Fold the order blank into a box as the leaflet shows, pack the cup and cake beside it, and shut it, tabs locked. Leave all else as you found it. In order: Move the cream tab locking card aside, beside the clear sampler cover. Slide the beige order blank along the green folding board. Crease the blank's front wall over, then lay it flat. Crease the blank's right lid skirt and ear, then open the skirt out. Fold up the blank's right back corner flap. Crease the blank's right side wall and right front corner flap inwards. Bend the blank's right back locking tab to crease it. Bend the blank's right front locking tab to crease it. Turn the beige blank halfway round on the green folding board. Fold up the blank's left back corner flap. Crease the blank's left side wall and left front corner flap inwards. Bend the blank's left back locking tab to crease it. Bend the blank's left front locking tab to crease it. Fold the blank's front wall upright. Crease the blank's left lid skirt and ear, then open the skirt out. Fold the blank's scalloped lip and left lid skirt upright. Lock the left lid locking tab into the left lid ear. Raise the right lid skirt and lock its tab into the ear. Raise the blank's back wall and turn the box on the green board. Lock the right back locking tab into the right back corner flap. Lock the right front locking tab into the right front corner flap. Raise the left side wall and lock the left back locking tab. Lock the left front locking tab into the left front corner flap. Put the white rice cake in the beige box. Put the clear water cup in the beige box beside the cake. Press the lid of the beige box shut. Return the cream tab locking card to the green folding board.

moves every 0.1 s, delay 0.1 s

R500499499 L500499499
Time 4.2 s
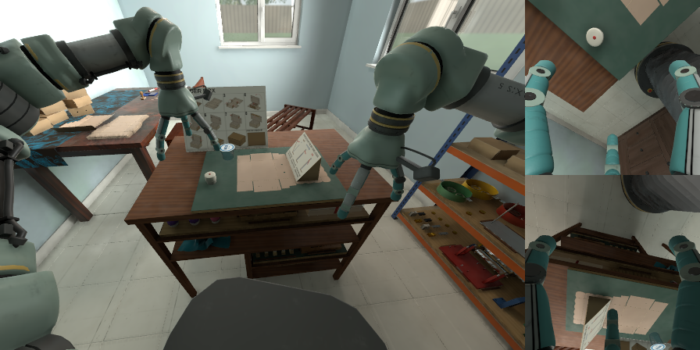C540 R551568320500600500402500517142t500418647i571541647m429541647e610529288 L445560359500600500598500483141t500582647i571459647m429459647e398516308 E510539

hold
hold
hold
hold
L501498498
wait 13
R501498498 L500498499
Re499501500 Le504502501
Re498503499 Le506504500
R500498499e496505499 Le508507499
Re495506498 Le509508499
Re494506497 Le510509498
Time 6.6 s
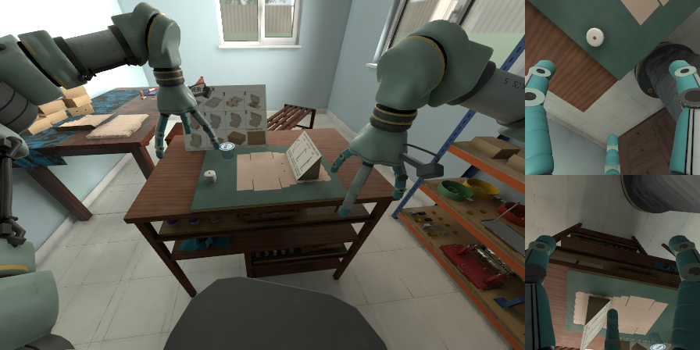C540 R551566320500600500402500517142t500418647i571541647m429541647e609529287 L445559359500600500598500483141t500582647i571459647m429459647e399516308 E510539

Re494506497 Le511509498
R500499499e494507496 Le511510498
Re495507497 Le511509498
R501500498e496506497 L500499498e509508499
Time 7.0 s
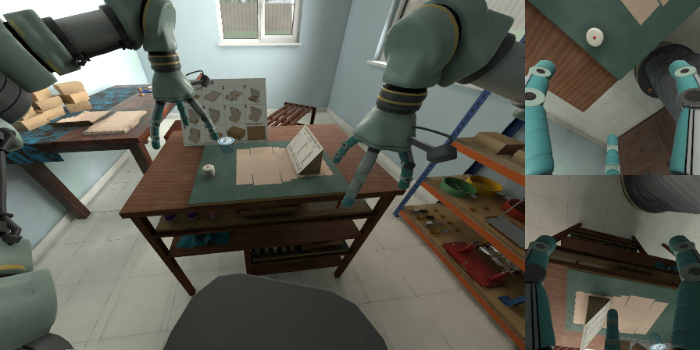C540 R552560324500600500401500517142t500418647i571541647m429541647e609525290 L446553363500600500599500483141t500582647i571459647m429459647e403513310 E510539

hold
hold
R500499499
L501499499
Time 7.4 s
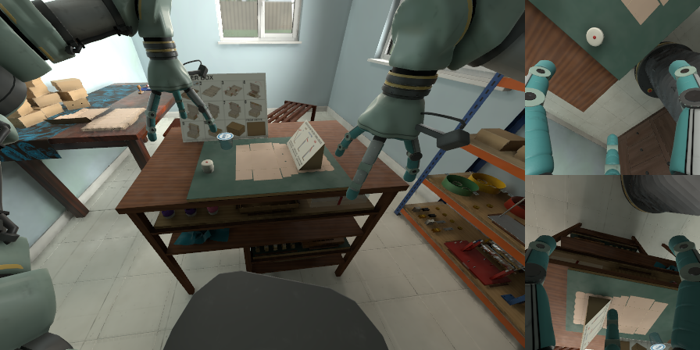C539 R553554320500600500402500519142t500418647i571541647m429541647e608519284 L447547361500600500598500481141t500582647i571459647m429459647e404508309 E510539

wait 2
E508501
E530505
E555510
E570513
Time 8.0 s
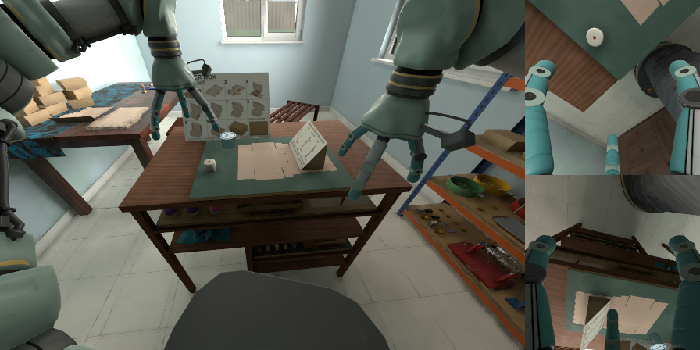C539 R554554319500600500402500521142t500418647i571541647m429541647e609519283 L449547362500600500598500479141t500582647i571459647m429459647e405508311 E514539

E562511
hold
hold
hold
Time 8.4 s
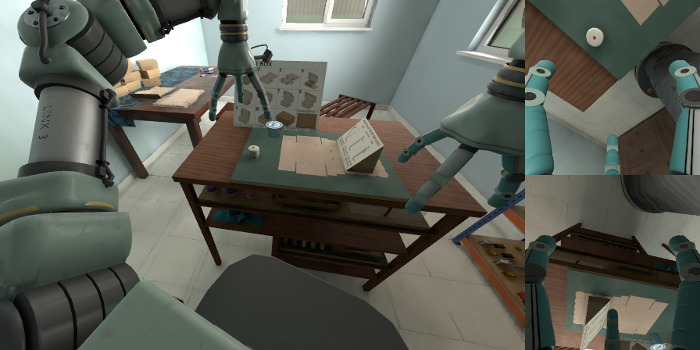C542 R577554305500600500410500543142t500418647i571541647m429541647e622519257 L485547371500600500590500457141t500582647i571459647m429459647e430508331 E527542

hold
hold
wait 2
B502499499
B508497495
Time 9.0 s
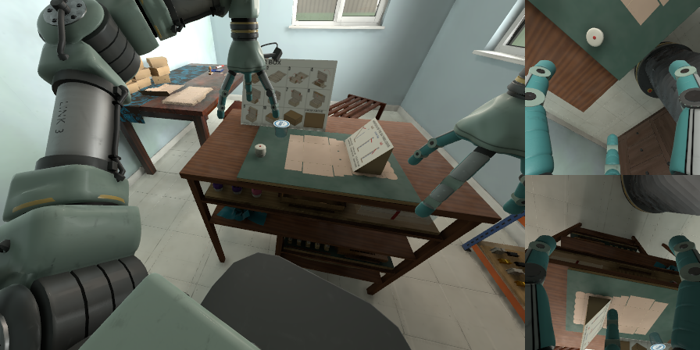C543 R580554302500600500411500546142t500418647i571541647m429541647e623519252 L490547371500600500589500454141t500582647i571459647m429459647e434508334 E528542

B517493489
B526489483
B535485477
B543482472
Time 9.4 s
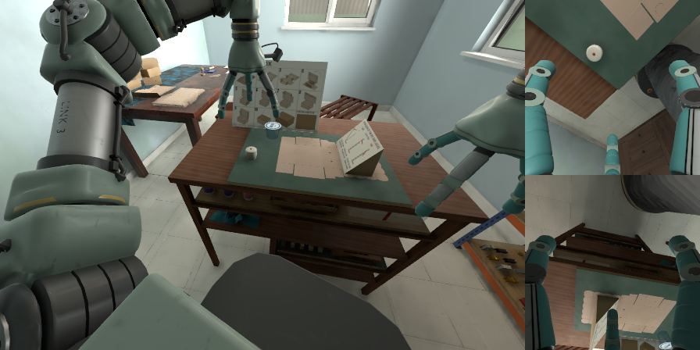C542 R583555303500600500413500549142t500418647i571541647m429541647e625520252 L495547375500600500587500451141t500582647i571459647m429459647e439509339 E528542

B548479469
B551477467
B553476465
B553477464
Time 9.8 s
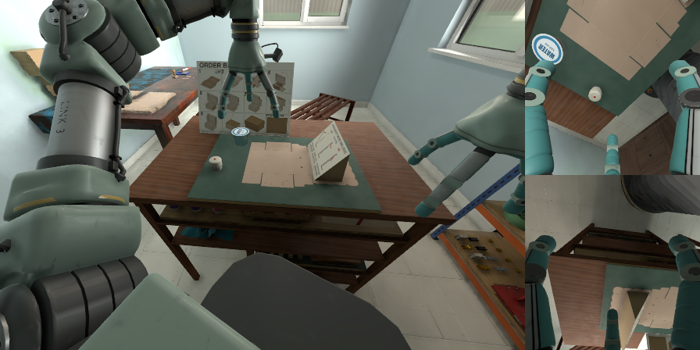C543 R587552304500600500413500549142t500418647i571541647m429541647e628517253 L500544377500600500587500451141t500582647i571459647m429459647e443505341 E528542

B552478466
B548479469
B543481472
B535485476
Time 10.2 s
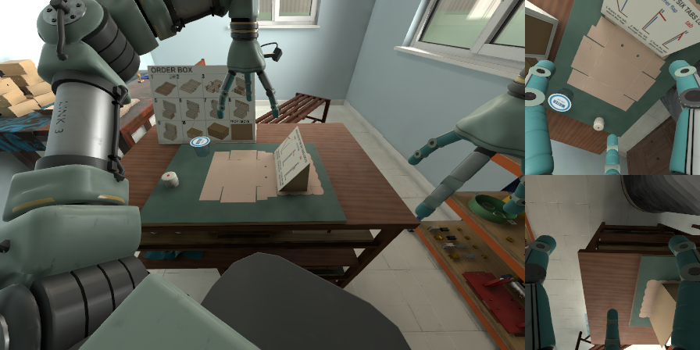C543 R584553303500600500412500548142t500418647i571541647m429541647e625517251 L496545374500600499588500452141t500582647i571459647m429459647e439506337 E528542

B527489482
B518492489
B509496495
hold
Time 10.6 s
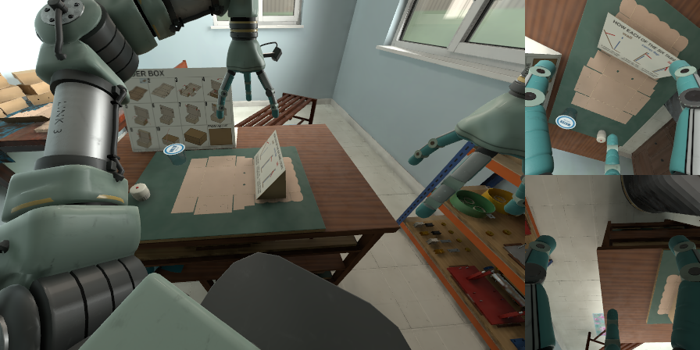C542 R578552302499600500412500547142t500418647i571541647m429541647e620517252 L489544372500600500588500453141t500582647i571459647m429459647e431505335 E528542

hold
hold
hold
hold
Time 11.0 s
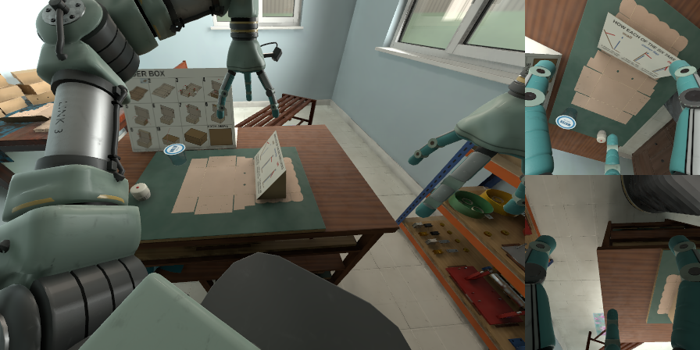C542 R577552303500600500412500547142t500418647i571541647m429541647e620517253 L489544373500600500588500453141t500582647i571459647m429459647e432506335 E528542

hold
hold
hold
hold
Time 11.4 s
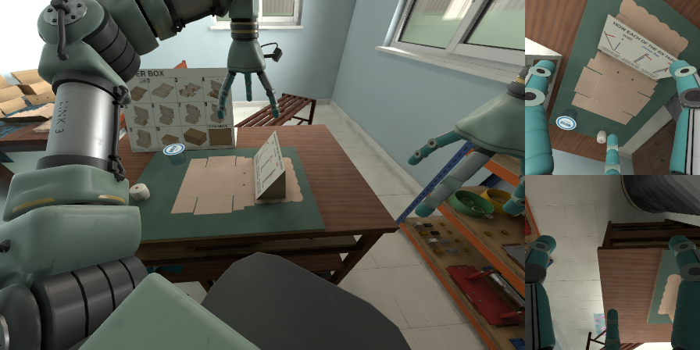C542 R577552303500600500412500547142t500418647i571541647m429541647e620517253 L488544372500600500588500453141t500582647i571459647m429459647e432505335 E528542

hold
hold
R486501506502494500500t500507500i494496500m506496500 L510510505494499500500t500492500i493504500m507504500
R472503513504488500500t500512500i490494500m510494500 L521521511488499499500t500488500i489506500m511506500
R458505521506481500500t500511500i490495500m510495500 L532532517481499499500t500489500i490506500m510506500
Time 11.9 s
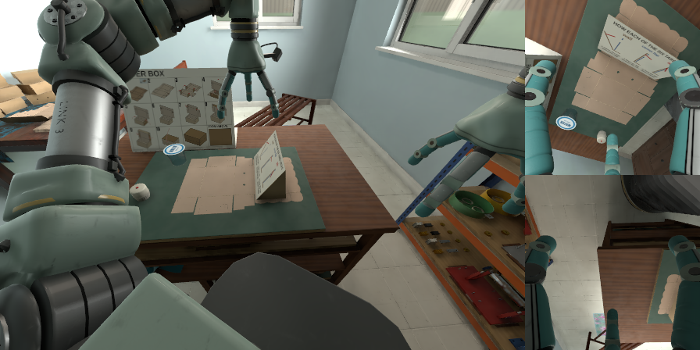C542 R576552303500600501411500545138t500423647i567538647m433538647e619517255 L490545373500600497589499454137t500577647i566462647m434462647e435507337 E528542

R452506525507479500500t500509499i491495499m509495499 L537538521478498499500t500492500i491505500m509505500
R450506526508478499500t500506500i491495500m509495500 L536537520478498499500t500494500i490506500m510506500
R450505524508478499500t500505500i491494500m509494500 L532534517481498499500t500495500i490506500m510506500
R449505524508478499500t500505500i490494500m510494500 L523523511487499499500t500494500i491505500m509505500
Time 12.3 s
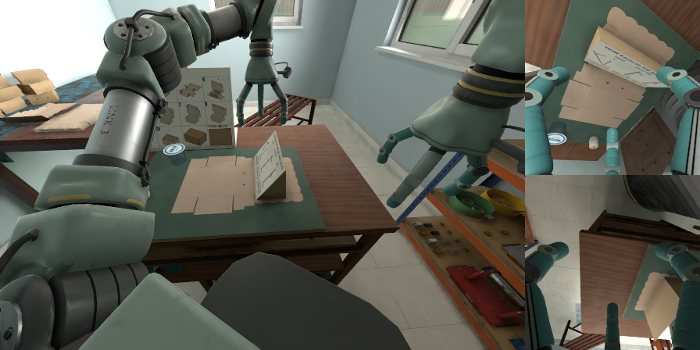C542 R562554311500600507403498524111t500435647i554531647m446531647e611518265 L500557379501597474589488457109t500565647i554469647m446469647e456514342 E528542

R448505524508477498500t500507500i496498500m504498500 L514512505493499499500t500493500i496502500m504502500
R447506525508477498500t500508500i496498500m504498500 Lt500492500i496502500m504502500
R447506526508477497500t500508500 Lt500492500
R447506526508477497500t500503500i489494499m511494499 Lt500497500i490506499m510506499
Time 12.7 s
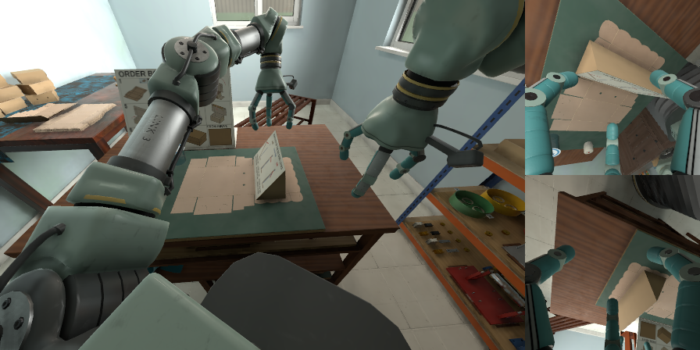C542 R546556319499599515400499500095t500443647i547527647m453527647e600518275 L505561381502594466590483459094t500557647i547473647m453473647e466517342 E528542

R448506527508477496500t500498500i499499500m501499500 Lt500502500i499501500m501501500
R448506526509477496500t500502500 Lt500501500i499500500m501500500
R448506526509477495500 Lt500497499i504498500m496498500
R447506526509477495500i501501500m499501500 Li502499500m498499500
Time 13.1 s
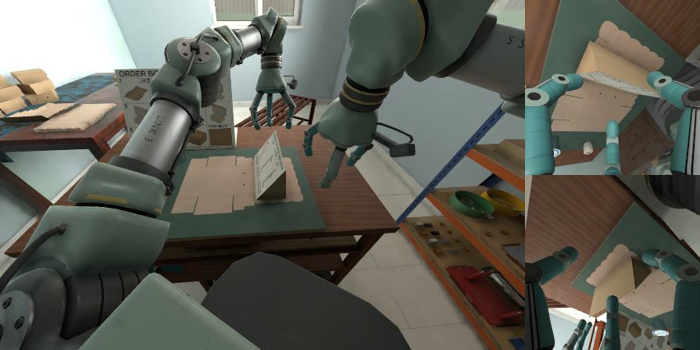C542 R530558328499597523403504476089t500446647i545526647m455526647e588518283 L505561381502594466590483459087t500556647i543475647m457475647e466517342 E528542

R447506526509477494500 Lt500498500
R451505524508479494500
R457505521507481495500e462506516
R469503515505487496500
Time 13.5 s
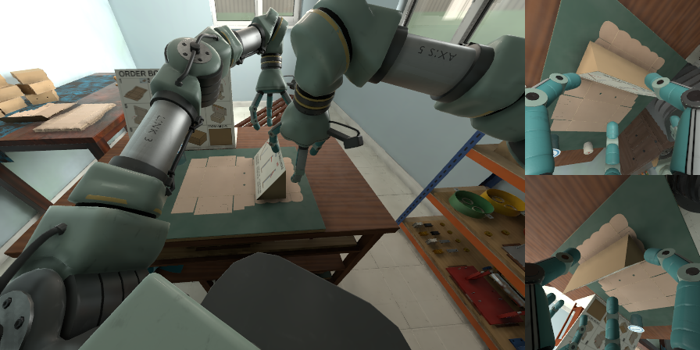C542 R514560337498595531412513455088t500448647i545526647m455526647e575518289 L505561381502594466590483459088t500553647i545474647m455474647e466517342 E528542

hold
hold
hold
hold
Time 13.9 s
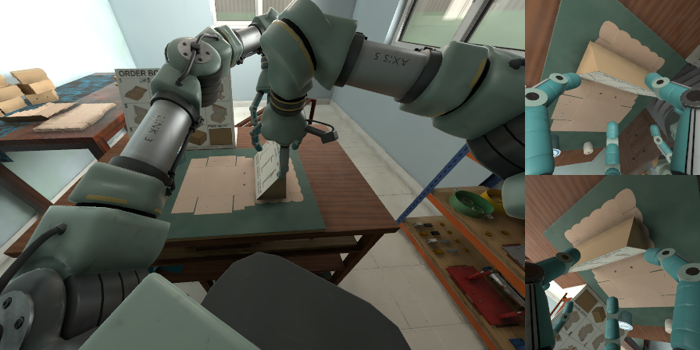C542 R508561340498594534417517448088t500448647i545526647m455526647e571518290 L505561381502594466590483459088t500553647i545474647m455474647e467517342 E528542

hold
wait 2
R500498498 L499499495
R501498497 L499499494
hold
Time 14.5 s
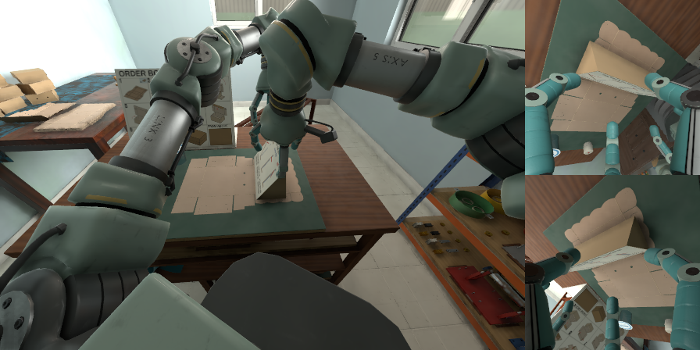C542 R508561340498594534417517448088t500448647i545526647m455526647e571518290 L505561381502594466590483459088t500553647i545474647m455474647e465517342 E528542

hold
hold
hold
R499507498 L499508497
R497516498 L499518496500501500500
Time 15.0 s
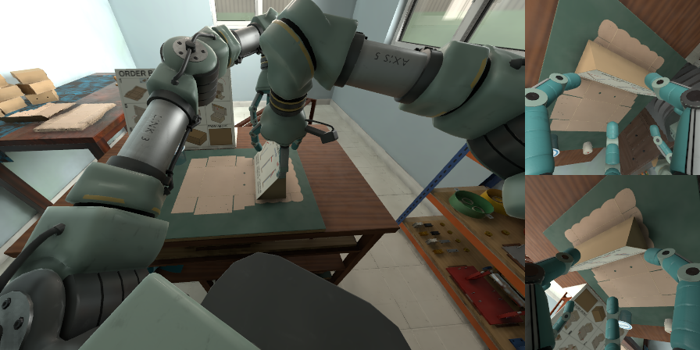C542 R508561340498594534417517448088t500448647i545526647m455526647e571518290 L505561381502594466590483459088t500553647i545474647m455474647e465517342 E528542

R497525498 L498526496
R498528499 L499529496
R500529500 L500529496
R500529500 L500529495
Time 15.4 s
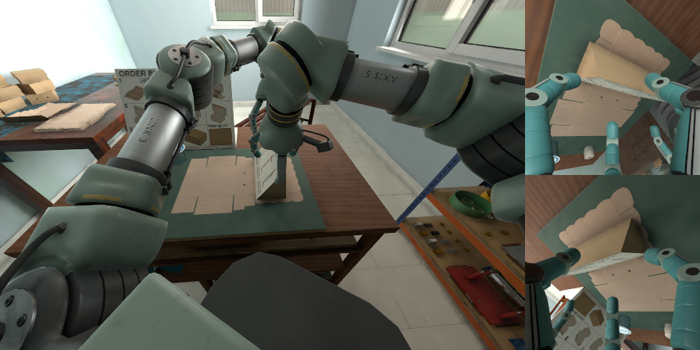C542 R507568340498594534417517448088t500448647i545526647m455526647e572524292 L505569380502594466589483458088t500553647i545474647m455474647e460522345 E528542

R500526503 L501527492
R500523507 L500523489
R500515508 L501515488
R500508508 L500508489
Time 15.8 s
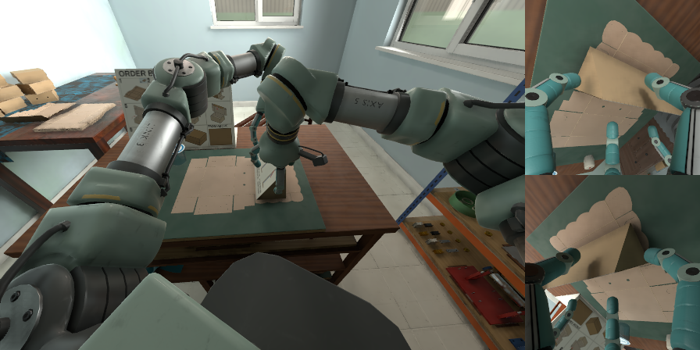C542 R507577341498594534417517448088t500448647i545526647m455526647e572529293 L505577378502594466589483458088t500553647i545474647m455474647e455526346 E528542

R500502506 L501502490
R500499505 L500499492
R500499503 L501499493
hold
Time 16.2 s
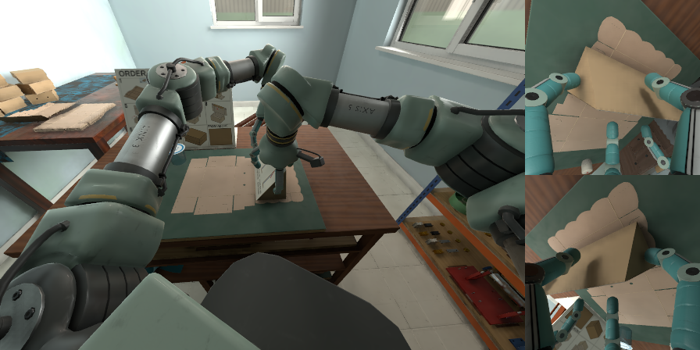C542 R507578344498594534417517448088t500448647i545526647m455526647e571530294 L505579376502594466589483458088t500553647i545474647m455474647e453527346 E528542

hold
hold
hold
R501499502501499501500i499499500 L500498497
R501499503 L500498495i498502500
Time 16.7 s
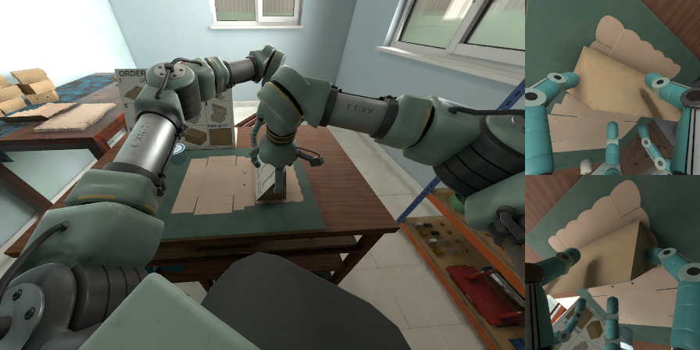C542 R507578344498594534417517447089t500448647i546527647m455526647e571530294 L505579375502594466589483458089t500553647i547473647m455474647e453527347 E528542

R501499504
R501499502501500500500i497498500 Li497502500
hold
Ri495496500 Li495503500
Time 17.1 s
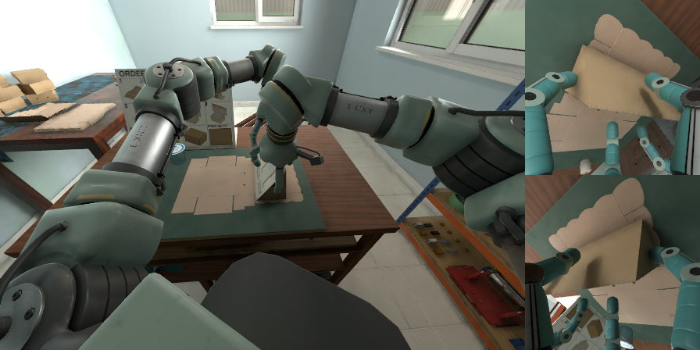C542 R507578345497594534417517447091t500448647i548528646m455526647e571530294 L505578375502594466589483458090t500553647i548472646m455474647e452526347 E528542

Ri494496500 Li494504500
hold
Ri493495501 Li493504500
hold
Ri492495501 Li492505500
R500499502i492494500 L500499496
Ri491494500 L501499495i491505500
R500499503
Ri490494500 Li490506500
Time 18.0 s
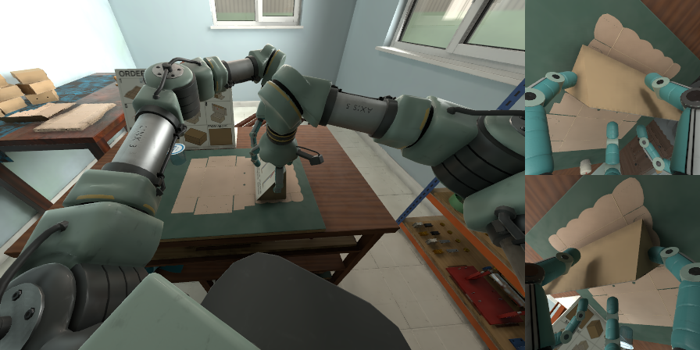C542 R507578345497594534417517447091t500448647i549528646m455526647e570530294 L505578375502594466589483458090t500553647i548472646m455474647e452527347 E528542

Ri489493500 Li489506500
Ri488493500 Li488507500
Ri487492500
Li487508500
Ri486492500
Ri485491500 Li486508500
Li486509500
R501495501i484491500 L500495495i485509500
R501491501i483490500 L500491495i485509499
R501486501i483490499 L500486495i484509499
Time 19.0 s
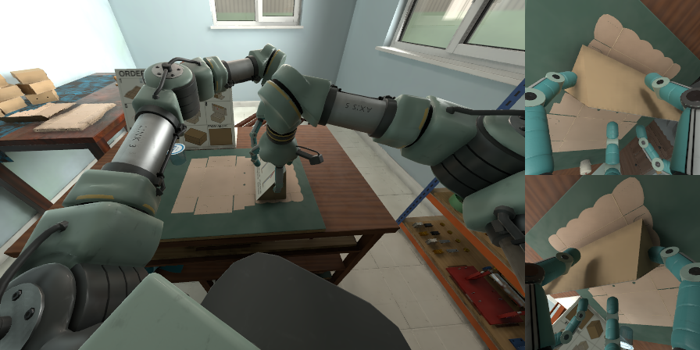C542 R507578345498594533417517447091t500448647i548528647m455526647e570530294 L505578375502594467589483458090t500553647i548472647m455474647e452526346 E528542

R501483501i483490499 L501483495i483510499
R501485501i483490499 L501486495
Ri482490499 Li482510499
Ri482490498 Li482510498
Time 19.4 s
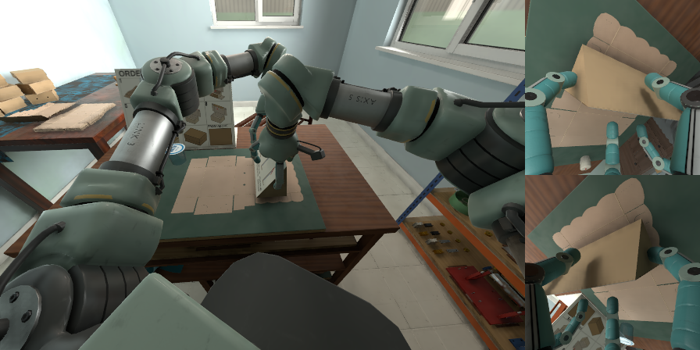C542 R507574345498594533417517447090t500448647i548527647m455526647e570527293 L505574375502594467589483458090t500553647i548472647m455474647e452524346 E528542

hold
Ri482489498 Li481511498
hold
Ri482489498
Li481511498
Ri481489498 B501499500
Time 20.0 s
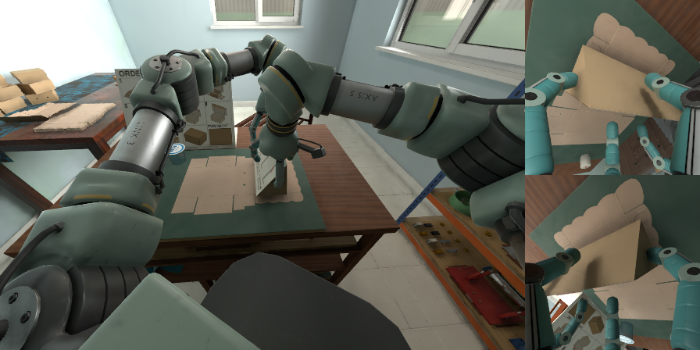C542 R507574345498594533417517447089t500448647i547527647m455526647e570527293 L505574375502594467589484458089t500553647i547473646m455474647e452523346 E528542

Li480512498 B501498500
B502497500
B502496500
Ri480489497 B503495500
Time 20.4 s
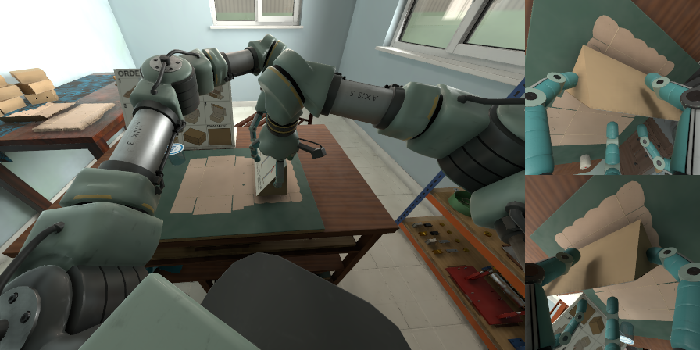C542 R507574345498594533417517447089t500448647i547527647m455526647e571527293 L505573375502594467589484458089t500553647i547473646m455474647e453523346 E528542

Li480512498 B503494500
B504494500
Li479512497 B504493500
B505492500
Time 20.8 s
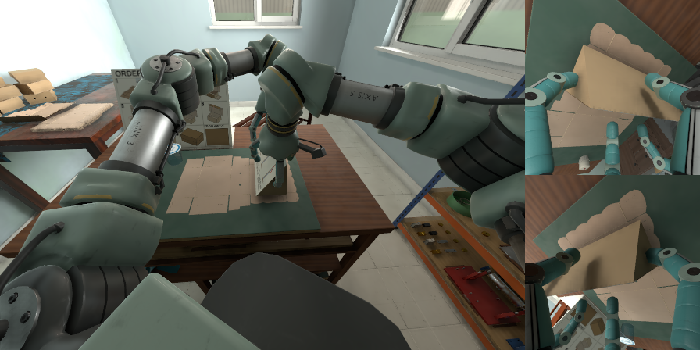C543 R509576344498594533416516448089t500448647i546527646m455526647e571529291 L507576374501594467589484457089t500553647i547473646m455474647e454525346 E528542

Li478512497 B505492500
B505492500
B505491499
B505491500
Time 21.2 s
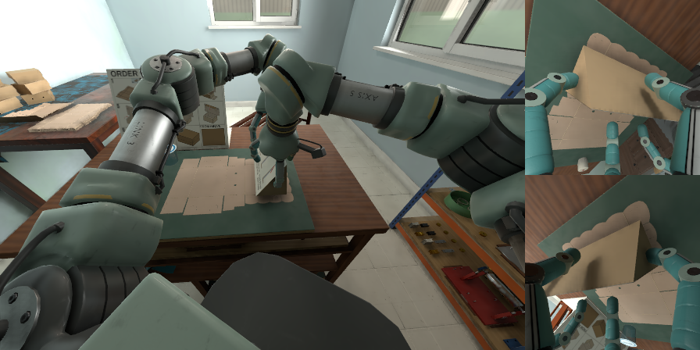C542 R509575343498594533416516448089t500448647i546527646m455526647e572528291 L507575374502594467589484457089t500553647i546473646m455474647e455525345 E528542

Ri480488498 B505490500
Li478513497 B506490500
B506490499
B506491500
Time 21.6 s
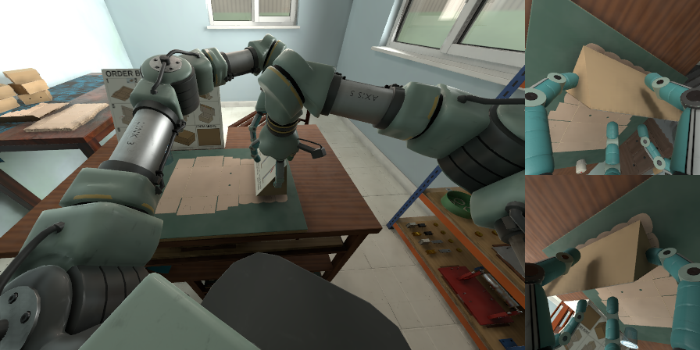C542 R508574344498594533417516447089t500448647i546527646m455526647e571527293 L506574375502594467589484458089t500553647i546473646m455474647e454524345 E528542

B506490500
B506490500
B505491500
Li478513497 B505491500
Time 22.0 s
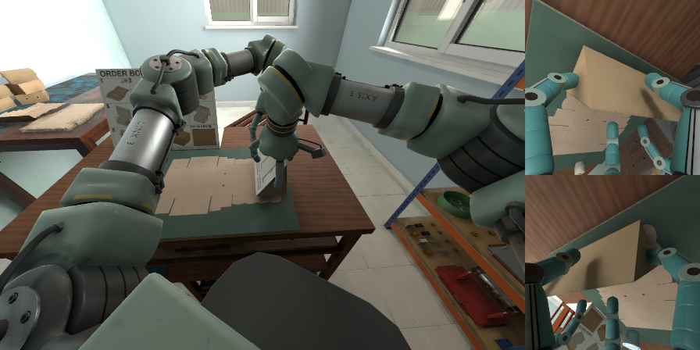C542 R506578345498594533417516447089t500448647i546527646m455526647e569531293 L504578376502594467589484458089t500553647i546473646m455474647e451528346 E528542

B505491500
Li477513497 B505492500
B504493500
B504493499
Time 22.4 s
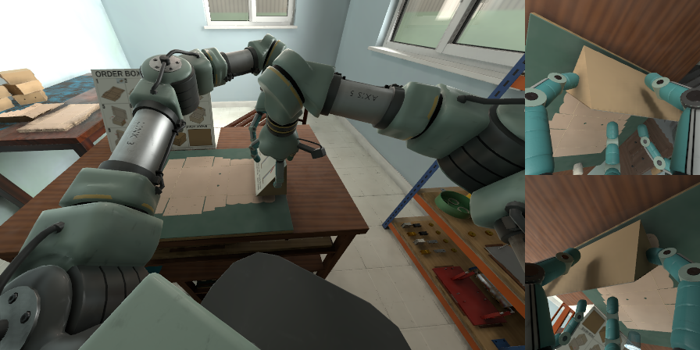C542 R512578345498594533417516447089t500448647i546527646m455526647e575531293 L510578375502594467589484458088t500553647i546473646m455474647e458528346 E528542

B504494500
Ri479487497 Li478514497 B504494500
B503495500
B502496500
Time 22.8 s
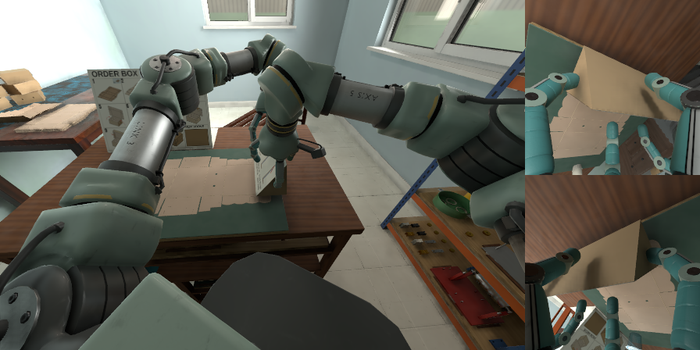C542 R512577344497594533418516446089t500448647i546526646m455526647e576530293 L509577375502594467590484459088t500553647i546474646m455474647e457527344 E528542

B501497500
B501498500
Ri478487497 Li477512497
hold
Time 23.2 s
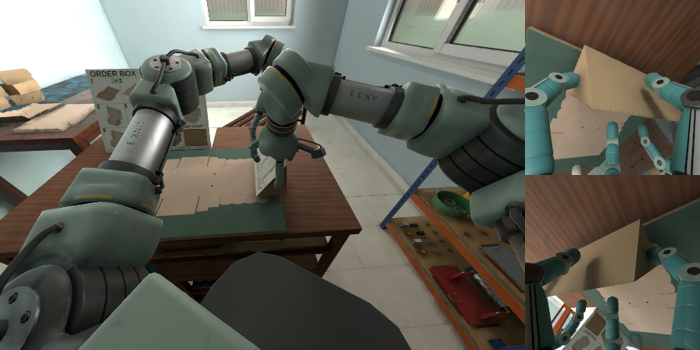C542 R510575344498594533417516447089t500448647i546526646m455526647e572528292 L507575375502595467589484458088t500553647i546474646m455474647e455525345 E528542

B501499500
hold
Ri477488497 Li478513497 B501497500
B502496500
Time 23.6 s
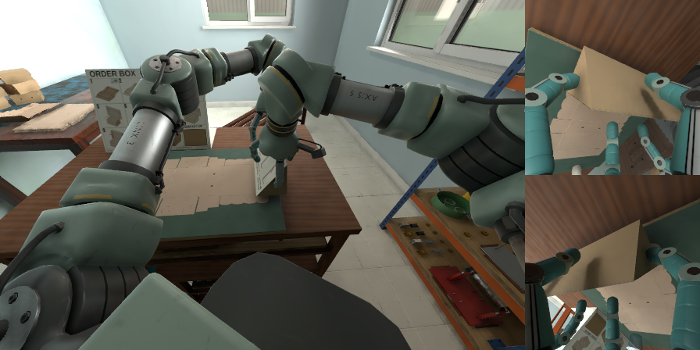C542 R510575344498594533417516447089t500448647i546526646m455526647e573528292 L508575375502595467589484458088t500553647i545473646m455474647e456525345 E528542

B503496500
Ri477487497 B503496500
B503494500
Ri477486497 B504493500
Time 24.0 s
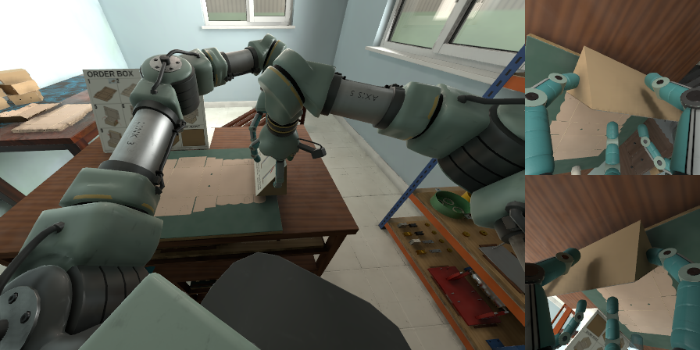C542 R511576345498594533417516447089t500448647i546527646m455526647e574529293 L509576375502595467589484458088t500553647i545474646m455474647e457526346 E528542

R501497503 B504493500
B504492499
B505492499
B505491500
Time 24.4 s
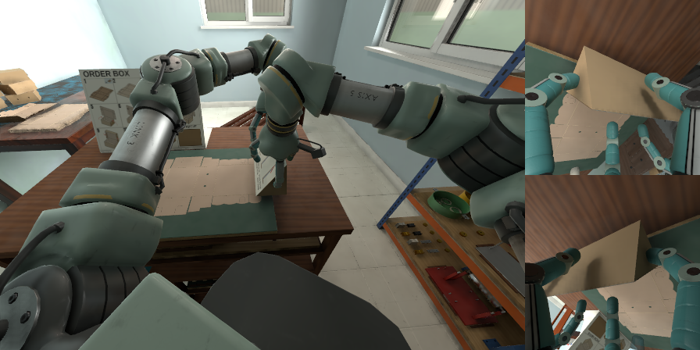C541 R509577343498594533416516448089t500448647i546527646m455526647e572530291 L507577374502595467589484457088t500553647i545474646m455474647e455527345 E528542

B506491500
Ri477486497 Li479513497 B506491500
B506491500
B505490500
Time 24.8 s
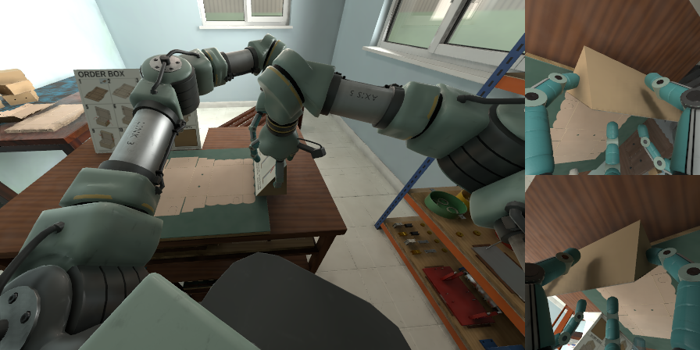C542 R511576344498594533417516447089t500448647i546527646m455526647e574529293 L509576375502595467589484458088t500553647i546474646m455474647e457526345 E528542

B505490500
B506490500
B506490500
B506491500
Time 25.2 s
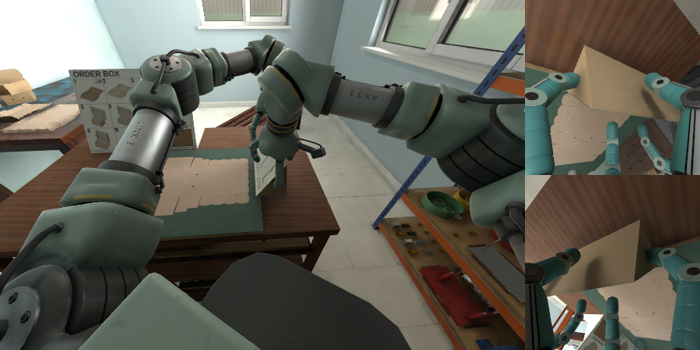C542 R511574343498594533417516447089t500448647i546526646m455526647e574528292 L508574374502595468589484458088t500553647i546474646m455474647e456524344 E528542

B505491500
B505491500
Ri476486496 B505492500
B505493499
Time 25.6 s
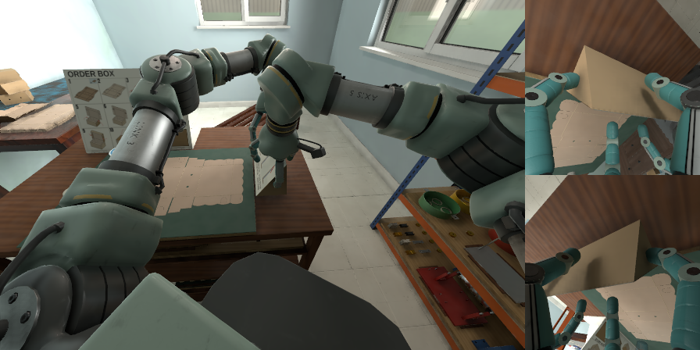C542 R510577343498594533417516447089t500448647i546526646m455526647e573530292 L508577374502595468589484458088t500553647i546474646m455474647e456527344 E528542

B504493499
B503493500
B503494500
B503495500
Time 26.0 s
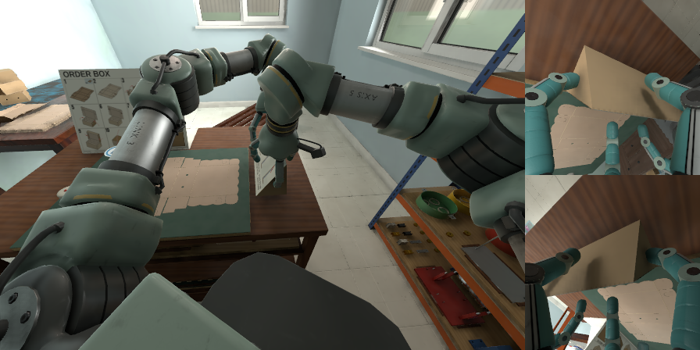C543 R507575342498594533417516447089t500448647i546526646m455526647e570528291 L505575373502595467589484458088t500553647i546474646m455474647e453525343 E528542

Li478512498 B503496500
B502497500
B501498500
Li477513497
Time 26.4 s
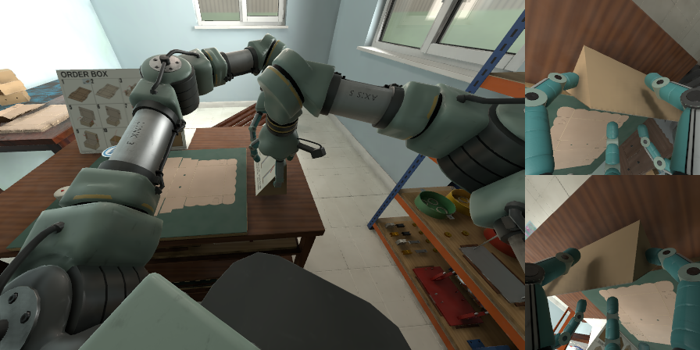C542 R508575343498594533417516447088t500448647i545526646m455526647e571528291 L506575374502595467589484458089t500553647i546473647m455474647e453525344 E528542

hold
hold
hold
hold
R501506503 L502507493i477514496
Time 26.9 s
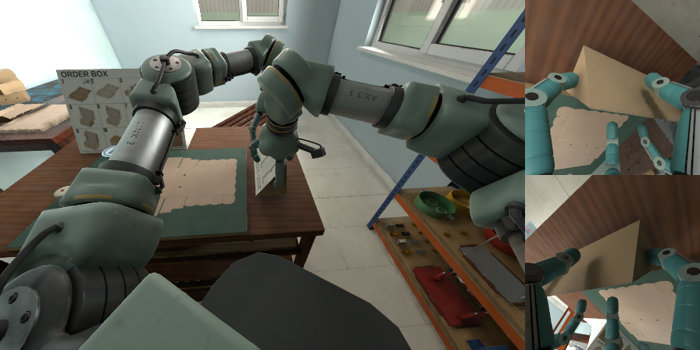C542 R508575343498594533417516447088t500448647i545526646m455526647e571528291 L506575374502595467589484458089t500553647i546473647m455474647e454525344 E528542

R501515503i477486497 L502515492
R501520503 L501521492
R501520504 L501521492i477513496
R501516504 L501518493
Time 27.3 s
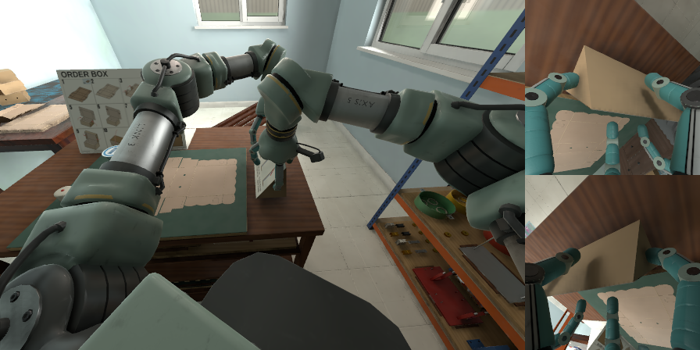C542 R508580343498594533417516447089t500448647i546526646m455526647e571532292 L506579374502595468589484458088t500553647i546474647m455474647e452528345 E528542

R501512504 L501514493
R501507504i476486497 L502508493
Li477513496
hold
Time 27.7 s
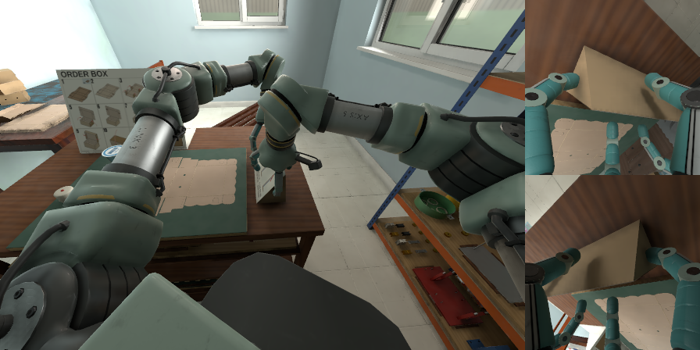C542 R508584343498595533417516447089t500448647i546526647m455526647e572534293 L506584374502595468589484458088t500553647i545474646m455474647e452530345 E528542

hold
Ri475487497
hold
L502499492498500500500i477514496
Ri476487496
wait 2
R501497500504500501500 L501499497497500500500
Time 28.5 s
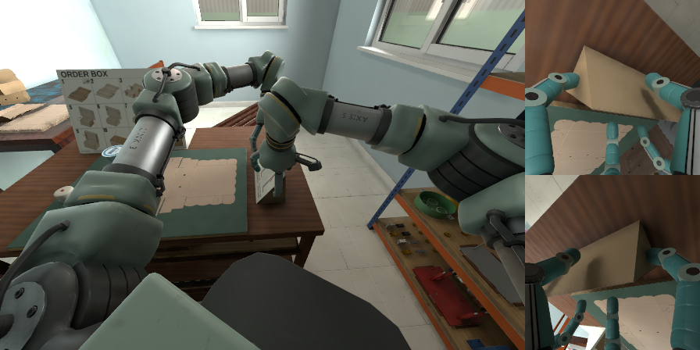C542 R508584343498595532417516447089t500448647i545526647m455526647e572534293 L506584373502595468589484458088t500553647i546474646m455474647e451530345 E528542

R501495496 L501497501496499499500
R502486491 L501488506
R502475488503500500500 L501476508
R501463489i482489497 L501464507498500500500i482510497
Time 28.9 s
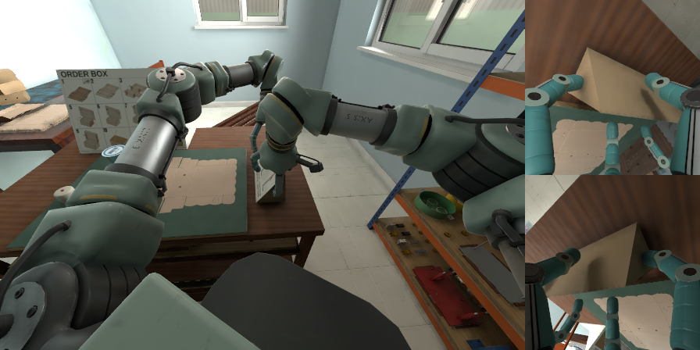C542 R508581341497594534417517447082t500448647i537522646m455526647e574532292 L506582376503594466590482459082t500553647i538479646m455474647e455529345 E528542

R501457492i486491498 L501457503i486508498
R501453494i491494499 L500453501i491505499
R501455496i496497500 L500455500i495502500
R500466497i499499500 L501466499i499500500
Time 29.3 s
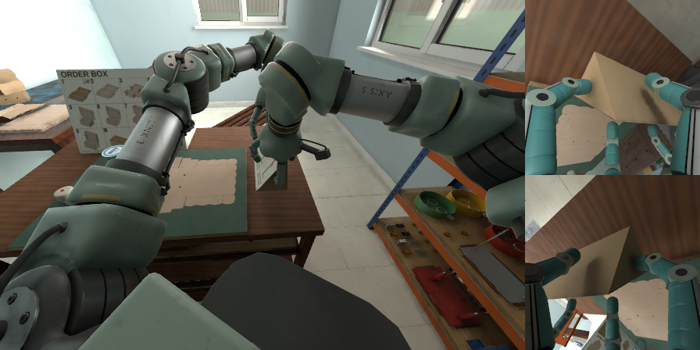C542 R508569339497593536417518447077t500448647i531518646m455526647e573524289 L506569378503594465590482459078t500553647i532482646m455474647e461522342 E528542

R500479498i502501500 L501479498i502499501
Ri505503500 Li505497501
Ri507504501 Li506496501
Ri510506501 Li510494500
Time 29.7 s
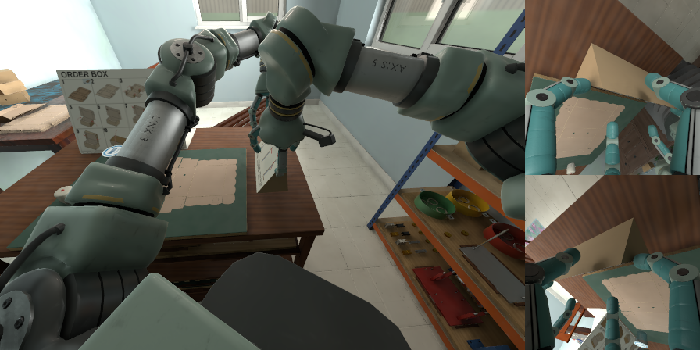C542 R508564339497593536417518447081t500448647i535520646m455526647e572520288 L506564378503593464590482459081t500553647i536479647m455474647e464519341 E528542

Ri510506501 Li509495500
Ri507504500 L497499497t500496500i504498500m503502500
L481504499502495502500i495503500m506503500
L463510500504490504500i499501500m502501500
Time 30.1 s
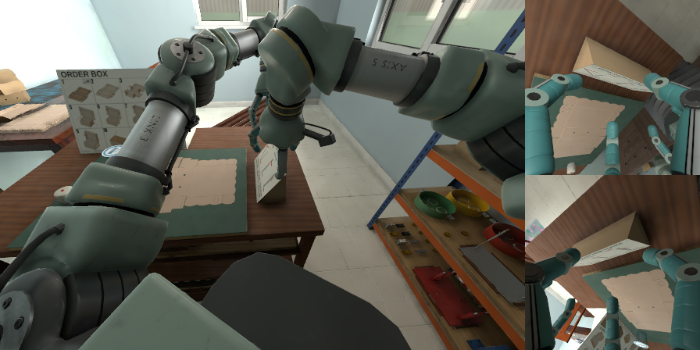C542 R508564338497593536417518447088t500448647i545526647m455526647e572520288 L505564378502594465590482460081t500550647i542476647m458475647e463519341 E528542

L445517500506485506500t500493499i492505499m508505499
L436520499506483507500t500499500i502499500m499500500
L432521498506481507500t500501500i503498500m498499500
L432522498506481507500
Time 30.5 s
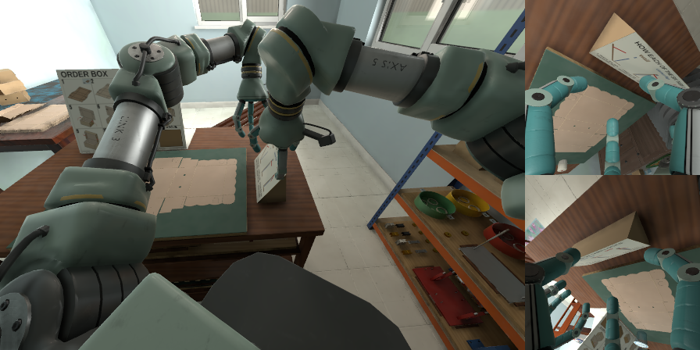C542 R508564338497593536417518447088t500448647i545526647m455526647e572520288 L487570379502596471596491475077t500547647i540477647m460477647e441521342 E528542

L432523497506481507500
L431523498506481507500
L431522498505480506500
L430522498505480506500
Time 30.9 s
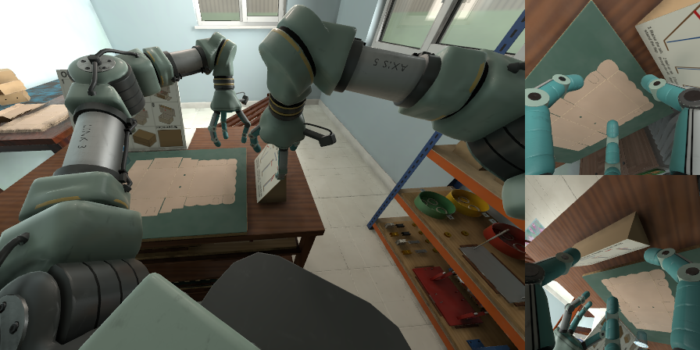C542 R508564338497593536417518447088t500448647i545526647m455526647e573520288 L466577379500597477600499495080t500548647i542476646m458476647e421525338 E528542

L430523498506480505500
L431523497506480505500
L431523498506480505500
L433522498506480505500
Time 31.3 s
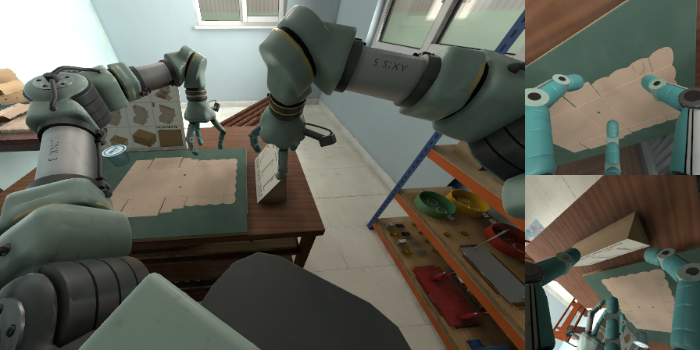C542 R509564338497593536417518447088t500448647i545526647m455526647e573520288 L445585379500598483599503516080t500548647i542476646m458476647e405531331 E528542

L439520498505482505500
L449516498505485504500
L466510498
L481505498
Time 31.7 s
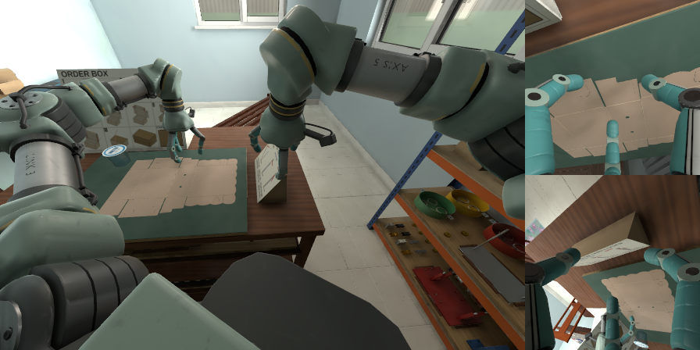C542 R509564339497593536417518447088t500448647i545526647m455526647e573520288 L428591379498599488594506533080t500548647i542476646m458476647e395537325 E528542

hold
hold
hold
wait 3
L502497500
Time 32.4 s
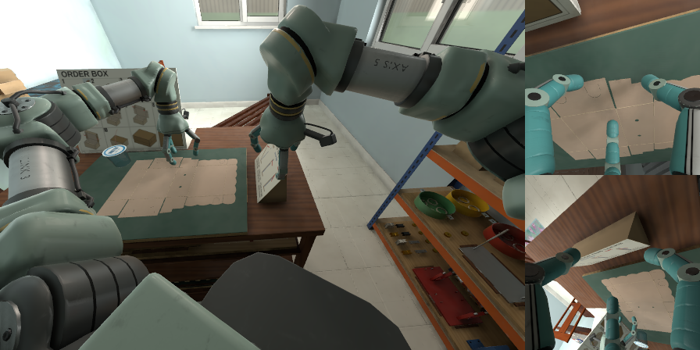C542 R509564339497593536417518447088t500448647i545526647m455526647e573520288 L426592379498599488594506535080t500548647i542476646m458476647e393538324 E528542

hold
hold
hold
hold
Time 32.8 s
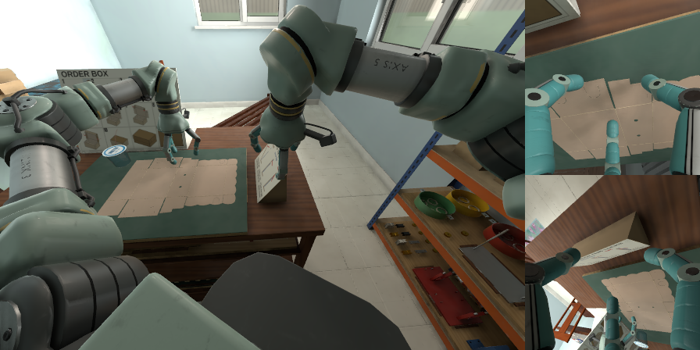C542 R509564339497593536417518447088t500448647i545526647m455526647e573520288 L426591380498599488594506535080t500548647i542476646m458476647e394537324 E528542

L500501498
L500504498
L500507498
L500508498
hold
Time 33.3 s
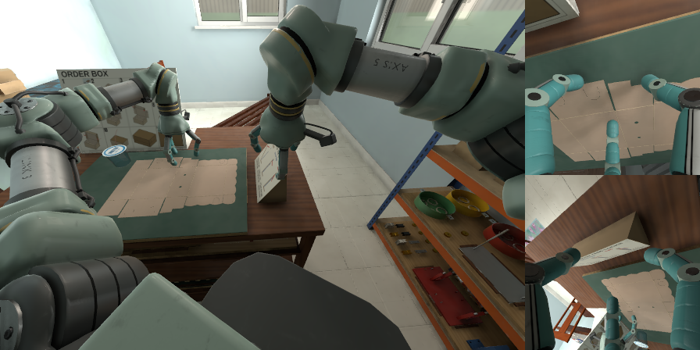C542 R509564339497593536417518447088t500448647i545526647m455526647e573520288 L426594380498599488594506535080t500548647i542476646m458476647e394538324 E528542

hold
hold
hold
L500502497
L500504497
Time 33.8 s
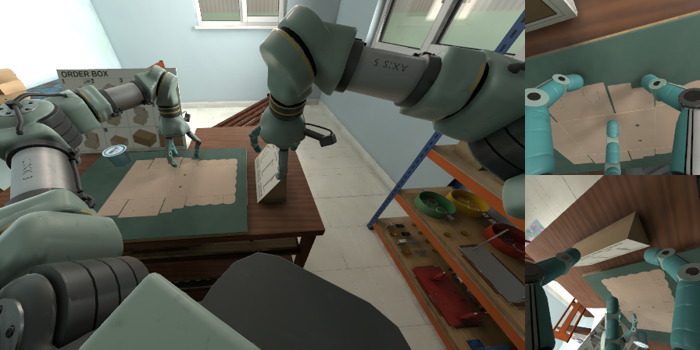C542 R509564339497593536417518447088t500448647i545526647m455526647e573520288 L426594380498599488594506535080t500548647i542475646m458476647e393539324 E528542

hold
L500504497499499500500
hold
hold
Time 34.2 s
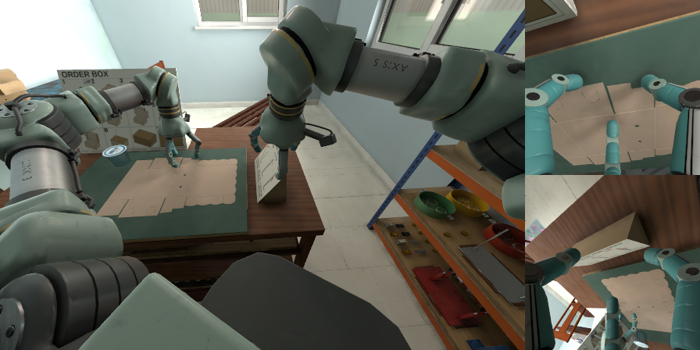C542 R509564339497593536417518447088t500448647i545526647m455526647e573520289 L426594380498599489593506535081t500548646i543475646m458476647e393539324 E528542

Li499501501
Lt500501500
hold
Lt500502501
hold
L500502497
L500502497499500501500i498501501
hold
L500502497
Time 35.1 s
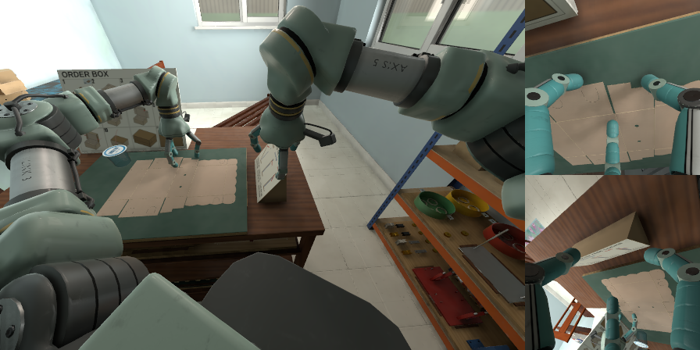C542 R509564339497593536417518447088t500448647i545526647m455526647e573521289 L426594380498599489593506536081t500548647i543476647m458476647e393539324 E528542

hold
hold
L500502488t500502500
L501502479i497500500
L502502471
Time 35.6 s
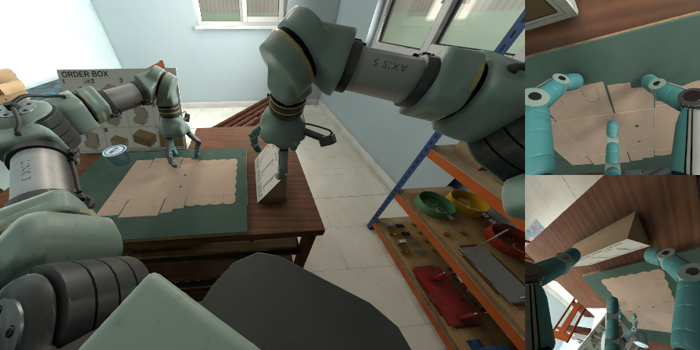C542 R509564339497593536417518447088t500448647i545526647m455526647e573520289 L426594379497599490593506536081t500549647i543476647m458476647e392539323 E528542

L502502467
L502502466
L502502466t500499500
L502502467
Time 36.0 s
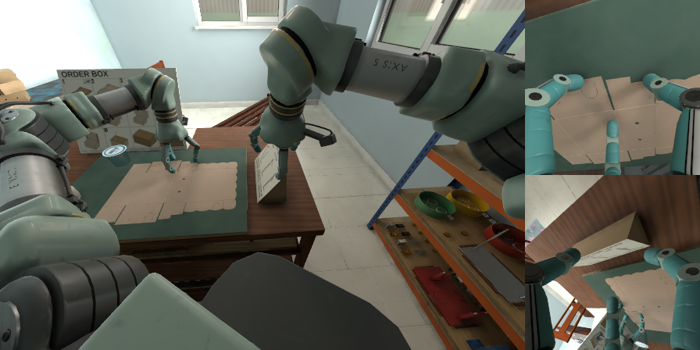C542 R509564339497593536417518447088t500448647i545526647m455526647e573520289 L427594370497599490593506536081t500551647i542476647m458476647e386542318 E528542

L502502467
L502502467t500498500
L502502466i499500500
L502501466
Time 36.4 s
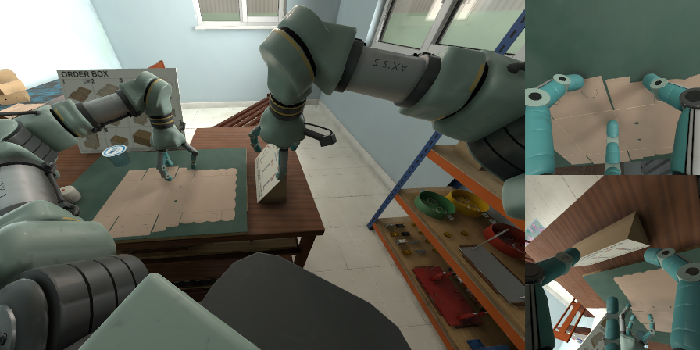C542 R509564339497593536417518447088t500448647i545526647m455526647e573520289 L427594361497599490593506536081t500550646i542476647m458476647e382545314 E528542

L502501467
L502501472t500498500
L502501477
L501501483t500498501
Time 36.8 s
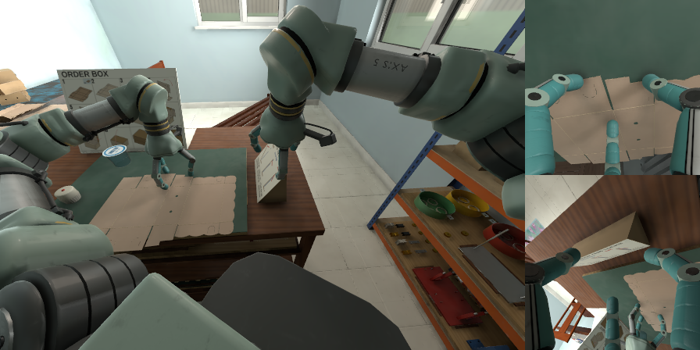C542 R509564339497593536417518447088t500448647i545526647m455526647e573520289 L428594352497599490593506535081t500549646i542476647m458476647e379548310 E528542

L501501485
L500502487
L500502488
L500502488
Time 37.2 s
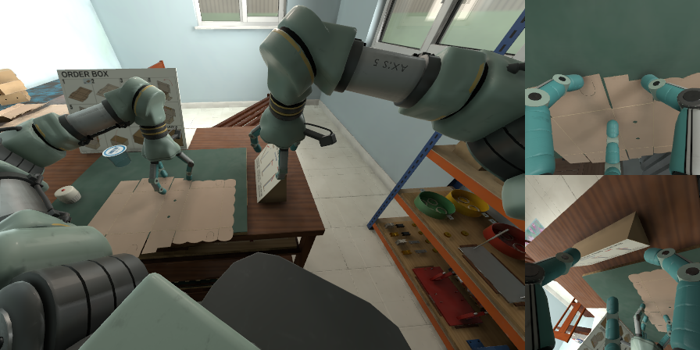C542 R509564339497593536417518447088t500448647i545526647m455526647e573520289 L428594348497599490593506536080t500548647i542476647m458476647e378550308 E528542

L501502488
L501502488
L501502488
L500502488
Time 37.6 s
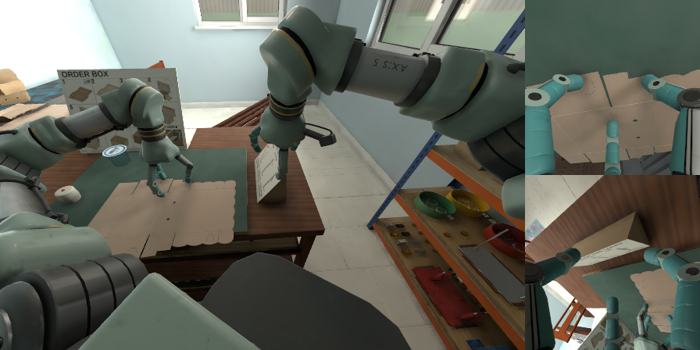C542 R509564339497593536417518447088t500448647i545526647m455526647e573521289 L429594345498599490593506536080t500548647i541476647m458476647e377551307 E528542

L500502488
L500502488t500500499
L500502488i500499500
Li499499500
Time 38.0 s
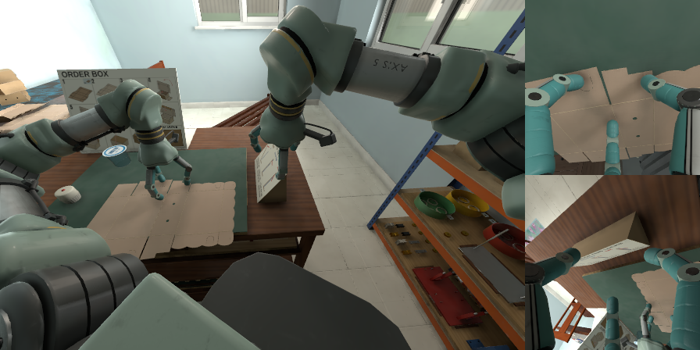C542 R509564339497593536417518447088t500448647i545526647m455526647e573521289 L429594343497599490593506536080t500548646i543476646m458476647e376552306 E528542

Lt500501500
Li498499501
Li498499501
Lt500502501
Li497499501
L500501498
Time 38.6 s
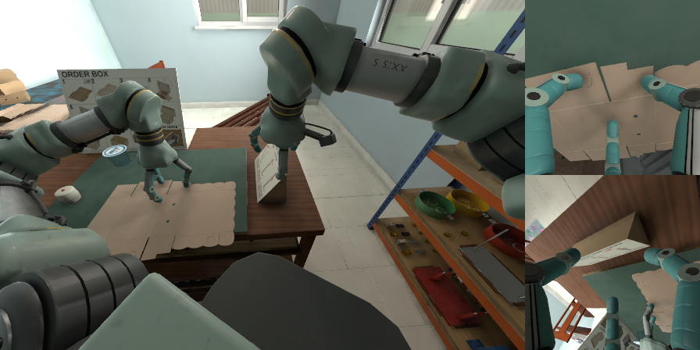C542 R509564339497593536417518447088t500448647i545526647m455526647e573520289 L429594341497599490593507535080t500548647i543476647m458476647e376552306 E528542

L500496502
L499492507
L498492515499499500500t500502500i497498500
L498494519i500500499
L498501516t500499500i501501500
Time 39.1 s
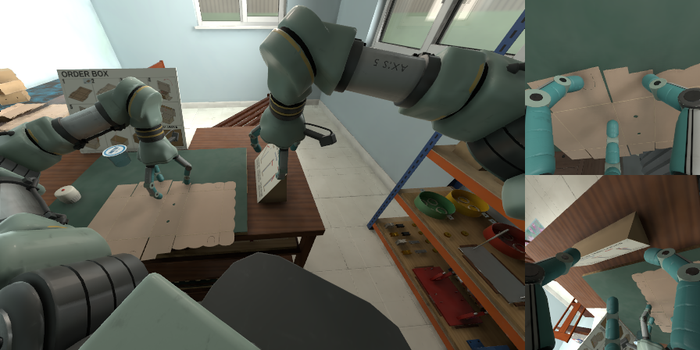C542 R509564339497593536417518447088t500448647i545526647m455526647e573520288 L428593345497599488593507536080t500550647i540475647m458476647e378550308 E528542

L499506509500499500500t500499500i502501500
L500506500
L501503493500500500500
L502501488
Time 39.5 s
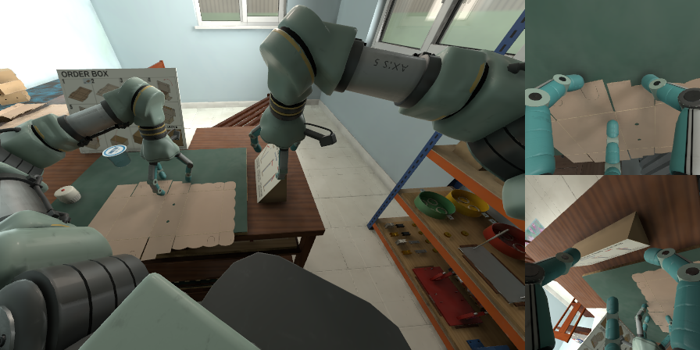C542 R509564339497593536417518447088t500448647i545526647m455526647e573520288 L428594347497599488593507537080t500549647i542476647m458476647e378550308 E528542

L502501486
L502501485
L502501486499501500500
L502501486
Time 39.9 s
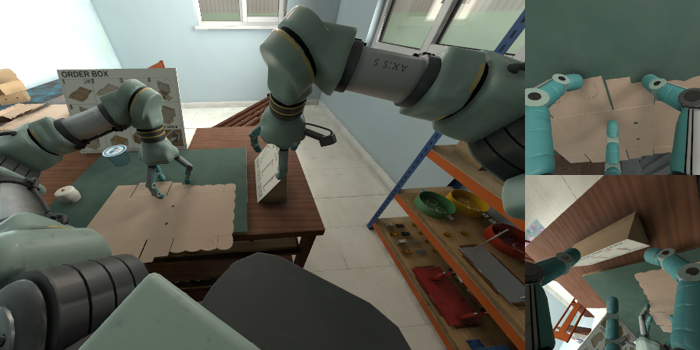C542 R509564339497593536417518447088t500448647i545526647m455526647e573520289 L429594343497599489593507536081t500549647i543476647m458476647e377551307 E528542

L502501488
L501501490
hold
Li498500500
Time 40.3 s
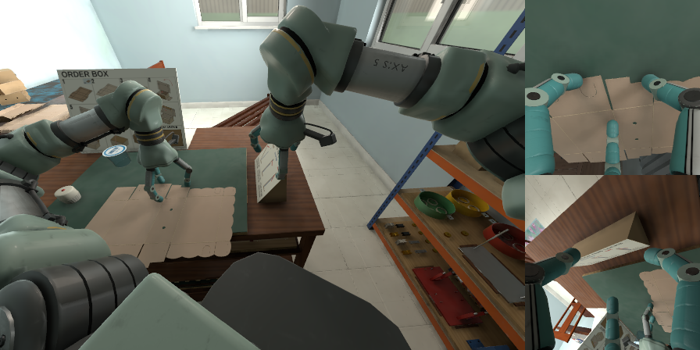C542 R509564339497593536417518447088t500448647i545526647m455526647e573520289 L429594341497599489593507536081t500549647i544476647m458476647e376552306 E528542

hold
Li497500500
hold
hold
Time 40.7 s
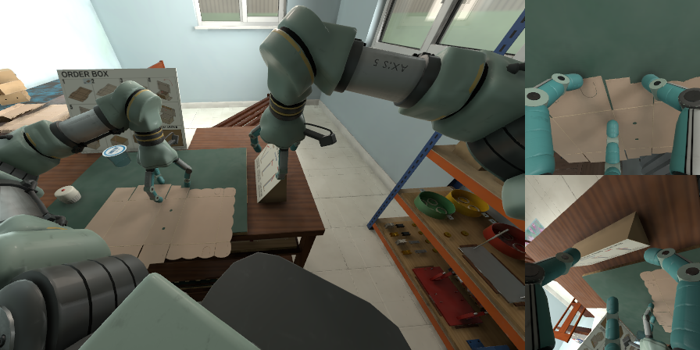C542 R509564339497593536417518447088t500448647i545526647m455526647e573520289 L429594341498599489593506536081t500549647i542476646m458476647e376552306 E528542

hold
L501491498t500499500
L502480499
L504464497i499500500
L506452494i501500500
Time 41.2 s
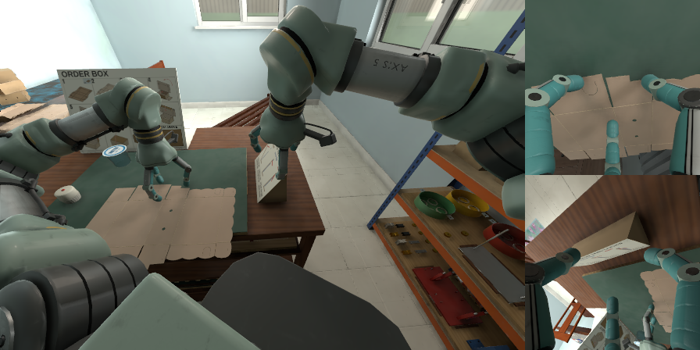C542 R509564339497593536417518447088t500448647i545526647m455526647e573520288 L429590341497599488593507536080t500548647i541476647m458476647e377550307 E528542

L507448491
L507450490
L506463492
hold
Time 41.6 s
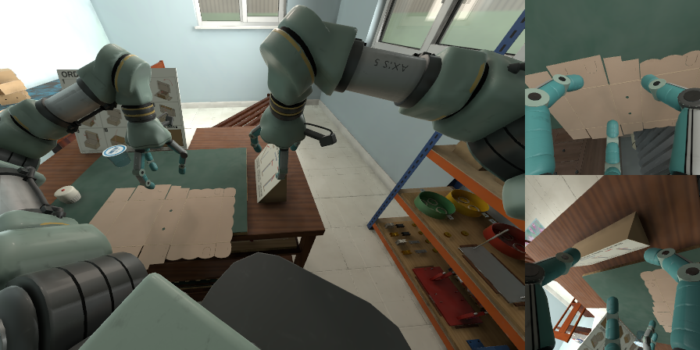C542 R509564339497593536417518447088t500448647i545526647m455526647e573520288 L431576339497599488593507535080t500548647i542476647m458476647e379545310 E528542

L502490497
hold
hold
hold
hold
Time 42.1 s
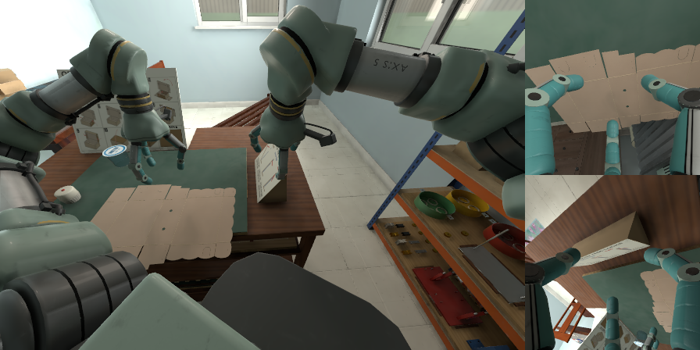C542 R509564339497593536417518447088t500448647i545526647m455526647e573520288 L432574338497599488593507536080t500548647i542476647m458476647e380544310 E528542

B495503507
B486509518
B475516532
B465523544
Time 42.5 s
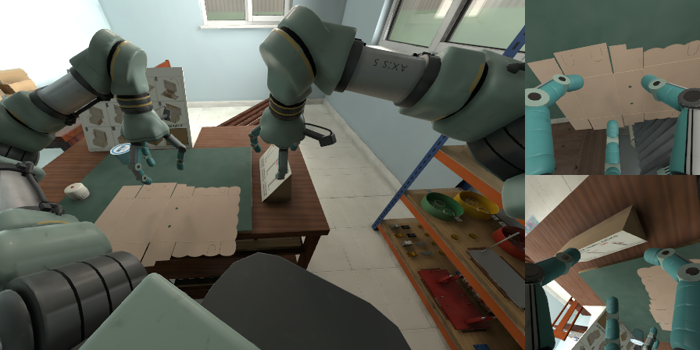C543 R504564338496593535417517446088t500448647i545526647m455526647e570520287 L427573336497599487593508536080t500548647i542476647m458476647e377544309 E528542

B456528555
B449531563
B444533569
B441534573
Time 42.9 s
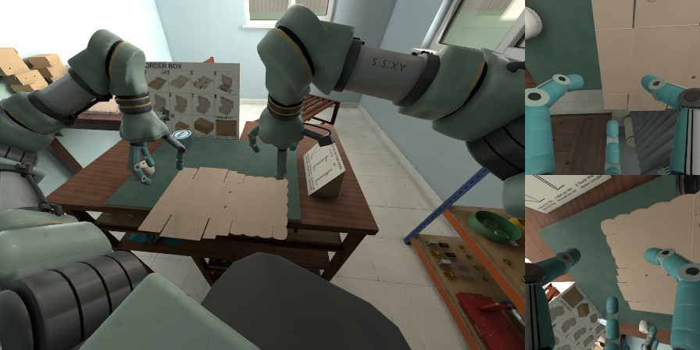C542 R498564337496593535419518444088t500448647i545526647m455526647e565520289 L421574333498599487592507540080t500548647i542476647m458476647e371544302 E528542

B441535574
B442534572
B446532567
B452529560
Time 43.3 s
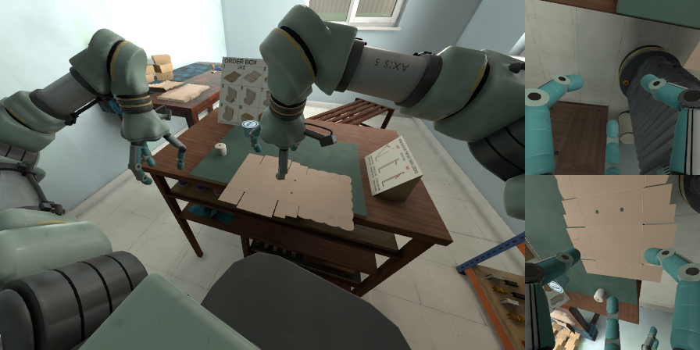C542 R499562336496593536419518444088t500448647i545526647m455526647e567519289 L422572332498599488592507540080t500548647i542476647m458476647e372542302 E528542

B460524551
B469519540
B479513527
B490507513
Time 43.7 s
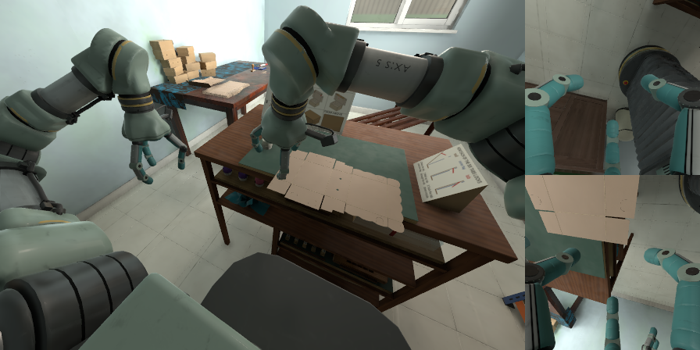C541 R507564339497593536418518446088t500448647i545526647m455526647e574521290 L430574337498599488593507537080t500548647i542476647m458476647e380544309 E528542

hold
hold
hold
hold
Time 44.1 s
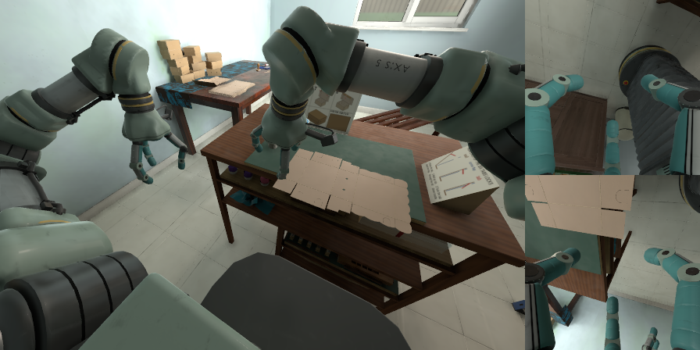C542 R512566340497593536417517447088t500448647i545526647m455526647e576523289 L434575339497599488593507536080t500548647i542476647m458476647e382545311 E528542

hold
hold
hold
R502499499
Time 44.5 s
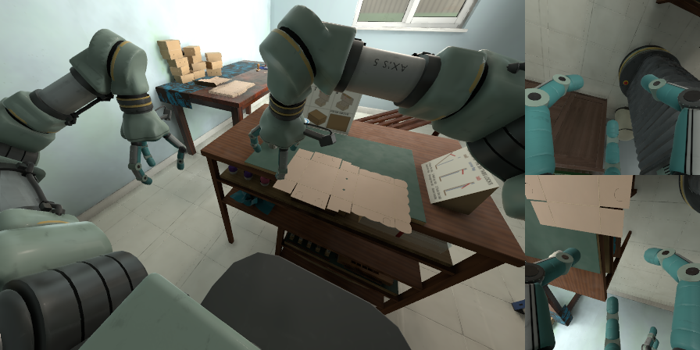C542 R511566339497593536417518447088t500448647i545526647m455526647e575522289 L434576338497599488593507536080t500548647i542476647m458476647e382546311 E528542

hold
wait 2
E495500
E474500
E443500
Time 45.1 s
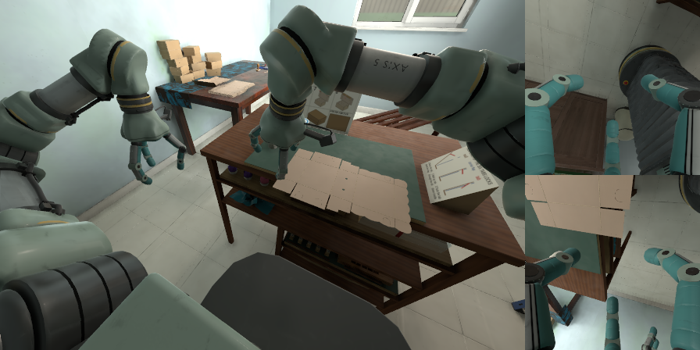C542 R511566339497593536417518447088t500448647i545526647m455526647e575522289 L434576338497599488593507536080t500548647i542476647m458476647e382546310 E527542

E415500
E403500
E413500
E442500
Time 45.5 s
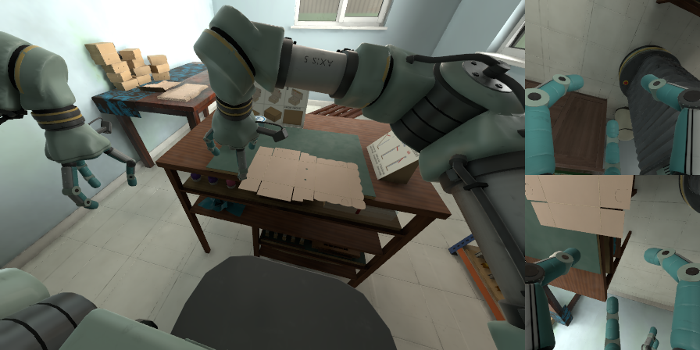C542 R483565335489593534432518429088t500448647i545526647m455526647e558522301 L409575316500599487582507556080t500548647i542476647m458476647e365545277 E509542

hold
hold
hold
hold
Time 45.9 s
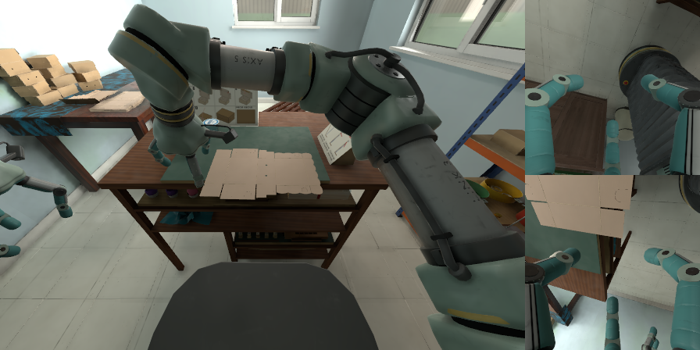C542 R458563330481593531450518415088t500448647i545526647m455526647e538520315 L389573294503599488567507574080t500548647i542476647m458476647e356543246 E500542

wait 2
R510507511498499505500t500504500i497498500m503498500 L514502511502499498500t500496500i496502500m504502500
R520516523495499510500t500512496i490494496m510494496 L528506523504498495500t500490493i490506491m510506491
R530526536492498515500t500512495i490494495m510494495 L544510536505496492500t500488490i490506491m510506491
R536531544491498518500t500511492i490494491m510494491 L554512543506495489500t500489488i490506488m510506488
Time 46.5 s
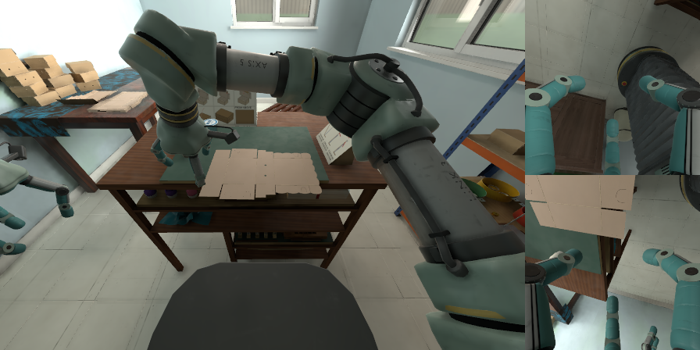C542 R460566333476593528451513414073t500456645i539522645m461522645e545527319 L393574297505599490566504575063t500541643i534480642m466480642e357542250 E500542

R539535546490498520500t500512490i489493489m511493489 L558513546507494488500t500491495i496503499m504502499
R539535547490498521500t500511491i490494491m510494491 L559514546507494487500t500490499i486508496m514508496
R539536547490498521500i491495495m509495495 L558514546507494487500t500503502i499501497m501500497
R539536548490497521500i492496499m508495499 L558514547507494487500t500504499m499499496
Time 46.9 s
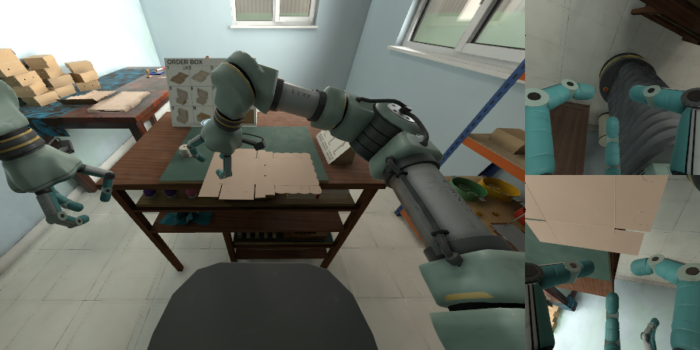C542 R470576347456588517452493412043t500471633i526514633m474515633e563547322 L410578311517598496561492579038t500528636i523487635m477487636e360541261 E500542

R540536548490497521500t500502500i495498500m505498500 L558514547507495488500t500503496e516503541
R539536548490498520500t500503500i496498500m504498500 L558515547507495488500t500499497e519506543
R536532543491498518500t500506500i496498500m504498500 L558515547507495488500i501499500e521507543
R530528536493499515500t500506500i497498500 L558515547507494487500
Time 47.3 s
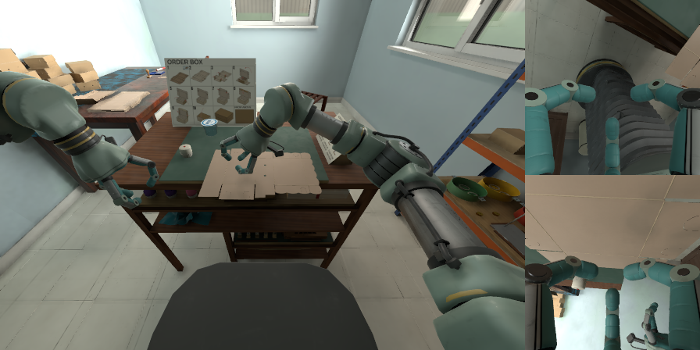C542 R481587361438578506458474413031t500474633i519511633m481511633e574563320 L428583326529596504555480581046t500532633i527485633m473484633e365542274 E500542

R520521523496499511500 L557514547507494487500
R512517512t500499499i499499499m501499499 L556514546506495488500
R505513504t500502498i495497497m505497497 L551513542506496489500
R502511500t500502500i499500500m500499500 L543510536505496491500
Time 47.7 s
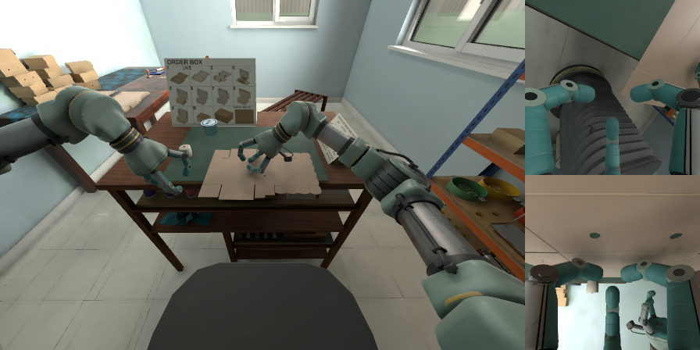C542 R487594369429571502463465414024t500478632i516510632m484509632e575570318 L445588340541591511547469582046t500531633i527484633m473484633e373546286 E500542

R501508499t500502500i497498499m503498499 L529507524504497494500
Rt500501502i502501502m498501502
Rt500500502i503501501m498502501
Ri504501502m498502501 L503499502501500499500
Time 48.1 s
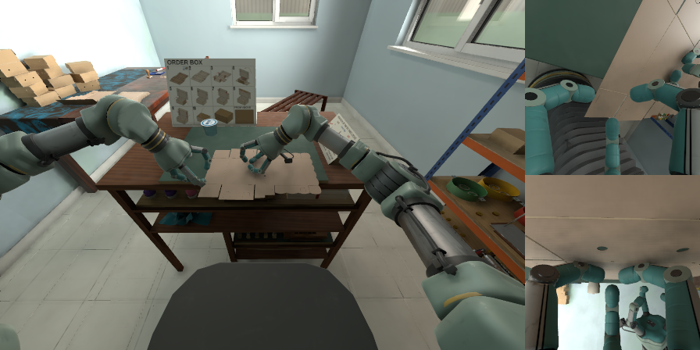C542 R488596371429570502464466413018t500482632i513509632m485508632e577571321 L456591349546587516541463583046t500531633i527484633m473484633e378549292 E500542

Ri505500502 L501499500
hold
Rt500498502i506500502 L501500499500499500500
Ri507500502 L502503500498495498500
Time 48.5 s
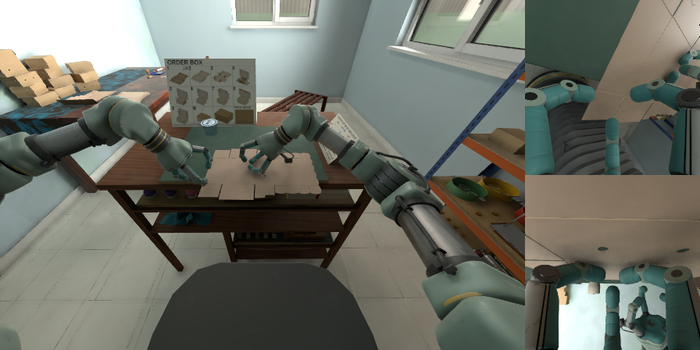C542 R487595370429571503463466413020t500482632i514510632m484510633e576570318 L455590349547587516542462582046t500531633i527484633m473484633e376549291 E500542

R500506497499500500500 L503507501496490497500
Ri507500502 L503510502495486495500
Rt500498501i507500503 L503512502495485494500
Ri508500503 L503512502495484494500
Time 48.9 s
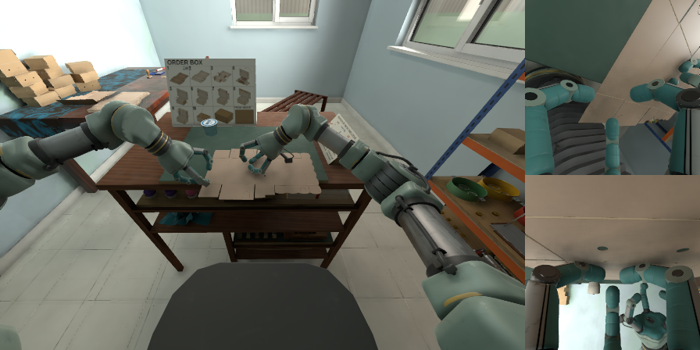C542 R487595370429571503463467413020t500482633i514510632m484510633e576570318 L455593349548586517532464587046t500531633i527484633m473484633e376551291 E500542

Rt500497501 L504511502495486494500
Ri509500503 L508507501497490496500
L512503500500495497500
L515497498502499499500
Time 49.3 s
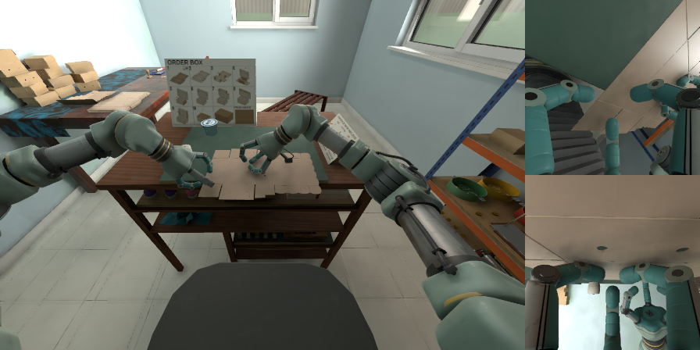C542 R487595370429571503463467413020t500481633i515509632m484510633e576570318 L457596350551584521517467593046t500531633i527484633m473484633e376555291 E500542

Ri510500503 L515492499503501499500
Ri510500504 L513485502504502500500
L512480505506503500500
Ri510500504 L513474507507504500500
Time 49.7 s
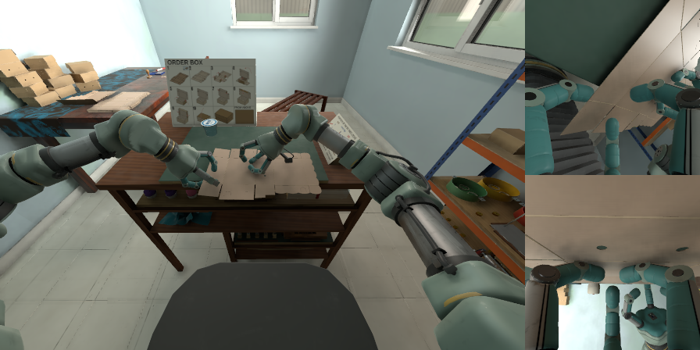C542 R487595370429571503463466414021t500481633i515509632m484510633e576570318 L461593351552582523518463591047t500531633i528484633m473484633e377554293 E500542

R500507497500500500500 L516470508508505500500
Ri510500503 L523469507509505500500
Rt500497501 L531472505510505500500i499501500e516487516
Ri511500503 L537479502510505500500i498501499e517490517
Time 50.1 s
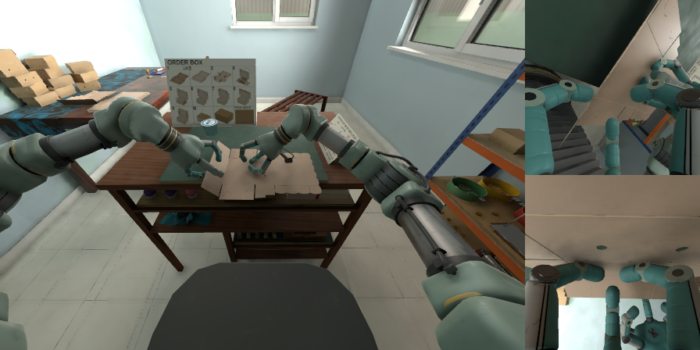C542 R487595370430571503463467413021t500481633i515509632m484510633e576570318 L467585353553580528523455586047t500531633i528484633m473484633e380550296 E500542

L542487500510505500500
R500507498i511500504 L542498499510505500500
L541508498510505500500
Ri512501504 L534515497509504499500i499501500
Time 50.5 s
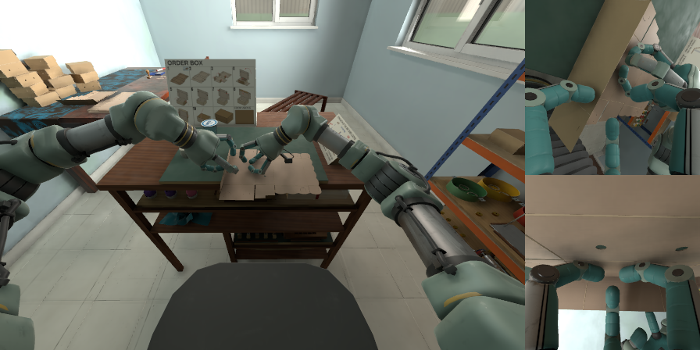C542 R487598371430571502464467413021t500481632i515509632m484510633e576573320 L479585354554577534527446580046t500531633i527484632m473484633e386552302 E500542

L526517497507504499500
Rt500498502 L517513498
L509507499503502500500
Li501500501
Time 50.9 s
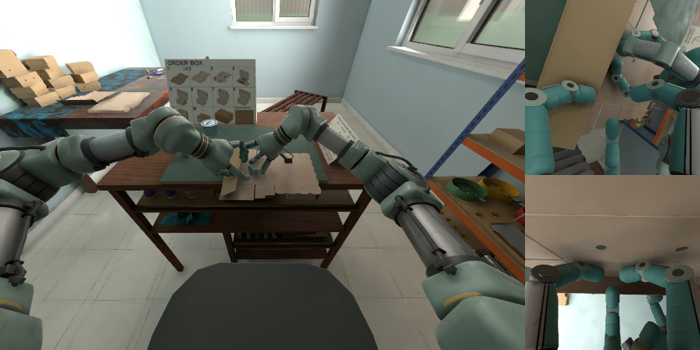C542 R484596370430571502464467413021t500481633i515509632m484510633e573571320 L483588353556574537529441575045t500531633i526485632m473484633e387554303 E500542

Ri512501504
Li501499500
Rt500498501
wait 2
L500500500
Ri512500504
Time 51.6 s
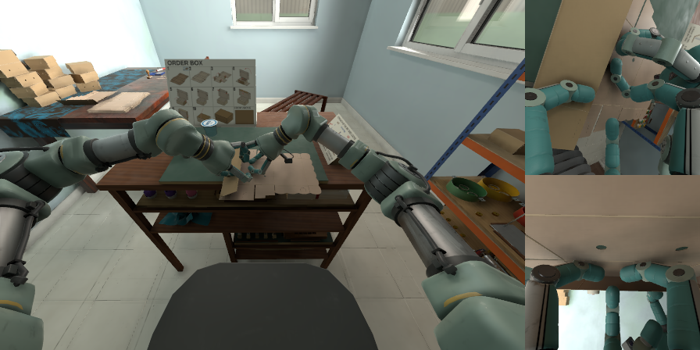C542 R484596370430571502464467413022t500481633i516510633m484510633e573571320 L483588353556574537529441575046t500532633i527484632m473484633e387554303 E500542

Rt500498500
L500500500
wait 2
L498499498497494504500i500500501
L496500496493488509500
Ri511500504 L494500495491483512500
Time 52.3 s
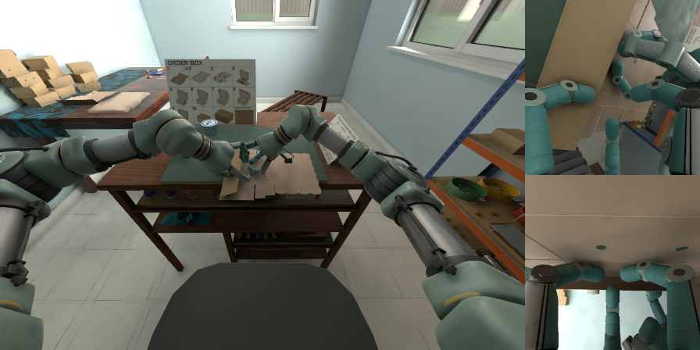C542 R487598371430571502464466413022t500481632i516509633m484510633e575573320 L485591354552577537528443577046t500532633i527484633m473484633e390554305 E500542

L493501495490481514500
L493501496491480514500
Rt500498502 L493501498491479514500
L494502499492479514500
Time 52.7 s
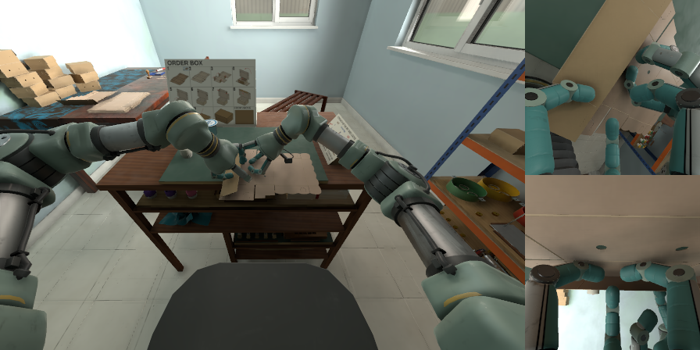C542 R484596370430571502464466413022t500481632i516510633m484510633e573571320 L479590352533587538518455588046t500531633i527484633m473484633e394545308 E500542

L494502500493478514500
L495503502494478515500
L496503503495478515500
L497504504495479515500
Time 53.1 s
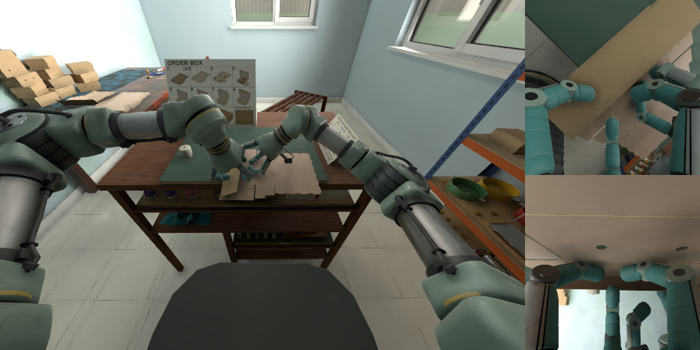C542 R484596370430571502464466413022t500481633i517510633m484510633e573571320 L477591353511593536503464593046t500531633i527484633m473484633e403537312 E500542

L498503505496479515500
Rt500498501i510499504 L498503506497479516500
L497502506499480516500
L488498504500485512500
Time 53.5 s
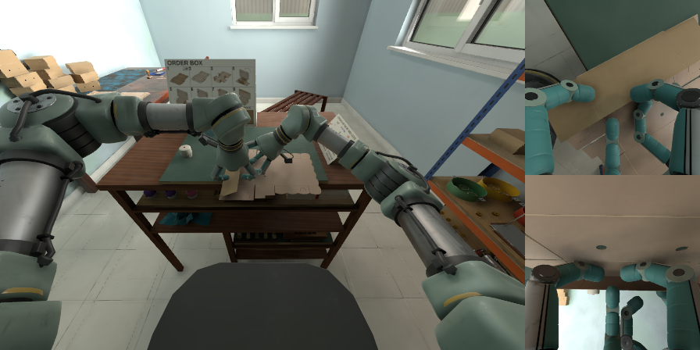C542 R484596370430571502464466413022t500481633i516510633m484510633e573571320 L476592354488594532488467593046t500531633i527484633m473484633e416531316 E500542

Ri510499503 L477492502
Rt500499500 L467483501
L462477500500499501500
L459478500
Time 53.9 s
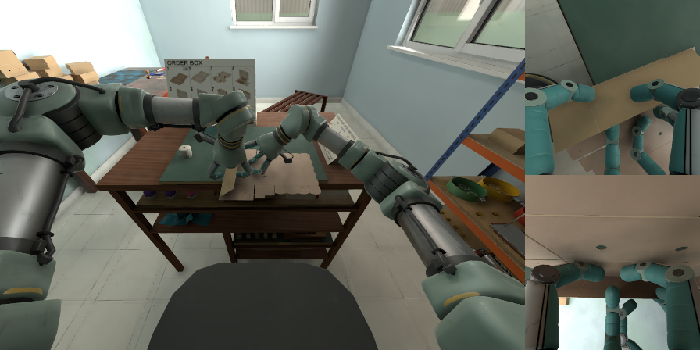C542 R484596370430571502464466413022t500481633i516510634m484510633e573571320 L469590355480593531483465592047t500531633i527484633m473484633e415528315 E500542

Ri510499502 L457483499
L455494500
L456505500
L460517500
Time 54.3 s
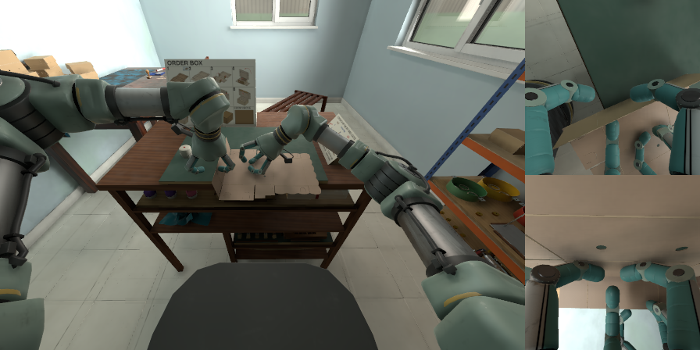C542 R484596370430571502464466413022t500481632i516510633m484510633e573571320 L454586355480593531483465592047t500531633i527484633m473484633e402526308 E500542

L467524500
L476526499
L485523499
L492515499
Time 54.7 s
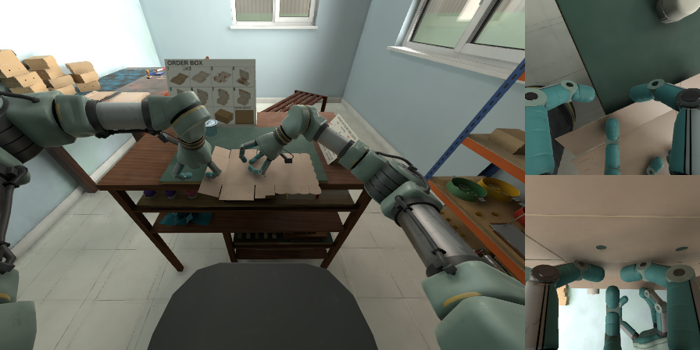C542 R484596370430571502464466413022t500481632i516510633m484510633e573571320 L445593355480593531483465592047t500531633i527484633m473484633e395531306 E500542

L497507499
L500495499
L501486499
Ri510498503 L501485500
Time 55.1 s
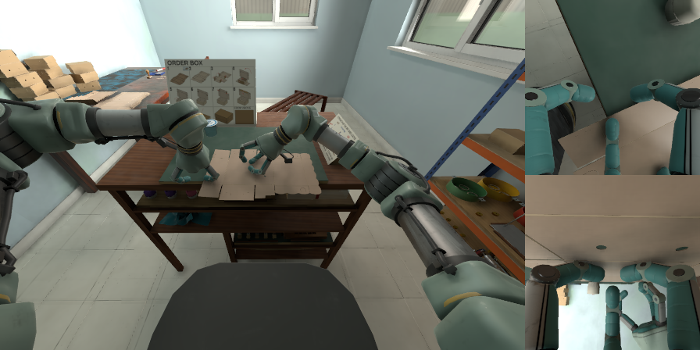C542 R484596370430571502464466413022t500481632i516510633m484510633e573571320 L444594355480593531483465592047t500531633i527484633m473484633e394531305 E500542

hold
hold
hold
hold
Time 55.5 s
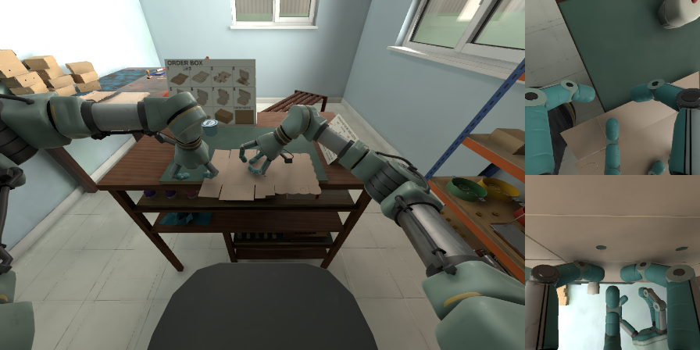C542 R484596370430571502464466413022t500481632i516509633m484510633e573571320 L444592355480593531483465592047t500531633i527484633m473484633e394530305 E500542

R500502498
R500498498
R500493498t500499501i509498503
R500489498t500499501
Rt500501500i507499502
hold
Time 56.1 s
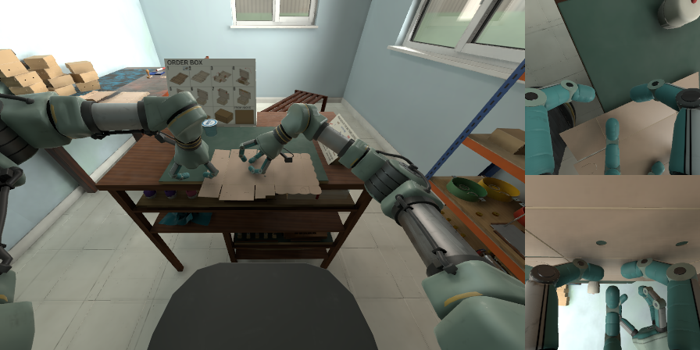C542 R487597370430571502463466413025t500480633i521508635m484510633e576572320 L447594356480593531483466592047t500531633i527484633m473484633e396532305 E500542

R500495498i495502498
Ri492502498
Ri493501498
hold
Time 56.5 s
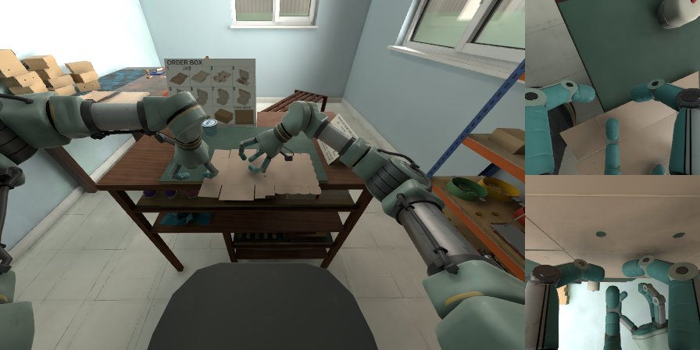C542 R484593370429571502464466413023t500481633i519510634m484510633e573569320 L444592355480593531483465592047t500531633i527484633m473484633e394530304 E500542

R502498497501500500500t500496500i502502499m496502500 Lt500497500i497502500m504502500
R510496493506497496500t500487501i510506499m489506500 Lt500489500i491506500m510506500
R519493487511495492500 L503499499500500499500i490506499m510506500
R527492483516492488500t500492500 L517499502498499494500t500494500i495503500m504503500
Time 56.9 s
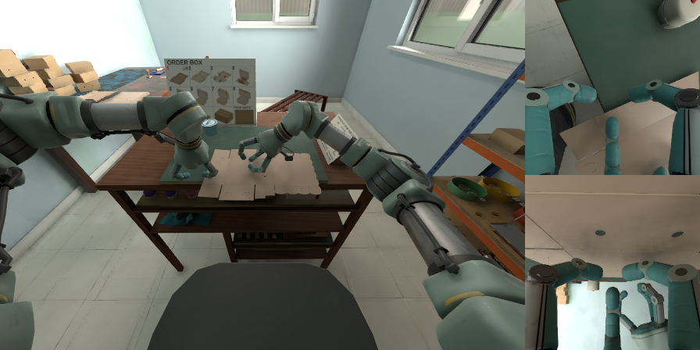C542 R485593369431572503464469412037t500473634i523513633m478513633e576568319 L444592355480593531483466592033t500525633i522488633m478487633e394530304 E500542

R531492481518491486500t500498499i503502500 L533499506496498487500t500497500i496502500m503502500
R532495480519490486500 L549500510494497481500t500500498i497501498m503502498
R532497481519490486500 L557500512493496477500t500495496i490505494m510506494
R531498481519490486500 L561501512493495476500t500499499i497501499m502501499
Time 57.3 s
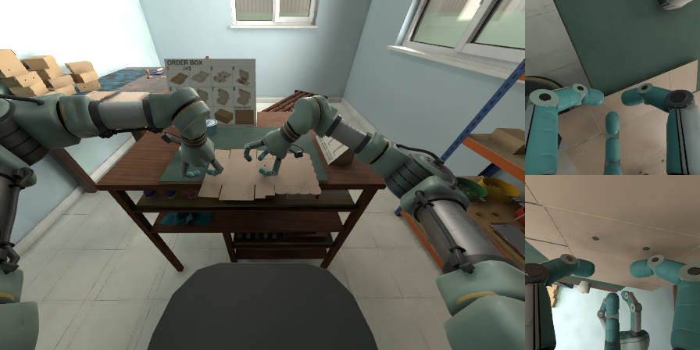C542 R495591364440580511470491405047t500468633i527515632m473516633e586563317 L454592357491596527477472593022t500520632i516491632m484491632e398534308 E500542

R531499481518490485500 L562501512492495475500t500495498i494504497m506503497
R531498480518489485500 L563501512492495475500t500501502i504498503m496497503
R531499480517489484500 L563501513491496475500
R531498480517489484500 L563501513491496475500i505497503
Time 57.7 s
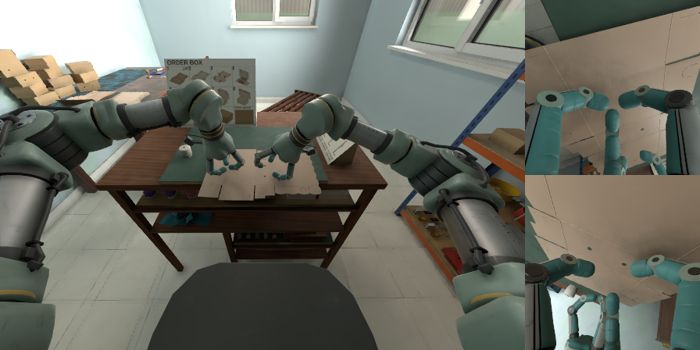C542 R504591359451584522481514403047t500468633i527516632m473516633e594558313 L474593361515597519467487593015t500517631i513493631m487492631e406543314 E500542

R530499481517489483500 L563501513491495475500
R530498481516489483500 L563501512490495476500
R530498480515488482500 L562502512490495476500
R531498480515488482500 L562502512489496476500
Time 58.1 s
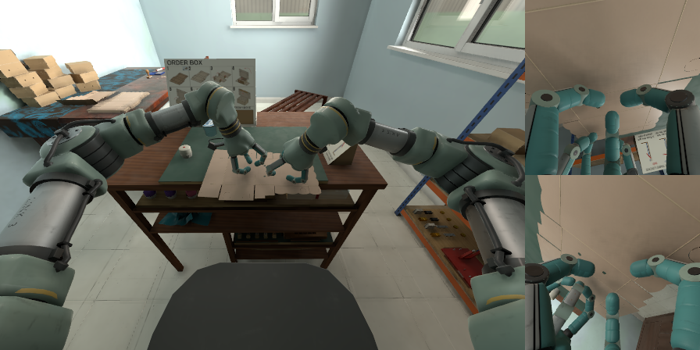C542 R514591353463587533496534406047t500468633i527516632m473516633e601552309 L494593365539592510461506592021t500519632i516491633m484490632e416552319 E500542

R530498480515488482500 L561502513489496476500
R530498481514489482500 L557502512490496478500
R530498481513489481500 L550502510491497481500
R530498481513489480500 L535505506494498486500
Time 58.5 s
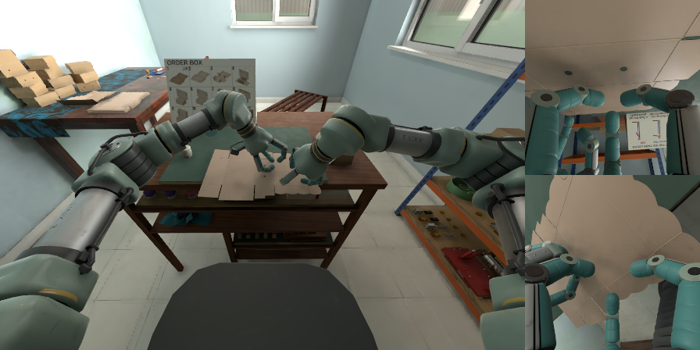C542 R524591348475587543515547413047t500468633i527516632m473516633e606546305 L513594369560580502462526588021t500519632i516490633m484490632e428561321 E500542

R530497480512489480500 L519507503
R530497480512490480500 L507509500
R528497481511490480500 L501509499
R520498486508493485500 L499507499
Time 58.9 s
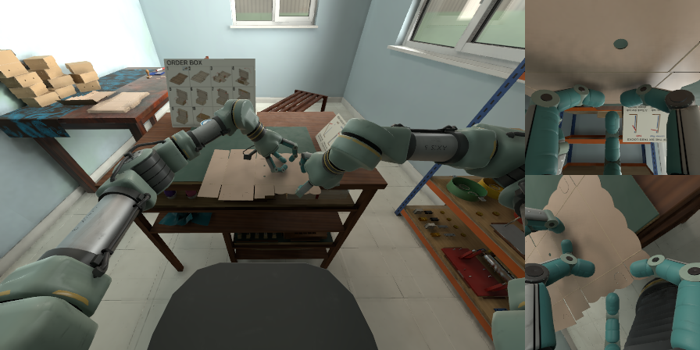C542 R533591343487585552535553423047t500468633i527516632m473516633e610539301 L520596370567574499463534587021t500519632i516490633m484490632e431565321 E500542

hold
hold
Lt500501501
Li501501500
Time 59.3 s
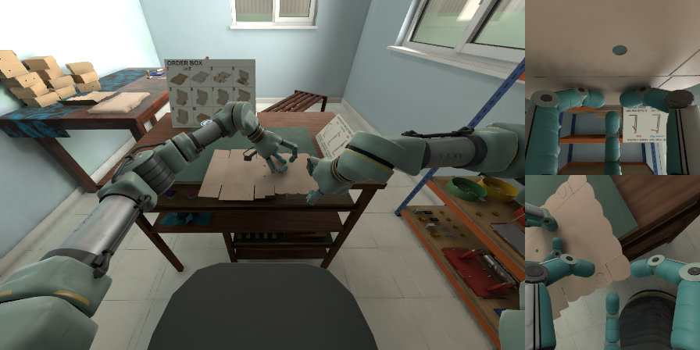C542 R538590341493582556544553428047t500468633i527516632m473516633e611537301 L520596371567574500464533587021t500518632i516489632m484490632e431565322 E500542

hold
L500505498i502502500
Lt500502502i502502501
R499499500
Lt500503502i502503501
hold
R499500500
hold
Li503502501
R499499500
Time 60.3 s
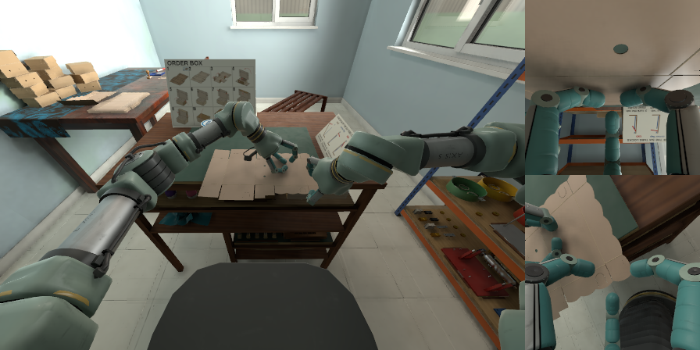C542 R538591341494583556545553428047t500468633i527516632m473516633e611538301 L520596371567574500463533587021t500519633i516490633m484490632e432565322 E500542

hold
R500505499501500500500
R501516498502500500500 L499505499500500500500i503503501
R501525498504500500500
R499529500504500500500
R498523506504500500500
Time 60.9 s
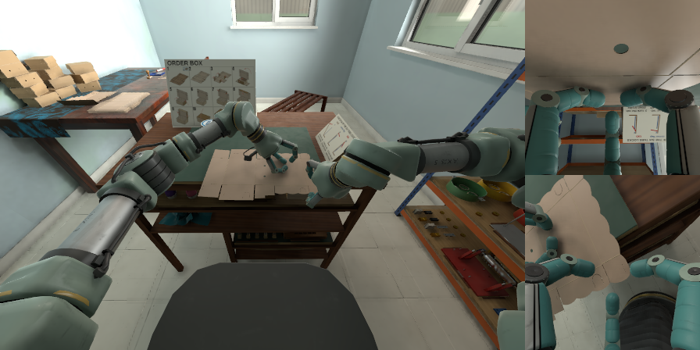C542 R538595341494581558544554429047t500468633i527516632m473516633e611542302 L520596371567575501463532587021t500519633i516490633m484490632e431565322 E500542

R498515513
R499504516 Li504503501
R500494516
R500485512
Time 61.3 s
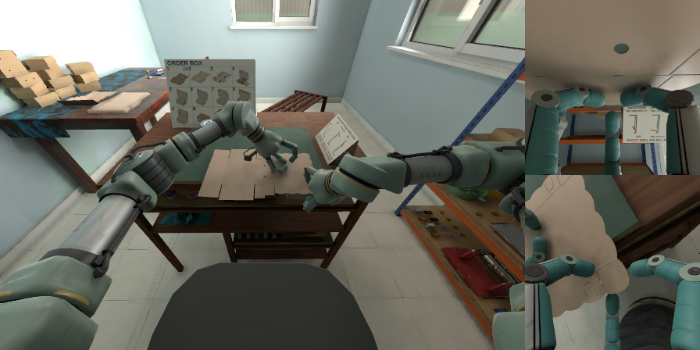C542 R538600344494580560545556430047t500468633i527516632m473516633e610545303 L520596371567575501463532587021t500519633i516490633m484490632e431565322 E500542

R500480508 Lt500503501
R499477507
R499477509
R499480513 Li504502501
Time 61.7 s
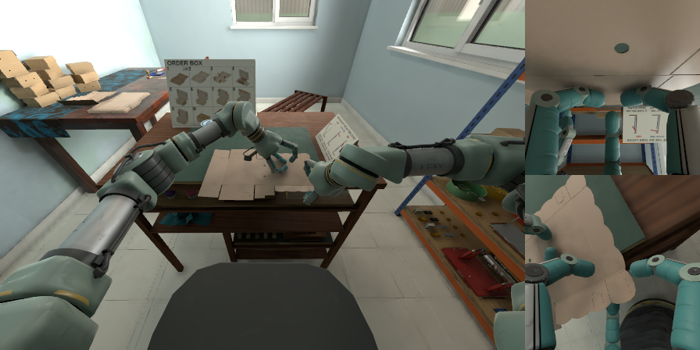C542 R538595347494580560545556430048t500468633i527516632m472517633e610541302 L520596371567575501463532587021t500519633i516491633m484490632e431565322 E500542

R499484517 Lt500502501
R500490520m501498499
R500497522
R500503520
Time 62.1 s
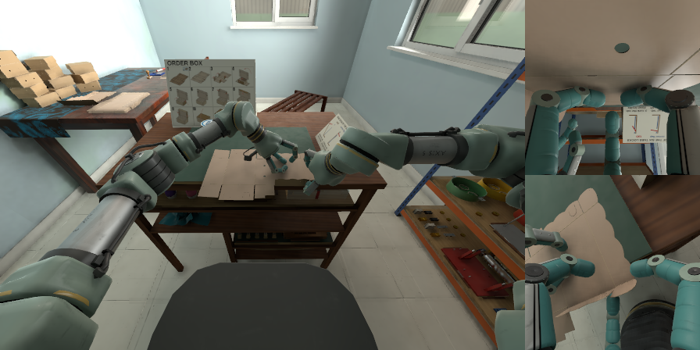C542 R538590352493580560545556430048t500469633i527516632m472517633e609540303 L520596371567575501463532587021t500519633i516491633m484490632e431565322 E500542

R500507517m501498499 Li505502501
R500507512
hold
R499502503m501500500
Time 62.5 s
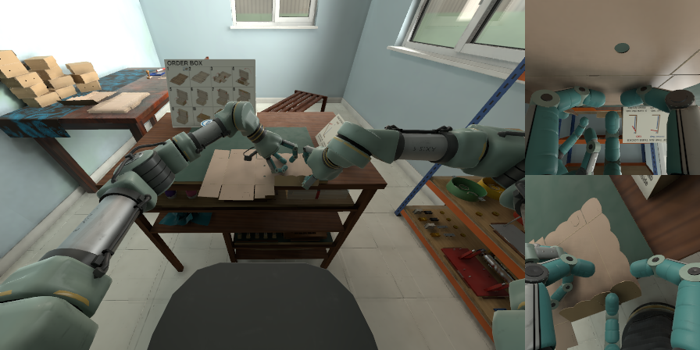C542 R538592358494580560545556430047t500469633i527516632m473515632e609542304 L520596371567575501463533587021t500519633i516491632m484490632e431565322 E500542

hold
R499499498496502501500
R499498496490504503500
R499497494483507505500m500501501
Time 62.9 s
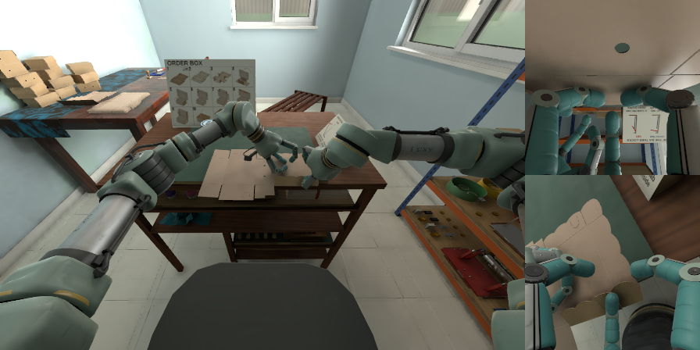C542 R538593358494581559544555429046t500468633i527516632m473515632e608542304 L520596371567575501463532587021t500519633i516491632m484490632e431565322 E500542

R498497492479509506500m499501501 Lt500501501
R497498491477510507500 Li505501502
R496498491476511507500
R495499492476511506500
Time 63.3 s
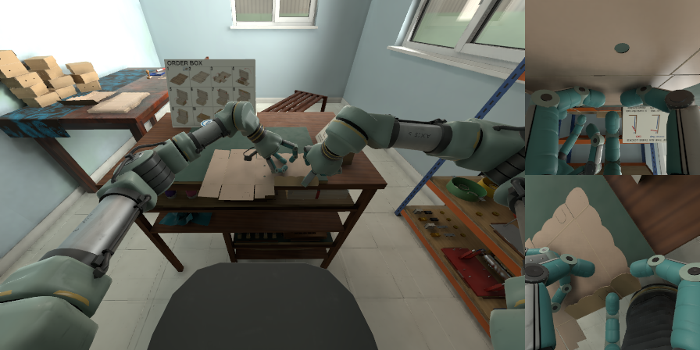C542 R537593355493591541533541415047t500468633i527516632m473516633e606541305 L520596371567575501463533587021t500519633i516490632m484490632e431565322 E500542

R495500492476512505500
R495501493476512504500
R494502493476512504500 Lt500502501
R494503494476512503500
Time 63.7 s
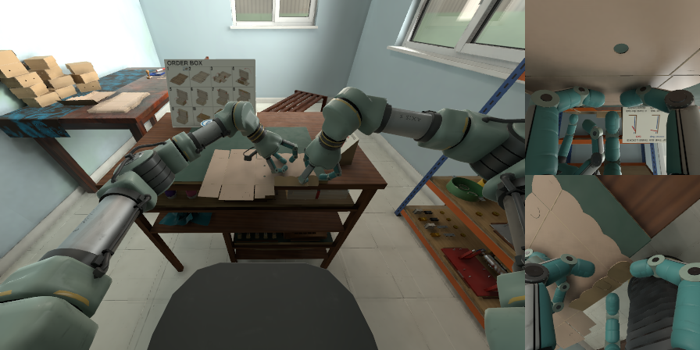C542 R536593352491598518520519404047t500468633i527516632m473516633e601540308 L520596371567575501463533587021t500519632i516490633m484490632e431565322 E500542

R493505494476512503500
R494506495476512502500
R494507495476511502500
R495505493480509501500 Li506502502
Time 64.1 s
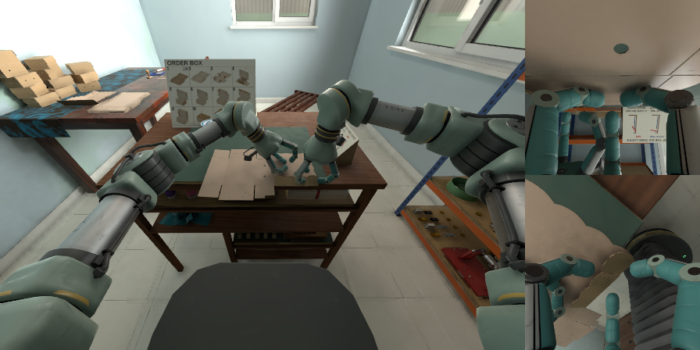C542 R534595350489599493508494400047t500468633i527516632m473516633e596542312 L520596371567575501463533587021t500519632i516490633m484490632e431565322 E500542

R496503490487506501500
R498500486
R499498484
R500494484
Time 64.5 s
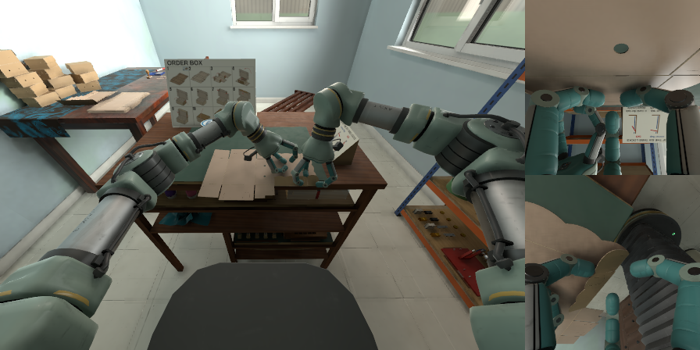C542 R533596347487597480501480402047t500468633i527516632m473516633e595543313 L520596371567575501463533587021t500519632i516490633m484490632e431565322 E500542

R499491486 Lt500503501
R499490487
R499491488t500501499
R500493489 Li506502501
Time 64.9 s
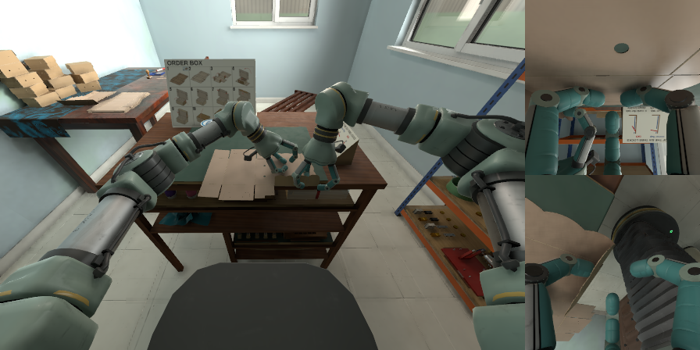C542 R533594342487597480501480402047t500468633i527516632m473516633e596542312 L520596371567575500463533587021t500519632i516491633m484490632e431565322 E500542

hold
hold
hold
hold
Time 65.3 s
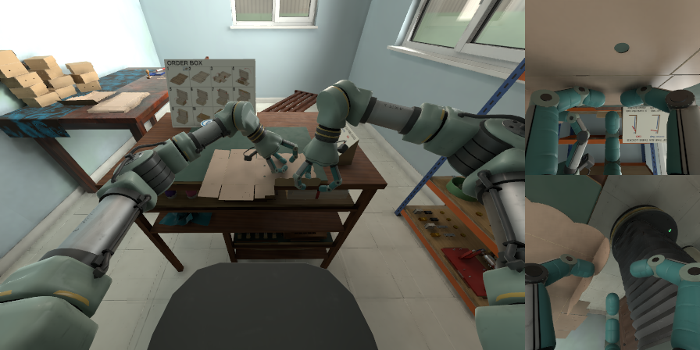C542 R533593340487597480501480402047t500468632i527516632m473516633e597541311 L520596371567575501463533587021t500519632i516491632m484490632e431565322 E500542

R499496501505494499500
R499492503510488499500 Li506502502
R498490504515483498500 Lt500502502
R497489504517481498500
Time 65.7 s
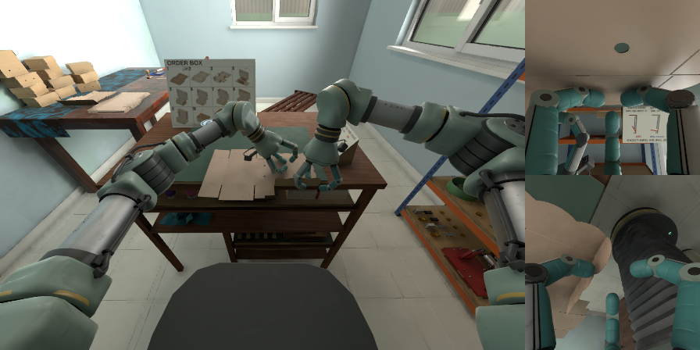C542 R533592341489598484508485401047t500469632i527516632m473516633e597539311 L520596371567575501463533587021t500519632i516491632m484490632e431565322 E500542

R497489503517480497500
R496489503517479497500
R496491504516479496500
R496492505516478495500 Li506502502
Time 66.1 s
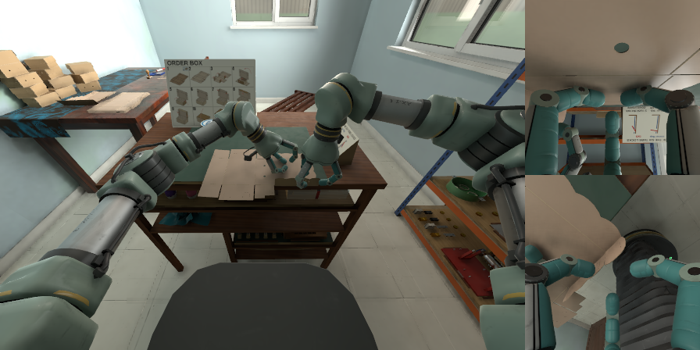C542 R533589343493600500528502404047t500469632i527516632m473516633e598535310 L520596371567575501463533587022t500519633i516491632m484490632e431565322 E500542

R496494505516479494500
R496495506516478494500
R495497506516479493500
R495499507515479493500
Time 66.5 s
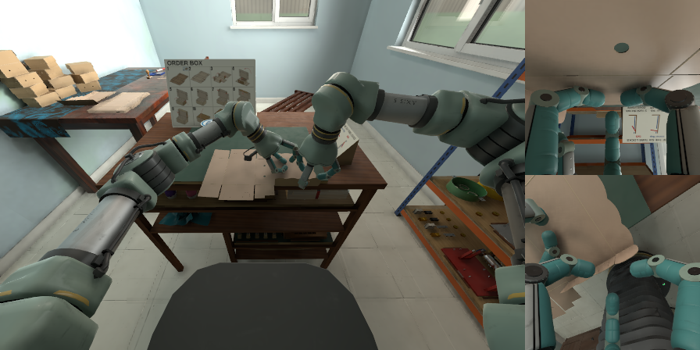C542 R532588345497599516550516415047t500469632i527516632m473516633e598532309 L520596371567575501463533587022t500519633i516491633m484490632e431565322 E500542

R495501506515479493500 Lt500501501
R495504506515479492500
R496507505515479492500
R495508505516479491500 Li505502502
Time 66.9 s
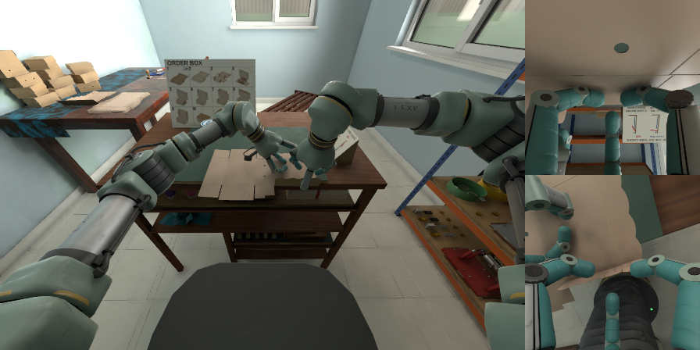C542 R530588348499595532569523431047t500469632i527516632m473516633e597531309 L520596371567575501463533587021t500519633i516490633m484490632e431565322 E500542

R495509505516480491500
R495508505515481491500 Lt500502500
R496506506511486493500 Li505502502
R498503508
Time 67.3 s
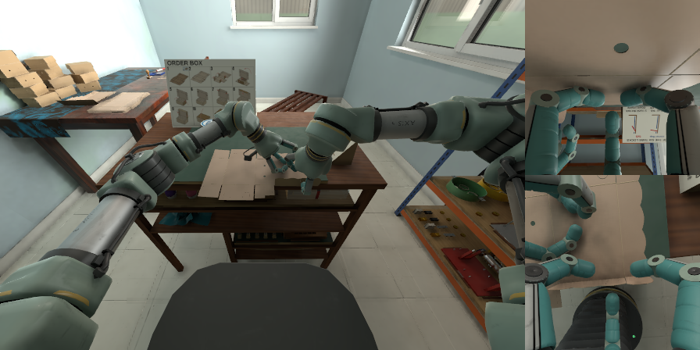C542 R529591350500588547584526451047t500469632i527516632m473516633e597531309 L520596371567575501463533587021t500519633i516490633m484490632e431565322 E500542

R499500509
R500499510
R500499509 Lt500501501
R499499509
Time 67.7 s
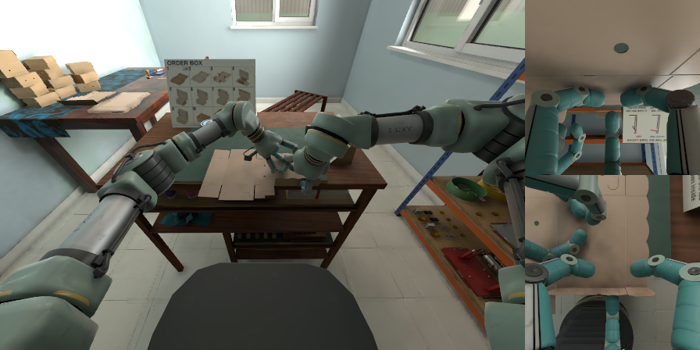C542 R529591353500587550586525457047t500469632i527516632m473516633e597531309 L520596371567575500463533587021t500519632i516491633m484490632e432565322 E500542

R499499506
R499499503
R500499497
R500499491
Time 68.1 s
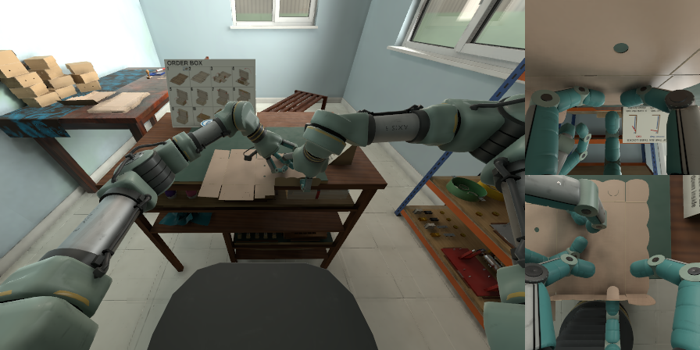C542 R529591355500587550586525457047t500469632i527516632m472516633e596531310 L520596371567575500463533587021t500519632i516490633m484490632e432565322 E500542

R500499487
R499499485499501500500
R498496486496506504500
R498492488492511508500 Lt500501501
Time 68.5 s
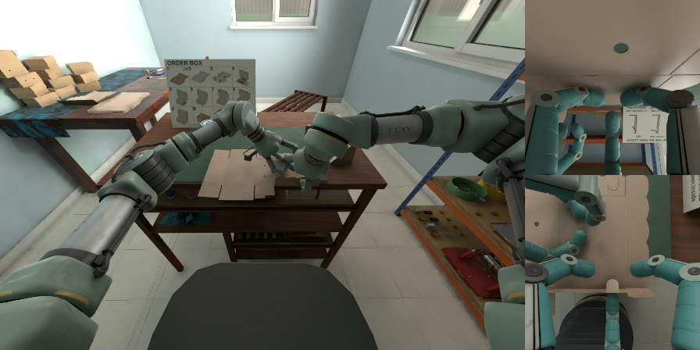C542 R529591351500587550586525456047t500469632i527516632m472516633e597531309 L520596371567575500463533587021t500519632i516490633m484490632e432565322 E500542

R497489489489516511500
R497488490487518513500 Li505503501
R496489491486519513500
R497491491485519512500
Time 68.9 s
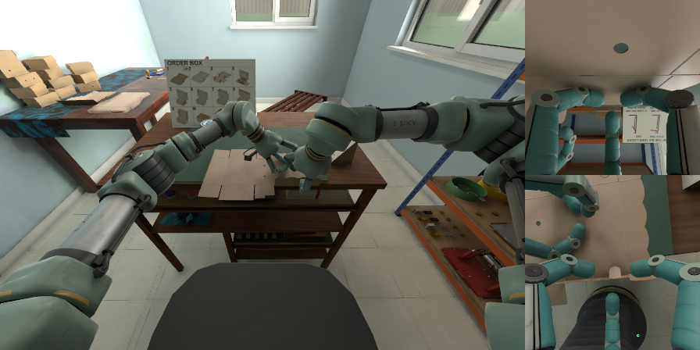C542 R528589348497591540575529440047t500469632i527516632m472516633e598532309 L520596371567575500463533587021t500519633i516490633m484490632e432565322 E500542

R496493491485519512500
R496496492485520511500
R496498492485520511500
R496501494484520510500
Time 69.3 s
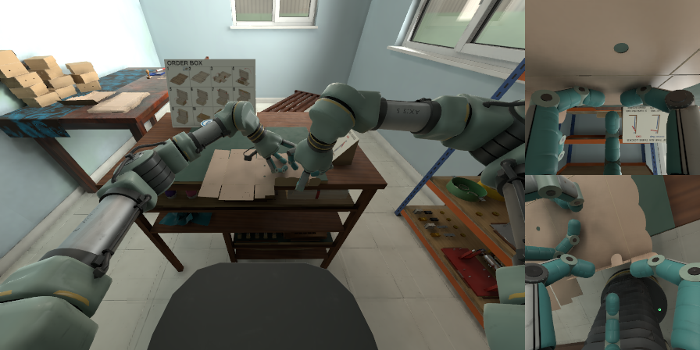C542 R527587345492596526557526422047t500469632i527516632m472516633e598534309 L520596371567575500463533587021t500519633i516491633m484490632e432565322 E500542

R496504496484519510500
R496507498483519510500
R495511500483519509500
R495513502482519509500
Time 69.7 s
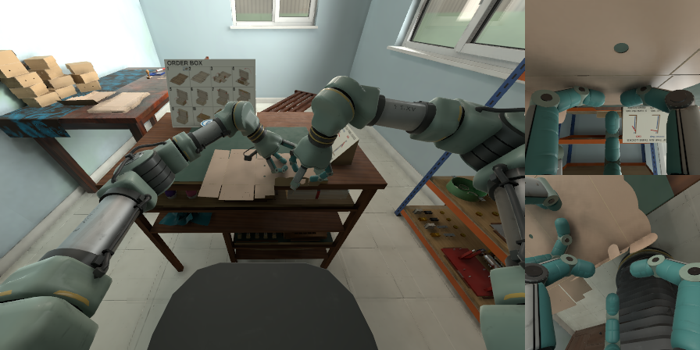C542 R526589343486598512537516409047t500469632i527516632m472516633e598539310 L520596371567575500463533587021t500519633i516490633m484490632e432565322 E500542

R495516501482518508500
R495517498483517508500
R496510492487512506500
R498503487
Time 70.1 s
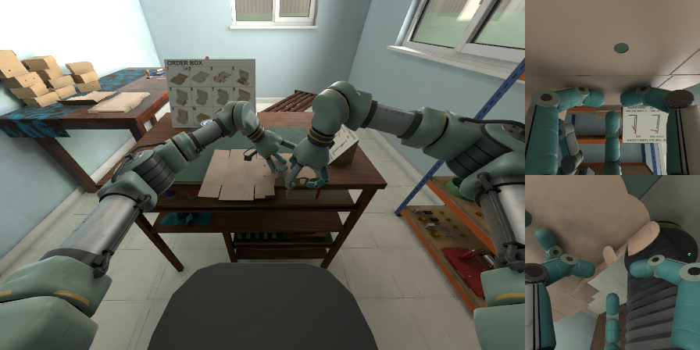C542 R524594343478597497518501402047t500469632i527516632m472516633e598546311 L520596371567575500463533587021t500519633i516490633m484490632e432565322 E500542

R499497483
R500497481
R499500481t500500501
R499502483
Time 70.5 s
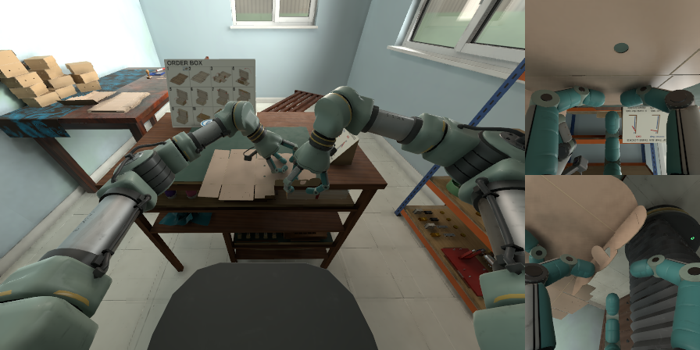C542 R524594338475597493514497401047t500469632i527516632m472516633e600547310 L520596371567575500463533587021t500519633i516490633m484490632e431565322 E500542

R499502488 Li505503500
hold
Rt500500499
hold
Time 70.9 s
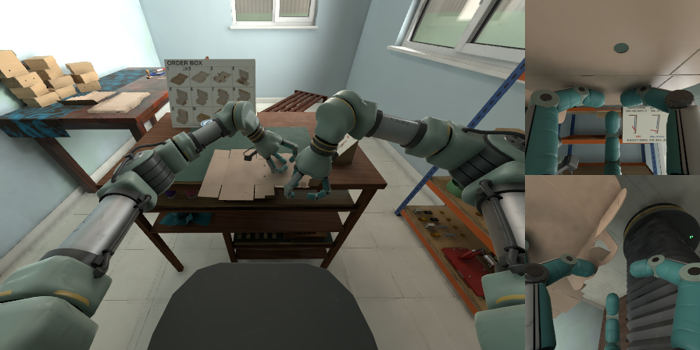C542 R524595335475597493514497401047t500468633i527516632m472516633e601548310 L520596371567575501463533587021t500519633i516491632m484490632e431565322 E500542

hold
Li505503502
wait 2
R499495508496503496500
R499491515493505493500
R503489518490507491500
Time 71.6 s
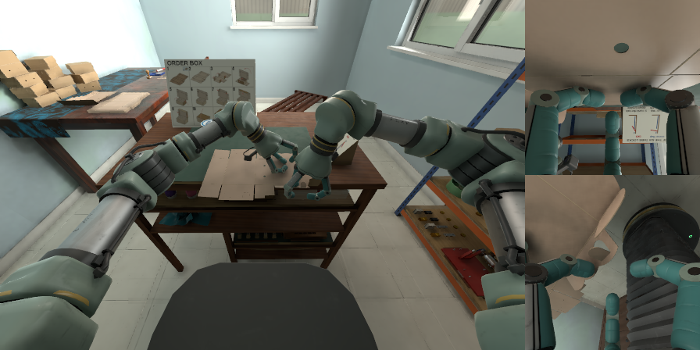C542 R524594336478597491512493401047t500468632i527516632m472516633e599546311 L520596371567575501463533587021t500519633i516491632m484490632e431565322 E500542

R509492515489508491500
R513496510490507492500 Li505503502
R514500504492506493500
R510504500495504495500
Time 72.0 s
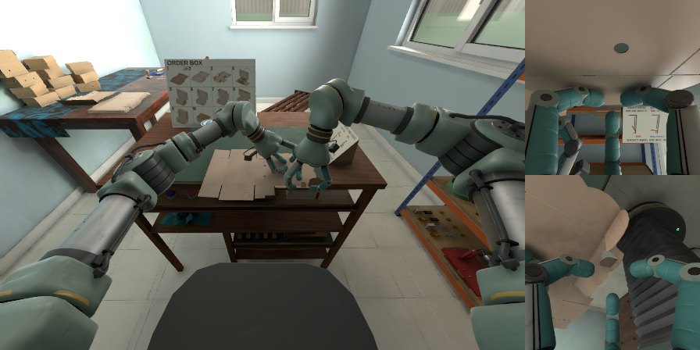C542 R527592340485597482504482402047t500468632i527516632m472516633e594542313 L520596371567575501463533587021t500519633i516491633m484490632e432565322 E500542

R505506496
R502507494
R500506492
R499503492
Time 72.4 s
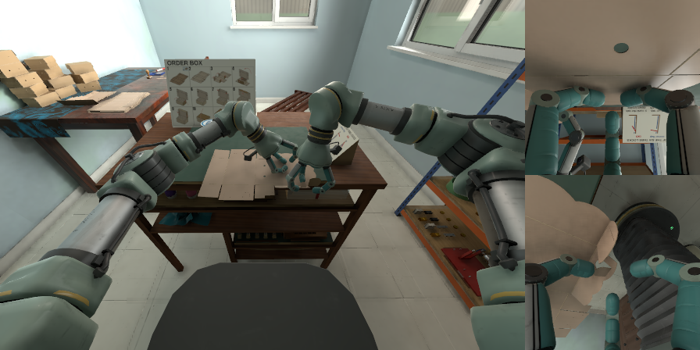C542 R529594339487597480501480402048t500468632i527516632m472516633e595542313 L520596371567575500463533587021t500519633i516491633m484490632e431565322 E500542

R499500492
hold
R500498497
R500497502
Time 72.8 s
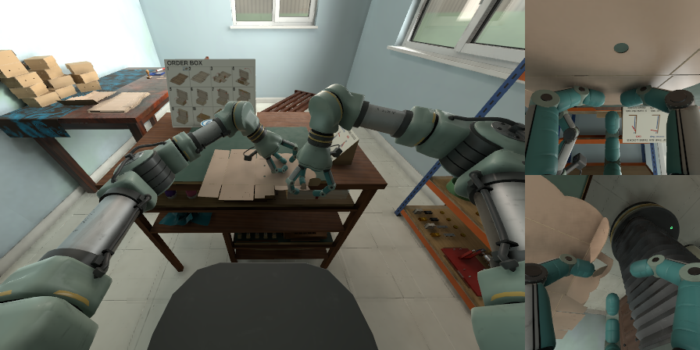C542 R528595337487597480501480402048t500468632i527516632m472516633e595543312 L520596371567575500463533587021t500519633i516491633m484490632e431565322 E500542

R500496506
R500495509
R500495509 Li505503501
R499495507
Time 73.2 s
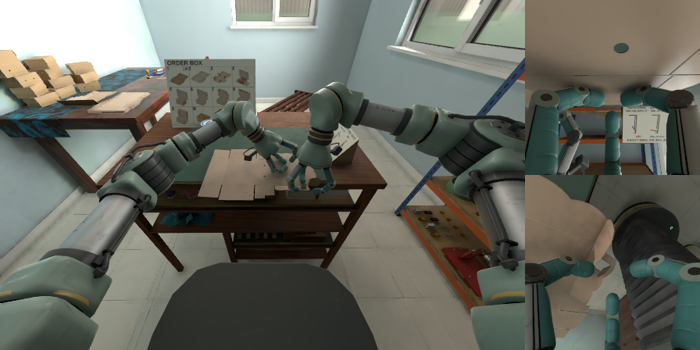C542 R529594339487597480501480402048t500468632i527516632m472516633e595542313 L520596371567575500463533587021t500519633i516491633m484490632e431565322 E500542

hold
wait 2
R500499500
hold
L499504499
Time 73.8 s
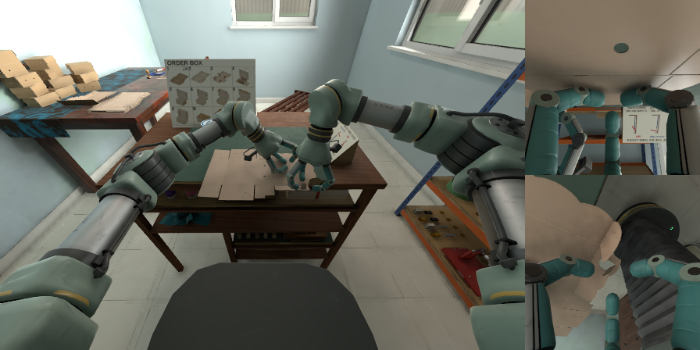C542 R529593340487597480501480402048t500468632i527516632m472516633e594541313 L520596371567575500463533587021t500519633i516491633m484490632e431565322 E500542

L499498499
L499491499
L499490499
L499491498
Lt500499499i498498499
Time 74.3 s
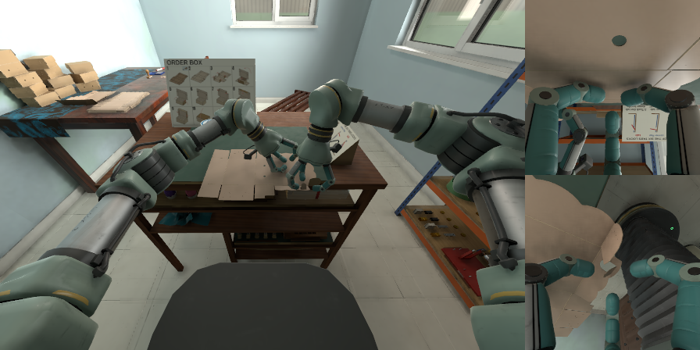C542 R529593340487597480501480402048t500468632i527516632m472516633e594541313 L520594370567575500463533587024t500520633i521494634m484490632e431564321 E500542

Li496497499
hold
hold
hold
hold
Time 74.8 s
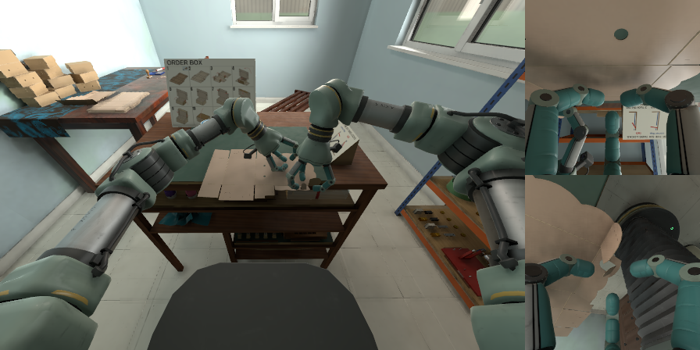C542 R529593340487597480501480402048t500468632i527516632m472516633e594541313 L520594370567574500463533587022t500519632i517491633m484490632e431564321 E500542

L498498498
hold
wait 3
L494497494506503504500t500509500i507496499m492496500
L488495490511506509500t500513500i510494499m489494500
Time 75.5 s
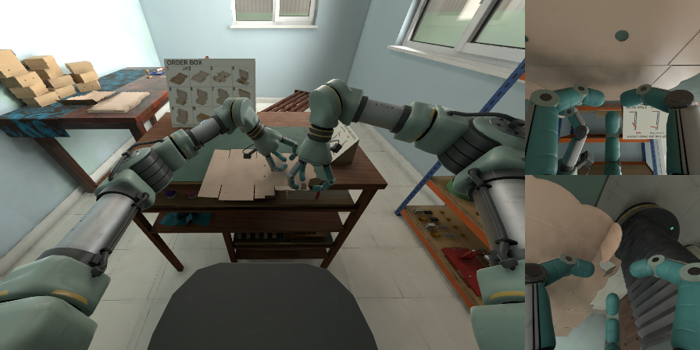C542 R529593340487597480501480402048t500468632i527516632m472516633e594541313 L520594370567574500463533587022t500519632i517490633m484490632e431563321 E500542

L483493486516509513500i509494500
L482494485517510515500
L481495484517510516500t500501500
L481497484517511517500
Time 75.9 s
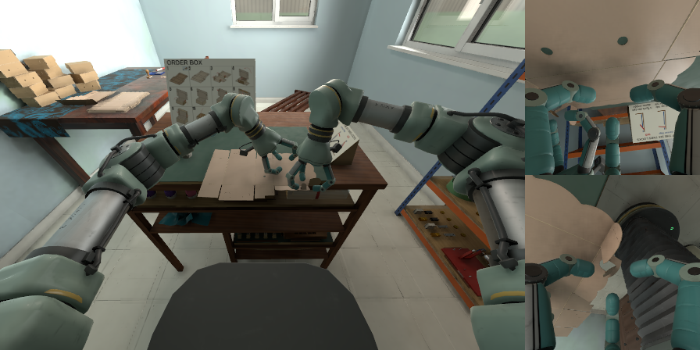C542 R529593340487597480501480402048t500468632i527516632m472516633e594541313 L515592367557582507468514594046t500532632i527484632m473484632e425558321 E500542

L481498484516511518500
L481499484516511518500
L481498485516511518500
L481499484515512518500
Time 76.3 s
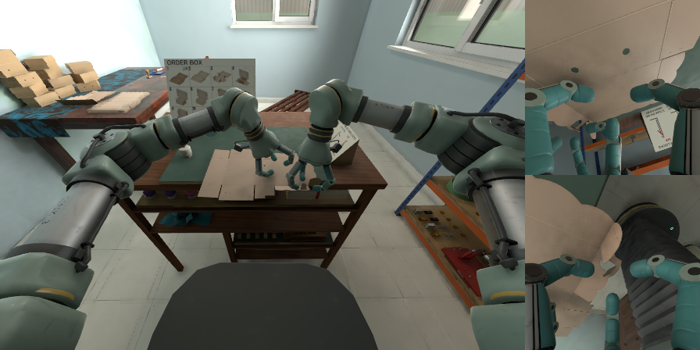C542 R529593340487597480501480402048t500468632i527516632m472516633e594541313 L510592363544588515477495597046t500532632i527484632m473484632e423552320 E500542

L482499484514512518500
L482499483513512519500
L483498483513512519500
L484498483513512520500
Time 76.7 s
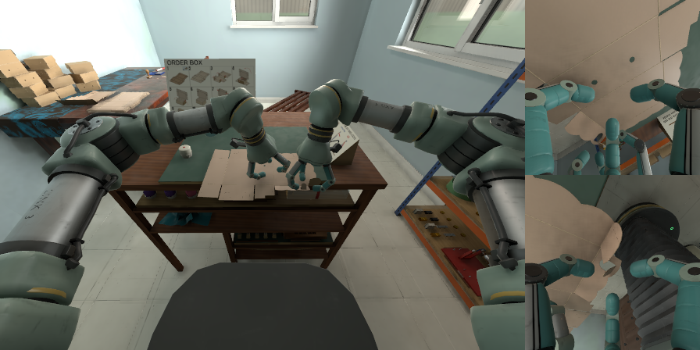C542 R529593340487597480501480402048t500468632i527516632m472516633e594541313 L503593358527593526494475597046t500532632i527484632m473484632e421542319 E500542

L485498482512512520500
L487497481511511521500
L489497479510511521500
L490496478510511522500
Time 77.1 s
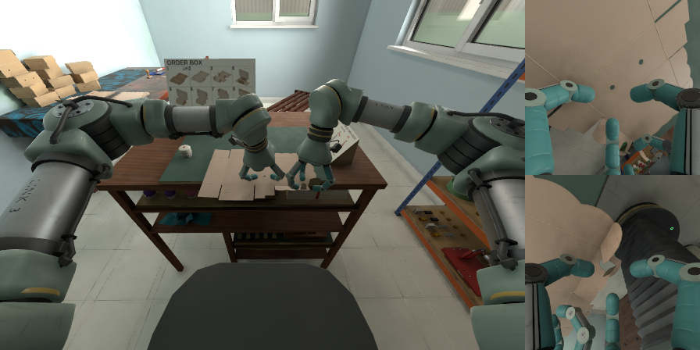C542 R529593340487597480501480402048t500468632i527516632m472516633e594541313 L498592353511593535513463592046t500532632i527484632m473484632e423533318 E500542

L492496478510511522500
L493495478509510522500
L495495477509510523500
L496495476508509523500
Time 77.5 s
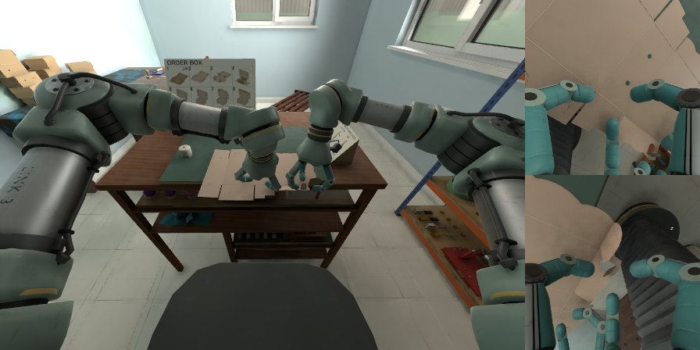C542 R529593340487597480501480402048t500468632i527516632m472516633e594541313 L495591347495589544532459586046t500532632i527484632m473484632e431523317 E500542

L497495476507509524500
L497495476507508524500
L496495476506508524500
R499498499 L496496478506508523500
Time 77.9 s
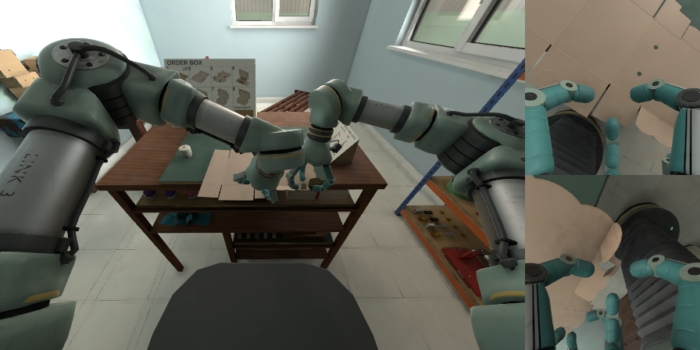C542 R529593340487597480501480402048t500468632i527516632m472516633e594541313 L494590340477582553550463579046t500532632i527484632m473484632e444514314 E500542

R498492499 L496496484504506517500
R497487500 L498498490
R497486500
L498499498
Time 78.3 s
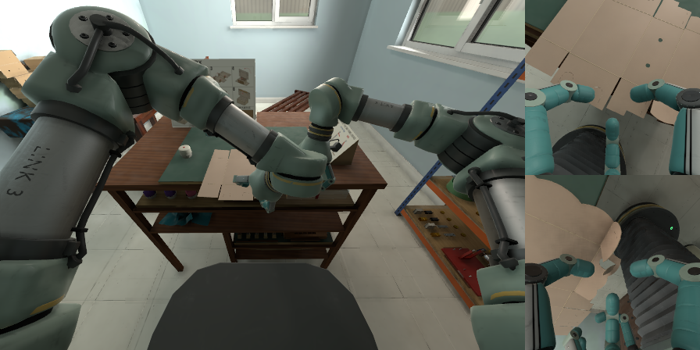C542 R528591341487597480501480402048t500468632i527516632m472516633e593540313 L493589336467575558560470574046t500532632i527484632m473484632e452510312 E500542

hold
hold
hold
hold
hold
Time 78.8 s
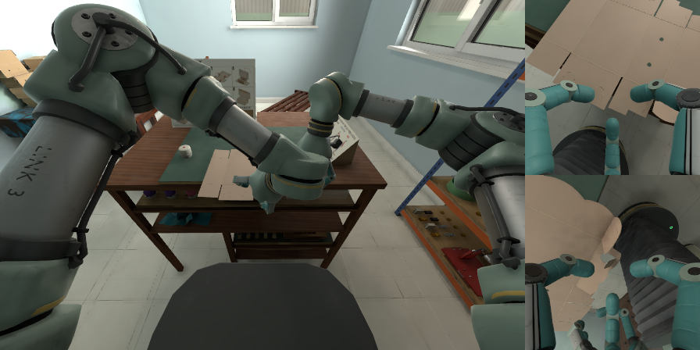C542 R528590341487597480501480402048t500468632i527516632m472516633e593539313 L493589335467575558561470574046t500532632i527484632m473484632e453510312 E500542

R496498507500507504500t500508500i493496500m507496500
R492497516501513508500t500511500i490494500m510494500
R488497524501519511500i490495500m510494500
R486498527501521513500i495498500m505497499
R484501529501522514500t500502500i497499500m503498499
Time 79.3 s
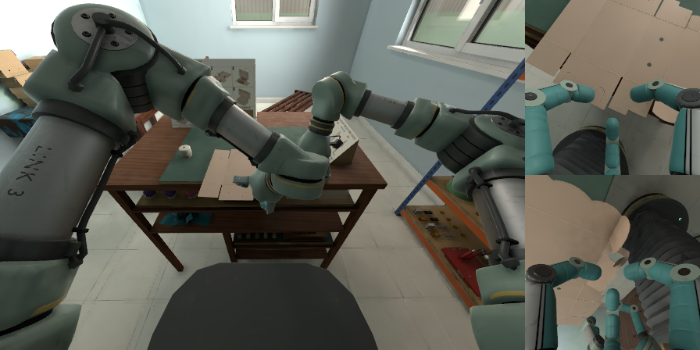C542 R526589346478596483490480403026t500478632i518511633m482511633e593543313 L493589336467575558561470574046t500532632i527484632m473484632e453510312 E500542

R483504529502522515500t500502500i499499500m501499500
R483507529502521516500t500499500i498498499m502499499
R485510530501520517500t500503498i493496496m507496496
R486512530501519518500t500501499i498499499m502499499
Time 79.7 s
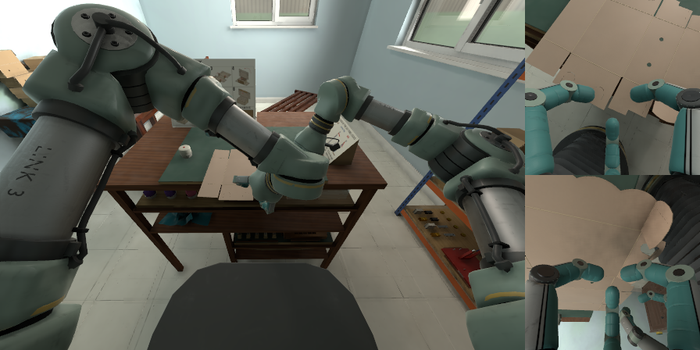C542 R521590354462592490473478406023t500480632i516510632m483509632e594549313 L493589336467575558561470574046t500532632i527484632m473484632e452510312 E500542

R488513529500518518500t500501501i502501501m498501501
R491512521500513513500
R495512512500508508500
R497511504
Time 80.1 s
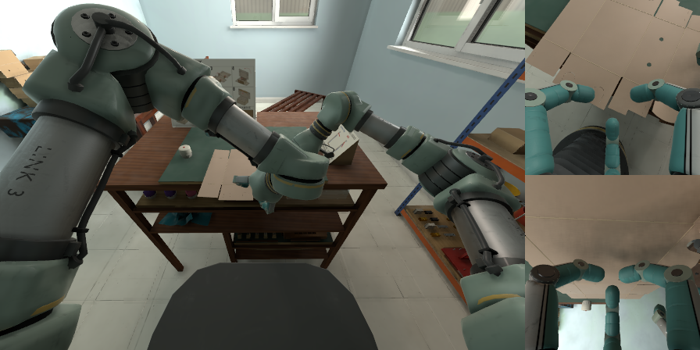C542 R516595364444583499460472413021t500481633i516509632m484509632e595561313 L493589336467575558561470574046t500532632i527484632m473484632e452510312 E500542

R499510500
R499507499
hold
hold
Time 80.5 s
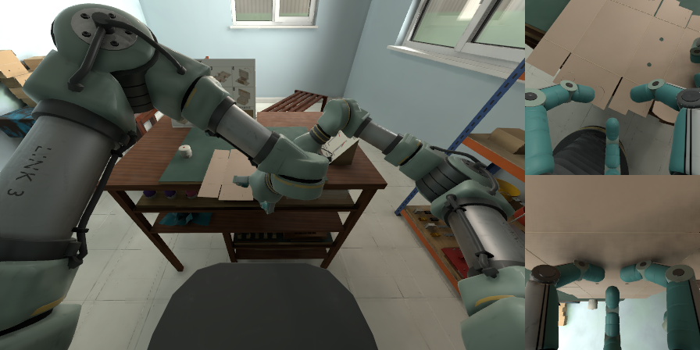C542 R516597365442582500459471413022t500481632i516509632m484509632e595562312 L493589335467575558561470574046t500532632i527484632m473484632e452510312 E500542

hold
Ri501500501 L500509499501500500500
L499518499503500500500
L499526500504501500500
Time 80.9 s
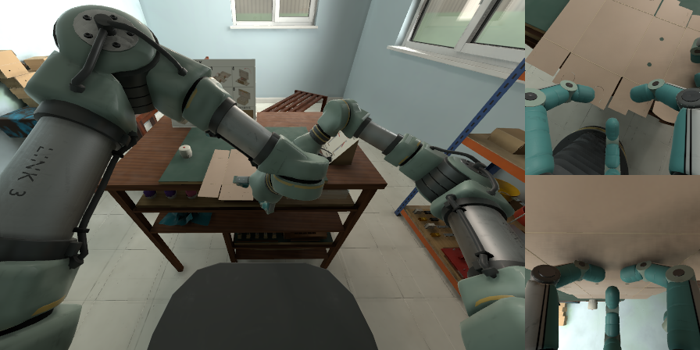C542 R516597365443582501459472413021t500482632i516510632m483509632e595562313 L493591336467574558561469573046t500532632i527484632m473484632e453511313 E500542

L499527504505501500500
Ri501499501 L499518511504500498500
Rt500498501 L499506517502499497500
L498490517501498495500
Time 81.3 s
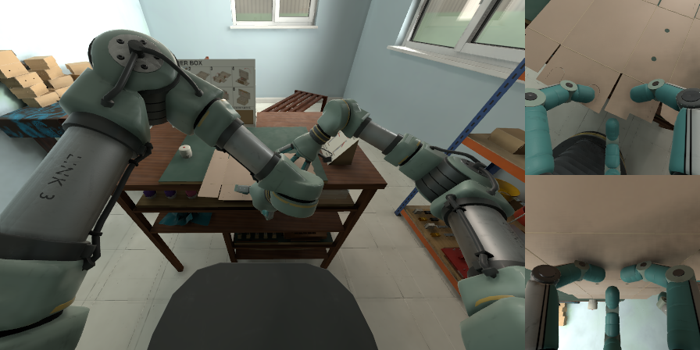C542 R516597365443582501459472413021t500482632i516510633m483509632e595562313 L493598338467572561561466572046t500532632i527484632m473484632e456515314 E500542

L497479514500498494500
Ri502499501 L497471511500498494500
L498469511500499494500
L498471515500498494500
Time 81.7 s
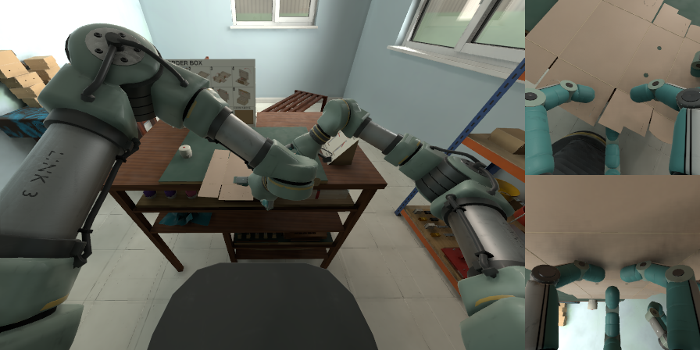C542 R516597365443582501459472413022t500481632i516510633m483509632e595562313 L492591343471574561557462573047t500532632i527484632m473484632e449513314 E500542

L498474519501498494500
L498479524501498494500
L498485528500498494500
L498492530500498494500
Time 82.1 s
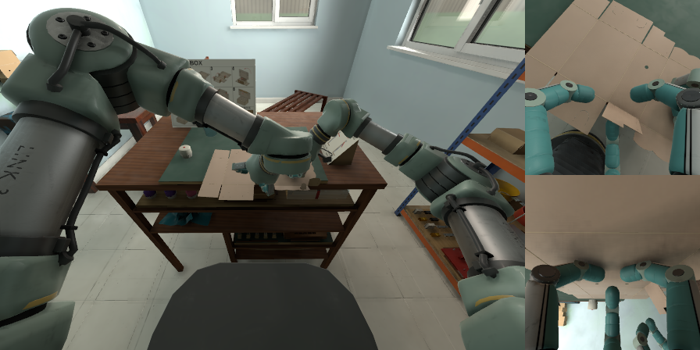C542 R516597365443582501459472413022t500481632i516510633m483509632e595562313 L492584349474575561553459574047t500532632i527484632m473484632e444511313 E500542

L498499531500498495500
Rt500498502 L498506530500498495500
L498511527501498495500
L498514522500499495500
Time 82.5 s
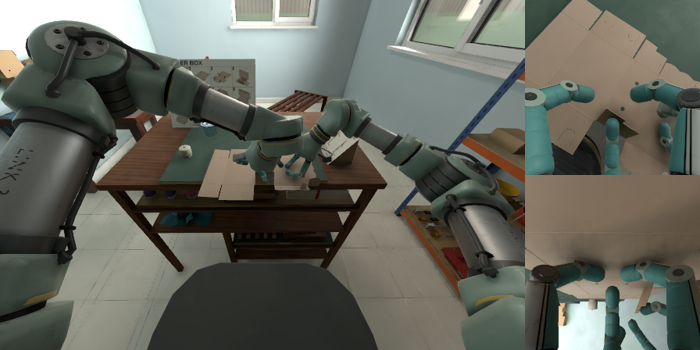C542 R516597365443582501459472413022t500481633i516510633m483509632e595562313 L492585358476577560549456575047t500532632i527484632m473484632e441513314 E500542

Rt500498501i502499500 L498514516500499496500
L498510509
hold
L499501501501500499500
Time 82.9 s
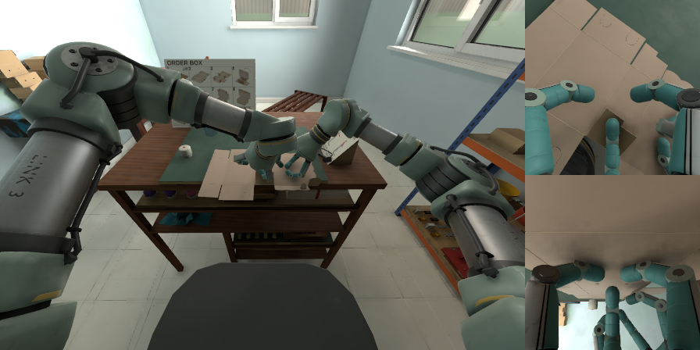C542 R516597365443582501459472413022t500481633i516509632m483509632e595562313 L492589363479578559547455576047t500532632i527484632m473484632e439519316 E500542

L499500500500500499500
L500500498494499496500
L501501496487497492500
Ri503499501 L501501495482496489500
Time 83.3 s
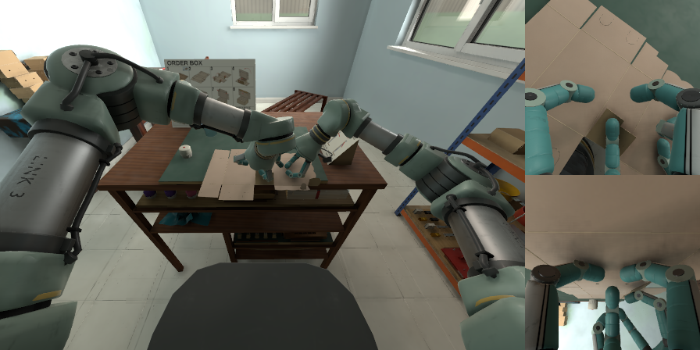C542 R516597365443582501459472413022t500481633i516509632m483509632e595562313 L492590363481581556544457578047t500532632i527484632m473484632e438520317 E500542

L501502494479495488500
L501502494478495487500
L502503494478495487500
L502502494478494488500
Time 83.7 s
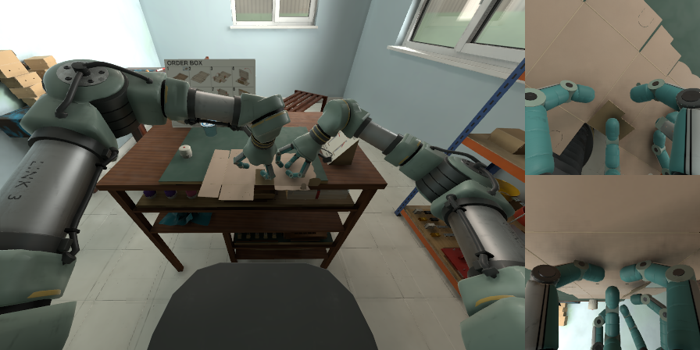C542 R516597365443582501459472413022t500481633i516509632m483509632e595562313 L493591360490593535535470589046t500532632i527484632m473484632e433524318 E500542

L502503494477494488500
Ri503499502 L502502494477494489500
L501503494477494489500
Rt500497500 L501503494477494490500
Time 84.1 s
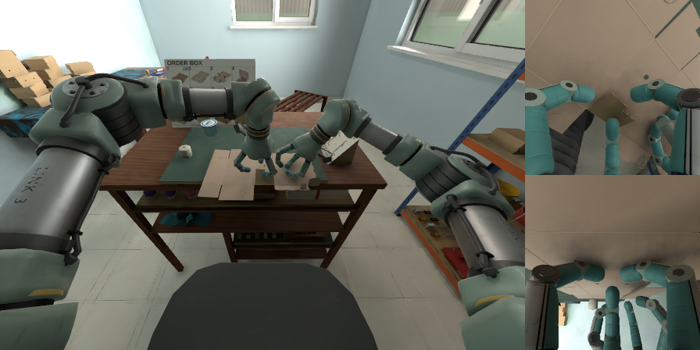C542 R516597365443582501459472413022t500481633i516509633m483509632e595562313 L494592358500599512527489596046t500532632i527484632m473484632e431529319 E500542

L501504494477494490500
L502504494477494490500
Rt500498501 L502504493478495491500
Ri503500501 L501502490484496493500
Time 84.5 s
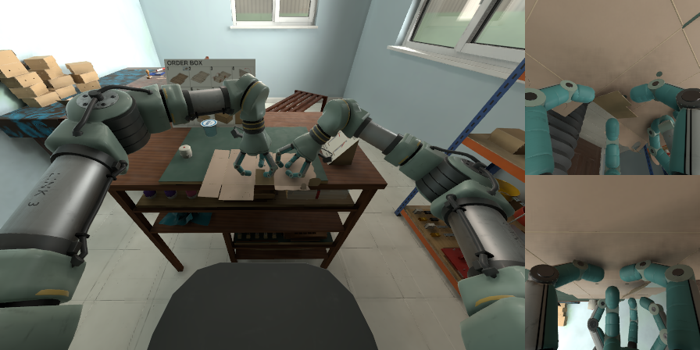C542 R516597365443582500459472413022t500480632i516509633m483509632e595562313 L495594356510599487520510597046t500532632i527484632m473484632e432535321 E500542

L500501487490498496500
L500496484
Rt500498502 L499492482
L499488482
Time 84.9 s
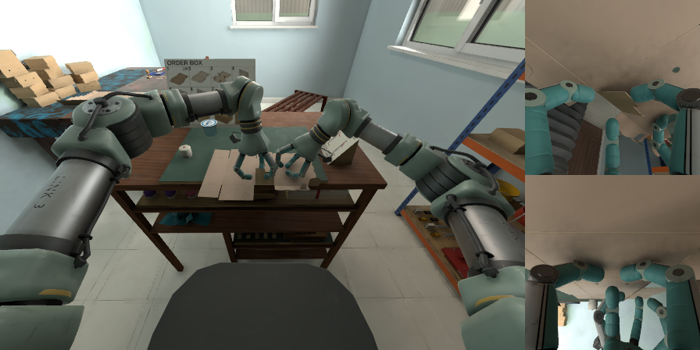C542 R516597365443582501459472413022t500480632i516509633m483509632e595562312 L495593351514597479519518596047t500532632i527484632m473484632e431536321 E500542

Rt500499502 L499485482
L500485482
L499486482
L499489482
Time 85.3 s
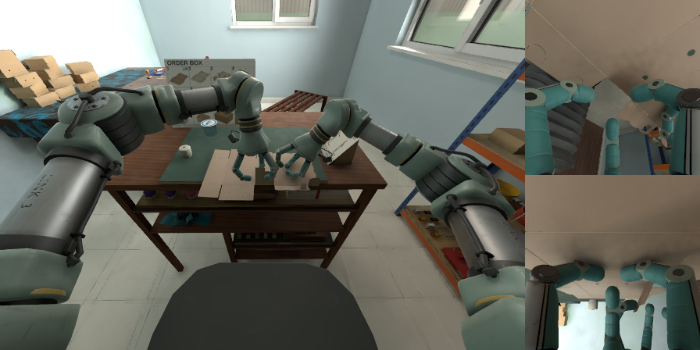C542 R516597365443582501458472413022t500481633i516510633m483509632e595562312 L495589346514597479519518597047t500532633i527484632m473484632e428533320 E500542

L499493483
L499495488
hold
L500498497
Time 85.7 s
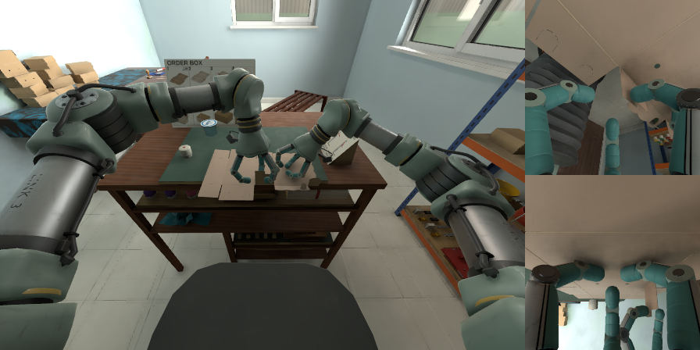C542 R516597365443582501458472413022t500481633i516510633m483509632e595562312 L495588342514597479519518597047t500532633i527484632m473484632e426533319 E500542

hold
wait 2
Rt500499500
L500497502
L501492506
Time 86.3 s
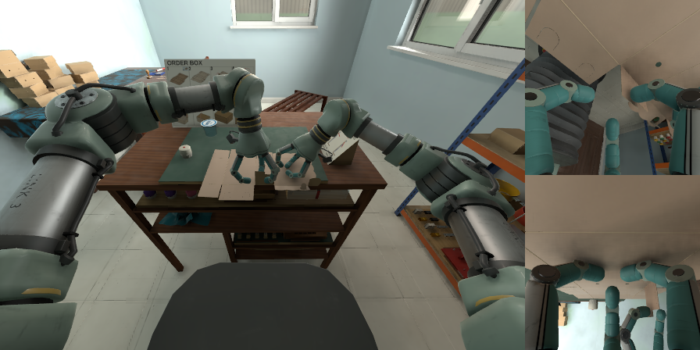C542 R516597365443582501458472414022t500481633i516510633m483509632e595562312 L495588342514597479519518596047t500532632i527484632m473484632e426533319 E500542

R499500498 L497490508504501502500
R499493498 L489491506510504505500
R492489500 L480495502515506508500
R480489503500498500500 L473498498518508509500
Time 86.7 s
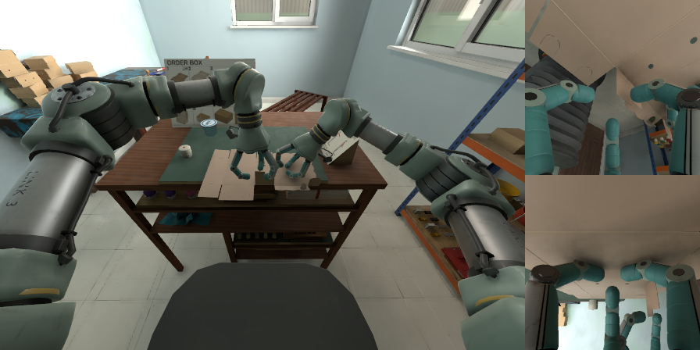C542 R516596365443582500459471414023t500480633i518509633m483509632e595562312 L493586344509599486521512597047t500532632i527484632m473484632e425529318 E500542

R465491506500497499500i499500500 L471499494520509510500
R453496508500497498500t500501500i498501499 L471500492520510511500
R446498510500497498500 L472500490520510512500
R443499511501497498500 L473501489519510513500
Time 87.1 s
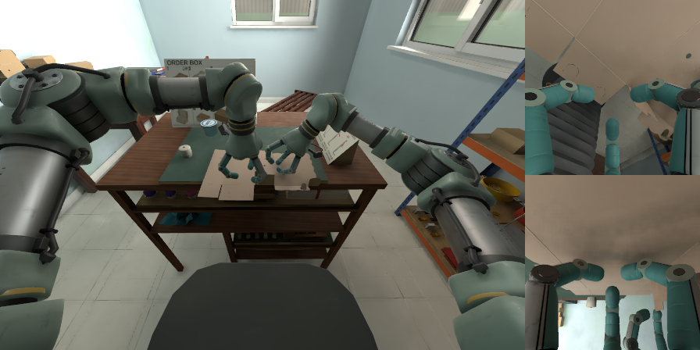C542 R504594367444583498461471413023t500481633i517510633m483509632e584559317 L484586343498600506530495595047t500532632i527484632m473484632e419523314 E500542

R446499510501496498500 L474501487519510513500
R451499509 L474501487519509514500
R463501506 L474502486518509514500
R477504503500499499500 L474502486518509515500
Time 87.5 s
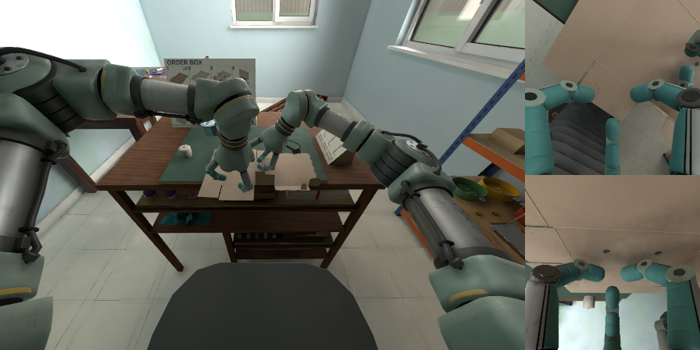C542 R489595370445584497464472411022t500481633i517510633m483509632e569557322 L475586340485595527542481589047t500532632i527484632m473484632e416517311 E500542

R490508501 L475502486517509515500
R497510500 L475502487517509516500
R500509499 L475503487517508516500
L474503487517508517500
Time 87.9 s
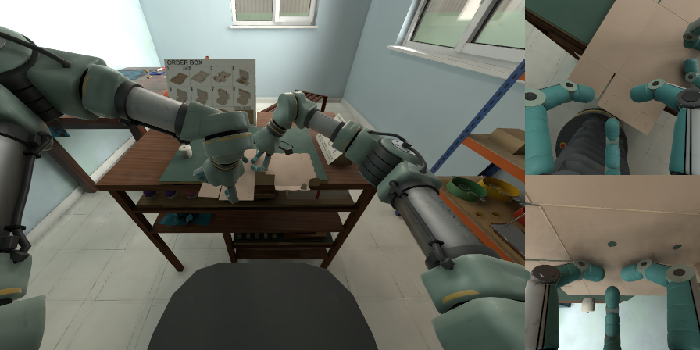C542 R486597371446584496464473411022t500482633i517510633m483509632e566558322 L467587337474585546553473580047t500532632i527484632m473484632e417511309 E500542

L478502489514507514500
Rt500499500i500499500 L486501492509504510500
L493500496
hold
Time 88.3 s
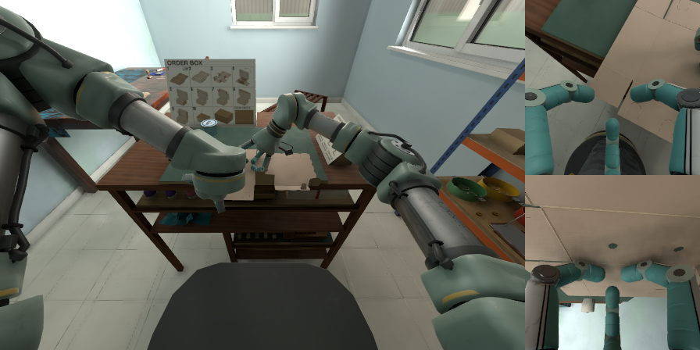C542 R486597371446584497464473411022t500481632i516510632m483509632e566558323 L462588335467575557561471574047t500532632i527484632m473484632e421508308 E500542

hold
Rt500499501
hold
Ri500499501
hold
L501499500
Ri501499501
Rt500498502
hold
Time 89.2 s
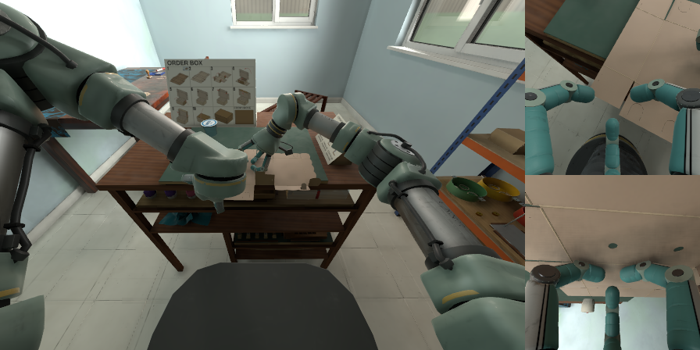C542 R486597371446584497464473411021t500481632i516510633m483509632e566558323 L461588335466575557561471574047t500532632i527484632m473484632e422508308 E500542

hold
Ri502499500
R500504499500500501500 L500505498501501500500
L499516497502501500500
R500504499501500501500 L499526497504501500500
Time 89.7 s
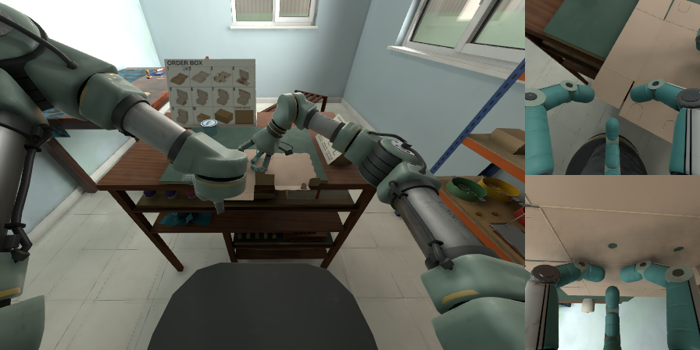C542 R486597371446584497464474411021t500481633i516510632m483509632e566558323 L461589335466574558562471573047t500532632i527484632m473484632e422509309 E500542

L499532500505501500500
Ri503499501 L499528507504501499500
Rt500498501 L499518517503500498500
L499503522502499496500
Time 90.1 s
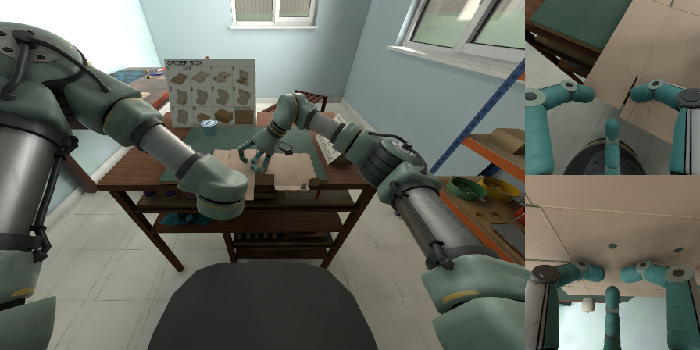C542 R486597371445584498464474410021t500481633i516510632m483509632e566559323 L461598336467572561562468571047t500532632i527484632m473484632e425515313 E500542

L499488520501498496500
Ri503498502 L500477515500498495500
L501470511500498496500
Ri504498502 L501468512500497495500
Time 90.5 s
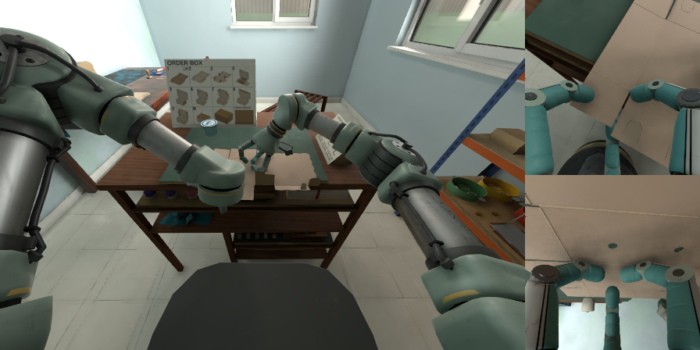C542 R486597371445584498464474410021t500481632i516510632m483509632e566558323 L461594342469573561559464572047t500532632i527484632m472484632e420513311 E500542

L502469516501498496500
R500504499500500500500 L501473521501498495500m500501500
Rt500498502 L501479526501498496500
L500486530500497495500
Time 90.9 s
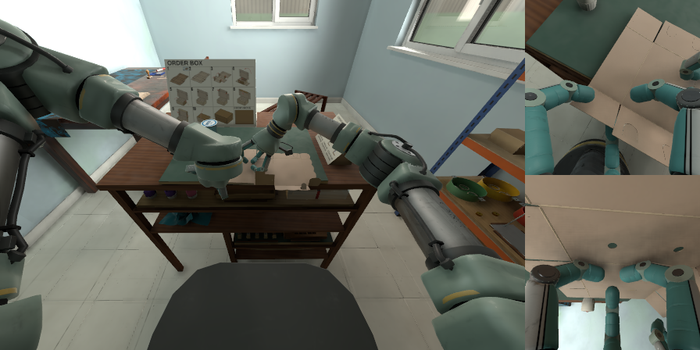C542 R486597371446584497464474410021t500481632i516509632m483509632e566558323 L461586348471574561556461574047t500531632i527484632m472483633e416510308 E500542

L500493532500497496500
L499501532500497495500
Ri505499502 L498508531500498496500m501502500
L498512526501498496500
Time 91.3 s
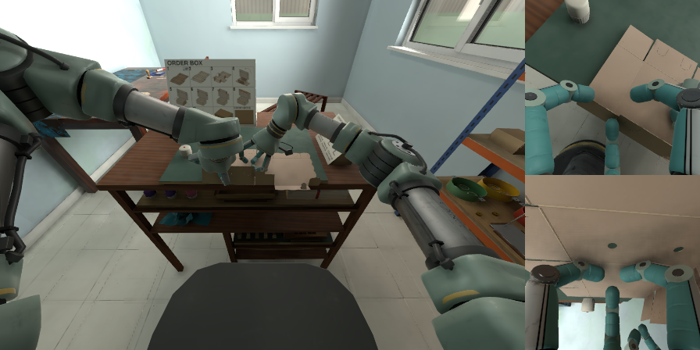C542 R486597371446584498464474410022t500481633i516509632m483509632e566558323 L461585358473576560551459575047t500531632i527484632m472484633e414513309 E500542

L498514520501499497500
L499512513501499497500
L499508507
hold
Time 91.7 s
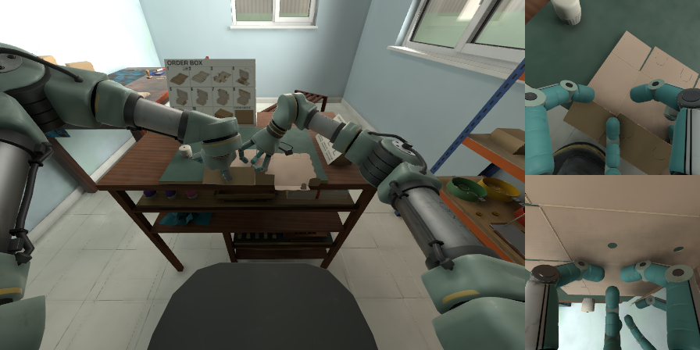C542 R486597371446584497464474410022t500481633i516509632m483509632e566558323 L461589363474576560549457576046t500531632i527484632m473485632e413518310 E500542

L500500501500500500500
R501504499t500498501 L500499499496499498500
L500499497490497494500m499499500
Ri506499502 L501499495485494490500
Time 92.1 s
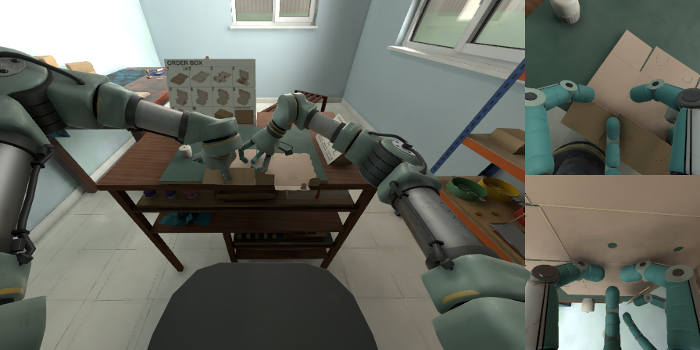C542 R486597371446584497464474410022t500481633i516509632m483509632e566558323 L461589363475578557547459578046t500531632i527484632m473485633e412518310 E500542

L501500494481493488500
L502501494479492487500
L503502494478491488500
L504502495478491488500
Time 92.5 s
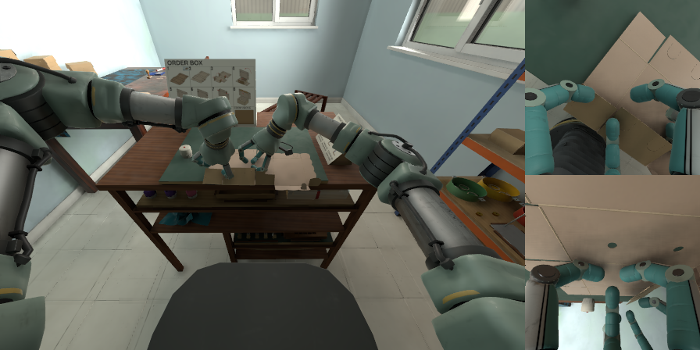C542 R486597371446584497464474410022t500481633i516509632m483509632e567558323 L461590361481590540538469587047t500532632i527484632m472484633e410521310 E500542

L504502495478491489500
L504502495478491489500
L504503494478490489500
L504504494477490490500
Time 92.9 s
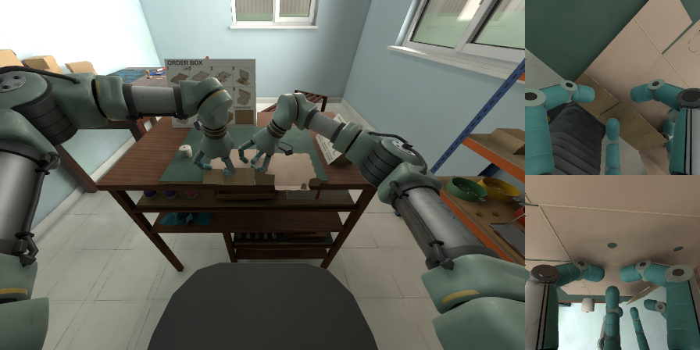C542 R486597371446584497464474410022t500481633i516509632m483509632e566558323 L463592359491599514524489596047t500532632i527484632m472484633e410525312 E500542

Ri506500503 L504504495477490491500
Rt500499501 L503504495477490492500
L503504495477490492500
Ri507500503 L503503493480492493500
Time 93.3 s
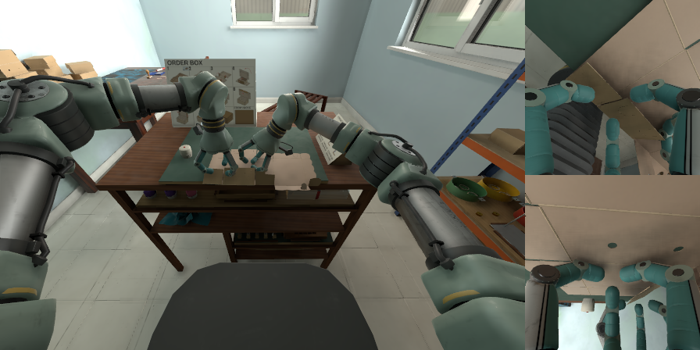C542 R486597371446584497464474410022t500481633i516509632m483509632e567558323 L464593357499600492515508599047t500532632i527484632m472484633e412528314 E500542

L502502488
L501498484
L501493481
L501488481
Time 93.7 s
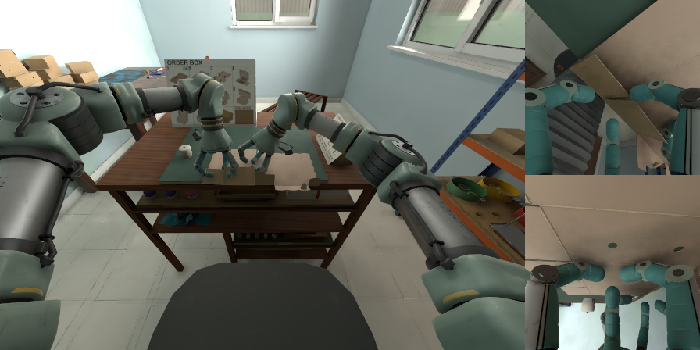C542 R486597371446584497464474410022t500481633i516509632m483509632e566558322 L465593352505597478510522597047t500532633i527484632m472484633e413531315 E500542

L501485481
L501484481
L501485480
L501488481
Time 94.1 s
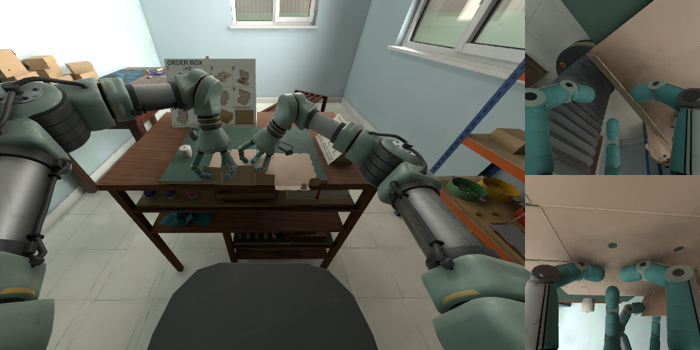C542 R486597371446584497464474410022t500481633i516509632m483509632e567558322 L465589347505597478510521597047t500532633i527484632m472484633e409528313 E500542

L501491481
L501494485
hold
L500497495
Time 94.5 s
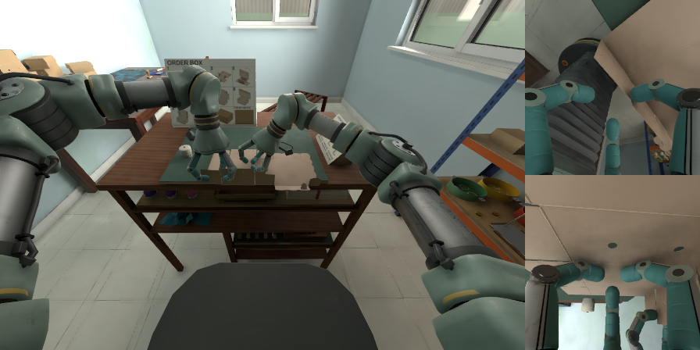C542 R486597371446584497464474410022t500481633i516509632m483509632e567558323 L465587342505597478510522597047t500532633i527484632m472484633e407527311 E500542

hold
Ri508500503
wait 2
L499495504
L498491509
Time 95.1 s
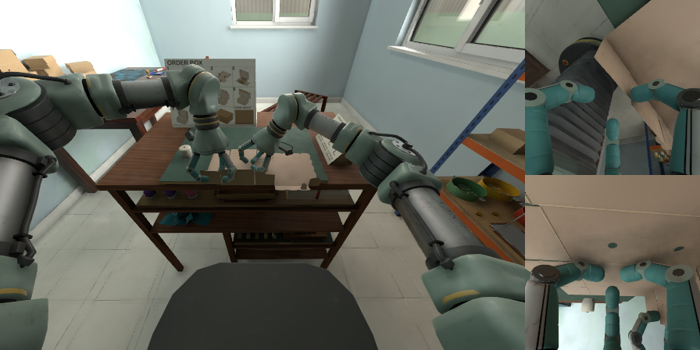C542 R486597371446584497464474410022t500481633i516509632m483509632e567558323 L465587342505597478510522597047t500532633i527484632m472484633e407527311 E500542

L498491509
hold
hold
hold
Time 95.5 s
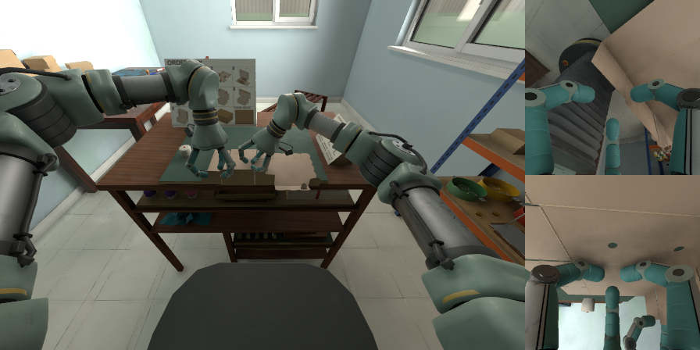C542 R486597371446584497464474410022t500481633i516509632m483509632e567558323 L464585344505597478510522597047t500532633i527484632m472484633e408525311 E500542

hold
L506497500503506500500
Ri508500504 L511496501506513499500
L516494501509518498500
L517493501509521498500
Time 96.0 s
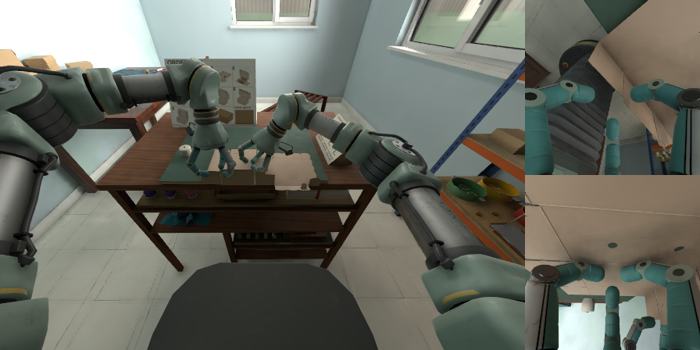C542 R486597371446584497464474410022t500481633i516509633m483509632e567558323 L466584345504598481517518597047t500532633i527484632m472484633e409524311 E500542

L518492501510522498500
L517492501510522499500
L518493501510522500500
L518494502510522500500
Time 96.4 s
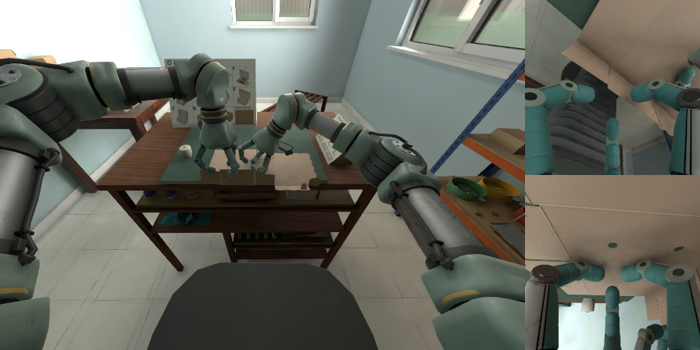C542 R486597371446584497464474410022t500481633i516509633m483509632e566558323 L471582346502599490539508592047t500532633i527484632m472484633e412522311 E500542

L518495502509523500500
L517496503509523500500
L517498502509523501500
L517499502509522501500
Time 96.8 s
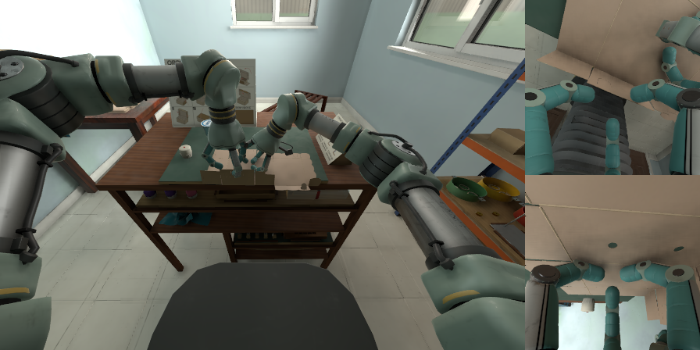C542 R486597371446584497464474410022t500481633i516509633m483509632e566558323 L476581347501600499560500580047t500532633i527484632m472484633e415520312 E500542

L517500503509522502500
L517501503509522502500
Ri509500504 L518502504509523502500
Rt500499500 L517503505509521503500
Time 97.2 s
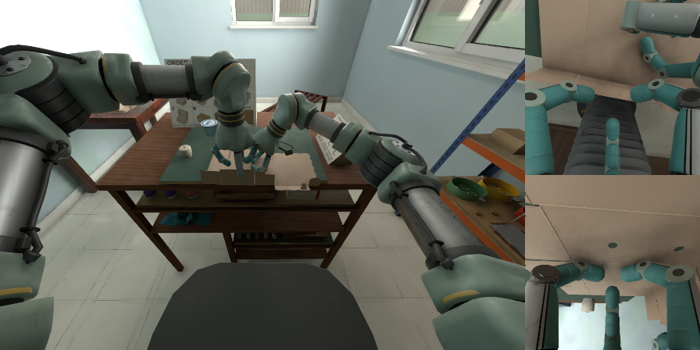C542 R486597371446584497464474410022t500481633i516509633m483509632e566558323 L481581348500600509577494563047t500532633i527484632m472484633e418519313 E500542

L513502503506516502500
hold
hold
L501499500501501500500
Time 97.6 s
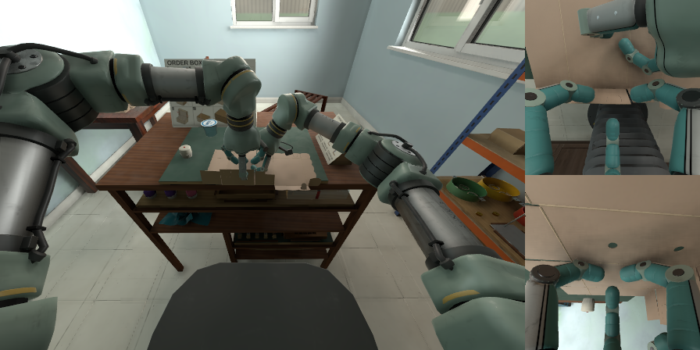C542 R486597371446584497464474410022t500481633i516509633m483509632e566558323 L485582350500599515587493549047t500532633i527484632m472484633e421518313 E500542

L500499500
hold
L500501499t500497500i497502500m504502500
L500507499t500490500i496503500
L500515498t500491500m504502500
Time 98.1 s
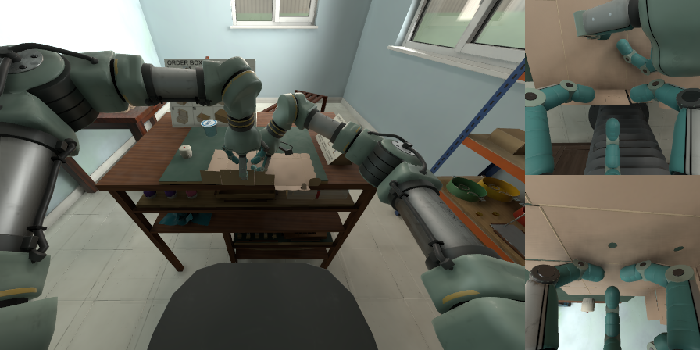C542 R486597371446584497464474410022t500480633i516509633m483509632e566558323 L485582350500599516587492549043t500530633i526485632m474485633e421519313 E500542

L500521497i496502500m504502500
L500523496i496502500m504502500
Rt500500501 L500519493t500502500i498501500m502501500
L500513491t500498498i495503497m505503497
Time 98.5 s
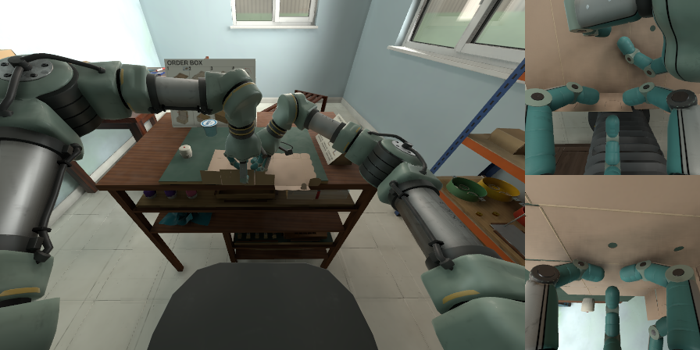C542 R486597371446584497464474410022t500480633i516509633m483509632e566558323 L485589349500599516587492549031t500522633i521488632m479488633e420523315 E500542

L500506492t500499500i498501500m502501500
L500502494t500497498i494503497m506504497
Lt500501501i500500501m500500501
Lt500499500i499501500m501501500
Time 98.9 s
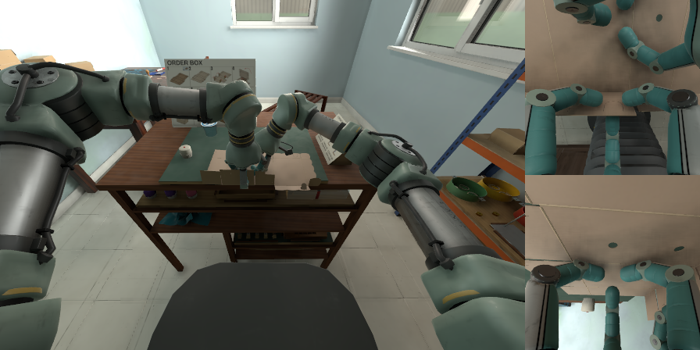C542 R486597371446584497464474410022t500481633i516510633m483509632e566558323 L485591347500599516587492549025t500521632i518490631m482490631e419523315 E500542

Lt500501501i502499502m498499502
hold
hold
Rt500500499 Lm509505502
Lm509505502
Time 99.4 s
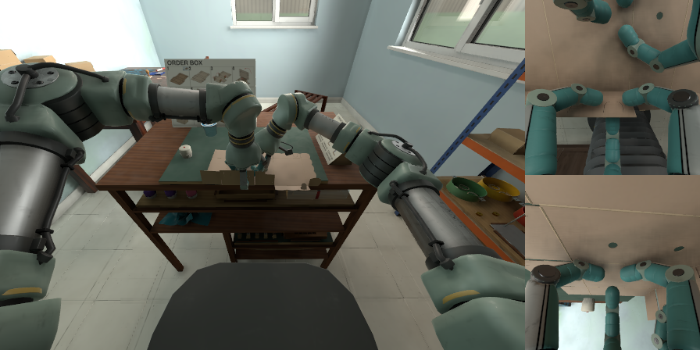C542 R486597371446584497464474410022t500481633i516510633m483509632e566558323 L485591347500599516587492549025t500522632i519489632m483490633e419523315 E500542

Lm511506498
Lm513507494
Rt500500501 Lm513507493
Lm512507493
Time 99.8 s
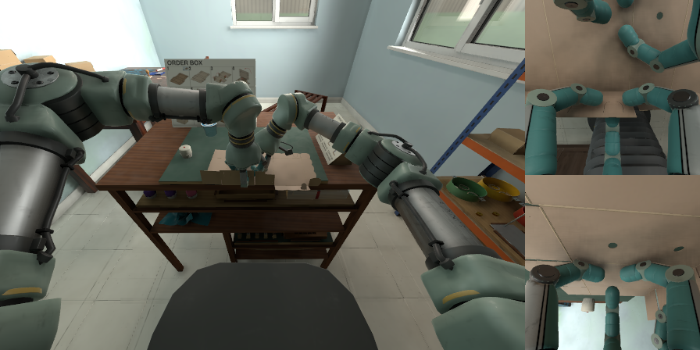C542 R486597371446584497464474411022t500481632i516509633m483509632e566558323 L485591347500599516587492549014t500522632i519489632m498499630e419523315 E500542

Ri510500504 Lm511507492
Lm511507491
Lm511506490
Lm511506490
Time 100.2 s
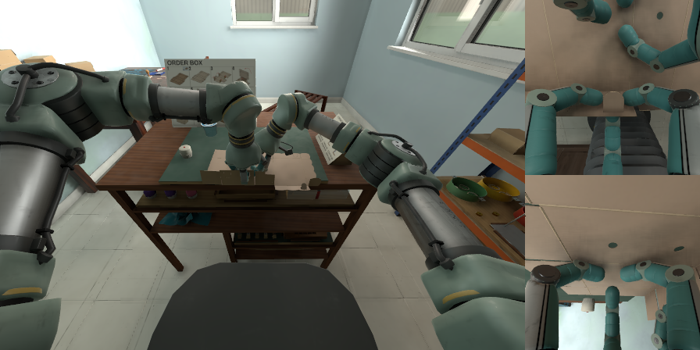C542 R486597371446584497464474411022t500481633i516509633m483509632e566558323 L485591347500599516587492549020t500522632i519489633m509506622e419524315 E500542

Lm511506488
Lm510506486
Lm510506484
Lm508504484
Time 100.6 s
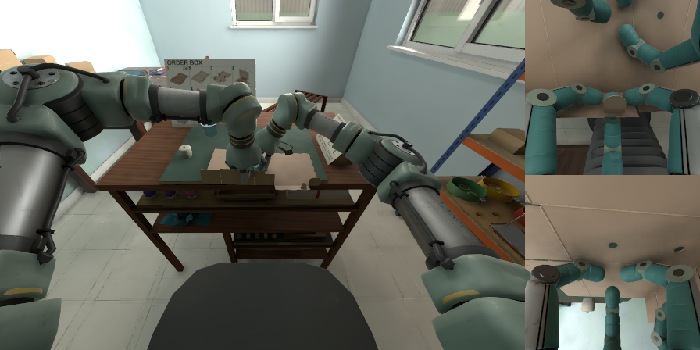C542 R486597371446584497464474411022t500481633i516510632m483509632e566558322 L485592347500599516587492549025t500522632i519490633m516510616e419524315 E500542

Lm505502487
Lm501499493
hold
Rt500499499 Lm497498505
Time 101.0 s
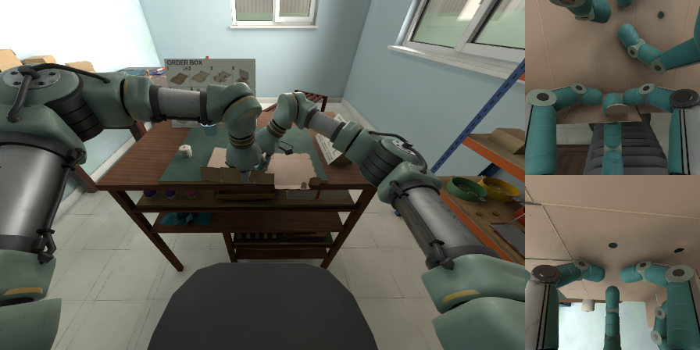C542 R486597371446584497464473411021t500481633i516510632m483509632e566558322 L485592347500599516587492549025t500522632i519489633m517510612e419524315 E500542

L500495499m501501501
Rt500499500 L500495499t500501500i501500500m502501498
Ri511499505 Lt500503500i502499500m502501495
Rt500500501 L500496499t500504500i504498500m500500495
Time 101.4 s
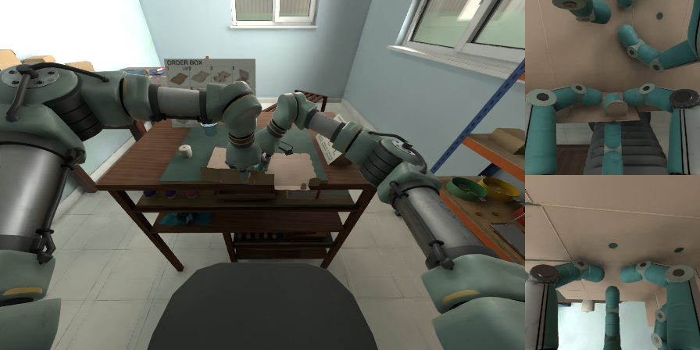C542 R486597371446584497464474411022t500480632i516510632m483509632e566558322 L485591347500599516587492549025t500523632i520489633m514509617e419523315 E500542

Lt500505500i504497500m499500496
Ri512499505 Lt500507501i508495501m478487510
Lt500503500i504497500m467480512
Lt500499500i501500500m461476510
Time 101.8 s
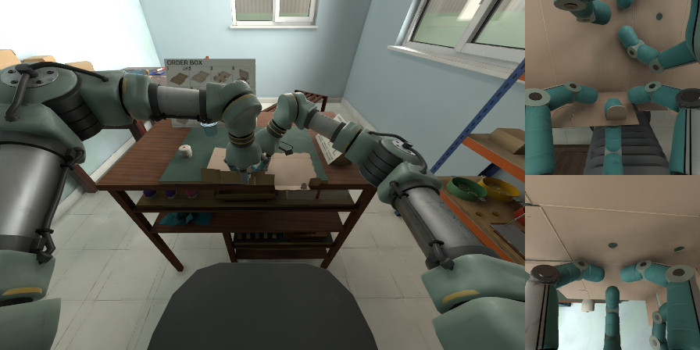C542 R486597371446584497464474411022t500481633i517509632m483509632e566558322 L485591347500599516587492549027t500530633i526485633m496498625e419523315 E500542

Lt500497500i497502500m466480505
Li497502500m476485502
Lm499499502
Lm510506502
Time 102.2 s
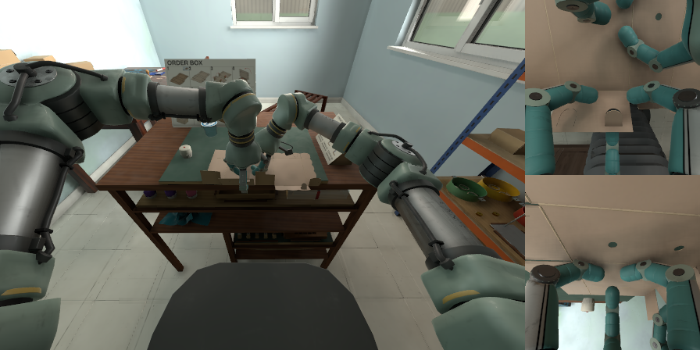C542 R486597371446584497464474411022t500481633i517509633m483509632e566558323 L485590347500599516587492549047t500527633i524487633m464479631e419523315 E500542

Lm513508502
hold
Lm504503500
hold
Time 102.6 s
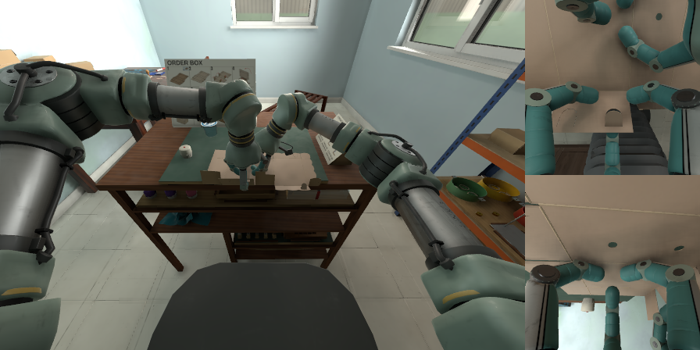C542 R486597371446584497464474411022t500481633i517509633m483509632e566558323 L485591347500599516587492549037t500527633i523487633m477487633e419523315 E500542

hold
Ri510500505 L501495504
L501490507
L499483506499501500500
L496479500497503500500
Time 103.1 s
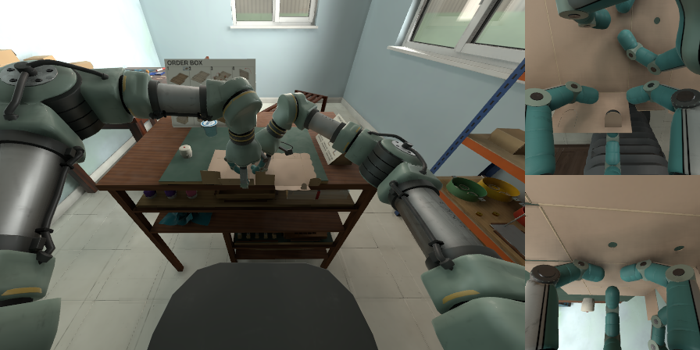C542 R486597371446584497464474411022t500481633i517509633m483509632e566558323 L485589349500599516587492549037t500527633i523487633m477487633e420522314 E500542

L491481491495506500500
L487487483492509501500
L485496481491511501500
L485502482491511501500
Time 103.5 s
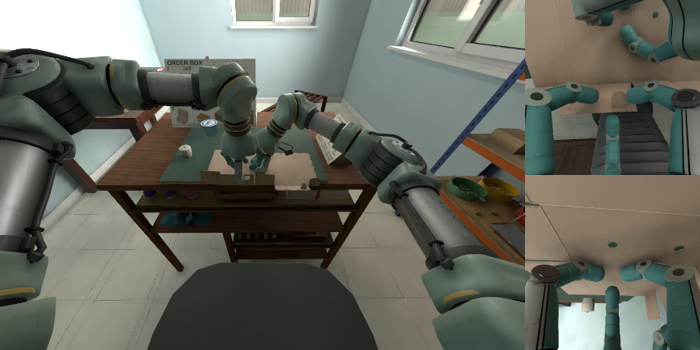C542 R486597371446584497464474411022t500481633i517509633m483509632e566558323 L482584345500600509590496542037t500527633i523487633m477487633e417519313 E500542

L489511489
L494517495496505500500
L497518497
L499516497
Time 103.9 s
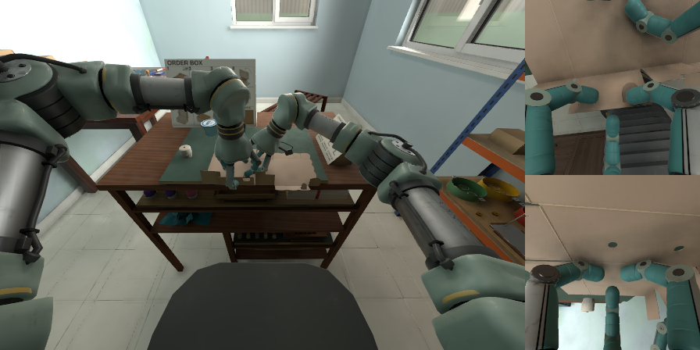C542 R486597371446584497464474411022t500481633i517509633m483509632e566558323 L479588342501600503593498536037t500527633i523487633m477487633e415522313 E500542

hold
L500505497
hold
hold
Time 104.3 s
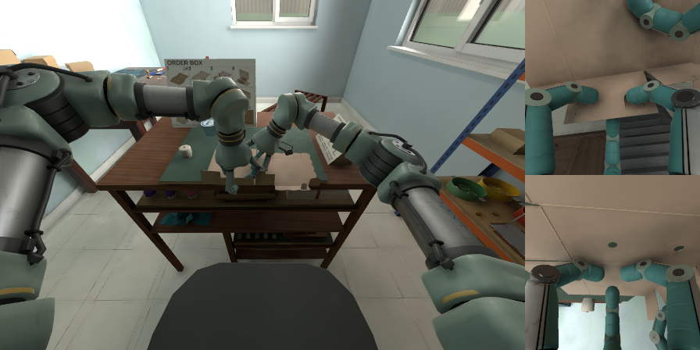C542 R486597371446584497464474411022t500481633i517509633m483509632e566558323 L479591342501600503593498536037t500527633i523487633m477487633e414524313 E500542

hold
hold
L504497504501499500500t500496500i496502500m504502500
L508495509503497500500
L513496513506493500500t500500499i499500499m501500499
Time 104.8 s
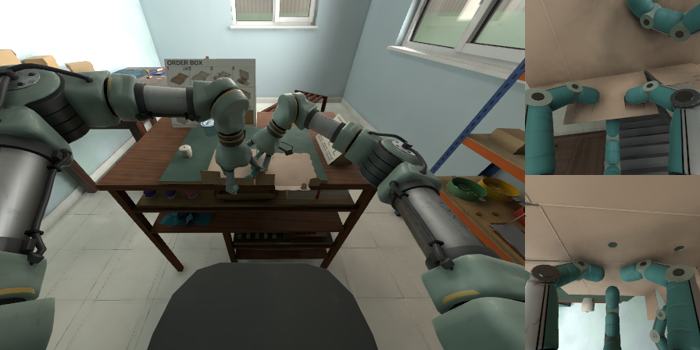C542 R486597371446584497464474411022t500481633i517509633m483509632e566558323 L480591342501600504593498536031t500524633i521488633m480488633e415524313 E500542

Ri509501505 L515499513508489499500t500497498i494503497m506503497
L515501510509488499500t500492496i489506493m511506493
L513502506509489499500t500489494i485509490m515509490
Ri510500504 L509501503t500494497i491505495m509505495
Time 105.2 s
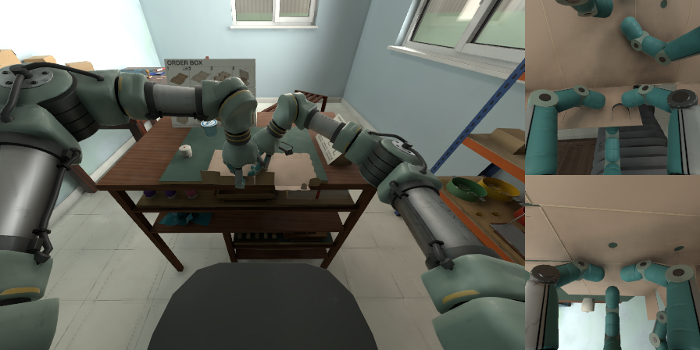C542 R486597371446584497464474411022t500481633i516510633m483509632e566558323 L484591346500599512588494546011t500517628i511494626m489494627e419523315 E500542

L505500501504496499500t500500501i501500502m499500502
Lt500504504i506497506m494497506
Ri509501504 L502500499t500503504i504498505m496498505
Lt500505503i508495504m492495504
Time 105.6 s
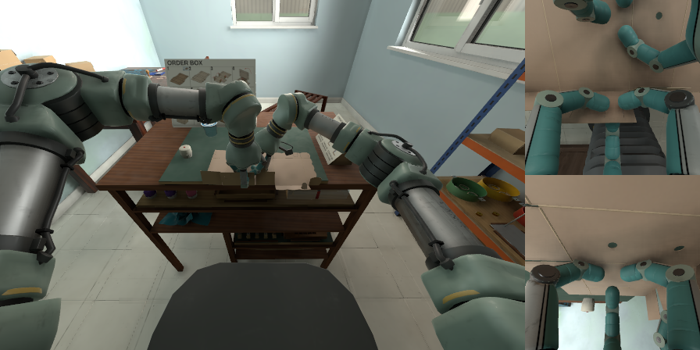C542 R486597371446584497464474411022t500481633i517510633m483509632e566558323 L486591347501599516587492549014t500517631i513493630m488493630e419524315 E500542

Lt500505502
hold
Li502499501m497499501
hold
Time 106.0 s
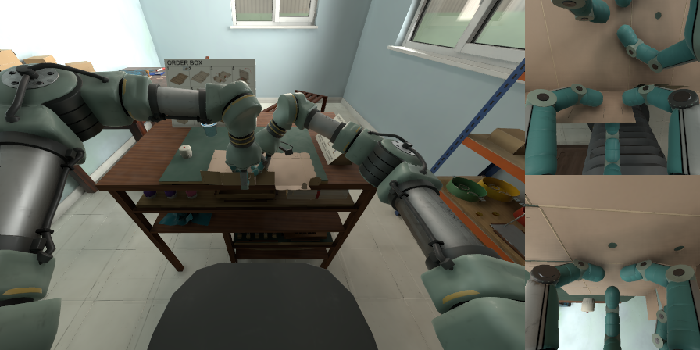C542 R486597371446584497464474410022t500481633i517510633m483509632e566558323 L486591347501599516587491549027t500522633i519489632m481489632e419524315 E500542

R500499499500500500500
Ri509500504
hold
hold
hold
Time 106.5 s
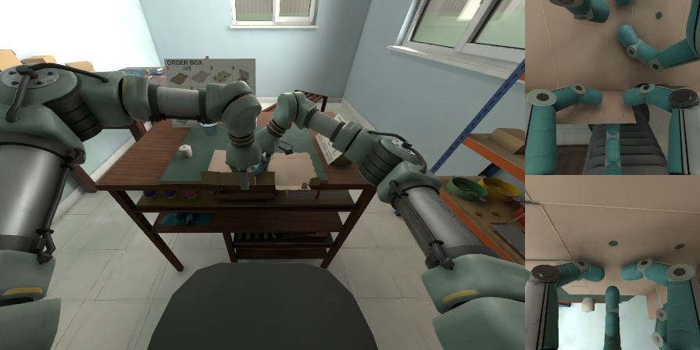C542 R486597371446584497464473411023t500481633i519509634m483509632e566558322 L486591347501599516587491549028t500522633i519489633m481489633e419524315 E500542

R502504498i506501503
R503507498 L500498499500500501500
Ri505501503
R502506498501500500500
hold
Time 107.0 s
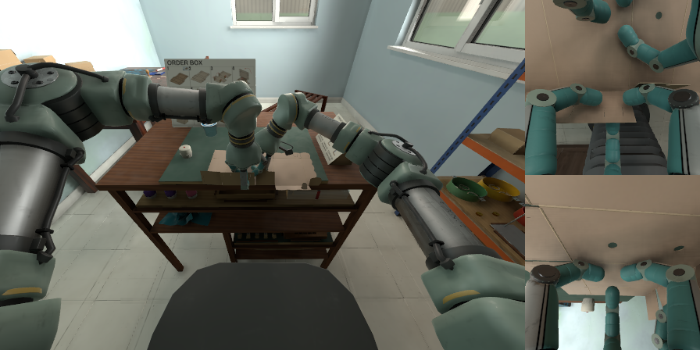C542 R486597371446584497464474410022t500481633i517510633m483509632e567558322 L485591347500599516587492549028t500522633i519489633m481489633e419523315 E500542

hold
hold
hold
Lm509505502
Lm510505500
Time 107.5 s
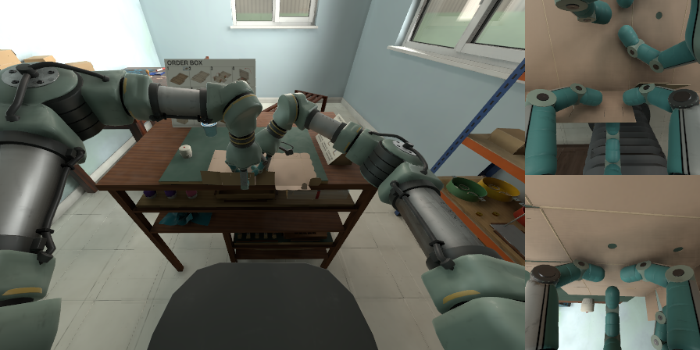C542 R486597371446584497464474410022t500481633i516510633m483509632e567558323 L485591347500599516587492549027t500523633i519489633m482490634e420523315 E500542

Lm511506498
Lm512507495
Ri508500504 Lm512507494
Lm512507494
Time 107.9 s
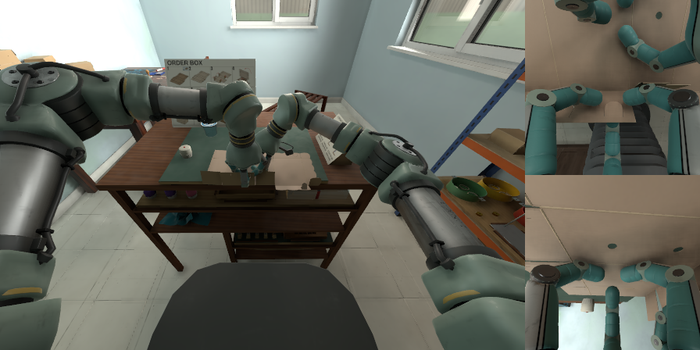C542 R486597371446584497464474410022t500481633i516510633m483509632e567558323 L485591347500599516587492549015t500522633i519489633m497498630e420523315 E500542

Lm512507493
Ri508499504 Lm511506492
Lm511506490
Ri509499504 Lm511506489
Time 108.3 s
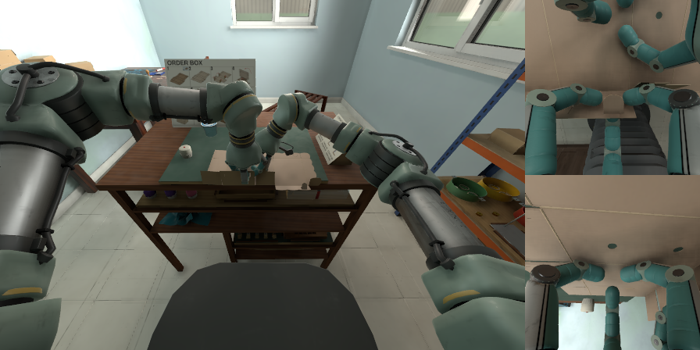C542 R486597371446584497464474410022t500481633i516510633m483509632e567558323 L485591347500599516587492549020t500522633i519489633m509505623e420523315 E500542

Lm511506487
Lm511506485
L500497499m510506483
Lm509505483
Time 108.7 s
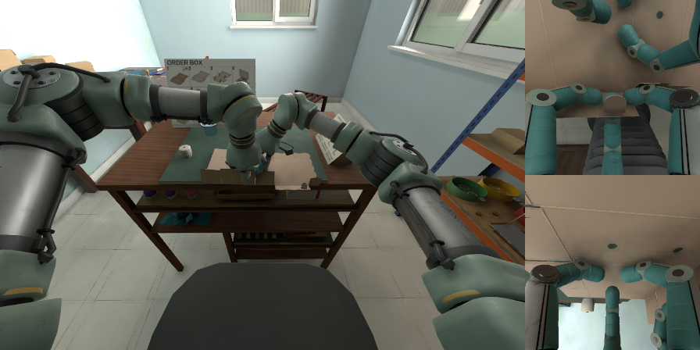C542 R486597371446584497464474410021t500481632i515510632m483509632e567558322 L485592347500599516587492549026t500523633i519489633m516510616e420524315 E500542

Ri510499504 Lm506503486
Lm502500492
Ri511498504 Lm499497499
Lm498497502
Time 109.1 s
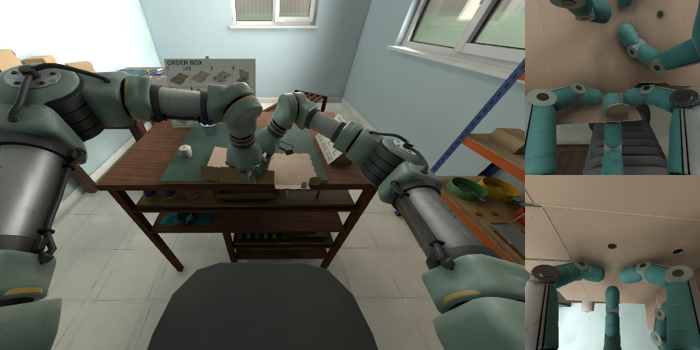C542 R486597371446584497464474410021t500481632i515510632m483509632e567558322 L485592347500599516587492549026t500523633i519489633m517510612e420524315 E500542

Ri512498504 Lm501500500
L499496499t500501500i501500500m503503497
L499496500t500502500i502499500m502502496
Lt500504500i504498500m501501496
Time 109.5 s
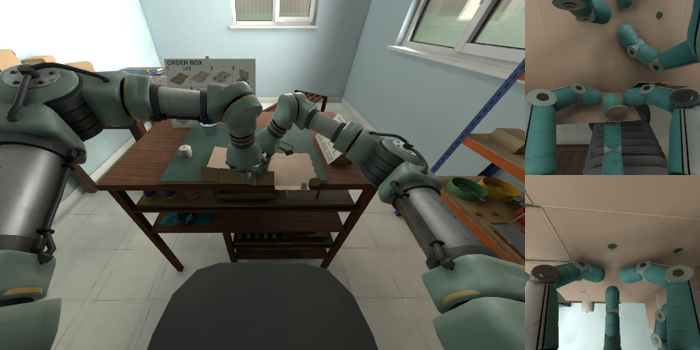C542 R486597371446584498464474410021t500481632i515510632m483509632e567558322 L485591347500599516587492549026t500523633i520489633m514509616e420523315 E500542

Ri512498505 Lt500505500i504498500m499499496
Ri513498505 L500497499t500507500i508496501m480487508
Li504497500m467480512
Lt500502501i501499500m462476511
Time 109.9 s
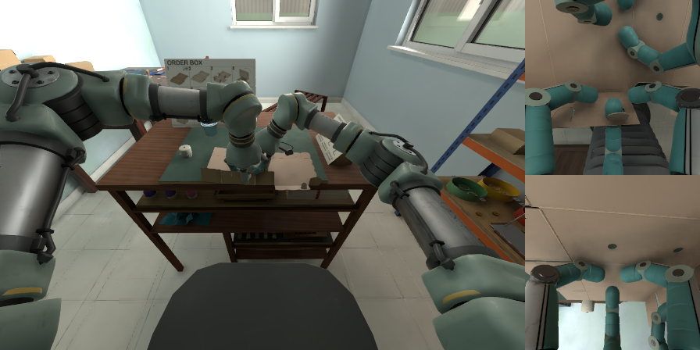C542 R486597371446584497464474410021t500481632i516509632m483509632e567558322 L485591347500599516587492549026t500531633i526485633m497499624e420523315 E500542

Rt500499501 Lt500498500i497501499m466479506
Lt500495499m479487503
Lt500496499m500500502
Lm509506502
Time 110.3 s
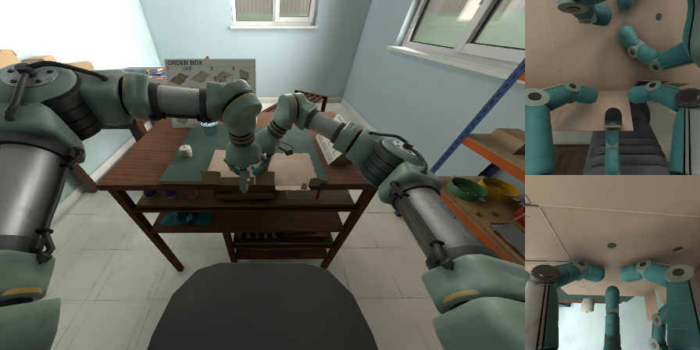C542 R486597371446584497464474410022t500481633i516509632m483509632e567558323 L485591347500599516587492549046t500527632i524486632m467480631e420523315 E500542

Lm510507501
hold
hold
hold
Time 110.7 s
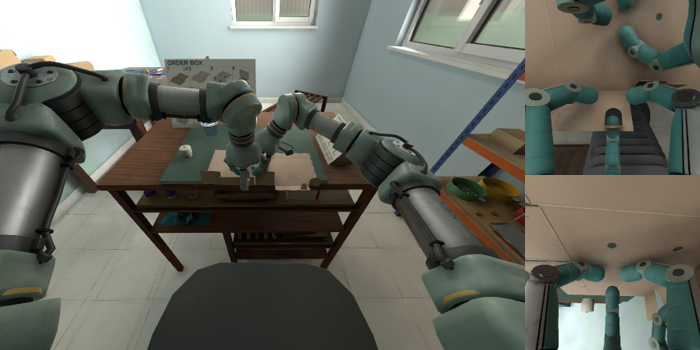C542 R486597371446584497464474410022t500481633i516509632m483509632e567558323 L485591347500599516587492549037t500527632i524486632m477487632e420523315 E500542

L501494504
Ri513499505 L501489507
L499482506499501500500
L497479501498502500500
L491481493495506500500
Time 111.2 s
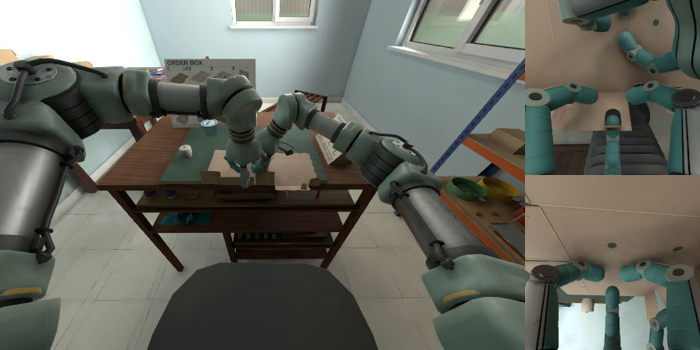C542 R486597371446584497464474410022t500481633i516509633m483509632e567558323 L485588349500599515587492549037t500526632i524486632m477487633e420521314 E500542

L486487486492510501500
L484496484491512501500
Rt500501500i513500505 L485504485491511501500
L490512490
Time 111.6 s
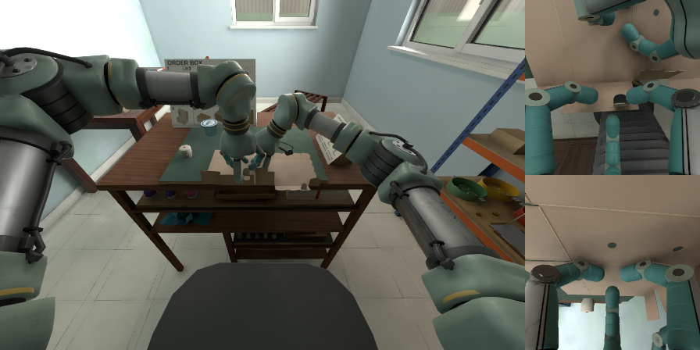C542 R486597371446584497464474410022t500481633i516509633m483509632e567558323 L481584345501600508591496541037t500527632i524486632m477487633e416520312 E500542

L494517494496504500500
Rt500499500 L498517495
Rt500499500 L500514495
L500509495
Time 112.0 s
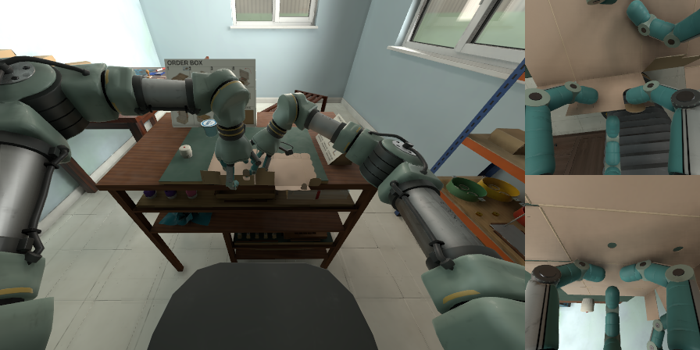C542 R486597371446584497464474410022t500481633i516509633m483509632e567558323 L479589343501600503593498536037t500527632i524486632m477487633e415523313 E500542

hold
hold
hold
hold
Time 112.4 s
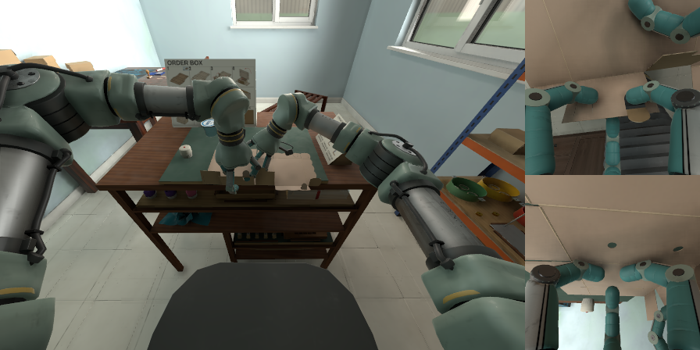C542 R486597371446584497464474410022t500481633i516509633m483509632e567558323 L479591342501600503593498536037t500527632i524486632m477487633e414524313 E500542

L504497505501499500500t500496500i496502500m504502500
L508496510502498500500
L513497513505494500500t500499500i498501500m501500500
L515499512508490500500t500497498i494503497m506503497
L515501508510488499500t500499500i499501500m501501500
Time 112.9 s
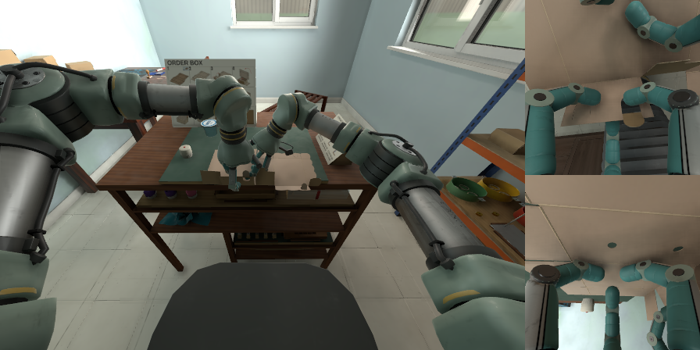C542 R486597371446584497464474410022t500481633i516509633m483509632e567558323 L481590344501600505592497538030t500523632i521488632m480488633e416523314 E500542

L514502504509489499500t500497499i495503498m505503498
Ri513501506 L510501501507492498500t500500501i501500501m499499501
hold
Li502499502
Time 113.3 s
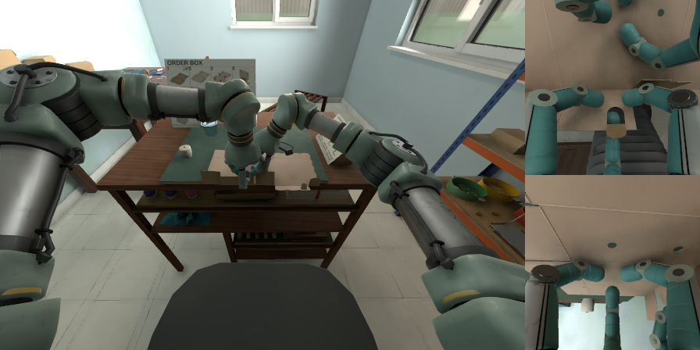C542 R486597371446584497464474410022t500481633i516509633m483509632e567558323 L485591347501599515587492549024t500521632i517490631m483490631e419524315 E500542

hold
hold
hold
Lm509505502
Lm510506501
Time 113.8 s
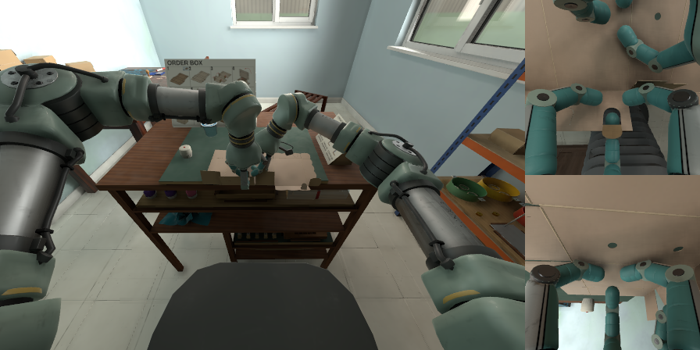C542 R486597371446584497464474410022t500481633i516509633m483509632e567558323 L486591347501599516586491550027t500522632i519489633m481489632e419524315 E500542

Lm511506499
Ri513501505 Lm512507495
Lm512507494
Lm512507493
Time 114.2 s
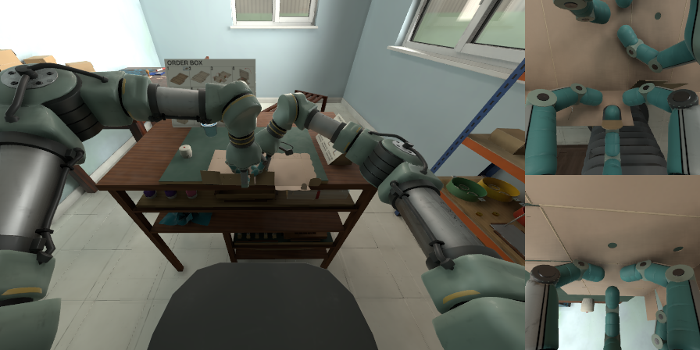C542 R486597371446584497464474410022t500481633i516509633m483509632e567558323 L486591347501599516586491550016t500522632i519489633m495497631e419524315 E500542

Lm511507492
Lm511507492
Lm510506492
Lm511506491
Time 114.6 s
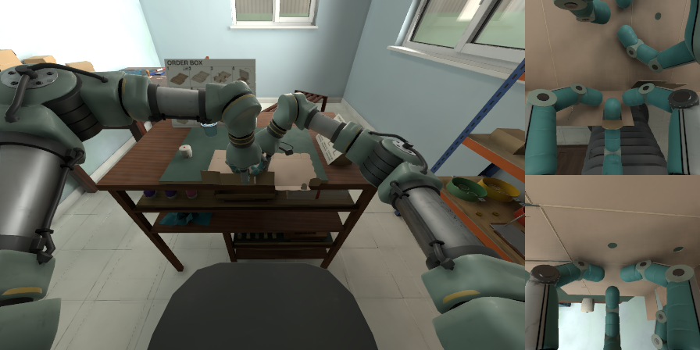C542 R486597371446584497464474410022t500481633i516509633m483509632e567558323 L486591347501599516586491550019t500522632i519489633m508505623e419524315 E500542

Lm511506489
Lm510506487
Lm509505485
Lm506503486
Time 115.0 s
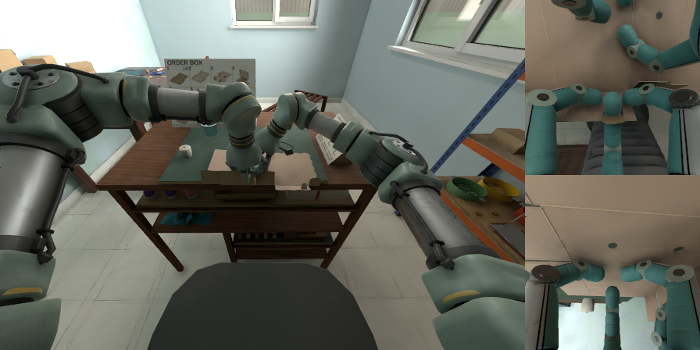C542 R486597371446584497464474410022t500481633i516510632m483509632e567558322 L486592347501599516586491550026t500522632i519489633m517510616e419524315 E500542

Lm502500491
Ri513500506 Lm498497498
Lt500502500i501499500m464478521
Lt500505500i504498500m447469521
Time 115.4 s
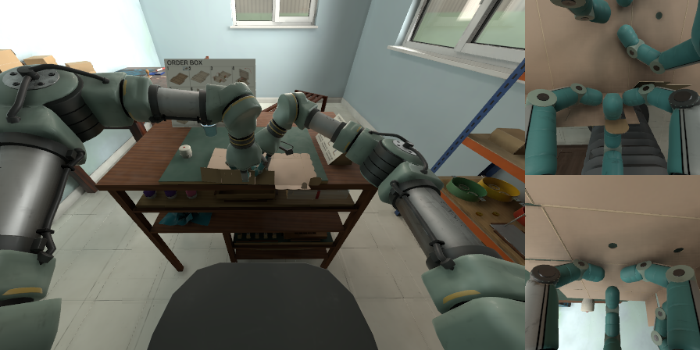C542 R486597371446584497464474410022t500481633i516510632m483509632e567558322 L486592347501599516586491550024t500522632i519489633m515509614e419524315 E500542

Lm448470513
Lm476487504
Ri513500505 Lm501501500
L500500500m511507500
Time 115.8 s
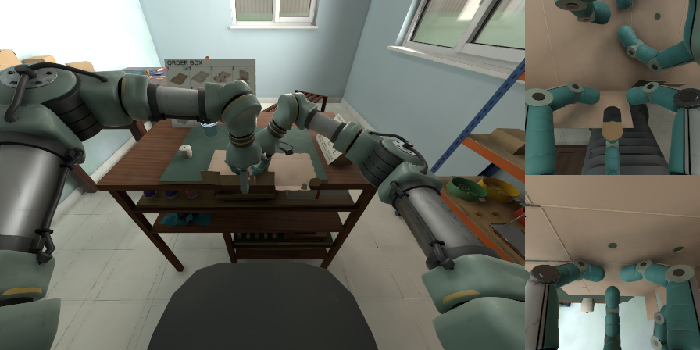C542 R486597371446584497464474410022t500481633i516510633m483509632e567558323 L486591347501599516586491550045t500527632i523487633m465480633e419524315 E500542

Lm510506500
hold
hold
Ri513499505
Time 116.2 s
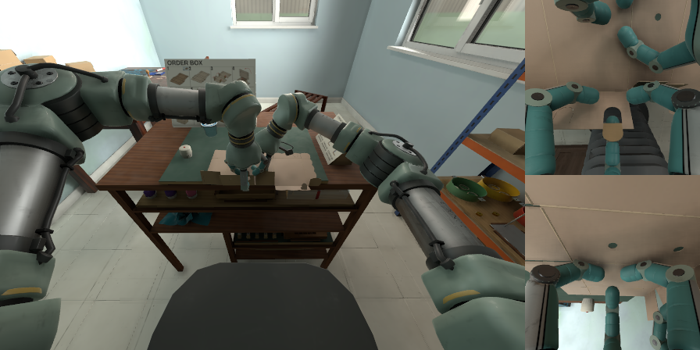C542 R486597371446584497464474410022t500481633i516510633m483509632e567558323 L486591347501599516586491550037t500527632i523487633m477487633e419524315 E500542

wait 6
L500494504500500501500
L500489507
L498481507499501501500
L496477502498503501500
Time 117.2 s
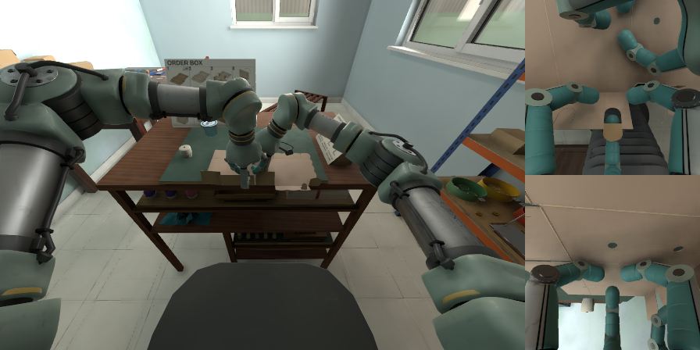C542 R486597371446584497464474410022t500481633i517510633m483509632e567558323 L486589348500599516587492549036t500527632i523487633m477487633e420522315 E500542

L490479495494507501500
L485486489491511501500
Ri512499505 L484497488491512501500
L486506490492511501500
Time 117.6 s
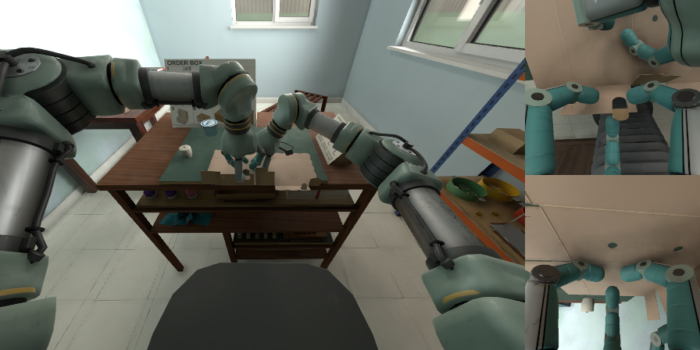C542 R486597371446584497464474410022t500481633i517509633m483509632e567558323 L482584346500600509591496542036t500527632i523487633m477487633e418519313 E500542

L490514492494507501500
L495517493
L498516493
L500512492
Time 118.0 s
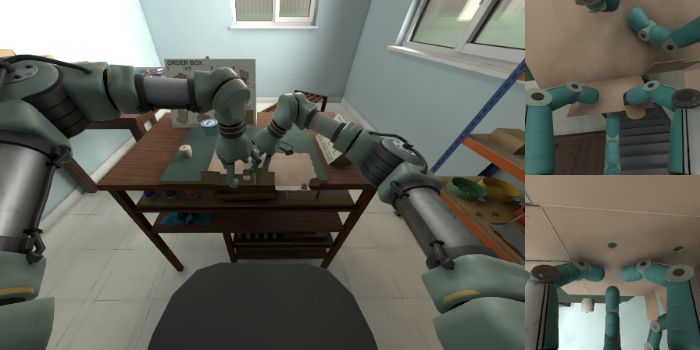C542 R486597371446584497464474410022t500481633i517509633m483509632e567558323 L479589344500600503593499536036t500527632i523487633m477487633e416522313 E500542

hold
hold
L500501498
hold
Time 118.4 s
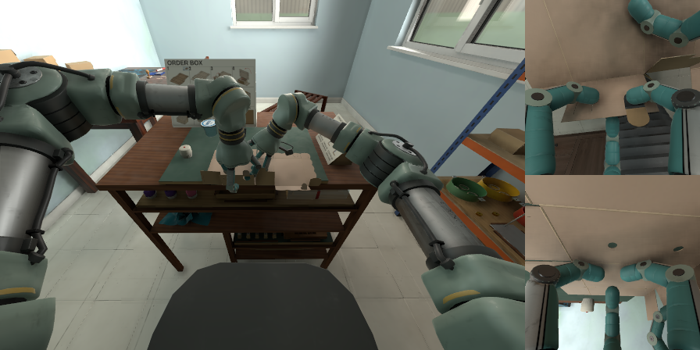C542 R486597371446584497464474410022t500481633i517509633m483509632e567558323 L479591343500600503593499536036t500527632i523487633m477487633e415523313 E500542

hold
hold
L503497505501499500500t500496501i496502500m504502500
L506496510502498500500t500496500
L512497512505494499500t500499500i499500500m501500500
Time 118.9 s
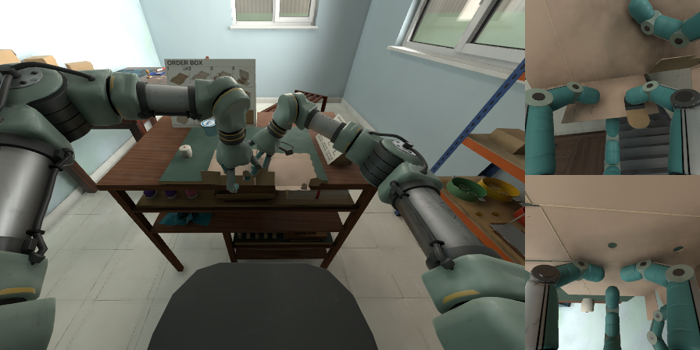C542 R486597371446584497464474410022t500481633i517509633m483509632e567558323 L480590344500600504593498537031t500524633i520488633m480488633e416523314 E500542

L515500510508490499500t500497498i494503497m506503497
L516502506510488498500t500498500i499500500m501501500
L515502502509489498500t500498499i496503498m504503498
L510501500507492499500t500500501i502499501m498499501
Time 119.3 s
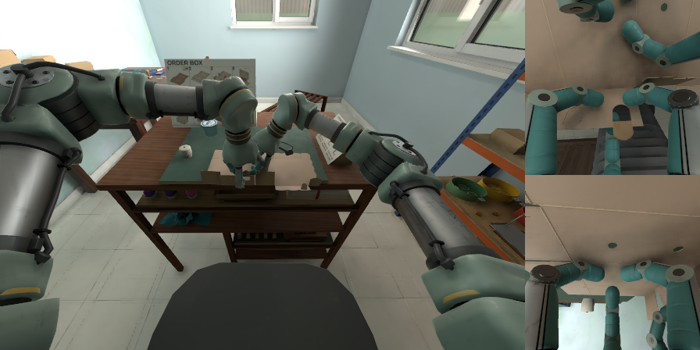C542 R486597371446584497464474410022t500481633i517509633m483509632e567558323 L484591347501599513588494546025t500522632i517490632m482490632e419523315 E500542

hold
Lm498499501
hold
hold
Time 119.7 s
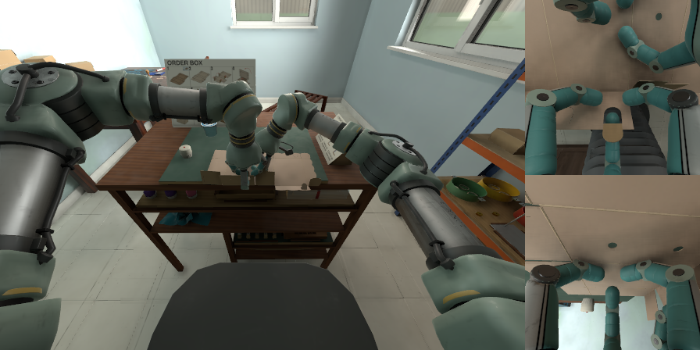C542 R486597371446584497464474410022t500481633i517509633m483509632e567558323 L486591347500599516586492550027t500522633i519489633m481489632e420523315 E500542

hold
Lm509505502
Lm510506500
Lm511506498
Ri511500505 Lm512507495
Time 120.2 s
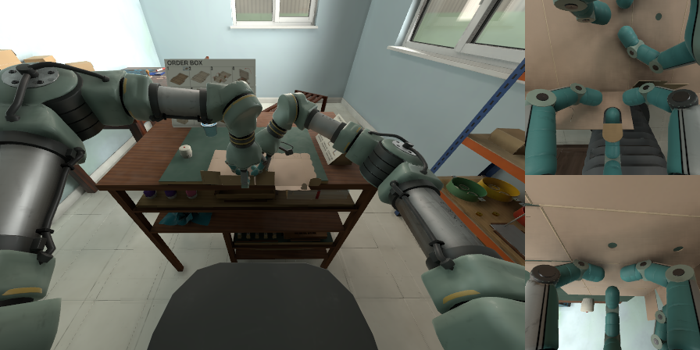C542 R486597371446584497464474410022t500481633i517509633m483509632e567558323 L486591347500599516586492550021t500522633i519489633m490494633e420523315 E500542

Lm512507494
Lm512507494
Lm511507493
Lm511506492
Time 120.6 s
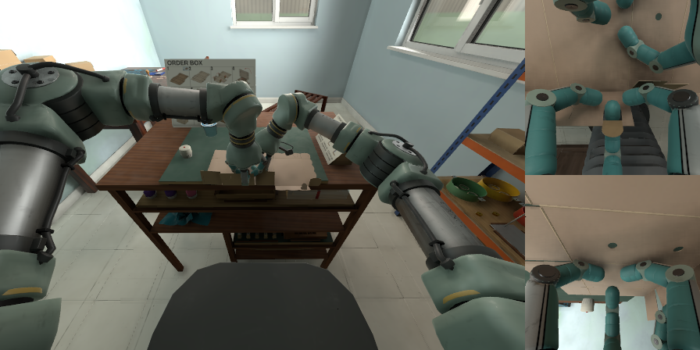C542 R486597371446584497464474410022t500481633i516510633m483509632e567558323 L486591347500599516586492550015t500522633i519489633m502501627e420523315 E500542

Lm510506491
Lm511506490
Lm510506490
Lm510505488
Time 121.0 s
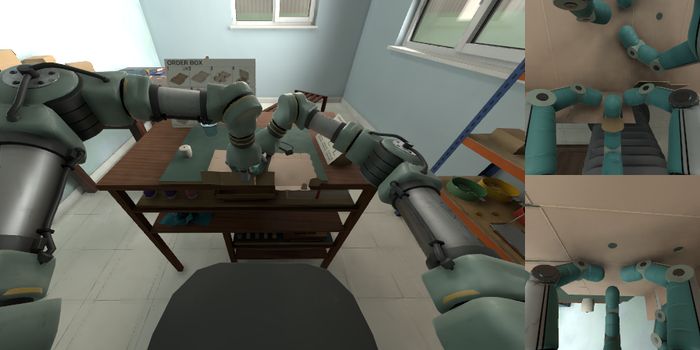C542 R486597371446584497464474410022t500481633i516510633m483509632e567558323 L486592347500599516586492550024t500522633i519489633m514508619e420524315 E500542

Lm509505487
Lm507503489
Ri512499505 Lm502500492
Lm498497497
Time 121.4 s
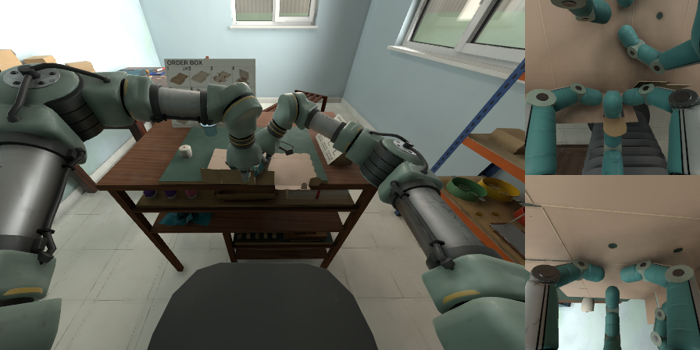C542 R486597371446584497464474410022t500481633i516510633m483509632e567558322 L486592347500599516587492550027t500522633i519489633m519511613e420524315 E500542

Lt500501500i501499500m464479519
Lt500505500i504498500m448470519
Lm450471512
Ri512499505 Lt500503500m477488504
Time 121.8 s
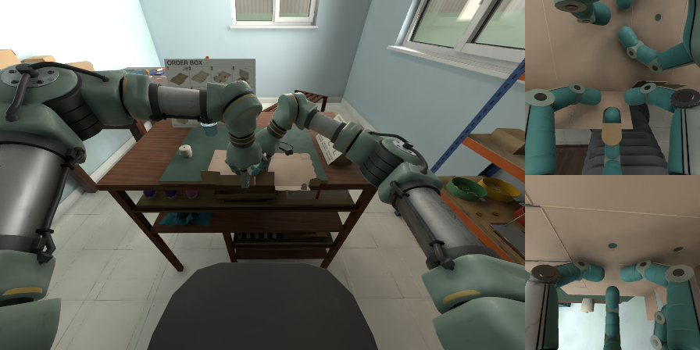C542 R486597371446584497464474410022t500481633i516510633m483509632e567558322 L486591347500599516586492550031t500525633i521488633m482489631e420523315 E500542

Lm501501501
Lm510506501
hold
hold
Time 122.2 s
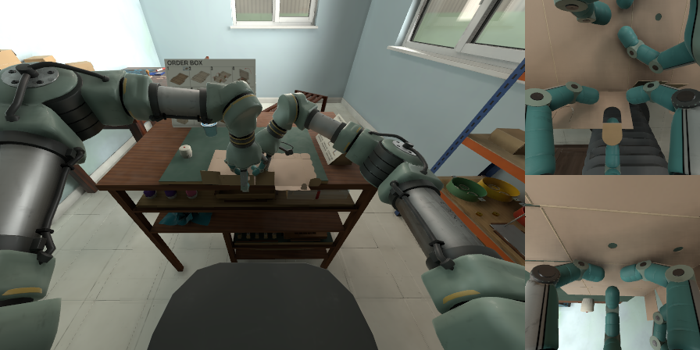C542 R486597371446584497464474410022t500481633i516510633m483509632e567558323 L486591347500599516586492550038t500527633i523487633m475486633e420523315 E500542

hold
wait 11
L500494504
L500488507
L499481507499501500500
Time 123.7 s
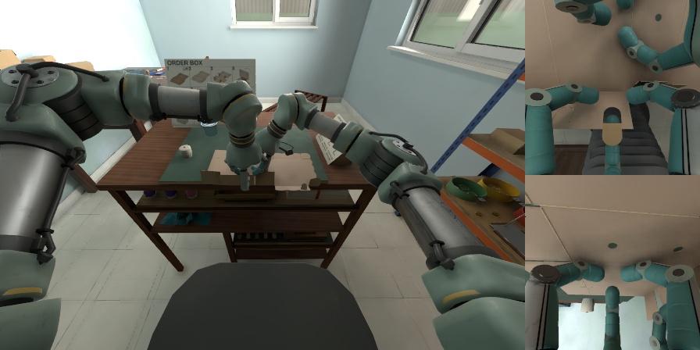C542 R486597371446584497464474410022t500481633i516510633m483509632e567558323 L486591347500599516587492549037t500527633i523487633m476487633e420523315 E500542

L496477502497503500500
L490480495494507501500
Ri513498504 L484487489491511501500
L483497488491512501500
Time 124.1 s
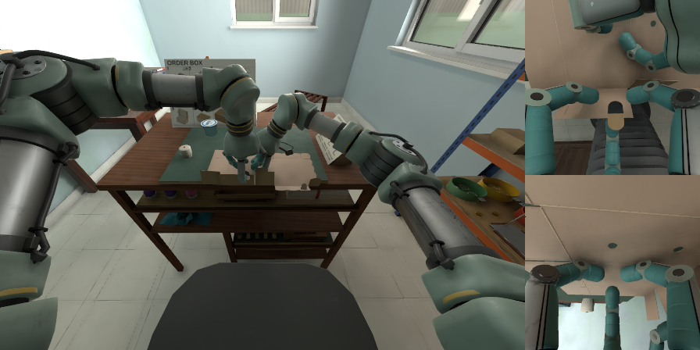C542 R486597371446584497464474410022t500481633i516510633m483509632e567558323 L483584347501599511589495545037t500527633i523487633m476486633e419519313 E500542

L485507490492511501500
L490514492
L495518492497504501500
Ri512499505 L499516492
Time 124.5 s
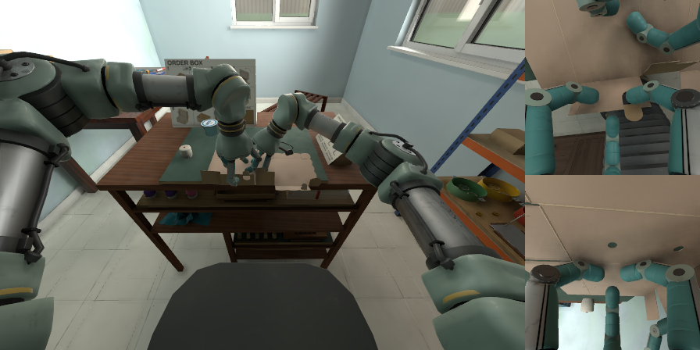C542 R486597371446584497464474410022t500481633i517509632m483509632e567558323 L479587344500600504593498536037t500527633i523487633m476486633e416521313 E500542

L500512492
L500507493
hold
hold
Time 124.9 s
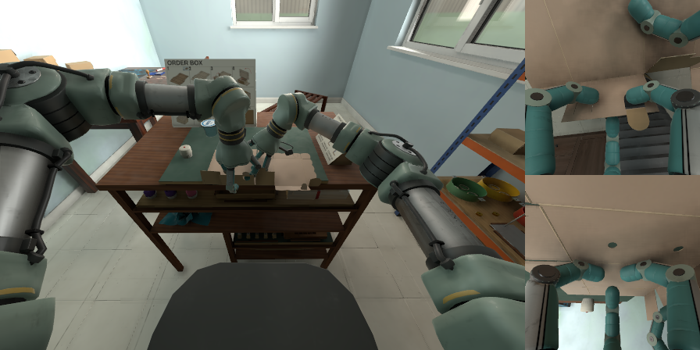C542 R486597371446584497464474410022t500481633i517509632m483509632e567558323 L479591342500600504593499536037t500527633i523487633m476486633e415523313 E500542

hold
hold
L502497504t500496500i496502500m504503500
L504496508
L507496511502497500500t500500499i499500500m502501499
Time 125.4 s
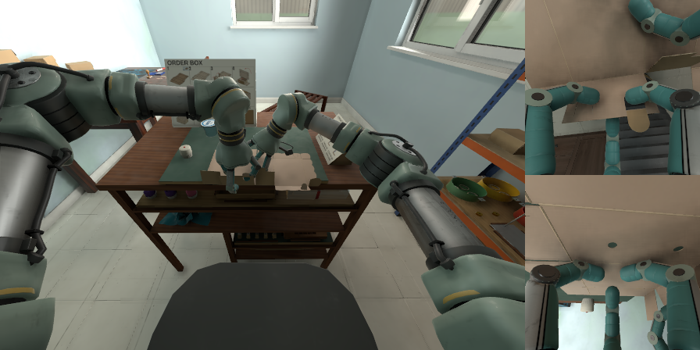C542 R486597371446584497464474410022t500481633i517509632m483509632e567558323 L480590343500600504593498536031t500524633i521488633m479488633e415523313 E500542

L510498511504495499500t500496498i494503497m507503496
L513500508507491499500t500498500i499501500m501500500
L514502506508489499500t500498499i496503498m504502498
L513502503508489499500t500500501i502499501m498499501
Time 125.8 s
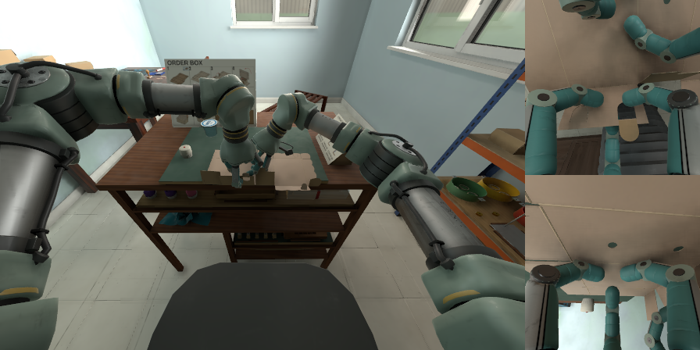C542 R486597371446584497464474410022t500481633i517509632m483509632e567558323 L483590346500600509590496543025t500522632i518490632m483490632e418523314 E500542

Ri511500506 L511502500507491499500
L507501499505495499500
L504500498503497499500
hold
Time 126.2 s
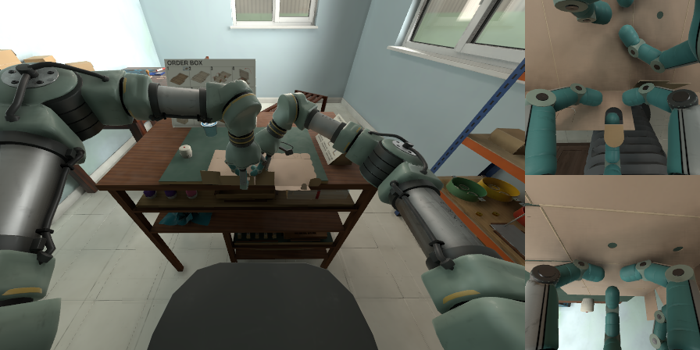C542 R486597371446584497464474410022t500481633i516509633m483509632e567558323 L485591347500599515587492549027t500522633i519489632m481489632e419523315 E500542

Ri512500505
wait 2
L500493500t500505500i504498501m496498501
L500487500
L500483504i503498500
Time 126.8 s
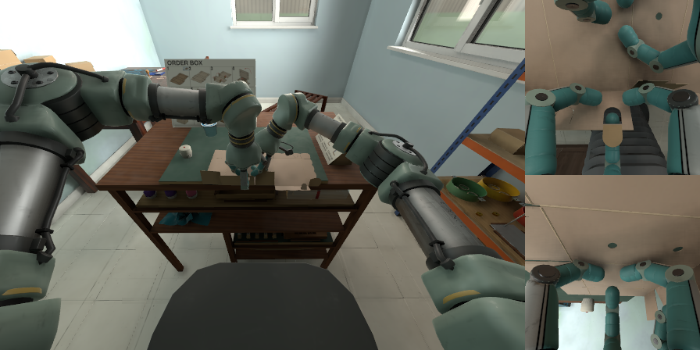C542 R486597371446584497464474410022t500481633i516509633m483509632e567558323 L485591347501599516586492550032t500524633i521488633m479488632e419523315 E500542

L500484507
L500488510
L500491510
L500495508
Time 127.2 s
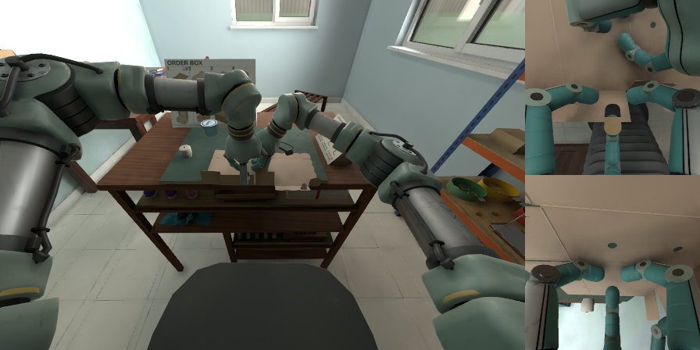C542 R486597371446584497464474410022t500481633i516509633m483509632e567558323 L485586349501599516586492550037t500527633i523487632m477487633e420521314 E500542

hold
hold
hold
hold
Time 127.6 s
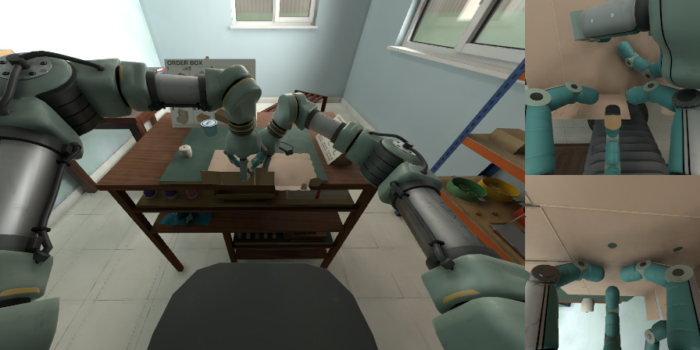C542 R486597371446584497464474410022t500481633i516509633m483509632e567558323 L485585351501599516586492550037t500527633i523487632m477487633e421520314 E500542

Ri512500504 L496494497497504501500
L490491494494508501500
L484490491491512501500
L482493490490514501500
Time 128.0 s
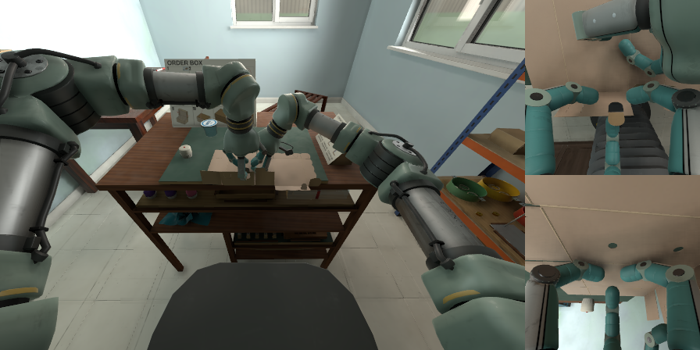C542 R486597371446584497464474410022t500481633i516510633m483509632e567558323 L483584349501599511589494544037t500527633i523487632m477487633e419519313 E500542

L486497491492511501500
hold
L497499497
hold
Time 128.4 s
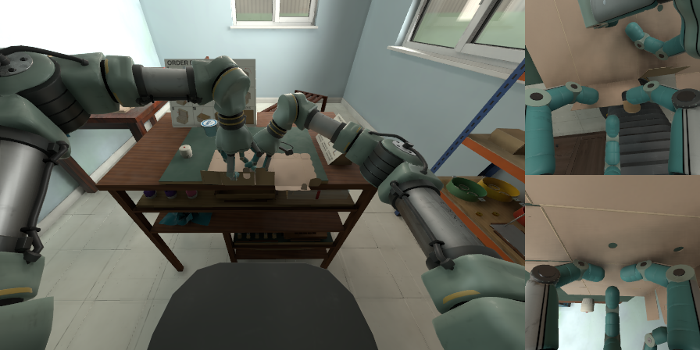C542 R486597371446584497464474410022t500481633i517510632m483509632e567558323 L480583347501600504593498536037t500527633i523487632m477487633e417519312 E500542

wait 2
L503503501t500494500i496502500m505503500
Ri512499505 L504506502
L504511502i496502500
Rt500501500 L503513501t500497498i495503497m505503496
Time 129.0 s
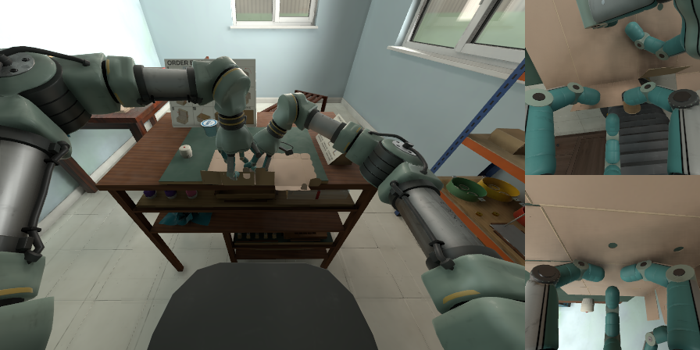C542 R486597371446584497464474410022t500481633i517510632m483509632e567558323 L480584348501600504593498536028t500522633i520488632m481489633e418520313 E500542

L502515499t500499500i499501500m501500500
L501514498t500499499i496503498m505503498
L501510498t500502501i501499501m499499501
Rt500499500 Lt500501501i501499501m498499501
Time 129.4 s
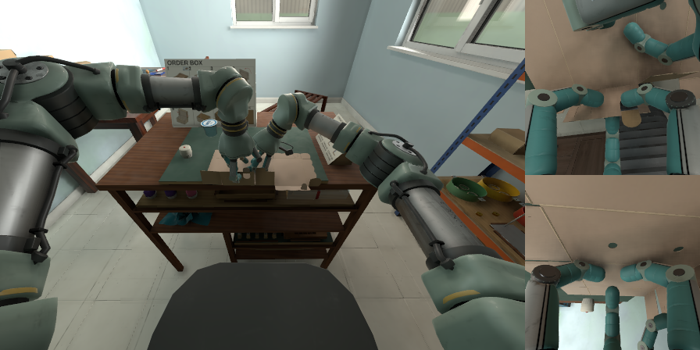C542 R486597371446584497464474410021t500482633i517510632m483509632e567558323 L481589348500600504593498536021t500520632i517491631m485491631e418523314 E500542

hold
Ri511499505
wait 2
L502499499t500494500i496502500m504502500
L503499500
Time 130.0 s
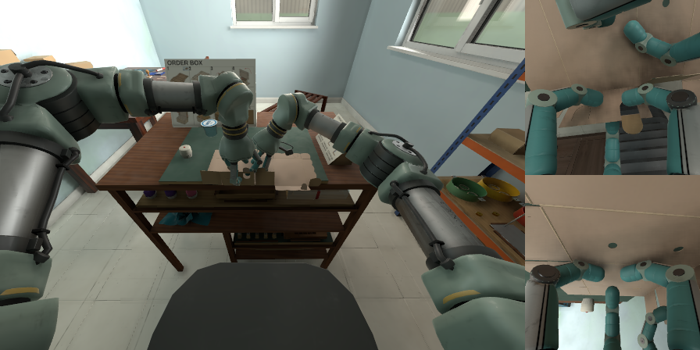C542 R486597371446584497464474410022t500481633i516510633m483509632e567558323 L481590348501600504593498536025t500521633i518489632m482490633e418523314 E500542

L505500500t500495500i496502500m504503500
L505500500t500496500i496503500m504503500
Li496503500m504502500
Lt500499498i498502498m503501498
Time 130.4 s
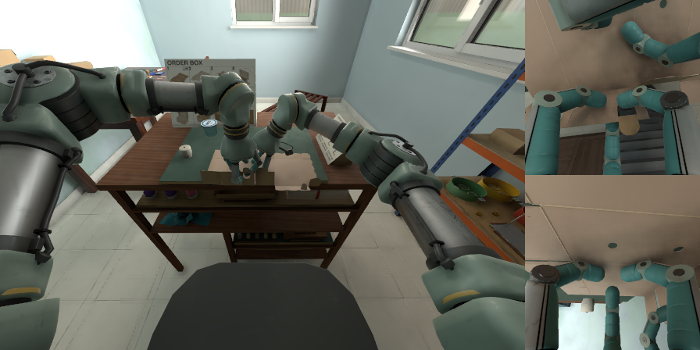C542 R486597371446584497464474410022t500481633i516510633m483509632e567558323 L482590348501600504593498536012t500514633i513492632m487493633e419523315 E500542

L501499500t500497497i495503497m506503496
Lt500499500i499500501m501501500
Lt500500502
Lt500501502m498499502
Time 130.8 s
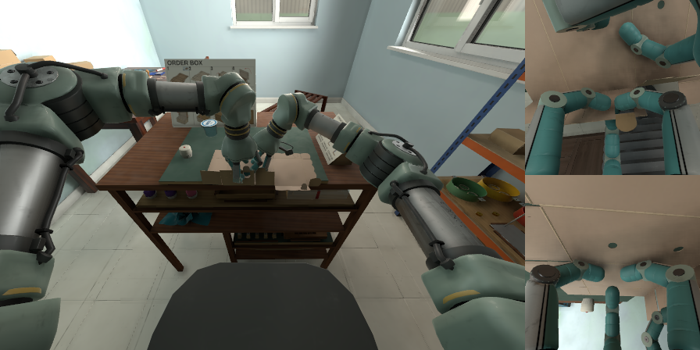C542 R486597371446584497464474410022t500481633i516510633m483509632e567558323 L482590348501600504593498536006t500512632i510494632m490494632e419523315 E500542

Ri511499506
hold
L500498499t500504500i504498500m496498500
L498496500t500513500i511494500m489494500
Ri512499505 L495492501t500514501i512493500m489493500
R501506499 L493485501t500509500
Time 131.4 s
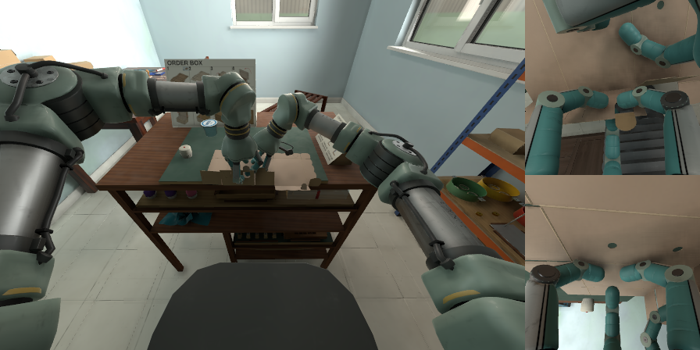C542 R486597371446584497464474410022t500481633i516509633m483509632e567558323 L482590348501600504593498536023t500521633i517490633m483490632e419523314 E500542

L493478500
L494473499m498499500
L496471498
L497474493
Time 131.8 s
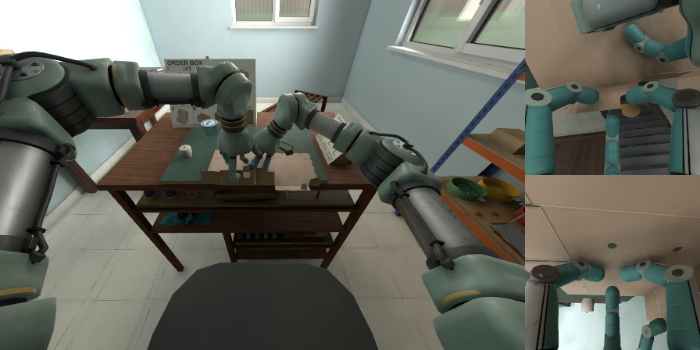C542 R486597371446584497464474410022t500481633i516509633m483509632e567558323 L480584348501600504593498536036t500526633i523487633m477487633e418519312 E500542

L498480486
L499491481
L499502480
Ri513500504 L500511486
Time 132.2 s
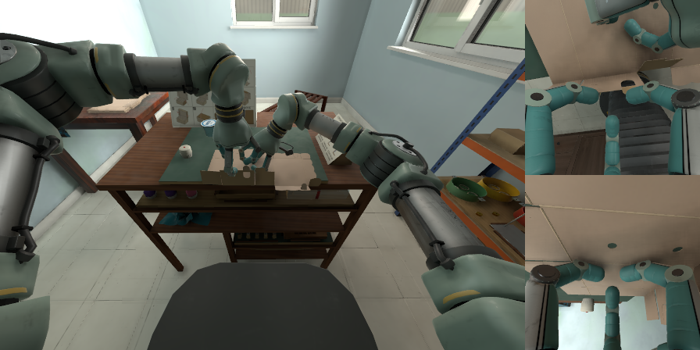C542 R486597371446584497464474410022t500481633i516509633m483509632e567558323 L479578345501600504593498536037t500526633i523487633m477487633e416516311 E500542

L500515493499500500500
L500511501
L500506507
L501501511
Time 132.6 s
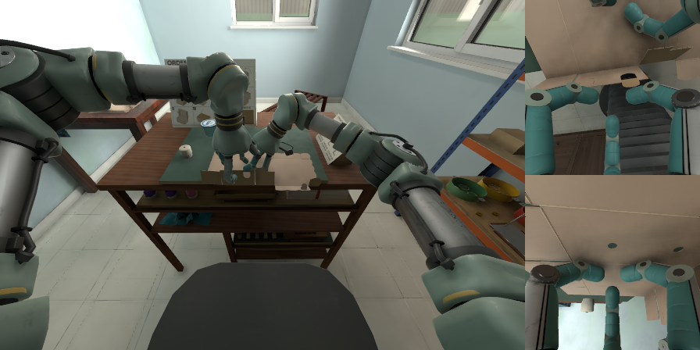C542 R486597371446584497464474410022t500481632i516510632m483509632e567558323 L479582343501600503593498536037t500526633i523487633m477487633e415518311 E500542

L501500512
L501501512
L500503512
L500505511
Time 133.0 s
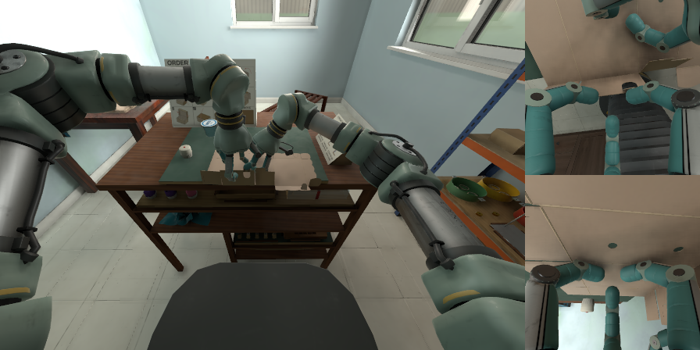C542 R486597371446584497464474410022t500481632i516510632m483509632e567558323 L479583346501600503593498536036t500526633i523487633m477487633e417519312 E500542

L500507509
L501508506
Ri512499505 L501507504
L500505502
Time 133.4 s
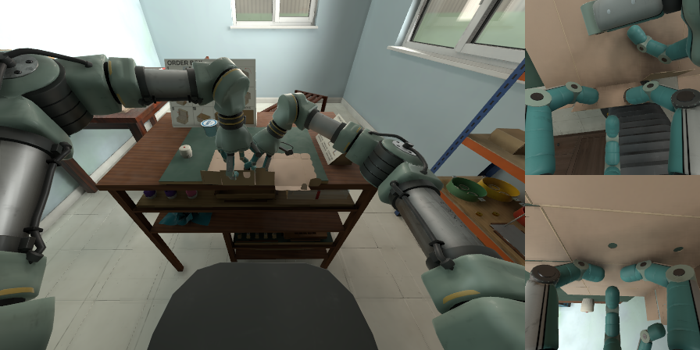C542 R486597371446584497464474410022t500481632i516510632m483509632e567558323 L479585349501600503593498536036t500526633i523487633m477487633e418520313 E500542

L500500501
L500490500
L500481499
L501481499
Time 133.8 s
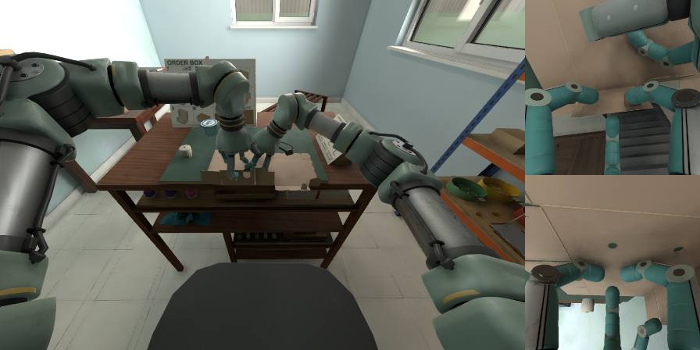C542 R486597371446584497464474410022t500481632i516510632m483509632e567558323 L479585350501600503593498536036t500526633i523487633m477487633e418520313 E500542

L501487499
Ri512499506
hold
Rt500501501 L500498499
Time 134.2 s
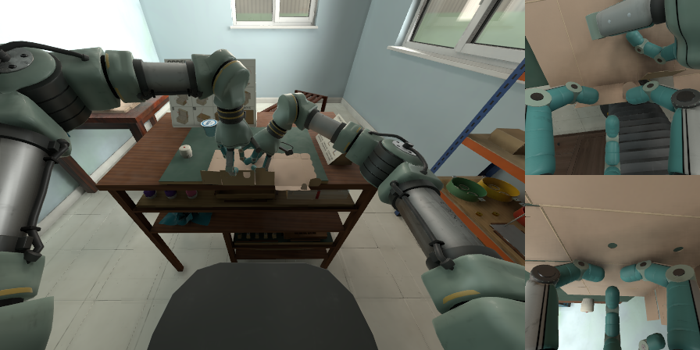C542 R486597371446584497464474410022t500481633i516509632m483509632e567558323 L479581350501600503593498536036t500526633i523487633m477487633e418518312 E500542

Rt500501500
Rt500500499 L499499499501499500500t500496500i496502500m504502500
Rt500499499 L495500499503495500500t500497499i497502499m502502499
Rt500499500 L490501499505489500500t500496498i495503497m505503497
Ri513500505 L485501499506485499500t500500499i499501500m501501500
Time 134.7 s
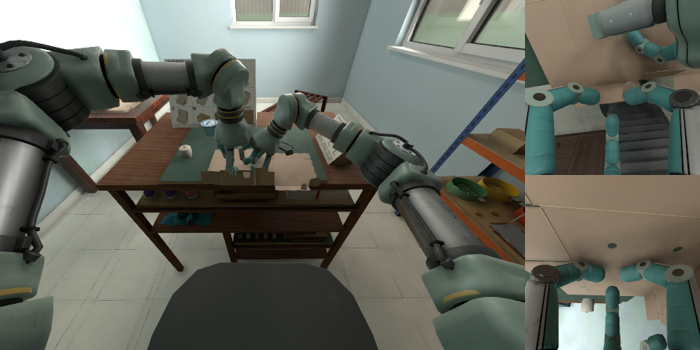C542 R486597371446584497464474410022t500481632i516509633m483509632e567558323 L479581350500600505592498538031t500523632i520488632m479488632e417518312 E500542

L483502498507483498500t500499499i497502499m503502499
L482502498507482498500t500501501i501500501m499500501
L483504498507482498500t500498500i497502499m503501499
L488509498505487498500t500500501i500500501m500500501
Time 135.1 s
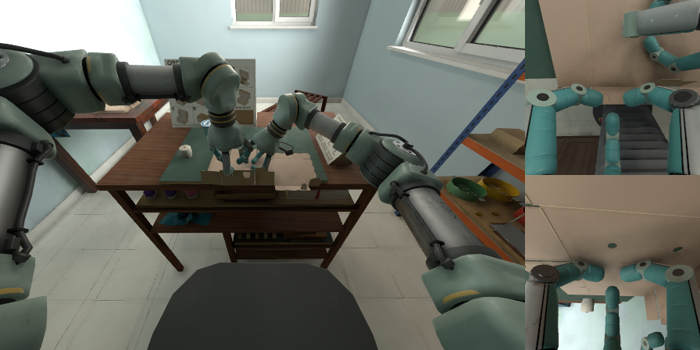C542 R486597371446584497464474410022t500481632i516509633m483509632e567558323 L473582349501599512584493554027t500523632i518490632m481490631e410519310 E500542

L494516499i501499501m499499501
L498521498t500500501
L500522498
L500518495
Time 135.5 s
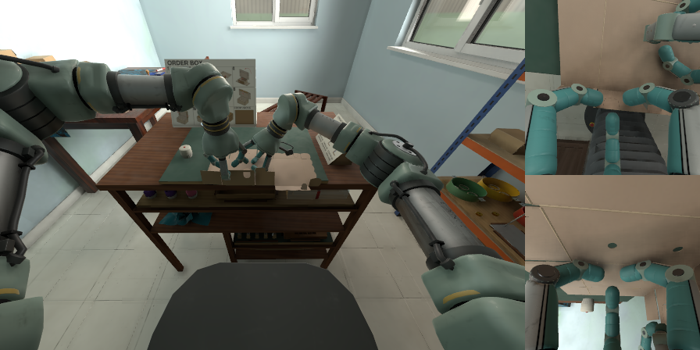C542 R486597371446584497464474410022t500481632i516509633m483509632e567558323 L471586349501599516579490560027t500522633i519489632m481489632e408522310 E500542

L500513493
L500508494
hold
Ri513500505
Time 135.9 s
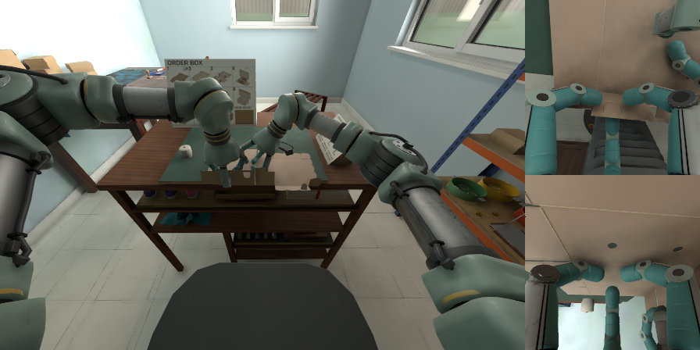C542 R486597371446584497464474410022t500481632i516509633m483509632e567558323 L471591348501599516579490560028t500522633i519489632m481489632e407524310 E500542

hold
hold
Lm502501501
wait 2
Lm502501501
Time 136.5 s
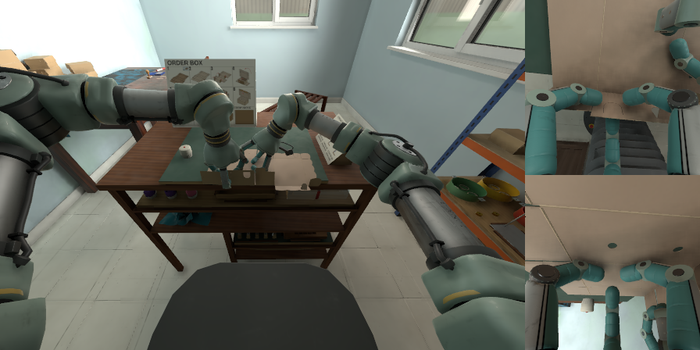C542 R486597371446584497464474410022t500481632i516509633m483509632e567558323 L471591348501599515579490560026t500522633i519489632m483490633e407524310 E500542

Lm502501501
Lm502501501
Ri514500505 Lm502501501
Lm503502500
Lm503502500
Lm503502499
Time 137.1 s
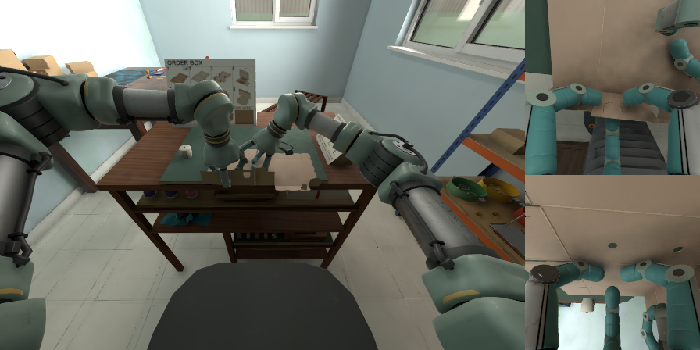C542 R486597371446584497464474410022t500481632i516510633m483509632e567558323 L471591348501599515579490560023t500522633i519489632m486492634e407524310 E500542

Lm504502499
Lm504502499
Lm504502499
Lm504502498
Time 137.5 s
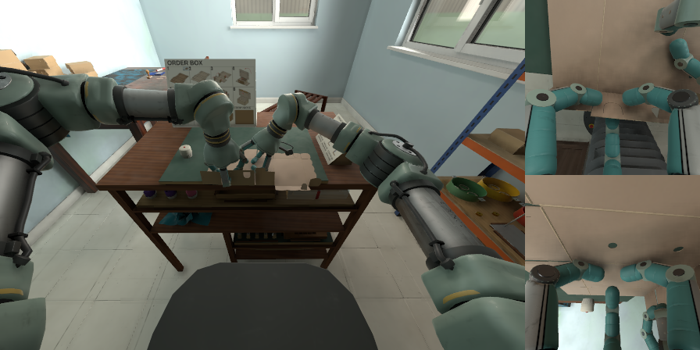C542 R486597371446584497464474410022t500480632i516510633m483509632e567558323 L471591348501599515579490560020t500522633i519489632m490494633e407524310 E500542

Lm504502498
Lm504502498
Lm503502498
Lm503502498
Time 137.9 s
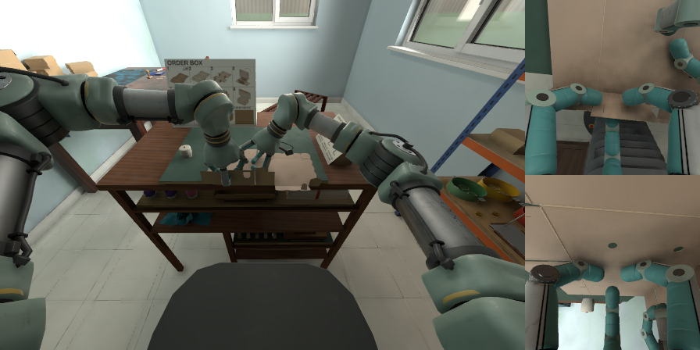C542 R486597371446584497464474410022t500480632i517510633m483509632e567558323 L471591348501599515579490560017t500522633i519489632m495497631e407524310 E500542

Lm503502498
Lm503502499
Lm503502499
Lm503502498
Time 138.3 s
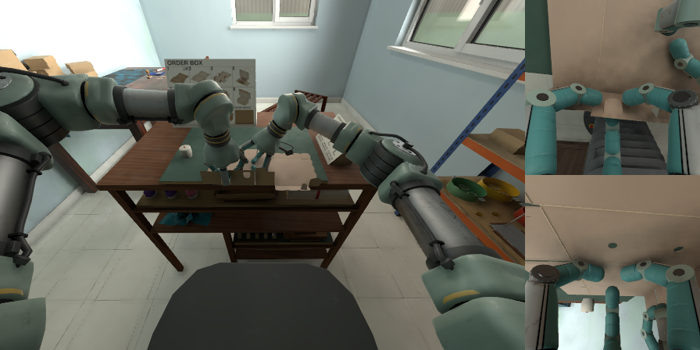C542 R486597371446584497464474410022t500480632i516510633m483509632e567558323 L471591348501599515579490560014t500522633i519489632m498499630e407524310 E500542

Lm503502498
Ri513500505 Lm503502498
Lm503502498
Lm503502498
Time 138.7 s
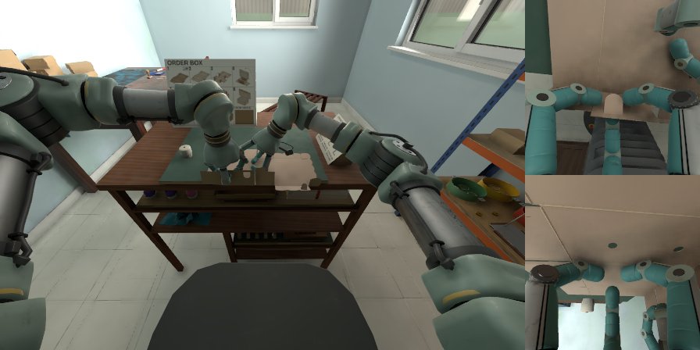C542 R486597371446584497464474410022t500480632i516510633m483509632e567558323 L471591348501599515579490560013t500522633i519489632m501501628e407524310 E500542

Lm503502498
Lm503502498
Lm503501498
Lt500497499i497502500m495496502
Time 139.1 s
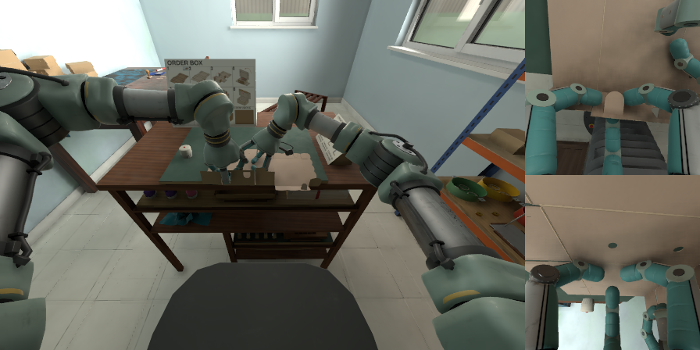C542 R486597371446584497464474410022t500480632i516510633m483509632e567558323 L471591348501599515579490560016t500522633i519489632m504502626e407524310 E500542

L501498499t500500499i500500501m472483507
Ri513499505 Lt500501500i501500500m474485506
L501497499i501499500m484491504
Lm496498501
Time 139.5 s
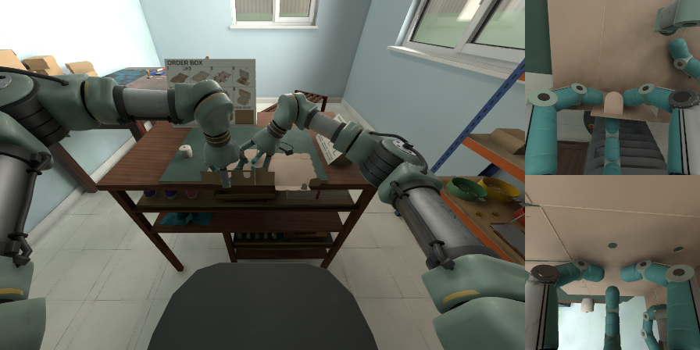C542 R486597371446584497464474410022t500480632i516509633m483509632e567558323 L471591348501599515579490560028t500522632i519489633m480488632e407524310 E500542

hold
Lm501501500
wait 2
Lm502501501
hold
Lm502501501
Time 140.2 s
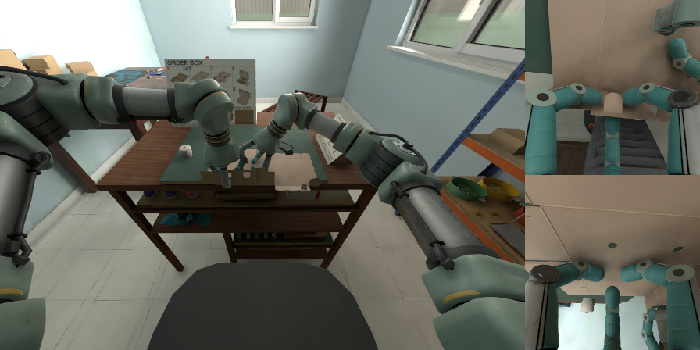C542 R486597371446584497464474410022t500480632i516509633m483509632e567558323 L471591348501599515579490560027t500522633i519489633m482490634e407524310 E500542

Lm502501501
Lm502501501
Lm502502501
Ri513499506 Lm503502500
Lm503502499
Lm504502499
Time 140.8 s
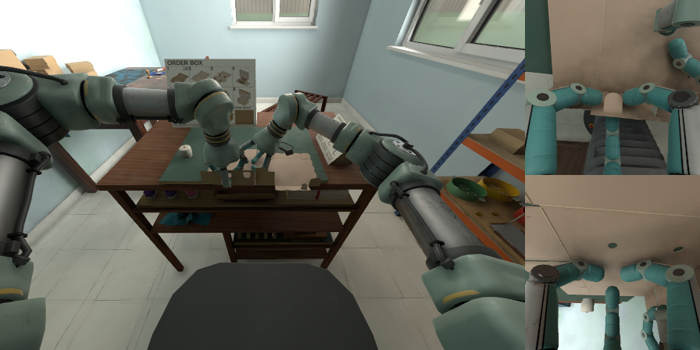C542 R486597371446584497464474410022t500480632i516509633m483509632e567558323 L471591348501599515579490560024t500522633i519489633m485492635e407524310 E500542

Lm504502499
Lm504502499
Lm504502499
Lm504502498
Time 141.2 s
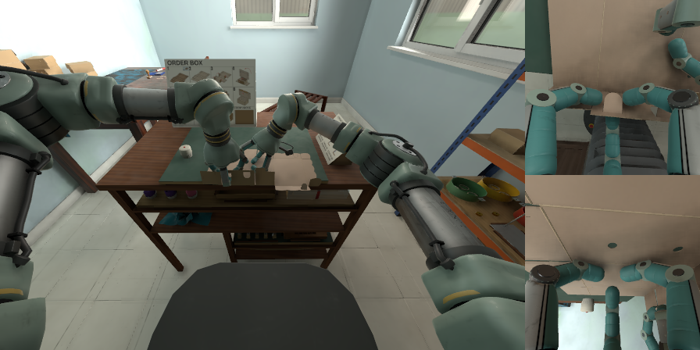C542 R486597371446584497464474410022t500480632i516509633m483509632e567558323 L471591348501599515579490560021t500522633i519489633m490494633e407524310 E500542

Lm504502498
Lm504502498
hold
Ri513500505 Lm503502499
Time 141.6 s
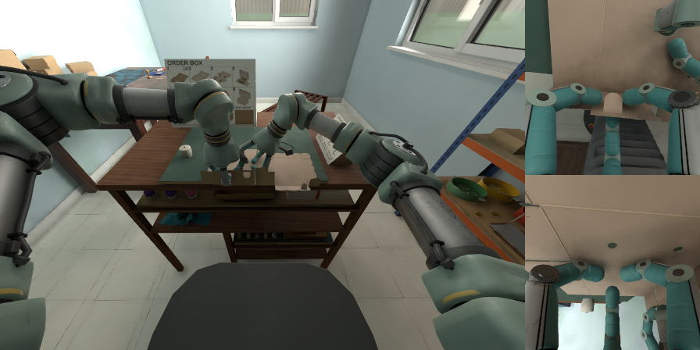C542 R486597371446584497464474410022t500480632i516509633m483509632e567558323 L471591348501599515579490560017t500522633i519489633m494496631e407524310 E500542

Lm503502498
Lm503502498
Lm503502498
Lm503502499
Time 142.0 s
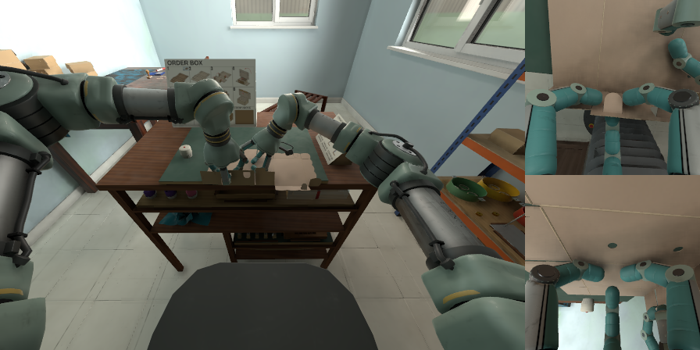C542 R486597371446584497464474410022t500480632i516509633m483509632e567558323 L471591348501599515579490560015t500522633i519489633m497498630e407524310 E500542

Lm503502499
Lm503502498
Lm504502498
Lm504502498
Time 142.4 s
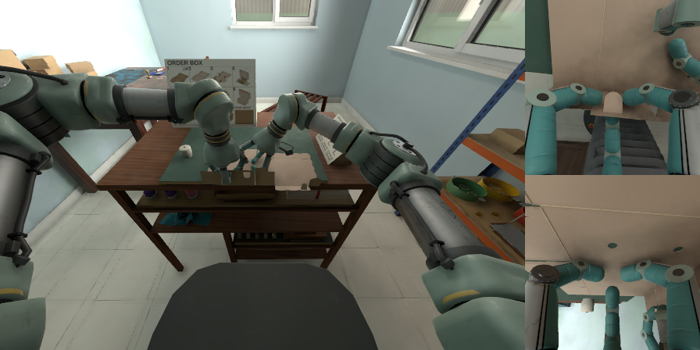C542 R486597371446584497464474410022t500480632i516509633m483509632e567558323 L471591348501599515579490560014t500522633i519489633m501501628e407524310 E500542

Lm504502497
Lm479488505
L500498499m470483505
Lm476486505
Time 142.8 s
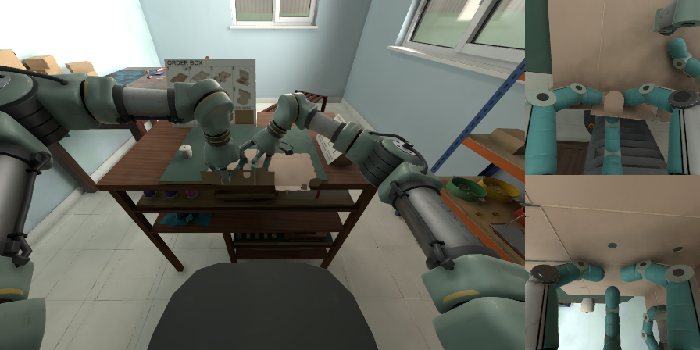C542 R486597371446584497464474410022t500480632i516509633m483509632e567558323 L471591348501599515579490560018t500522633i519489633m494496630e407524310 E500542

Lm492495502
Lm501501501
Lm503502500
hold
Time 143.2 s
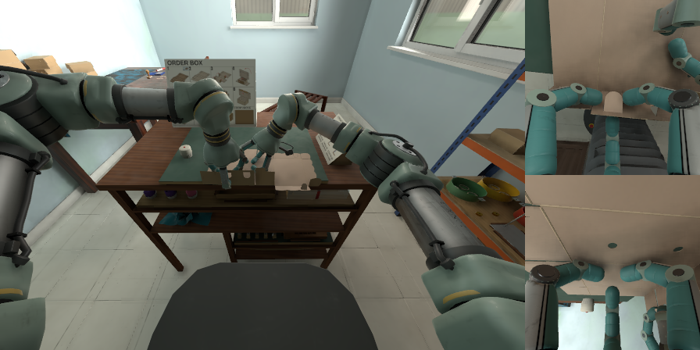C542 R486597371446584497464474410022t500480632i516509633m483509632e567558323 L471590347501599515579490560029t500522633i519489633m479488633e407524310 E500542

hold
Lm502501501
Lm502501501
Lm502501501
Lm502501501
Lm502501501
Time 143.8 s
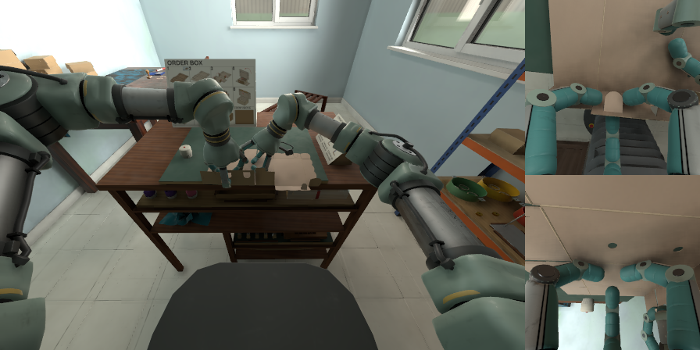C542 R486597371446584497464474410022t500480632i516509633m483509632e567558323 L471590347501599515579490560026t500522633i519489633m483490634e407524310 E500542

Lm503501501
Lm503502500
Lm503502499
Lm504502499
Ri514500505 Lm504502499
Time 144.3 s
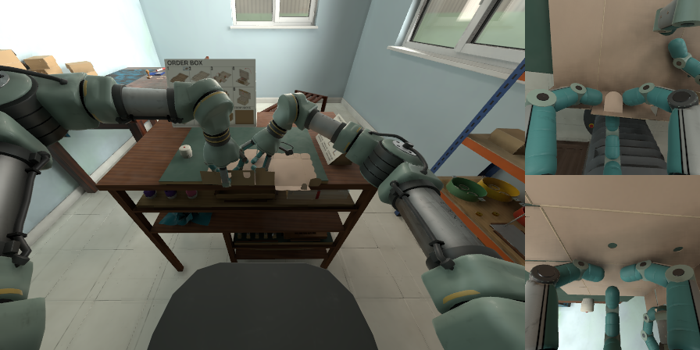C542 R486597371446584497464474410022t500480632i516509633m483509632e567558323 L471590347501599515579490560024t500522633i519489633m486492634e407524310 E500542

Lm504502499
Lm504502499
Lm504502499
Lm504502498
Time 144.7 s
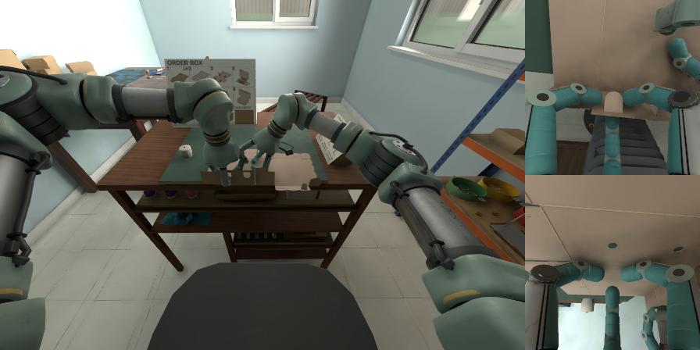C542 R486597371446584497464474410022t500480632i517510633m483509632e567558323 L471590347501599515579490560020t500522633i519489633m491494633e407524310 E500542

Lm504502498
Lm504502498
Lm503502498
Lm503502498
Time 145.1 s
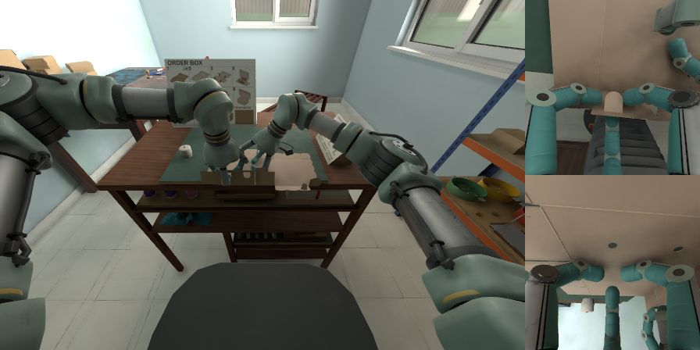C542 R486597371446584497464474410022t500480632i517510633m483509632e567558323 L471590347501599515579490560017t500522633i519489633m495497631e407524310 E500542

Lm503502498
Lm503502499
Lm503502499
Lm503502498
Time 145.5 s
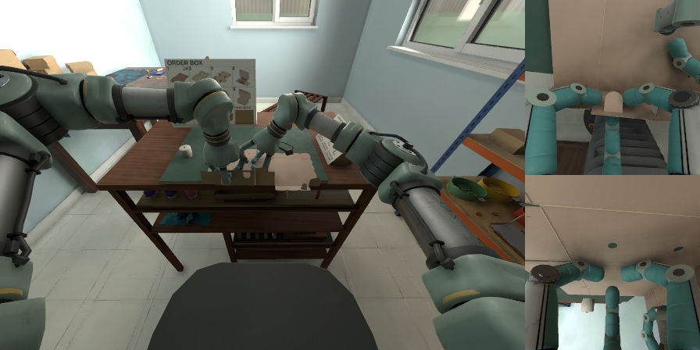C542 R486597371446584497464474410022t500480632i517510633m483509632e567558323 L471590347501599515579490560014t500522633i519489633m499499629e407524310 E500542

Lm503502498
Lm503502498
Lm503502498
Lm503502498
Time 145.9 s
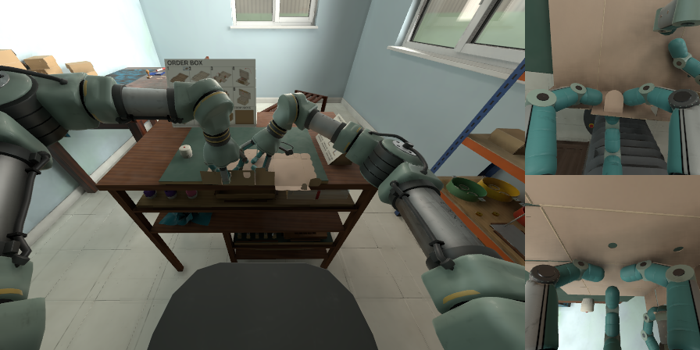C542 R486597371446584497464474410022t500480632i517510633m483509632e567558323 L471590347501599515579490560014t500522633i519489633m502501628e407524310 E500542

Ri513499506 L501498500
L501497500m499500500
Lt500501500i501499500m498499501
Lt500503500i502499500m497498501
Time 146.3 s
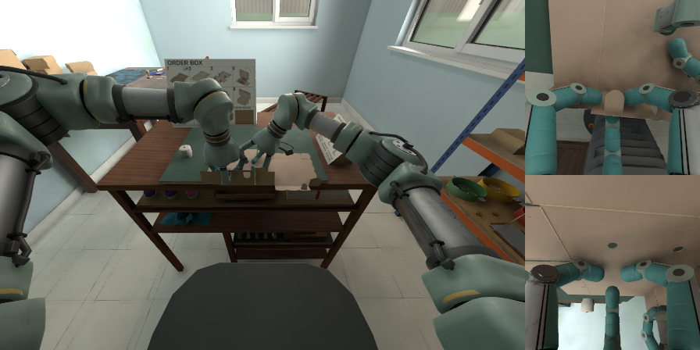C542 R486597371446584497464474410022t500480632i516509633m483509632e567558323 L471590348501599515579490560015t500522633i519489633m502501628e407524310 E500542

L500498499t500504500i504498500m496498500
Lm496498500
Lt500500499i501500500m497498500
Lt500498500i497501500m498499500
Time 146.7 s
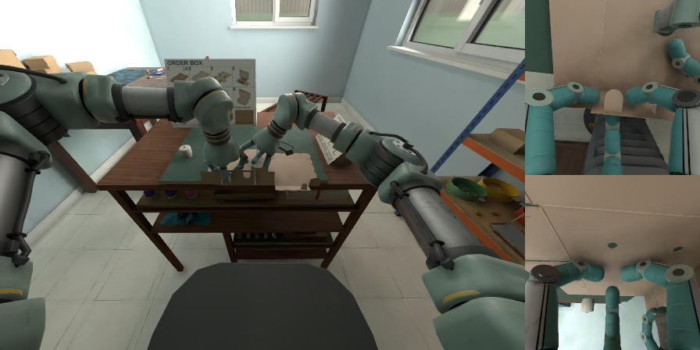C542 R486597371446584497464474410022t500480632i516509633m483509632e567558323 L471590348501599515579490560019t500526633i522487633m498499628e407524310 E500542

Lm493496502
Lt500498500i497501500m486492503
Lt500498500m487492503
hold
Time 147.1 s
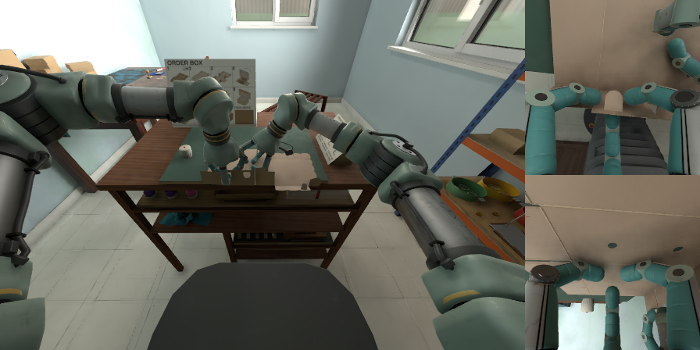C542 R486597371446584497464474410022t500480632i516509633m483509632e567558323 L471590348501599516579490560024t500524632i520488633m488493631e407524310 E500542

L501502499
L501503499
Ri513500505 L501503499
hold
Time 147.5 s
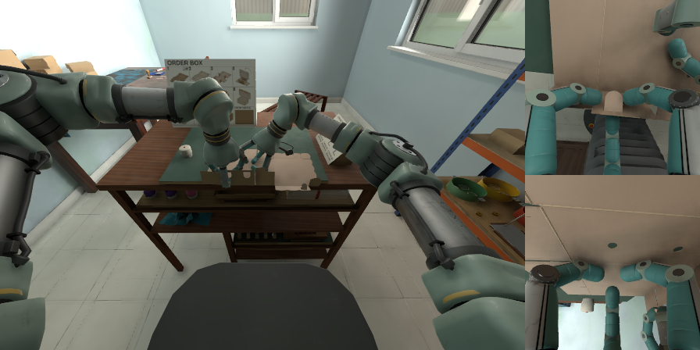C542 R486597371446584497464474410022t500480632i516509633m483509632e567558323 L471591347501599515579490560027t500522633i519489633m482490632e407524310 E500542

hold
hold
Lm504502501
hold
Lm504503501
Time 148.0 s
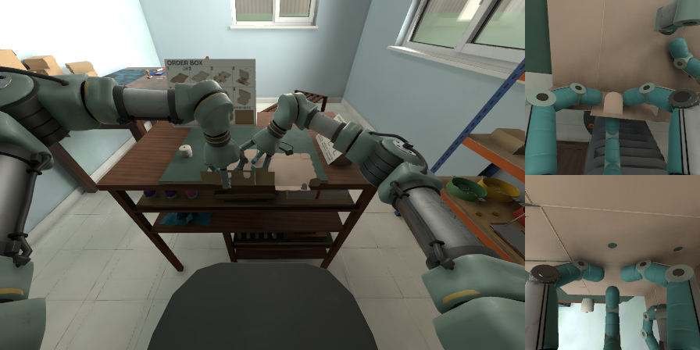C542 R486597371446584497464474410022t500480632i516509633m483509632e567558323 L471591347501599515579490560026t500522633i519489633m484490633e407524310 E500542

Lm504503501
Lm504503500
Lm505503499
Lm506503498
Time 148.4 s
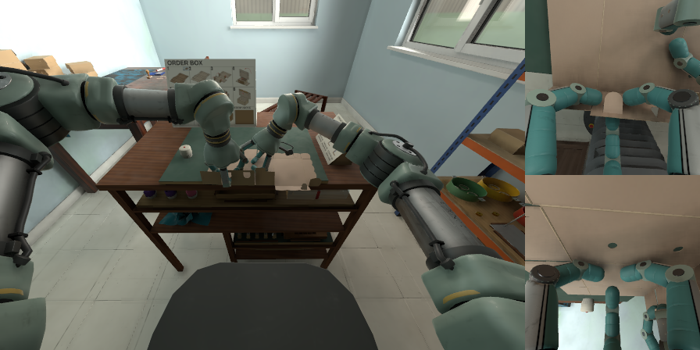C542 R486597371446584497464474410022t500480632i516509633m483509632e567558323 L471591347501599515579490560022t500522633i519489633m489494633e407524310 E500542

Lm506503498
Lm505503498
Lm505503497
Lm505503497
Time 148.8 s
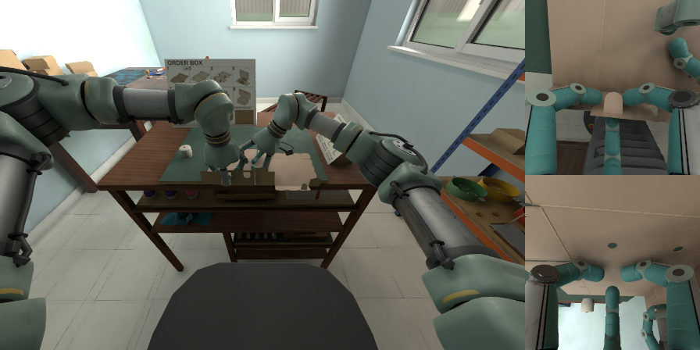C542 R486597371446584497464474410022t500480632i516509633m483509632e567558323 L471591347501599515579490560017t500522633i519489633m495497631e407524310 E500542

Lm505503497
Lm505503497
Lm505503497
Lm505503497
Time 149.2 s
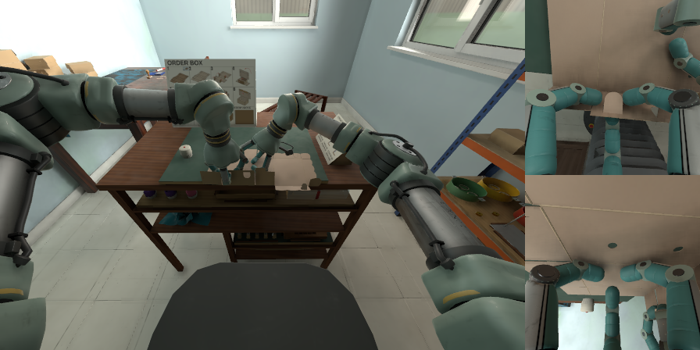C542 R486597371446584497464474410022t500480632i516509633m483509632e567558323 L471591347501599515579490560014t500522633i519489633m501501627e407524310 E500542

Lm505503497
Lm505503497
Lm505503497
Lm505503496
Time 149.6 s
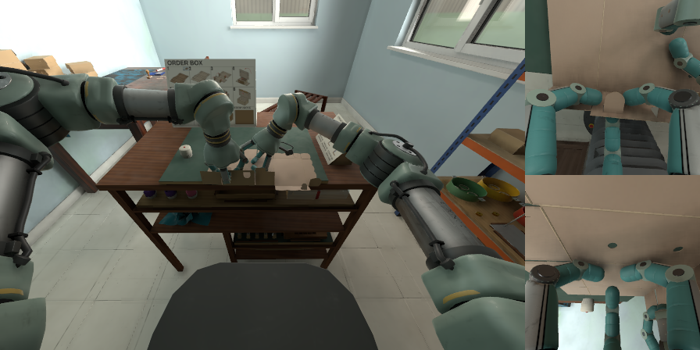C542 R486597371446584497464474410022t500480632i516509633m483509632e567558323 L471591347501599515579490560018t500522633i519489633m506503625e407524310 E500542

Lm505503495
hold
Lm503502497
Lm502501498
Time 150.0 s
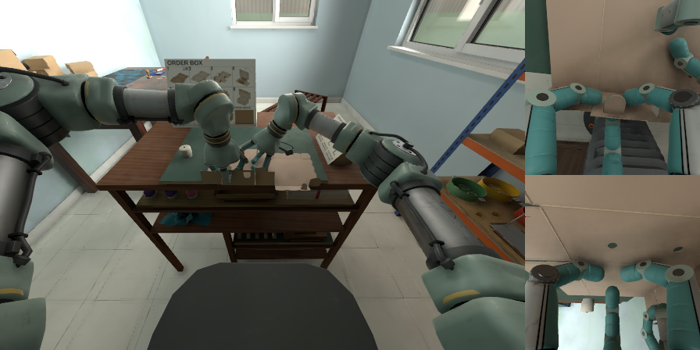C542 R486597371446584497464474410022t500480632i516509633m483509632e567558323 L471591347501599515579490560020t500522633i519489633m509506623e407524310 E500542

Li499500499
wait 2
Lm501500499
Lm500500499
Lt500501500i501499500m499499500
Lt500503500i503498500m498499500
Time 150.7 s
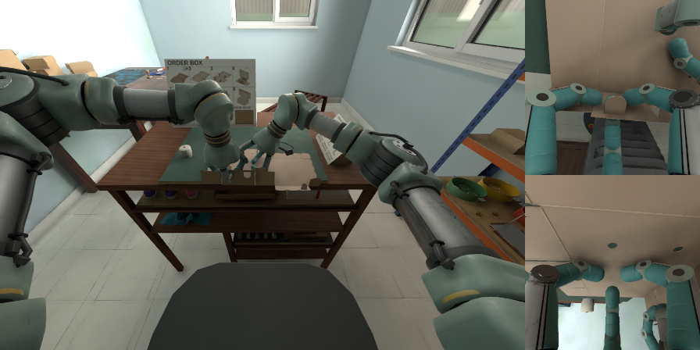C542 R486597371446584497464474410022t500480632i516509633m483509632e567558323 L471591347501599515579490560020t500522633i519489632m509505623e407524310 E500542

Lt500504500i504498500m497498500
Ri514500505 Lt500506500i506497501m491495503
Lt500506500i507496501m474485506
Lt500501500i504498500m469482507
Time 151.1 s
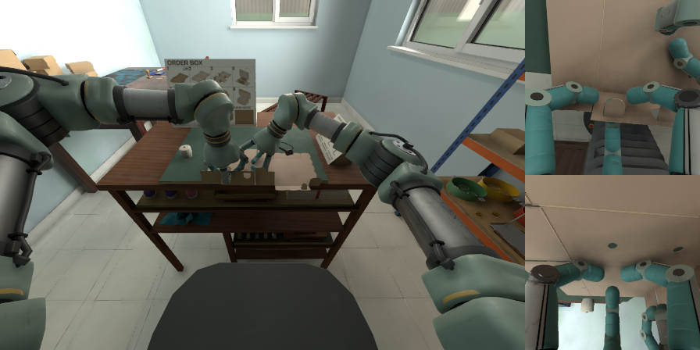C542 R486597371446584497464474410022t500480632i517510633m483509632e567558323 L471591347501599515579490560023t500529633i525486633m498499626e407524310 E500542

Lt500498500i499500500m474485506
Li496502500m489494504
Lm498499502
Ri513500506 Lt500499500m502501501
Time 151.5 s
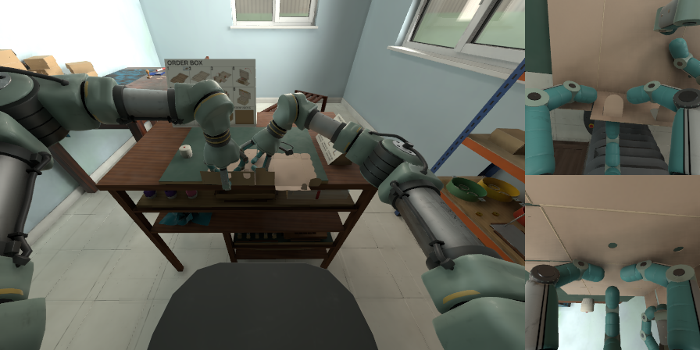C542 R486597371446584497464474410022t500480632i517510633m483509632e567558323 L471591347501599516579490560038t500527633i524486633m476486632e407524310 E500542

hold
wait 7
L500493504
L500487508
L498480508499503501500
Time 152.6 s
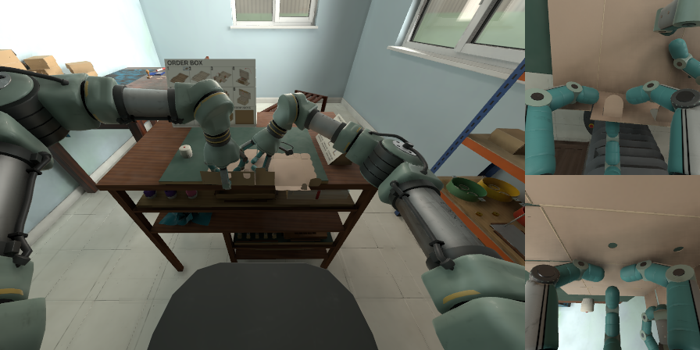C542 R486597371446584497464474410022t500480632i517510633m483509632e567558323 L471590348501599515579490561036t500526633i523487633m477487633e407523310 E500542

Ri513499506 L496478504497506501500
L491482500495512502500
L488488497493517502500
L485496496492520502500
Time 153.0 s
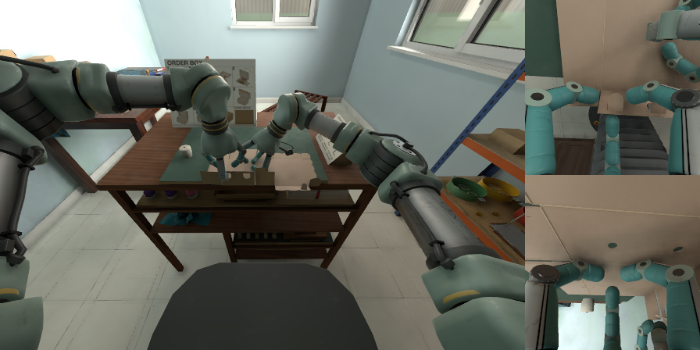C542 R486597371446584497464474410022t500480632i516509633m483509632e567558323 L469584349501599511585493553036t500526633i523487633m477487633e407520309 E500542

L485502495492520502500
L489510495494515501500
L494516495
L498518493
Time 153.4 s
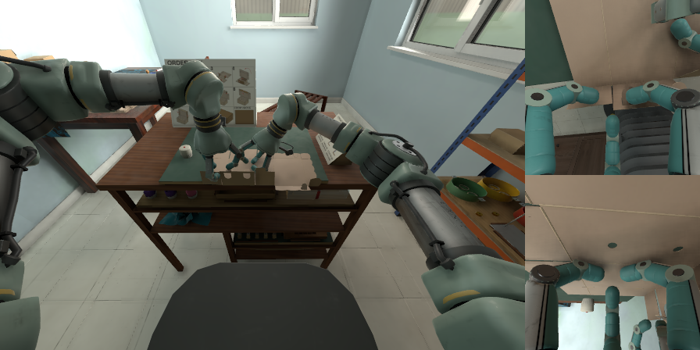C542 R486597371446584497464474410022t500480632i516509633m483509632e567558323 L465586348501600504593498537036t500526633i523487633m477487633e405521308 E500542

L500515492
L500509492500501500500
hold
hold
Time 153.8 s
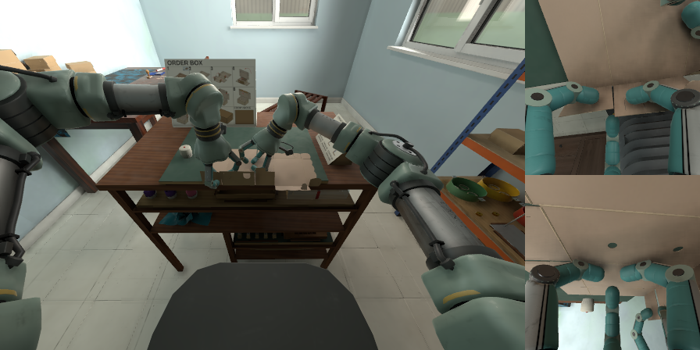C542 R486597371446584497464474410022t500480632i516509633m483509632e567558323 L465590346501600504593498536036t500527633i523487633m477487633e404523309 E500542

Ri513500505
hold
hold
L503498504500498500500i499501499m501500499
L506498508501496500500t500497498i495503497m505503497
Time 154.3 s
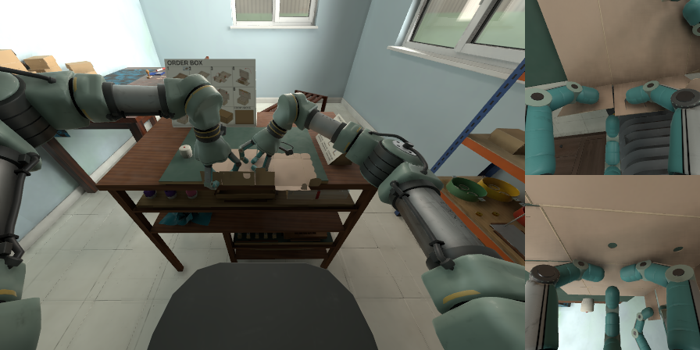C542 R486597371446584497464474410022t500480632i516509633m483509632e567558323 L465590346501600504593498536036t500526633i523487633m477487633e404523309 E500542

L510498508503492500500t500493497i490506495m510506495
L512499505505487500500t500490495i486508492m514508492
L512500502507484499500t500502501i501499502m498499502
L512501500508482498500t500499501i499500502m500500502
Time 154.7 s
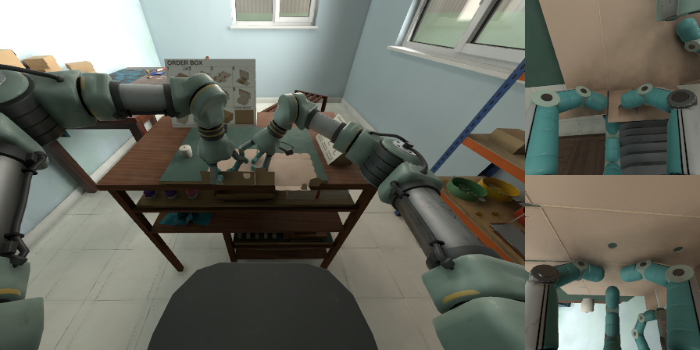C542 R486597371446584497464474410022t500480632i516509633m483509632e567558323 L468590348500600508589496546015t500519629i512493627m488493627e407523310 E500542

L511502498508483498500t500503503i507496505m493496505
L510502496506485498500m493499505
L508501497m492499504
Lm497500502
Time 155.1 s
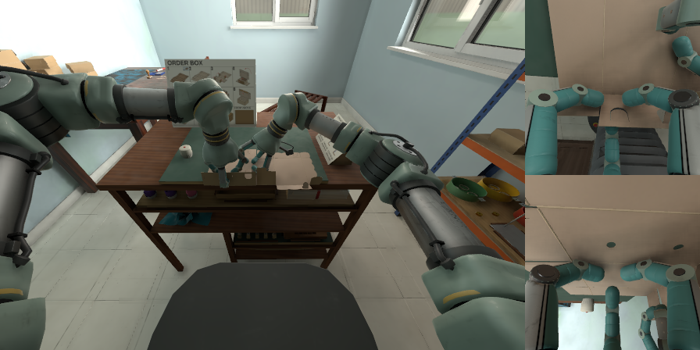C542 R487597371446584497464474410023t500480632i517509633m483509632e567558323 L471591348500599515580491559027t500522632i518489632m480489633e407524310 E500542

L502499499m500500499
hold
Ri511500506 Lm501500499
hold
L500499499m504502501
hold
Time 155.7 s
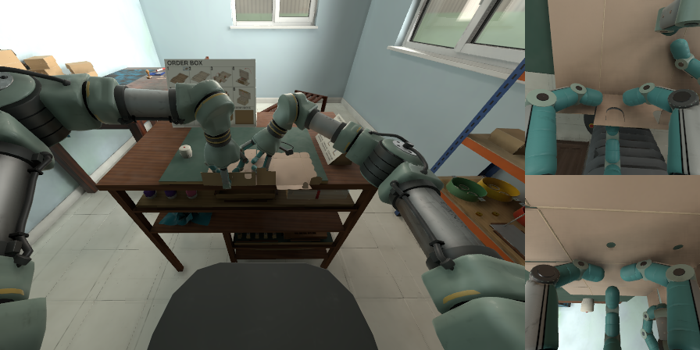C542 R487597371446584497464474410022t500480633i517509633m483509632e567558323 L471591348500599515579490561027t500522632i519489632m481489633e407524311 E500542

Lm504503501
Lm505503500
Lm505503499
Ri511501505 Lm506503499
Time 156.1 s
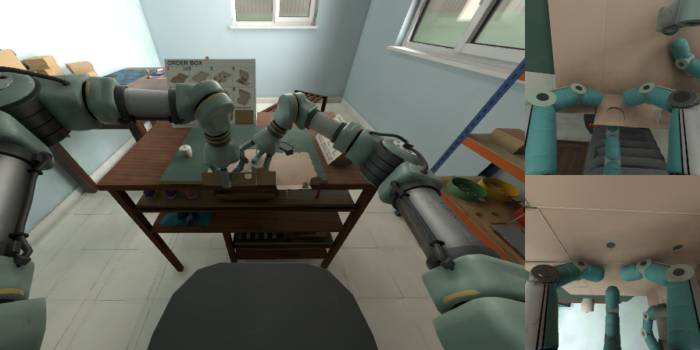C542 R487597371446584497464474410022t500480633i517509633m483509632e567558323 L471591347500599515579490561023t500522632i519489632m487493634e407524311 E500542

Lm506503498
Lm506503498
Ri510501505 Lm506503498
Lm506503498
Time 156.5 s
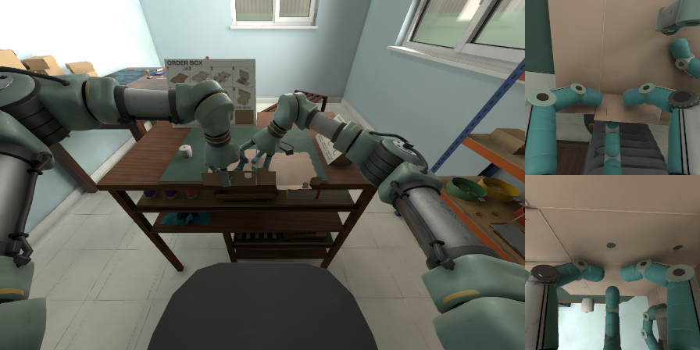C542 R487597371446584497464474410022t500480633i517509633m483509632e567558323 L471591347500599515579490561018t500522632i519489632m493496632e407524310 E500542

Lm506504497
Lm506504496
Lm506504496
Lm507503495
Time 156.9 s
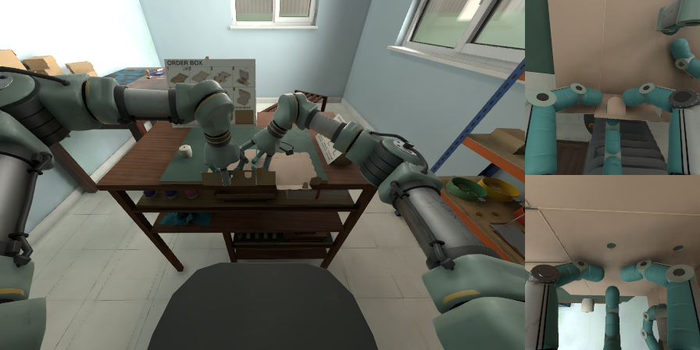C542 R487597371446584497464474410022t500480633i517510633m483509632e567558323 L471591347500599515579490561014t500522632i519489632m499500629e407524310 E500542

Lm507503495
Lm507503494
Lt500499500m507503494
Lm507503493
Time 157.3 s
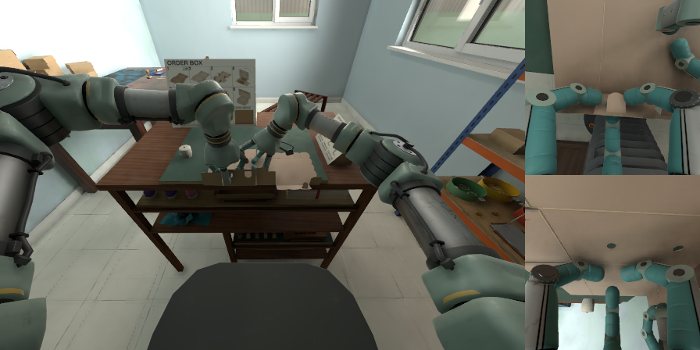C542 R487597371446584497464474410022t500481632i517510633m483509632e567558323 L471591347500599515579491561017t500523632i519489632m505503625e407524310 E500542

Lm507502494
Lm506502495
hold
hold
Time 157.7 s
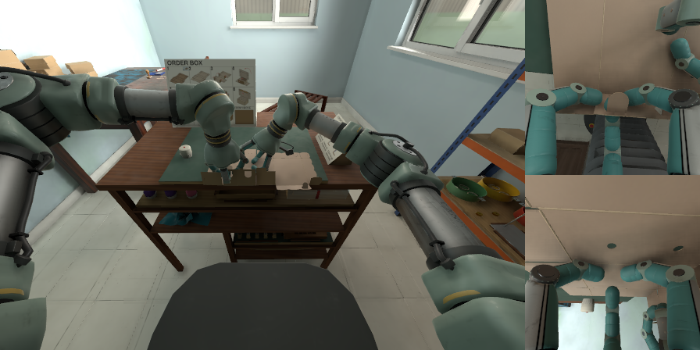C542 R487597371446584497464474410022t500481632i517510633m483509632e567558323 L471591347500599515579491561019t500522633i520489632m508505623e407524310 E500542

Ri510500505 Lm504500497
hold
Li499500500m503500498
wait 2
Rt500501500i510499505
Lm504503498
Lm506504494
Lm505503494
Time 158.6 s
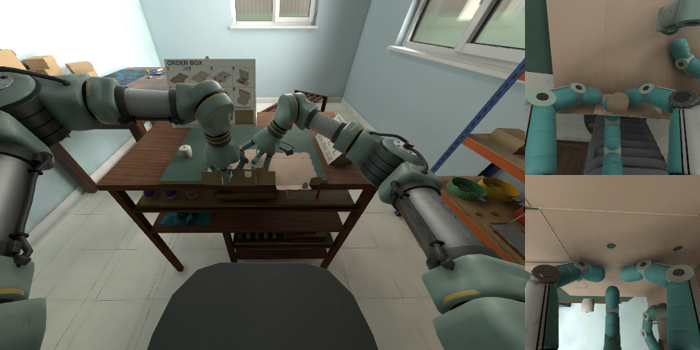C542 R487597371446584497464474410022t500481632i516510633m483509632e567558323 L471591347500599515579491561021t500522633i520490633m510506623e407524310 E500542

Lm504502495
Lm503500497
Lm502500498
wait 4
Lm501500499
hold
Lt500501500i501499500m499499500
Lt500503500i502499500m498499500
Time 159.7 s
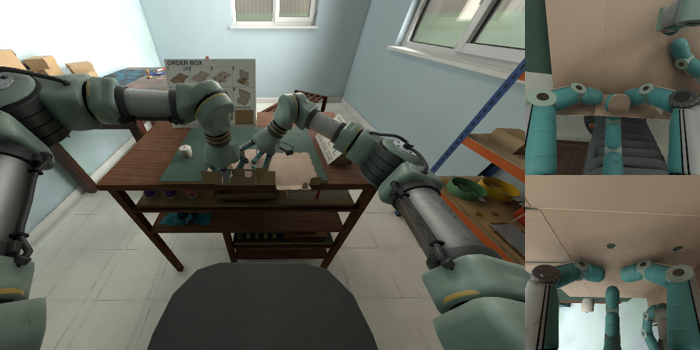C542 R487597371446584497464474410021t500481632i516510633m483509632e567558323 L471591347500599515579491561021t500522633i520490633m510507622e407524310 E500542

Lt500504500i504498500m497498500
Lt500505500i505497500m493496502
Lt500506500i507496500m475485507
Lt500502500i503497500m466479507
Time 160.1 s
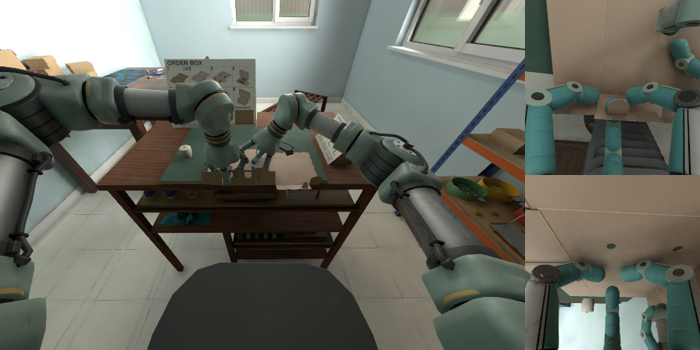C542 R487597371446584497464474410021t500481632i516510633m483509632e567558323 L471591347500599515579490561022t500528633i525486633m500501625e407524310 E500542

Rt500499500 Lt500499500i500499500m469481506
Ri511499505 Li497501500m487492504
Lm499499502
Ri511499506 Lt500499500
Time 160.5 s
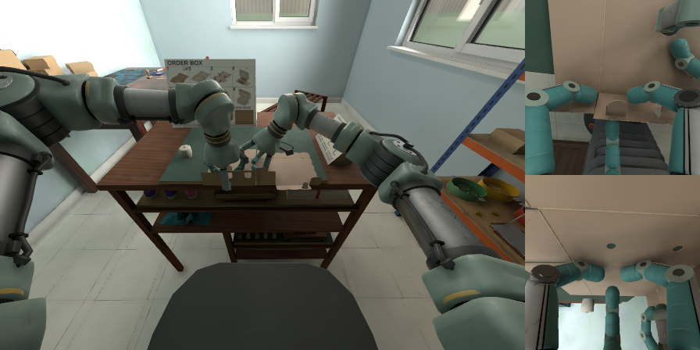C542 R487597371446584497464474410022t500481632i516509633m483509632e567558323 L471591348500599515579490561040t500527633i524486633m474485632e407524310 E500542

hold
hold
hold
hold
Ri511499505
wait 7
L502492503501498500500
L503484506501497500500
L503475506
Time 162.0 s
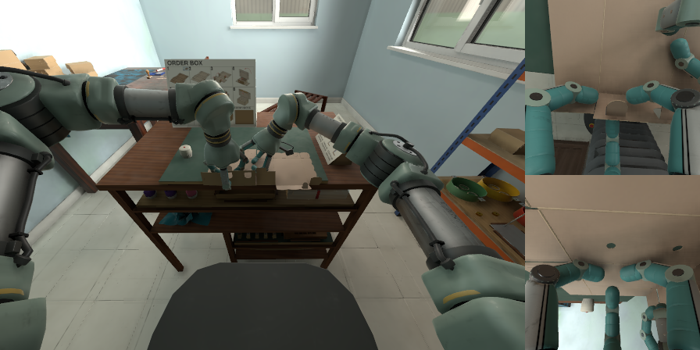C542 R487597371446584497464474410022t500481632i516509633m483509632e567558323 L471590348500599516578490561037t500527633i524486633m477487632e408523310 E500542

L501470504500499500500
L497472500498504501500
L493476497496510501500
Ri511499504 L489485494493515502500
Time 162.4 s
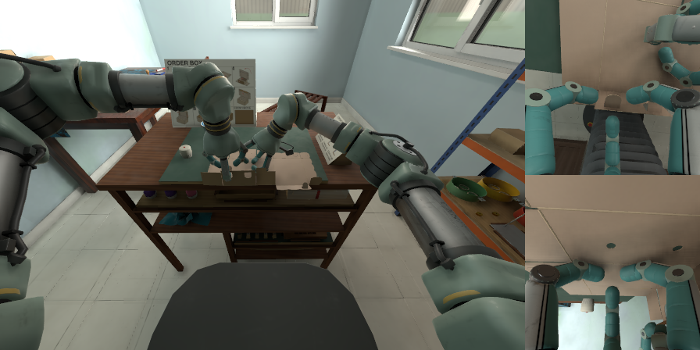C542 R487597371446584497464474410022t500481632i516509633m483509632e567558323 L471582349500599515579491561037t500527633i524486633m477487632e408519309 E500542

L486492494492519502500
L486500496492519502500
L487507499493518501500
L491512502495512501500
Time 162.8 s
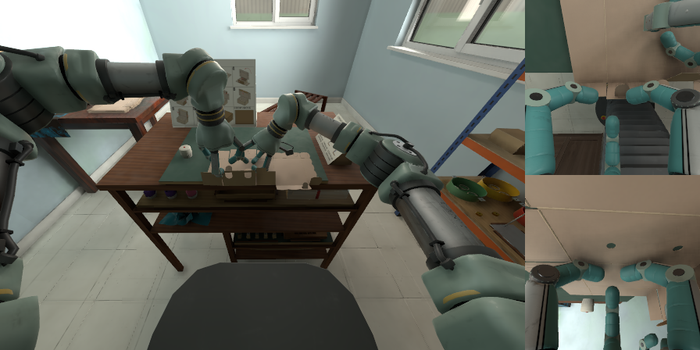C542 R487597371446584497464474410022t500481632i517509633m483509632e567558323 L467580348500600507589497546037t500527633i524486633m477487632e407518308 E500542

L495515505497507500500
L498515504
L500512503
L500508501
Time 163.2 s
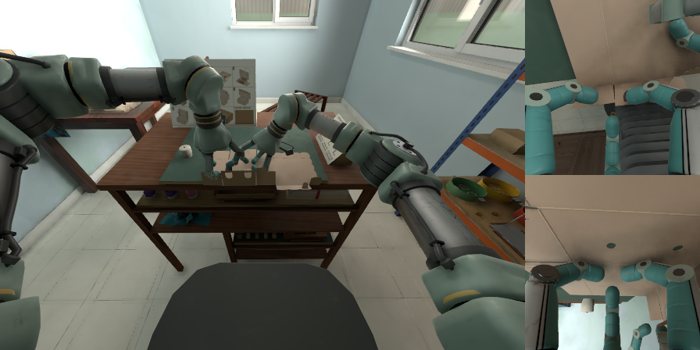C542 R487597371446584497464474410022t500481632i517509633m483509632e567558323 L466585349500600504592498538037t500527633i524486633m477487632e406521309 E500542

L500502500
L500491499
L500481499
L501480499
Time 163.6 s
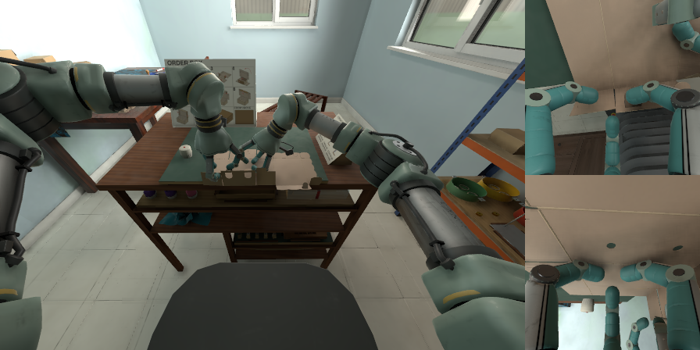C542 R487597371446584497464474410022t500481632i517509632m483509632e567558323 L466585349500600504592498538037t500527633i524486633m477487632e406520308 E500542

Ri511500505
hold
hold
hold
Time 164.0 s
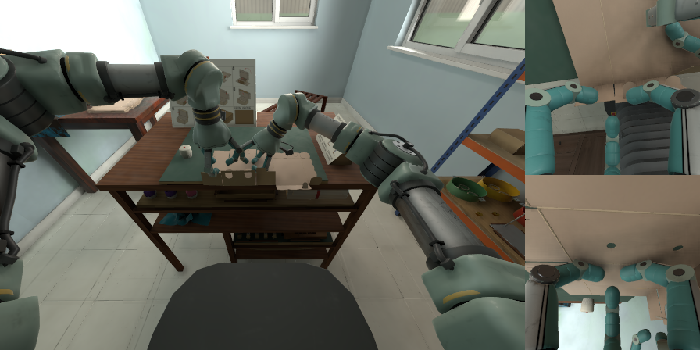C542 R487597371446584497464474410022t500481632i517509633m483509632e567558323 L466581349500600504592498538037t500527633i524486633m477487632e407518308 E500542

hold
L500501498
Ri510500505 L500504497
L500509498
L500513501
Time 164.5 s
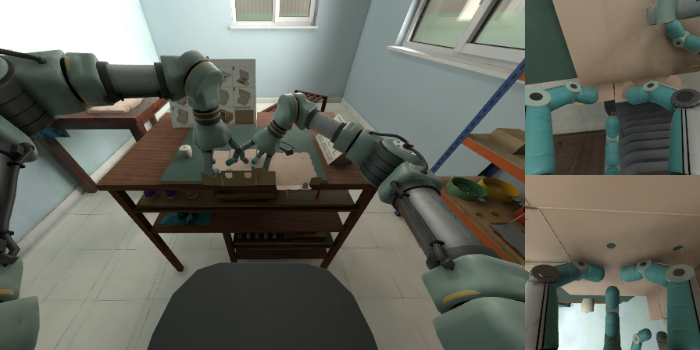C542 R487597371446584497464474410022t500481632i517509633m483509632e567558323 L466582348500600504592498538037t500527633i524486633m477487632e406519308 E500542

L500514502
L500512502
L500507501
L500502500
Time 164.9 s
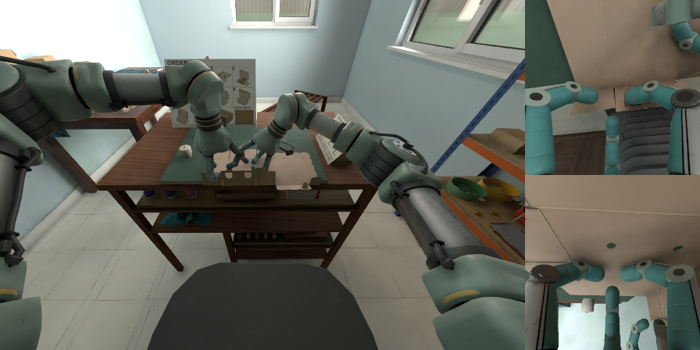C542 R487597371446584497464474410022t500481632i517509633m483509632e567558323 L466586349500600504592498538037t500527633i524486633m477487632e406521309 E500542

L500491499
L500482499
L501481499
L501486500
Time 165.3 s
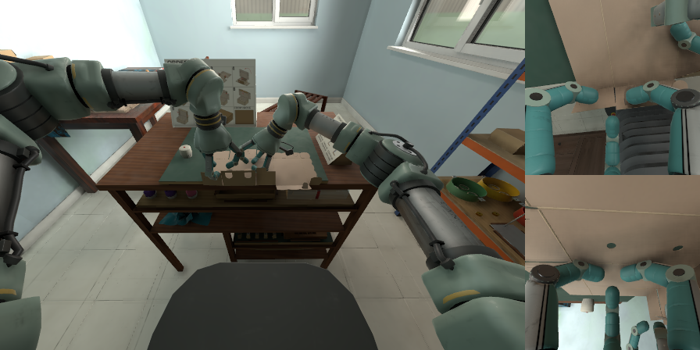C542 R487597371446584497464474410022t500481632i517509633m483509632e567558323 L466583349501600504592498538037t500527633i524486633m477487632e407519308 E500542

hold
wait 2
L500499499
Ri510500506 L500499499500499500500
L502499497501492499500
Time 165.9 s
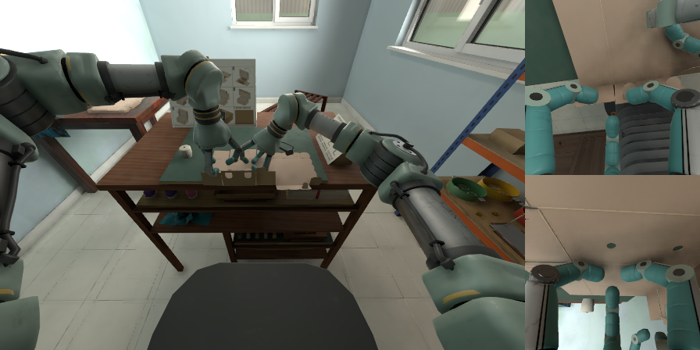C542 R487597371446584497464474410022t500481632i517509633m483509632e567558323 L466581349500600504592498538037t500527633i524486633m477487632e407518308 E500542

L505498495502485497500
L507498493502479495500
L509498492502476494500
L509499492502475494500
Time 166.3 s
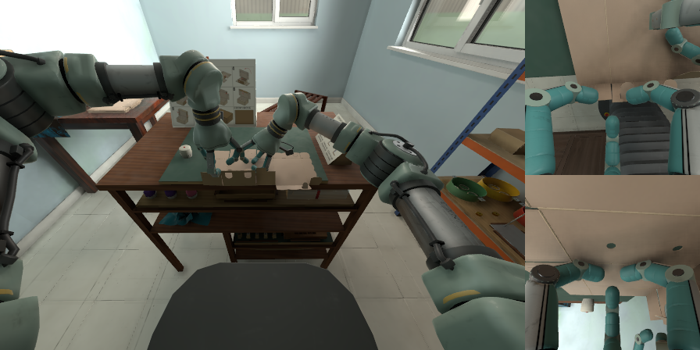C542 R487597371446584497464474410022t500481632i516509633m483509632e567558323 L467581348503600506585495552037t500527633i524486633m477487632e405519308 E500542

L510499492502475494500
L510499492502475493500
L510499492502475493500
Ri510500505 L510500493501475492500
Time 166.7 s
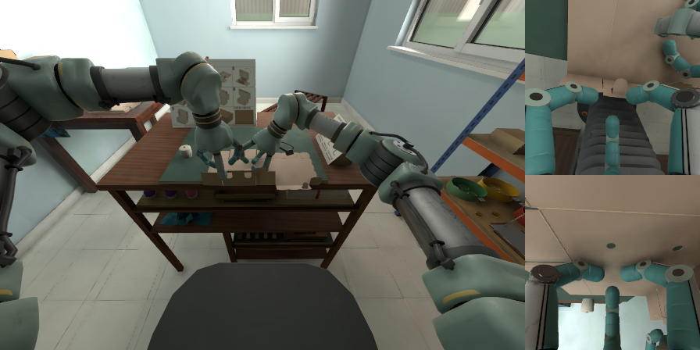C542 R487597371446584497464474410022t500481632i516510633m483509632e567558323 L470581346507599509568488572037t500527633i524486633m477487632e403521307 E500542

L510502494501475493500
L511503496500475492500
L512505497500475492500
L512507500499475492500
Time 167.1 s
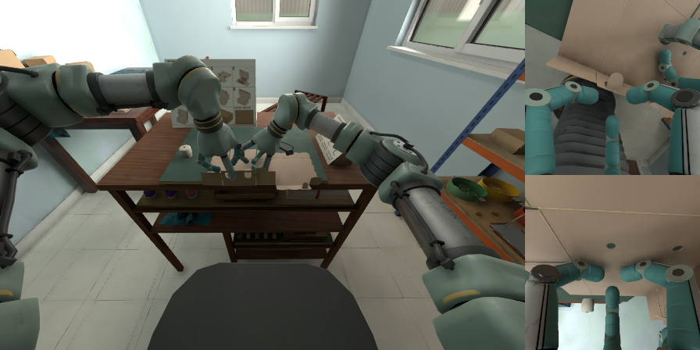C542 R487597371446584497464474410022t500481632i516509633m483509632e567558323 L473582344512598513546483587037t500527633i524486633m477487632e402524308 E500542

L511509501499475491500
L511512502498475491500
L510514503499475490500
L508517502498476490500
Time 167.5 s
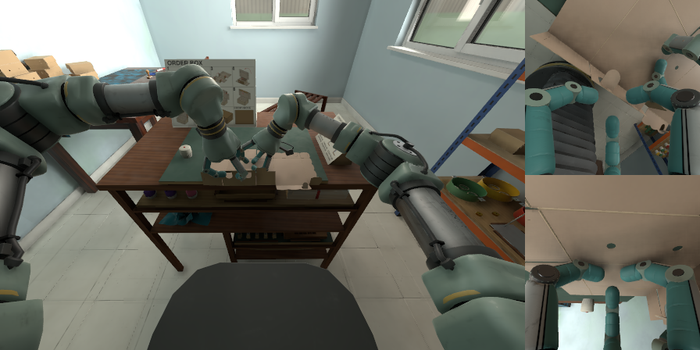C542 R487597371446584497464474410022t500481632i516510633m483509632e567558323 L477585345517597516519481596037t500527633i523486633m477487632e402529309 E500542

L506518500499477489500
L504513492499483492500
L502505484
Ri511499504 L502500478
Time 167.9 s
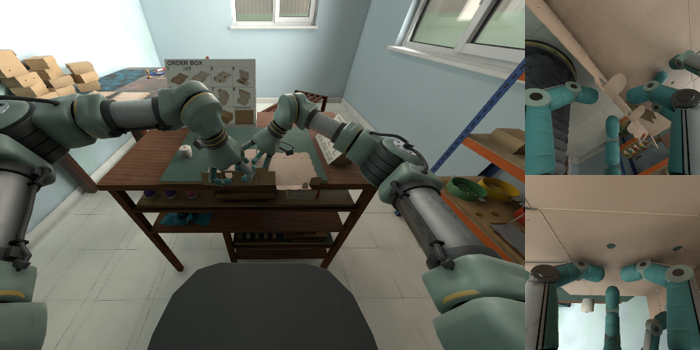C542 R487597371446584497464474410022t500481632i516510633m483509632e567558323 L479589345523596519497482598037t500527633i523486633m477487632e400535310 E500542

L501500474
L501503474
L501504477
L502498484
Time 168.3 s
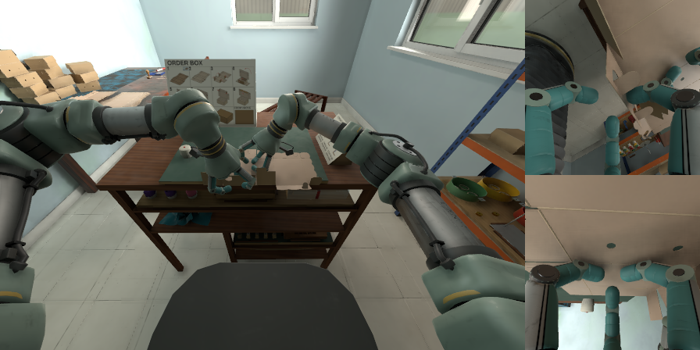C542 R487597371446584497464474410022t500481632i517509633m483509632e567558323 L479590337524595520493481598037t500527633i523486633m477487632e397535309 E500542

R500504499 L503491492
R500498499 L503489497
R503492499
R514492499501500502500
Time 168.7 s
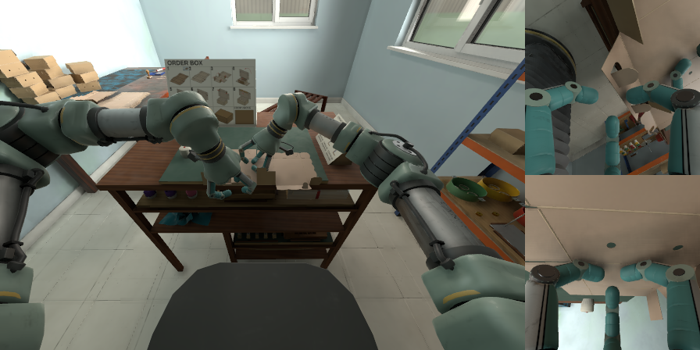C542 R486597371446584497464474410023t500481632i518509633m483509632e567558323 L480589334524595520493482598037t500527633i523486633m477487632e398534309 E500542

R529494498i508500504 L501497499
R543496495500501503500i504500502
R553498491i501499500
R557499487499502502500i500499499
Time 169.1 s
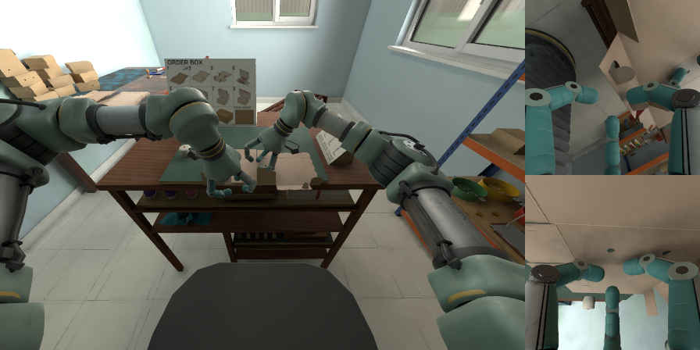C542 R497597371445583498464474411027t500480632i524509636m483509632e579560320 L483590335524595519493482598037t500527633i523486633m477487632e400536309 E500542

R557499485499503502500i498499499
R552499484i494501497
R543499486499503501500i493502497
R529502490
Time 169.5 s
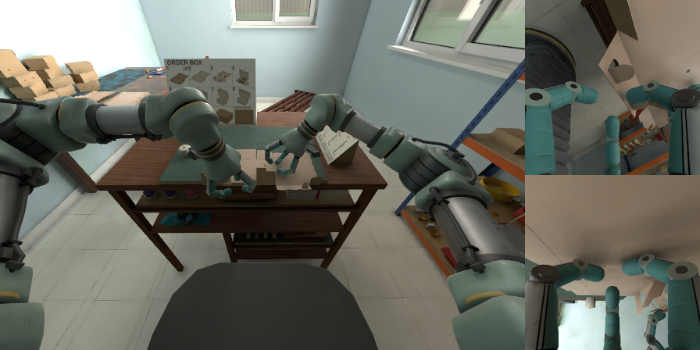C542 R510595367443582499462472412025t500480632i522508635m483509632e589560316 L480588334524595519493482598037t500527633i523486633m477487632e398534308 E500542

R516506494
R506509497
R501510498
R500508499
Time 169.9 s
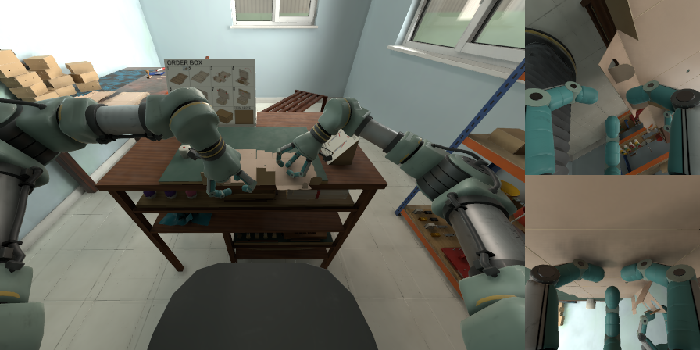C542 R517597365442582499461472412023t500481632i517510633m483509632e595561312 L480588334524595520493482598037t500527633i523486633m477487632e398534308 E500542

Ri500499500
Rt500500501
hold
Ri501498501
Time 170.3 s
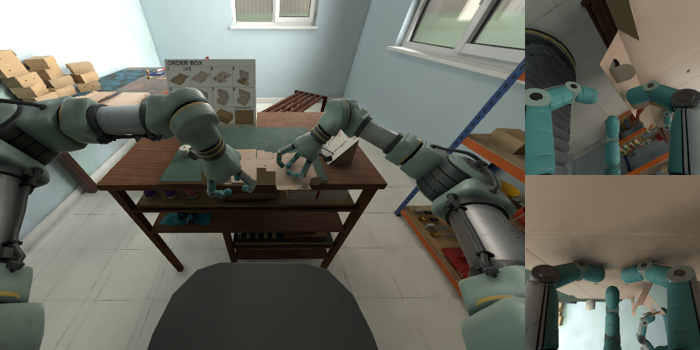C542 R517597365443582500461473412022t500482632i516511632m483509632e595561313 L480588335524595520493482598037t500527633i523486633m477487632e398534309 E500542

hold
Ri501497501
Rt500499501
R500507499500500501500i502496501 L500498501499500501500
L503492507494500504500
L506486515488499508500
Rt500499501 L512483522482499511500
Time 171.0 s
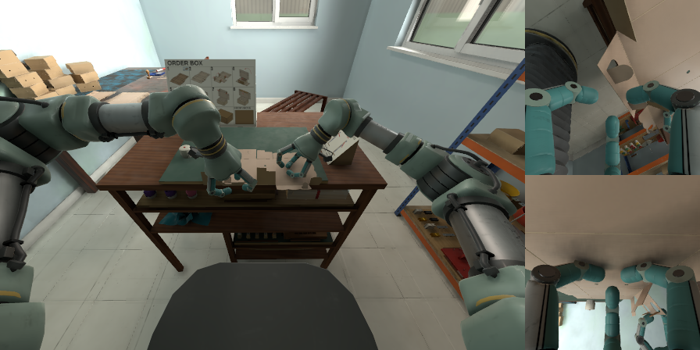C542 R517597365443582500461473412022t500481632i515511633m483509632e596561313 L480587335522596517493484599037t500527633i523486633m477487632e399533309 E500542

Ri503495500 L515485526480500513500
L518490529479501513500
R499507499 L519495531479501513500
Ri503495501 L521501531479502513500
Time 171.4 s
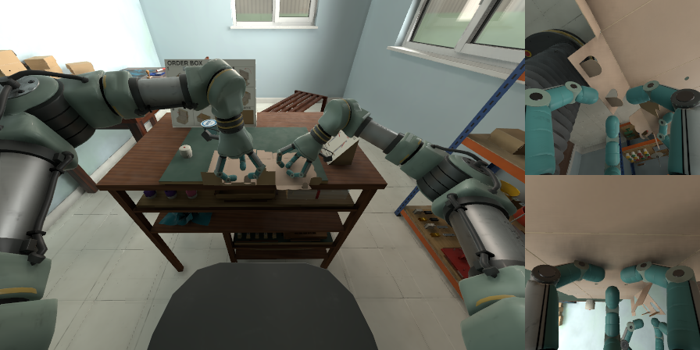C542 R517597365443582500461473412021t500481633i515511632m483509632e596561313 L485583344507600493494507600037t500527633i523486633m477487632e418526316 E500542

L522506529479503513500
Rt500499501i504495501 L524511523479503513500
Ri504494501 L525514516479503512500
L525516505480503511500
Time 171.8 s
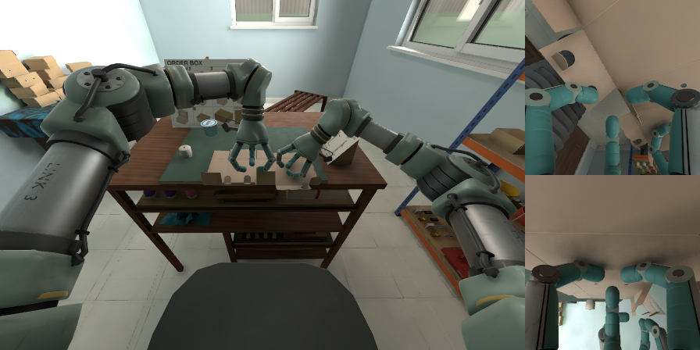C542 R517597365443582500461473412022t500481633i515510632m483509632e595561313 L491586351493595470494530595037t500527633i523486633m477487632e446526319 E500542

L524515497483503509500
Rt500499501i505494501 L518507491488502506500
L511498487
L504491485
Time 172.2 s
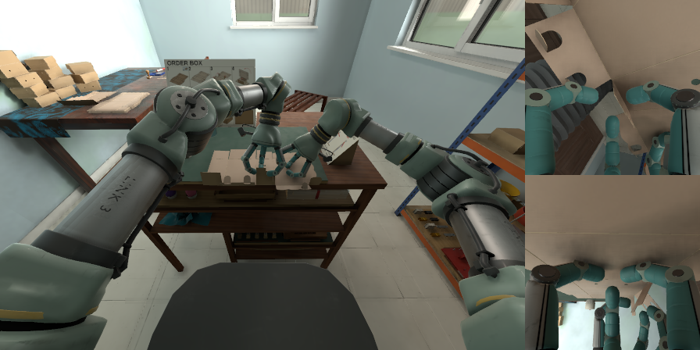C542 R517597365443582500461473412022t500481633i515510633m483509632e595561313 L497590350484588455494544589037t500527633i523486633m477487632e466533318 E500542

L500489484
L499490483
Ri505494501 L499492484
L499494487
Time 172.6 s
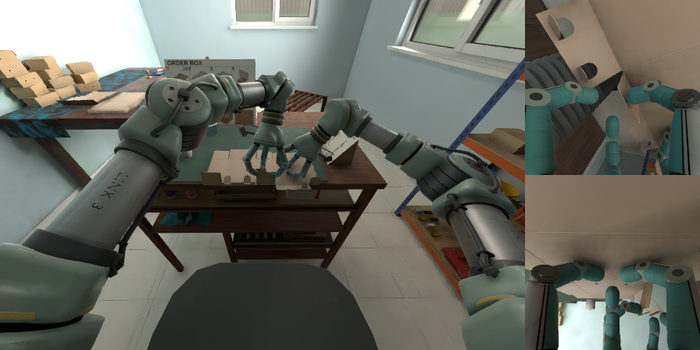C542 R517597365443582500461473412022t500481633i516510633m483509632e595561313 L498587345484588455494545589037t500527633i523486633m477487632e461529318 E500542

Ri506494501 L499496493
L499494500
L499490506
L499490507
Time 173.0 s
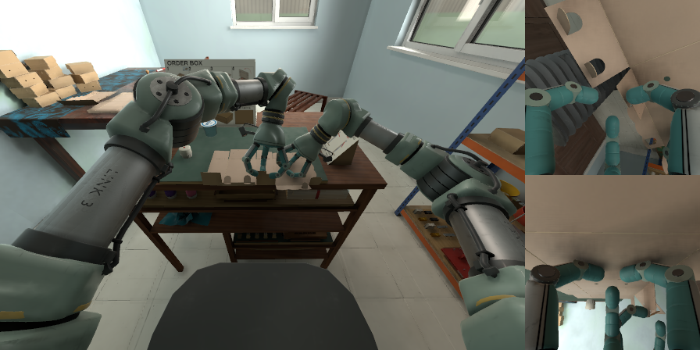C542 R517597365443582500461472412022t500481633i516510633m483509632e595561313 L498585345484588455494545589037t500527633i523486633m477487632e461527318 E500542

hold
L499496501
hold
hold
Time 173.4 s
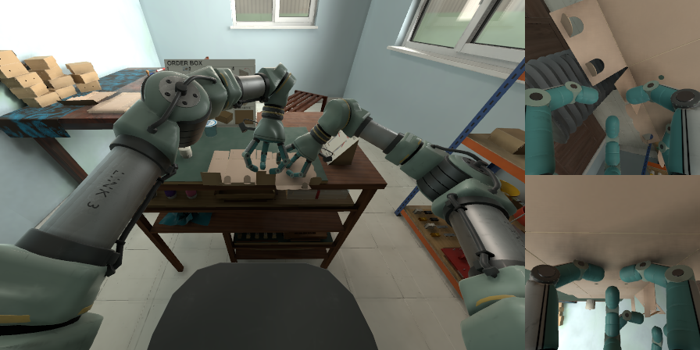C542 R517597365443582500461472412022t500481633i516510633m483509632e595561313 L498583346484588455494545589037t500527633i523486633m477487632e463527318 E500542

Ri507494500
hold
Ri507494501
Rt500500501 L498500498
Rt500500501 L497501498
Rt500501500i507495502
hold
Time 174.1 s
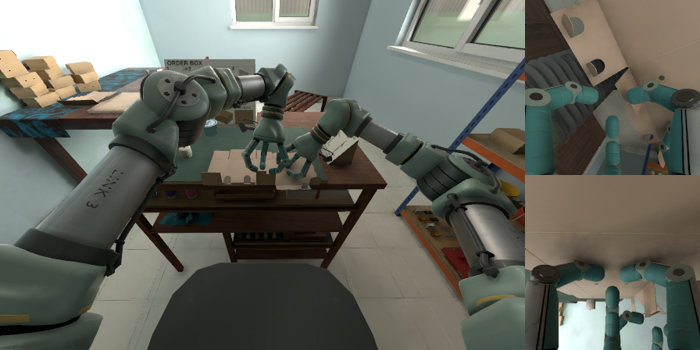C542 R517597365443582500461472412021t500481633i516509632m483509632e595561313 L497583346484588455494545589037t500527633i523486633m477487632e462527318 E500542

Rt500499500
Rt500499500
hold
Ri507496502
R500503500 Li499501499
R500496500i507496503 Lt500497498i494503497m505503498
R503488499502498499500 Lt500500499i498501500m501501500
R510480497507493496500 Lt500496498i494504497m506504497
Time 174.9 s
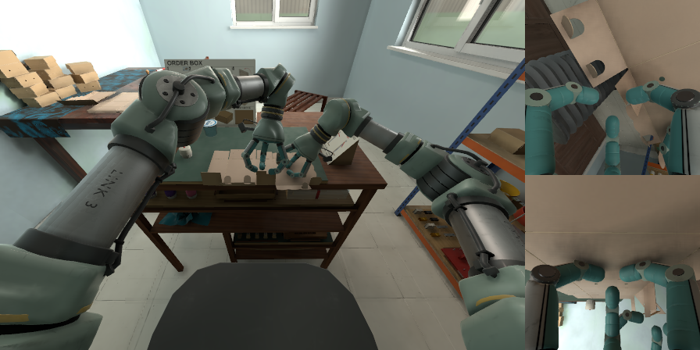C542 R517597365443582499461472412022t500481633i517508633m483509632e595561313 L497584346484588455494545589032t500525632i521488631m479488631e462527318 E500542

R516473494511489493500 L499498498502497500500t500500501i500500501m501500501
R520469492514485491500i497503499 L500497498506491502500t500496499i495503498m505503498
R521469491514484489500i495504498 L500496499510485504500t500501501i503498502m497498502
R521471491514483488500i495504498 L500496499513480505500t500501501
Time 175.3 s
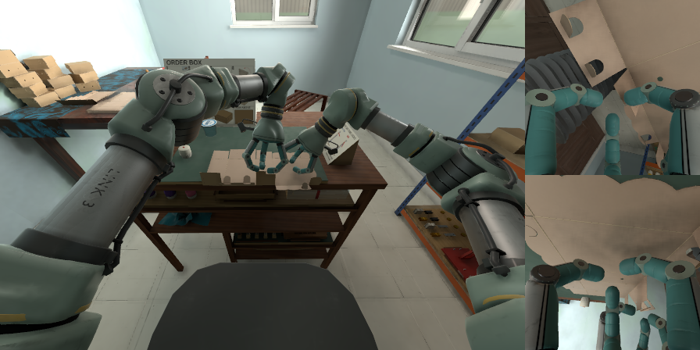C542 R526589364448586502470484406024t500480633i521507634m483509632e602553312 L501583346485589457489542590026t500523631i517490630m482490630e463526318 E500542

R522471492513482488500 L500496501514478505500
R522471492513482488500 L501496501514477504500
R523471492512482488500 L501496501514477503500
R523471492511482487500 L501497501514476503500
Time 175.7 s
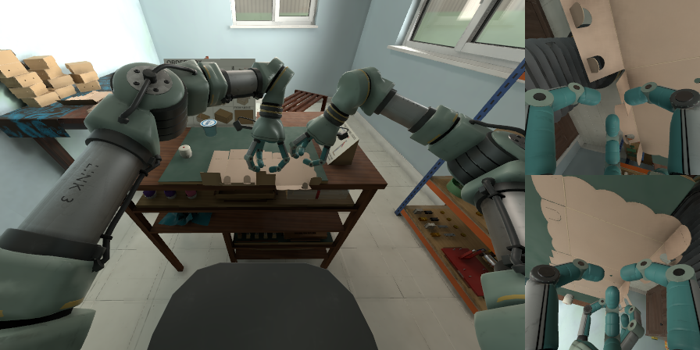C542 R529581361459591506487501401023t500480633i517510633m483509632e601543308 L498583347489594467467528590032t500524632i521488632m479488632e452524318 E500542

R523471492511482487500 L502497501514476502500
R522471492510481487500 L501498501513476502500
R522471492510481487500 L501498501513476501500
R522471492509481487500 L501499501512476500500
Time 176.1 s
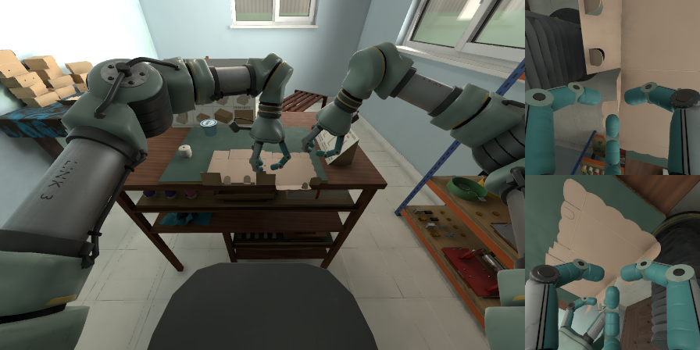C542 R537573359469595510508513401023t500480633i517510633m483509632e603534305 L499582348493597478444514582032t500524632i521488632m478488632e446523318 E500542

R519475493508484488500 L501499502512475500500
R512482494505489492500 L502499502512475499500
L501499502512475498500
R502496498 L502500502512475497500
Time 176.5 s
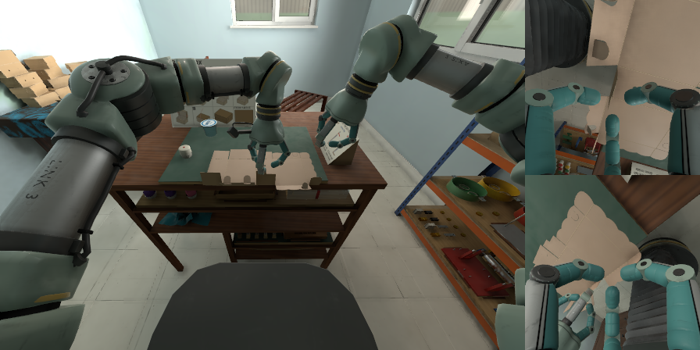C542 R543566358478597513525519405023t500480633i517510633m483509632e604528303 L499582349497599490425504566032t500524632i521488632m478488632e441523318 E500542

L501504501510479497500
L500511500507486498500
L500518498
L499523498501497500500
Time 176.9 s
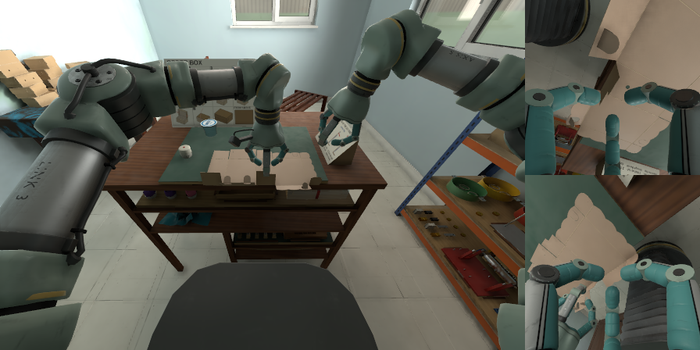C542 R543566358479597513526519405023t500480633i517510633m483509632e604527303 L500584350500600500413500549032t500524632i521488632m478488632e437525318 E500542

L499522496
L499518494
L499512492
hold
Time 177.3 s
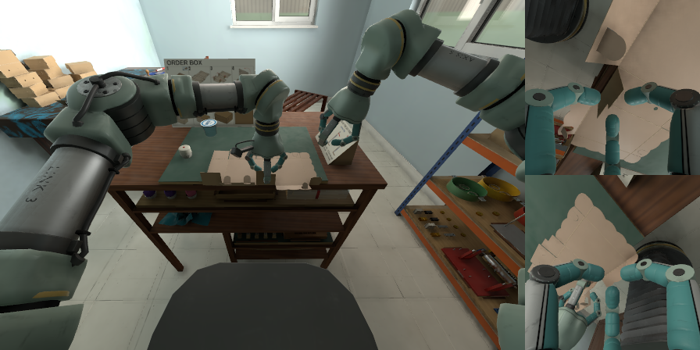C542 R543566358479597513526519405023t500480633i517510633m483509632e604527303 L500591349500600500412500548032t500524632i521488632m478488632e436529319 E500542

hold
hold
hold
hold
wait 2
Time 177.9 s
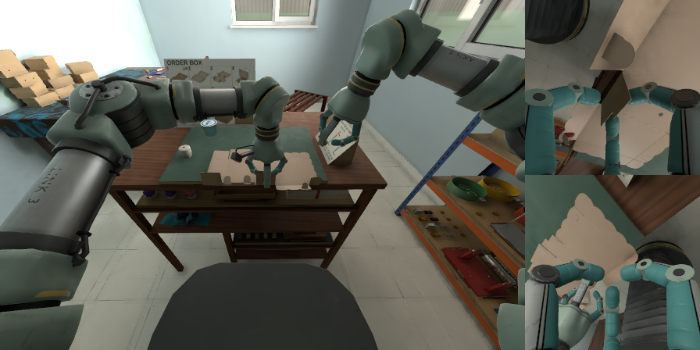C542 R543566358479597513526519405023t500480633i517510633m483509632e604527303 L500592348500600500412500548032t500524632i521488632m478488632e436529320 E500542

L500498499
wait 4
Lt500494500i496502500m504502500
hold
Li496502500m504502500
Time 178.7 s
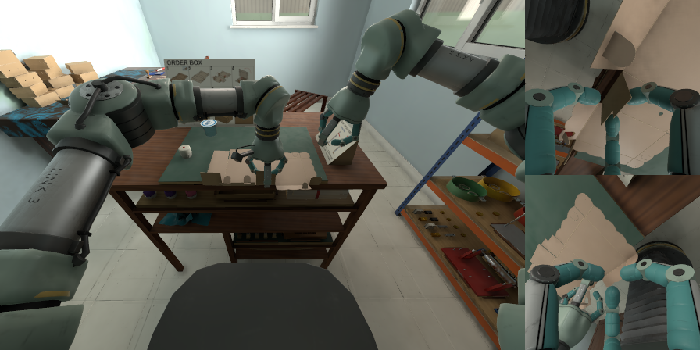C542 R543566358479597513526519405023t500480633i517510633m483509632e604527303 L500592348500600500412500548028t500521632i520489632m480488632e436529320 E500542

Lt500497500i496502500m504502500
Lt500497500i496502500m504502500
Lt500497500i496503500m504503500
Lt500497500i496503500m504503500
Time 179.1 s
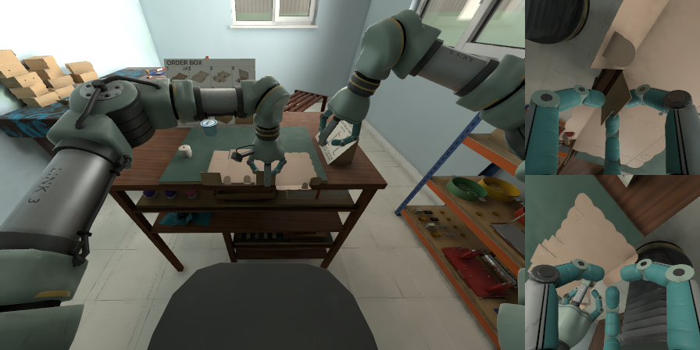C542 R543566358479597513526519405023t500480633i517510633m483509632e604527303 L500592348500600500412500548018t500517632i515491632m485491632e436529320 E500542

Lt500496500i496503500m504503500
Lt500496500i496502500m504502500
Lt500496500i496502500m504502500
Lt500496500i496502500m504502500
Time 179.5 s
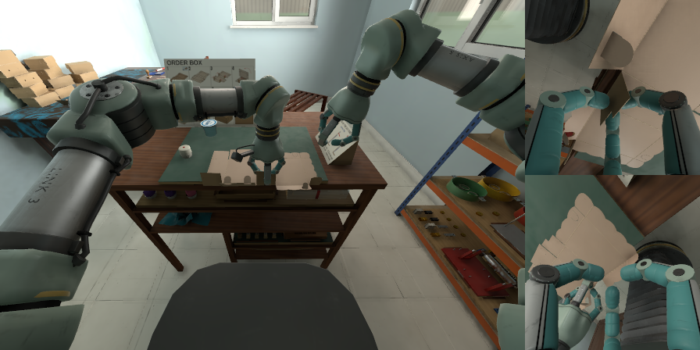C542 R543566358479597513526519405023t500480633i517510633m483509632e604527303 L500592348500600500412500548007t500512633i510494633m489494633e436529320 E500542

Lt500496500i496502500m504502500
Lt500498500i500500499m505503500
Li499501499m503501499
Lt500497497i494503496m504502496
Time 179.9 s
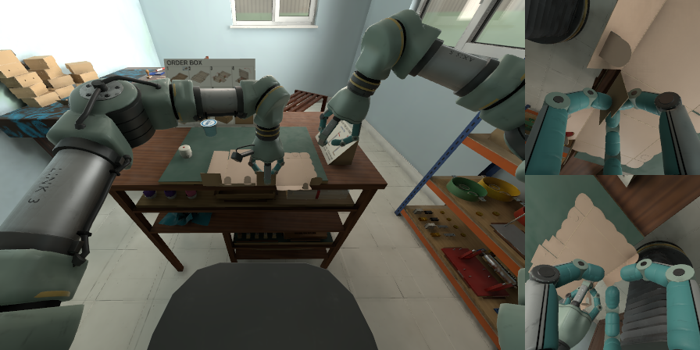C542 R543566358479597513526519405023t500480633i517510633m483509632e604527303 L500592348500600500412500548002t500509633i509495633m493496634e436529320 E500542

Lt500493495i489506493m508504492
Lt500491493i487508489m512506489
hold
Lt500492494m511506491
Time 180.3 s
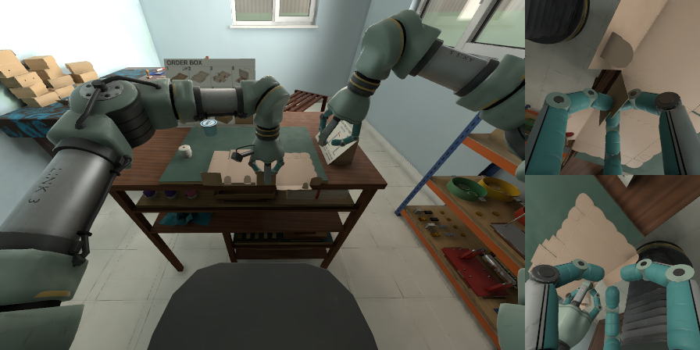C542 R543566358479597513526519405023t500480633i517510633m483509632e604527303 L500592348500600500412500548000t500508632i508495632m494497632e436529320 E500542

Li488507490
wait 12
L494499497500508500500
L489499495500516500500
L484499494500523499500
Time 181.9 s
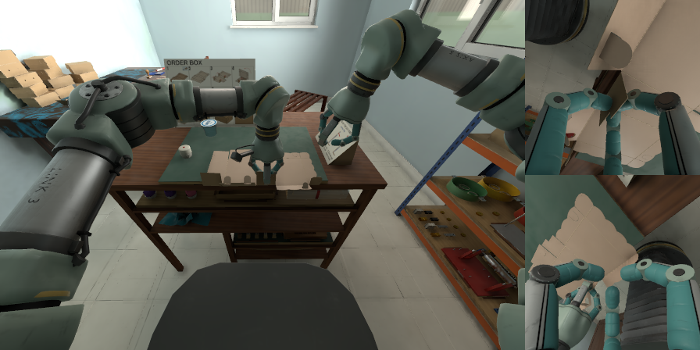C542 R543566358479597513526519405023t500480633i517510633m483509632e604527303 L499592348500600500415500553000t500508632i508495632m494498631e435529319 E500542

L482498494500526499500
L481498495500527500500
L482499496500527500500
L482499498500527500500
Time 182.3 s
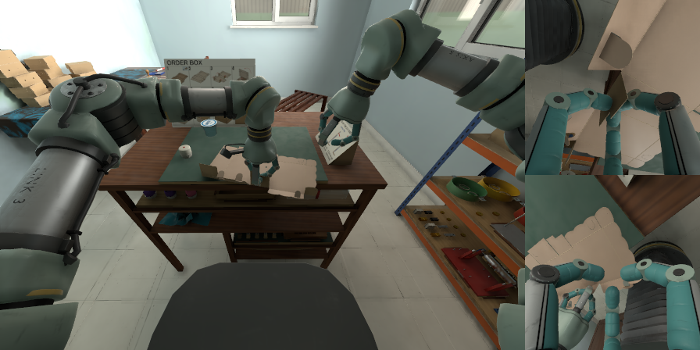C542 R543566358479597513526519405023t500480633i517510633m483509632e604527303 L495592347500600500430500572000t500508632i508495632m494498631e431528319 E500542

L482499499500527500500
L482498501500527500500
L483499501500527500500
L483499502500527500500
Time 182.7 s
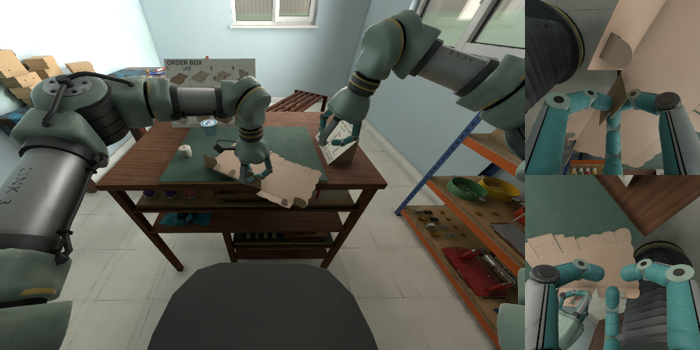C542 R543566358479597513526519405023t500480633i517510633m483509632e604527303 L489592347500600500457500590000t500508632i508495632m494498631e425527317 E500542

L484499503501527500500
L484498505501527500500
L485498506500527500500
L486499508500527500500
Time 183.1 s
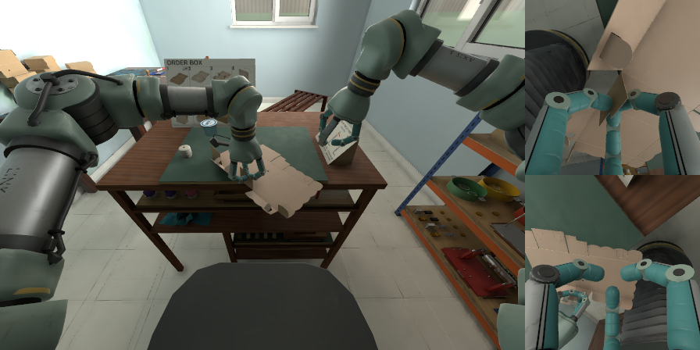C542 R543566358479597513526519405023t500480633i517510633m483509632e604527303 L485592348500600500481500598000t500508632i508495632m494498631e422526316 E500542

L487499508500527500500
L488499509500527500500
L488499510500527500500
L489499511500527500500
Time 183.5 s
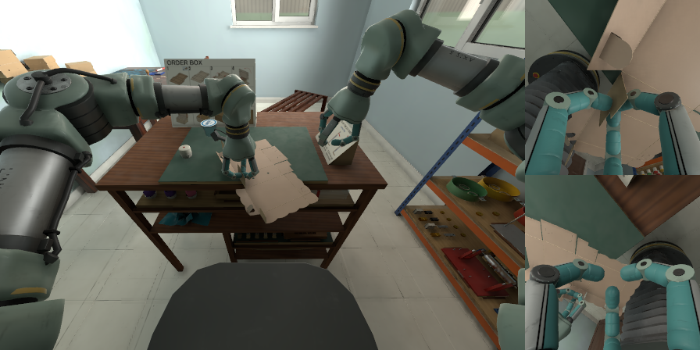C542 R543566358479597513526519405023t500480633i517510633m483509632e604527303 L481592351500600500513500599000t500508632i508495632m494498631e420526316 E500542

L490499512501527500500
L491498513501528500500
L492498514501527500500
L494498514500527500500
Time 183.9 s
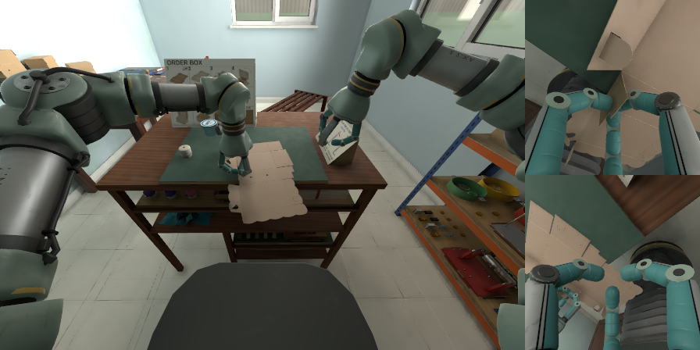C542 R543566358479597513526519405023t500480633i517510633m483509632e604527303 L478592355500600500541500591000t500508632i508495632m494498631e420525315 E500542

L495499514500527500500
L496499514500527500500
L497499515500528500500
L498499516500528500500
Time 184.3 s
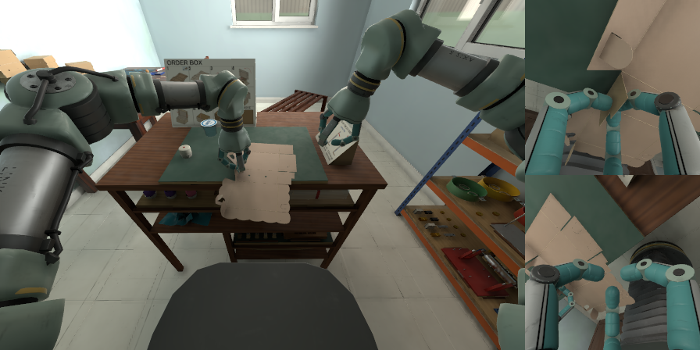C542 R543566358479597513526519405023t500480633i517510633m483509632e604527303 L477592359500600500562500578000t500508632i508495632m494498631e421525316 E500542

L499499516500528500500
L500499516501527500500
L502498515501527500500
L503498515501527500500
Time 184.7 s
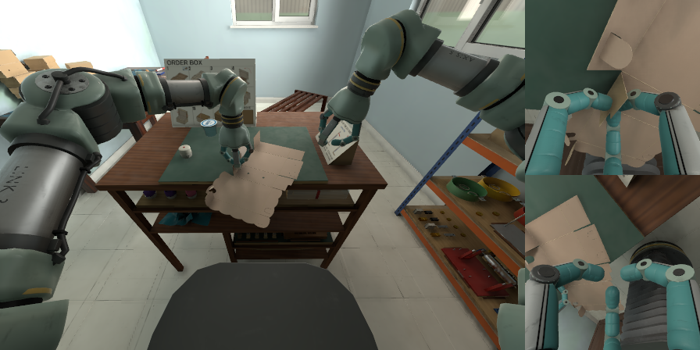C542 R543566358479597513526519405023t500480633i517510633m483509632e604527303 L477592365500600500584500554000t500508632i508495632m494498631e425526317 E500542

L504498515500527500500
L504499515500527500500
L506499515500527500500
L507499515500527500500
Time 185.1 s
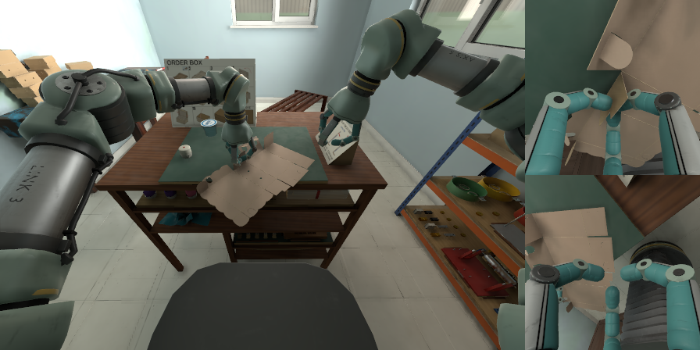C542 R543566358479597513526519405023t500480633i517510633m483509632e604527303 L478592370500600500595500531000t500508632i508495632m494498631e429526318 E500542

L508499514500527500500
L508499513501527500500
L509499512501527499500
L510498511501528499500
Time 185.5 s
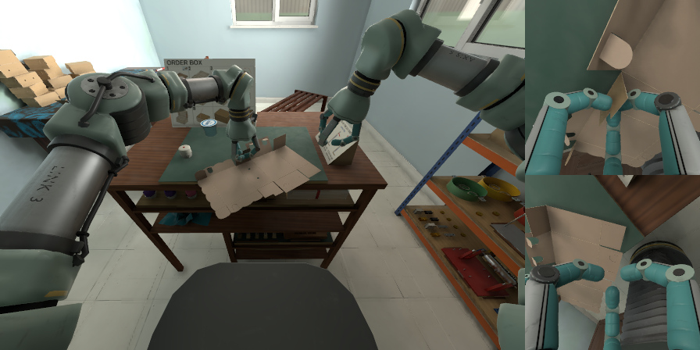C542 R543566358479597513526519405023t500480633i517510633m483509632e604527303 L481592375500600500600500499000t500508632i508495632m494498631e437528319 E500542

L510498511500528500500
L511498510500528500500
L512499509500527500500
L512499507500525500500
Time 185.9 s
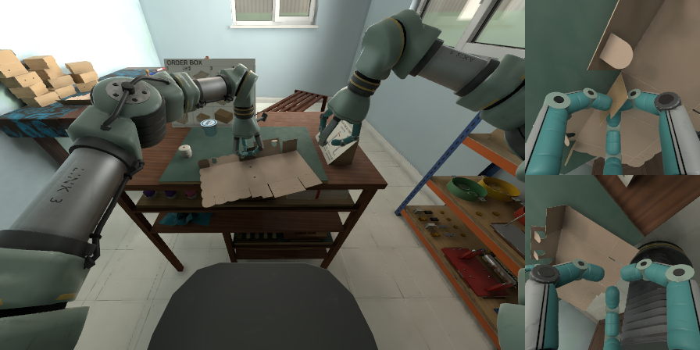C542 R543566358479597513526519405023t500480633i517510633m483509632e604527303 L484592379500600500595500470000t500508632i508495632m494498631e445530320 E500542

L510499505501522500500
L507499503501516500500
hold
hold
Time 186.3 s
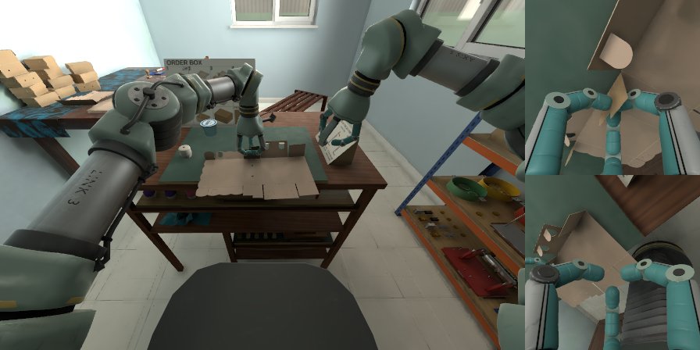C542 R543566358479597513526519405023t500480633i517510633m483509632e604527303 L487592381500600500588500452000t500508632i508495632m494498631e450531320 E500542

hold
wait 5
L498498497
hold
hold
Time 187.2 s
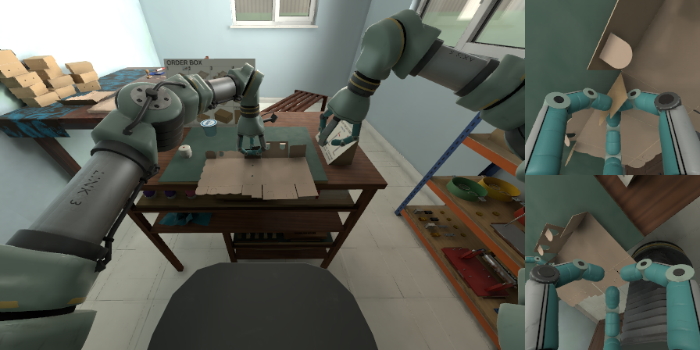C542 R543566358479597513526519405023t500480633i517510633m483509632e604527303 L488592381500600500587500451000t500508632i508495632m494498631e450531320 E500542

hold
L499499497500501500500
L500499496500502500500
hold
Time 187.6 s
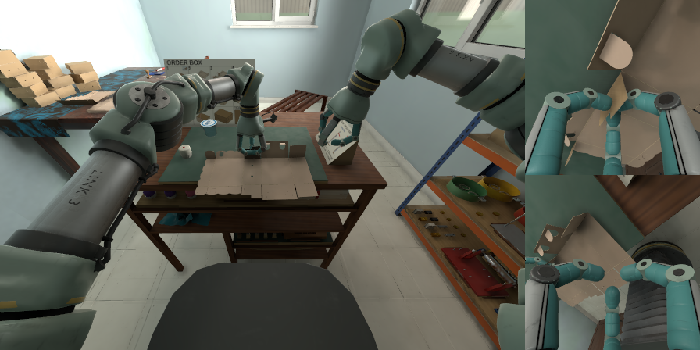C542 R543566358479597513526519405023t500480633i517510633m483509632e604527303 L487592380500600500587500451000t500508632i508495632m494498631e449531320 E500542

L499499496500502500500
hold
hold
hold
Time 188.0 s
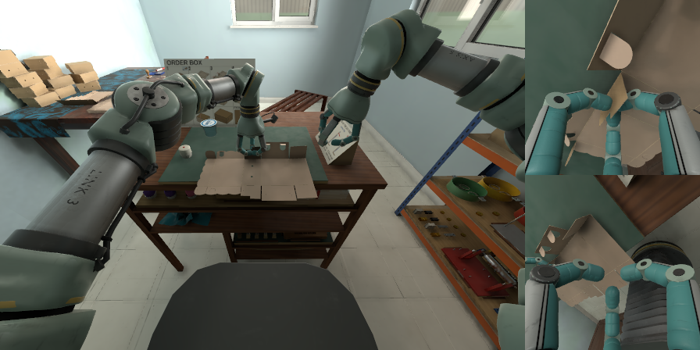C542 R543566358479597513526519405023t500480633i517510633m483509632e604527303 L488592380500600500586500449000t500508632i508495632m494498631e449531320 E500542

Lt500494496i490506493m508504494
Lt500498499i496502498m503501498
Lt500501500i501500500m499500500
Lt500502500i502499500m498499500
Lt500503500i503498500m497498500
Lt500504500i503498500m497498500
Lt500512500i510494500m489493500
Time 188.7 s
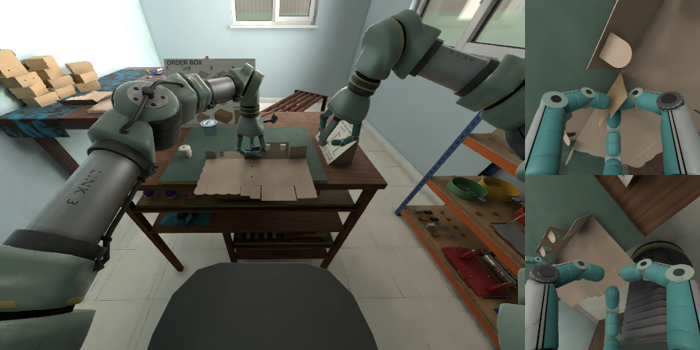C542 R543566358479597513526519405023t500480633i517510633m483509632e604527303 L488592380500600500586500449006t500512632i511494633m491496632e449531320 E500542

Lt500515501i512493500m486491501
Lt500511500
hold
Lt500502500
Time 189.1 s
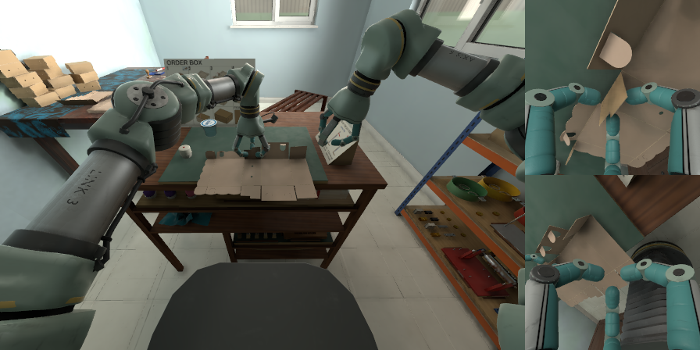C542 R543566358479597513526519405023t500480633i517510633m483509632e604527303 L488592380500600500586500449034t500526632i522487633m478488633e449531320 E500542

hold
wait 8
L499488498
L499477498
L499468498
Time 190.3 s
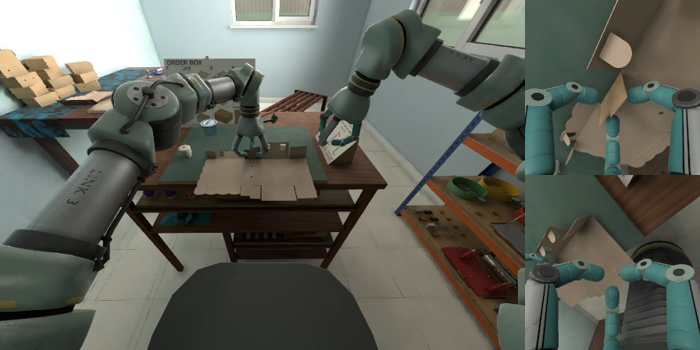C542 R543566358479597513526519405023t500480633i517510633m483509632e604527303 L487591380500600500586500449036t500527633i522487633m477487633e449530320 E500542

L499468498
L499476498
L499486498
hold
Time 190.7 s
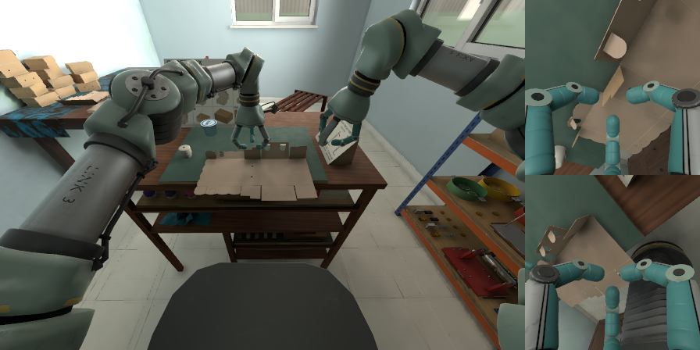C542 R543566358479597513526519405023t500480633i517510633m483509632e604527303 L488582380500600500586500449036t500527633i522487633m477487633e452526319 E500542

hold
hold
hold
R486505493504498495500t500492500i507504500m492505501 L496498495500492498500t500493500i496503500m505502500
R473511486508497491500t500488500i510506500m489506501 L494498493500484496500
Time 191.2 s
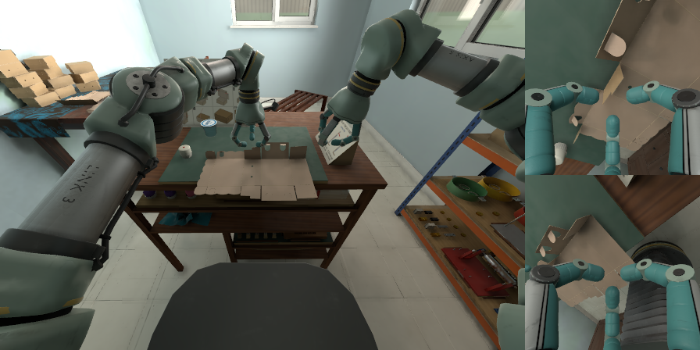C542 R543566358479597513526519405023t500480633i517510633m483510632e604527303 L488582380500600500586500449036t500526633i522487633m477487633e452526318 E500542

R459517480512495486500 L492498491500478495500i496503500m505502500
R452519477514495484500m495503500 L491498491500475494500t500500499i498501499m502501499
R450521476515495482500 L491499490499474494500t500497498i494503497m506503497
R450522475515495482500 L492500491499474493500t500501499i498501499m502501499
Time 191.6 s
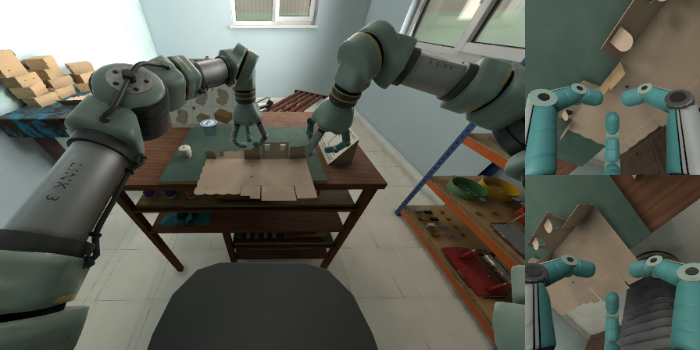C542 R532571353491597524534526409046t500469633i527515633m473515633e596525307 L486581378505600500595496469025t500521632i518490632m482489632e443524318 E500542

R450523475514494481500 L492501491498474493500t500497498i495503497m505503497
R449523475514494481500 L492501491498474493500t500500501i501499501m499500501
R449523475513494481500 L492502491497474494500t500498500i498501499m502502499
R449523475513495481500 L492502492497474494500t500501502i502499502m497499502
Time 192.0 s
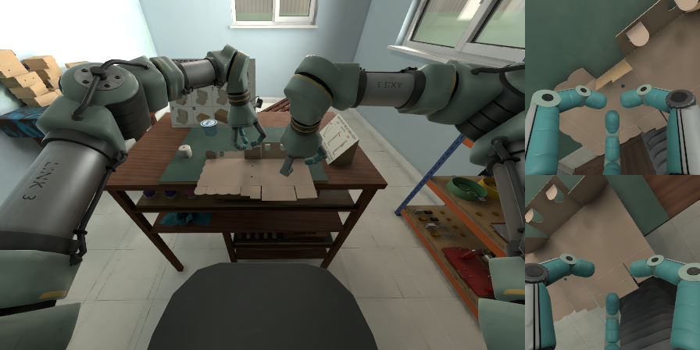C542 R517578346509592539544531416047t500468633i527515633m473516633e578520313 L484582376512599501599488497018t500519631i515492631m486492631e434524318 E500542

R450523475513495480500 L493503492497474494500i502499502
R451523475513495480500 L493503492496474493500
R455522477512496481500 L493503492496474493500m499499501
R460519480510497484500 L493503492495475493500
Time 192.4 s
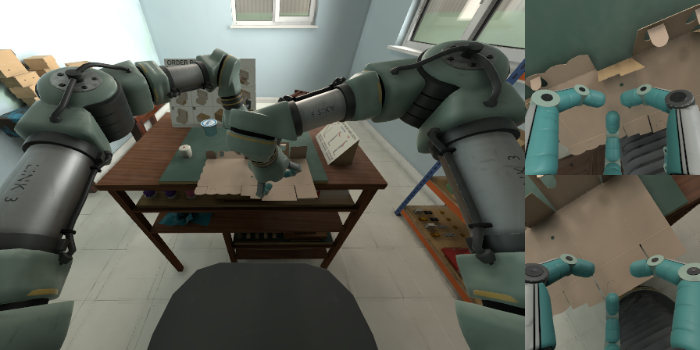C542 R503585339525582551555532423047t500468633i527515633m473516633e551516316 L482583374518598502595482524021t500519633i516491632m483491632e427526317 E500542

R473512486507498489500 L494503492495475493500
L495504492494475493500
R495502496 L495504492494475494500
R500500498 L495504493493475494500
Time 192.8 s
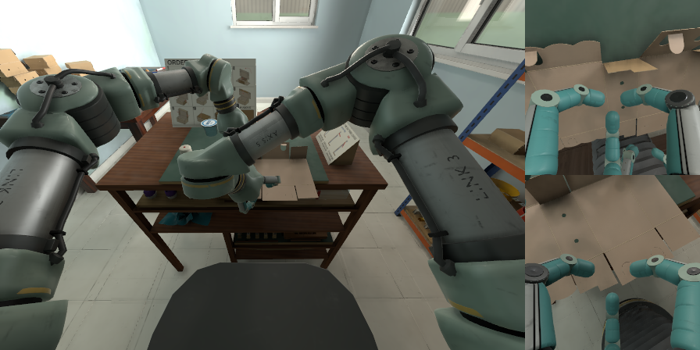C542 R497591336533574558561530426047t500468633i527515633m473516633e540518315 L483587373525597502584478550022t500519633i516491633m483490633e423530317 E500542

L495504493493475494500
L494504493492475493500
L494505493492475493500
L494504493492475493500
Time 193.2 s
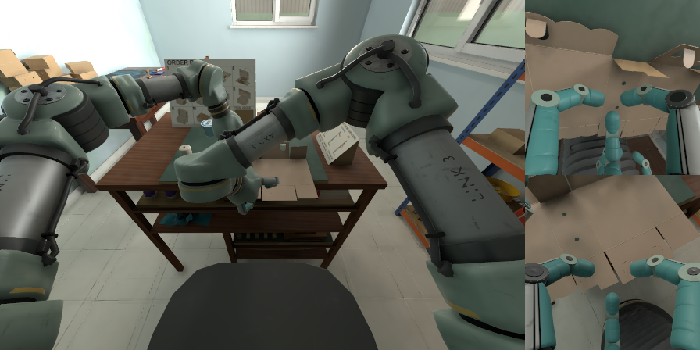C542 R494590335533574558561530427047t500468633i527515633m473516633e537516314 L479586370530595502569477569022t500519633i516491633m483490633e415530315 E500542

L495504493491476493500
L495504493491476494500
L495505493490476494500
L495505494490476494500
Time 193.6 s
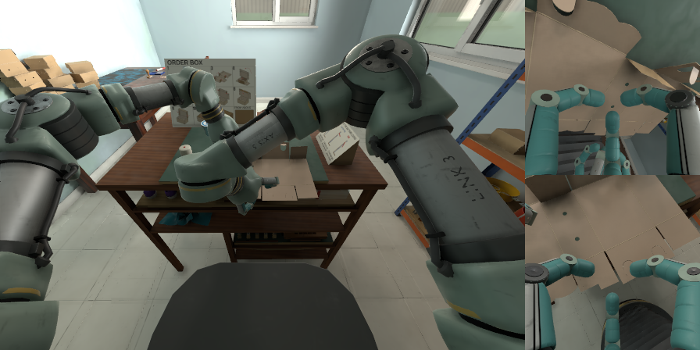C542 R497592336533574558561530427047t500468633i527515633m473516633e539518315 L480590369537593502544481588022t500519633i516491633m483490633e411536314 E500542

L495505494489477493500
L495505494489477493500
L495505494489477493500
L495505495488477494500
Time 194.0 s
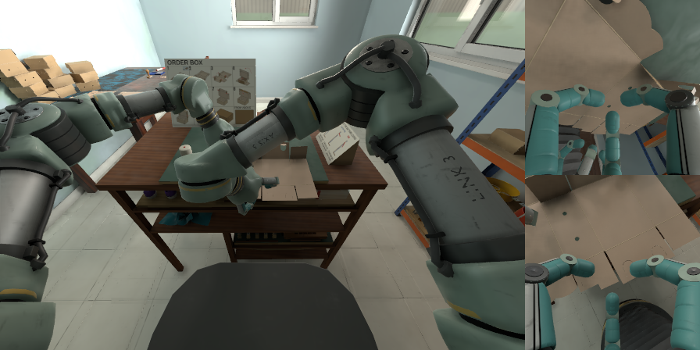C542 R497592336533574558561530427047t500468633i527515633m473516633e539518315 L478592368543590501519489598022t500519633i516491633m483490633e406540313 E500542

L495505495488477494500
L495505495487477494500
L495504495487477494500
L496505495487478494500
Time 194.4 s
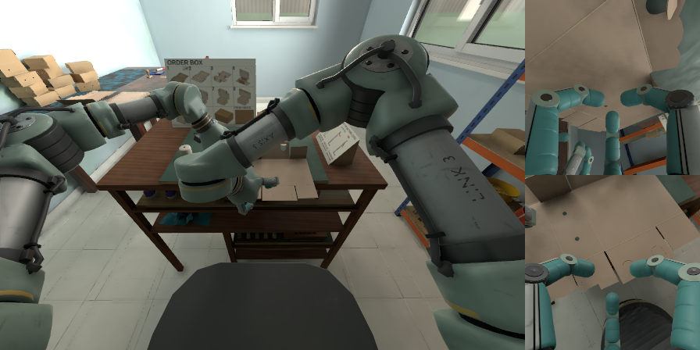C542 R497592336533574558561530426047t500468633i527515633m473516633e539518315 L476593366549587501494502600022t500519633i516491633m483490633e402543311 E500542

L495505495486478494500
L496505494486478494500
L495504494486478494500
L496505495486480494500
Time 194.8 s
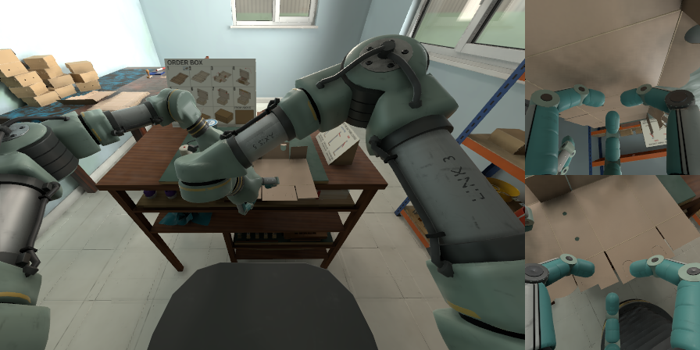C542 R497592336533574558561530426047t500468633i527515633m473516633e539518315 L475595365554584501472517594022t500519633i516491633m483490633e398546309 E500542

L497506496490485496500
L499509497
L500510498
L501510499499499500500
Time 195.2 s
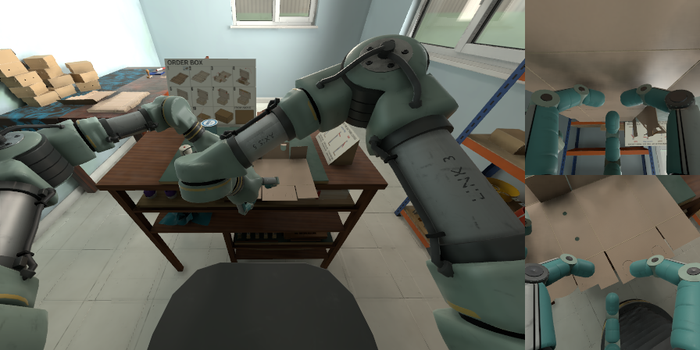C542 R497592336533574558561530426047t500468633i527515633m473516633e539518315 L474598364558582501459528586022t500519633i516491633m483490633e396549308 E500542

L501507499
hold
hold
hold
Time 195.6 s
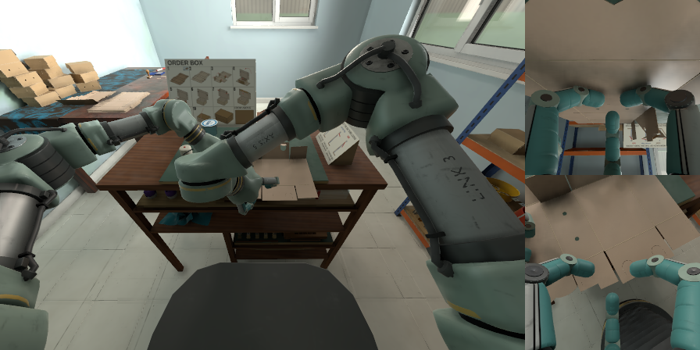C542 R497592336533574558561530427047t500468633i527515633m473516633e539518315 L474599365557582501458528586021t500519632i516490632m483490633e396550309 E500542

hold
hold
R502499499 Li501501500
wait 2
Li501502501
R501499500
Lt500502501
hold
R501500500 Li502502500
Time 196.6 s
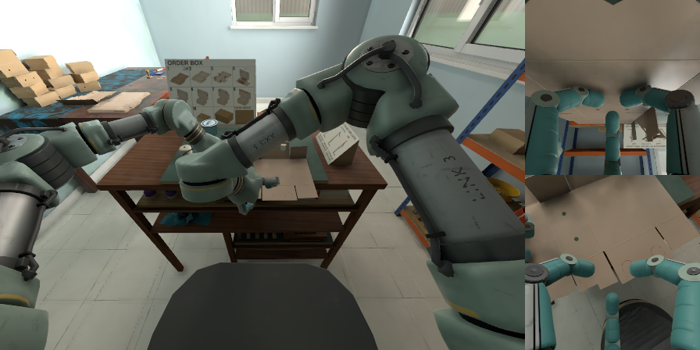C542 R497592336533574558561530427047t500468633i527515633m473516633e540518315 L474599365557582501458528586021t500519632i516490633m483490633e396550309 E500542

R501508499501499500500e499511504
R501518499503499500500 Li502502500
R501525500504499500500 Lt500502502
R500526504504499500500 Li502502501
R501517511503500502500
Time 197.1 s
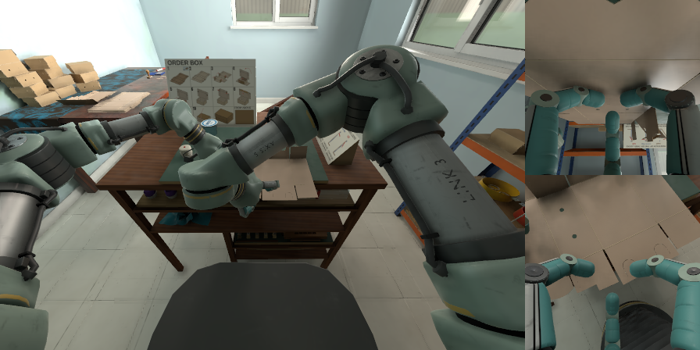C542 R497594335533573560561532427047t500468633i527515633m473516633e538521316 L474596364557582501459528587021t500519632i516490632m483490633e396547309 E500542

R501506517502501503500
R502491517501501505500
R502479514501501506500
R502471511501502506500
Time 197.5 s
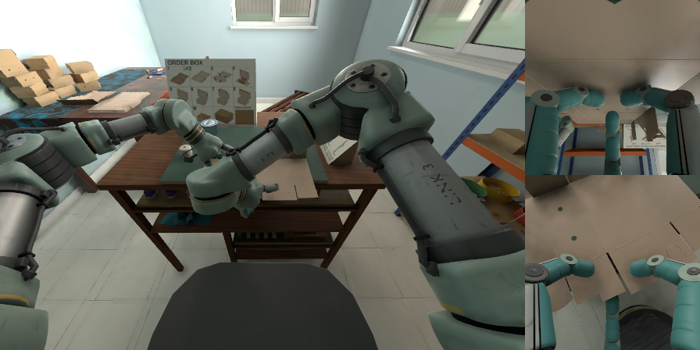C542 R497596340532572561559535428047t500468633i527515633m473516633e541522316 L474596364557582501458528587022t500519633i516490633m483490633e396547309 E500542

R502469511501502506500 Lt500502501i502503501
R502471515500502506500
R502474520500502506500
R502479525500502506500 Li502502500
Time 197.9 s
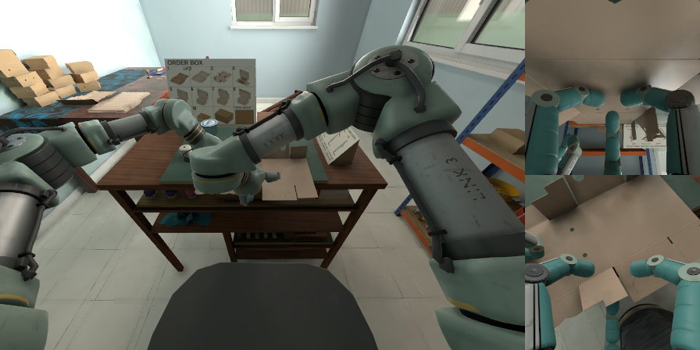C542 R498587344528574561555539427047t500468633i527515633m472516633e546517315 L474596364557582501459528587022t500519633i516491633m483490633e396547309 E500542

R502484528500502506500m500500499
R502492530500502506500
R502499531500502506500
R503506530500502505500
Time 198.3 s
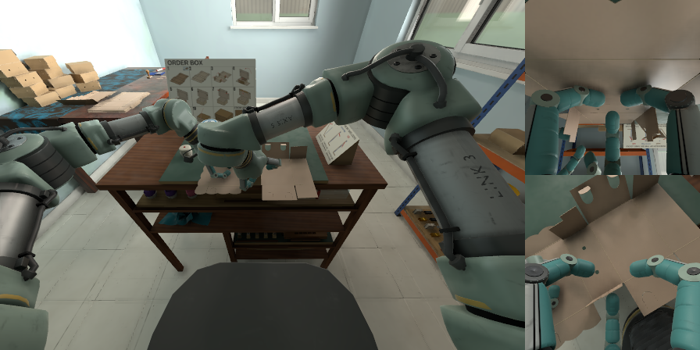C542 R498583352525576560551543425047t500468633i527515633m472516632e551518316 L474596364557582501458528587022t500519633i516491633m483490633e396547309 E500542

R503511527500502505500
R502513522501501504500
R502514516501501504500
R501510510m500500501
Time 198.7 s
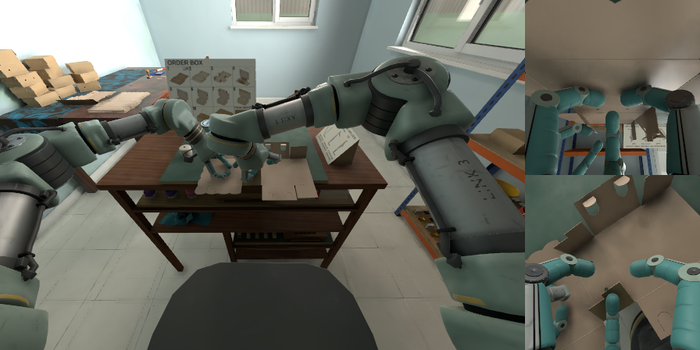C542 R498586360522577560548545424047t500468633i527515633m472516632e553523318 L474596364557582501458528586022t500519633i516491633m483490633e396547308 E500542

hold
Lt500501500
R501500499499500501500
R500500498493501504500
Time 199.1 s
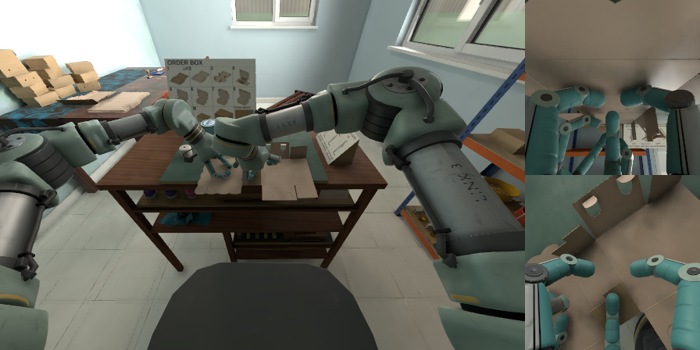C542 R498589362521577560546546424047t500468633i527515633m472516633e553525318 L474596364557582501458528587022t500519632i516491633m483490633e396547308 E500542

R499500496487503508500
R499501495482504511500
R499502494479505512500
R499502494478505513500
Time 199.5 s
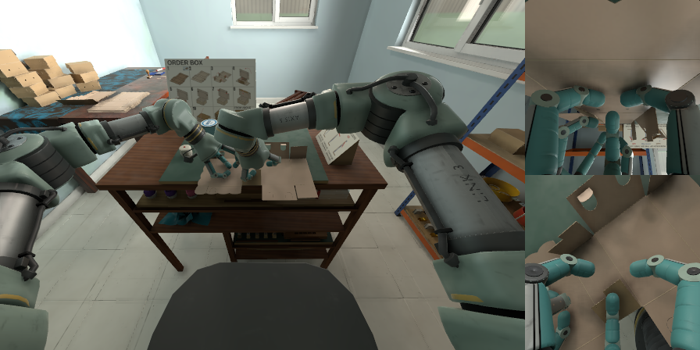C542 R498589361517585549541539418047t500468633i527515633m472516633e557528319 L474596364557582501459528586022t500519632i516491632m483490633e396547308 E500542

R499503494478505513500 Lt500501501
R499503494478506512500
R499503494478506512500 Li503502501
R498503494477506511500 Lt500501502
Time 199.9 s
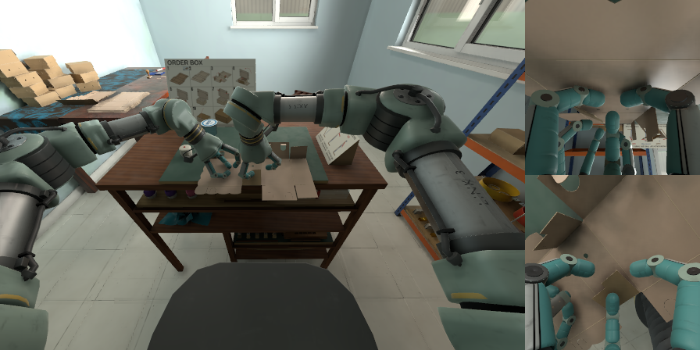C542 R497591359507596527532524408047t500468633i527515633m472516633e560533320 L474596364557582501458528586022t500519632i516490633m483490633e396547308 E500542

R498503494477506511500
R499503494477506510500
R499503494477506510500
R499504494477506510500 Lt500502501
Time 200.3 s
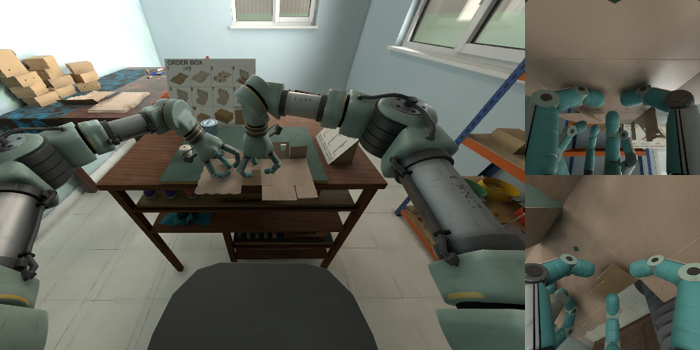C542 R496592356497600503524504403047t500468633i527515633m472516633e560537321 L474596364557582501458528586022t500519633i517490633m483490633e396547308 E500542

R498504494478505509500
R499503490483504507500
R500501487
R500496483 Li502502501
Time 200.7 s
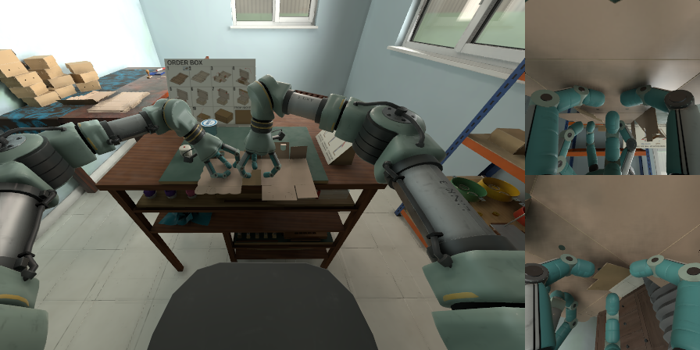C542 R496594356488598483521486403047t500468633i527515633m472516633e560541324 L475597365557582502457528586022t500519633i517490633m483490633e397547309 E500542

R501491482
R501487482e507500500 Lt500502501
R501485483e507497499 Lt500502500
R501486482e507497499
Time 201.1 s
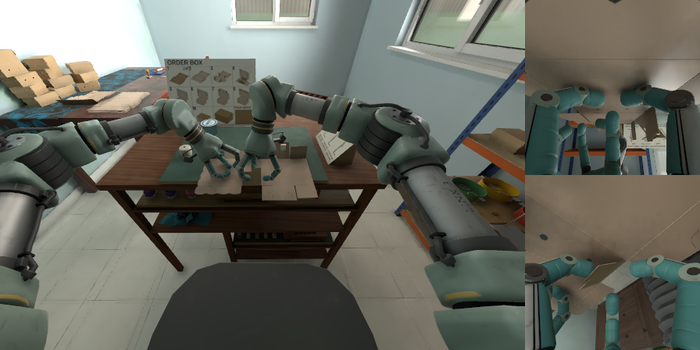C542 R496592350486597480520482404047t500468633i527515633m472516633e563541324 L475597365557582501457528586022t500519633i516491633m483490633e397547309 E500542

R501488481e507497499
R501490482
R501492484
R501495488 Lt500501501i503502500
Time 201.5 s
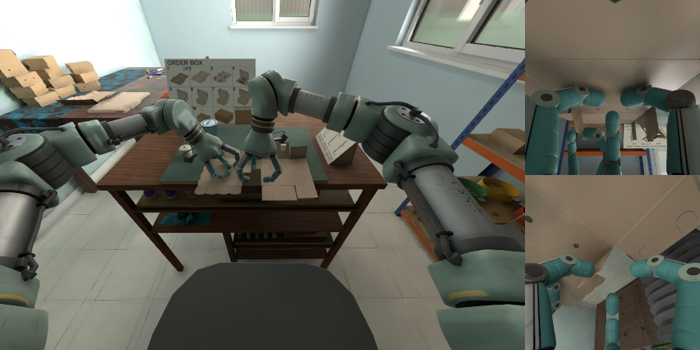C542 R492588344486597480520483404047t500468633i527515633m472516633e562540323 L471597364557582501458528586022t500519632i516491633m483490633e394547308 E500542

R501497493
hold
hold
hold
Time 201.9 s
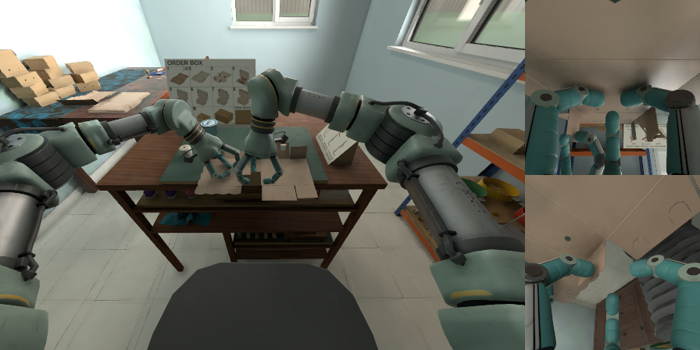C542 R492588341486597480520482404047t500468633i527515633m472516633e563540322 L471597364557582501458528586022t500519632i516491632m483490633e393548308 E500542

R501494504 Lt500501502
R502490507501500499500 L500504499
R509489507506497497500 L500497499
R518492504512495494500 L503490498t500502501i502502501
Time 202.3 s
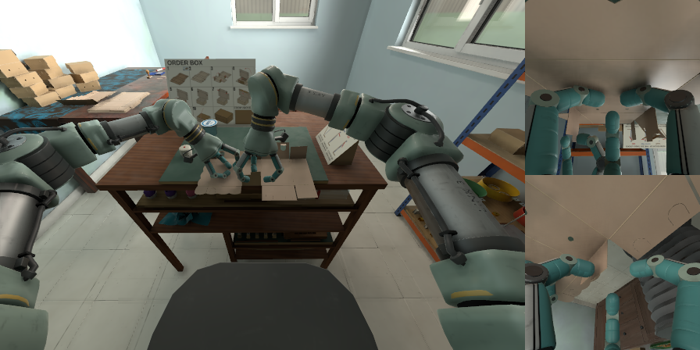C542 R493586343487597481520483403047t500468633i527515633m472516633e562538322 L471597364557582501457528586021t500519633i517491632m483490633e393547308 E500542

R525496499517492491500 L514489498
R528498495520491490500 L528490498t500501500i501500501
R528499492520491489500 L543494498501501499500t500499499i499498500
R528501490520491488500 L552497499501500498500i498498500
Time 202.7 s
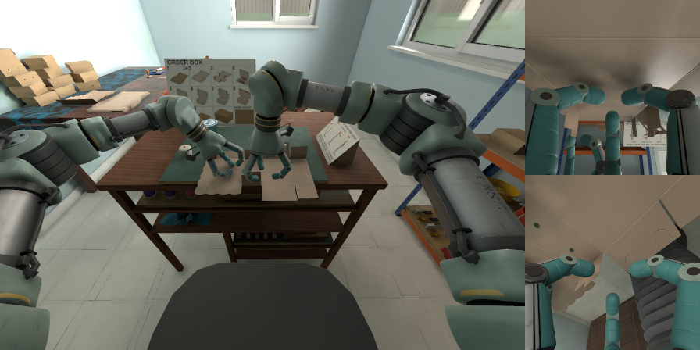C542 R502585342496600496525497403047t500468633i527515633m472516633e569534319 L478594363558582500459529586023t500521634i518492633m483490633e397546309 E500542

R527501489519490488500 L558499500501500499500
R526502488519490487500 L558499500500500500500
R526502487519490486500 L554499499500500503500
R526502487519491486500 L545499499500500504500
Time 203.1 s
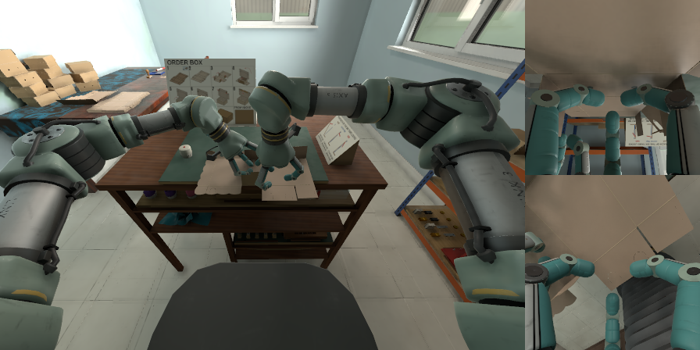C542 R513586342510598520538514409047t500468633i527515633m472516633e576527318 L498595365558582501458529586022t500520633i517490633m483490633e412546316 E500542

R526502486518491485500 L530502499500499504500
R525502487518491485500 L517505499
R525502487517491484500 L506509499
R525503487517491484500 L502510499
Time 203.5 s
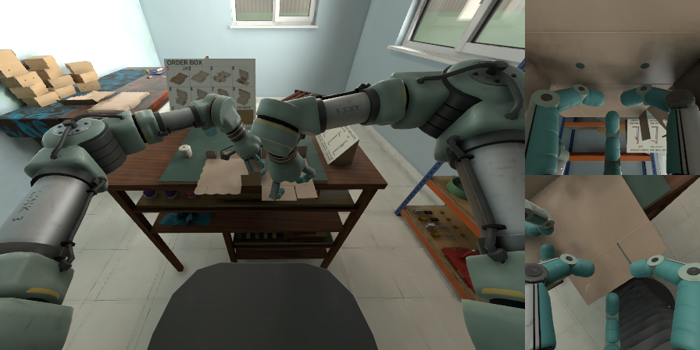C542 R517587338522589540550525417047t500468633i527515633m472516633e573521315 L502596364555584501457527586022t500520633i517490633m483490633e415545318 E500542

R525503488516492484500 L500508498
R524503488516493484500
R519501492511495488500
R511500495507497493500 Li501500500
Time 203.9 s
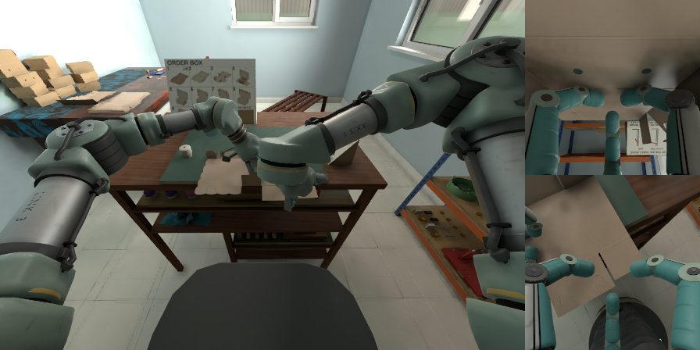C542 R525588335532577556561529426047t500468633i527515633m472516633e569515314 L502597364555584502457527586022t500519632i516490633m483490633e415546318 E500542

R505499498
Li501501500
hold
hold
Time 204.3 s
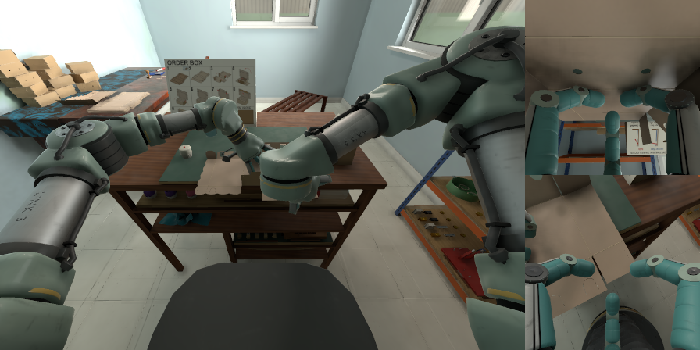C542 R526588335533574558562529427047t500468633i527515633m472516633e569514314 L502597364555584502457527586021t500519632i516490632m483490633e415546318 E500542

R501511497501499500500
R501522497502499499500 L500504498500500500500
R501531498504499499500
R501531503504499500500 Lt500500501i502501501
R501523512504500502500e496514506
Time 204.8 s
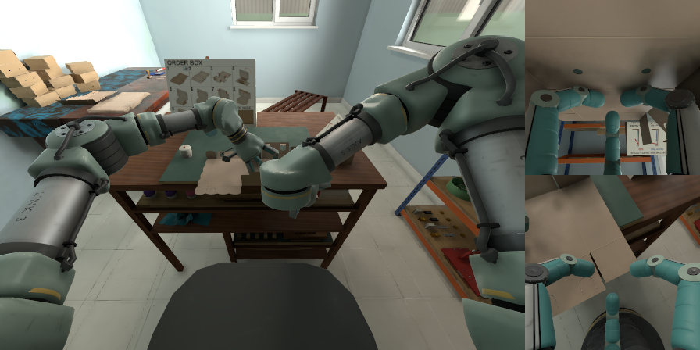C542 R526594334533573560563531429047t500468633i527515633m472516633e565519316 L502597364554584502457526586021t500519632i516490632m483490633e415546318 E500542

R501512520502501503500e505507502 Li502502501
R501496521501502504500
R500482517501502504500
R500473513501502505500
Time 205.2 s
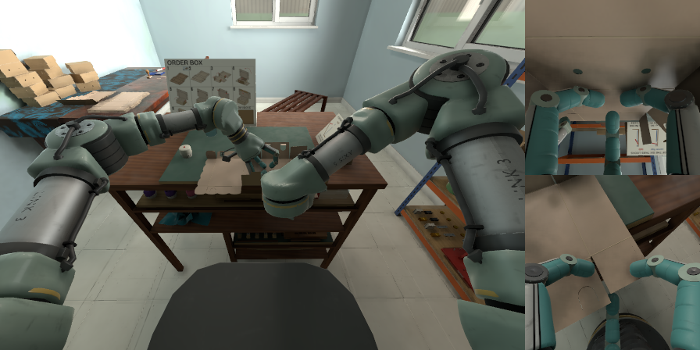C542 R530598341532572562561534429047t500468633i527515633m472516633e571519317 L506597365554584502456526586021t500519633i516490632m483490633e419546319 E500542

R500468511501502505500 Lt500501501i503502501
R499468514500502505500
R500471518500502504500m501499499
R500476524500502504500 Li503502501
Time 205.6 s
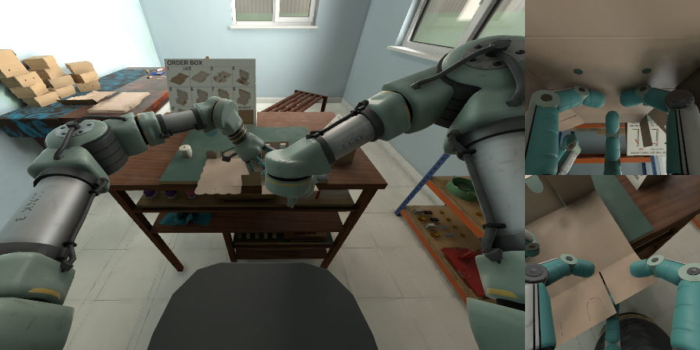C542 R530589345529573561558537428048t500468633i527515633m472517633e576515314 L506597365554584502456526586021t500519632i516490632m483490633e419546319 E500542

R500482528500503504500
R500489531500503505500
R501496532501502505500m501498499 Li504502501
R502504531501502505500m501498499
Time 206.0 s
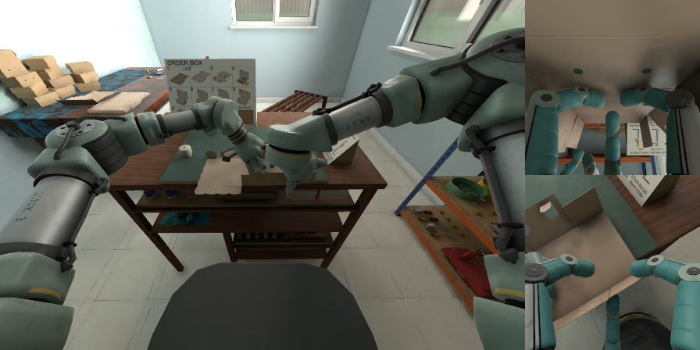C542 R530584353528575560554540426047t500468633i527515633m472517633e579515314 L506597365554584502456526586021t500519632i516490632m483490633e419546319 E500542

R502511528501502504500
R502514523500502504500 Li504502502
R502514517 Lt500502501
R502510510500501502500
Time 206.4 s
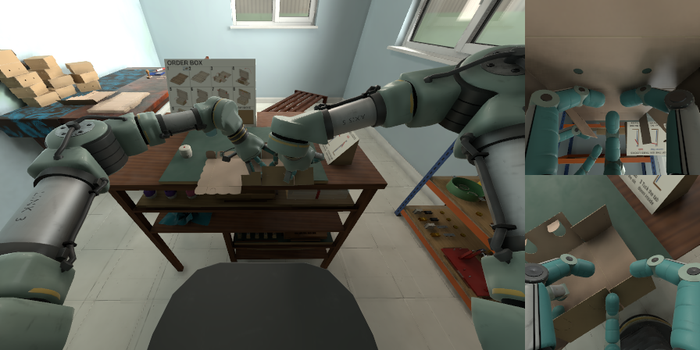C542 R530587362526576560551542425046t500468633i527515633m473515632e581520315 L506597365554584502456526586021t500519633i516490632m483490633e419546319 E500542

hold
Rm500500501
R500500500500501501500
R500499499494502504500 Lt500501501
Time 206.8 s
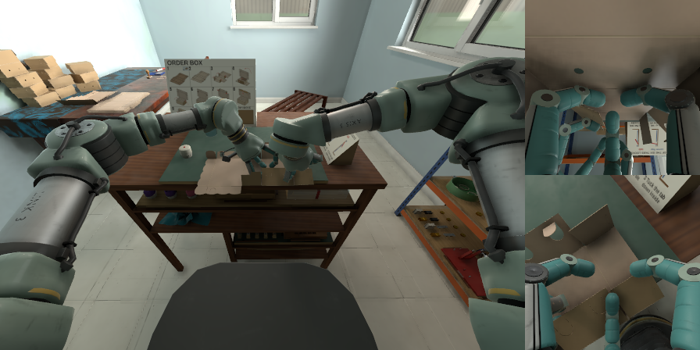C542 R531589364525576560550543424046t500468633i527515633m473515632e581522316 L506597365554584502456526586021t500519633i516491632m483490633e419546319 E500542

R500499497488504508500m499500501
R499500496483506511500 Li505501502
R498501494480508513500m499501501
R497502494479508513500m499501500
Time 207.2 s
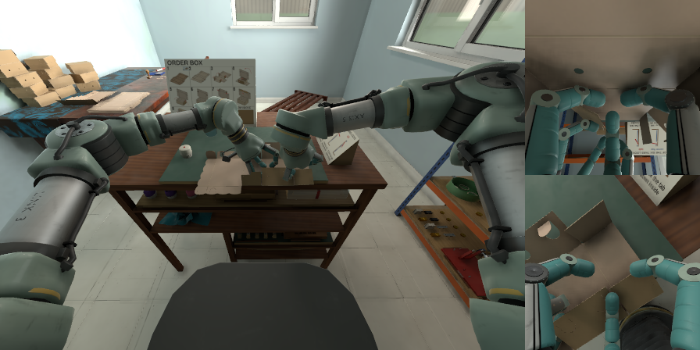C542 R530589363521585549543537418046t500468633i527515633m473515633e584524316 L506597365554584502456526586021t500519633i516491632m483490633e419546319 E500542

R497501494478509513500
R497502495478509512500
R497502495478510511500
R497503495478510511500
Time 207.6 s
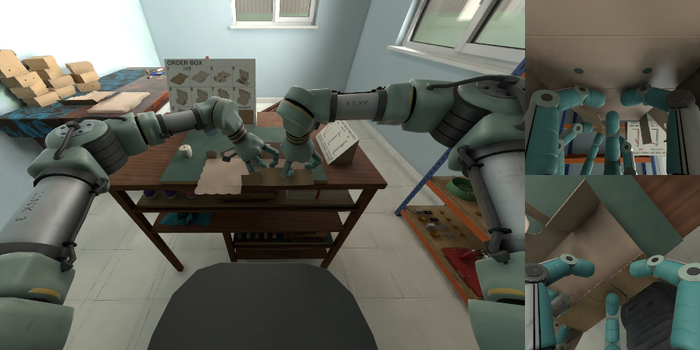C542 R529591361513596526531521407047t500468633i527515633m472516633e585528316 L506597365554584502456526586021t500519633i516491632m483490633e419546319 E500542

R496504494477510510500
R496504495477509510500
R496504495477509509500
R497504495477510508500
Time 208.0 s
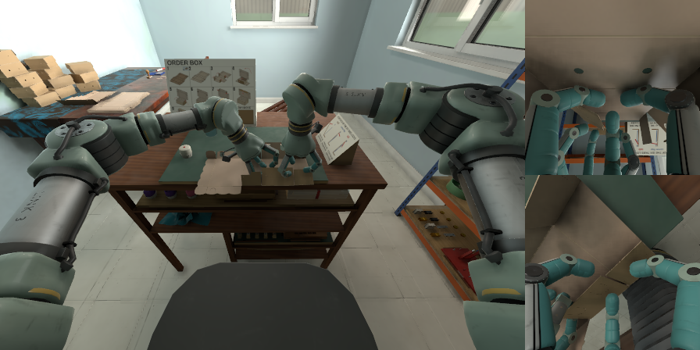C542 R528592358504600501520501402047t500468633i527515633m472516633e583532318 L506597365554584502456526586021t500519633i516491632m483490633e419546319 E500542

R498504494478509507500 Li506501502
R498503490484507505500
R499500486
R500495483496502502500
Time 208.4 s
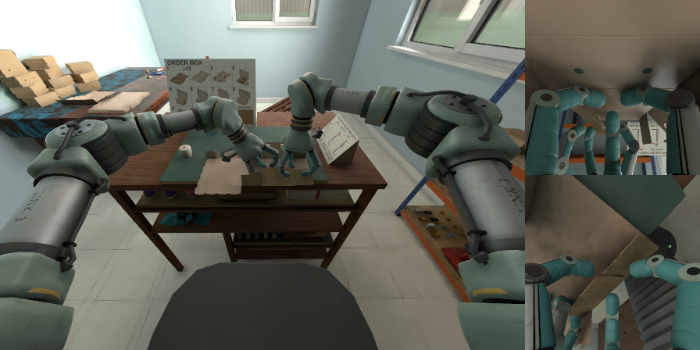C542 R527594356496598480511480403047t500468633i527515633m472516633e581535319 L506597365554584502456526586021t500519633i516491632m483490633e419546319 E500542

R500491481
R500487481
R499485481 Li506500503
R499485481
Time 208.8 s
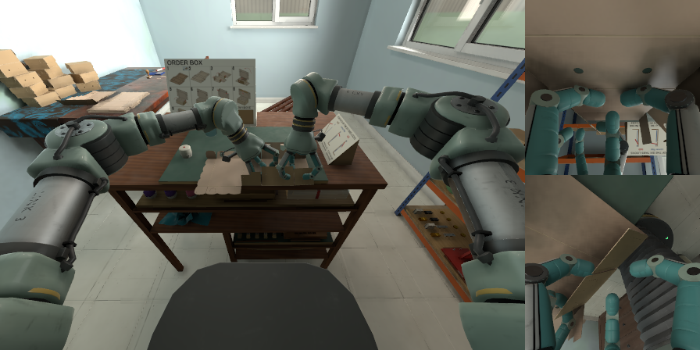C542 R527591350495597478511479403047t500468633i527515633m472516633e584533318 L506597365554584502456526586021t500519633i516491632m483490633e419546319 E500542

R499486480
R499489480
R500492482
R500495487
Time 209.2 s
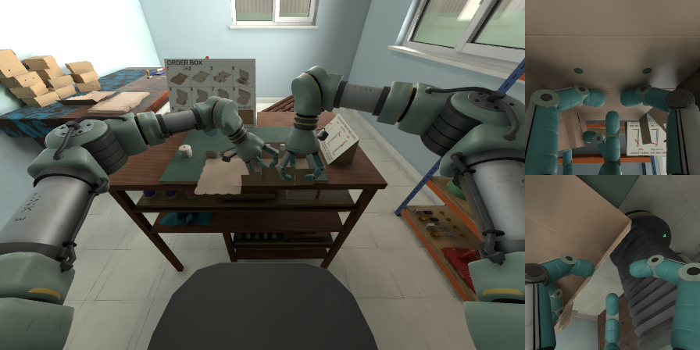C542 R527588345495597478511479403047t500468633i527515633m472516633e587532317 L506597365554584502456526586021t500519633i516491632m483490633e419546319 E500542

hold
Rt500501499
hold
hold
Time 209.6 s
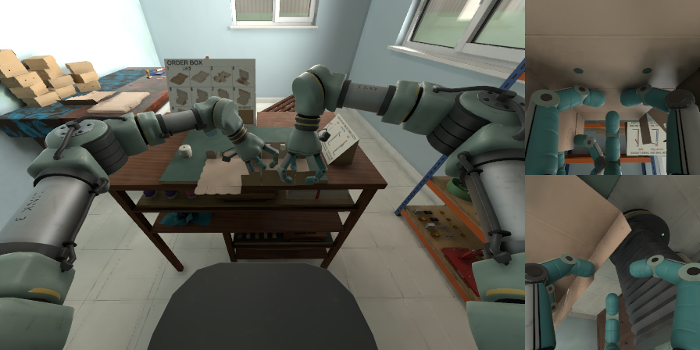C542 R527587342495597478510479403047t500468632i527515633m472516633e588531316 L506597365554584502456526586021t500519633i516491632m483490633e419546319 E500542

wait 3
R499499499
Rt500499500
hold
hold
R500494504t500500501
R500489507
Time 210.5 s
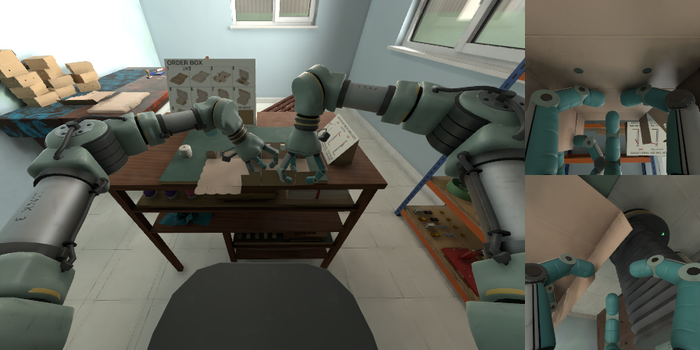C542 R526587342495597478511478403047t500468632i527515633m472516633e588531316 L506597365554584502456526586021t500519633i516491632m483490633e419546319 E500542

R500489508
hold
Li506499504
hold
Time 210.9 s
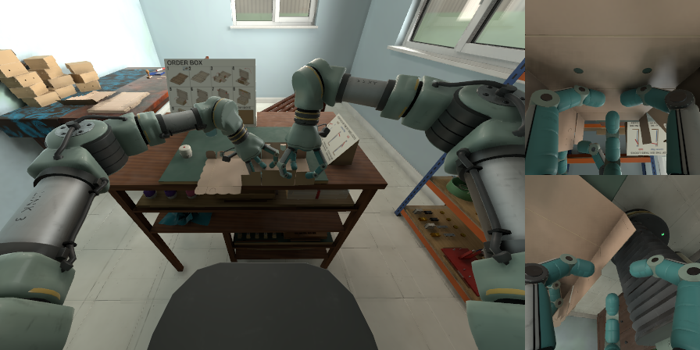C542 R526584345495597478511478403047t500468633i527515633m472516633e586530316 L506597365554584502456526586021t500519633i516491632m483490633e419546319 E500542

hold
L500497499
L499490499i507499503
L496489500498494498500
L490491502497489497500t500500499
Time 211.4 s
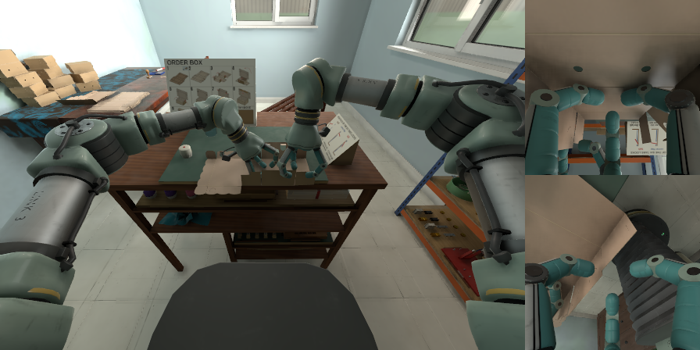C542 R526584345495597478511478403047t500468633i527515633m472516633e586529316 L506596365554584502456527586024t500520633i520490635m483490633e419545319 E500542

R500498498 L477495503497486497500t500499499i498500499
L466497503498488498500i495500498
L459499502500495500500
L460500499502503502500i497501498
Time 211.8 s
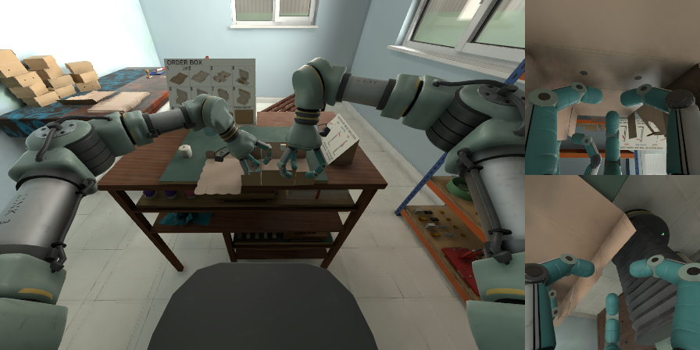C542 R526584344495597478511478403047t500468633i527515633m472516633e586529316 L497594366556583507446530578023t500519632i518490634m483490633e411545316 E500542

L471503498
L484506498502505502500
L494509498i499500500
L499510498
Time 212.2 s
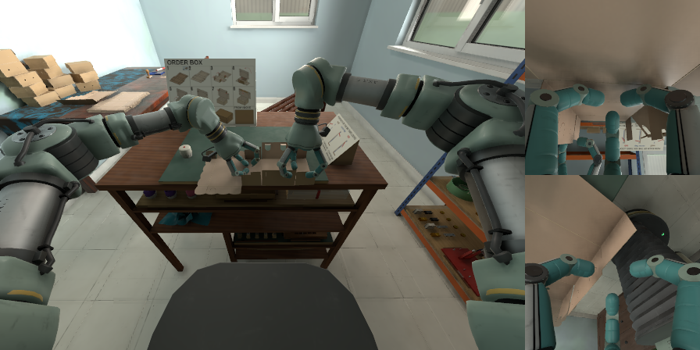C542 R527584344495597478510478403047t500468633i527515633m472516633e587529316 L490596366555583506449528582022t500519632i517491633m483490633e407546314 E500542

L500508499
hold
hold
Lt500501501i501501500
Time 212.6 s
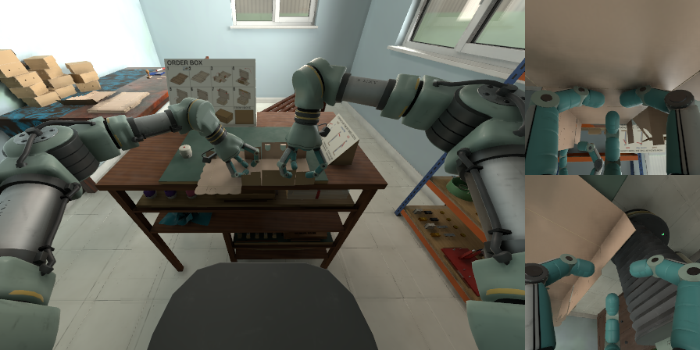C542 R523584344495597478510478403047t500468633i527515633m472516633e583529315 L486597366554584506450527582021t500518632i516490632m483490633e403546313 E500542

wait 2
R495498500503493500500
R490496500506487501500 L500504498500500500500i502502501
R486494501509481502500 Lt500502502
R484493501510479502500
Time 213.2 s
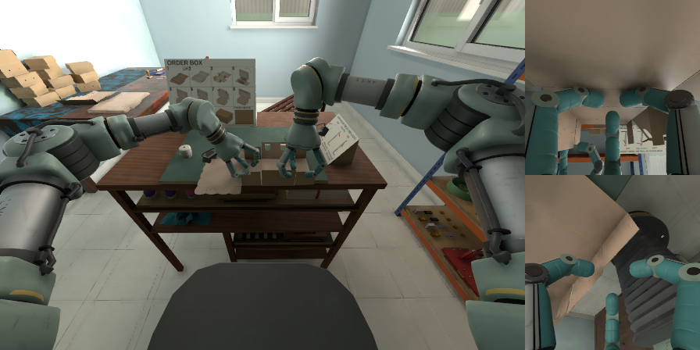C542 R525584345496598481518482403047t500468633i527515633m472516633e585528317 L490597367554584506450526582021t500518632i516490632m483490633e407546314 E500542

R483492501510478501500
R483493502510478501500
R483493502510478500500 Lt500502501i503502501
R483495503509478500500
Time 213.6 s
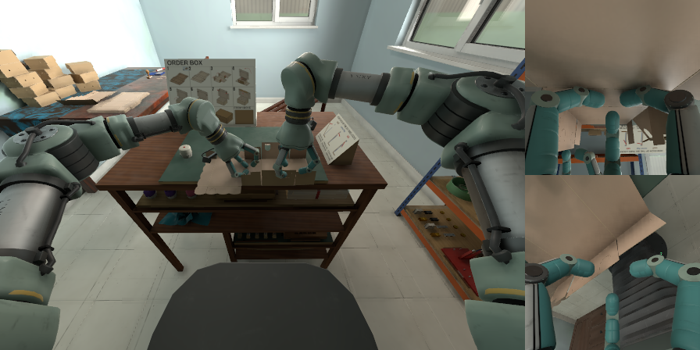C542 R520582346498600490540492409047t500468633i527515633m472516633e582526317 L490597366554584507450526582021t500519633i516490632m483490633e407546314 E500542

R483496503509477500500 Li503503501
R484497503509477499500
R484499503509477499500
R484500503509478499500 L500505499t500502502
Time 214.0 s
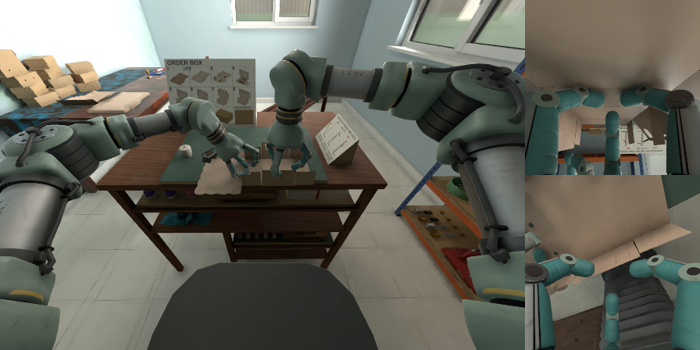C542 R515581347499600500561500421047t500468633i527515633m472516633e578523317 L490597366554584506450526582021t500519632i516490632m483490633e407546314 E500542

R483501504509478499500 Li504503501
R483502504509478498500
R483503504509477498500
R485503503509479497500
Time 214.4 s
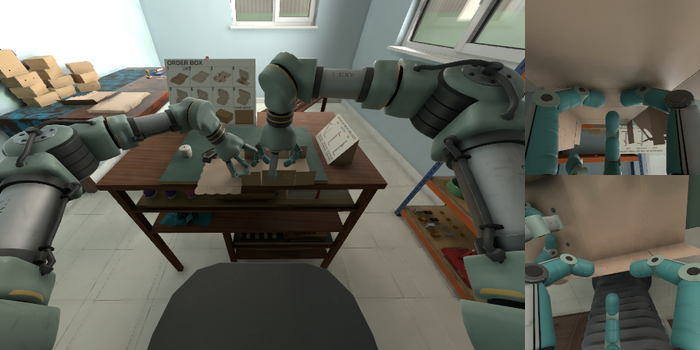C542 R510582349500600509578506437047t500468633i527515633m472516633e574522318 L490597367554584507449526582021t500519633i516490632m483490633e407546314 E500542

R489502502507484498500
Lt500503501
Li505503501
hold
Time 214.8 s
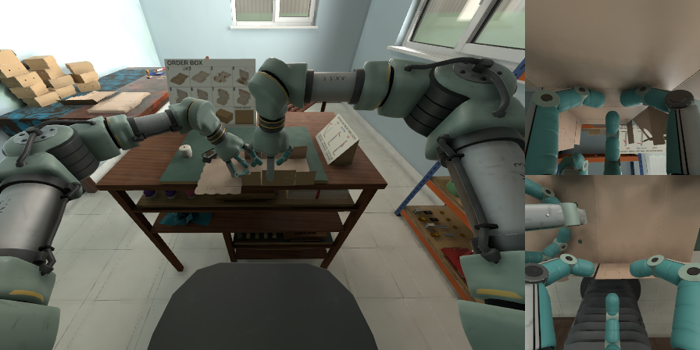C542 R503582349500599516587508451047t500468633i527515633m472516633e569522317 L486597366554584506450526582021t500519633i516490632m483490633e403546313 E500542

hold
R500507499t500504500i496498500m504498500 Lt500502502
R500515499t500510500i495497500m509495500
R500522498m505498500
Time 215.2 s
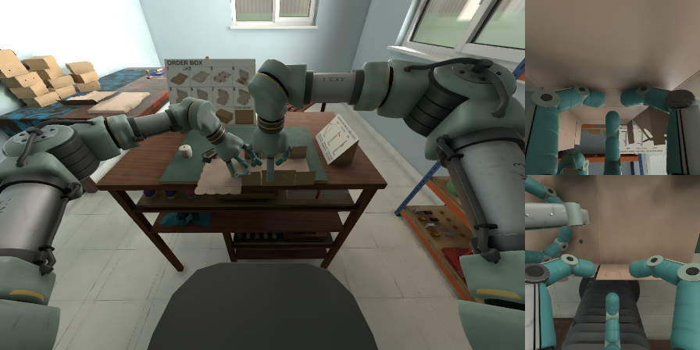C542 R502584349500599516587508452040t500472633i524514633m476514633e569523317 L486597366554584506449526582021t500519632i516491632m483490633e403546313 E500542

R500523497i495497500m505497500 Li505502502
R500519494t500501499i497499499m502499499
R500513492t500503497i494496496m506496496
R500507492t500500499i497499499m502498499
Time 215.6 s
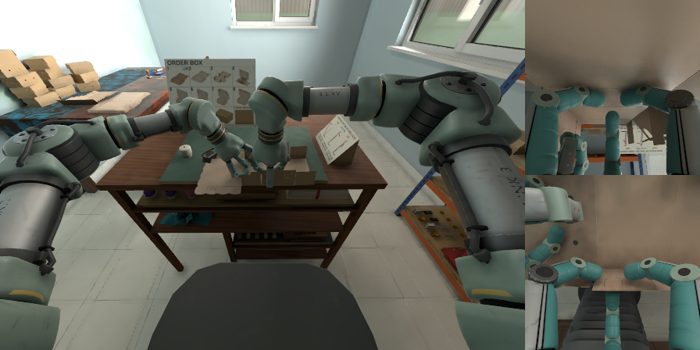C542 R506590349500599516587508452028t500478632i519511632m481511631e573527319 L490597367554584506449526582021t500519633i516491632m483490633e407546314 E500542

Rt500503498i494496497m506496497
Rt500499501i501500501m499501501 Li506502502
Rt500501500i498499500m502499500
Rt500500501i500500501m500501501
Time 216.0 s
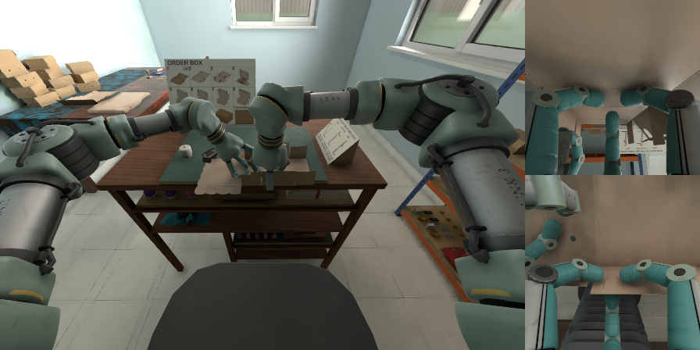C542 R506591348500599516587508452022t500479631i516509631m484509631e574527319 L490597367554584506449526582021t500519633i516491632m483490633e407546314 E500542

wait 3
Rm504497501
hold
Rm504497501
Rm504498501
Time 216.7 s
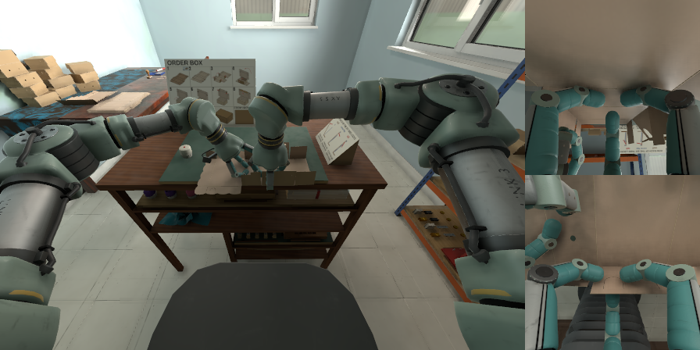C542 R506591348500599516587508452020t500480632i516509631m487508632e574527319 L490597367554584506449526582021t500519633i516491632m483490633e407546314 E500542

Rm504497500 Li506502503
Rm505497499
Rm505497498 Li507502503
Rm506497498 L500505499
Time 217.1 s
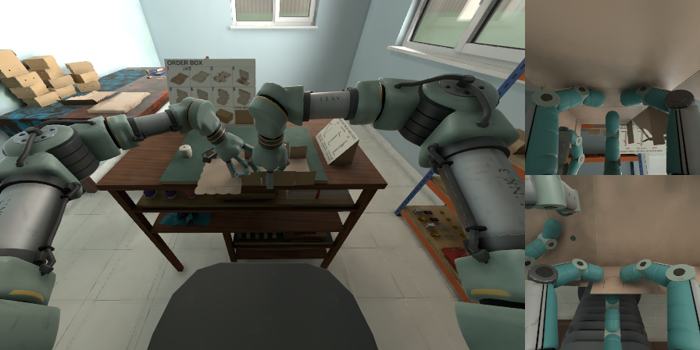C542 R502591347500599516587508452016t500480632i516509631m492504632e570527318 L486597366554584506449526582021t500519633i516491633m483490633e403546313 E500542

Rm506497498
Rm506497498
Rm506497497
Rm506496496
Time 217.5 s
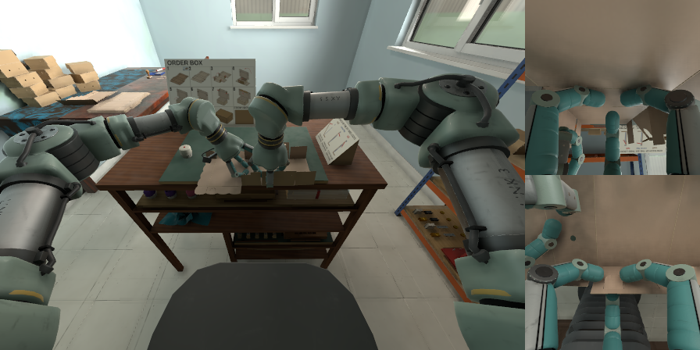C542 R506591347500599516587508452011t500480632i517509631m498501630e574527319 L490597367554584506449526582021t500519633i516491633m483490633e407546314 E500542

Rm505497496
hold
hold
Rm502499498
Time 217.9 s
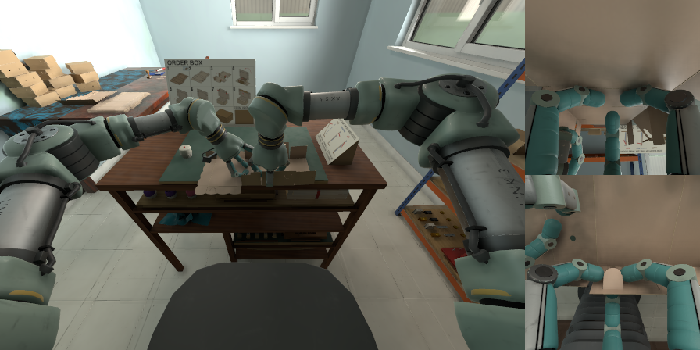C542 R506591347500599516587508452012t500480632i517509631m503498627e574527319 L490597367554584506449526582021t500519633i516491633m483490633e407546314 E500542

Rm503498497
Rm503498497
Rm503498497 Li508502503
Rm503498497
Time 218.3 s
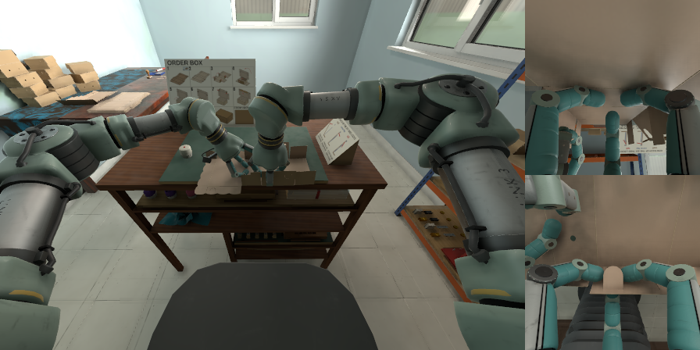C542 R506591347500599516587508452014t500480632i517509631m505497625e574527319 L490597366554584506449526582021t500519633i516491633m483490633e407546314 E500542

Rm503498497
Rm503498497
Rm503498497
Rm503498497
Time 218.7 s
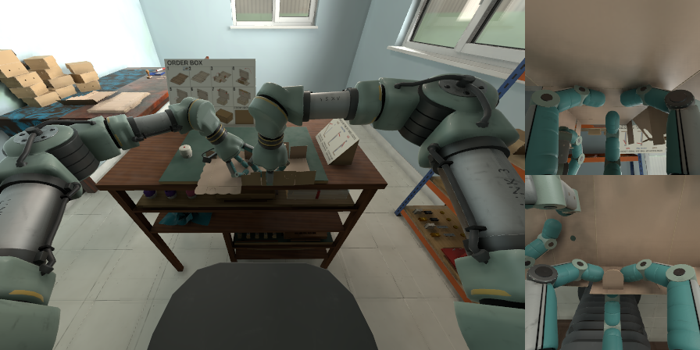C542 R506591347500599516587508452016t500480632i517509631m508495623e574527319 L490597366554584506449526582021t500519633i516491633m483490633e407546314 E500542

hold
hold
hold
Rm505498497
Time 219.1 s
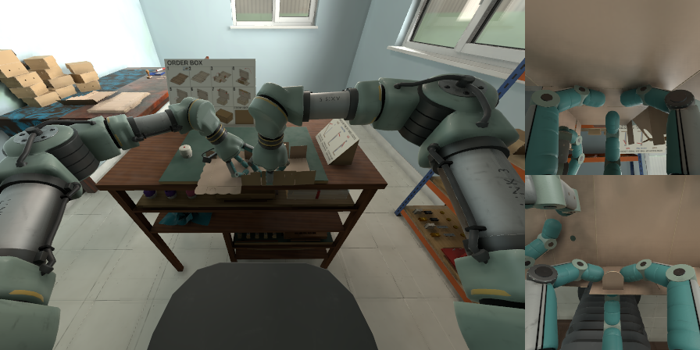C542 R506592347500599516587508452017t500480632i517509631m509494621e574527319 L490597366554584506449526582021t500519633i516491633m483490633e407546314 E500542

hold
Rm505498497 Li508501503
Rm505498495
Rm505498493 Lt500502501
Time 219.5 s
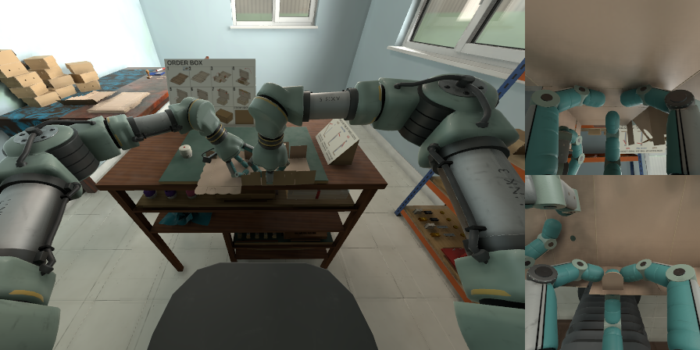C542 R506592347500599516587508452020t500480632i517509631m513493620e574527319 L490597366554584506449526582021t500519633i516491633m483490633e407546314 E500542

Rm505497492
Rm504497492 Li509501503
hold
Rm501499498
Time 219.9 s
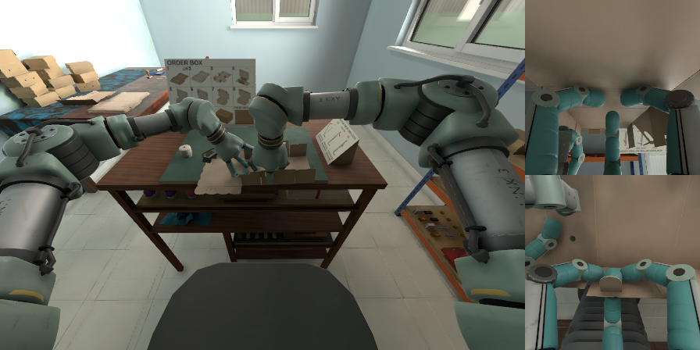C542 R506592347500599516587508452023t500480632i517509631m516490614e574527319 L490597366554584506449526582021t500519632i516491632m483490633e407546314 E500542

Rm499501502
Rm496503506
Rm495504508
Rm495504507 Lt500502502i509501504
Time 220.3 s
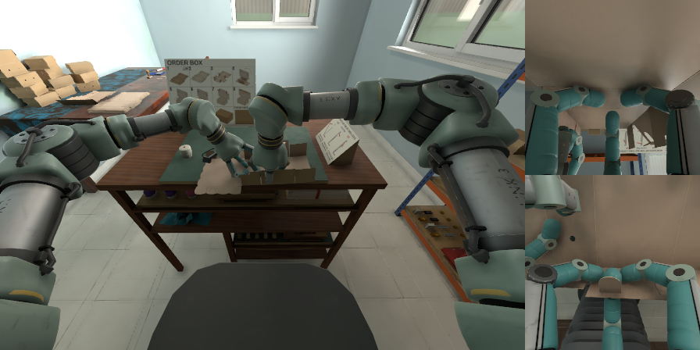C542 R506591347500599516587508452021t500480632i516509631m514492618e574527319 L490597366554584506449526582022t500519632i516491632m483490633e407546314 E500542

hold
Rm500500499
Rm504497494
Rt500498501i503502501m473515509
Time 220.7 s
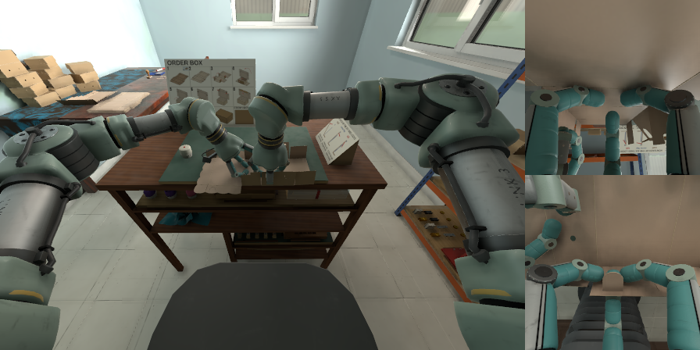C542 R506591347500599516587508452018t500480632i516509631m511495622e574527319 L490597367554584507449526582022t500519633i517491632m483490633e407546314 E500542

Rt500494501i507504501m456525510
Ri506504501m457524508 Lt500502501
Rm482510503
Rm500500501
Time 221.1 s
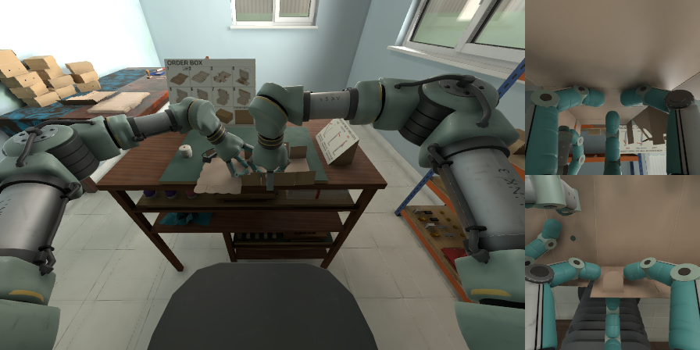C542 R506591347500599516587508452039t500474633i522512632m472516632e574527319 L490597367554584507449526582022t500519633i517491633m483490633e407546314 E500542

Rm506496501
Rm505497500
hold
Li508501504
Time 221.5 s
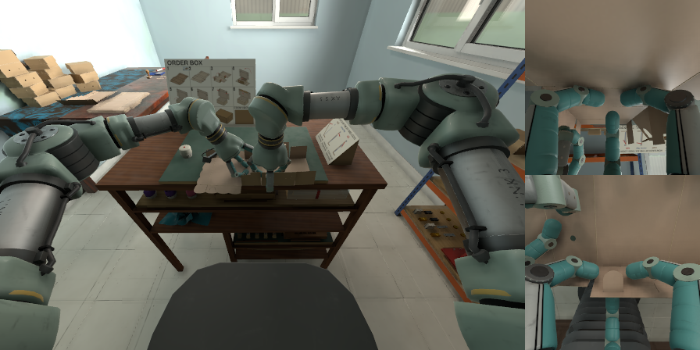C542 R506591347500599516587508452037t500474633i523513633m476513632e574527319 L490597367554584507449526582022t500519633i517491633m483490633e407546314 E500542

hold
hold
hold
hold
hold
Lt500502500
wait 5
R500492504
R501485507499500500500 Lt500501501
R504478507498498500500
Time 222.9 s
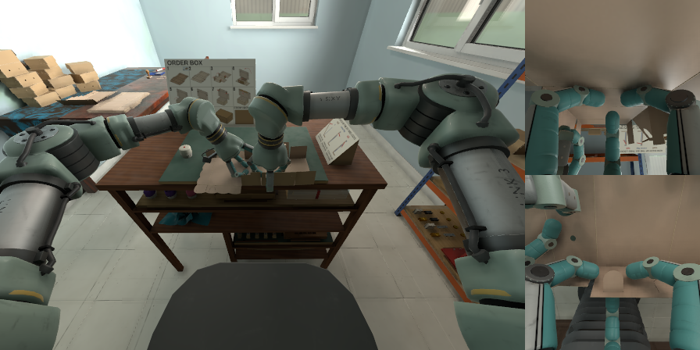C542 R506591348500599516587508452037t500474633i523513633m477513632e573526319 L490597367554584506450526582022t500519632i516491633m483490633e407546314 E500542

R508477503495495499500
R515482498492490499500
R519490495489486499500 Lt500501501
R517504495491488499500
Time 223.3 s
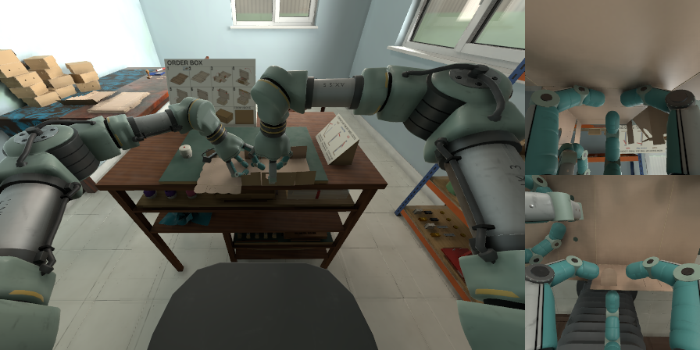C542 R509585349500599511590505457037t500474633i523513633m477513632e575523318 L490597367554584506449526582022t500519632i516491633m483490633e407546314 E500542

R511515495494492499500e508515503
R505519494 Lt500501501
R502516492
R500509493
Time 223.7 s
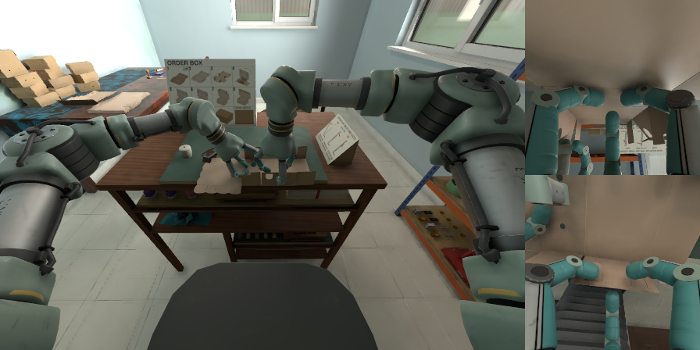C542 R508588346500600504594501465037t500474633i523513633m477513632e573527318 L486597366554584506450526582022t500519633i516491633m483490633e403546313 E500542

hold
R500501497
hold
hold
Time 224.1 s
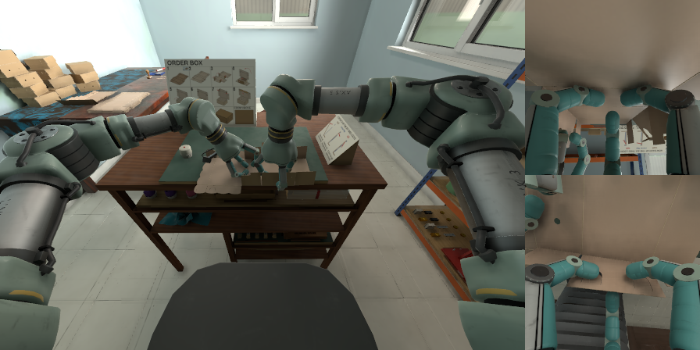C542 R508590345500600504594501465037t500474633i523513633m477513632e574527318 L486597366554584506449526582022t500519633i516491633m483490633e403546313 E500542

hold
hold
R497499504501501500500i499500500m501500500
R493498507502503500500t500503498i495498498m504498498
R488500508505507501500t500506496i491495495m509495495
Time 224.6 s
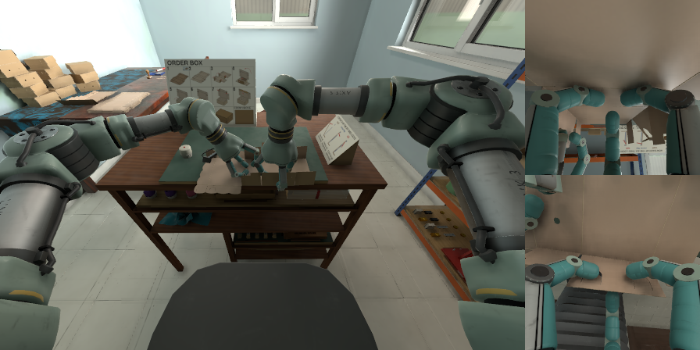C542 R508590345500600505594501465036t500474633i522513633m477513632e573527318 L486597366554584506449526582022t500519633i516491633m483490633e403546313 E500542

R485502504508511501500t500509495i487492492m513493492 Lt500500501
R485503500509512502500t500499501i501500501m499501501
R487502496509511502500t500501502i499499502m500500502
R491501496t500498503i506504505m495503505 Lt500501500
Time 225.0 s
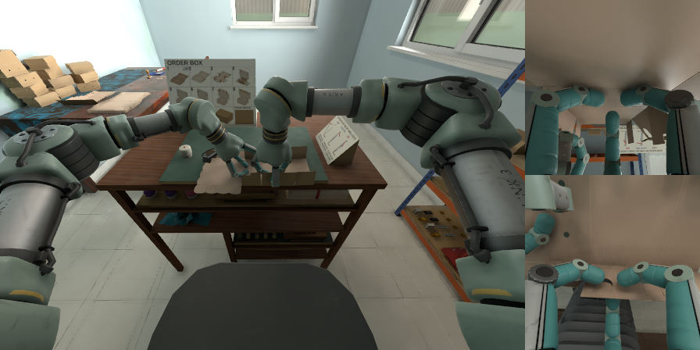C542 R504591347500599512589505455021t500479630i515508629m485509629e570528319 L486597366554584506449526582022t500519633i516490633m483490633e403546313 E500542

Rt500499502i504502503m497501503
hold
hold
hold
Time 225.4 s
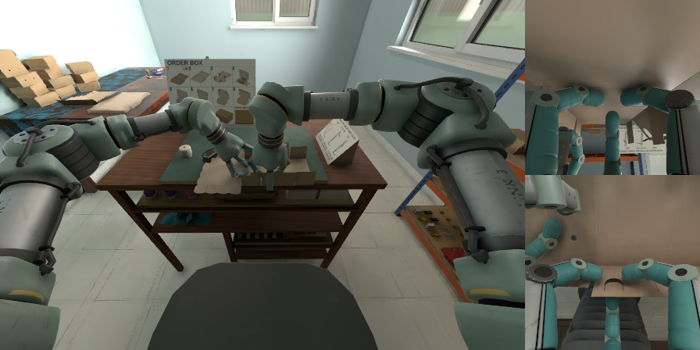C542 R502591346500599516587508452028t500478633i519511633m481511632e570528319 L486597366554584506450526582022t500519633i516490633m483490633e403546313 E500542

Rm504498501
hold
Rm504498501 Li508501503
Rm504498501
Rm505497500
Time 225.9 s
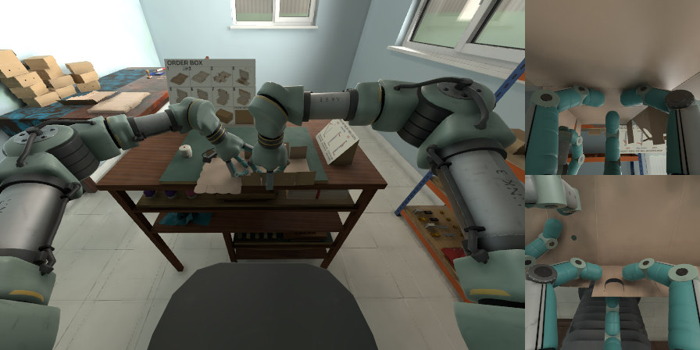C542 R502591346500599516587508452025t500478633i519511633m485509634e570528319 L486597366554584506450526582022t500519633i516490633m483490633e403546313 E500542

Rm505497499
Rm506497498
Rm506497498
Rm506497498
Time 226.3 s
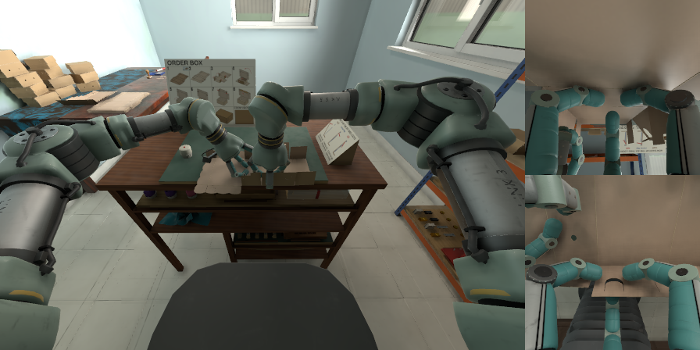C542 R502591346500599516587508452020t500478633i519511633m491505633e570528319 L486597366554584506450526582022t500519633i516490633m483490633e403546313 E500542

Rm506496497
Rm506496497
Rm506496497
Rm506497497
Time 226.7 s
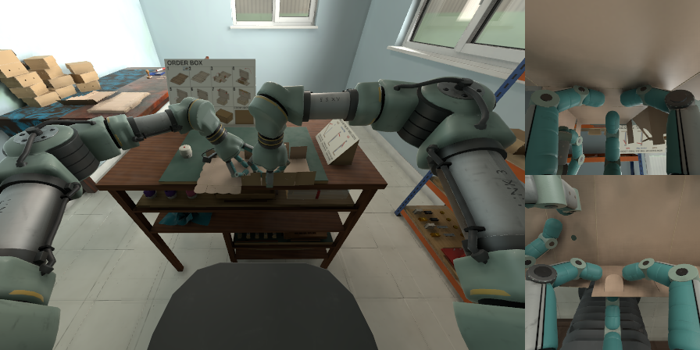C542 R502591346500599516587508452015t500478633i519511633m498501630e570528319 L486597366554584506450526582022t500519633i516490633m483490633e403546313 E500542

Rm506497496
Rm506497496
Rm506497496
Rm505497496
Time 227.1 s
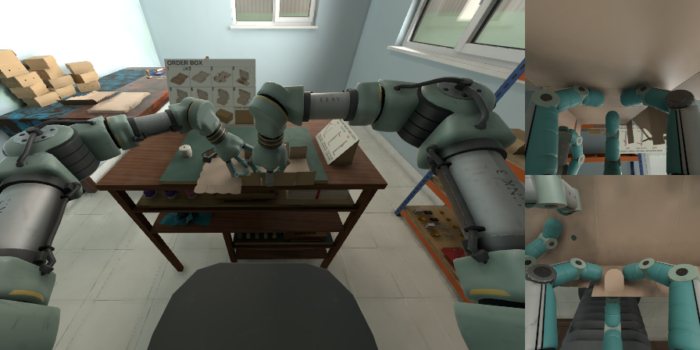C542 R502591346500599516587508452017t500478633i519511633m504498626e570528319 L486597366554584506450526582022t500519633i516490633m483490633e403546313 E500542

Rm505496495
Rm505496495
Rm505497495 Li508502503
Rm505497494
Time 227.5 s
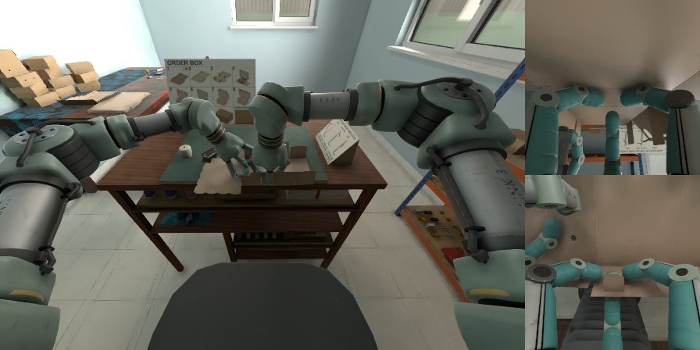C542 R502591346500599516587508452021t500478633i519511633m510494622e570528319 L486597366554584506450526582022t500519633i516490632m483490633e403546313 E500542

Rm506498494
Rm506498494
Rm506498495
Rm505498495
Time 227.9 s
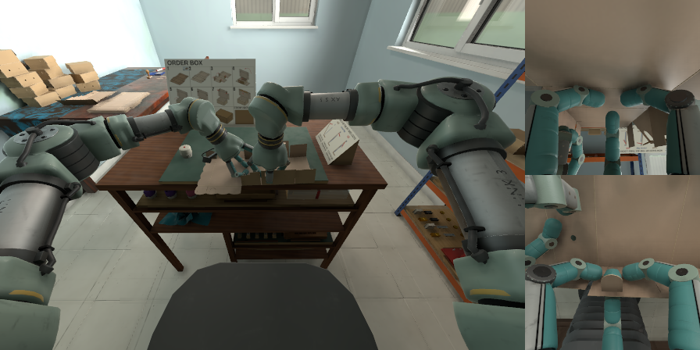C542 R502591346500599516587508452025t500478633i519511633m515492617e570528319 L486597366554584506450526582022t500519632i516490632m483490633e403546313 E500542

Rm503499497
Rm500500499 Li509502504
Rt500506500i495498500m492504506
Rt500497500i503502500m458524517
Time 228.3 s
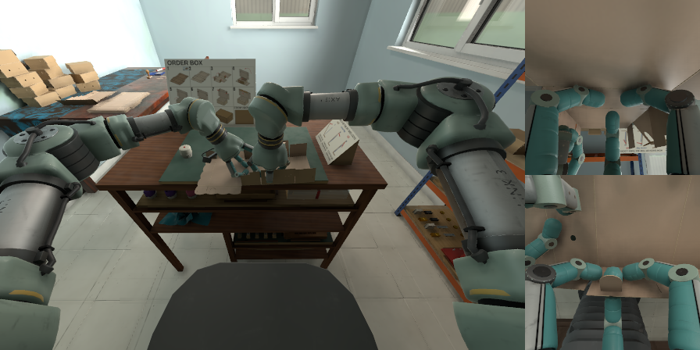C542 R502591346500599516587508452026t500478633i519511633m517491616e570528319 L486597366554584506450527582022t500519632i516490632m483490633e403546313 E500542

Rt500494500i505503500m448529515 Lt500500501
Rm456525507
Rm487507501
Rm505497500
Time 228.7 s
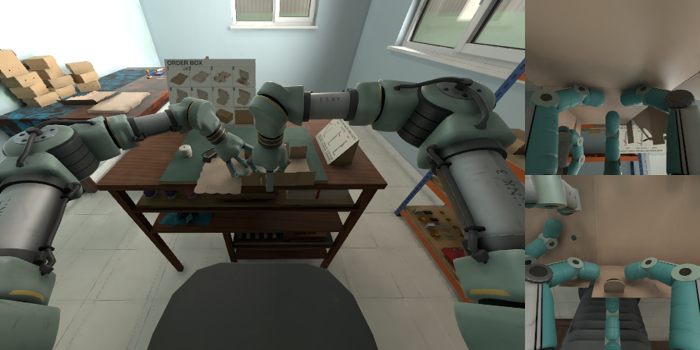C542 R502591346500599516587508452044t500474633i522513633m468519632e570528319 L486597366554584506449526582022t500519633i517490633m483490633e403546313 E500542

hold
Rm506496500
Rm503498500
Lt500500499
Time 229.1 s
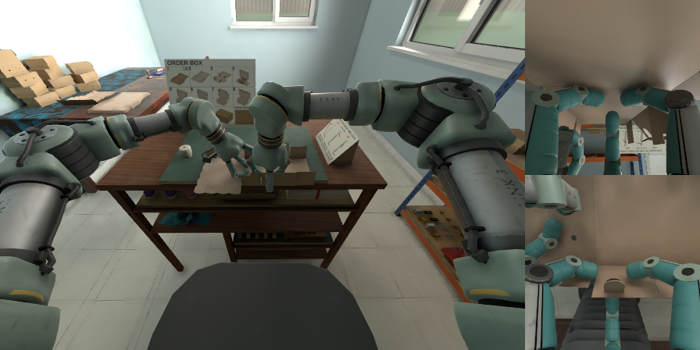C542 R502591346500599516587508452038t500473633i523513633m476514632e570528319 L486597366554584506449526582022t500519633i517490633m483490633e403546313 E500542

hold
hold
hold
Lt500500501
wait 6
R501493504
R502486508500501499500
R502476509
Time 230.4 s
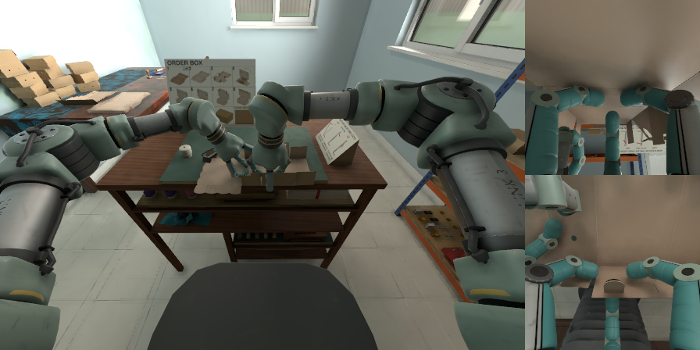C542 R502591347500599516587508452037t500473633i523513633m477513632e570528319 L486597366554584506449526582022t500519633i517490633m483490633e403546313 E500542

R502471505500500499500
R506471499497496500500
R511476494494492499500
R517486492491488499500
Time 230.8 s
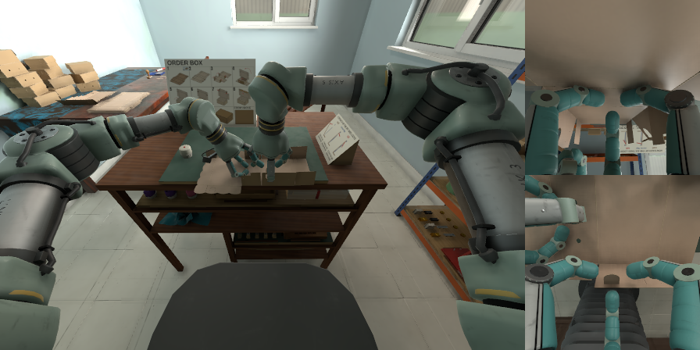C542 R503583348500599514588507453037t500473633i523513633m477513632e569523317 L486597366554584506449526582022t500519633i517490633m483490633e403546313 E500542

R518496492490487499500
R515506496492490499500
R509512501 Lt500501500
R504514503497497500500
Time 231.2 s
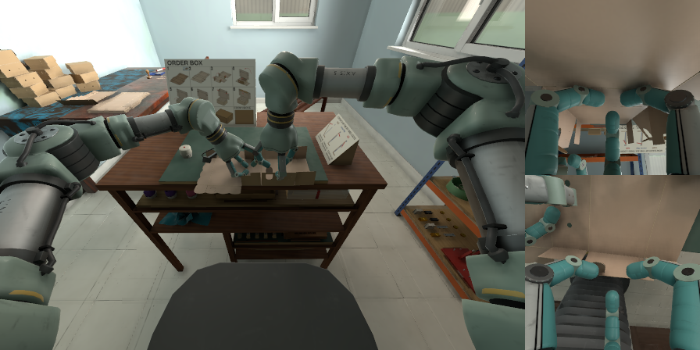C542 R508582346500600505593501464037t500473633i523513633m477513632e573522316 L486597366554584506449526582022t500519633i517491633m483490633e403546313 E500542

R501512502
hold
R500502500500500500500 Li508501504
R500491499
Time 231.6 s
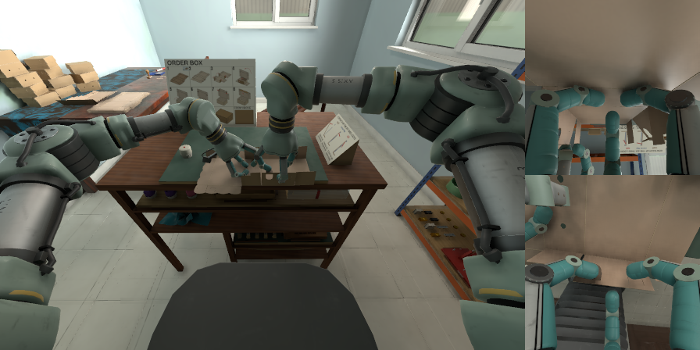C542 R509585347500600503594501465037t500473633i523513633m477513632e573524317 L486597366554584506450527582022t500519632i517491633m483490633e403546313 E500542

R500481499
R500481499
R500487499
hold
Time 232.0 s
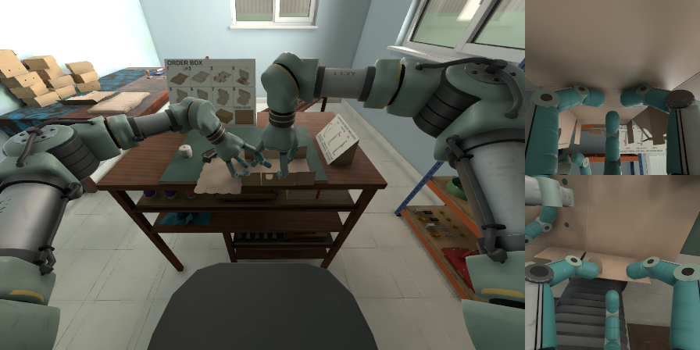C542 R509581347500600504594501465037t500473633i523513633m477513632e573522316 L486597366554584506450526582022t500519632i516491633m483490633e403546313 E500542

R500497500
hold
hold
R506500499502505500500t500504500i496498500m504498500
R511502499505511501500t500505500
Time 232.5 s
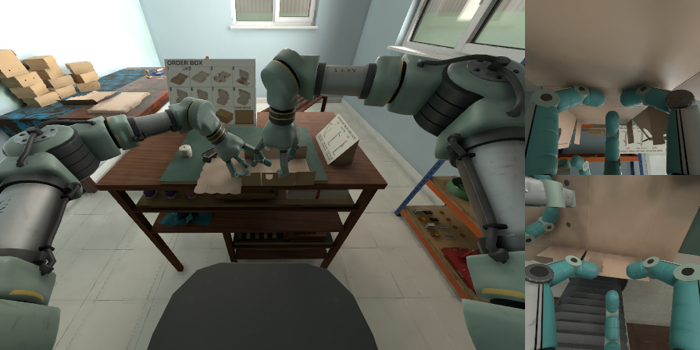C542 R509580347500600504594501465037t500473633i523513633m477513632e573521316 L486597366554584506450526582022t500519632i516491633m483490633e403546313 E500542

R516503498507516501500t500500499i499499500m501500500
R517504498507518502500t500502498i496497497m504498498 Lt500501501
R518503498508518502500t500501500i499499500m501499500
R517504498507517502500t500502499i496498498m504498498
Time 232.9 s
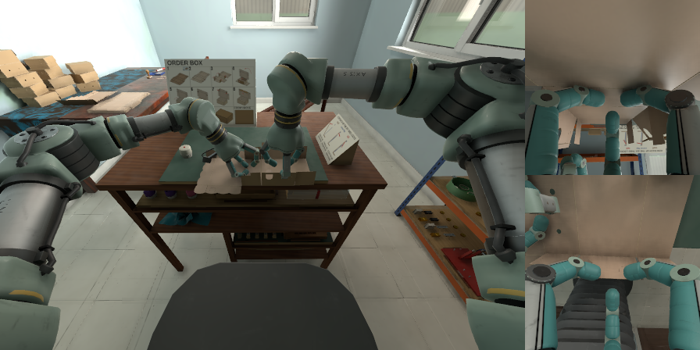C542 R513581347500599510587505451029t500477632i519511632m481511632e579522314 L486597366554584506450526582022t500519633i516491633m483490633e403546313 E500542

R513509498505513501500t500505498i492495496m508495496
R508515499t500500501i501501501m499501501 Lt500500501
R503520499
R501520500501501500500t500498502
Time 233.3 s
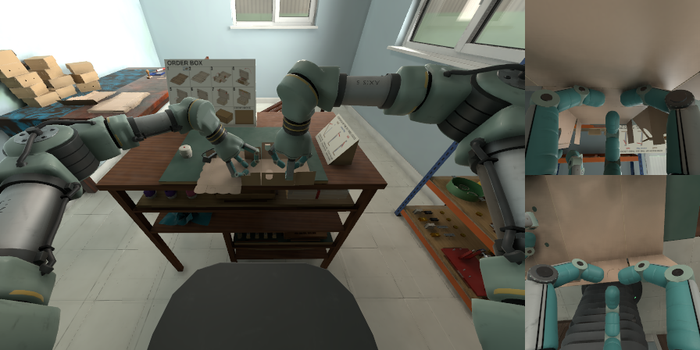C542 R517585347500599515579509440022t500479632i516509631m484509631e582525314 L486597366554584506450526582022t500519633i516491633m483490633e403546314 E500542

R500518500m498501501
R500515500
R500510500 Lt500501500
hold
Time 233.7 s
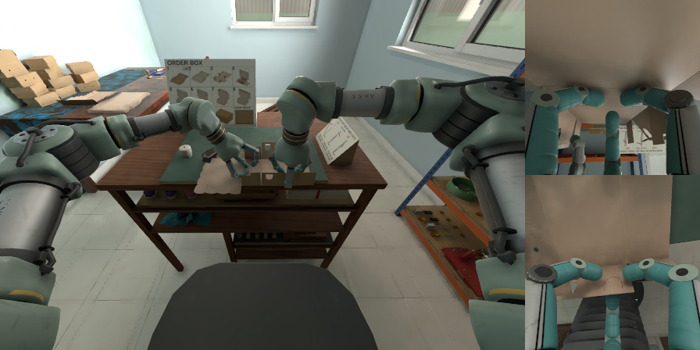C542 R517590347501599516579509440028t500478633i519511633m481511632e583528315 L486597366554584506449526582022t500519633i516490633m483490633e403546313 E500542

hold
Li508501503
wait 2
Rm504498501
hold
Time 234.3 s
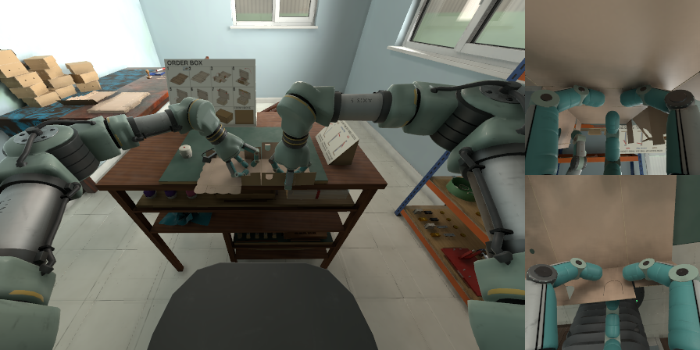C542 R517591347500599516579509440028t500478633i519511633m481511632e583528315 L486597366554584506450526582022t500519633i516490633m483490633e403546313 E500542

Rm504498501
Rm504497501
Rm505497500
Rm505497499
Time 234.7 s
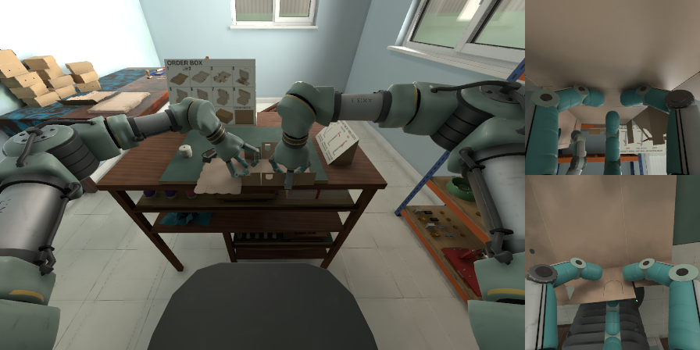C542 R517591347500599516579509440024t500478633i519511633m486508634e583528315 L486597366554584506450526582022t500519633i516490633m483490633e403546313 E500542

Rm506497498
Rm506497498
Rm506497498
R500499500m506496497
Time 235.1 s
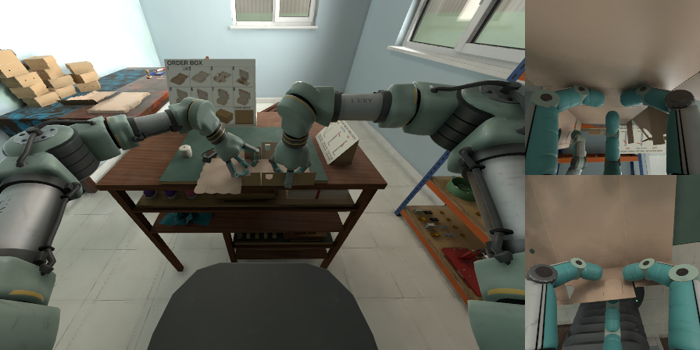C542 R517591347500599516579509440020t500478633i519511633m492505633e583528315 L486597366554584506450526582022t500519633i516490633m483490633e403546313 E500542

Rm506496496
Rm506496495
hold
Rm503498498
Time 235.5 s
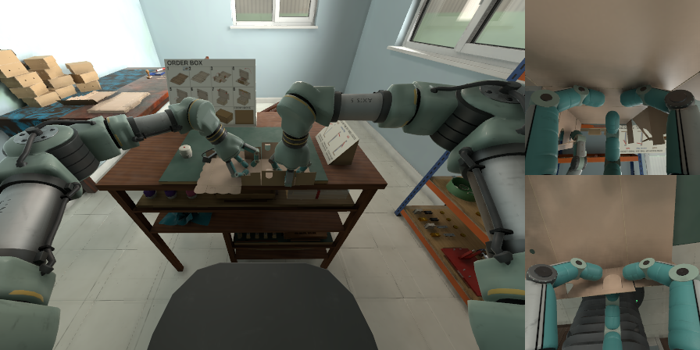C542 R517591347500599516579509440014t500478633i519511633m499501629e583528315 L486597366554584506450526582022t500519633i516490633m483490633e403546313 E500542

hold
hold
Li508501504
hold
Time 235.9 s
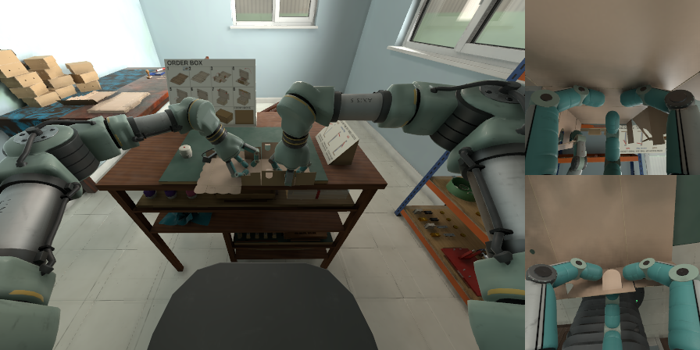C542 R517591347500599516579509440014t500478633i519511633m500500628e583528315 L486597366554584506450526582022t500519633i516490633m483490633e403546313 E500542

hold
hold
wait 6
R500498499m482511505
Rm480512505
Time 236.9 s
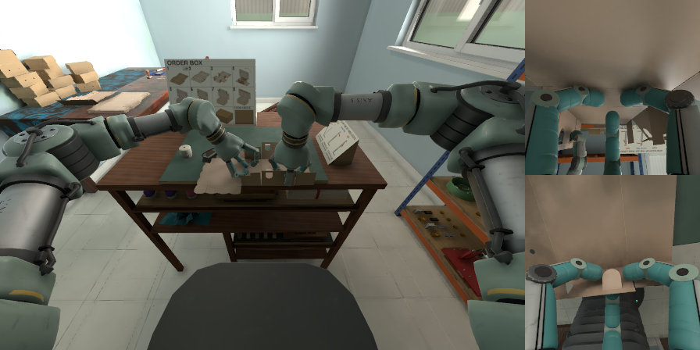C542 R517591347500599516579509440016t500478633i519511633m497502629e583528315 L486597366554584506450526582022t500519633i516490633m483490633e403546313 E500542

hold
R500498499
hold
Lt500501500
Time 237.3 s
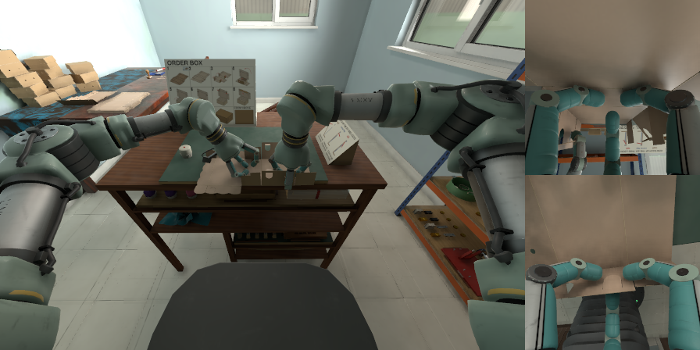C542 R517591347500599516579509440028t500478633i519511633m481511633e583528315 L486597366554584506450526582022t500519633i516490633m483490633e403546313 E500542

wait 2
Rm504498502
Lt500501501
hold
Rm505497500
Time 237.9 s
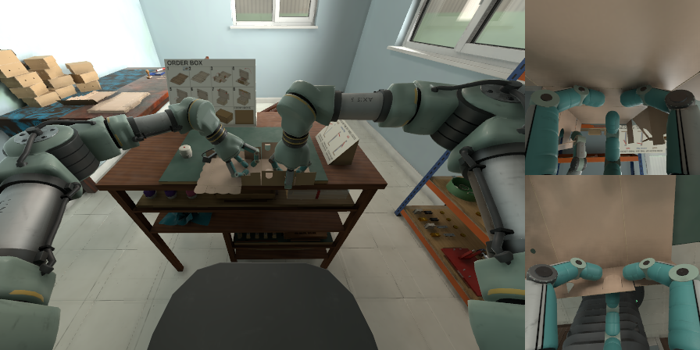C542 R517591347500599516579509440026t500478633i519511633m484510635e583528315 L486597366554584506450526582022t500519632i516491633m483490633e403546313 E500542

Rm505497499
Rm506496499
Rm506496498
Rm506496498
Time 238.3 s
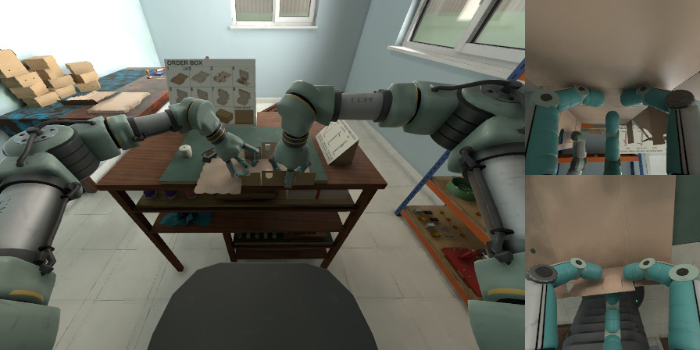C542 R517591347500599516579509440021t500478633i519511633m490506634e583528315 L486597366554584506450526582022t500519633i516491633m483490633e403546313 E500542

Rm506496497
Rm506497497
Rm506497497
Rm506497497
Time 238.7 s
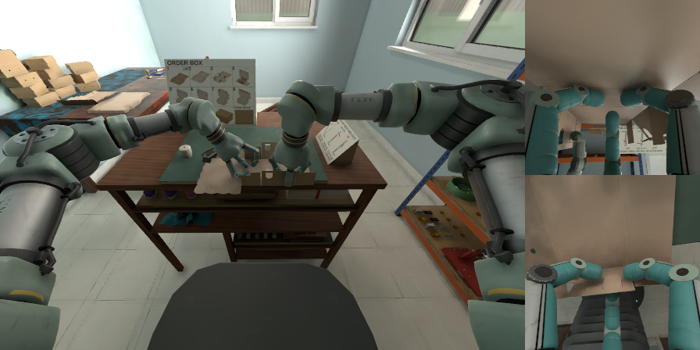C542 R517591347500599516579509440016t500478633i519511633m497502630e583528315 L486597366554584506450526582022t500519633i516491633m483490633e403546313 E500542

Rm506497497
Rm506497496
Rm506497496
Rm506496495
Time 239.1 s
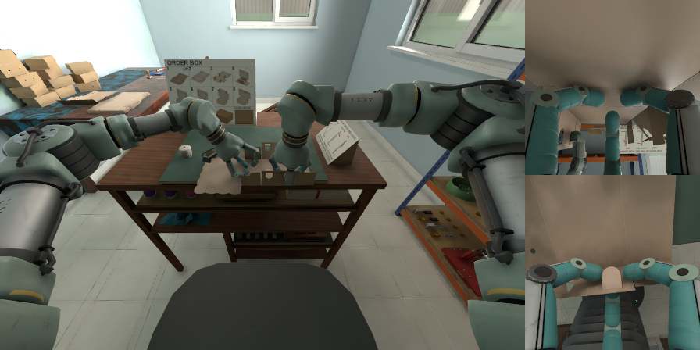C542 R517591347500599516579509440016t500478633i519511633m503499627e583528315 L486597366554584506450526582022t500519633i516491633m483490633e403546313 E500542

Rm506496494
Rm506496494
Rm506496493
Rm505497494
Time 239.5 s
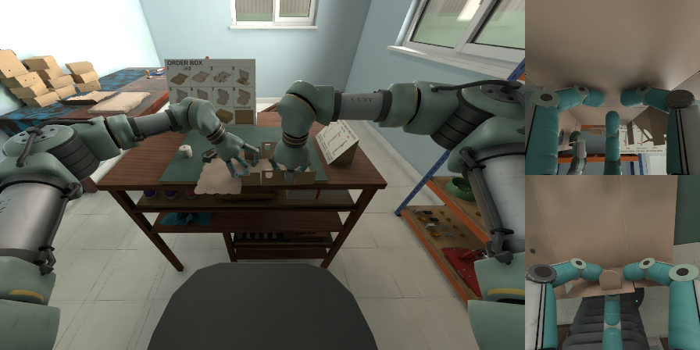C542 R517591347500599516579509440021t500478633i519511633m510494621e583528315 L486597366554584506450526582022t500519633i516491633m483490633e403546313 E500542

Rm505497494
Rm505498495
Rm505498497
Rm505499498
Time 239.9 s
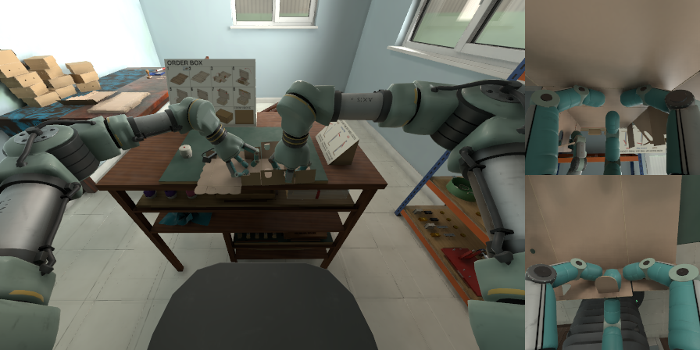C542 R517591347500599516579509440025t500478633i519511633m515491616e583528315 L486597366554584506450527582022t500519633i516491633m483490633e403546313 E500542

Rm504500500
Rm501501501 Li509501504
Rm498502502
Rm496502502
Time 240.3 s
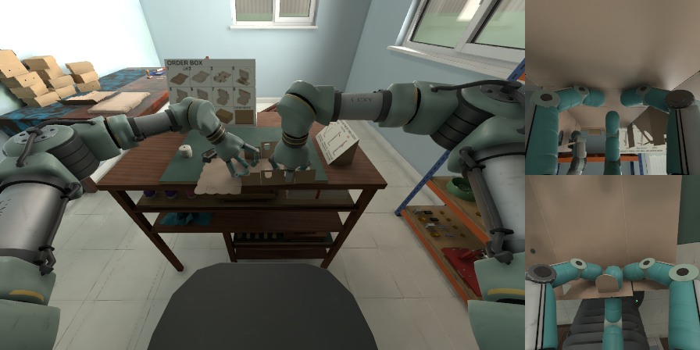C542 R517591347501599516579509440026t500478633i519511633m516492618e583528315 L486597366554584506450527582022t500519633i516491633m483490633e403546313 E500542

Rm495501501
Rt500502500i498499500m477512511
Rt500495500i504502500m457524513
Rt500495500i504502500m464521511
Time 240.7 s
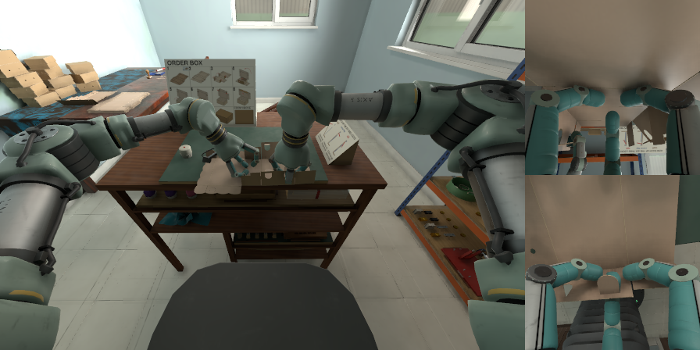C542 R517591347500599516579509440017t500478633i519511633m495503628e583528315 L486597366554584506450526582022t500519633i516491633m483490633e403546313 E500542

Rm480512505
Rm496503501
hold
Rm502499500
hold
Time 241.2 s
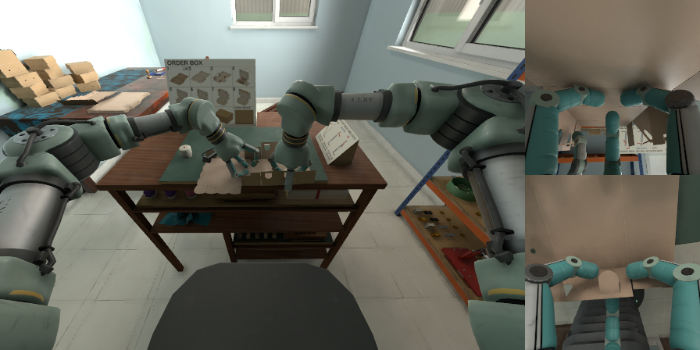C542 R517591347500599516579509440037t500473633i523513633m477513633e583528315 L486597366554584506450526582022t500519633i516491633m483490633e403546313 E500542

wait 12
R500493504
R501487508
R502480508499497500500
R505478504497493499500 Li509500504
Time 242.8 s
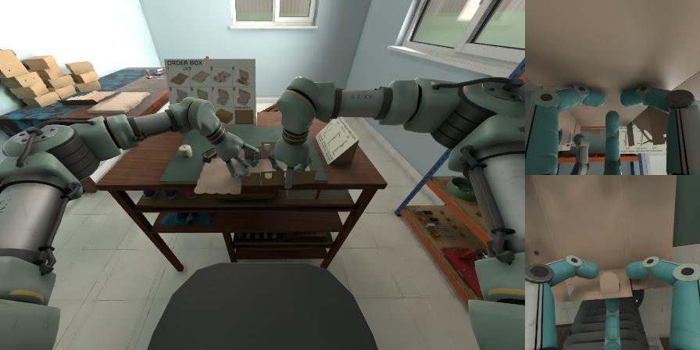C542 R517588349500599516579509440037t500473633i523513633m477513633e582527315 L486597366554584506450526582022t500519633i516491633m483490633e403546313 E500542

R509482500495487499500
R513488497493482498500
R515496496491480498500
R515502496491480498500
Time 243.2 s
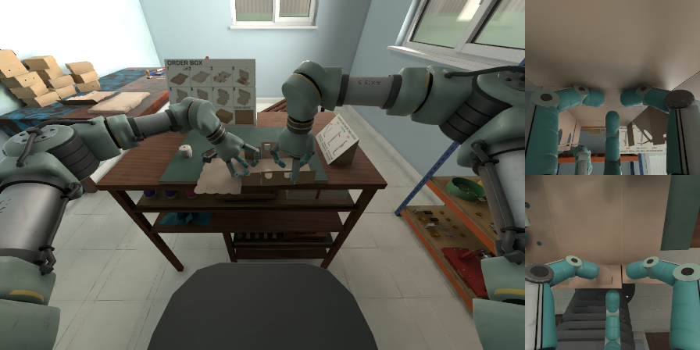C542 R520584349500600510588504453037t500473633i523513633m477513633e584524313 L486597366554584506450526582022t500519633i516491633m483490633e403546313 E500542

R511510496493485499500
R506516495
R503517493
R501514492
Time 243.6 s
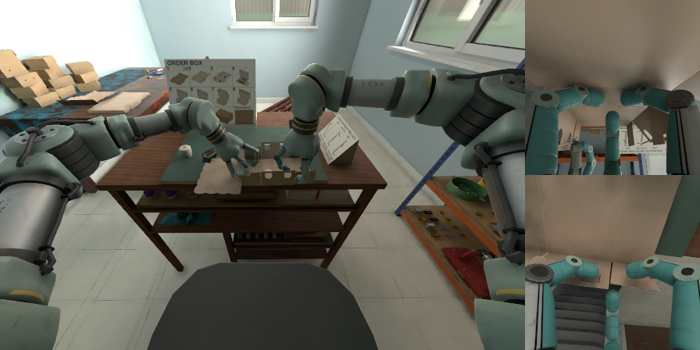C542 R523588347500600503593501464037t500473633i523513633m477513633e585526313 L486597366554584506450526582022t500519633i516491633m483490633e403546313 E500542

R501509493
hold
R500501497
hold
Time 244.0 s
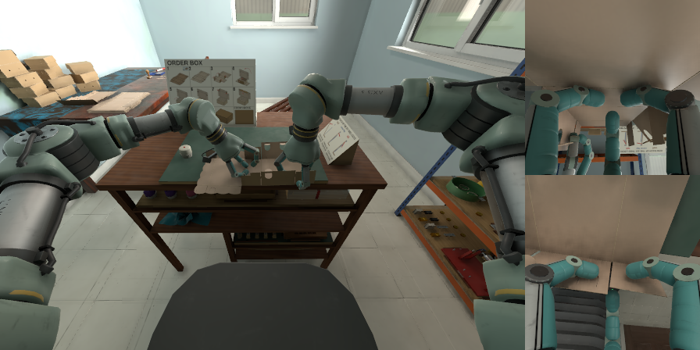C542 R523590346500600503594501465037t500473633i523513633m477513633e586527313 L486597366554584506450526582022t500519633i517491633m483490633e403546313 E500542

hold
hold
hold
R497499504501501500500t500504500i496498500m504498500
R494498507502503500500t500502499i497499499m502498499
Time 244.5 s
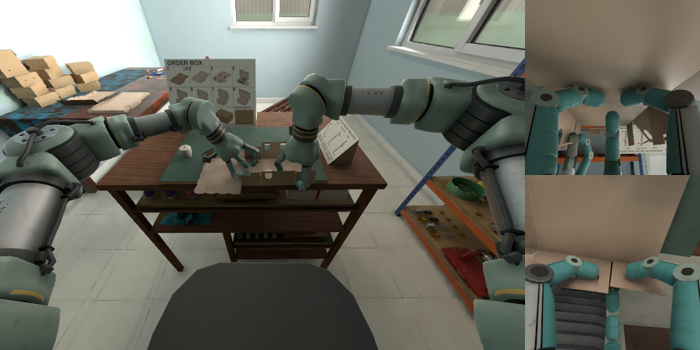C542 R523590346500600503593501465036t500474633i523513633m477513633e586527313 L486597366554584506450526582022t500519633i516491633m483490633e403546313 E500542

R491499508504508500500t500505497i493496496m507496496
R489500505506513501500t500508496i489494494m511494494
R489501502507517501500t500499500i499499500m501500500
R488502500508518502500t500502500i497498499m503498499
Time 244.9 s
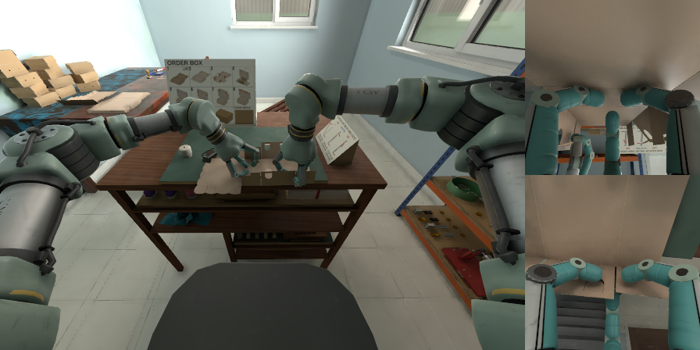C542 R521590348500600506591502459022t500480630i516509630m484509629e584527314 L486597366554584506450526582022t500519633i516490633m483490633e403546313 E500542

R489502498507517502500t500497503i505503504m495503504
R491502496506514502500t500499502m496502503
R494501496504510502500
hold
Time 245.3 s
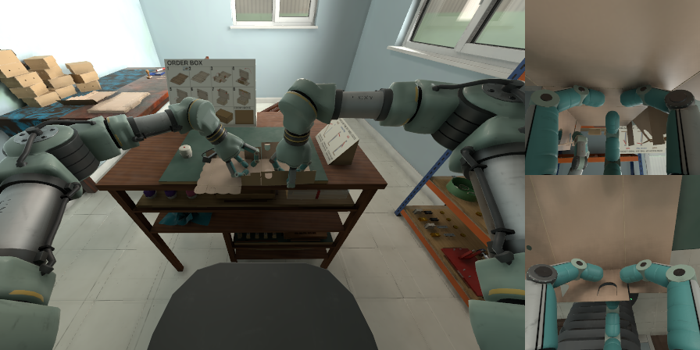C542 R518591348500599514582508443025t500478632i517510632m483510632e583528315 L486597366554584506450526582022t500519633i516491633m483490633e403546313 E500542

hold
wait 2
Li508500504
Rm504498501
hold
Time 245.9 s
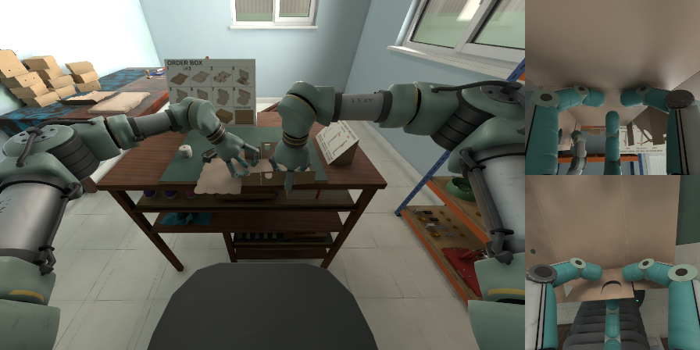C542 R517591347500599516579510440027t500478633i519511633m481511633e583528315 L486597366554584506450526582022t500519633i516490633m483490633e403546313 E500542

Rm504498501
Rm504497501
Rm505497500
Rm505497499
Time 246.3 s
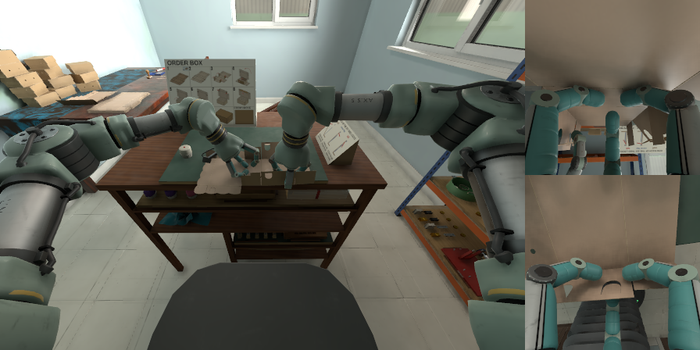C542 R517591347500599516579510440024t500478633i519511633m486508634e583528315 L486597366554584506450526582022t500519633i516490633m483490633e403546313 E500542

Rm506497498
Rm506497498
Rm506497497
Rm506496497
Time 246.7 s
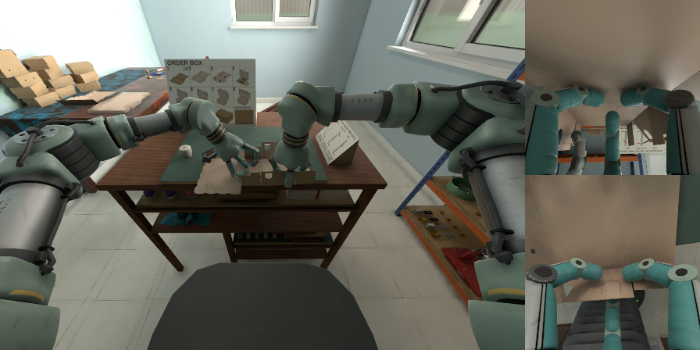C542 R517591347500599516579510440019t500478633i519511633m493504632e583528315 L486597366554584506450526582022t500519633i516490633m483490633e403546313 E500542

Rm506496496
Rm506496496
Rm506496495
Rm505496496
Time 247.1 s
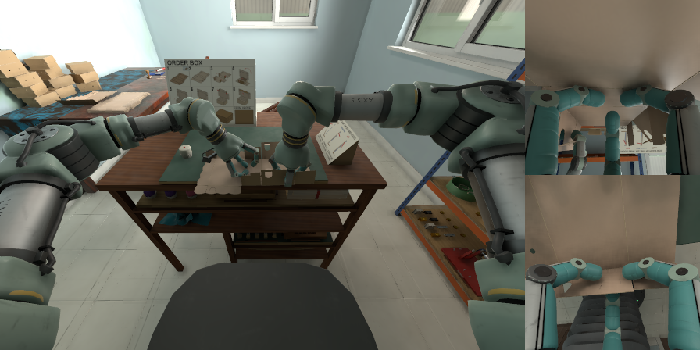C542 R517591347500599516579510440017t500478633i520510633m496503631e583528315 L486597366554584506450526582022t500519633i516490633m483490633e403546313 E500542

hold
Ri498502499
Rm504497497
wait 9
R500498500
R500497500i499501500m501499499
Ri501500500m499500500
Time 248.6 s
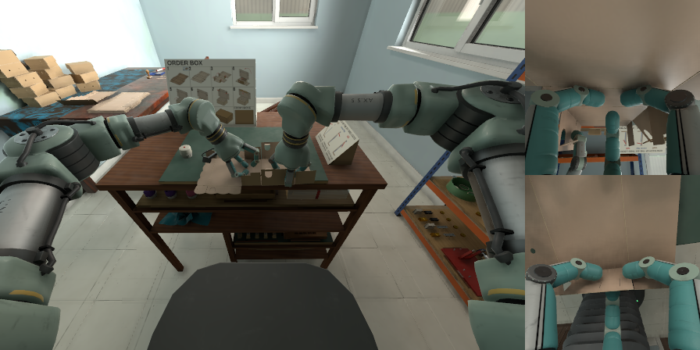C542 R517591347500599516579510440017t500478633i521510633m496502631e583528315 L486597366554584506450526582022t500519633i516490633m483490633e403546313 E500542

Rt500498500i502501500m498501500
Rt500496500i503502500m497502500
Ri503502500m497502500
Rt500501500m496502500
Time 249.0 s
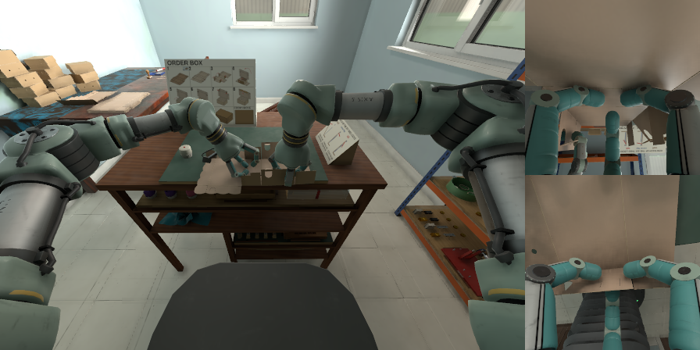C542 R517591348500599516579510440022t500475633i523511633m494504631e583528315 L486597366554584506450526582022t500519633i516490633m483490633e403546313 E500542

Ri499501500m489506501
Rt500503500i496499500m489506501
Ri495499500
Rm504498501
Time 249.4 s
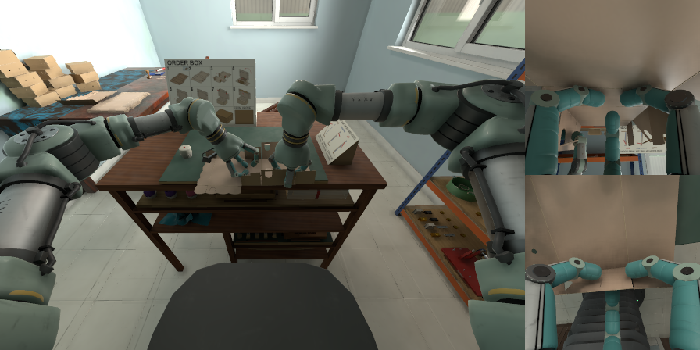C542 R517591347500599516579510440028t500477633i522511633m484509632e583528315 L486597366554584506450526582022t500519633i516490633m483490633e403546313 E500542

Rm504498501
Rm504498501
Rm505497500
Rm505497499
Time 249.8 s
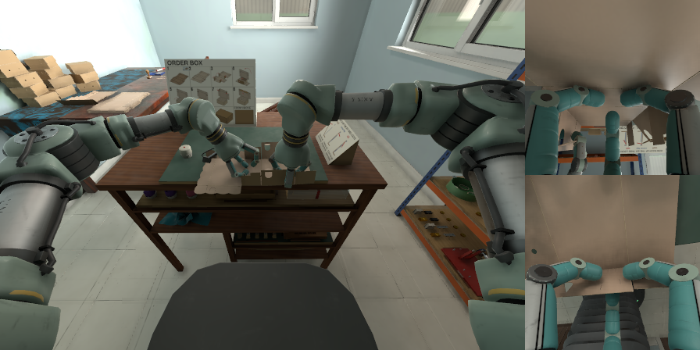C542 R517591347500599516579510440024t500478633i520511633m487508633e583528315 L486597366554584506450526582022t500519633i516490633m483490633e403546313 E500542

Rm506497498
Rm506497498
Rm506497498
Rm506496497
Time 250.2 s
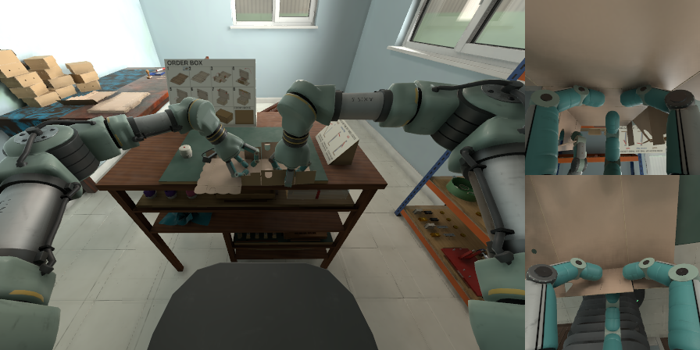C542 R517591347500599516579510440018t500478633i520511633m494504632e583528315 L486597366554584506450526582022t500519633i516490633m483490633e403546313 E500542

Rm506496497
Rm505496496
hold
Ri498501499 Li509501505
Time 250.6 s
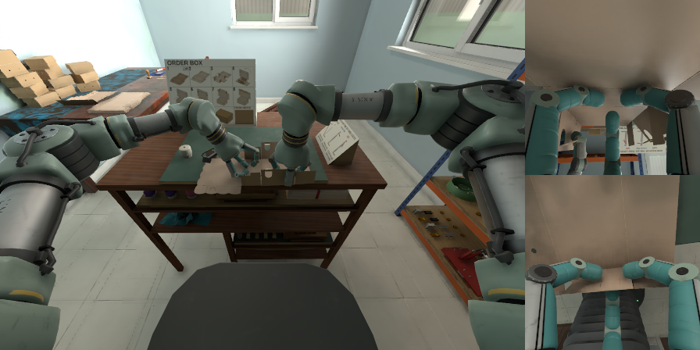C542 R517591347500599516579510440017t500478633i521510633m496502632e583528315 L486597366554584506450526582022t500519633i516490633m483490633e403546313 E500542

hold
hold
hold
Li509500504
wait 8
Ri499501500m502498498
R500498499i499500500m501500500
Rt500499500i501501500m499501500
Rt500497500i502502500m498501500
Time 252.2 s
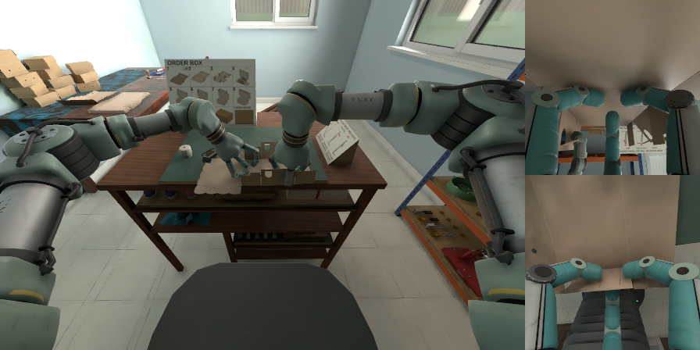C542 R517591347500599516579510440018t500478633i521510633m496503632e583528315 L486597366554584506450527582022t500519633i516491633m483490633e403546313 E500542

R501498499t500496500i504502500m496502500
Rt500498500i503502500
Rt500501500
R500499500t500503500i498500500m491505501
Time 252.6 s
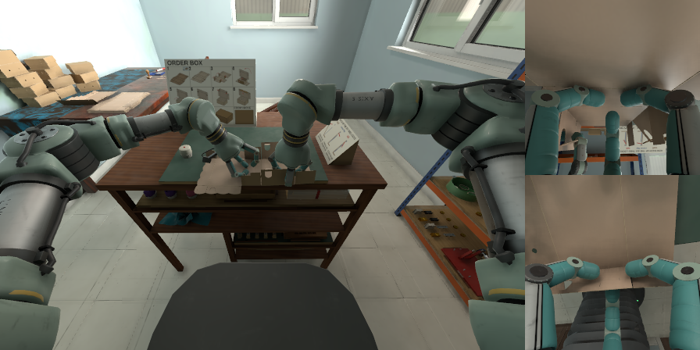C542 R517590347500599516579510440025t500475633i525512633m492504632e583528315 L486597366554584506450526582022t500519633i516491633m483490633e403546313 E500542

Ri496499500m489506501
Ri495499500 Li509500503
Ri496499499m504498501
Rm504498501
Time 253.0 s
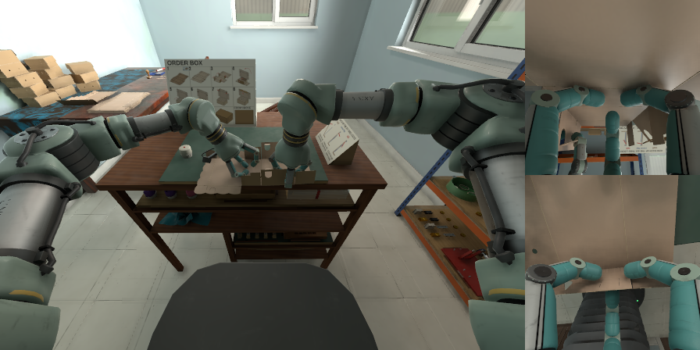C542 R517590348500599516579510440027t500477633i521511633m484509633e583528315 L486597366554584506450526582022t500519633i517490632m483490633e403546313 E500542

Rm504498501
Rm505497499 Li509500504
Rm506497499
R500499499m506497498
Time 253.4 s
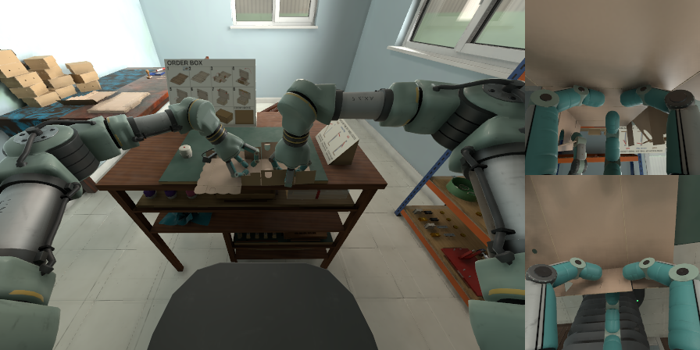C542 R517590348500599516579510440021t500477633i520511633m491505633e583528315 L486597366554584506449526582022t500519633i517490632m483490633e403546313 E500542

Rm506497497
Rm506496497
Rm506496497
Rm506497497
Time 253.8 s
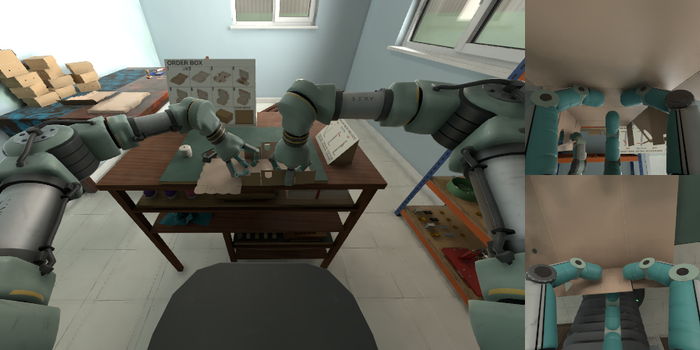C542 R517591347500599516579510440016t500478633i520511633m497501630e583528315 L486597366554584506449526582022t500519633i517490632m483490633e403546313 E500542

Rm506497497
Rm506497496
Rm505496496
Rm506496495
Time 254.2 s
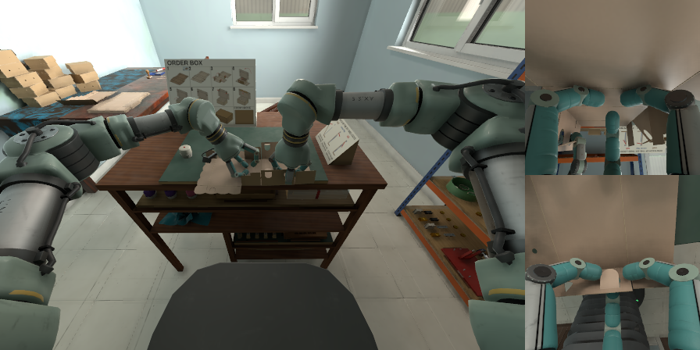C542 R517591347500599516579510440016t500477633i520511633m503499627e583528315 L486597366554584506449526582022t500519633i517490632m483490633e403546313 E500542

Rm506496494
Rm506497494
Rm506497494
Rm505497495
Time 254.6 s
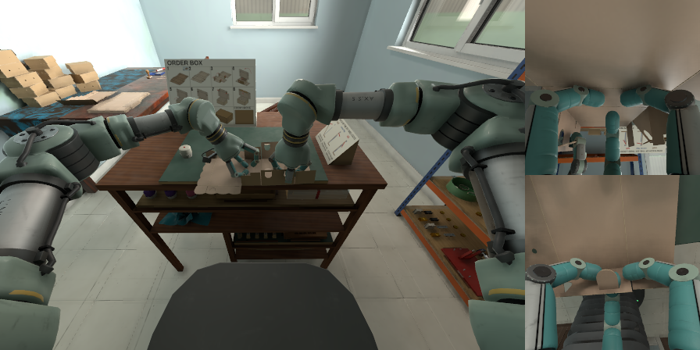C542 R517591347500599516579510440021t500477633i520511633m510494621e583528315 L486597366554584506449526582022t500519633i517490632m483490633e403546313 E500542

Rm503498497
Rm502500498 Li509501505
Rm501500500
hold
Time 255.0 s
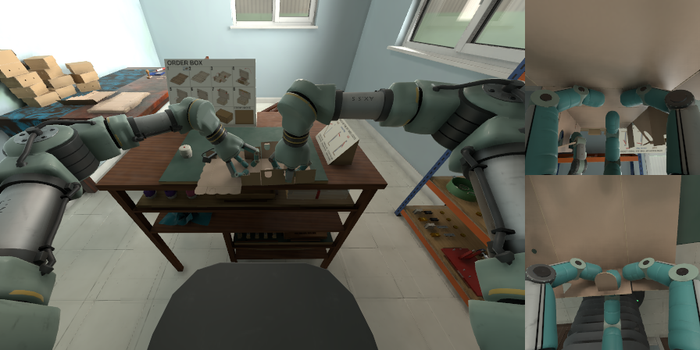C542 R517591347500599516579510440023t500478633i520511633m512493620e583528315 L486597366554584506450527582022t500519633i516490633m483490633e403546313 E500542

hold
Rm500500499
Rt500499500i501501500m499501499
Rt500497500i503502500m498501500
Rt500496500i504502500m497502500
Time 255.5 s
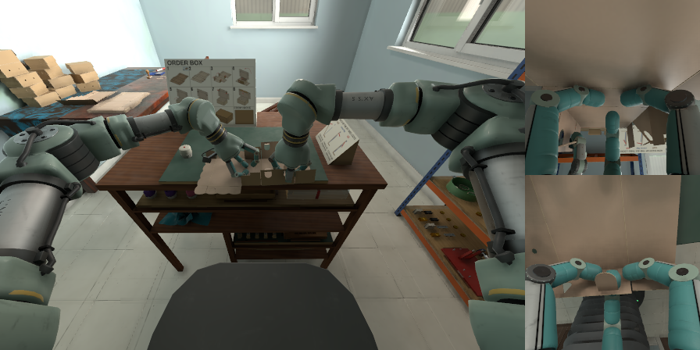C542 R517591347500599516579510440023t500477633i520511633m511494620e583528315 L486597366554584506450527582022t500519633i516491633m483490633e403546313 E500542

Rt500494500i506503500m491506503
Rt500494500i506504500m475515508
Rt500499500i503502500m466520510
Rt500502500i499500500m475515508
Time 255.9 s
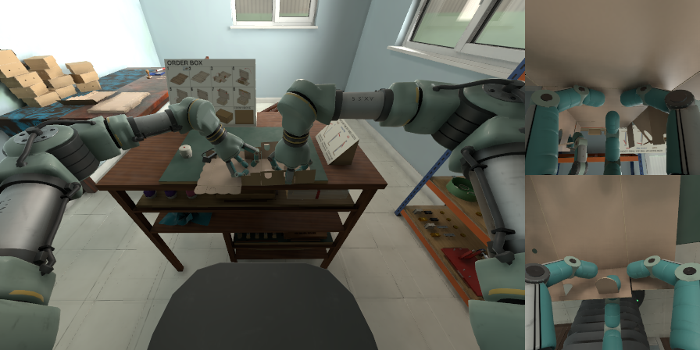C542 R517590347500599516579510440023t500471633i525514633m500500623e583528315 L486597366554584506450527582022t500519633i516491633m483490633e403546313 E500542

Rt500503500i496498500m488507505
hold
Ri498499500m500500501
hold
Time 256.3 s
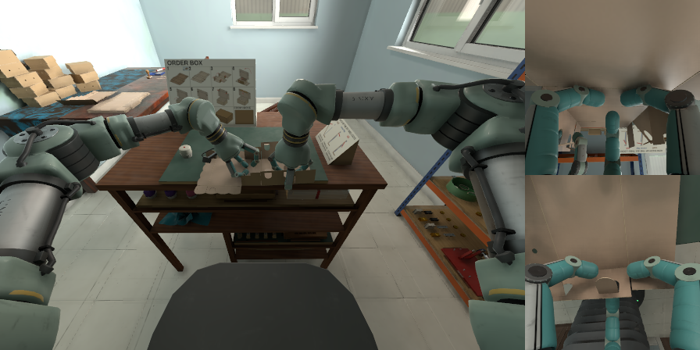C542 R517590347500599516579510440037t500473633i523513633m477514632e583528315 L486597366554584506450527582022t500519633i516491633m483490633e403546313 E500542

Li509500504
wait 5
Lt500501500
Lt500501500
Lt500500501
Lt500500501
hold
hold
R500494504
R500487508 Lt500501500
R500478508
R500473505500499499500 Li509501504
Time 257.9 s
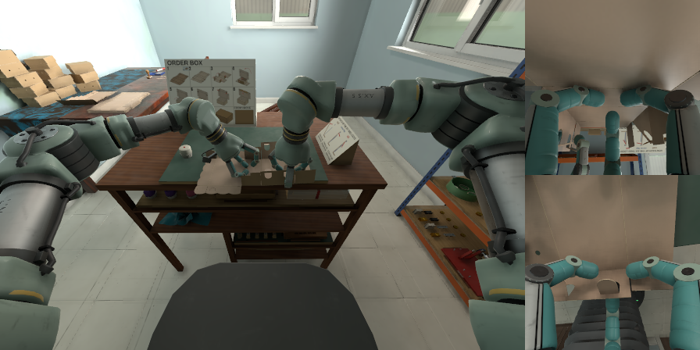C542 R517588349500599516579510440037t500473633i523513633m477514632e582526315 L486597366554584506450526582022t500519633i516490633m483490633e403546313 E500542

R503472500498495499500
R506476496496490498500
R511483493494485498500
R514491492492482498500
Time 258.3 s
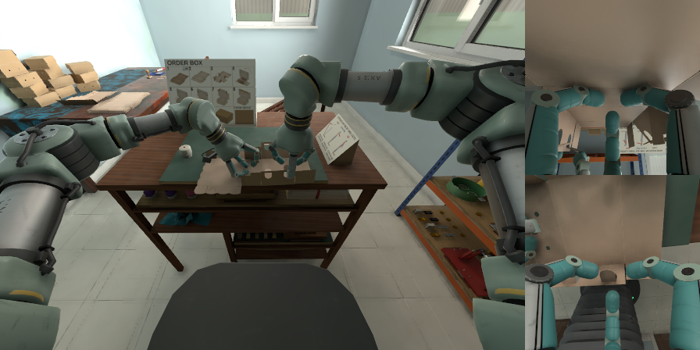C542 R518580349500599513584507446037t500473633i523513633m477514632e582521313 L486597366554584506450527582022t500519633i516490633m483490633e403546313 E500542

R515498494492481498500
R514504497492482499500
R510510501495487499500
R505513504
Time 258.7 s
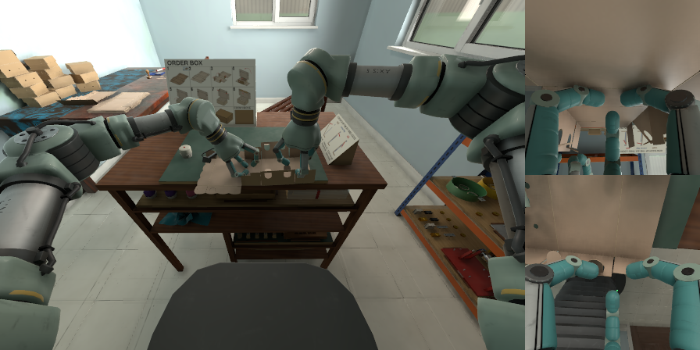C542 R522581347500600505593502462037t500473633i523513633m477514632e584521312 L486597366554584506450527582022t500519633i516491633m483490633e403546313 E500542

R502513505
R501511503
R500508501
R500502499
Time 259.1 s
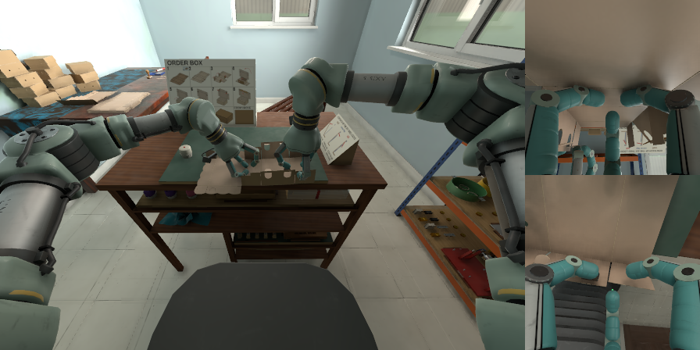C542 R523584349500600504594501465037t500473633i523513633m477514632e584523313 L486597366554584506450527582022t500519633i516491633m483490633e403546313 E500542

R500491499
R500481499
R500481499
R500487499
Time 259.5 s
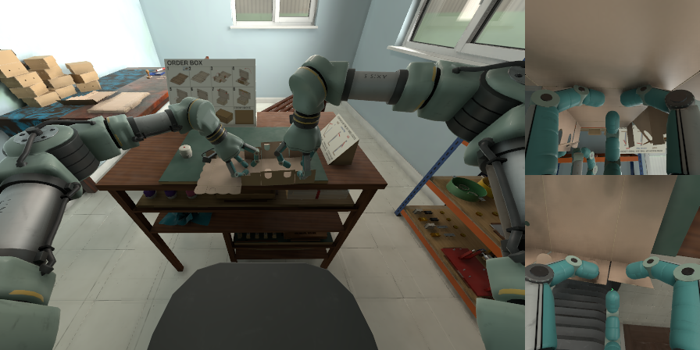C542 R523581349500600504594501465037t500473633i523513633m477514632e584521312 L486597366554584506450527582022t500519633i516491633m483490633e403546313 E500542

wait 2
Lt500499500
Lt500499500
R499499499500501500500 Lt500501500i509501503
R498499497501507502500 Lt500501500
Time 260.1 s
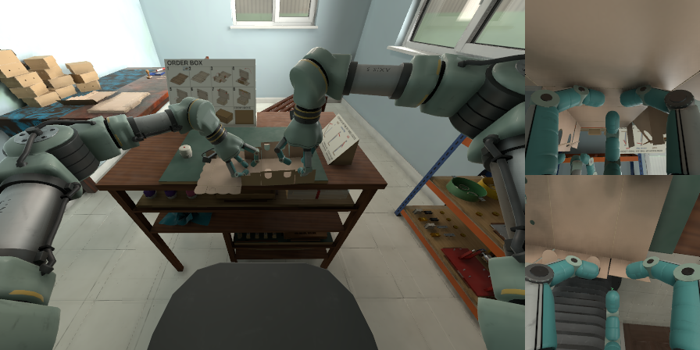C542 R523580349500600504594501465037t500473633i523513633m477514632e584521312 L486597366554584506450527582021t500519632i516490633m483490633e403546313 E500542

R495499495502515503500
R494500493502521505500
R492500492502524506500
R492500492502525506500
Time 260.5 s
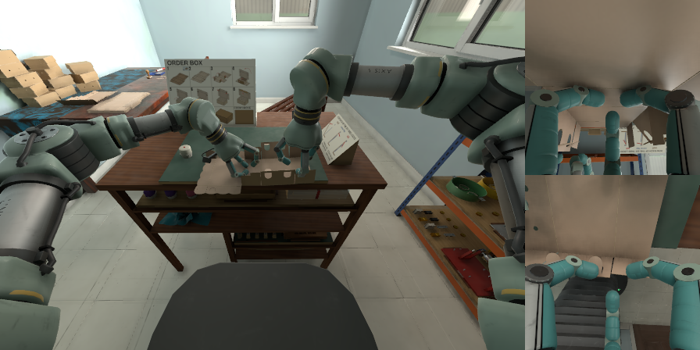C542 R522580347498600506587505451037t500473633i523513633m477514632e585522312 L486597366554584506450527582021t500519632i517491632m483490633e403546313 E500542

R491500492502525507500 Lt500501501i509501504
R491501492502525507500
R490501493502525507500
R490501494501525507500
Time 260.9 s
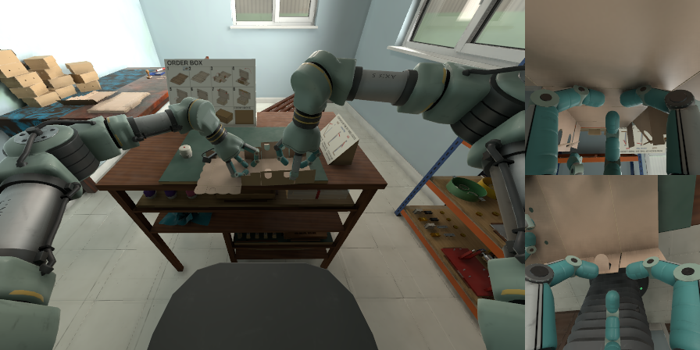C542 R519580345493599509573511433037t500473633i523513633m477514632e587524312 L486597366554584506450527582021t500519632i517491632m483490633e403546313 E500542

R490502494500525508500
R490503495500525508500
R490505497500525508500
R489508499500525509500
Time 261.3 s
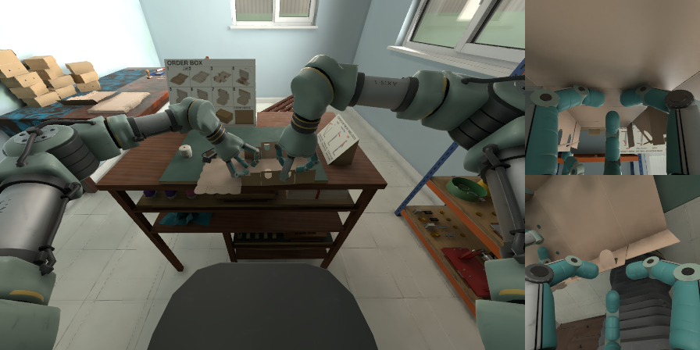C542 R516581344488598512549517414037t500473633i523513633m477514632e588528313 L486597366554584506449526582021t500519632i517491632m483490633e403546313 E500542

R488510501499525509500
R489512502499525510500 Li508500505
R489514503499524510500
R491517502498524510500e503530505
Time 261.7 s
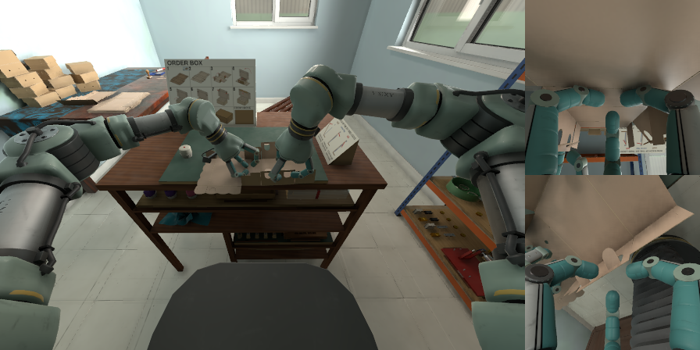C542 R512585344482597516523520405037t500473633i523513633m477514632e589534314 L486597366554584506450526582021t500519632i516491633m483490633e403546313 E500542

R493517500498523510500 Lt500501501
R496512492499517508500
R498505483
R499501476500504502500
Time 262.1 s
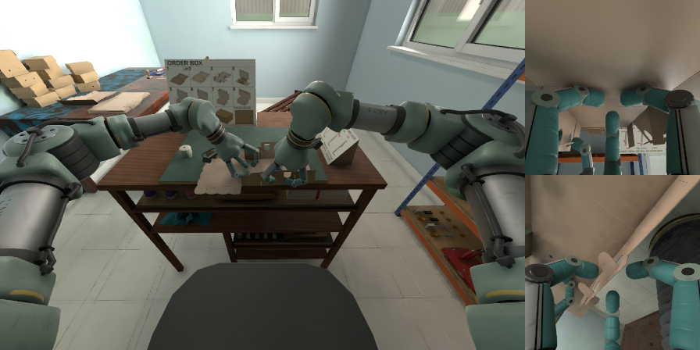C542 R510590344477595519499519402037t500473633i523513633m477514632e591541315 L486597366554584506450527582021t500519633i516491633m483490633e403546313 E500542

R500502472
R500507472 Li509500504
R500511473
R500514477
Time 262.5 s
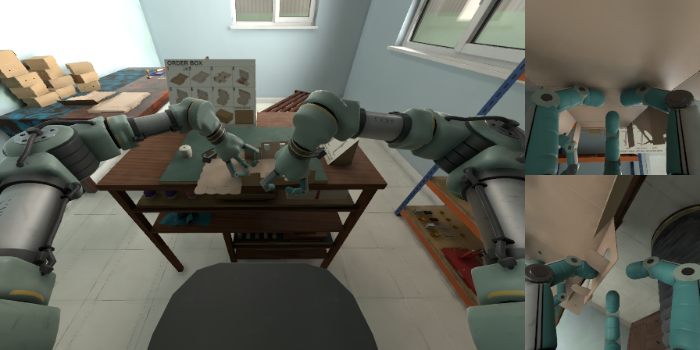C542 R510591336476595519497519402037t500473633i523513633m477514632e592543314 L486597366554584506450527582021t500519633i516491633m483490633e403546313 E500542

R500514481t500501499
R499505488
R497495493
R497491497
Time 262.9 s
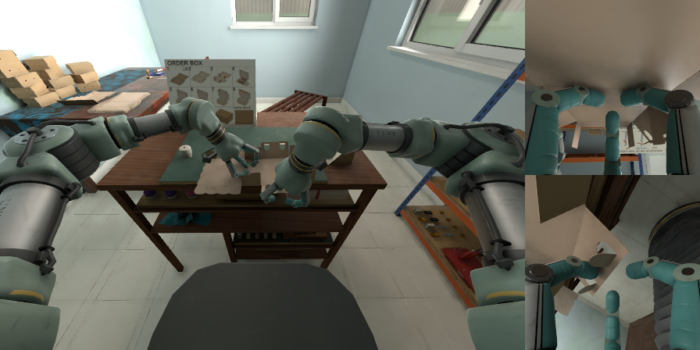C542 R510595331476595519497519402037t500474632i523513633m477514632e593544314 L486597366554584506450527582021t500519633i516491633m483490633e403546314 E500542

Lt500502500
R499496499
hold
hold
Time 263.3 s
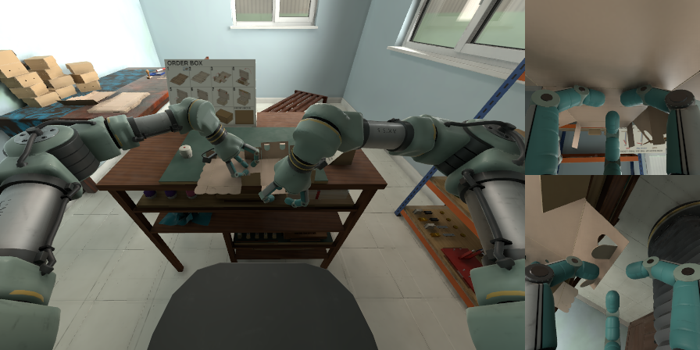C542 R509593330476595519497519402037t500474632i523513633m477514632e592543314 L486597366554584506450527582022t500520632i516491633m483490633e403546314 E500542

Lt500501501
R500498500499499499500
R502495504497494496500
R504492509493489492500
R506491513490484490500 Lt500500501
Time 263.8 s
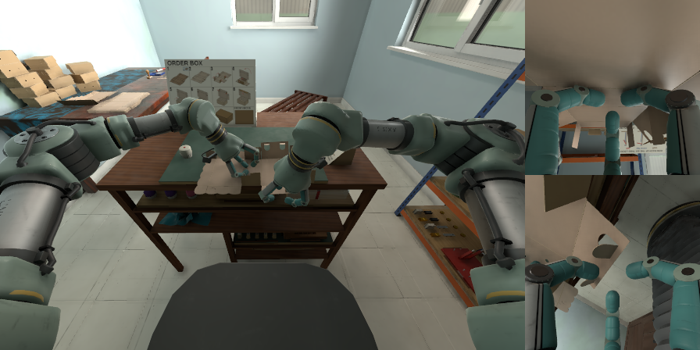C542 R509592331478596517500517401037t500474632i523513633m477514632e591541315 L486597366554584506450526582022t500520633i516491633m483490633e403546314 E500542

R509491514488482488500
R512493514487481489500
R515495514487480489500
R517499512487480490500
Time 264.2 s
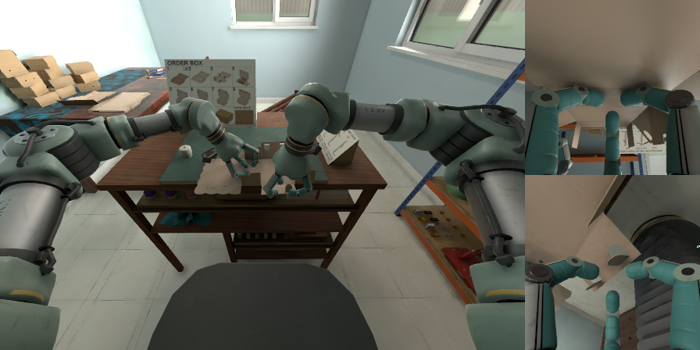C542 R512590335488599501520504402037t500474632i523513633m477514632e586535316 L486597366554584506449526582022t500519633i516490633m483490633e403546313 E500542

R517503508487479491500 Li509500503
R515507500490478491500 Lt500501500
R512511494494478491500
R508512490500479491500 Lt500501500
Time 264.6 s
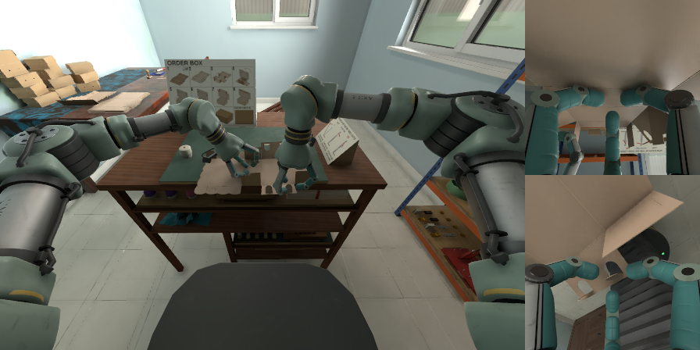C542 R518591336499599487541489409037t500474632i523513633m477514632e582532316 L486597366554584506449526582022t500519633i517490632m483490633e403546313 E500542

R506511489505482492500
R503505492506487494500 Li509501504
R501499494
R500494497
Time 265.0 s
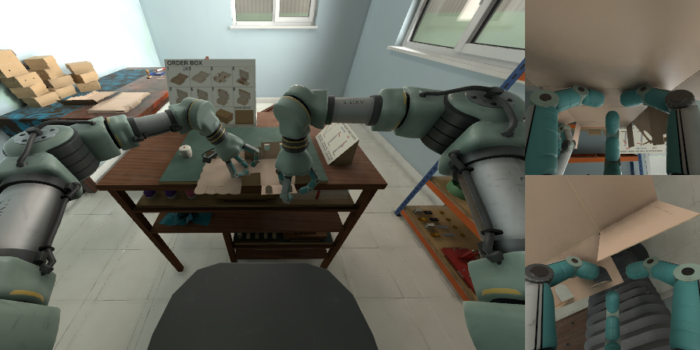C542 R520594334509599491556488418037t500474632i523513633m477514632e580530316 L486597366554584506449526582022t500519632i517490632m483490633e403546313 E500542

R500493497
hold
hold
R500498501 Li508501504
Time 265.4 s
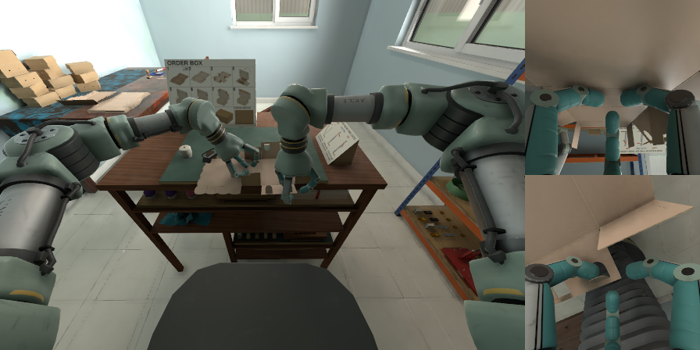C542 R520593333510599492557488419037t500474632i523513633m477514632e580529316 L486597366554584506449526582022t500519632i517490632m483490633e403546313 E500542

R500498504
R499495508
R498492510 Lt500500501
R497491509
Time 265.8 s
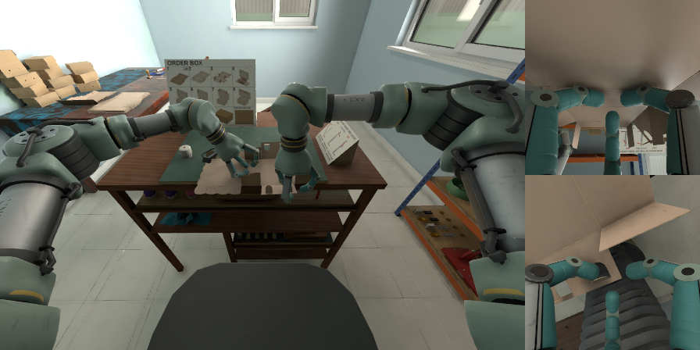C542 R520592335510599492557488419037t500474632i523513633m477514632e579528316 L486597366554584506450526582022t500519632i517490632m483490633e403546313 E500542

hold
hold
hold
hold
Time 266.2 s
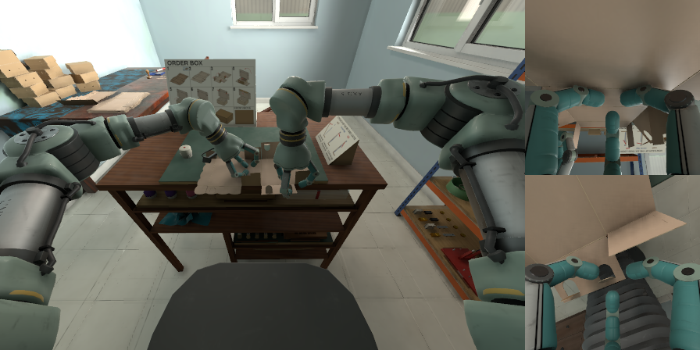C542 R519590337510599492557488418037t500474632i523513633m477514632e578527316 L486597366554584506449526582022t500519633i517490633m483490633e403546313 E500542

R501502499495501500500
R502505499490501499500 Li508502504
R503508496
R502509492495500500500
R502508490503500500500 Lt500501500
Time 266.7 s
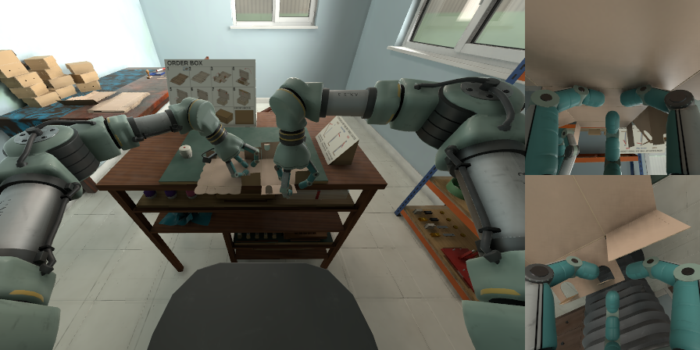C542 R519592336511598484556481419037t500474632i523513633m477514632e577529317 L486597366554584506450526582022t500519633i517490633m483490633e403546313 E500542

R501507490509500501500
R501502493509500501500
R500497495
R500493497
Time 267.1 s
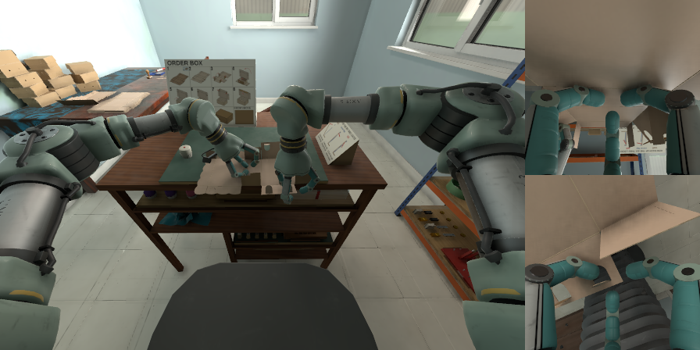C542 R520594334510599491556487418037t500474632i523513633m477514632e580529316 L486597366554584506450526582022t500520633i516491633m483490633e403546313 E500542

R500492497
R500493497
hold
R500497501
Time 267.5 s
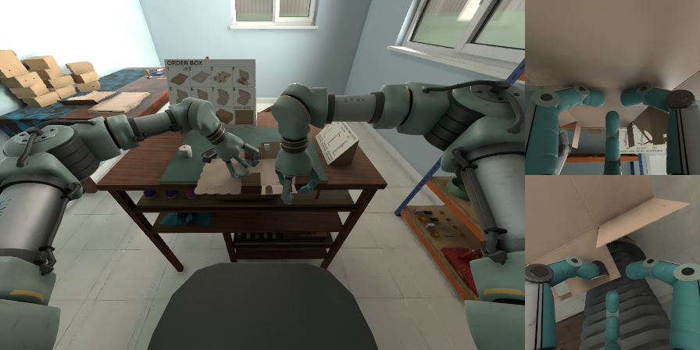C542 R520592333510599492556488418037t500474632i523513633m477514632e580528316 L486597366554584506450527582022t500519633i516491633m483490633e403546313 E500542

R500498504
R501494508 Lt500500501
R501490510
R501490508 Li508501504
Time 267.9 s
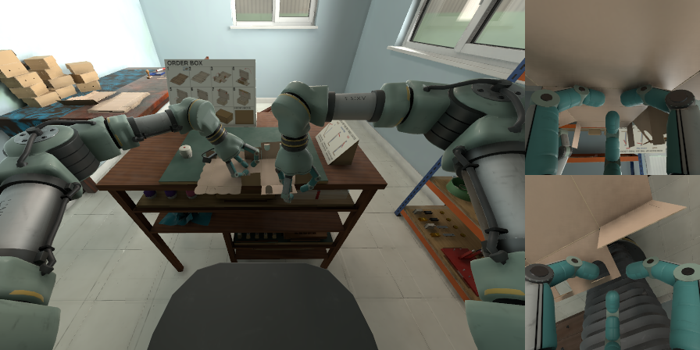C542 R520592334510599492556488418037t500474632i523513633m477514632e580528316 L486597366554584506450527582022t500519633i516491633m483490633e403546313 E500542

hold
hold
hold
R500499500 Lt500500499
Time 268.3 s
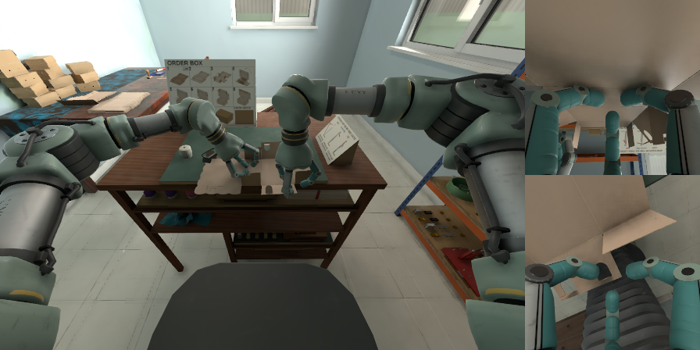C542 R520589336510599492556488418037t500474632i523513633m477514632e580526316 L486597366554584506450526582022t500519633i516491633m483490633e403546313 E500542

hold
R500499500501501500500
R501501500503506502500
R503503500505513504500 Lt500500501
R505505500507518507500
R505505501507520508500
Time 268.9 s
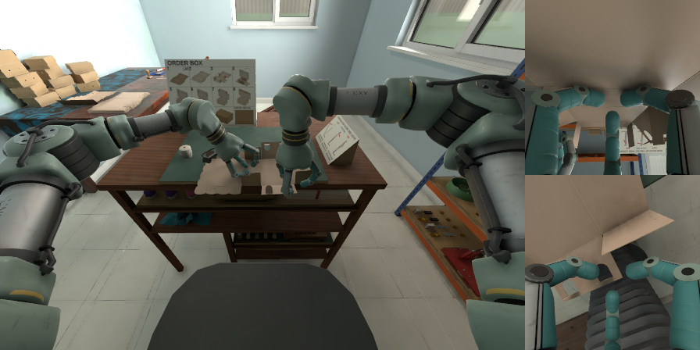C542 R520590336507600495550492414037t500474632i523513633m477514632e583528315 L486597366554584506450527582021t500519632i516491633m483490633e403546313 E500542

R504503503506515506500
R502500505
R500498507
R500498508
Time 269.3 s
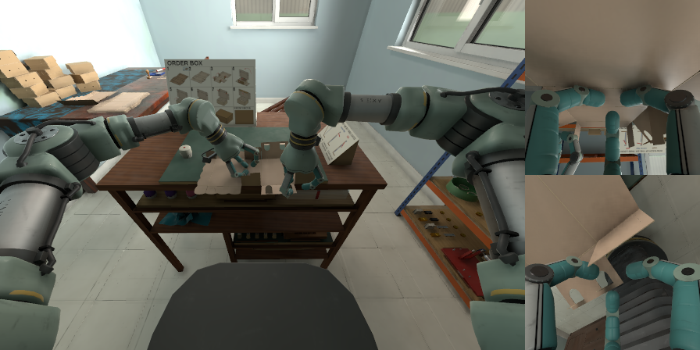C542 R521591338501600500537500407037t500474632i523513633m477514632e587531314 L486597366554584506449526582021t500519633i516491633m483490633e403546313 E500542

hold
R500498503
R498492500
R496487498 Li509501503
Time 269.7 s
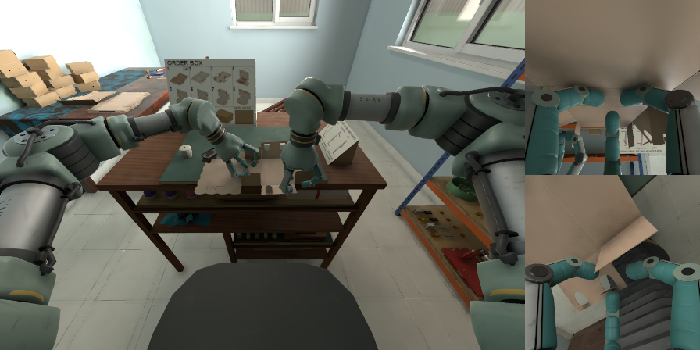C542 R521591340500600500536500407037t500474632i523513633m477514632e586531314 L486597366554584506450527582021t500519633i516491633m483490633e403546313 E500542

R496487497
hold
Lt500501500
hold
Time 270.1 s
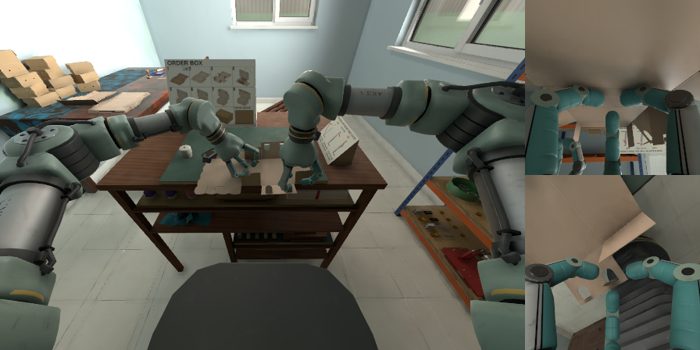C542 R520588339501600500536500407037t500474632i523513633m477514632e585529314 L486597366554584506449526582021t500519633i517490633m483490633e403546313 E500542

hold
R499504497496495498500
R498509493492491496500
R498513490490487494500
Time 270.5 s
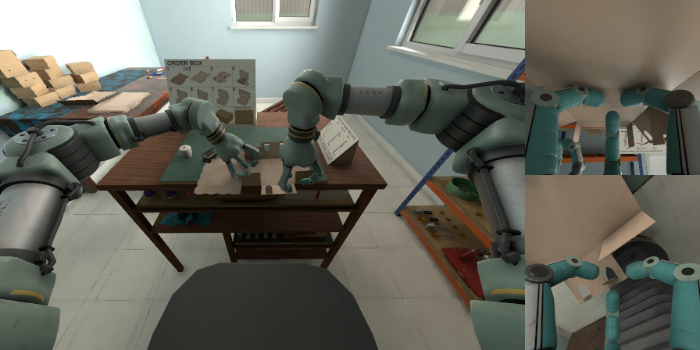C542 R520589338502600497540497408037t500474632i523513633m477514632e584529315 L486597366554584506449526582022t500519632i517491632m483490633e403546313 E500542

R498515488491486494500 Li509501504
R498513487495488494500
R499511488498490495500 Lt500501501
R499505491
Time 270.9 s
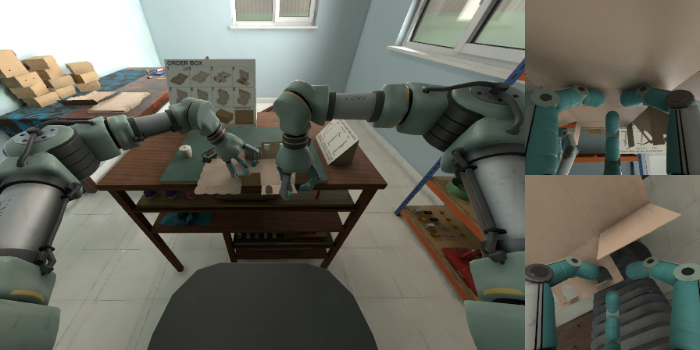C542 R519593335509599491551487415037t500474632i523513633m477514632e580529316 L486597366554584506449527582022t500519632i517491632m483490633e403546313 E500542

R500499494
hold
hold
R500499501
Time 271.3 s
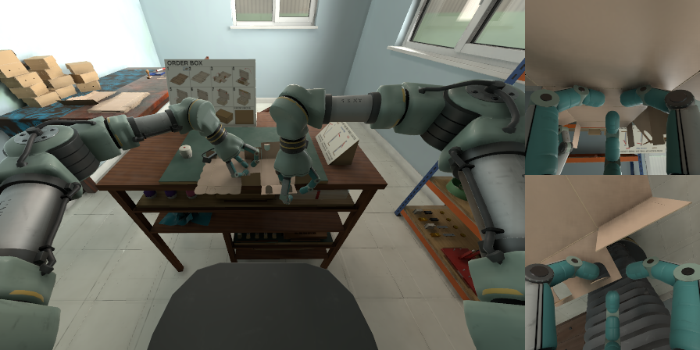C542 R520593333511599491553487416037t500474632i523513633m477514632e579529316 L486597366554584506449526582022t500519633i517491632m483490633e403546313 E500542

R500500503
hold
hold
R500499501
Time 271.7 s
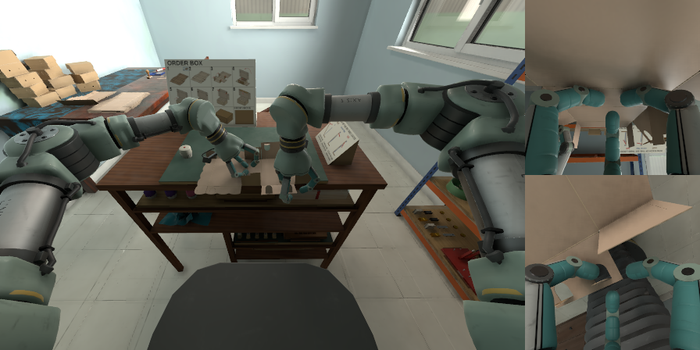C542 R519593334511599491553487416037t500474632i523513633m477514632e579529316 L486597366554584506449526582022t500519633i517491632m483490633e403546313 E500542

hold
Li508501505
hold
R500499499
R500499498
R500499496
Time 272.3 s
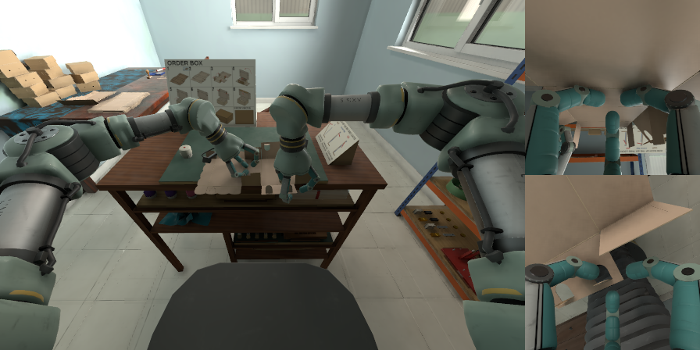C542 R519593334511599491553487416037t500474632i523513633m477514632e579529316 L486597366554584506450527582021t500519633i516491633m483490633e403546313 E500542

R500498496
R501496496
R501495497 Li509500504
R501494498
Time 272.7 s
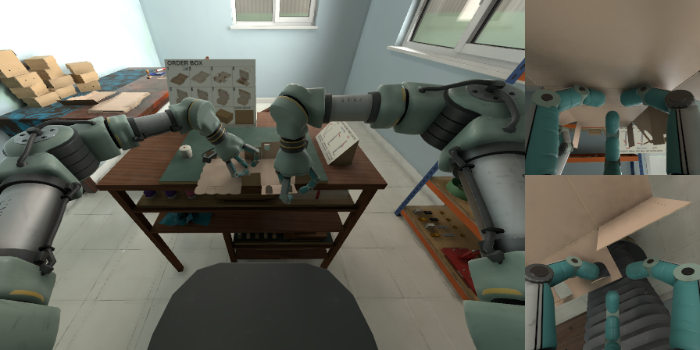C542 R520593333511599491553487416037t500474632i523513633m477514632e579528316 L486597366554584506450527582021t500519633i516491633m483490633e403546313 E500542

hold
R500497499
R500499501
R500499504
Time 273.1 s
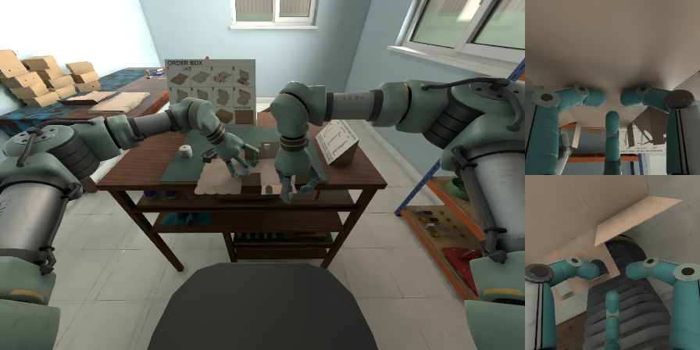C542 R520592333511599491553487416037t500474632i523513633m477514632e579528316 L486597366554584506450527582021t500519633i516491633m483490633e403546313 E500542

R500495508
R501491510
R501490508
R500493505 Lt500501500
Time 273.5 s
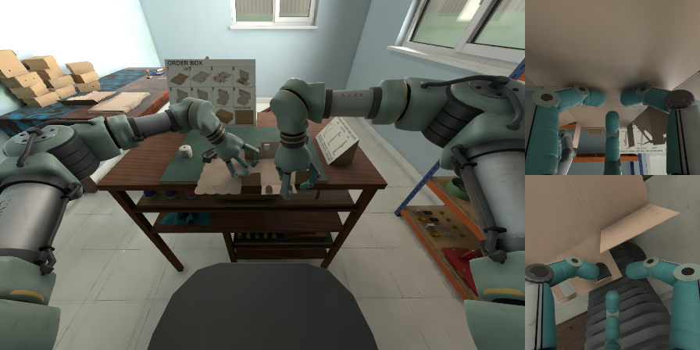C542 R520590336511599491553487416037t500474632i523513633m477514632e579526316 L486597366554584506450527582021t500519633i516491633m483490633e403546313 E500542

hold
hold
hold
R505493505505501506500t500495500i504502500m496502500 L500501499
R511488511510501513500i504503500 L500496499
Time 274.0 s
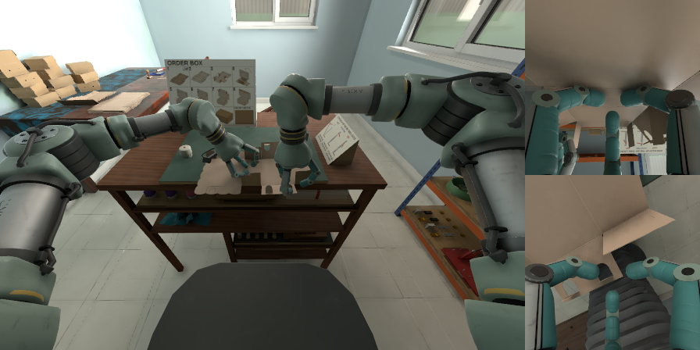C542 R520589336511599491553487416037t500474632i523513633m477514632e579526316 L486597366554584506450527582022t500519632i516491633m483490633e403546313 E500542

R517484515514502519500 L501492499
R522485514516502521500 L503489498i509500503
R525490509516502522500 L517490496500502500500t500499500
R528496505515502522500t500499501 L532493494500504500500i502499500
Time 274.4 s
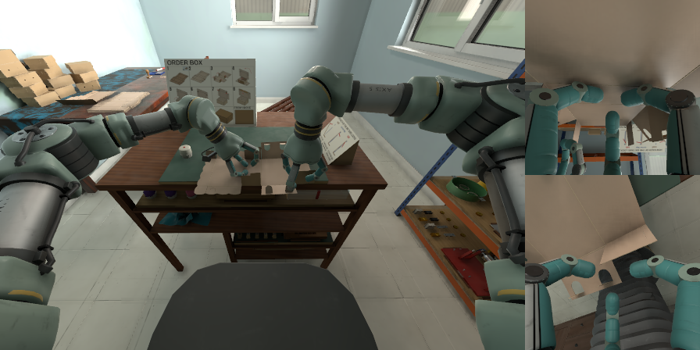C542 R524585341493600505552508415046t500469632i527516633m473516632e595530309 L486595365554584506450527582026t500520633i524491636m483490633e404545313 E500542

R529504506515501523500 L544496495500507500500i494500498
R529510509514500523500 L546499496500507500500i492500497
R526516514515499523500 L534503497500506499500
R521518517514499521500 L519506498
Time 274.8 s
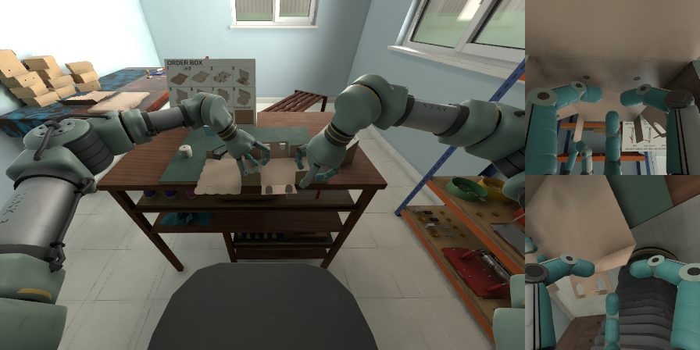C542 R532587344469593520546533418047t500468633i527516633m473516632e614542299 L499594364554584502455527585023t500519633i519490634m483490633e414545318 E500542

R514515513511499516500 L507509499
L501510499
R502503503503500504500 L499507499500500500500
hold
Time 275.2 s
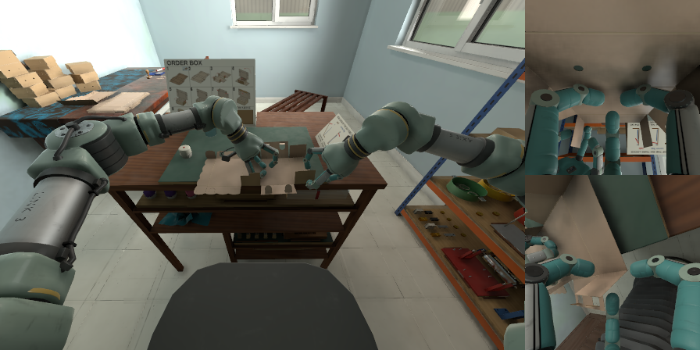C542 R535591348454584529540549423047t500468633i527516633m473516632e620551293 L501597364555584501457527586021t500519632i517490633m483490633e414547318 E500542

R499499500
Lt500501500
hold
hold
Lt500501501
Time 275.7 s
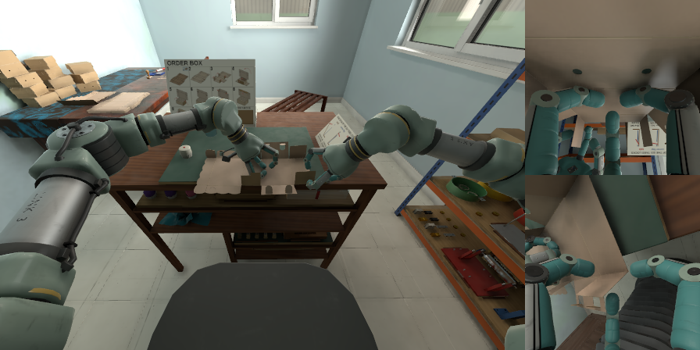C542 R536591349454584530540549423047t500468633i527516633m473516632e621551293 L502597364555584501457527586021t500519632i516490632m483490633e415547318 E500542

hold
R498499499
Lt500502501i502501501
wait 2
Lt500502502
hold
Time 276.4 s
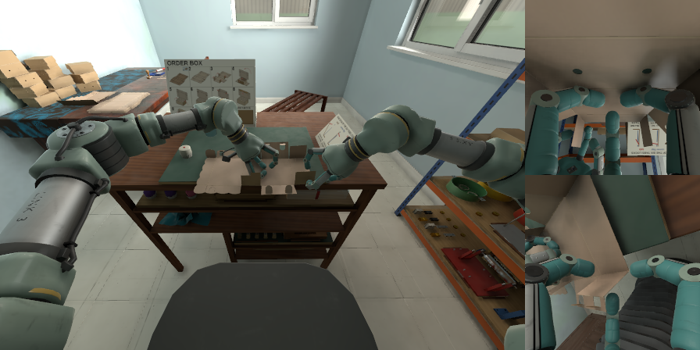C542 R535591349454584530540549423047t500468633i527516633m473516632e620551293 L502597364555584501457527586021t500519632i516490632m483490633e415546318 E500542

hold
R497508500502501500500 Li502501501
R495516499505501500500 L499503499500500500500
R493521499506501500500
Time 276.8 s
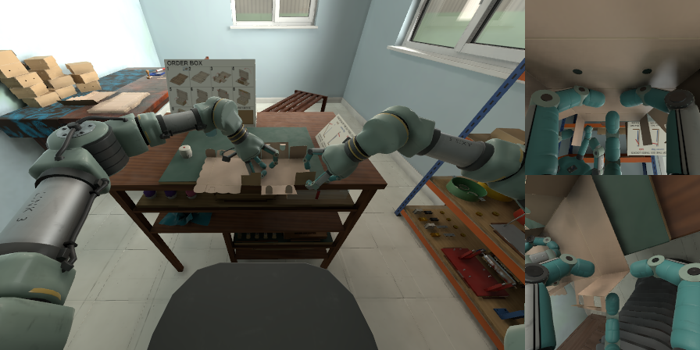C542 R535593349454583531539551423047t500468633i527516633m473516632e620552293 L502597364555584501457527586021t500519633i516490632m483490633e415546319 E500542

R493520498506500500500
R491513498504498500500 Li503501501
R489507497502494499500
R487500497501491499500
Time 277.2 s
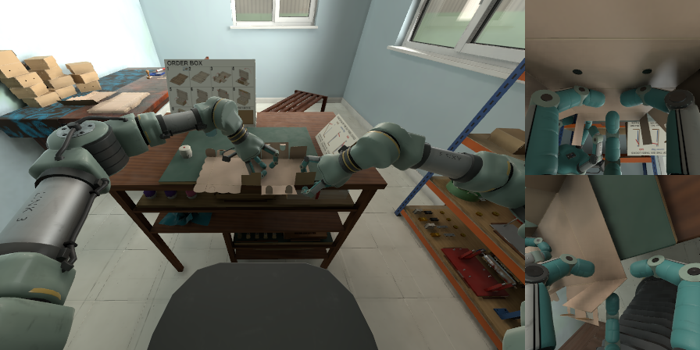C542 R532598349454582535541554426047t500468633i527516633m473516632e620555293 L502597364554584501457526586021t500519633i516490632m483490633e415546319 E500542

R487496497501489499500
R487491498501487499500
R488487499501485499500
R489482501502482499500
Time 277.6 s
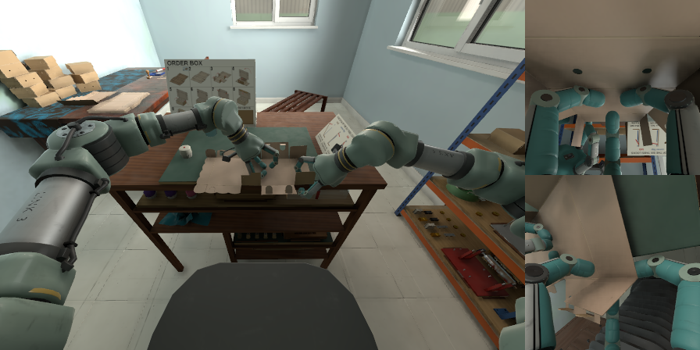C542 R529597348450582529550554433047t500468633i527516633m473516632e618554296 L502597364554584501457526586021t500519633i516490632m483490633e415546319 E500542

R490478502502480499500
R489476502502478499500
R487475501503477500500
R484477500503477501500i501499500
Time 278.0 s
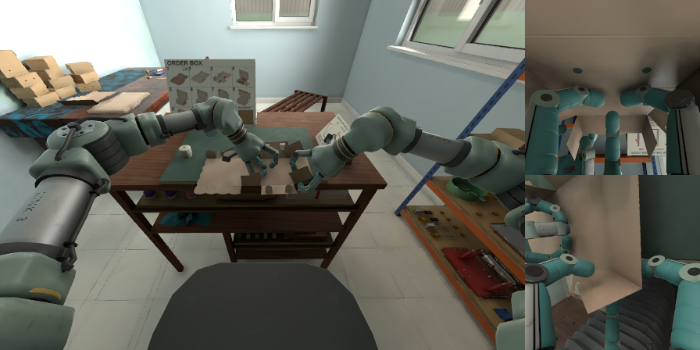C542 R525590348446582519564555447047t500468633i527516633m473516632e615551299 L502597364554584501457526586021t500519633i516490632m483490633e415546319 E500542

R481480499503477501500
R481484499503479502500 Li504501502
R482489499503481502500 Lt500503502
R487493499503487502500
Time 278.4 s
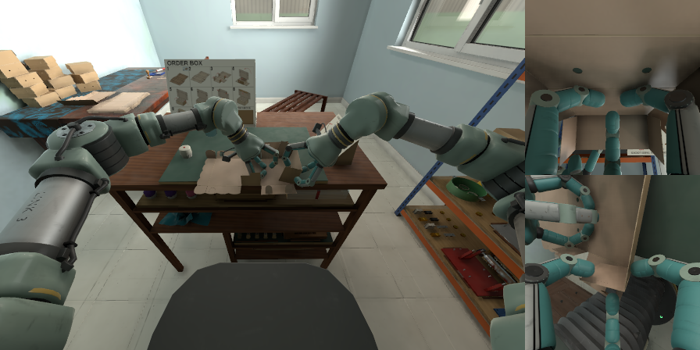C542 R520585348441580509574558465047t500468633i528516633m473516632e611549303 L502597364555584501457527586021t500519633i516490632m483490633e415546319 E500542

hold
R501493499
R507490499500499500500i499500499
R508490500
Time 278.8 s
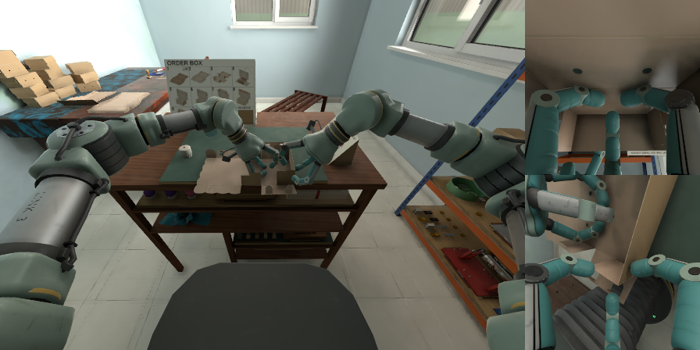C542 R519583348440580506575559470047t500468633i528516633m473516632e610549303 L502597364554584501457527586022t500519633i516491633m483490633e415546318 E500542

Ri499500500 Lt500503501
hold
R500498499 Lt500502501
hold
hold
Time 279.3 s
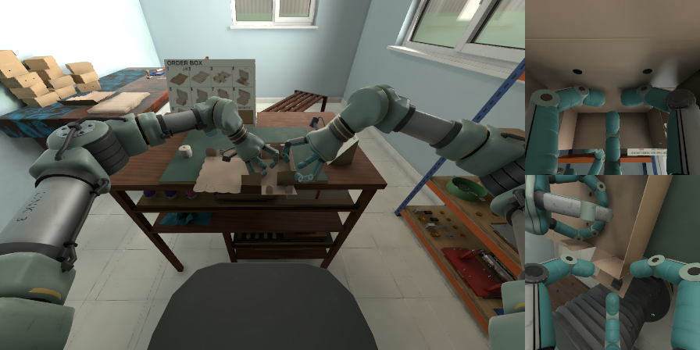C542 R520582348440580506575559470047t500468633i527516632m473516632e610548303 L502597364554584501457527586022t500520633i516491633m483490633e415546319 E500542

L498496499
L499489499
L501482498
L504476498t500499500i501500501
L507473497t500498499i498499499
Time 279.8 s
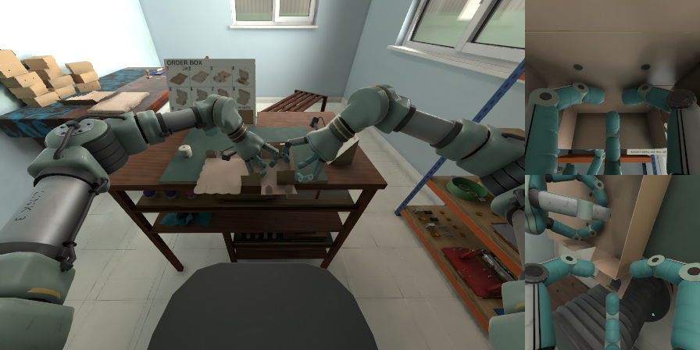C542 R520582348440580506575559470047t500468633i527516632m473516632e611548302 L502595364554584501457527586024t500521634i519491634m483490633e415545318 E500542

L508474497i497499499
L506481498
L504489498i499500499
hold
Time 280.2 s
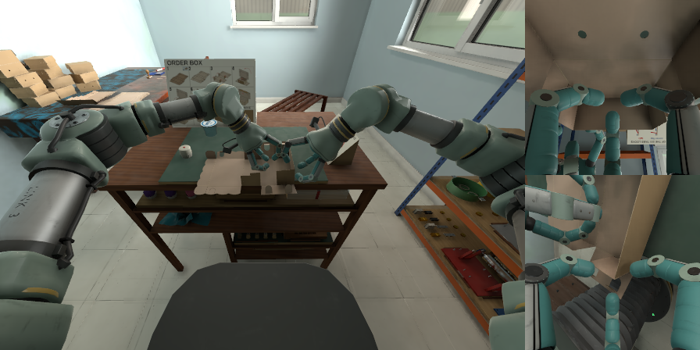C542 R520582348440580506575559470047t500468633i527516632m473516632e611548302 L504588364554584501457527586022t500519633i517490633m483490633e417541318 E500542

hold
L499498499
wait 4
L499499500
hold
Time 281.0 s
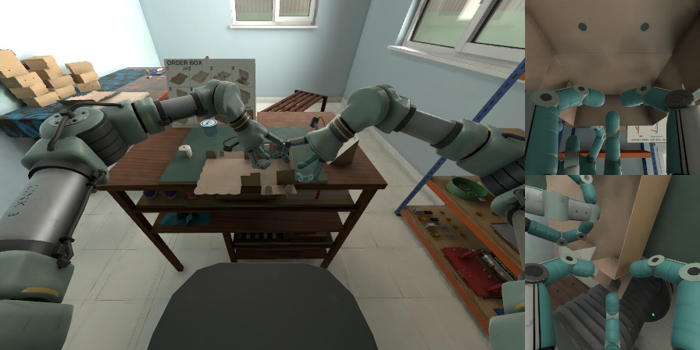C542 R520582348440580506575559470047t500468633i527516632m473516632e611548302 L504587364554584501457527586022t500519633i517491633m483490633e417540318 E500542

hold
hold
R496494502497507499500t500503499i496498500m503498500 L488495497506504503500t500504500i504498500m496498500
R492490504493514498500t500511499i490494500m510494500 L476491494511508506500t500513501i511494500m489494500
R488488507490519497500i490494500m510494500 L465489492516512509500i510494500
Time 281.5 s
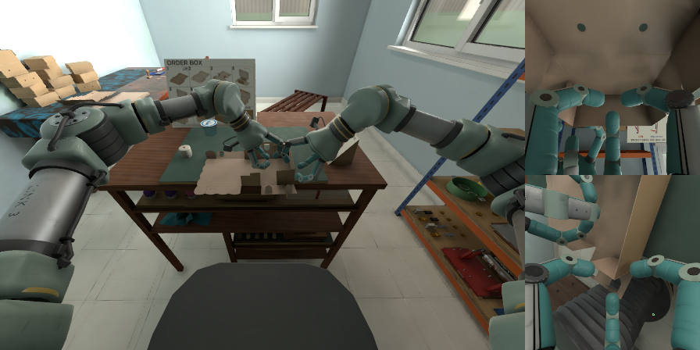C542 R520582348440580507575558467043t500470633i525515633m475515632e610547303 L503587364553585502458524587027t500522633i519489633m481489633e416539317 E500542

R486489507488522497500t500505500i496497500m504498500 L460490489518514511500t500507500
R484491508488522498500t500502501i497498500m503498500 L458493488518515511500t500502499
R483493508488523498500t500502501 L459495486518515512500e470481482
R482495508488523499500t500503500 L460497485518515512500
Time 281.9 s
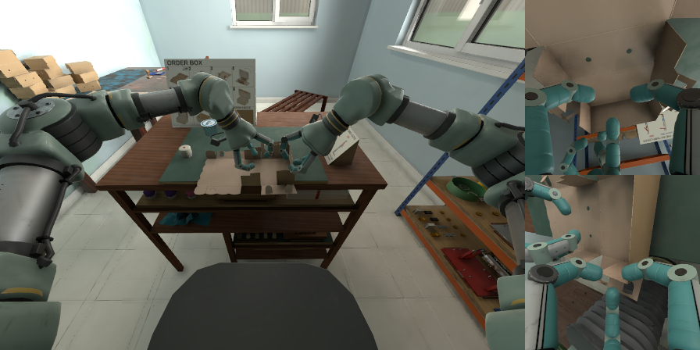C542 R516579351445583510566551445026t500478633i518510633m482510633e605544306 L491584361545589511470503595046t500532633i527484633m473485633e406533312 E500542

R481496508488523499500t500501498i496498498m504498498 L461498484518514512500
R481498508488523499500t500500499i499500500m501500500 L462499482518514513500
R480499508489523499500t500501500i500501500 L463500481517514513500
R480501509489524500500t500501501m499501501 L464501480517514514500
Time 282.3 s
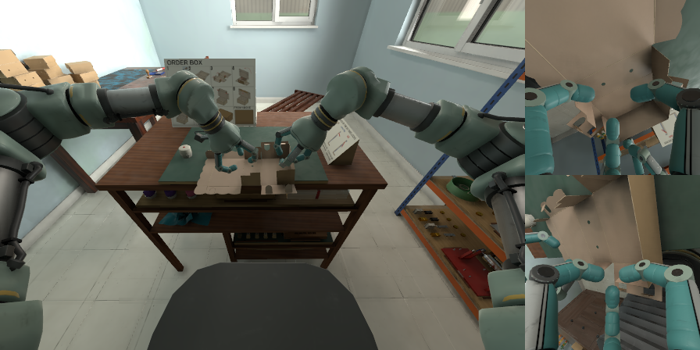C542 R515578355448585512551541424021t500480632i515509632m485509632e602541311 L483584358536591523485481597047t500532633i527484633m472484633e401528307 E500542

R480502509489524500500 L465503480517514514500
R481503509489524501500i501500500 L467504480516514515500
R481504509489524501500 L468505479516514516500
R481505509490524501500 L469506479515514516500
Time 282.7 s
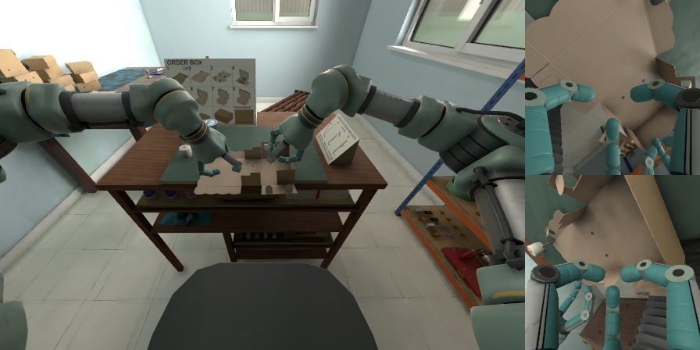C542 R509579358451586514530531410022t500481633i516510632m484510633e596541315 L472585352526590534504464593047t500532633i527484633m472484633e393525300 E500542

R482506508490524502500 L469508479515513517500
R482507508490524502500 L470509479515513517500
R482508508490524502500 L471510479514512518500e488491485
R483508509490524502500 L472509478514512519500
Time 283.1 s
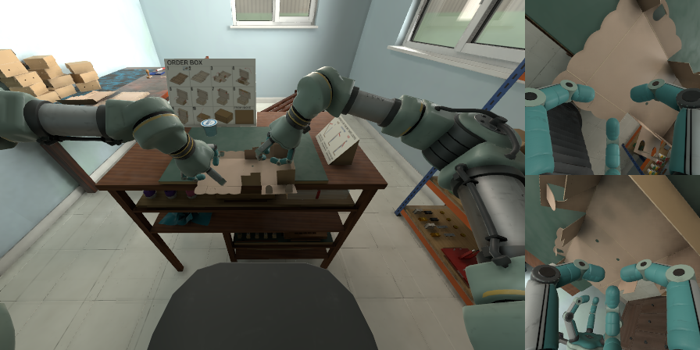C542 R503581361454587516505521402022t500481633i517510632m484510633e590542318 L462588347516587546524452584047t500532633i527484633m472484633e388523294 E500542

R482509508491524503500 L474509479513511518500
R483508508491524503500 L481506484509509513500
R483508508491524503500 L489503491505505508500
R483508508491524503500
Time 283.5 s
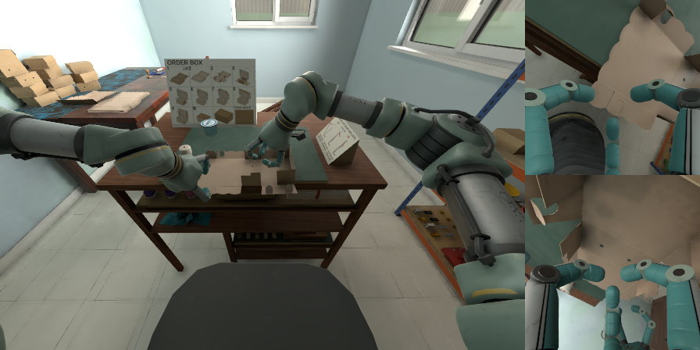C542 R494584363456588519479510403022t500481633i517510632m484510633e580543319 L450591340507583555542447574047t500532633i527484633m472484633e381521290 E500542

R483509508491524503500
R483508507492524504500
R483508507492524504500
R483507507492524504500
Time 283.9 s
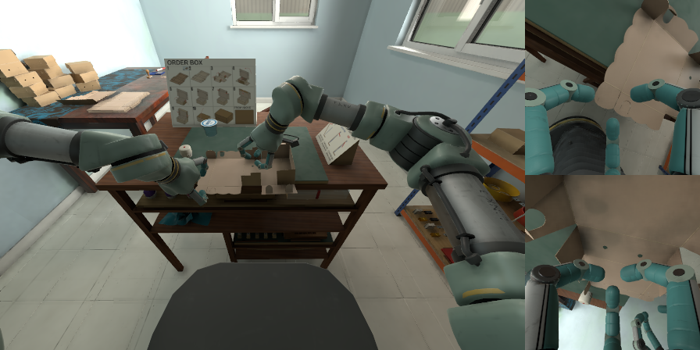C542 R491589366459589521455500411022t500481633i517510632m484510633e576547321 L452593341506583556544448573047t500532633i527484633m472484633e384523291 E500542

R483507507492524504500
R482507507492524504500
R483507508492525504500
R483507508492525504500
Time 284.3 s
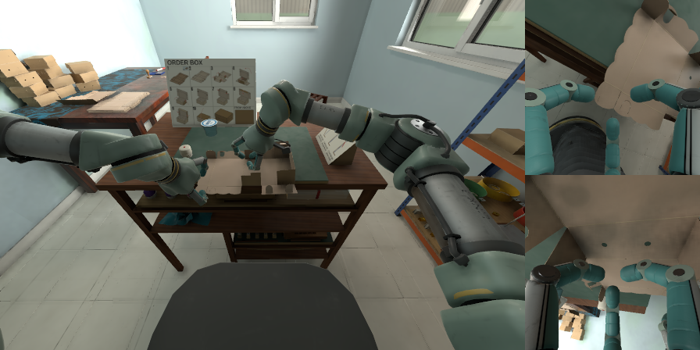C542 R485592369461589524434491426022t500481633i517510632m484510633e570549323 L452593341506583556544448573047t500532633i527484633m472484633e384523291 E500542

R483507509492525505500
R483508509493524505500
R484508509493523505500
R489509506495517504500
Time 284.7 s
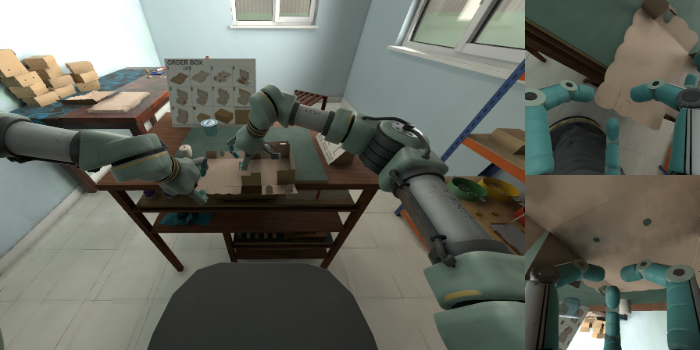C542 R480594372463589526418482447022t500481633i517510632m484510633e563551324 L452593341506583556544448573047t500532633i527484633m472484633e384523291 E500542

R494509504
R498509501
R500509500e498505500
R501509499
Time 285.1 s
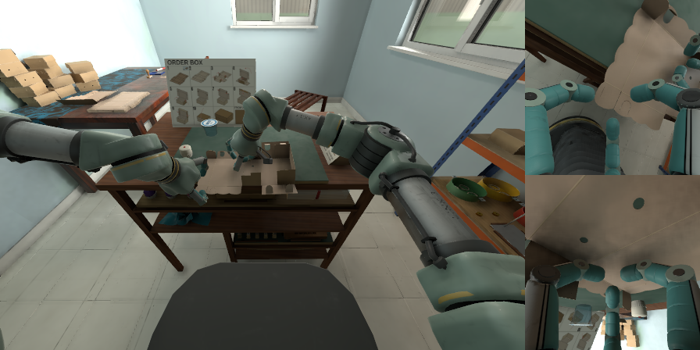C542 R478598373464589527412477457022t500481633i517510632m484510633e561553324 L452593341506583556544448573047t500532633i527484633m472484633e384523291 E500542

R501509499
R501506499
hold
Rt500499501
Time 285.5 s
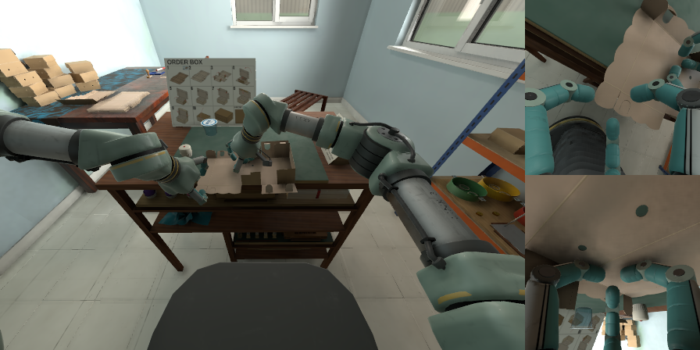C542 R478596373464589528412478458021t500482632i516510632m484510633e561551322 L452590340507583556545448573047t500532633i527484633m472484633e384520291 E500542

hold
Ri501499502
Rt500498502
Ri502499502
hold
Rt500497502 L502499499
hold
Ri503500502
hold
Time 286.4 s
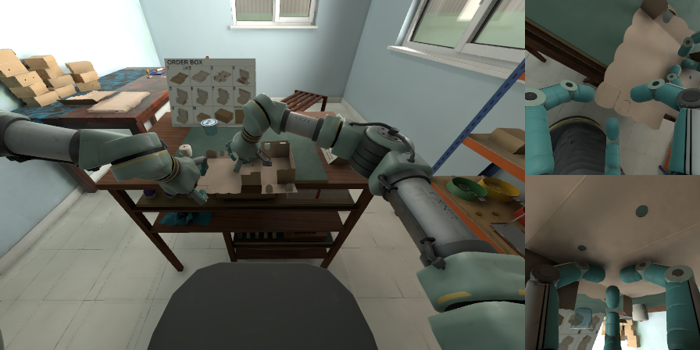C542 R478597373464589528412478458021t500482632i515509632m484510633e560551323 L452590340506583556545448573047t500532633i527484633m472484633e384520291 E500542

Rt500497503
Ri504500503
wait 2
L500510498502500500500
Rt500496503i505500503 L500521498503500500500
L500528499504500500500
Ri505501503 L501527503504500500500
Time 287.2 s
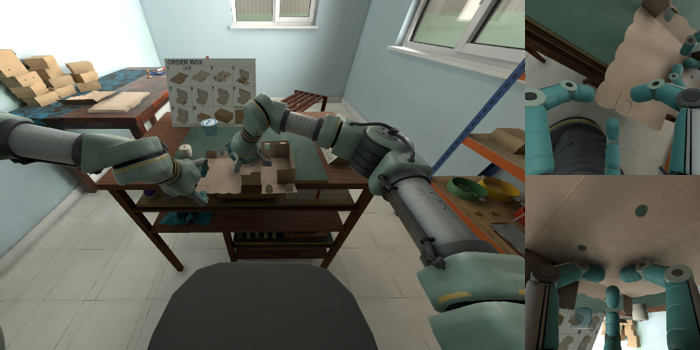C542 R478596373464589528412478458021t500481632i515509632m484510633e560551323 L452593340506582557545446572047t500532633i527484633m472484633e384523293 E500542

L502519509504500500500e503512511
Ri506501503 L502509515
L501498516
L501489514
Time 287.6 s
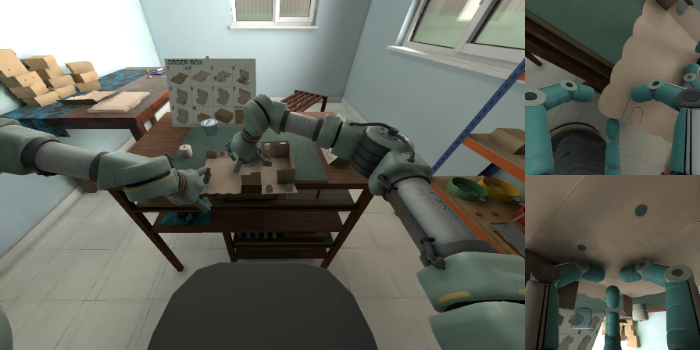C542 R478597373464589528412478458021t500481632i516509632m484510633e560551323 L453599343507580560544444570047t500532633i527484633m472484633e385526295 E500542

L500483510
Rt500496503 L501478507
Ri506502503 L501477508
L501478511
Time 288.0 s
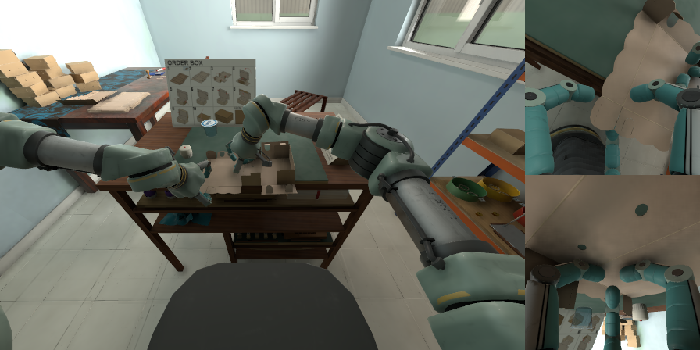C542 R478599374464589528412478457021t500481633i516509632m484510633e560553324 L452598347506580560544444570048t500532633i527484633m472483633e385526294 E500542

Ri507502503 L501482515m501501499
L501487519
L501493521m502502499
L501499521m502503499
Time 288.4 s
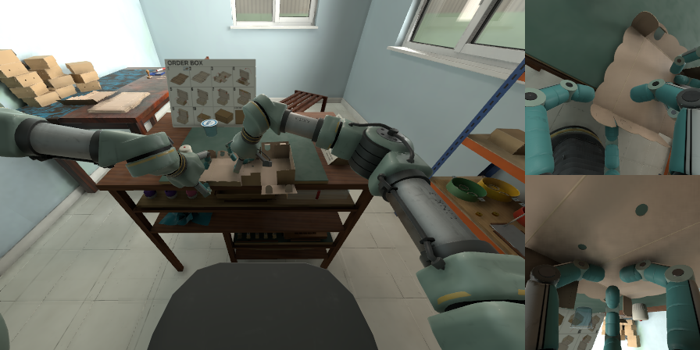C542 R478599374464589528412478457022t500481633i517509632m484510633e560554324 L452593352506580560544444570048t500532633i527484633m471482633e386525294 E500542

L500505518m502503499
L500507514
L500506509
hold
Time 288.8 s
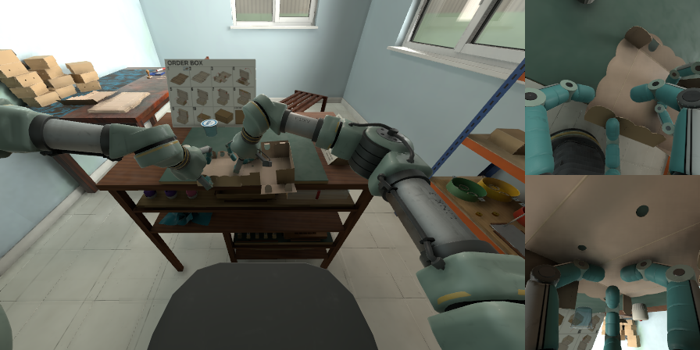C542 R478599374464589528412478457022t500481633i517510632m484510633e560553324 L452594357506580560544444570046t500532633i527484633m473485632e387526296 E500542

hold
Ri506502504 L501499500499499500500
L501498497493497498500m500500501e504495501
L501497495486494496500
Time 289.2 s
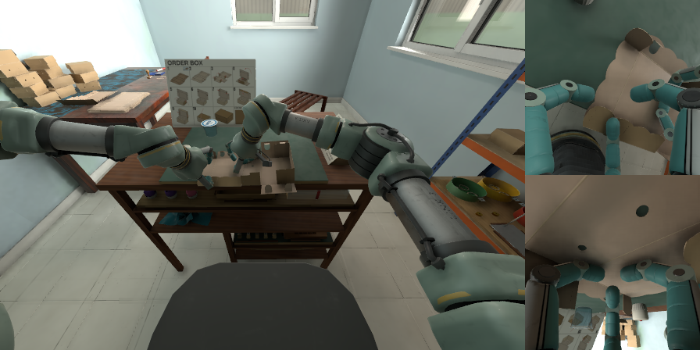C542 R478599374464589528412478457022t500481633i517510632m484510633e560553324 L452595358506580560544444570046t500532633i527484633m473485632e387527296 E500542

L502497493480492494500m499499501
L503497492477490493500
L504498491476490493500
L505498491476489494500
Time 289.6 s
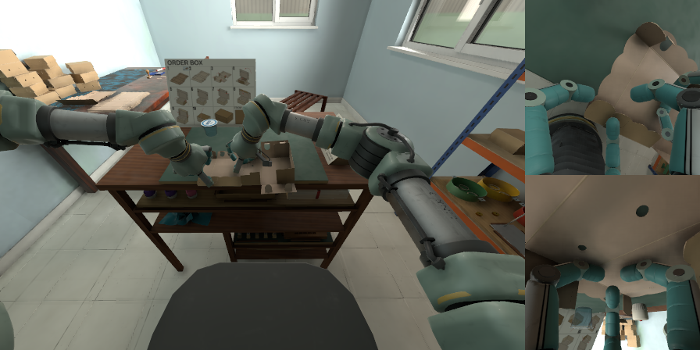C542 R478597373464589528412478458022t500481633i517510632m484510633e560551323 L453592355507590544535457583047t500532633i527484633m473485633e389522297 E500542

L506500492476489494500
L506501492476489495500
L507502493476489495500
L507503493476488496500
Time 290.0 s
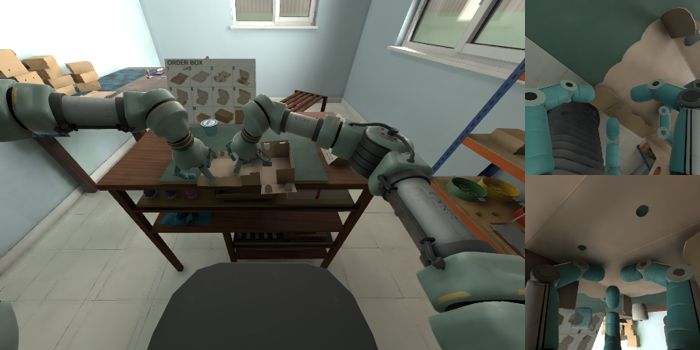C542 R478597373464589528412478458022t500481633i517510633m484510633e560551323 L454593352509597520522478595047t500532633i527484633m473485633e393522300 E500542

L507504494476488497500
L507505494476488498500
L506505494476489499500
L506505494477489499500
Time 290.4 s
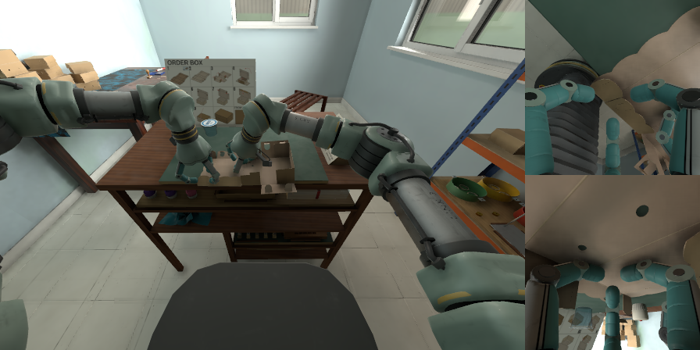C542 R478597373464589528412478458022t500481633i517510633m484510633e560551322 L456595349511599496509503600047t500532633i527484633m473485633e399524305 E500542

Rt500496502 L504504491483492499500
L503502488
L501499485496498500500
L501496484
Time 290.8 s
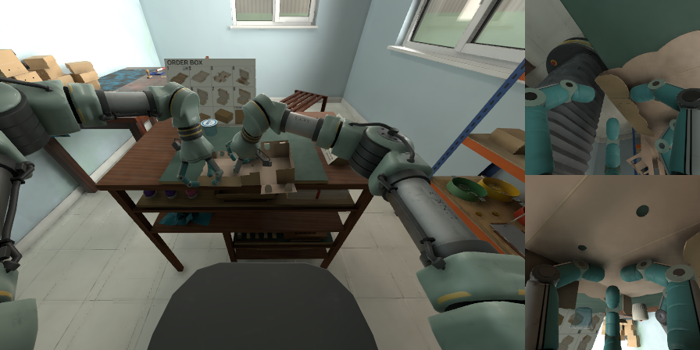C542 R479597374464589527413477457022t500481633i517510633m484510633e562551325 L458597347513597480500520598047t500532633i527484633m473485633e403526308 E500542

L501492485
Ri505502504 L501490486
L501490487
L501491488
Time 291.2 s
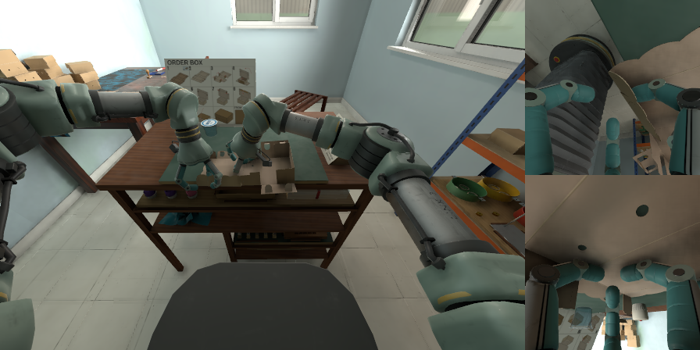C542 R478597373464589528412478458022t500481633i517510633m484510633e560551322 L457594342513597479501521598047t500532633i527484633m473485633e399524305 E500542

L501494491t500499500
hold
hold
Lt500498499
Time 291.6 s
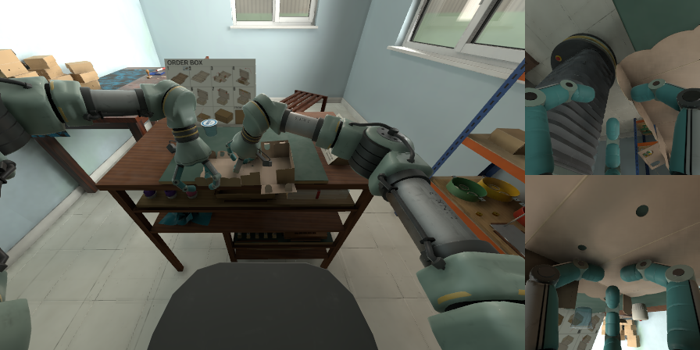C542 R478597373464589528412478458022t500480633i517509633m484510633e560551322 L457593340513597479501521598047t500532633i527484633m473485633e398524305 E500542

Rt500497502
hold
Lt500499499
hold
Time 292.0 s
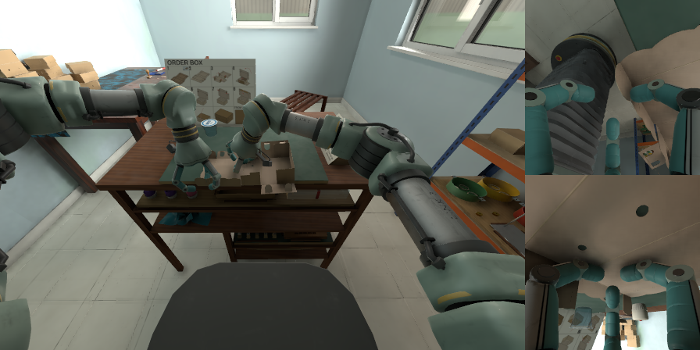C542 R478597373464589528412477458022t500480633i517510633m484510633e560551322 L457593339513597479501521598046t500531632i527484633m473485633e398523305 E500542

L501498500501501500500
L501496501505506500500
Rt500498502 L501493503509511500500
L502490504513516501500
L502489505515518501500t500501501
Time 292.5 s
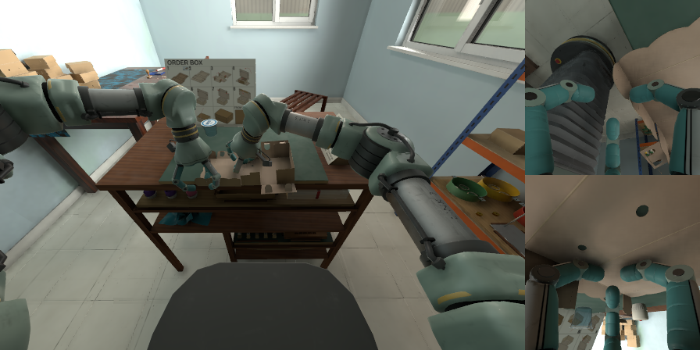C542 R478597373464589528412477458022t500481633i517510633m484510633e560551322 L457592340512598484507516598046t500531632i527484633m473485633e398522304 E500542

L503489504516519502500
L503490504515518502500e499488494
L504491504515519503500
L504492503515519503500
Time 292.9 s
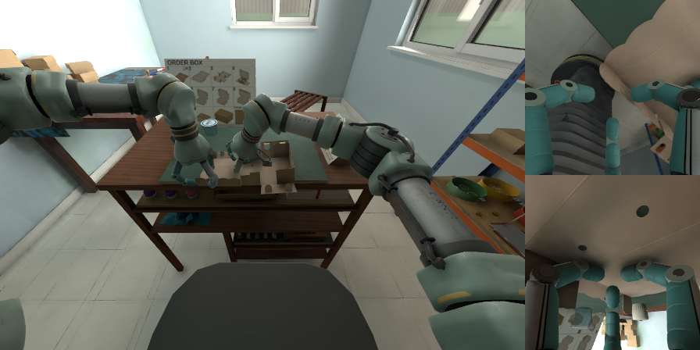C542 R478597373464589528412477458022t500481633i517510633m484510633e560551322 L457589342508600498526500596047t500532633i527484633m473485633e397518301 E500542

L504493503515519504500
L504494503515519504500
Ri505501503 L504496504515519505500
L504497504515519506500
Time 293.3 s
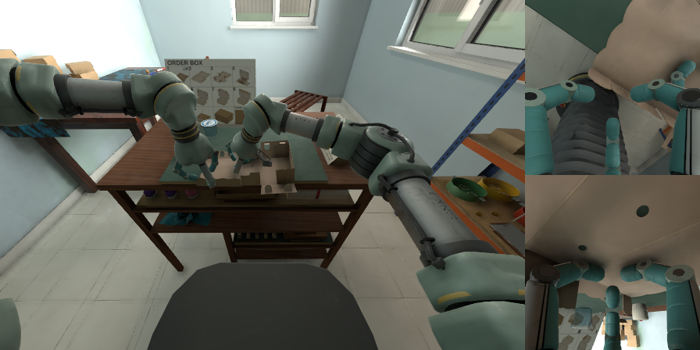C542 R475597373464589527413477457022t500481633i517510633m484510633e558551324 L456588344505599512545487588047t500532633i527484633m473485633e394516299 E500542

L504499504515519506500
L504501504514519507500
L504503505514518507500
L505504505514518508500
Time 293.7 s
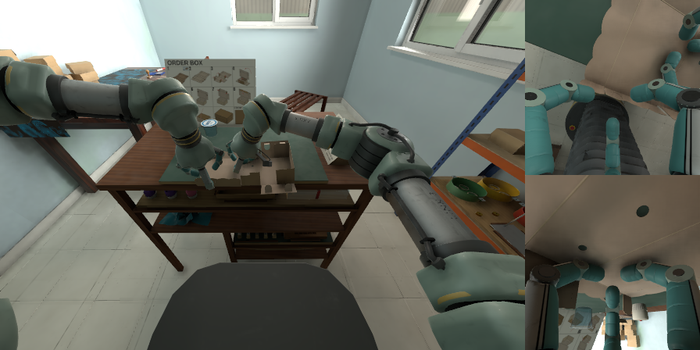C542 R475597373464589527413477457022t500481633i517510633m484510633e558551324 L457588346502596527563478575047t500532633i527484633m473485633e395515299 E500542

L505506505514518508500
L505507506514518509500
L504508506514518509500
L505507506513517509500
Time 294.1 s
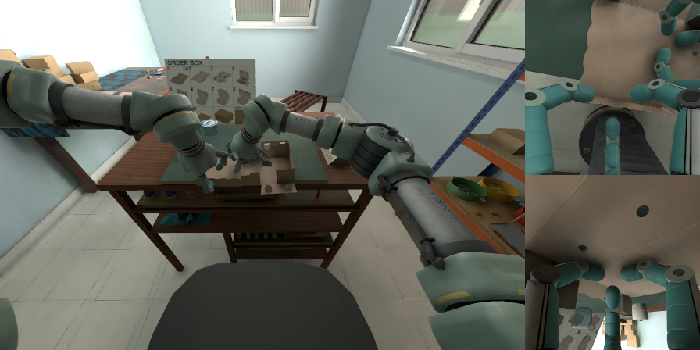C542 R475597373464589527413477457022t500481633i517510633m484510633e558551324 L458589348501592539576474560047t500532633i527484633m473485633e395515299 E500542

L503505506510513507500
Rt500498501 L502502508
L501500509
L501500510
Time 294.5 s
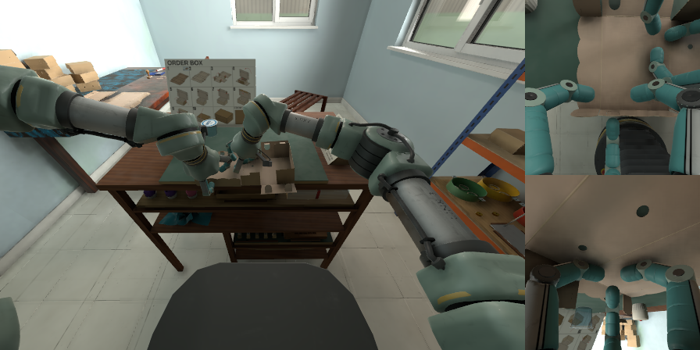C542 R475597373464589527413477457022t500481633i517510633m484510633e558551324 L459591351500587549586475544047t500532633i527484633m473485633e397515300 E500542

L501499510
L501499509
Ri505500503
hold
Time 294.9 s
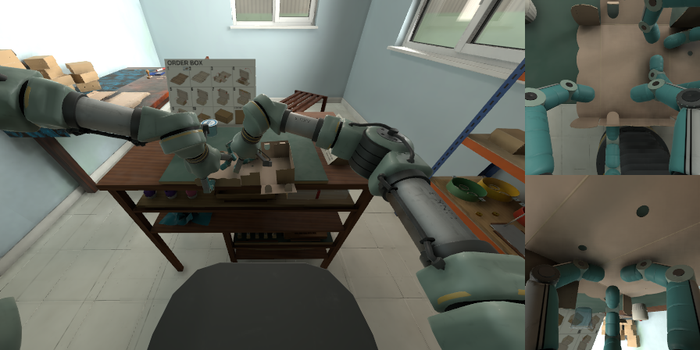C542 R475597373464589527413477457022t500481633i517510633m484510633e558551324 L459592354500587550586475544047t500532633i527484633m472484633e397515301 E500542

L500499496m501500499
L500499491e501497499
L500499487
L501498485500499500500
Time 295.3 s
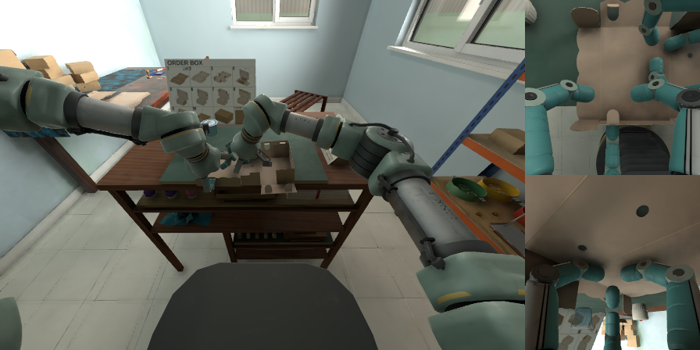C542 R475597373464589527413477457022t500481633i517510633m484510633e558551324 L458592353500587550586475544047t500532633i527484633m473484632e397514300 E500542

Rt500499501 L502495487496494496500
L502492488492489492500
L503490490488484488500
L503489491487482487500
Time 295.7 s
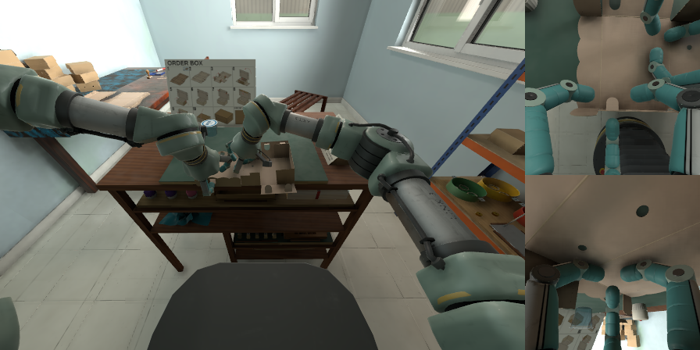C542 R475598373464589527413477457022t500481633i517510633m484510633e558552324 L459591349501589546582473550047t500532633i527484633m473484632e396514299 E500542

L504490491486481487500
L504490491485481488500
L504492490485481488500
L504494491485481489500
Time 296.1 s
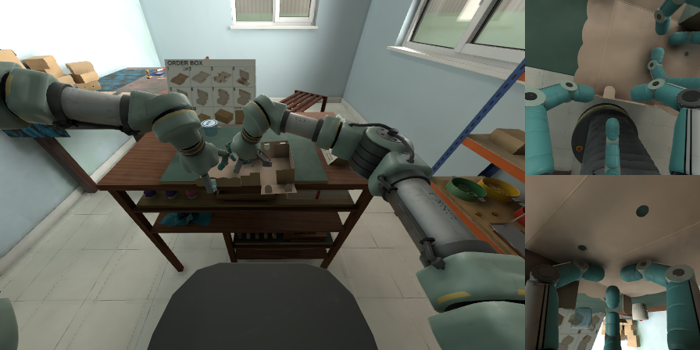C542 R478600374464589527413477457022t500481633i517510633m484510633e560554324 L462590347506594533566472569047t500532633i527484633m473484632e396518300 E500542

L504498492484480489500
L505501494484480490500
L505505496483481490500
L505508498483481491500
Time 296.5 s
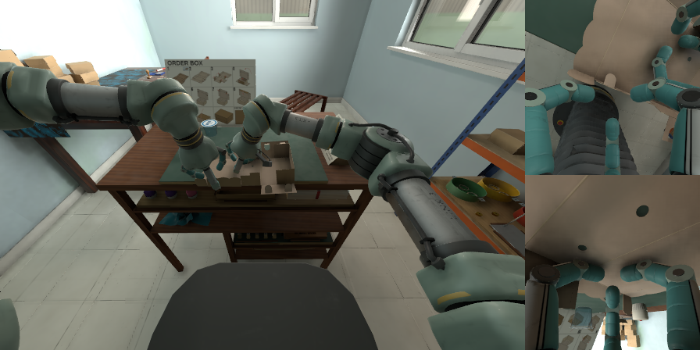C542 R478600374464589527413477457022t500481633i517510633m484510633e560554324 L464590344511597519547478585047t500532633i527484633m473484632e396521301 E500542

Ri505500502 L505511500483481491500
L505514501483482491500
L505516500482482492500
L504517497482483493500
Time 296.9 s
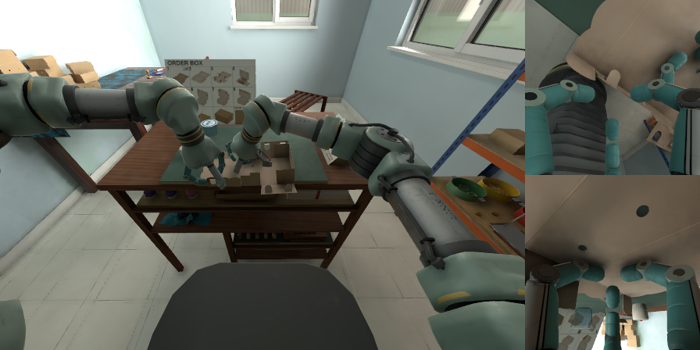C542 R478600374464589527412477457022t500481632i517510632m484510633e560554324 L465593344519598504527491596047t500532633i527484633m473484632e396527304 E500542

L504510492487487495500
L503502487
Ri504500503 L501496483
Rt500499502 L501496481
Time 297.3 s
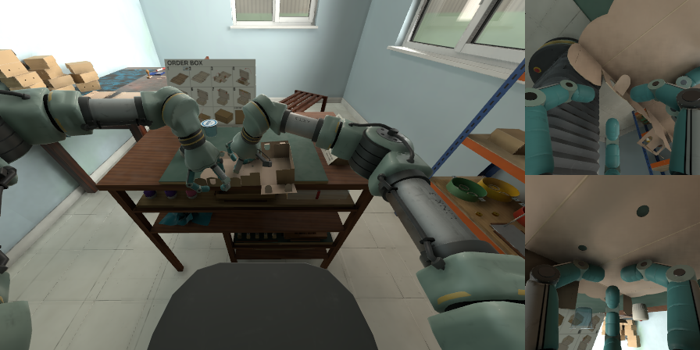C542 R478600374464589527412478457022t500481632i517510632m484510633e560554324 L466597341524597494514503599047t500532633i527484633m473484632e395530304 E500542

L501499481
L501502482e495499496
hold
Ri504499503 Lt500499499
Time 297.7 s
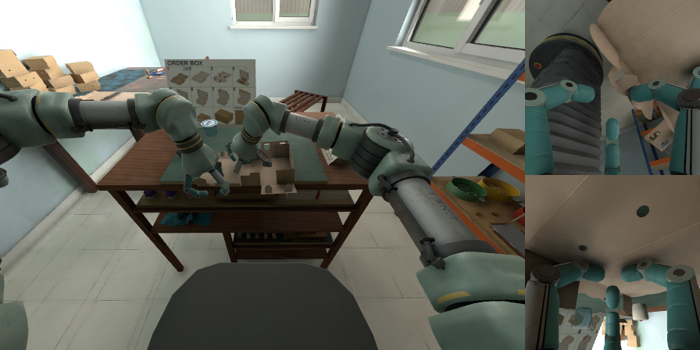C542 R475598373464589527413478457022t500481633i517510633m484510633e558552324 L464594335524597494513503599047t500532633i527484633m473484632e391528301 E500542

L501500496
hold
hold
hold
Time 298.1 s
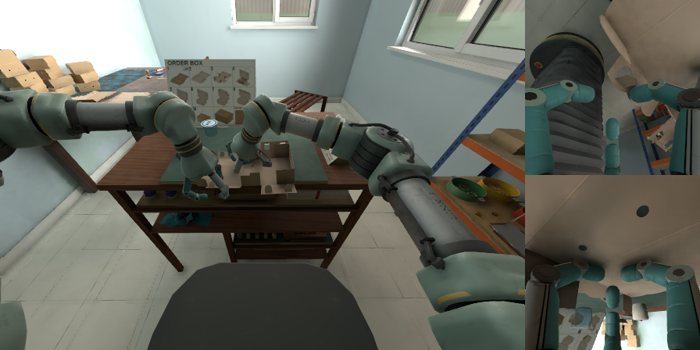C542 R478600374464589527412478457022t500481633i517510633m484510633e560554324 L466597335524597494514503599046t500532632i527484633m473484632e393529302 E500542

L501494509495498504500
Rt500499501 L500489517491495507500
L496488520489493509500
L491490515489492510500
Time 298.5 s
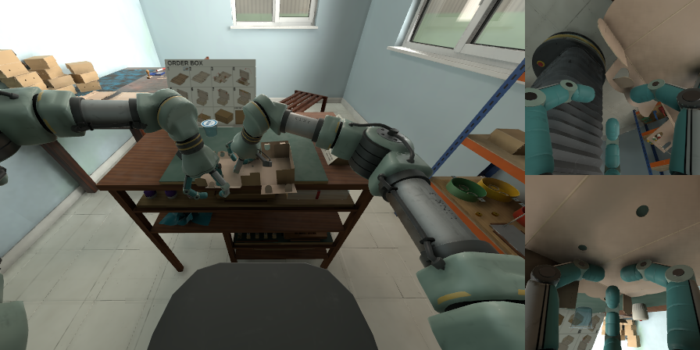C542 R478600374464589527412478457022t500481633i517510633m484510633e561554324 L466595338521597489511509599046t500531632i527484633m473484632e398527305 E500542

L487495509491493508500
L487498503492494507500
L491502499
Ri504499502 L495505497
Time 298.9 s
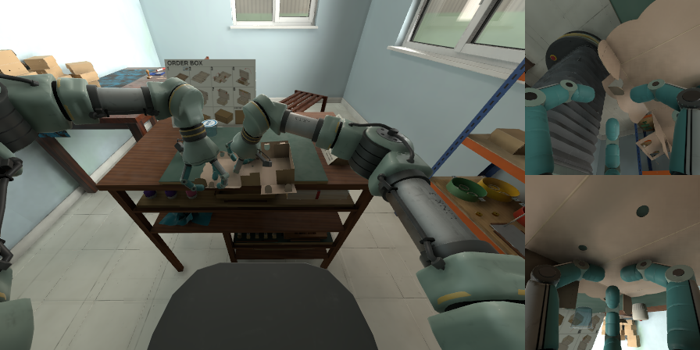C542 R475598373464589527413477457022t500481633i517510633m484510633e558552324 L460592340514597480502519598046t500531632i527484633m473484632e399523306 E500542

L498506496
Rt500498500 L499507495
L500505494
L501504492
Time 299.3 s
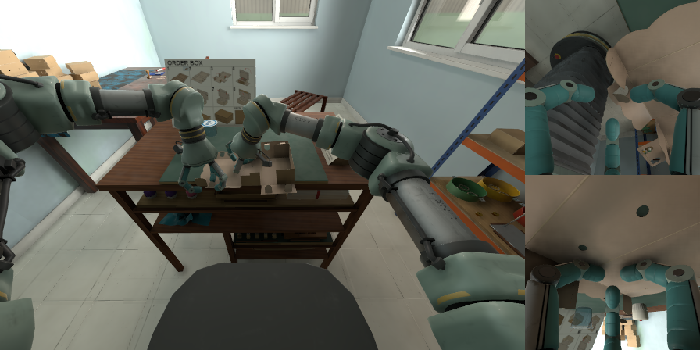C542 R475598373464589527413477457022t500481632i516510633m484510633e558552324 L459594339513597479501521598046t500531632i527484633m473484632e398524306 E500542

Rt500499501 L501501493
L501499494
hold
Ri505499503
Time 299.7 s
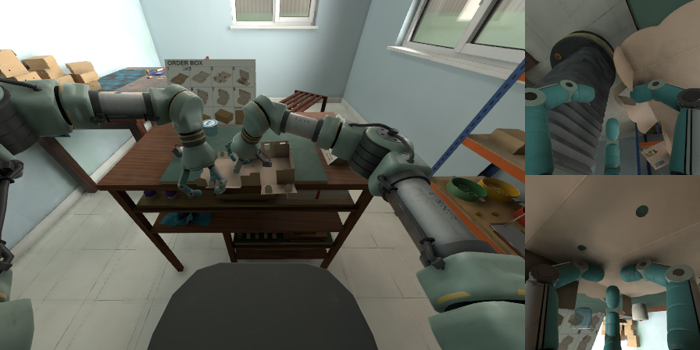C542 R478600374464589527413477457022t500481632i516509632m484510633e560554324 L461597337513597479501521598046t500531632i527484633m473484632e400527306 E500542

L501497502
L501496506
L501495509
L501495510
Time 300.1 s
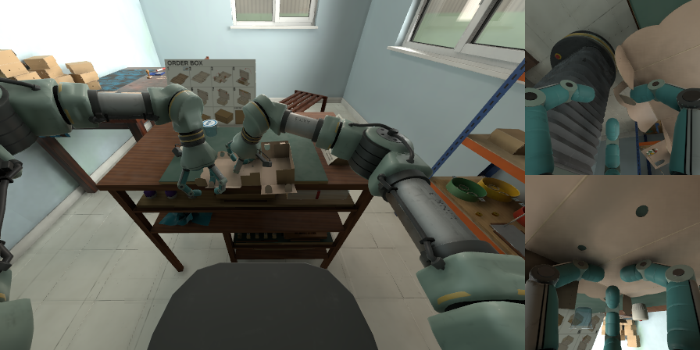C542 R478600374464589527412477457022t500480632i516509632m484510633e560554324 L461596338513597479501521598046t500531632i527484633m473484632e401526306 E500542

Rt500500502
L501498504
hold
hold
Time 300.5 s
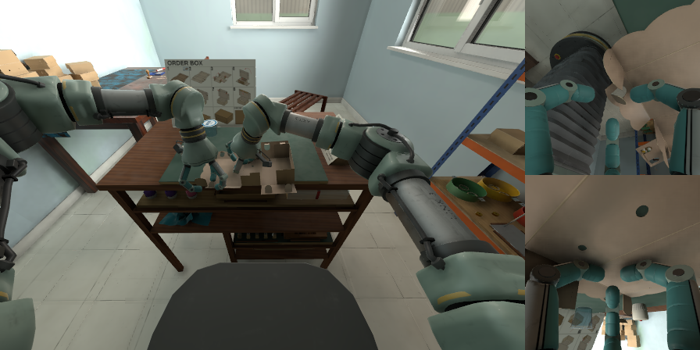C542 R475598373464589527413477457022t500481633i517510633m484510633e558552324 L459593340513597479501521598046t500531632i527484633m473484632e399524306 E500542

hold
L498500499506503499500t500502503i504498505m496498506
L496502498513506497500t500506507i505497507m495497507
Rt500498501 L493503498518508496500
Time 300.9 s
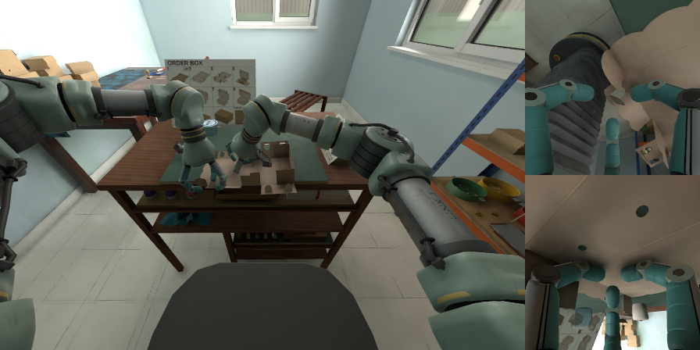C542 R475598373464589527413477457021t500482633i517510633m484510633e558552324 L458594340513598483503517599054t500534636i531482637m469482637e398524305 E500542

L492504499521510495500m498499502
L492504500522510496500
L493504501522510496500
L493505501522510497500
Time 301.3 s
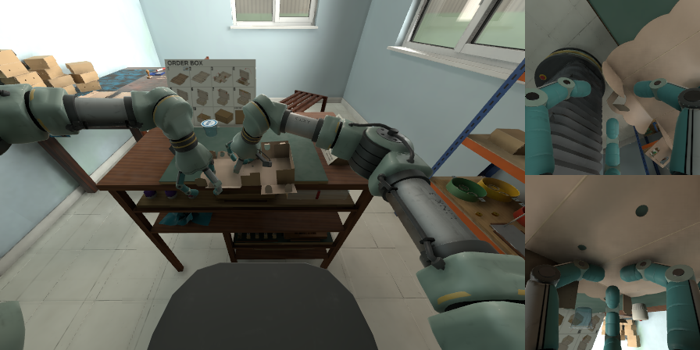C542 R478600374464589527412477457022t500481633i517509633m484510633e560554324 L458598342517599504514494599058t500537639i533481640m468481639e391528300 E500542

L492505502522510497500
L492505503522510498500
L492505504522509498500e478509482
L492505505522509499500
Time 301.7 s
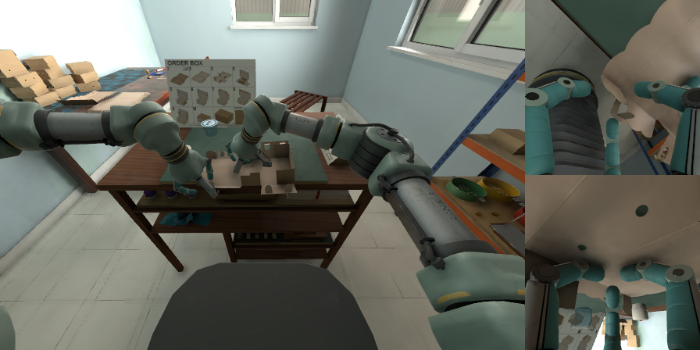C542 R478600374464589527412477457022t500481633i517509633m484510633e560554324 L456599343521595525524471593058t500537639i533481640m468481639e384531295 E500542

L493504505523509500500
L494503506523509501500
L495502506523509501500
L497501507522509502500
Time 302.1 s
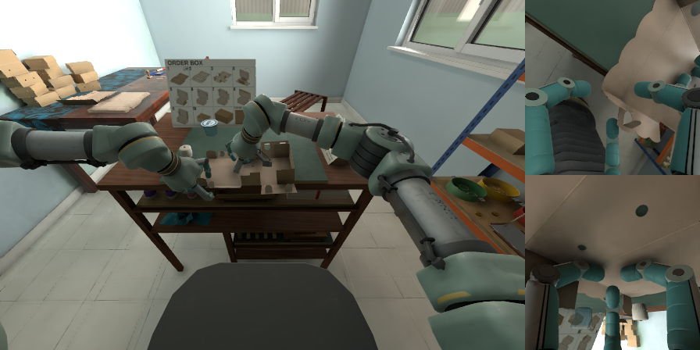C542 R478599374464589527412477457022t500481633i517509633m484510633e561553324 L453600346524586545532450580058t500537639i533481640m468481639e378534290 E500542

L500500507520508502500
L504499505515507503500
L508499502509506503500
L510499500504505504500
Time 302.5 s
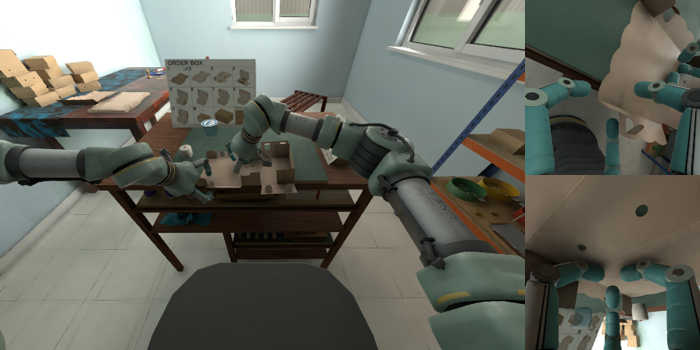C542 R478599374464589527412477457022t500481633i517509633m484510633e561553324 L454601348525578557540438567058t500537639i533481640m468481639e376537288 E500542

L511499499501504505500
L511497498500504505500
Rt500498501i505500503 L511495498500505506500
L511491498500506507500e515483510
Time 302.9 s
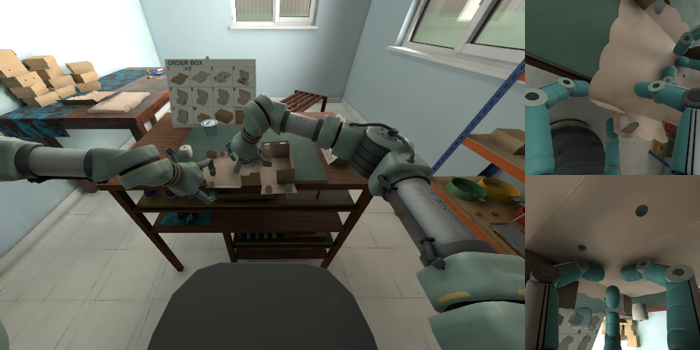C542 R478599374464589527412477457022t500481633i517509633m484510633e561553324 L456601348524579557545439565059t500537639i533481640m468481639e378536291 E500542

L511488498500506510500i499501499
L513486498499506513500
Rt500499501 L514486498498505516500
L516488499498505517500i498502499
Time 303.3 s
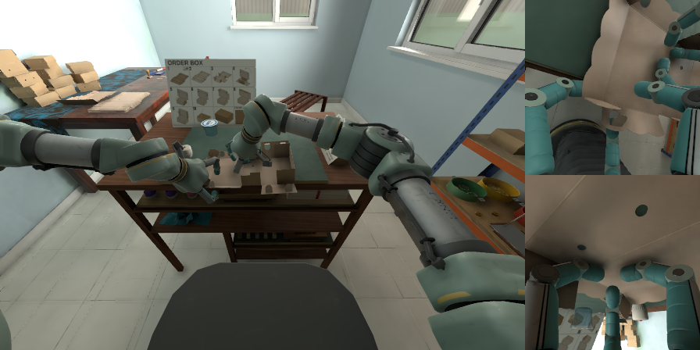C542 R478599374464589527412477457022t500481633i517509633m484510633e561553324 L459598348520581555555444562059t500537639i534480639m468481639e383530294 E500542

L516491499498504516500
L512495499
Li498502499
Li498502499
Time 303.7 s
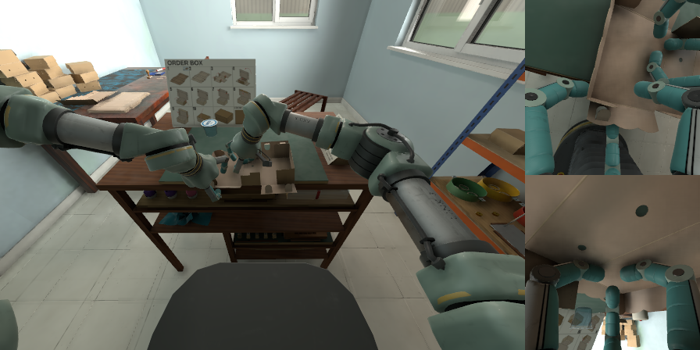C542 R475597373463589527413477457022t500481633i516509633m484510633e558552324 L461593347509584553565455561059t500537639i533481639m468481639e392519299 E500542

Li498502499
hold
Ri505501503
Li499502500
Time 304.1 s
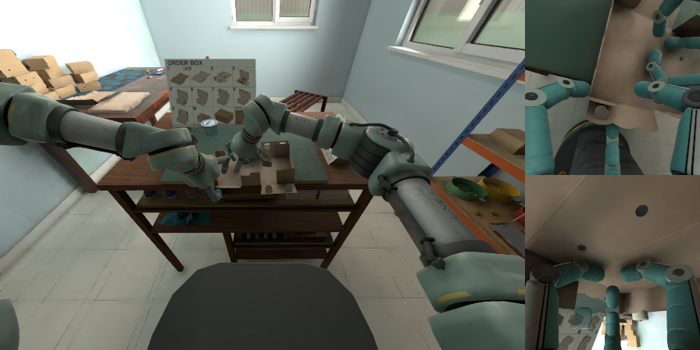C542 R478599374464589527413477457022t500481633i516509633m484510633e560553324 L463595347509585553566455561058t500537639i532481639m468481639e395521300 E500542

hold
hold
hold
Li499501500
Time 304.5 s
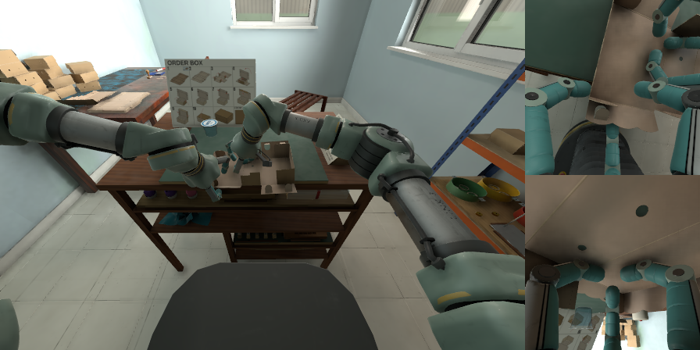C542 R478599374464589527413477457022t500481632i516509632m484510633e560554324 L463595347509585553566455561058t500538639i532482639m468481639e395521300 E500542

L501498501498500501500
L502497503495500501500
L502496505491500501500
L502496507488501500500
L501496509485501500500
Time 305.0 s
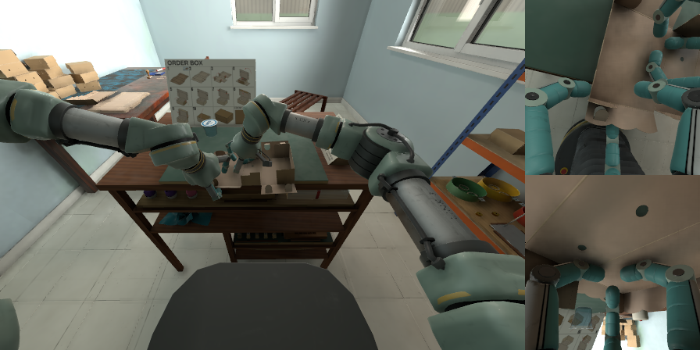C542 R478599374464589527412477457022t500481632i516509632m484510633e560554324 L464595348508587548566459563058t500538639i532482639m468481639e396520300 E500542

L501496510484501500500
L501496510483501500500
Rt500498501 L501496510483501500500
L501497510483501500500
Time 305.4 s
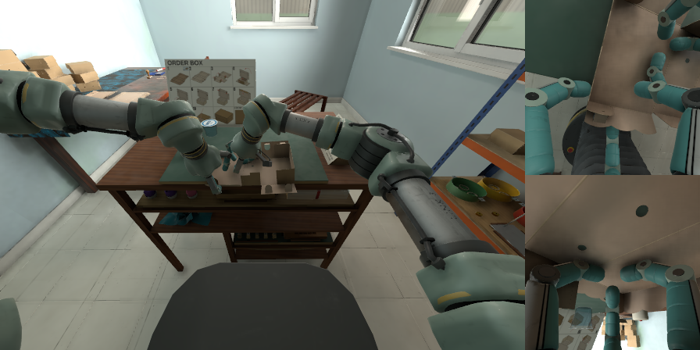C542 R478599374464589527412477457022t500481632i516510632m484510633e560554324 L464594351508594532567471569059t500538639i532482639m467481639e398520302 E500542

L501498510484501500500i500500501
Ri506501503 L501499509486500500500
Lm501501500
Li499501500
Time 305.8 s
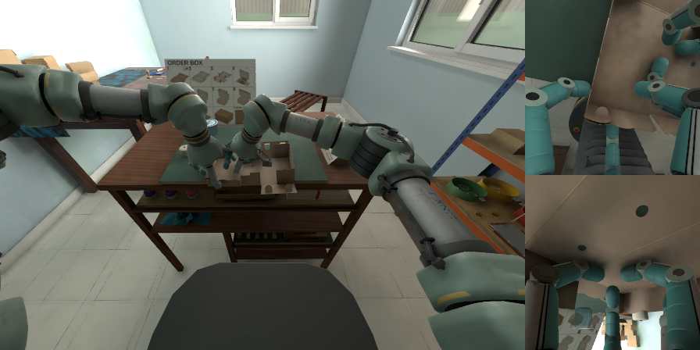C542 R478599374464589527413477457022t500481632i517510632m484510633e560554324 L464594353508598516567482572059t500538639i533481640m467481639e402521305 E500542

hold
Li499501499
Lm502501499
hold
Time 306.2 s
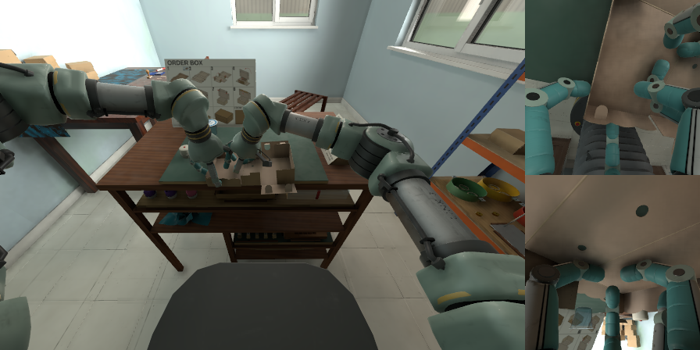C542 R478599374464589527412477457022t500481632i517510632m484510633e560553324 L464594354509599514567484573059t500537639i532481640m467481639e403521305 E500542

hold
Ri506501504
Rt500498502 L499497497500501500500
L495495494
L493488491m501501500
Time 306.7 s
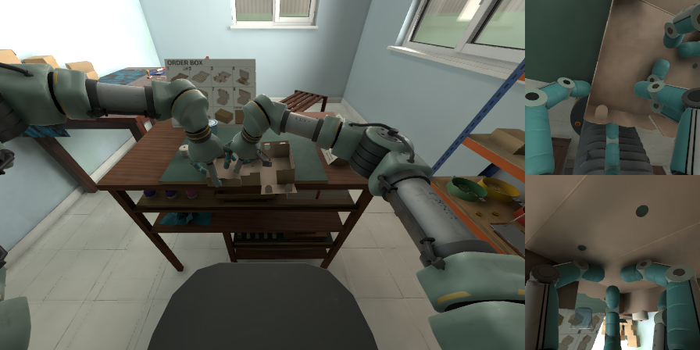C542 R478599374464589527412477457022t500481632i517510632m484510633e560553324 L463594353509599514567484572058t500537639i533481639m468481639e402520305 E500542

L494480492e495488491
L496477494m499500501
L499482496i501500500
L500490498500500500500
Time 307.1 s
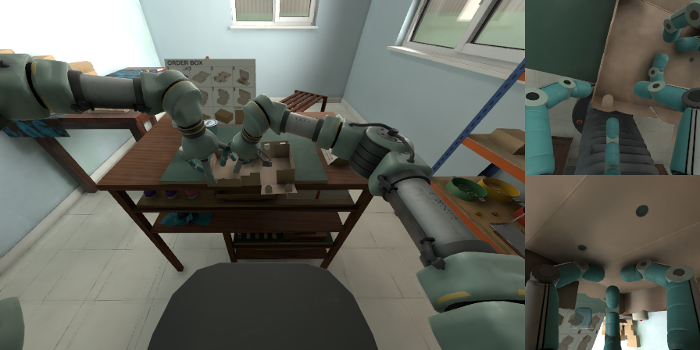C542 R478599374464589527412477457022t500481632i517510632m484510633e560553324 L462588351509599514567484572058t500538639i532482639m468482639e401517302 E500542

hold
hold
hold
L500499499498493500500t500495496i492504494m507504493
L498500499496486499500t500488494i489506494m510505493
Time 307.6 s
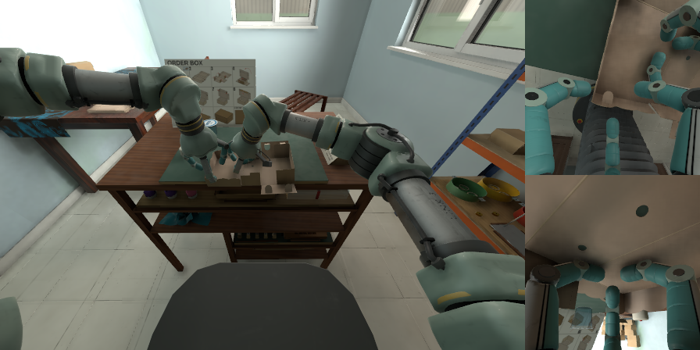C542 R478600374464589527412477457022t500481632i517510632m484510633e560554324 L461588351509599514567484572058t500537639i532482639m468482639e401516302 E500542

L498500499495479499500i490505495m509505495
L497501499494476499500i493504498m508504498
L497501499494475499500i494503499
L497501499493475499500t500498500i495503500m505503500
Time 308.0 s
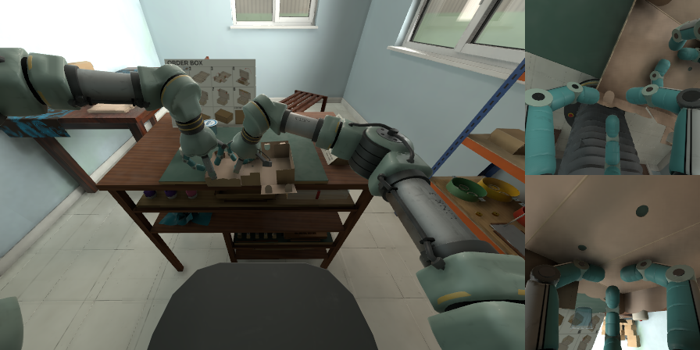C542 R478600374464589527412477457022t500481632i517510632m484510633e560554324 L461588351508599511554486583034t500526633i522488633m478487633e401517302 E500542

L497501499494475500500t500497500i495503500m504503500
Ri506500505 L497500499494475500500t500495499m504503500
L497500499494475501500t500494500
L497500499494475501500t500495500
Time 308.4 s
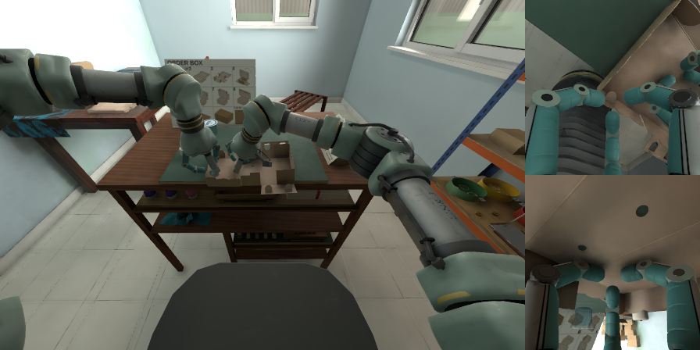C542 R478599374464589527412477457022t500481633i516509633m484510633e560553324 L459589351506600506527493596022t500522633i515491633m484491633e402517303 E500542

Ri506501504 L497501499494475501500t500500499i498501499m502501499
L498501499494475501500t500498498i495503497m505503497
Rt500498501 L497500499495475502500t500499500i501500500m500499500
L497500499495475502500t500498501i502499501m499499501
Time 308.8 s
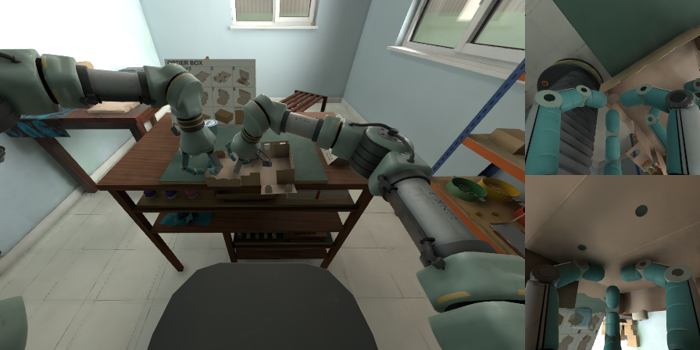C542 R475597373464589527413477457022t500481633i516509633m484510633e558552324 L456587350504600500500500600015t500518632i512493631m487493631e402515304 E500542

L497500499495475502500
Ri506501503 L497501499495475502500
L497501499495475503500
L498501498495475504500m499500500
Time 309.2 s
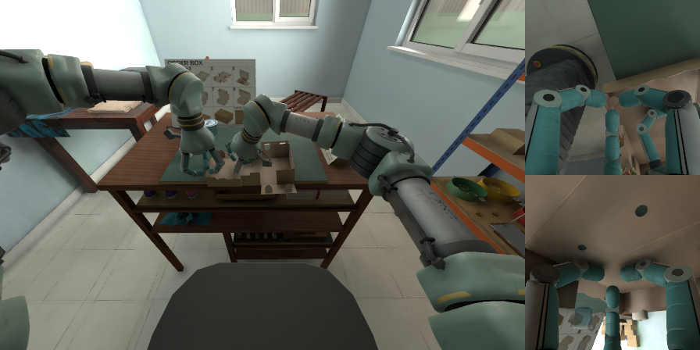C542 R475597373464589527413477457022t500481633i516509633m484510633e558552324 L455587350503600496473505596017t500517633i515492633m486492632e403516304 E500542

L498501499495475504500e510499505
L498503499495477504500
L498506499497483503500
L500510499498490501500
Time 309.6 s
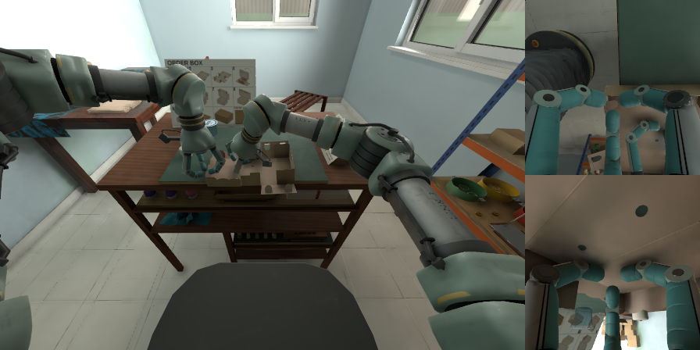C542 R475598373464589527413477457022t500481633i516509633m484510633e558551324 L454588349500600491449508586018t500517633i515492633m485492632e405515306 E500542

Rt500499501 L502513499
L504513499
L504513499
L504515498
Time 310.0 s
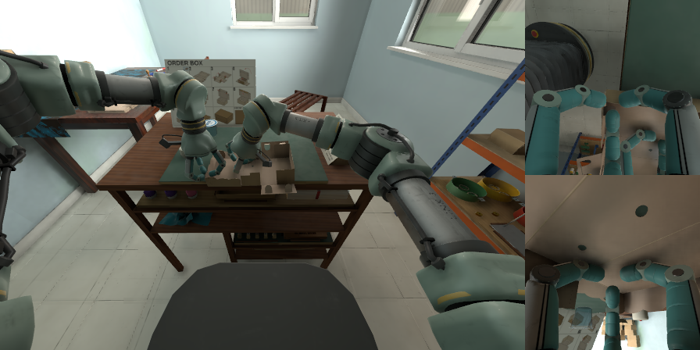C542 R475598373464589527413477457022t500481633i516509633m484510633e558552324 L454591349501599490444509582017t500517633i514491631m485492632e405517307 E500542

Ri507501503 L503516497
L502516497i501500506
Li501499507
Rt500499500 Lt500498499i504497507m502501499
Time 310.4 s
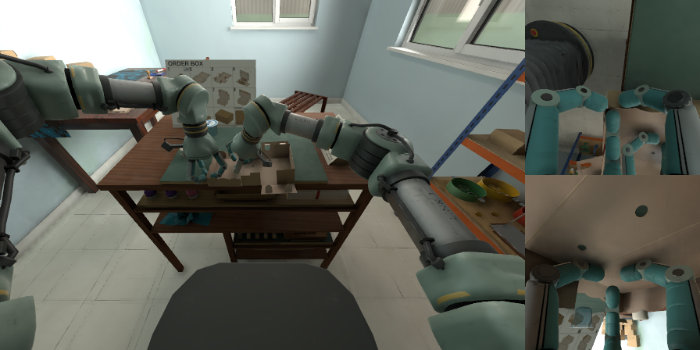C542 R478600374464589528412478457022t500481633i516509633m484510633e560554325 L457595349501599490444509583016t500517633i513494625m485492632e407520308 E500542

Ri507502503 Lt500496497i502498506m505502497
Lt500494497i500499506m507504496
Li499499506m506503496
Rt500499501 Lt500496498i499500507m504502498
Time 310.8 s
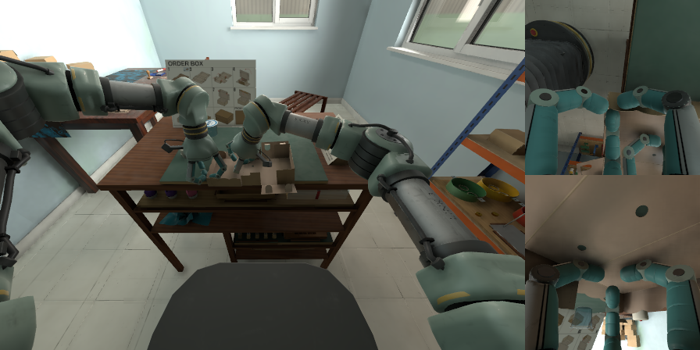C542 R478600374464589528412478457022t500481632i516509632m484510633e560554325 L457596349501599490444509582010t500514631i513493622m490495629e407521308 E500542

Lt500498499i500499508m501500500
Lt500499500i502499509m498499502
Lt500501500i503498509m496498502
Ri507502504 L501504502i504497510m496498502
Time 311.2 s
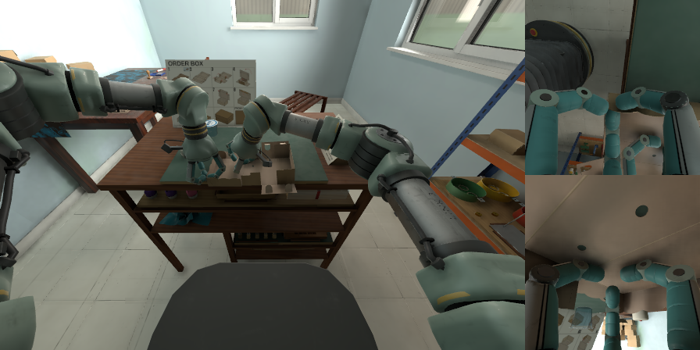C542 R478600375464589528412478457022t500481632i516509632m484510633e561554325 L457596349501599490444509582009t500513631i513493622m491495629e407521308 E500542

L500500503t500502501m497498502
Rt500500501 L501498504
L502499504500500501500t500499500i502499508m501500500
L502504501
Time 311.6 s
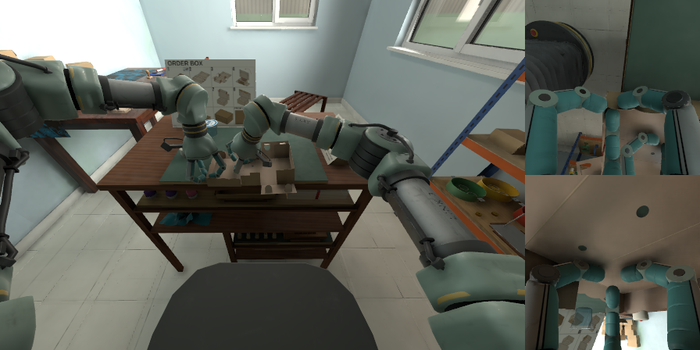C542 R478600374464589527412477457022t500481632i516510632m484510633e560554325 L457595350501599489444509583014t500515632i515491626m488493631e407520308 E500542

R501504498 L503510499t500499499
L502513497i501500504m499500500
Rt500499501 L502515496i502499505
Ri507501505 L502513496
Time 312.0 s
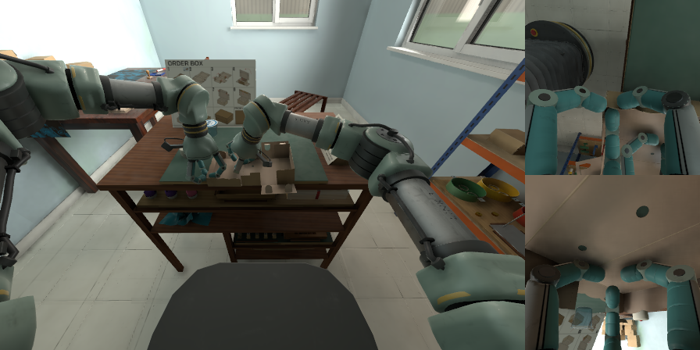C542 R478600374464589528412478457022t500481632i517510632m484510633e560554325 L457596349501599490444509582013t500515631i514493623m488493631e407521308 E500542

Lt500498499i501499507m501501499
Rt500499501 Lt500497499i500499508m503502498
Ri507501504 L502510499t500497498m504502497
Rt500499501 Lm503501499
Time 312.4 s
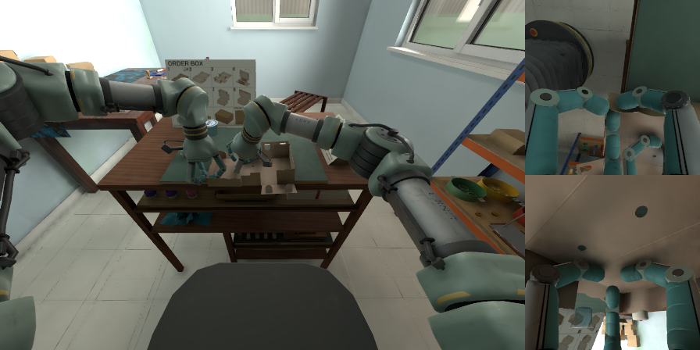C542 R478600374464589528412478457022t500481633i516509633m484510633e561554325 L457596349501599490444509582009t500514631i512494621m490495629e407521308 E500542

Lt500498499m501500500
Lt500499500i502498510m499499501
Li503497510
Ri508501504 L502508501t500500501i504496511m498498502
L501503503t500501501m497498502
L499496505i505496511m497498502
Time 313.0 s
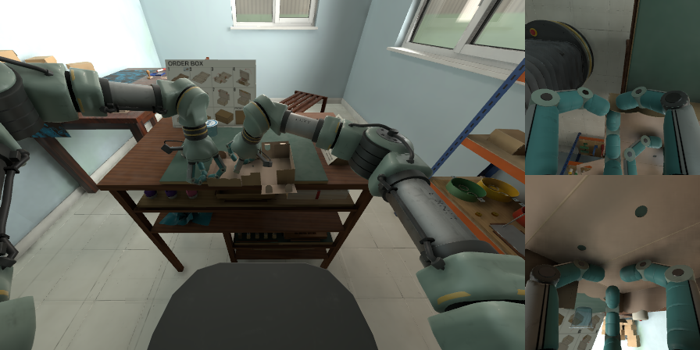C542 R478600374464589528412478457022t500481633i516509633m484510633e561554325 L457596349501599490444509582009t500514631i512494621m490495630e407521308 E500542

L498488505
L498481504t500501500m499499501
L498483502
Rt500498501 Lt500503501i499501503m498498502
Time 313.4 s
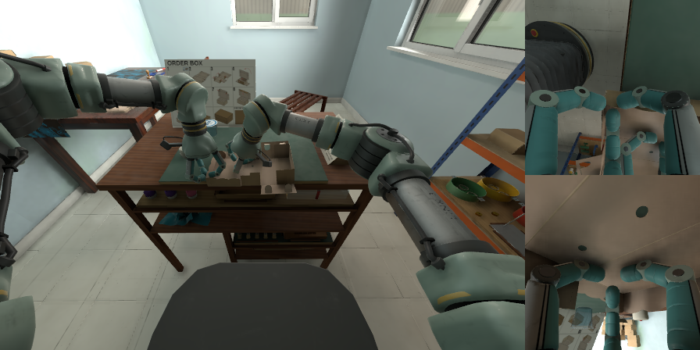C542 R475598373463589527413477457021t500481633i516510633m484510633e558552324 L454591349500599489444509582016t500515632i516490631m487493631e405517306 E500542

Lm498498501
hold
hold
hold
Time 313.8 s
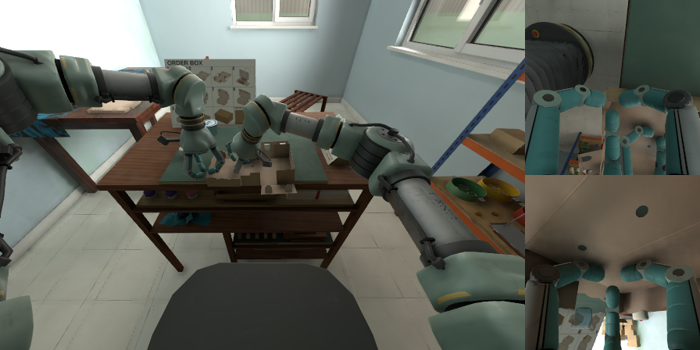C542 R475598373464589527413477457022t500481633i516510633m484510633e558552324 L453589349500599490444509582018t500517633i515491633m485491633e405516306 E500542

R501499499
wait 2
Rt500501500i507500503
hold
R501501498t500501499i506500502
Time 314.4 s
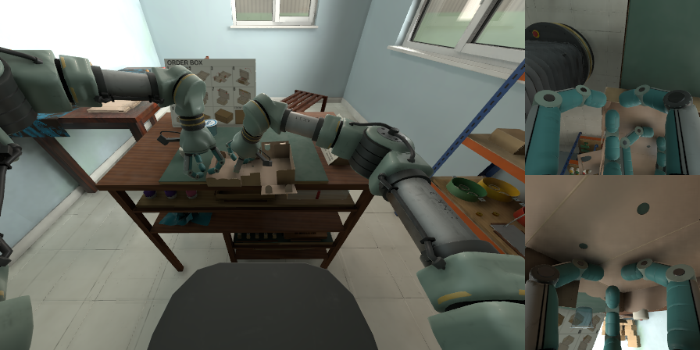C542 R478599373464589527412477457023t500481633i518509634m484510633e560553324 L456591350500599490444509583018t500517633i515491633m485491633e407518306 E500542

R501505497 L501498498
R502507496i504501502 L500498498
R502507496i504501502
hold
hold
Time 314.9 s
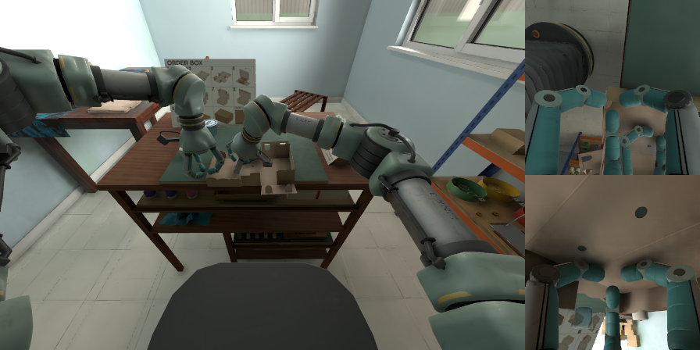C542 R478600373464589527412477457022t500481632i517510632m484510633e561554324 L456590350500599490444509583018t500517633i515491633m485491633e407518306 E500542

R501497498i506500503
R501491497500498500500t500499501
R501489494500492501500 L501499499
R500490491500485501500i504499502
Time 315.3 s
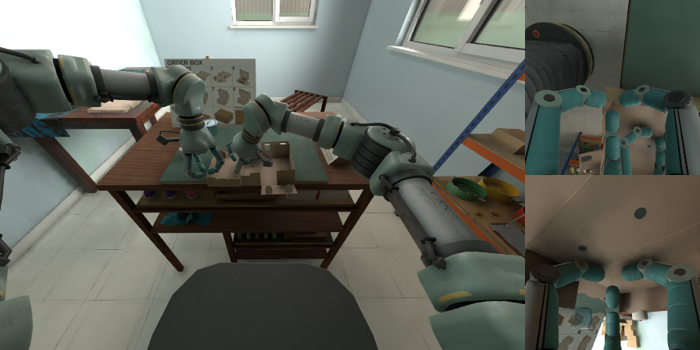C542 R478599373463589526413477456024t500481633i521510634m484510633e561553324 L456591350500599489444509583018t500517633i515491633m485491633e407518306 E500542

R500493489500480502500i498500500
R500496488500477502500i496500498
R500498488500477503500i496500498
R500498488501476504500i497500498
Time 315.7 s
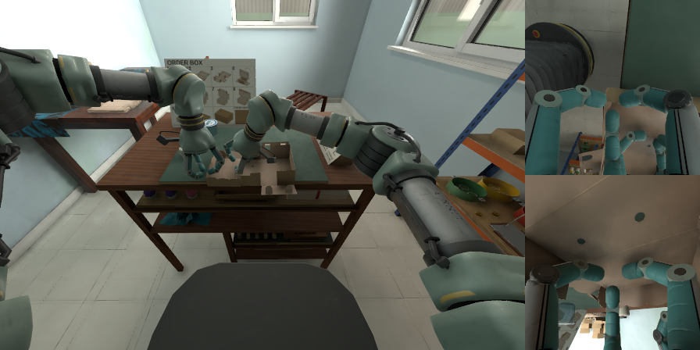C542 R477597369457588517426476438023t500480633i518510633m484510633e563553324 L456590349500599490444509583018t500517633i515491633m485491633e407517306 E500542

R500498488501476505500
R500498489502476505500
R500498490502476505500
R500498491502478506500
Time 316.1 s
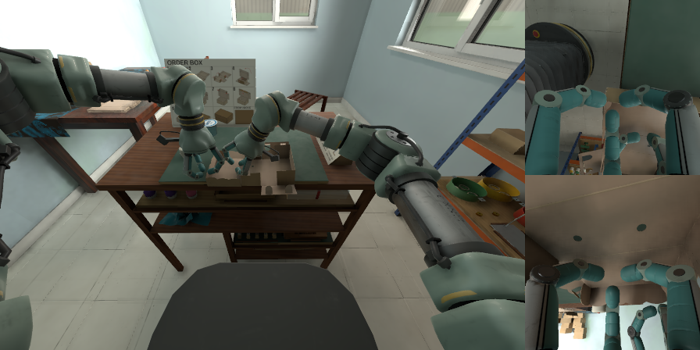C542 R475595365449586507445474421022t500480633i517510633m484510633e563553323 L453589349500599490444509582018t500517633i515491633m485491633e405515305 E500542

R500498494502484505500
R501499496501491503500
hold
hold
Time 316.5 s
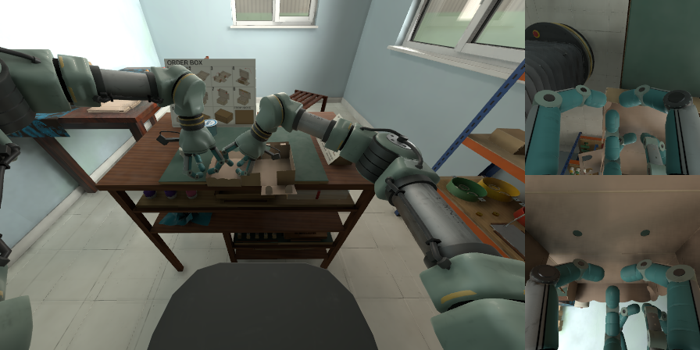C542 R474595364445584500458473413022t500480633i517510632m484510633e563555323 L453589349500599490444509582018t500517633i515491633m485491633e405515305 E500542

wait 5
R502498498
hold
hold
hold
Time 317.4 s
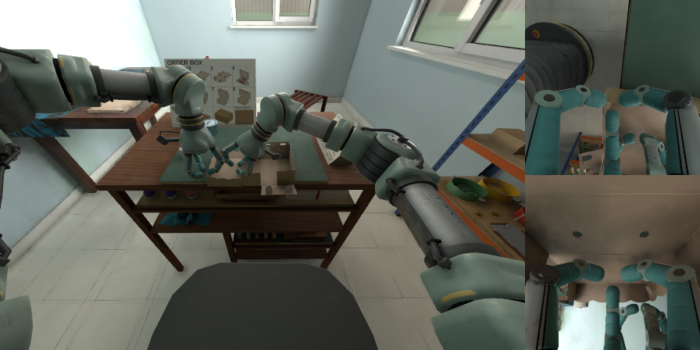C542 R477597364445584500458473414022t500480633i517510632m484510633e566557323 L456590349500599490444509583018t500517633i515491633m485491633e407517306 E500542

R501499499
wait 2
R501499498 L501499498
R501499496 L501499496 B502500500
R501499493 L501499494 B505500500
R501499491 L501499492 B507500500
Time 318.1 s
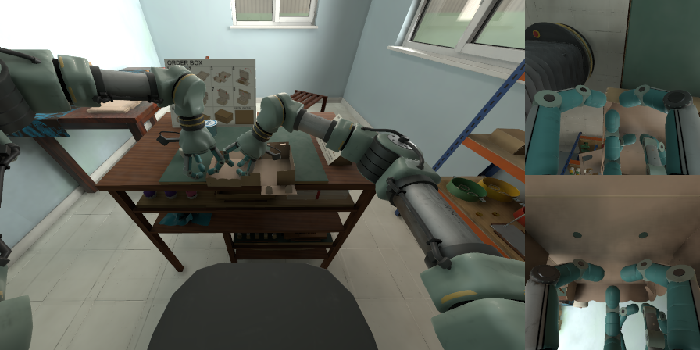C542 R475595363445584500458473413022t500480633i517510632m484510633e564555324 L453588349500599490444509582018t500517633i515491633m485491633e404515306 E500542

R501499489 L501499489 B509500501
R501499485 L501498485 B512500501
R501498482 L501498482 B514500501
R502499480 L501499481 B515500500
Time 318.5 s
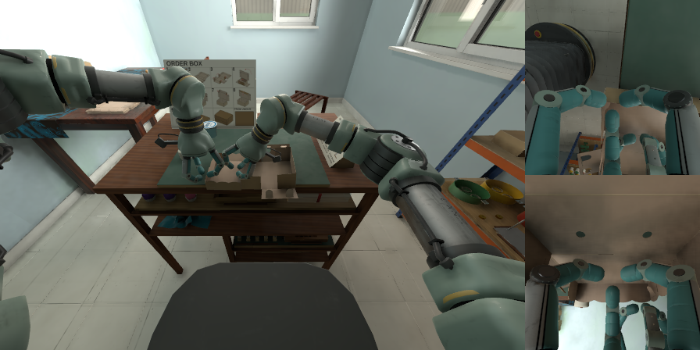C542 R479594362445584501457473414022t500480633i517510632m484510633e570555325 L457588347500599490445509583018t500517633i515491633m485491633e406515307 E500542

R502499479 L501499479 B515500501
R502498478 L501498478 B516500501
R501498477 L501498477 B516500501
R501498478 L501499478 B516500501
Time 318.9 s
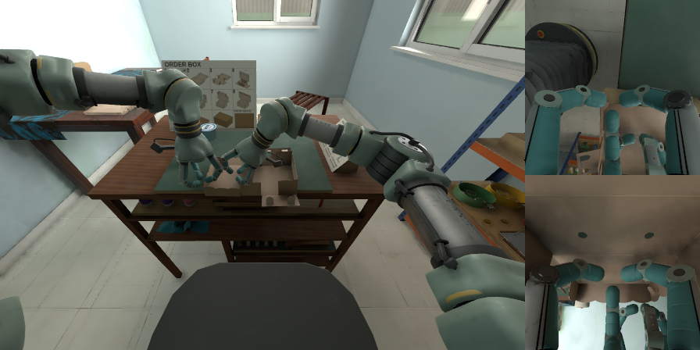C543 R478596354445584501458473413022t500480633i517510632m484510633e572557323 L456590339500599490444509582018t500518633i515491633m485491633e402515303 E500542

R501499479 L501499480 B514500501
R501499481 L501499481 B513499501
R501499483 L501498483 B511499500
R502498486 L502498486 B509500500
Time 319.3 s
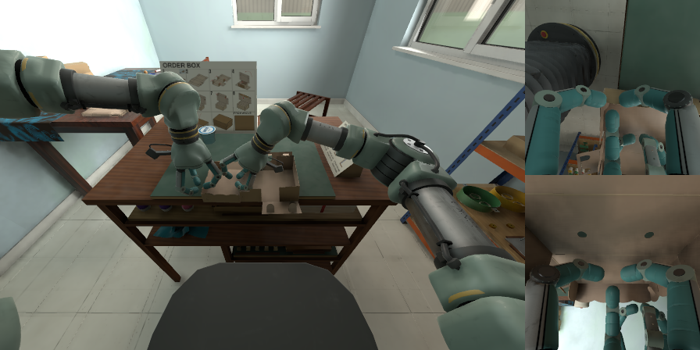C543 R479598349445584501457473414022t500480633i517510632m484510633e575560322 L457591335500599490445509583018t500518633i515491633m485491633e400517303 E500542

R502499489 L501499490 B506500500
R500498492 L500499493
L500499495
hold
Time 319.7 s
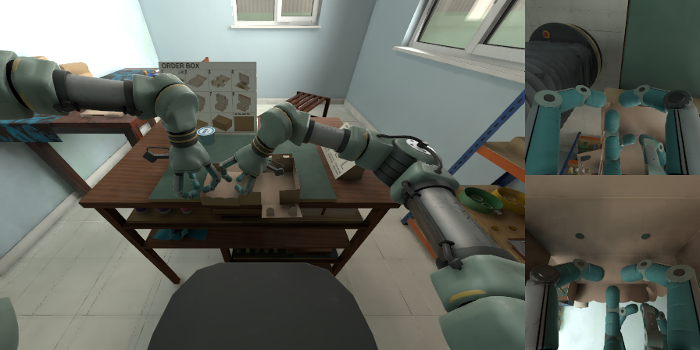C542 R478595347445584501457473414022t500480633i517510632m484510633e575557322 L456589333500599490445509583018t500518633i515491633m485491633e398514302 E500542

L501498498
hold
hold
R499497500 Lt500507500i507496500m493497500
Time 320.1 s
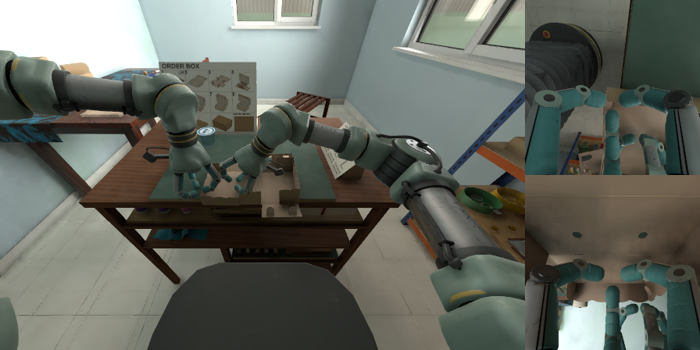C542 R478595348445584501457473414022t500480633i517510632m484510633e575557323 L456589333500599490445509583018t500518633i515491633m485491633e398514302 E500542

R498496500 Lt500514500i513493500m487493500
R498499500
R499503500
R500507500
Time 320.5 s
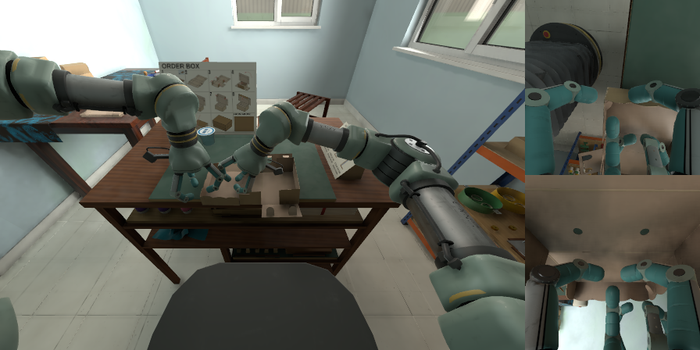C542 R477595348445584501457473414022t500480633i517510632m484510633e574557323 L456589333500599490445509583045t500531633i526485633m473485633e398514302 E500542

R501508500
R501509500
R501508499
R501506499
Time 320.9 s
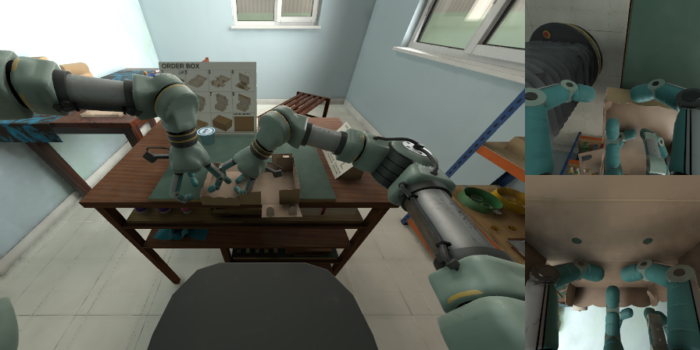C542 R477598348445584501457473414022t500481632i517510632m484510633e574559323 L456589333500599490445509583047t500532633i527484633m472484633e398514302 E500542

hold
hold
Ri500499501
hold
Ri501498501
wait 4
Ri502498500 L498497508500507496500
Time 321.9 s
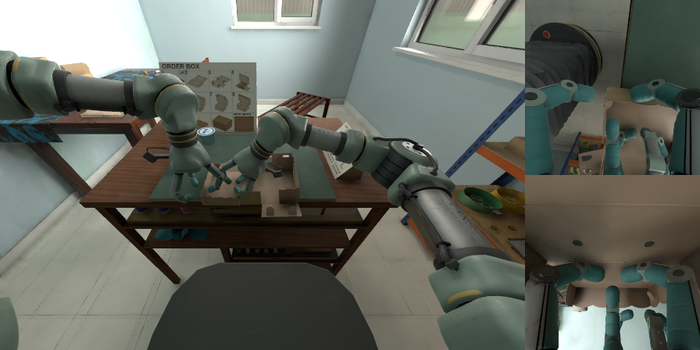C542 R478597350446584501458474413021t500481632i516510633m484510633e575558326 L457588335500599490444509583047t500532633i527484633m472484633e399513304 E500542

Rt500499501i502497500 L496494517499514492500
L494493526499519488500
L494492529499522487500
Ri503497501 L495493531500522486500
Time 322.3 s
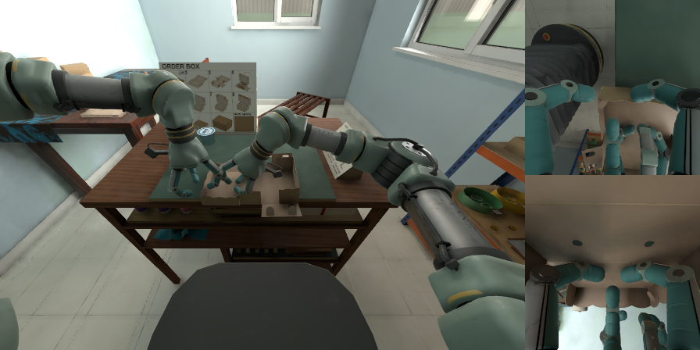C542 R478597350446584501458474413021t500481632i516510632m484510633e575558326 L456587340507599488457514589047t500532633i527484633m472484633e397516304 E500542

L496493531501523486500
L498495533501523486500
L501497534502523487500
L505500536503523487500
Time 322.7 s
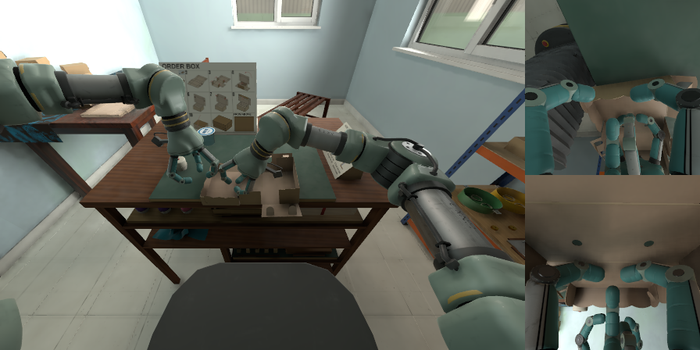C542 R478597350446584501457474413022t500481632i516510632m484510633e575558326 L455585350518597485482518597047t500532633i527484633m472484633e398520307 E500542

L509502537504524488500
L512504539505524488500
Ri503497501 L515506540505524488500
L518508540506523488500
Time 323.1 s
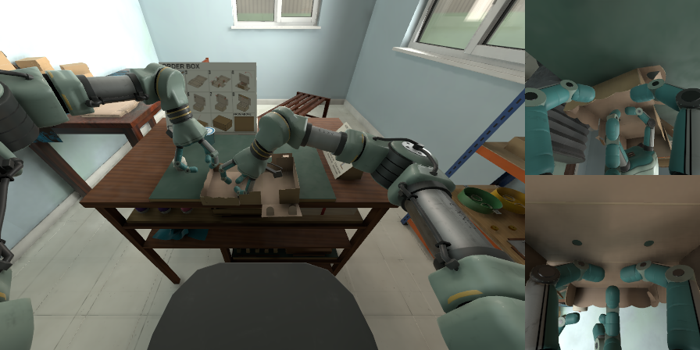C542 R478597350446584501457474413022t500481632i516510632m484510633e575558326 L457586362527595483509515598047t500532633i527484633m472484633e405525313 E500542

Rt500499502 L520510540506523488500
L521512538507523487500
Ri504497501 L521514533507522486500
Rt500499501 L518517521506518487500
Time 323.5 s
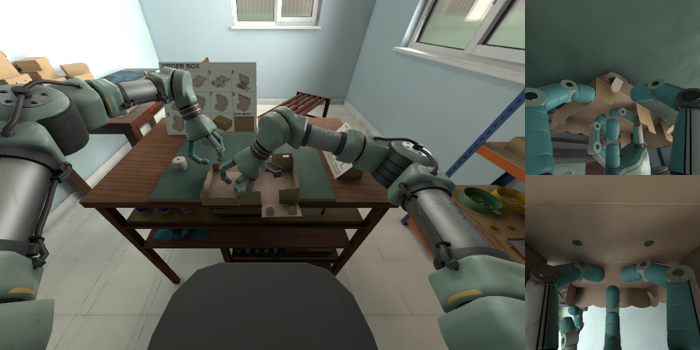C542 R477598348446584502457474414021t500481633i516510632m484510633e574559323 L463590372535592480535507594047t500532633i527484633m472484633e417533319 E500542

L515518509505514488500
L510514497504509492500
L505507490
L502498487
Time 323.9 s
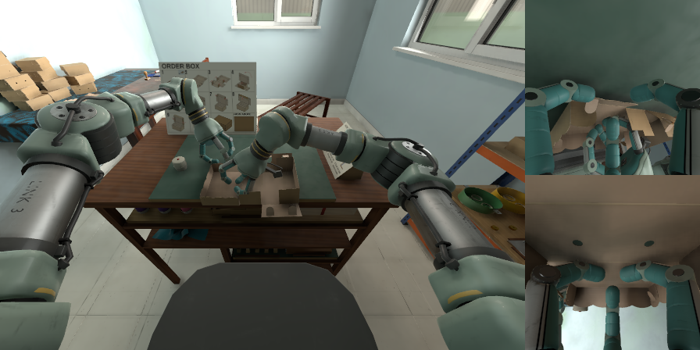C542 R477598348446584501457473414021t500481633i516509632m484510633e574559323 L467595375542588479549497587047t500532633i528485633m472484633e418539321 E500542

L501493486
Rt500498501 L501489487i499499500
L501488487
L501489487
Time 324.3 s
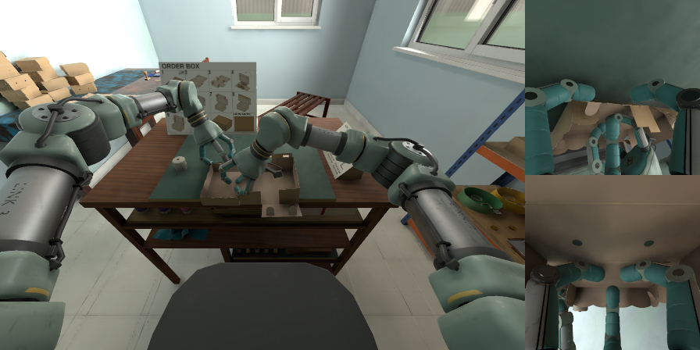C542 R477598348446584501457473414021t500481633i516509632m484510633e574559323 L468594372543588479550496587047t500532633i528485633m472484633e414538319 E500542

L500492487
L500495490
Ri504498502 Li499499499
hold
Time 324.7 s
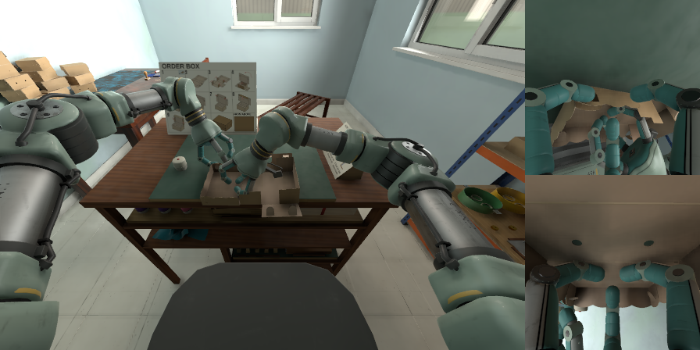C542 R477598348446584501457473414021t500481633i516509632m484510633e574559323 L468592369543588480549496587047t500531633i528484633m472484633e410536317 E500542

hold
Li500499500
hold
hold
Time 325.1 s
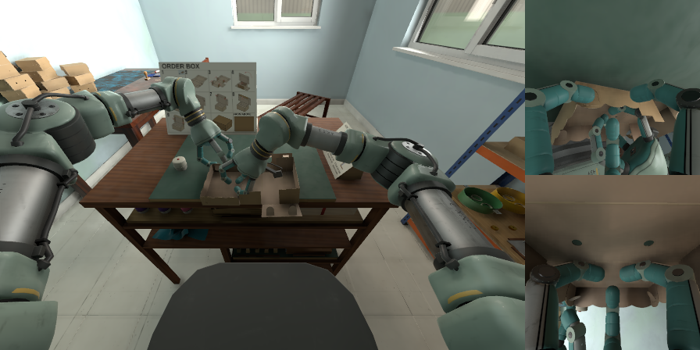C542 R477598348446584501457473414021t500481633i516509632m484510633e574559323 L468592368543588479549496587047t500531633i527484632m472484633e410536317 E500542

Ri505499502 L501493503
L502489507
L502489508
Li501501501
hold
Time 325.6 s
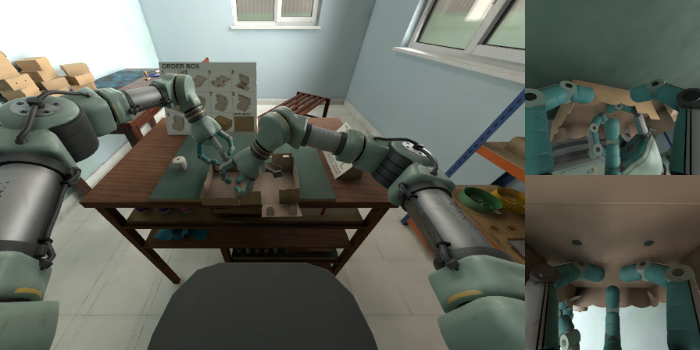C542 R477598348446584501457473414021t500481633i516509632m484510633e574559323 L468589370543588479549496587047t500531633i527483632m472484633e413535318 E500542

Li500501500
hold
Rt500499501
Ri505500502 L500498498500499500500t500497500i496502500m504502500
L498497497499494504500t500489500i490506500m511506500
L496495496498488508500i490506500
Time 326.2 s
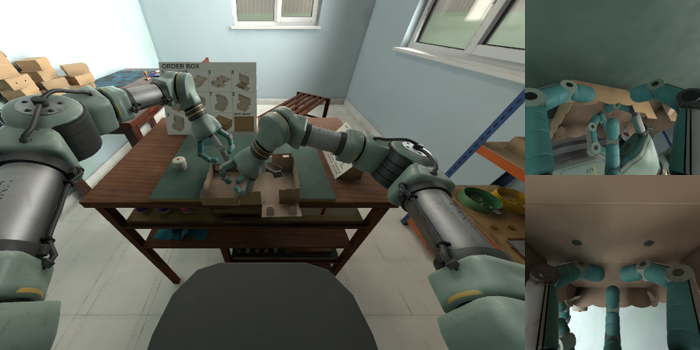C542 R477598348446584501457473414021t500481633i516509632m484510633e574559323 L468589371543588479549496587042t500529633i525485633m474485633e413534318 E500542

L495494495498484512500t500494500i494504500m506504500
L494494494499481513500t500497500i495502500m505503500
L494495493499480513500i497502500
L493496493499479512500t500497500
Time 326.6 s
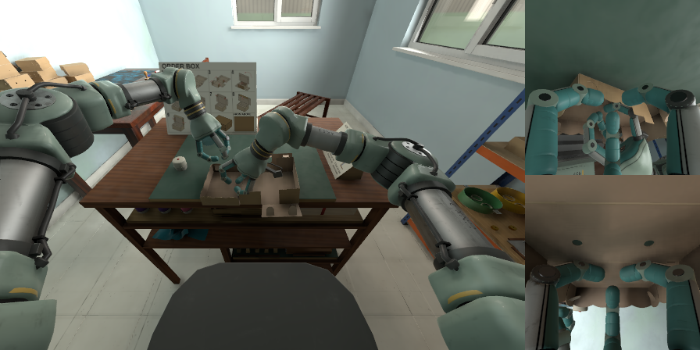C542 R477598348446584501457473414021t500481633i516509632m484510633e574559323 L466588370537591483537502593024t500521633i517490633m483490633e412531317 E500542

L493497493500479512500t500500499i498501499m502501499
L493498493500479512500t500497497i494503496m506503496
L493498492501479511500t500498500i499500500m500499500e498484494
Rt500498501 L493499492501478511500i501499501m498499501e498486494
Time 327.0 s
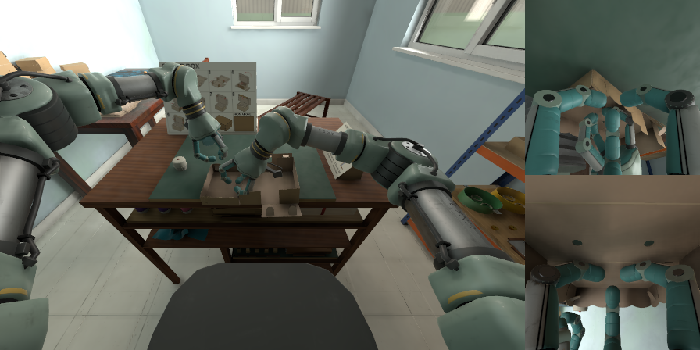C542 R477598348446584501457473414021t500481633i516509632m484510633e574559323 L463587368526596491512506599014t500518631i512493631m488493631e409526314 E500542

Ri506500503 L493499492502478510500e497486493
L493500492503478510500
L493501492503478510500
L493501492504478509500
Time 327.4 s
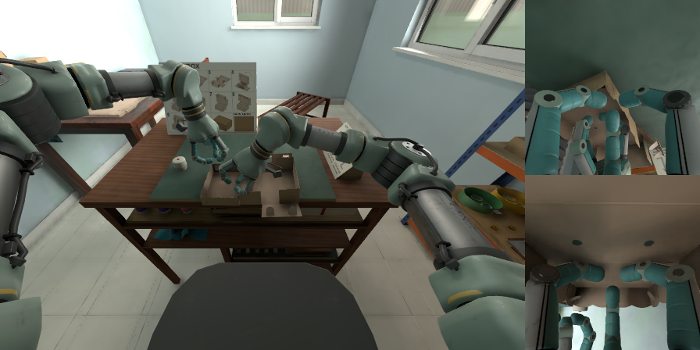C542 R477598348446584501457473414021t500481633i516509632m484510633e574559323 L461587366517599498488504599017t500517633i514491632m485491633e407521311 E500542

L493501492504478509500
L493502493505478508500
L494502493505478508500
L495504493506479507500
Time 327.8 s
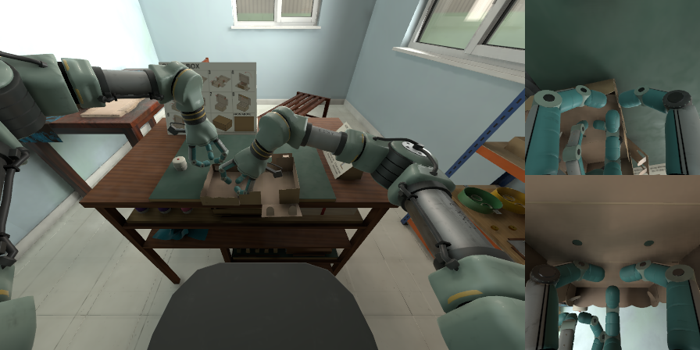C542 R477598348446584501457473414021t500481633i516509632m484510633e574559323 L458588364507600505465497594017t500517633i514491632m485491633e407518310 E500542

Ri506501503 L497507495504484505500
L499510496
L501513498
L502514498
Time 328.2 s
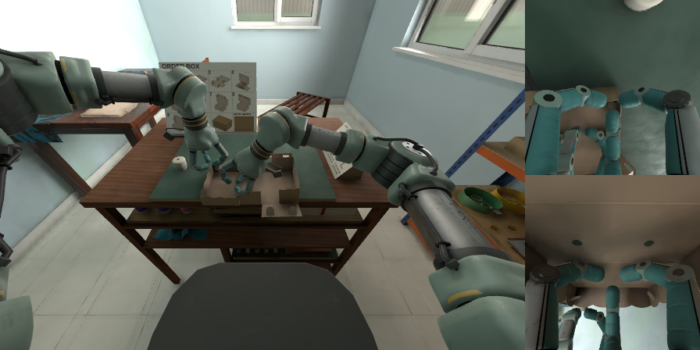C542 R478597350446584501458473413021t500481633i516509632m484510633e575558326 L457590365501599510450492586017t500517633i514491632m485491633e407516311 E500542

L502514500
L502513501
L502511502
L501509503
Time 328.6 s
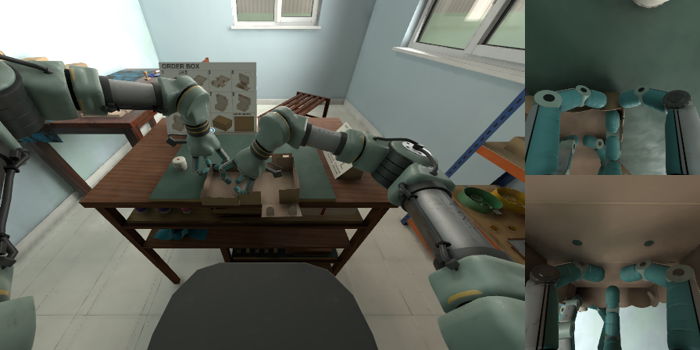C542 R477598348446584501457473414021t500481633i516509632m484510633e574559323 L457595363501599510450492586017t500517633i514491632m485491633e407520311 E500542

hold
hold
hold
hold
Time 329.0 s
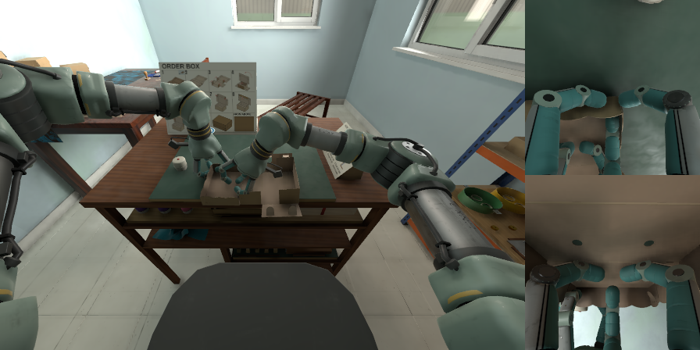C542 R477598348446584501457473414021t500481633i516509632m484510633e574559323 L457597364501599510450492586018t500517633i515491632m485491633e407521311 E500542

Li501500500
hold
L500496499
Ri507501504 L499491497
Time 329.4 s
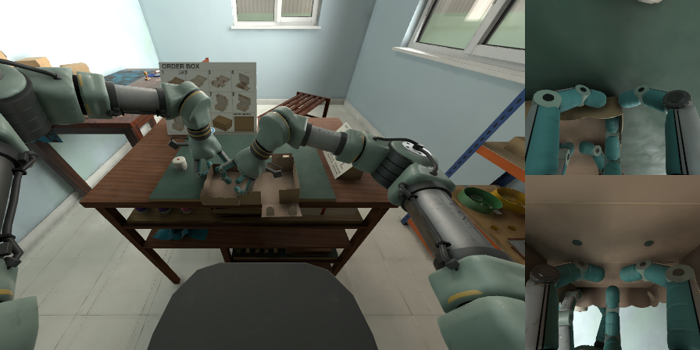C542 R477598348446584501457473414021t500481633i516509632m484510633e574559323 L457597364501599510450491586018t500517633i515491632m485491633e407521311 E500542

L498483496
Rt500498502 L498476496i499500500
L499475497
Ri507502504 L500482497
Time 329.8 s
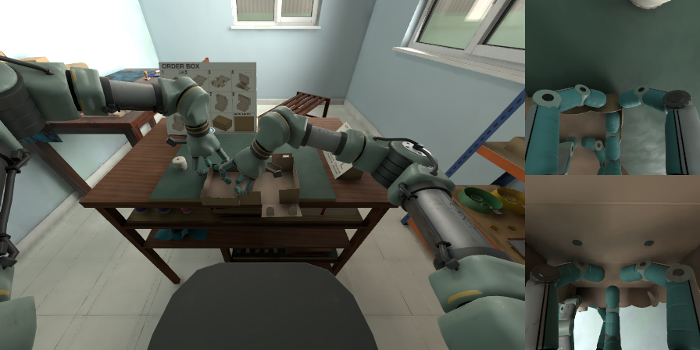C542 R477598348446584501457473414021t500481633i516509633m484510633e574559323 L457592363501599510450491586018t500517633i515491632m485491633e406518309 E500542

hold
hold
hold
Rt500497501
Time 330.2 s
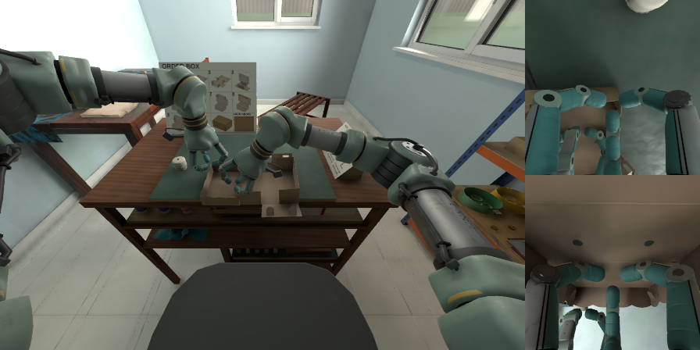C542 R477598348446584501457473414021t500481633i516509633m484510633e574559323 L457589363501599510450492586018t500517633i515491632m485491633e406517309 E500542

hold
R500501499 L502497498500497499500t500508500i507496500m494496500
R500494499i507502503 L505494494499492494500
R507485498502499499500 L508492490498486489500m495497500
R521477497505495496500 L510491486497483486500
R538470498509491494500t500501500i502500501 L511492484497481485500
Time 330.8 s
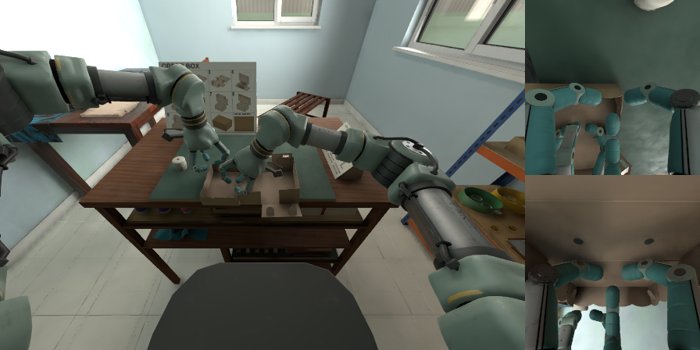C542 R478596348446584501457474414027t500479634i521511635m484510633e575556323 L458588361506599509442496582032t500525633i521488632m479488633e403517307 E500542

R551467502510486491500t500502499i496499498 L512493483496481485500
R559466507510483490500t500502499i494499497 L513495483495481484500
R562466513509480490500 L513497484495481484500
R563466515508479490500 L513498484494481484500
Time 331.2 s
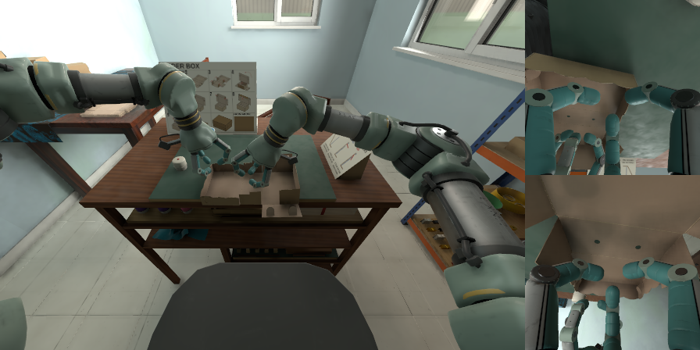C542 R491588349452588503466485407024t500480633i519510634m484510633e583548320 L462586357518598508429508570033t500525633i522488632m479488633e398520306 E500542

R563466516508479490500 L513498484494481485500
R563465515507479490500 L513497483493481485500
R564465514507479490500 L513497483492482485500
R564465513507479489500 L512497483491482484500
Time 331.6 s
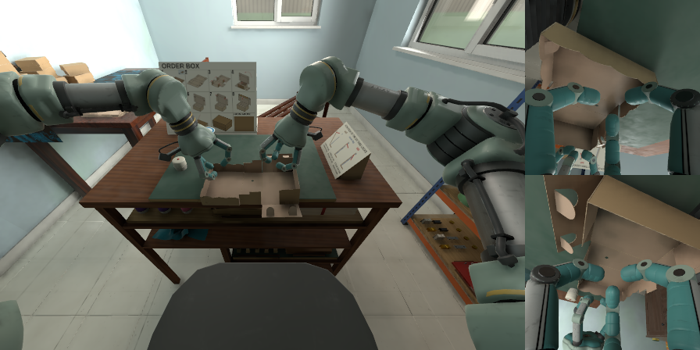C542 R513577354462593501489497401022t500480633i517510633m484510633e593535314 L466586352534594507418526551033t500525633i522488632m479488633e391526303 E500542

R564465513507479489500 L512497484490482484500
R563465512506479489500 L512497484489482484500e485516493
R563465512505479489500 L513496484489483485500e488513494
R560466510505479490500 L513496483488483485500
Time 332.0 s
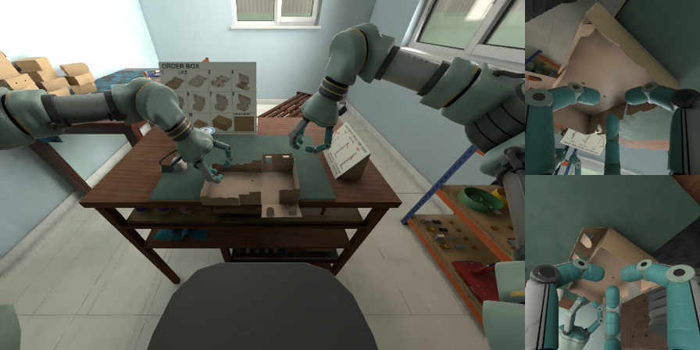C542 R532567358473596501511504401022t500480633i517510633m484510633e597524308 L470585347548587505416544531033t500525633i522488632m479488633e386530300 E500542

R553470509504481491500 L513495483488484485500
R541476506503485493500 L512495484487484485500
R525485504 L512495484486484486500
L512495484486485486500
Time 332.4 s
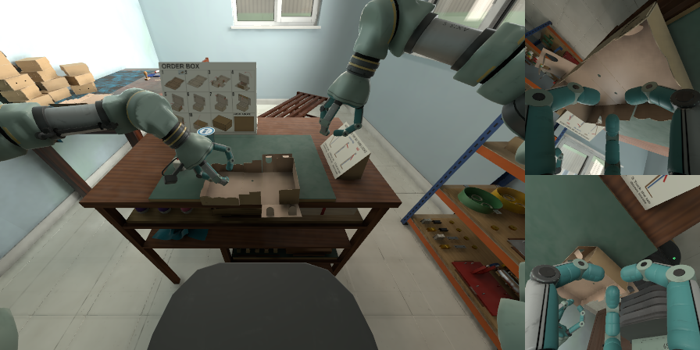C542 R548558361481598500530506405022t500480633i517510633m484510633e598517304 L475584342560580504420560510033t500525633i522488632m479488633e382534298 E500542

R505497500 L513495483485485486500
L513495483485486486500
L513495483484486485500
L513496484484487485500
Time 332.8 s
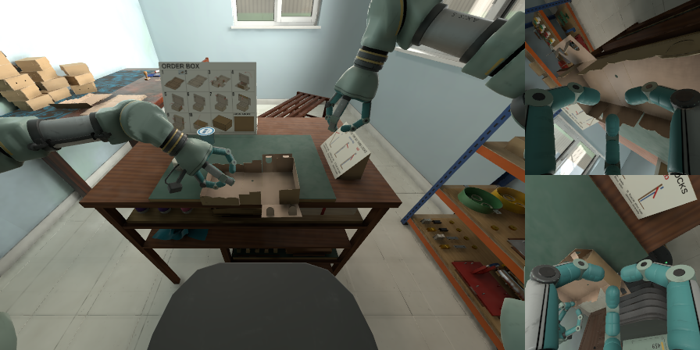C542 R550557362482598500532506405022t500480633i517510633m484510633e598516304 L479582337571571503430570488033t500525633i522488632m479488633e379539296 E500542

L512497484484488485500
L512499484484489485500
L512502485484489484500
L512506487486491486500
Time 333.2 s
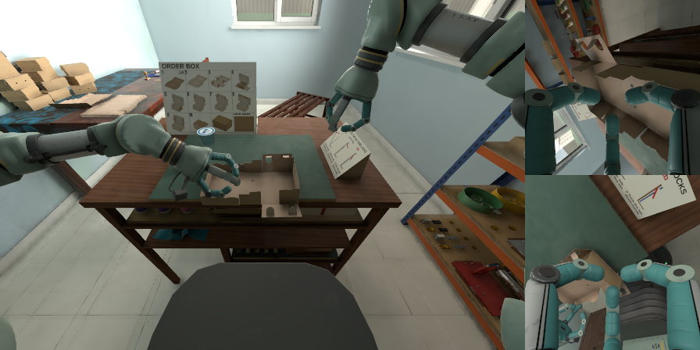C542 R550557362483598500532506405022t500480633i517510633m484510633e598516304 L483582333581559501445576467033t500525633i522488632m479488633e376545294 E500542

L511513490490494490500
L509519494
L508523496
L508523497
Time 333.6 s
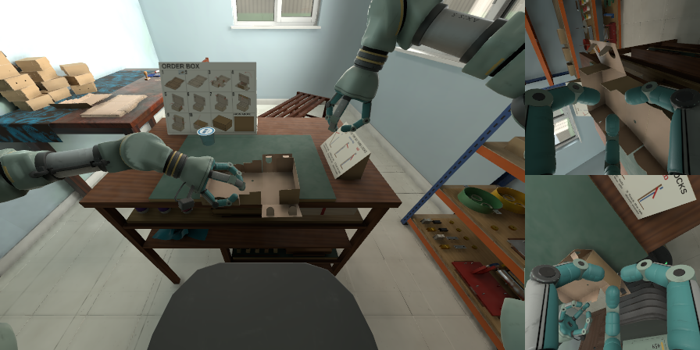C542 R550557362483598500532506405022t500480633i517510633m484510633e598516304 L486586330586550501455577455033t500525633i522488632m479488633e375550294 E500542

L508520497
L507515496
L505509497
hold
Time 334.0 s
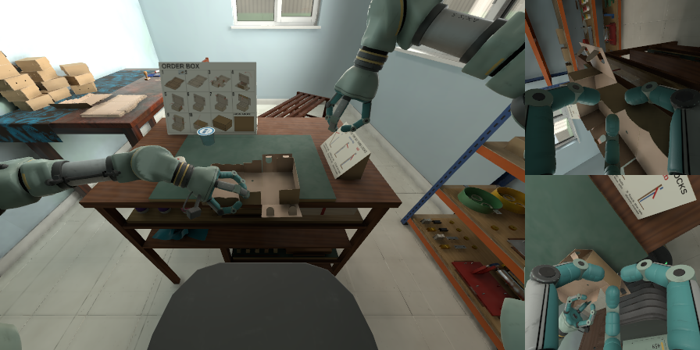C542 R550557362483598500532506405022t500480633i517510633m484510633e598516304 L488592330587550501456577455033t500525633i522488632m479488633e376553295 E500542

hold
hold
hold
Lt500494500i496502500m504503500
hold
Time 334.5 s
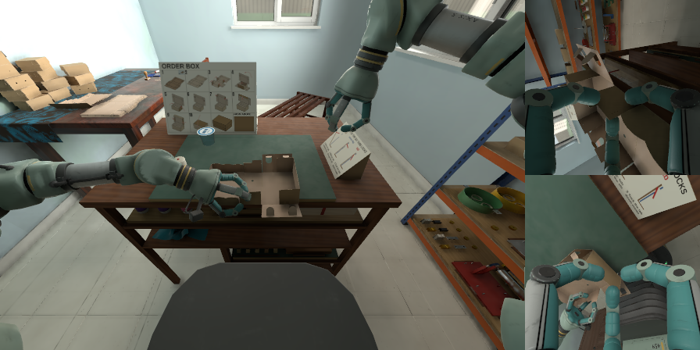C542 R550557362483598500532506405022t500480633i517510633m484510633e598516304 L489593329587550501456577455031t500524633i521488632m480488633e377553295 E500542

Lt500495500i496502500m504503500
Lt500496500i496503500m505502500
Lt500497500i496503500m505502500
Lt500497500i496503500m505502500
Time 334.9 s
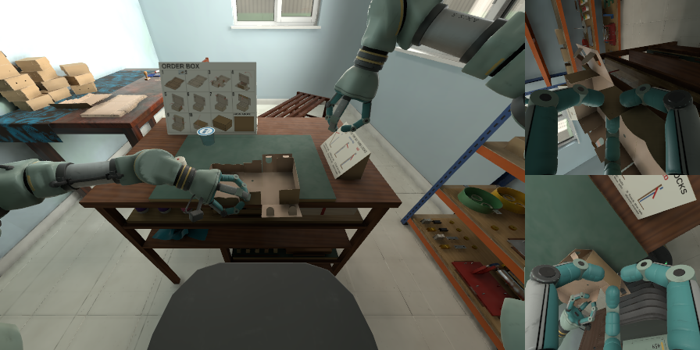C542 R550557362483598500532506405022t500480633i517510633m484510633e598516304 L489593329587550501456577455018t500517633i516491633m485491633e377553295 E500542

Lt500496500i496502500m505503500
Lt500496500i496502500m504503500
Lt500495500i496502500m505503500
Lt500495500i496502500m505503500
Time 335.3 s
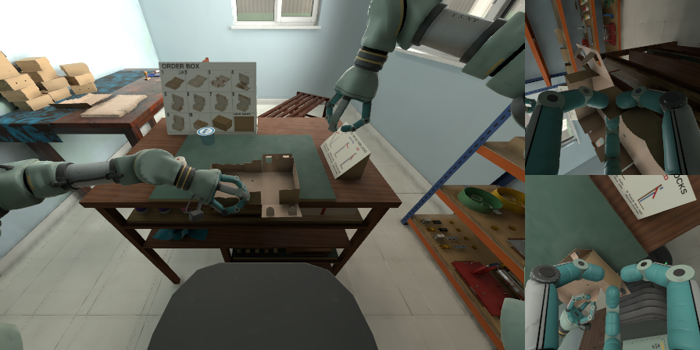C542 R550557362483598500532506405022t500480633i517510633m484510633e598516304 L489593329587550501456577455007t500512633i511494633m491495633e377553295 E500542

Lt500495500i496502500m505503500
Lt500500499i495503500m501500499
Lt500499499i499500499m502502498
Lt500492494i491505492m512507490
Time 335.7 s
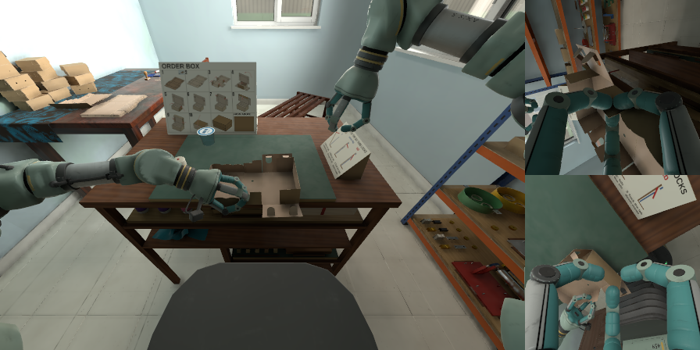C542 R550557362483598500532506405022t500480633i517510633m484510633e598516304 L489593329587550501456577455002t500510633i508496633m492495634e377553295 E500542

Lt500484488i482509482m521512480
Lt500480483i476513474m526515470
Lm526516470
hold
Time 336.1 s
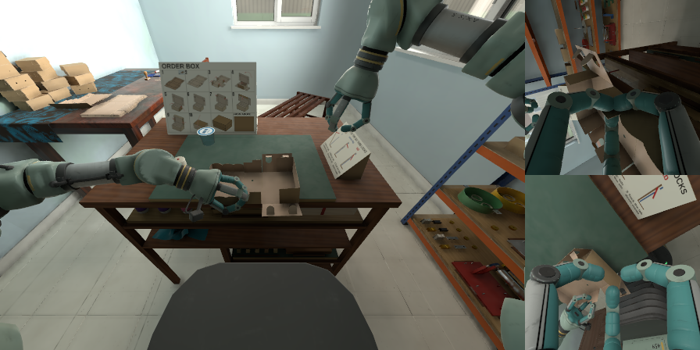C542 R550557362483598500532506405022t500480633i517510633m484510633e598516304 L489593329587550501456577455000t500507632i506498631m493495633e377553295 E500542

Lt500482484
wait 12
Re498502502 Le500514500
Le500524499
Le500533498
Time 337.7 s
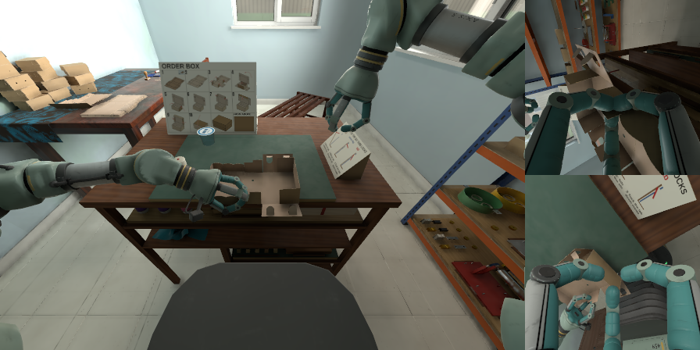C542 R550557362482598500532506405022t500480633i517510633m484510633e598516304 L489593329587550501456577455000t500508632i506498631m493495633e376556295 E500542

Le502537498
Le503536498
Le505537498
Le506537498
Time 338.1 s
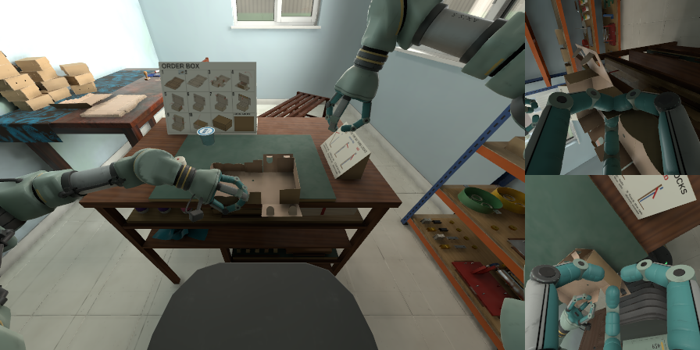C542 R550557362482598500532506405022t500480633i517510633m484510633e598516304 L489593329586550501455577455000t500508632i506498631m493495633e377566294 E500542

Le508538498
Le510539498
Le512539498
Le514540498
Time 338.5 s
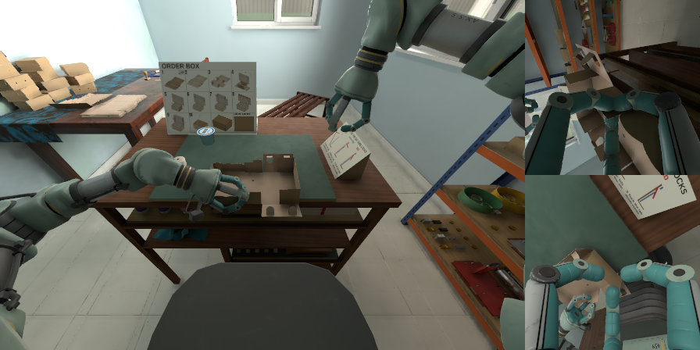C542 R550557362482598500532506405022t500480633i517510633m484510633e598516304 L489593329586550501455577455000t500508632i506498631m493495633e379578293 E500542

Le516540498
Le518540498
Le522540499
Le524540499
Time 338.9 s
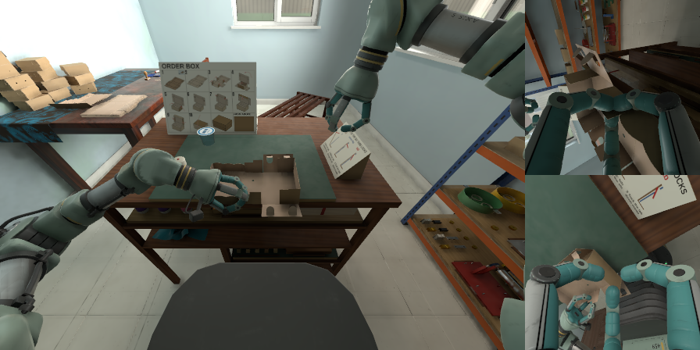C542 R550557362483598500532506405022t500480633i517510633m484510633e598516304 L489593329587550501456577455000t500508632i506498631m493495633e384590293 E500542

Le527539499
Le529537500
L502496499500500506500e525519509
L505493499500500513500t500482485m526517469
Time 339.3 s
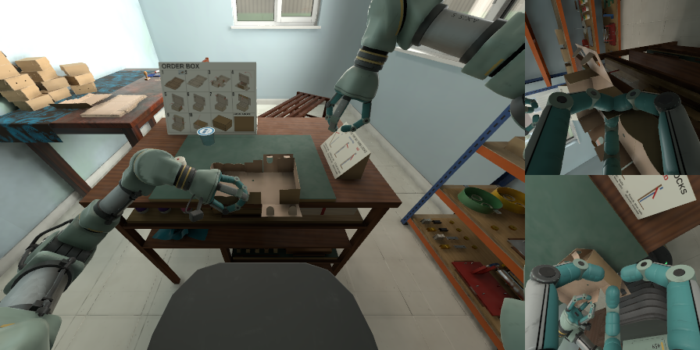C542 R550557362482598500532506405022t500480633i517510633m484510633e598516304 L489593329586550501456577455000t500508632i506498631m493495633e392601292 E500542

L507490499501500521500
L509489499501500525500
L510489499501499527500
L511489499500499527500
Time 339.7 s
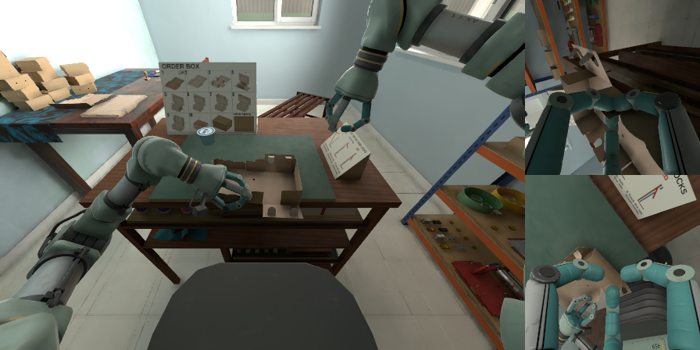C542 R550557362483598500532506405022t500480633i517510633m484510633e598516304 L491591329575566501441567455000t500507632i506498631m493495633e397590303 E500542

L511490499500499527500
L511490499500500527500
L511491499501500527500
L512492499501500527500
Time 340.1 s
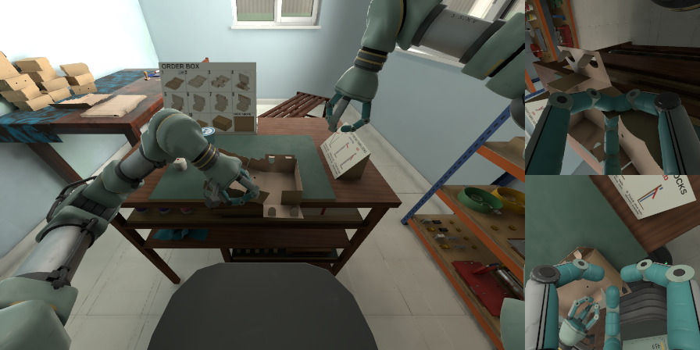C542 R550557362483598500532506405022t500480633i517510633m484510633e598516304 L493589329553585501425548455000t500507632i506498631m493495633e405573315 E500542

L513493499501500527500
L513494499501500527500
L513495499501500527500
L513496499501500528500
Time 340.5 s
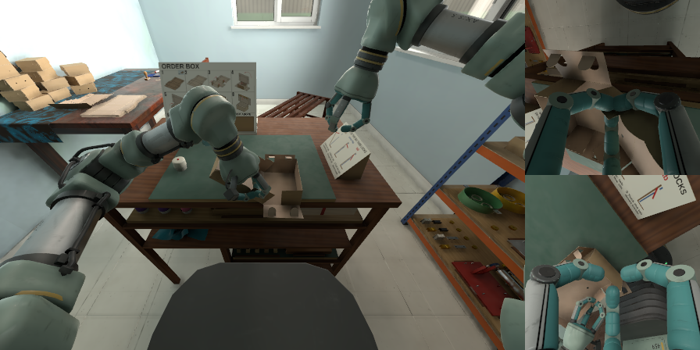C542 R550557362483598500532506405022t500480633i517510633m484510633e598516304 L497588329527596502414525456000t500507632i506498631m493495633e418556322 E500542

L514498499501500527500
L514498499501500527500
L513500499501499527500
L513500499500499527500
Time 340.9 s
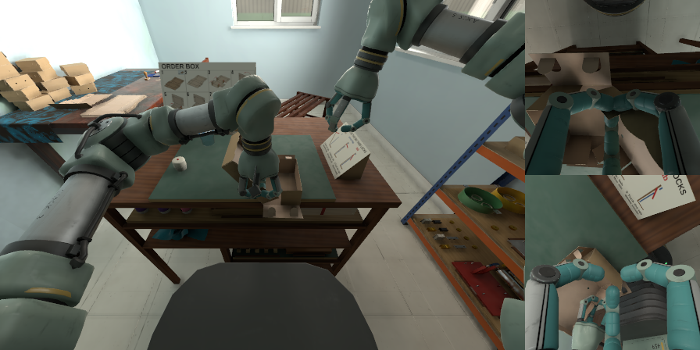C542 R550557362482598500532506405022t500480633i517510633m484510633e598516304 L500587329499600503410500456000t500507632i506498631m493495633e435542325 E500542

L513502499500500527500
L513503499500500527500
L512504499501500527500
L511505499501500526500
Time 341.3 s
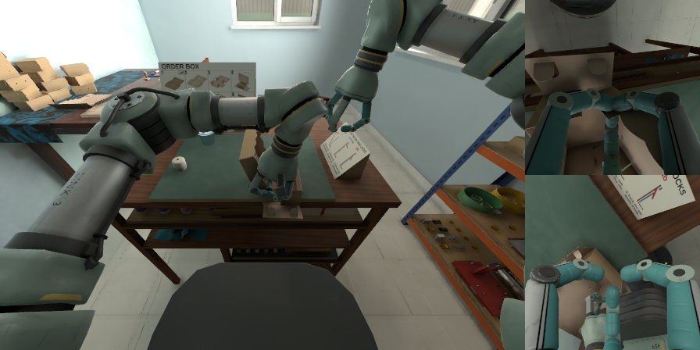C542 R550557362482598500532506405022t500480633i517510633m484510633e598516304 L503588329470595502414474456000t500507632i506498631m493495633e453531323 E500542

L504504500501504521500
L494502502501509513500
L483501505501515506500
L475500508500521502500
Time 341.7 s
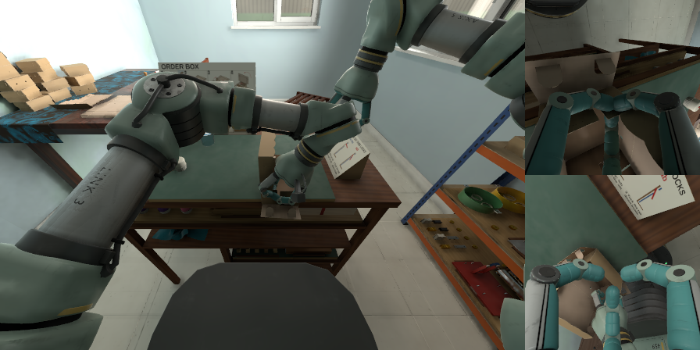C542 R550557362482598500532506405022t500480633i517510633m484510633e597516304 L504589330451587506420457459000t500507632i506498631m493495633e463526320 E500542

L471500510500524500500
L470499511500525500500
L470499513500526500500t500483486m526517468
L471499514500526500500
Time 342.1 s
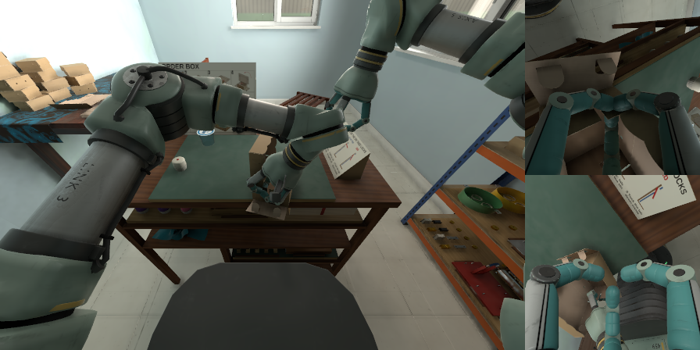C542 R550557362482598500532506405022t500480633i517510633m484510633e598516304 L497589333452586516413456477000t500507632i506498631m493495633e456524320 E500542

L472499515500526500500
L472499515500526500500
L473499516500526500500
L474499516500526500500
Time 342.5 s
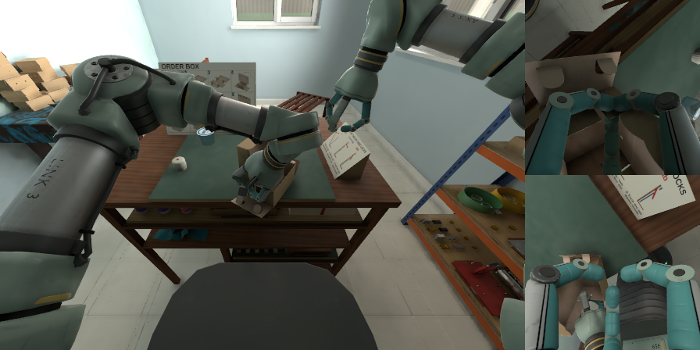C542 R550557362482598500532506405022t500480633i517510633m484510633e598516304 L488589339460586530410456505000t500507632i506498631m493495633e442522320 E500542

L475499518500526500500
L476499518500526500500
L477499519500526500500
L478499519500526500500
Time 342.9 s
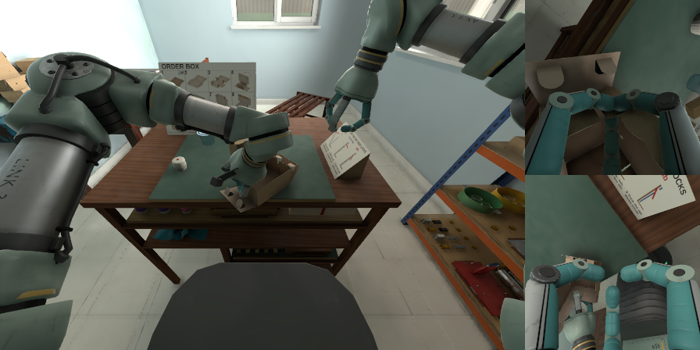C542 R550557362482598500532506405022t500480633i517510633m484510633e598516304 L481589345470587540415457529000t500507632i506498631m493495633e429521319 E500542

L479499519500526500500
L480499520500526500500
L482499520500526500500
L483499521500525500500
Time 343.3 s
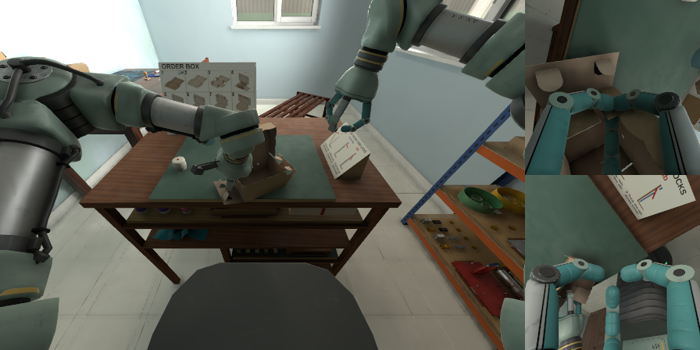C542 R550557362482598500532506405022t500480633i517510633m484510633e598516304 L475589351482587546426457552000t500507632i506498631m493495633e416523316 E500542

L484499521500526500500
L485499521501526500500
L487499519501524500500
L490499516501520500500
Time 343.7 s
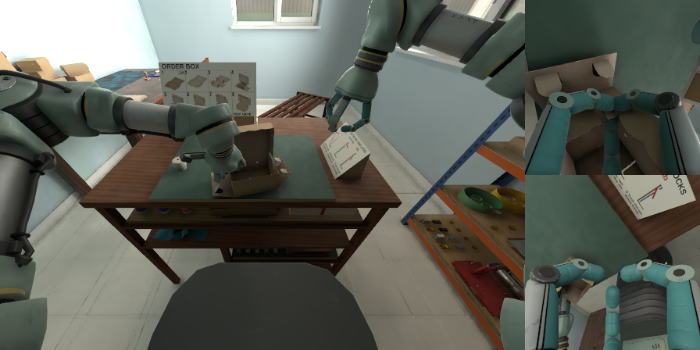C542 R550557362482598500532506405022t500480633i517510633m484510633e598516304 L471589358495587550443457570000t500507632i506498631m493495633e405527313 E500542

L493499511500514500500
hold
hold
hold
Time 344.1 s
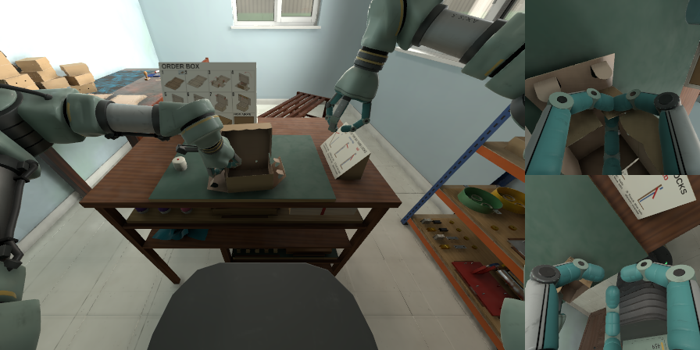C542 R550557362482598500532506405022t500480633i517510633m484510633e598516304 L469589362502587550454457578000t500507632i506498631m493495633e401529311 E500542

hold
Lt499483487m527517467
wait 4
L499500499
hold
hold
R488509496497505505500t500494500i505503500m494503500
R477519494493510509500t500488500i511506500m489506500
R468529491490514513500
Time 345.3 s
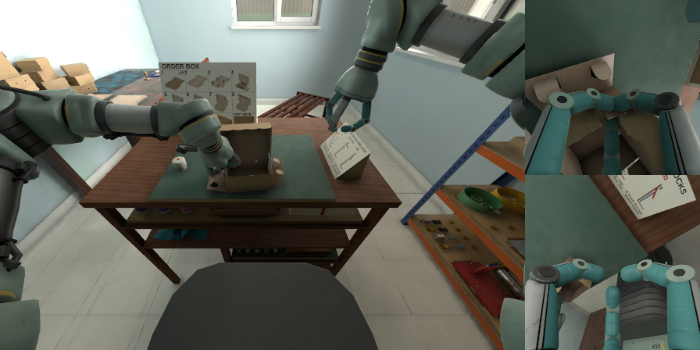C542 R549558361481598499530505405029t500477633i519511633m481511633e598519305 L469589362503587550455457578000t500507632i506498631m493495633e401529311 E500542

R464533491488516515500
R463534490486516516500
R463535490485516516500
R463535490485516516500
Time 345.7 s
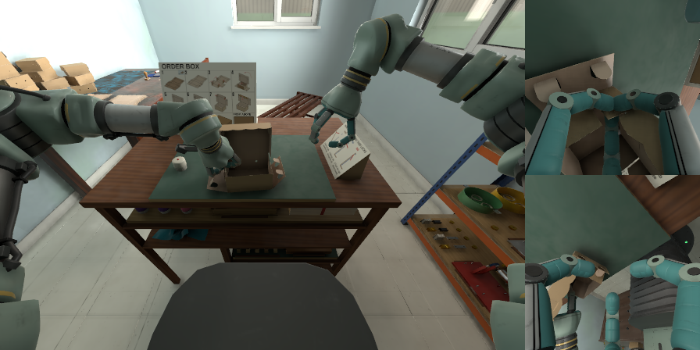C542 R538569359465593492514496401047t500468633i527516633m473516633e599530309 L469589362503587550455457578000t500507632i506498631m493495633e401529311 E500542

R463535490484516516500
R463535490483515515500
R463535490483514515500
R466532491484513513500
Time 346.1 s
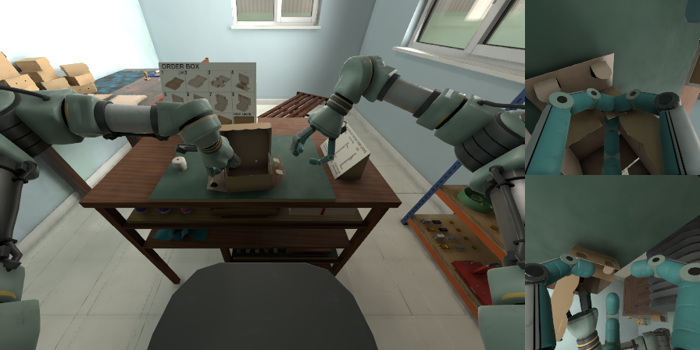C542 R526579356449584483500480402047t500468633i528516633m473516633e600544312 L469589362503587550455457578000t500507632i506498631m493495633e401529311 E500542

R469528492486511511500
R474518494490507507500
R477508495494504504500
R479498496
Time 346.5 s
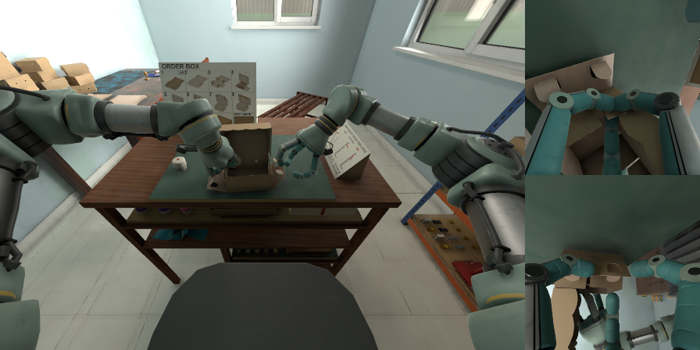C542 R516588354438575478492466406047t500468633i528516633m473516633e598553314 L469589362503587550455457578000t500507632i506498631m493495633e401529311 E500542

R481492497
R481489497
R482489497
R483491497
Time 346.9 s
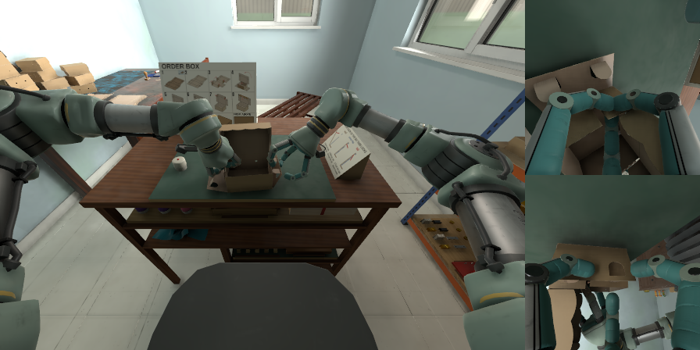C542 R511586353437574478491465407047t500468633i528516633m473516633e595553315 L469589362503587550455457578000t500507632i506498631m493495633e401529311 E500542

R485494497 Lt499483488m527517466
R489496497
R494497498
R502493499
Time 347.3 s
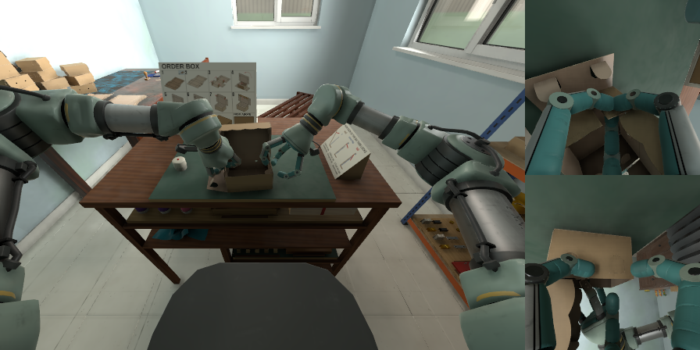C542 R506584353437574478491465407047t500469632i528516633m473516633e592552317 L469589362503587550454457578000t500507632i506498631m493495633e401529311 E500542

R506489500
R507489500t500499500
R506493499
hold
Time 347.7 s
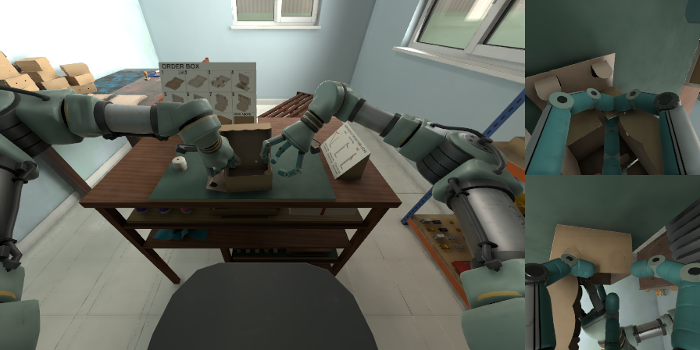C542 R508582353437574478491465407047t500468633i528516633m473516633e593550316 L469589362503587550455457578000t500507632i506498631m493495633e401529311 E500542

hold
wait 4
R499499499
R498499499
hold
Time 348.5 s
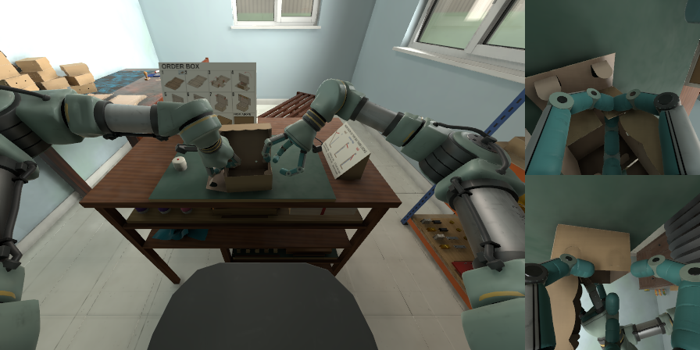C542 R508582353437574478491465407047t500468632i528516633m473516633e593550316 L469589362503587550455457578000t500507632i506498631m493495633e401529311 E500542

hold
hold
hold
R500498501505503496500t500504500i496497500m504497500 Lt499484488m527517465
R500497503510506492500
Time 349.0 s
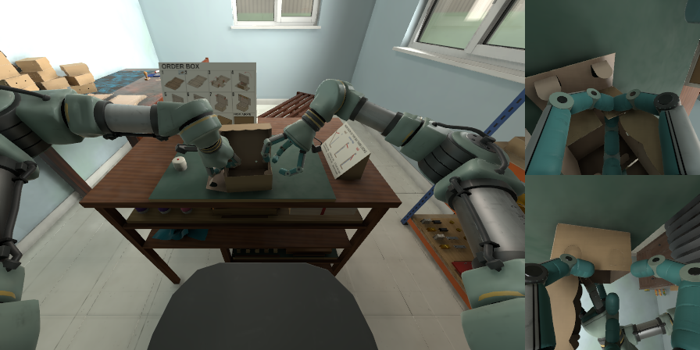C542 R508582353437575478491465407046t500469633i527516633m474515633e593550316 L469589362503587550455457578000t500507632i506498631m493495633e401529311 E500542

R499497505514509488500i496497500m505497500
R498497505516510487500t500505500i495498500m505498500
R497497505517511486500t500502499i499500499m501500499
R497498505517511486500t500505498i495497497m505497497
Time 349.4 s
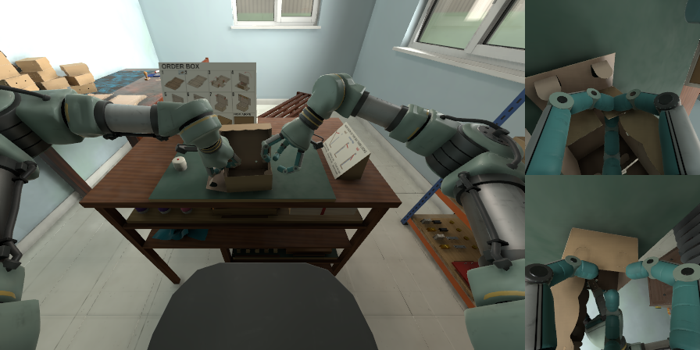C542 R508582355447584496478482404034t500474632i522513632m479512633e594545315 L469589362503587550455457578000t500507632i506498631m493495633e401529311 E500542

R496498505518511487500t500499500i499499500m501499500
R496498505518511487500t500502499i495497498m505497498
R496498505518511488500t500501501i500500501m499501501
R496498505518511488500t500503500i497498499m503498499
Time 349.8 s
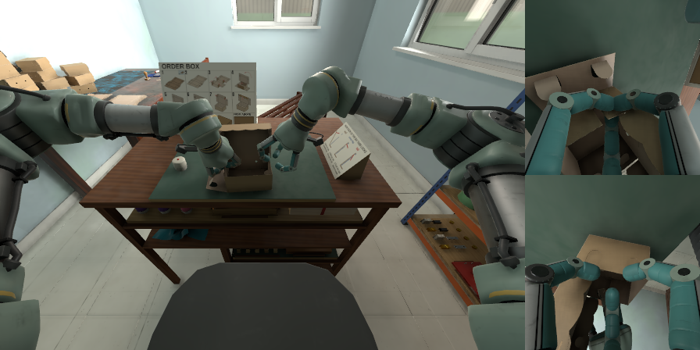C542 R507582357458590515467501406028t500476631i519511631m482510631e593540315 L469589362503587550455457578000t500507632i506498631m493495633e401529311 E500542

R496498505519511489500t500501501i501501502m498501502
R496499505519511489500
R496499505519511490500
R497500506519511491500
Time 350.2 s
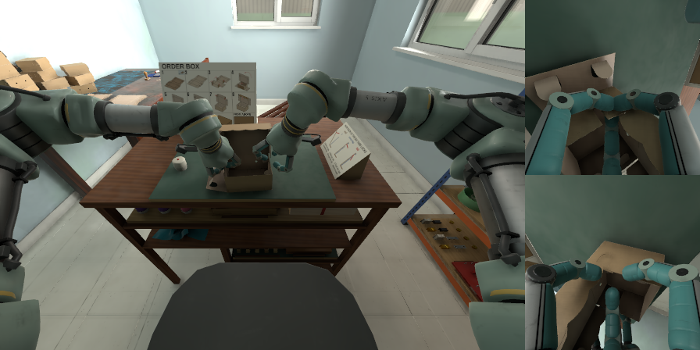C542 R506582360474588540457526414029t500477632i519511633m481511633e588532316 L469589362503587550455457578000t500507632i506498631m493495633e401529311 E500542

R497505509514508493500
R498510511 Lt499484489
R498516512
R499520511
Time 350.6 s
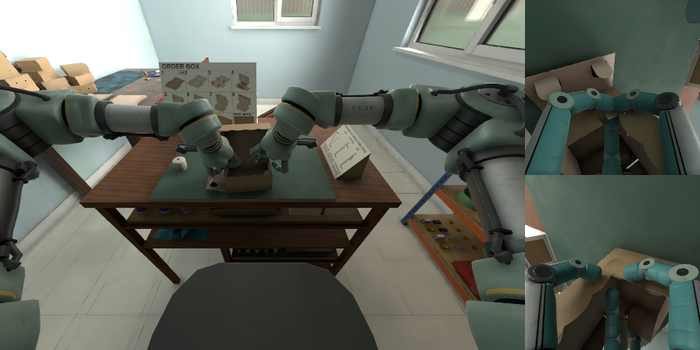C542 R506584364483584551453539421029t500477632i519511633m481511633e584531317 L469589362503587550455457578000t500507632i506498631m493495633e401529311 E500542

R500520508
R500517505
R500512502
hold
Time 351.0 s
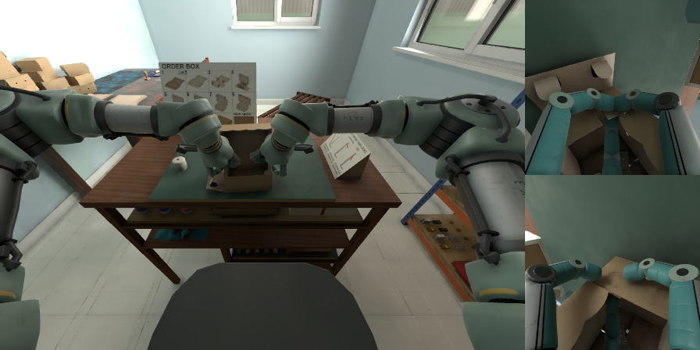C542 R506590366483584551453539421029t500477632i519511633m480511633e583535318 L469589362503587550455457578000t500507632i506498631m493495633e401529311 E500542

Lt499484489m527516464
hold
hold
hold
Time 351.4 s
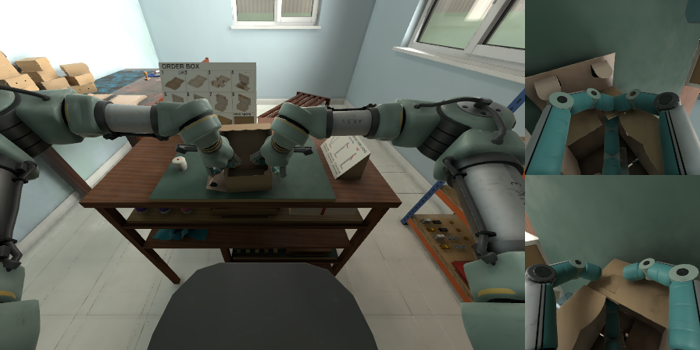C542 R506591366483584552453539421029t500477632i519511633m480511633e583535318 L469589362503587550455457578000t500507632i506498631m493495633e401529311 E500542

Rt500505500i496497500m505497500
hold
Ri495497500m505497500
Rt500503501i495498500m505497500
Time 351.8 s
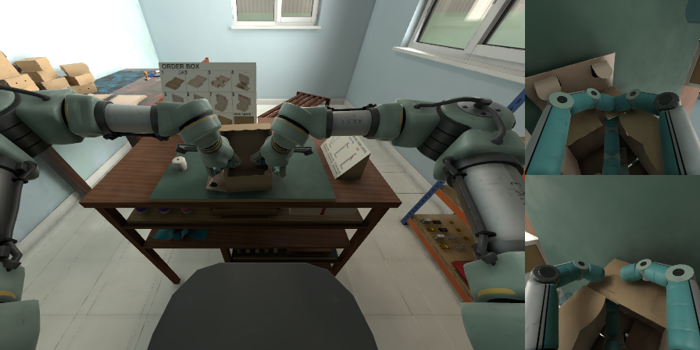C542 R506591366483584551453539421020t500482632i516509633m484509633e583536318 L469589362503587550455457578000t500507632i506498631m493495633e401529311 E500542

Rt500503500i495498499m501500499
Rt500504500i495497500m500500499
Rt500504500i495497500
Rt500504500i495497500
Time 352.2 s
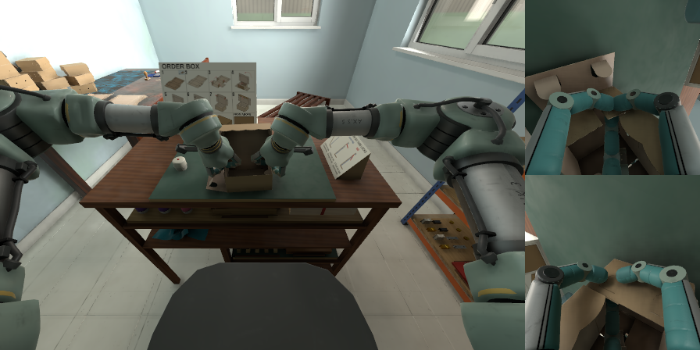C542 R506591366483584551453539421013t500486633i511506633m484509633e583536318 L469589362503587550455457578000t500507632i506498631m493495633e401529311 E500542

Rt500504500i494498499
Rt500505500i494498499
Rt500505500i494498499 Lt499484489
Rt500505500 Lt499484489
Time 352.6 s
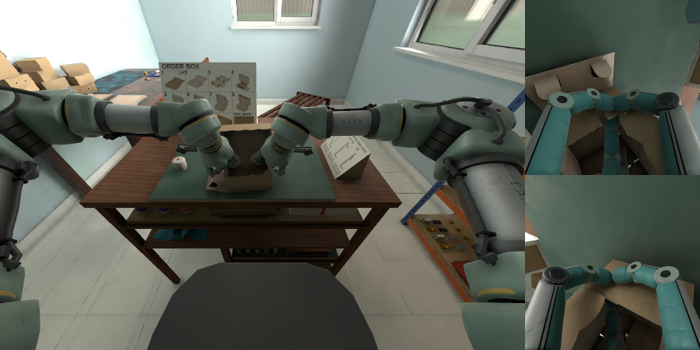C542 R506591366483584551453539421008t500492633i508503634m484509633e583536318 L469589362503587550454457578000t500507632i506498631m493495633e401529311 E500542

Rt500501499i495499497m504498498 Lt499484489m528516463
Rt500504495i490496491m509495494 Lt499484489
Rt500508492i486493487m514492490 Lt499484489
Rt500508494i488494489m513493491 Lt499484489
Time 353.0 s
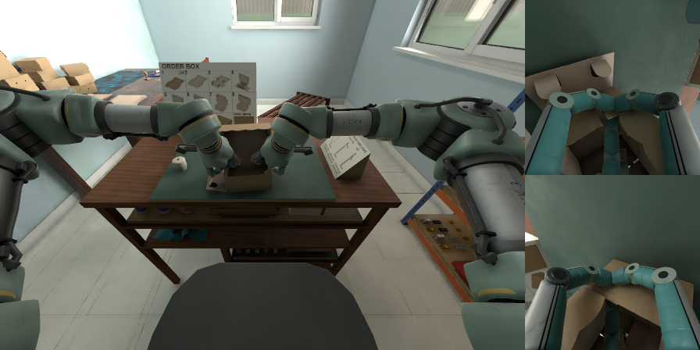C542 R506591366483584551453539421005t500492632i506502632m484509633e583536318 L469589362503587550454457578000t500507632i506498631m493495633e401529311 E500542

Rt500506496i490496492m510494493 Lt499484489
Lt499484489
Lt499484489
Lt499484490
Lt499484490
Rt500507495i489495491m512493492 Lt499485490
Rt500508494i488494490m513493491 Lt499485490
Rt500506496i490496493m510494494 Lt499485490
Lt499485490
Lt499485490
Rm510494493 Lt499485490
Ri490496492 Lt499485490
Lt499485490
Lt499485490
Lt499485490
Rt500503498i495498496m505497497 Lt499485490
Rt500501500i499500500m501500500 Lt499485490
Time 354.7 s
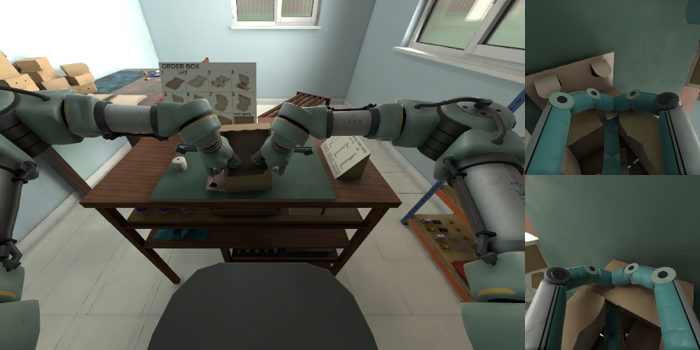C542 R506591366483584551453539421005t500492632i506502633m484509633e583536318 L469589362503587550454457578000t500507632i506498631m493495633e401529311 E500542

Rt500498500i501501500m499501500 Lt499485490
Rt500497500i502501500m497502500 Lt499485490
Rt500496499i503502499m496502499 Lt499485490
Rt500490500i510506499m493504500 Lt499485490m528516462
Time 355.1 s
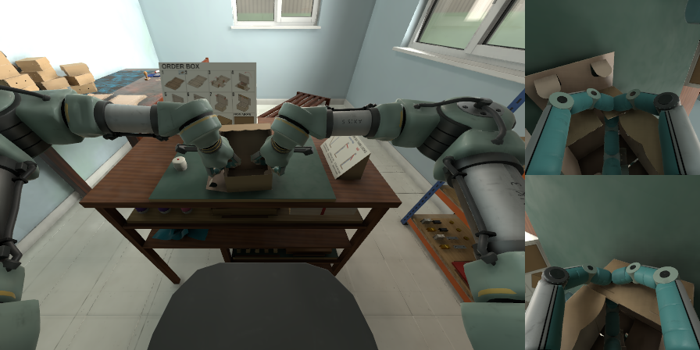C542 R506591366483584551453539421010t500490632i508503633m483510633e583536318 L469589362503587550454457578000t500507632i506498631m493495633e401529311 E500542

Rt500488501i512508500m493504500 Lt499485490
Ri509506500m497502500 Lt499485490
Rm501499499 Lt499485490
Rm504498500 Lt499485490
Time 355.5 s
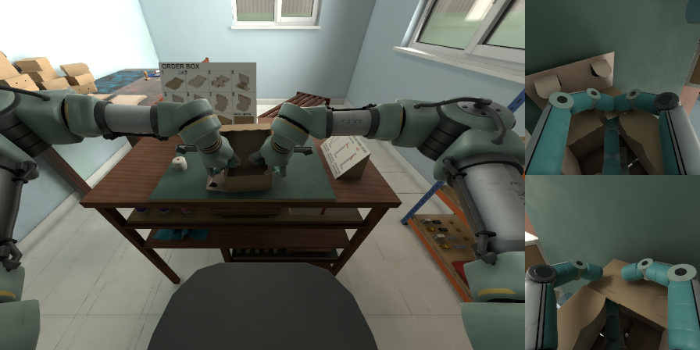C542 R506591366483584551453539421031t500478633i519511632m477513633e583536318 L469589362503587550454457578000t500507632i506498631m493495633e401529311 E500542

Lt499485490
Lt499485490
Lt499485490
Lt499485490
Lt499485490
Lt499485490
Lt499485490
Lt499485490
Lt499485490
Lt499485491
Lt499485491
R500493498 Lt499485490
R500484495e501489497 Lt499485490
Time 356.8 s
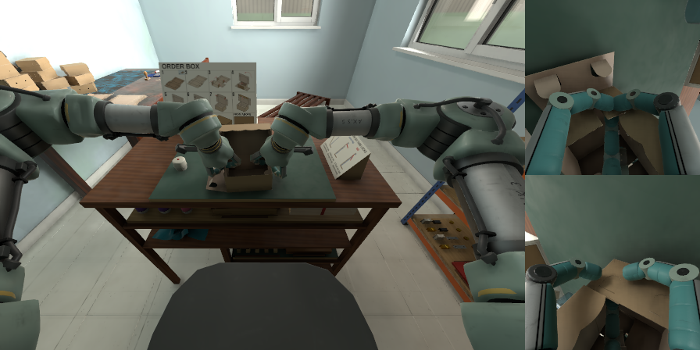C542 R506591366483584551453539421029t500477633i520511632m480511633e583535318 L469589362503587550454457578000t500507632i506498632m493495633e401529311 E500542

R501476491e501482495 Lt499485490
R501472486 Lt499485490
R502476483497500499500 Lt499485490
R503483482490500499500 Lt499485490
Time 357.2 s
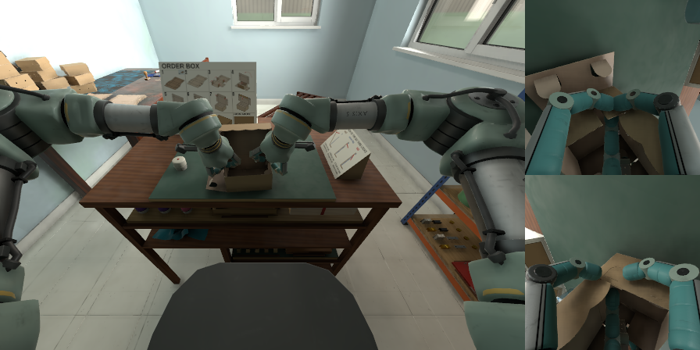C542 R506584364483584552453539421029t500477633i520511632m480511633e584529317 L469589362503587550454457578000t500507632i506498631m493495633e401529311 E500542

R504491482484499498500 Lt499485490
R503495483480499497500 Lt499485490
R502497483478499496500 Lt499485490
R500497483477499496500 Lt499485490
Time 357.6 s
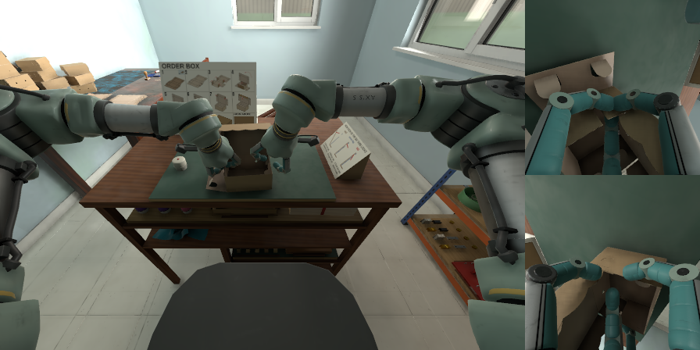C542 R507582358484591538454527415029t500477633i520511632m480511633e583527316 L469589362503587550454457578000t500507632i506498631m493495633e401529311 E500542

R500497483477498496500 Lt499485490m528516461
R500498483477498497500 Lt498485490
R500502486481498497500 Lt498485490
R500509490 Lt498485490
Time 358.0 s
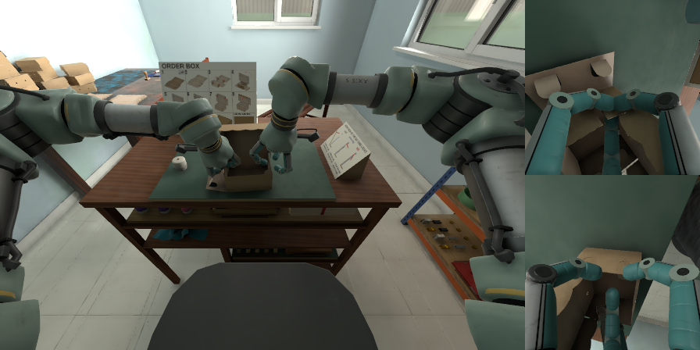C542 R507582353488598514457508410029t500477633i520511632m480511633e578525317 L469589362503587550454457578000t500507632i506498631m493495633e401529311 E500542

R500515494494500499500 Lt498485490
R500520497 Lt498485490
R501520498 Lt498485490
R501518499 Lt498485491
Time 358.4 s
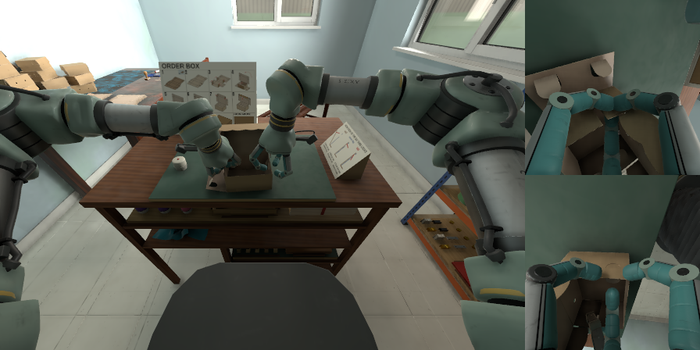C542 R507586351489599506457501410029t500477633i520511632m480511633e578529318 L469589362503587550454457578000t500507632i506498631m493495633e401529311 E500542

R501513499 Lt498485491
Lt498485491
Lt498485491
Lt498485491
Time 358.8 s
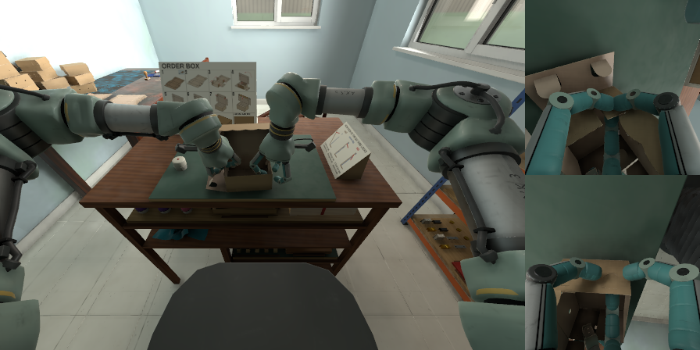C542 R507590351489599506457501410029t500477633i520511632m480511633e578531319 L469589362503587550454457578000t500507632i506498631m493495633e401528311 E500542

Lt498485491
R500499499 Lt498485491
Lt498485491
Rt500505500i496498500m505497500 Lt498485491
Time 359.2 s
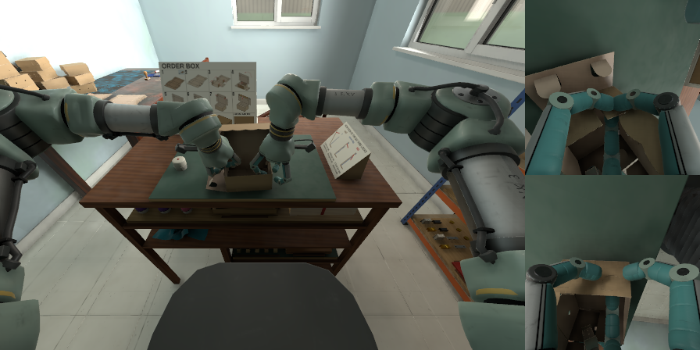C542 R507591351489599506457501410029t500477633i520511632m480511633e578531319 L469589362503587550454457578000t500507632i506498632m493494633e401529311 E500542

Lt498485491
Rt500505500i496498501m505497500 Lt498485491
Rt500504499i496498500m505497499 Lt498486491
Rt500504500i495498500m505497500 Lt498486491
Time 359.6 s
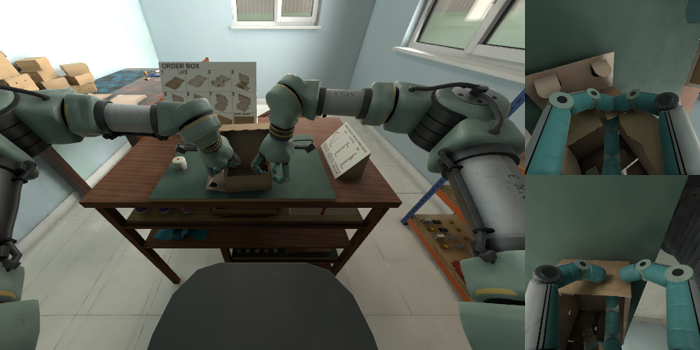C542 R507591351489599507457501410017t500483633i515509633m486508633e578531319 L469589362503587550454457578000t500507632i506498632m493494633e401529311 E500542

Rt500504500i495497500m505497500 Lt498486491
Rt500504500i495497500m505497500 Lt498485491
Rt500504500i495497500m500500499 Lt498486491
Rt500505500i495497499 Lt498486491
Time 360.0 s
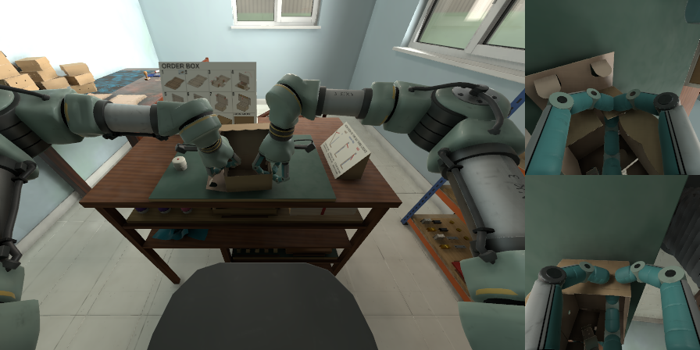C542 R507591351489599507457501410008t500488633i510505633m489506634e578531319 L469589362503587550454457578000t500507632i506498632m493495633e401529311 E500542

Rt500505500i494497499 Lt498486491
Rt500500499i494498499 Lt498486491
Rt500503497i496498496m506496496 Lt498486491
Rt500506495i491496492m511493493 Lt498486491
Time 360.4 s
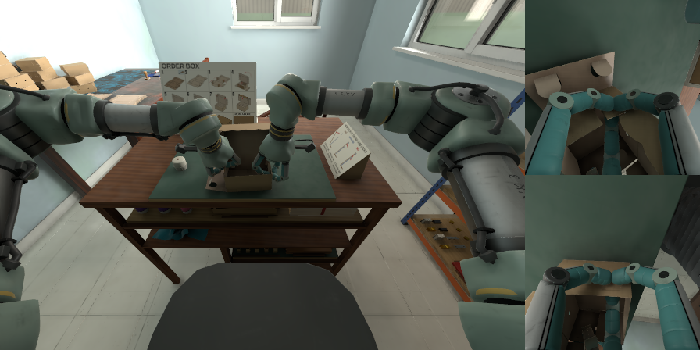C542 R507591351489599506457501410004t500491632i507503633m488507633e578531319 L469589362503587550454457578000t500507632i506498631m493495633e401529311 E500542

Rt500510493i487494488m515492489 Lt498486491
Rt500506496i491497493m511494493 Lt498486491m528516460
Rt500507495i491496492m512493491 Lt498486491
Rt500507495i490496491m513492490 Lt498486491
Rt500508494i488495489m514491488 Lt498486491
Lt498486491
Lt498486491
Rm514491489 Lt498486491
Lt498486491
Lt498486491
Lt498486491
Lt498486491
Lt498486491
Lt498486491
Lt498486492
Lt498486492
L501499499500497500500t498486492
L503499499500491500500t498486492e512495505
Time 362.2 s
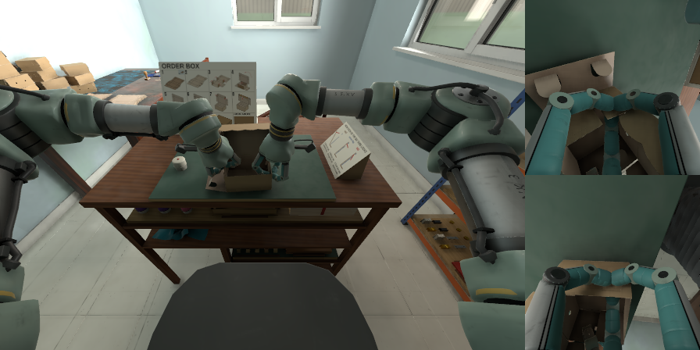C542 R507591351489599506456501410003t500492631i506502632m488507633e578531319 L469589362503587550454457578000t500507632i506498632m493495633e401529311 E500542

L504499498500488500500t498486492
Lt498486492
Lt498486492
Lt498486492
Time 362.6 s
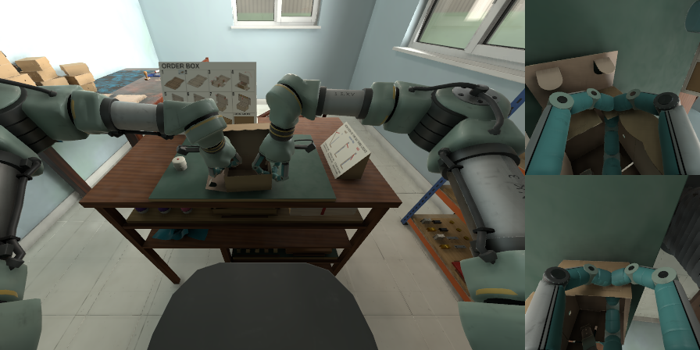C542 R507591351489599506457501410003t500492631i506502632m488507633e578531319 L470589362498587550447457573000t500507632i506498632m493495633e405527312 E500542

L501499499t498486492
Lt498486492
Lt498486492
Lt498486492
Lt498486492
Lt499493496i487506488m518510482
Lt500501500i499500500m501500500
Lt500502500i501499500m499499500
Lt500503500i502498500m498498500
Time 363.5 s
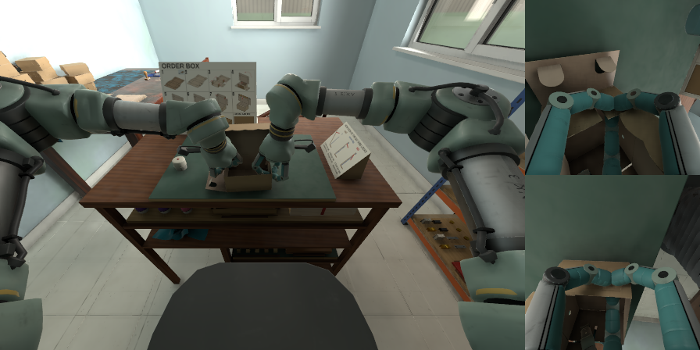C542 R507591351489599507457501410003t500492631i506502632m488507633e578531319 L470589361497587550446457572001t500509633i507498632m492494633e405526312 E500542

Lt500503500i503498500m497498500
Lt500507500i507495500m493496500
Rt500507495i487496489m515490488 Lt500514501i515490500m487494499
Rt500505497i490496492m513491490 Li512492501
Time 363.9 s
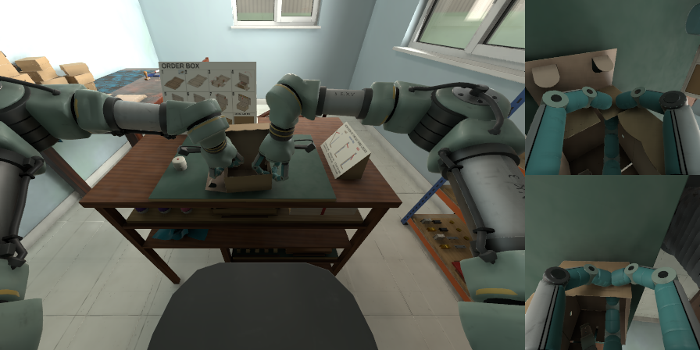C542 R507591351489599506457501410002t500492631i506502632m488507633e578531319 L470589361497587550446457572017t500518633i514493632m485490633e405526312 E500542

Rt500504498i492497494m511493492 Lt500507500m493497500
hold
Rm511493491
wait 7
L500489497
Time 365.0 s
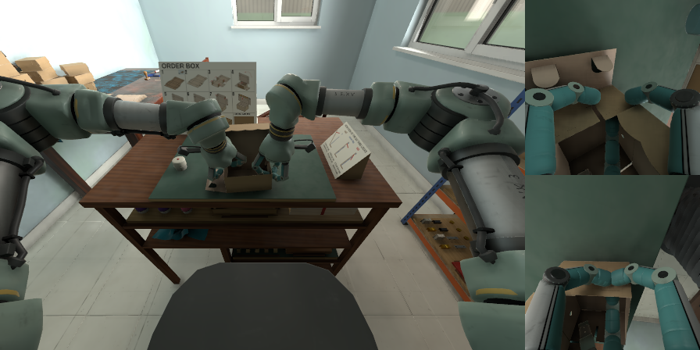C542 R507591351489599507457501410003t500492631i506502632m488507633e578531319 L470589361497587550446457572033t500525633i522488633m479487633e405526312 E500542

L500479495
L501469493
L501467493
L501475494
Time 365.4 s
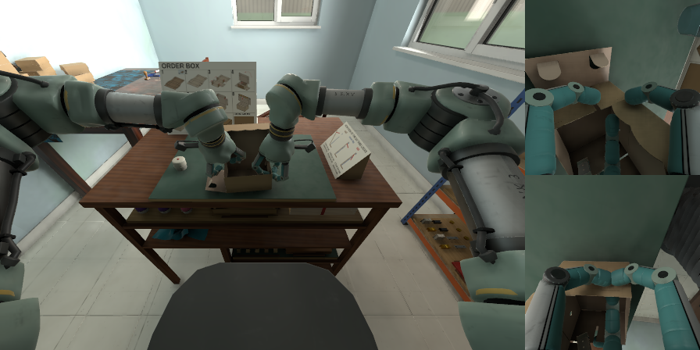C542 R507591351489599507457501410003t500492631i506502632m488507633e578531319 L470582360497587550446457572033t500525633i522488633m479487633e405522310 E500542

hold
hold
L500497499
hold
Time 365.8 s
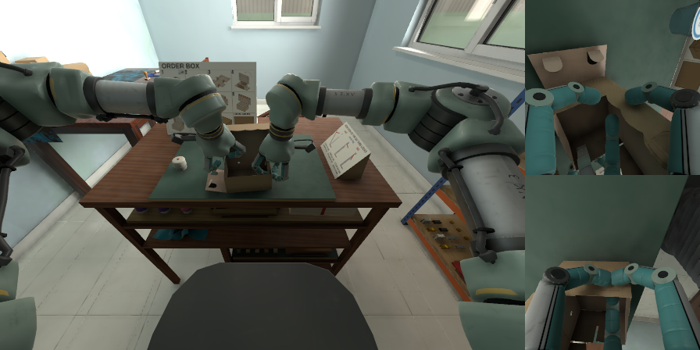C542 R507591351489599506457501410003t500492631i506502632m488507633e578531319 L470579360497587550446457572033t500525633i522488633m479487633e405520310 E500542

Rt500505497
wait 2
L495501495495503495500t500507500i506496500m494497500
L490504491491505490500
L486507489487507485500
L484508488485508483500
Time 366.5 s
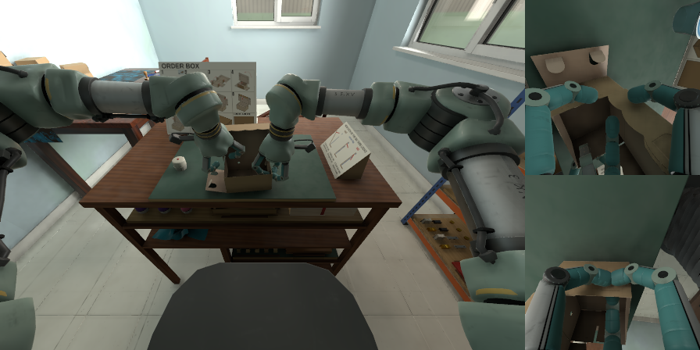C542 R507591351489599507457501410003t500492631i506502632m488507633e578531319 L468580358503589545446464576044t500531633i526485633m474485633e398524308 E500542

L484509489484508483500
L484509490484508483500
L485510491484509482500
L485510492484509482500
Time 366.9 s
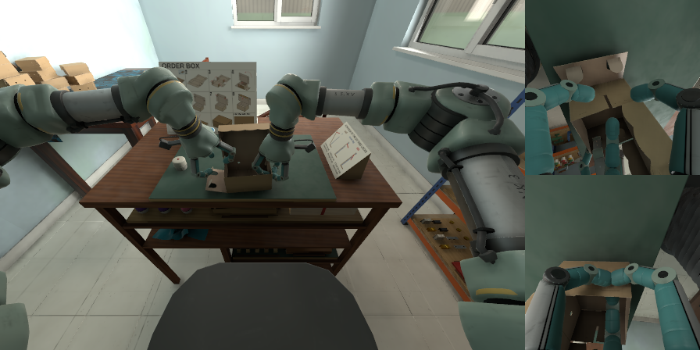C542 R507591351489599507457501410003t500492631i506502632m488507633e578531319 L464583355523593529449487585047t500532633i528484633m473484633e388533303 E500542

L485510492485509482500
L486511492485508482500
L486511492485508482500
L487512493485508481500
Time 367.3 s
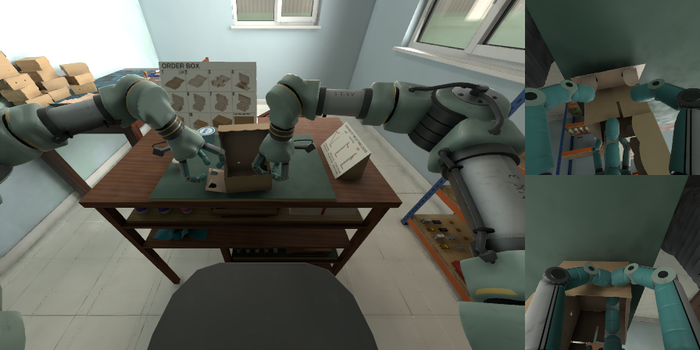C542 R507591351489599507457501410003t500492631i506502632m488507633e578531319 L460587352542590510456510589047t500532633i528484633m473484633e382542300 E500542

L488512493485508481500
L489512493486508481500
L492512493486508481500
L495511494487508480500
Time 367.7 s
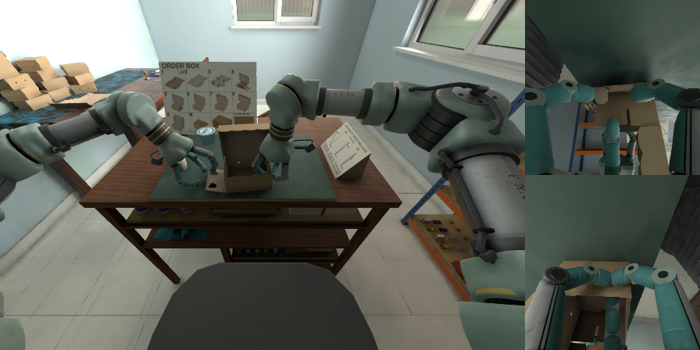C542 R507591351489599507457501410003t500492631i506502632m488507633e578531319 L457590349559580492468532589047t500532633i528484633m473484633e379550298 E500542

L499511494487508480500
L503509495489508481500
L509505497
L514499499497503494500
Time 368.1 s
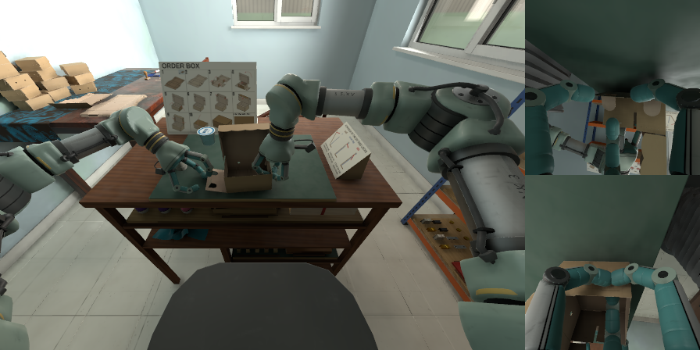C542 R507591351489599507457501410003t500492631i506502632m488507633e578531319 L456593348573564477484549586047t500532633i528484633m473484633e380557299 E500542

L515493499500500501500
L515487499502499504500
L514482499503499505500
L515480499504499505500
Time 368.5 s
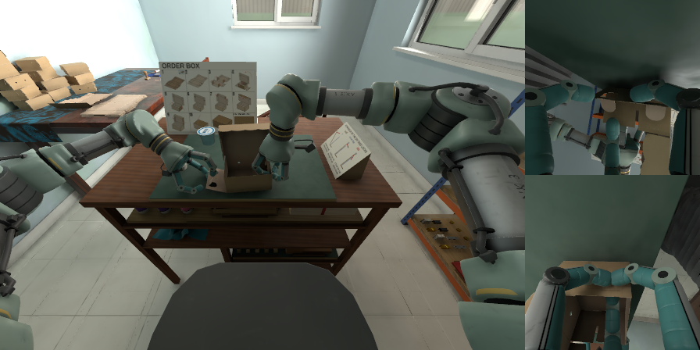C542 R507591351489599506457501410003t500492631i506502632m488507633e578531319 L460592348573564476486549586047t500532633i528484633m473484633e382556301 E500542

L517481500504499505500
L519482500504498505500
L520485500503498505500
L521487501503498504500
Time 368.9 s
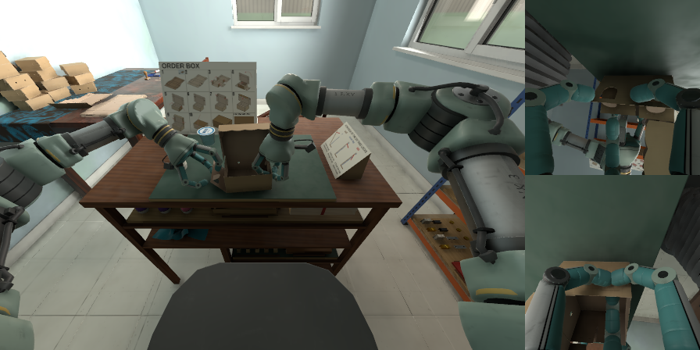C542 R507591351489599507457501410003t500492631i506502632m488507633e578531319 L464587348570568479483546587047t500532633i528484633m473484633e383553302 E500542

L521491501503499504500e513489511
L519493501503499503500
L514495500
L507496499
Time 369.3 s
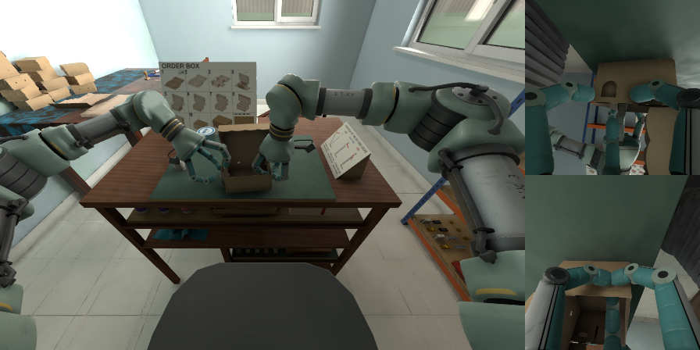C542 R507591351489599506457501410003t500492631i506502632m488507633e578531319 L471584349568572482479542588047t500532633i528484633m473484633e387549305 E500542

L499493498
Rt500506496i491497492m513491489 L494490497
Rt500505497i492497494m511492491 L493490497
L495493497
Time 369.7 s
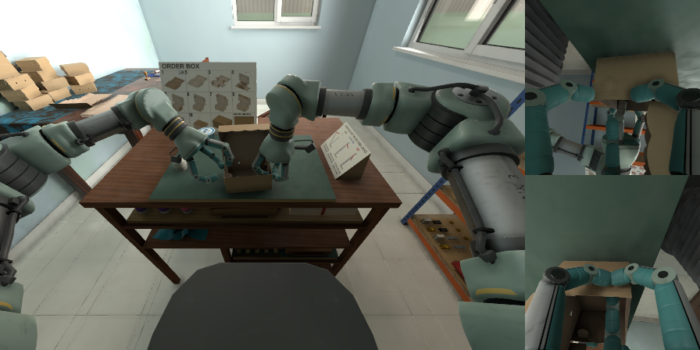C542 R507591351489599506457501410003t500492631i506502632m488507633e578531319 L471583349567572483479541589047t500532633i528484633m473484633e386549305 E500542

L498496498500500501500
L500498498
hold
hold
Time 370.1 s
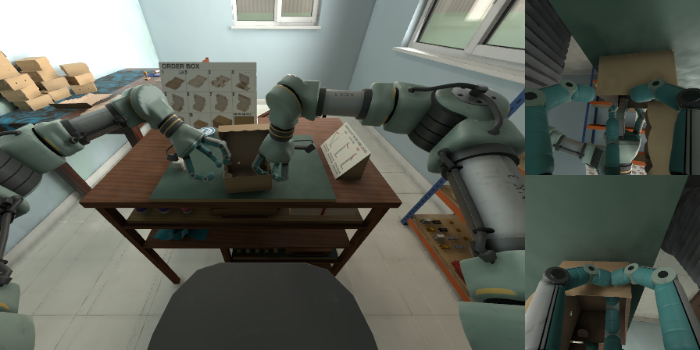C542 R507591351489599506457501410003t500492631i506502632m488507633e578531319 L470582348567572483478541589047t500532633i528484633m473484633e386548304 E500542

hold
hold
hold
L502498499
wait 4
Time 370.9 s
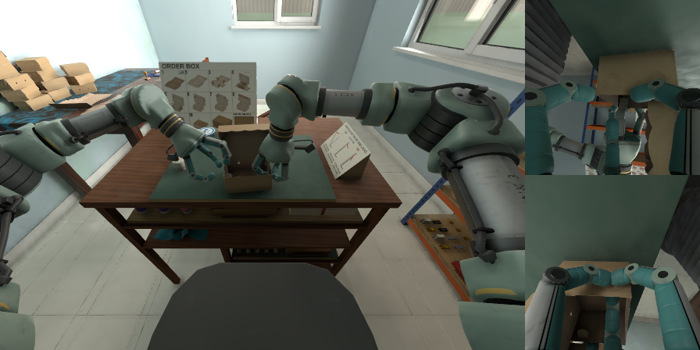C542 R507591351489599506457501410003t500492631i506502632m488507633e578531319 L470581348567572483478541589047t500532633i528484633m473484633e386548304 E500542

L501498501504497505500t500496500i495502500m505503500
L501498503509494511500
L502498505513491516500i496503500m505503500
L503497506515490518500t500494500i496503500m504502500
L503498506516489518500t500496498i497502498m503502498
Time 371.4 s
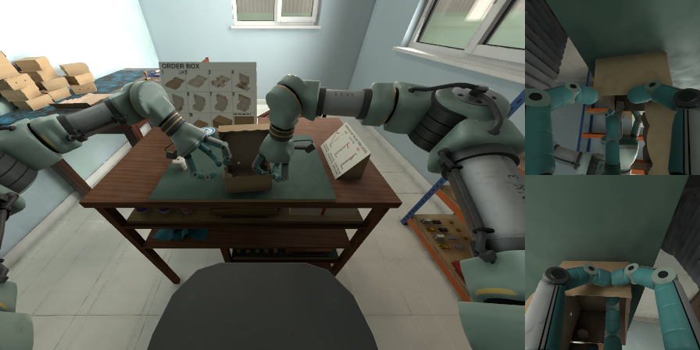C542 R507591351489599506457501410003t500492631i506502632m488507633e578531319 L470582349561579491471533590038t500528633i523486633m477487633e386545303 E500542

L503497506516489517500t500491496i489506494m511506494
L503498506516488517500t500500499i498501499m502501499
L503498506517488516500t500496498i492504496m508504496
L503498507517488516500t500502502i504498503m495497503
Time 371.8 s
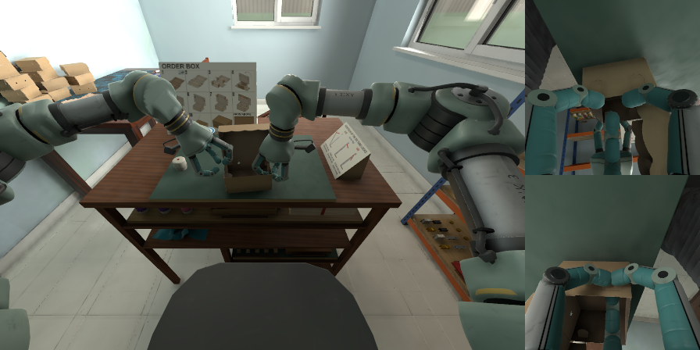C542 R507591351489599506457501410003t500492631i506502632m488507633e578531319 L470582352543589514455508589023t500522631i516491630m484491630e388536304 E500542

L503498507518489516500t500501502
L504498507518489515500
L503499506518488515500
L503499506519488514500
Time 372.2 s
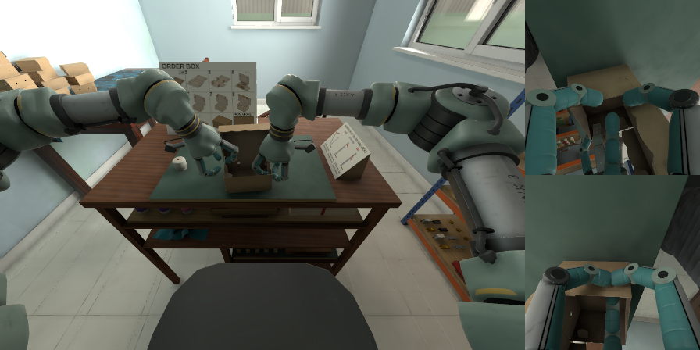C542 R507591351489599506457501410003t500492631i506502632m488507633e578531319 L470582356525590535445484582028t500523632i519489632m480488632e392529305 E500542

L503500507518489513500
L502505509514492509500
L501510512
L500516512e507507507
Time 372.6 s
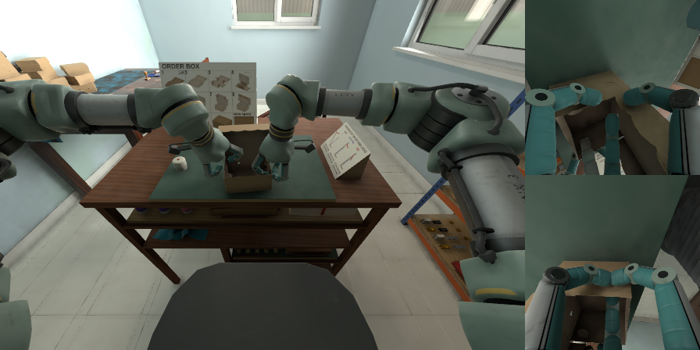C542 R507591351489599506457501410003t500492631i506502632m488507633e578531319 L470582358510585551440465572029t500523632i520489632m480488632e397525307 E500542

L499520511
L499520508501500501500
L500517504
L500511502
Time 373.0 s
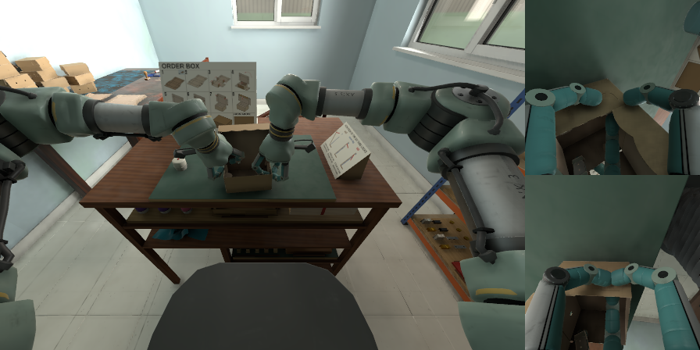C542 R507591351489599506457501410003t500492631i506502632m488507633e578531319 L470588362508584554440461570029t500523632i520489632m480488632e399528310 E500542

hold
hold
hold
hold
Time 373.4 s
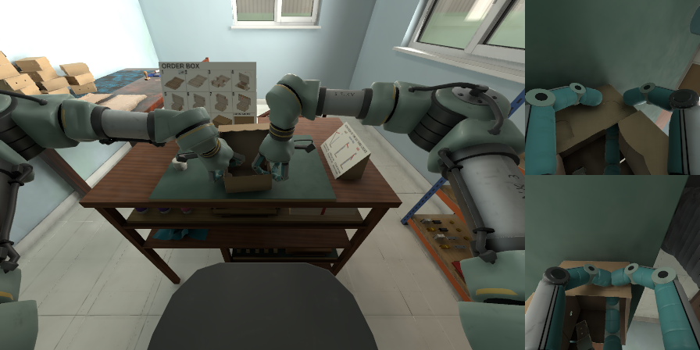C542 R507591351489599507457501410003t500492631i506502632m488507633e578531319 L470591363508584554440461569029t500523632i520489632m480488632e399529310 E500542

hold
Lt500494500i496502500m504502500
hold
Li496502500m504503500
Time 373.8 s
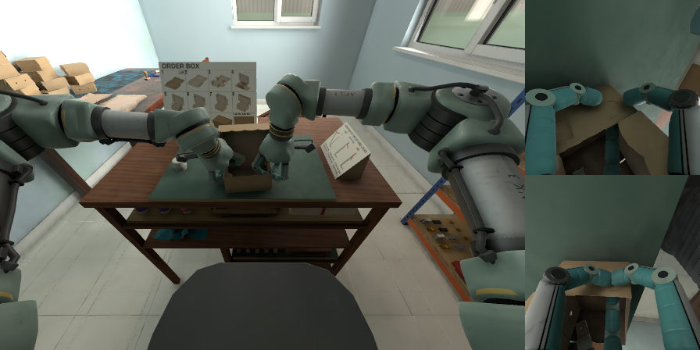C542 R507591351489599506457501410003t500492631i506502632m488507633e578531319 L470591363508584554440461569025t500520632i518490632m482489632e399529310 E500542

Lt500497500i496502500m504503500
Lt500497500i496502500m504503500
Lt500497500i496502500m504502500
Lt500496500i496502500m504502500
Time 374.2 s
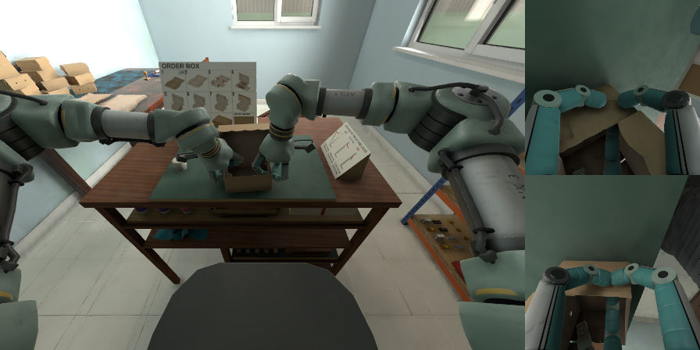C542 R507591351489599506457501410003t500492631i506502632m488507633e578531319 L470591363508584554440461569015t500515633i513492632m486492633e399529310 E500542

Lt500496500i496502500m502501500
Lt500496500i496502500m500500499
Lt500501500i495502500m500500499
Li495503500
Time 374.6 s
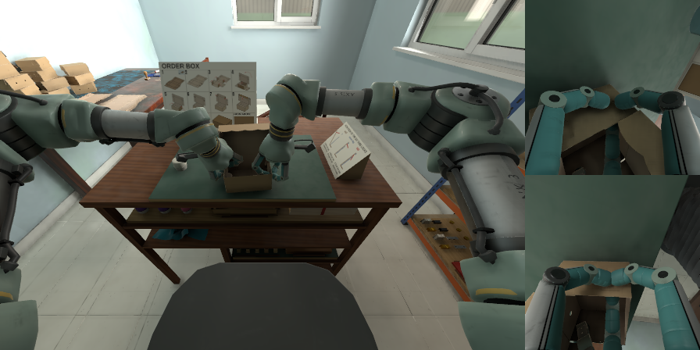C542 R507591351489599506457501410003t500492631i506502632m488507633e578531319 L470591363508584554440461569009t500511633i510494633m486492633e399529310 E500542

Li495503500
Lt500499500i499500499m502501499
Lt500495497i494502495m507503496
Lt500492495i490505491m511506492
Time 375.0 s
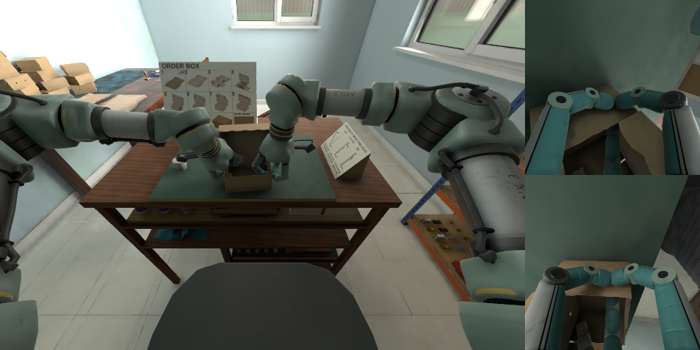C542 R507591351489599506457501410003t500492631i506502632m488507633e578531319 L470591363508584554440461569007t500512633i508497633m486492633e399529310 E500542

Lt500491494i487506489m514508490
hold
Lt500492495i488504491m515508489
hold
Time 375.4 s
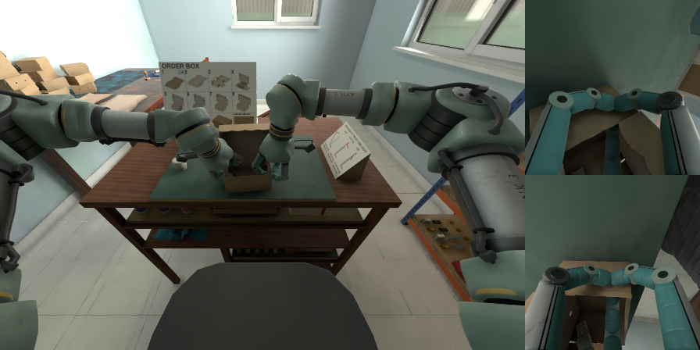C542 R507591351489599506457501410003t500492631i506502632m488507633e578531319 L470591363508584554440461569003t500509631i506499631m487492633e399529310 E500542

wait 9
Lt500496498i494502496m508505495
Lt500501500i499500500m501500500
Lt500502500i501499500m499499500
Lt500503500i503498500m497498500
Lt500504500i503498500m496498500
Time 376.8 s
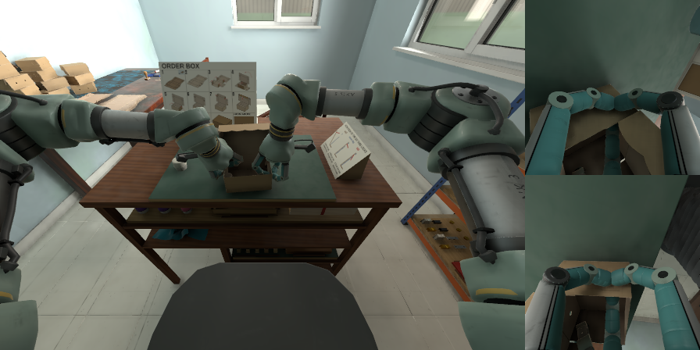C542 R507591351489599507457501410003t500492631i506502632m488507633e578531319 L470591363508584554440461569006t500511631i507498632m486492633e399529310 E500542

Lt500508500i510494500m493496500
Lt500510501i511492501
Lm497499499
Lt500504501
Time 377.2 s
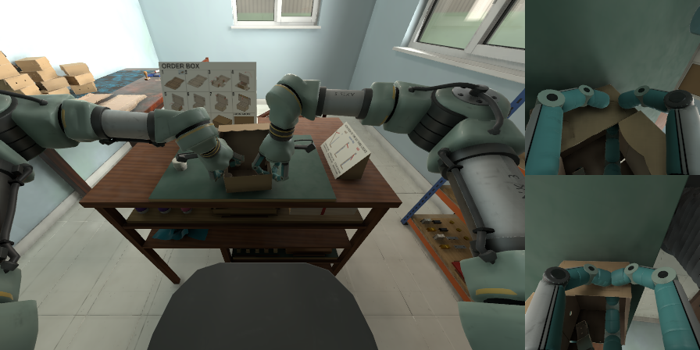C542 R507591351489599506457501410003t500492631i506502632m488507633e578531319 L470591363508584554440461570025t500520632i517492632m480488633e399529310 E500542

Li502498500
Rm511491491
hold
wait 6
L501489496
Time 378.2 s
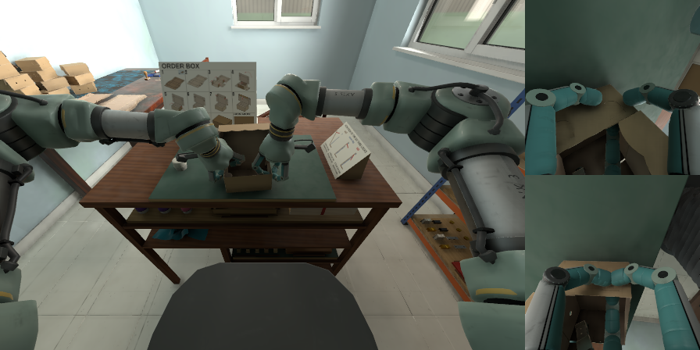C542 R507591351489599506457501410003t500492631i506502632m488507633e578531319 L470591363508584554440461569029t500523632i520489633m480489632e399529310 E500542

L501480493
L502473488
L502473484499500500500
L501479482493500500500
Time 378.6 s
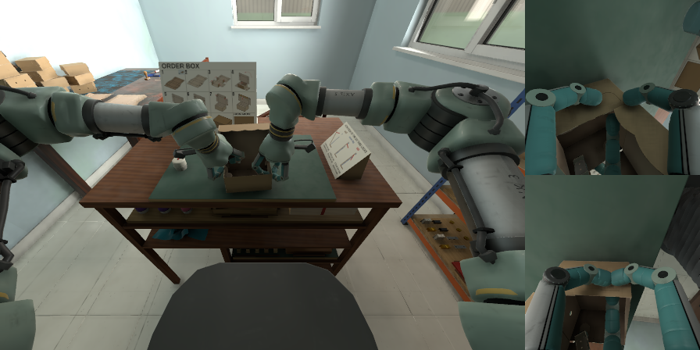C542 R507591351489599506457501410003t500492631i506502632m488507633e578531319 L470585360508584554440461570029t500523632i520489633m480489632e399526308 E500542

L500487482486500499500
L501493483481501499500
L501496483478501499500
L503497483477502499500
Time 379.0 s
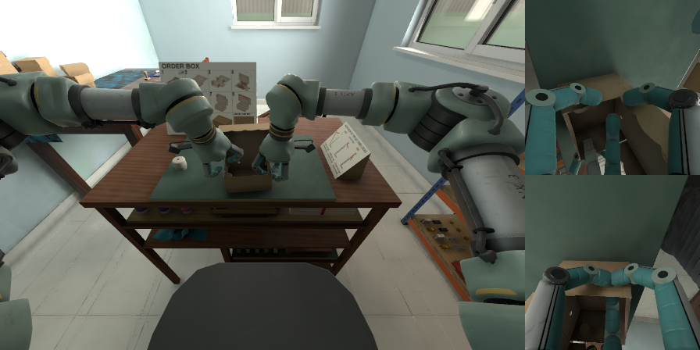C542 R507591351489599506457501410003t500492631i506502632m488507633e578531319 L470582355508591540440473575029t500523632i520489633m480489632e399523308 E500542

L503497483477501499500
L504498483477501499500
L504500484478501500500
L503505488484501500500
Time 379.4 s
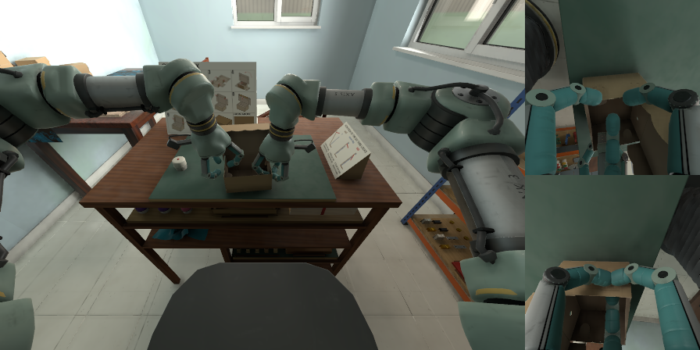C542 R507591351489599507457501410003t500492631i506502632m488507633e578531319 L471582349509598516441492580029t500523632i520489633m480489632e402523309 E500542

L502512492
L501518496
L501520498
L500519499
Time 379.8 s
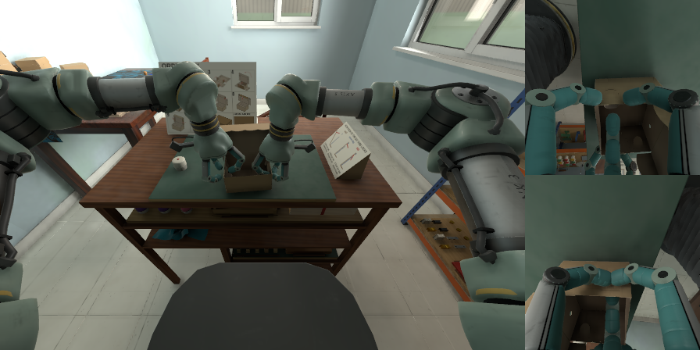C542 R507591351489599507457501410003t500492631i506502632m488507633e578531319 L471587347509599508441499581029t500523632i520489633m480489632e403526311 E500542

L500516499
hold
hold
L501501499
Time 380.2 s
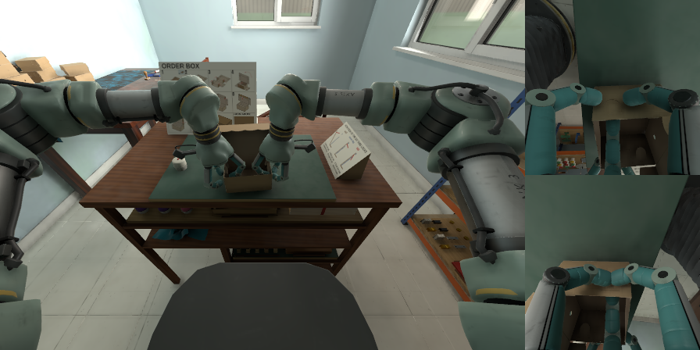C542 R507591351489599506457501410003t500492631i506502632m488507633e578531319 L471591347509599508441499581029t500523632i520489633m480489632e403528311 E500542

hold
hold
hold
Lt500495500i496502500m503501500
Lm504502500
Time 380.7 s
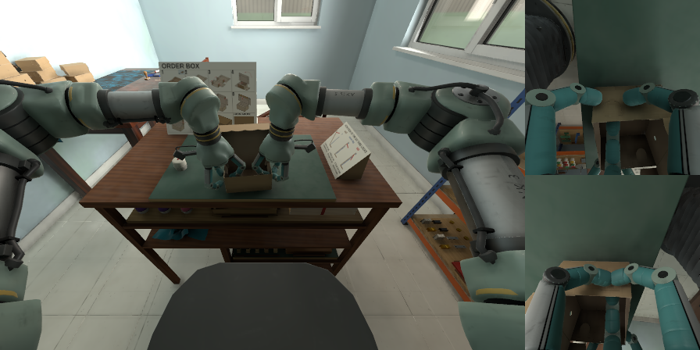C542 R507591351489599506457501410003t500492631i506502632m488507633e578531319 L471591347509599508441499581029t500522632i520489633m480489632e403528312 E500542

Lt500495500i496502500m504502500
Lt500497500i496502500m504502500
Lt500497500i496502500m504502500
Lt500497500i496503500m504502500
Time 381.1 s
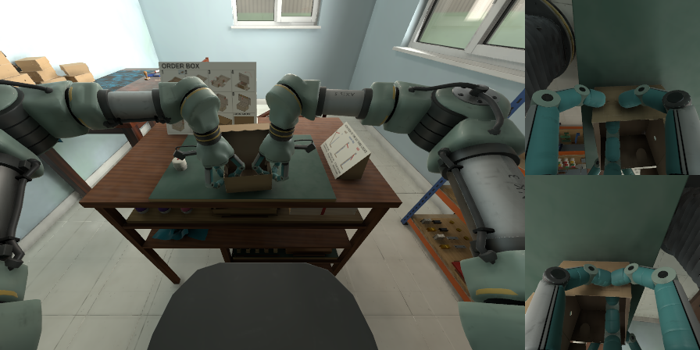C542 R507591351489599506457501410003t500492631i506502632m488507633e578531319 L471591347509599508441499581018t500516633i515491633m484491633e403528312 E500542

Lt500496500i496503500m505502500
Lt500496500i496503500m504502500
Lt500496500i495502500m505503500
Lt500501500i495502500m500500499
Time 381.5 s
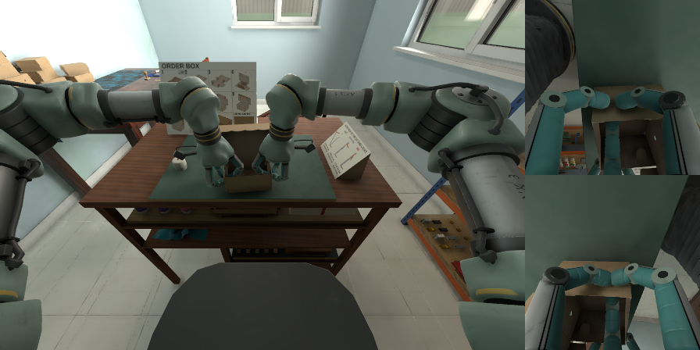C542 R507591351489599506457501410003t500492631i506502632m488507633e578531319 L471591347509599508441499581009t500512633i510495633m488493633e403528312 E500542

Li495502500
Lt500499499i499500499m502501498
Lt500494497i494502495m508505496
Lt500492496i491504492m512507493
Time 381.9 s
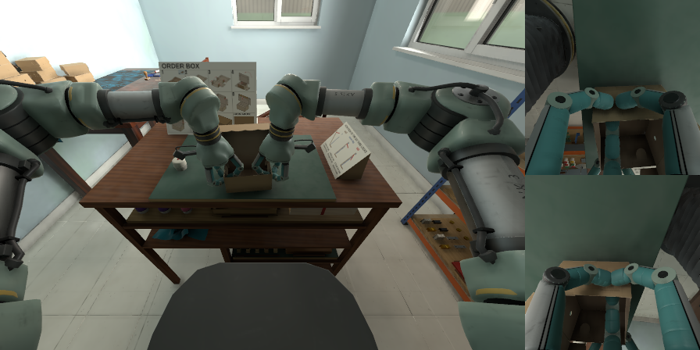C542 R507591351489599506457501410003t500492631i506502632m488507633e578531319 L471591347509599508441499581007t500512632i508497633m488493633e403528312 E500542

Li492503494m510506494
Lt500494496i491503493m511507492
Lt500493495i490504492m513507490
Lt500492494i489504491m514508489
Lt500491494i488505490m515509488
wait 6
Lt500496497i493503496m508505495
Lt500501500i499500500m501500500
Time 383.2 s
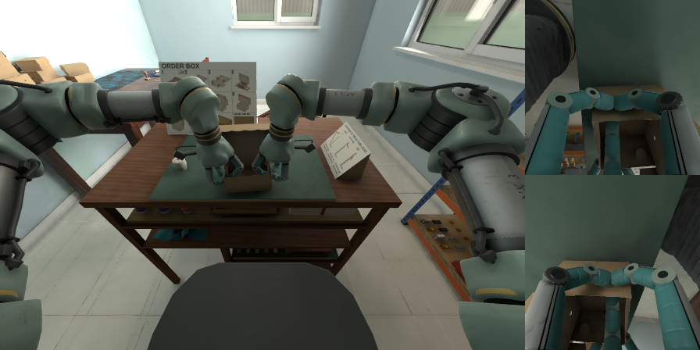C542 R507591351489599506457501410003t500492631i506502632m488507633e578531319 L471591347509599508441499581004t500510632i507498632m488493633e403528312 E500542

Lt500502500i501499500m499499500
Lt500503500i503498500m497498500
Lt500504500i504498500m496498500
Lt500508500i509494500m493496499
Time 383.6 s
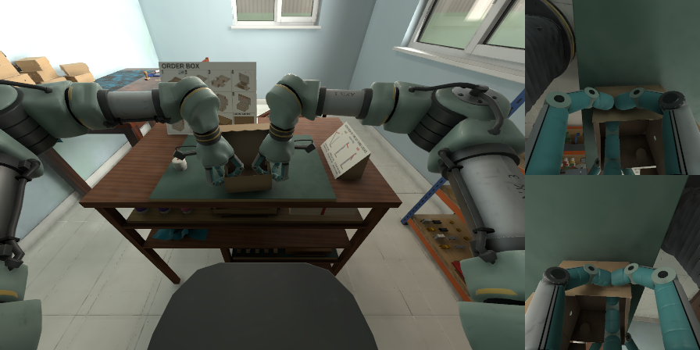C542 R507591351489599507457501410003t500492631i506502632m488507633e578531319 L471591347509599508441499581010t500513632i509497632m486492633e403528312 E500542

Lt500510500i510493500m494496499
Lm496498500
hold
Lt500501501i502498501
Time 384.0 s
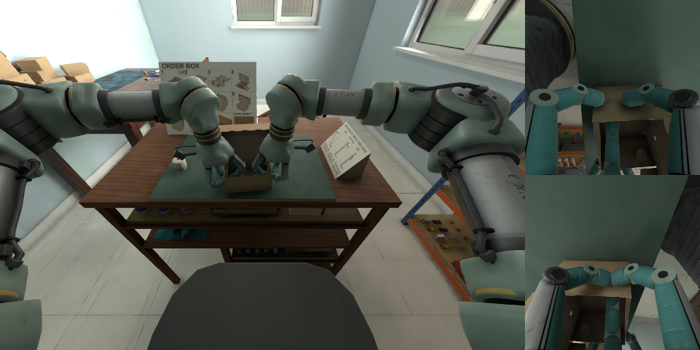C542 R507591351489599507457501410003t500492631i506502632m488507633e578531319 L471591347509599508441499581028t500523632i519490632m480488633e403528312 E500542

hold
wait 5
L500490499
L500481499
L500473499
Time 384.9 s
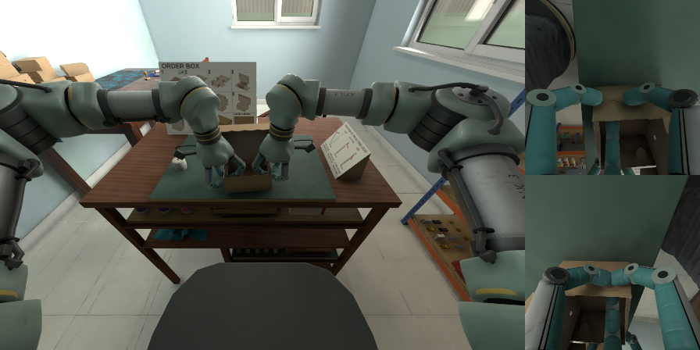C542 R507591351489599506457501410003t500492631i506502632m488507633e578531319 L471589347509599508441499581029t500523633i519489633m480489633e403527311 E500542

L501472498
L501479498
hold
L500494499
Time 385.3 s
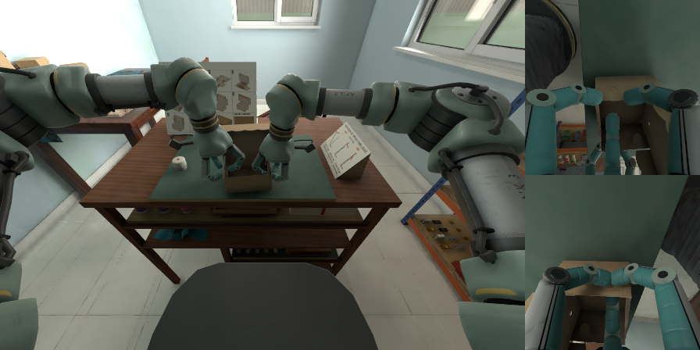C542 R507591351489599507457501410003t500492631i506502632m488507633e578531319 L471583347509599508441499581029t500523633i519489633m480489633e403523310 E500542

Le502497500
hold
hold
hold
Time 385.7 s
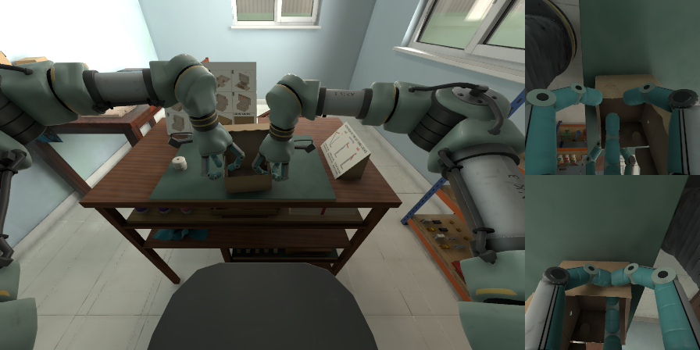C542 R507591351489599506457501410003t500492631i506502632m488507633e578531319 L471582347509599509441499581029t500523633i519489633m480489633e403522310 E500542

L503488493502507501500t500504500i503498500m497498500
L505477488505514502500t500510501i511494503m490494503
L508468484508520503500t500513508i517490513m483490513
L509465484509523503500t500521513i516491511m484491511
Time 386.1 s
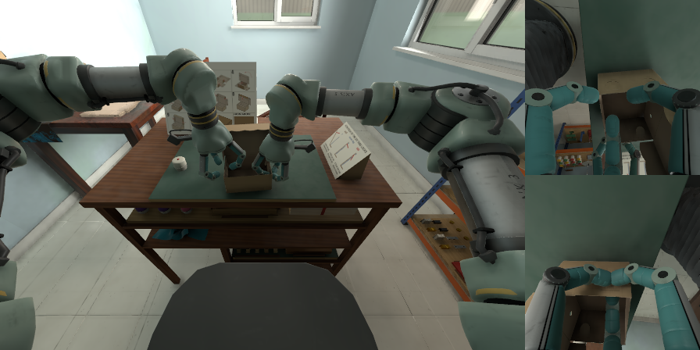C542 R507591351489599506457501410003t500492631i506502632m488507633e578531319 L472577345509599511450495587050t500532636i529483638m471483638e404519308 E500542

L510465486509524504500i513492508m487493508
L511465490509524504500
L511465493508524505500
L510467497507523505500
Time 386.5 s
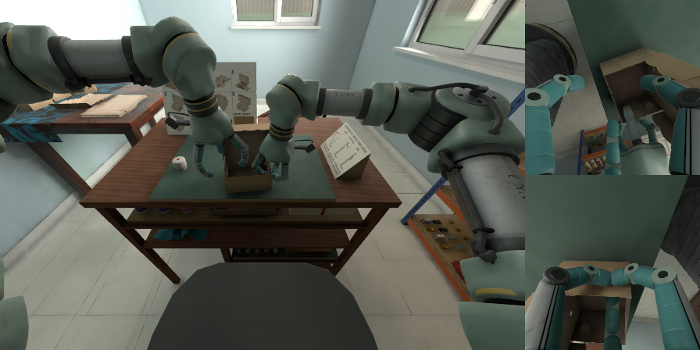C542 R507591351489599506457501410003t500492631i506502632m488507633e578531319 L475567342509598519474484595079t500548647i542476646m458476646e405512305 E500542

L507475507505517504500t500501500
L503484517
L499491526
L497494530
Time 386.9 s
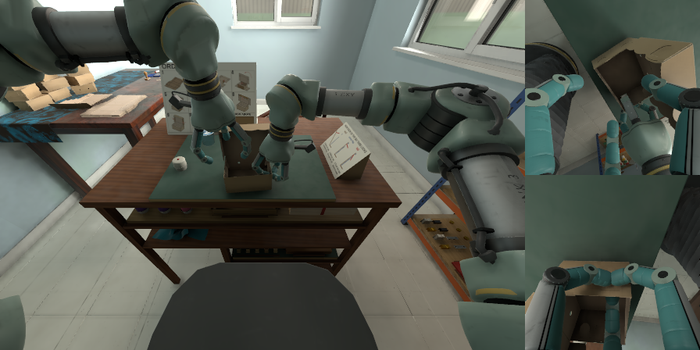C542 R507591351489599507457501410003t500492631i506502632m488507633e578531319 L477561346508597521489480597080t500549647i542476646m458476646e408508305 E500542

Ri492497493m511490490 L497496531
Rm511491490 L497497531
L497500532
L496503532
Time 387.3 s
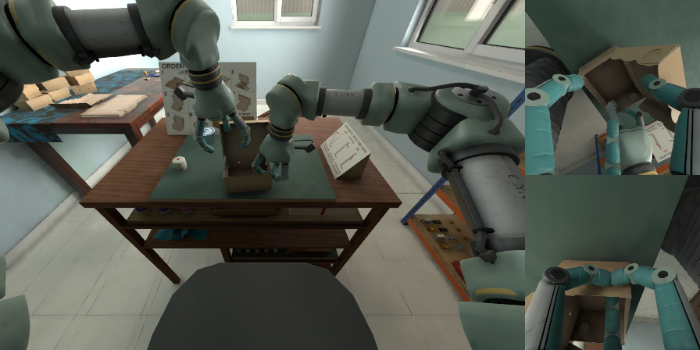C542 R507591351489599507457501410003t500492631i506502632m488507633e578531319 L476560356509597521489480597080t500548647i542476646m458476646e411509307 E500542

L496507531
L496509530
L497512529
L498513525
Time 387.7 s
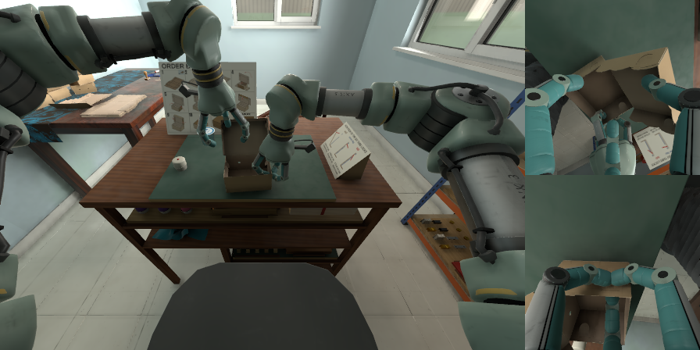C542 R507591351489599507457501410003t500492631i506502632m488507633e578531319 L475563365509597521489480597080t500548647i542476646m458476646e414512310 E500542

L499506510
L501496492
L502488478
L503483471
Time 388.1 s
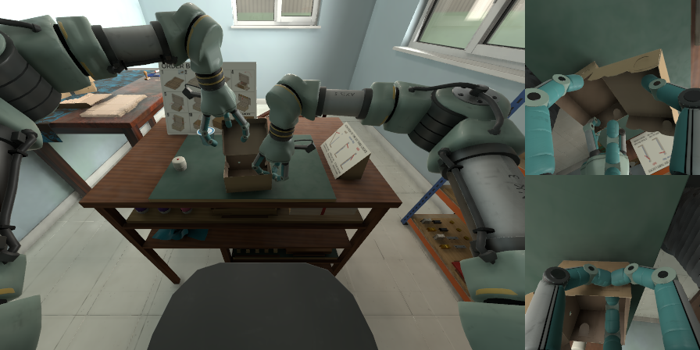C542 R507591350489599506457501410003t500492631i506502632m488507633e578531319 L475564366508597521489480597080t500549647i542476646m458476646e414512310 E500542

L503482469
L503483470
L503488477
L501492486
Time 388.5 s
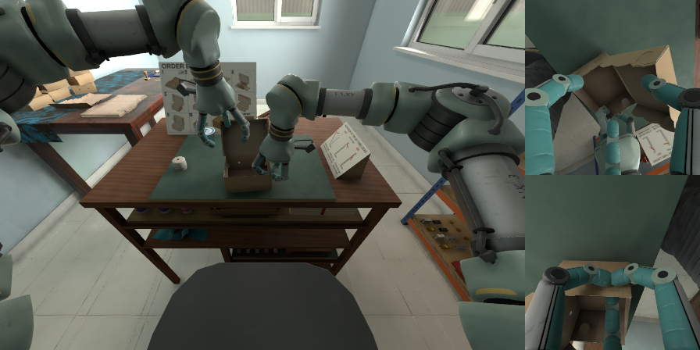C542 R507591351489599507457501410003t500492631i506502632m488507633e578531319 L476559359508597522489479597080t500549647i542476646m458476646e412509308 E500542

hold
L500498497
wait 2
Rt500503499i496499497m506495496
Rt500500499i499500500m501500500
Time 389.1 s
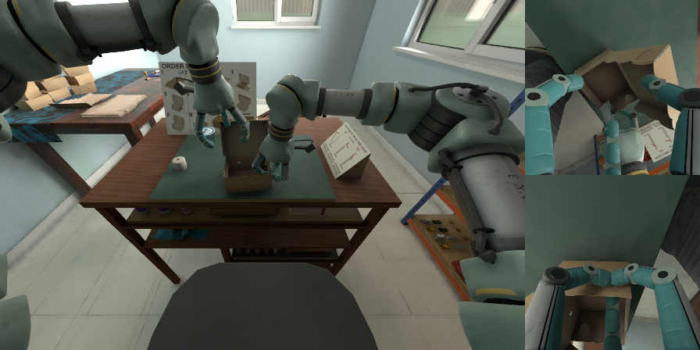C542 R507591351489599506457501410003t500492631i506502632m488507633e578531319 L476558356508597522489479597080t500549647i542476646m458476646e411508306 E500542

Rt500498500i501501500m499501500
Rt500497500i502501500m497502500
Rt500496500i504502500m496502500
Rt500492501i509506500m493504500
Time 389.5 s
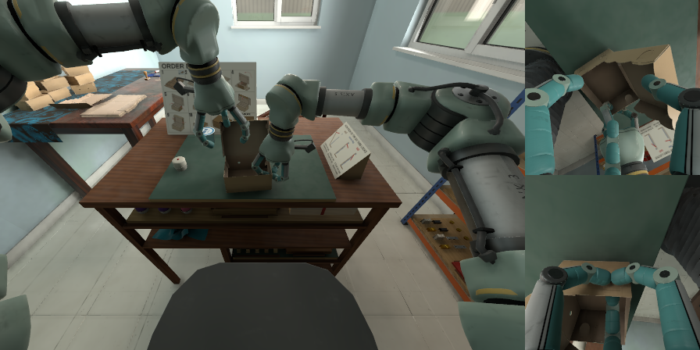C542 R507591351489599507457501410009t500488632i508503632m486508633e578531319 L476558356508597521489479597080t500549647i542476646m458476646e411508306 E500542

Rt500490501i511508501m493504500
Rt500492501m496502500
Ri505504500
Rt500498500
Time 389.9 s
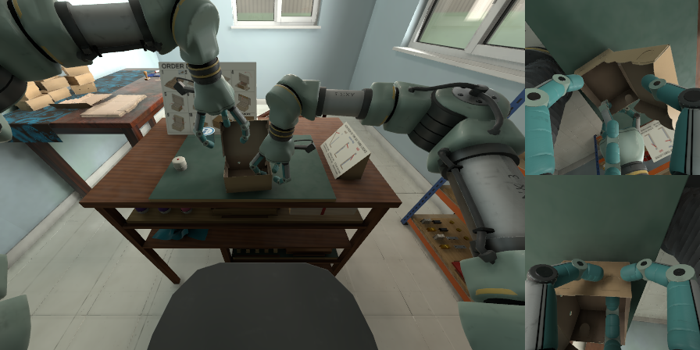C542 R507591351489599506457501410028t500478633i518510633m480512633e578531319 L476558356508597521489479597080t500549647i542476646m458476646e411508306 E500542

hold
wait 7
R500490499
R500482499
R500473499
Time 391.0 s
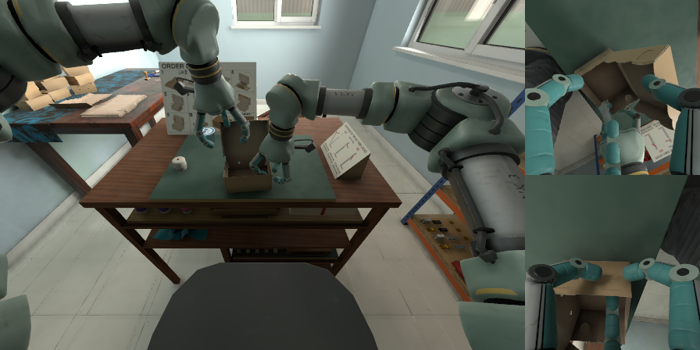C542 R507589351489599507457501410029t500478633i519511632m480512633e578530319 L476558356508597521489480597080t500549647i542476646m458476646e411508306 E500542

R500472499
R500478499
hold
hold
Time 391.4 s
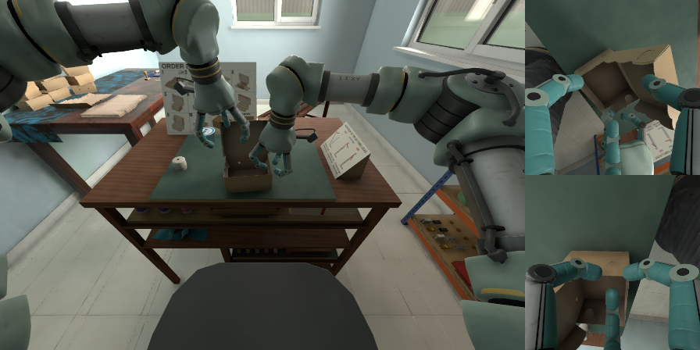C542 R507582351489599507457501410029t500478633i519511632m480512633e577526318 L476558356508597522489479597080t500549647i542476646m458476646e411508306 E500542

hold
hold
hold
R511493497500492500500 L485500489499506501500
R521488496500484500500 L469501480497511501500
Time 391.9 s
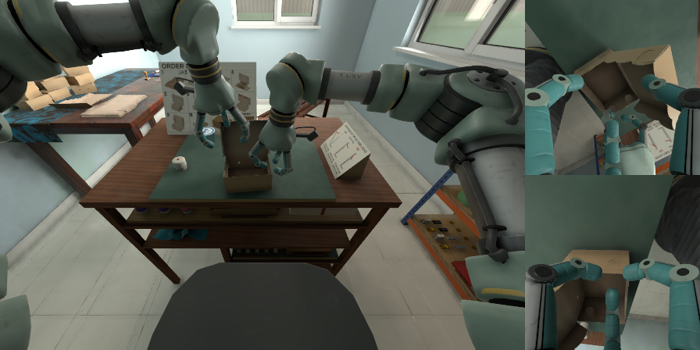C542 R507582351489599506458501409029t500478633i519511632m480512633e577525317 L475558356508597521490480597080t500549647i542476646m458476646e411508306 E500542

R530483495501478500500 L450503472494517501500
R532481495501475499500 L440504468493519501500
R533481495501474499500 L434505467492521500500
R534481495501474499500 L432506466492522500500
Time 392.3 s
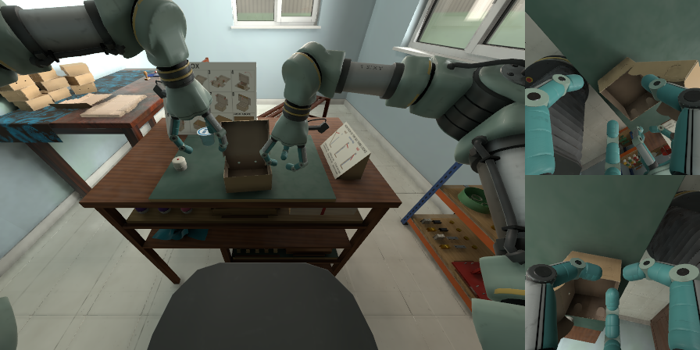C542 R516577349488599504481502402029t500478633i519511632m480512633e585522313 L459560347511599513508486599080t500549647i542476646m458476646e396511299 E500542

R535481495501474500500 L432506465492522499500
R535480495501474500500 L437506466492521499500
R535480495501474500500 L455504474494516499500
R534480495502474500500 L474502485
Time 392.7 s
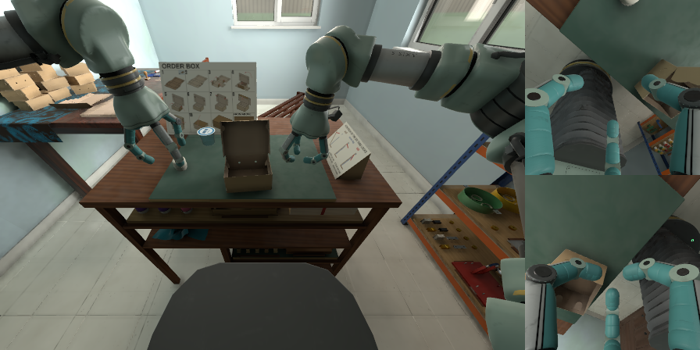C542 R527571348487599502509503400029t500478633i519511632m480512633e593519309 L439562338514599503530493595080t500549647i542476646m458476646e381515287 E500542

R535481495502474500500
R535481496502474501500
R535481496501474501500
R533481496501475501500
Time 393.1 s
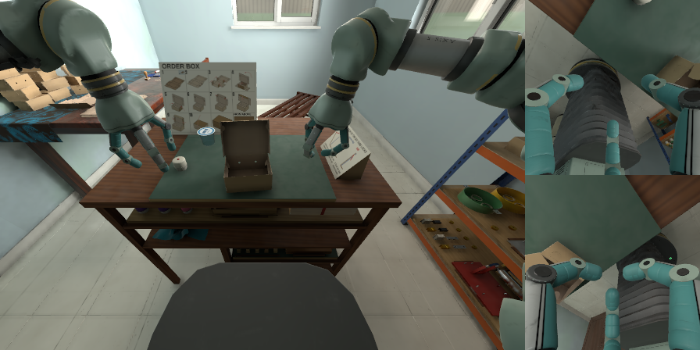C542 R537566347486599500536505407029t500478633i519511632m480512633e600516303 L437562336514599501533494594080t500549647i542476646m458476646e379516286 E500542

R524486496501482500500
R514491497501489500500
hold
hold
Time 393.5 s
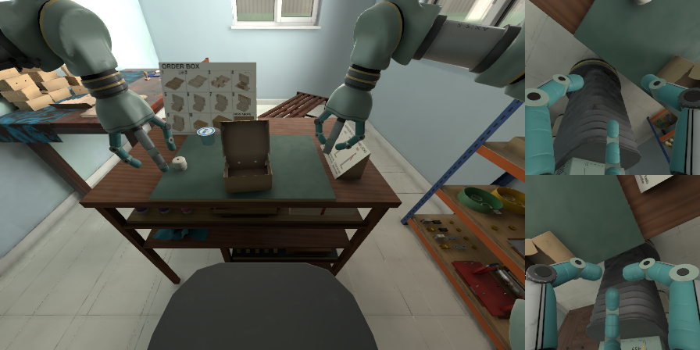C542 R543562346486599499550506414029t500478633i519511632m480512633e603515300 L436562336514599501533494594080t500549647i542476646m458476646e379516286 E500542

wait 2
Lm500499500
Lt500505501i504498501m496497501
Lt500516503i514492503m486492503
Lt500525501i523487501m477487501
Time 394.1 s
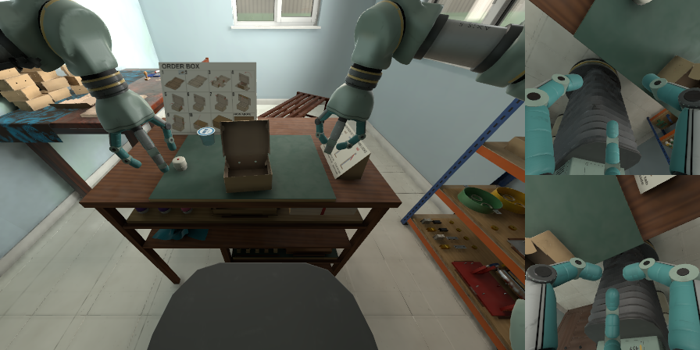C542 R543562346486599499550506414029t500478633i519511632m480512633e603515300 L436562336514599501533494594093t500556648i547473648m453473648e379516286 E500542

Lt500523499i523487499m477487499
Lt500517497i516491497m485491497
Lt500509498
Li503498499
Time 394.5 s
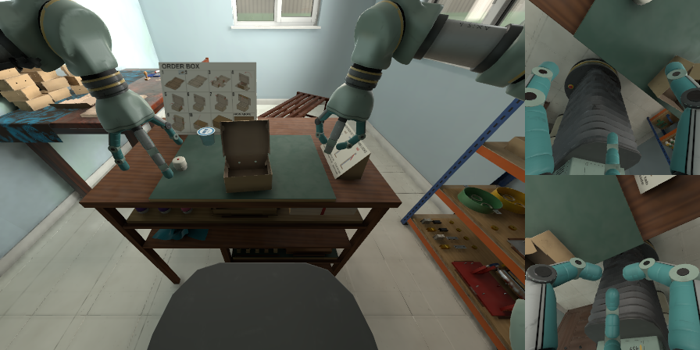C542 R543562346486599499550506414029t500478633i519511632m480512633e603515300 L436562336514599501533494594141t500581647i570460647m430460647e379516286 E500542

hold
hold
B501500500
B507500500
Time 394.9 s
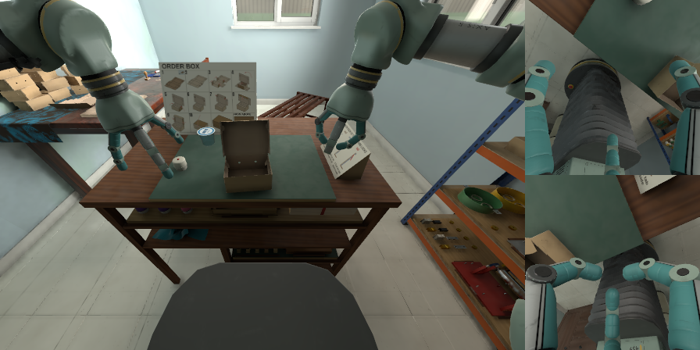C542 R543562346486599499550506414029t500478633i519511632m480512633e603515300 L436562336514599501533494594141t500582646i572459646m429459646e379516286 E500542

B519500500
B532500501
B541500501
B545500501
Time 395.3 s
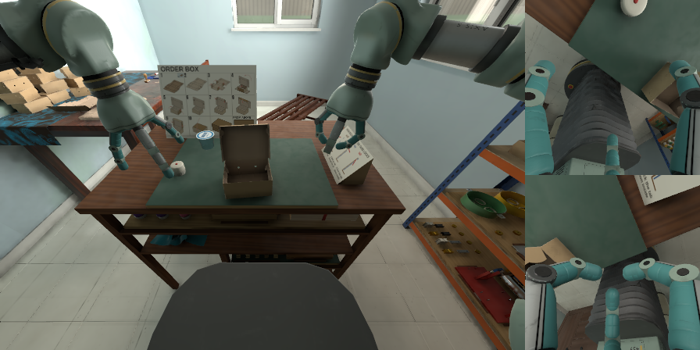C542 R540566352486599499551506414029t500478633i519511632m480512633e600519307 L434566341514599501532494595141t500582646i571459646m429459646e378520290 E500542

B543500500
B535500500
B523500500
hold
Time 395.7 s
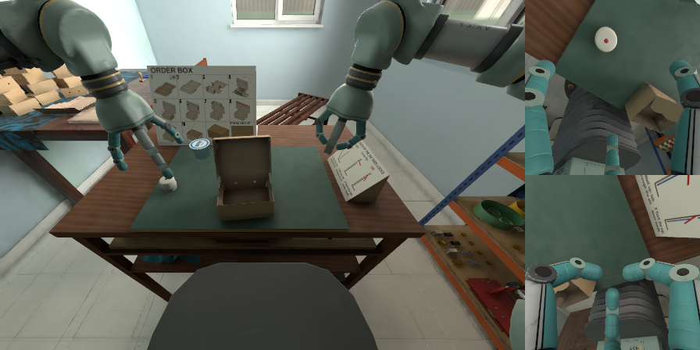C542 R543562346486599498551506414029t500478633i519511632m480512633e603514299 L436562335514599501533495594141t500582646i571459646m429459646e379515283 E500542

hold
hold
hold
hold
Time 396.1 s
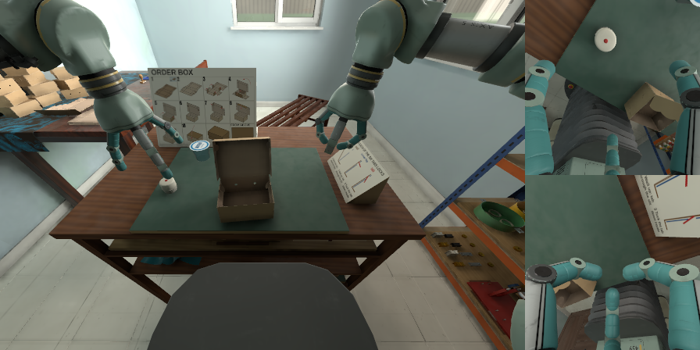C542 R543561344486599499551507414029t500478633i519511632m480512633e603514299 L436561333514599502533494594141t500582646i571459646m429459646e379515284 E500542

hold
hold
hold
hold
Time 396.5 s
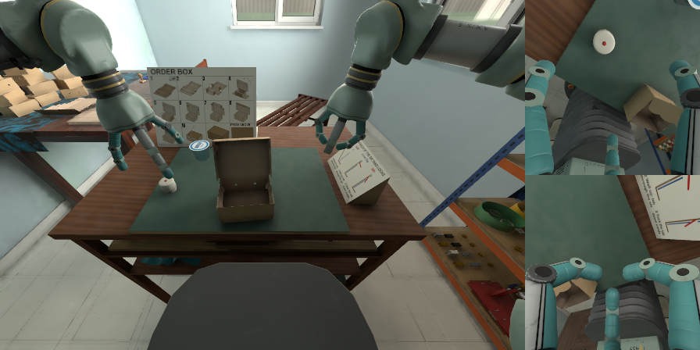C542 R543562344486599499551506414029t500478633i519511632m480512633e603514298 L436562334514599501533494594141t500582646i571459646m429459646e379515283 E500542

hold
hold
L500499500500499500500t500499500i499501500m501501500
L499501500499492500500t500490500i491505500m509505500
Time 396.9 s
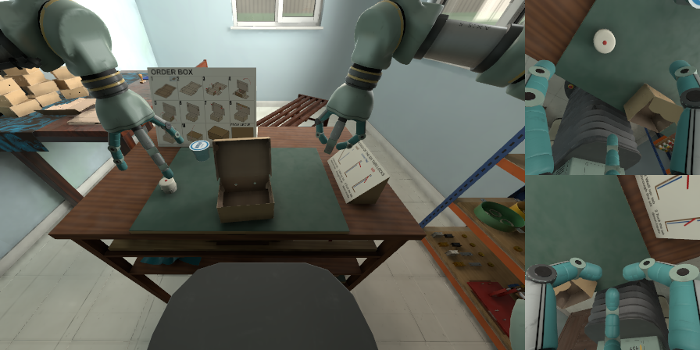C542 R543562345486599499551506414029t500478633i519511632m480512633e603514299 L436562334514599501533494594141t500582646i571459646m430459646e379515284 E500542

L498503502498485500500t500487500i489506500m511506500
L496505503497479500500t500489500i490506500m510506500
L496506504497476501500t500493500i490506500m510506500
L496507504497475501500t500495500i490506500m510506500
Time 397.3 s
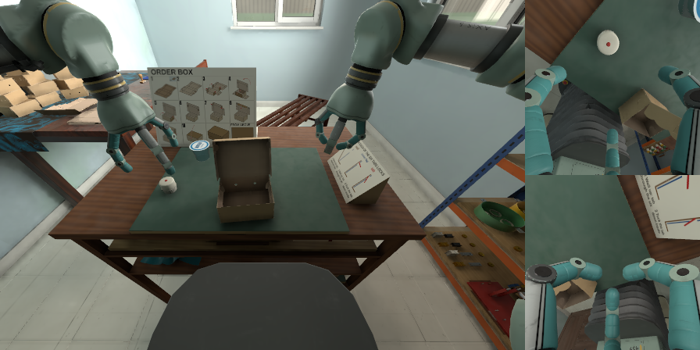C542 R543562345486599499551506414029t500478633i519511632m480512633e603514299 L435563335514599501515497599117t500567647i558467647m443467647e379516284 E500542

L496507504497474501500t500495500i490506500m510506500
L496507504497474500500t500494500i490506500m510506500
L495507504497474500500t500493500i490506500m511506500
L495507505497474500500t500492500i490506500m511506500
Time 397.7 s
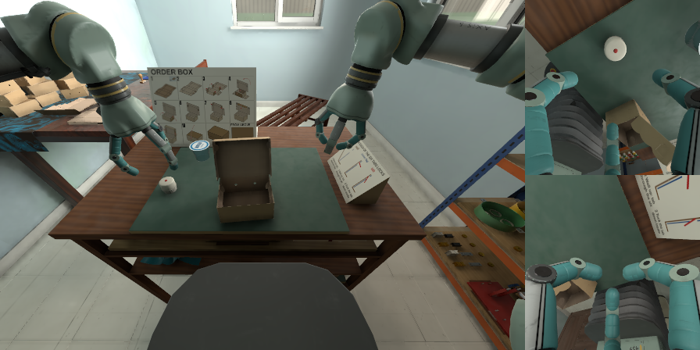C542 R543562345486599499551506414029t500478633i519511632m480512633e603514299 L434566336513599501488500599092t500560647i545474647m456474647e379518285 E500542

L495506505497474500500t500491500i491505500m505503500
L496506505497474501500t500491500i496502500m504503500
L496506504497474501500t500491500i496502500m503502500
L496507504497475501500t500490500
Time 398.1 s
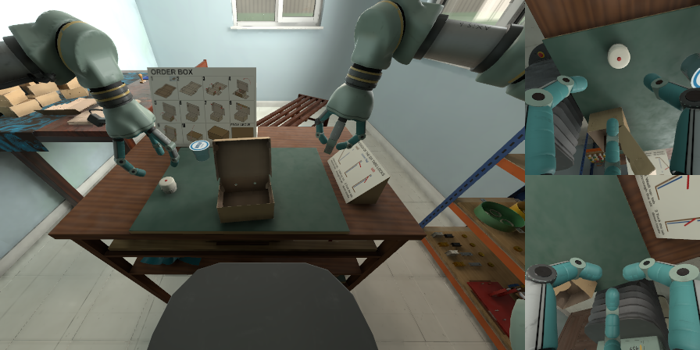C542 R543562345486599499551506414029t500478633i519511632m480512633e603514299 L432568338512599501461504592074t500549647i538478647m463479647e379519285 E500542

L496507504497475500500t500497499i493504499m507504499
L496507504497474500500t500498500i499501500m501500500
L496506504497474500500t500495499i495503499m505503499
L496507504497474501500t500497500i502499500m498499500
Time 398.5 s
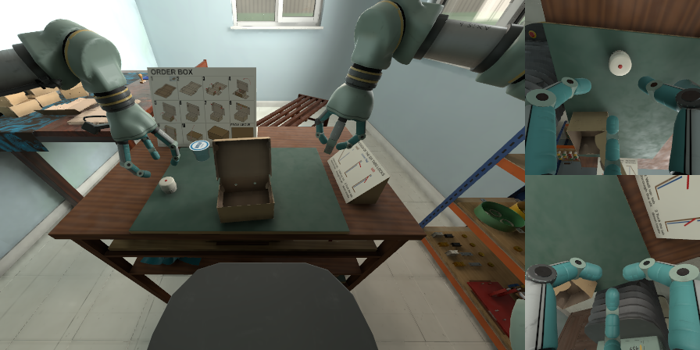C542 R543562345486599499551506414029t500478633i519511632m480512633e603514299 L431571340511599501437506578063t500543646i533481646m466481646e378521286 E500542

L495507504497474501500
L495507505498474501500
L496506505498474500500
L496506504498475500500e502501503
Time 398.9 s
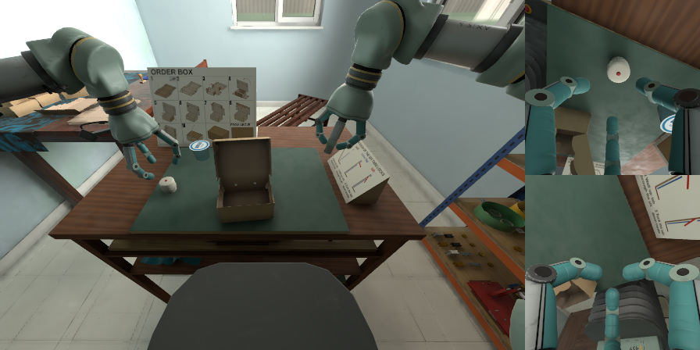C542 R543562345486599499551506414029t500478633i519511632m480512633e603514299 L429573342510599501418508557065t500541646i535480646m465480646e378523287 E500542

L496506504498476500500e502502503
L497504502498482500500
hold
hold
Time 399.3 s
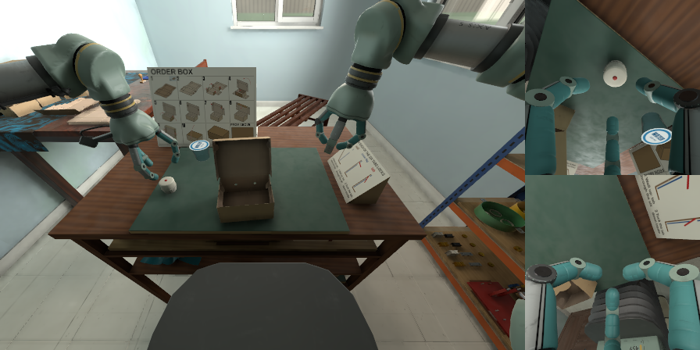C542 R543561345486599499551506414029t500478633i519511632m480512633e603514299 L428575343510599501409509540065t500541646i535480646m465480646e378523287 E500542

hold
hold
hold
L500507499
L500517500
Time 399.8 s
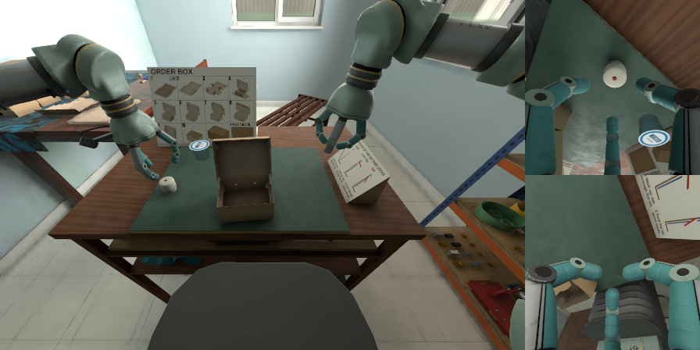C542 R543561345486599499551506414029t500478633i519511632m480512633e603514299 L428575343510599501408509537065t500541646i535480646m465480646e378523287 E500542

L500526500
L501530499
L501529499
L501526499
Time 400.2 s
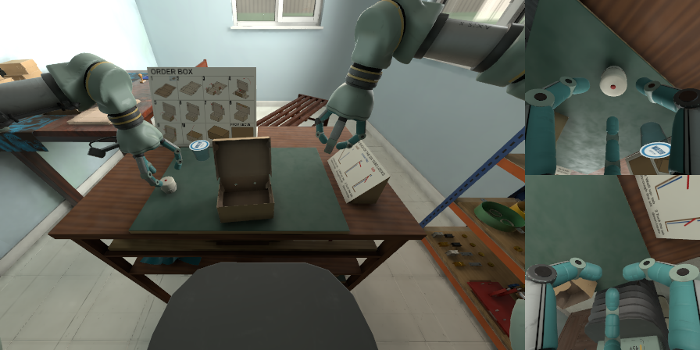C542 R543561345486599499551506414029t500478633i519511632m480512633e603514299 L428583343510599501408509537065t500541646i535480646m465480646e377527288 E500542

L500520499
L500516499
hold
hold
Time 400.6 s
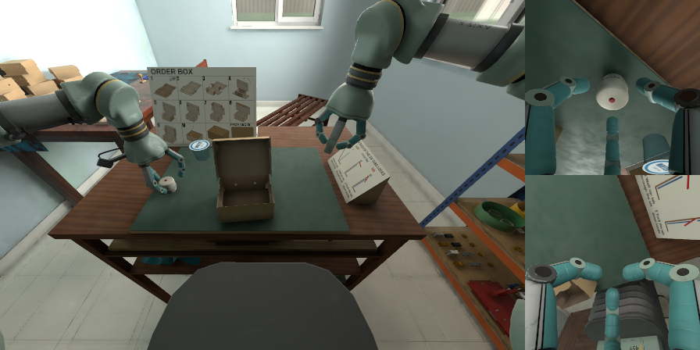C542 R543561345486599499551506414029t500478633i519511632m480512633e603514299 L428590343510599501408509537065t500541646i535480646m465480646e376531288 E500542

L501501499
hold
hold
hold
Lt500496500i497502500m503502500
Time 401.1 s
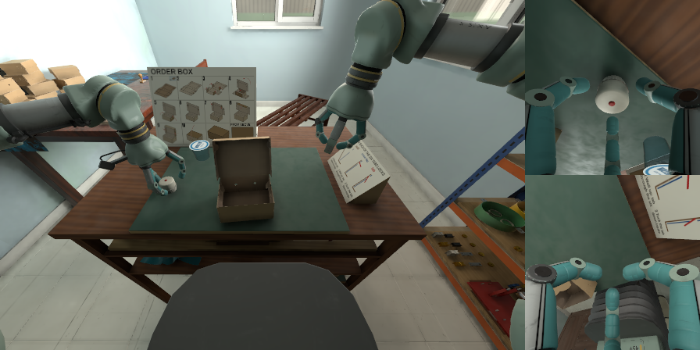C542 R543561345486599499551506414029t500478633i519511632m480512633e603514299 L428590343510599501408509537065t500541646i535480646m465480646e376531289 E500542

Li496502500m504502500
Lt500495500
Lt500495500i496502500m504502500
Lt500496500i496502500m504502500
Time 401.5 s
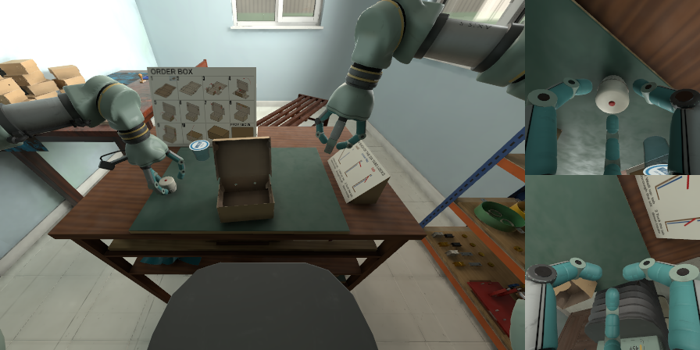C542 R543561345486599499551506414029t500478633i519511632m480512633e603514299 L428590343510599501408509537055t500535646i531482646m469482646e376531289 E500542

Lt500496500i496502500
Lt500496500i496502500m503502500
Lt500496500i496502500m503502500
Lt500496500i497502500m503502500
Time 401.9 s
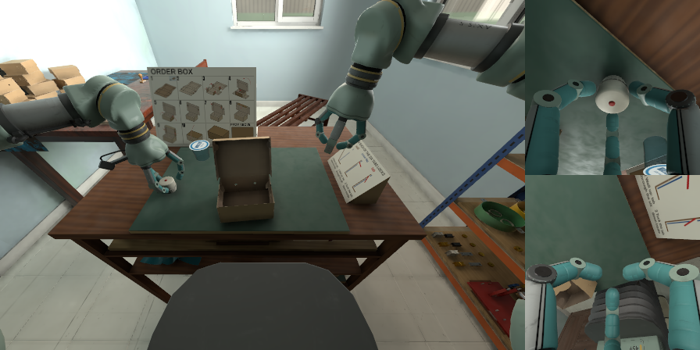C542 R543561345486599499551506414029t500478633i519511632m480512633e603514299 L428590343510599501408509537045t500530646i526484646m473484646e376531289 E500542

Lt500496500i497502500m503502500
Lt500496500i497502500m503502500
Lt500501500i501500500m503502500
Lm503502501
Lm503502501
Lm504502500
Lm505503500
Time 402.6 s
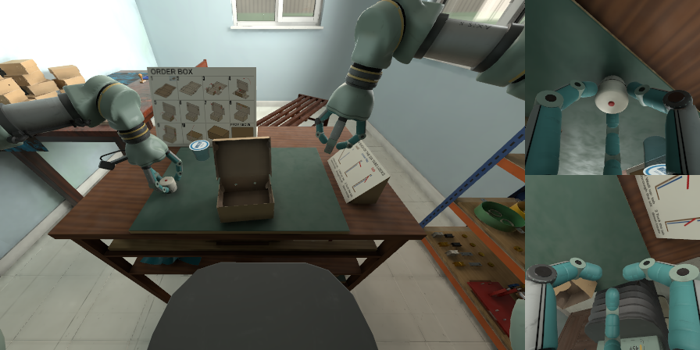C542 R543561345486599499551506414029t500478633i519511632m480512633e603514299 L428590343510599501408509537040t500529647i526485646m478488647e376531289 E500542

Lt500498499i497501499m503502498
Lt500494498i493504498m506503497
Lt500495499
Lm506503498
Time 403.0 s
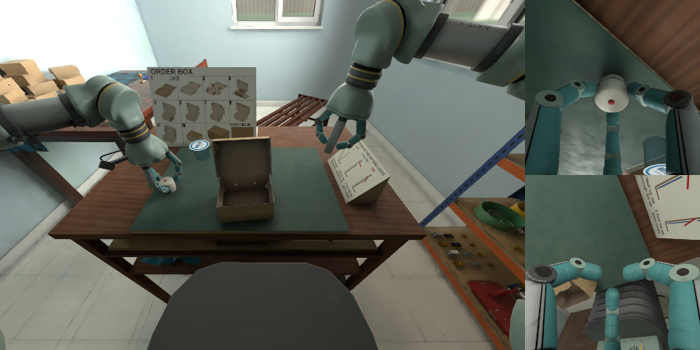C542 R543561345486599499551506414029t500478633i519511632m480512633e603514299 L428590343510599501408509537037t500528646i526485646m480489646e376531289 E500542

Lt500496499i493504498
Li495503498m505502498
Lt500497499i496502499m504502499
hold
hold
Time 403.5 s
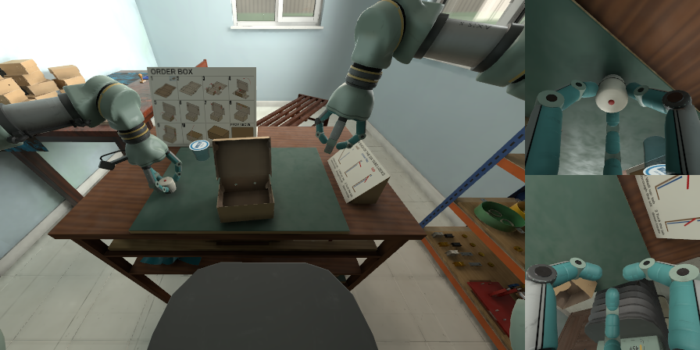C542 R543561345486599499551506414029t500478633i519511632m480512633e603514299 L428590343510599501408509537036t500528646i525486646m480489646e376531289 E500542

hold
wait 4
L500495499
L500490499
L500482499
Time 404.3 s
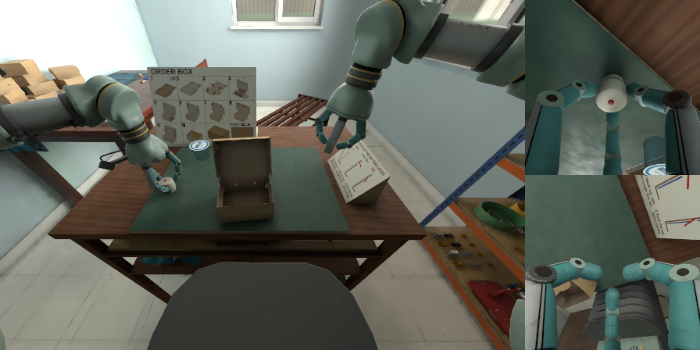C542 R543561345486599499551506414029t500478633i519511632m480512633e603514299 L428590343510599501408509537035t500527646i525486646m481489646e376531288 E500542

L501476499
L501471499
L503470497
L514473489
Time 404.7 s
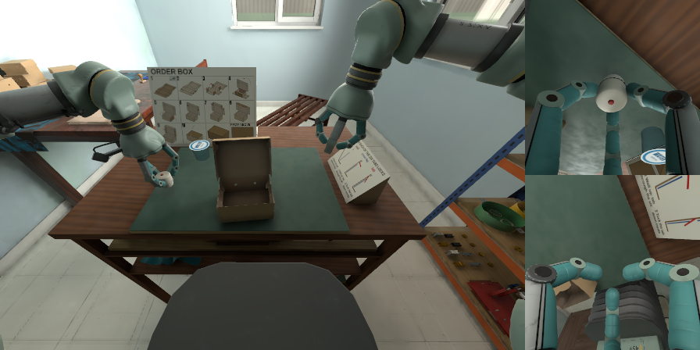C542 R543561345486599499551506414029t500478633i519511632m480512633e603514299 L428582343510599501408509537035t500527646i525486646m481490646e377527288 E500542

L528477480501501500500
L543480471501502499500
L553481466502502499500
L558482465502502498500i496501499
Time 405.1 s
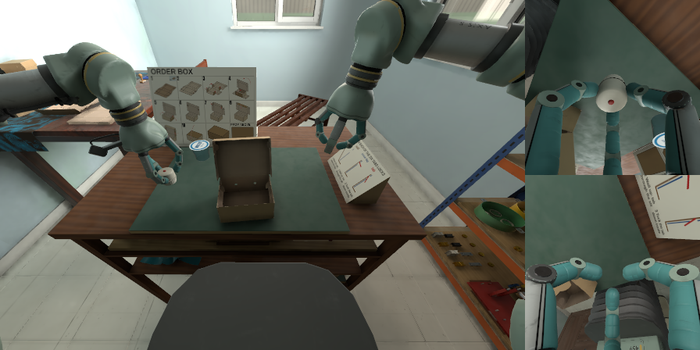C542 R543561345486599499551506414029t500478633i519511632m480512633e603514299 L438576336511599502408509539035t500527646i525486646m481490646e379524289 E500542

L562483466e524485518
L565486471
L568488477500501499500i495501498m504502498
L570493486499500500500t500497499i495502498
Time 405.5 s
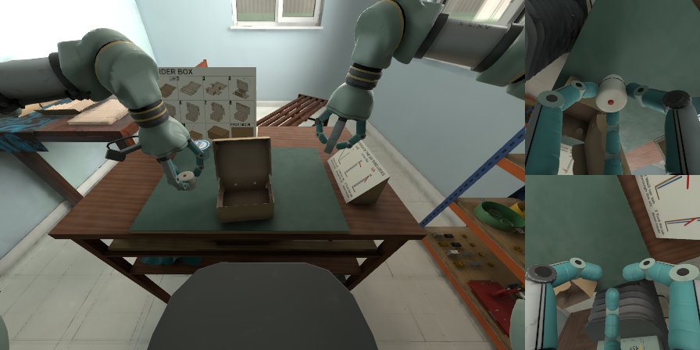C542 R543561345486599499551506414029t500478633i519511632m480512633e603514299 L458571327512599504409509540035t500527646i524485646m481490646e388519295 E500542

L571496494
L570499501498499501500t500498499i497502499m504501498
L567501505498498501500
L558502506m504501499
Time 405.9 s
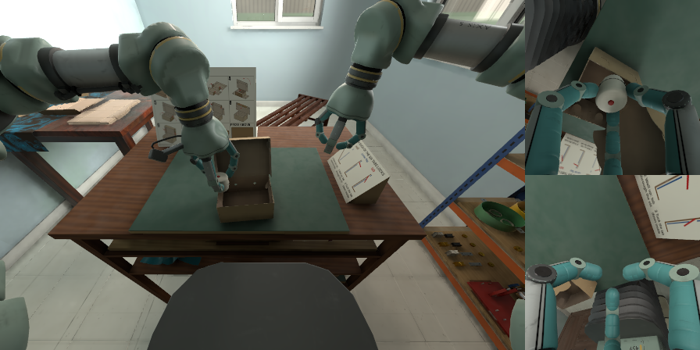C542 R543561345486599499551506414029t500478633i519511632m480512633e603514299 L479571327511599502408509539035t500527646i524486646m481490646e405516306 E500542

L547503505499498501500
L530507505
L515513505
L505519504
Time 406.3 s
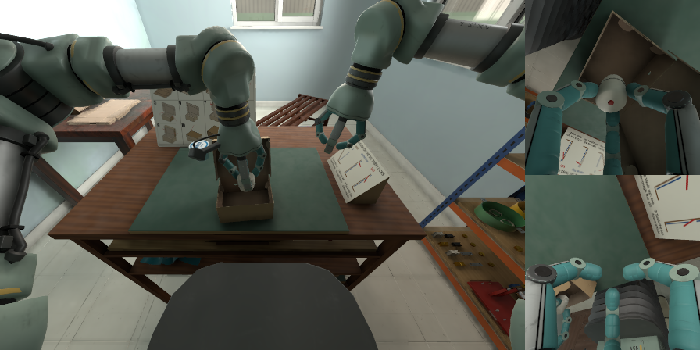C542 R543561344486599499551506414029t500478633i519511632m480512633e602514299 L491573329509600501408508537035t500527646i524486646m481489646e417516311 E500542

L500522504
L499523503
L499524502
L499523502
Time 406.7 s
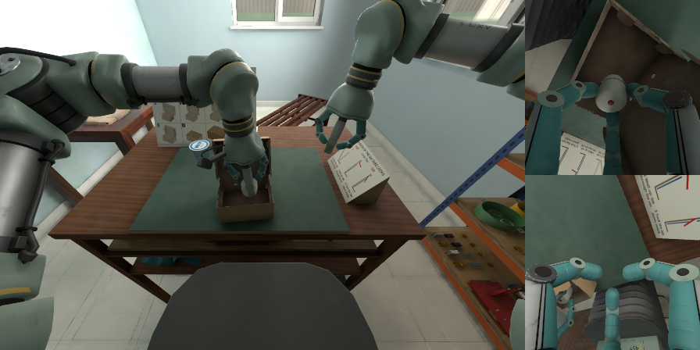C542 R543561345486599499551506414029t500478633i519511632m480512633e603514299 L491580330510600501408508537035t500527646i524486646m481489646e417521313 E500542

L499523502
L499520502
L499517502
L499513501
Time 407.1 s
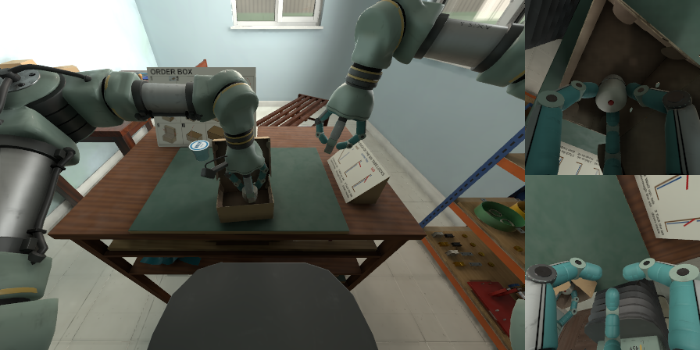C542 R543561345486599499551506414029t500478633i519511632m480512633e603514299 L491587331510600501408508537035t500527646i524486646m481489646e417525315 E500542

L499509500
hold
L499502499
hold
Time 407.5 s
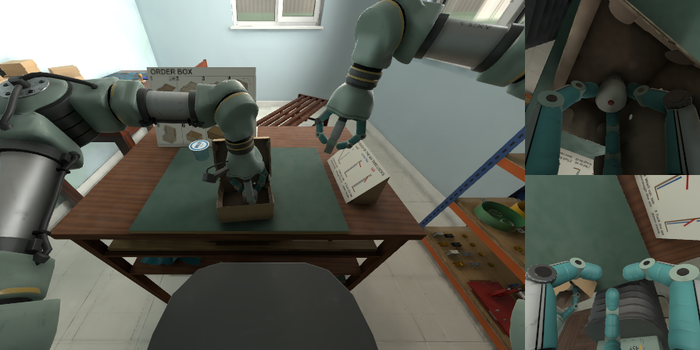C542 R543561345486599499551506414029t500478633i519511632m480512633e603514299 L491590331510600501408509537035t500527646i524486646m481489646e417527315 E500542

hold
hold
L500499499
hold
L499499499
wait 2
L499499499t500499500i498501500m502501500
Lt500499500i499500500m501500500
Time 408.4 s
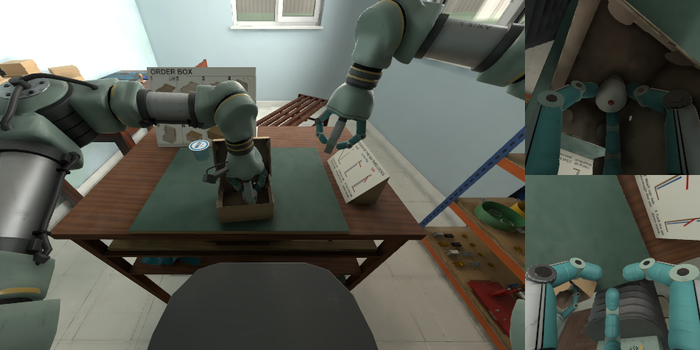C542 R543561345486599499551506414029t500478633i519511632m480512633e603514299 L491590331510600501408509537035t500527646i524486646m481489646e417527315 E500542

Lt500502500i501499500m499499500
Lt500503500i502499500m498499500
hold
Lt500500499
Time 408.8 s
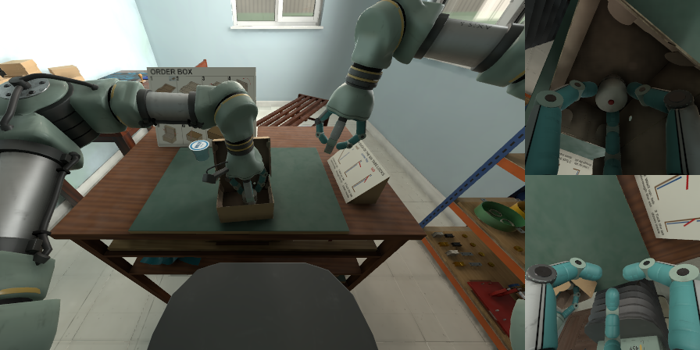C542 R543561345486599499551506414029t500478633i519511632m480512633e603514299 L491590331510600501408509537040t500530646i526485646m479488647e417527315 E500542

Lt500499500m496498500
Lt500500501m495497500
Lt500501501
Lm497498500
hold
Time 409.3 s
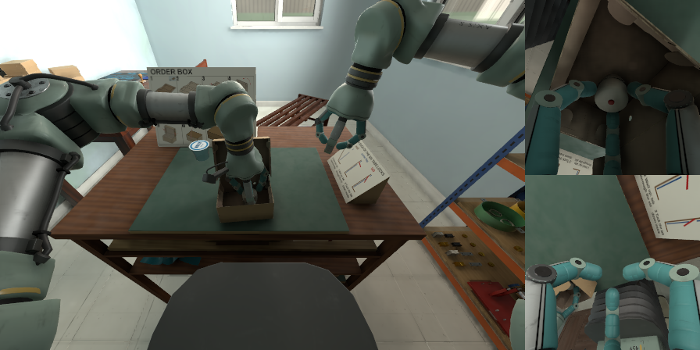C542 R543561345486599499551506414029t500478633i519511632m480512633e603514299 L491590331510600501408509537043t500530646i527484646m475486647e417527315 E500542

hold
L500492499
L500484498
L500474496
L500468493
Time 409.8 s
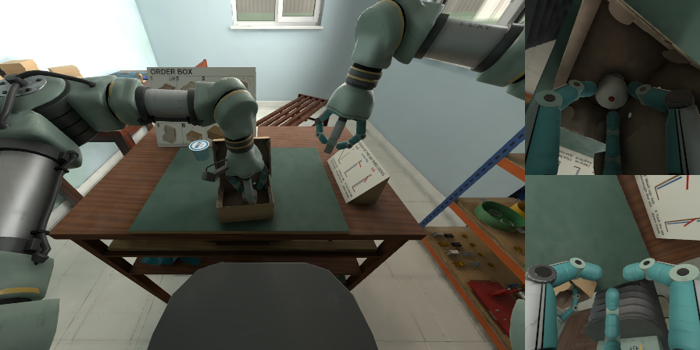C542 R543561345486599499551506414029t500478633i519511632m480512633e603514299 L491587331510600501408508537045t500530647i527484646m473485647e417525315 E500542

L500464492
L500463491
L501465486
L501470482
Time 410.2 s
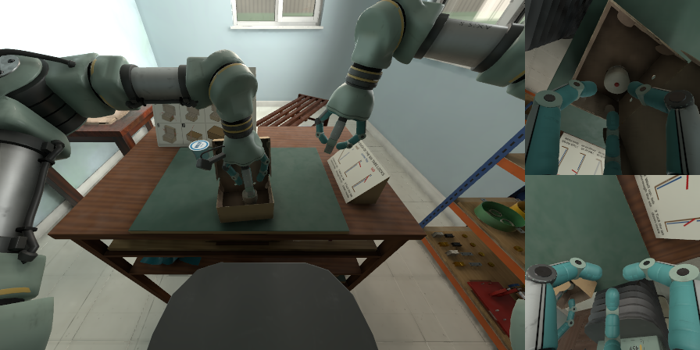C542 R543561345486599499551506414029t500478633i519511632m480512633e603514299 L491576329510600501408509537045t500530647i527484646m473485647e417518312 E500542

L501479484
L500488489
hold
hold
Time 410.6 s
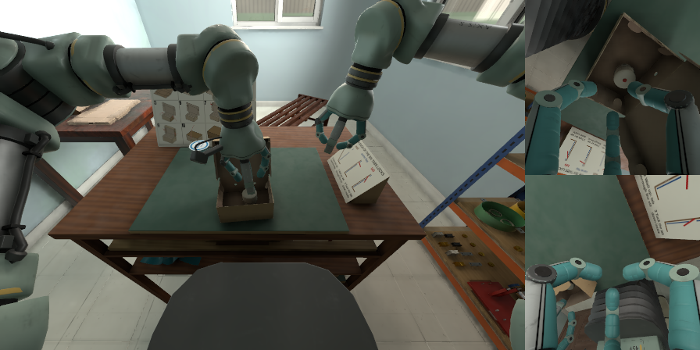C542 R543561345486599499551506414029t500478633i519511632m480512633e603514299 L491571325510600501408508538045t500530647i527484646m473485647e417515311 E500542

hold
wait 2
L489484502502505502500t500509500i507496500m493495500
L479468505504510504500t500517500i515492500m486491500
L468453509506515507500t500522500i519489500m481489500
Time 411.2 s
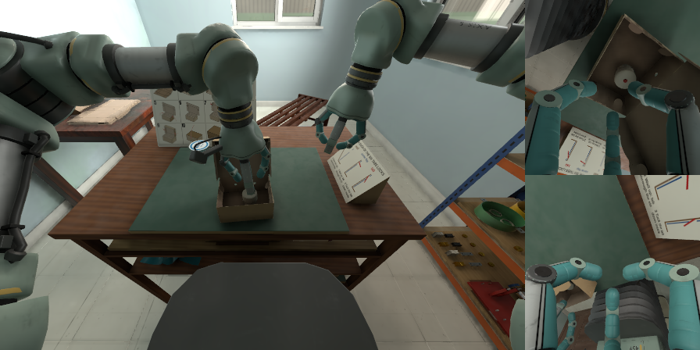C542 R543561345486599499551506414029t500478633i519511632m480512633e603514299 L490570325509600502408507539054t500536647i530482646m470483647e416513309 E500542

L463447513506518508500i514492500
L460449521505520509500
L458456530504521509500
L457472539502523508500
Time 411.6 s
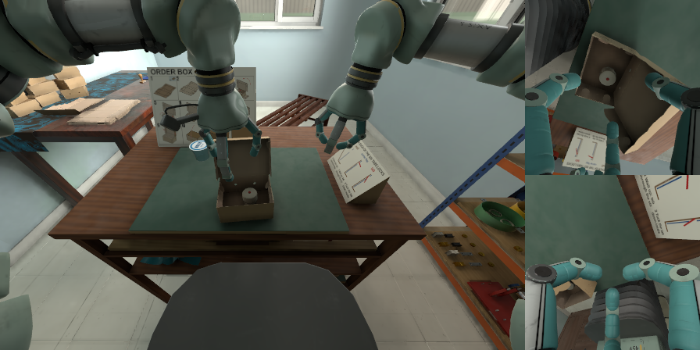C542 R543561344486599499551506414029t500478633i519511632m480512633e603514299 L479555330502600507417498556091t500554647i546473647m454473647e412502301 E500542

L458488547500524506500
L459504552499525504500
L461515555498525503500
L462523556498525502500
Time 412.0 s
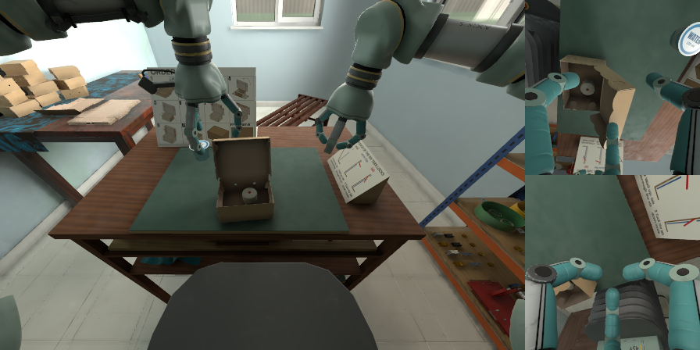C542 R543561345486599499551506414029t500478633i519511632m480512633e603514299 L468550343498600507431493572091t500554647i547473647m453473647e411501300 E500542

L464527556497524502500
L465529556498525502500
L466530556498525502500
L466530555498525501500
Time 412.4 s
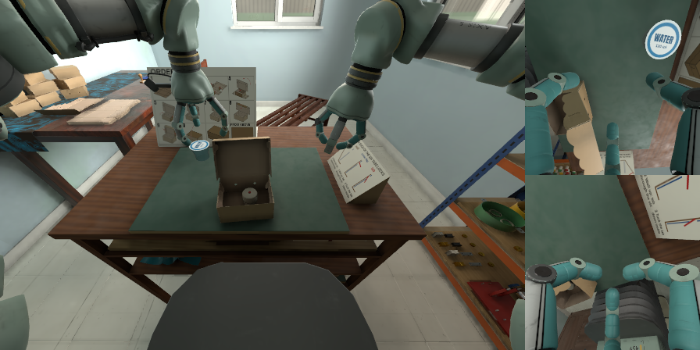C542 R543561345486599499551506414029t500478633i519511632m480512633e603514299 L456559362497600504455495589091t500554647i547473647m453473647e414508306 E500542

L467529554498525501500
L470526548498522501500
L475521540499519500500
L483513526
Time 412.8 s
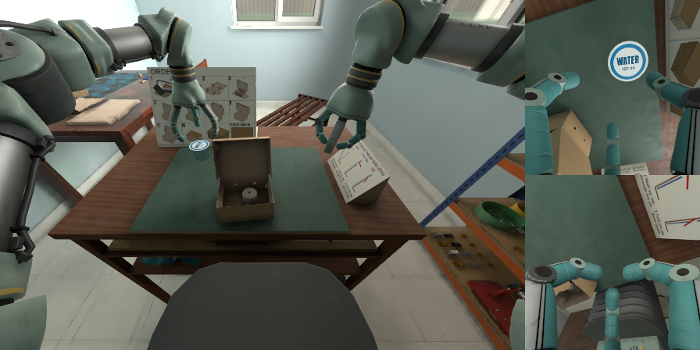C542 R543561345486599499551506414029t500478633i519511632m480512633e603514298 L446568379497600501479498598091t500554647i547473647m453473647e422517313 E500542

L491506513500507500500
hold
hold
hold
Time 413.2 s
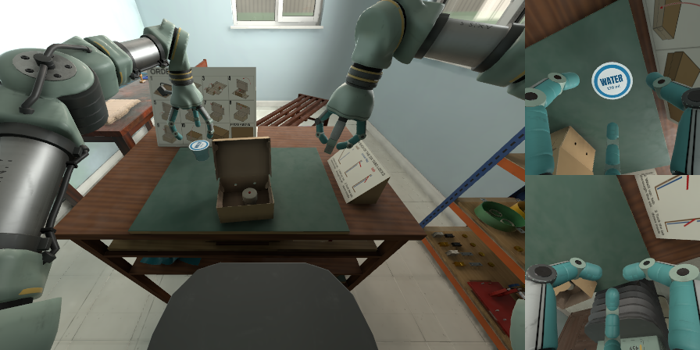C542 R543561344486599499551506414029t500478633i519511632m480512633e603514298 L442571384498600501487499599091t500554647i547473647m453473647e426520315 E500542

hold
L500508499
L500517499
L499527499
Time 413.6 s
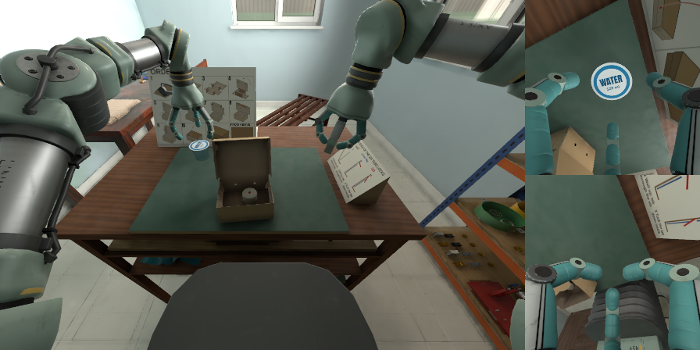C542 R543561344486599499551506414029t500478633i519511632m480512633e603514298 L443573384497600501487499599091t500554647i547473647m453473647e425521315 E500542

L499531498
L499529498
L500526498
L500521498
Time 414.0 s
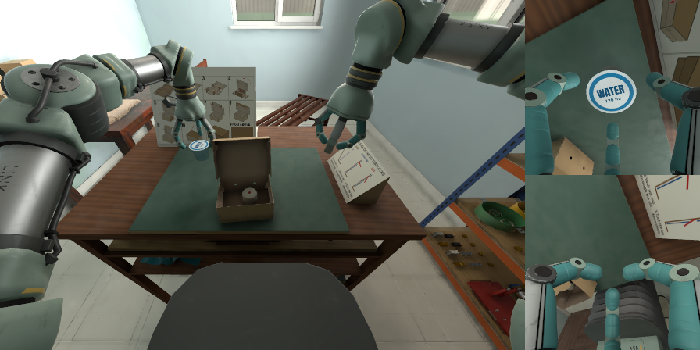C542 R543561344486599499551506414029t500478633i519511632m480512633e603514298 L442582384497600501487499599091t500554647i547473647m453473647e422525316 E500542

L500516498
L500510498
hold
hold
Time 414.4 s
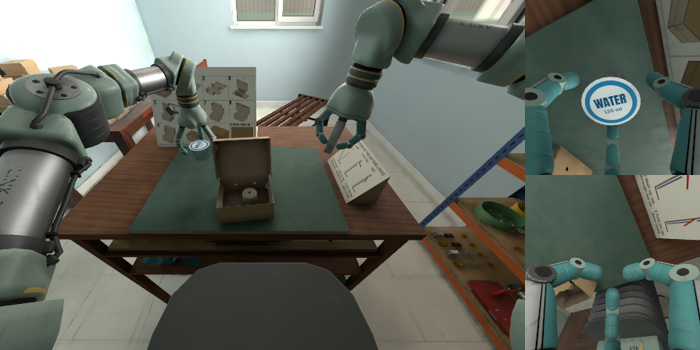C542 R543561344486599499551506414029t500478633i519511632m480512633e603514298 L443586384497600501487499599091t500554647i547473647m453473647e421527317 E500542

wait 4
L499499497
hold
hold
hold
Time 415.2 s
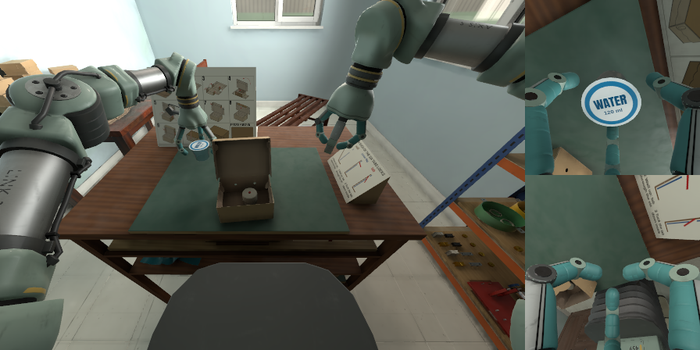C542 R543561344486599499551506414029t500478633i519511632m480512633e603514298 L442587384497600501487499599091t500554647i547473647m453473647e420527316 E500542

hold
Lt500495500i496503500m504502500
hold
Lt500495500i496503500m504502500
Lt500495500i495502500m504502500
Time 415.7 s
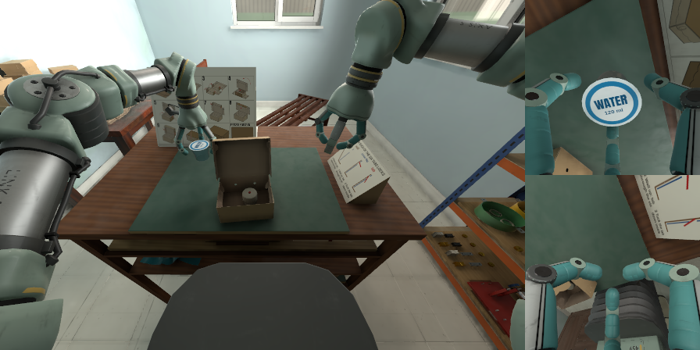C542 R543561344486599499551506414029t500478633i519511632m480512633e603514298 L442587384497600501487499599085t500551647i544475646m456474647e420527316 E500542

Lt500495500i495502500m504502500
Lt500495500i495502500m504503500
Lt500495500i496503500m504503500
Lt500495500i496503500m504503500
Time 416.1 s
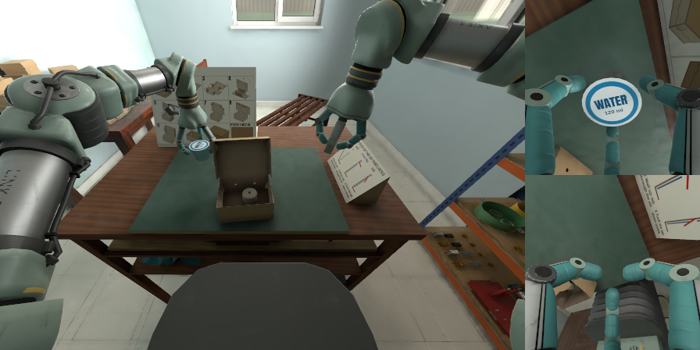C542 R543561344486599499551506414029t500478633i519511632m480512633e603514298 L442587384497600501487499599074t500545647i539477647m460477647e420527316 E500542

Lt500495500i496503500m505502500
Lt500495500i496502500m505502500
Lt500495500i496502500m505503500
Lt500495500i496502500m505503500
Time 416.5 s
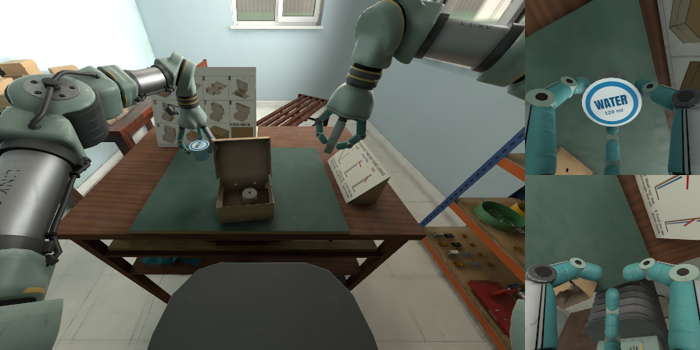C542 R543561344486599499551506414029t500478633i519511632m480512633e603514298 L442587384497600501487499599061t500538647i534481647m466480647e420527316 E500542

Lt500501500i499501500m505503500
Lt500498499i497502499m503502499
Lt500493498i492505498m507504498
Lt500488497i487507496m512507496
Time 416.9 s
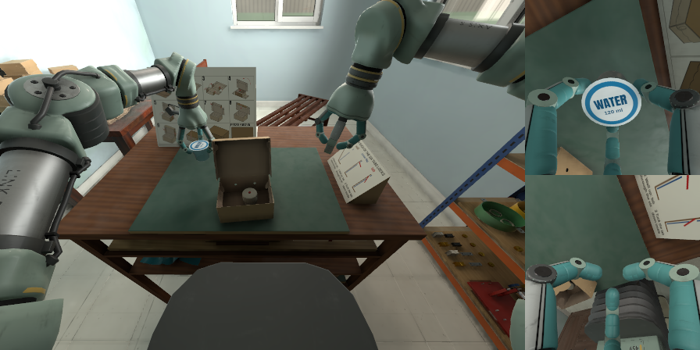C542 R543561344486599499551506414029t500478633i519511632m480512633e603514298 L442587384497600501487499599058t500537647i533481647m468482647e420527316 E500542

Li486508496m513507496
hold
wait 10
L500495498
L500490498
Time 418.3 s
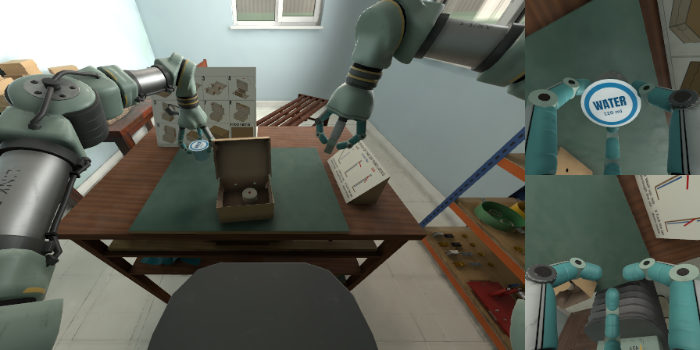C542 R543561344486599499551506414029t500478633i519511632m480512633e603514298 L442587384497600501487499599055t500535646i532481646m469482647e420527316 E500542

L500482498
L500476498
L500471498
L500469496
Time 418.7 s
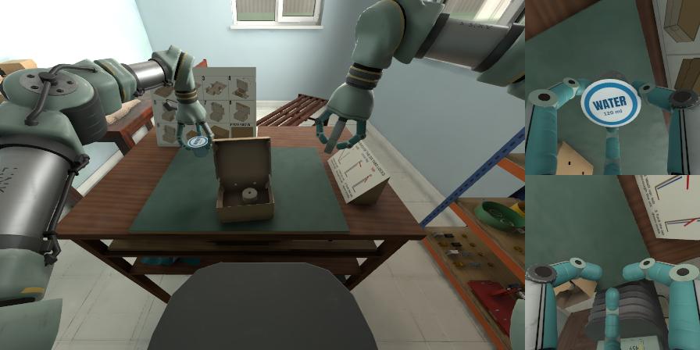C542 R543561344486599499551506414029t500478633i519511632m480512633e603514298 L442582384497600501487499599055t500535646i532481646m469482647e421525316 E500542

L502472482501500500500
L504476466
L507479448501500499500
L509479436502501499500
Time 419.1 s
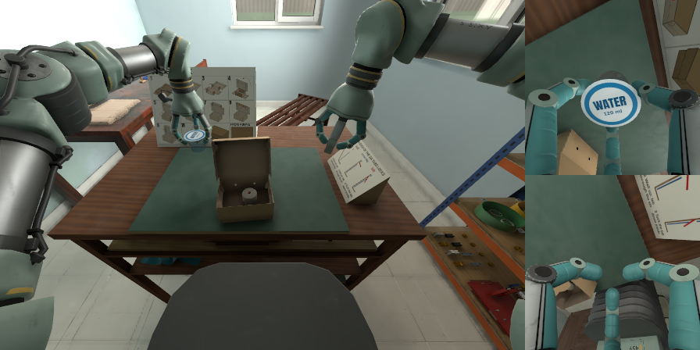C542 R543561344486599499551506414029t500478633i519511632m480512633e603514298 L443573377497600502487498599055t500535646i532481646m469482647e415518311 E500542

L512479429502500498500
L514480426m514506496
L518482426501499499500
L521484426501499499500
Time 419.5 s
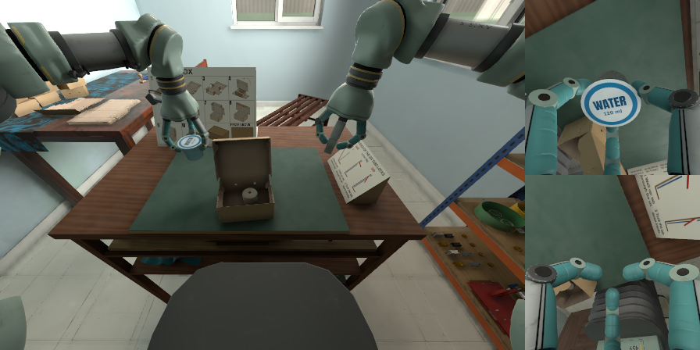C542 R543561344486599499551506414029t500478633i519511632m480512633e603514299 L448567356499600505487495599055t500534646i532481646m469481647e401512301 E500542

L526487427501499500500
L531489429501499500500
L539492433500498501500
L546495439e517487504
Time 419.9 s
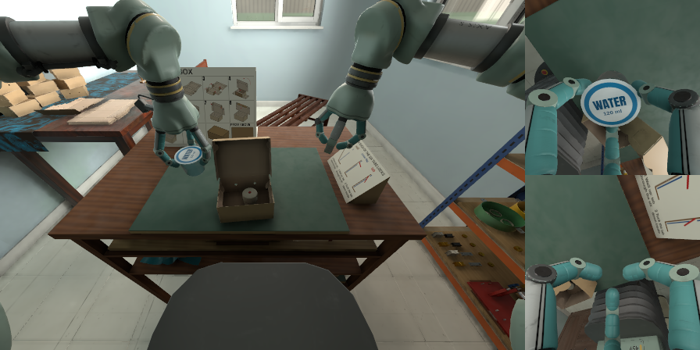C542 R543561345486599499551506414029t500478633i519511632m480512633e603514299 L456564335499600507486493599055t500534646i532482646m469481647e396508295 E500542

L555501452498499501500
L561506467497500501500
L558510482496501500500
L549512493495502500500
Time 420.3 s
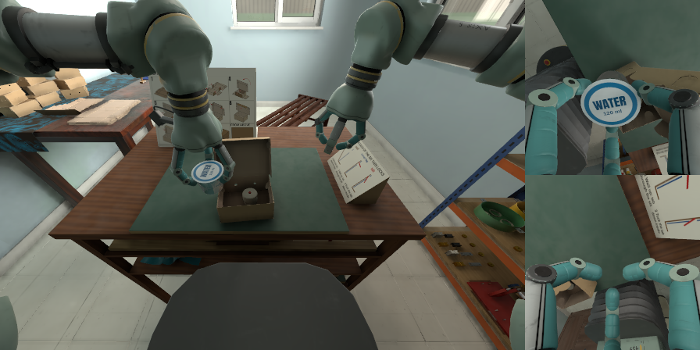C542 R543562345486599499551506414029t500478633i519511632m480512633e603514299 L474566323497600505486495599055t500534646i532482646m469481647e408505301 E500542

L533514500
L518518503
L507521503
L501523503
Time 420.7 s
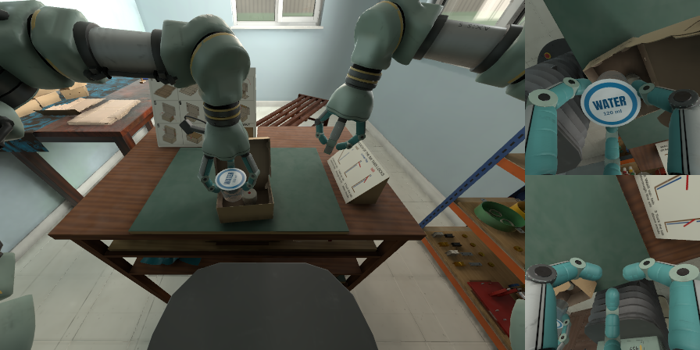C542 R543562345486599499551506414029t500478633i519511632m480512633e602514299 L482571323497600501487498599055t500534646i532482646m469481647e415508306 E500542

L501524502
L502524501
L504524501
L506523501
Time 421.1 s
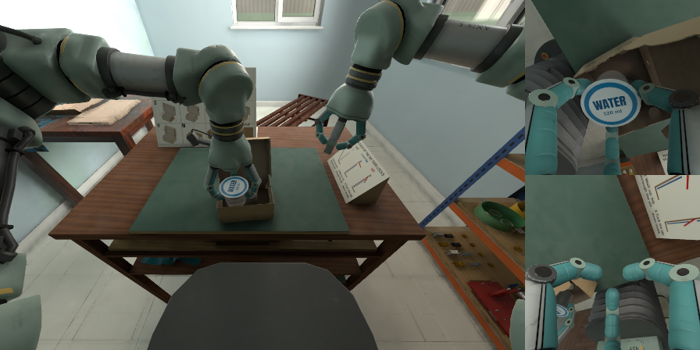C542 R543562345486599499551506414029t500478633i519511632m480512633e603514299 L482579324497600501487498599055t500534646i532482646m469481647e416513309 E500542

L507520500
L507517500
L506513500
L505509500
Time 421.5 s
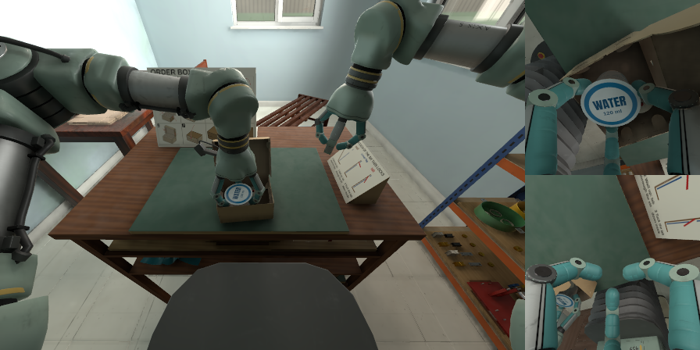C542 R543562345486599499551506414029t500478633i519511632m480512633e603514299 L485585324497600501487498599055t500534646i532482646m469481647e418516312 E500542

L503505500t500492498i486507496m513507496
hold
Li485506496m510508497
hold
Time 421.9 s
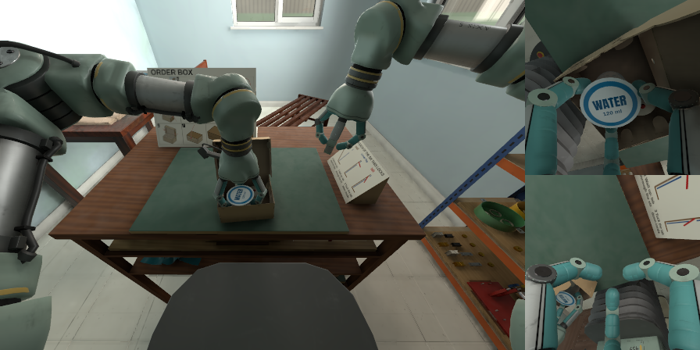C542 R543562345486599499551506414029t500478633i519511632m480512633e603514299 L485586325497600501487499599055t500535646i533482646m470481646e418517312 E500542

L500502499
hold
hold
hold
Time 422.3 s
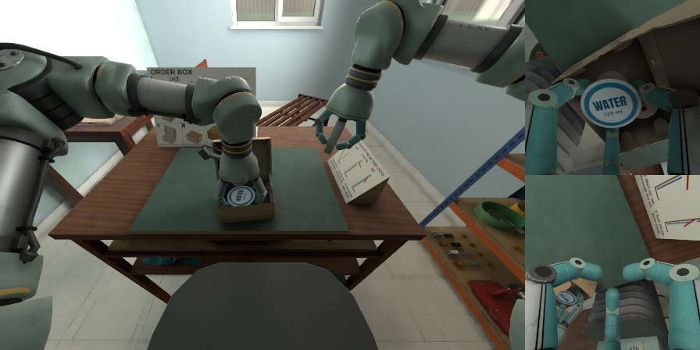C542 R543562345486599499551506414029t500478633i519511632m480512633e603514299 L486587324497600501487499599055t500535646i532481646m469482646e419518312 E500542

Lm513506496
hold
L499498500
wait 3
Lt500493498i488507496m511505497
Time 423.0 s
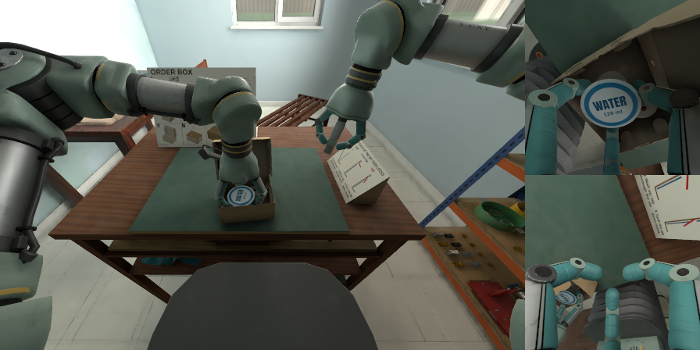C542 R543562345486599499551506414029t500478633i519511632m480512633e603514299 L485587325497600501487498599055t500535646i532481646m469482646e418517312 E500542

Lt500497499i495503499m505502499
Lt500501500i501500500m499500500
Lt500502500i501499500m498499500
Lt500503500i502498500m498499500
Lt500504500i503498500m497498500
Lt500507500i506497500m495497500
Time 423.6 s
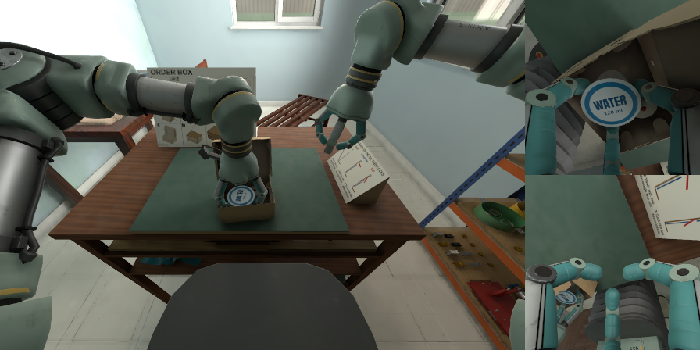C542 R543562345486599499551506414029t500478633i519511632m480512633e603514299 L485587325497600501487498599062t500539646i534479646m466481647e418517312 E500542

Li504498500
Li503499500
Li502499500
Li502499500
L499498499i503499500
hold
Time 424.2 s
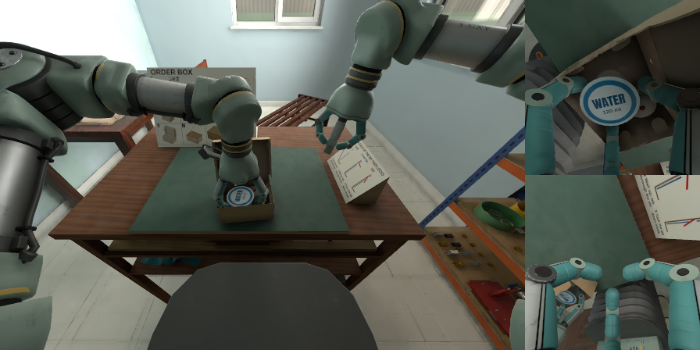C542 R543562345486599499551506414029t500478633i519511632m480512633e603514299 L485587325497600501487498599072t500544646i538478646m462478646e418517312 E500542

L499497499
L499496499
L499496499
L499495499
L500491499i500500501
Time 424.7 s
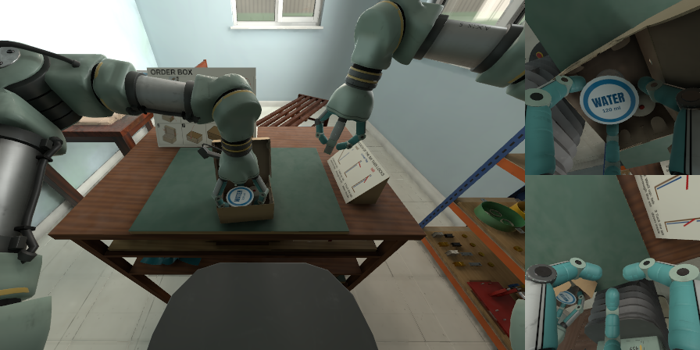C542 R543562345486599499551506414029t500478633i519511632m480512633e603514299 L485586325497600501487498599072t500544646i540477646m462478646e418517312 E500542

L500485498i499500500
L500477498i499501500
L500471497
L500467496
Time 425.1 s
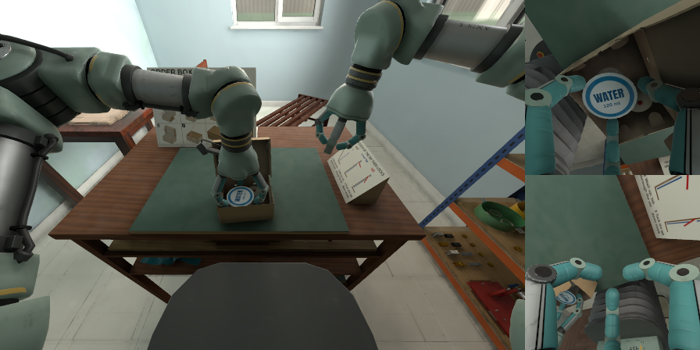C542 R543562345486599499551506414029t500478633i519511632m480512633e603514299 L485582324497600501487498599072t500544646i539477647m462478646e418514310 E500542

L500465496
L500467491
L500471485
L501479485
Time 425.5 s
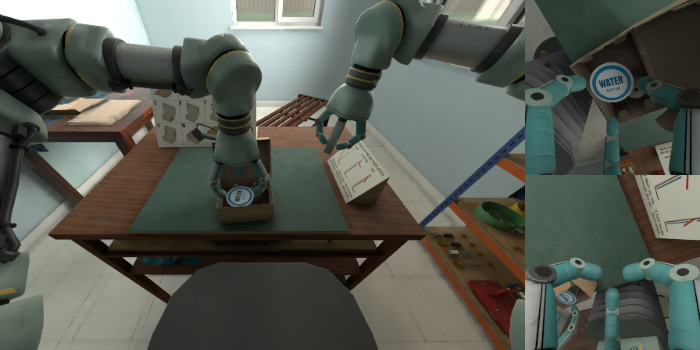C542 R543562345486599499551506414029t500478633i519511632m480512633e603514299 L486572323497600501487498599072t500544646i539478647m462478646e418508307 E500542

hold
hold
L499498497
hold
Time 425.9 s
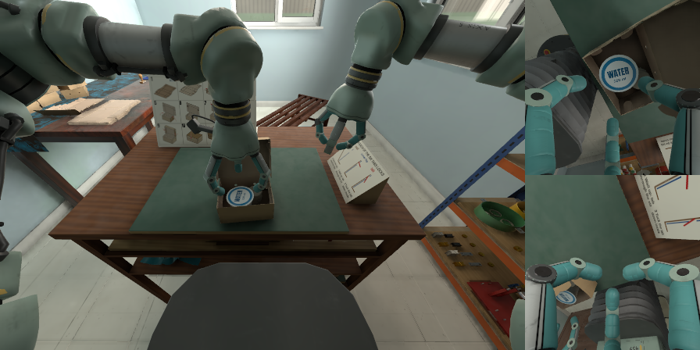C542 R543562345486599499551506414029t500478633i519511632m480512633e603514299 L486568320497600501487498599072t500544646i539478647m462478646e418506306 E500542

hold
L501484501504499499500t500503500i502499500m497498500
L502469505508498499500t500511500i509495500m490494500
L504455514512497498500t500515500i512492500m487492500
L504453524512497497500i510494500
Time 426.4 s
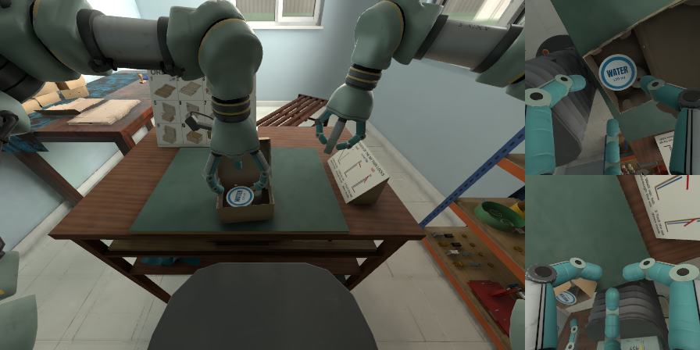C542 R543562345486599499551506414029t500478633i519511632m480512633e603514299 L486563321498600506486494599085t500551646i544475647m456475647e419502303 E500542

L503468538509496495500t500506500
L501488549504496494500
L500508549499496494500
L499519541497497495500
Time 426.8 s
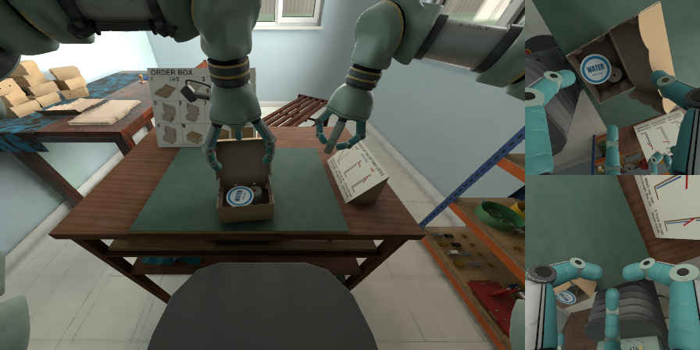C542 R543562345486599499551506414029t500478633i519511632m480512633e602514299 L488554333502599514482487597102t500560646i551470647m449470647e420501304 E500542

L499517526
L500511511499499498500
L501507493499499499500
L502507480498498499500
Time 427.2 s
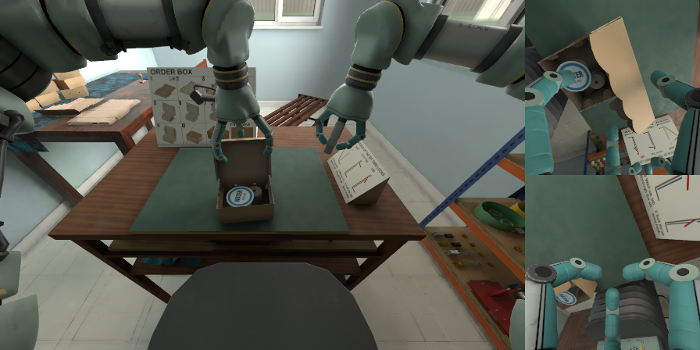C542 R543562344486599499551506414029t500478633i519511632m480512633e603514298 L488559341505599511479490597102t500560646i551470647m449470647e420505306 E500542

L503503468
L504497461498498499500
L505494456498498500500
L505495454497498500500
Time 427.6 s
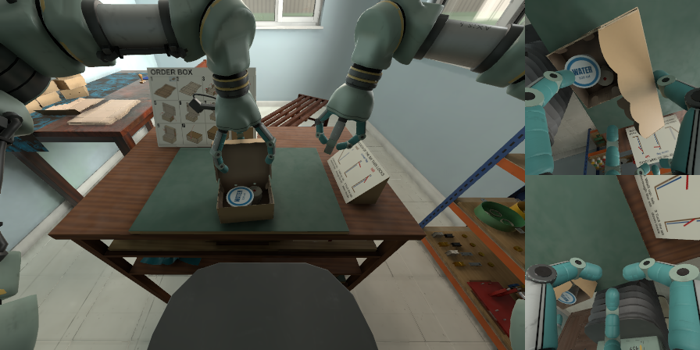C542 R543562345486599499551506414029t500478633i519511632m480512633e603514299 L489560332506599509477492597102t500560646i551470647m449470647e418505305 E500542

L505501453497499500500
L505507454497499499500
L505514456497499499500
L504520459496498499500e501508505
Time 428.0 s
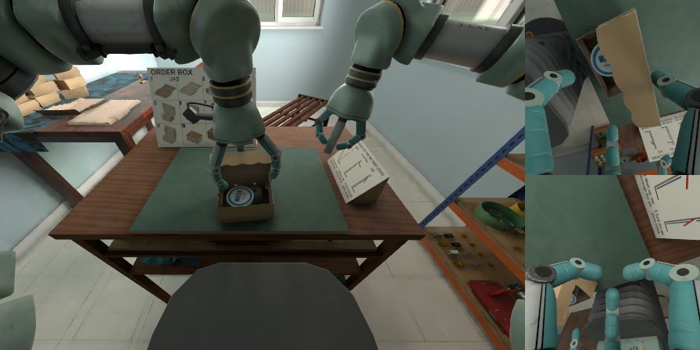C542 R543562345486599499551506414029t500478633i519511632m480512633e603514299 L491561319506600507476495597103t500560646i551470647m449470647e417505305 E500542

L504527463
L503532468497498500500
L503535474497498500500
L502536480497498500500
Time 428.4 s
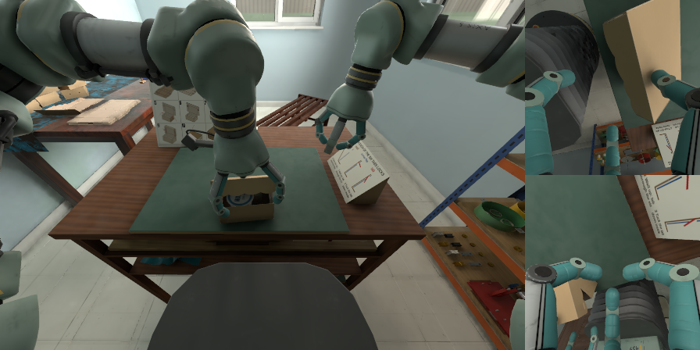C542 R543562345486599499551506414029t500478633i519511632m480512633e603514299 L492569308506600504474498596103t500560646i551470647m449470647e419508307 E500542

L501532486497499499500
L501526491
L500517494
hold
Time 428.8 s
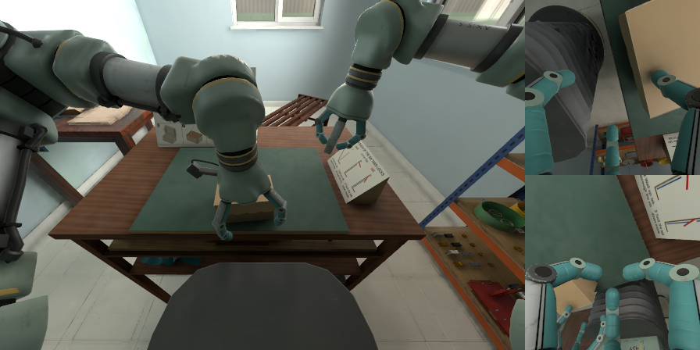C542 R543562345486599499551506414029t500478633i519511632m480512633e603514299 L493579303507600501473501596103t500561646i551470647m449470647e420514311 E500542

Lt500499501
L498499498
L495490498499500500500
L488480497t500497500
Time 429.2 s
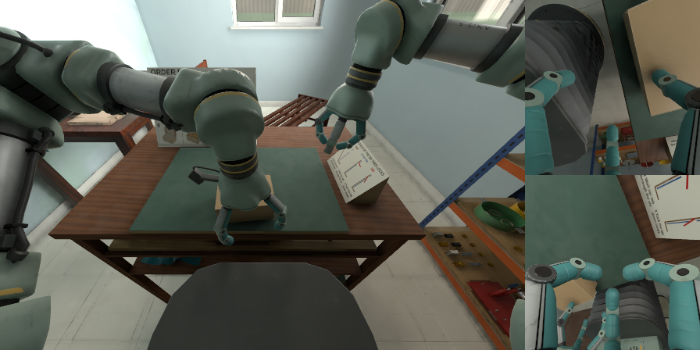C542 R543562345486599499551506414029t500478633i519511632m480512633e603514299 L493580303507600502473500596104t500561647i551470647m449470647e419514311 E500542

L475468494t500498500
L463461490
L455459487t500501500
L456462487
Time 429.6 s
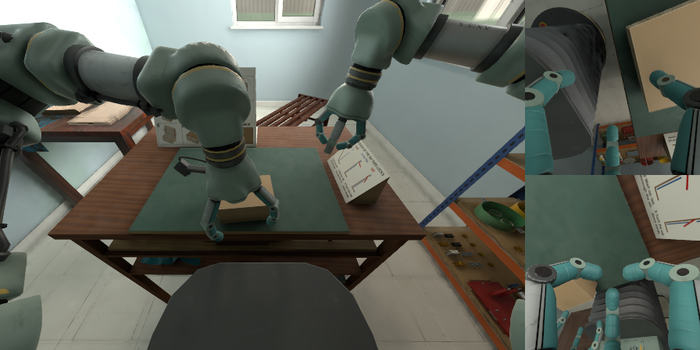C542 R543562344486599499551506414029t500478633i519511632m480512633e602514299 L485571301507600501472501596102t500559647i551470647m449470647e409509304 E500542

L468473490
L482484494
hold
hold
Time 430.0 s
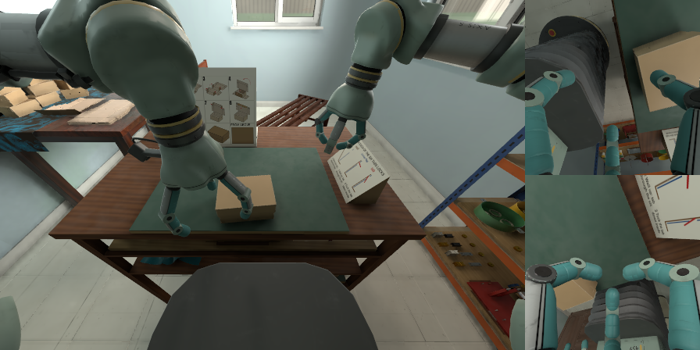C542 R543561345486599499551506414029t500478633i519511632m480512633e603514299 L476563299508600501473501596102t500560647i551470647m449470647e402507299 E500542

hold
hold
hold
Lt500504501i503498501m497498501
Lt500511501i509494501m490495501
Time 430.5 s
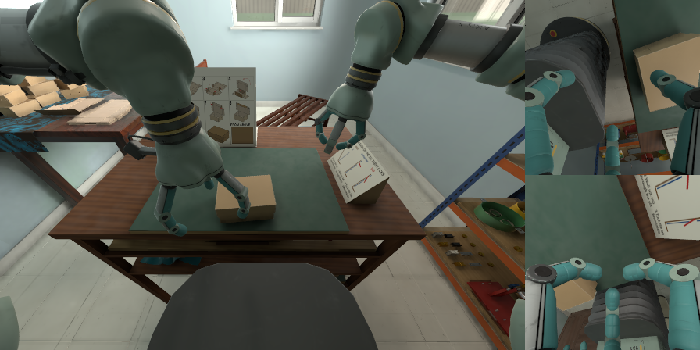C542 R543562345486599499551506414029t500478633i519511632m480512633e603514299 L476563299507600501473501596105t500561647i552470647m448470647e402507298 E500542

Lt500515501i515491501m485491501
Lt500517499i515491499m485491499
Lt500512499
Lt500506499i504498499
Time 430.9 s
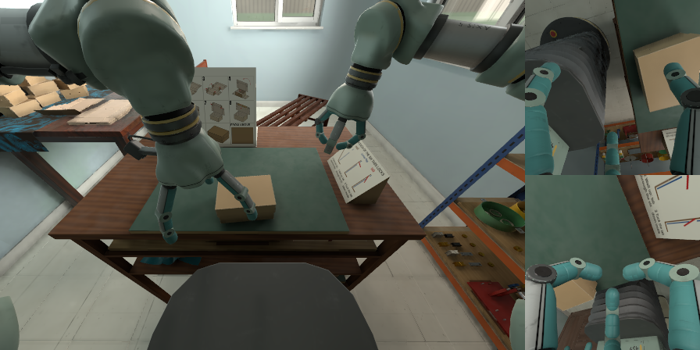C542 R543562345486599499551506414029t500478633i519511632m480512633e603514299 L476563299507600501473501596141t500581647i569460647m431460647e402507298 E500542

hold
Lm499500500
B500499499
B502495493
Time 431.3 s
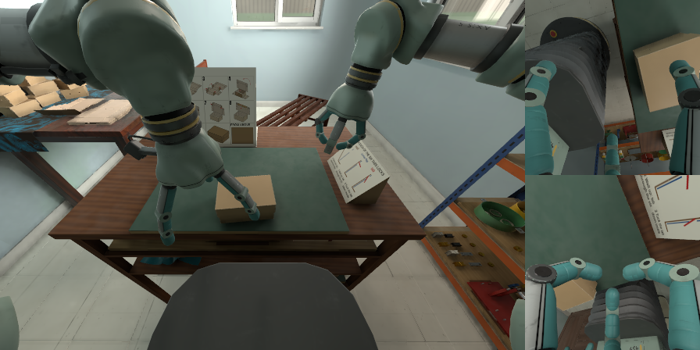C542 R543562345486599499551506414029t500478633i519511632m480512633e603514299 L476563299507600501473501596141t500583647i571459647m429459646e402507298 E500542

B504486480
B507475465
B509465451
B510456440
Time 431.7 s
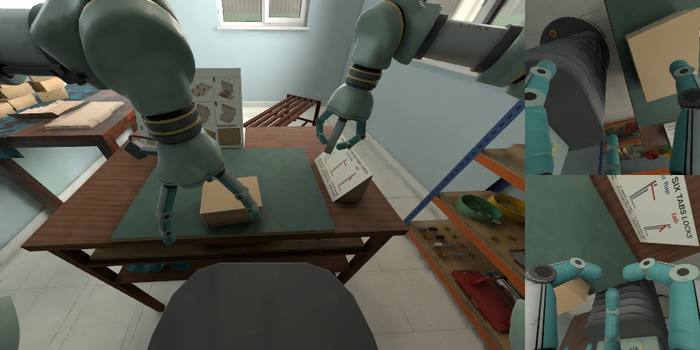C541 R553559348486599499548506412029t500478633i519511632m480512633e613512300 L485561304508600500476501597141t500583647i571459647m429459647e412505306 E500542

B511450431
B512446425
B513445422
B512445422
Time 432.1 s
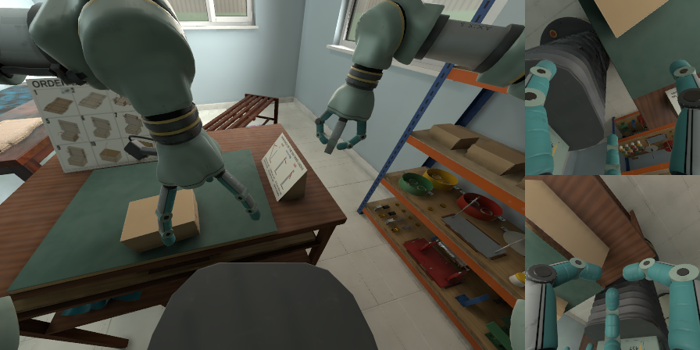C543 R557564344486599499547506412029t500478633i519511632m480512633e615517296 L488565302507600500477501597141t500583647i571459647m429459647e414509304 E500542

B512447426
B511452433
B510459443
B507468455
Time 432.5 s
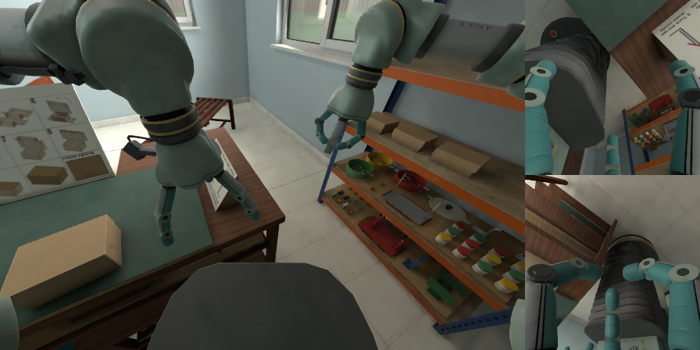C542 R553559339485599499547506412029t500478633i519511632m480512633e610512291 L484560296507600500477501597141t500583647i571459647m429459647e409504299 E500542

B505478469
B503489484
hold
hold
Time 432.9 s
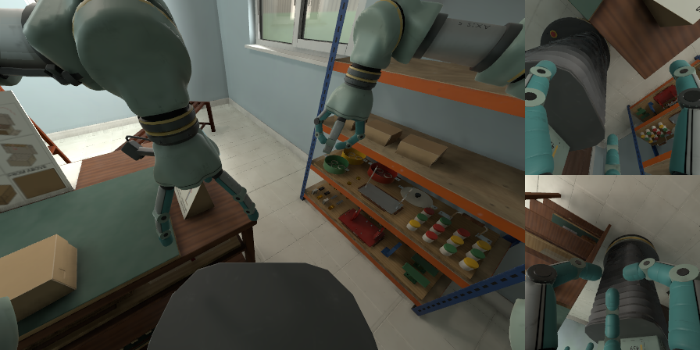C542 R544562344486599499550507414029t500478633i519511632m480512633e603515298 L476564299507600501474501596141t500583647i571459647m429459647e402508299 E500542

hold
L502499499
hold
hold
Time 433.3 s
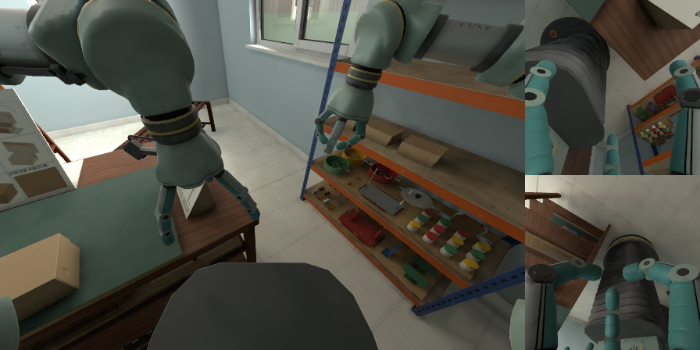C543 R544563346486599499550506413029t500478633i519511632m480512633e603515300 L476564301507600501474501596141t500583647i571459647m429459647e402508302 E500542

hold
hold
R480500496501506500500t500494500i505503500m496503499 L490499513498498499500t500494500i495503500m505503500
R461501492502513501500t500489503i512507506m488507505 L481499528497497499500t500487500i490506500m511506500
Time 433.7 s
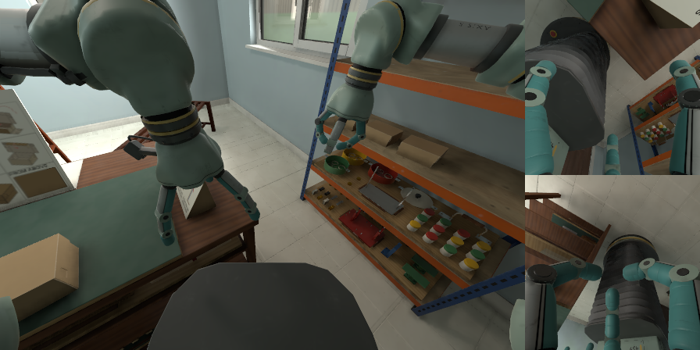C543 R542563346486599499549506413031t500476633i520512632m479512633e602515300 L475564302507600500474502596141t500581647i569460647m431460647e401508302 E500542

R441503489503520501500t500485510i516509513m485509512 L471499544495495498500i490506500m510506500
R430503487504523502500t500476513i521512512m479512512 L465499553494494498500t500491499i491505499m509505499
R425503486504525502500i515509508m485509508 L462499556493494498500t500494500i491505500m510505500
R424503485504526503500m491505503 L462498558493493499500t500495500i491506500m510506500
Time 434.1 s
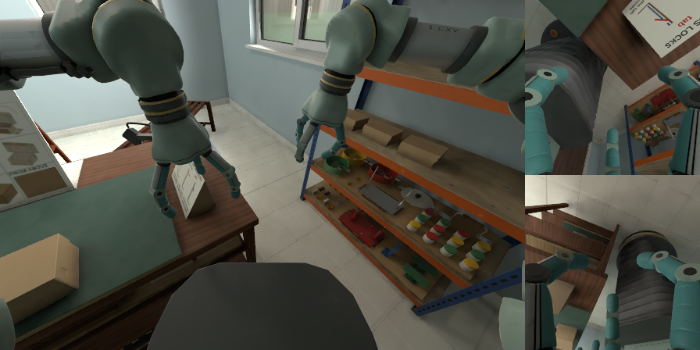C543 R523564344485599506529510405081t500451646i542524646m458525646e593515306 L466564317510599494468509594114t500567647i556468647m444468647e394513300 E500542

R424504484504526504500i503502501 L462499558493494499500t500494500i490506500m510506500
R424504485504526505500 L462499558493493499500t500493500i496502500m504503500
R423504485503526506500 L462500558493493499500t500492500i496502500m504502500
R423504485503526506500 L462499558493493499500t500492500i497502500
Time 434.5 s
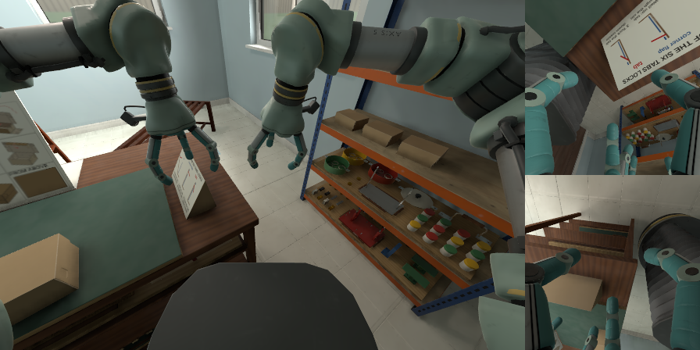C543 R500565340485598514501515401088t500448646i545526647m455526647e576514313 L455564335512598486462517591096t500558647i548472647m452473647e393515300 E500542

R423503485503526507500 L463499559494494499500t500502500i496503500m505503500
R425503485504526507500 L463499558494494499500t500498500i490506499m510506499
R428503486504525507500 L465501556493494499500t500497500i499500500m500501500
R431503486504524507500 L466503553493494499500i502498500m497498500
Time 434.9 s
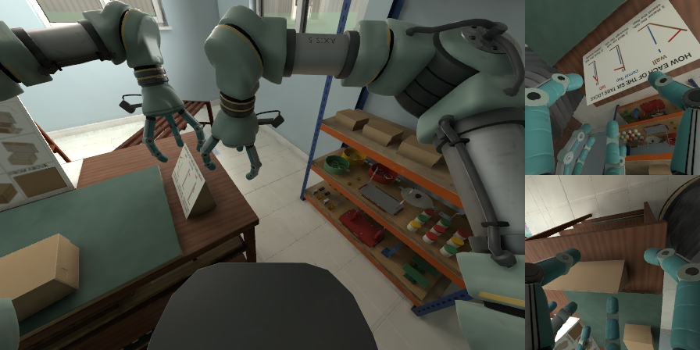C543 R476567337484596522473517405088t500448646i545526647m455526647e556513316 L444564353514597479456525586083t500555647i541477646m459477646e399515305 E500542

R437503487503521507500 L470507547492494499500
R444503488502519507500 L475512540492495499500
R459502491502514505500 L483511528494496499500
R476501494
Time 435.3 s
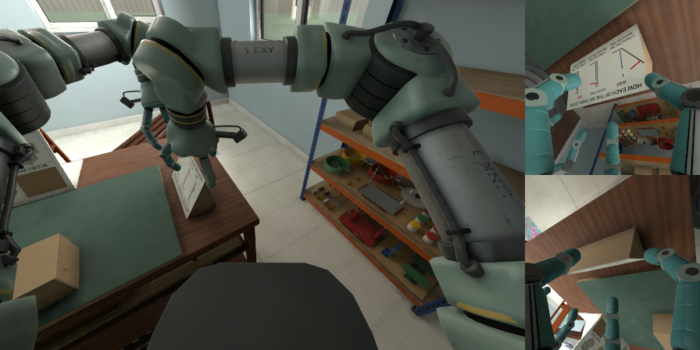C543 R458568334483594528453517413088t500448646i545526647m455526647e538514315 L435567366517594471452534581088t500553647i545474647m455474646e413519314 E500542

L497502506
hold
hold
hold
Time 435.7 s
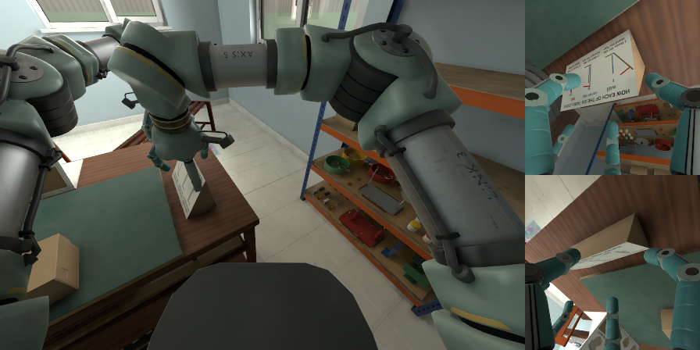C543 R455568333483594529450517415088t500448646i545526647m455526647e536514314 L434568368518594471451534580088t500553647i545474647m455474646e416520315 E500542

L501499498
hold
hold
R502498499
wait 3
R503508499500500501500 L504508497500501500500
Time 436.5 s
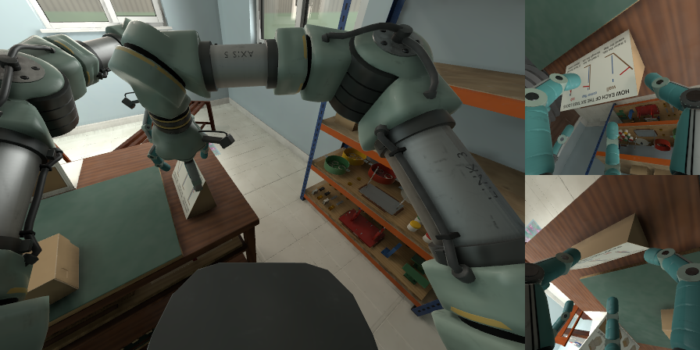C543 R456568333483594529450517415088t500448646i545526647m455526647e536514314 L434568368518594471451534580088t500553647i545474647m455474646e416520315 E500542

R503517499 L505518496
R503525499 L506526495
R501528500 L504529496500501500500
R500529500 L503529496
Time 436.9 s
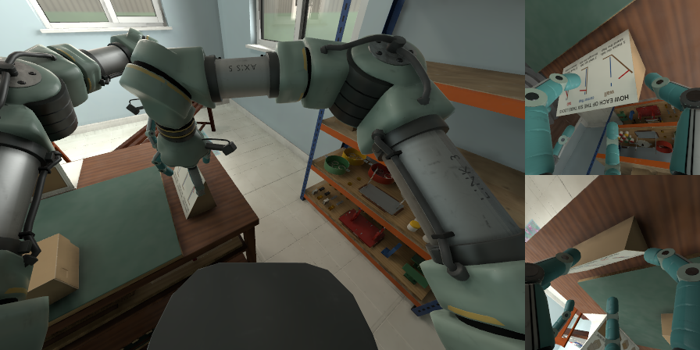C543 R456574334482594529450517415088t500448646i545526647m455526647e537518316 L435574368517594470452534581088t500553647i545474647m455474646e413523315 E500542

R500529500 L502529496
R498527503 L505526493
R497523506 L506523490
R496515507 L507515490
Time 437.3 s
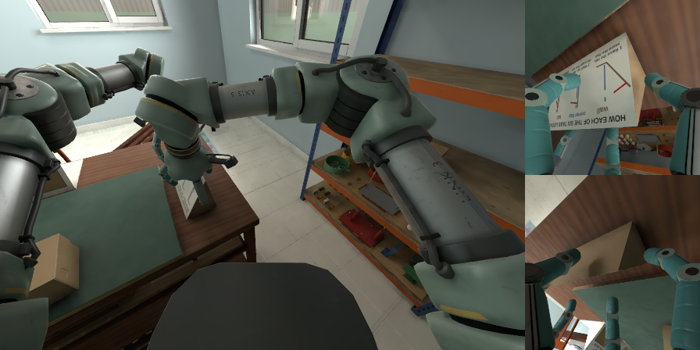C543 R455583334482594529450517415088t500448646i545526647m455526647e536524318 L436583367517594470453534581088t500553647i545474647m455474646e409528315 E500542

R496508506 L505508490
R497502505 L505502492
R498500504 L504500492
R499499503
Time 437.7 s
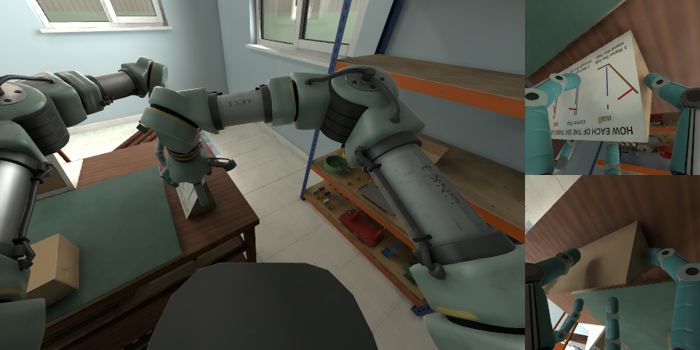C543 R454585336482594529450517415088t500448646i545526647m455526647e535525319 L437586364517594470453534581088t500553647i545474647m455474646e406529314 E500542

L502498496
hold
hold
L502499498t500498499
Ri498498500 Lt500497499
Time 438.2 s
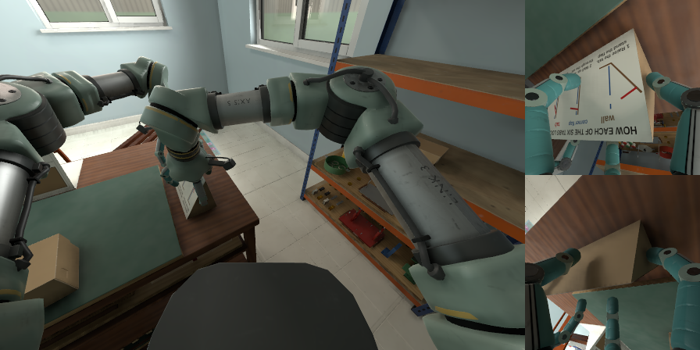C543 R454585337482594529450517415089t500448646i547527647m455526647e534526319 L438586364517594471452534581089t500554646i545474647m455474646e405529314 E500542

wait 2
R500499500i497498499 L502498497t500496500
R499499501 L503498496
R499499502i497497500
Ri495497500 Lt500495501
hold
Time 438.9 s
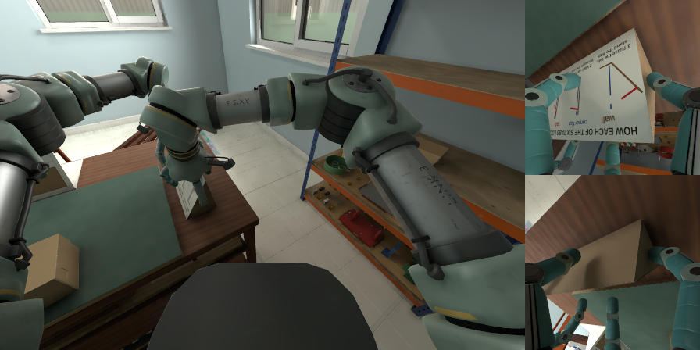C543 R453585337482594529450517415091t500448646i549528646m455526647e534526319 L438585363517594471452534581089t500555646i545474647m455474646e405529314 E500542

Ri493496500 L502499497
Lt500493500
Ri492495501
Ri491495501 Lt500492500
R501498500
Ri490494500 Lt500491500
R500498501 L502499496
R500499502i490494500 Lt500491499
Ri489494500 Lt500491499
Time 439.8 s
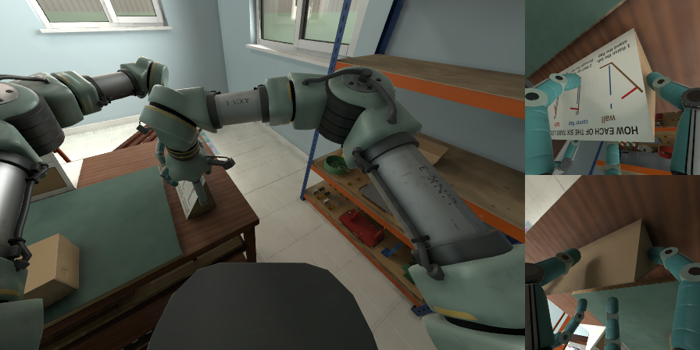C543 R453585337482594529450517415090t500448646i548528646m455526647e534526319 L438585363517594471452534581089t500554647i545474647m455474646e405529313 E500542

Ri489493500 L503499496t500490499
Ri488493500
R500498502501501501500
Ri487493500 Lt500489499
Ri487492500
Ri486492500
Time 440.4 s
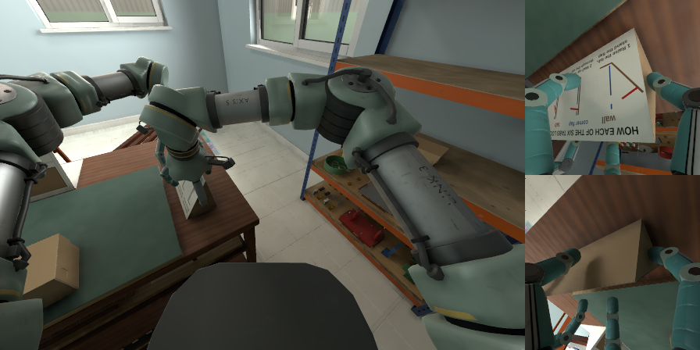C543 R453585338483594528450516415090t500448646i548528646m455526647e534526319 L438586363517594471452533581089t500554646i545474647m455474646e404529313 E500542

Lt500488500
R500497502i485491500 L503497496
R500490501 L503490496
R500481502i484491499 L503481496
R500473502i483491499 L503474496t500488499
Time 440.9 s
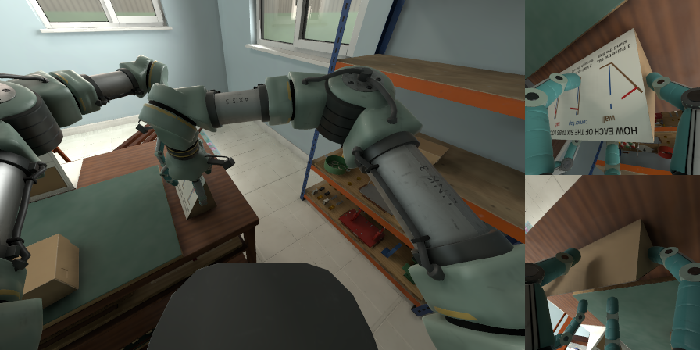C543 R453584337483594528449516415090t500448646i548528647m455526647e534525318 L438584363517594471452533581089t500553647i545474647m455474646e405527313 E500542

R500470502i483490499 L503471496t500488499
R500476502 L503477496t500487499
Ri482490498
Ri482490498 L503493496
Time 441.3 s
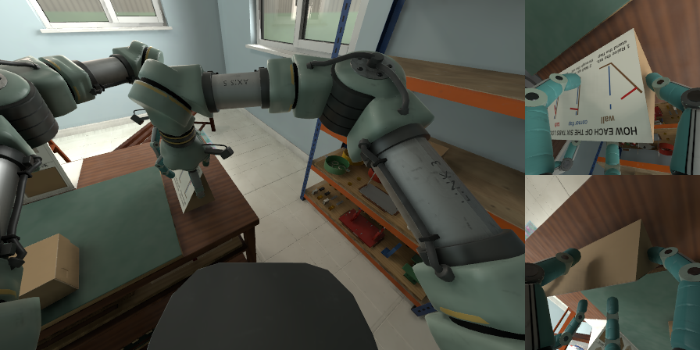C543 R454577337483594528449516415090t500448646i548527647m455526647e534520317 L438577363517594472452533581088t500553647i545474647m455474646e406524313 E500542

Ri481489498
hold
hold
Ri481489498 Lt500487499
B496507500
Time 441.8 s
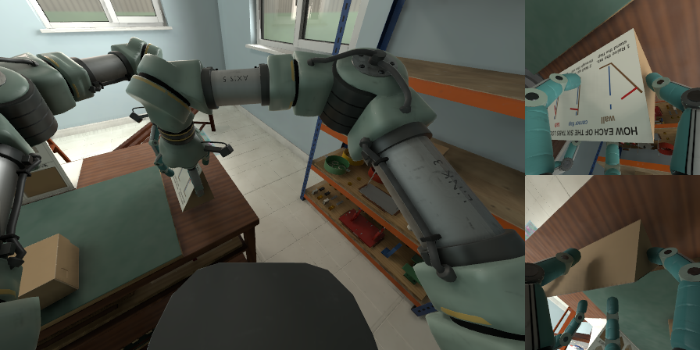C543 R454576337483594528449516415090t500448646i547527647m455526647e534520316 L438576363517594471452533581088t500553647i545474647m455474646e407523312 E500542

Lt500486499 B489518499
B481531499
Ri480488498 B475541499
B470550499
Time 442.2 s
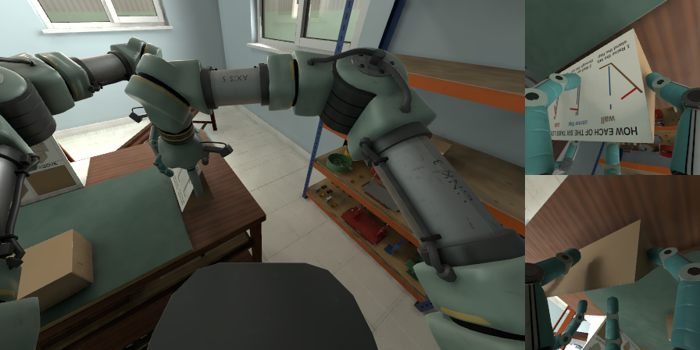C542 R449576332482594528449516415089t500448646i547527647m455526647e529520311 L434576359516594471452533581088t500553647i545474647m455474646e401523307 E500542

B468554499
B468554499
Ri480488497 B470550499
Lt500485499 B474543499
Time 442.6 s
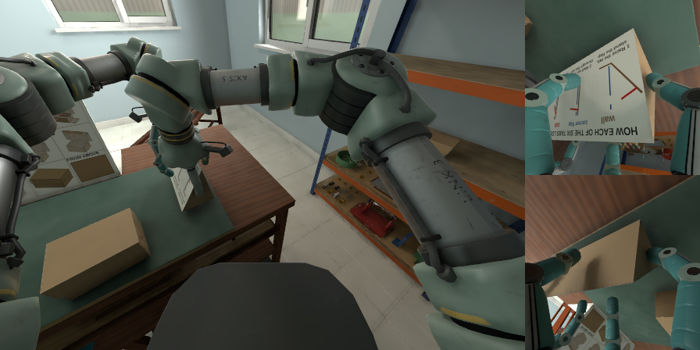C542 R448576334483594528450516415089t500448646i546526647m455526647e529520314 L432576360517594472452533581088t500553647i545474647m455474646e402523309 E500542

Ri479488497 B481533499
B488520500
Ri480489497
hold
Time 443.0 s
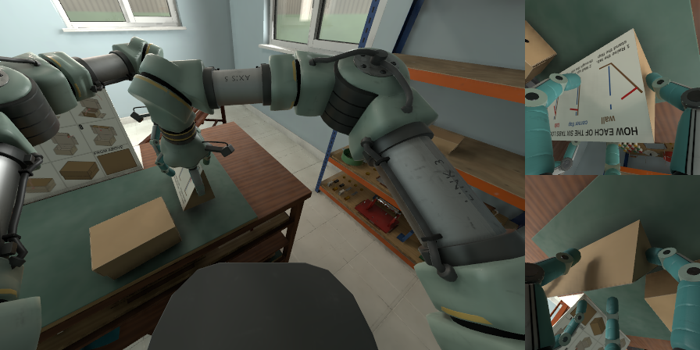C542 R458578332483594528450516415088t500448646i546526646m455526647e539521312 L441577358517594472451533581088t500553647i545474647m455474646e412524307 E500542

hold
hold
Ri480489498 Lt500484499
hold
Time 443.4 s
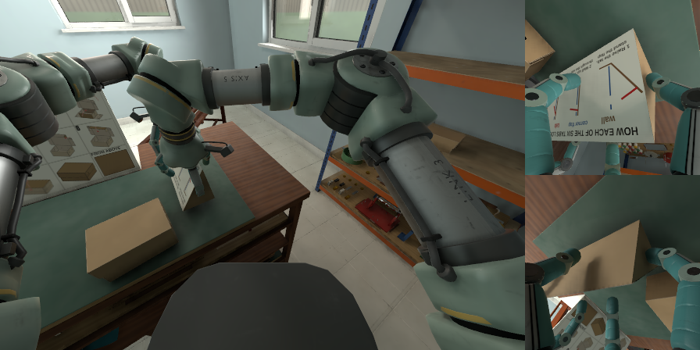C542 R450577336483594528449516416088t500448646i545526646m455526647e530521314 L434577362516594471453533582088t500553647i545474647m455474646e403524311 E500542

hold
hold
Lt500484499
hold
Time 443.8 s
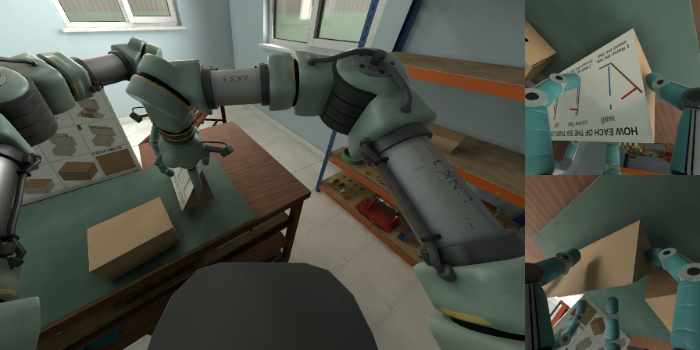C542 R457578331483594528450516415089t500448646i546527646m455526647e537521312 L441577358517594472451533581088t500553647i545474647m455474646e410524306 E500542

hold
R497502503 L502504495
R495507503i480488498 L500508496
R495510504502499501500 L500511496t500484499
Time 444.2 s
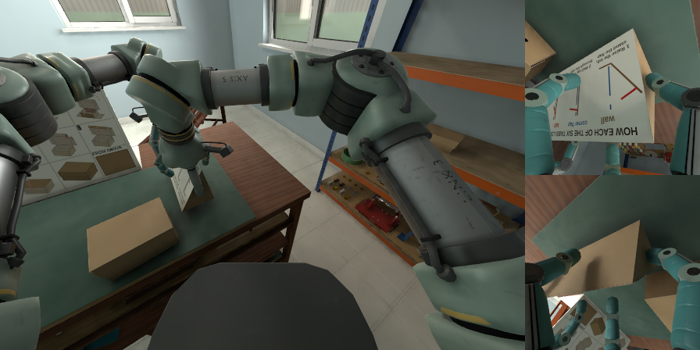C542 R450578336483594528449516416089t500448646i546527646m455526647e530521315 L435578363516594472453533582088t500553647i545474647m455474646e403524312 E500542

R496510504 L501511496
R498508503 L502509495t500484499
R499506503i479488498 L503507495
R499504503 L504505495
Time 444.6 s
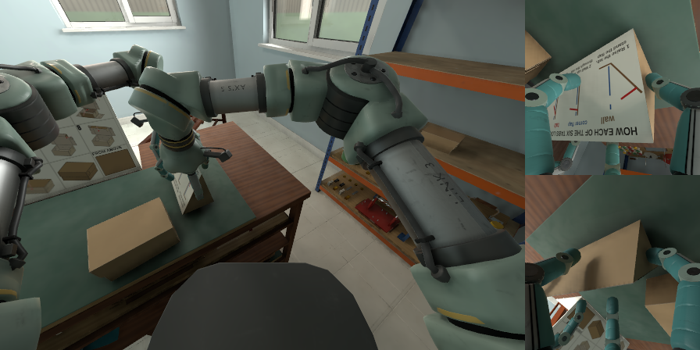C542 R450581336483594528450516415089t500448646i546527646m455526647e530523315 L434581363516594472453533582088t500552647i545474647m455474646e402526312 E500542

R499502503 L504504495
R499501503
hold
Ri479487497
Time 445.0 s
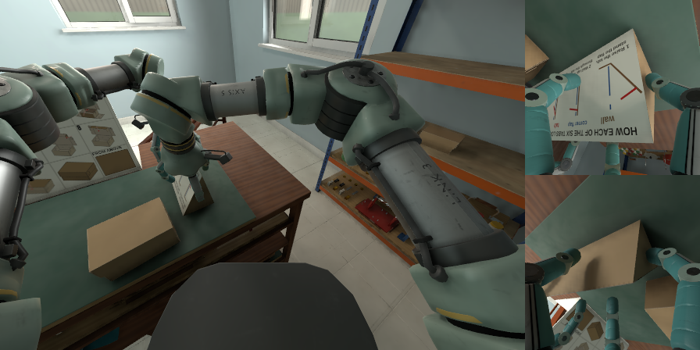C542 R449582336483594528450516415089t500448646i546527647m455526647e530524316 L434582363516594472453533582088t500553647i545474647m455474646e402527312 E500542

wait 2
R501498501 L503499497t500484498
R502498499 L501499499498500499500
R504498497 L500499501
R505495495 L499497503
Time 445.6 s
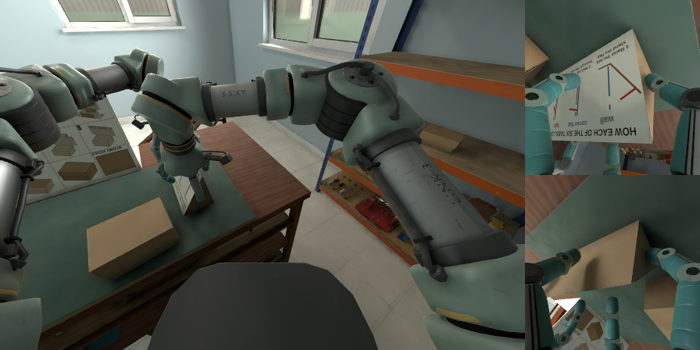C542 R450583336483594528450516415087t500448646i543525646m455526647e530524316 L433582363517594471453533582087t500551646i545474647m455474646e403527312 E500542

R506484492 L497486506
R507471490i486492498 L496473508
R506459491i490494499 L497460507t500492499
R506452492i495497500 L498452503t500496500
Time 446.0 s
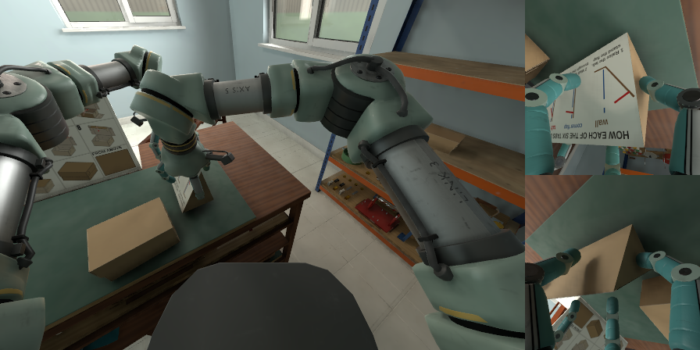C542 R451578333482594529449517415078t500448646i532518646m455526647e532520314 L432578366517594470453535581081t500542646i545474647m455474646e408525314 E500542

R507450495i500501500 L499449497t500501501
R510451495i505503501 L498450490t500504501
R518460495i512507501 L496458479t500510501
R526468493i513508501 L494466467t500510500
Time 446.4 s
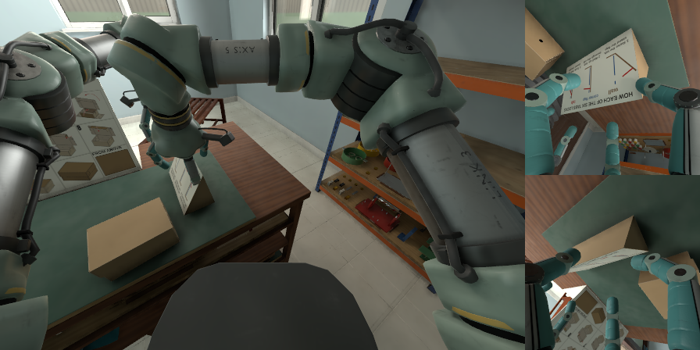C542 R453564332482594530449517415079t500448646i533519646m455526647e534511311 L431564366517594470453535581082t500543646i545474647m455474646e413517313 E500542

R532477492i510506500 L491472458
R534481492i506503500 L490475454t500504500
R534483492 L490476453
R535483492 L490477453t500501500
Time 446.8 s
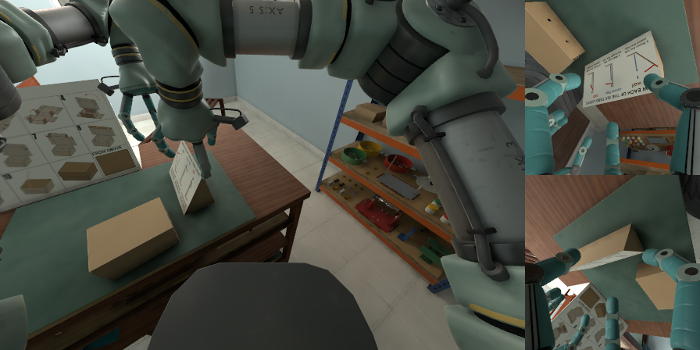C542 R462556330482594530450517415088t500448646i544526647m455526647e544507310 L428555354517594470453534581088t500552647i545474647m455474646e399510302 E500542

R535484492 L490477453
R533484492 L491478456
R524488494500501500500 L493483467
hold
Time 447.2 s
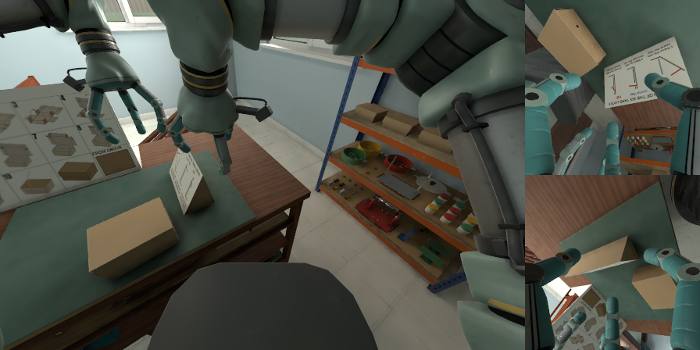C542 R472552328482594530449517415088t500448646i545526647m455526647e553504308 L424548341517594470453534581088t500553647i545474647m455474646e389506292 E500542

R507497498 L499495491
hold
hold
hold
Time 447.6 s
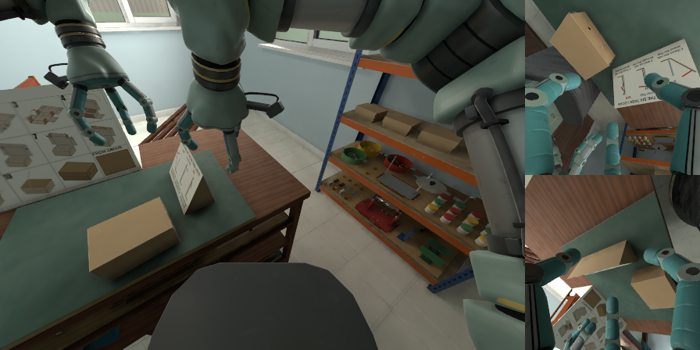C542 R474551328482594530449517416088t500448646i545526647m455526647e555504308 L423547338517594470453535581088t500553647i545474647m455474646e388506291 E500542

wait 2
L502499498
R500498499
L503499498
hold
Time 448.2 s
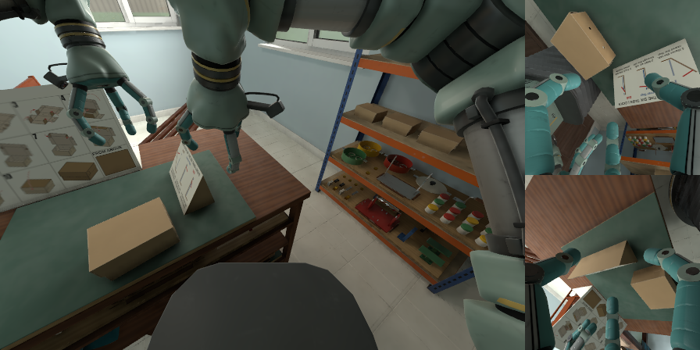C542 R475551327482594530449517416088t500448646i545526647m455526647e554504308 L424547338517594470453535581088t500553647i545474647m455474646e388506291 E500542

R501499498
hold
hold
hold
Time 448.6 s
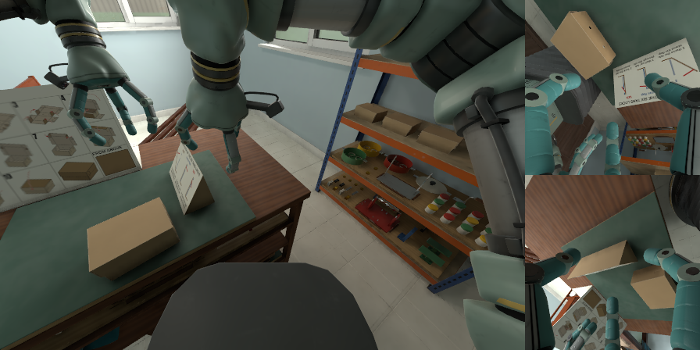C542 R474551327482594530449517416088t500448646i545526647m455526647e554504308 L424547338517594470453535581088t500553647i545474647m455474646e388506291 E500542

hold
hold
hold
hold
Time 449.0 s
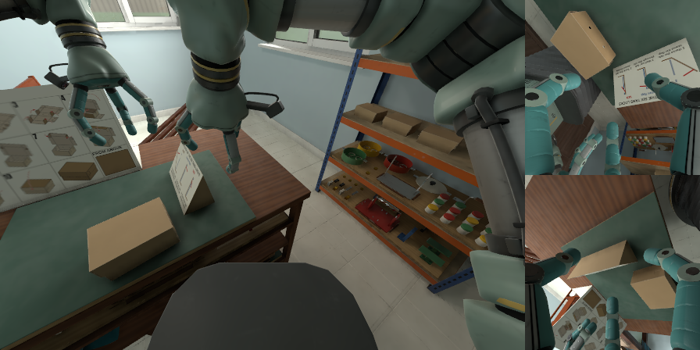C542 R474551327482594530449517416088t500448646i545526647m455526647e554504308 L424547338517594470453535581088t500553647i545474647m455474646e388506291 E500542

done
